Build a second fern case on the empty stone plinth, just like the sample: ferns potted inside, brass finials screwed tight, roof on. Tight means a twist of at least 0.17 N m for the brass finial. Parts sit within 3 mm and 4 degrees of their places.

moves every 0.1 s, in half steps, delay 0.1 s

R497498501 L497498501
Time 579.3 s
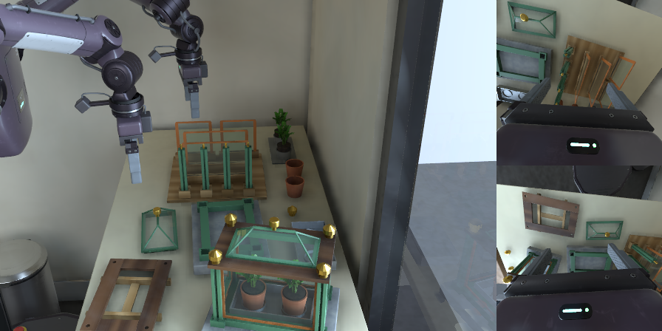C530 R440653513500600500477500597110e398556455 L464654596500600500477500597110e400572634

B502499499
B508496496
B517492492
L503502499 B525488488
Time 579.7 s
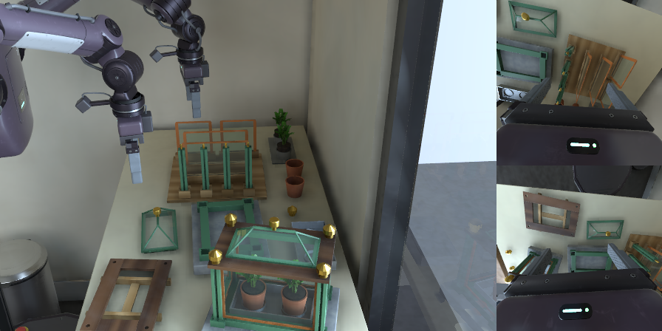C530 R443652511500600500479500598110e401556454 L467654594500600500479500598110e405572632

B532485485
B537483483
B541481481
B544479479
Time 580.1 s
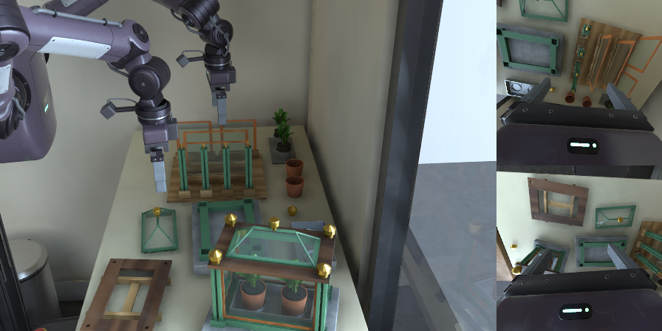C530 R459653502500600500484500599110e413556447 L488655583500600500484500599110e427572625

B545478478
B545478479
B544479480
B540481481
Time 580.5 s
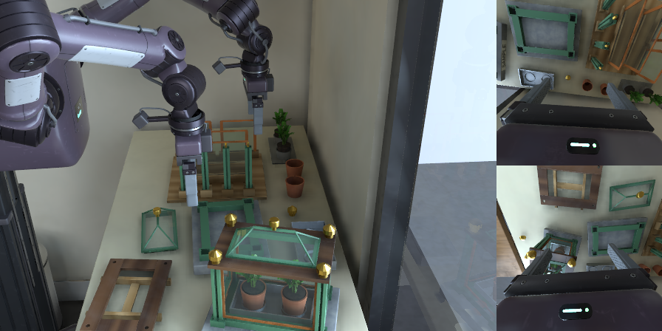C530 R475653490500600500489500599110e424556439 L508654570500600500489500599110e447572617

B535483483
B529486486
B522489489
B515493493
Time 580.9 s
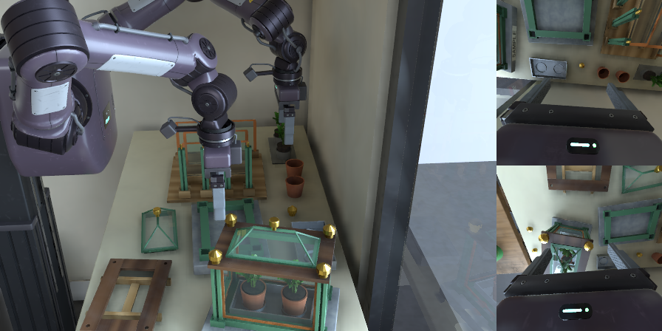C530 R488653479500600500494500600110e435556430 L525654557500600500494500600110e467571607

hold
hold
hold
hold
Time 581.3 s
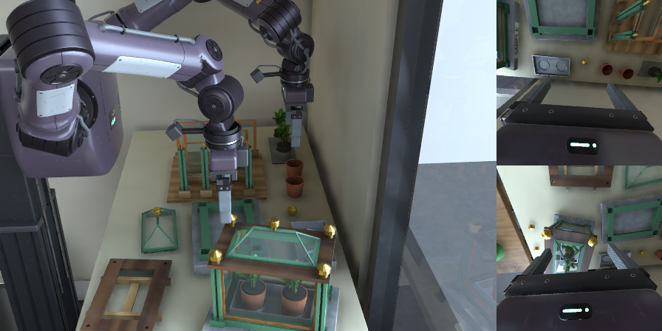C530 R490652478500600500495500600110e437556428 L528654555500600500495500600110e472571605

hold
hold
hold
hold
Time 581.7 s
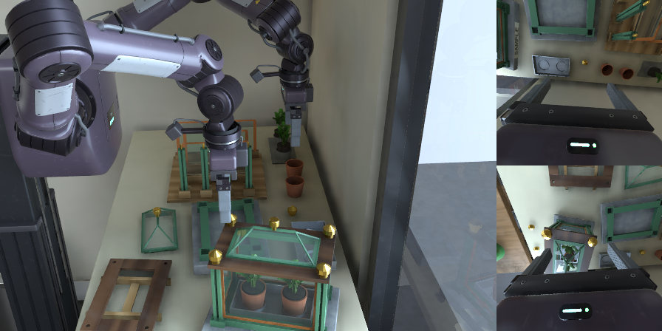C530 R490653478500600500495500600110e438556428 L528654555500600500495500600110e472572604

hold
hold
L498502499500520500500
L500508496500540500500
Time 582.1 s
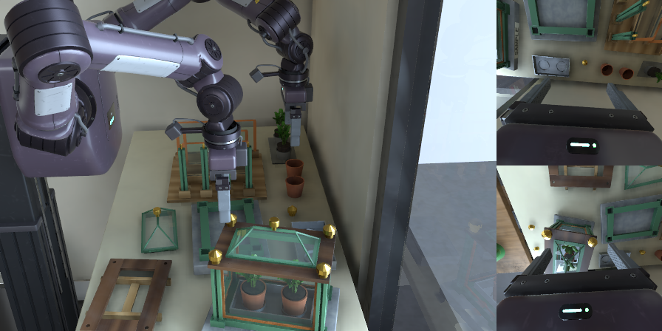C530 R490653478500600500495500600110e438556428 L528654555500600500497500600110e472571604

L501510494500552500500
L501510494500562500500
L501510492498572499500e499490478
L502514490498578499500
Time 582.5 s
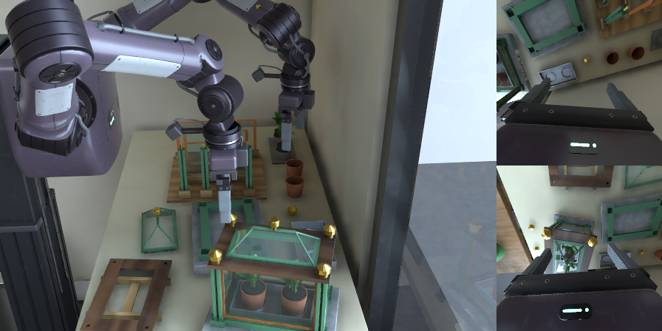C530 R490653478500600500495500600110e438556428 L529657553500600500540500592110e472571602

L500514489500582500500
L502514490500582500500
L504512491498578499500
L501512492498570499500
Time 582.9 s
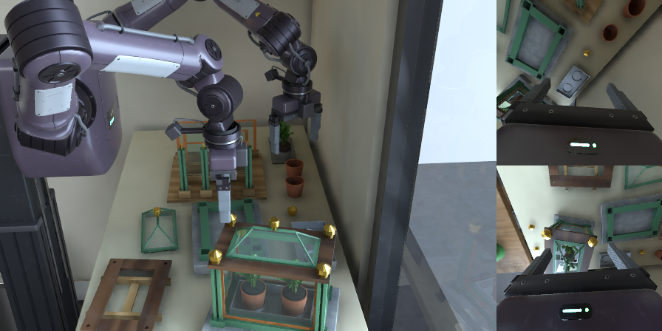C530 R490653478500600500495500600110e438556428 L530661550499600500590501544110e471569596

L500510496501560498500
L500512491501548498500
L506532476500532500500
L514556458500516500500e533556460
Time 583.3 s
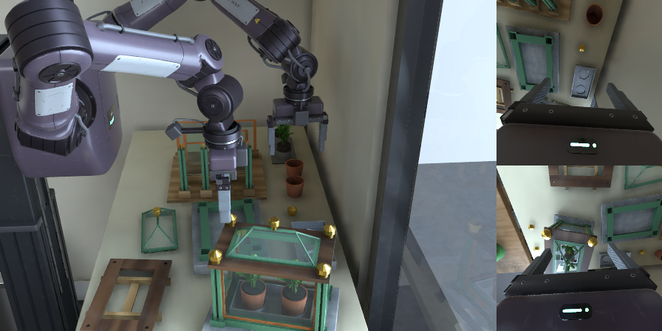C530 R490653478500600500495500600110e438556428 L530663548500600500599500511110e471568594

L520574445e539576452
L522582440
L520582439e525588434
L519580443e518602434
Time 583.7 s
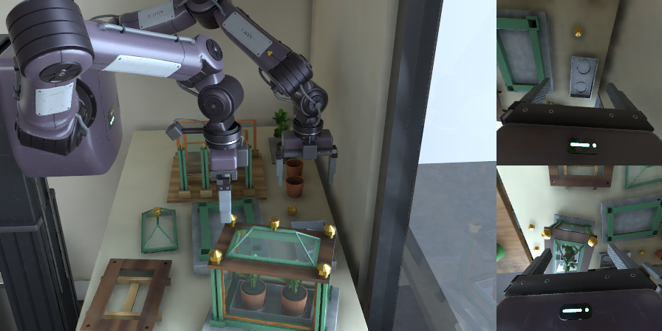C530 R490653478500600500495500600110e438556428 L536683534499600500600501506110e479587579

L514578454e509596436
L510572467e500580441
L506558481e494562454
L501544492
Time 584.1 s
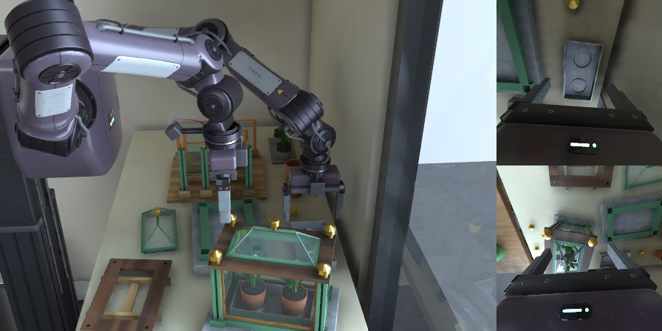C530 R490653478500600500495500600110e437557428 L539699525499600500600501507110e480604567

L497522501
L497506503
hold
hold
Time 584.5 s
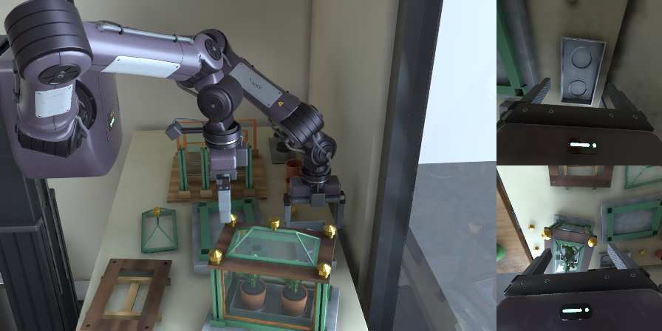C530 R490653478500600500495500600110e437557428 L539702525500600500600500507110e480607566

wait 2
L494496504
L491496505
hold
L496498505
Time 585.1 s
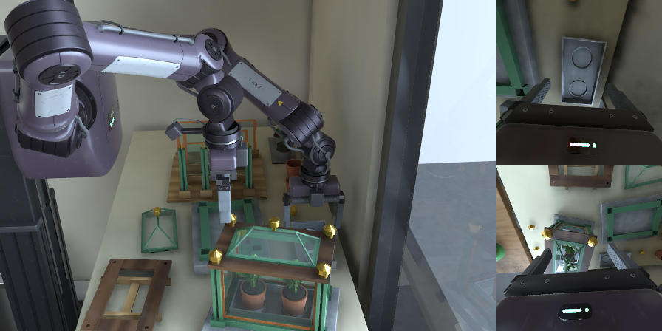C530 R490653478500600500495500600110e437557428 L539702525500600500600500507110e480606567

hold
hold
L499526502498502499500
L502552501498504499500
L499554502500504500500
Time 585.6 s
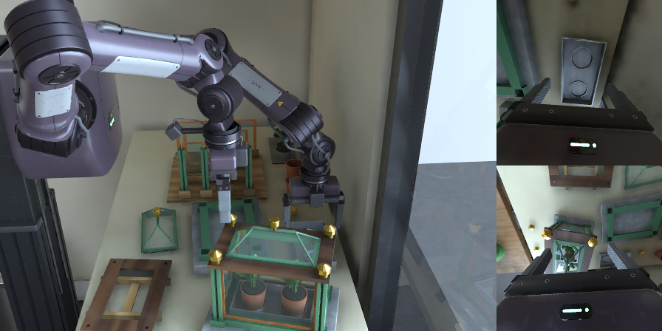C530 R490653478500600500495500600110e437557428 L539706525500600500600500506110e479611565

L497538501
L497520503
hold
hold
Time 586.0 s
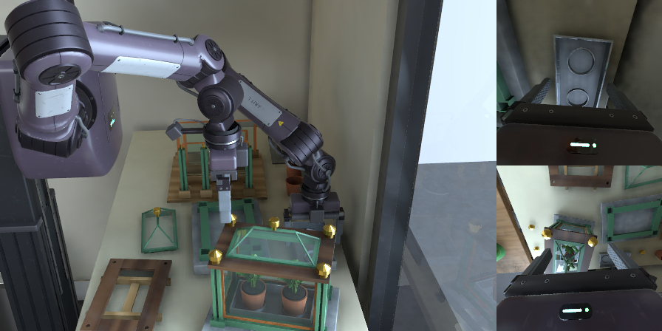C530 R490653478500600500495500600110e437557428 L540713525500600500600500504110e478615563

L495496502500500500467
hold
hold
hold
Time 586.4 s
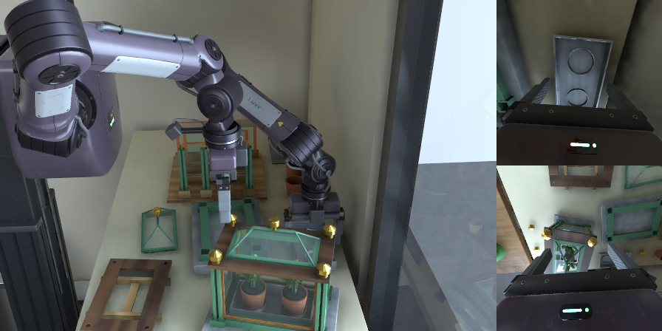C530 R490653478500600500495500600110e437557428 L539713525500600500600500504110e478615562

L496498505
hold
hold
hold
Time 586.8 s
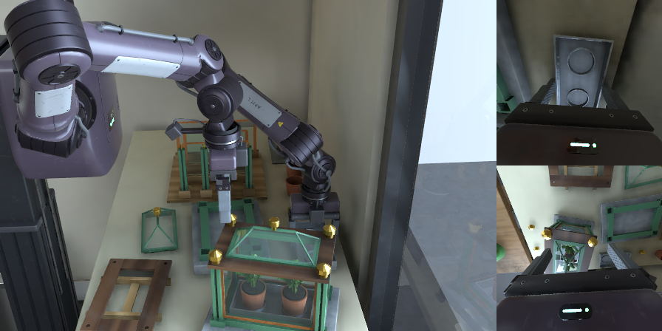C530 R490653478500600500495500600110e437557428 L539713525500600500600500504088e478616562

L489474506
L479448508500498500500
L459436513
L437438514500498500500
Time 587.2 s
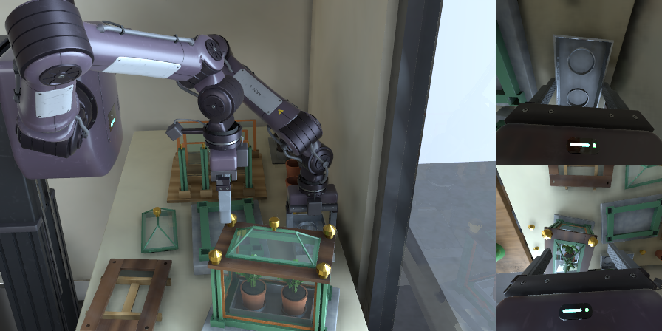C530 R490653478500600500495500600110e437557428 L537706526500600500600500505088e480610567

L420450517
L409468519499496502500
L403482521499496502500
L402492520
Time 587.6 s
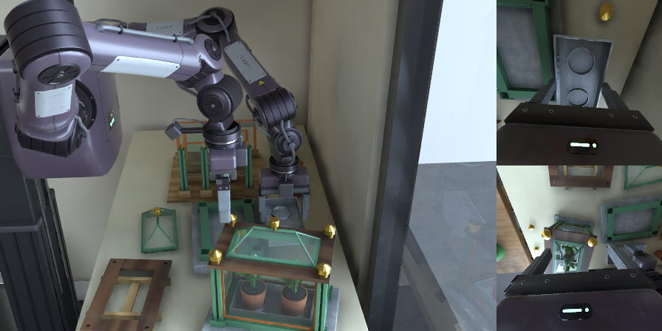C530 R490653478500600500495500600110e437557428 L517697530501600500600499508088e482598590

L402496520500498500500e497492547
L403498521500496500500e496494540
L413498519e496500533
L425500517499498502500e497504523
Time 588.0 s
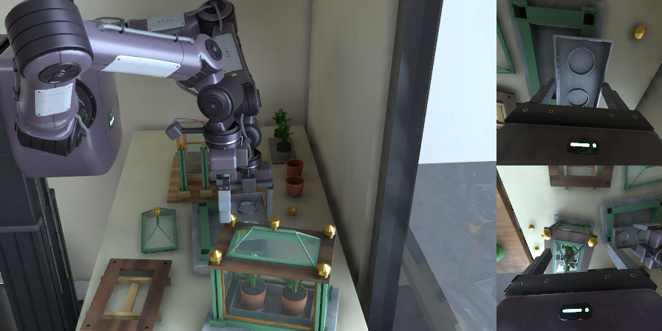C530 R490653478500600500495500600110e438556428 L496697534501600500600499510088e481597600

L444502513
L464506508
L481504505
hold
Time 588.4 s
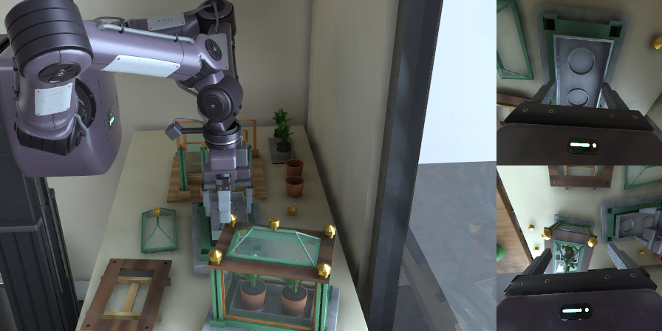C530 R490653478500600500495500600110e438556428 L488698536500600499599500510088e481598603

hold
hold
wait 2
L500498500
hold
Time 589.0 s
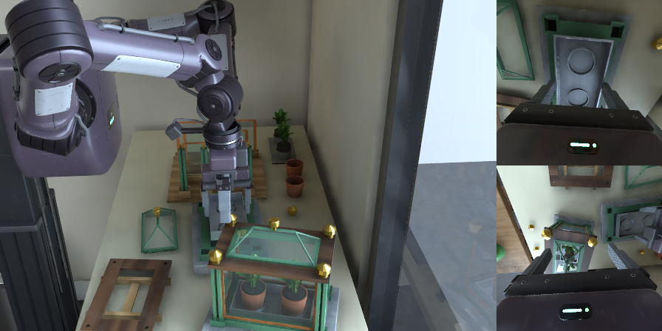C530 R490653478500600500495500600110e438556428 L488698536500600500599500510088e481598603

hold
hold
L497518501
L497534501502500501500
L497534501
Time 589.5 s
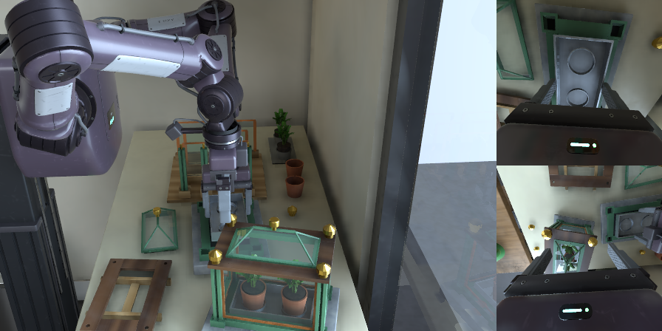C530 R490653478500600500495500600110e438556428 L488700536500600500599500510088e481599602

L500524500
L497512501
hold
hold
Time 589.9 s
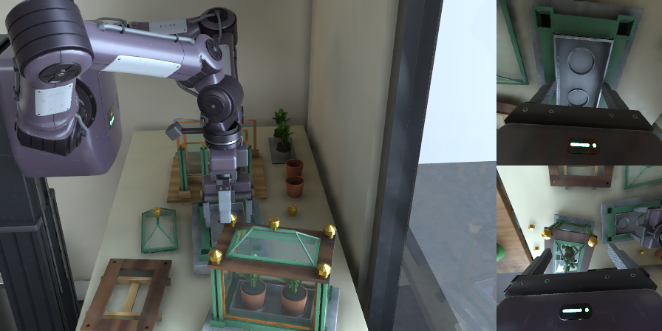C530 R490653478500600500495500600110e438556428 L488706535500600501599500510088e482602600

L499500502498500499515
hold
hold
hold
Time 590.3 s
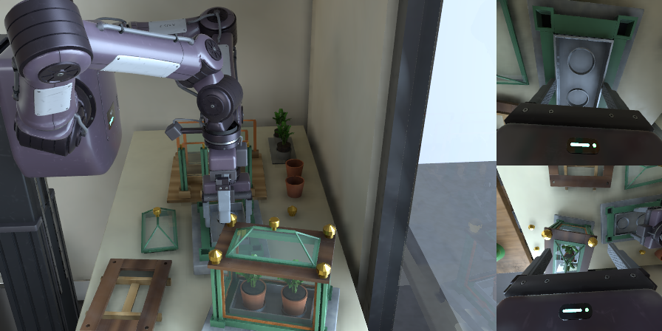C530 R490653478500600500495500600110e438556428 L488706535500600500599500510088e482602601

hold
hold
hold
hold
L506474507500500500475
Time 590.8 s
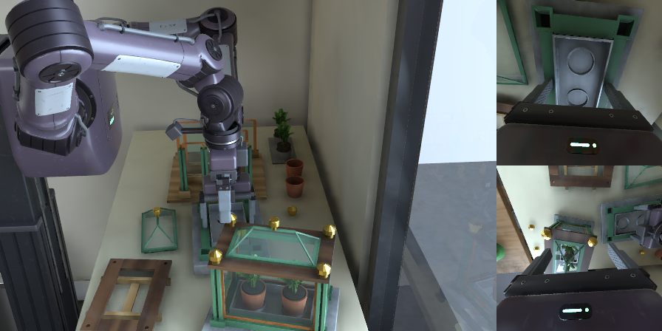C530 R490653478500600500495500600110e438556428 L488706535500600500599500510103e482602601

L520454513
L548460530e492472523
L570478549e491478525
L580490562e491488531
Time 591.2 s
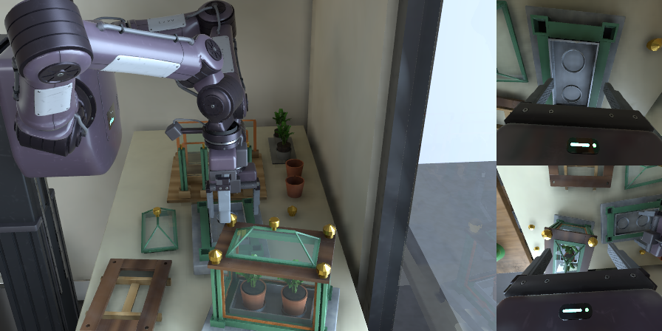C530 R490653478500600500495500600110e438556428 L494699539500600500599500510091e481598604

L580494566e492494529
L576496571e492494523
L571496577
L564496583
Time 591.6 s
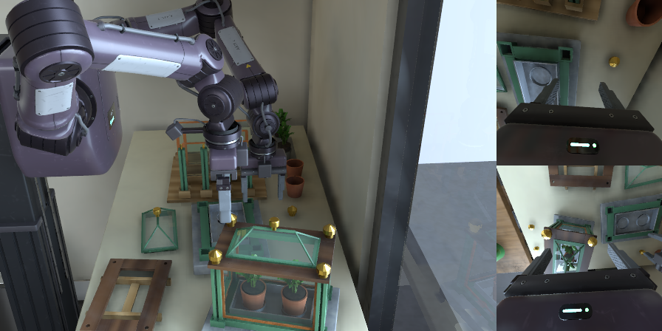C530 R490653478500600500495500600110e438556428 L514698555499600500599501510078e478595612

L558496587
L549496592
L543496596
L536498597e486494527
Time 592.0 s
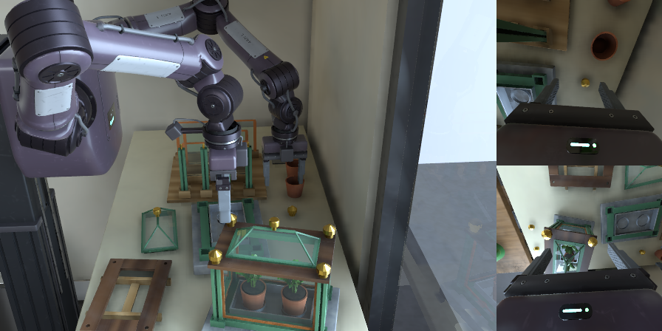C530 R490653478500600500495500600110e437556428 L525697572500600500599500510078e476595618

L530498601e486496527
L521494601e485512533
L515496600e481514538
L507498593
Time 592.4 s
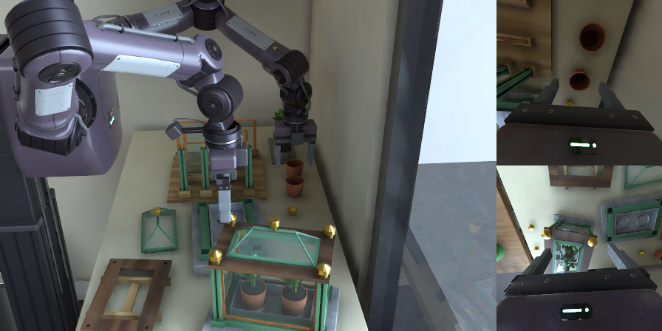C530 R490653478500600500495500600110e438556428 L533696596500600500599500510078e471596628

L503498578
L500506555e493520516
L499512532e499524508
Le502514501
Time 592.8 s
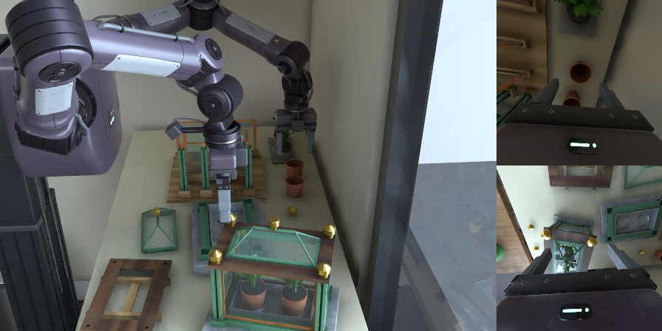C530 R490653478500600500495500600110e438556428 L534698611500600500599500510078e469599633

L499500502
hold
hold
hold
hold
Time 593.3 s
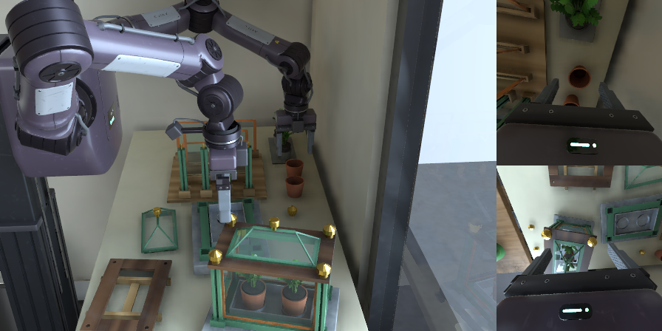C530 R490653478500600500495500600110e438556428 L534698612500600500599500510078e469599633

hold
L496498498
hold
L498498499
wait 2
L498528499
L499554497
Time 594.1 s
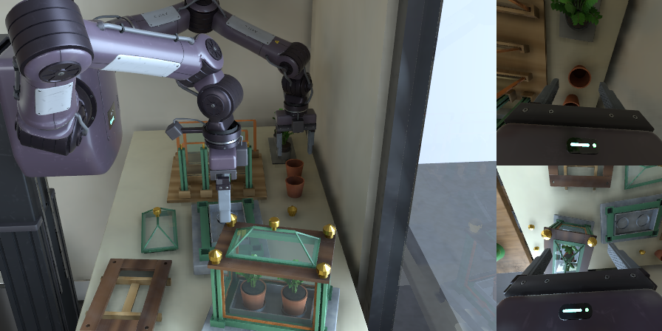C530 R490652478500600500495500600110e438556428 L535701612500600500599500510078e469600632

L498556499
L500542500
L497522501501500498500
hold
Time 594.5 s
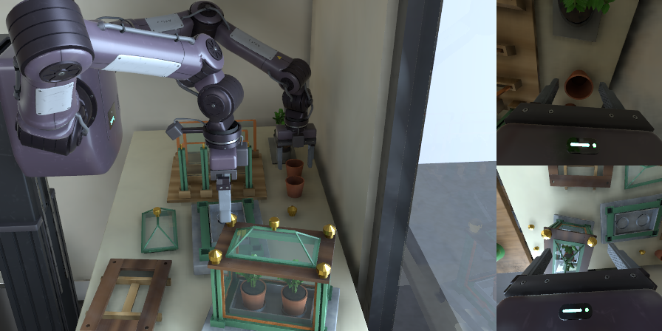C530 R490653478500600500495500600110e438556428 L535710612500600500599500510078e471605631

hold
L498496499500500500470
L498498499
hold
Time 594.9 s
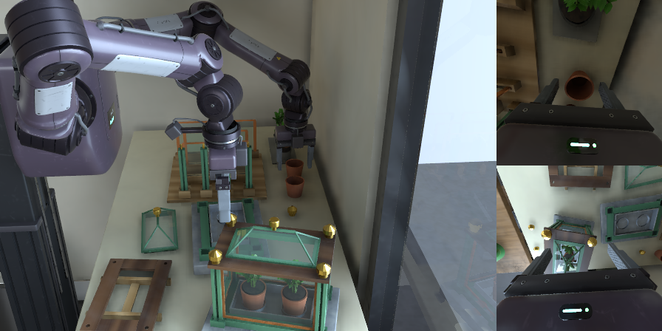C530 R490653478500600500495500600110e438556428 L535710612500600500599500510078e471606631

hold
hold
hold
hold
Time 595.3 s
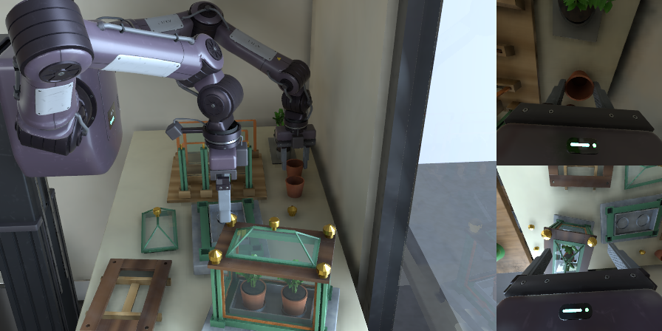C530 R490653478500600500495500600110e438556428 L535710612500600500599500510051e471606631

hold
L495470491
L490440478
L483426455
L472428435e497462497
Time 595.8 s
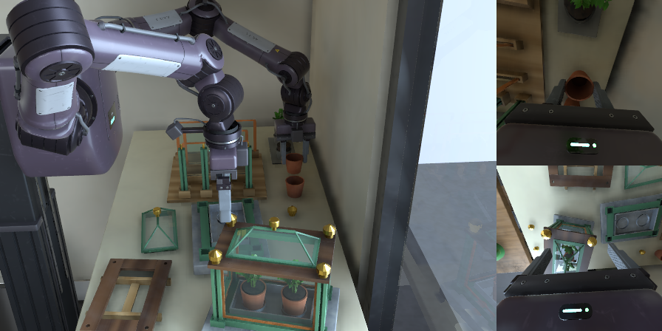C530 R490653478500600500495500600110e438556428 L533700607500600500599500510051e469600633

L465438421e500462491
L458452412
L451470408
L446482409
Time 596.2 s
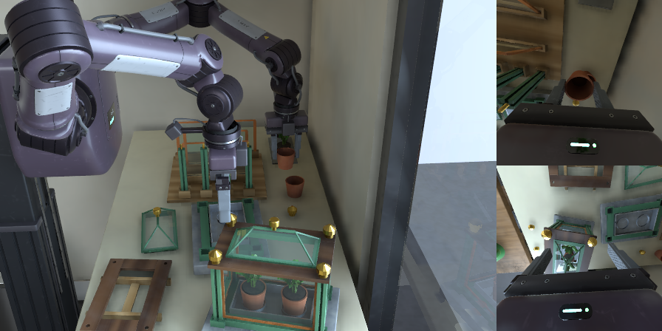C530 R490653478500600500495500600110e438556428 L526690591501600500599499510051e469595632

L440492408
L436498408e517496472
L431498413e518484464
L430498417e518480460
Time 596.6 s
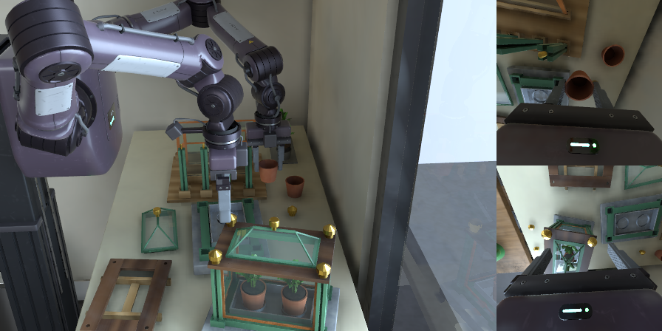C530 R490653478500600500495500600110e438556428 L510689568500600501599500510051e472592625

L425500421
L423500427
L426502435
L435508445
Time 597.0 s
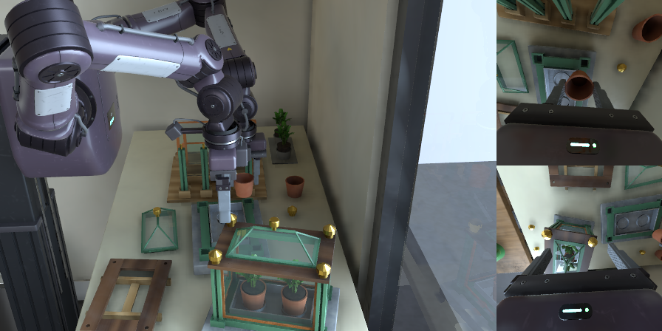C530 R490653478500600500495500600110e438556428 L496689553500600500599500510051e475592619

L453516464
L470522478
L484516491
hold
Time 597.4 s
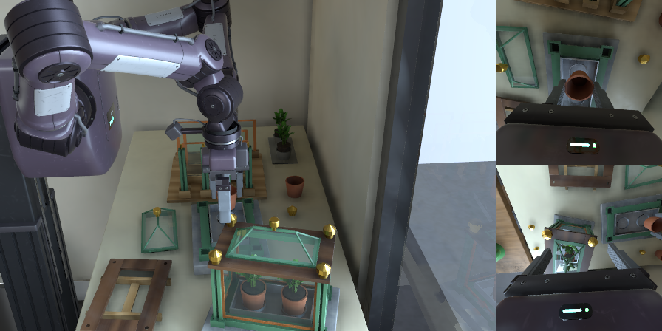C530 R490653478500600500495500600110e438556428 L487693545500600500599500510051e478595613

hold
hold
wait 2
L498498504
L500498504
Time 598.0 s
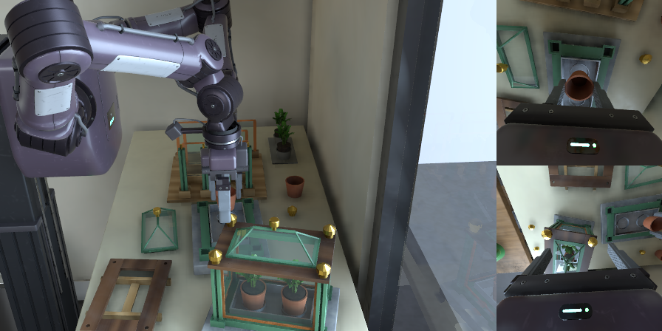C530 R490653478500600500495500600110e438556428 L487693545500600500599500510051e478595613

hold
hold
hold
L497520503
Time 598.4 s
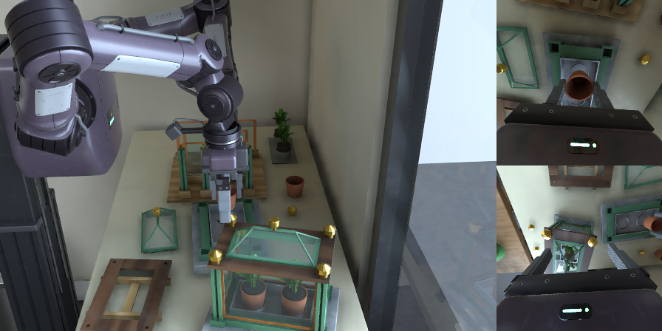C530 R490653478500600500495500600110e438556428 L487693546500600500599500510051e478595613

L497542503
L497542501e506518492
L499530502
L497514501
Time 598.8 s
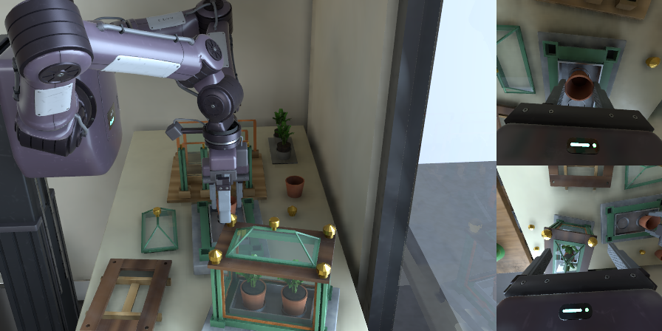C530 R490653478500600500495500600110e438556428 L487700546500600500599500510051e479599612

hold
hold
hold
L499500502500500500517
hold
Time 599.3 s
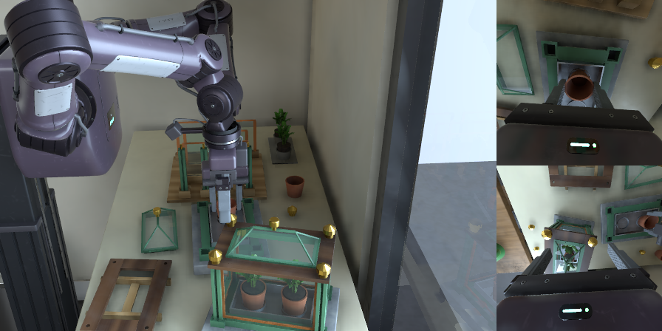C530 R490653478500600500495500600110e438556428 L487702546500600500599500510051e479600611

hold
hold
hold
hold
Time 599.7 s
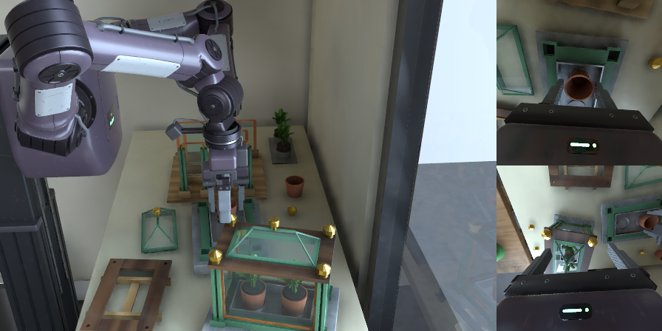C530 R490653478500600500495500600110e438557428 L487702546500600500599500510067e479600611

hold
hold
R492500479505510493500e482528461 L499472502500500500510
R484502456510520487500e452558426 L505446509
R481502448515522480500e432580417 L527450527
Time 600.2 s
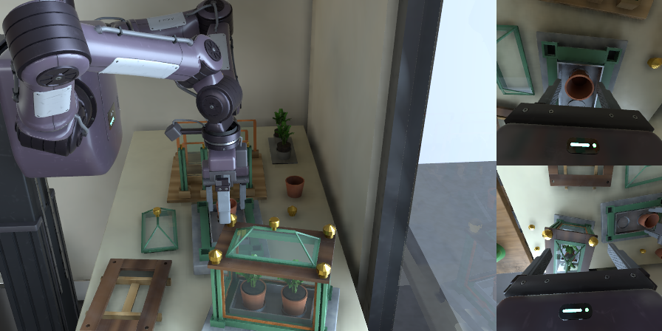C530 R489653475503600503500497600110e432563420 L488698547500600500599500510068e478596613

R483502453516520479500 L549468548
R488502468513514486500 L547482547
R492500479507510494500 L533494534
R492500479503512499500 L525498527
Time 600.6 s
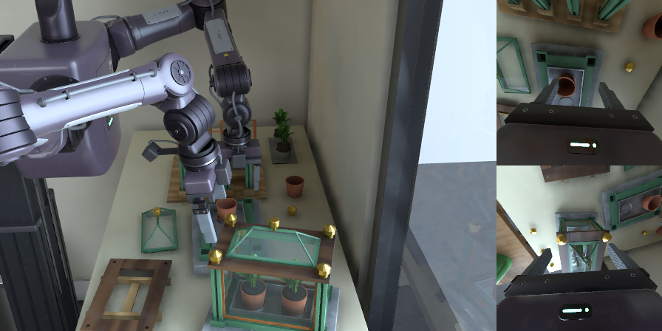C530 R486653466516598512511486598110e421580408 L495692554500600500599500510078e476593619

R489500475501512498500 L522498525
R487500475503510497500e482552486 L521496522
R487500475503510497500e475532491 L523496523
R485502465503514499500e453486503 L530496531
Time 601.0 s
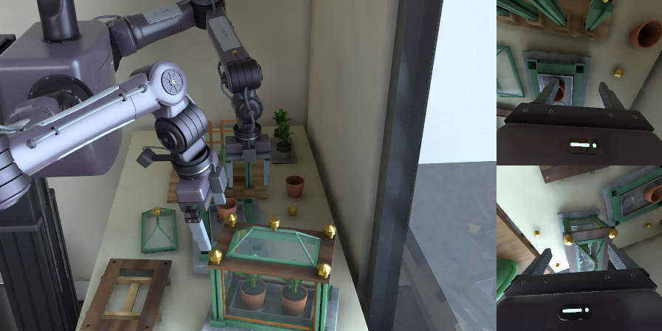C530 R485654460519597514520482596110e415594403 L502691560500600500599500510078e474593622

R478504455504518502500e427448516 L540496539
R474502449503520503500e423436525 L542496545
R472502444500522509500e449446526 L549496552
R473504438495524515500e479448523 L563494561
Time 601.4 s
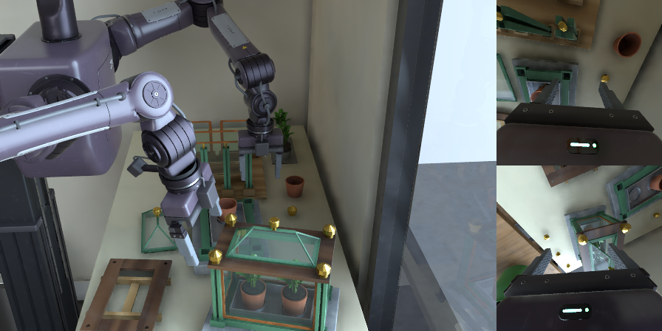C530 R481655450519597514534481592110e400581408 L511691568500600500599500510078e472592625

R475506439489524519500e504442526 L572496565
R474506445485522524500e526442525 L573498567
R475502452487520520500e529458519 L562508562499498497500
R477500457490518513500e516466518 L548522550
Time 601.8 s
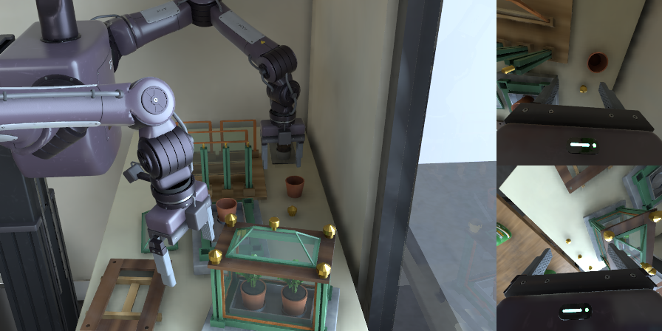C530 R475656437505600504551494586110e402570413 L527690582500600500599500510078e473593625

R482500470494512508500e511474516 L528532532
L511536514
R496498498 L503528503
L499512502
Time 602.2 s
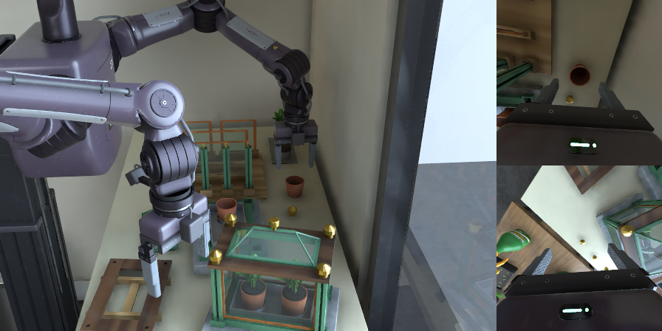C530 R473657432500600500558500582110e402567416 L533697588500600500599500511078e474597623

L497500501500500500500
hold
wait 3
R497498503
R494498504
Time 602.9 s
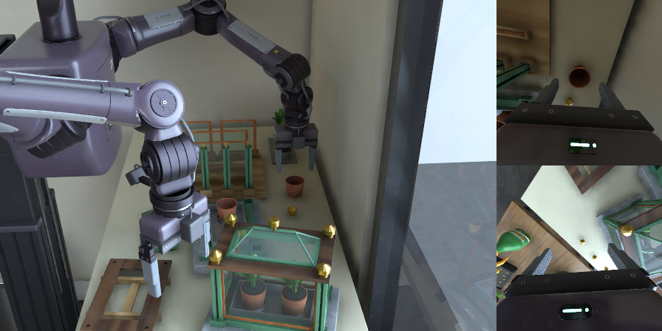C530 R473656431500600500557500582110e402567416 L533698588500600500599500511078e474597623

hold
hold
R497498501 L499504502
L499530502
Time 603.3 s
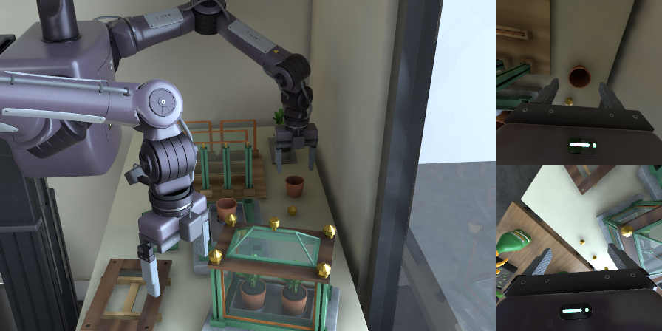C530 R473656432500600500558500582110e402567416 L533698588500600500599500511078e474598623

L497554501
L497554501
L499542502
L499522502
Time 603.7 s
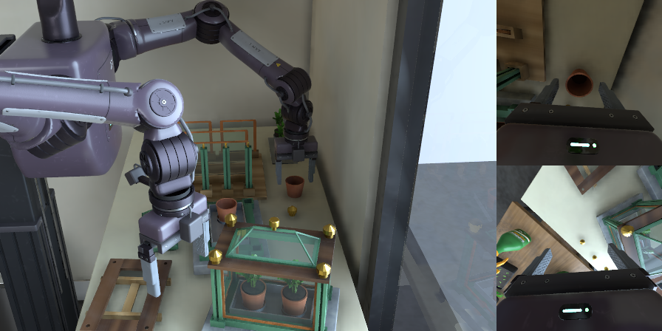C530 R473656432500600500557500582110e402567416 L533709588500600500599500511078e476603621

L497504501500502500500
hold
L497498501500500500470
hold
hold
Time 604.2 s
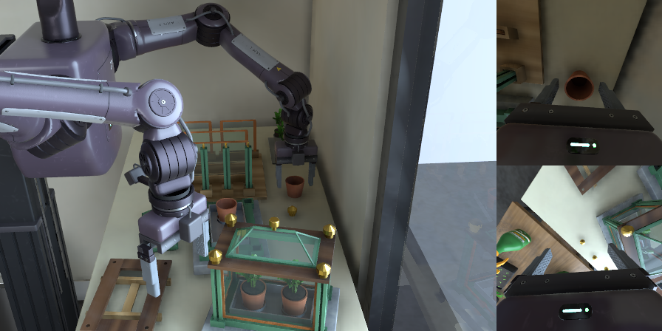C530 R473656432500600500557500582110e402567416 L533710588500600500599500510078e476605620

hold
hold
hold
hold
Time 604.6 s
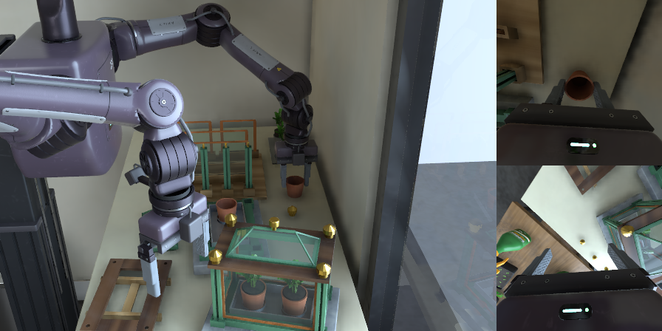C530 R473656432500600500557500582110e402567416 L533710587500600500599500510052e476605620

hold
L491476491e499482502
L481454479e496470505
L467448457e495466502
L451452437
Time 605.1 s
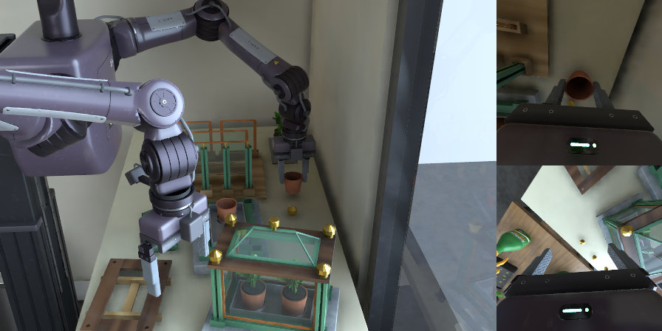C530 R473656432500600500558500582110e402566415 L531704584500600500599500510052e476601621

L447452426
L445458426
L444460425
L444460425
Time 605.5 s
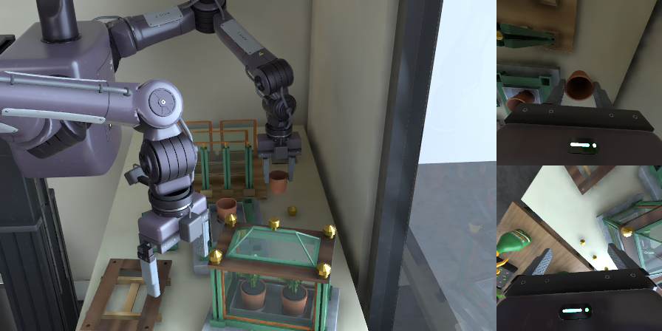C530 R473656431500600500558500582110e402567416 L517693565500600500599500510052e476595619

L444464423
L443470422
L441476421e513474447
L440482419e511468439
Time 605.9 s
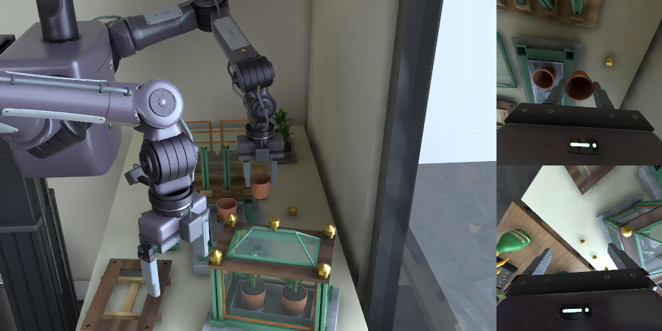C530 R473656432500600500558500582110e402567416 L507687550500600500599500510052e477593614

L441492420e512486438
L441500421
L447510431
L459520445
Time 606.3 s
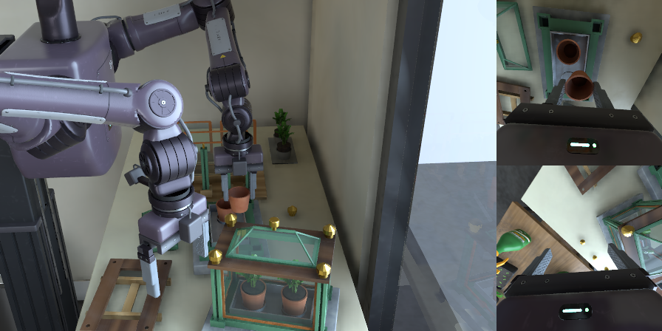C530 R473656431500600500558500582110e402567416 L493687530500600501599500510052e480590598

L473530466
L487532485
L495520498
hold
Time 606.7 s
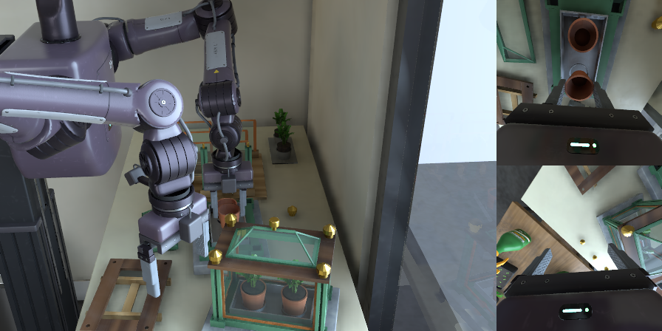C530 R473656431500600500558500582110e402567416 L489693525500600500599500510052e482594593

hold
hold
L497520501
L497540501
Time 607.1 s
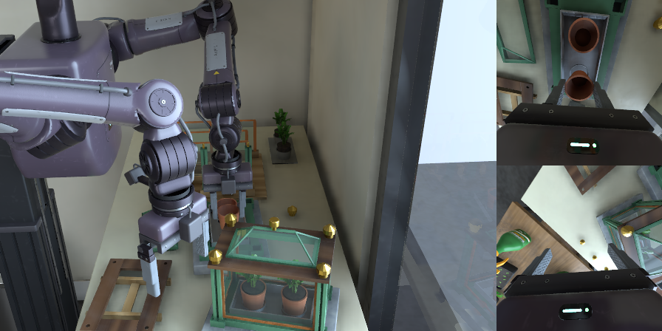C530 R473656432500600500557500582110e402567416 L489693525500600500599500510052e482594593

L499540502
L499530502e502512490
L497516501
L497502501
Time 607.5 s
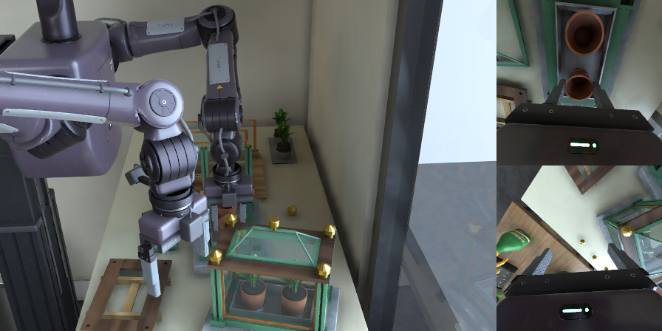C530 R473656432500600500558500582110e402567416 L489702525500600500599500510052e483599591

hold
hold
L499498502500500500516
hold
hold
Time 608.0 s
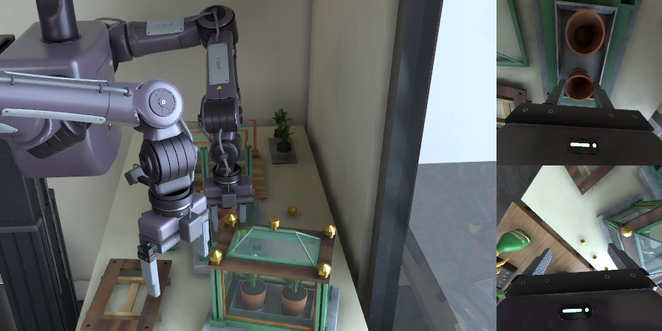C530 R473656432500600500557500582110e402566416 L489702525500600500599500510052e483599591

hold
hold
hold
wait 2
L498470505500500500520
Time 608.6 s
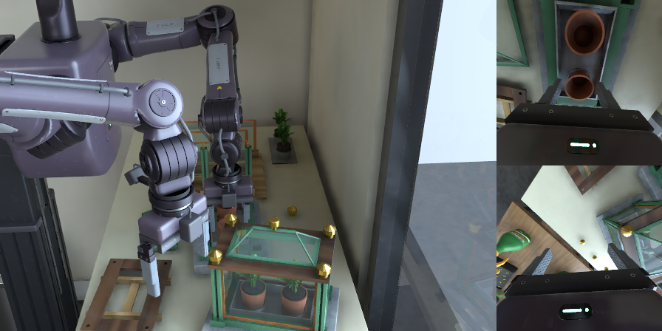C530 R473656432500600500557500582110e402567416 L489702525500600500599500510068e483599591

L501442513
L508436541
L516444573
L521450590500502500500
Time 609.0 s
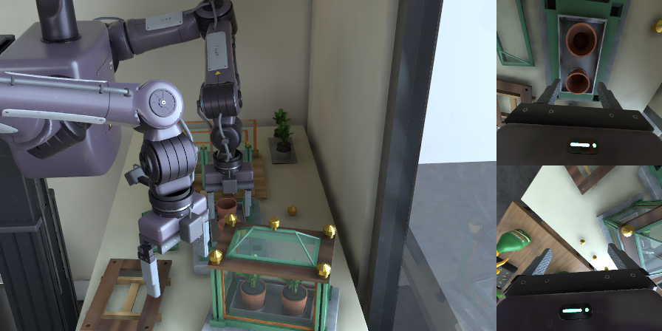C530 R473656431500600500557500582110e402566416 L490692529500600500599500510079e481593597

L523456597e471466581
L523458596e465468579
L522458595500502500500e461474574
L521460597e456474570
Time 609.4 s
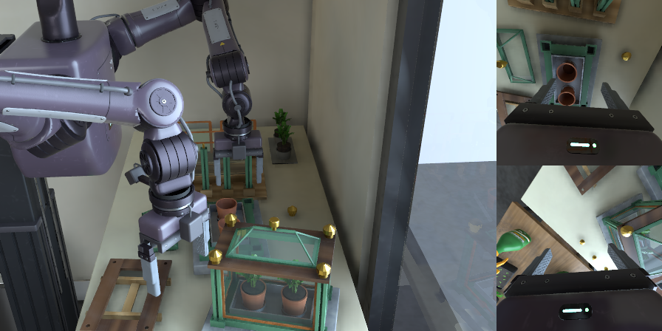C530 R473656432500600500557500582110e402566416 L496682550500600500600500509088e475586616

L523460597e450462559
L524464598e451466553
L524468600e453484552
L525476603500502500500e457496549
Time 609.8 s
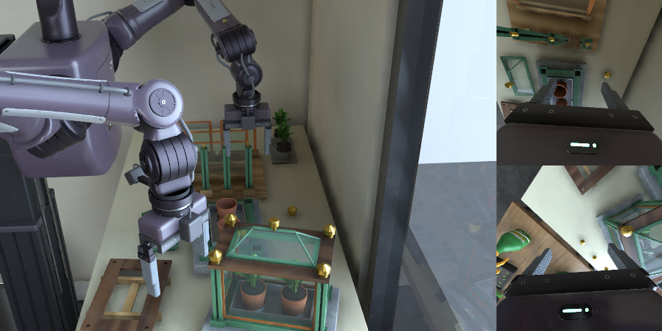C530 R473656432500600500557500582110e402566416 L502672574500600500600500508088e461579633

L525484603e461504544
L526494603e466506537
L524502605e471510531
L524506605e475512526
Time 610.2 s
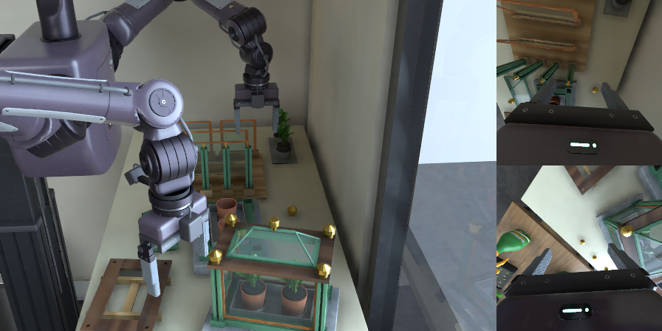C530 R473656432500600500557500582110e402566415 L508670596500600499600500507088e452580643

L525508603501502498500
L525510603
L524510605
L524510605
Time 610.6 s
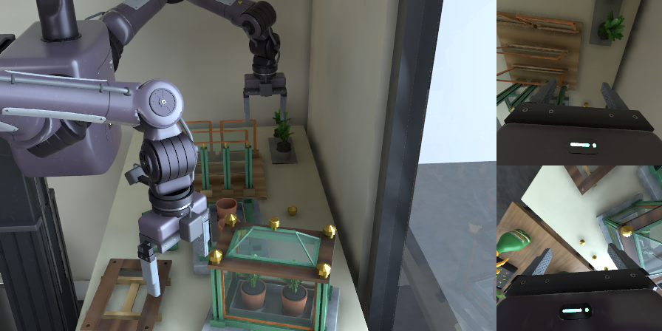C530 R473656432500600500557500582110e402566416 L514672619500600499600500506088e448583648

L525510603502502501500
L525510601
L526510603
L525510603501500498500
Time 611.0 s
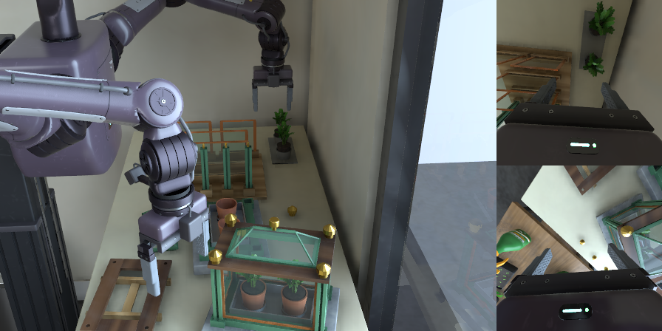C530 R473656432500600500557500582110e402566416 L520675642499600499600501505088e450586648

L524512598
L521522586501502498500e536532483
L518530569e537538481
L510538542e529534484
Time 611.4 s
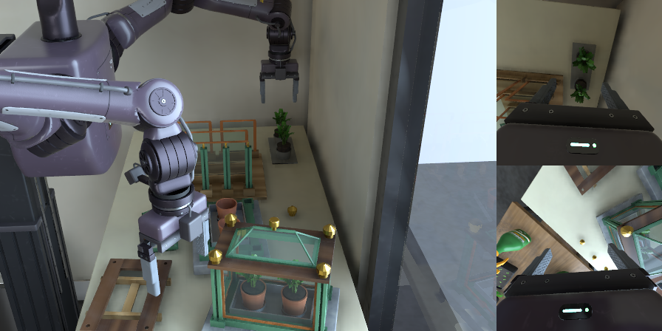C530 R473656432500600500557500582110e402566416 L526679663500600499600500504088e456592645

L502536516e516530494
L498522504
hold
hold
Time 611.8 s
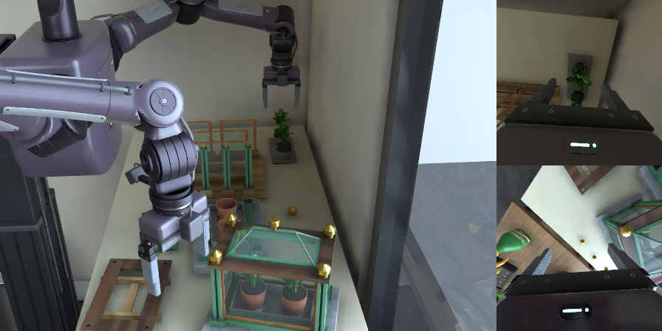C530 R473656432500600500558500582110e402566416 L527685667500600499600500504088e458596644

hold
hold
hold
L497498497
hold
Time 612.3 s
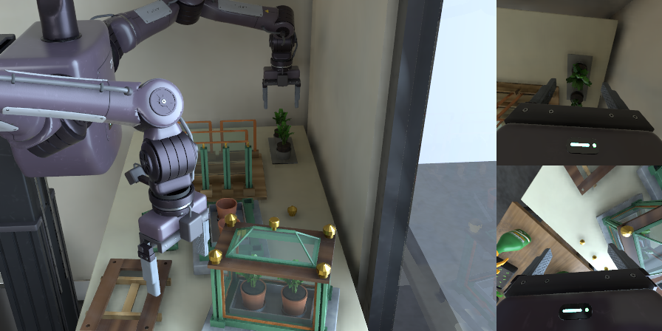C530 R473656432500600500557500582110e402566416 L527685667500600500600500504088e458596644

hold
L496498498
hold
hold
L498528499
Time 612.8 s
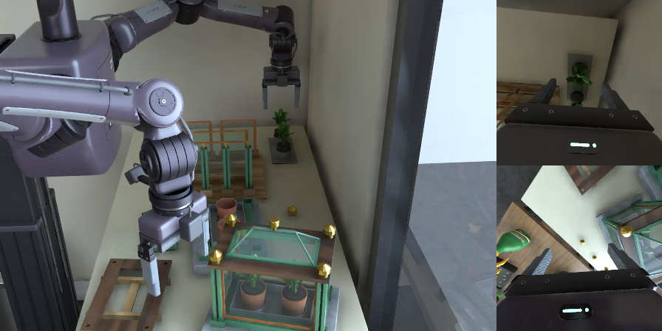C530 R473656432500600500557500582110e402566416 L527685667500600500600500504088e458596644

L499558497e512540497
L499568497502500501500e515548496
L497562501e515542491
L498550499e515538491
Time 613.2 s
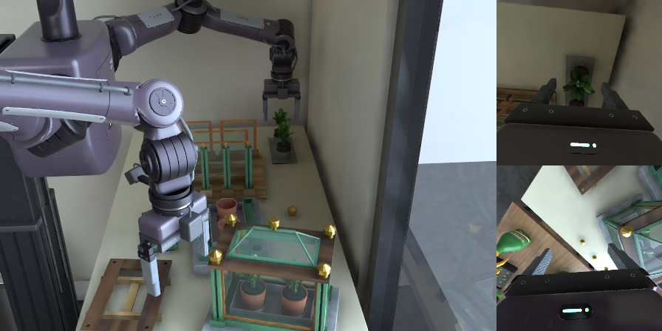C530 R473656432500600500558500582110e402566416 L527699666499600500600501504088e460604643

L498536499
L496518498
L496504498
hold
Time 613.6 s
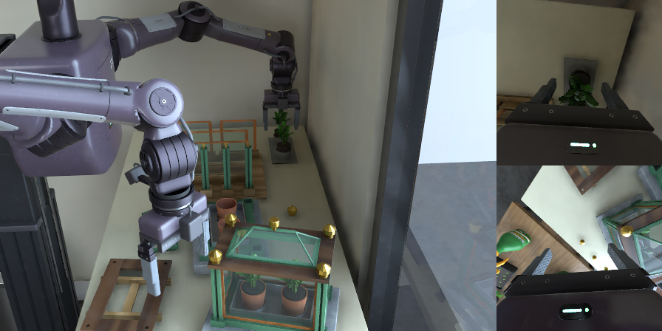C530 R473656432500600500557500582110e402566416 L527704666500600500600500504088e461608643

L497498501500500500472
hold
hold
hold
hold
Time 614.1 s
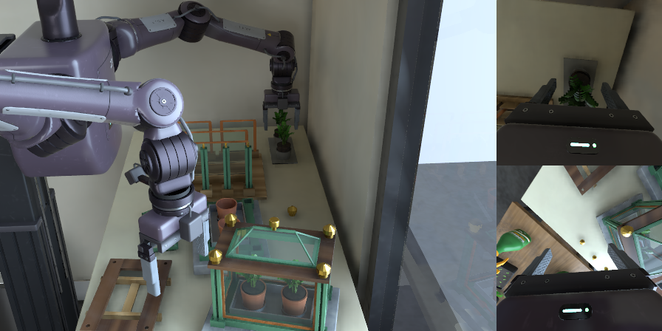C530 R473656432500600500557500582110e402566416 L527704667500600500600500504085e461608643

hold
hold
hold
hold
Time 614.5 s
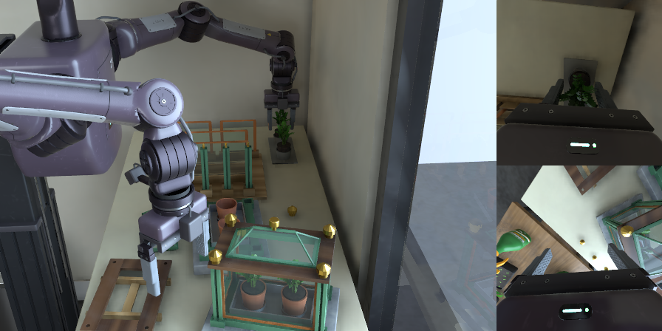C530 R473656432500600500557500582110e402566416 L527704667500600500600500504060e461608643

L496498498501500498497
hold
hold
hold
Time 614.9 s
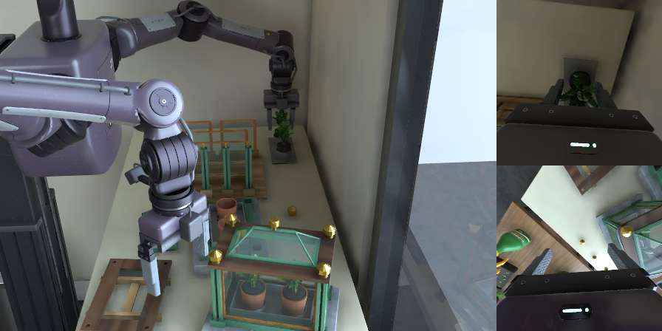C530 R473656432500600500557500582110e402566416 L527704667500600501600500504057e460608643

L499498497500500500497
hold
L498500499500500500497
hold
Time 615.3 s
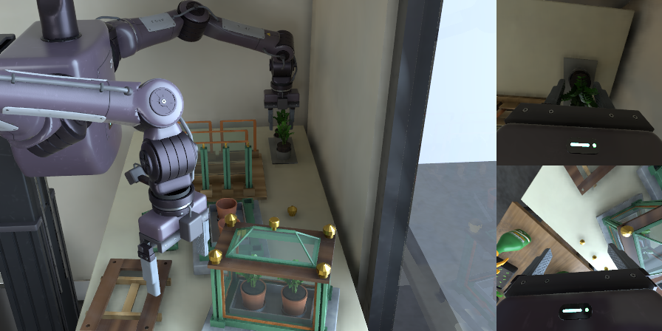C530 R473656432500600500557500582110e402566416 L527704666500600501600500504054e460608643

hold
hold
L496468500
L496438498500502500500
L498430499501512492500
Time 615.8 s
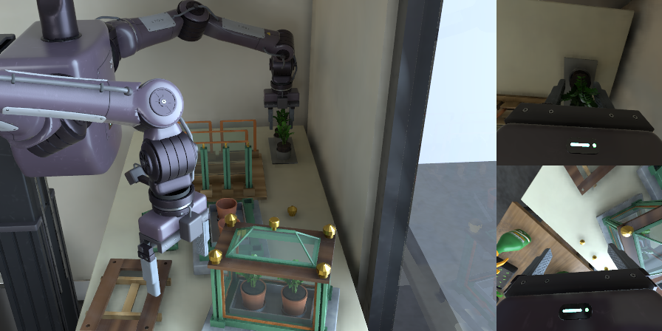C530 R473656432500600500558500582110e402566415 L527702666500600501600500504053e460607644

L500436500503524484500
L502440501505526478500
L504446502508526477500
L504444500509528480500
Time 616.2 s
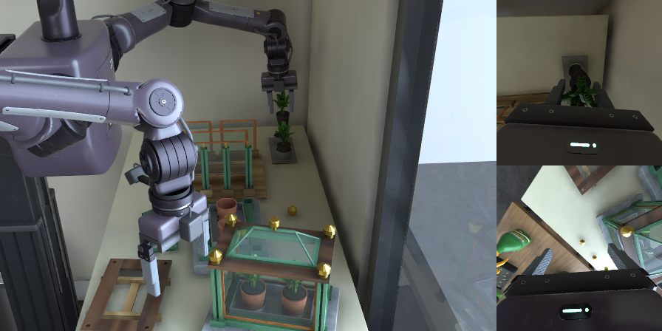C530 R473656432500600500557500582110e402566416 L528686667513599503598487487053e446598653

L505438498509530484500
L501432498509534491500
L497430497508536497500
L493430486508536501500
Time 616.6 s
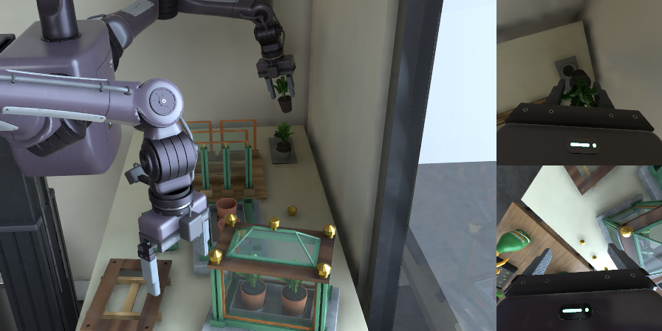C530 R473656432500600500558500582110e402566415 L529674667524597505592479466053e439596656

L490434474510536502500e496468494
L485444460510536502500
L481454450508536501500
L478470440508536501500
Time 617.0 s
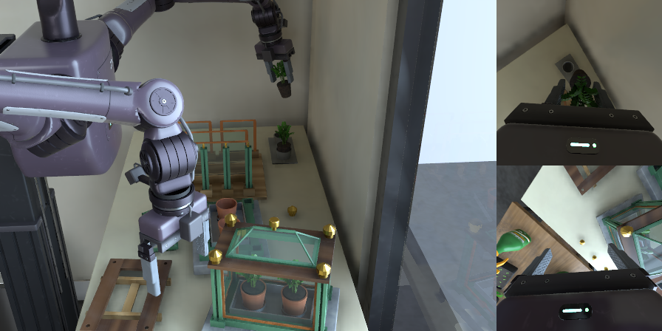C530 R473656432500600500558500582110e402566416 L527659660525597505576484437053e435590657

L476484435510536502500
L475492432509536504500
L476498430507536503500
L476500430508536501500
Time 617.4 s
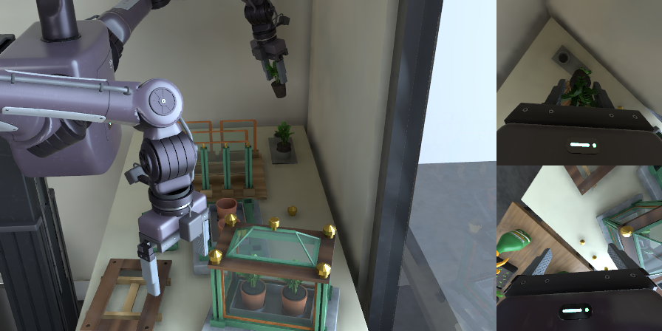C530 R473656432500600500557500582110e402566416 L522656647524597505559489420053e433589657

L475498432508536501500
L473498431508536501500e504488495
L475498432508536501500
L475498432507536503500
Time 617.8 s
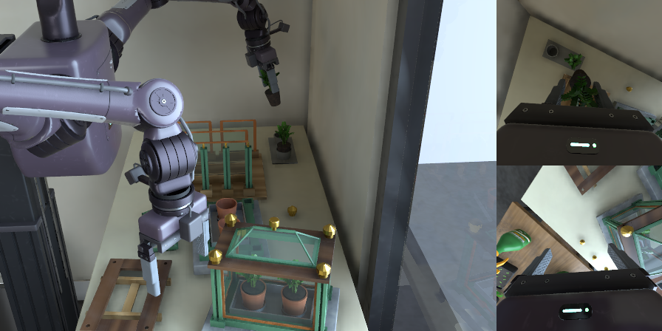C530 R473656432500600500558500582110e402566416 L517656632525597505534496406053e433588657

L476500430507536503500
L476500430508536501500
L475498432508536501500e517480486
L475498432508536501500e518468479
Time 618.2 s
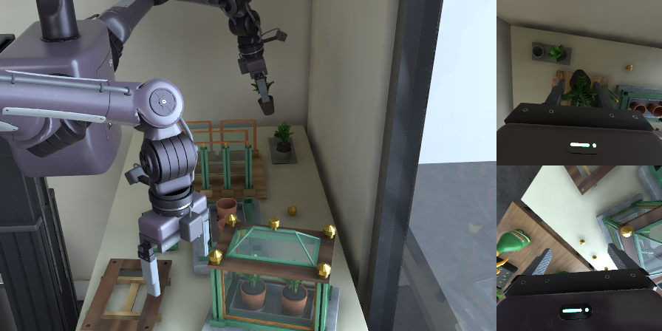C530 R473656432500600500557500582110e402566415 L512656617524597505507503400053e435586656

L473498431508536501500e519464476
L475498432508536501500e525470474
L475500432507536503500e527474475
L475500432507536503500
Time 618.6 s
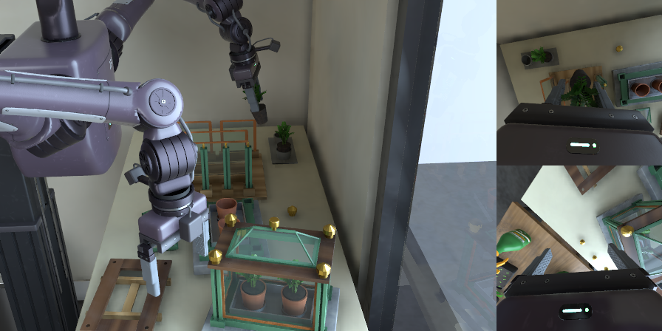C530 R473656432500600500557500582110e402566416 L507656602525597505479510403053e439579651

L474498434508536501500
L475500432508536501500
L475502432508538501500
L474506434508538501500
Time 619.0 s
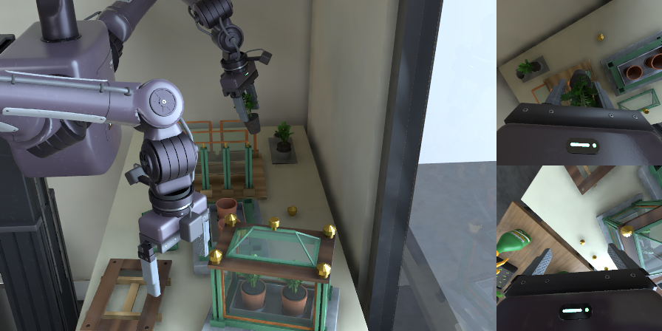C530 R473656432500600500557500582110e402566416 L501656584524597504449516415053e448572642

L476510435508536501500e535478454
L476516435507536503500e535478450
L475520437507536503500
L476526439508536501500
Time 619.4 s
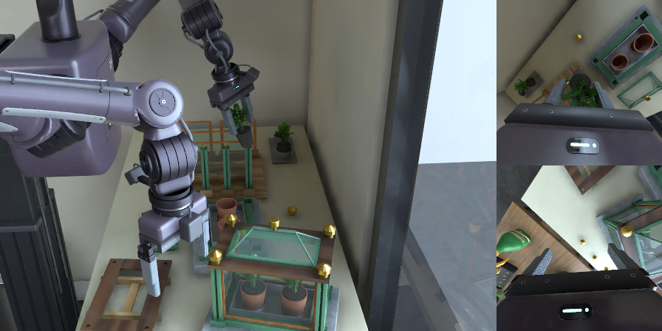C530 R473656432500600500557500582110e402567416 L496659569523597504427520434053e456568631

L479532443508536501500
L479538445507536503500
L479538449507536505500
L480538456503532512500
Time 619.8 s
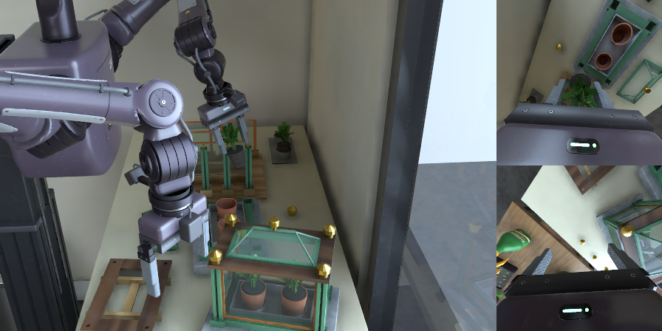C530 R473656431500600500558500582110e402567416 L492666558523597504414522455053e463568621

L479538462499528522500
L481538470497526527500
L483538475496524524500
L486540483496522518500
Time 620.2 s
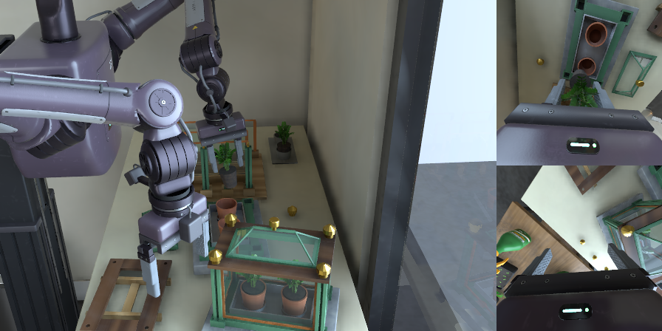C530 R473656431500600500558500582110e402567416 L488675549509600501403509477053e470573614

L491538491498518510500
L495522496498510504500
L497506501
L497500503500500500500
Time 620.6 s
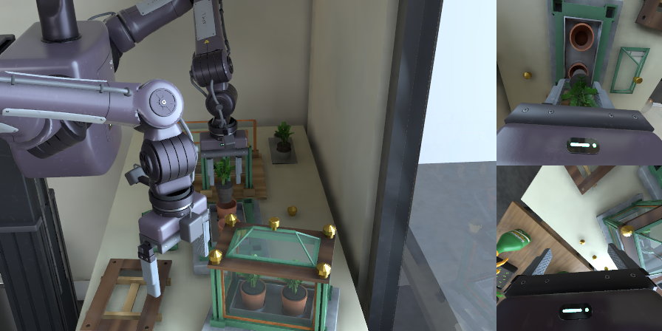C530 R473656432500600500557500582110e402567416 L487682546500600499401500489053e473578611

hold
L499498502
hold
L497508501
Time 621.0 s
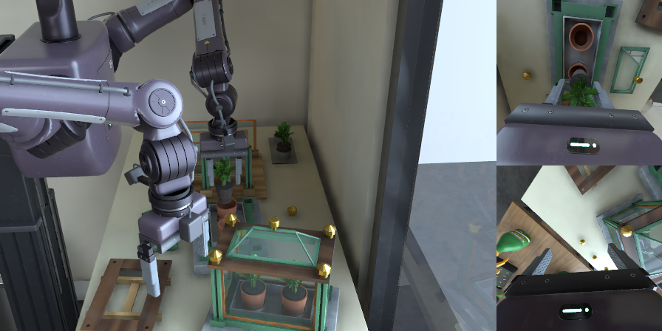C530 R473656432500600500558500582110e402566416 L487683546500600499401499489053e473578611

L497526501
L497540501
L499544502
L499538502
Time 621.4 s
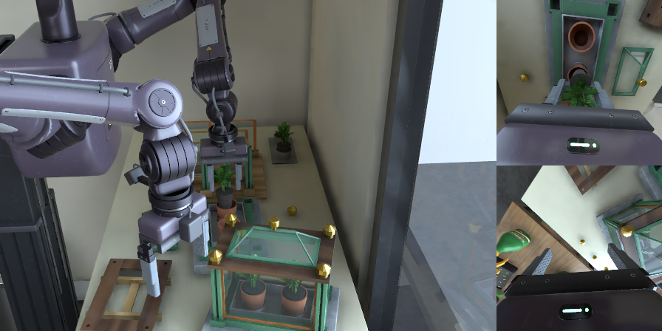C530 R473656432500600500557500582110e402567416 L486689546499600499401499489053e476582609

L497530501
L497518501
L497506501
hold
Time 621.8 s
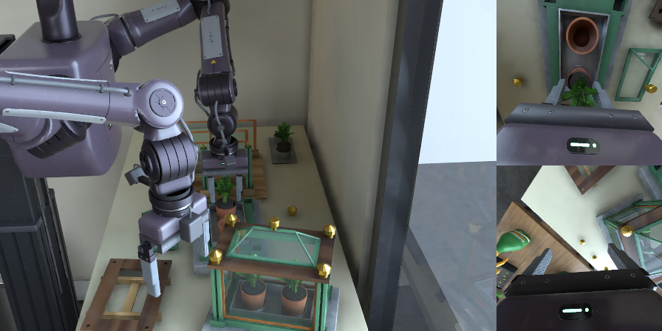C530 R473656432500600500557500582110e402567416 L487695546500600499401499489053e477585608

hold
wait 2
L498498504
L498498505
hold
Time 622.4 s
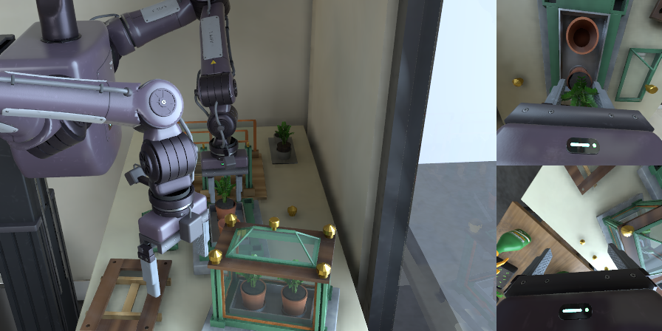C530 R473656432500600500557500582110e402567416 L486695546500600499401500489053e477585608

hold
L499500502
hold
L499500502500500500523
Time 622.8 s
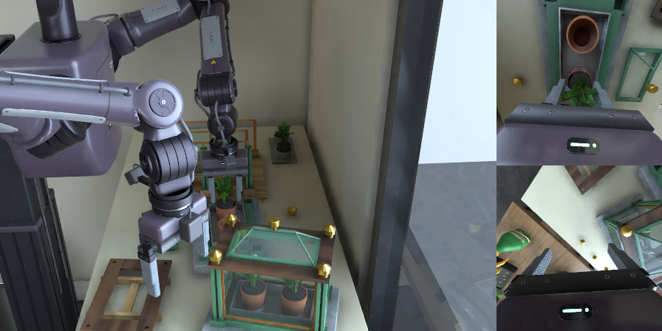C530 R473656432500600500557500582110e402567416 L487695546500600499401500489053e477585608

hold
hold
hold
hold
L497498501
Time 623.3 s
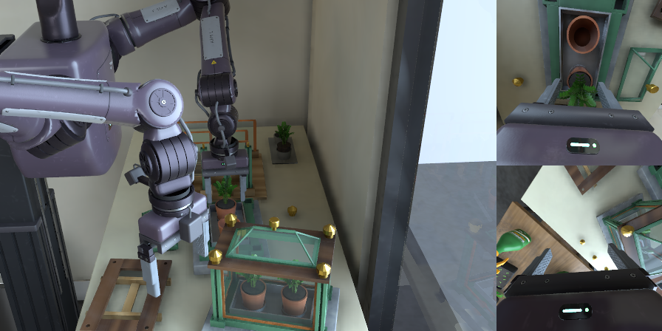C530 R473656432500600500557500582110e402567416 L487695546500600500401499489076e477585608

hold
hold
L497470503
L497438501
L497422501
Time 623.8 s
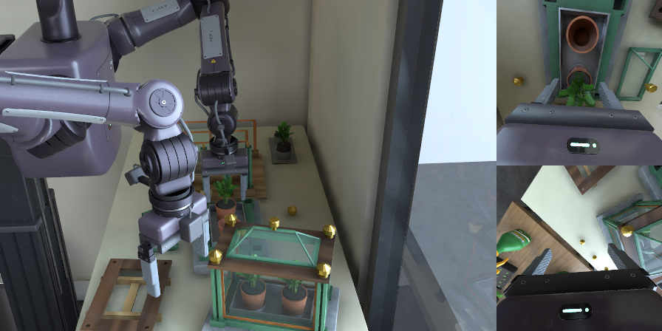C530 R473656432500600500557500582110e402567416 L487691546500600499401500489076e475582610

L497420503
L499426502
L499440502
L499466502
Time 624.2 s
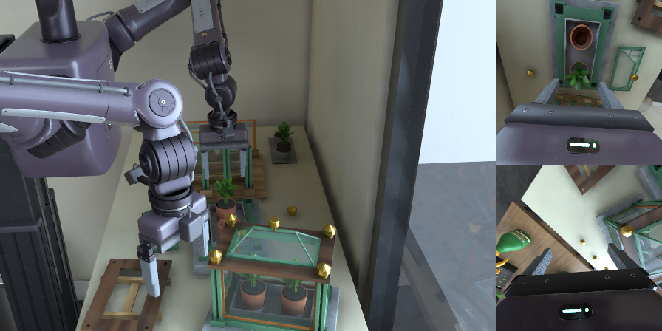C530 R473656432500600500557500582110e402567416 L487674546500600499401500489076e470574613

L497488501
L497498501
hold
hold
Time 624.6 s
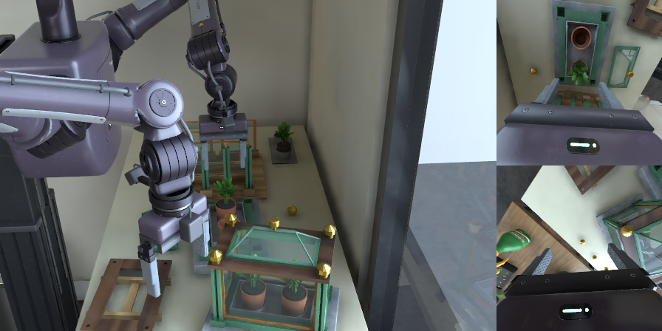C530 R473656432500600500557500582110e402567416 L487671546500600499401499489076e470573613

R497492503e504494500 L497494501e501492498
R497480503e504482500 L497482501e501482498
R497470501e505472498 L498470504e501470498
R497460501e505464498 L498462504e500462500
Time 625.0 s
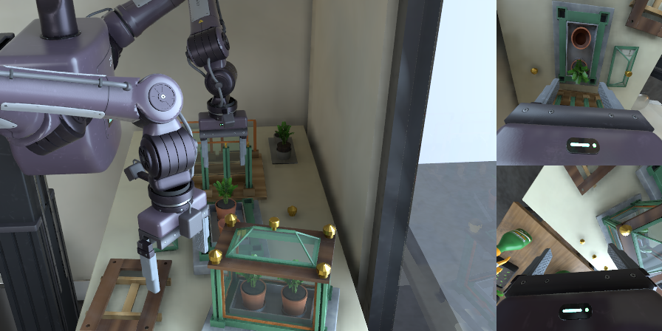C530 R473653432500600500557500582110e402563416 L487668546500600499401499489076e470569613

R497452501e504458500 L497452501e500458500
R497446503e502456501 L497446501e498456499
R498452504e504458502 L497452501e498458499
R497462503e506462501 L497462503e501464498
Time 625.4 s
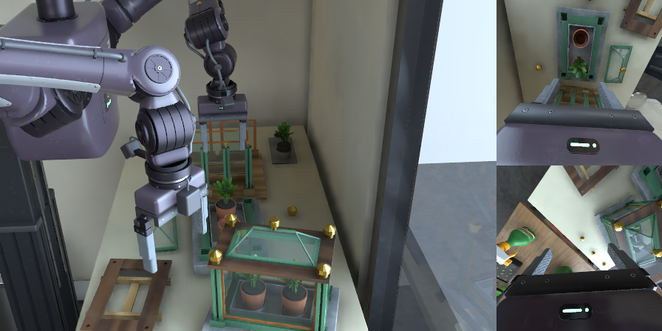C530 R473642432500600500557500582110e401553416 L487657546500600499401500489076e469559613

R497466501e505464498 L498466504e503466499
R497460501e505462498 L499462502e503462499
R497458501e505460498 L497460501e501460498
R497460503e505460498 L497460501e501460498
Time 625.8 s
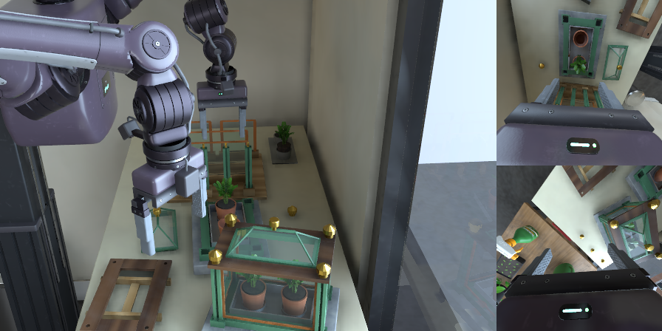C530 R473633431500600500557500582110e401545416 L487649546500600499401499489076e469551614

R497460503e505462498 L497460503e501462498
R497458503e505462498 L497460503e501462498
R497458501e505460498 L497460501e501462498
R497460501e507460499 L499460502e503462499
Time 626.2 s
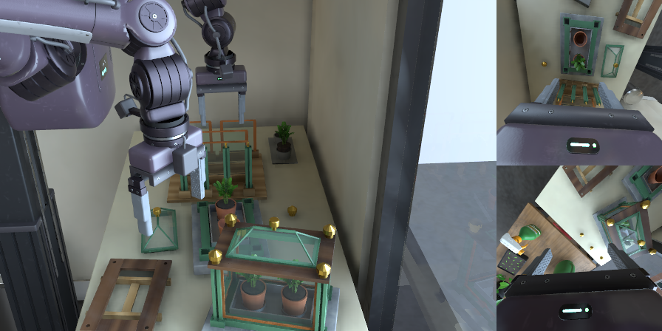C530 R473625432500600500557500582110e401536416 L487640546500600499401500489076e469542613

R497460501e507460499 L499460502e503462499
R498458504e505460498 L497460503e501460498
R497458503e505460498 L497458503e501460498
R497460503e505460498 L497460503e503462499
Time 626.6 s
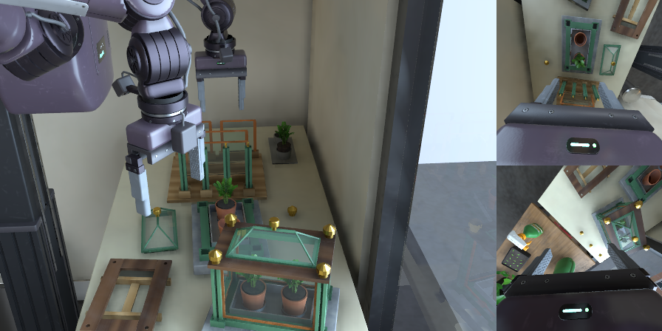C530 R473616432500600500558500582110e402527416 L487631546500600500401499489076e469533614

R497468503e508462497 L497468501e504466495
R497480503e509474495 L497480501e504474495
R497490501
hold
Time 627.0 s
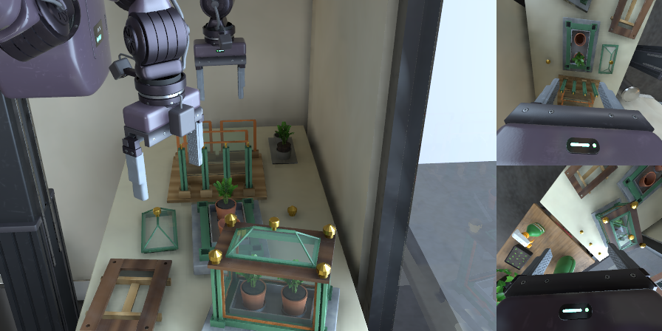C530 R473611432500600500558500582110e402521416 L487626546500600499401500489076e470528613

hold
hold
hold
R497498503 L508510527500500500512
L519524552
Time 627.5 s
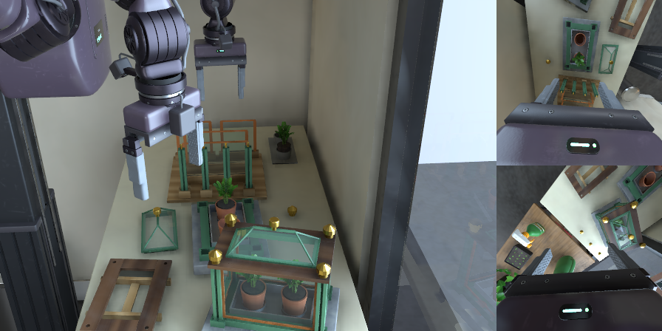C530 R473611432500600500558500582110e402521416 L487626546500600499401499489076e470528613

L527534569498502499500
L533540580
L532542586500502500500
L532542586
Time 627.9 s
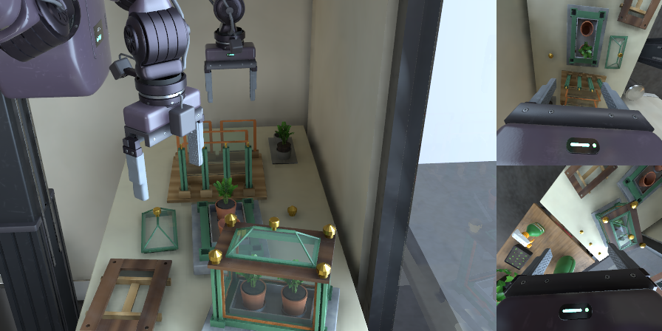C530 R473611432500600500557500582110e402521416 L494635562500600499400499490088e467533626

L533542584501502498500
L533542584e485538544
L534542587e487552545
L535544590500502500500e483548543
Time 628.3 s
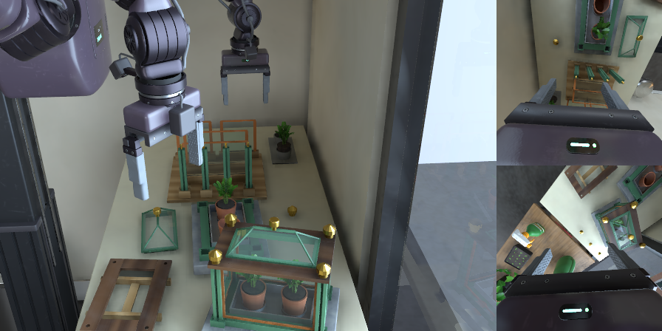C530 R473611431500600500557500582110e402521416 L502645581500600499400500492088e463542636

L534544587e485546535
L533542584e489546526
L535542585501502498500e488544523
L534542587e490540517
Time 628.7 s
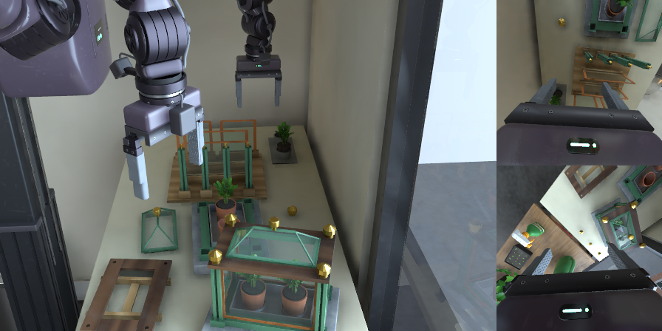C530 R473611432500600500557500582110e402521415 L509654597499600499400499493088e460549642

L532542586
L533542584
L535544585501502498500
L535544583
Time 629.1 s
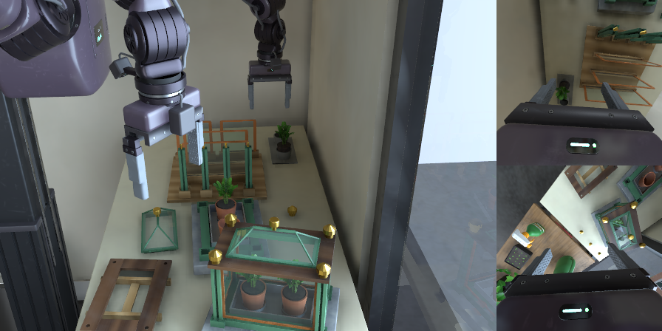C530 R473611432500600500557500582110e402521416 L517663616500600499400500494088e459556644

L534544583
L531546577
L526548566500502500500
L519548550
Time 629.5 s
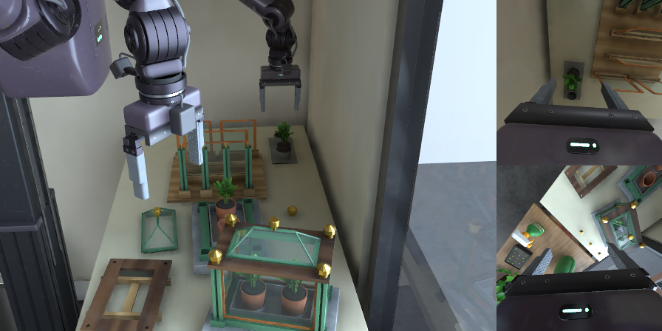C530 R473611432500600500557500582110e402521416 L525674635500600499400500495088e462563641

L509546528
L501538512
L499520502
hold
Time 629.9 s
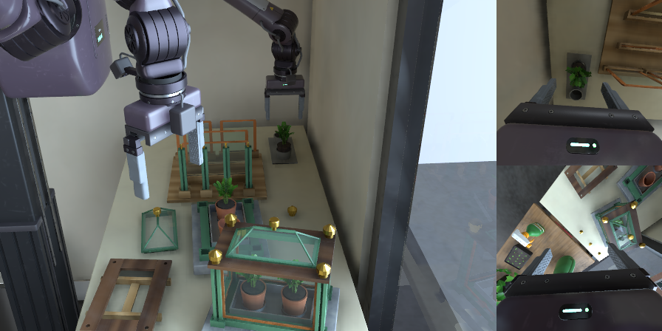C530 R473611432500600500557500582110e402521416 L528684642499600499400499496088e466571636

L497498501501500498500
hold
L498504499
L499528497
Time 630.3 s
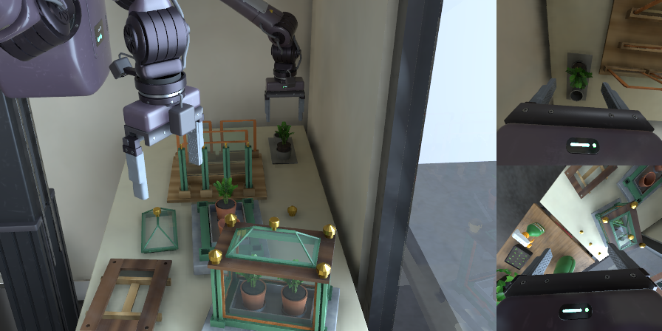C530 R473611432500600500557500582110e402521416 L528685642500600499400500496088e466571636

L497554497
L497566497503500499500
L498564499
L496550498
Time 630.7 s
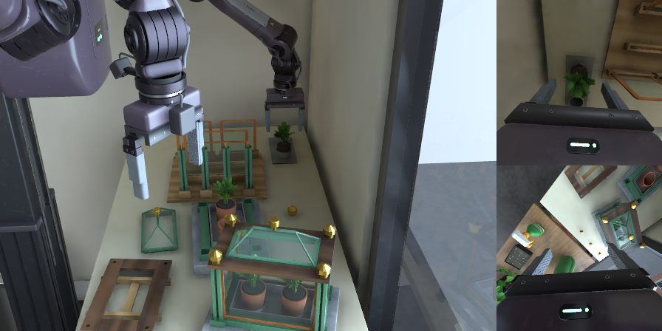C530 R473611432500600500557500582110e402521416 L529696642500600500400500496088e468579631

L496536498
L498518499
hold
hold
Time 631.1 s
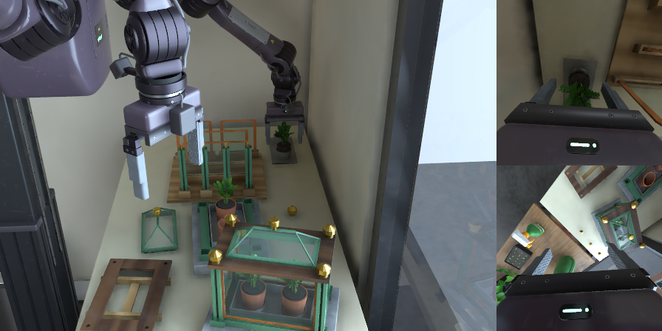C530 R473611432500600500557500582110e402521416 L529704641500600500400500496088e469587626

L496498500500502500472
hold
hold
hold
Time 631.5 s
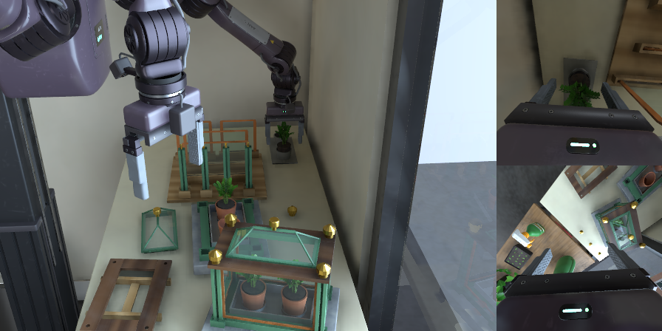C530 R473611432500600500557500582110e402521416 L529704641500600500400500496088e469587626

hold
hold
hold
hold
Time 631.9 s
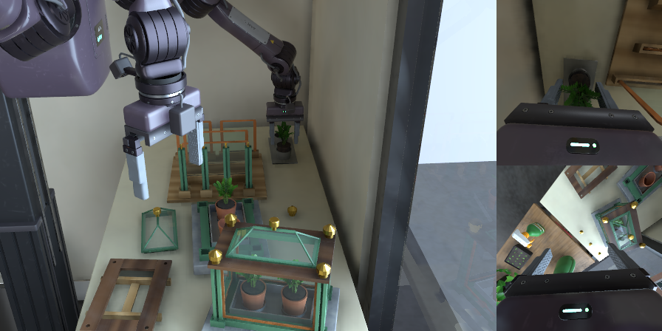C530 R473611432500600500557500582110e402521416 L528704641500600500400500496062e469587626

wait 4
L496498500
hold
hold
L496468500
L496438498498496499500
L497436483496484498500
L491450466492474499500
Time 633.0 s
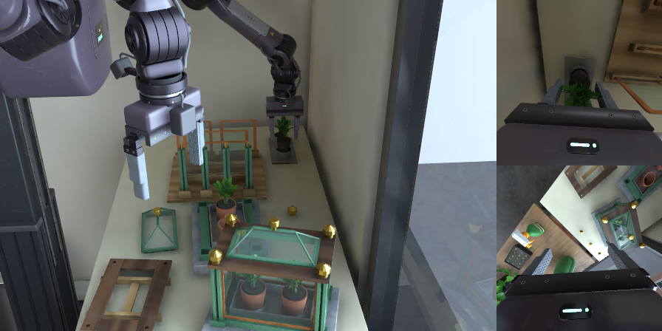C530 R473611432500600500557500582110e402521416 L528696641501600500400501493062e467578633

L492462455487468499500
L492470448485466500500
L492476444487464501500
L490476443491464500500
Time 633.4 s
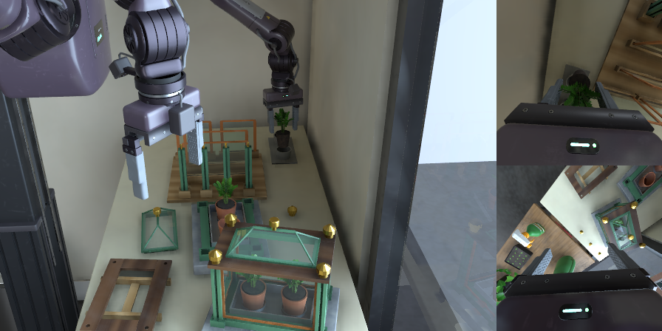C530 R473611432500600500557500582110e402521416 L527689632502600492404500473062e464575638

L487476444495464502500
L487476444498464504500
L487478444498464504500
L487478444498464505500
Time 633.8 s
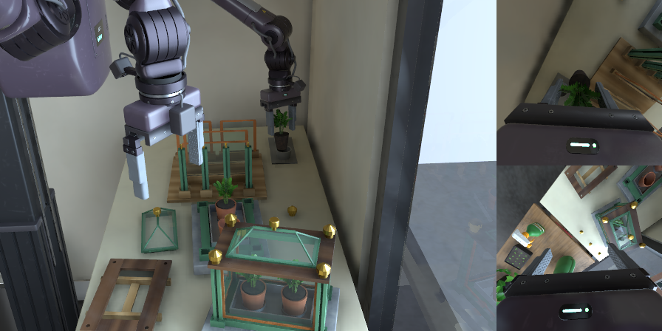C530 R473611432500600500557500582110e402521416 L525684619504599489415497447062e461573641

L486478443498464505500
L486478443498464504500
L483480444498462504500
L483478444498462505500
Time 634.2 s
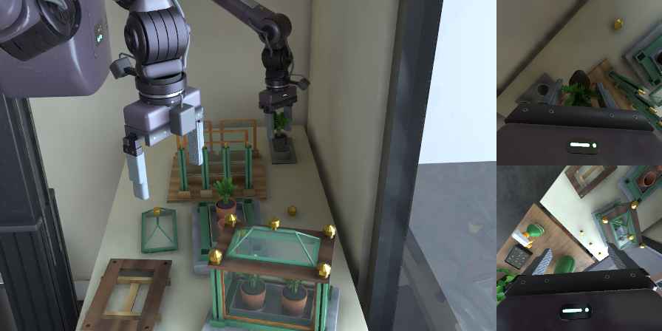C530 R473611432500600500558500582110e402521416 L522679605504599489437494423062e461573642

L482478446498464505500
L483478444498464504500
L482478446500464504500
L482478446499464506500
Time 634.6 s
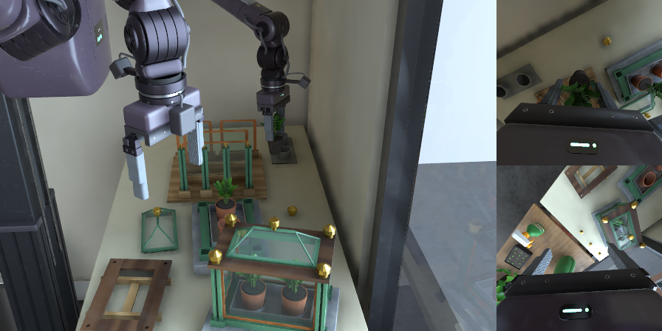C530 R473611432500600500557500582110e402521416 L519675594504599488458491410062e461574641

L482478446498462505500
L480478445498462504500
L480478447498464504500e517498481
L480478447498464504500
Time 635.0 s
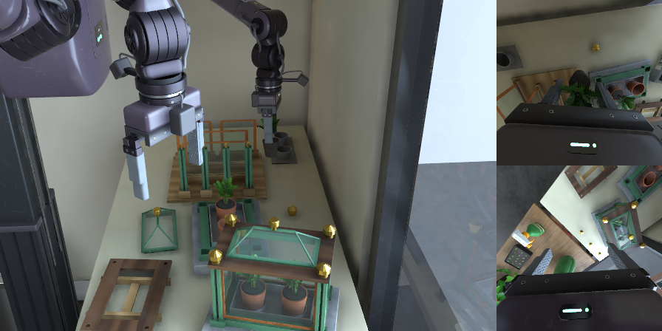C530 R473611432500600500557500582110e402521416 L515670582503599489486489402062e464575638

L480478447498464504500
L477480448498462505500
L477478448498462505500
L477478448500464504500
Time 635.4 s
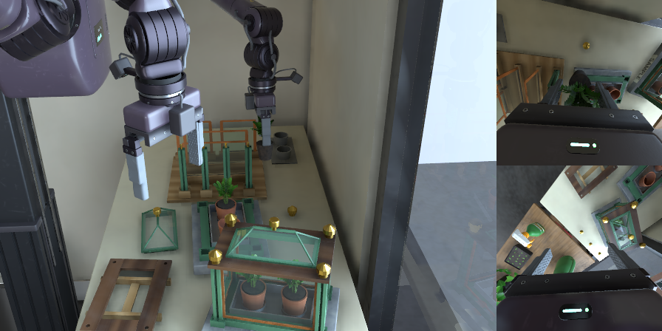C530 R473611432500600500558500582110e402521416 L511666570503599488514488402062e467575635

L477478448500464504500e522496470
L476478450498462504500e522486470
L474480449498462505500e522482470
L474482449498464505500e524480465
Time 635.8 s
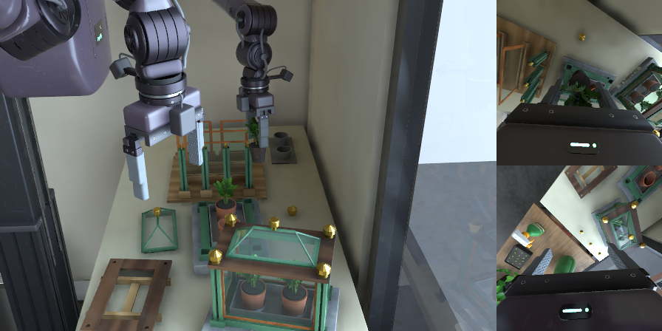C530 R473611432500600500558500582110e402521415 L506661558503599489542488410062e471575629

L474482449498464504500e522486464
L473484447498462504500e521490461
L471488446498464505500e522488455
L471490448498464505500e521478457
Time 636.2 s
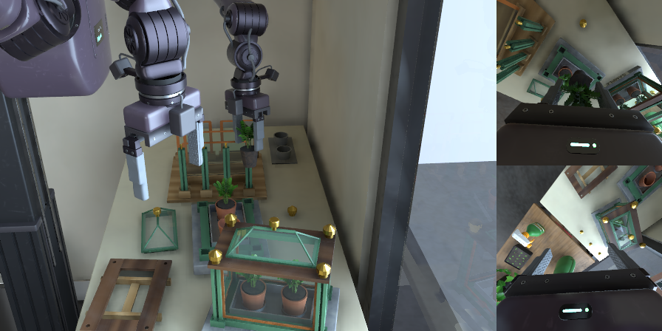C530 R473611432500600500557500582110e402521416 L501658546503599489566489426062e475571622

L470494450498462504500e520480454
L470498450498462504500
L470508450498464504500
L472522455498464504500
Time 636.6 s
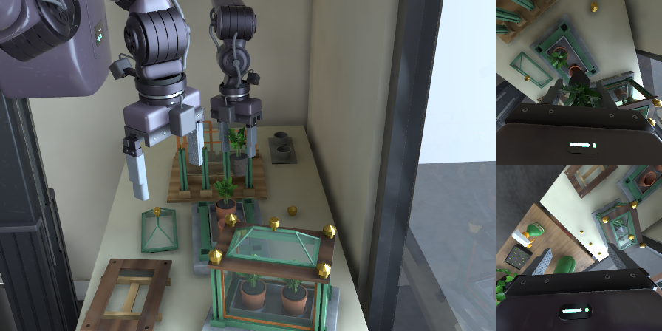C530 R473611431500600500557500582110e402521416 L494657533503599488587491451062e480570610

L477536464498462505500
L483546475500462504500
L489552486505464504500
L490554493508466506500
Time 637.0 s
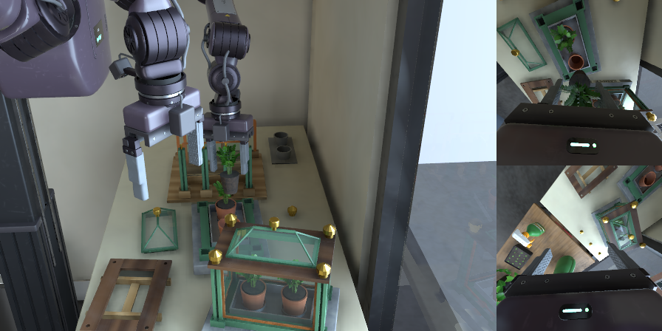C530 R473611431500600500558500582110e402521416 L490664526503599489596494474062e481576604

L493554501510466507500
L496552505511468505500e501516459
L496548505510472502500e503504460
L498540504506478501500e500508471
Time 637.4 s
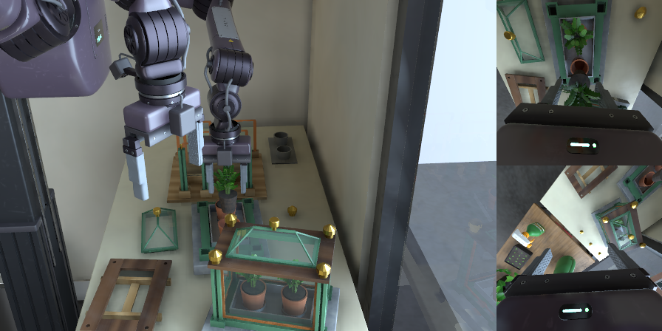C530 R473611432500600500557500582110e402521416 L489677525500600497600500500062e481582595

L498524504
hold
L497498503
hold
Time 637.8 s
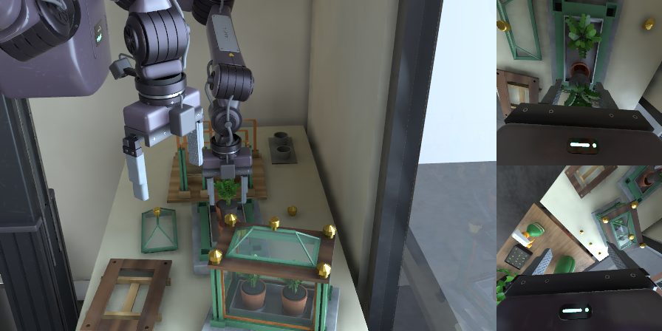C530 R473611432500600500558500582110e402521416 L489683525500600500600500509062e480584592

hold
hold
L499498502500498500500
hold
hold
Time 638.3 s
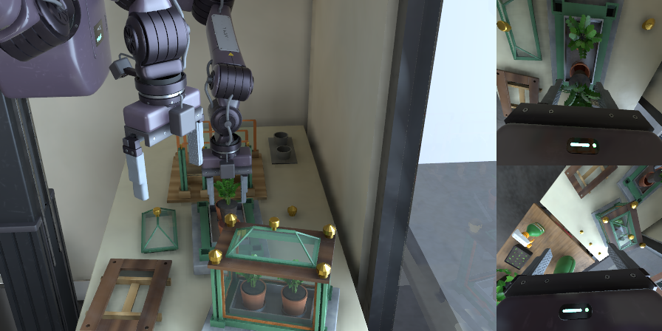C530 R473611431500600500557500582110e402521416 L489683525500600500600500510062e480584592

L498518504
L498538504
L498544504
L497540501
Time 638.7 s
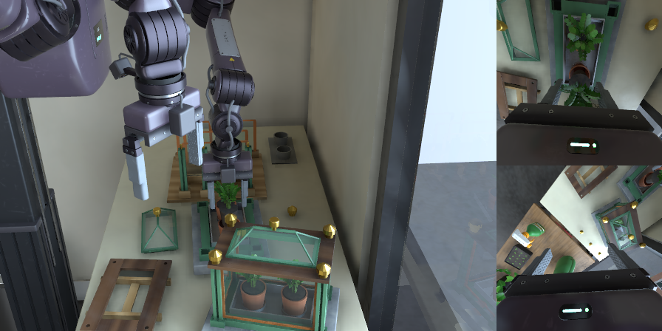C530 R473611432500600500557500582110e402521416 L489687525499600500599501510062e480586591

L497534501
L497524501
L499512502
hold
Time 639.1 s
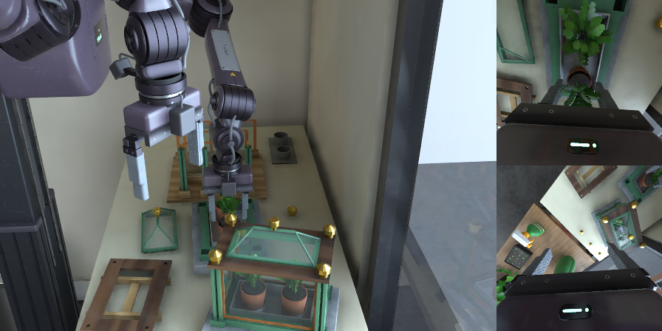C530 R473611432500600500557500582110e402521416 L489695525499600500599500510062e478590589

hold
hold
L497498503498500499522
hold
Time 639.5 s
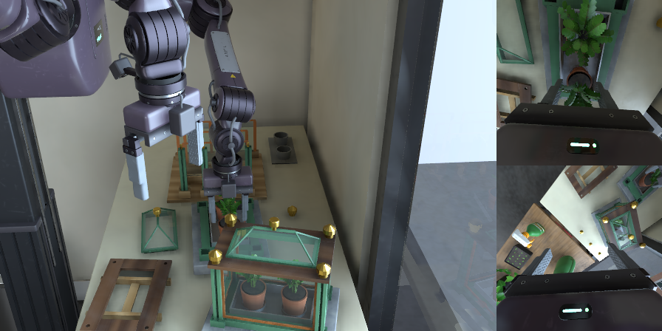C530 R473611432500600500557500582110e402521416 L489695525500600500599500510062e478590590

hold
hold
hold
hold
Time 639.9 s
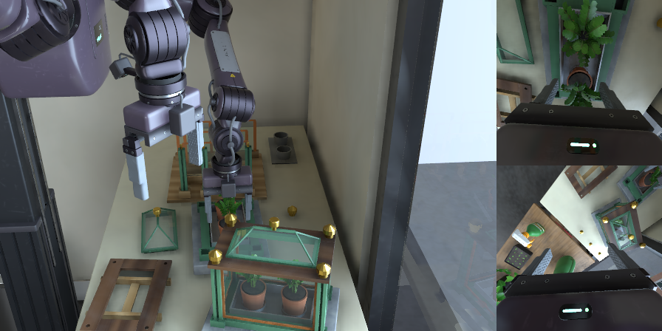C530 R473611432500600500557500582110e402521416 L489695525500600499599500510084e478590590

hold
hold
L499472502
L499442502
L499422502e514458508
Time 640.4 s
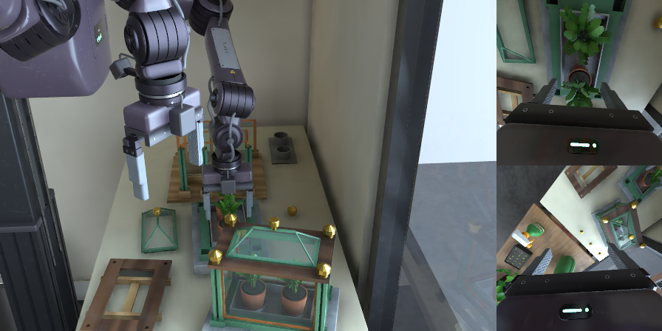C530 R473611432500600500558500582110e402521416 L489691525500600499599500510084e479589591

L499414508500500500460
L504424535500502500460
L509446565502502501460
L512468586
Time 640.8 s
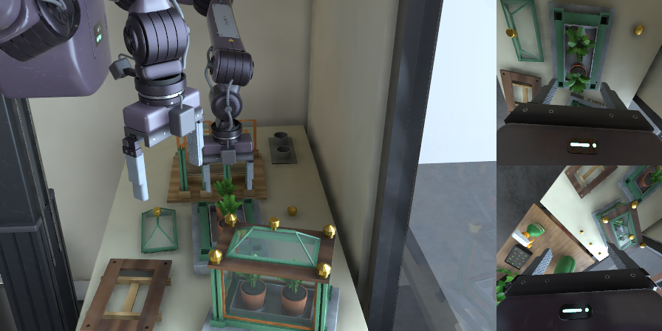C530 R473611431500600500557500582110e402521416 L490674530500600500600500509082e481580597

L514482596500502500467
L515488599500504500500
L517488599e475476576
L516488597500502500500e471476570
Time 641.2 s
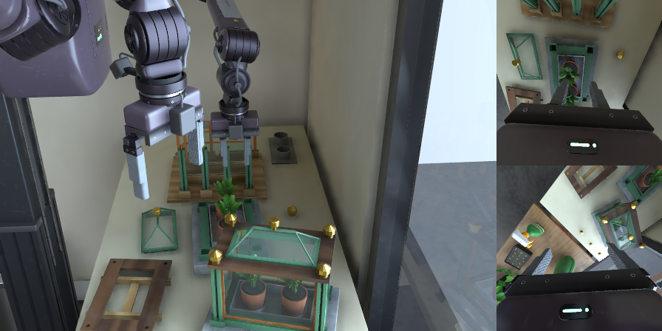C530 R473611432500600500557500582110e402521416 L495670554500600500600500507042e476574620

L514488596500502500500e464480572
L514490598500502500500e463480564
L514490596
L512492586500502500500
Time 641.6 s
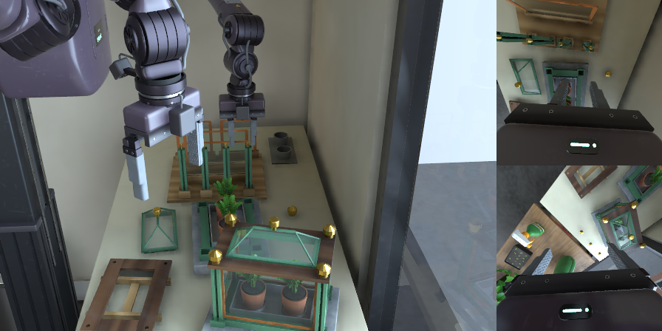C530 R473611432500600500557500582110e402521416 L498668572500600500600500506042e470570632

L512494571
L507502549502502501500
L502508529
L500508515
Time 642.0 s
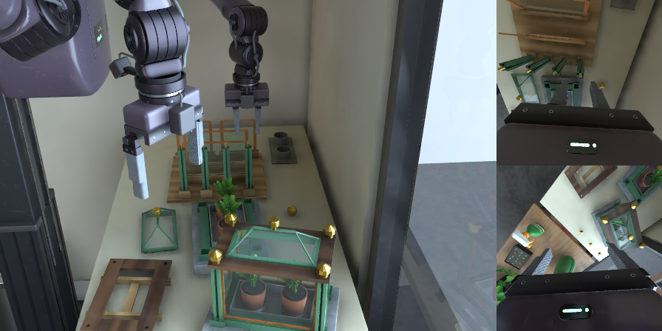C530 R473611432500600500557500582110e402522416 L500668586500600500600500504042e463568641

hold
hold
hold
hold
L498524499
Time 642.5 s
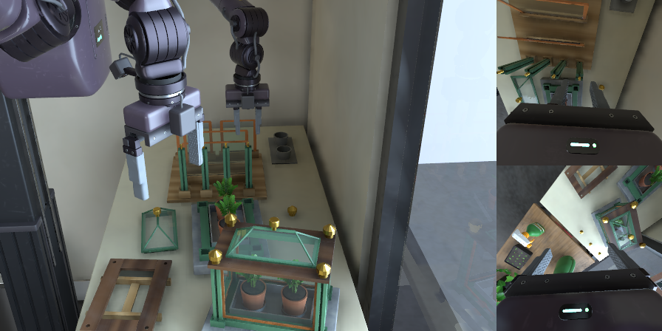C530 R473611432500600500557500582110e402522416 L501669587500600500600500505042e462568641

L498548499498500499500
L500554500
L499548502
L497540501
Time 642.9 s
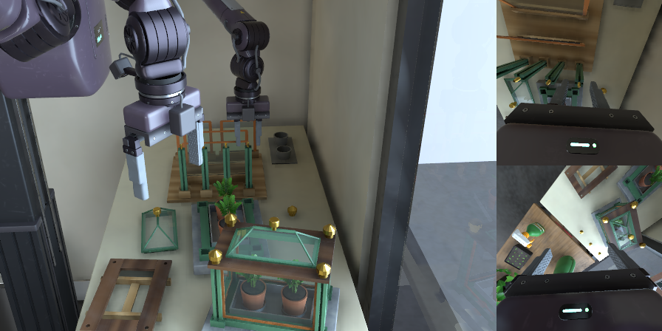C530 R473611432500600500557500582110e402522416 L501680586500600500600500505042e463574639

L497528501
L497514501
hold
hold
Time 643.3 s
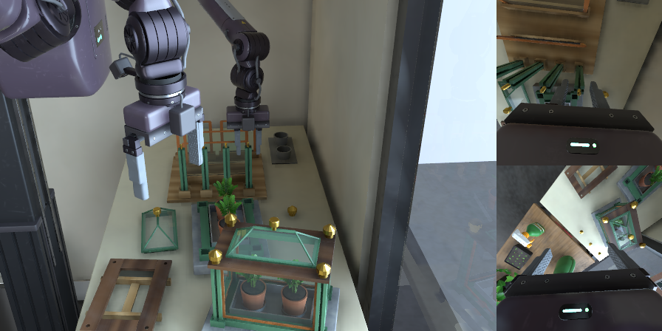C530 R473611432500600500557500582110e402522416 L501684586500600500600500505042e464576638

L497498501500500500466
hold
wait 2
L497500501
hold
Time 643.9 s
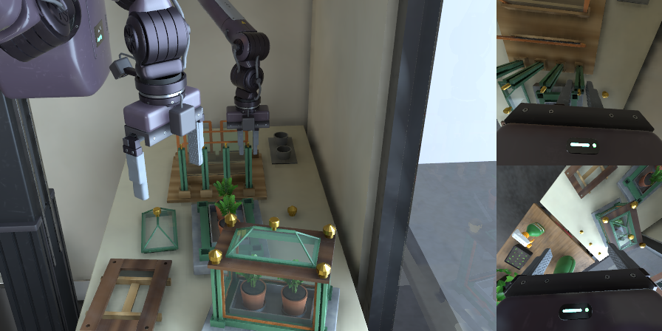C530 R473611432500600500557500582110e402522416 L501684586500600500600500505019e464576638

hold
hold
hold
L497472501e501480503
L498444495
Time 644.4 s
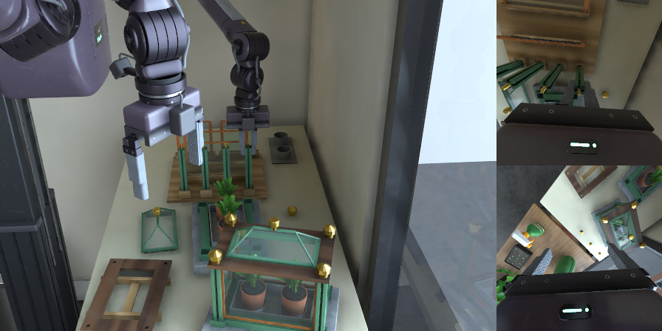C530 R473611432500600500557500582110e402521416 L501681586500600500600500504017e464574639

L502440466
L502452431500498500500
L504466408
L507478400500498500500
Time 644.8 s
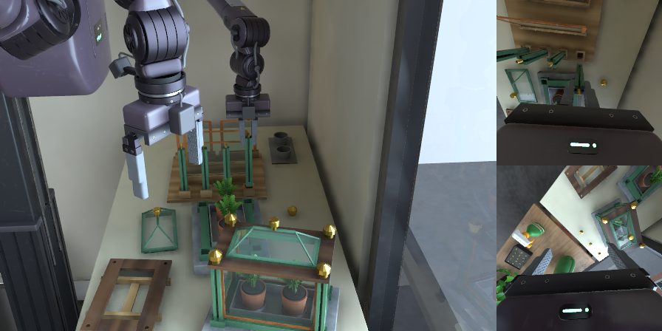C530 R473611432500600500557500582110e402521415 L501672576500600500600500505017e467571636

L508484398e548500421
L505486399498498499500
L504484401
L502484400500498500500
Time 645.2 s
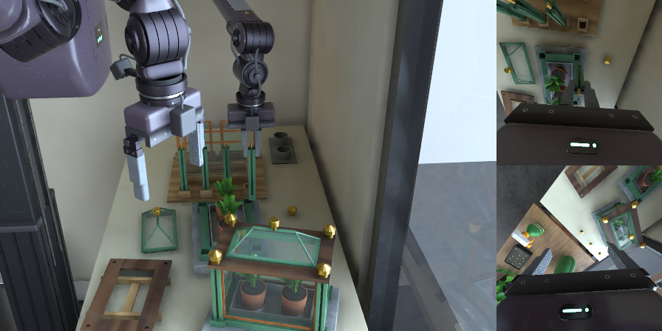C530 R473611431500600500558500582110e402522416 L503668550500600500600500507017e478572615

L503484399501496498500e529484399
L505486399e523478399
L507488400498498499500e513492401
L503492405e505496404
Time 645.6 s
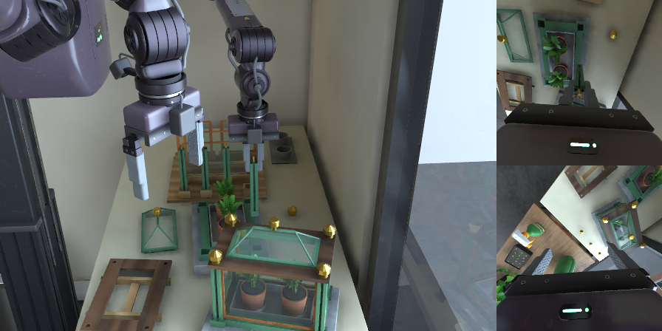C530 R473611431500600500558500582110e402522416 L505665527500600500600500509017e483570593

L504504417498498499500e499492408
L502520435e493506421
L501528463
L499532487
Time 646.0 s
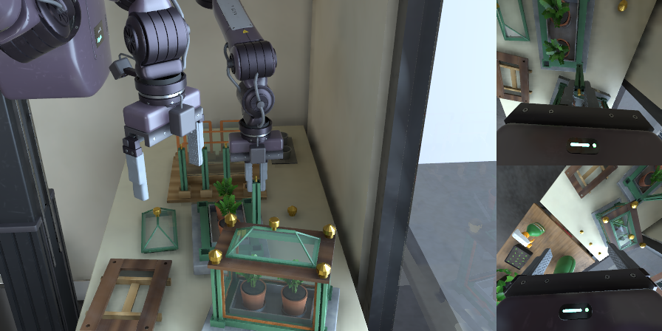C530 R473611431500600500558500582110e402521416 L505669512500600500600500510017e482571577

L498522499
hold
L498498504500498500500
hold
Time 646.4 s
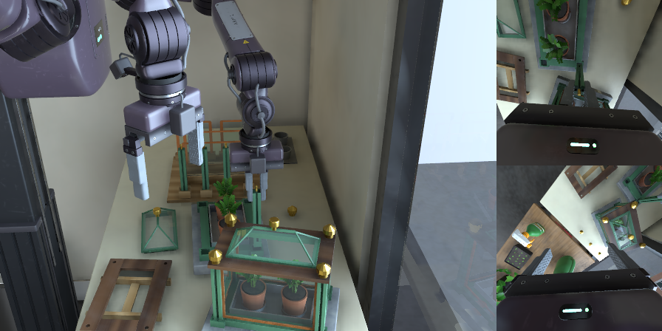C530 R473611432500600500557500582110e402521416 L506672512500600499599500511017e481573576

hold
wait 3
L497498503
L497498503
hold
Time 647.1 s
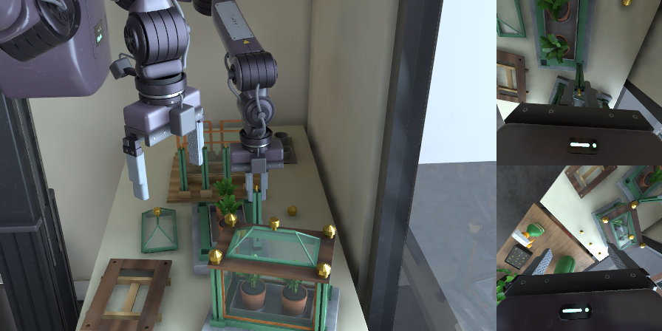C530 R473611432500600500558500582110e402521416 L506672512500600500599500511017e481573576

hold
L497500503
L497504503
L497508503
L497510503
L497510503
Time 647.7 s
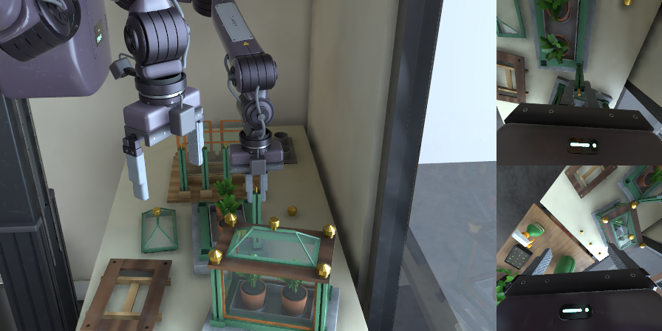C530 R473611432500600500558500582110e402521416 L505674512500600500599500511017e481574576

L497510501
L499508502
L498508504
L497508503
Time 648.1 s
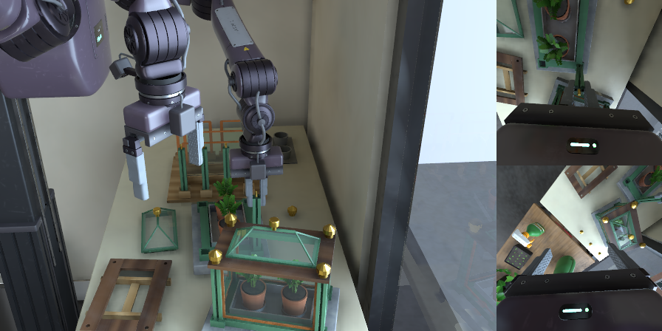C530 R473611432500600500557500582110e402521416 L505676512500600500599500511017e481575575

L497508503
L497508501
L497506501
hold
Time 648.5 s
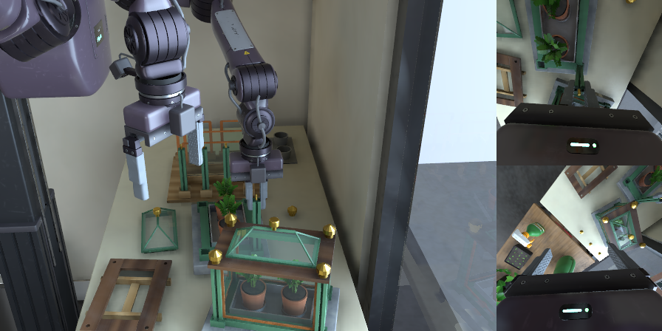C530 R473611432500600500557500582110e402521416 L505679512500600500599500511017e481577575

hold
hold
L499498502
hold
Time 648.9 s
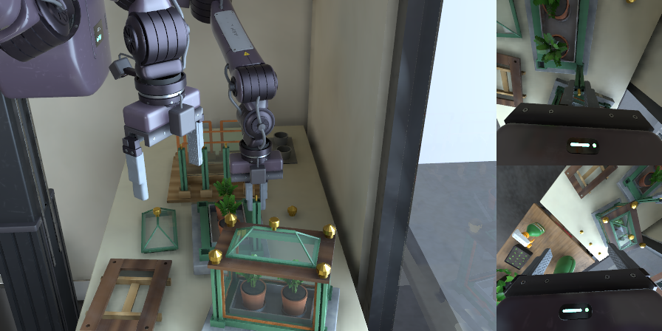C530 R473611432500600500557500582110e402521416 L505679512500600500599500511017e481577574

hold
hold
L497498503501500498515
hold
hold
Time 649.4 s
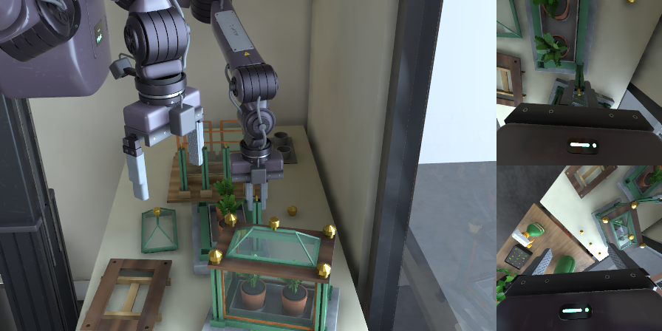C530 R473611432500600500558500582110e402521416 L505679512500600500599500511017e480577574

hold
hold
hold
hold
hold
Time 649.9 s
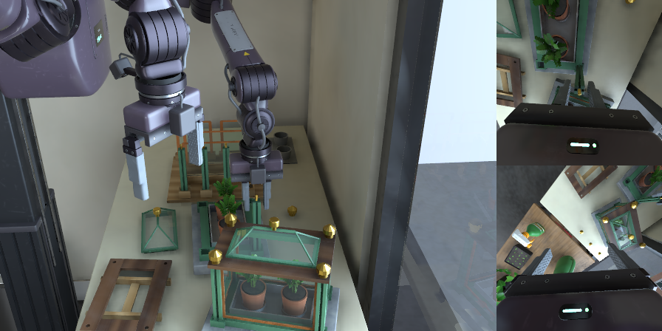C530 R473611432500600500557500582110e402521416 L505679512500600500599500511032e481577574

L497472501497500501500
L496446505497502501510
L487438525
L476442544
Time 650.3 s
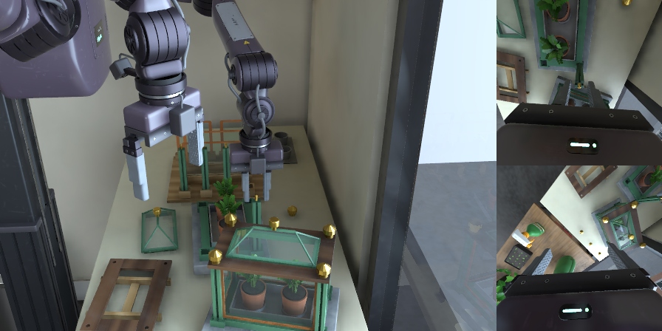C530 R473611431500600500558500582110e402521416 L504670514500600499600500510032e482572580

L467458569
L458480586500502500500
L454492594e495488585
L455494592502502501500e490484583
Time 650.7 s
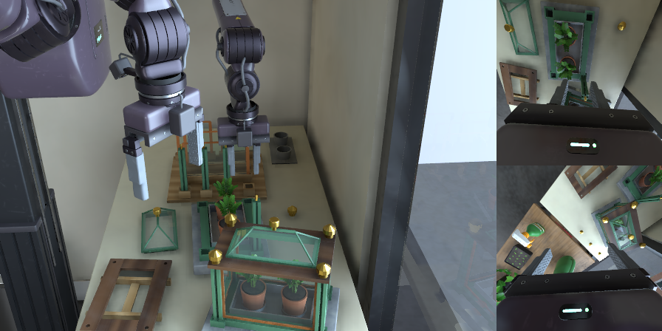C530 R473611432500600500557500582110e402521416 L498664529500600499600500509042e483568594

Re504504500 L453494591e483488584
L451494592502502501500e476494584
L455492592500504500500e469488585
L455498592
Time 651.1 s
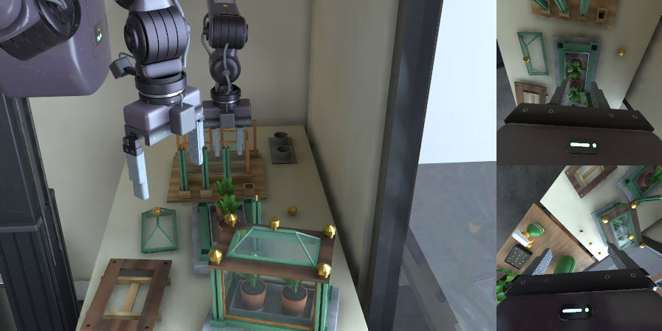C530 R473611431500600500557500582110e402521415 L487662551501600499600499507042e477565619

L455496592
L455494592500502500500
L455496592
L457502588502502501500e438492571
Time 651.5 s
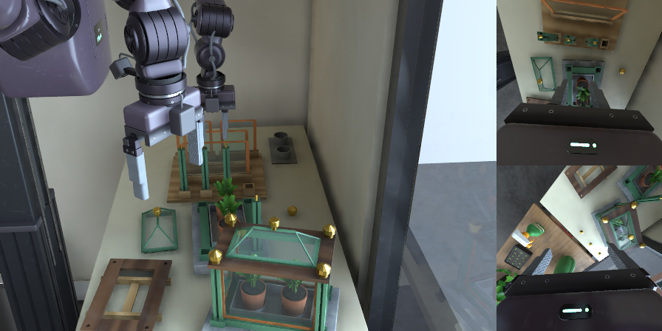C530 R473611432500600500557500582110e402521416 L479662569501600499600499506042e468564634

L462512577502502501500e441498559
L469522561e449506545
L481530538
L490532517500502500500
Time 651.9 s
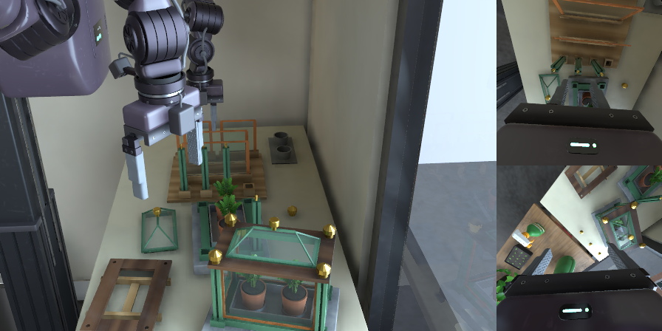C530 R473611432500600500557500582110e402521415 L471666585500600500600500505042e454564649

L495522507
hold
hold
hold
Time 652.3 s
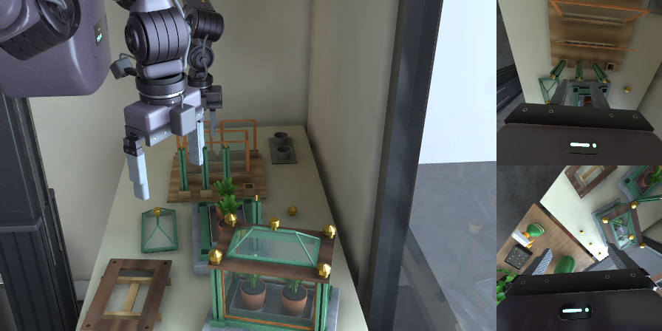C530 R473611432500600500558500582110e402521415 L471669585500600500600500504042e453566649

hold
hold
L500500500
L501500498
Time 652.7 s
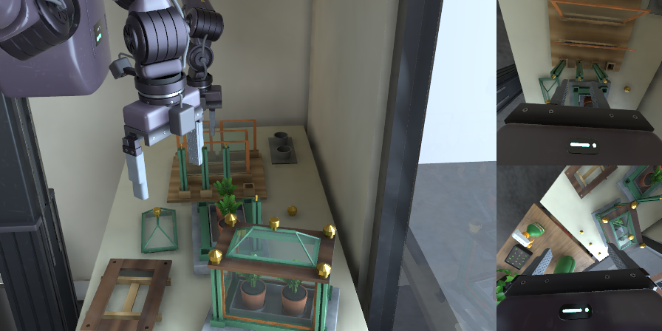C530 R473611432500600500557500582110e402521415 L471669585500600500600500504042e453566649

hold
hold
hold
L497522503
L497546503502498501500
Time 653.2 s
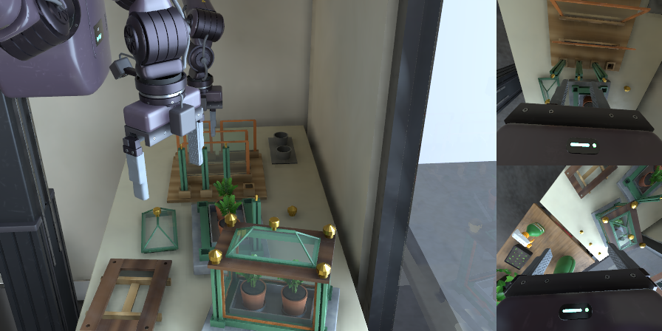C530 R473611432500600500557500582110e402521415 L471669585501600500600499504042e454567649

L497552503
L497548501
L497540501
L497528501
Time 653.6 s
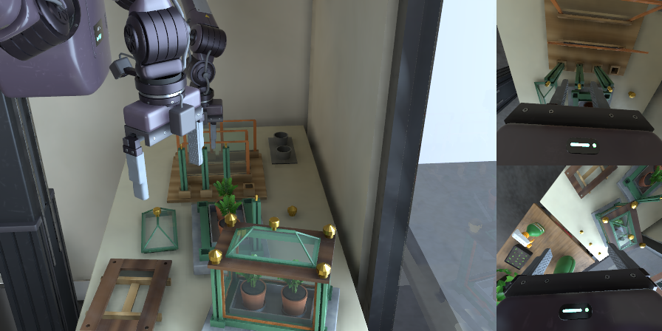C530 R473611432500600500557500582110e402521415 L471681585500600501600500505042e456572646

L497514501
hold
hold
L499500502500500500466
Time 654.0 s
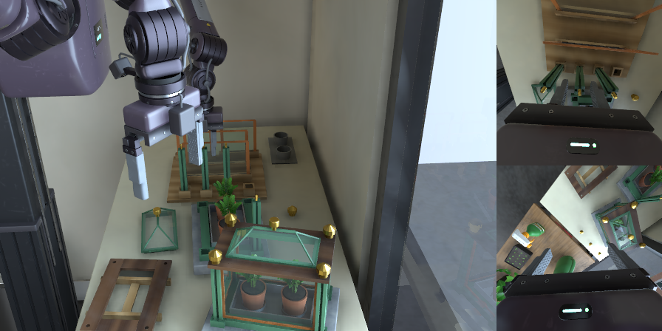C530 R473611432500600500557500582110e402521415 L471684585500600501600500505042e457573646

hold
L497498501
hold
hold
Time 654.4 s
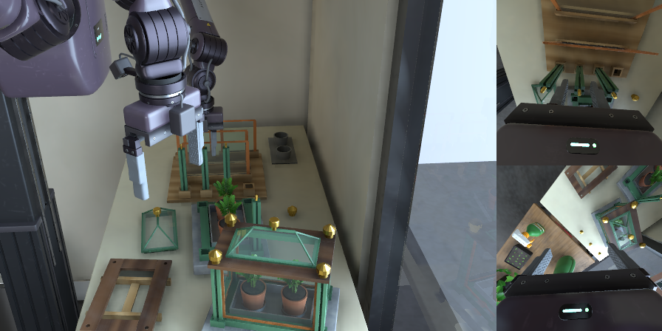C530 R473611432500600500557500582110e402521415 L471684585500600501600500505041e457573646

hold
hold
hold
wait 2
L497470501e501480503
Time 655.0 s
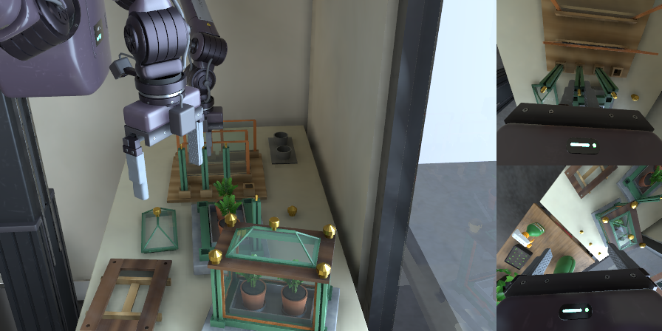C530 R473611432500600500557500582110e402521415 L471684585500600501600500505017e456573646

L496442494
L490442463
L484456427498498499500
L482468407
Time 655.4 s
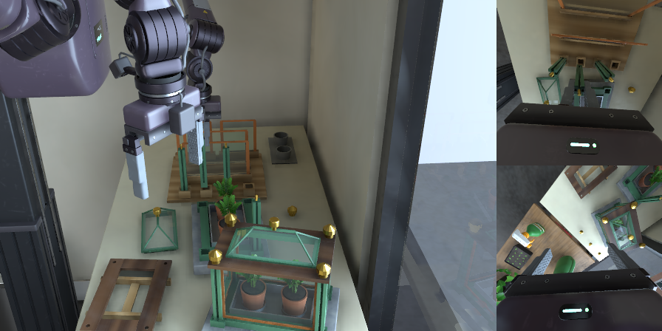C530 R473611432500600500557500582110e402522416 L470673580500600500600500505017e458569645

L484478397499498502500e573506410
L490484393
L496484395500498500500
L497484398e549498393
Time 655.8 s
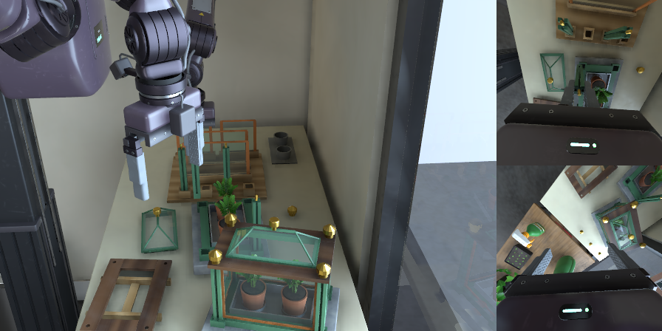C530 R473611431500600500558500582110e402522416 L467669557499600500600501507017e473571627

L501486398498498499500e541482391
L510486397e529488395
L516486400498498499500e518492399
L519488401e511480396
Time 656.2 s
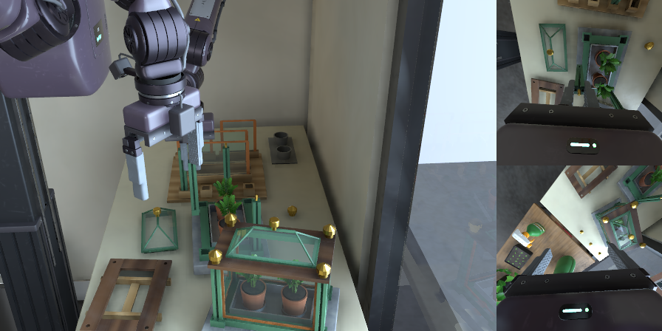C530 R473611431500600500558500582110e402521416 L469666533500600500600500508017e482569603

L525492404498498499500e504480401
L526504417
L520518435498498499500
L512530462
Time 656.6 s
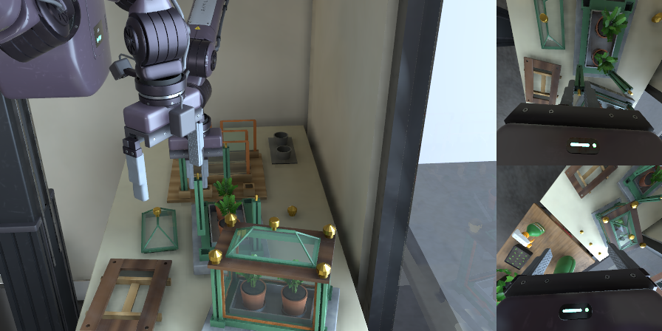C530 R473611431500600500558500582110e402521416 L475667511499600500599501510017e482568579

L504534486
L500522500e496526489
L499506502
hold
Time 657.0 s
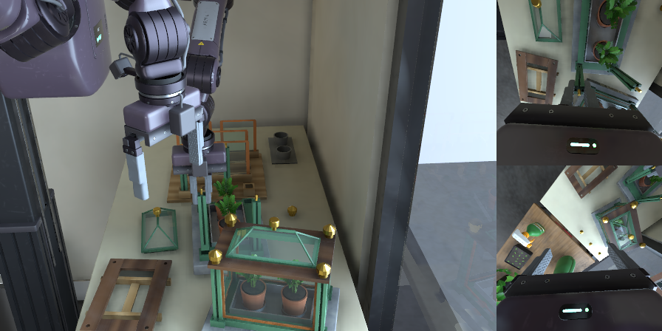C530 R473611432500600500557500582110e402521416 L476672509500600500599500510017e482572577

hold
hold
L497502501
L497508501
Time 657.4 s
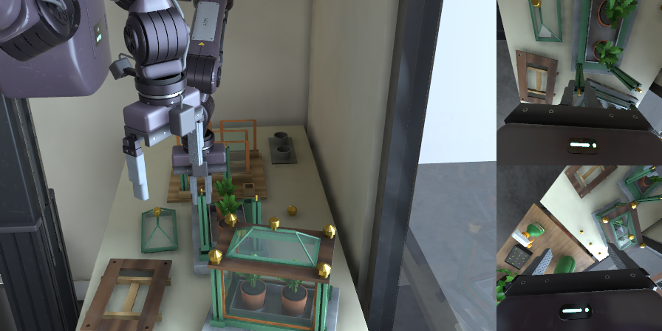C530 R473611431500600500557500582110e402521416 L476672509500600499599500510017e482573577

L497510501502498501500
L499510502
L498508504500500500500
L497508503
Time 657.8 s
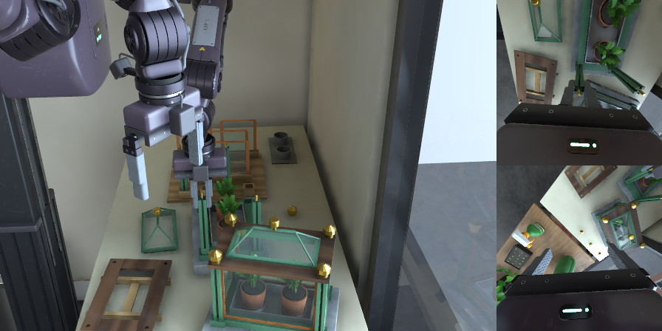C530 R473611431500600500557500582110e402521416 L476675509499600500599501511017e481574576

L497510501
L497510501
L497508501
L497508501
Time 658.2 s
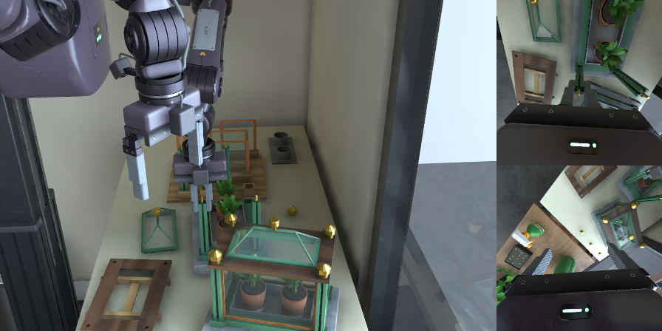C530 R473611432500600500557500582110e402521416 L476677509499600501599501511017e481576575

L497508501
L497504501498500499500
hold
hold
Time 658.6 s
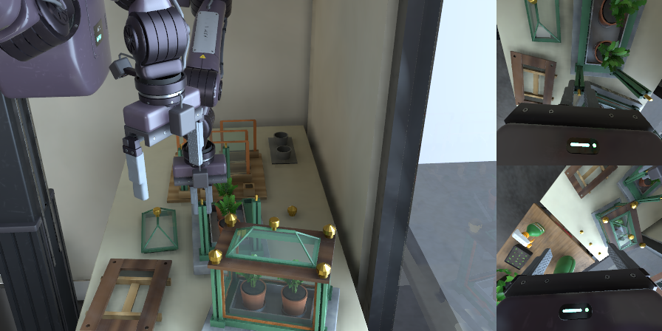C530 R473611432500600500557500582110e402521416 L476679509500600500599500511017e481576575

L499500502500500500515
hold
hold
L498500504498500499500
hold
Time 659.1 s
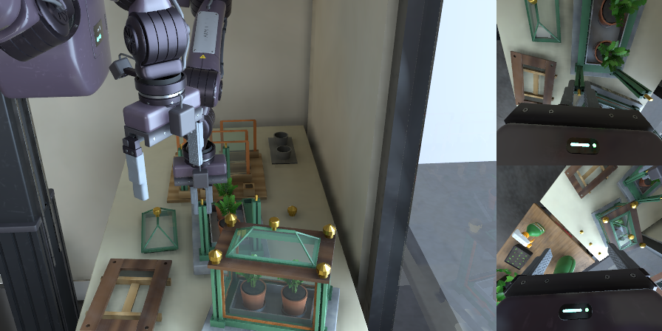C530 R473611431500600500558500582110e402521415 L476679509499600501599500511023e481576575

L497500503
hold
L497498501
hold
hold
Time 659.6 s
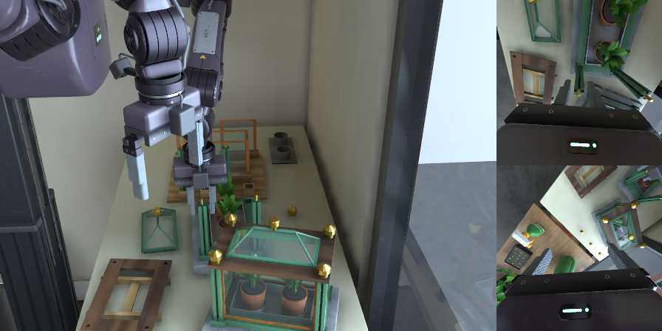C530 R473611432500600500557500582110e402521416 L476679509500600500599500511032e481576575

L497468501
L499440506500500500510
L503434534
L506442562e511458559
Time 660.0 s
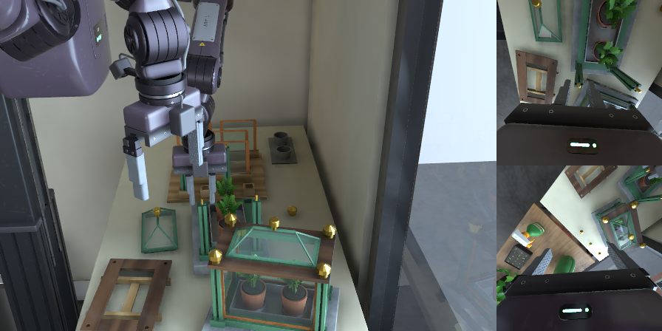C530 R473611431500600500558500582110e402521416 L476671510500600500599500510032e481573577

L508462586500502500500
L509482603
L511492610500502500500
L512494610500504500500
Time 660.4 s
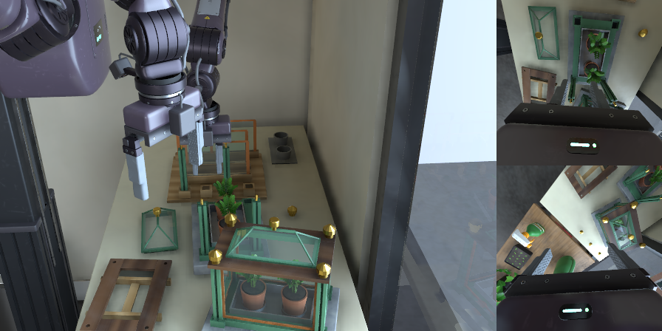C530 R473611432500600500557500582110e402521415 L478663530500600500600500510042e483566595

L511494608e478478595
L510494605500502500500e469476589
L511494608
L511494610500502500500
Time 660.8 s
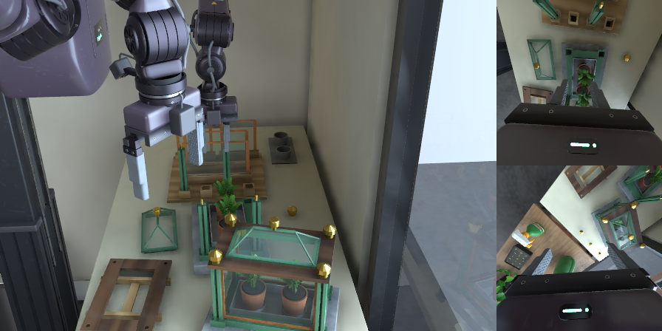C530 R473611432500600500557500582110e402522416 L482662556500600500600500507042e475561623

L511494610
L511498608502502501500
L511508594502504501500e449492561
L508520576e463498540
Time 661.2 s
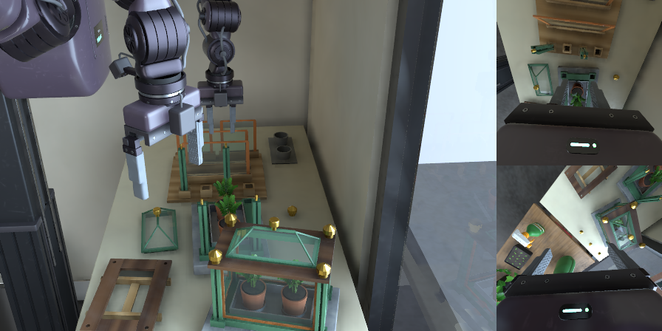C530 R473611432500600500557500582110e402521416 L485662579500600500600500505042e463559641

L505532548
L501536522
L499522508
hold
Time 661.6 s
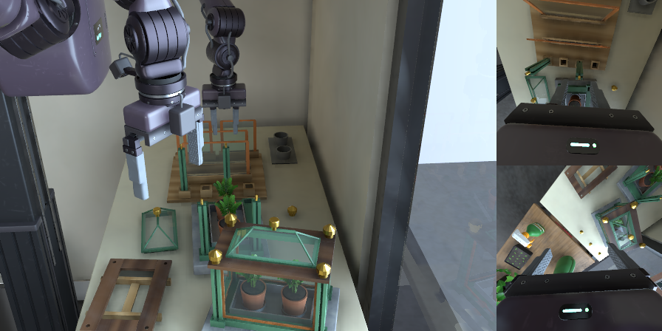C530 R473611432500600500558500582110e402521415 L486669586500600500600500505042e460561644

L497500501
hold
L497502501
L497522501
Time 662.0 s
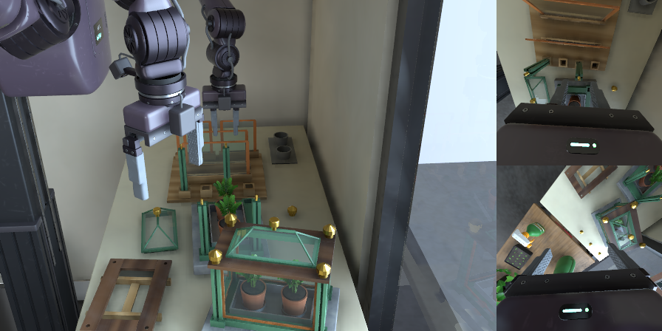C530 R473611432500600500557500582110e402521415 L486669586500600500600500505042e460561644

L496544500498502499500
L497552501
L497550501
L497540501
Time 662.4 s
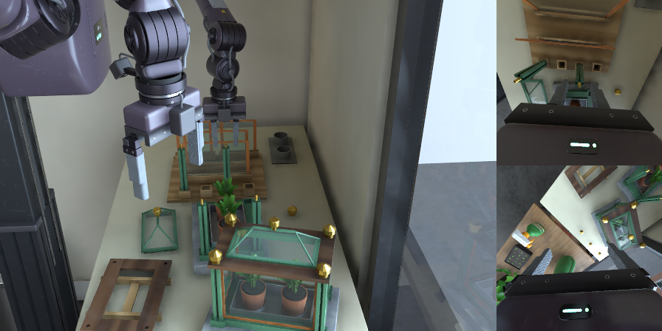C530 R473611432500600500557500582110e402521415 L486680586500600500600500504042e462567642

L497528501e510512487
L497514501
hold
hold
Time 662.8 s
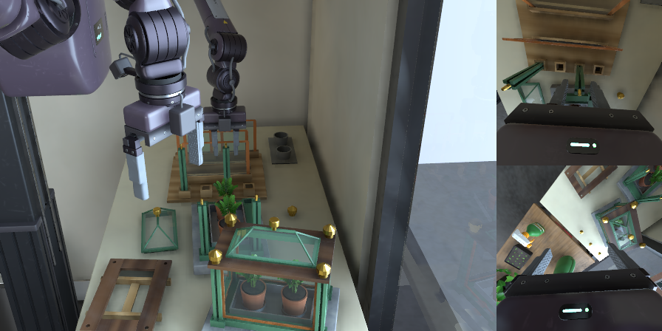C530 R473611432500600500557500582110e402521415 L486684586500600500600500504042e463569641

L499498502501500498466
hold
hold
hold
hold
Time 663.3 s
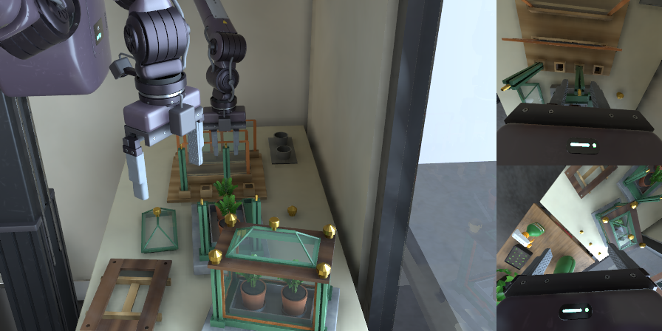C530 R473611432500600500557500582110e402521415 L486684586501600500600499504042e463569641

hold
L497500501
hold
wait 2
L497472501
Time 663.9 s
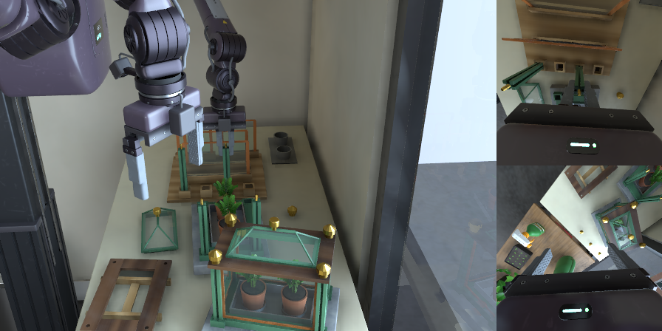C530 R473611432500600500557500582110e402521415 L486684586501600500600499504017e463569641

L500446496
L516438474500498500500
L530442448499496502500
Re504500500 L541454431499494502500e547482444
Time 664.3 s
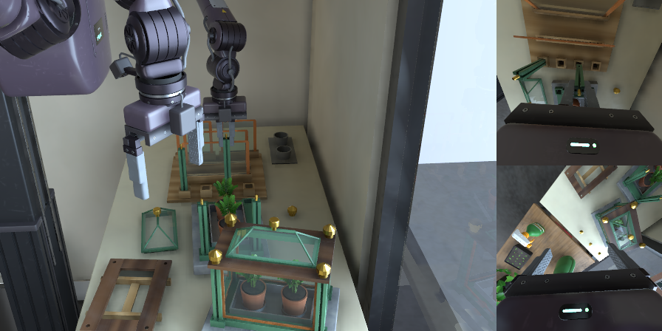C530 R473611432500600500557500582110e402521415 L487675583501600500600499505017e463565641

L547470423500494500500e551490435
L543486427500496500500e545500432
L533500440500496500500
L521516463499496497500
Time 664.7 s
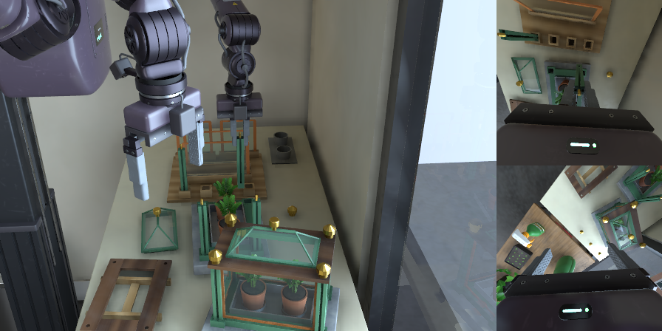C530 R473611431500600500558500582110e402521416 L497668567499600500600501509017e473563627

L506526485
L501518498
hold
hold
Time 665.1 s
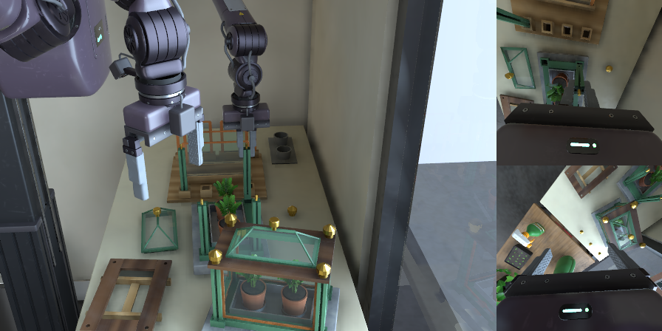C530 R473611432500600500558500582110e402521416 L500672562500600500599500510017e476566622

hold
L497500501
L497504501
L498508504
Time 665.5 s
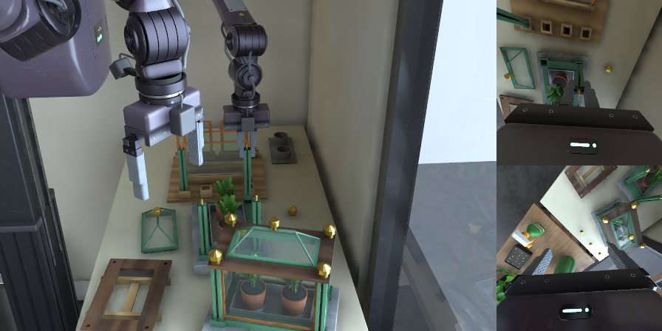C530 R473611431500600500557500582110e402521416 L500672562500600500599500510017e476566622

L498508504
L499508502
L497510501
L497510501
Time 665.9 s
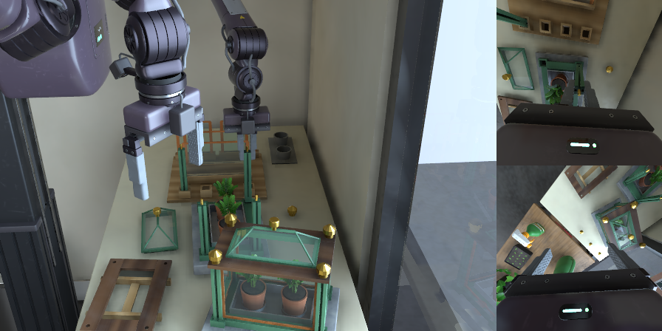C530 R473611432500600500558500582110e402521416 L500674562500600500599500510017e476567621

L497510501
L497510501
L497510501
L497508501
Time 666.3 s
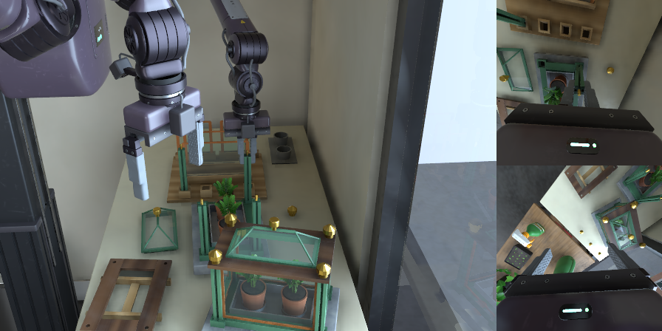C530 R473611432500600500557500582110e402521416 L500677562500600500599500510017e476569621

L497506501
L497504501
hold
hold
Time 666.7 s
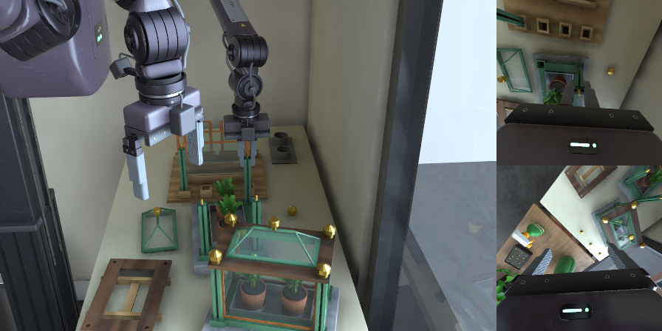C530 R473611432500600500557500582110e402521416 L500679562500600500599500510017e476570620

L499500502498500499515
hold
hold
hold
hold
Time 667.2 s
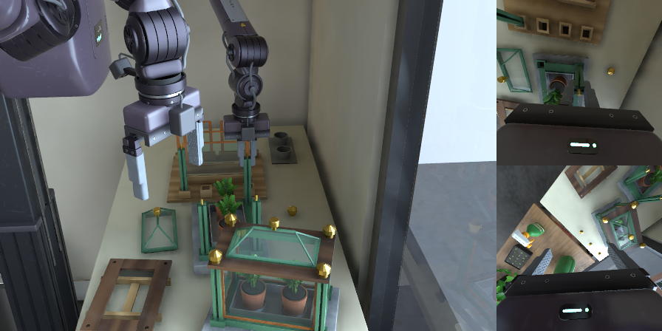C530 R473611432500600500557500582110e402521416 L500679562500600500599500510018e476570620

hold
hold
hold
hold
L497470501
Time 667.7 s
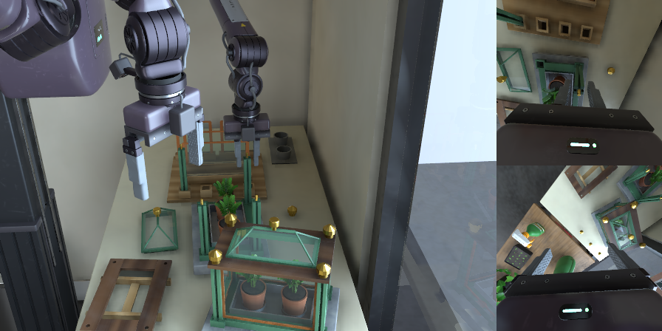C530 R473611432500600500558500582110e402521416 L500679562501600499599499510032e476570621

L494442504500500500510e499464508
L475434513
L449442526
L428458538500502500500
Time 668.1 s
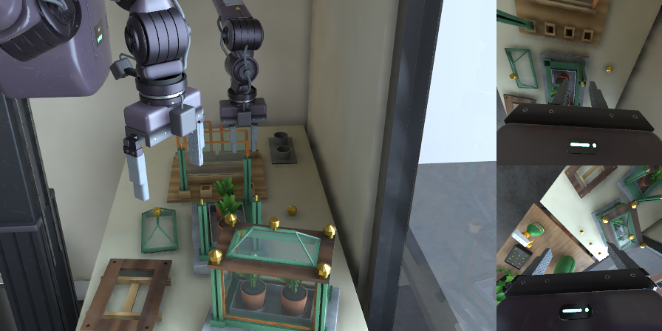C530 R473611431500600500558500582110e402521416 L497667563501600499599499510042e475564624

L414478545500504500500
L407488548501504503500
L405492548501504503500e459494549
L407494547e454494550
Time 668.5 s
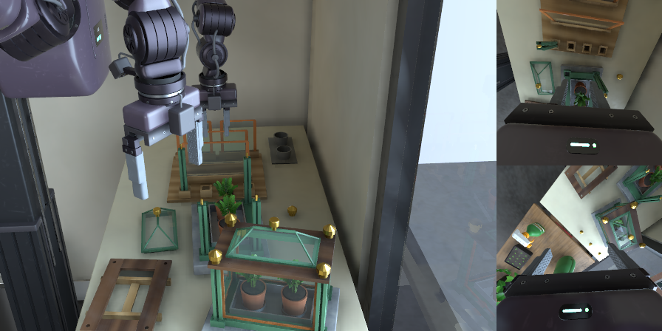C530 R473611432500600500557500582110e402521416 L475662575500600500600500507042e464560640

L410496546500504500500e447500551
L419508541
L433518534
L458530521499502502500e472526523
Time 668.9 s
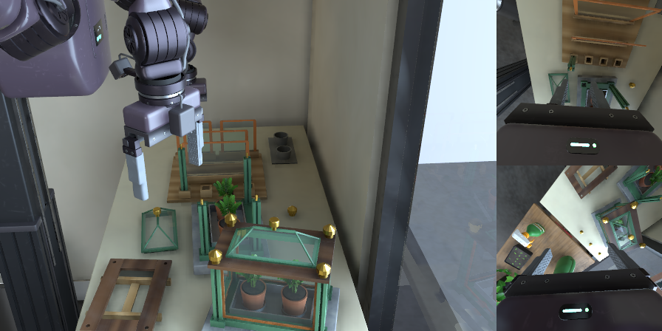C530 R473611432500600500557500582110e402521416 L460663582500600500600500506042e455561648

L480534511e483532508
L494522504e493524501
Le499508497
hold
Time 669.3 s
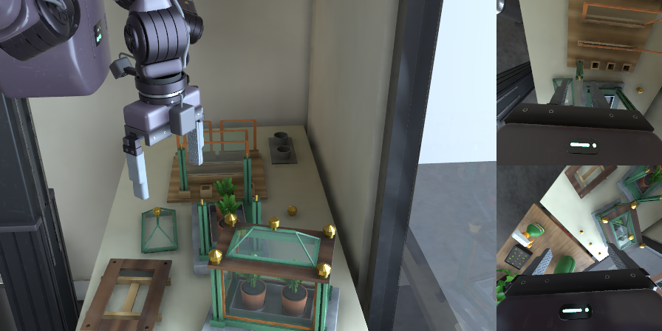C530 R473611432500600500558500582110e402521416 L456669585500600499600500505042e450567651

L497500501
hold
L497504501
L497522501503500499500
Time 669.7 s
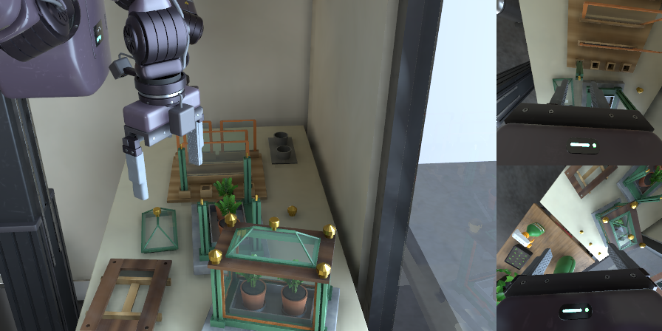C530 R473611432500600500557500582110e402521416 L456669584500600499600500505042e450567651

L498544504
L497552503
L497550501
L497540501e497530497
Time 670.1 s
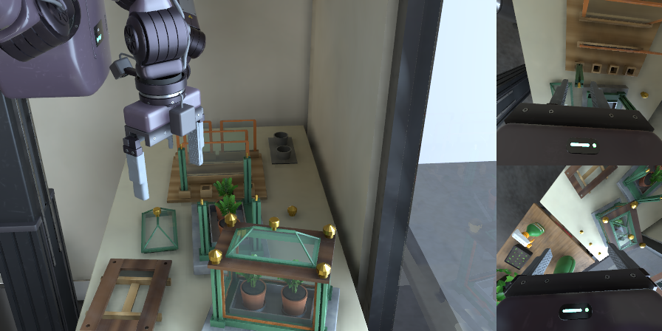C530 R473611432500600500557500582110e402521416 L456678585500600501600500505042e452571649

L497528501e490528502
L497514501
L497504501
hold
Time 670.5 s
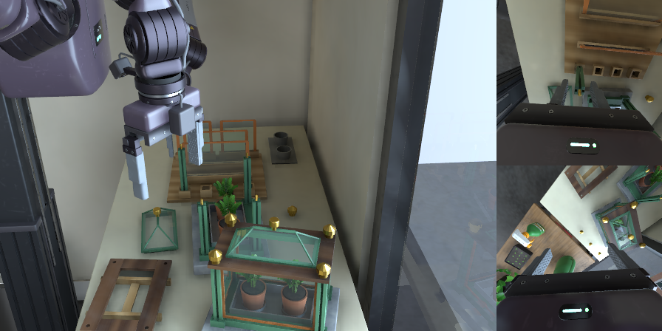C530 R473611432500600500557500582110e402521416 L456684585500600501600500505042e452577649

L499500502500500500466
hold
hold
L497498501
hold
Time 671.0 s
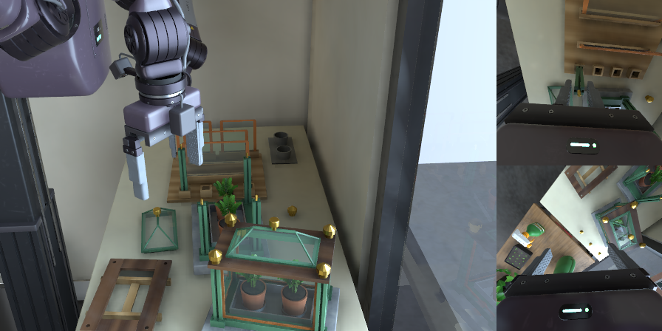C530 R473611432500600500557500582110e402521416 L456684585500600501600500505018e452577649

hold
hold
hold
L498470499
L500444496
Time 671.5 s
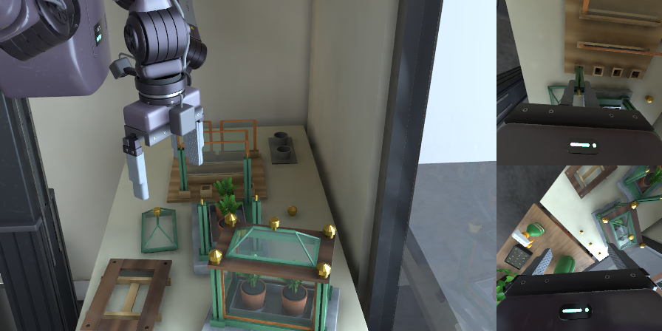C530 R473611432500600500557500582110e402521416 L456683585500600501600500505017e451577649

L515438472500498500500
L531446444498496499500
L541458426500496500500
L547470418500496500500e577490425
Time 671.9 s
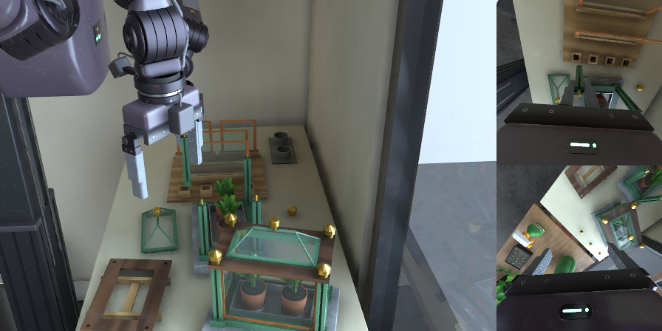C530 R473611432500600500558500582110e402521416 L462670574500600500600500507017e461572642

L542486425500496500500
L535500437498496499500
L520516461498496499500
L507526484
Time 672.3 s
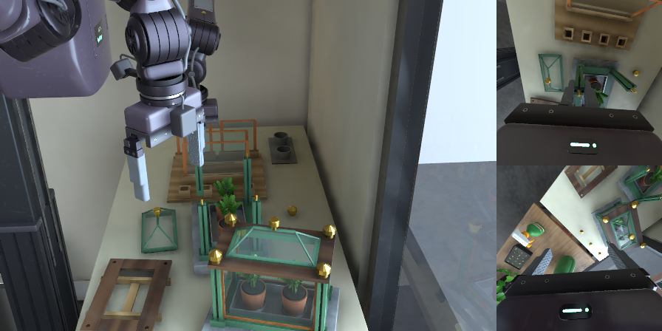C530 R473611431500600500557500582110e402521416 L470669560500600500600500510017e470572630

L501520498
hold
L499500502
hold
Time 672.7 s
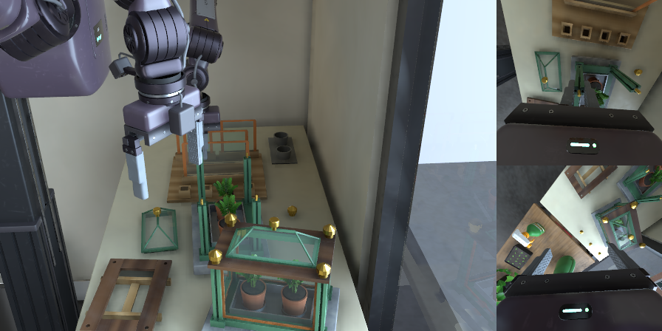C530 R473611432500600500557500582110e402521416 L470672560500600500599500510017e472575627

hold
L497504501
L497508501
L497510501
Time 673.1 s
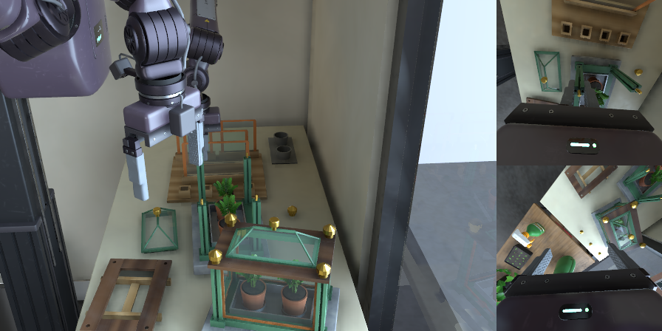C530 R473611431500600500558500582110e402521416 L470673559500600500599500510017e472575627

L497510501
L497508501
L497508501
L498510499
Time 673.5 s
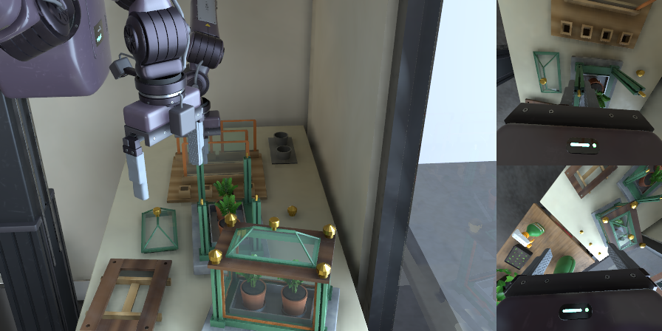C530 R473611432500600500557500582110e402521416 L470676559500600500599500510017e472577626

L498510499
L497510501
L497510501
L497508501
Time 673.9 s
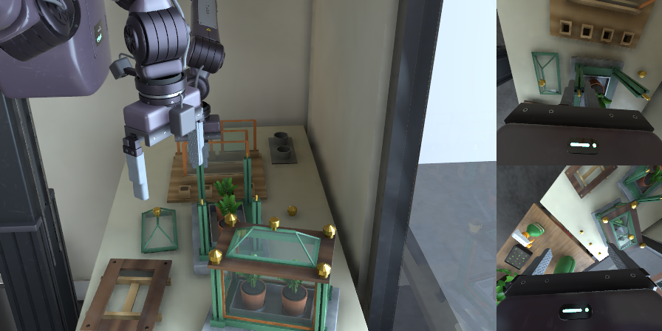C530 R473611432500600500557500582110e402521416 L470678559500600500599500510017e472579626

hold
hold
L499500502500500500515
hold
hold
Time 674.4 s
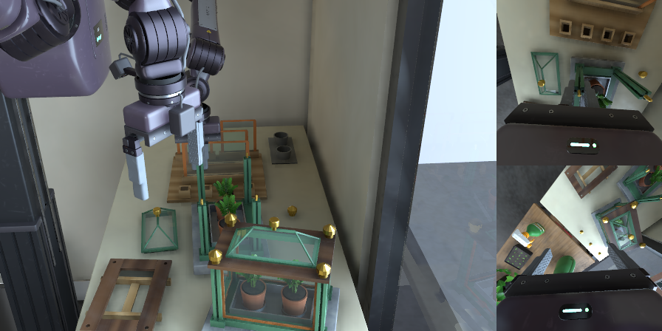C530 R473611432500600500558500582110e402521416 L470679559500600501599500510017e472579625

hold
hold
L497500501
hold
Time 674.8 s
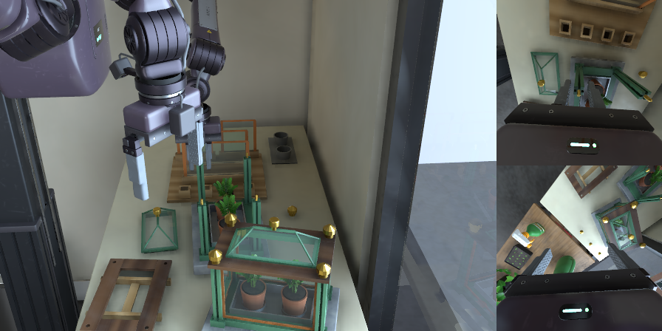C530 R473611432500600500558500582110e402521416 L471679559500600501599500510032e472579626

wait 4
L497500503
hold
hold
L498468504
L498440505498502499497
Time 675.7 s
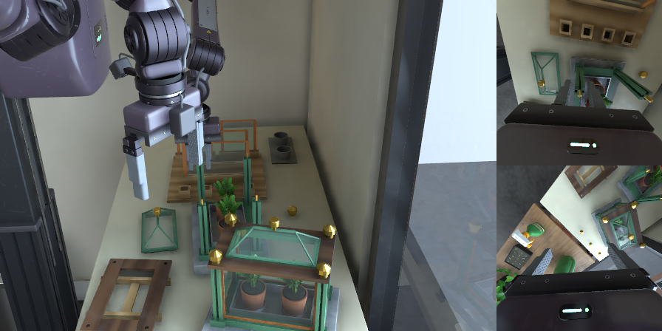C530 R473611432500600500557500582110e402521416 L470678559500600501599500510032e472578626

L496438520498512499500e492456523
L492452538500524500500
L490472552500532500500
L488488562500536500500
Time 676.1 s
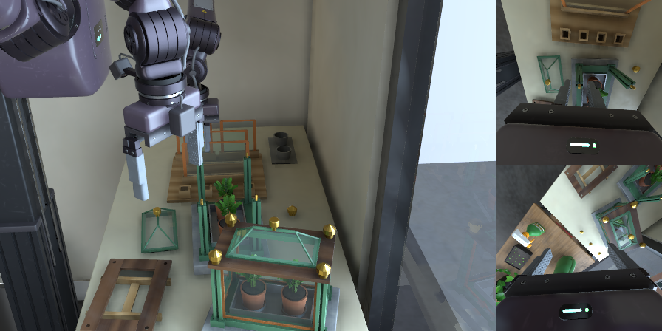C530 R473611431500600500558500582110e402521416 L470667563501600500600499501031e470571632

L490496568500536500500
L490500568500536500500
L488500567500538500500
L486500566500538500500
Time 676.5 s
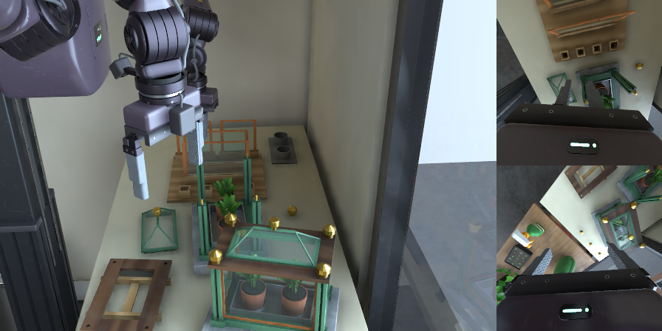C530 R473611432500600500557500582110e402521416 L468666579500600500595500470029e455567648

L486500566500538500500
L488500567500538500500e433486538
L488500567501538498500
L489500565501538498500
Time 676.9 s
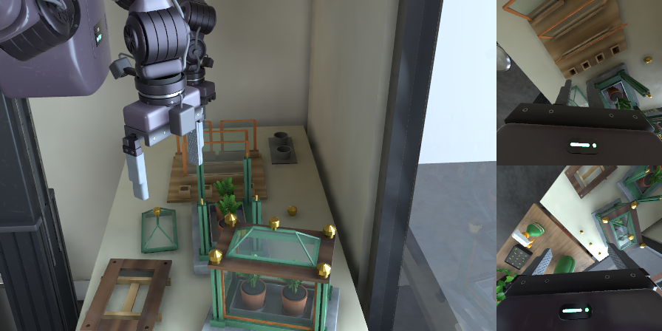C530 R473611432500600500557500582110e402521416 L466666592500600499585500447029e444565655

L489500565500538500500
L488500567502538501500
L488500567502538501500
L489500565500538500500
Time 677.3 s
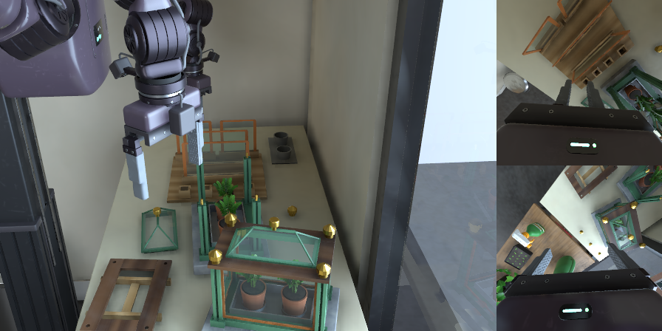C530 R473611432500600500557500582110e402521416 L463666607500600500566500425029e426565662

L489500565500538500500
L489500565500538500500
L489504565500538500500
L487508564500538500500
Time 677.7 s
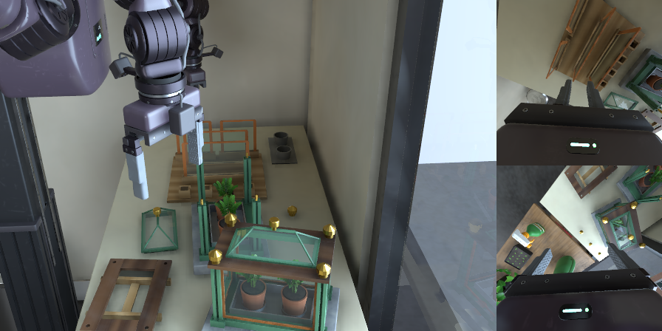C530 R473611432500600500557500582110e402521416 L461666621500600499541499409029e410566664

L487514564501538498500
L489522559501538498500
L494532539502530501500
L496536518502518501500
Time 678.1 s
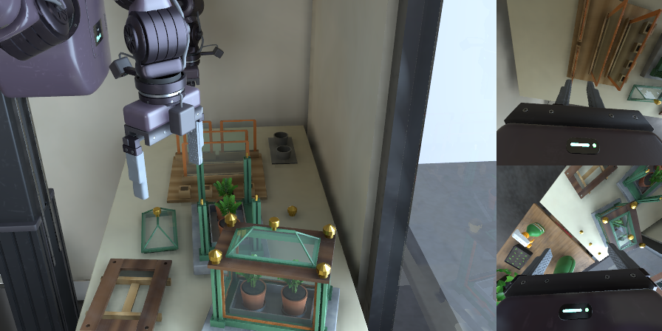C530 R473611432500600500557500582110e402521416 L459670636500600499511499401029e401566664

L498522505500508500500
hold
hold
hold
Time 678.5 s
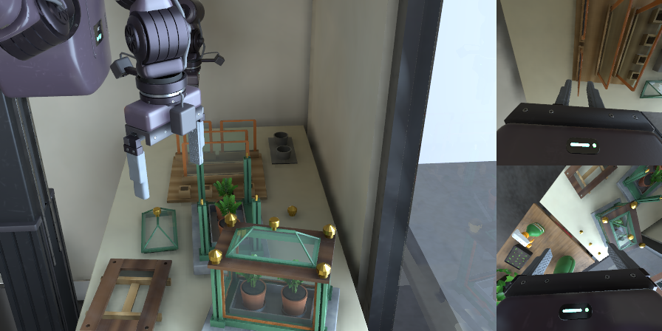C530 R473611432500600500558500582110e402521416 L459675638499600500505500400029e402566664

hold
hold
L501500498
L502500496
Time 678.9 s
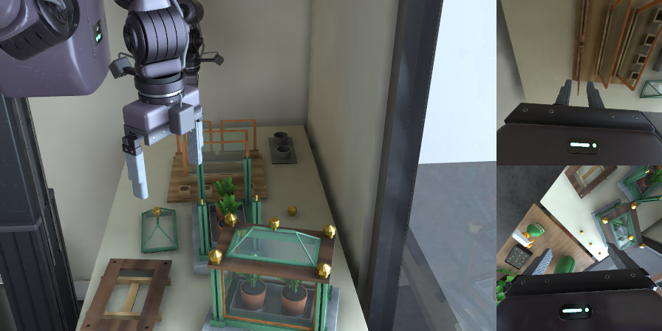C530 R473611432500600500557500582110e402521416 L459674637500600500505500400029e402566664

hold
hold
hold
L496520500501502498500
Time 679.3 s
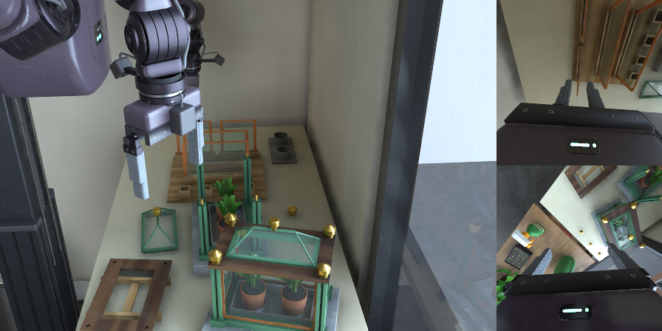C530 R473611432500600500557500582110e402521416 L459675637500600500505500400029e402566664

L496542500
L497548501
L500544500
L498534499
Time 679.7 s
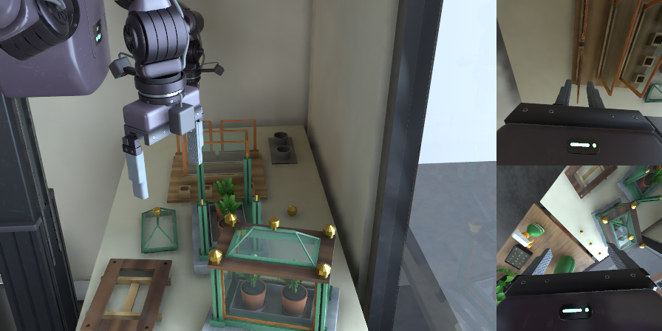C530 R473611432500600500557500582110e402521416 L459685637500600500504500400029e409567664

L496524498
L498512499
hold
hold
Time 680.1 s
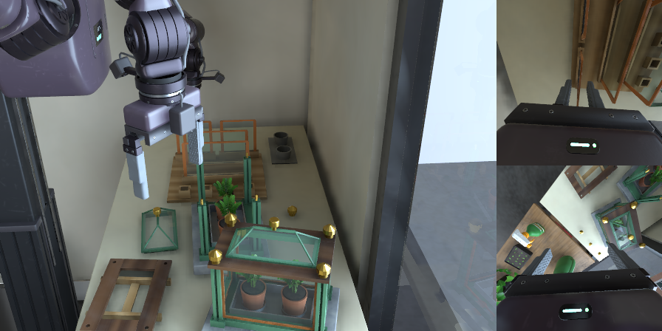C530 R473611432500600500557500582110e402521416 L459688637500600500504500400029e411567664

L497500501500500500471
hold
hold
L498498499
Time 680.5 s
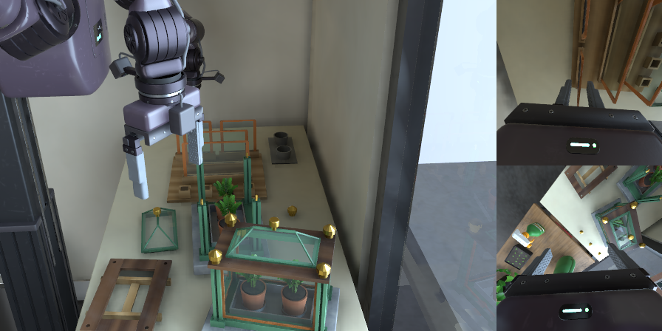C530 R473611432500600500557500582110e402521416 L459688637500600500504500400029e411567664

hold
hold
hold
hold
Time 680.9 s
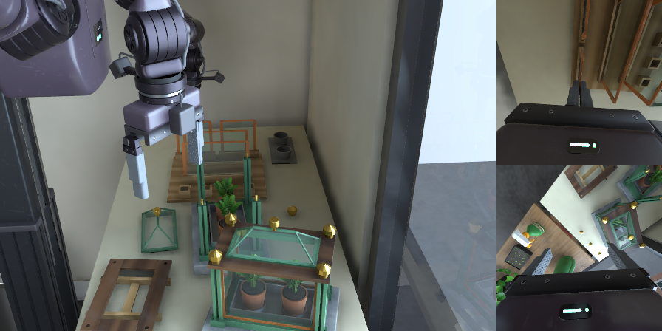C530 R473611432500600500557500582110e402521416 L459688637500600500504500400002e411567664

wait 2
L498470499
L499438497499500497500
L505416485494500493500
L508406471488498488500
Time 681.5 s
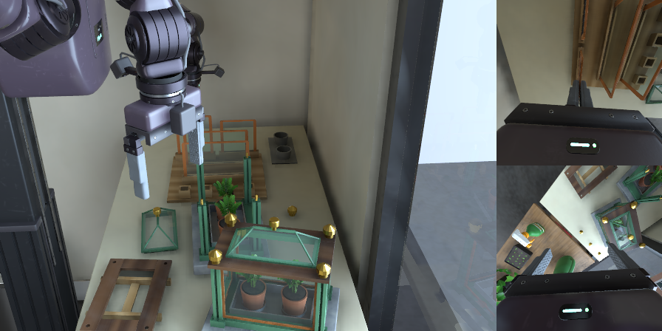C530 R473611432500600500557500582110e402521416 L459679637502600499504499400002e402566664

L512402464490498489500
L513402460492498492500
L516404454
L518408449
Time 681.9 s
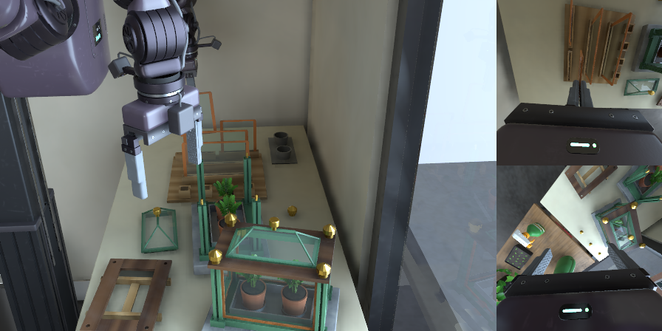C530 R472611432500600500558500582110e402521416 L462660630509599493505492400002e392565663

L523420438
L525434424500498500500
L528454412
L531474404498498499500
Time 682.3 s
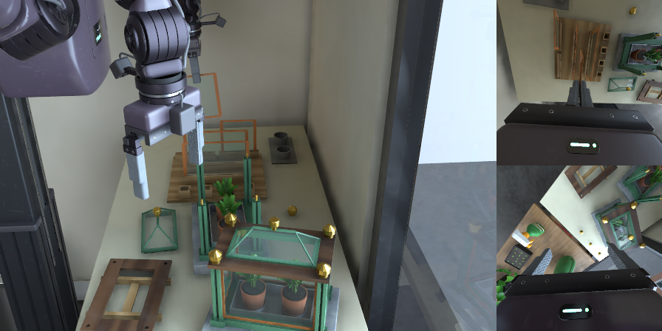C530 R473611432500600500558500582110e403521415 L467643616509599492506492401002e402565664

L533490401497498501500
L532496398
L532498398500498500500e633474460
L532498398e630456444
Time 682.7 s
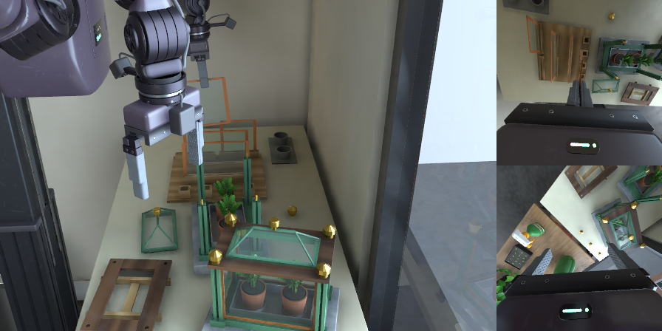C530 R473611432500600500557500582110e402521416 L474640595509599492507491401002e430562661

L533498401502498501500e625442424
L529500404503498503500e615444409
L525504415507498510500e602452398
L518506429510500513500e583456392
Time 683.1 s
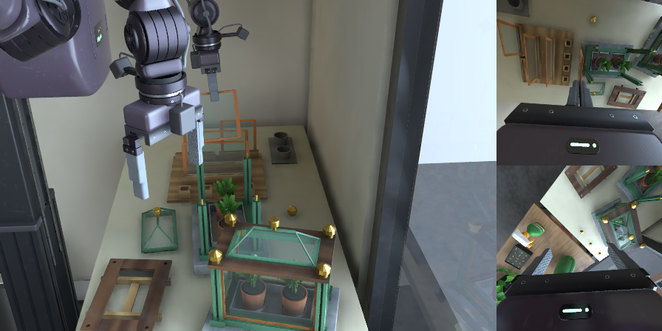C530 R473611432500600500558500582110e402521416 L482640570506600495509494401002e463548639

L513516451509500509500e556468418
L508522473e531490450
L500514489499500502500
hold
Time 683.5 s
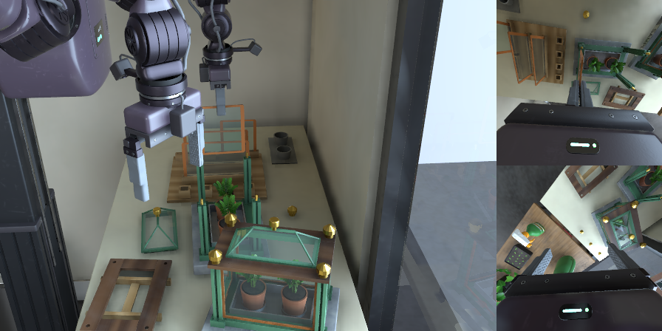C530 R473611431500600500558500582110e402521416 L485644560501600501510500400002e471544626

hold
hold
hold
hold
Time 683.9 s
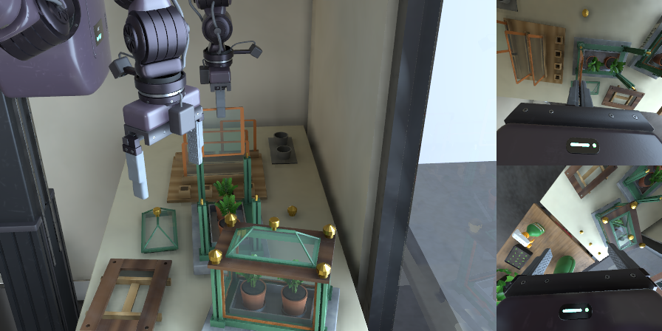C530 R473611432500600500557500582110e402521416 L485644560500600500510500400002e471545626

L499502502
L498506504
L498508504
L498510504
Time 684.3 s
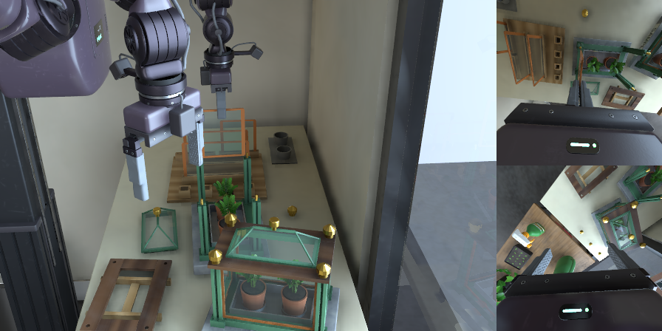C530 R473611431500600500558500582110e402521416 L485645560500600500510500400002e471545626

L497510503
L497510501
L497510501
L497510501
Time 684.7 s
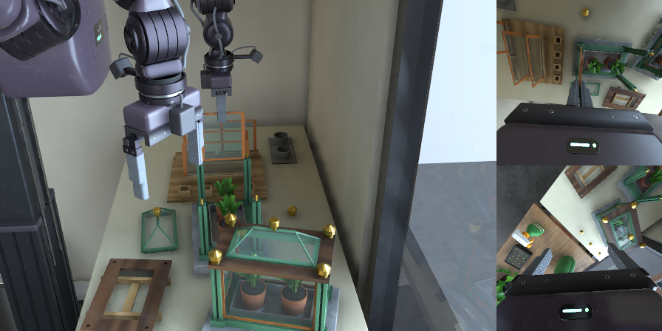C530 R473611432500600500557500582110e402521416 L485647560500600500510500400002e472546626

hold
hold
hold
hold
hold
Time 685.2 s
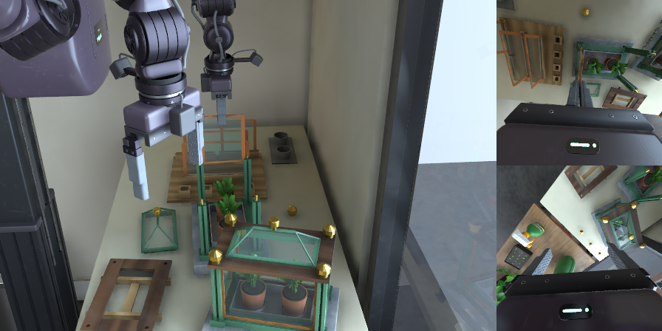C530 R473611432500600500557500582110e402521416 L485649560500600500510500400002e472547625

L498498505
hold
hold
hold
L497524501
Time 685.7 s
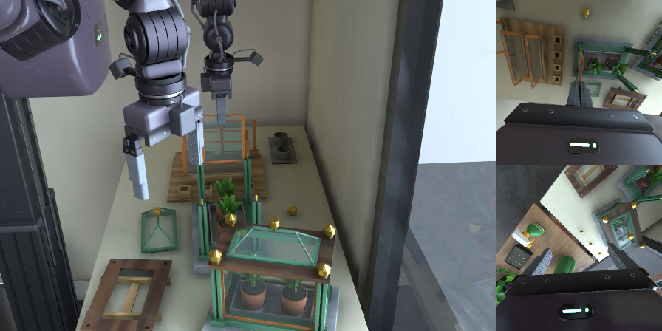C530 R473611432500600500558500582110e402521416 L485648560500600500510500400002e472547626

L497548501
L497560503
L497560503
L497562501
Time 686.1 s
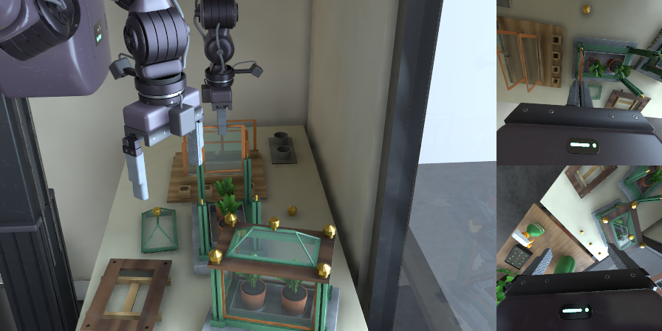C530 R473611431500600500558500582110e402521416 L485659560500600500510500400002e474555624

L497562501e512530483
L497560503
L497554501
L497544501
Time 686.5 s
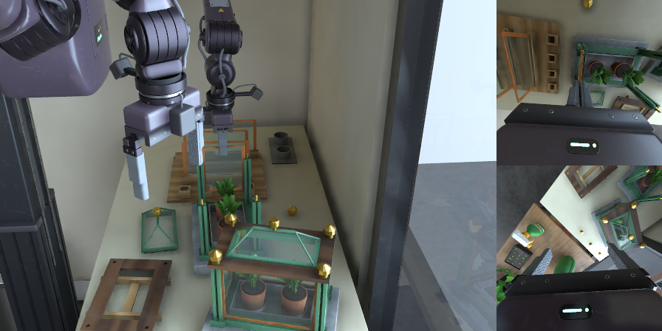C530 R473611432500600500557500582110e402521416 L485671560500600500510500400002e476560621

L498534504
L498518504
hold
hold
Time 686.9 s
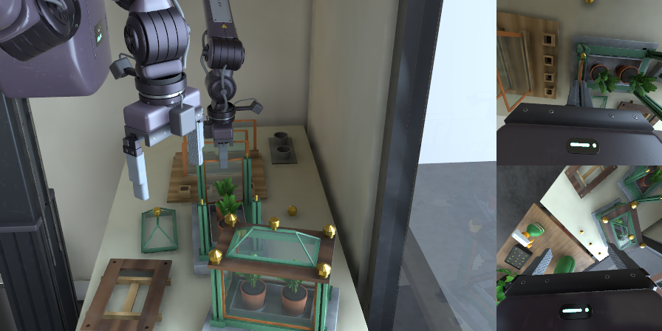C530 R473611432500600500558500582110e402521416 L485679560500600500510500400002e477565620

L497500501500498500515
hold
L497500501500500500500
hold
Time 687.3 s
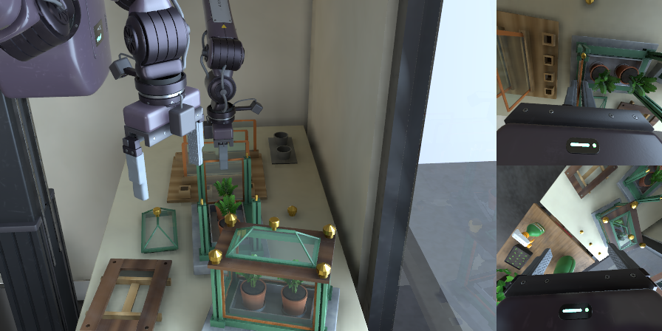C530 R473611432500600500557500582110e402521416 L485679560500600500510500401017e477565619

hold
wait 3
L497470501
L497446507500500500513
L493446536
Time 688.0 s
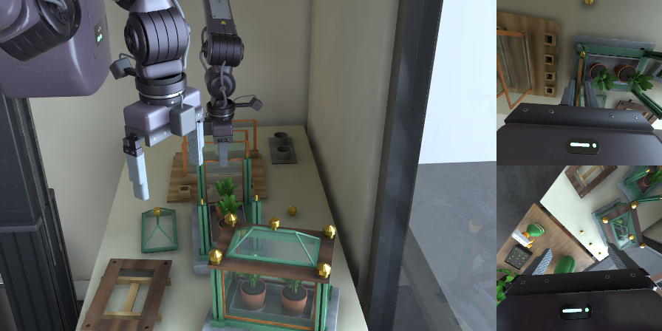C530 R473611431500600500557500582110e402521416 L485673561500600500510500401017e476562621

L487458569500502500500
L485472588500504500500
L483486598e437500584
L484492600500502500500e421524590
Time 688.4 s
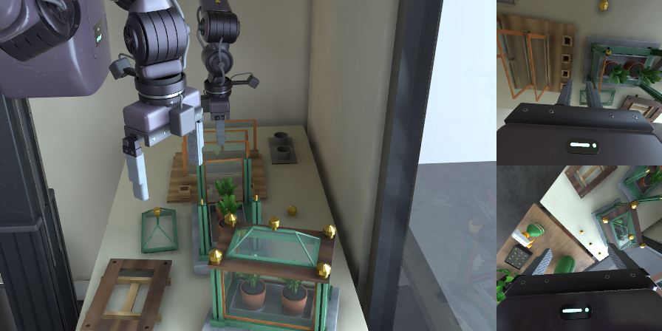C530 R473611432500600500558500582110e402521416 L483667578500600500509500400030e465558638

L484492600500502500500
L482492599500504500500e413512569
L483492598e411514559
L483496598502502501500
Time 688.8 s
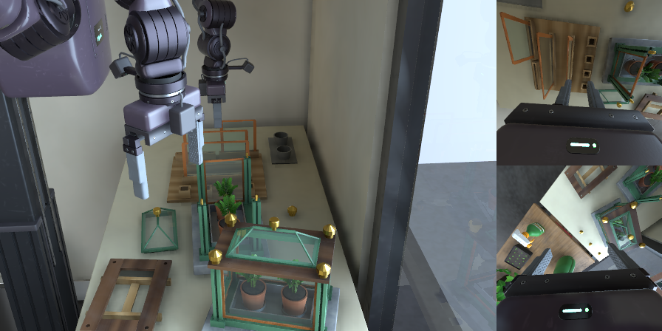C530 R473611432500600500557500582110e402521416 L480665598500600500506500400030e449560652

L485498594
L486508581500502500500
L488520567
L493530541e475516507
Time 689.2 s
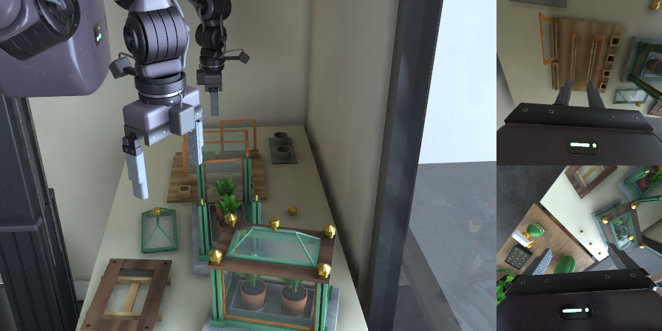C530 R473611432500600500557500582110e402521416 L477666617500600500505500400030e431562661

L495534515
L498520504
L500504500501502498500
hold
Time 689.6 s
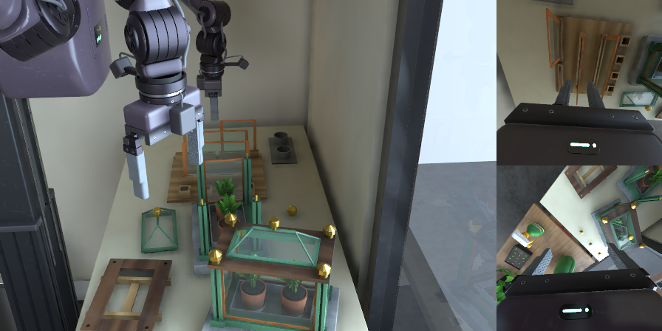C530 R473611432500600500558500582110e402522416 L477672621500600500504500400030e428565662

hold
hold
hold
hold
L499500497
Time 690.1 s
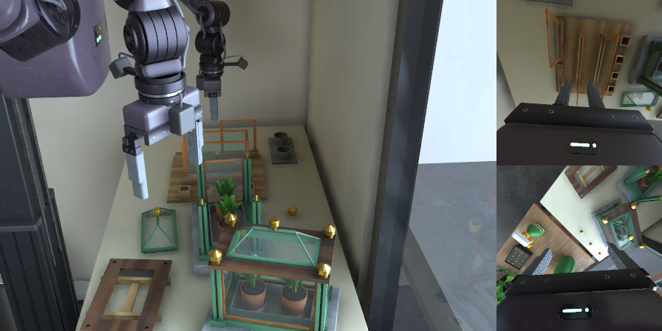C530 R473611432500600500557500582110e402522416 L477672621500600500504500400030e427565662

hold
hold
hold
L497524501
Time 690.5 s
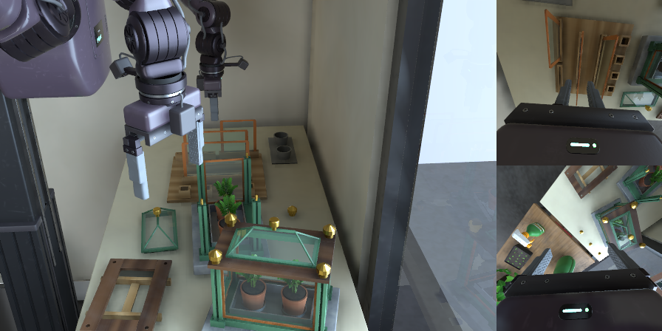C530 R473611432500600500557500582110e402522416 L477672620500600500504500400030e428565662

L499550502499498502500
L499558502
L497552501500500500500
L498542499e513520495
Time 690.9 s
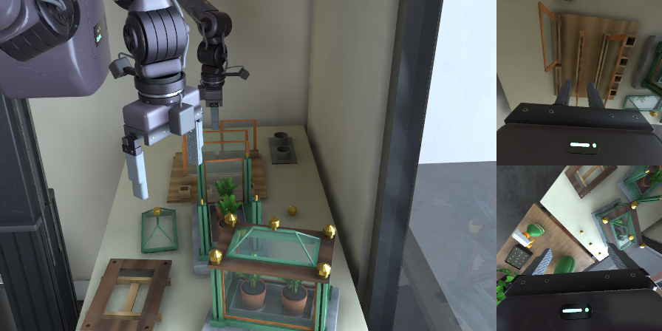C530 R473611432500600500557500582110e402522416 L477682621499600500505500400030e433568660

L498530499
L496516500
hold
hold
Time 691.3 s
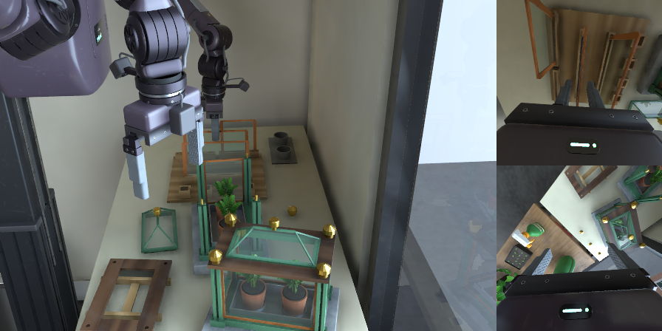C530 R473611432500600500558500582110e402521416 L477688621499600500505500400030e435571659

L500498500500500500470
hold
hold
hold
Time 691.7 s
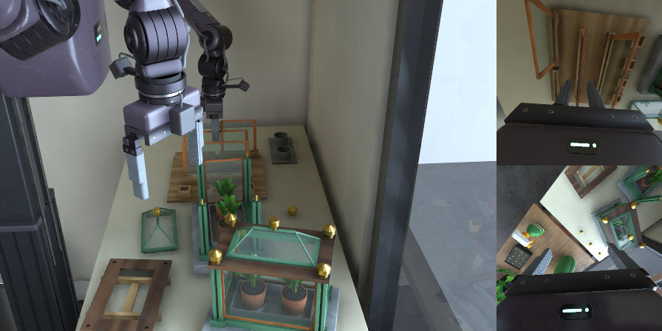C530 R473611432500600500557500582110e402521416 L477688621499600500505500400029e435571659

hold
hold
hold
hold
L497470501
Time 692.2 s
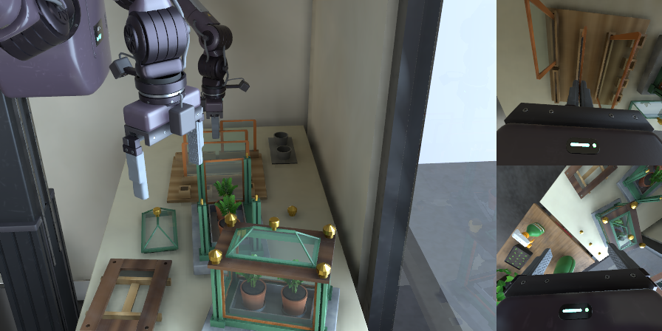C530 R473611432500600500557500582110e402521416 L477688621499600500505500400002e435571659

L499440497499500497500
L502418486493500495500
L505408474487500490500
L510404467487500490500
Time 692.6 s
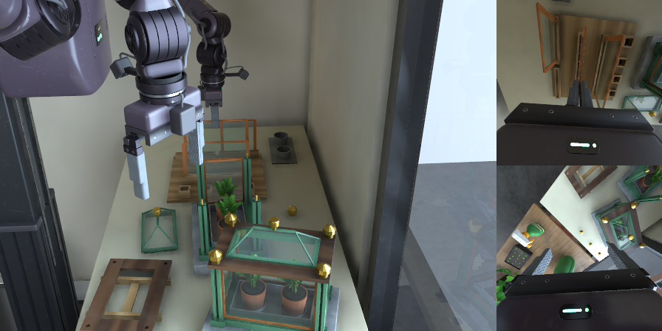C530 R473611432500600500557500582110e402521416 L477677619502600498505498400002e428567662

L512406462492500494500
L513406460496500498500
L514408458498502499500
L516416450501512498500
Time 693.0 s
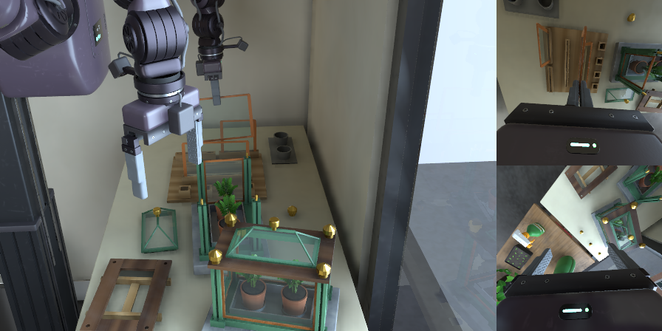C530 R472611432500600500557500582110e402521416 L480656611507599491505490401002e422564663

L515426441503524499500e557470486
L518442434503538497500
L522458425502548495500e577466469
L524476416502550495500e584454458
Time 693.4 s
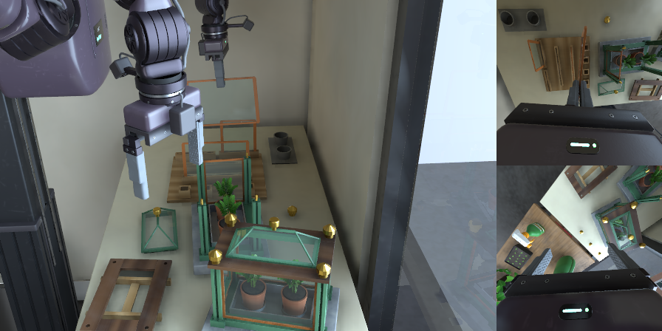C530 R473611432500600500558500582110e402521416 L485638597507599491482492402002e437557658

L526488415502550495500e587452447
L526494415502550495500e582462442
L525498415502550495500
L525498415502550495500
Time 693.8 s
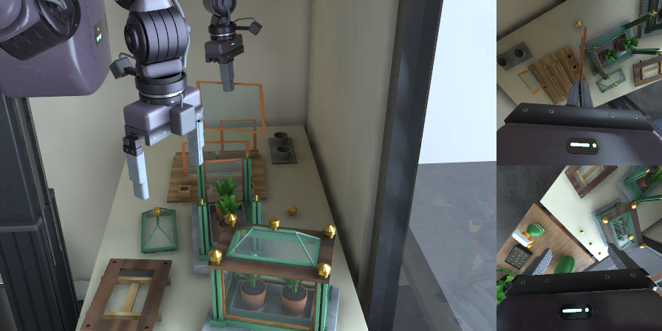C530 R473611432500600500558500582110e402521416 L490636580507599491450496414002e451549649

L524498416502550495500
L524498416502550495500
L525498415502550495500
L524500416506548496500e552484412
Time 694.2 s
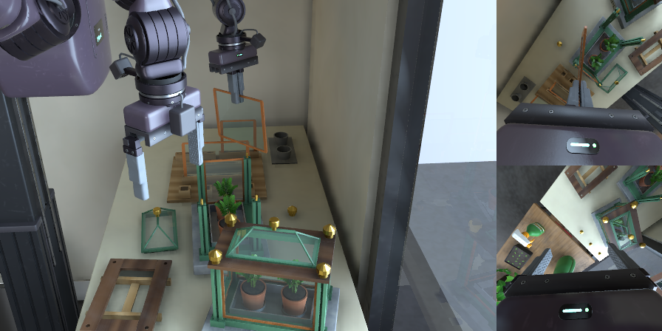C530 R473611432500600500557500582110e402521416 L497636558507599491418501443002e469546629

L521504422509548500500e546486405
L520510430511546505500e540492400
L515520441514540508500
L510528463509530504500
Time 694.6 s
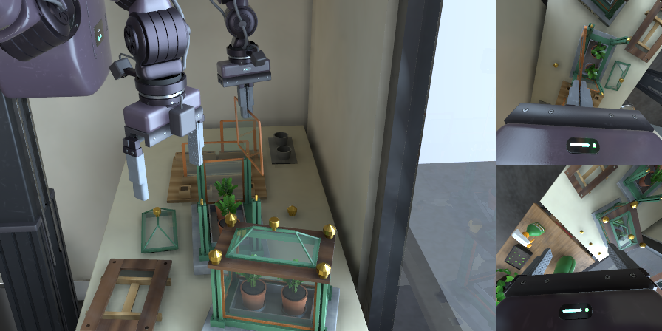C530 R473611431500600500558500582110e402521416 L501638543503600495404502473002e477544612

L503530484504520502500
L498520499502510501500
hold
L497498503498500499500
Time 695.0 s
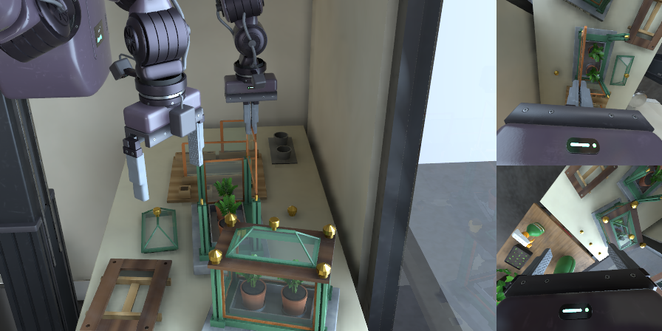C530 R473611432500600500558500582110e402521416 L503644537500600500401500490002e480545601

hold
hold
L497504501
L497508501
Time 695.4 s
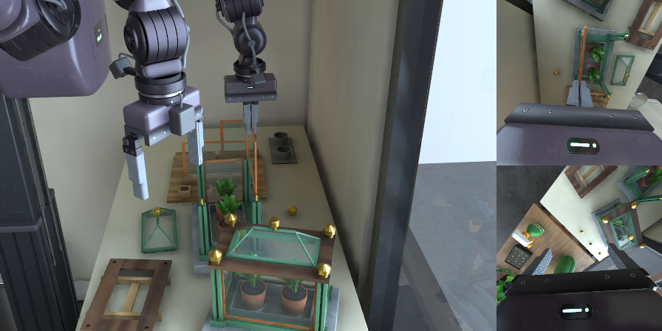C530 R473611432500600500557500582110e402521416 L503644537500600500401500490002e480546602

L497510503
L498510504
L498510504
L497508503
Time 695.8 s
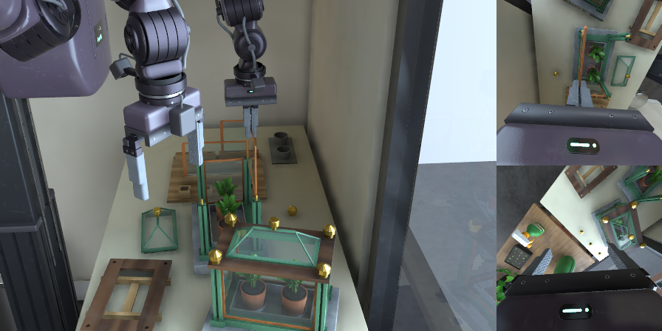C530 R473611432500600500558500582110e402521416 L503647537500600500401500490002e480547601

L497508501
L497506501
hold
L497500503
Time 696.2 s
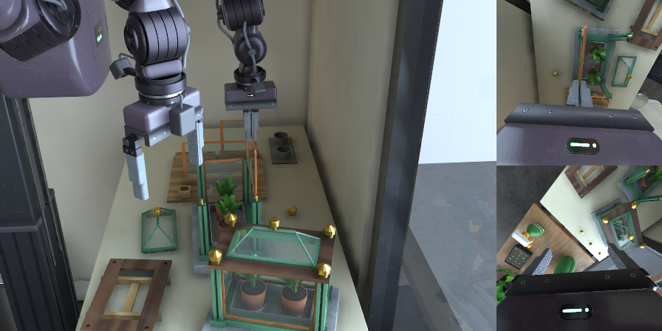C530 R473611432500600500557500582110e402521416 L503648537500600500401500489002e481548601

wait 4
L498498504
hold
hold
hold
L497522503
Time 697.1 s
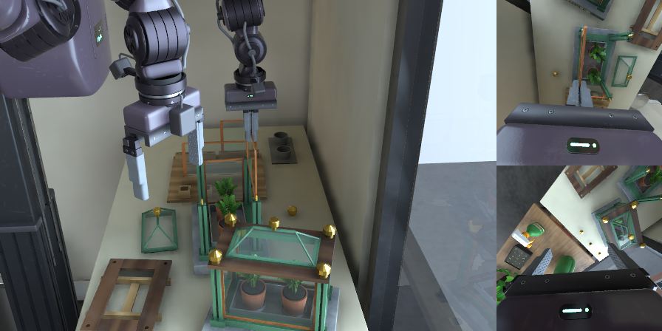C530 R473611432500600500558500582110e402521416 L503649537500600500401500489002e481548601

L497546503
L497558501
L497560501
L497562501500500500500
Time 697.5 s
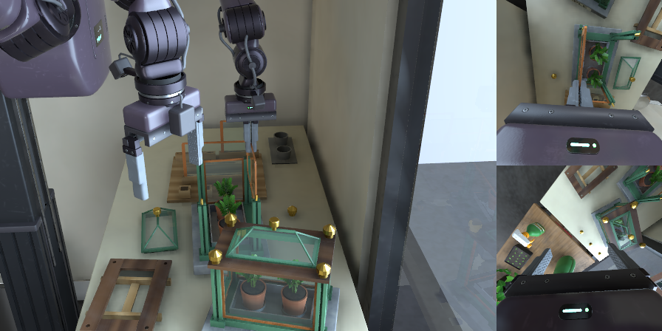C530 R473611432500600500557500582110e402521416 L503657537500600500401500489002e482553600

L497562503
L497558503
L497554501
L497544503
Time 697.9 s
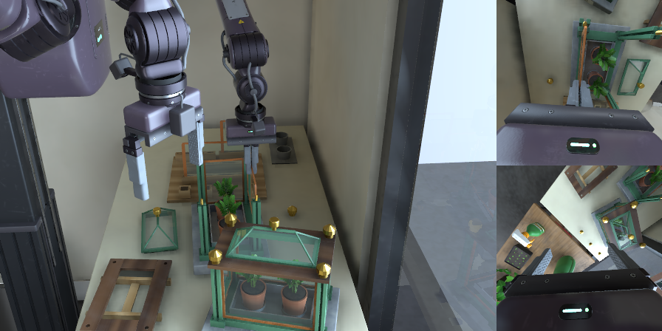C530 R473611432500600500557500582110e402521416 L503671537500600500401500490002e483562597

L497534503
L499516502
hold
hold
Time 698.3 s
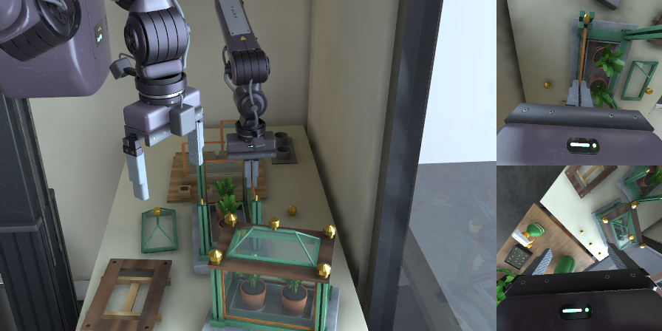C530 R473611432500600500557500582110e402521416 L503679537500600500401500489002e483567595

L497498503
L497500503500500500515
hold
hold
hold
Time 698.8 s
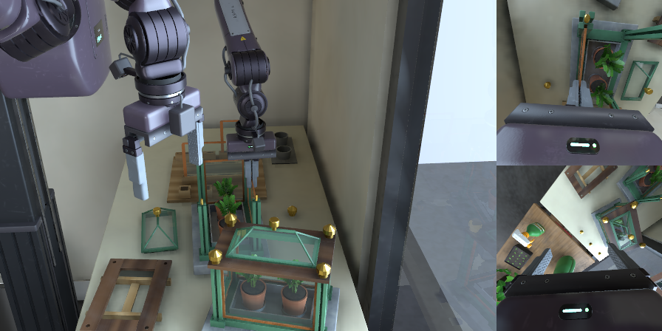C530 R473611432500600500557500582110e402521416 L503679537500600500401500489002e483567595

hold
hold
hold
hold
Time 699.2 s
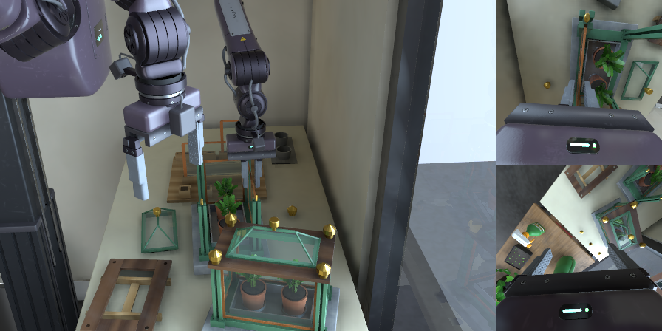C530 R473611432500600500557500582110e402521416 L503679537500600500401500489017e483567595

hold
L497468501500500500513
L497440507
L495440541
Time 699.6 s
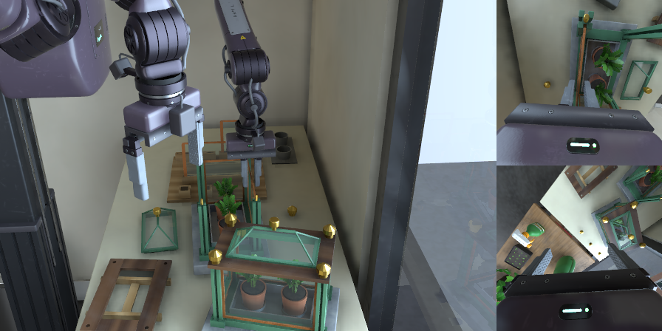C530 R473611432500600500557500582110e402521416 L503677537500600500401500489017e483565595

L490454577498498499500
L488470595498484499500e479470583
L488486597499470502500
L489494600499460502500
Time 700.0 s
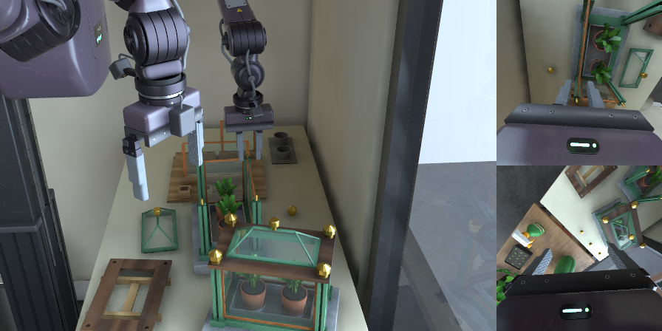C530 R473611432500600500557500582110e402521416 L501666554501600500402500481030e478556615

L487496604502452501500
L487498608502450501500
L486498610500450500500
L486500610500450500500
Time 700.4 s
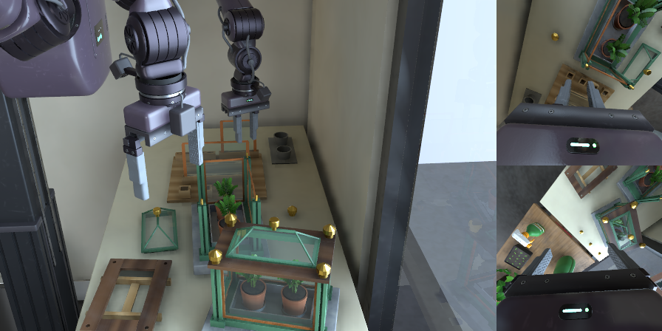C530 R473611431500600500557500582110e402521416 L499665577500600500415500447030e467556635

L486500610500450500500e435516572
L486502610500448500500e432516566
L487502608500448500500e432514555
L485500607500450500500e431512548
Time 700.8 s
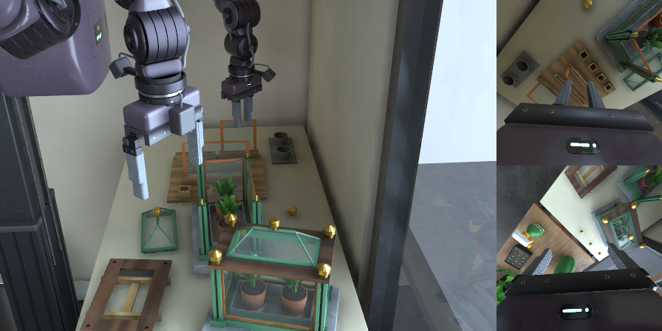C530 R473611432500600500557500582110e402521416 L497666601500600499442499419030e452559650

L487500608502450501500
L488502606502450501500
L487506604500452500500
L487514593501456498500
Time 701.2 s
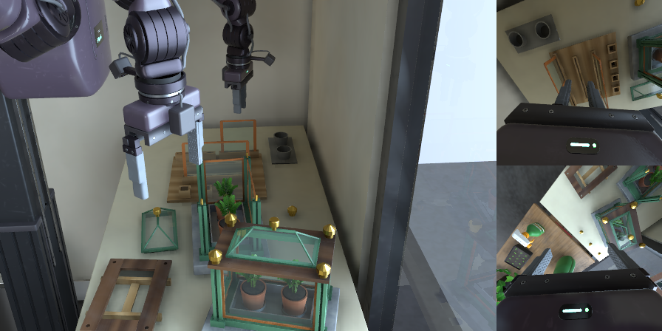C530 R473611432500600500557500582110e402522416 L495666622500600500473500404030e440561657

L490524577503462499500
L494532548502472501500
L496536520500484500500
L498522504500494500500
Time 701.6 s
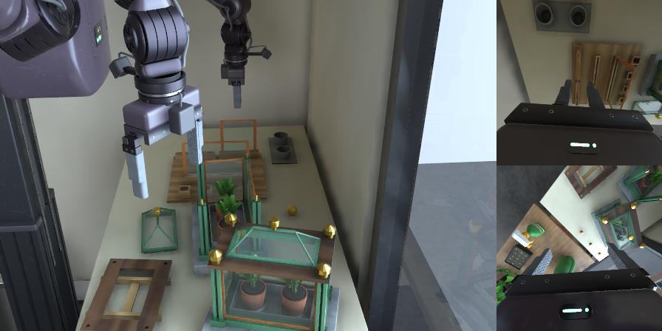C530 R473611432500600500557500582110e402522416 L493672639500600500503500400030e434564660

L498506499
L498498499501500498500
hold
hold
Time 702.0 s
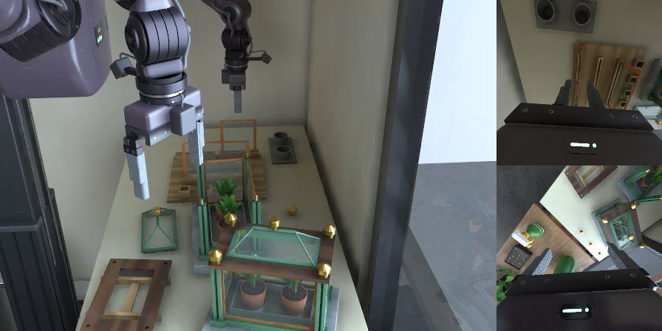C530 R473611432500600500558500582110e402522416 L493674639500600500504500400030e434564660

hold
hold
L499498497
L500498496
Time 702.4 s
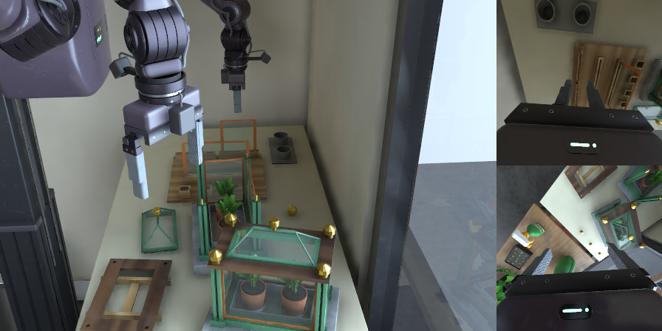C530 R473611432500600500557500582110e402522416 L493674639500600500504500400030e434564660

hold
hold
L497500501
hold
L497512501
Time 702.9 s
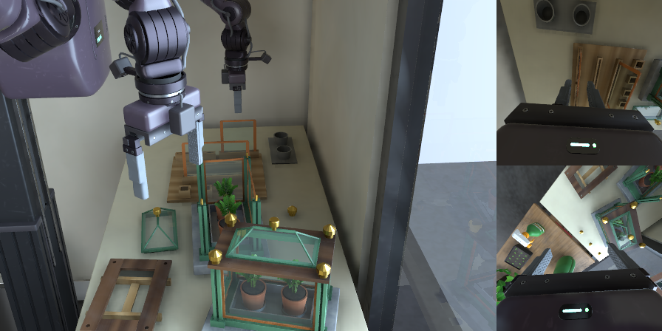C530 R473611432500600500557500582110e402522416 L493674639500600500504500400030e434564660

L497532501500498500500
L496544500
L497546501
L498540499500500500500
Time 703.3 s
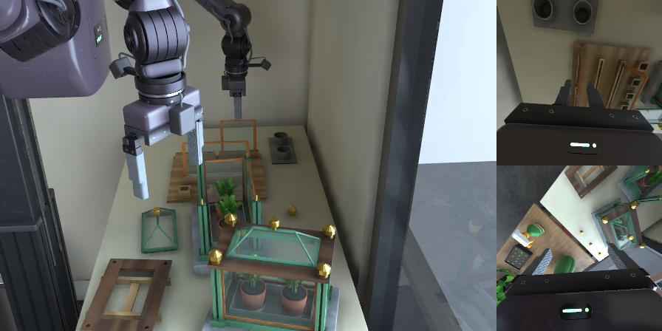C530 R473611432500600500557500582110e402522416 L493681639500600500505500400030e437566659

L498532499
L498520499
hold
hold
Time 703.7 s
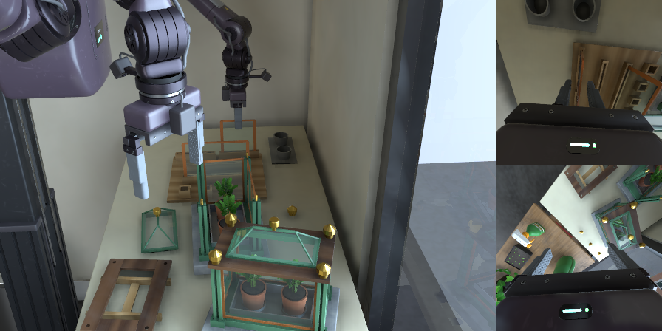C530 R473611432500600500557500582110e402522416 L493688639500600500505500400030e440569657

L498498499500500500470
hold
hold
hold
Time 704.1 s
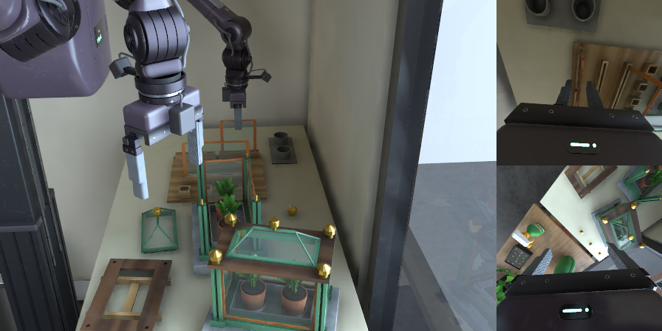C530 R473611432500600500557500582110e402522416 L493688639500600500505500400020e440569657

hold
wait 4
L497498501
hold
hold
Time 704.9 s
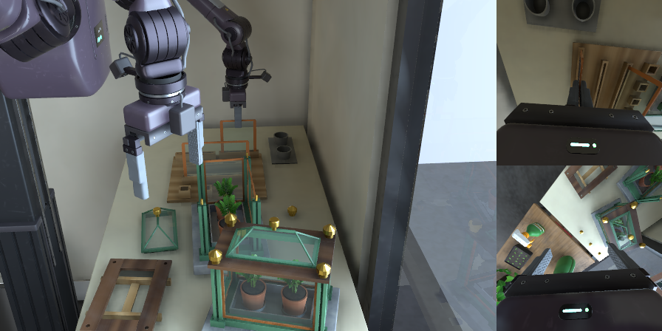C530 R473611432500600500557500582110e402522416 L493688639500600500505500400002e440569657

L496468500
L495436496
L498422471
L496422444
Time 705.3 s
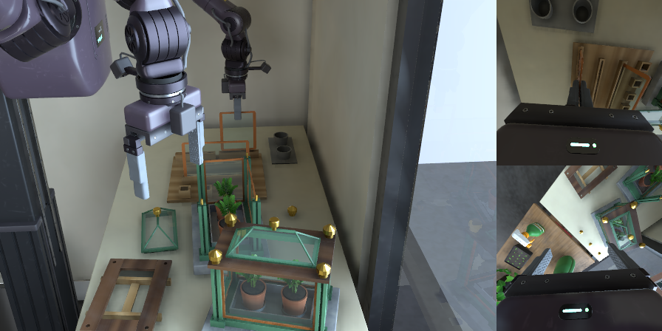C530 R473611432500600500557500582110e402522416 L493679638500600500505500400002e436567659

L498424425
L498428416500498500500
L497430413
L497432413e536478483
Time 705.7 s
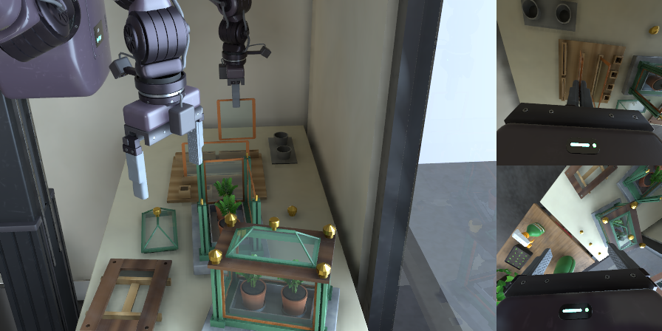C530 R473611432500600500558500582110e402522416 L492663621501600500506500400002e436563659

L496432415e545470476
L496432415499498502500e550470472
L496436411e556456463
L497440409e557444455
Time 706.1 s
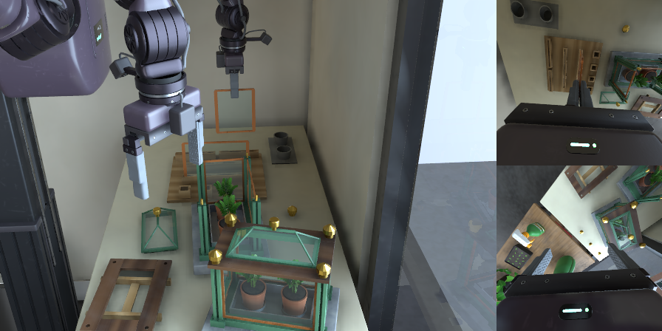C530 R473611432500600500558500582110e402521416 L492646599500600500507500400002e447554653

L498448405e558438447
L496460400500498500500e563448436
L495474397e564464430
L497484394e562468420
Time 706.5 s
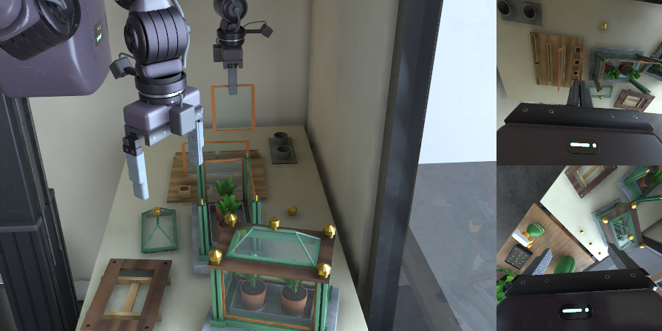C530 R473611432500600500558500582110e402521416 L492638580500600501508501400002e457545643

L497492394e558470412
L497496394498498499500e553480410
L495498393
L497498394
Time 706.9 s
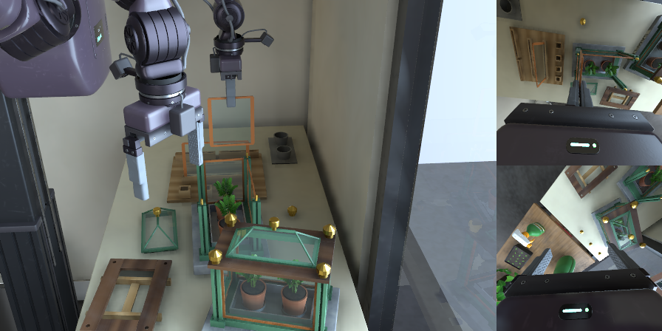C530 R473611431500600500557500582110e402521416 L491637553500600500509500400002e473539619

L496500395
L496500395
L495500393498498499500
L496502395
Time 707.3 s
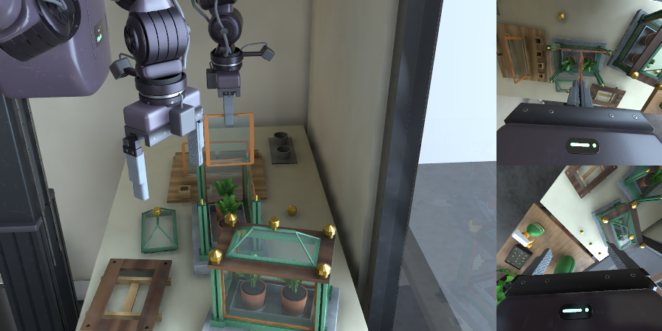C530 R473611432500600500558500582110e402521416 L491637529500600500510500400002e479541597

L495510408e506510407
L496518424
L498528451
L498534479500498500500
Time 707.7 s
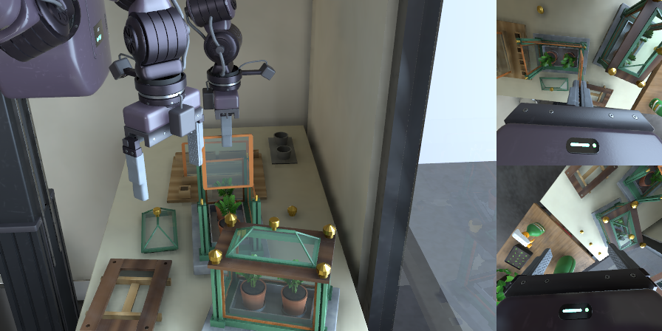C530 R473611431500600500558500582110e402521416 L490640512500600500510500401002e480543582

L499522497
hold
L497498503
hold
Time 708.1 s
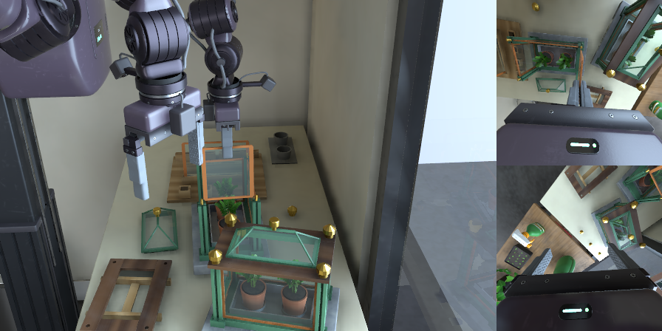C530 R473611432500600500557500582110e402521416 L490644511500600500511500401002e481546578

hold
hold
L498502504
L498506504
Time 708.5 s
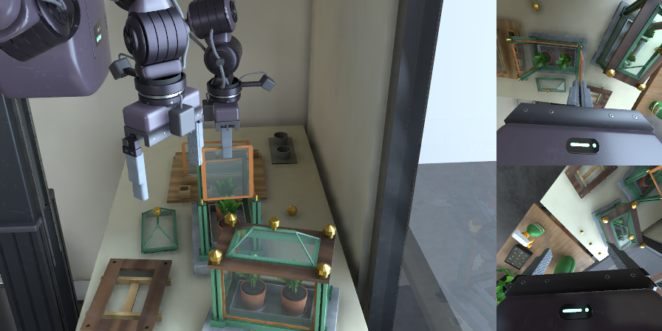C530 R473611431500600500558500582110e402521416 L490644510500600500511500401002e480546578

L498508504
L498510504
L497510503
L497510501
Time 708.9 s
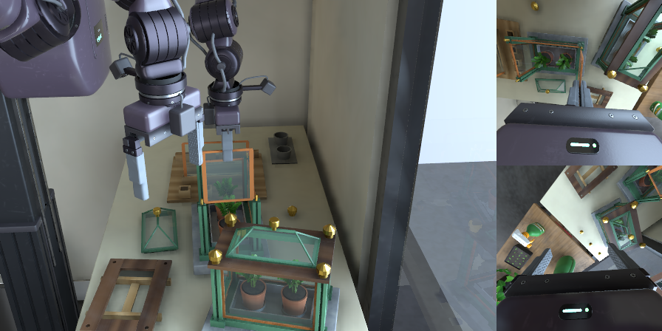C530 R473611432500600500557500582110e402521416 L490647511499600500511500401002e481548578

L497510501
L497508503
L497504503
hold
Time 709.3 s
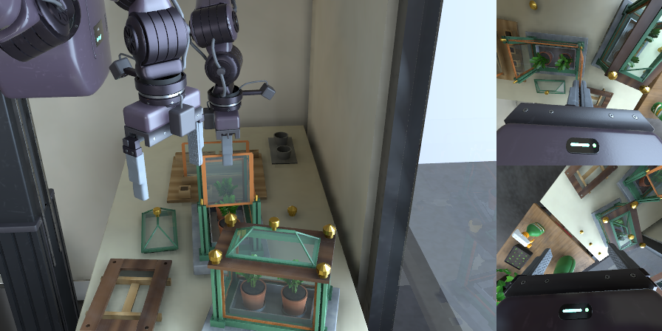C530 R473611431500600500557500582110e402521416 L490649510500600500511500401002e481549578

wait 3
L498498504
hold
hold
L497498503
hold
hold
L497522503
L497548503
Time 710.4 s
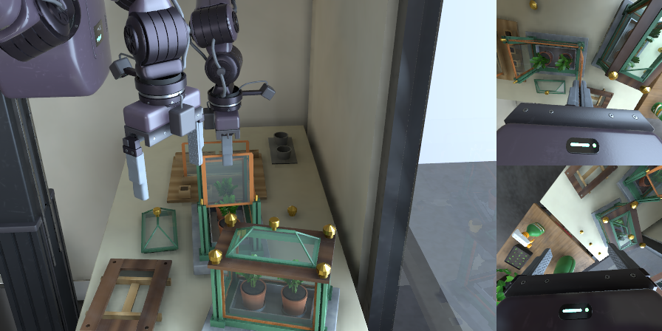C530 R473611432500600500557500582110e402521416 L490649511500600500511500401002e481549578

L498560504
L499560502
L497562501
L497562503
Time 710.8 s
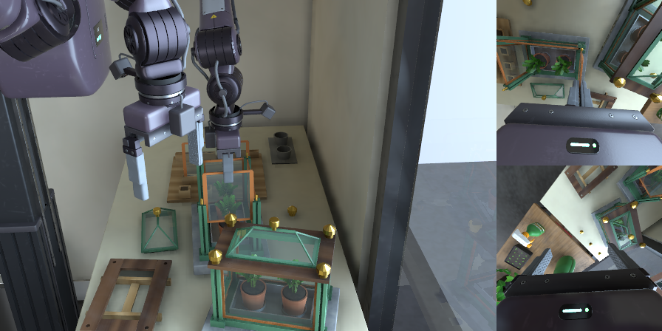C530 R473611432500600500557500582110e402521416 L491661511499600500511500401002e482557576

L497558503499502497500
L497554503
L497546503
L497532501
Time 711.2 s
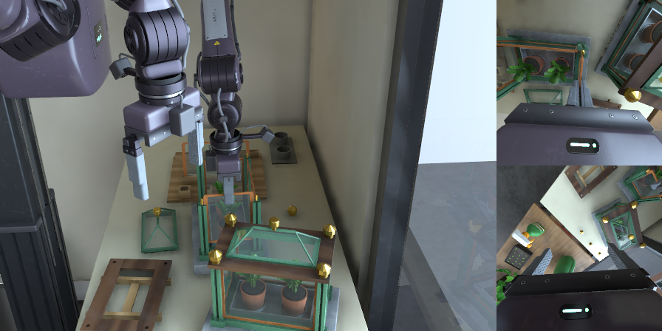C530 R473611432500600500558500582110e402521416 L490676511500600500510500401002e481567572

L497516501
hold
hold
L498500504500500500515
hold
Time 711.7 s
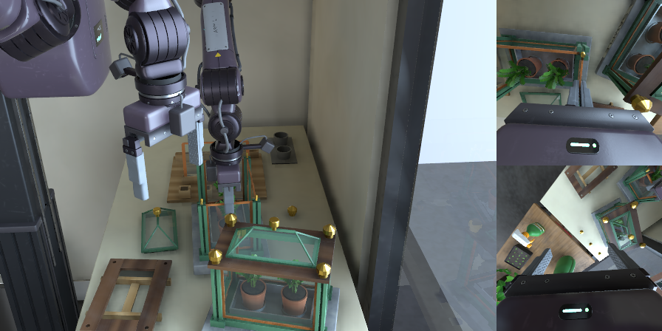C530 R473611432500600500557500582110e402521416 L490679511500600500510500401002e481568572

hold
hold
hold
hold
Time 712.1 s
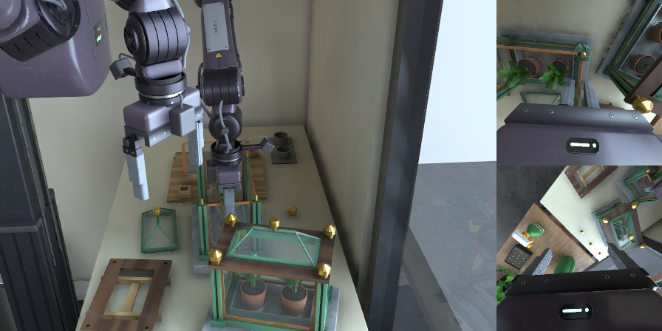C530 R473611432500600500557500582110e402521416 L490680511500600500510500401017e481568572

hold
hold
L497468503500500500513
L496440509
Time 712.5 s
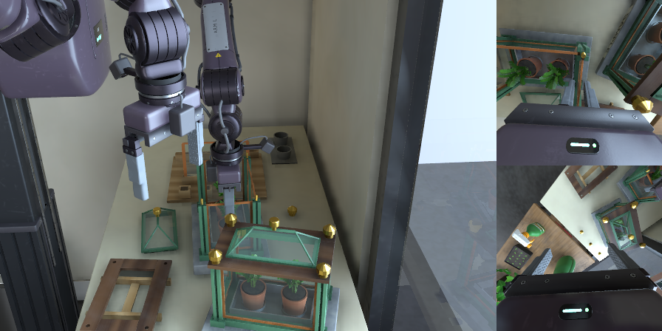C530 R473611432500600500557500582110e402521416 L490679511500600500510500400017e481568572

L491444544
L485462583
L483478602
L483488608500502500500
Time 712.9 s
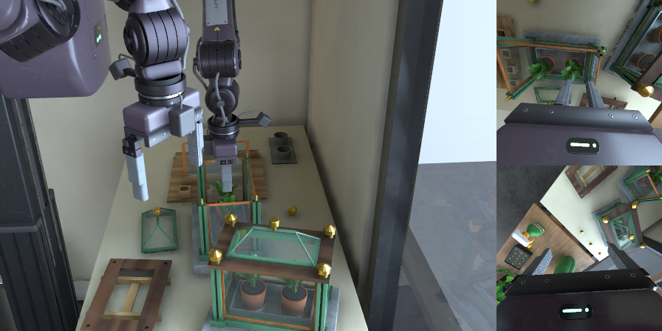C530 R473611432500600500557500582110e402521416 L488668526500600500510500401030e483559589

L482492610
L483494608500502500500e484478591
L483494608500502500500e476476588
L481494607
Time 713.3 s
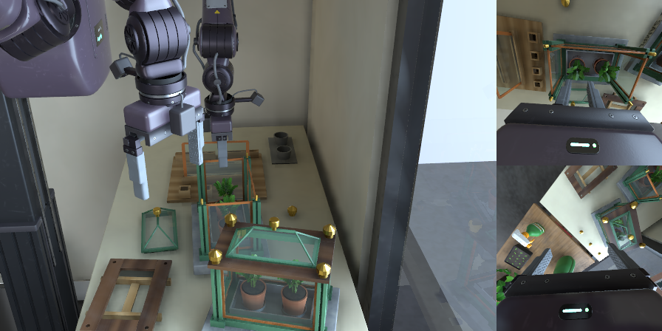C530 R473611432500600500557500582110e402521416 L485667547501600500509500400030e481555605

L481494607499502502500e459496598
L483494608e448510604
L484494611500502500500e432528610
L483494608e420532607
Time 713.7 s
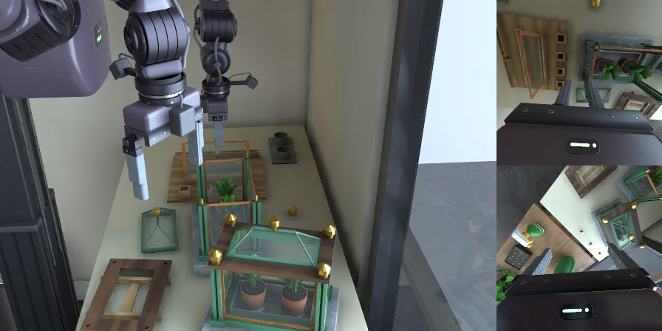C530 R473611432500600500557500582110e402521416 L482665571500600499507499400030e472554628

L481496607502502501500e412526595
L482500606e407520581
L484508596500502500500e416522561
L488518578
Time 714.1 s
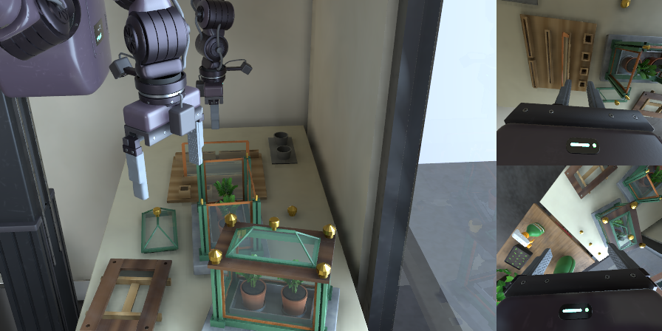C530 R473611432500600500557500582110e402521416 L479665594500600500506500400030e452560650

L492532549
L497536523e489522506
L499524506e499520502
hold
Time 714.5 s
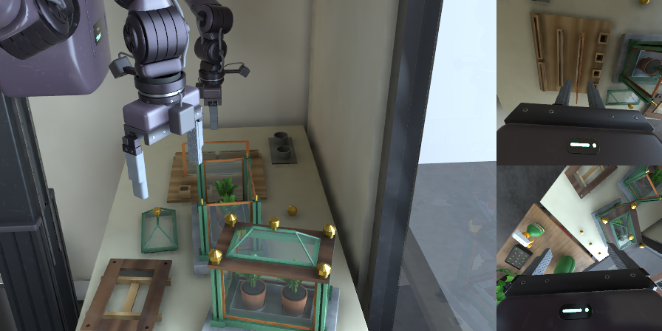C530 R473611432500600500558500582110e402521415 L477672603500600499505499400030e442564656

L498498499501502498500
hold
hold
hold
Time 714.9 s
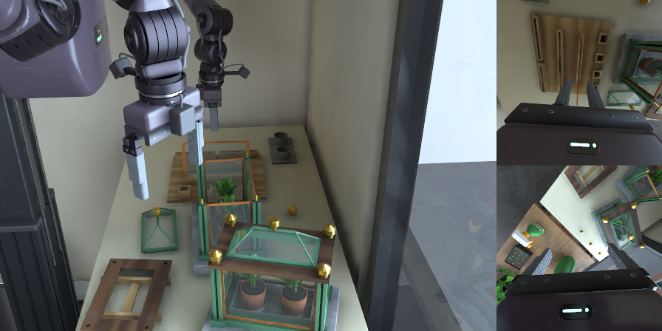C530 R473611432500600500557500582110e402522416 L478672603500600500504500400030e442565656

hold
L500500500
L501500498
hold
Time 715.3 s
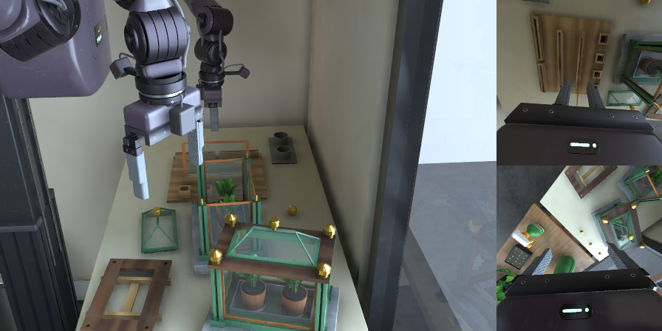C530 R473611432500600500557500582110e402522416 L478672603500600500504500400030e442565656

hold
hold
L496524500
L496550500502498501500
L496558500
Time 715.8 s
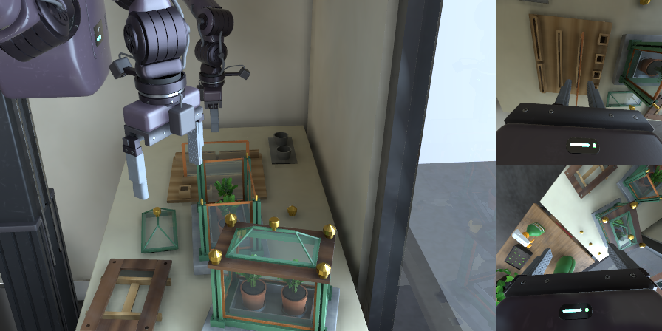C530 R473611432500600500557500582110e402522416 L477676603500600500505500400030e444567655

L497552501500500500500
L497542501
L497532501
L497516501
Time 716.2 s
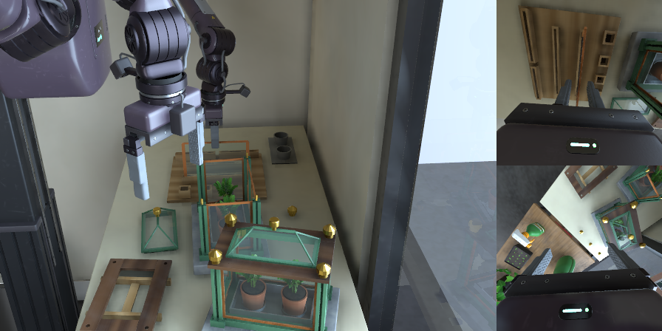C530 R473611432500600500558500582110e402522416 L478687603499600501505501400030e447572653

hold
hold
L498500499498500499470
hold
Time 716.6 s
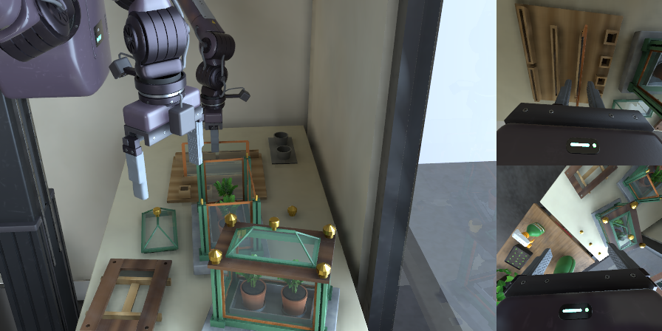C530 R473611432500600500557500582110e402522416 L477688603500600500505500400030e448572653

L497498501500500500500
L499498502
hold
hold
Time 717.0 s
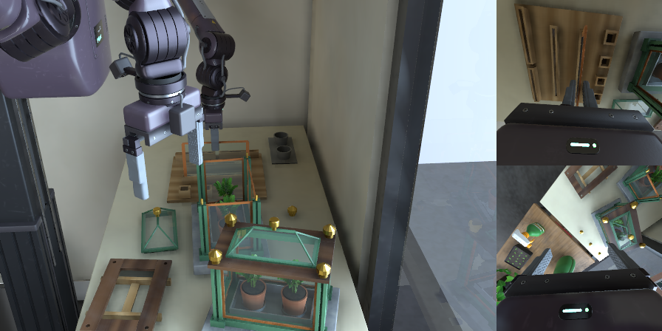C530 R473611432500600500557500582110e402522416 L478688603500600500505500400003e447572653

hold
hold
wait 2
L497468501
L497436497
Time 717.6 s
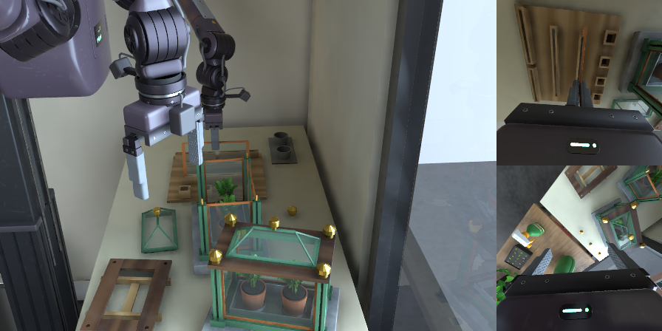C530 R473611432500600500558500582110e402522416 L477688603500600500505500400002e447572653

L495420476
L495414452e518466493
L493414436
L495418428
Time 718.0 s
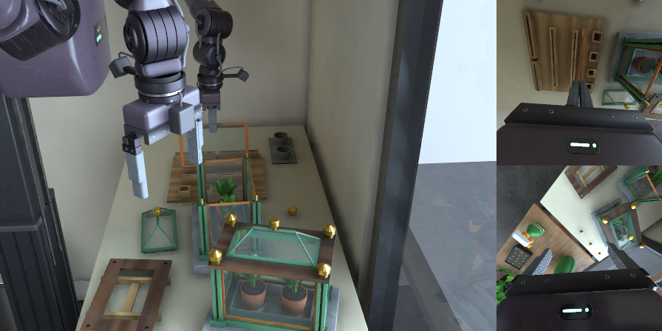C530 R473611432500600500558500582110e402521416 L477669596500600500505500400002e446566654

L494422425
L493420427e551462459
L493420427e553444449
L494422430500502500500e549430443
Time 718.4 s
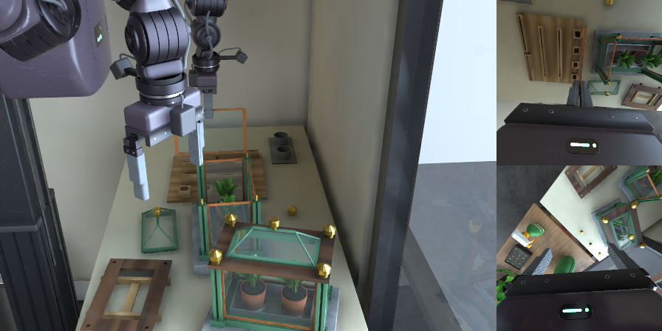C530 R473611432500600500558500582110e402522416 L476652579500600500505500400002e456558647

L493438442500512500500e537432446
L493456456500524500500e523438453
L496468465499532502500e514450463
L497472472499536502500e510464467
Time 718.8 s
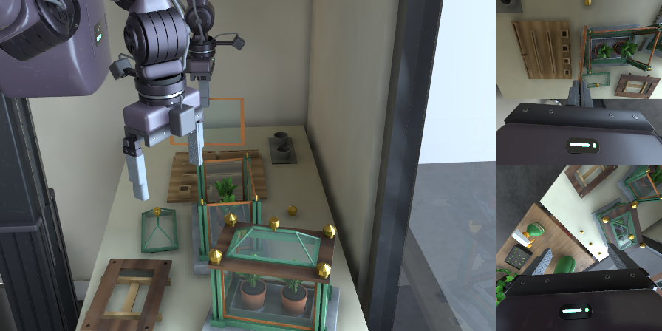C530 R473611431500600500557500582110e402521416 L475639567500600501492501400002e464544635

L496476474498536499500
L496478470498536499500
L497480468500538500500
L497484468500538500500
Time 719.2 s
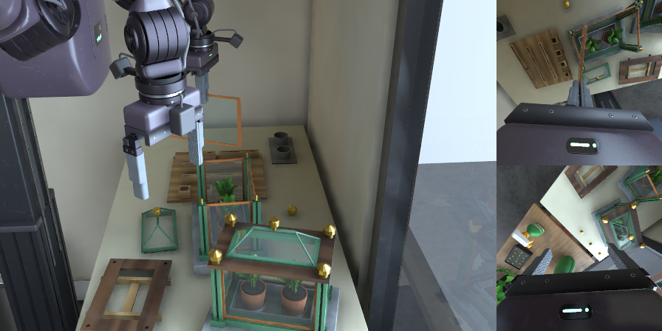C530 R473611432500600500557500582110e402521416 L475634560500600500465500406002e467537629

L496490465498536499500
L496494465498536499500
L495498467500538500500
L495502467500538500500
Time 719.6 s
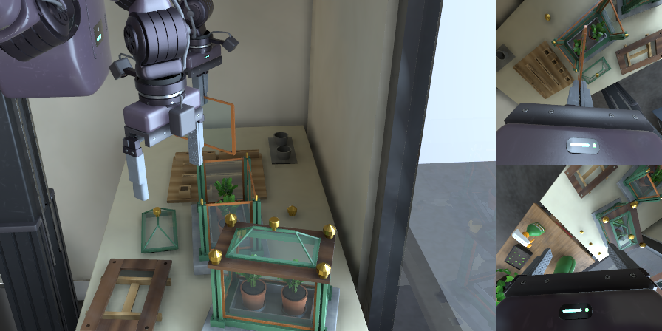C530 R473611431500600500558500582110e402521416 L474633552500600500439500421002e470535621

L496504465500538500500
L496504465500536500500e514492458
L494506464498536499500e511492459
L496508465498538499500
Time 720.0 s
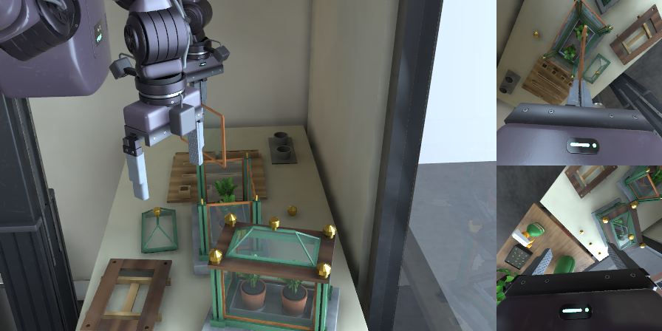C530 R473611432500600500558500582110e402521416 L474634544500600501419500441002e473534612

L495510467500538500500
L496514470500536500500
L496520474498536499500
L495526481498536499500
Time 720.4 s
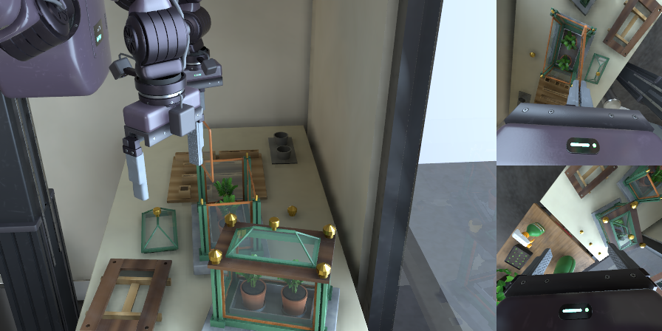C530 R473611431500600500558500582110e402521416 L473637536500600501406500467002e476534603

L496530489500532500500
L497530497500526500500
L498518499498514499500
hold
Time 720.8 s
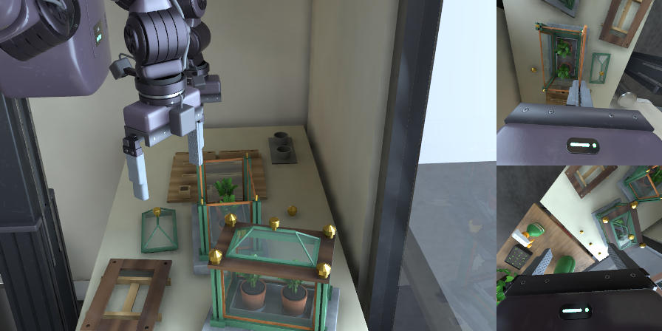C530 R473611432500600500557500582110e402521416 L473644534500600500401500489002e478537598

L497500503500500500500
L497498503
hold
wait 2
L497498503
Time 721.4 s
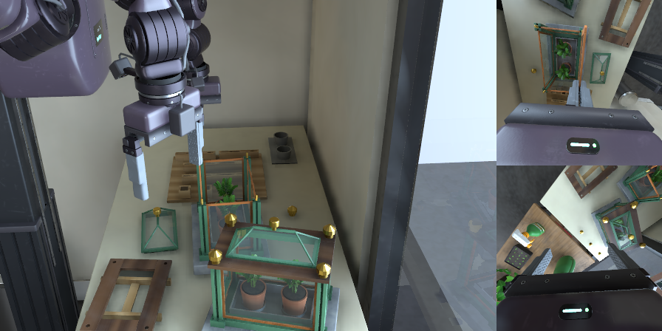C530 R473611431500600500558500582110e402521416 L473644534500600500401500489002e478537598

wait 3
L497500503
L497506503
L498510504
L499510502
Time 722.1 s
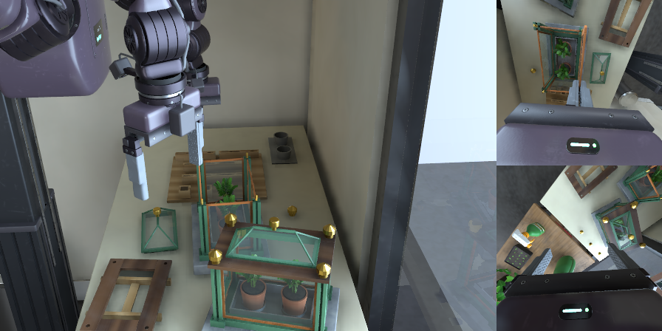C530 R473611432500600500557500582110e402521416 L473645534500600500401500489002e478537598

L497508501
L497508503
L497510503
L497510503
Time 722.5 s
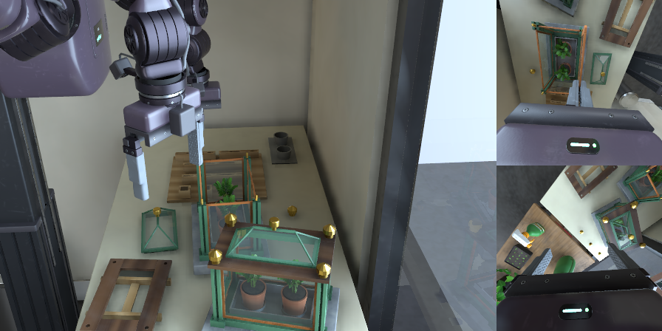C530 R473611432500600500557500582110e402521416 L473647534500600500401500489002e479539597

L497506503
hold
hold
L499522502
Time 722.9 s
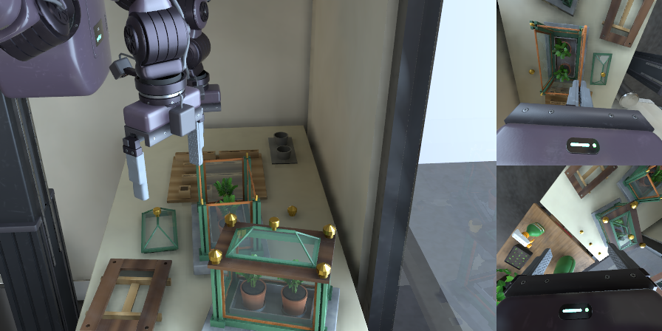C530 R473611432500600500557500582110e402521416 L473649534500600500401500489002e479540597

L499548502
L497558501
L497560501e510534478
L498562504
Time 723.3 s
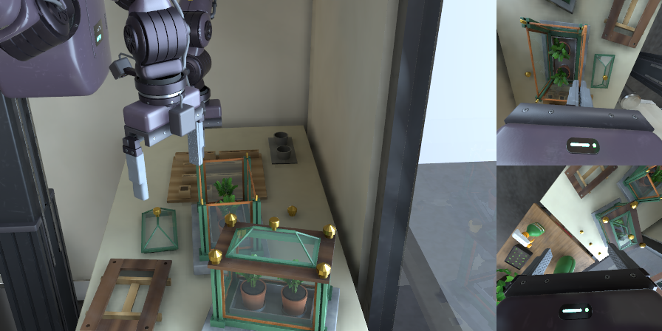C530 R473611432500600500558500582110e402521416 L473659534500600500401500489002e481546594

L497562503
L497558501
L497554503
L497544503
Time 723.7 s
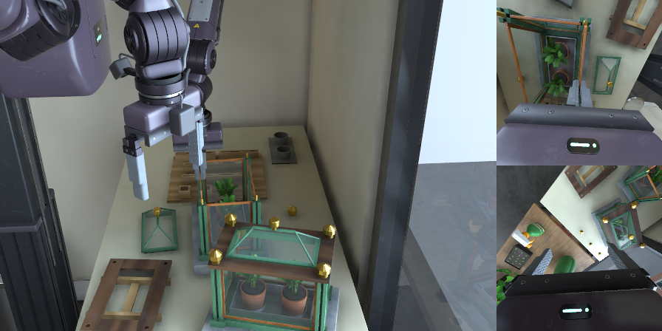C530 R473611432500600500558500582110e402521416 L473674534500600500401500489002e483557590

L497534501
L497518501
hold
hold
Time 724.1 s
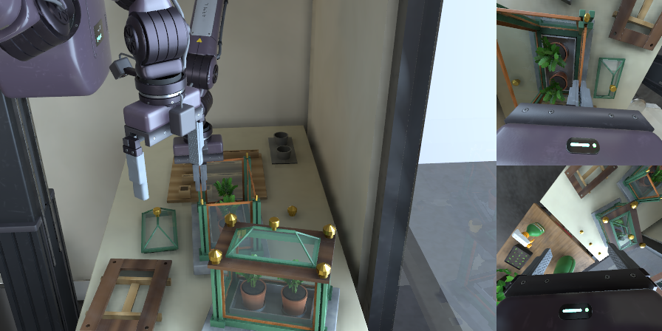C530 R473611432500600500557500582110e402521416 L473679534500600500401500489002e483560588

hold
hold
hold
hold
L497498501500500500515
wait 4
L498500504
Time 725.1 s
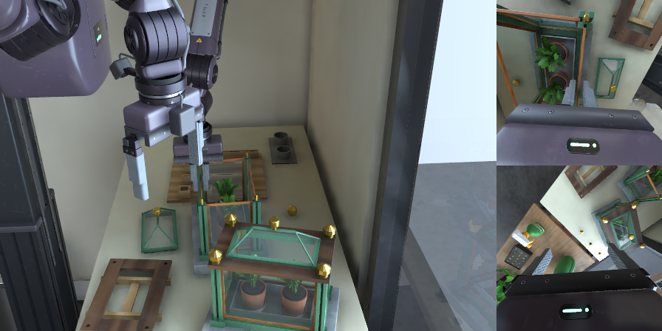C530 R473611432500600500557500582110e402521416 L473679534500600500401500489017e483560588

hold
hold
L499470502
L498444505500498500500
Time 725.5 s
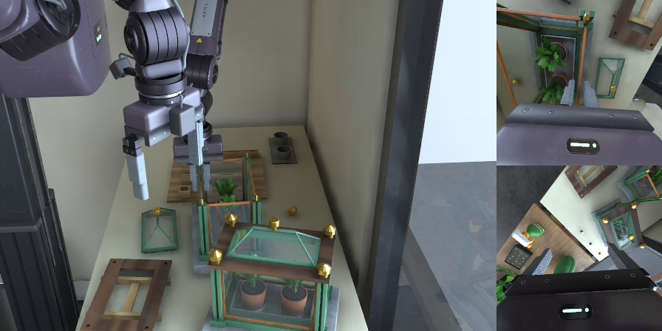C530 R473611432500600500558500582110e402521416 L473679534500600500401500489017e483560588

L499446522500486500500
L500462539500472500500
L501476553500464500500
L502484560500464500500
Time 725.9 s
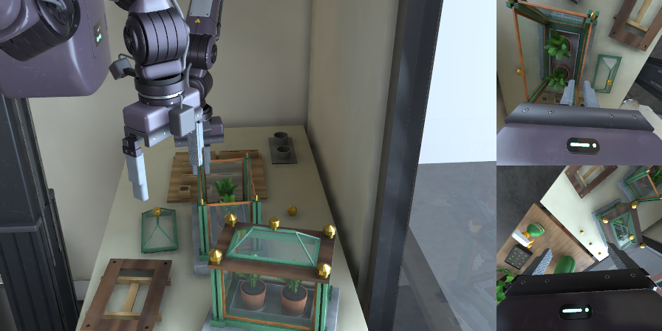C530 R473611431500600500558500582110e402521416 L473669538500600500402500478017e482553596

L504490561500464500500
L503492558500464500500
L500494559500466500500
L500494559500466500500
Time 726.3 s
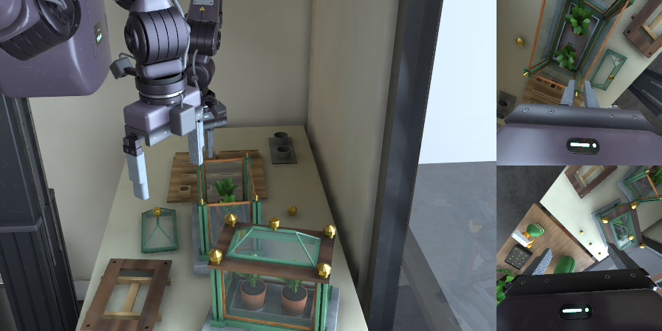C530 R473611432500600500557500582110e402521416 L474666553500600500414500449017e478552613

L502496560500464500500e474510565
L501498562500464500500e469516571
L501500562500464500500e465518570
L502502560500466500500e460528565
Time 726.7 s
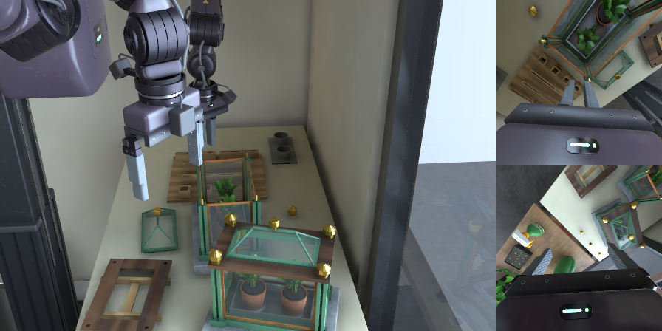C530 R473611431500600500557500582110e402521416 L475665564500600500428500430017e473553625

L502504560500466500500e457522562
L503504563500466500500e454522559
L503506573500474500500e445522561
L502510584500484500500e432516564
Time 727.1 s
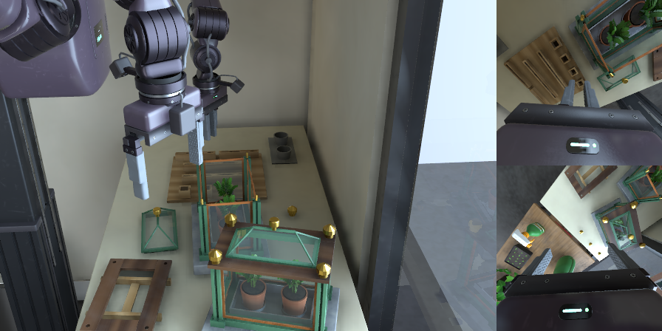C530 R473611432500600500558500582110e402521416 L476666577500600500450500414017e464558640

L505510594e423524565
L505512598501498498500
L503512591
L505508577
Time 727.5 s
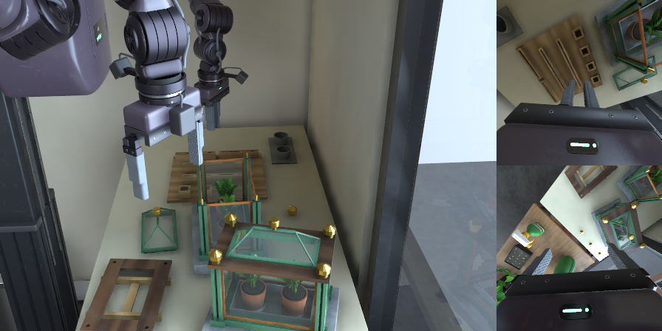C530 R473611432500600500557500582110e402521415 L478669600500600500456500410017e443562656

Re504500500 L502506560e456512520
L502506545e466514513
L500504524
hold
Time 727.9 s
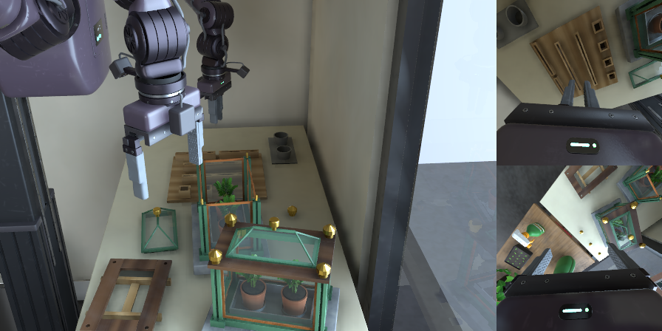C530 R473611432500600500557500582110e402521416 L479671611500600500456500410017e435564659

L498498499
hold
hold
hold
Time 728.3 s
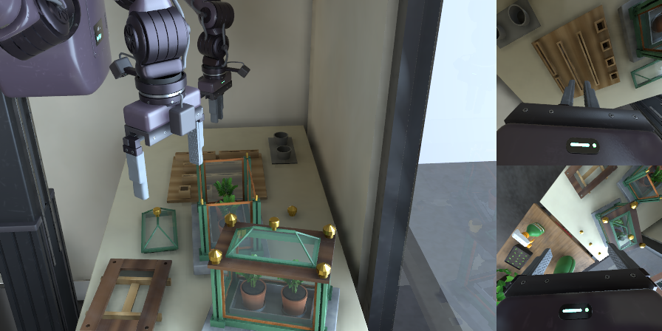C530 R473611432500600500557500582110e402521416 L479671612500600500456500410017e435564659

L498500499
hold
L498500499
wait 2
B500500501
B497500508
B492499520
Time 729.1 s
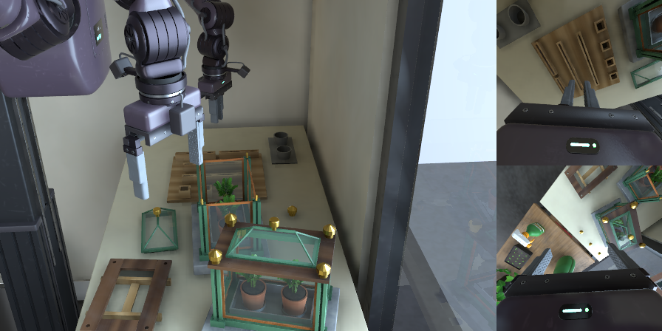C530 R474611432500600500557500582110e403521416 L478671613500600500457500410017e434564660

B487497535
L493496501500500500500 B482496548
B478495558
B475495565
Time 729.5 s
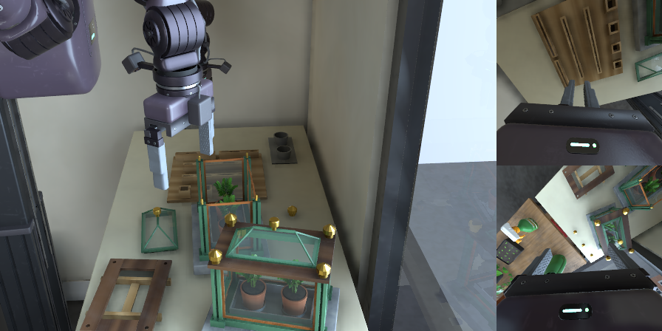C530 R479611442500600500545500589110e411521416 L458671622500600500470500405017e408564662

L498500499 B473494569
B473494571
B474494569
B476494564
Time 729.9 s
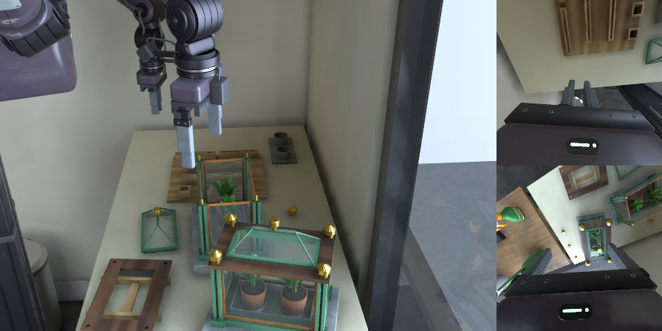C530 R484611457500600500527500596110e421521418 L430671629500600500489500401017e378564660

B479495556
B483497546
B487498534
B493498519
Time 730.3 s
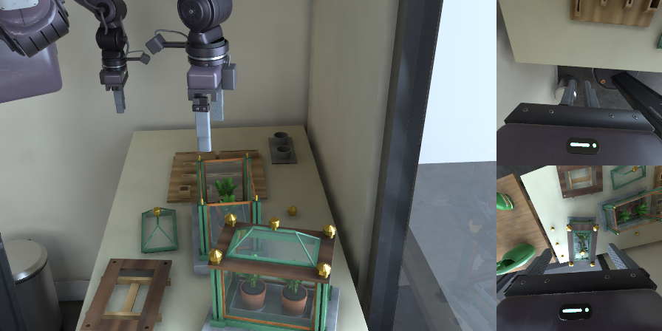C530 R486611471500600500510500599110e433521422 L404671631500600500506500400017e343564651

hold
hold
hold
hold
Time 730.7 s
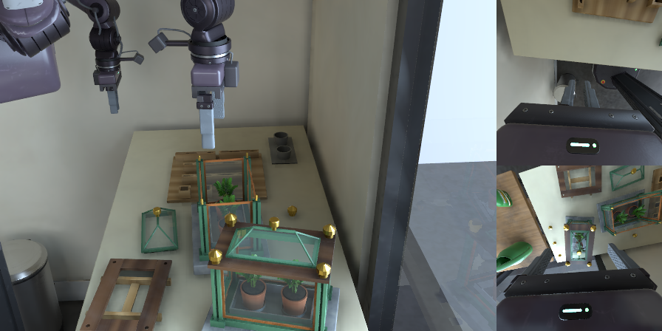C530 R487611472500600500509500600110e434521423 L403671631500600500507500400017e342564650

hold
R480522500500484500460
R468548503500468500460
R461568505500458500460
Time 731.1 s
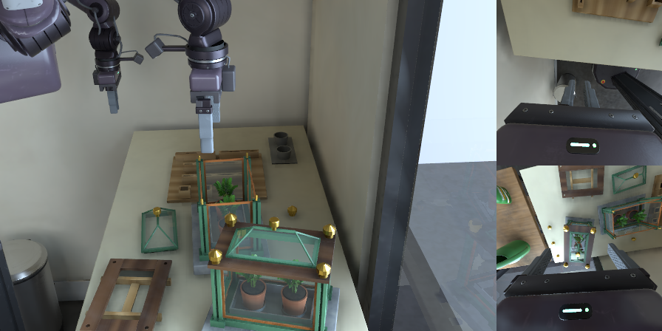C530 R484615472499600500501500600110e434522422 L402671631500600500507500400017e341564650

R456578505500452500500
R451584507500448500460
R449586506501444498473
R449586506501444498500
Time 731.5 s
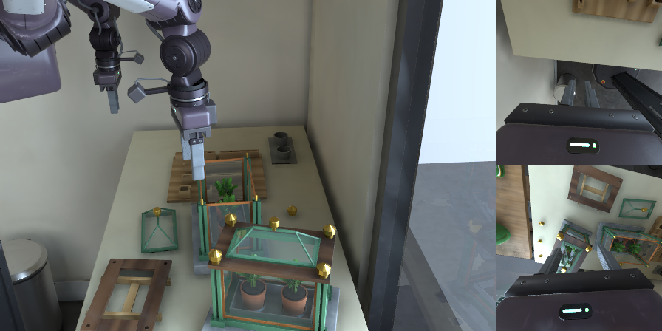C530 R475633474499600500463500593070e437525421 L403671631500600500507500400017e341564650

R449584506500446500500
R449584506500446500500
R449584506501446498500
R449584506501444498500
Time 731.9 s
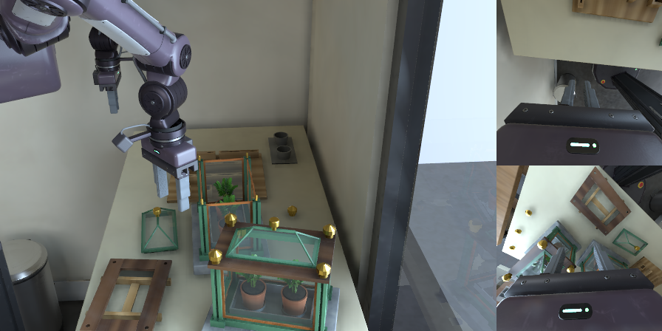C530 R464652475500600500428500570056e446533421 L403671631500600500507500400017e341564650

R452586505500444500500
R452586505500446500500
R456584505500448500500
R463576504500452500500
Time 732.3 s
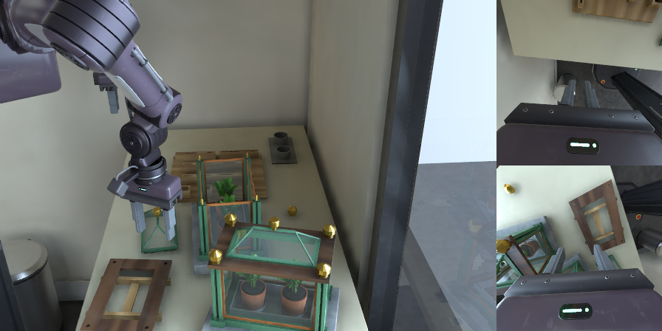C530 R453674477500600500404500529056e455555420 L403671631500600500507500400017e341564650

R472566503502458501500
R484554502502472501500
R493540501501484498500
R496522498501492498500
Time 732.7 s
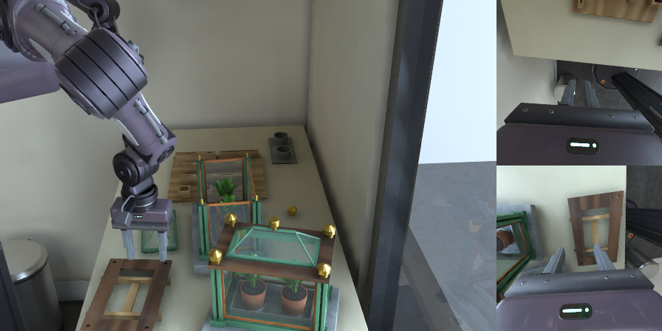C530 R449686478499600500400499508056e456565419 L403671631500600500507500400017e341564650

hold
hold
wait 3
R500500500
hold
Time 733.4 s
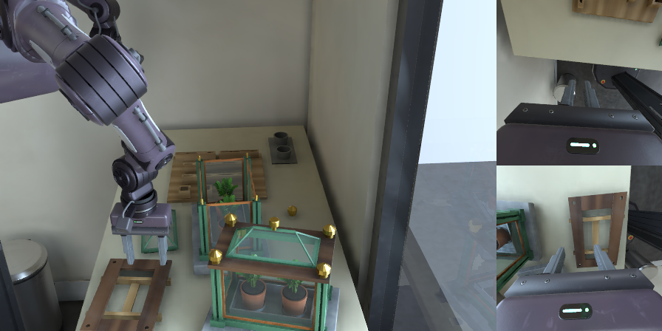C530 R449688477500600501400500506056e455567419 L403671631500600500507500400017e341564650

R500498500
hold
hold
R499528497
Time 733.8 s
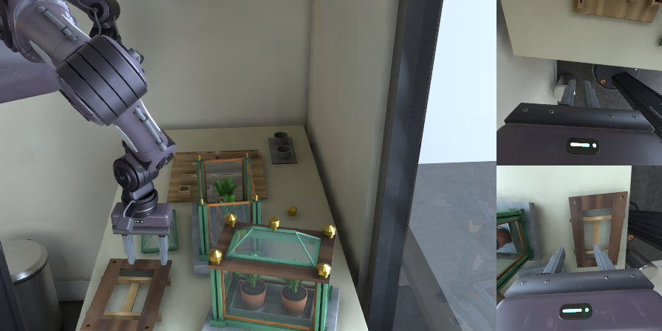C530 R449687478500600501400500506056e455567419 L403671631500600500507500400017e341564650

R499558497
R499576497
R499580497
R498574499498500499500
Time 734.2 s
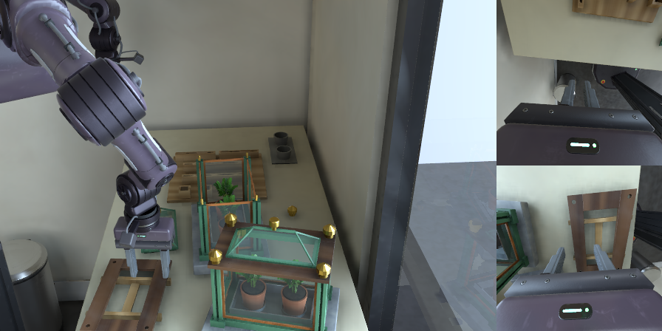C530 R450698477500600501400500506056e454577420 L403671631500600500507500400017e341564650

R498562499
R498548499
R498536499
R498518499
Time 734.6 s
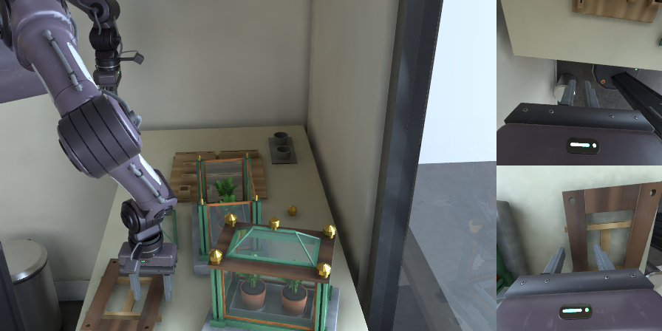C530 R450713477500600500400500506056e451589422 L403671631500600500507500400017e341564650

R498504499
hold
R498500499500500500465
hold
R498498499
hold
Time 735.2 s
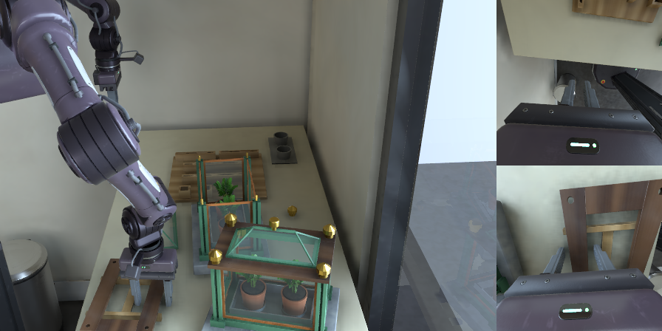C530 R450716477500600500400500506056e450591422 L403671631500600500507500400017e341564650

hold
hold
hold
hold
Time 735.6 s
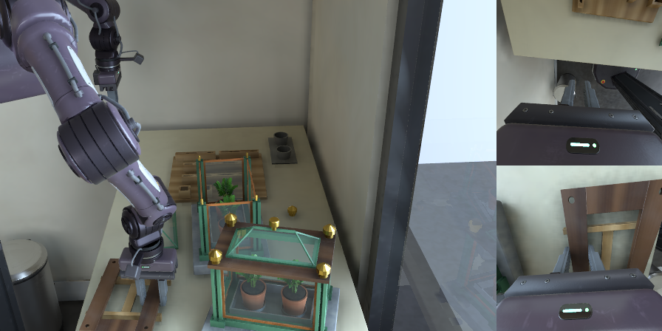C530 R450715477500600500400500506032e451591422 L403671631500600500507500400017e341564650

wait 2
R501470507507500499500
R506442516513498499500
R508436526525498498500
R512436536532498497500
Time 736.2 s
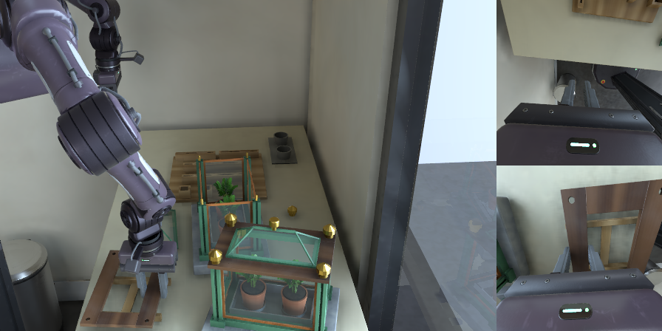C530 R451707480501600507400500505032e453581420 L403671631500600500507500400017e341564650

R519426546528496497500
R526416551516494498500
R529410554507494499500
R529410552503496499500
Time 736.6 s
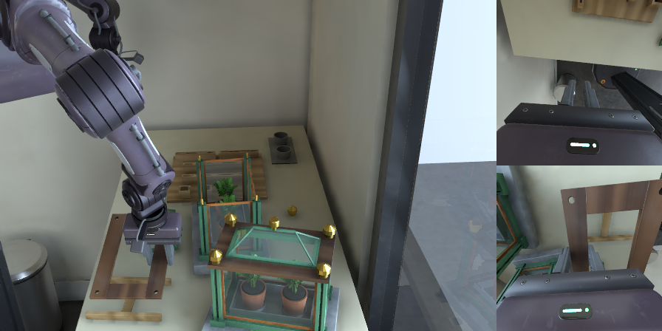C530 R455693489502597523400502502032e455570419 L403671631500600500507500400017e341564650

R530410550500496500500
R534412552500496500500
R540422557501496498500
R549434563501496498500
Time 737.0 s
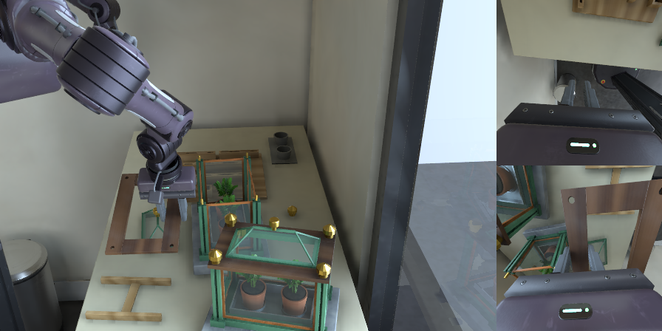C530 R464671502502597524400503499032e457567420 L403671631500600500507500400017e341564650

R562452569500496500500
R571470573500496500500
R574486574498496499500
R578496571498496499500e548568585
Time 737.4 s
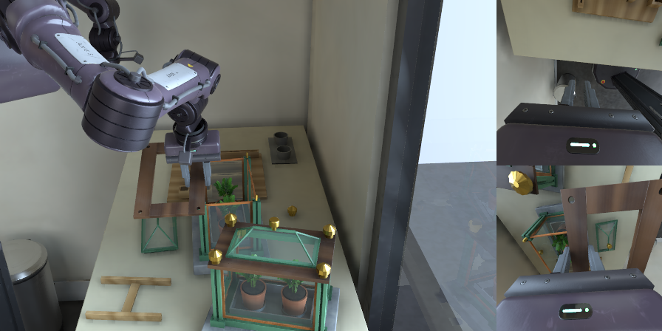C530 R476662515502597525400503496032e460583427 L403671631500600500507500400017e341564650

R577502563492494499500e560530592
R573504552485496500500e567504602
R559510539478496501500e567478602
R548514525471496500500e564452603
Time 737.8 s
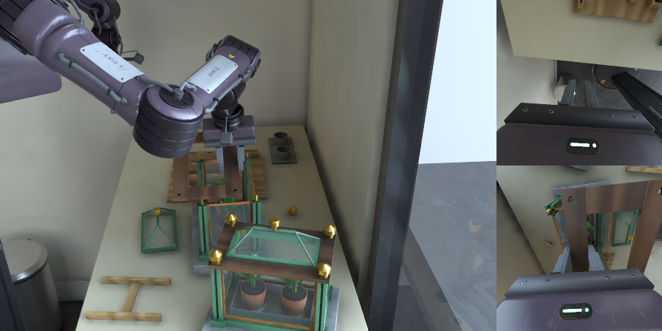C530 R493663529501598518400502492032e473593447 L403671631500600500507500400017e341564650

R536520514476498500500e546456584
R524526506485500500500e525474557
R511524500494500499500e510490531
R503510499e504498515
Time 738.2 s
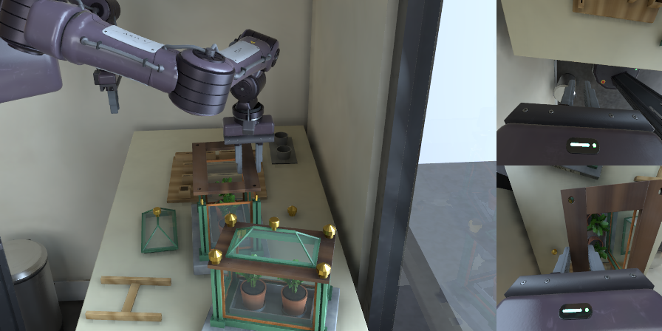C530 R502668534500600501401500490032e483584464 L403671631500600500507500400017e341564650

hold
hold
hold
R498502499
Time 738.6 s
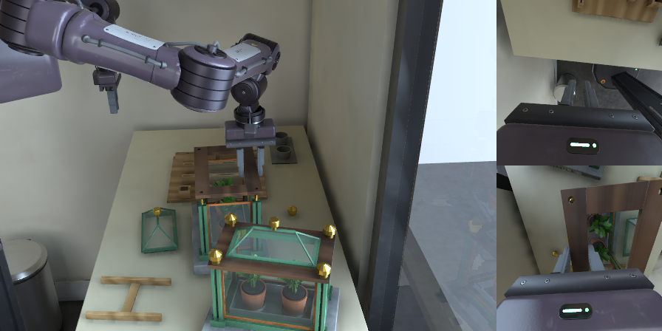C530 R502669534500600500401500490032e483584465 L402671631500600500507500400017e341564650

R499506497
R497508497e503494508
R497508497498500499500e504494511
R499508497e504496511
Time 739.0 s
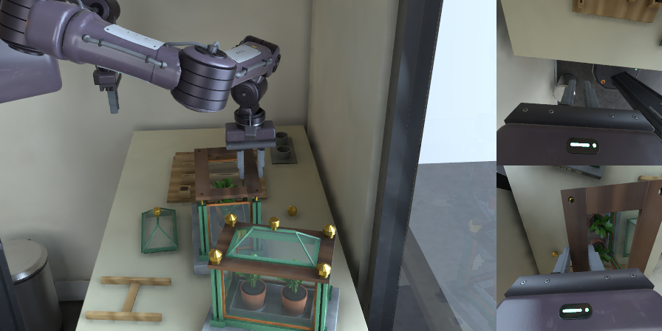C530 R502671534500600500401500490032e483584465 L403671631500600500507500400017e341564650

R498510499e503496508
R498508499e502498510
R496508498e502494505
R497510497e503496508
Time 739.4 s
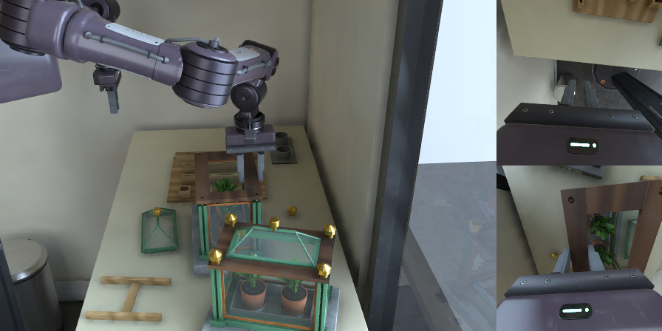C530 R502673534500600499401500490032e484583466 L403671631500600500507500400017e341564650

R499508497e502500510
R498506499e501498507
hold
hold
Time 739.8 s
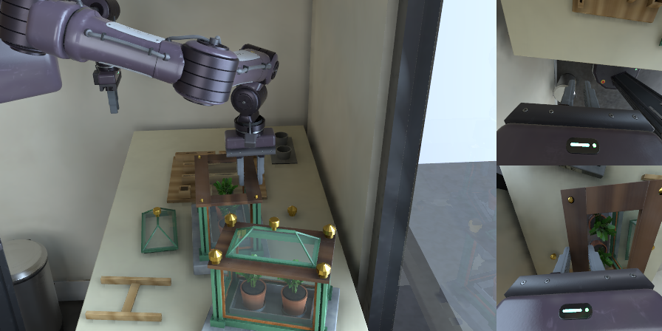C530 R502675534500600500401500490032e484582467 L403671631500600500507500400017e341564650

hold
R499498497500500500500
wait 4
R498500499500500500515
hold
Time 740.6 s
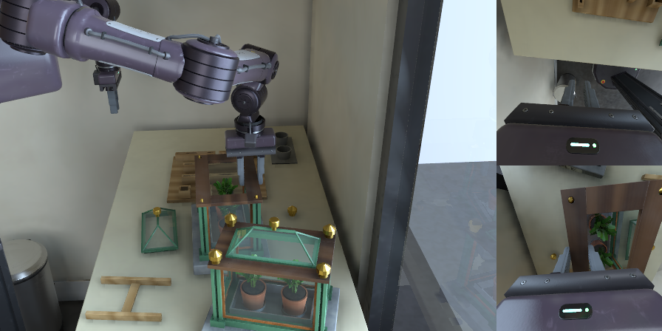C530 R502675534500600500401500490032e484582467 L403671631500600500507500400017e341564650

hold
hold
hold
hold
hold
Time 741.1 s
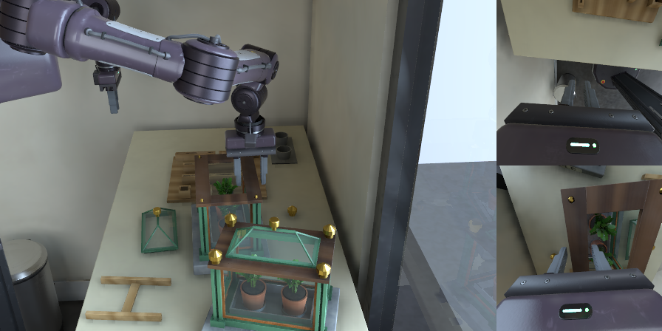C530 R502675534500600499401500490047e484582467 L403671631500600500507500400017e341564650

hold
hold
R499498497
R498498495
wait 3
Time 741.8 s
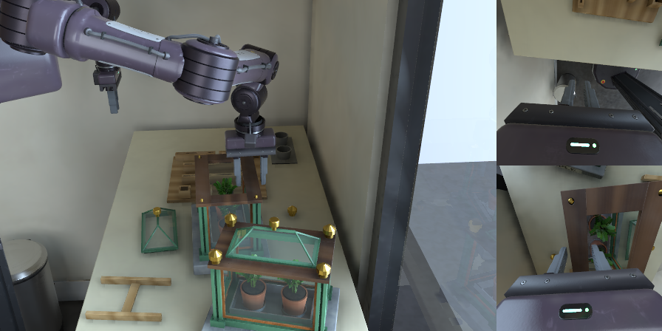C530 R502675533500600499401500490047e484582466 L403671631500600500507500400017e341564650

R498470495501500498500e505476498
R498444486503500497500e503462477
R495438456511500494500e488464429
R492448424517500490500e466466384
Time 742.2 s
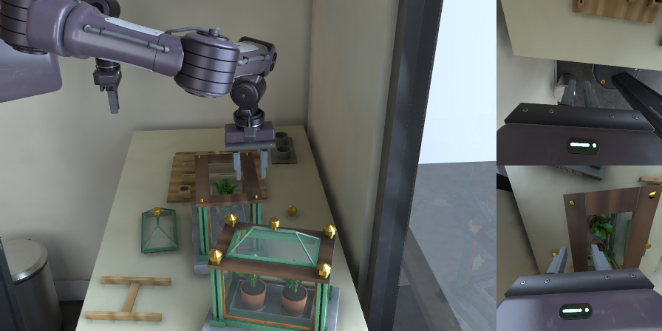C530 R502669532501600501401501490047e485577463 L403671631500600500507500400017e341564650

R490454404515500491500e451470382
R489458397
R490462399502500501500
R491466402
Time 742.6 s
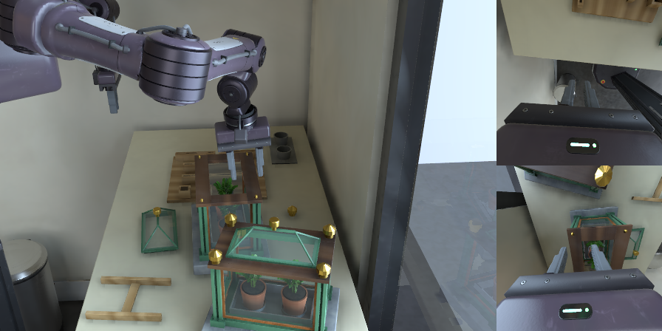C530 R500657510507599510401508490047e471569434 L402670631500600500507500400017e341564650

R489470401
R486474398
R486480393
R487486391
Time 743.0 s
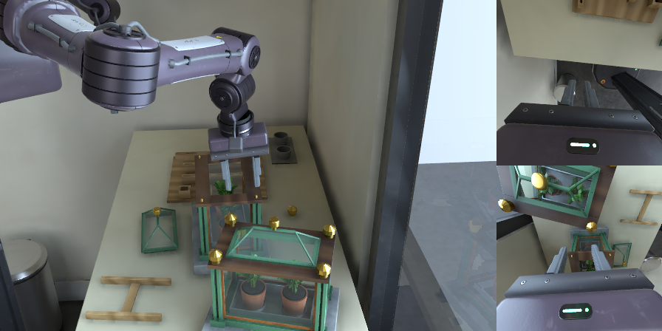C530 R498652491507599510401508490047e458564421 L403671631500600500507500400017e341564650

R487492391
R487496391
R488504394500500500500
R487514396
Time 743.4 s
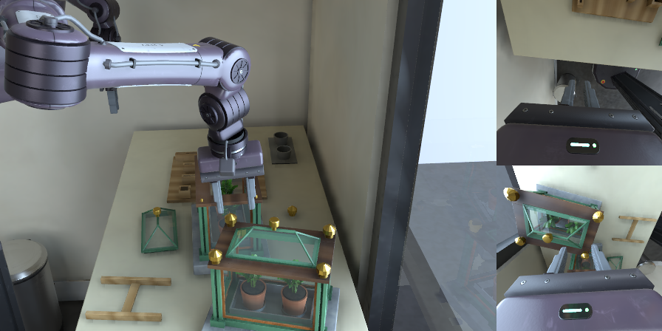C530 R495650463506599510401507490047e436557410 L403671631500600500507500400017e342564650

R486530402e453490488
R488550409500500500500
R490568423
R491582435
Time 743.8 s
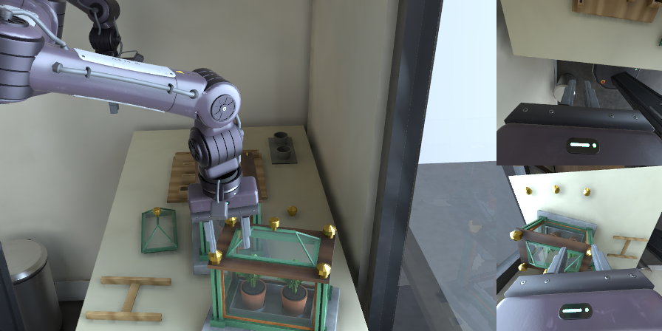C530 R493659443506599511401507490047e429555408 L402671631500600500507500400017e341564650

R494590445
R493592451
R492594453497500501500
R492592455495500502500
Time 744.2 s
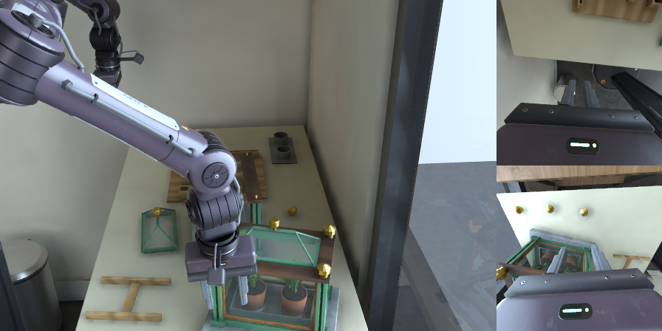C530 R492677432506599511401507490047e435556410 L403671631500600500507500400017e342564650

R491586461487500505500
R493576471483500508500
R497560483487500505500
R496544494
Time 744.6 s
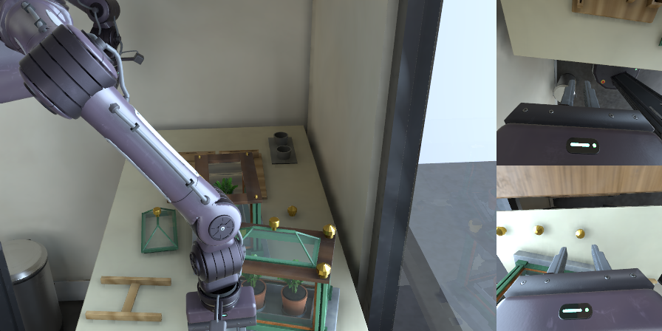C530 R491697423501600503401501489047e449563415 L403671631500600500507500400017e341564650

R495522498
hold
hold
hold
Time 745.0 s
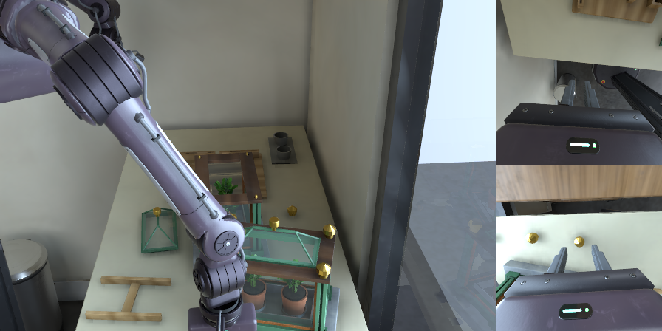C530 R490703422500600500401500489047e454566418 L403671631500600500507500400017e341564650

hold
hold
R500498504
hold
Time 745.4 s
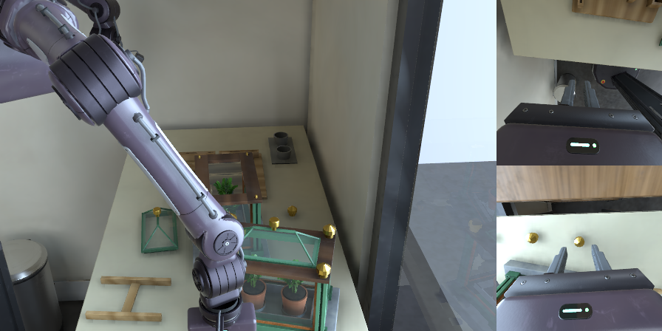C530 R490703422500600500401500489047e454567418 L403671631500600500507500400017e341564650

R497498503
hold
hold
hold
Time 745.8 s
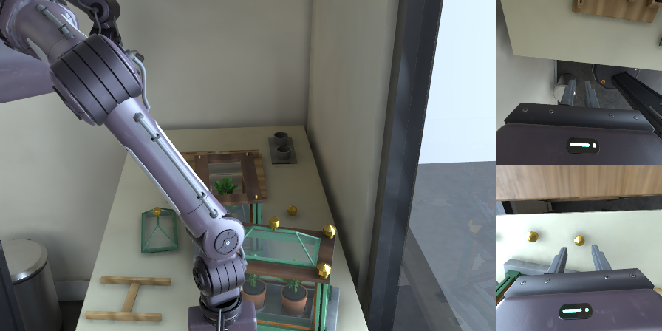C530 R490703423500600500401500489047e454567418 L403671631500600500507500400017e341564650

R498520499
R497542497499500502500
R496548498
R498544499
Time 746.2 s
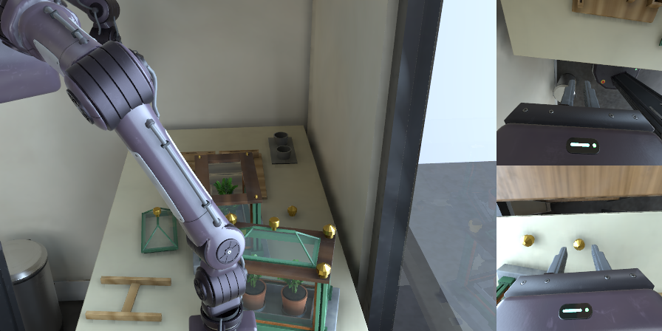C530 R490710422499600500401499489047e459571423 L403671631500600500507500400017e341564650

R498534499
R497524501
R497512501
R496502500
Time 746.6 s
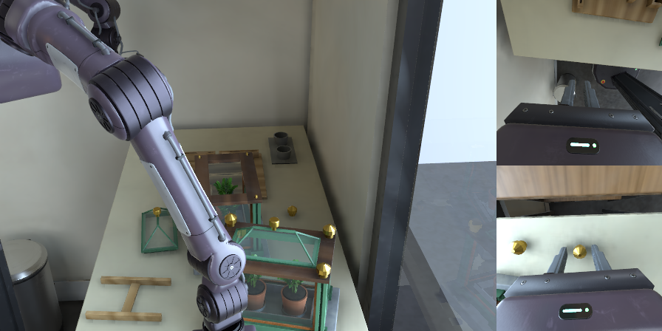C530 R490716422499600500401499489047e462576426 L403671631500600500507500400017e341564650

R498498499
R498498499500500500466
hold
hold
hold
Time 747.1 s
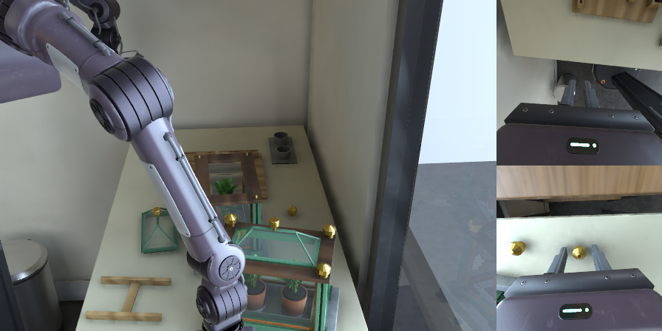C530 R490717422499600500401499489033e462576426 L403671631500600500507500400017e341564650

hold
hold
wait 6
R496468505503502499500
R495436515507502499500
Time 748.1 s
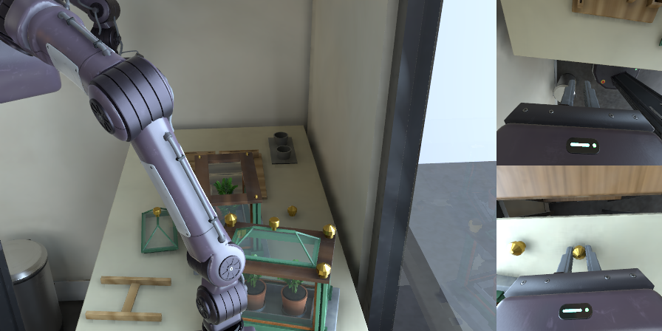C530 R490716422499600500401499489024e461574424 L403671631500600500507500400017e341564650

R493414530514500498500
R490404542521500498500
R491400546513500499500
R491400546
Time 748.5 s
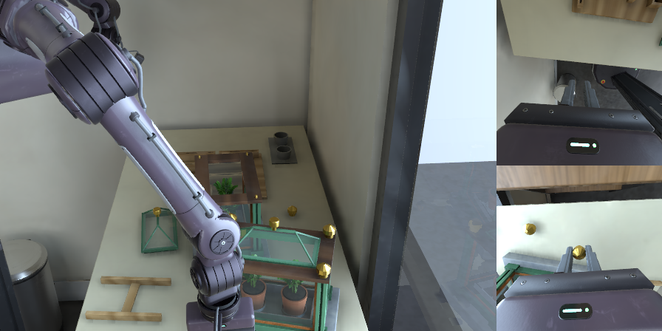C530 R489697429501599511400502490024e447561414 L403671631500600500507500400017e341564650

R492398547 L499500502
R492400547502500501500
R491400546
R491402546500496500500
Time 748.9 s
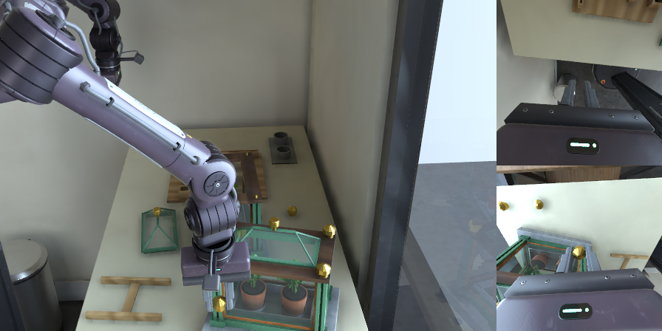C530 R488674439501599512401503490024e434554410 L403671631500600500507500400017e342564650

R490414548501478498500
R489428554500456496500
R487442569498440495500
R485452583499430493500
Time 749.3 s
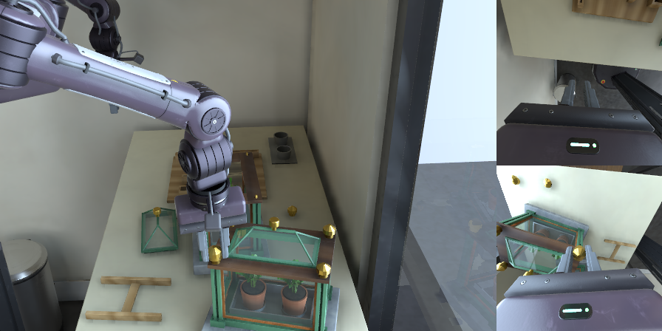C530 R486656450502599511406505467024e430550409 L403671631500600500507500400017e342564650

R484470596500426491500e533518506
R484486600500424491500
R483496602500424491500
R481502603500426491500
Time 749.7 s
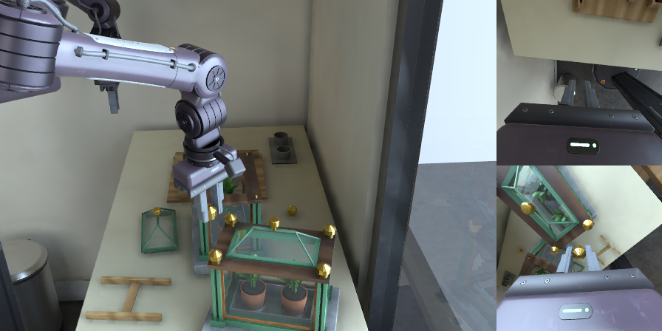C530 R483651472501599511439510421024e440555412 L403671631500600500507500400017e342564650

R481502603500426491500
R483502602500426491500
R483502602500426491500
R482502601500426491500
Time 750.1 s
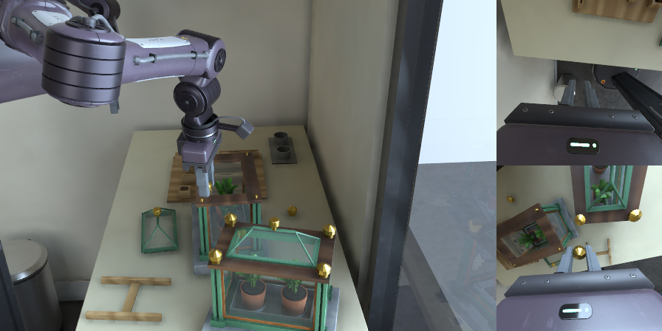C530 R480652495502599511493512401024e458565421 L403671631500600500507500400017e342564650

R481502603500424491500
R483502604500426491500e578540591
R483502604500426491500e574518600
R482500601500424491500e567496606
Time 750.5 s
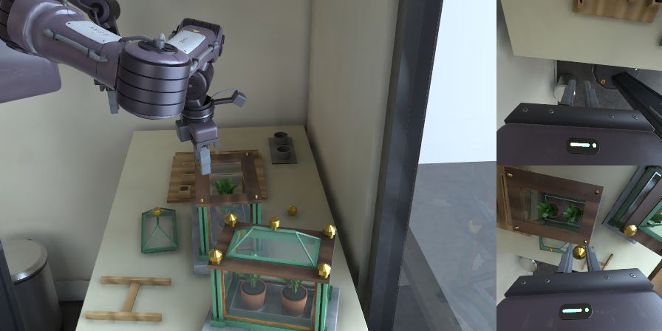C530 R476653518502599512550509414024e475573441 L403671631500600500507500400017e341564650

R482502601500426491500e560474612
R482502599500426491500e550458620
R483502598498426490500e536466625
R483506593494428493500e523478626
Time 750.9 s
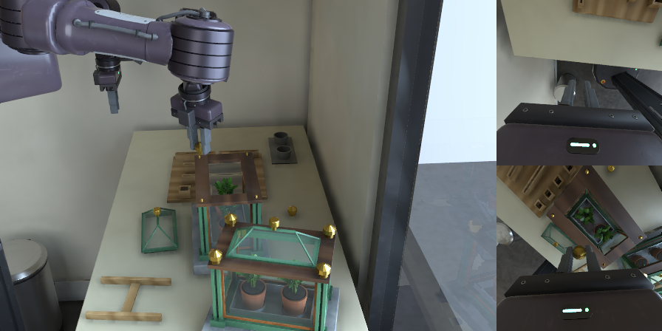C530 R473654538501599511586505449024e485568460 L403671631500600500507500400017e341564650

R484514580488436497500e512476627
R488520562484446497500e501476621
R492528538487458499500e494482589
R494532519496472500500e493494551
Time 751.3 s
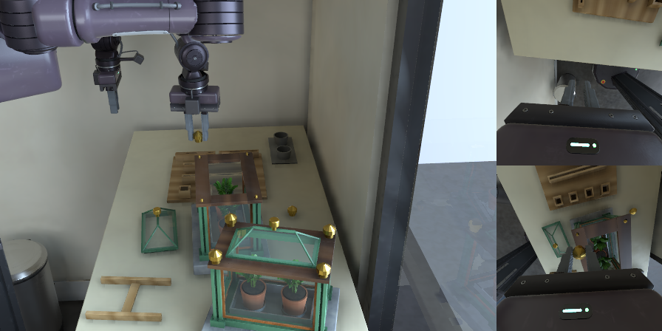C530 R471657556501600503600499496024e488563487 L403671631500600500507500400017e341564650

R497520503500486500500e495506522
R500504496
R500498496
R499498497500500500500
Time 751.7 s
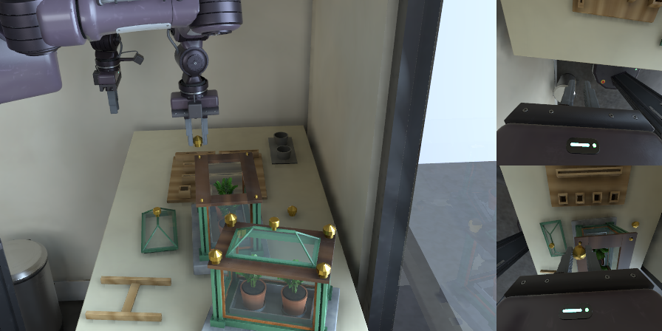C530 R470662559501600500599499510024e487562494 L402671631500600500507500400017e341565650

R498502499
R499510497
R500520496499500502500
R500524496
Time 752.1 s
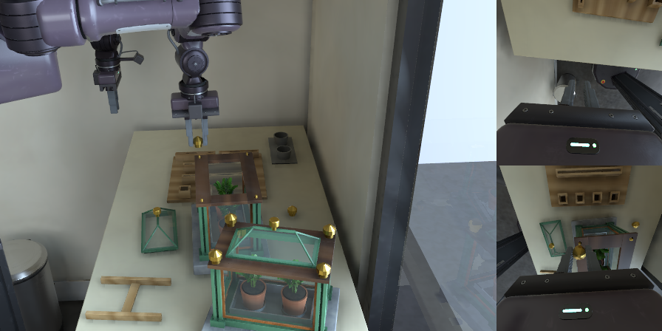C530 R470663559501600500599499510024e487563494 L402671631500600500507500400017e341565650

R500524496
R500522496
R499518497
hold
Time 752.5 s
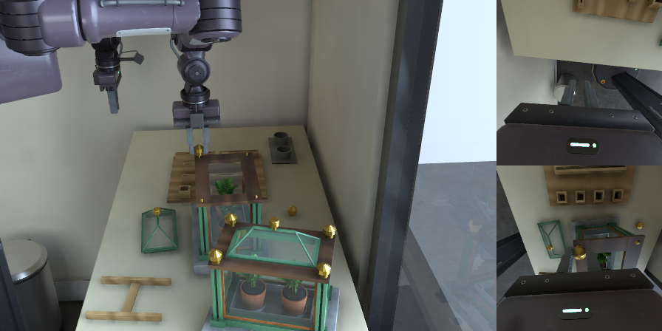C530 R470668559500600500599500510024e487566495 L403671631500600500507500400017e341565650

R499500497
hold
hold
R499500497502544501500
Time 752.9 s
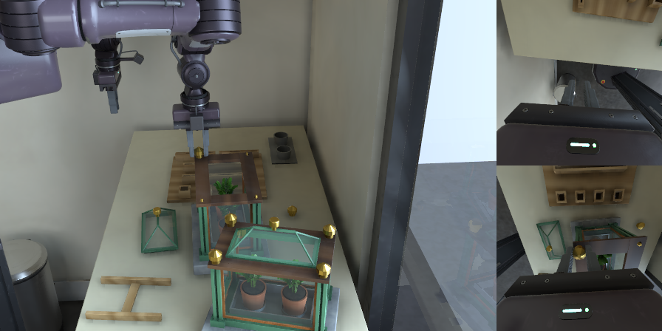C530 R470669559500600500599500510024e487566495 L402671631500600500507500400017e341565650

R499500497500586500500
R499500497500600500500
R499500497502602501500
R499500497502600501500e498520495
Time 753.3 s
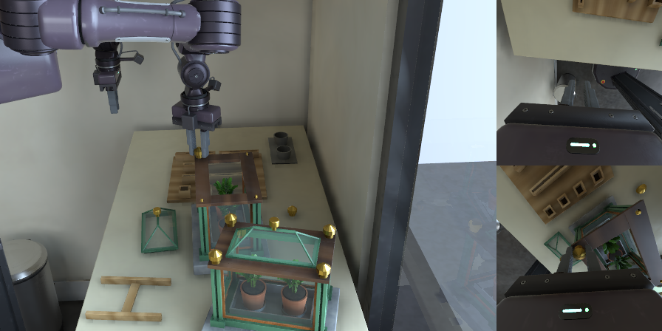C530 R470670559500600500582500443024e487572493 L403671631500600500507500400017e341565650

R499500497500600500500
R499500497500602500500
R499500497501602498500e499504502
R500500496501600498500
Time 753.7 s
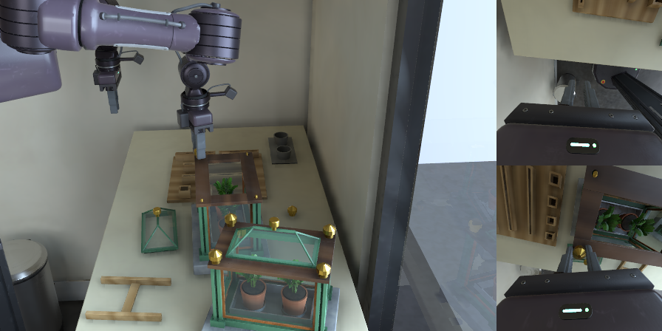C530 R470670559500600500528500404024e486575492 L403671631500600500507500400017e341564650

R500502496500600500500e500500500
R500502496500602500500e500496504
R499502497500602500500
R500502496500600500500e499498506
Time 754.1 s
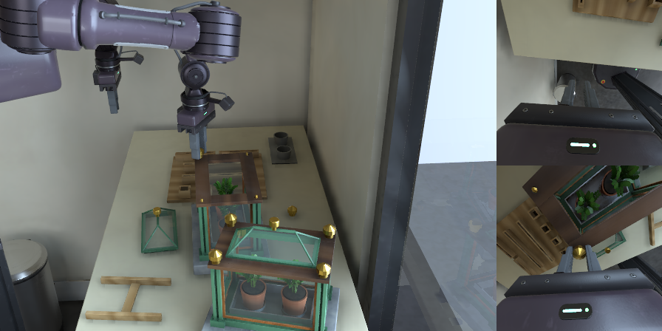C530 R470670559500600500444500417024e486575492 L402671631500600500507500400017e341564650

R500502496500600500500
R498502495501602498500e499502502
R498502495501602498500e499498508
R500502496500600500500
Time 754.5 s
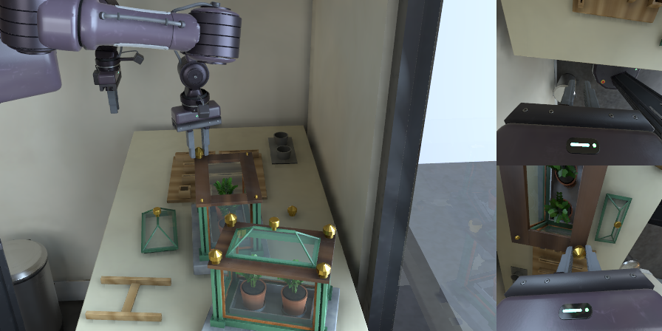C530 R470670559500600500404500470024e486575492 L403671631500600500507500400017e341564650

R499502497500600500500e499498506
R499502497500602500500
R500502496500602500500e497514501
R500502496500600500500
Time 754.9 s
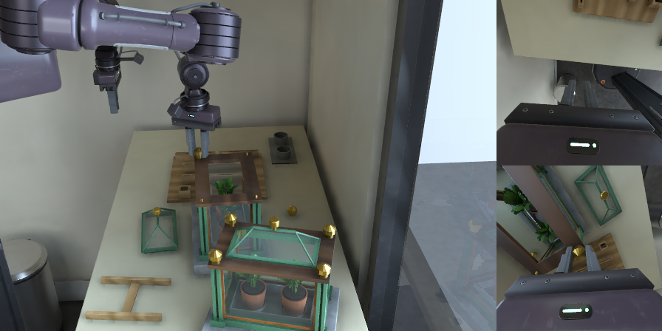C530 R470670559500600500416500554024e486576492 L402671631500600500507500400017e341564650

R498502495500594500510
R498502495500558500508
R500502496500520500500
hold
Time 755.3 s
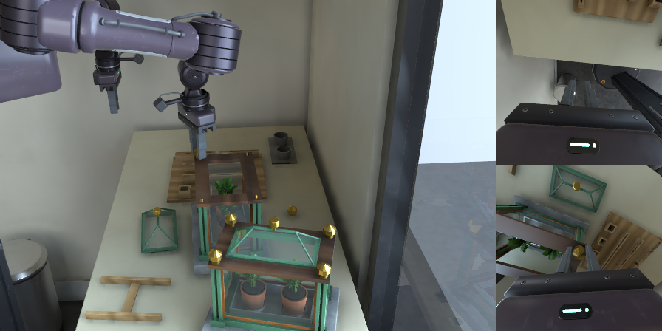C530 R470670559500600500448500586024e486579490 L403671631500600500507500400017e341564650

hold
hold
R497498497500492500500
R497498497500454500500e501484512
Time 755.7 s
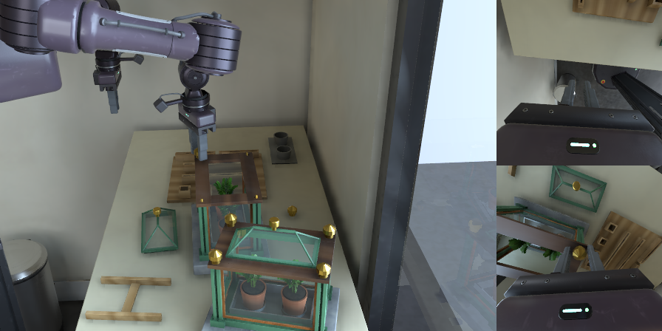C530 R470670559500600500448500585032e486579490 L403671631500600500507500400017e341564650

R499498497500412500500
R500498500500396500500
R499498497500394500500
R499498497500394500500e501476512
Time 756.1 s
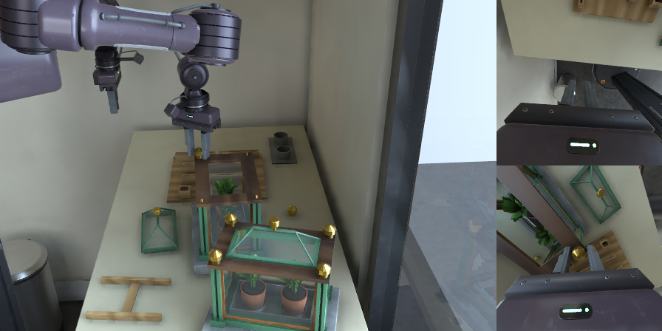C530 R470670559500600500407500537032e486575492 L402671631500600500507500400017e341564650

R500498496500392500500
R499498497500392500500
R499498497500394500500e500472515
R499498497500394500500
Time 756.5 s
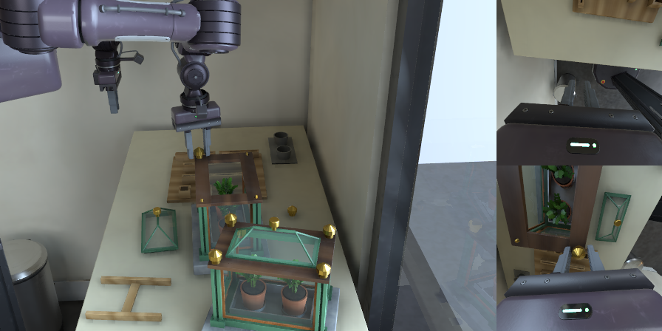C530 R470670559500600500410500457032e487570494 L403671631500600500507500400017e341564650

R501498498500392500500
R499500497500392500500
R499498497500394500500e497474516
R499498497500394500500
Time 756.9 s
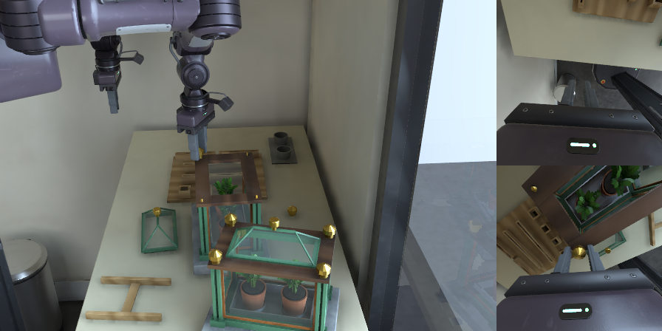C530 R470670559500600500481500402032e486563497 L403671631500600500507500400017e341564650

R499498497502394501500
R499498497500394500500e495470517
R500498496500392500500
R499498497500394500500
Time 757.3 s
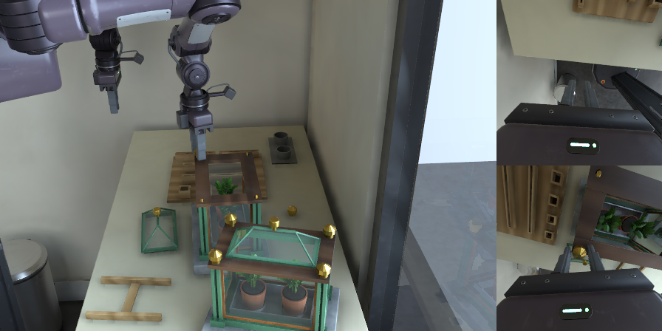C530 R470670559500600500559500419032e485556501 L403671631500600500507500400017e341564650

R499500497500394500500
R500498496500392500500e496492509
R500498496500392500500e501504498
R500498496500394500500e500502500
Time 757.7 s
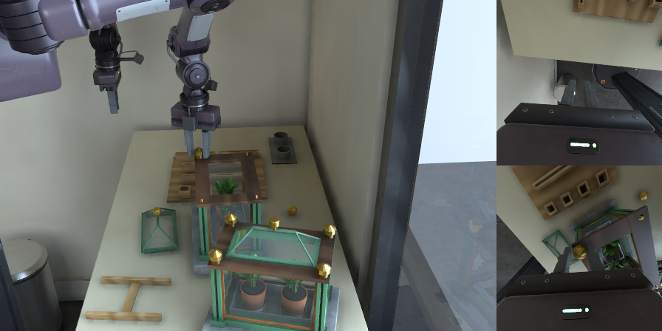C530 R470670559500600500598500478032e484553502 L402671631500600500507500400017e341564650

R499498497499394502500e499500502
R498498499499394502500
R501498498502392501500e498496504
R499498497502392501500e503510497
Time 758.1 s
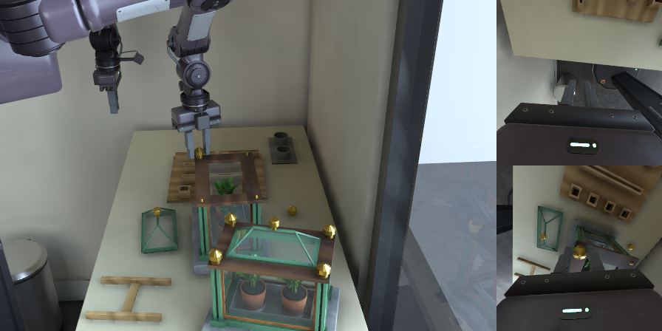C530 R470670559500600500583500556032e484553503 L403671631500600500507500400017e341565650

R498500495500394500500
R500500496500394500500e494488515
R501500498500400500500
R499498497500438500500
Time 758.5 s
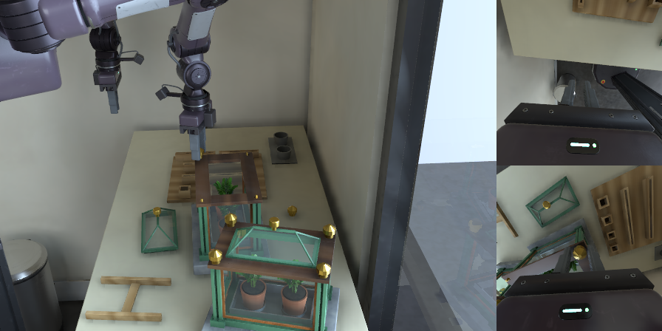C530 R470670559500600500516500599032e484551504 L403671631500600500507500400017e342564650

hold
R499498497500498500500
R500500496500500500484
hold
hold
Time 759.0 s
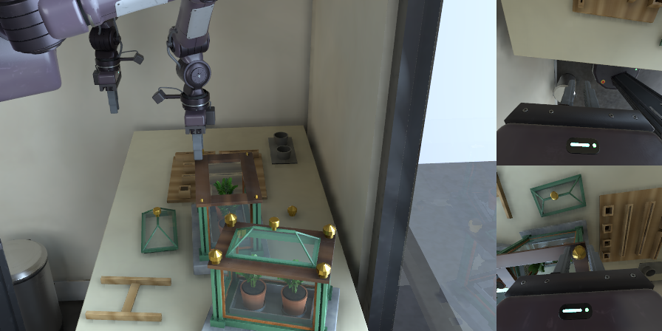C530 R470670559500600500497500600032e483549505 L403671631500600500507500400017e341564650

hold
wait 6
R500500496
hold
hold
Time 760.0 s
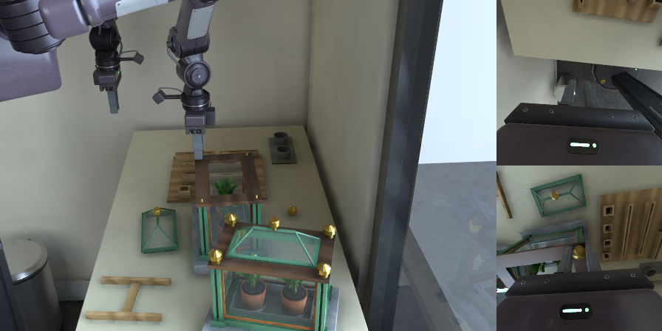C530 R470670559500600500498500600024e483550505 L402671631500600500507500400017e341564650

R500500496500546500500
R500500496500592500500
R500500496500606500500
R500500496500606500500
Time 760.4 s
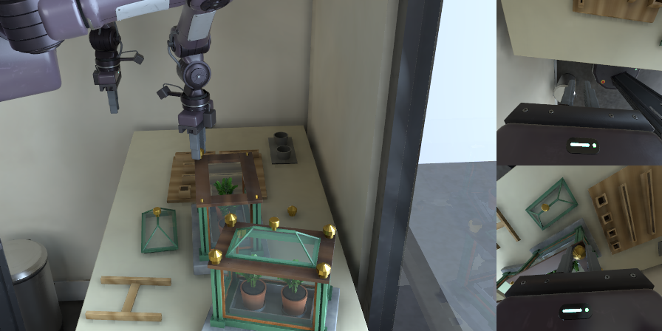C530 R470670559500600500541500591024e484553502 L402671631500600500507500400017e341564650

R500500496500606500500
R500500496498608499500e503526493
R500500496498608499500
R498500495499608497500
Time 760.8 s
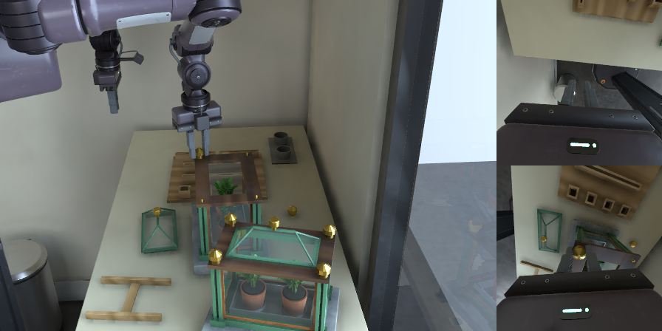C530 R470670559499600500595501532024e486559498 L402671631500600500507500400017e341564650

R500500496501606498500
R500500496500606500500
R500500496500608500500
R499500497498608499500e499526497
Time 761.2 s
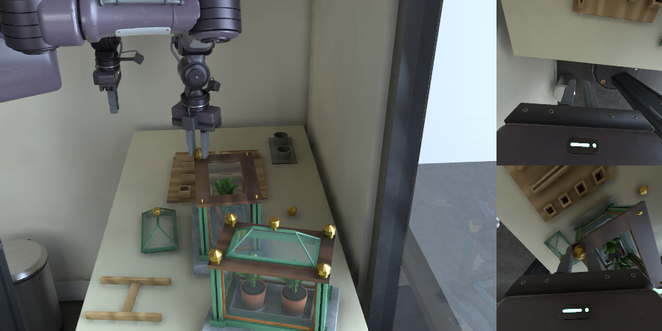C530 R470670558500600500582501443024e487567494 L403671631500600500507500400017e341564650

R500500496498606499500
R500500496499606497500
R500500496499608497500e498520499
R500502496498608499500
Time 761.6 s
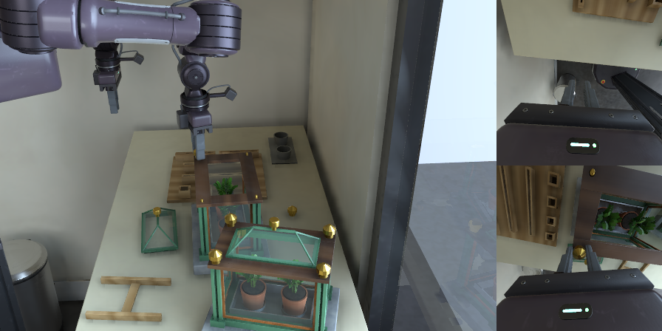C530 R470670559500600500525500403024e487571492 L402671631500600500507500400017e341564650

R500502496498606499500
R500502496498606499500e498506504
R500502496500608500500e499498508
R499502497500608500500e499500508
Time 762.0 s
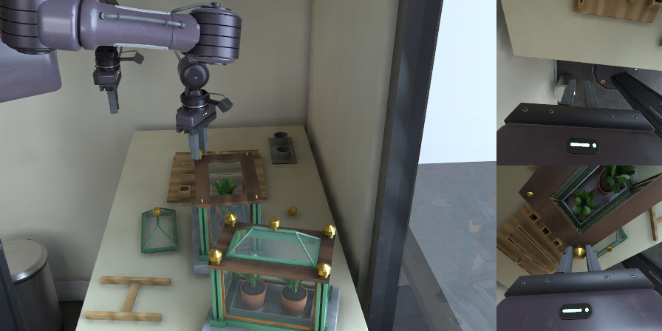C530 R470670558500600500437500422024e487574491 L403671631500600500507500400017e341564650

R499502497500606500500e499500508
R499502497500606500500e499500508
R500502496500608500500e499500508
R500502496498608499500
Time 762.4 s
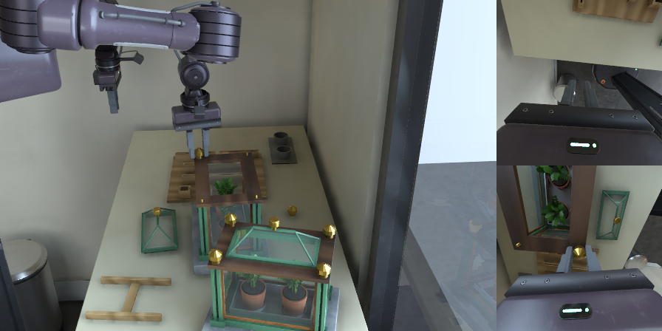C530 R470670559500600500402500482024e486574492 L402671631500600500507500400017e341564650

R500502496498606499500e498506504
R500502496500608500500e499498506
R500502496501608498500
R500502496499600497510
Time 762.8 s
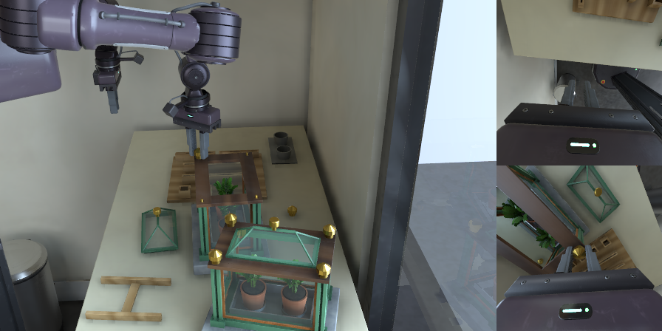C530 R470670558500600500427500568024e486576491 L402671631500600500507500400017e341564650

R500502496498560499508
R500502496500520500500
hold
hold
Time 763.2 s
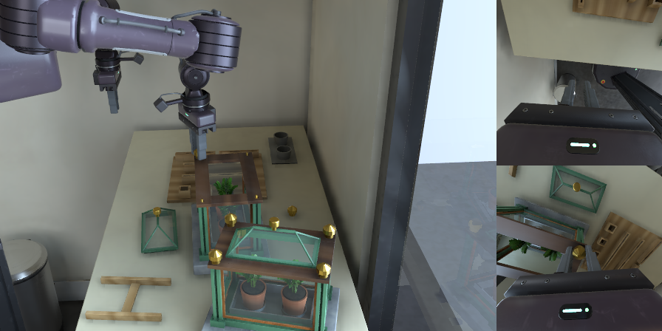C530 R470670558499600500448500586032e486578490 L403671631500600500507500400017e341564650

hold
R500498500500492500500
R498498499500454500500e501484512
R499498497500414500500
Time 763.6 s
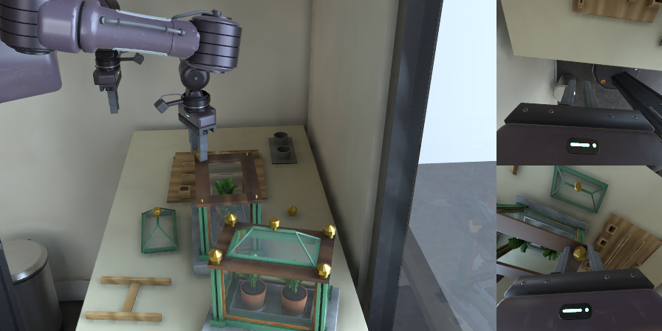C530 R470670558499600500442500582032e486578491 L403671631500600500507500400017e341564650

R499496497500396500500
R499498497500394500500
R500500496500394500500e501474512
R499498497502392501500
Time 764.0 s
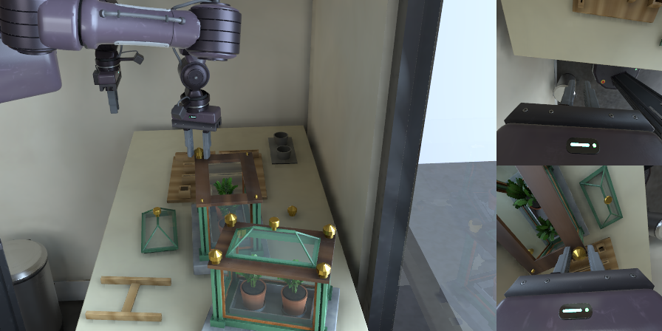C530 R470670558500600499400500507032e487571493 L403671631500600500507500400017e341564650

R499498497502392501500
R499500497500394500500e499472517
R499498497500394500500
R499498497500392500500
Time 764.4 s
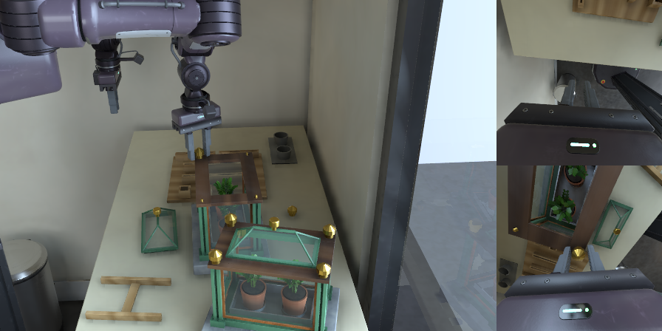C530 R470670558500600500421500439032e487567495 L403671631500600500507500400017e341565650

R499498497500392500500
R499498497500394500500
R499498497502394501500e495472515
R499498497502392501500
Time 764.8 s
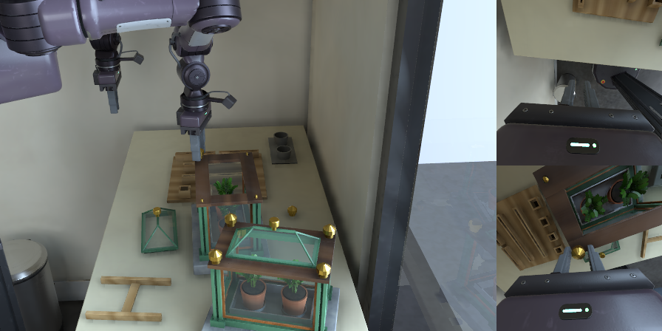C530 R470670558500600500501500400032e486560498 L403671631500600500507500400017e341565650

R501498498500392500500
R499500497500394500500e492472523
R500500496500394500500e494478515
R500498496500394500500e497490507
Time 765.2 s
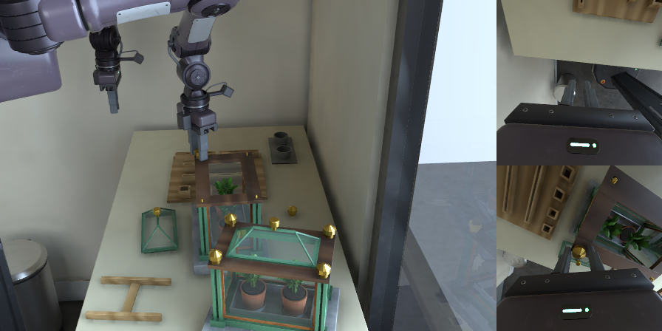C530 R470670559500600500567500426032e485555501 L403671631500600500507500400017e341564650

R499498497502394501500e501504498
R501498498502392501500e500498500
R500502496500392500500e499502502
R499498497500392500500e500504500
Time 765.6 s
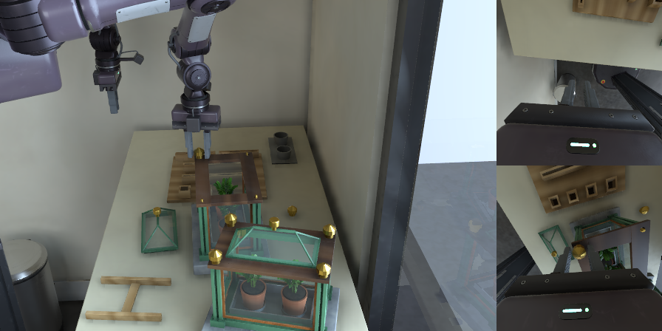C530 R470670558500600500600500509032e485554502 L403671631500600500507500400017e341565650

R499498497500394500500e501502503
R499498497500394500500e502506501
R499500497500394500500
R498500495500394500500e498500505
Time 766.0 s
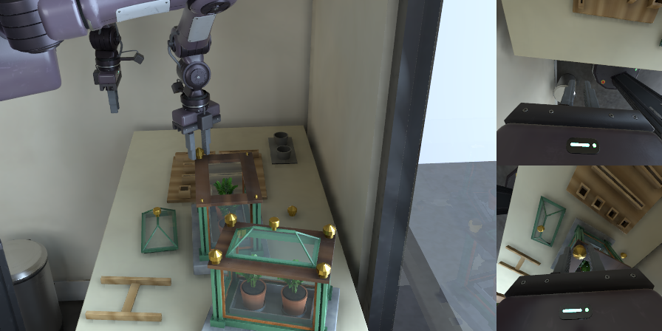C530 R470670558500600500570500572032e485554502 L403671631500600500507500400017e341564650

R499496497500392500500
R499498497500400500500
R501498498500438500500
hold
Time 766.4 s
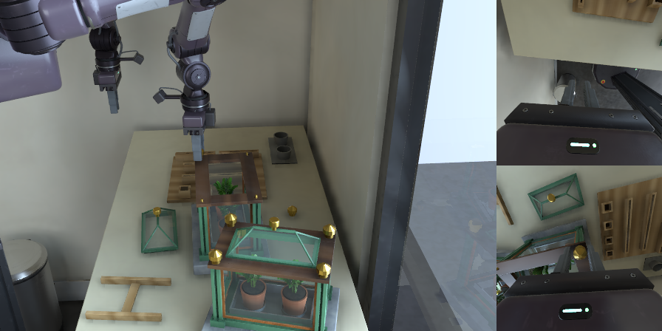C530 R470670558500600500499500600032e483550504 L402671631500600500507500400017e341564650

hold
R499500497500500500484
hold
hold
hold
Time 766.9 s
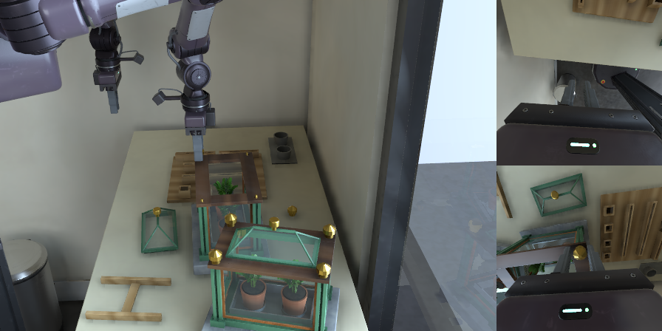C530 R470670558500600499497501600032e483550505 L403671631500600500507500400017e341564650

hold
hold
hold
hold
R500498496502546501500
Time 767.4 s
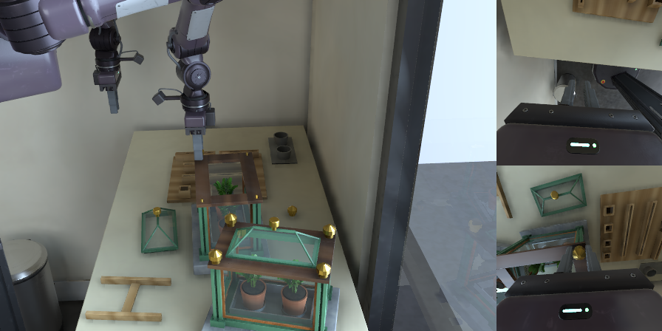C530 R470670559500600499498501600024e483550505 L403671631500600500507500400017e341564650

R500498496502592501500
R499500497500606500500
R499500497500606500500
R500500496501608498500
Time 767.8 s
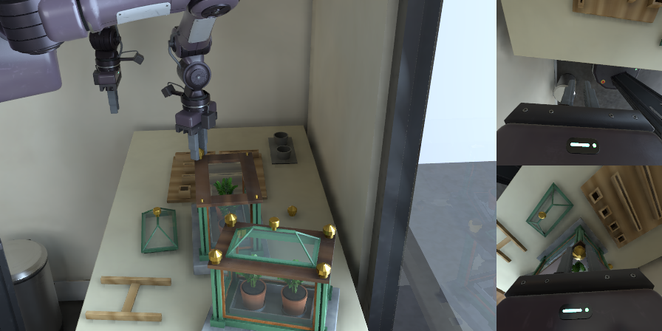C530 R470670559500600500559501581024e485555501 L403671631500600500507500400017e341564650

R500500496501608498500
R499500497501606498500
R500500496500606500500
R500500496500608500500
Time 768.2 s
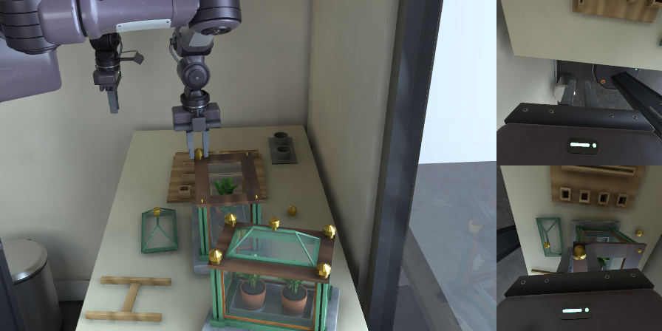C530 R470670559500600500599500512024e486562497 L402671631500600500507500400017e341564650

R500500496501608498500e501522494
R500500496499606497500
R500500496498606499500
R500500496498608499500
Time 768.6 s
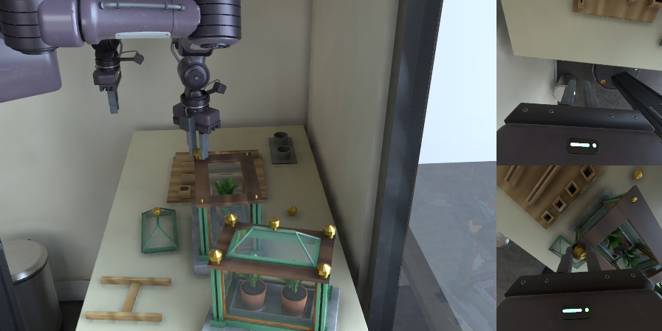C530 R470670559500600500576500436024e487568494 L402671631500600500507500400017e341564650

R500500496499608497500
R500500496499606497500
R500500496498606499500e497520503
R500500496498606499500e499502508
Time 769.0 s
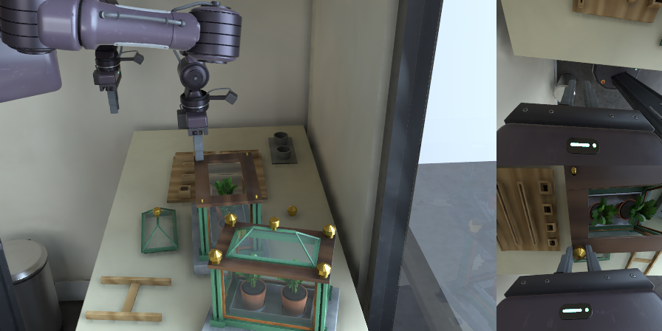C530 R470670558500600500494500400024e486575491 L403671631500600500507500400017e341564650

R499500497498608499500e499500508
R499500497498608499500e498506504
R500500496500606500500e499498506
R500500496500606500500
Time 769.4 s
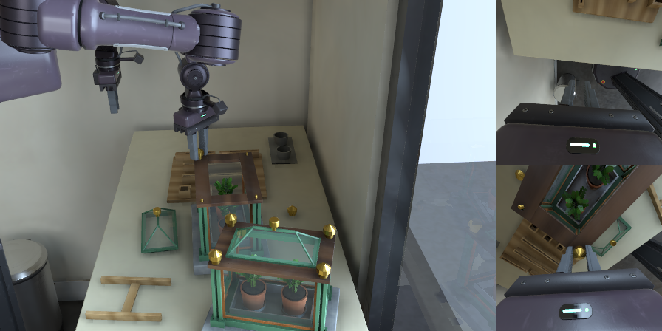C530 R470670559500600500430500429024e486575492 L403671631500600500507500400017e341564650

R499500497500608500500e499498506
R499500497500608500500
R499500497498608499500e499500506
R500500496498608499500e499498506
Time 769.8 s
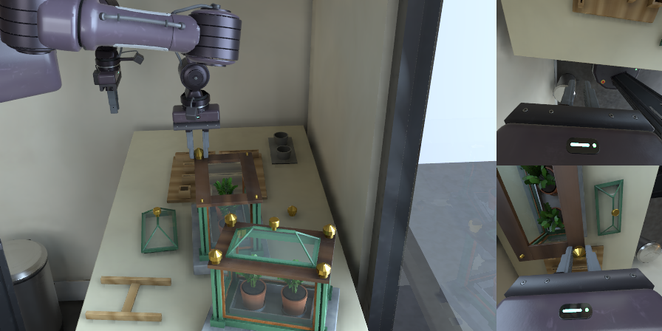C530 R470670558500600500400500503024e486575491 L403671631500600500507500400017e341564650

R500500496501606498500
R500500496501606498500e497516497
R500500496500600500510
R502500496498562499508
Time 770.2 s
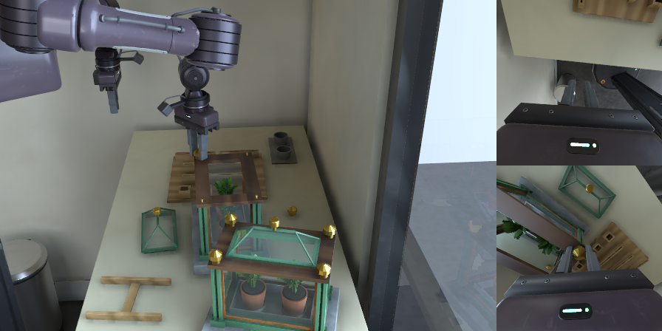C530 R470670558499600500440499580024e486578490 L403671631500600500507500400017e341564650

hold
R499500497499502497500
R496498498501494498500
R496498498500458500500
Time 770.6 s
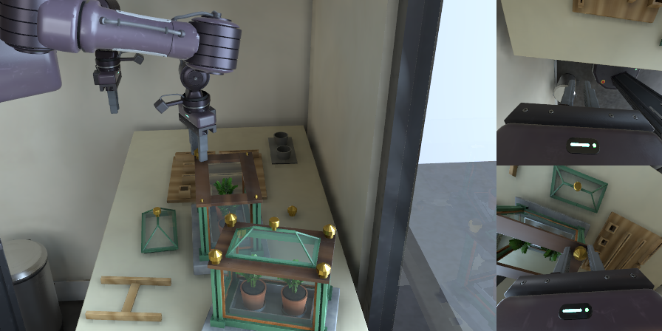C530 R470671558500600499448500585032e486578491 L403671631500600500507500400017e341564650

R499498497500418500500
R501498498500402500500e503478508
R502498496500400500500
R499500497499400502500
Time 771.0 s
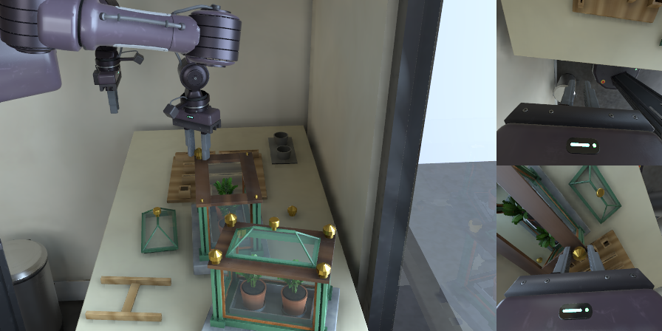C530 R470670558500600499405500531032e486574492 L403671631500600500507500400017e341564650

R499500497499400502500e501478512
R499498497502400501500
R499498497500398500500e501474513
R499498497500400500500
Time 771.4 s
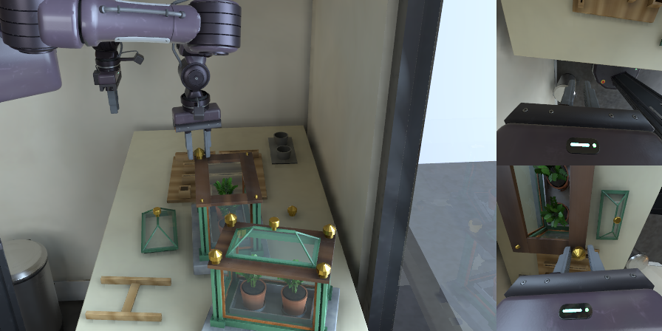C530 R470671558500600499410500456032e487569494 L403671631500600500507500400017e341564650

R499498497500400500500
R500498496500400500500e498472514
R499500497502400501500
R499498497502400501500
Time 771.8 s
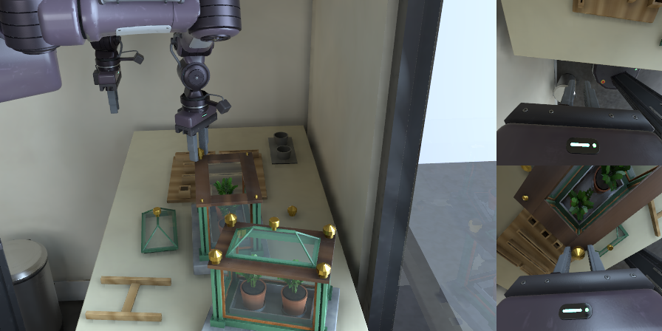C530 R470671559500600500467500406032e486564497 L403671631500600500507500400017e341564650

R500498496500400500500
R501498498500400500500e494472519
R498500499500400500500 Le504502500
R499498497500400500500
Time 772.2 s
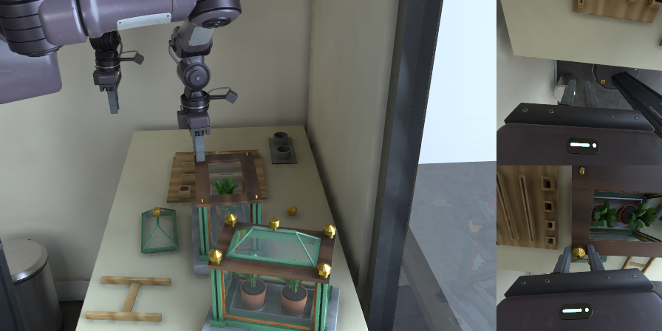C530 R470671558500600500533499406032e486559499 L402671631500600500507500400017e341565650

R499498497502400501500
R500500496500400500500e497490507
R500498496500400500500e498496505
R499498497500400500500e500502500
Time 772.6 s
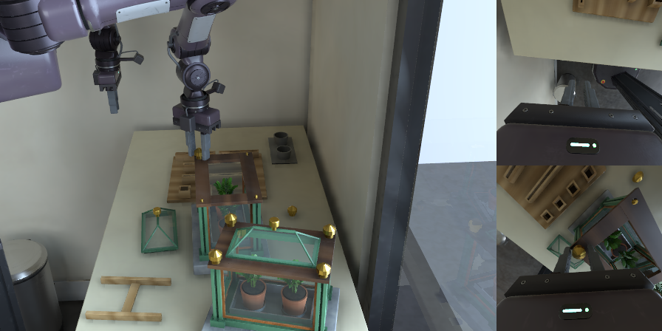C530 R470671558500600500593500464032e484554502 L403671631500600500507500400017e341564650

R499498497500406500500
R499500497500442500500
hold
hold
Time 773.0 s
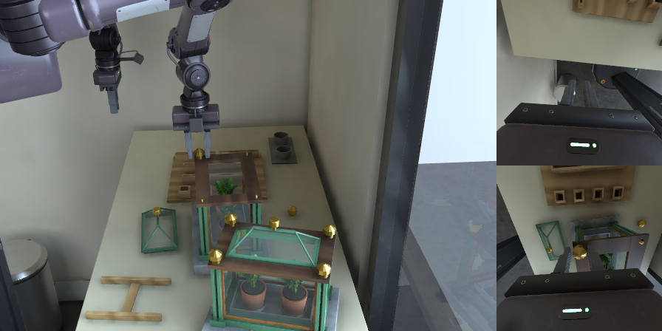C530 R470671558501600500600499508032e484553503 L403671631500600500507500400017e341565650

R500498496500500500484
hold
hold
hold
hold
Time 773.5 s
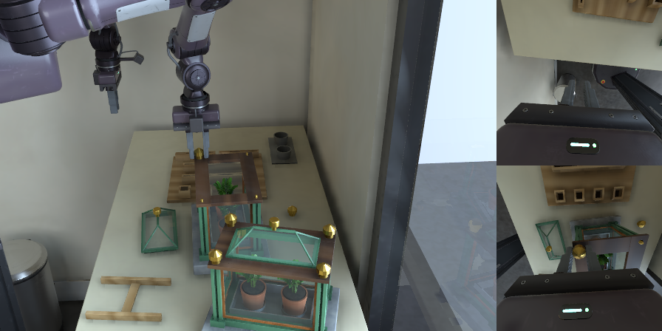C530 R470670558501600500600499509024e484553503 L403671631500600500507500400017e341565650

hold
R499500497502542501500
R499500497502586501500
R499500497500600500500
R499500497500600500500
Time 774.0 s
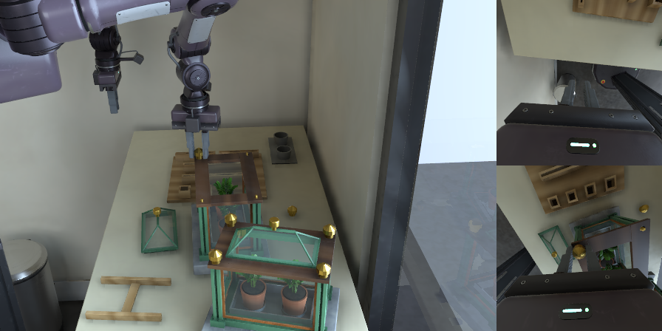C530 R470670558500600500595500467024e485557500 L402671631500600500507500400017e341565650

R499500497500600500500
R501500498501598498500
R502500496501600498500
R502500496500600500500e501522492
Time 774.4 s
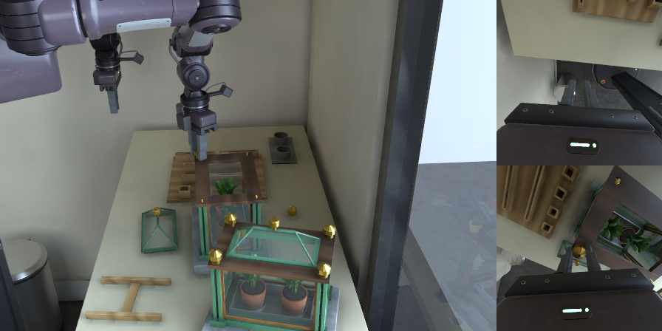C530 R470670559500600500554500416024e486563497 L402671631500600500507500400017e341565650

R500500496500600500500
R500500496499598497500
R500500496498598499500
R500500496500600500500e499520497
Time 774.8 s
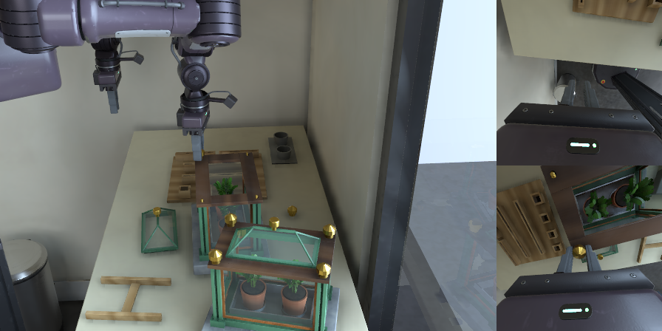C530 R470670559500600500481500402024e487568494 L402671631500600500507500400017e341564650

R501500494500600500500
R501500494500600500500
R501500494500600500500
R501500494500598500500
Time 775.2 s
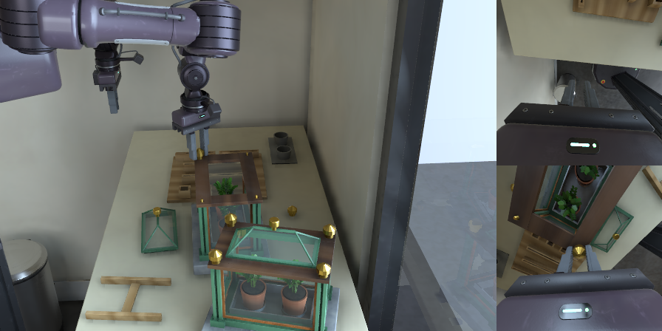C530 R470670559500600500418500442024e487573493 L402671632500600500507500400017e341564650

R500500491500588500500e497512501
R500500491498578499500e500494504
R498502490498576499500e499496506
R498502490498574499500e499506502
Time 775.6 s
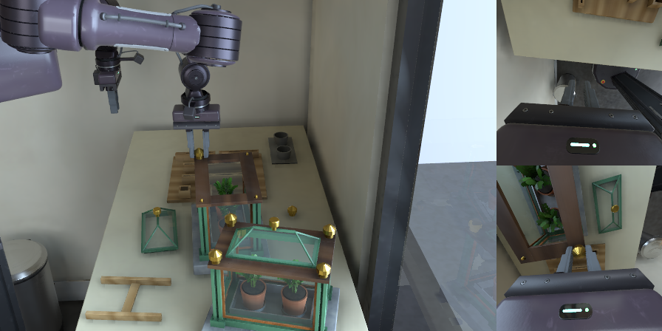C530 R470670559500600500400500506024e486575492 L403671631500600500507500400017e341564650

R498500490498574499500e499504502
R499500493500570500500e500494504
R500500496500544500500
hold
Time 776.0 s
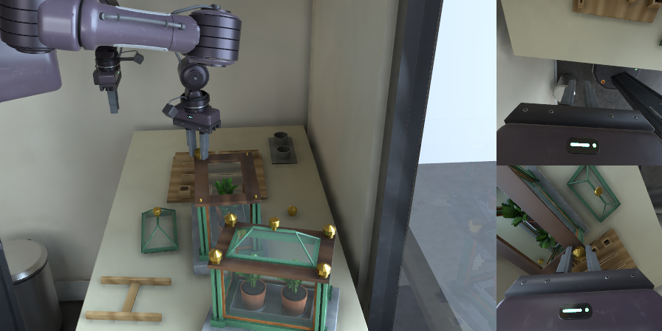C530 R470670558500600500420500560024e486575492 L403671631500600500507500400017e341564650

hold
hold
R500500496500520500500
R500500496500540500500
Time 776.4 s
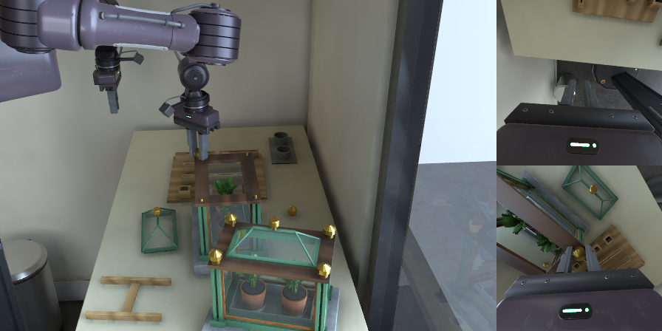C530 R470670558500600500422500562024e486575492 L402671631500600500507500400017e341564650

R502500496500548500500
R502500496500544500500
R502500496501528498500
hold
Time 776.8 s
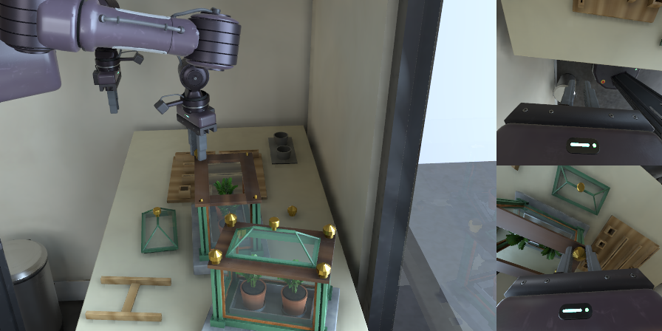C530 R470670559499600500444500583024e486577491 L402671631500600500507500400017e341564650

R502500496500504500500
hold
R499500497500500500500
hold
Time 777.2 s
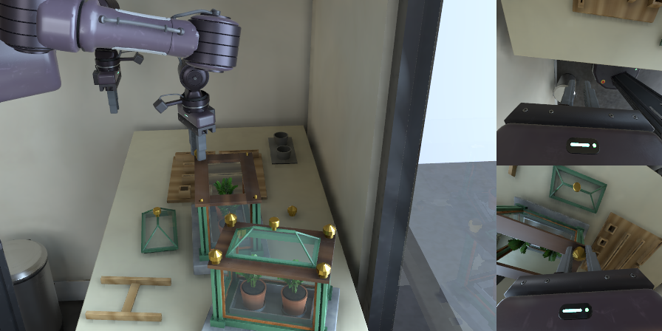C530 R470671559500600500447500585024e486578491 L402671631500600500507500400017e341564650

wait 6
R499498497500500500515
hold
hold
hold
hold
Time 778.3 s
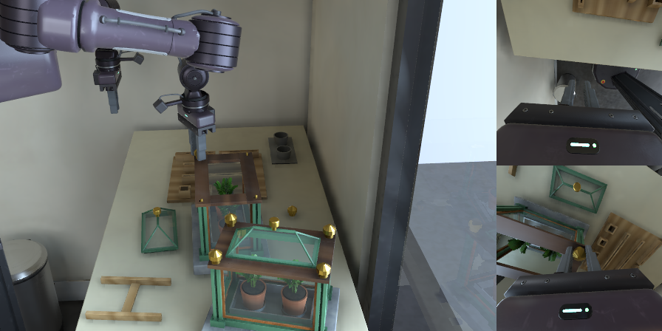C530 R470671559500600500447500585025e486578491 L403671631500600500507500400017e341564650

hold
hold
hold
R502470496500500500509e504480502
R505442489501498498500e508452497
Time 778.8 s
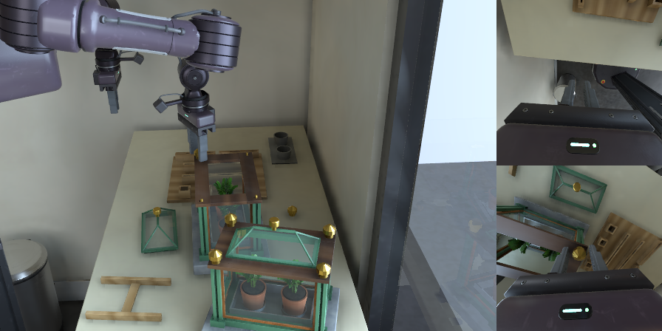C530 R470670559500600500447500585039e486578491 L403671631500600500507500400017e341564650

R509444465505482493500e511448459
R514460434509466489500
R520472410510456487500
R524478397507450488500
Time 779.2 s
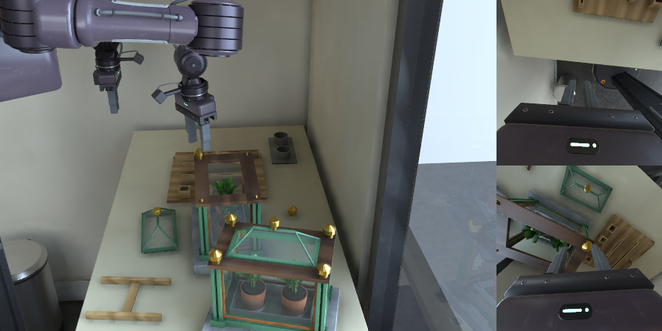C530 R472660552504600504436500577048e488568481 L402671632500600500507500400017e341564650

R523482394501448492500
R523484394496448494500
R524484395495448496500
R526484396495448496500
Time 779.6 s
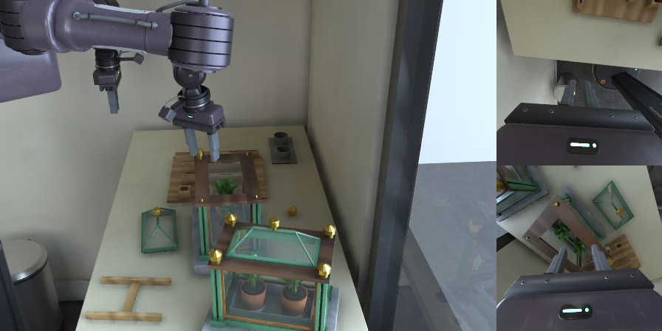C530 R477655528509599509412504547048e483565453 L403671631500600500507500400017e341564650

R529484395495448496500
R530484393493448495500
R531484396493448495500
R533486396495448496500
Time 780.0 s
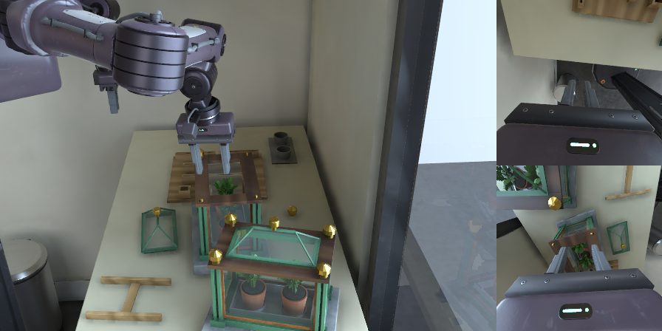C530 R484652505509599509401508509048e467564429 L403671631500600500507500400017e341564650

R534486397495448496500
R534484397495448496500
R536484398493448495500e432508466
R538484399494448493500
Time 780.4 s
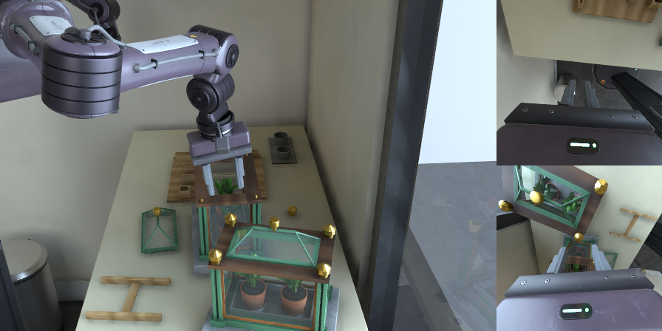C530 R491649482508599509405511470048e448564415 L403671631500600500507500400017e341564650

R539486401496448494500e456494481
R538492399495446496500
R541504402493446495500e487472494 Le505500502
R543522407493448495500
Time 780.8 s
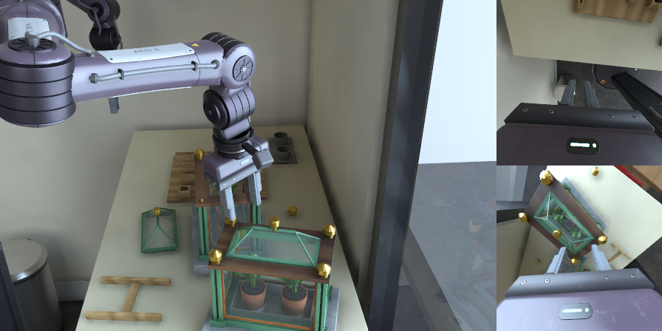C530 R500646460508599510425512435048e437564410 L403671631500600500507500400017e342564650

R538548418495450496500
R533568429496456494500
R527582440498472495500
R523590449499490497500
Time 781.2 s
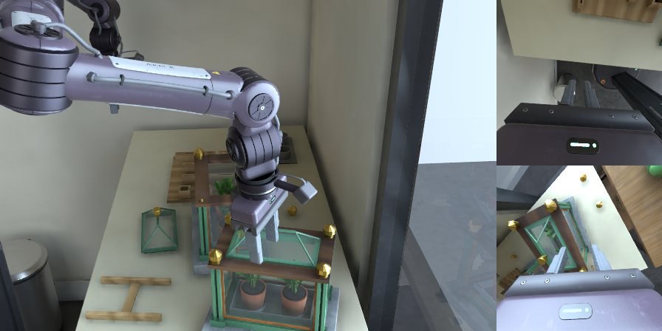C530 R509656441508599509455512412048e439560411 L403671631500600500507500400017e342564650

R522594451
R523594453
R522594455497500501500
R519592458494500504500
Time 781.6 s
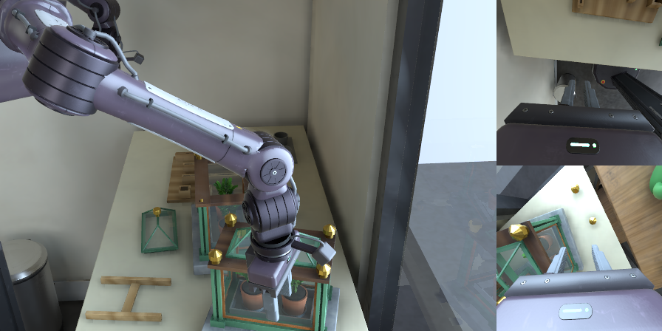C530 R515677430508599509459512410048e449563416 L403671631500600500507500400017e342564650

R514586464490500507500
R509578474487500510500
R504564486488500508500
R500546496494502504500
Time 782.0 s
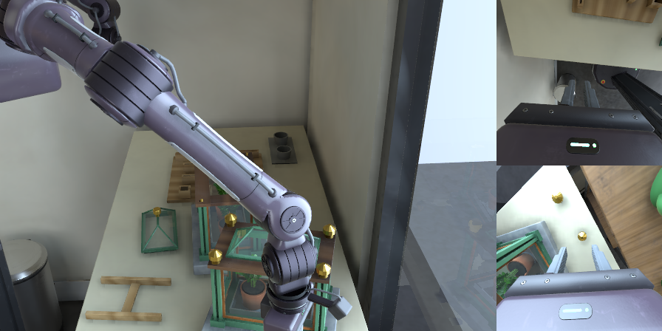C530 R519698421501600502459502409048e466575429 L403671631500600500507500400017e342564650

R496524498
hold
hold
hold
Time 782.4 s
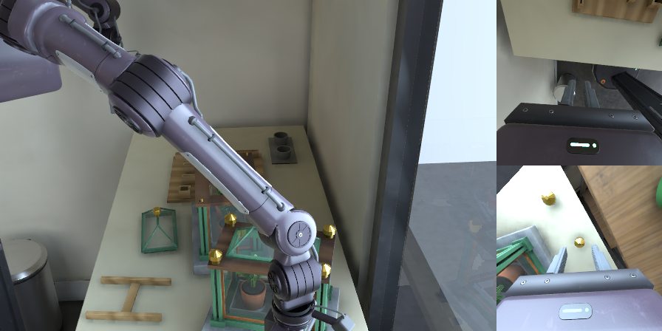C530 R519703420500600501458500409048e467578432 L403671631500600500507500400017e341564650

hold
hold
R497498503
R496496505
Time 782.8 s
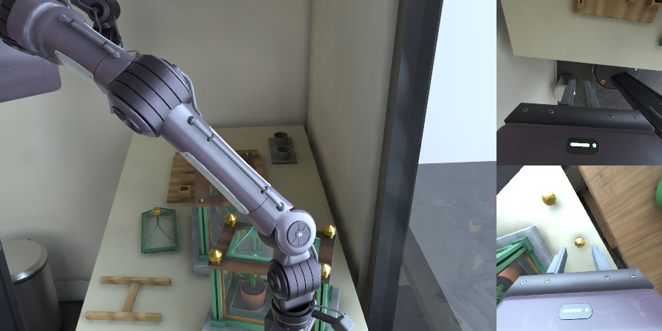C530 R519703420500600500458500409048e467577432 L403671631500600500507500400017e342564650

hold
hold
hold
R496520498498498499500
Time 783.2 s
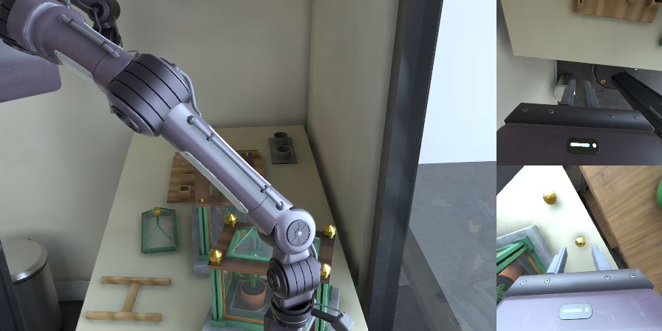C530 R519703421500600501458501409048e467577431 L403671631500600500507500400017e342564650

R495542496
R496548498
R498542499
R497534501
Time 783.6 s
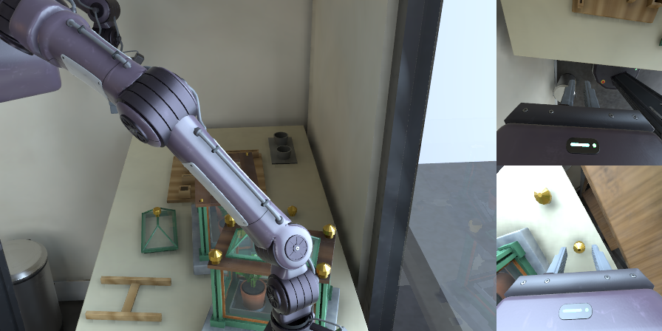C530 R519712420500600500459500409048e469583436 L403671631500600500507500400017e342564650

R496524500
R497512501
hold
hold
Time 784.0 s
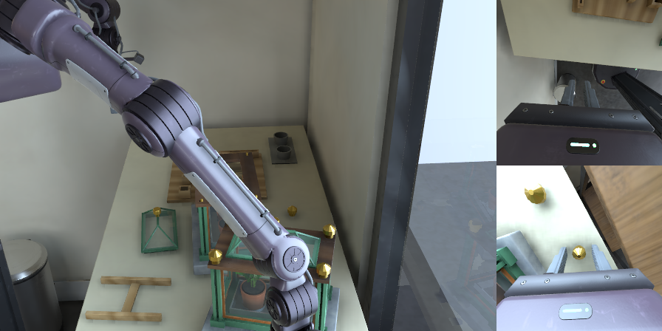C530 R519717420500600500459500409048e469590440 L403671631500600500507500400017e342564650

R497496501500500500465
hold
hold
hold
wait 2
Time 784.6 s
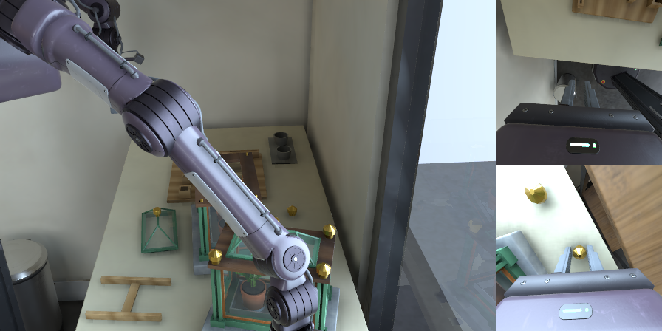C530 R519716420500600500459500409025e469590440 L403671631500600500507500400017e342564650

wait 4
R496498498
hold
hold
R494468504498490499500e507464484
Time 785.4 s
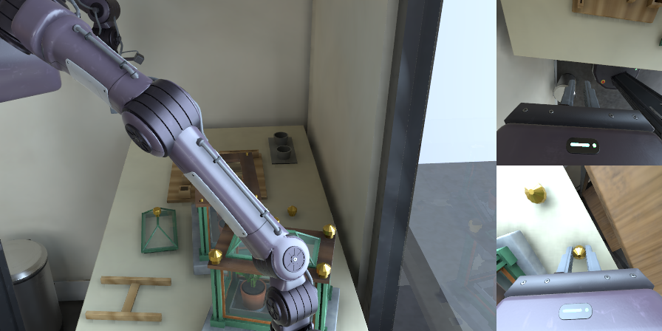C530 R519716420500600500459500409024e469590439 L403671631500600500507500400017e342564650

R490438509498478499500e501428463
R483416514500468500500
R476404524502458501500
R472398529501454503500
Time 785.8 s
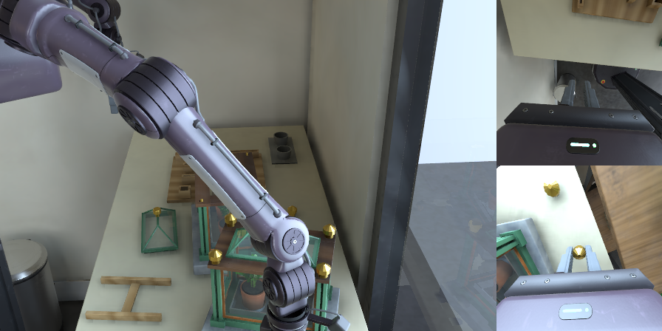C530 R517703423501600499477499403024e465572428 L403671631500600500507500400017e341564650

R473398532501454503500
R476398531500452500500
R476398531500452500500
R473400536501452503500
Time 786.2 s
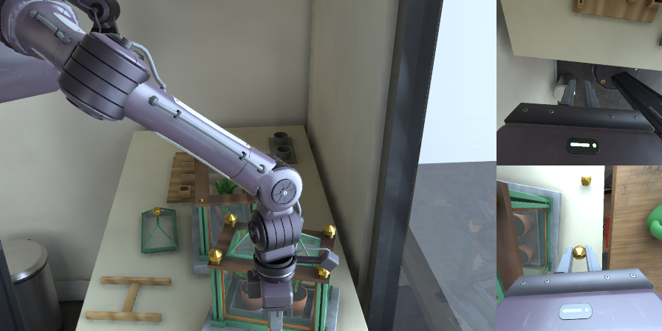C530 R512683428501600500509499400024e454565418 L403671631500600500507500400017e342564650

R468406543499452502500
R461420555499454502500
R452436569499454502500
R448458582500452500500
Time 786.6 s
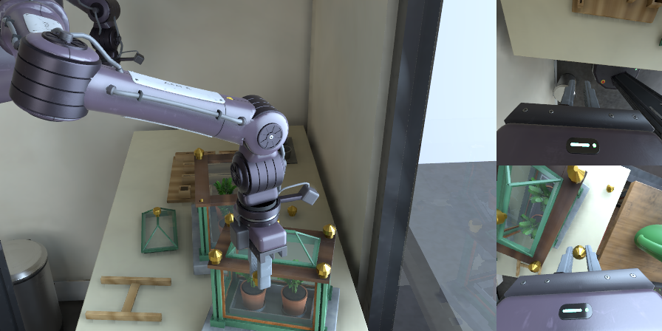C530 R505663438501600500544499410024e442563412 L403671631500600500507500400017e342564650

R447478590502452501500
R448492593501454503500
R449498596500454500500
R451498596500452500500
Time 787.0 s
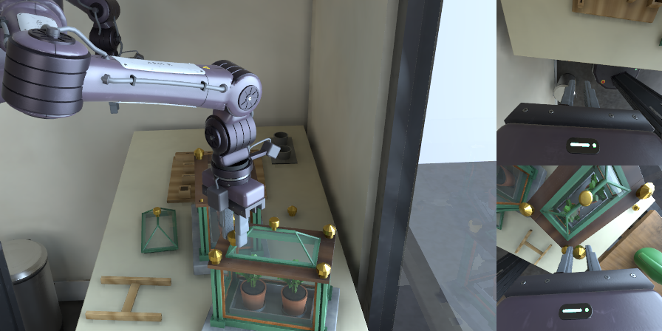C530 R493657460500600500576500435024e444562413 L403671631500600500507500400017e342564650

R453498597500452500500
R456498599502454501500
R460498600502454501500
R465500600500454500500
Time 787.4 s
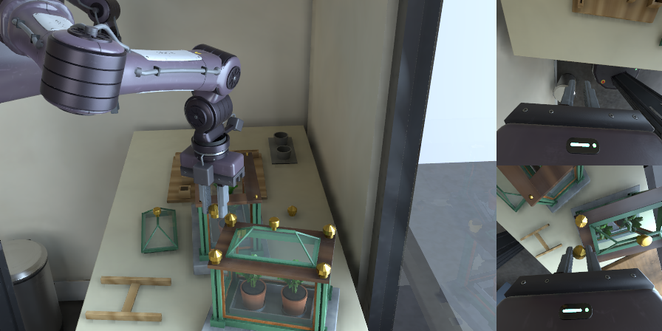C530 R484657479501600500593499463024e453563417 L403671631500600500507500400017e342564650

R467500599500454500500e582512571
R473502591500460500500e574508574
R479506578502466501500e559510570
R483516554502474501500e540510553
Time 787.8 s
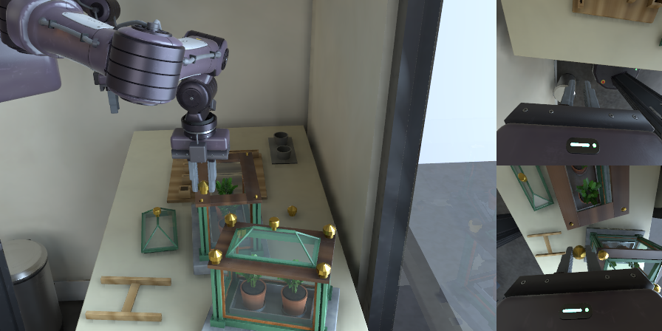C530 R478658501501600500600499496024e469566432 L403671631500600500507500400017e342564650

R489520530500482500500
R494514513
hold
hold
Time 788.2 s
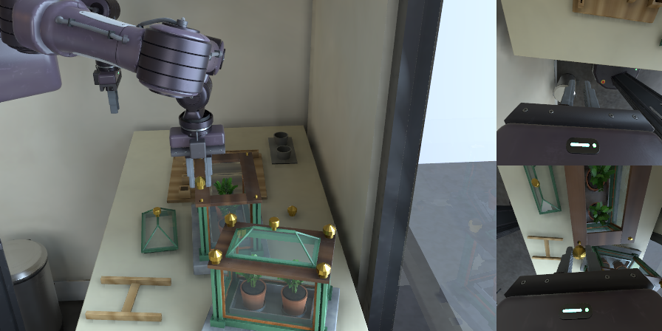C530 R475662510500600500599500510024e476568440 L403671631500600500507500400017e341564650

hold
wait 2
R499500497
R500500496
hold
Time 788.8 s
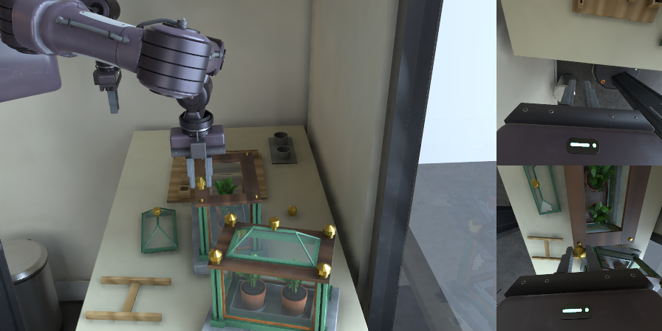C530 R476662510500600500600500510024e476568440 L403671631500600500507500400017e342564650

hold
hold
R498510499
R497520497
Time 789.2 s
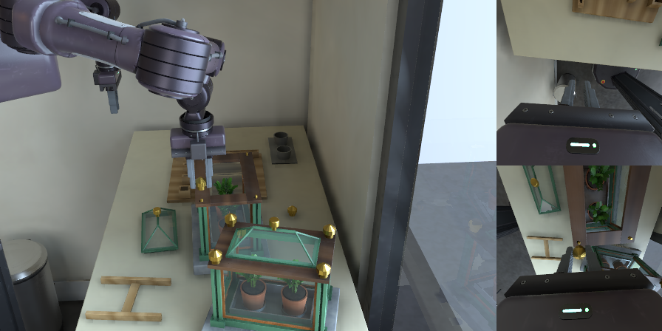C530 R476662509500600500600500510024e475568440 L403671631500600500507500400017e342564650

R497524497
R498524499
R498522499
R496518498
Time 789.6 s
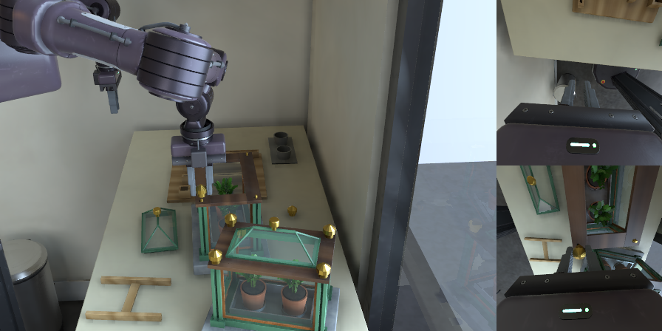C530 R476668509500600500600500510024e476570441 L403671631500600500507500400017e342564650

R498510499
hold
hold
R499502497500542500500
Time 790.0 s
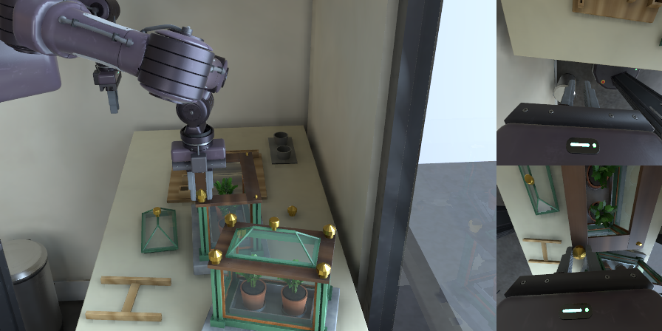C530 R475669509500600500600500510024e476571441 L403671631500600500507500400017e342564650

R499502497500586500500
R499502497501600498500
R499502497501602498500
R499502497500604500500e503500503
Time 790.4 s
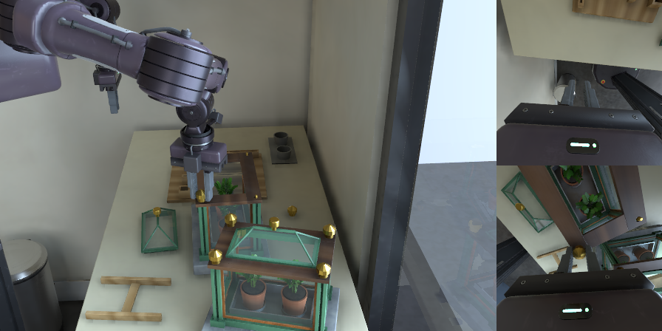C530 R476669509500600500592500461024e476572441 L403671631500600500507500400017e342564650

R499502497500602500500
R499502497500602500500
R499502497500602500500
R499502497500602500500
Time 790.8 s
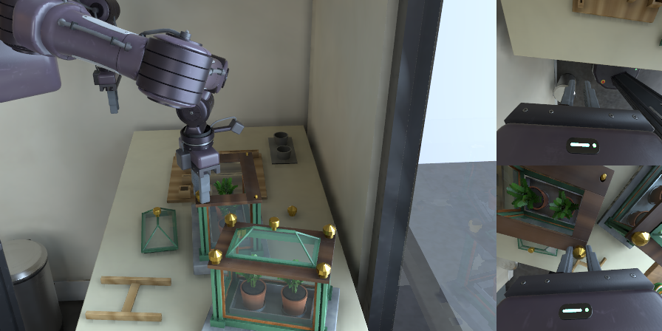C530 R476669509500600500538500407024e475572441 L403671631500600500507500400017e342564650

R499502497500602500500
R499502497498602499500
R499502497498604499500e504502506
R497502497500604500500
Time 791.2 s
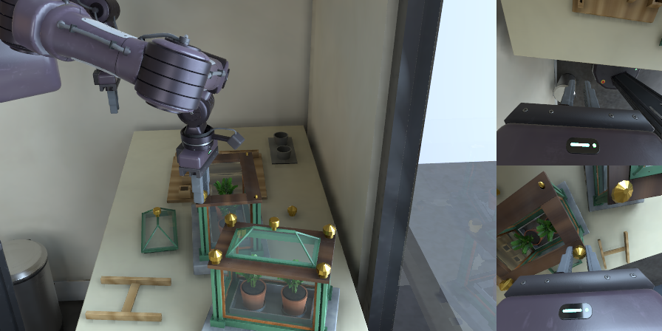C530 R476669509500600500463500407024e475574440 L403671631500600500507500400017e341564650

R497502497500602500500
R497502497500602500500
R497502497500602500500
R497502497500602500500
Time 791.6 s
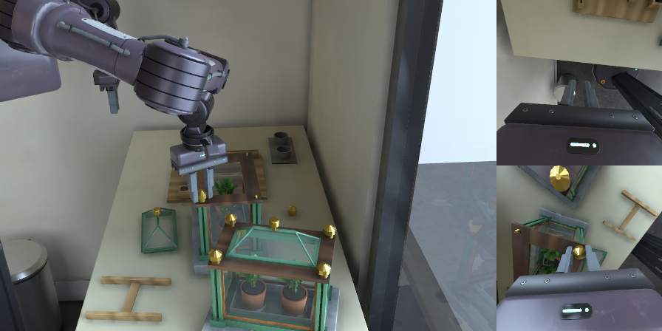C530 R476669509500600500405500470024e474575440 L403671631500600500507500400017e342564650

R499502497499602502500e503502503
R499502497499602502500
R497502497500602500500
R497502497500602500500
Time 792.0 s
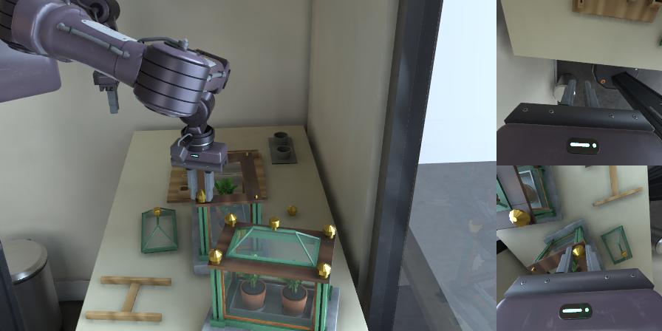C530 R476670509500600500407500536024e475575440 L402671631500600500507500400017e342564650

R497502497500602500500
R496502498500602500500e502500501
R498502499500596500510
R499502497500560500508
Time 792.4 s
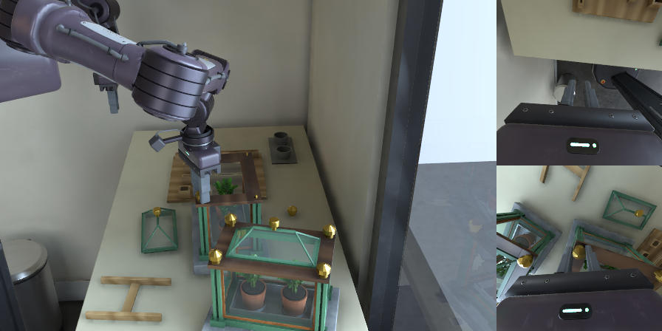C530 R475670509500600500458500591024e474576440 L403671631500600500507500400017e342564650

hold
R499502497500504500500
hold
hold
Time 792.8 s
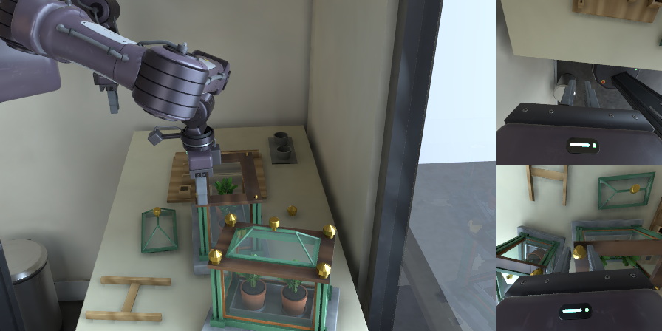C530 R476670509500600500484500599032e474576440 L403671631500600500507500400017e342564650

R496498498502492501500
R496498498500454500500
R496500498500414500500
R498500499500396500500
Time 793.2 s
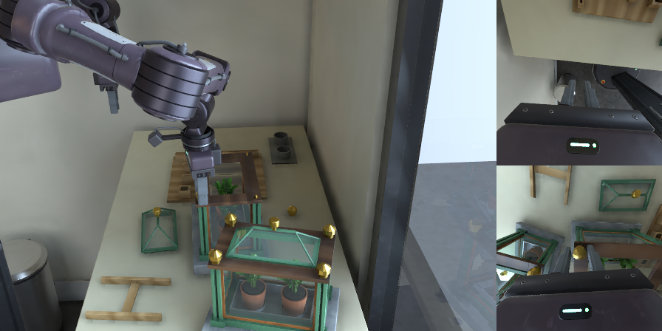C530 R475670509500600500460500592032e474576440 L403671631500600500507500400017e342564650

R500498500500394500500
R498498499500394500500e507492505
R499498497500392500500
R499498497500392500500
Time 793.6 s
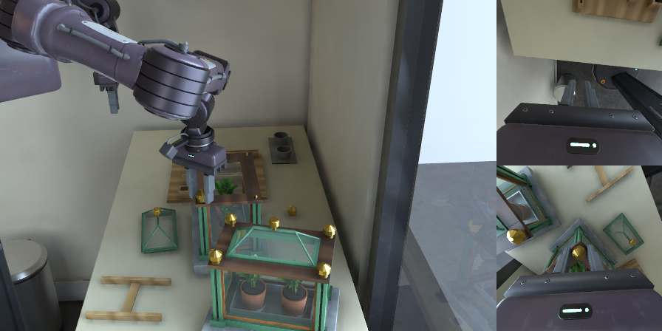C530 R475670509499600500406500534032e475575440 L403671631500600500507500400017e341564650

R498500499500394500500
R498500499500394500500
R498498499500392500500e506494507
R498498499500392500500
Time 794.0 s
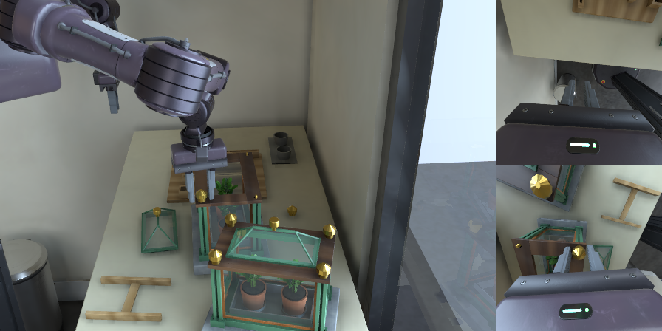C530 R475670509500600499411499454032e475574441 L403671631500600500507500400017e341564650

R498498499500392500500
R499500497500394500500
R499500497502394501500
R499498497502394501500e503490503
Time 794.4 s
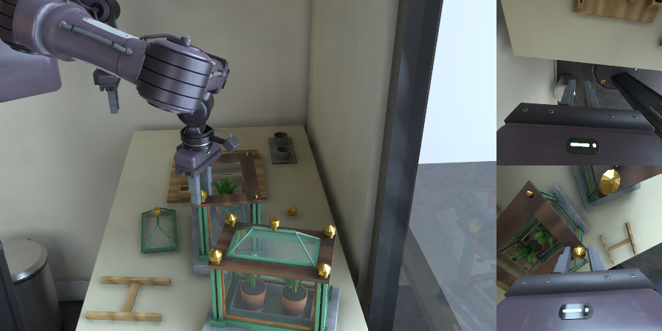C530 R475670509500600499473499404032e475574441 L403671631500600500507500400017e341564650

R498498499501392498500
R498498499501392498500
R498500499500394500500
R498498499500394500500
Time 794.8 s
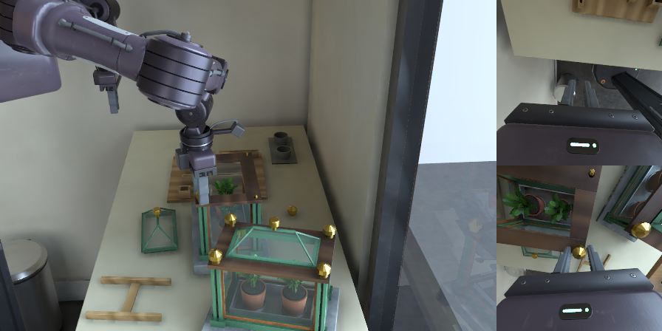C530 R475670509501600500544500410032e475572441 L403671631500600500507500400017e341564650

R498498499500392500500
R499498497500392500500e504492506
R498500499500394500500
R498500499500394500500
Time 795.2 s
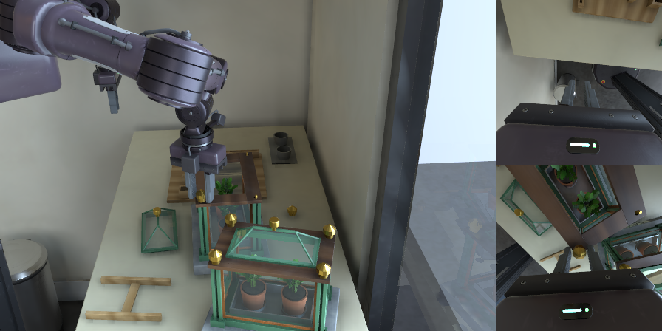C530 R476670509501600500598499481032e476571441 L403671631500600500507500400017e341564650

R499500497500392500500
R499498497500392500500
R498498499500394500500e506490507
R498498499500394500500
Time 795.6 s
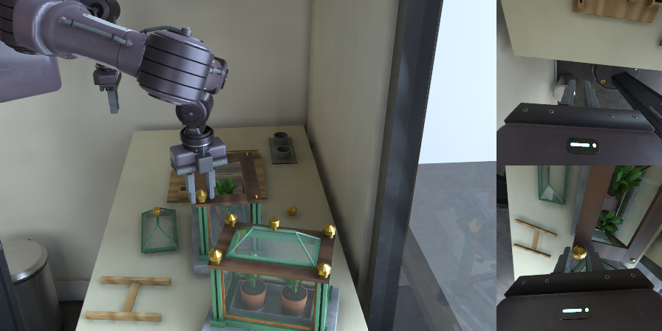C530 R476670509501600500587499550032e476571441 L403671631500600500507500400017e341564650

R498498499500400500500
R496500498499438502500
hold
R499498497500498500500
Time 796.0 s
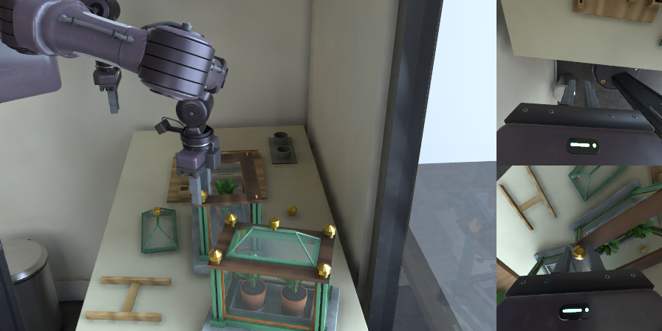C530 R475670509500600500536500593032e476569442 L403671631500600500507500400017e341564650

R499498497500500500483
hold
hold
hold
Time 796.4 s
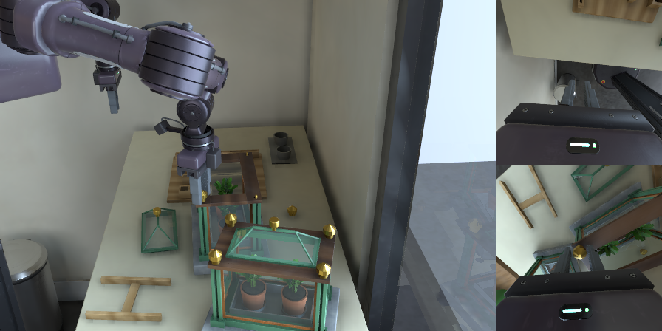C530 R475670509499600500535500594024e477569442 L403671631500600500507500400017e341564650

hold
hold
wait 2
R499500497500546500500
R499500497500592500500
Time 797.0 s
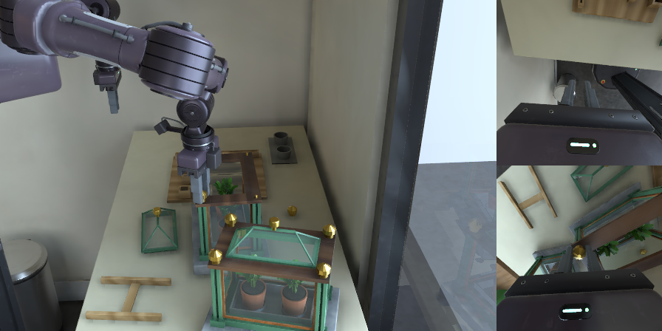C530 R475670509499600500535500594024e476569442 L403671631500600500507500400017e341564650

R499500497500606500500
R499500497498606499500e504502506
R499500497498606499500
R499500497500608500500
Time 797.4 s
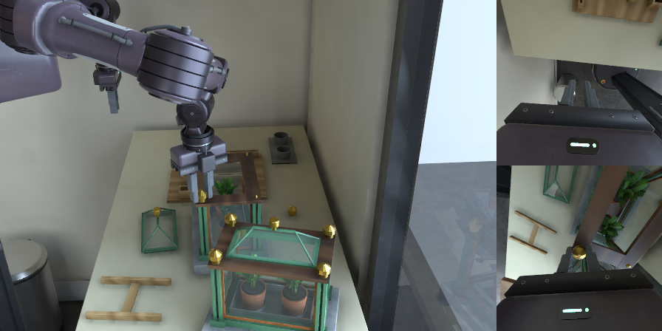C530 R475670509500600500590500544024e476570441 L403671631500600500507500400017e341564650

R497500497500608500500
R497500497498608499500
R497500497498606499500
R499500497500606500500e503500508
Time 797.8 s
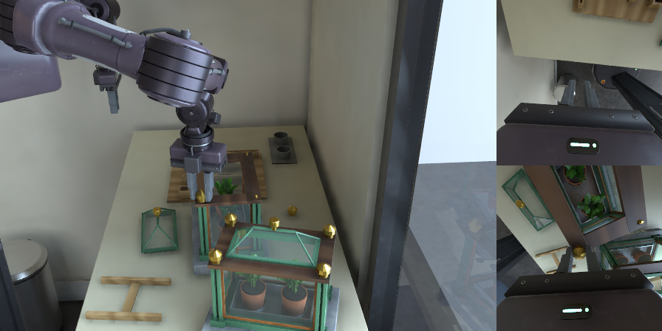C530 R475670509500600500589500454024e475572441 L403671631500600500507500400017e341564650

R499500497500606500500
R499500497500608500500
R497500497500608500500
R497500497500608500500
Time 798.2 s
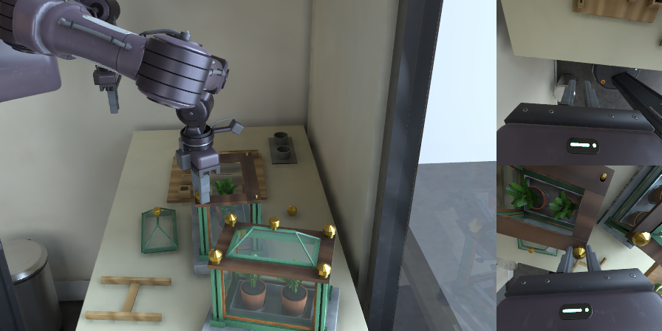C530 R475670509500600500537500407024e475572441 L403671631500600500507500400017e342564650

R499500497500606500500
R499500497499606502500e503504508
R499500497499608502500
R497500497500608500500
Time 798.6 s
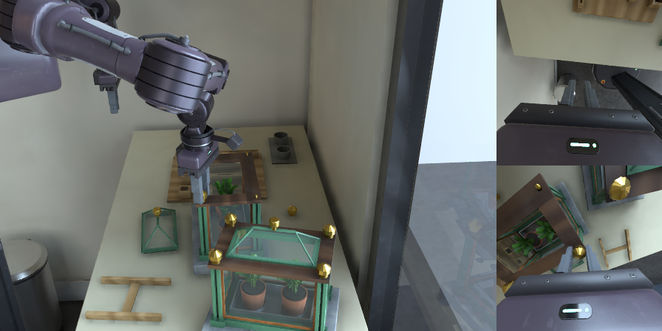C530 R476670509500600500448500414024e475574440 L403671631500600500507500400017e341564650

R497500497500606500500
R497500497499606502500
R499500497499608502500e504500506
R496500498499608502500
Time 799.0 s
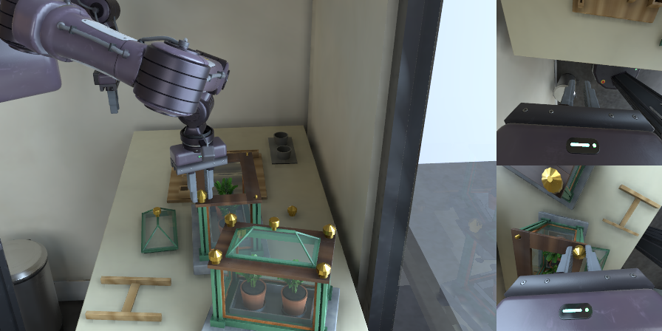C530 R476670509500600500405500470024e474575440 L403671631500600500507500400017e341564650

R496500498499606502500
R496500498500606500500
R497500497500608500500
R499500497499608502500
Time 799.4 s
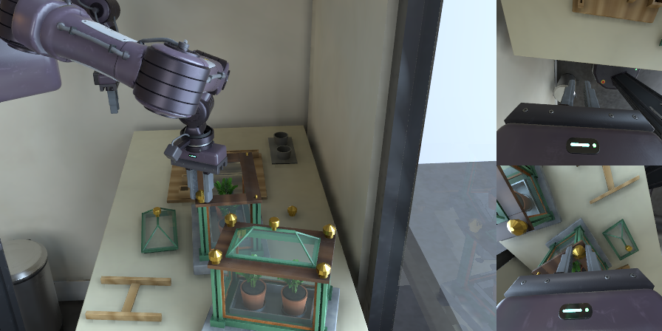C530 R475670509500600500419500558024e474576440 L403671631500600500507500400017e342564650

R499500497499608502500e503502503
R497500497500600500510
R497500497500560500508
R499500497500520500500
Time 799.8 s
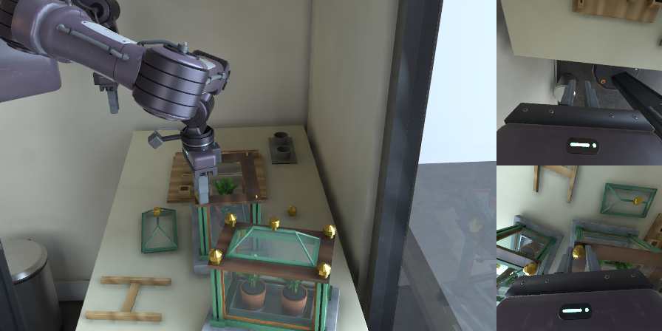C530 R475670509500600500480500598024e474576439 L403671631500600500507500400017e341564650

hold
hold
R498500499
R498500499500492500500
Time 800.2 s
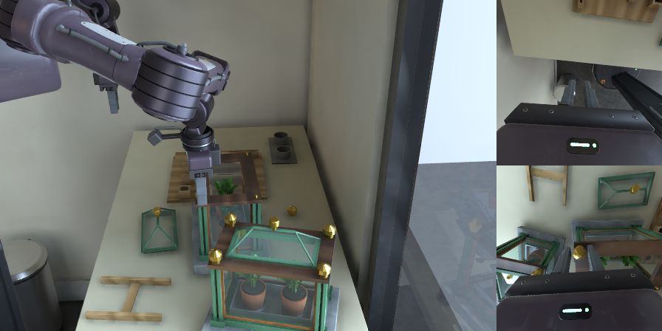C530 R475670509500600500484500599032e474576439 L403671631500600500507500400017e341564650

R498498499500454500500
R498498499500414500500
R498498499502396501500
R498500499502394501500e504494506
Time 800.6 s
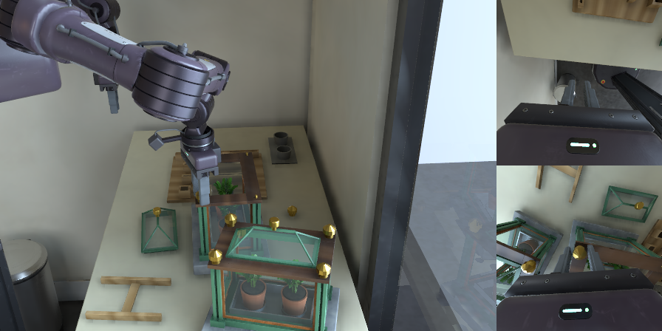C530 R475670509500600500452500587032e474576439 L403671631500600500507500400017e342564650

R498500499500394500500
R500498500500394500500
R498498499500392500500
R499498497501392498500e505492509
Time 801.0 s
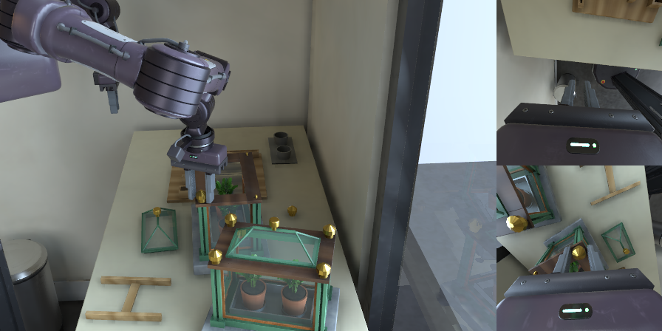C530 R475670509499600500403499524032e474575440 L403671631500600500507500400017e342564650

R499498497501394498500
R498498499500394500500
R498500499500392500500
R498500499500392500500
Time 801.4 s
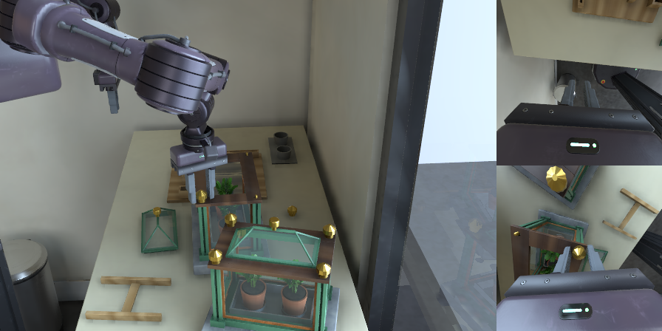C530 R475670509500600500416499446032e475574440 L403671631500600500507500400017e341564650

R499500497500394500500
R498500499500394500500e505492502
R498498499500394500500
R498498499500392500500
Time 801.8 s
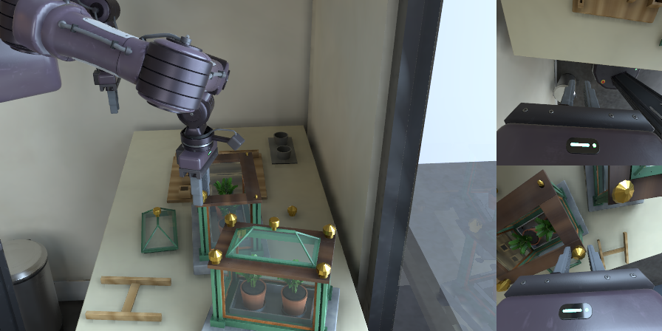C530 R475670509500600499483499401032e475573441 L403671631500600500507500400017e341564650

R499498497502392501500
R499498497502394501500
R498500499500394500500e505492502
R498500499500392500500
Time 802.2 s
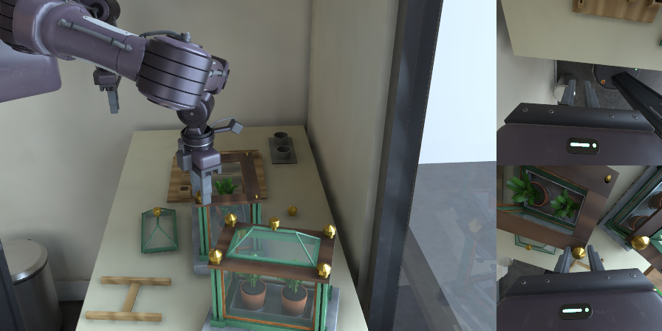C530 R475670509500600500568500427032e476572441 L403671631500600500507500400017e341564650

R500498500500392500500
R498500499500394500500
R496500498502394501500
R496498498502392501500e503492503
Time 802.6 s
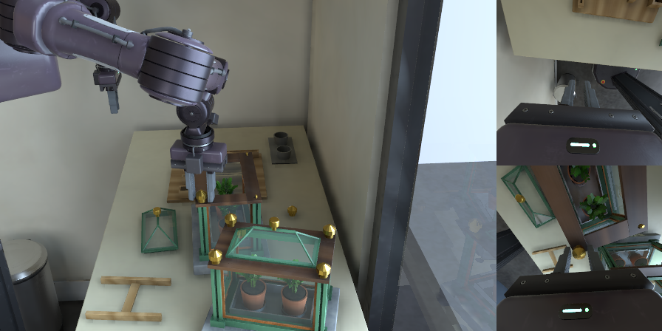C530 R475670509500600500600500501032e476571441 L403671631500600500507500400017e342564650

R499498497500392500500
R500498500501394498500
R498500499500394500500
R499500497500400500500
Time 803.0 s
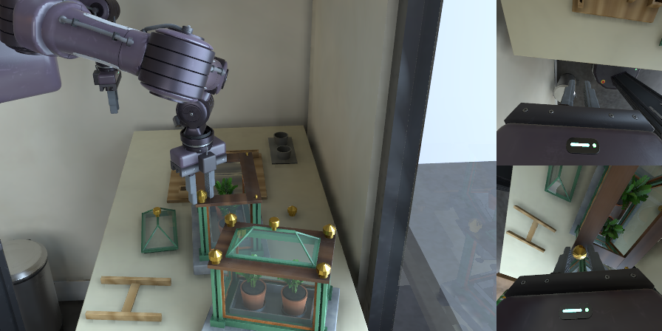C530 R475670509500600500567500574032e476570442 L403671631500600500507500400017e341564650

R499498497500438500500
hold
R498500499500498500500
R498500499500500500483
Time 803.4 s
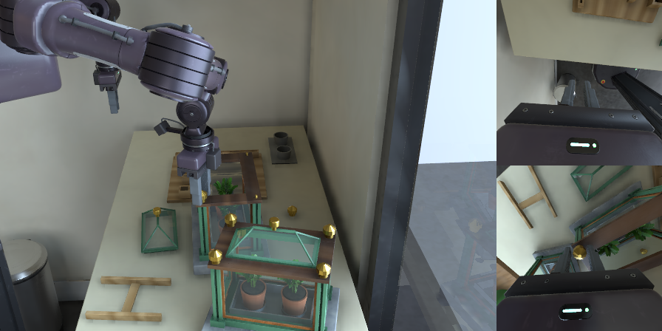C530 R475670509500600500535500594032e476570442 L403671631500600500507500400017e341564650

hold
hold
hold
hold
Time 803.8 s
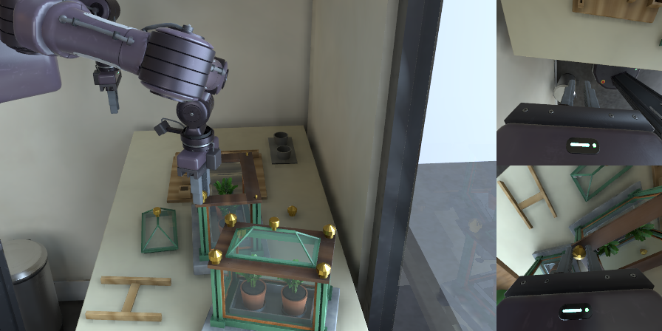C530 R475670509500600500535500594024e476570442 L403671631500600500507500400017e341564650

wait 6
R497498497
hold
hold
R497500497500546500500e504494502
R497500497500592500500
R497500497500606500500
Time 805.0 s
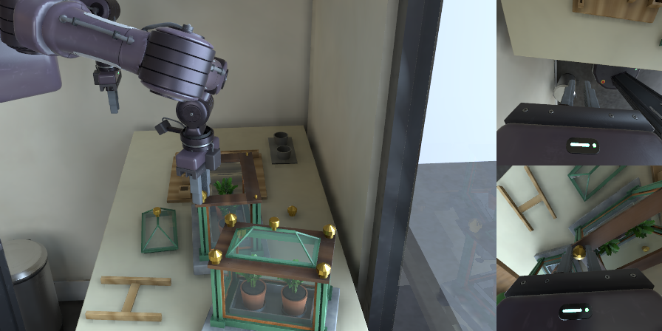C530 R475670509500600500548500588024e476570442 L403671631500600500507500400017e341564650

R498500495500606500500
R498500495500606500500
R498500495500608500500
R498500495500608500500
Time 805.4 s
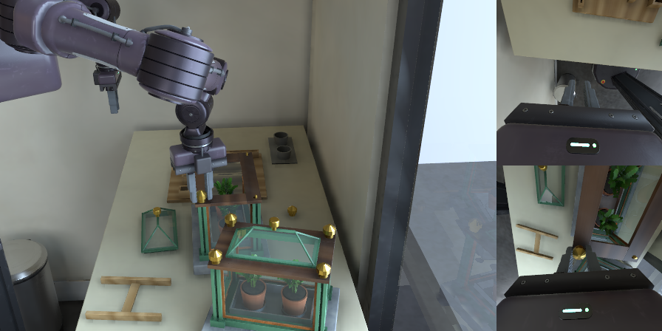C530 R475670509500600501597500525024e476571441 L403671631500600500507500400017e341564650

R498500495499608502500e504500506
R498500495499608502500
R497500497499606502500
R497500497500606500500
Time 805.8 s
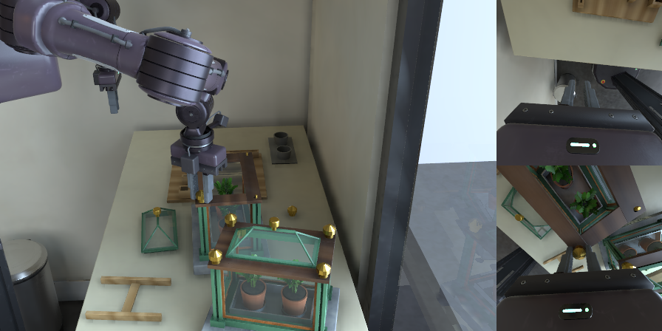C530 R475670509500600501578500437024e475572440 L403671631500600500507500400017e341564650

R497500497499608502500
R497500497499608502500
R497500497499608502500
R497500497500606500500e503498503
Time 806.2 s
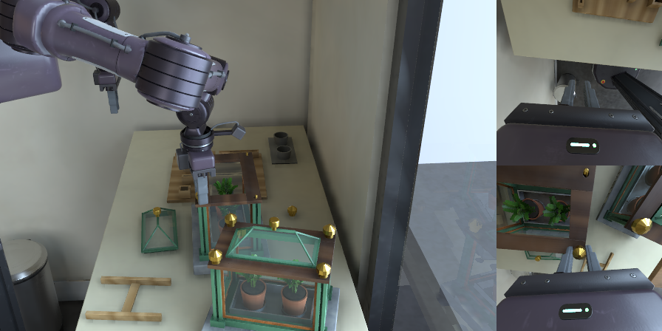C530 R475670509500600500507500400024e475574440 L403671631500600500507500400017e341564650

R497500497500606500500
R497500497499608502500
R498500495499608502500
R497500497499606502500
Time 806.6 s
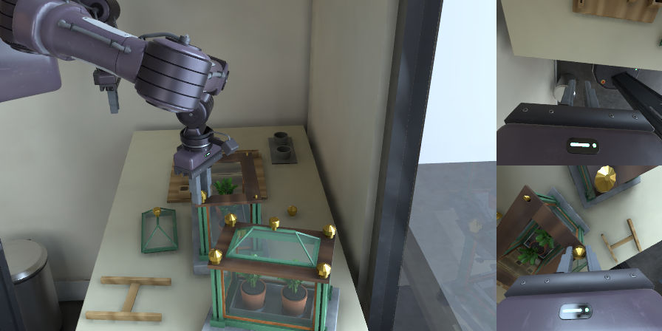C530 R475670509500600500439500420024e475574440 L403671631500600500507500400017e341564650

R497500497499606502500
R497500497499608502500
R497500497499608502500e502504505
R497500497499608502500
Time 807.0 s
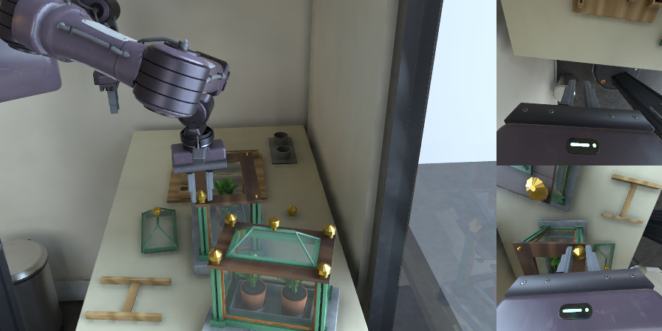C530 R475670509500600501400500500024e474575439 L403671631500600500507500400017e341564650

R497500497499606502500
R497500497499606502500
R497500497499608502500e503500503
R497500497499608502500
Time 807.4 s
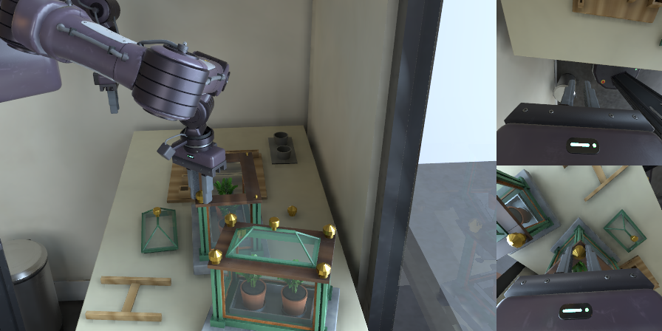C530 R475670509500600500432500573024e474576439 L403671631500600500507500400017e341564650

R497500497499600502510
R497500497500562500508
hold
hold
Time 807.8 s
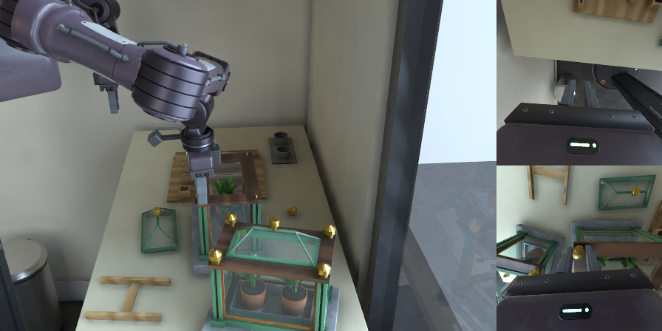C530 R475670509500600500484500599024e474577439 L403671631500600500507500400017e342564650

hold
hold
R498498499500492500500
R498498499500458500500
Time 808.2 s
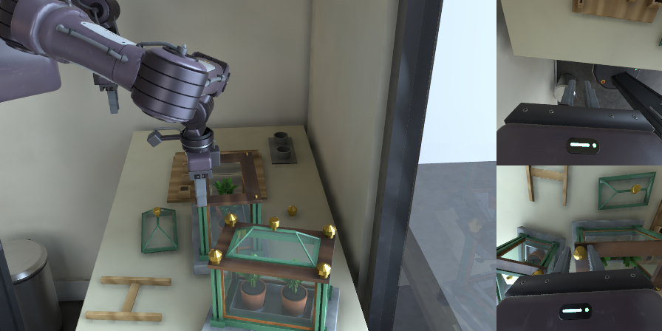C530 R475670509500600500483500599032e474577439 L403671631500600500507500400017e342564650

R498498499500420500500
R498500499500402500500
R498500499500400500500e506496507
R498498499500400500500
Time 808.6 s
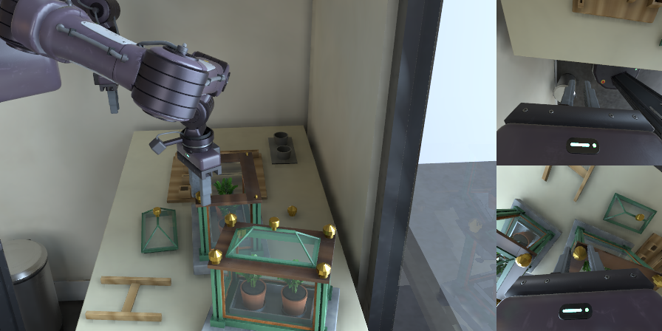C530 R475671509500600500430500572032e474576440 L403671631500600500507500400017e342564650

R498498499500400500500
R498500499500400500500
R498500499500398500500e506494507
R498498499500400500500
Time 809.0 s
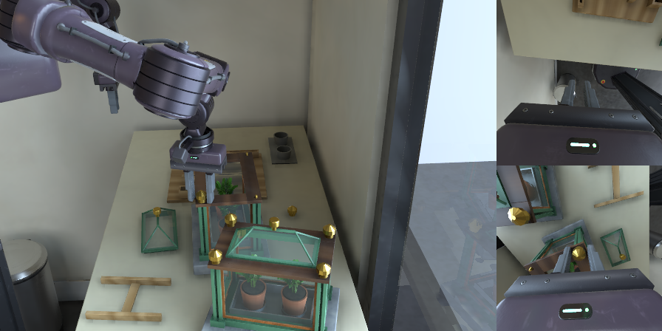C530 R475671509500600500400500503032e475575440 L403671631500600500507500400017e341564650

R500498500500400500500
R499500497500400500500
R499498497500400500500
R498498499500400500500e505492502
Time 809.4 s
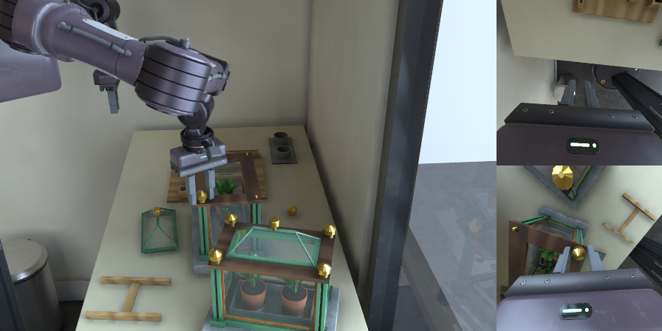C530 R475671509500600499420499440032e475575440 L403671631500600500507500400017e342564650

R498498499502400501500
R498500499500400500500
R496500498500398500500
R498500499500398500500
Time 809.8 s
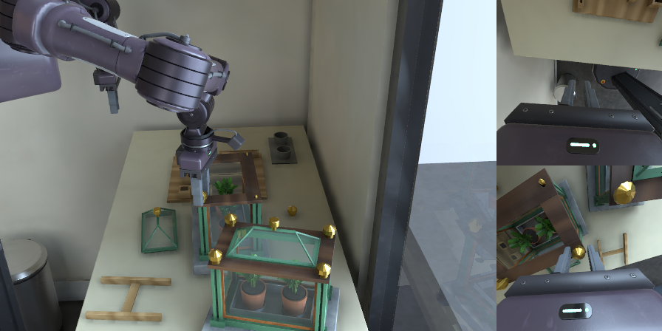C530 R475670509500600500495500400032e475573441 L403671631500600500507500400017e342564650

R499498497500400500500
R499498497500400500500e505492504
R499498497502406501500
R498498499502442501500
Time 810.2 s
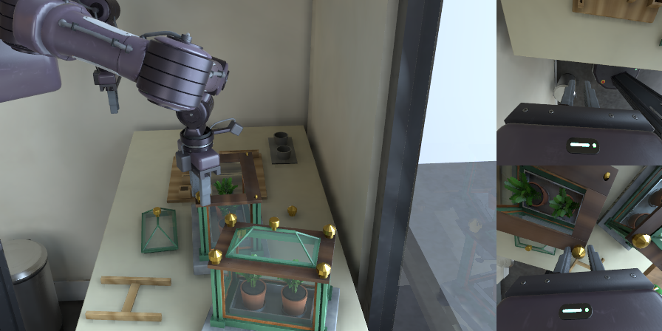C530 R475670509500600499566500425032e476572441 L403671631500600500507500400017e341564650

hold
R498500499
R498500499500500500483
hold
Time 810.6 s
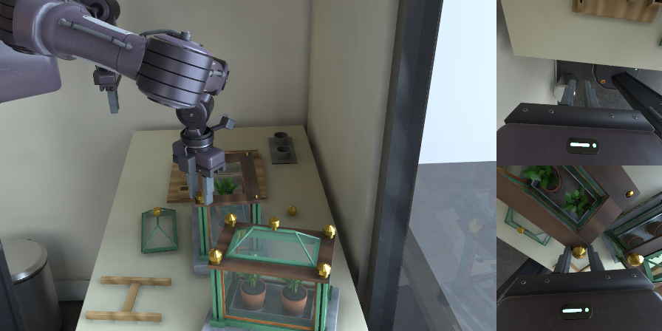C530 R475670509500600500577500437032e476572441 L403671631500600500507500400017e341564650

hold
hold
hold
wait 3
R499500497500542500500
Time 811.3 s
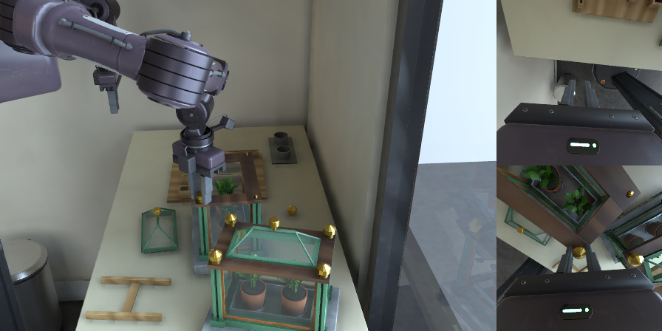C530 R475670509500600500577500437024e476572441 L403671631500600500507500400017e341564650

R499500497500586500500
R499500497500600500500
R499500497498598499500e504502506
R499500497498598499500
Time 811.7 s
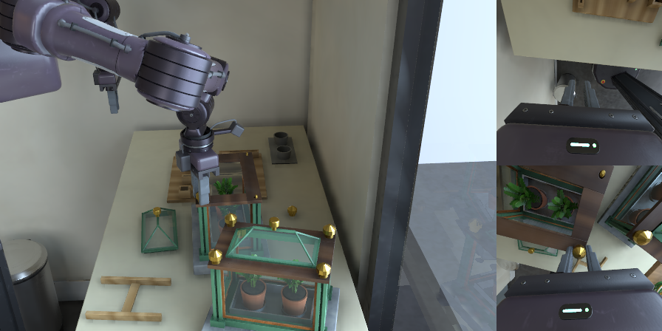C530 R475670509499600500536500407024e475573440 L403671631500600500507500400017e341564650

R500500496498600499500
R500500496498600499500
R500500496498600499500
R498500495498600499500e504500506
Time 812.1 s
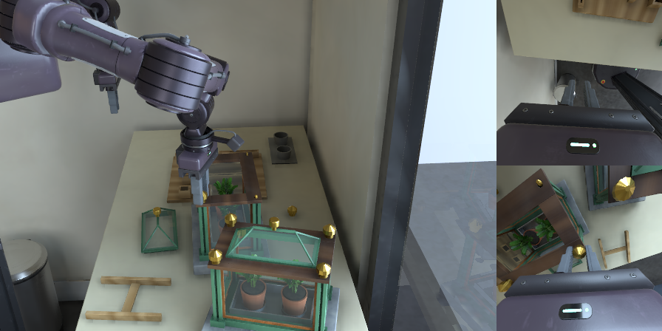C530 R475670509500600500462500408024e475574440 L403671631500600500507500400017e341564650

R499500493498600499500
R499500493498598499500
R499500493497598501500
R499500493497600501500
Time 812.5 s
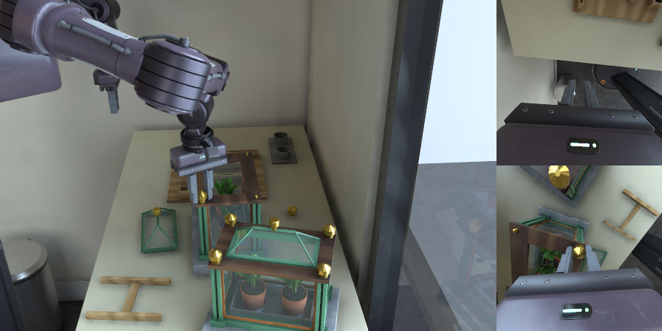C530 R475670510500600501409500460024e475574440 L403671631500600500507500400017e341564650

R497500492497598501500
R497500492499588502500
R497500492499578502500
R496500494499574502500e504498506
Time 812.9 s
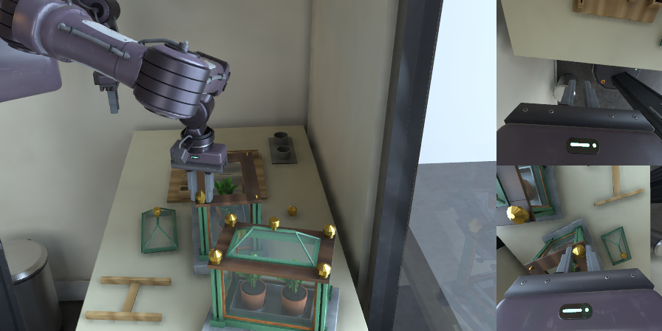C530 R476670509500600501405500531024e474576440 L403671631500600500507500400017e341564650

R496500494499574502500
R496500494499574502500
R497500497500568500500
R499500497500544500500
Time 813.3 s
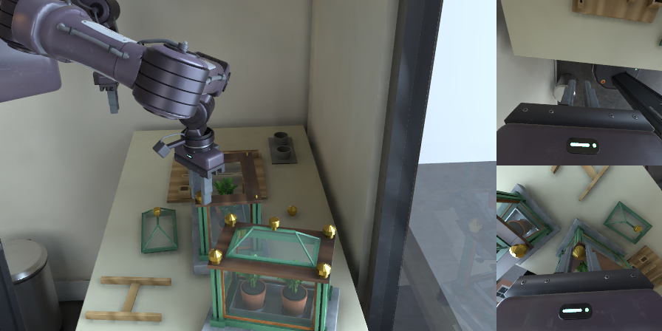C530 R475671509499600500435499576024e474576439 L403671631500600500507500400017e341564650

R499500497
hold
hold
R501500498500522500500
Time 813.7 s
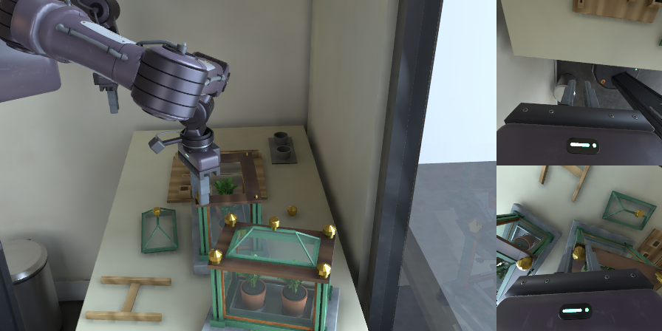C530 R475671509499600500451499587024e474576439 L403671631500600500507500400017e342564650

R501500498500540500500
R499500497500546500500
R499500497500544500500
R499500497500528500500
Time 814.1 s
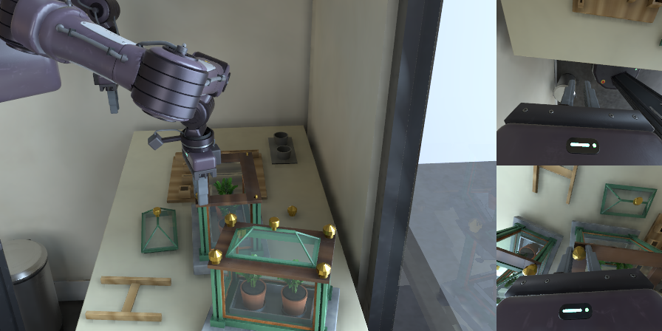C530 R475671509499600500471499596024e474577439 L403671631500600500507500400017e342564650

hold
R500500496500504500500
hold
R500500496500502500515
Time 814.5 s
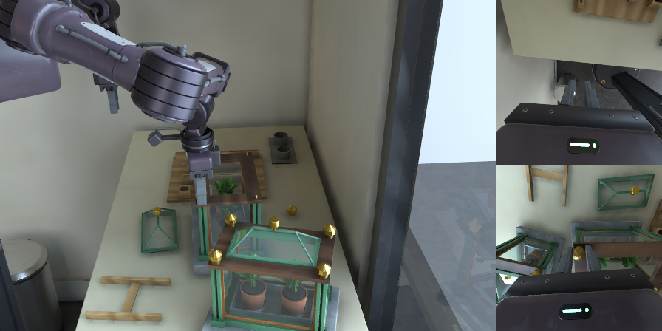C530 R475671509499600501483499599024e474577439 L403671631500600500507500400017e342564650

hold
hold
hold
hold
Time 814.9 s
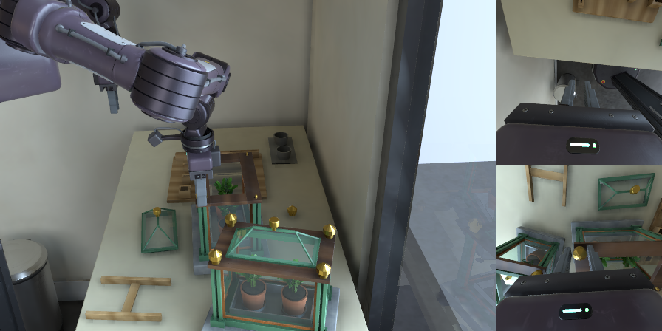C530 R475671509499600500484500599037e473577439 L403671631500600500507500400017e342564650

R498498499
hold
R497498501
hold
hold
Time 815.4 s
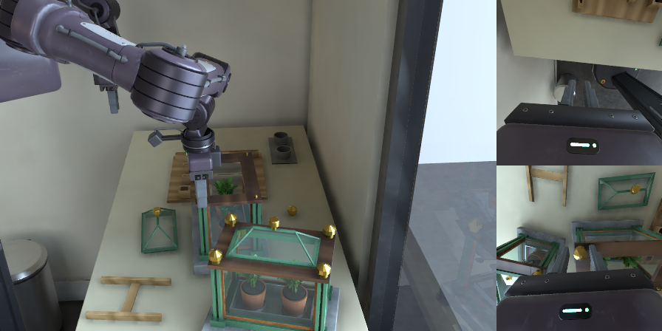C530 R475671509499600500484499599039e474577439 L403671631500600500507500400017e342564650

hold
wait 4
R498478499
R498454499
R500442500
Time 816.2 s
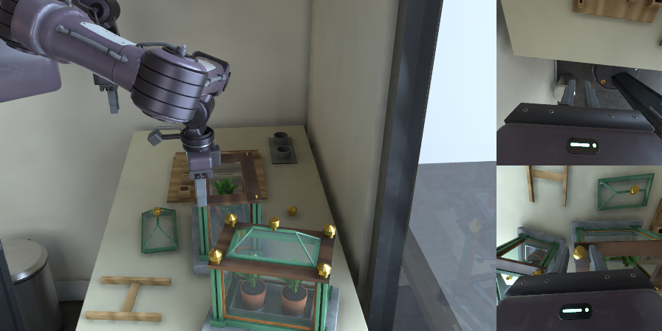C530 R475669509499600500484499599039e473576439 L403671631500600500507500400017e341564650

R498442499
R498446499e505472502
R499456497e505470502
R501474498
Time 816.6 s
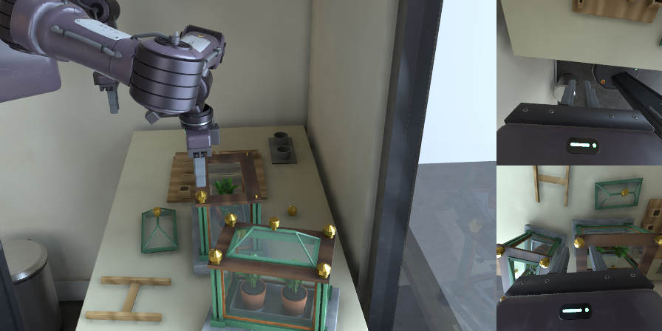C530 R475656509499600501484499599039e473571437 L403671631500600500507500400017e342564650

hold
hold
B501500500
B507496499
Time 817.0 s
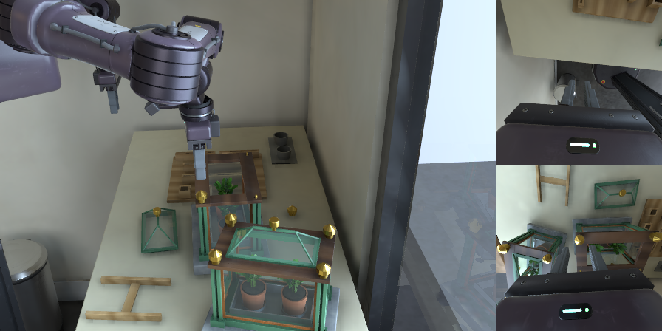C530 R476653509499600500484499599039e474569437 L403671631500600500507500400017e342564651

B518490498
B528485498
B535481497
B538480496
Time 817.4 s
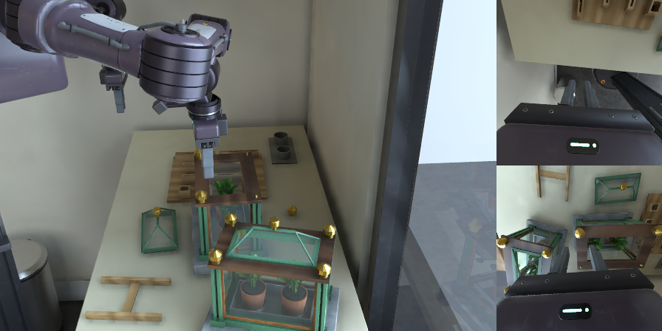C530 R485653509500600500484499599039e486569438 L412671632500600500506500400017e356564652

B535482497
B526486498
B514492499
hold
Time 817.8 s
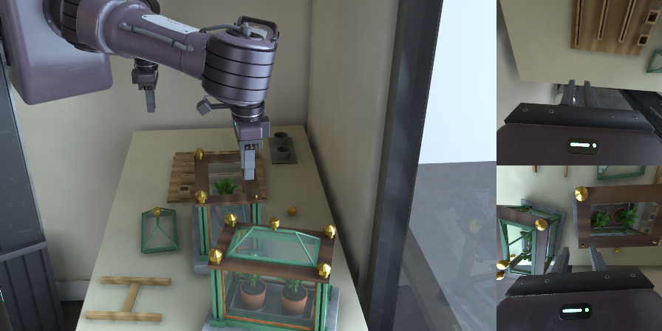C530 R502654509498600500485499599039e497569438 L431671633499600500505500400017e368564653

R485494500499500497500
R493496501
hold
hold
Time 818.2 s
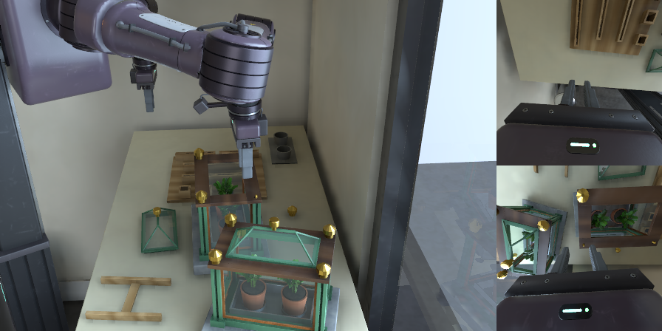C530 R499653509500600500485500599039e498569438 L428670632500600500505500400017e368564653

hold
hold
hold
hold
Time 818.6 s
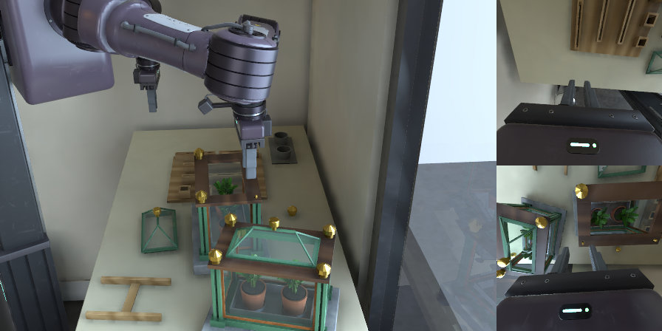C530 R502654509499600500485500599039e498569438 L431671633500600500505500400017e369564653

hold
R513496475500490500509
R530494448500480500500
R538492425500474500500
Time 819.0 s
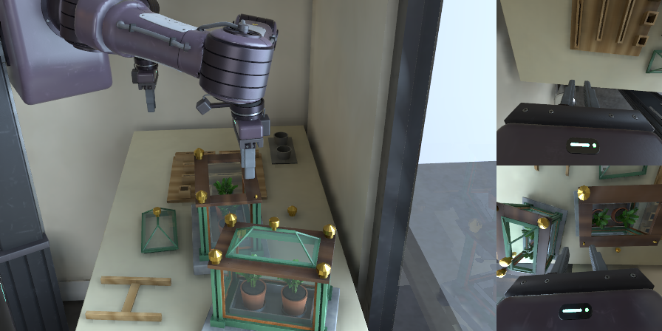C530 R503653506500600500480500598039e494568433 L430671633500600500505500400017e369564653

R541490413500470500500
R544488410500468500500
R545488408500466500500
R547488409500466500500
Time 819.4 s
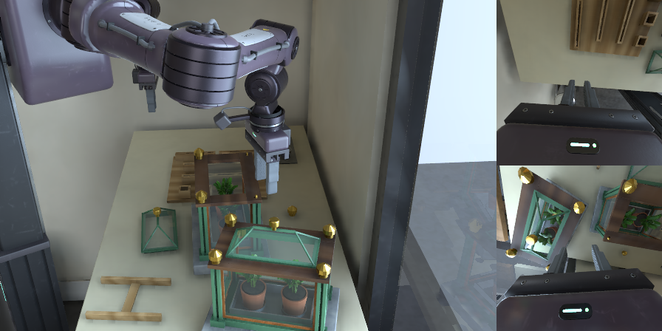C530 R512651489499600500461500592048e485565424 L430671632500600500505500400017e369564653

R547488409500466500500
R547488409498464499500
R547488409499464497500
R547490409501466498500
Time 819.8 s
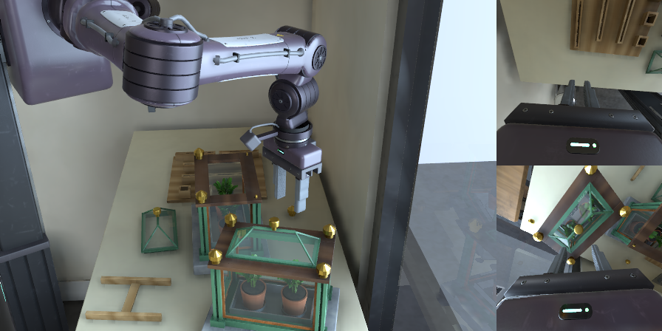C530 R522648469499600500438499579048e475561417 L430671632500600500505500400017e369564653

R545494408500466500500e490502493
R544504410498466499500
R543518416498466499500
R537544427498464499500
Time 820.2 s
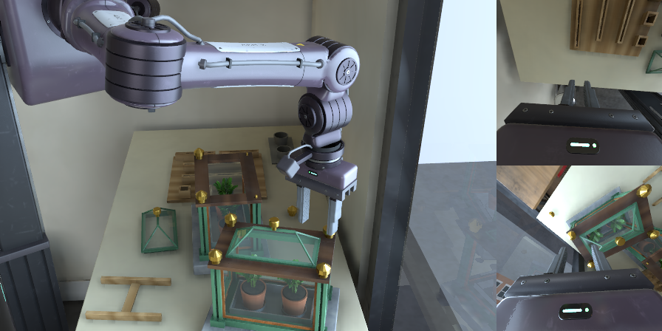C530 R533648449499600500420499560048e471561415 L430671632500600500505500400017e369564653

R529568439500464500500
R524582451501466498500
R520590461499466497500
R515592465499466497500
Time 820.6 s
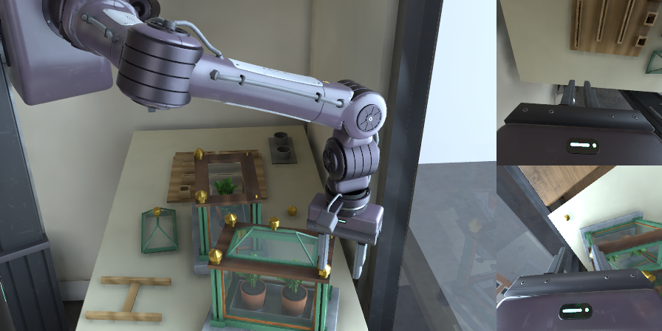C530 R540662434499600501407499537048e475562417 L430671632500600500505500400017e369564653

R514594469501466498500
R513594471500466500500
R512594473498466499500
R510586478499468497500
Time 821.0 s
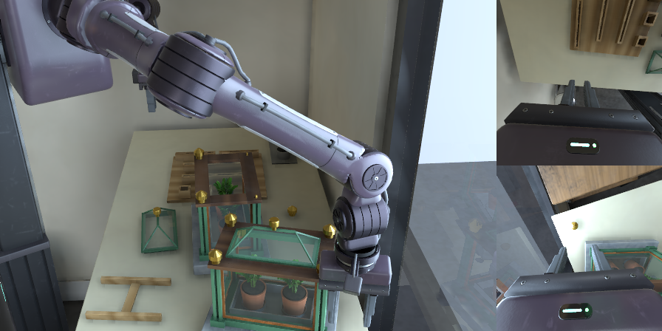C530 R544683426499600500401499512048e485568424 L430671632500600500505500400017e369564653

R506574485501474498500e536544542
R503558493501482498500
R501540498499490497500
R496522500498496499500
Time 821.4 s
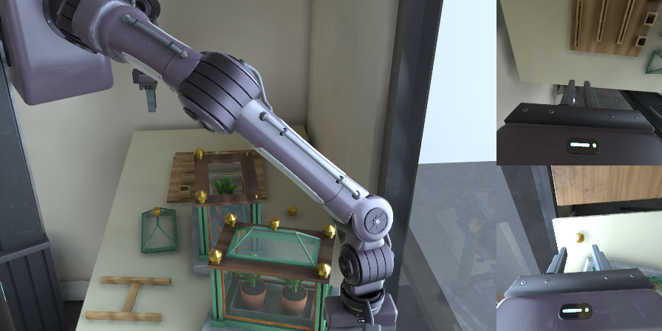C530 R547700422500600501400500492048e492578432 L430671632500600500505500400017e369564653

hold
R497498501
hold
hold
hold
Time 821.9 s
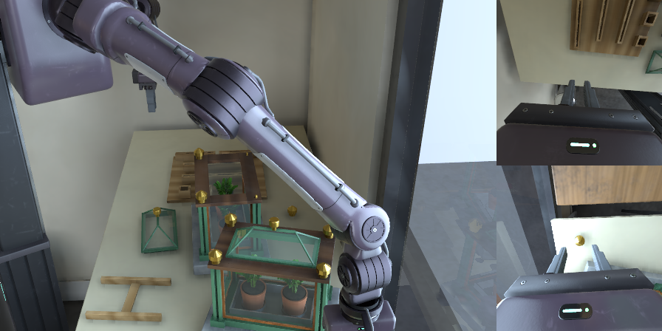C530 R547703422500600500401500490048e493580434 L430671632500600500505500400017e369564653

hold
R497496503
hold
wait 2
R497520497
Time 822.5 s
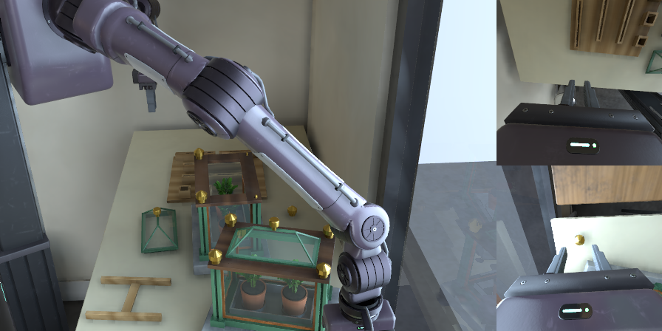C530 R547703422500600500401500490048e493580433 L430671632500600500505500400017e369564653

R495542496
R495548498
R496544498
R497536501
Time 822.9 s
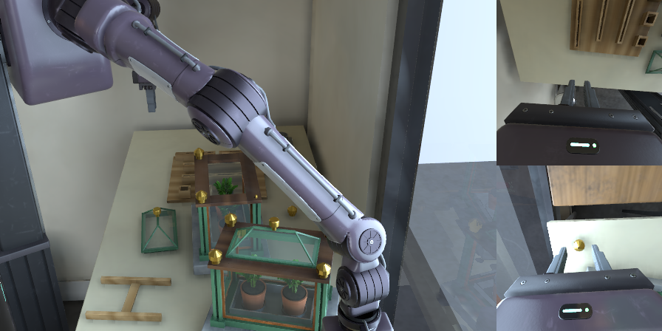C530 R546710422500600500401500490048e494586438 L430671632500600500505500400017e369564653

R497524501
R496510500
R497502501
hold
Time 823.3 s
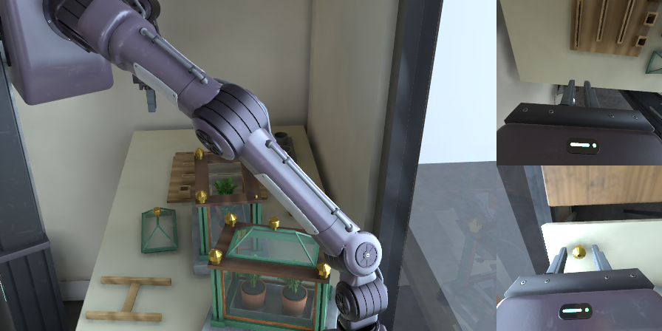C530 R546716422500600500401500490048e494593443 L430671632500600500505500400017e369564653

R497498501500500500465
hold
hold
hold
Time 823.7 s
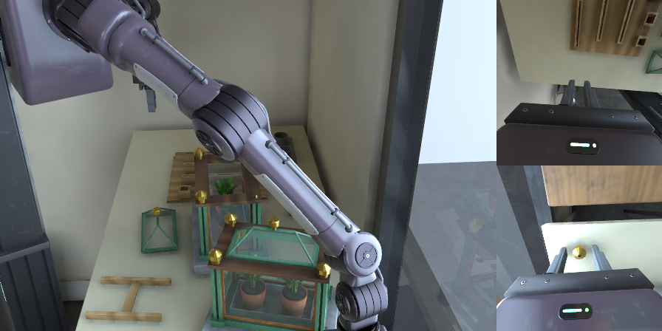C530 R546716422500600500401500490045e494593443 L430671632500600500505500400017e369564653

hold
hold
hold
hold
R496468505505500498500
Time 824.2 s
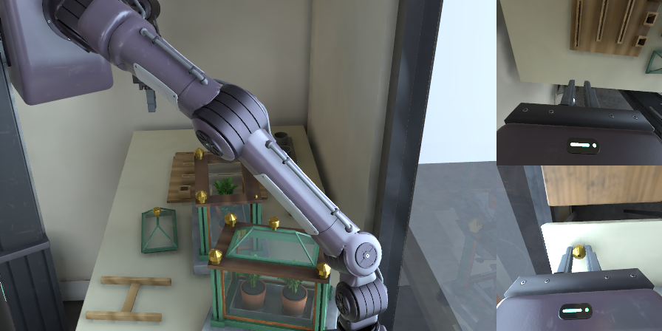C530 R546717422500600500401500490024e494593443 L430671632500600500505500400017e369564653

R493438510515500496500
R492418518527500492500
R489410530537500490500
R488400532527500492500
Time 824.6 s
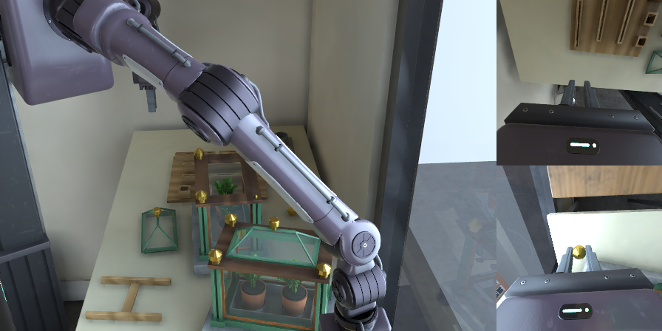C530 R546703425504599514401505490024e491582432 L430671632500600500505500400017e369564653

R488396532512498497500
R485394533
R484394532502500501500
R484394530
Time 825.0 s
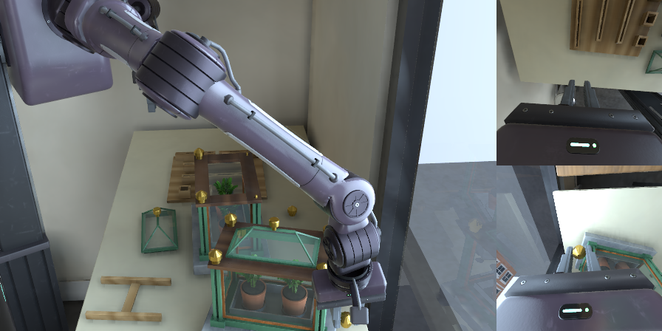C530 R543681432507597523401509491024e480566420 L430671632500600500505500400017e369564653

R484396530502498501500
R483398529501488498500e459478480
R481402533498474495500
R477412547498452490500
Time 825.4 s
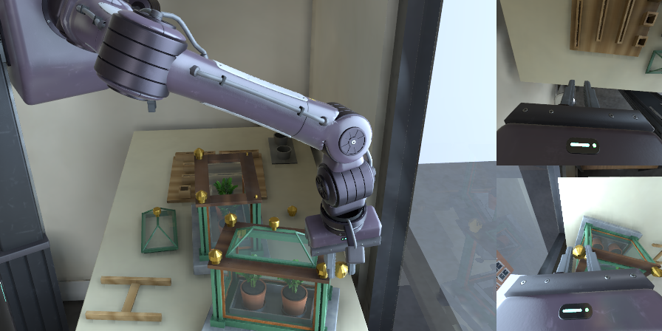C530 R540656439507597523402511481024e467556413 L430671632500600500505500400017e369564653

R472426560498434486500
R464452576497428483500
R456480590497428483500
R454498594497428483500
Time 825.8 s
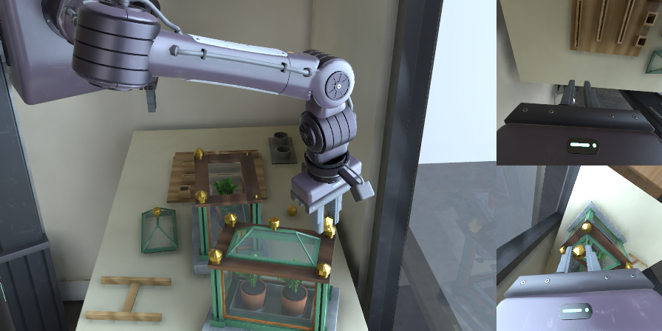C530 R534646452506597523423519440024e463554412 L430671632500600500505500400017e370564653

R454506594497428483500
R454508594497428483500
R454510594497430483500e528518510
R454512594497430483500e533524510
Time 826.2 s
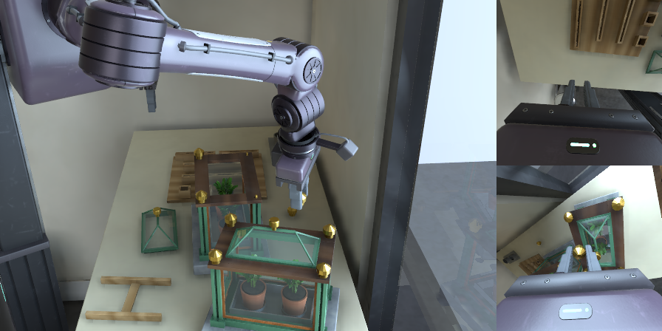C530 R523648476506597523476524406024e467555413 L430671632500600500505500400017e369564653

R455514592497428483500
R454514594497428483500
R455514592495430482500
R456516585489432486500
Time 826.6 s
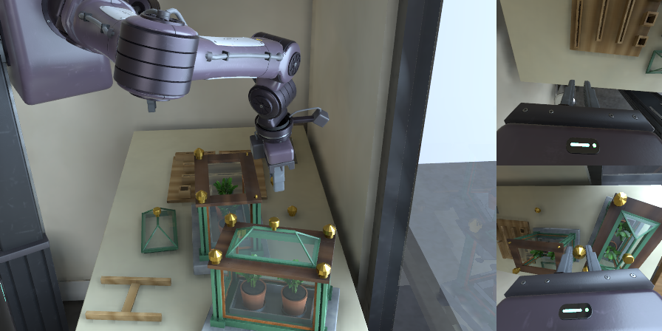C530 R515651494506597523526521406024e474559416 L430671632500600500505500400017e369564653

R460518576479436493500
R465524559472444499500
R474528545471454502500e586554603
R482532527477466503500e560530581
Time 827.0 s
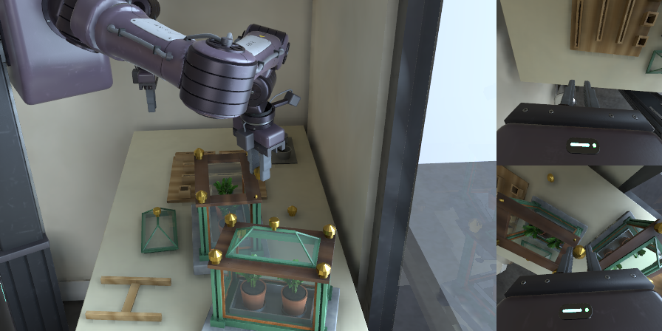C530 R507656510501600508567505426024e492571430 L430671632500600500505500400017e369564653

R489532510487476501500e534508548
R491520500496486500500
R496504498
hold
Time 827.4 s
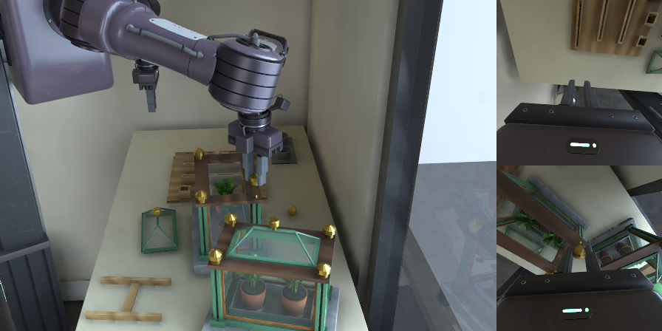C530 R505661513500600499578499437024e500575442 L430671633500600500505500400017e369564653

hold
hold
hold
hold
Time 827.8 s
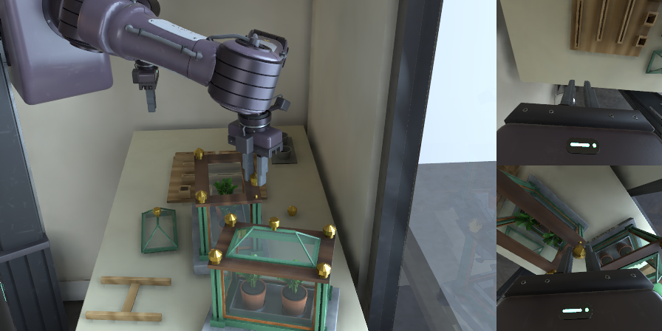C530 R505661513500600500578500437024e500575442 L430671633500600500505500400017e369564653

R499500497
hold
hold
hold
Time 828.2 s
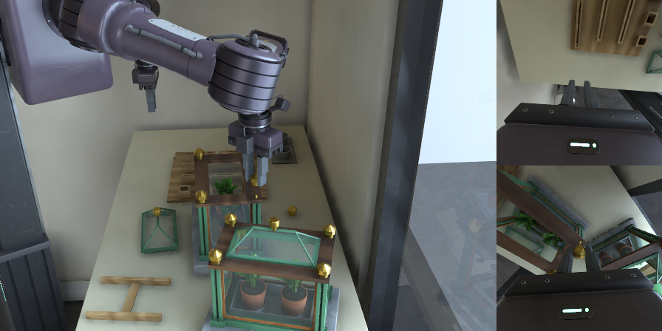C530 R505662513500600500578500437024e500575442 L430671632500600500505500400017e369564653

R499510497
R500520496
R499524497e503502503
R498524499e506498507
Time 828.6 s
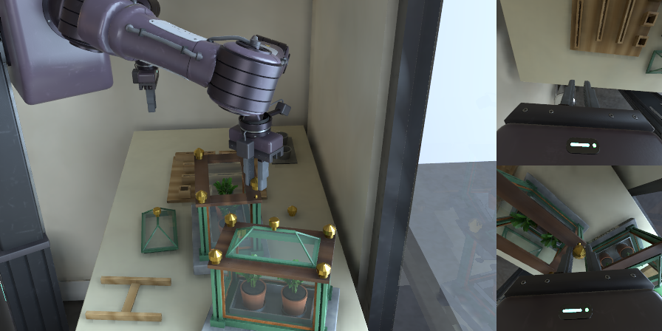C530 R505666512500600499578500437024e500576442 L430671633500600500505500400017e369564653

R498520499e504502506
R498518499e503504503
R498510499
hold
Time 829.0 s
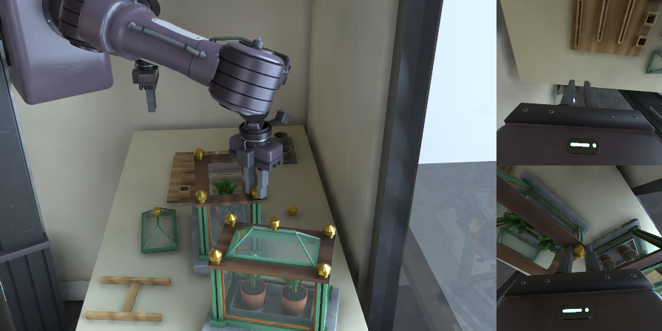C530 R505669512500600500578500437024e501576443 L430671633500600500505500400017e369564653

hold
R498500499502544501500
R498500499502588501500
R498500499500600500500
R498500499500602500500
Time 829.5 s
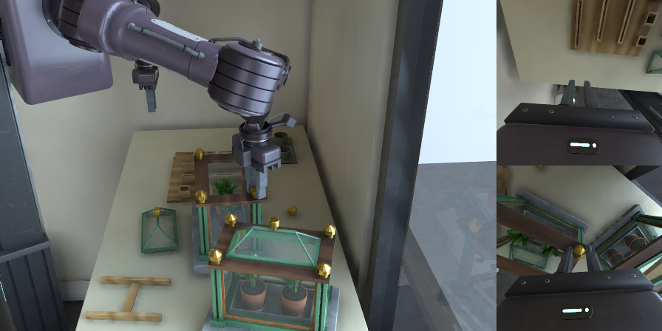C530 R505669512500600500544500410024e500577443 L430671632500600500505500400017e369564653

R498500499501602498500
R498500499501602498500
R498500499500602500500e503500503
R498500499500602500500
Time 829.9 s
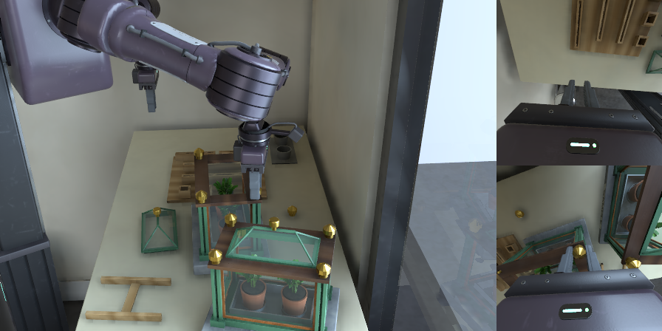C530 R505669512500600500478500402024e500578442 L430671633500600500505500400017e369564653

R498500499500602500500
R498500499500602500500
R498500499500604500500
R498500499500604500500
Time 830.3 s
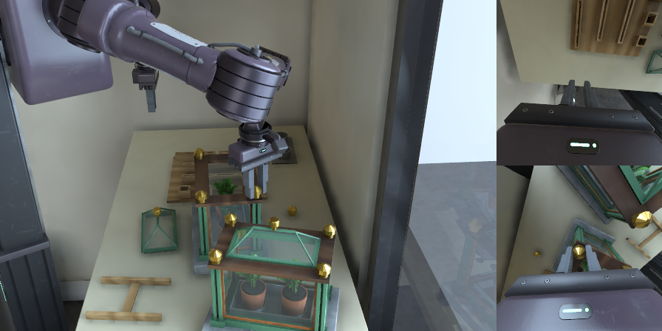C530 R505669512500600500416500446024e500579442 L430671633500600500505500400017e369564653

R499500497500602500500
R499502497500602500500e502502505
R498502499500602500500
R498502499500602500500
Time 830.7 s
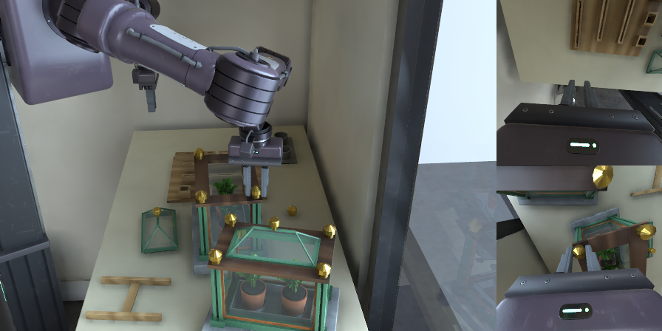C530 R505669512500600500402500522024e499580442 L430671633500600500505500400017e369564653

R499502497500602500500
R499502497500602500500
R499502497500602500500
R499502497500596500510
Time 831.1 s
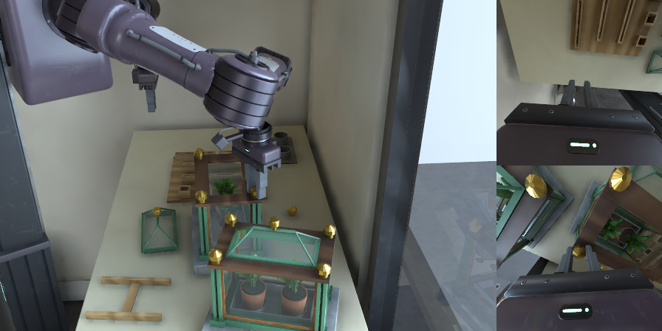C530 R505670512500600500455500589024e499581442 L430671633500600500505500400017e369564653

R499502497500560500508
hold
hold
R498498499500492500500
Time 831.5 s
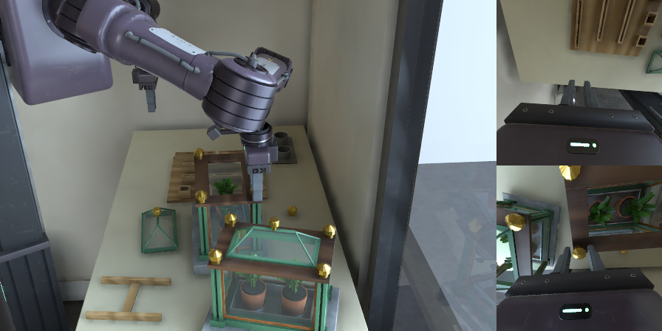C530 R506670512500600500490500599032e498582442 L430671633500600500505500400017e369564653

R498498499500454500500e506492507
R498498499500414500500
R498498499500396500500
R498500499500392500500
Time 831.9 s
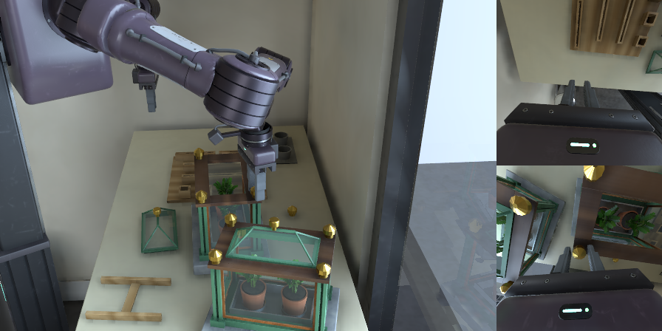C530 R506670512500600500457500590032e499581442 L430671633500600500505500400017e369564653

R498498499500392500500
R499498497500394500500
R499500497500394500500
R498500499500392500500e507492505
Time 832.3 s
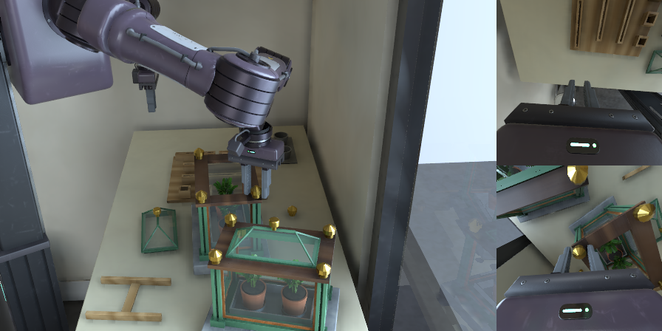C530 R506670512500600500405500530032e499580442 L430671633500600500505500400017e369564653

R498498499500392500500
R498498499500394500500
R496498498500394500500
R498498499500394500500
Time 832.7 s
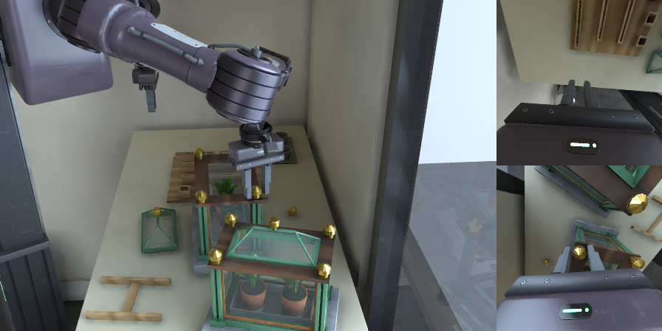C530 R506670512500600500413500450032e500579443 L430671633500600500505500400017e369564653

R499498497500394500500
R499498497500392500500e504492502
R498500499500392500500
R498500499502394501500
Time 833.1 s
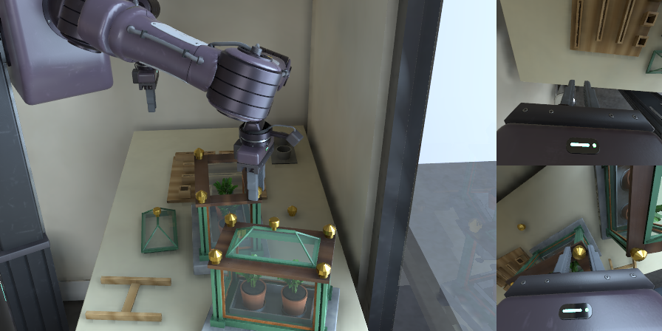C530 R506670512500600500488500401032e500578443 L430671633500600500505500400017e369564653

R498500499500394500500
R499498497500392500500
R496498498500392500500e505492504
R498498499500394500500
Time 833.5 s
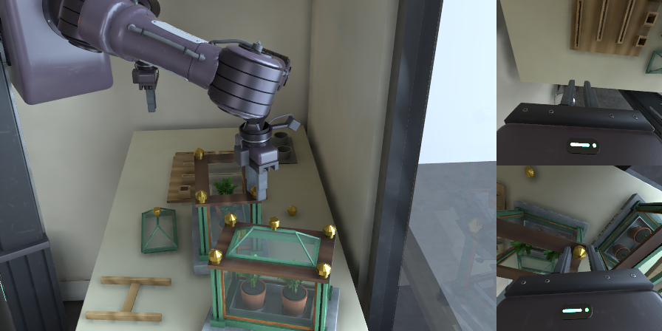C530 R506670512500600500556500417032e500577443 L430671633500600500505500400017e369564653

R498498499500394500500
R498498499502392501500
R498498499502392501500
R499500497500394500500
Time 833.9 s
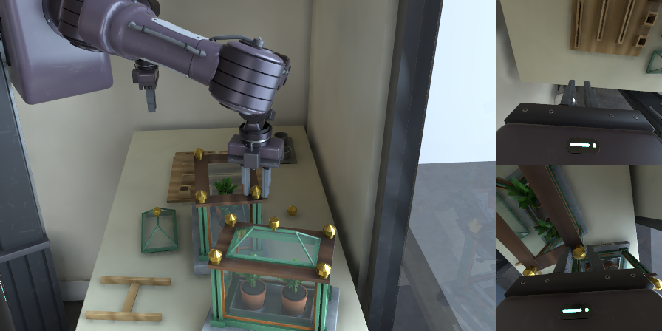C530 R505670513500600500599500485032e501576443 L430671633500600500505500400017e369564653

R499500497500394500500e506492507
R498498499500394500500
R498498499500392500500
R498498499500400500500
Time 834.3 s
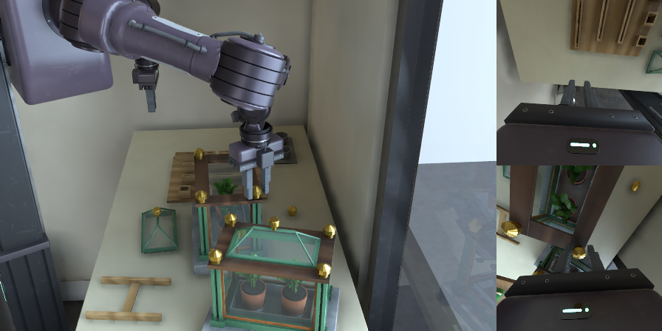C530 R506670512500600500579500562032e501574444 L430671632500600500505500400017e369564653

R498498499500440500500
R496500498500480500500
hold
R499500497500500500483
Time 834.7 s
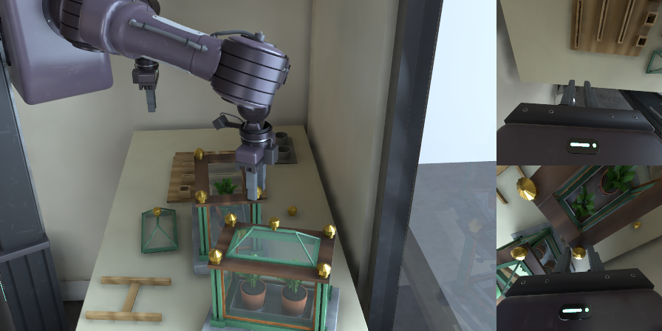C530 R505669513500600500541500591032e502574444 L430671633500600500505500400017e369564653

hold
hold
hold
hold
R498498499
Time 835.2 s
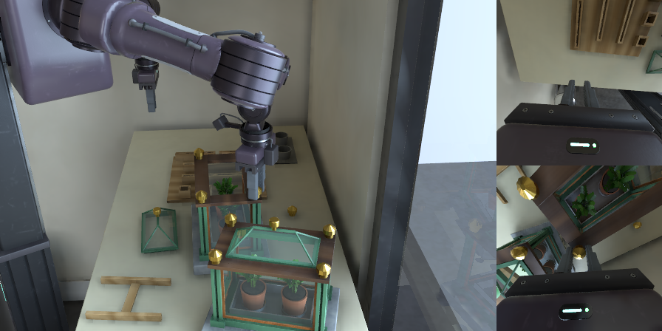C530 R505670512500600500541500591024e502574444 L430671633500600500505500400017e369564653

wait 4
R496498498
hold
hold
R499498497500546500500
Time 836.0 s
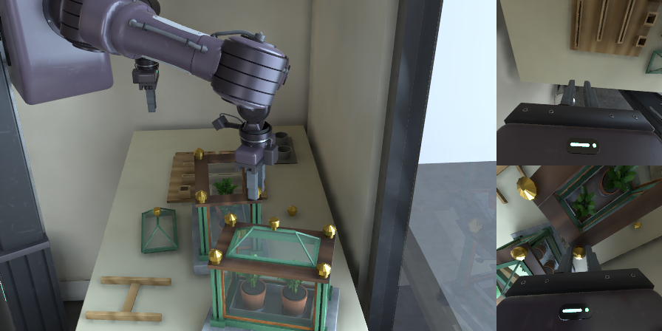C530 R505670512500600500541500591024e502574444 L430671633500600500505500400017e369564653

R499498497500592500500
R498498499500606500500e502500501
R498498499500606500500
R498498499500606500500
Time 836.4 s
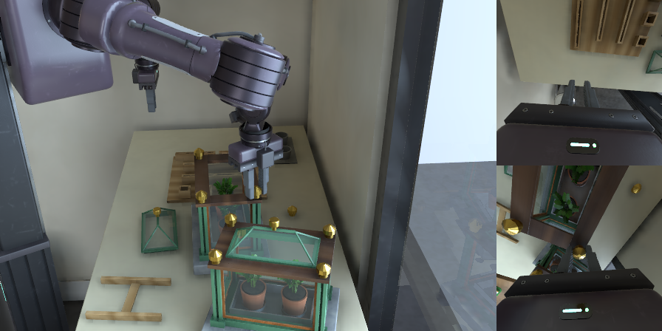C530 R505670512500600500588500548024e501574443 L430671632500600500505500400017e369564653

R498498499500606500500
R498498499500608500500
R498498499500608500500
R498498499500608500500
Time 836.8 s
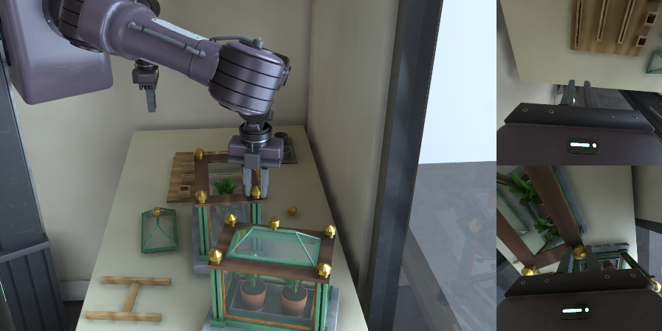C530 R505670512500600500591500459024e501576443 L430671633500600500505500400017e369564653

R498498499500606500500e503500503
R498498499500606500500
R498498499500608500500
R499498497500608500500
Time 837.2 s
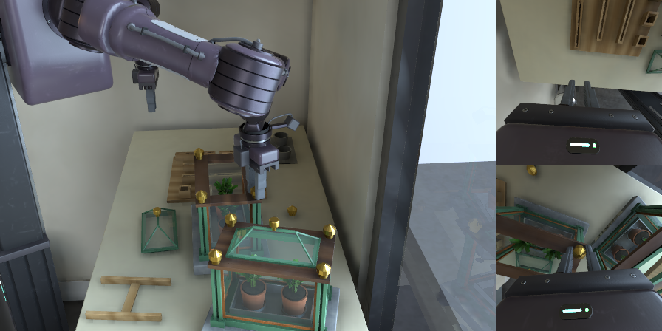C530 R505670512500600500541500409024e501577443 L430671633500600500505500400017e369564653

R499498497500606500500
R499498497500606500500
R499498497500608500500
R499498497500608500500e501502503
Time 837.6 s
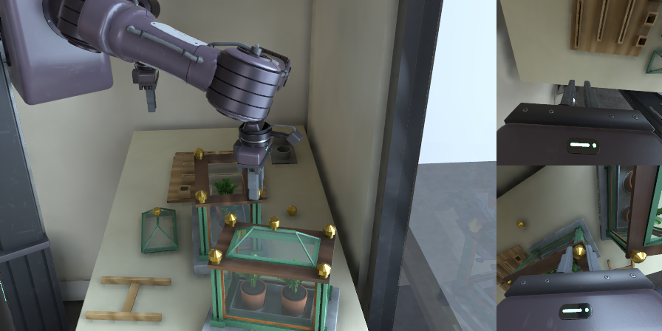C530 R505670512500600500452500412024e500579442 L430671633500600500505500400017e369564653

R499498497500608500500
R499498497500606500500
R498498499500606500500
R498498499500608500500
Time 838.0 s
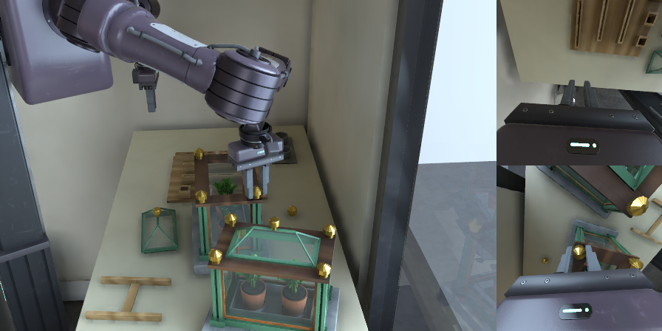C530 R505670512500600500403500475024e499579442 L430671633500600500505500400017e369564653

R498498499500608500500e502504505
R499498497500606500500
R497498497500606500500
R496498498500608500500
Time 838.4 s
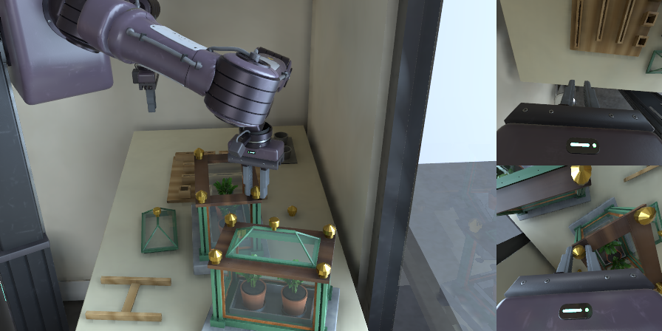C530 R505670512500600500411500545024e499580442 L430671633500600500505500400017e369564653

R496498498500608500500
R498498499500608500500e503502508
R498498499500598500510
R498498499500560500508
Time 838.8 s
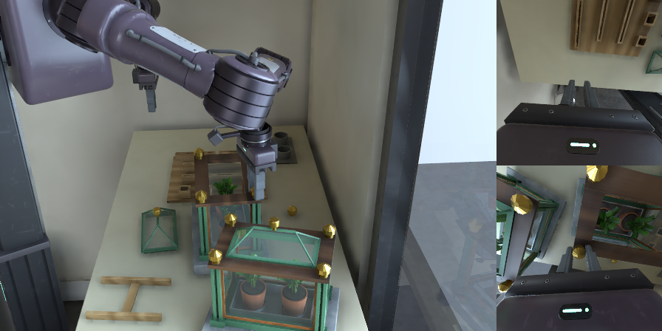C530 R505670512500600500472500596024e499581442 L430671632500600500505500400017e369564653

R498498499500522500500
hold
hold
hold
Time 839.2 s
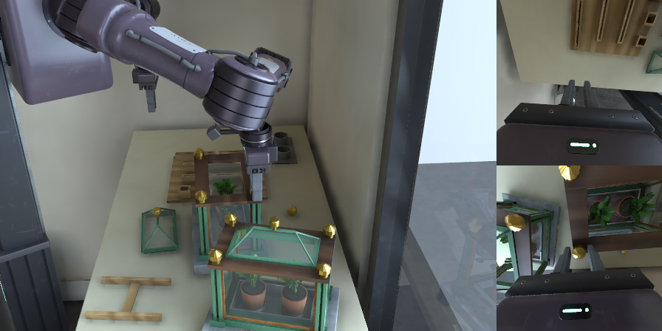C530 R505670512500600500490500600032e499581442 L430671632500600500505500400017e369564653

R499498497500492500500
R499500497500454500500
R499500497500414500500
R498498499500396500500
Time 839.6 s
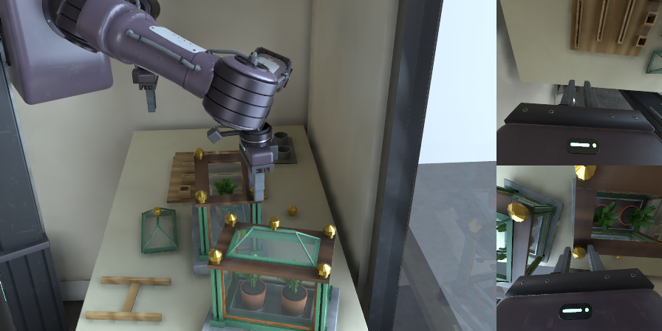C530 R505670512500600500466500594032e499581442 L430671633500600500505500400017e369564653

R498498499500392500500
R496500498500392500500e506492507
R498500499500394500500
R498498499500394500500
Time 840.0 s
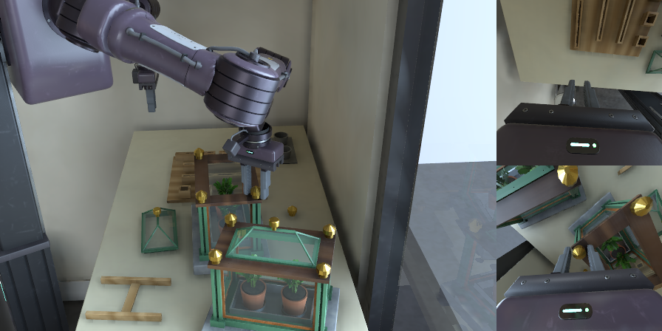C530 R505670512500600500405500530032e499580442 L430671633500600500505500400017e369564653

R497498497500392500500
R499498497500392500500
R498500499500394500500
R498500499500394500500
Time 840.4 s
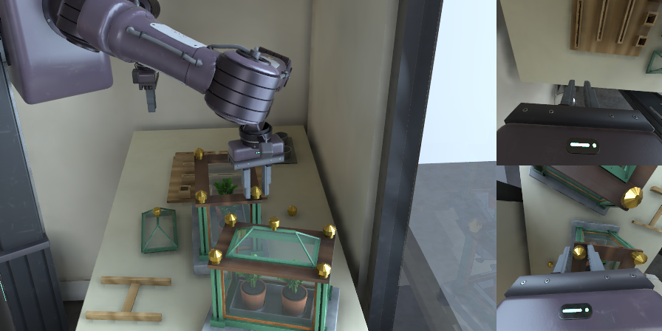C530 R505670512500600500409500459032e499579442 L430671633500600500505500400017e369564653

R498498499500394500500e507492505
R498498499500394500500
R498498499501392498500
R498498499500392500500
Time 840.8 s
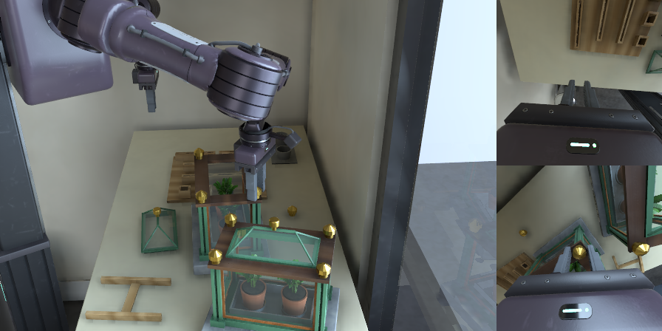C530 R505670512500600500478500403032e500578443 L430671633500600500505500400017e369564653

R499498497500394500500
R499500497502394501500
R498500499500392500500e507488505
R498500499500392500500
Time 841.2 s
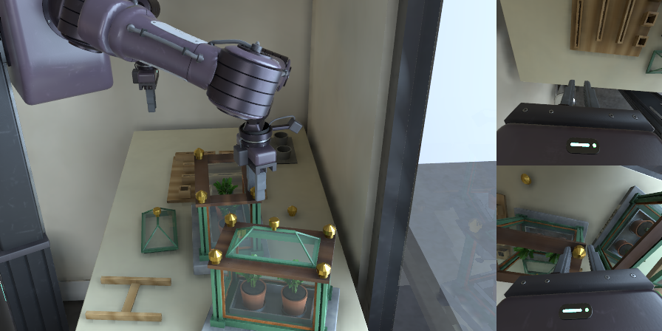C530 R505670512500600500547500412032e500577442 L430671633500600500505500400017e369564653

R498498499500394500500
R496498498500394500500
R498498499500392500500
R499500497500392500500
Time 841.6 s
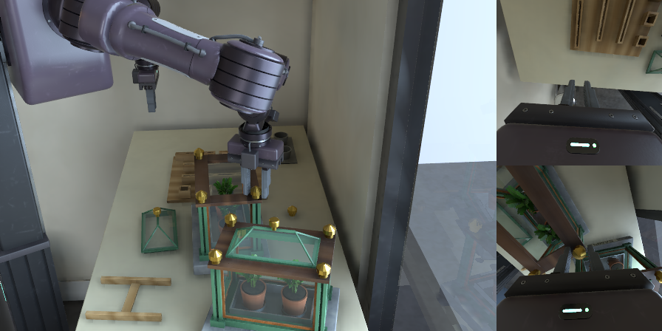C530 R505670512500600500599500485032e501575443 L430671633500600500505500400017e369564653

R499500497500394500500
R498498499500394500500
R498498499499394502500
R498498499499392502500e507490505
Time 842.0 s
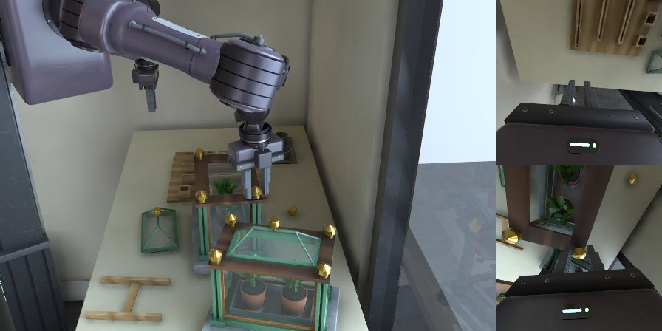C530 R505670512500600500584500554032e501575443 L430671632500600500505500400017e369564653

R499500497500400500500
R498498499500438500500
hold
hold
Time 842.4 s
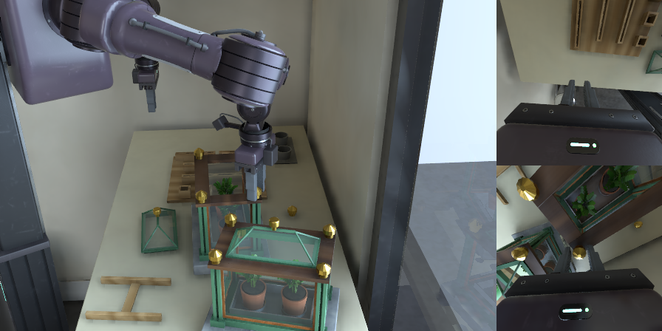C530 R505670512500600499541501591032e502574444 L430671633500600500505500400017e369564653

R498500499502500501483
hold
hold
hold
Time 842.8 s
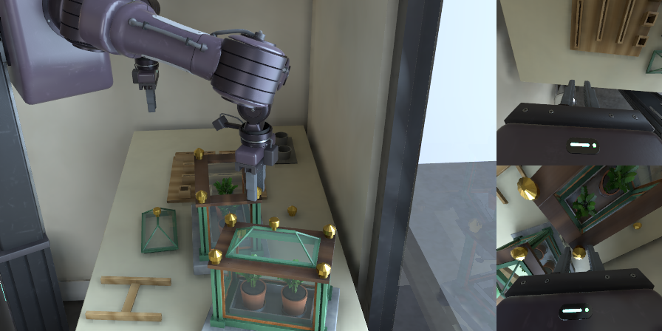C530 R505670512499600500540500591032e502574444 L430671633500600500505500400017e369564653

hold
hold
hold
hold
R499498497498546499500
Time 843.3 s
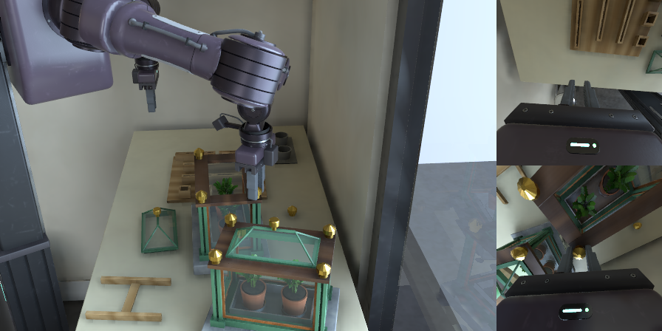C530 R505670512499600500541500591024e502574444 L430671633500600500505500400017e369564653

R499498497498592499500
R499498497498606499500
R499498497498606499500
R499498497500608500500e502500505
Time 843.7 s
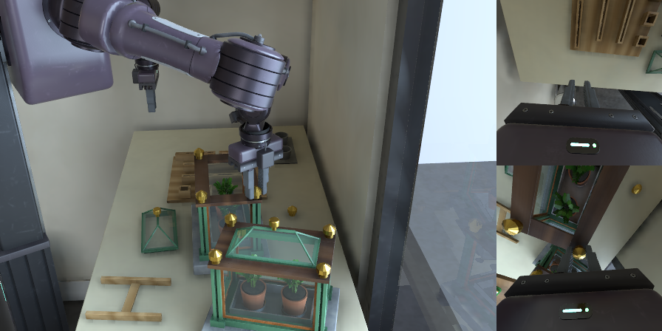C530 R505670512500600500592500539024e501575443 L430671633500600500505500400017e369564653

R499498497500608500500
R498498499498606499500
R498500499498606499500
R498500499500608500500
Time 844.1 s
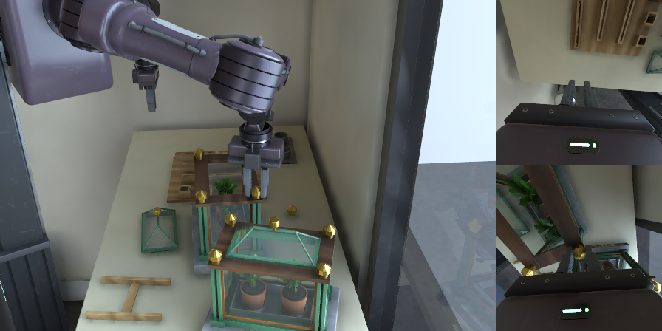C530 R505670512500600500595500469024e501575443 L430671632500600500505500400017e369564653

R497500497500608500500
R497500497500606500500
R498500499500606500500
R498500499498608499500e505502509
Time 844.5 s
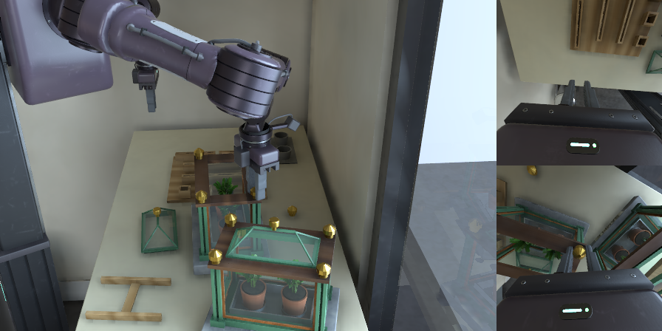C530 R505670512500600501541501409024e500577442 L430671633500600500505500400017e369564653

R498500499498608499500
R499500497500608500500
R499500497500606500500
R498500499500606500500
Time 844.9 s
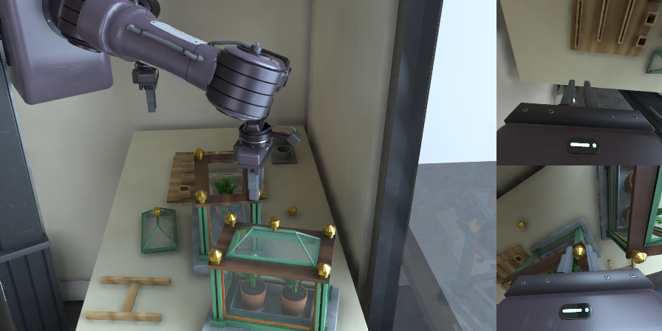C530 R505670512500600501452501412024e500578442 L430671633500600500505500400017e369564653

R498500499499608502500
R498500499499608502500
R496500498500606500500e502502505
R496500498500608500500
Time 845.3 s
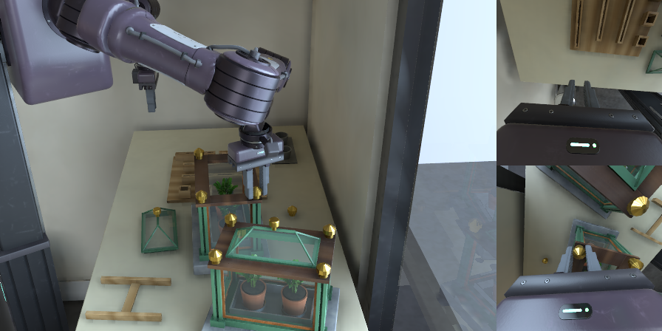C530 R505670512501600500403501475024e499579442 L430671632500600500505500400017e369564653

R498500499499608502500
R498500499499606502500
R498500499500606500500
R499500497500608500500
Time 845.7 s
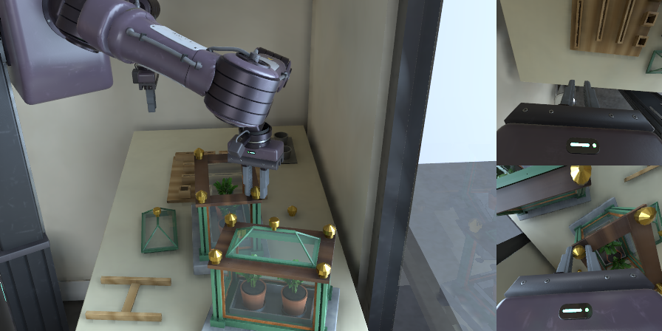C530 R505670512500600500411500545024e499580442 L430671633500600500505500400017e369564653

R499500497500608500500
R498500499500608500500e503500503
R498500499500600500510
R499500497500562500508
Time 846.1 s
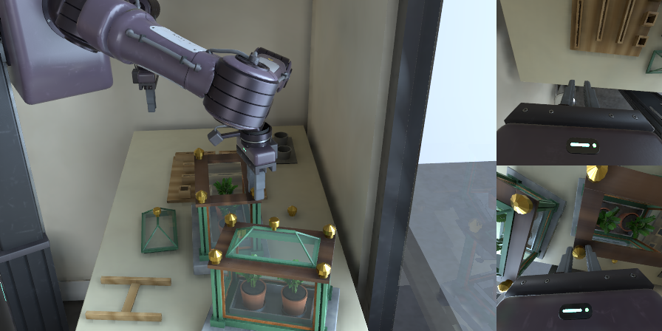C530 R505670512500600500481500598024e499581442 L430671633500600500505500400017e369564653

hold
hold
hold
hold
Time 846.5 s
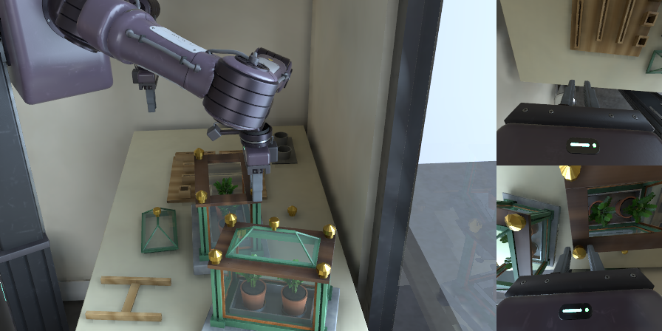C530 R505670512500600500490500599032e499581442 L430671633500600500505500400017e369564653

R498498499500494500500
R498498499500458500500
R498498499500420500500
R498498499502402501500
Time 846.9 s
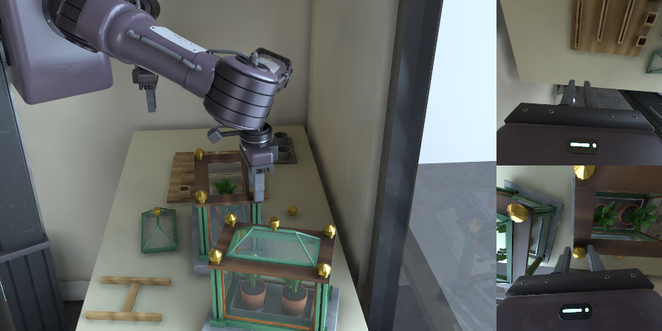C530 R505670512500600499459501591032e499581442 L430671633500600500505500400017e369564653

R498500499502400501500
R498500499500402500500
R498498499500400500500
R498498499500400500500e505492502
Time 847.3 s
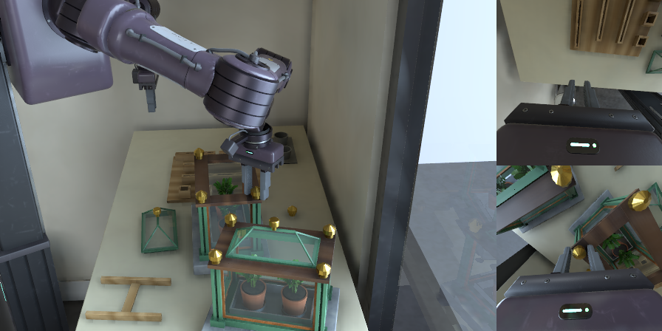C530 R505670512500600500407500537032e499581442 L430671632500600500505500400017e369564653

R496500498500402500500
R499498497500400500500
R499498497500400500500
R498498499501400498500
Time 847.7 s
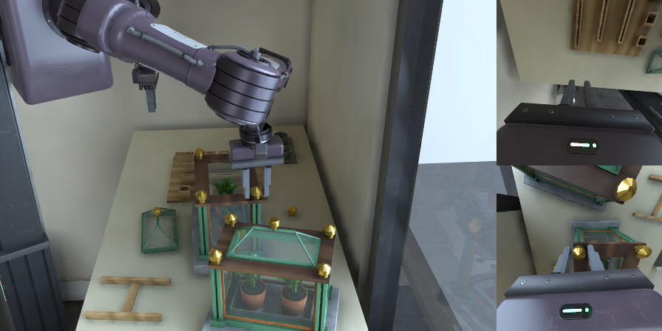C530 R505670512500600500404500471032e499579442 L430671633500600500505500400017e369564653

R498500499500400500500
R498500499500402500500e507490505
R498500499502402501500
R498498499502400501500
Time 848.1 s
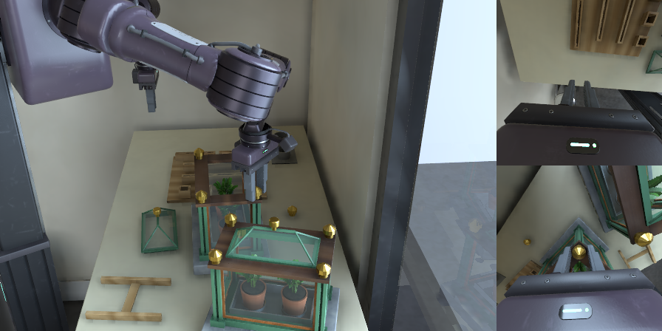C530 R505670512500600500459500409032e500578443 L430671633500600500505500400017e369564653

R497498497500400500500
R499498497500402500500
R498500499500402500500
R498500499500400500500
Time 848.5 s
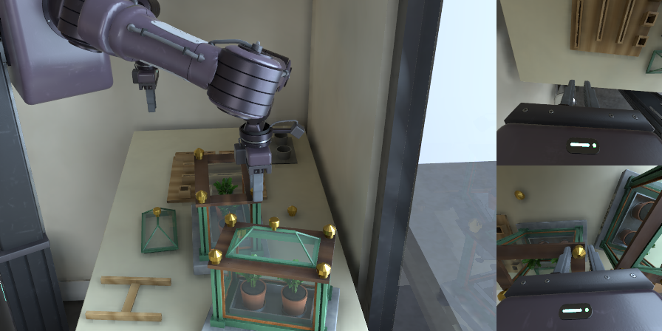C530 R505670512499600500524500403032e500577443 L430671632500600500505500400017e369564653

R498498499500400500500
R498498499502400501500e505490504
R498498499502400501500
R499498497501402498500
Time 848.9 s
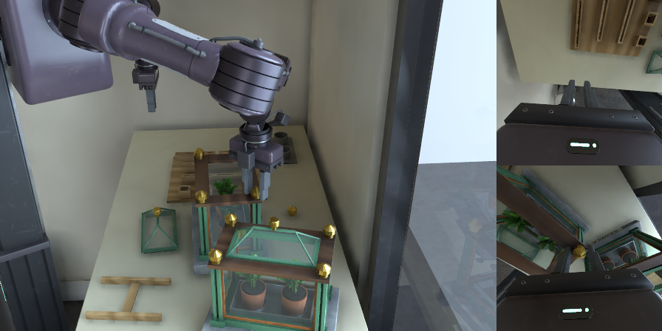C530 R505670512499600500590501455032e501576443 L430671633500600500505500400017e369564653

R497500497500408500500
R498500499500442500500
hold
R498498499500498500500
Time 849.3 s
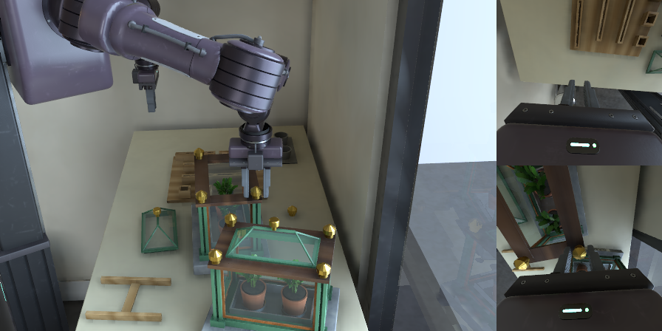C530 R505670512500600500600500498032e501575444 L430671633500600500505500400017e369564653

R497498497500500500483
hold
R498500499
hold
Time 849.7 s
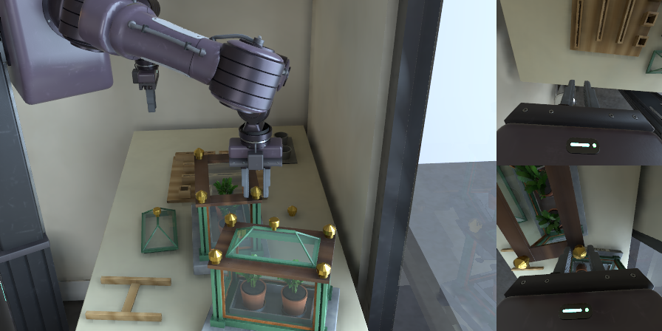C530 R505670512500600500600500498025e501575443 L430671632500600500505500400017e369564653

hold
hold
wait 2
R498500499500542500500
R498500499500584500500
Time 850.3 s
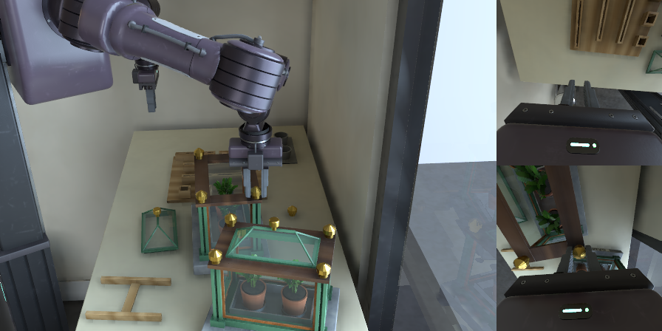C530 R505670512500600500600500494024e501575444 L430671632500600500505500400017e369564653

R498500499500598500500
R498500499500598500500
R498500499500598500500e502500501
R499500497500598500500
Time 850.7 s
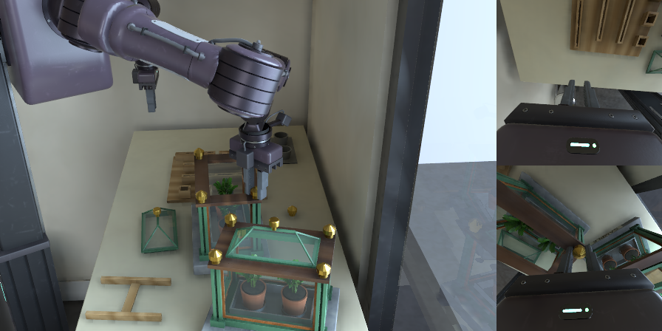C530 R505670512500600500569500428024e501577443 L430671632500600500505500400017e369564653

R499500497500598500500
R499500497500600500500
R499500497500600500500
R499500497500598500500
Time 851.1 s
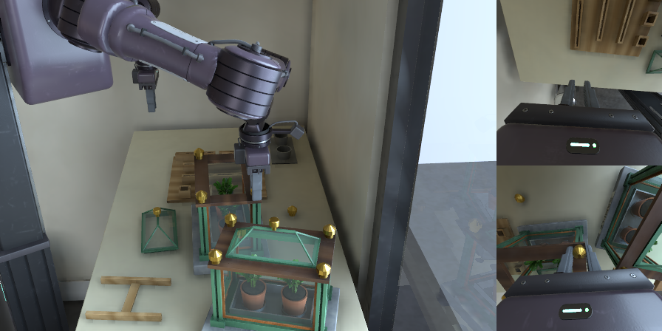C530 R505670512500600500501500400024e500577443 L430671633500600500505500400017e369564653

R499500497498598499500
R499500497498598499500e504502506
R499500497500598500500
R499500497498598499500
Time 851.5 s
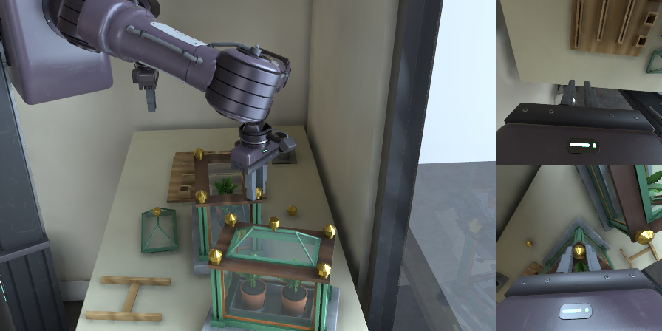C530 R505670512500600500425500433024e500578442 L430671633500600500505500400017e369564653

R499500497498598499500
R499500497500598500500
R499500497500600500500
R498500499500598500500
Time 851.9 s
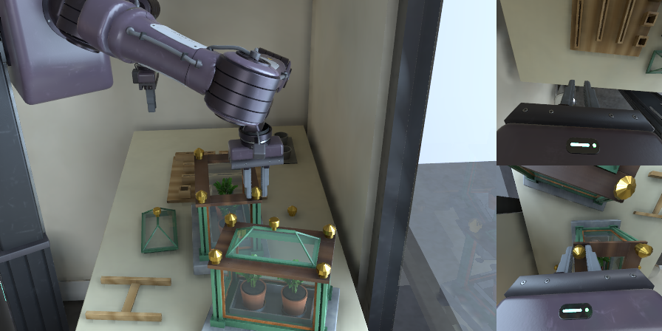C530 R505670512500600500400500493024e499580442 L430671633500600500505500400017e369564653

R496500498500588500500e503500503
R496500498500578500500
R496500498500574500500
R496500498500572500500
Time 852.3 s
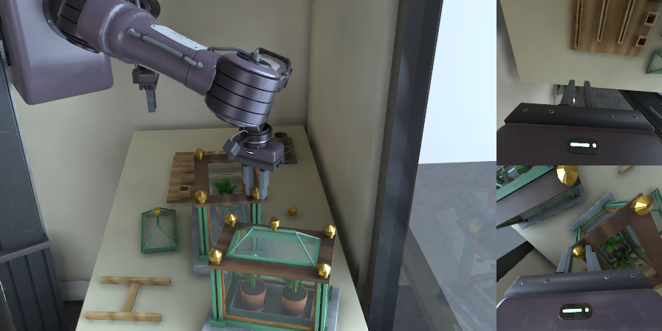C530 R505670512500600500416500555024e499580442 L430671633500600500505500400017e369564653

R498500499500574500500
R498500499500570500500
R498500499500544500500
R498500499500516500500
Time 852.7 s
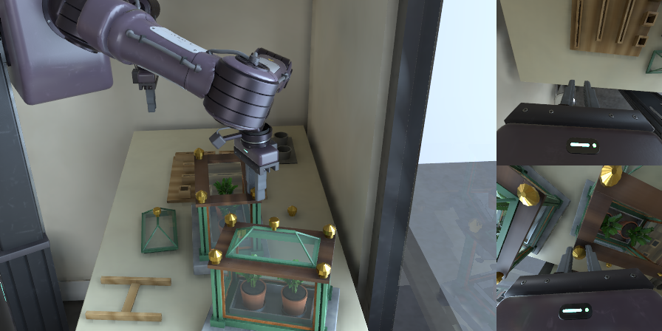C530 R505670512500600500453500588024e499581442 L430671632500600500505500400017e369564653

hold
hold
R498500499500522500500
R498500499501540498500
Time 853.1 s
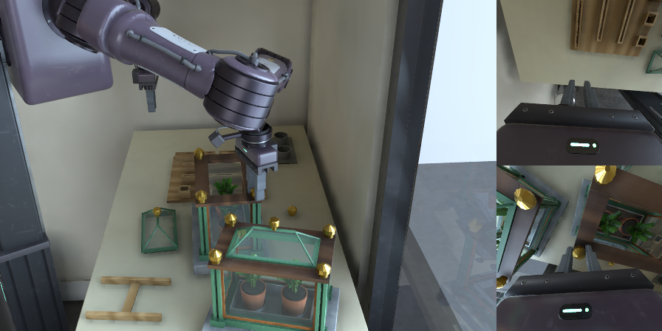C530 R505670512499600499461500592024e499582442 L430671632500600500505500400017e369564653

R498500499501546498500
R498500499500544500500
R498500499500528500500
R498500499500510500500
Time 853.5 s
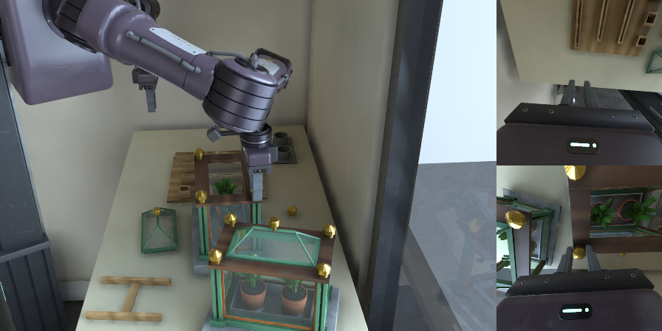C530 R505670512500600500488500599024e498582442 L430671632500600500505500400017e369564653

R498500499500504500500
hold
hold
R498500499500502500515
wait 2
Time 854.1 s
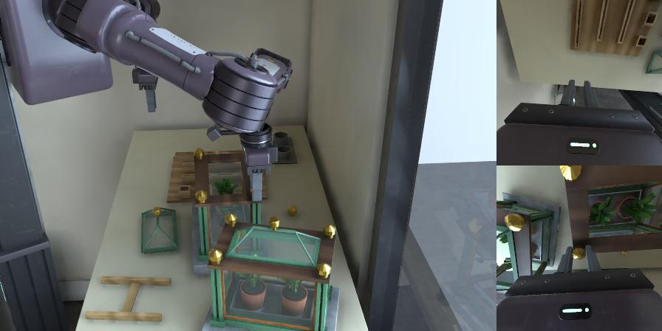C530 R505670512500600500489500599024e498582442 L430671632500600500505500400017e369564653

hold
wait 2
R499498497
hold
hold
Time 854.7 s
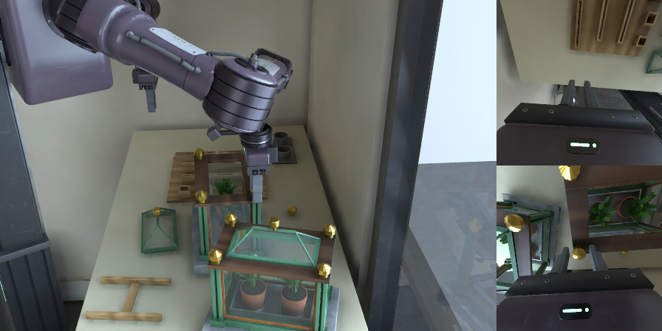C530 R505670512500600500490500600039e498582442 L430671633500600500505500400017e369564653

hold
R498472499500500500509e507482503
R499446502500496500500e512466503
R504450515500482500500e519468517
R511468529500468500500e526476535
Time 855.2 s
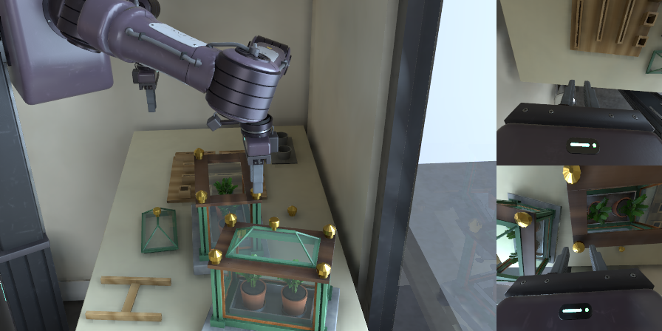C530 R506662514500600500484500599048e501577443 L430671632500600500505500400017e369564653

R522484549500454500500e535476555
R529496563500444500500e539472570
R533508574500434500500e540466583
R534522576500428500500e534476591
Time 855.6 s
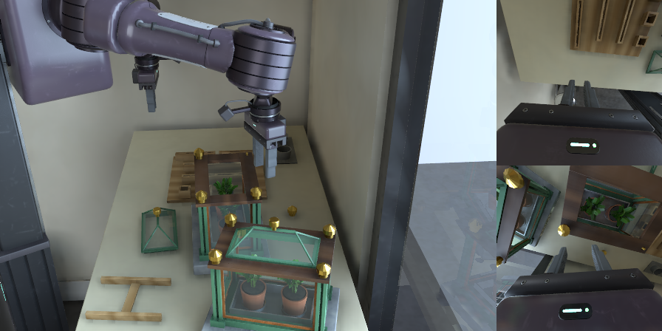C530 R512661527500600500445500584048e509570457 L430671633500600500505500400017e369564653

R535536574500424500500e524498589
R532550571501422498500e515514585
R530560566503422499500e509522589
R527568562502422501500e501532586
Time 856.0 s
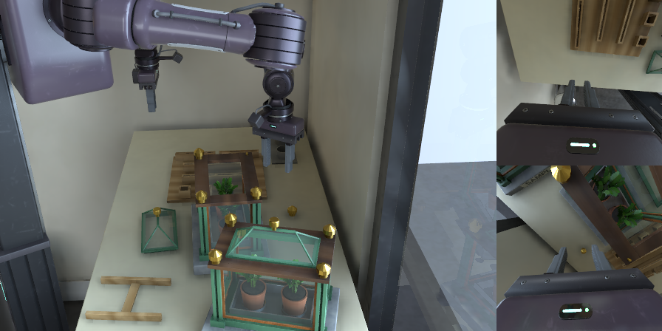C530 R519670541500600499411500545048e512571472 L430671633500600500505500400017e369564653

R526570560500422500500
R526570560501422498500
R524568554503426499500
R519566546503432499500
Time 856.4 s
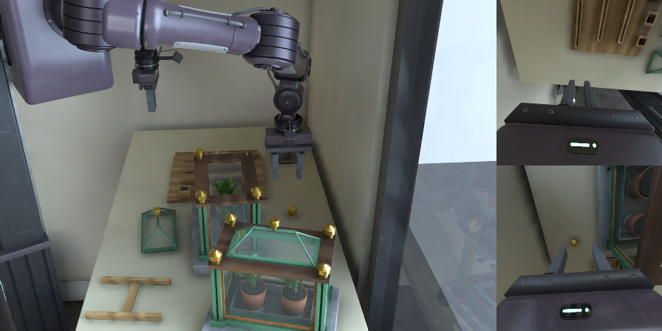C530 R526686555500600499401500487048e511577491 L430671633500600500505500400017e369564653

R514560532501440498500
R510554522500450500500
R506546511502466501500
R501538503503480499500
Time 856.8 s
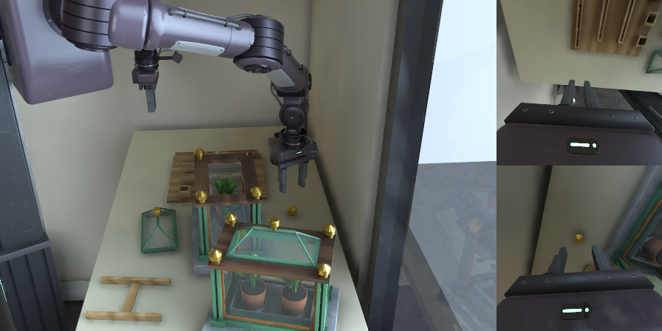C530 R529700563499600500416499445048e505585508 L430671633500600500505500400017e369564653

R499522497501490498500
hold
hold
hold
hold
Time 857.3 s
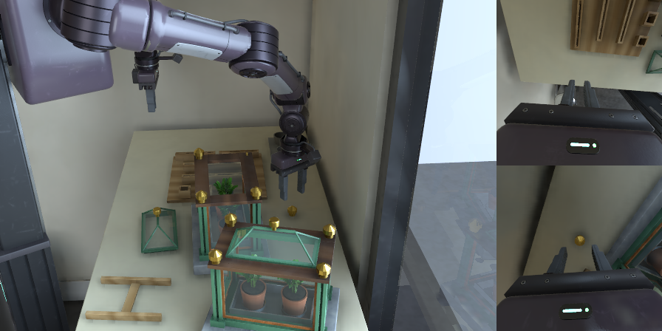C530 R529703563500600500419500442048e504587510 L430671633500600500505500400017e369564653

hold
R498498495
R499500493
hold
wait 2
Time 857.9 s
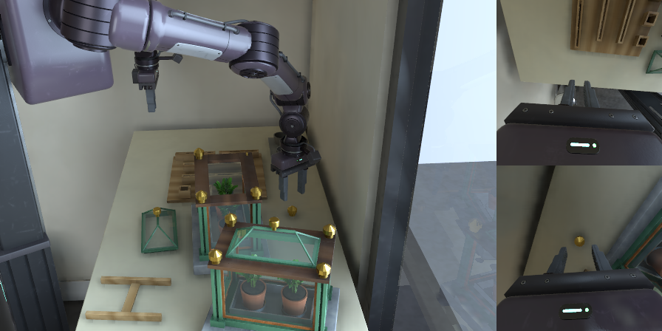C530 R530703563500600500419500442048e504587509 L430671633500600500505500400017e369564653

R497518497
R498540495
R498548495
R500542496
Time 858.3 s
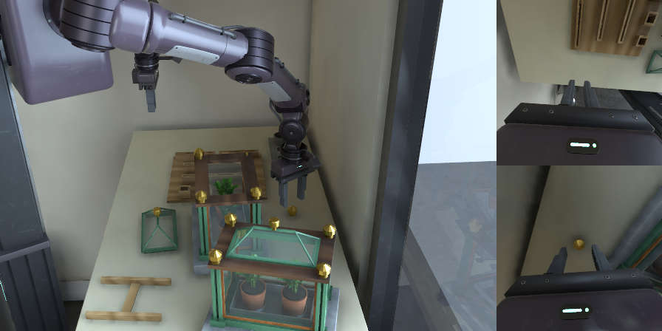C530 R529709563500600500419500442048e502590511 L430671633500600500505500400017e369564653

R499534497
R499524497
R498512495
hold
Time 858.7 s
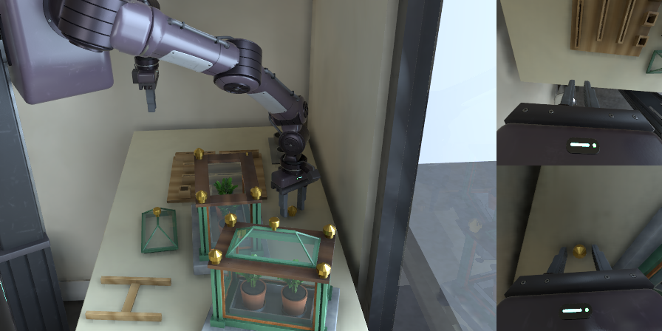C530 R529716563500600500419500442048e496597516 L430671633500600500505500400017e369564653

hold
R499498497500500500465
hold
hold
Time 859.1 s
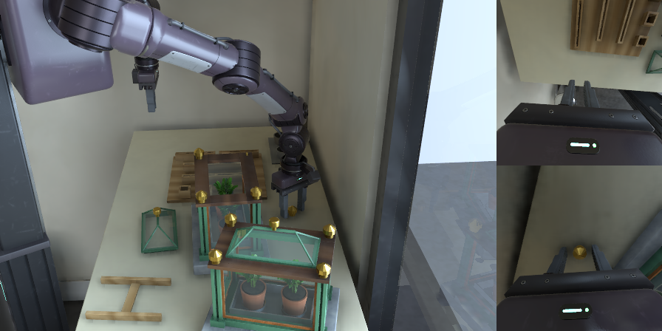C530 R530717563500600500419500442048e495598516 L430671633500600500505500400017e369564653

hold
hold
R498496495
hold
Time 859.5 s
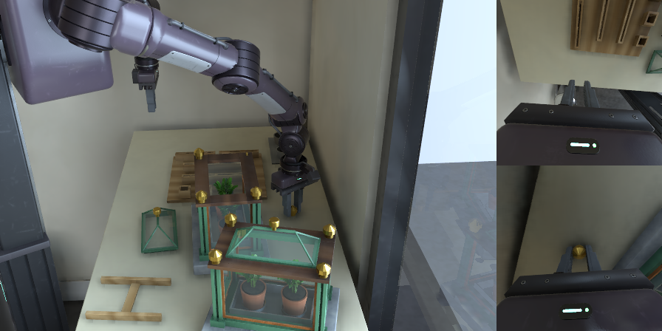C530 R530717563500600500419500442024e495598517 L430671633500600500505500400017e369564653

hold
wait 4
R495496496
hold
R498496495
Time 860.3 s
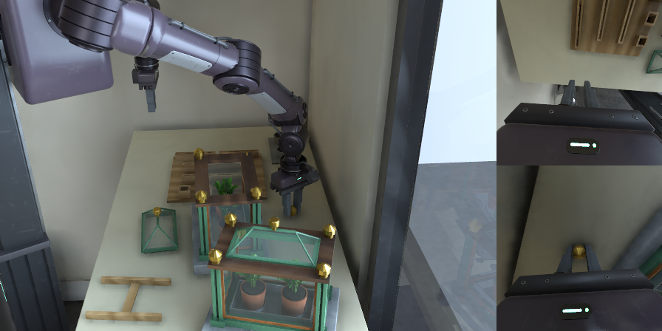C530 R529716563500600500419500442024e496598516 L430671633500600500505500400017e369564653

hold
hold
R497474497502490501500
R493450497502478501500e537450481
R489432495500464500500e539436480
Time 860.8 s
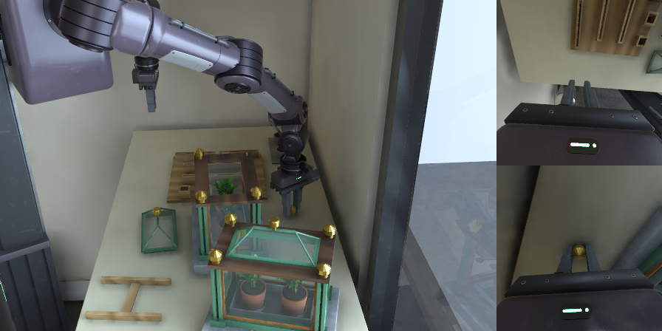C530 R529713563500600501422500437024e501592513 L430671633500600500505500400017e369564653

R483424495500452500500e537434481
R480412496500444500500
R476406494499438502500
R477402497499434502500e520436478
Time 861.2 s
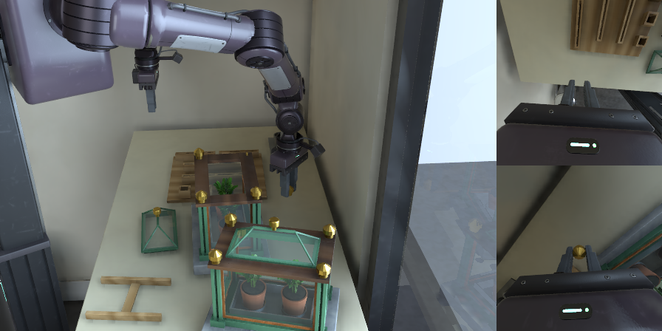C530 R526695562500600501451501413024e508574506 L430671633500600500505500400017e369564653

R477402498500434500500e515436480
R473402497500434500500
R465406495499434502500
R450418495497434501500
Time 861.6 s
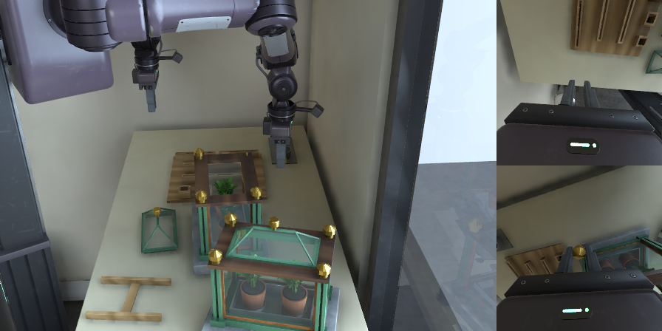C530 R521676562500600501494501400024e511562502 L430671633500600500505500400017e369564653

R436432496498436499500 L499498497
R429454497500444500500
R434474497499452502500e491468509
R449492497499464502500
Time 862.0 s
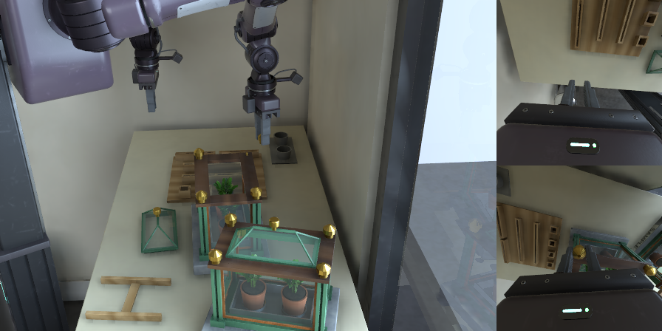C530 R508661562501600500541500409024e510550500 L430671633500600500505500400017e369564653

R466502498500478500500
R481504498502488501500
hold
hold
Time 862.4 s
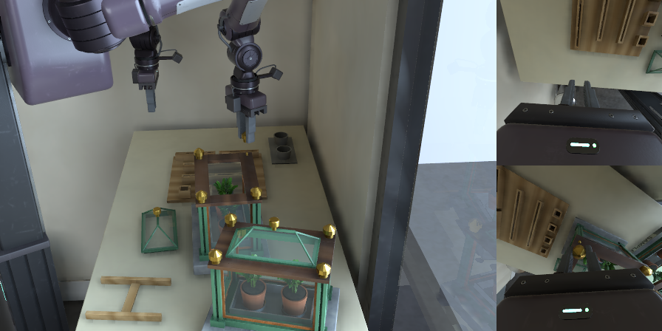C530 R500661562500600500558500419024e509548502 L430671633500600500505500400017e369564653

hold
hold
hold
R501500498
hold
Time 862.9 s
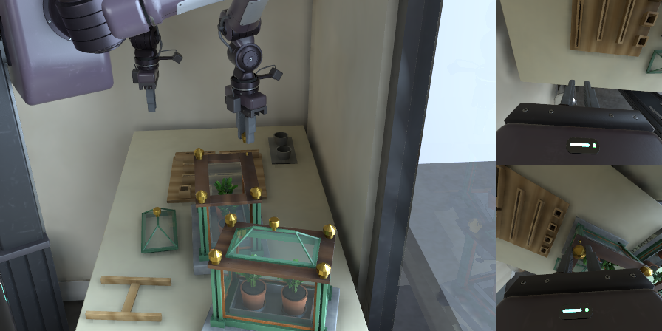C530 R500661562500600500558500419024e509548502 L430671633500600500505500400017e369564653

R499500497
hold
hold
R500510496
R500520496
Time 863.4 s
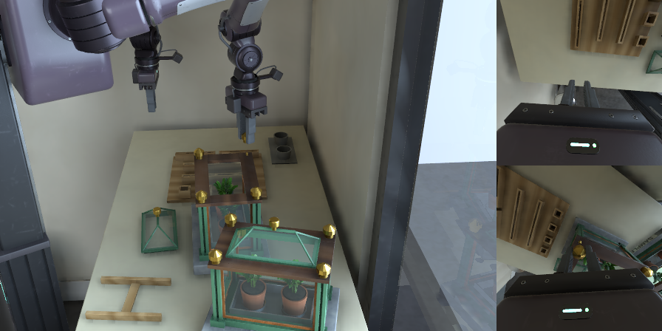C530 R500662562500600500558500419024e509548502 L430671633500600500505500400017e369564653

R500524496
R502524496
R499522497
R499518497
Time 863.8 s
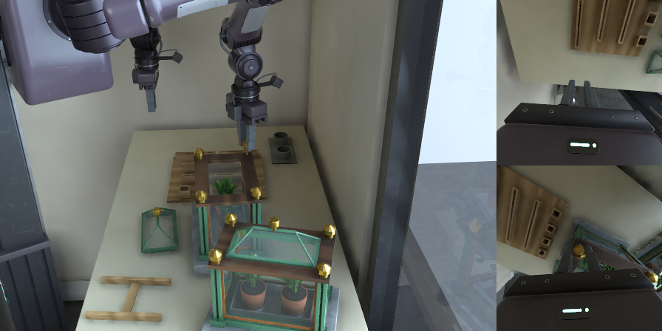C530 R500667562500600500558500419024e509551503 L430671633500600500505500400017e369564653

R499510497
hold
hold
R499496497500544500500
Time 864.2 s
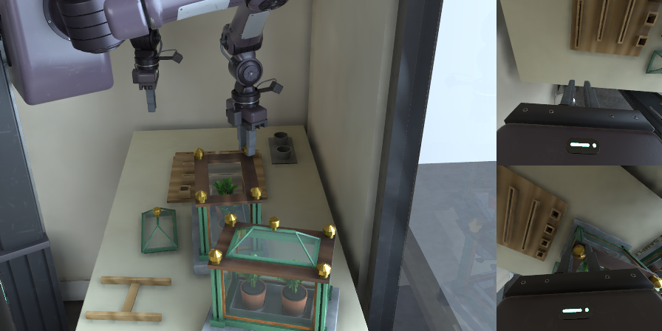C530 R500670562500600500558500419024e509553504 L430671633500600500505500400017e369564653

R499498497500588500500
R499498497500602500500e505526489
R499498497500602500500 Le508496501
R497498497500602500500
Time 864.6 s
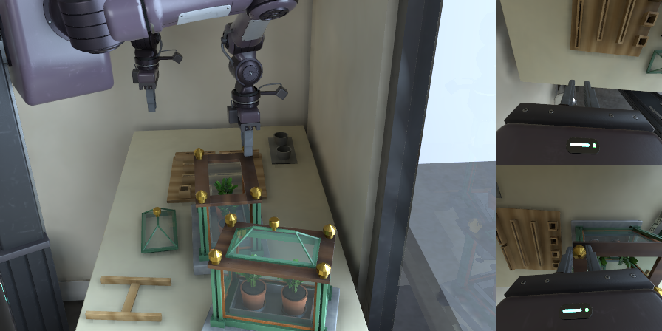C530 R500670562500600500509500400024e510557502 L430671633500600500505500400017e369565653

R499498497500602500500
R499498497500602500500
R499498497500602500500
R499498497500602500500
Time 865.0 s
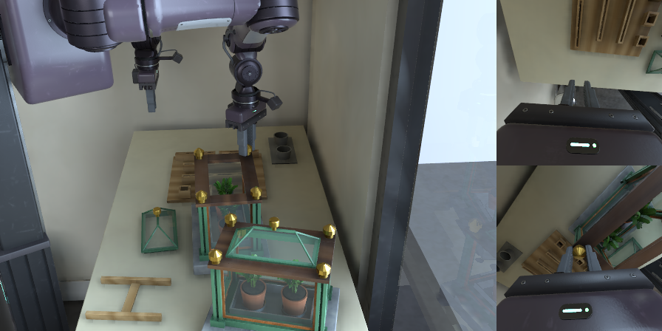C530 R500670562500600500429500430024e512565498 L430671633500600500505500400017e369564653

R497498497500602500500e500522496
R497498497500602500500
R499498497500602500500
R499498497500602500500
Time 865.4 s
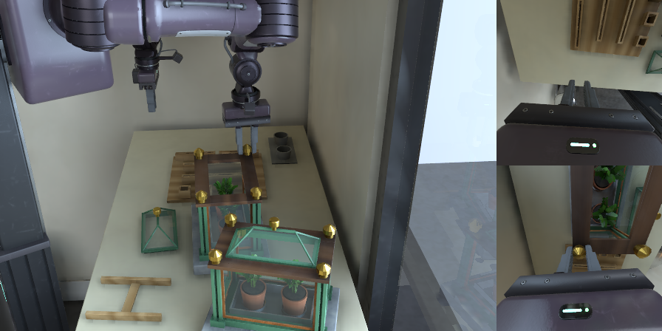C530 R500670562500600500400500490024e512569496 L430671633500600500505500400017e369564653

R499498497500602500500e499520493
R497498497500602500500
R497498497500596500510
R497498497500560500508
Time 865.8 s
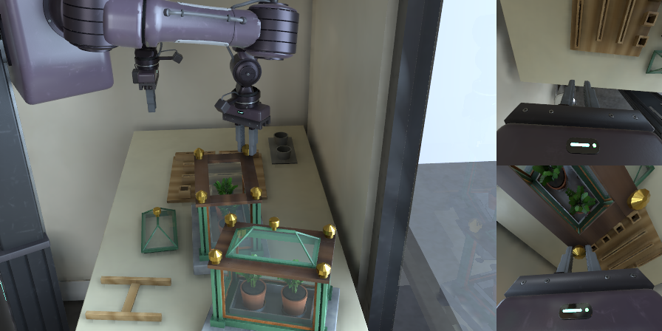C530 R500670562500600500423500564024e511575494 L430671633500600500505500400017e369564653

R497498497500520500500
hold
hold
R499498497
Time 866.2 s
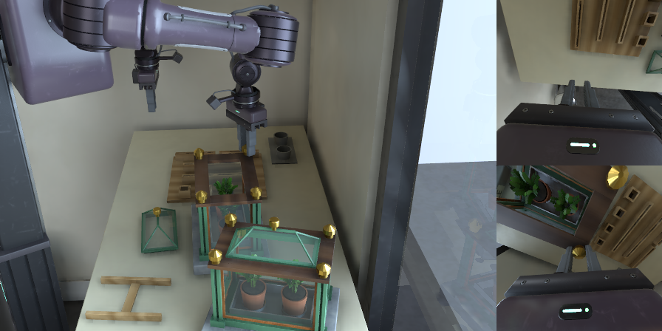C530 R500670562500600500443500582031e511577494 L430671633500600500505500400017e369564653

R501500498500492500500
R502500496500454500500e501486507
R500498496500414500500
R499496497502396501500
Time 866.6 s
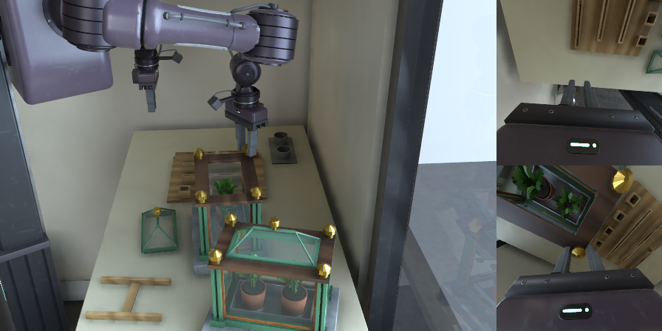C530 R500670562500600500430500572032e511575494 L430671633500600500505500400017e369564653

R497498497500394500500e501474512
R499498497500394500500
R499498497500392500500
R499500497500392500500e499476513
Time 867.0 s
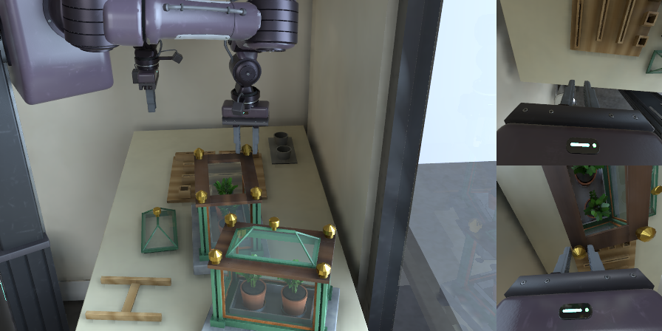C530 R500670562500600500401500489032e512569496 L430671633500600500505500400017e369564653

R499498497500394500500
R502498496500394500500e497470516
R500500496500394500500
R499498497502392501500
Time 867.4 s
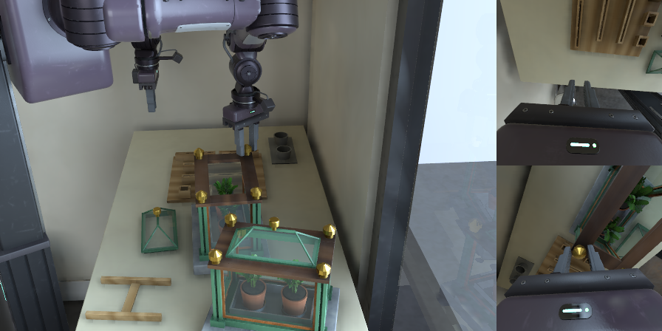C530 R500670562500600500432500427032e512564499 L430671633500600500505500400017e369563653

R499498497502392501500e495470517
R499498497500394500500
R499498497500394500500
R499498497500394500500
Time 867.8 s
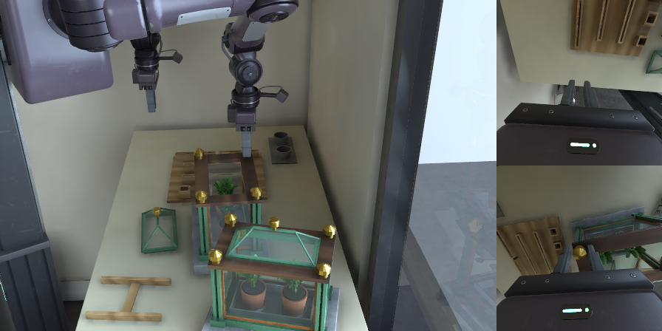C530 R500670562500600500508500400032e511557502 L430671633500600500505500400017e369564653

R499498497500394500500e495484511
R499498497500392500500e497494507
R499498497502392501500e499500502
R499498497502394501500e500500500
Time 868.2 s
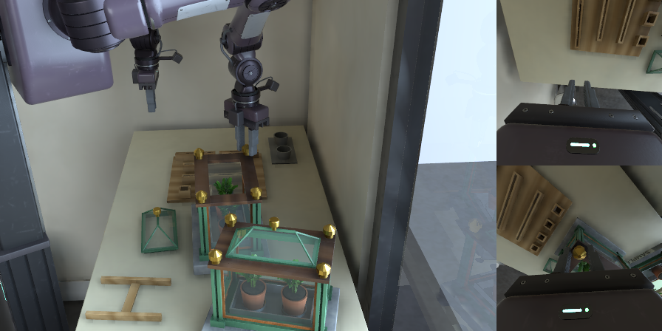C530 R500670562500600499585500447032e510553504 L430671633500600500505500400017e369564653

R500498496500394500500e498498504
R499498497500392500500e500502504
R499498497500394500500e501504503
R499500497500394500500e498500504
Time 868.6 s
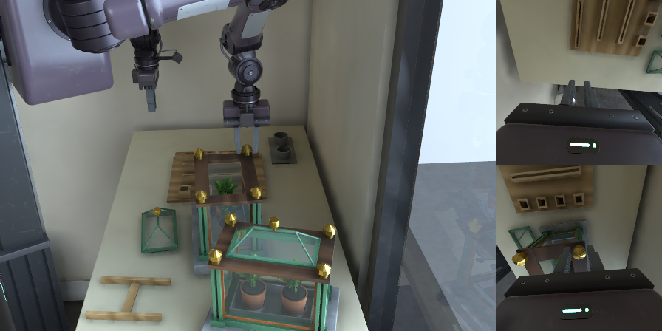C530 R500669562500600500599500515032e510553504 L430671633500600500505500400017e369563653

R499500497500392500500e498502504
R499496497500392500500e498498504
R500498496500394500500
R500500496500394500500
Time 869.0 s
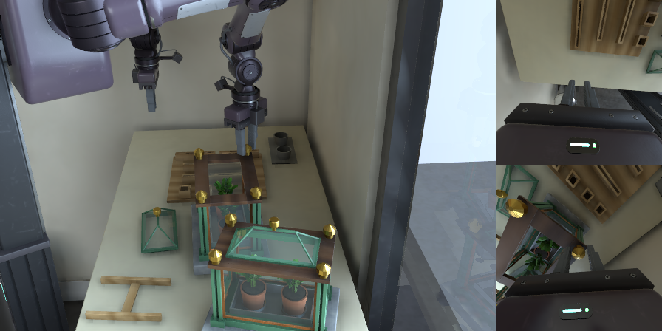C530 R500669562500600500547500588032e509552505 L430671633500600500505500400017e369564653

R499498497500400500500
R499498497500438500500
hold
hold
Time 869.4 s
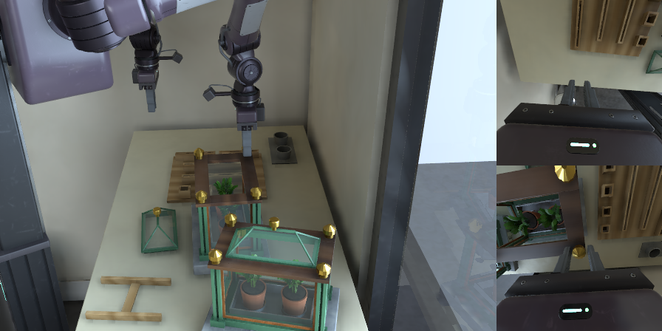C530 R500669562500600500491500600032e507548508 L430671633500600500505500400017e369564653

R499500497500500500483
hold
hold
R499498497
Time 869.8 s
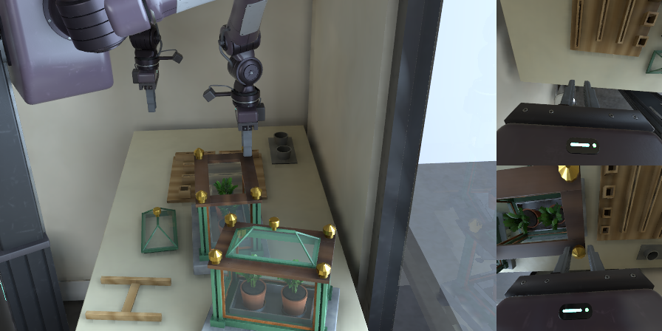C530 R500669562500600499491501600032e507548508 L430671633500600500505500400017e369564653

hold
hold
hold
hold
R499498497502546501500
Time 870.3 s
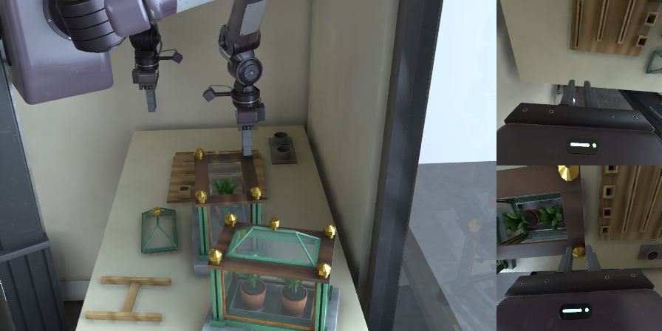C530 R500669562500600499491501600024e507548508 L430671633500600500505500400017e369564653

R499498497502592501500
R499498497500606500500
R499498497500606500500
R499498497502608501500
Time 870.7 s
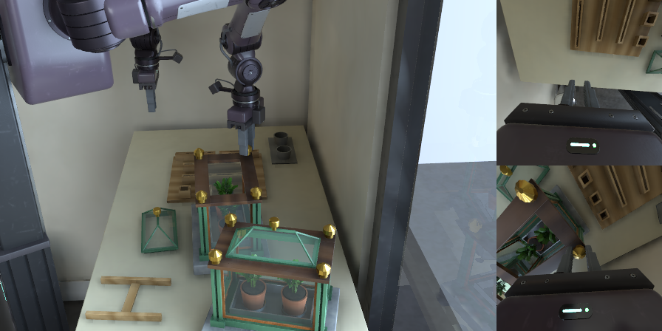C530 R500669562500600499561500579024e510554504 L430671633500600500505500400017e369564653

R499498497500608500500
R499498497500606500500e505526489
R499498497500606500500
R499498497500606500500
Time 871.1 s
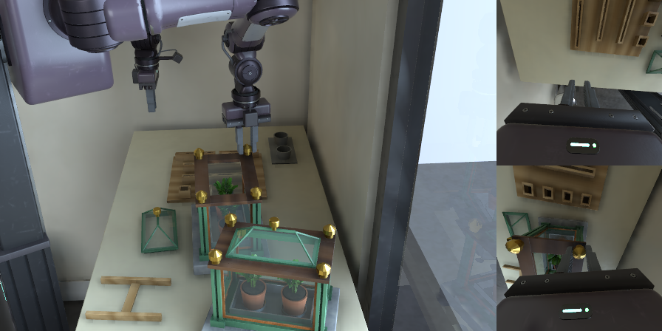C530 R500669562500600500598500519024e511559501 L430671633500600500505500400017e369564653

R499498497501608498500
R499500497501608498500
R499500497500606500500e501524494
R499500497500606500500
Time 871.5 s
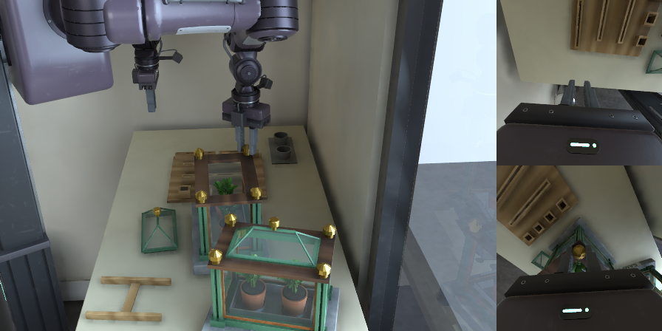C530 R500669562500600499580500441024e512566498 L430671633500600500505500400017e369564653

R499500497500608500500
R499500497500608500500
R499500497500606500500
R499500497500606500500e497520497
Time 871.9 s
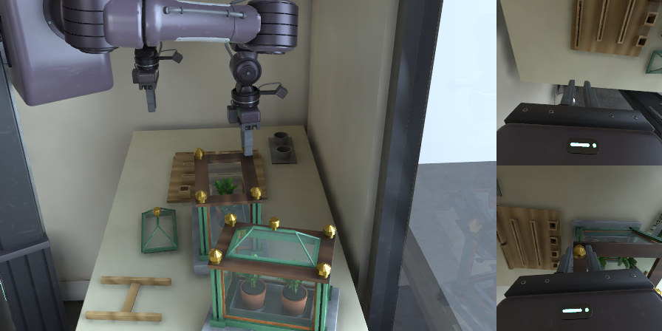C530 R500669562500600499501499400024e512573495 L430671633500600500505500400017e369564653

R499500497500608500500
R497500497500606500500e499500502
R497500497501606498500e500494504
R499500497500606500500e500494504
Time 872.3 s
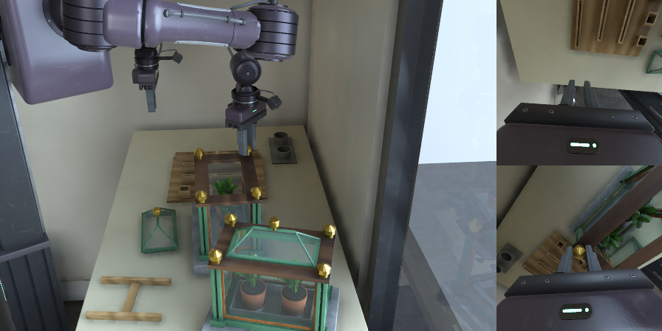C530 R500669562500600500435500424024e511574495 L430671633500600500505500400017e369564653

R499500497500608500500
R499500497500608500500e499502502
R499500497502608501500
R499500497500606500500e499502502
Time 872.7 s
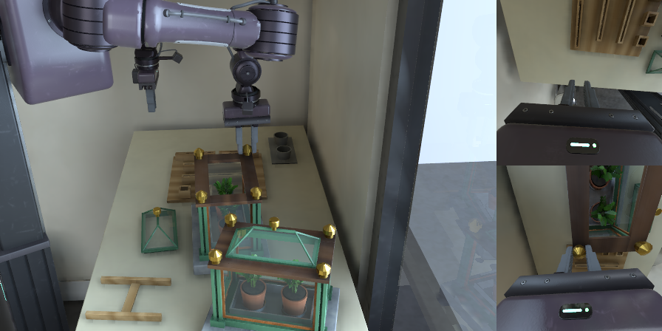C530 R500670562500600499400500496024e511574495 L430671633500600500505500400017e369564653

R497500497500608500500e500496504
R497500497500608500500
R497500497500600500510
R499500497500560500508
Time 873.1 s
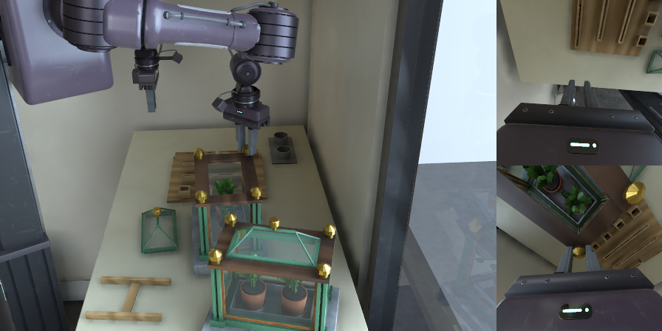C530 R500670562500600500429500570024e511576494 L430671633500600500505500400017e369564653

R499500497500520500500
hold
hold
hold
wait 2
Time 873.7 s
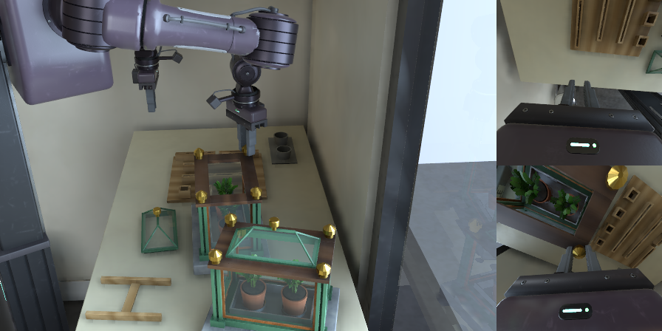C530 R500670562500600500442500582024e511578494 L430671633500600500505500400017e369564653

hold
hold
R500498496502492501500
R500498496502454501500e502484505
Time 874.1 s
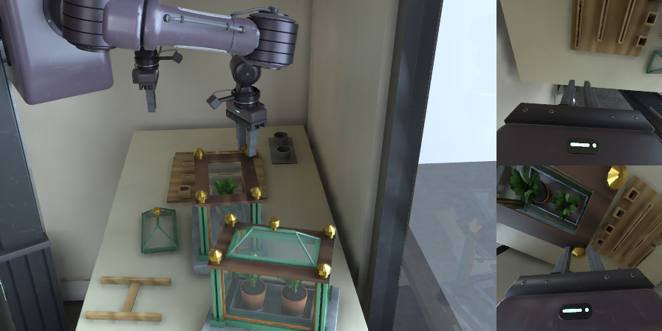C530 R500670562500600500441500581032e511578493 L430671633500600500505500400017e369564653

R499498497500414500500
R499498497500398500500
R497498497500394500500
R499498497500392500500e501476513
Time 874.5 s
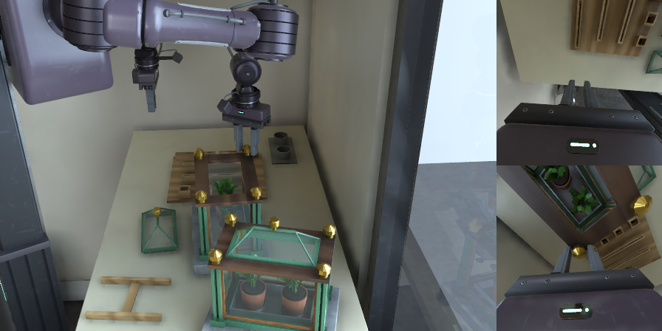C530 R500670562500600500408500540032e512574495 L430671633500600500505500400017e369564653

R499498497500392500500
R499498497500394500500e499474517
R499500497500394500500
R499498497502394501500
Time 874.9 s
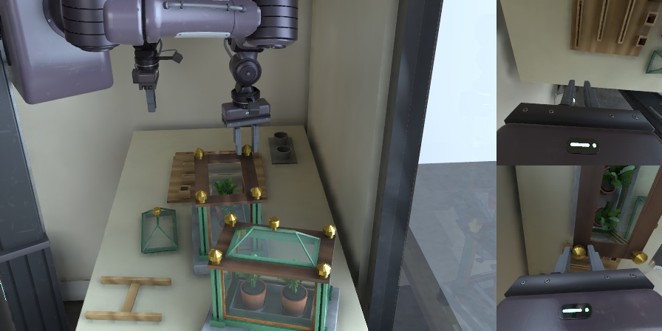C530 R500670562500600499409500460032e512568497 L430671633500600500505500400017e369564653

R500498496502392501500e499468513
R500500496500392500500
R499498497500394500500
R499498497500394500500
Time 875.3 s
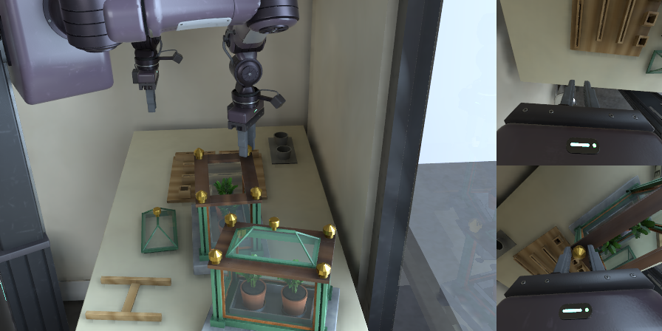C530 R500670562500600500478500403032e511561500 L430671633500600500505500400017e369564653

R499498497500394500500e493470521
R499498497500394500500
R499498497502392501500
R499500497502392501500e497490507
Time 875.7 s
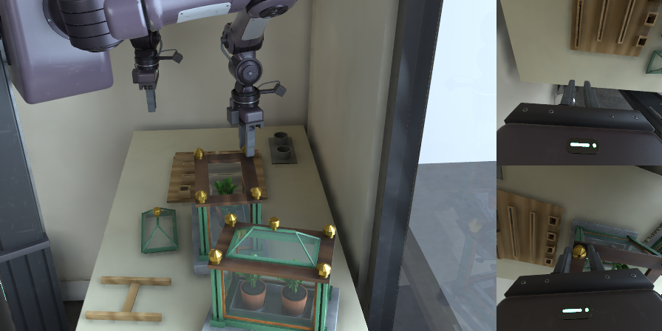C530 R500670562500600499547499412032e510555503 L430671633500600500505500400017e369563653

R499498497500394500500e498500504
R500500496500394500500e498498505
R499498497500394500500e499500502
R499498497500394500500e501504503
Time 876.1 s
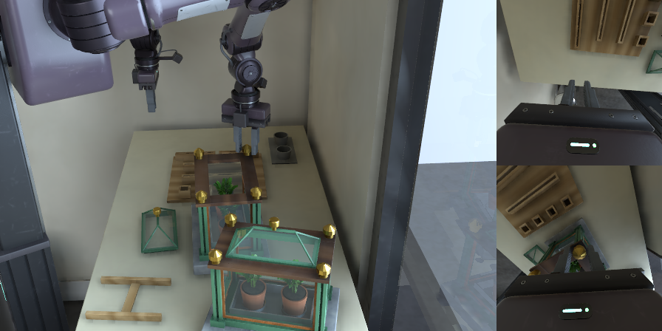C530 R500670562500600500597500475032e509553504 L430671633500600500505500400017e369564653

R500500496500392500500e501504503
R499498497500392500500e499500502
R497500497500394500500e498502504
R499498497500394500500e499500502
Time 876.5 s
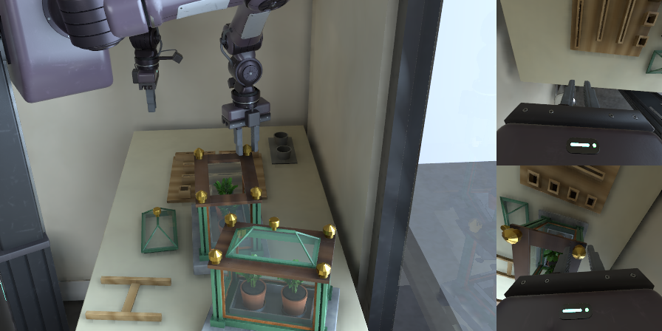C530 R500670562500600500584500554032e509554504 L430671633500600500505500400017e369564653

R501498498500394500500
R499500497499392502500
R499498497499400502500
R499498497500440500500
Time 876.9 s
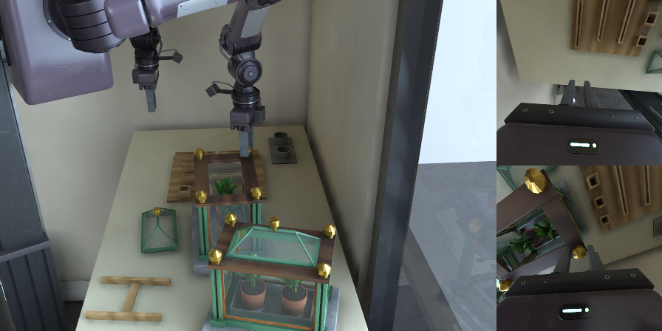C530 R500670562500600500518500598032e508551507 L430671633500600500505500400017e369564653

R500498496500480500500
hold
R502500496502500501483
hold
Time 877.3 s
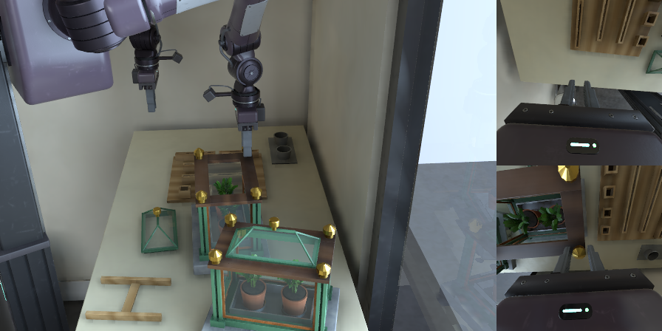C530 R500670562500600499491500600032e508548508 L430671633500600500505500400017e369564653

hold
hold
hold
hold
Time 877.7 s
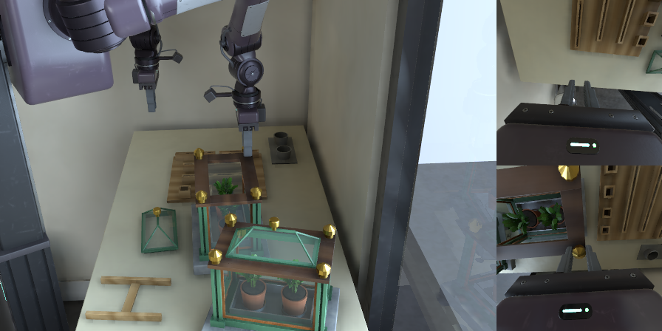C530 R500670562500600500491500600024e508548508 L430671633500600500505500400017e369564653

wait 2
R497498497500546500500
R497498497500592500500
R497498497500606500500
R498498499500606500500
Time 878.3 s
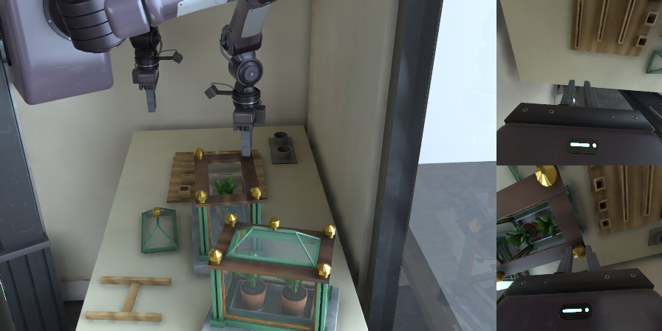C530 R500670562500600500525500597024e509551505 L430671633500600500505500400017e369564653

R498498499500606500500
R498498499500606500500
R498498499500608500500
R498498499500608500500
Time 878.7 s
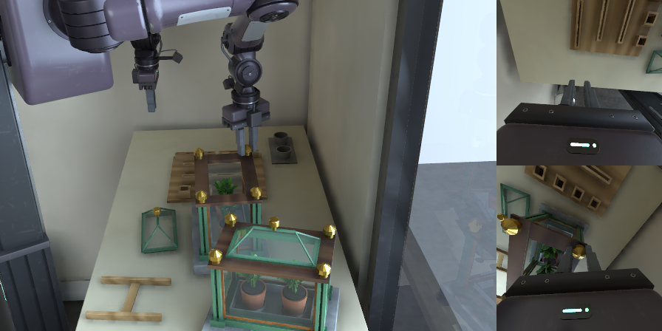C530 R500670562500600500592500539024e511560500 L430671633500600500505500400017e369564653

R498498499500606500500
R498498499502606501500
R499498497502608501500
R499498497502608501500e500524496
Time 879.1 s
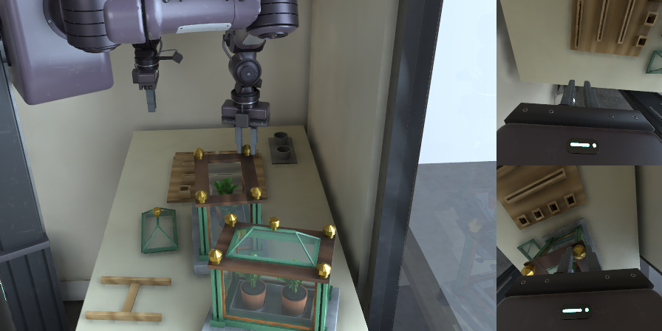C530 R500670562500600500591500459024e512567497 L430671633500600500505500400017e369564653

R499500497502608501500
R501500498502606501500
R501500498500606500500
R499500497500606500500
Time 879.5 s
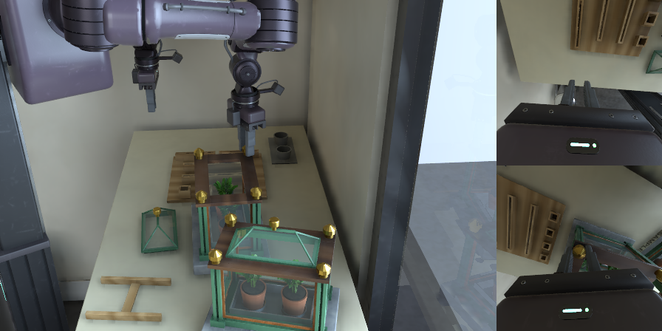C530 R500670562500600500531500405024e512573495 L430671633500600500505500400017e369564653

R499500497500608500500e498520495
R499500497500608500500e499502502
R499500497500606500500
R499500497500606500500e500500500
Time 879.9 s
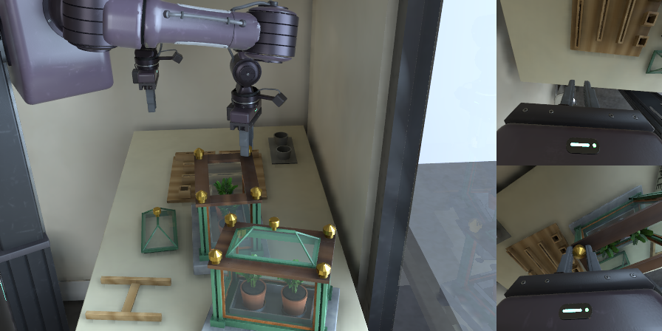C530 R500670562500600500461500408024e511575494 L430671633500600500505500400017e369564653

R499500497500608500500e500496504
R499500497500608500500e499502502
R497500497500606500500e499502502
R497500497500606500500e500500500
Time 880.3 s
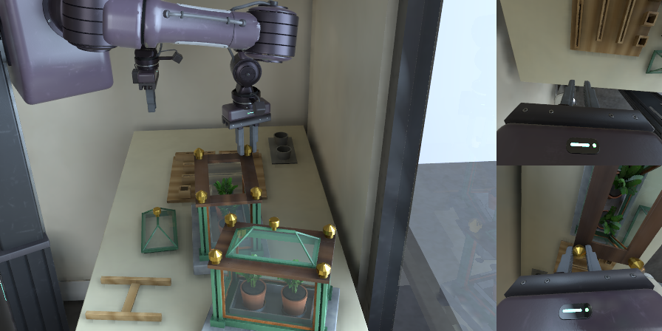C530 R500670562500600500406500466024e511575494 L430671633500600500505500400017e369564653

R497500497500606500500e500496504
R499500497500608500500
R497500497500608500500
R497500497500600500510e497518497
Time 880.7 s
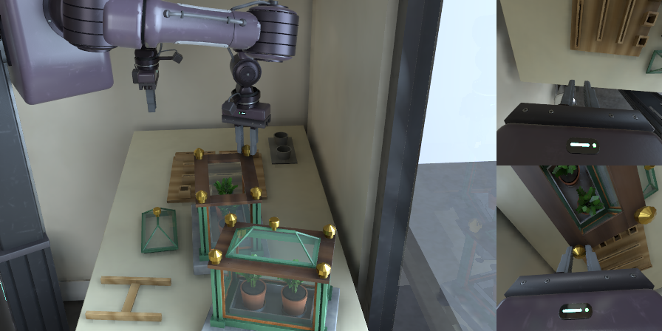C530 R500670562500600500416500555024e511577494 L430671633500600500505500400017e369564653

R497500497500562500508
hold
hold
hold
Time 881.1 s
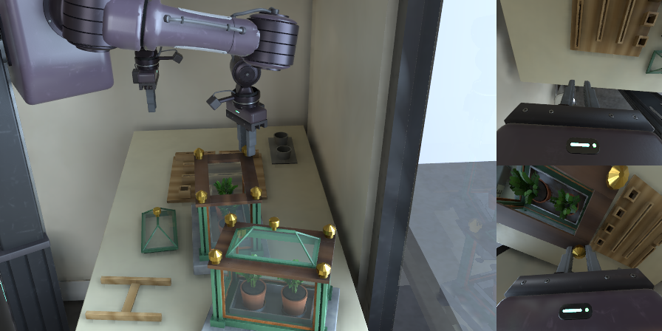C530 R500670562500600500443500582024e511578493 L430671633500600500505500400017e369564653

hold
R502498496500492500500
R502498496500454500500
R501498498500414500500
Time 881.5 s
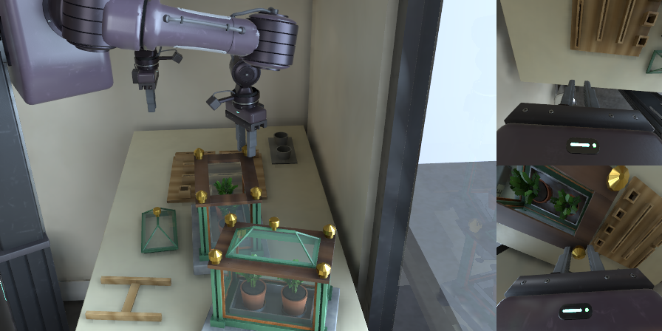C530 R500670562500600500440500580032e511578493 L430671633500600500505500400017e369564653

R498498499502396501500e502476510
R497498497500394500500
R499498497500394500500
R499500497500392500500
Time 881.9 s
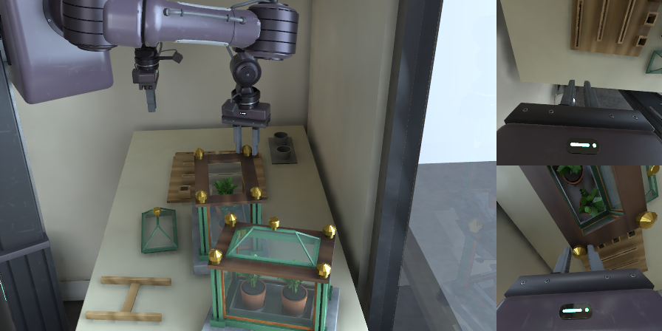C530 R500670562500600500400500510032e512572495 L430671633500600500505500400017e369564653

R500498496500392500500e501472513
R499498497500392500500
R499498497500392500500
R500498496500394500500e498472514
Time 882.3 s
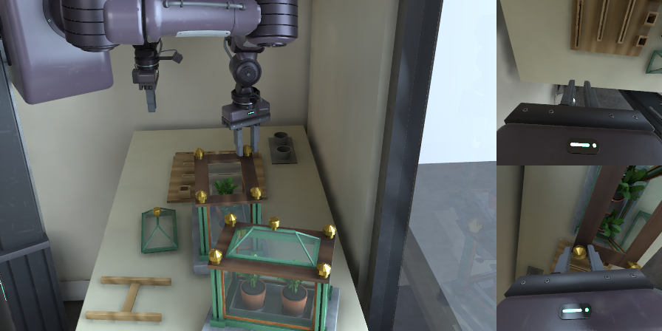C530 R500670562500600500419500441032e512568497 L430671633500600500505500400017e369564653

R499498497502392501500
R499498497502392501500
R499500497500394500500
R499498497500394500500e493470521
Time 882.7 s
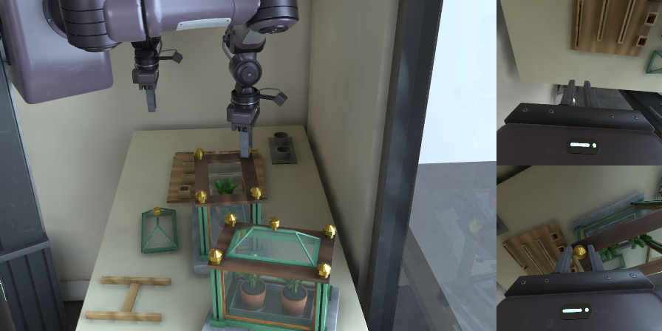C530 R500670562500600500489500401032e511562499 L430671633500600500505500400017e369564653

R499498497500392500500
R500498496500392500500
R499498497500392500500
R499498497500394500500e496488514
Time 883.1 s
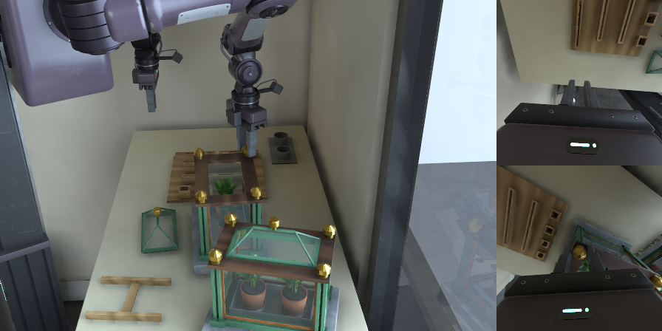C530 R500670562500600500565500424032e510556503 L430671633500600500505500400017e369564653

R499498497500394500500e501504503
R502500496502394501500
R500502496502392501500e499504502
R499498497500392500500e500504500
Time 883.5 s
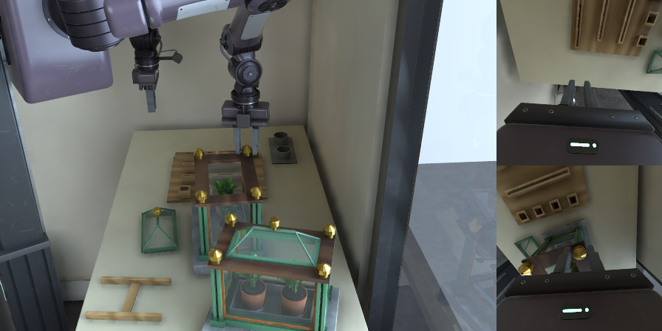C530 R500670562500600500600500496032e509553505 L430671633500600500505500400017e369563653

R497498497500392500500e498500505
R499498497500392500500e498500504
R501498498500394500500
R500500496500400500500
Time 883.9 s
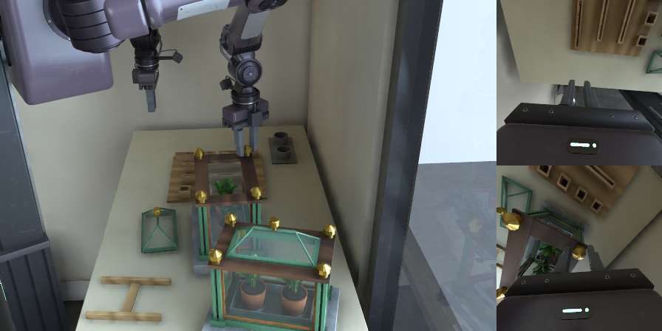C530 R500670562500600500570500571032e509553505 L430671633500600500505500400017e369564653

R499498497500438500500
R499498497500480500500
hold
R500500496500500500483
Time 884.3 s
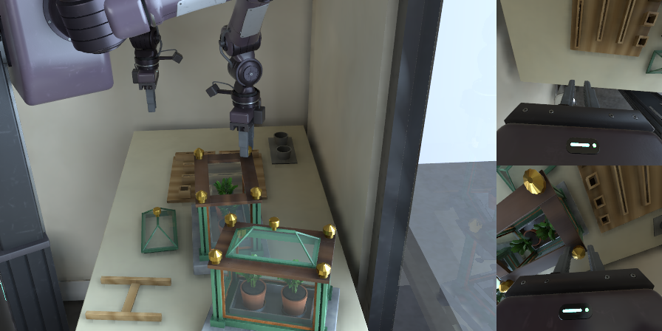C530 R500670562500600500529500596032e508550507 L430671633500600500505500400017e369564653

hold
hold
hold
hold
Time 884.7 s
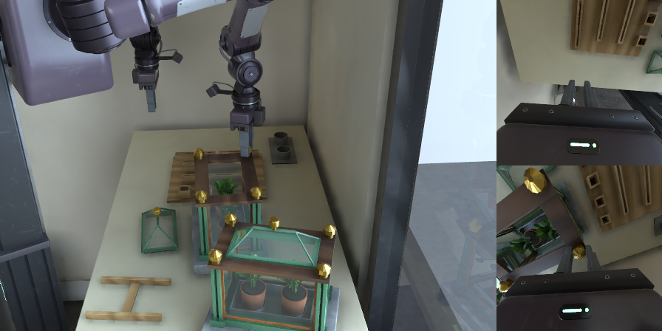C530 R500670562500600500529500596024e508550507 L430671633500600500505500400017e369564653

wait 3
R499498497500542500500
R499498497500584500500
R499498497500598500500
R498498499500600500500
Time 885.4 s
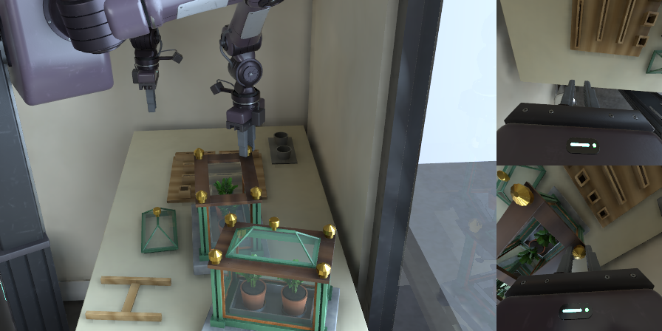C530 R500670562500600500565500576024e510555504 L430671633500600500505500400017e369564653

R498498499500598500500
R498498499500598500500
R498498499500598500500
R498498499502600501500
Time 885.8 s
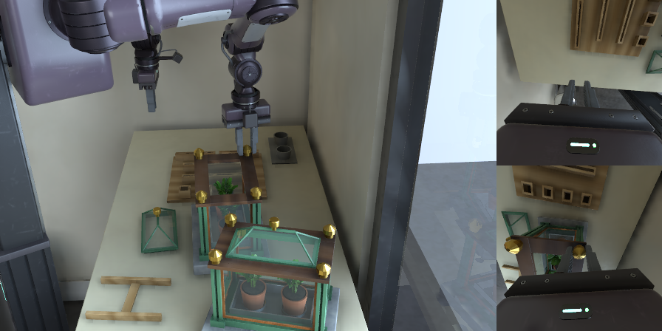C530 R500670562500600499599500510024e511561500 L430671633500600500505500400017e369564653

R499498497500600500500
R499498497500598500500
R501500498501598498500
R501500498501600498500e499522497
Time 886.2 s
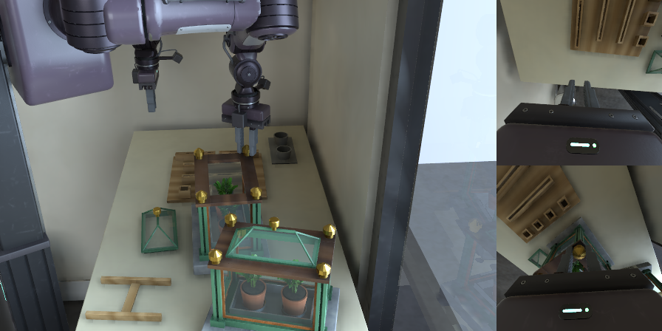C530 R500670562500600499579500439024e512568497 L430671633500600500505500400017e369564653

R501500498500600500500
R501500498500598500500
R499500497501598498500
R499500497501598498500
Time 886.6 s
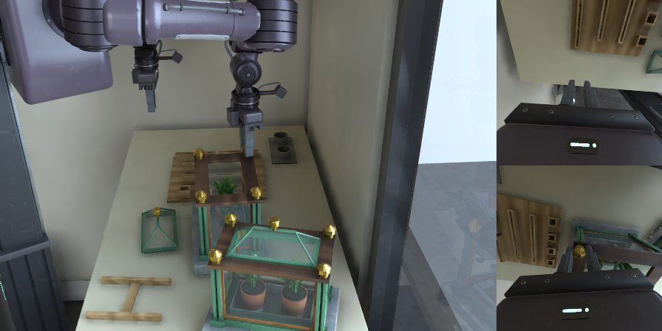C530 R500670562500600500524500403024e512571496 L430671633500600500505500400017e369564653

R499500497500598500500
R499500497500600500500e499504502
R499500497500600500500e500494504
R499500497500598500500e499502502
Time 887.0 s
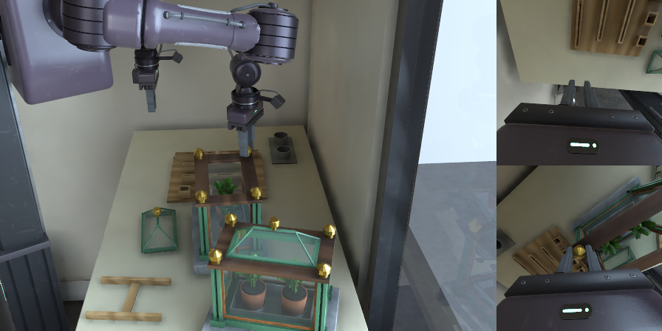C530 R500670562500600500451500413024e511575494 L430671633500600500505500400017e369564653

R499500497500598500500e499498506
R500500496500598500500
R500500496500590500500e498510499
R497500497500578500500e499496506
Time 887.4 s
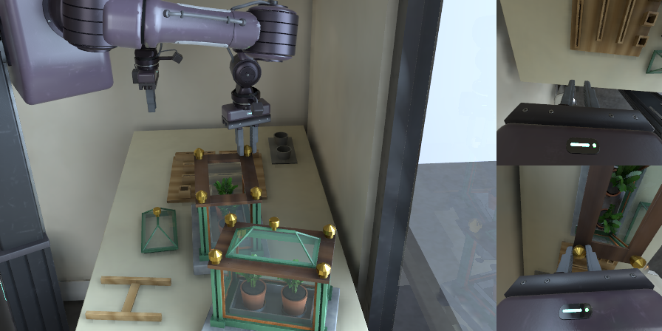C530 R500670562500600500402500478024e511576494 L430671633500600500505500400017e369564653

R497500497500574500500
R497500497500574500500e499504502
R498500495500576500500e500494504
R497500497500570500500
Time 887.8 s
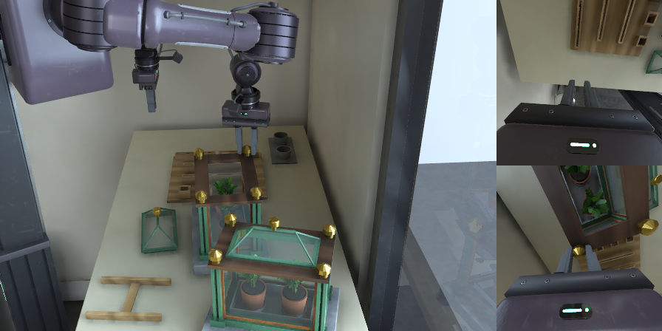C530 R500670562500600500404500527024e511575494 L430671633500600500505500400017e369564653

R499498497500544500500
hold
R499498497502504501500
hold
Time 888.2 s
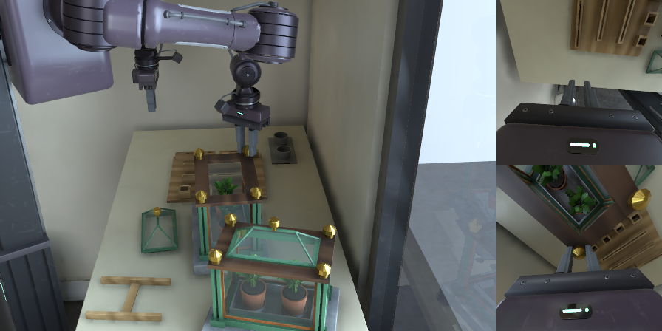C530 R500670562500600499417500556024e511575494 L430671633500600500505500400017e369564653

hold
R499498497500520500500
R499498497500540500500
R499498497500546500500e498506504
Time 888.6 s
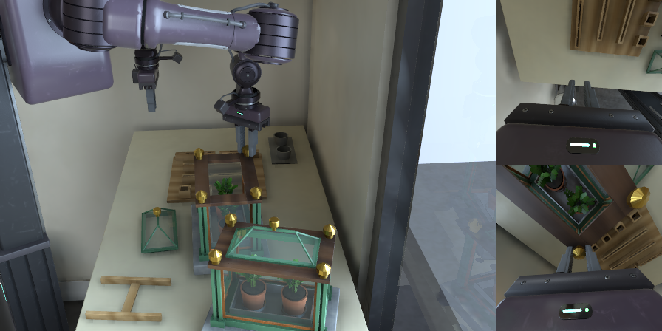C530 R500670562500600500421500561024e511576494 L430671633500600500505500400017e369564653

R499500497500544500500
R499500497500530500500
hold
hold
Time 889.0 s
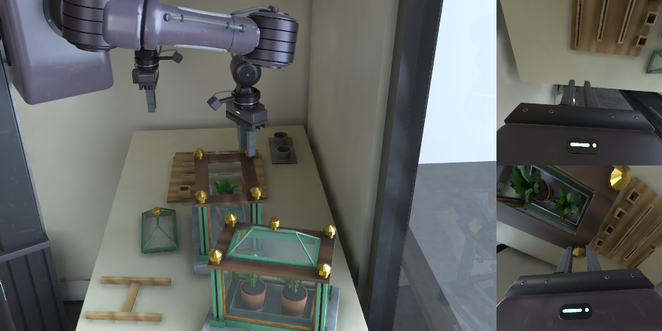C530 R500670562500600500441500581024e511577494 L430671633500600500505500400017e369564653

R499500497500502500515
hold
hold
hold
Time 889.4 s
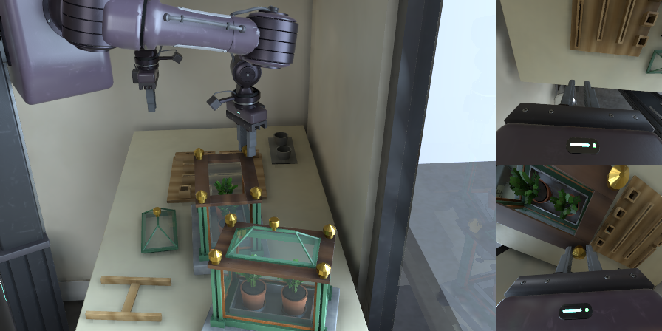C530 R500670562500600499442500582033e511577494 L430671633500600500505500400017e369564653

R499498497
hold
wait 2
R499470497500498500505e504478502
R495444496502496501500e507450503
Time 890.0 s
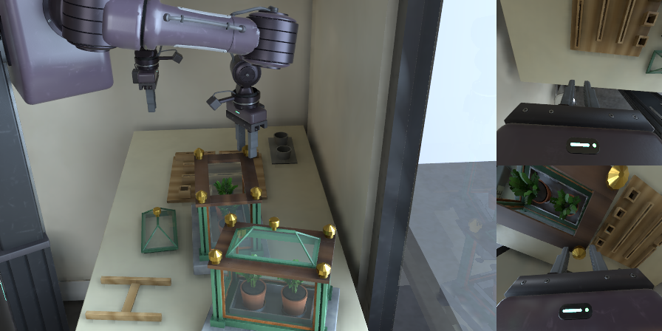C530 R500670562500600499442500582039e511577494 L430671633500600500505500400017e369564653

R470446489503486499500e507436503
R442460479500472500500e504456502
R425474471500466500500e501474503
R421486472500464500500e501468513
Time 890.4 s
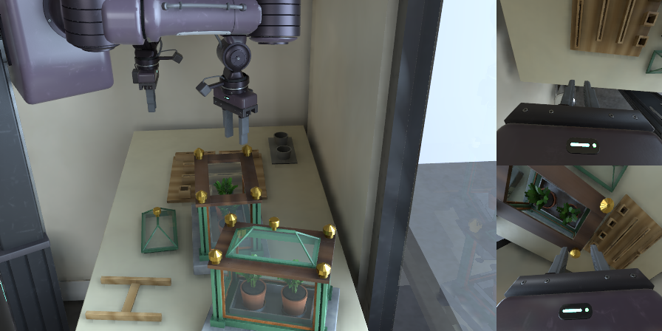C530 R489659559500600500429500570044e513565493 L430671633500600500505500400017e369564653

R422496470500464500500e498480519
R421500472499464502500e497496521
R421510472499466502500e496506524
R423520472500466500500
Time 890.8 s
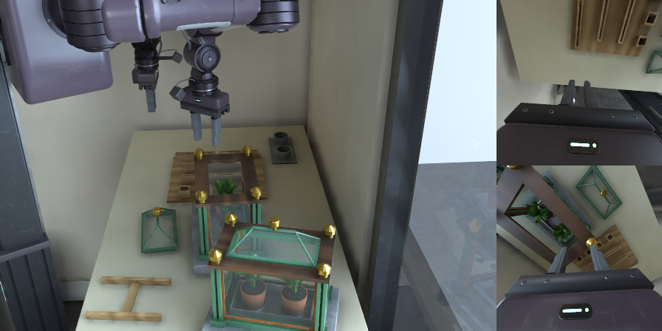C530 R474659554500600500414500551044e512562496 L430671633500600500505500400017e369564653

R426532474500464500500
R431540474500464500500
R439550475500466500500
R442558479500466500500
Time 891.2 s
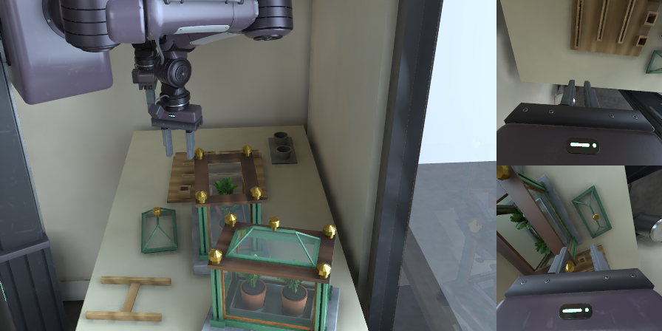C530 R458667549500600500403500526044e510568504 L430671633500600500505500400017e369564653

R447562481502464501500
R452564481502464501500
R458564481500466500500
R467562485500470500500
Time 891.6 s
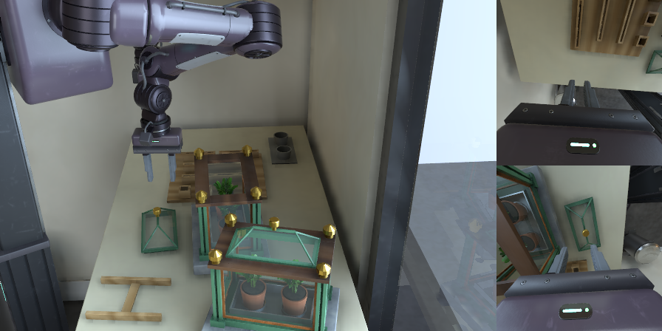C530 R446683544500600500400500495044e504581513 L430671633500600500505500400017e369564653

R480554491500478500500
R491540496500488500500
R497522497
R499506497502498501500
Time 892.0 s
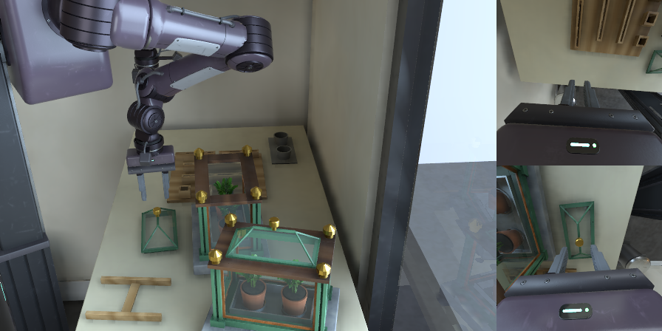C530 R443692544500600500401500484044e501586515 L430671633500600500505500400017e370564653

hold
hold
R500526496500502500500
R500550496
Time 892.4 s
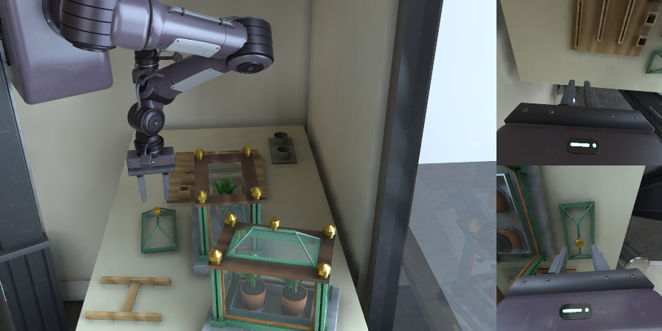C530 R443693544500600500401500484044e502586515 L430671633500600500505500400017e370564653

R500550496
R499538497e491528491
R499520497e496518489
hold
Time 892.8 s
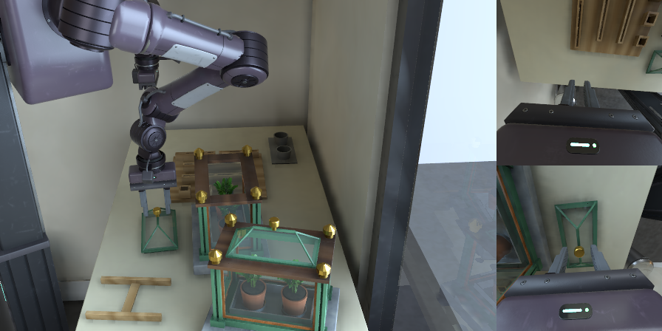C530 R443703543500600500401500484044e499593514 L430671633500600500505500400017e369564653

hold
R499498497500500500465
hold
hold
hold
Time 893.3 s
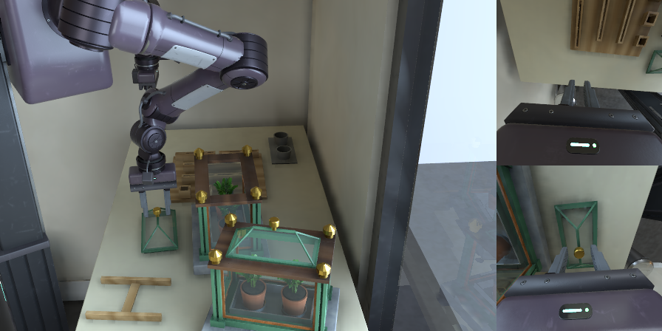C530 R443703543500600500401500484042e499594513 L430671633500600500505500400017e370564653

hold
hold
hold
hold
R501472498
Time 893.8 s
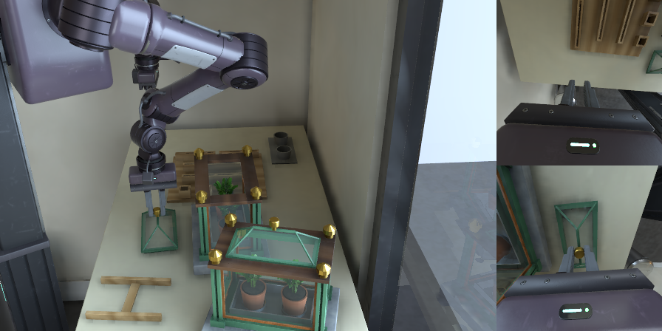C530 R443703543500600500401500484019e499594513 L430671633500600500505500400017e370564653

R503442497500502500500
R508420497
R512406497500502500500e524444495
R513398495e524436495
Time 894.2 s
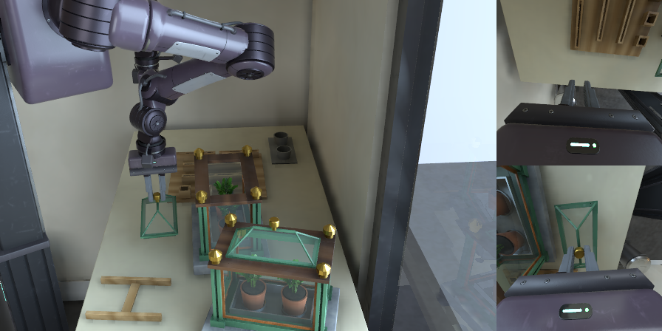C530 R445686543500600500401500486019e504585511 L430671633500600500505500400017e369564653

R513398495e522436490
R516400494500502500500e518428488
R516398494e514408493
R519400495500502500500e510390491 Le506502501
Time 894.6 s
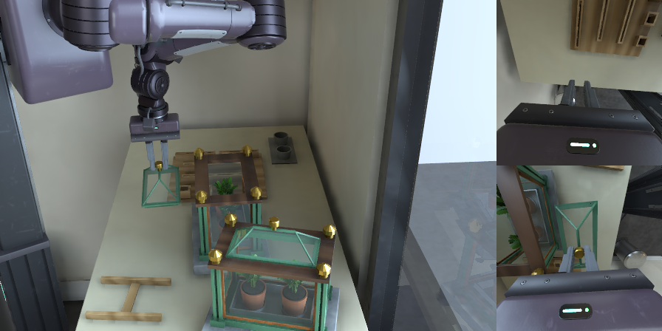C530 R449664543500600500401500487019e508568509 L430671633500600500505500400017e370564653

R525402493e508392473
R542412490500502500500e511414441
R563428486e511438415
R582454482500502500500
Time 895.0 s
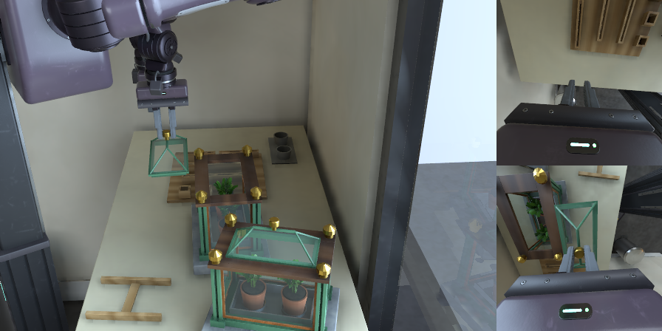C530 R458645541500600500401500488019e510548497 L430671633500600500505500400017e369564653

R596480481
R600498481500502500500
R595510483
R576526486
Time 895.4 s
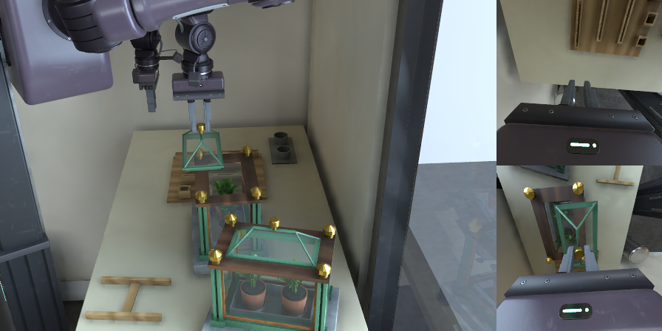C530 R477643537499600500401499489019e512547480 L430671632500600500505500400017e369564653

R556540487498502499500
R530542491e503518497
R511538496e504514506
R501522498
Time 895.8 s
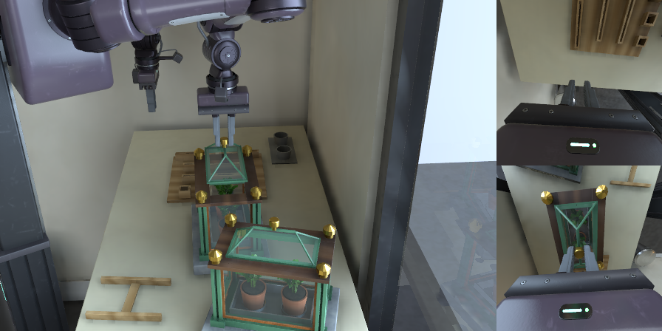C530 R488652536499600499400499490019e512552474 L430671633500600500505500400017e369564653

hold
hold
hold
hold
R498504499503500499500
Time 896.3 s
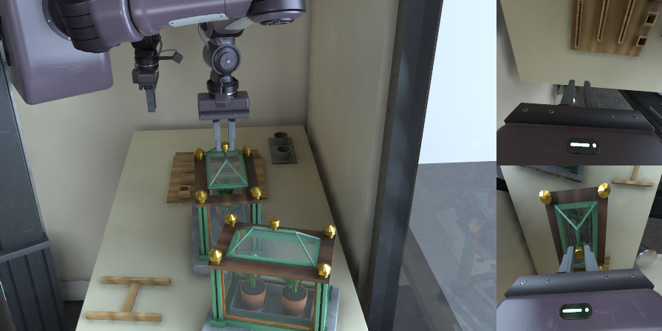C530 R488653536500600499400499490019e512552474 L430671633500600500505500400017e369564653

R496508498
R497510497
R499508497
R499508497
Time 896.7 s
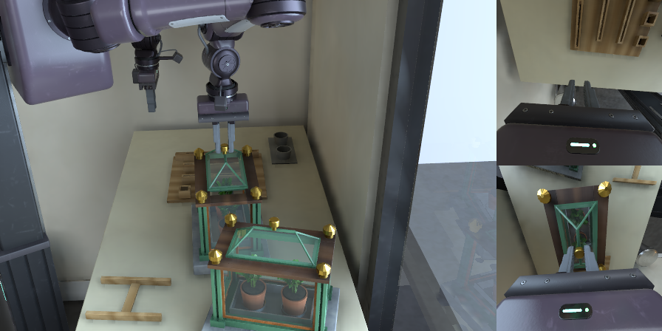C530 R488655536500600500400500490019e512553474 L430671633500600500505500400017e369564653

R499510497
R499510497
R499508497
R499506497
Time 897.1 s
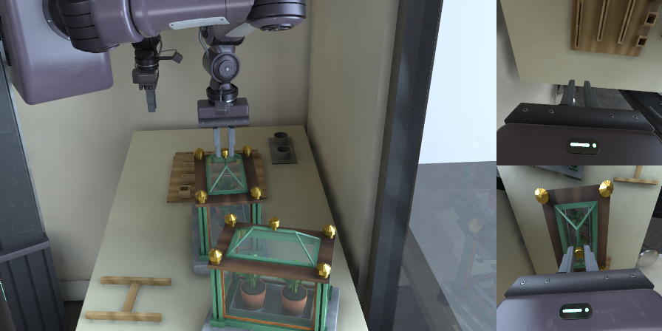C530 R488658536500600500400500490019e512555475 L430671633500600500505500400017e369564653

hold
hold
R499500497500500500515
hold
hold
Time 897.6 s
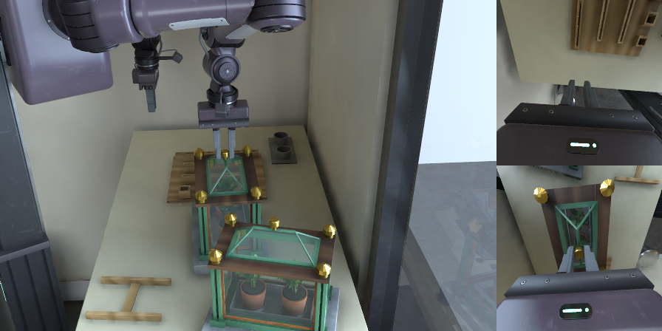C530 R488658536500600500400500490019e513555475 L430671633500600500505500400017e369564653

hold
hold
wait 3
R497474497
R493448497502500501536
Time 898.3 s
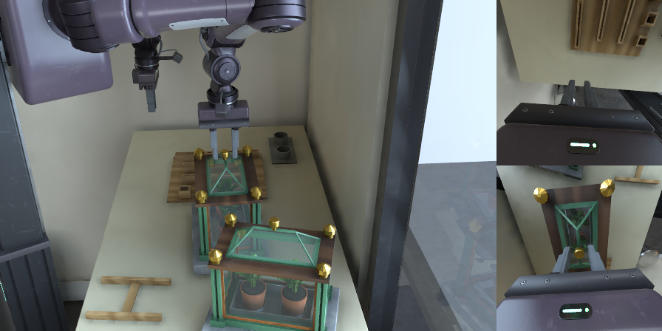C530 R488659536500600500400500490034e513555475 L430671633500600500505500400017e369564653

R474440495
R449444491e496468505
R439454489
R441462489
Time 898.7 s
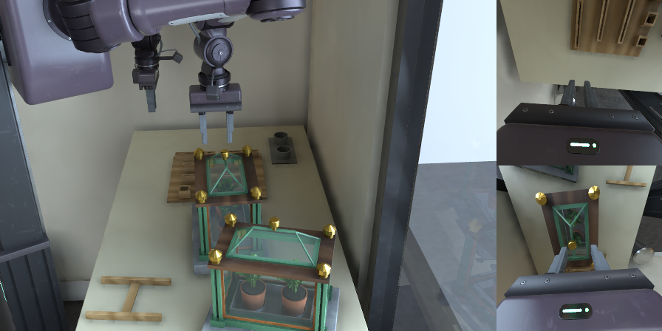C530 R482647535500600501400500490052e511549473 L430671633500600500505500400017e369564653

R451472492
R462480492
R479488493
R493496497
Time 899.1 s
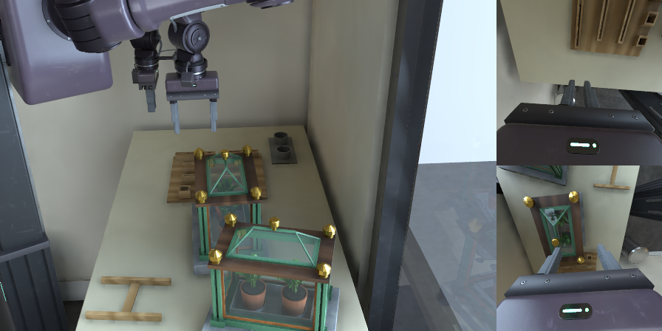C530 R471640533500600501400500490070e511546477 L430671633500600500505500400017e369564653

hold
hold
hold
hold
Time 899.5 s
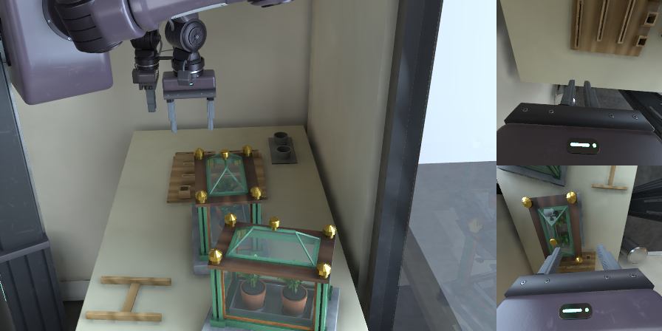C530 R470640533500600501400500490070e511546477 L430671633500600500505500400017e369564653

hold
hold
hold
hold
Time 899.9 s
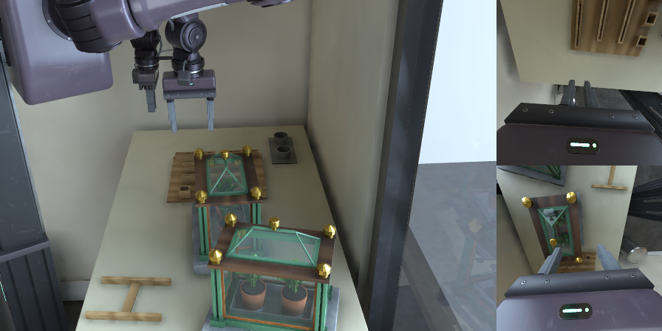C530 R470640533500600501400500490070e511546477 L430671633500600500505500400017e369564653

done
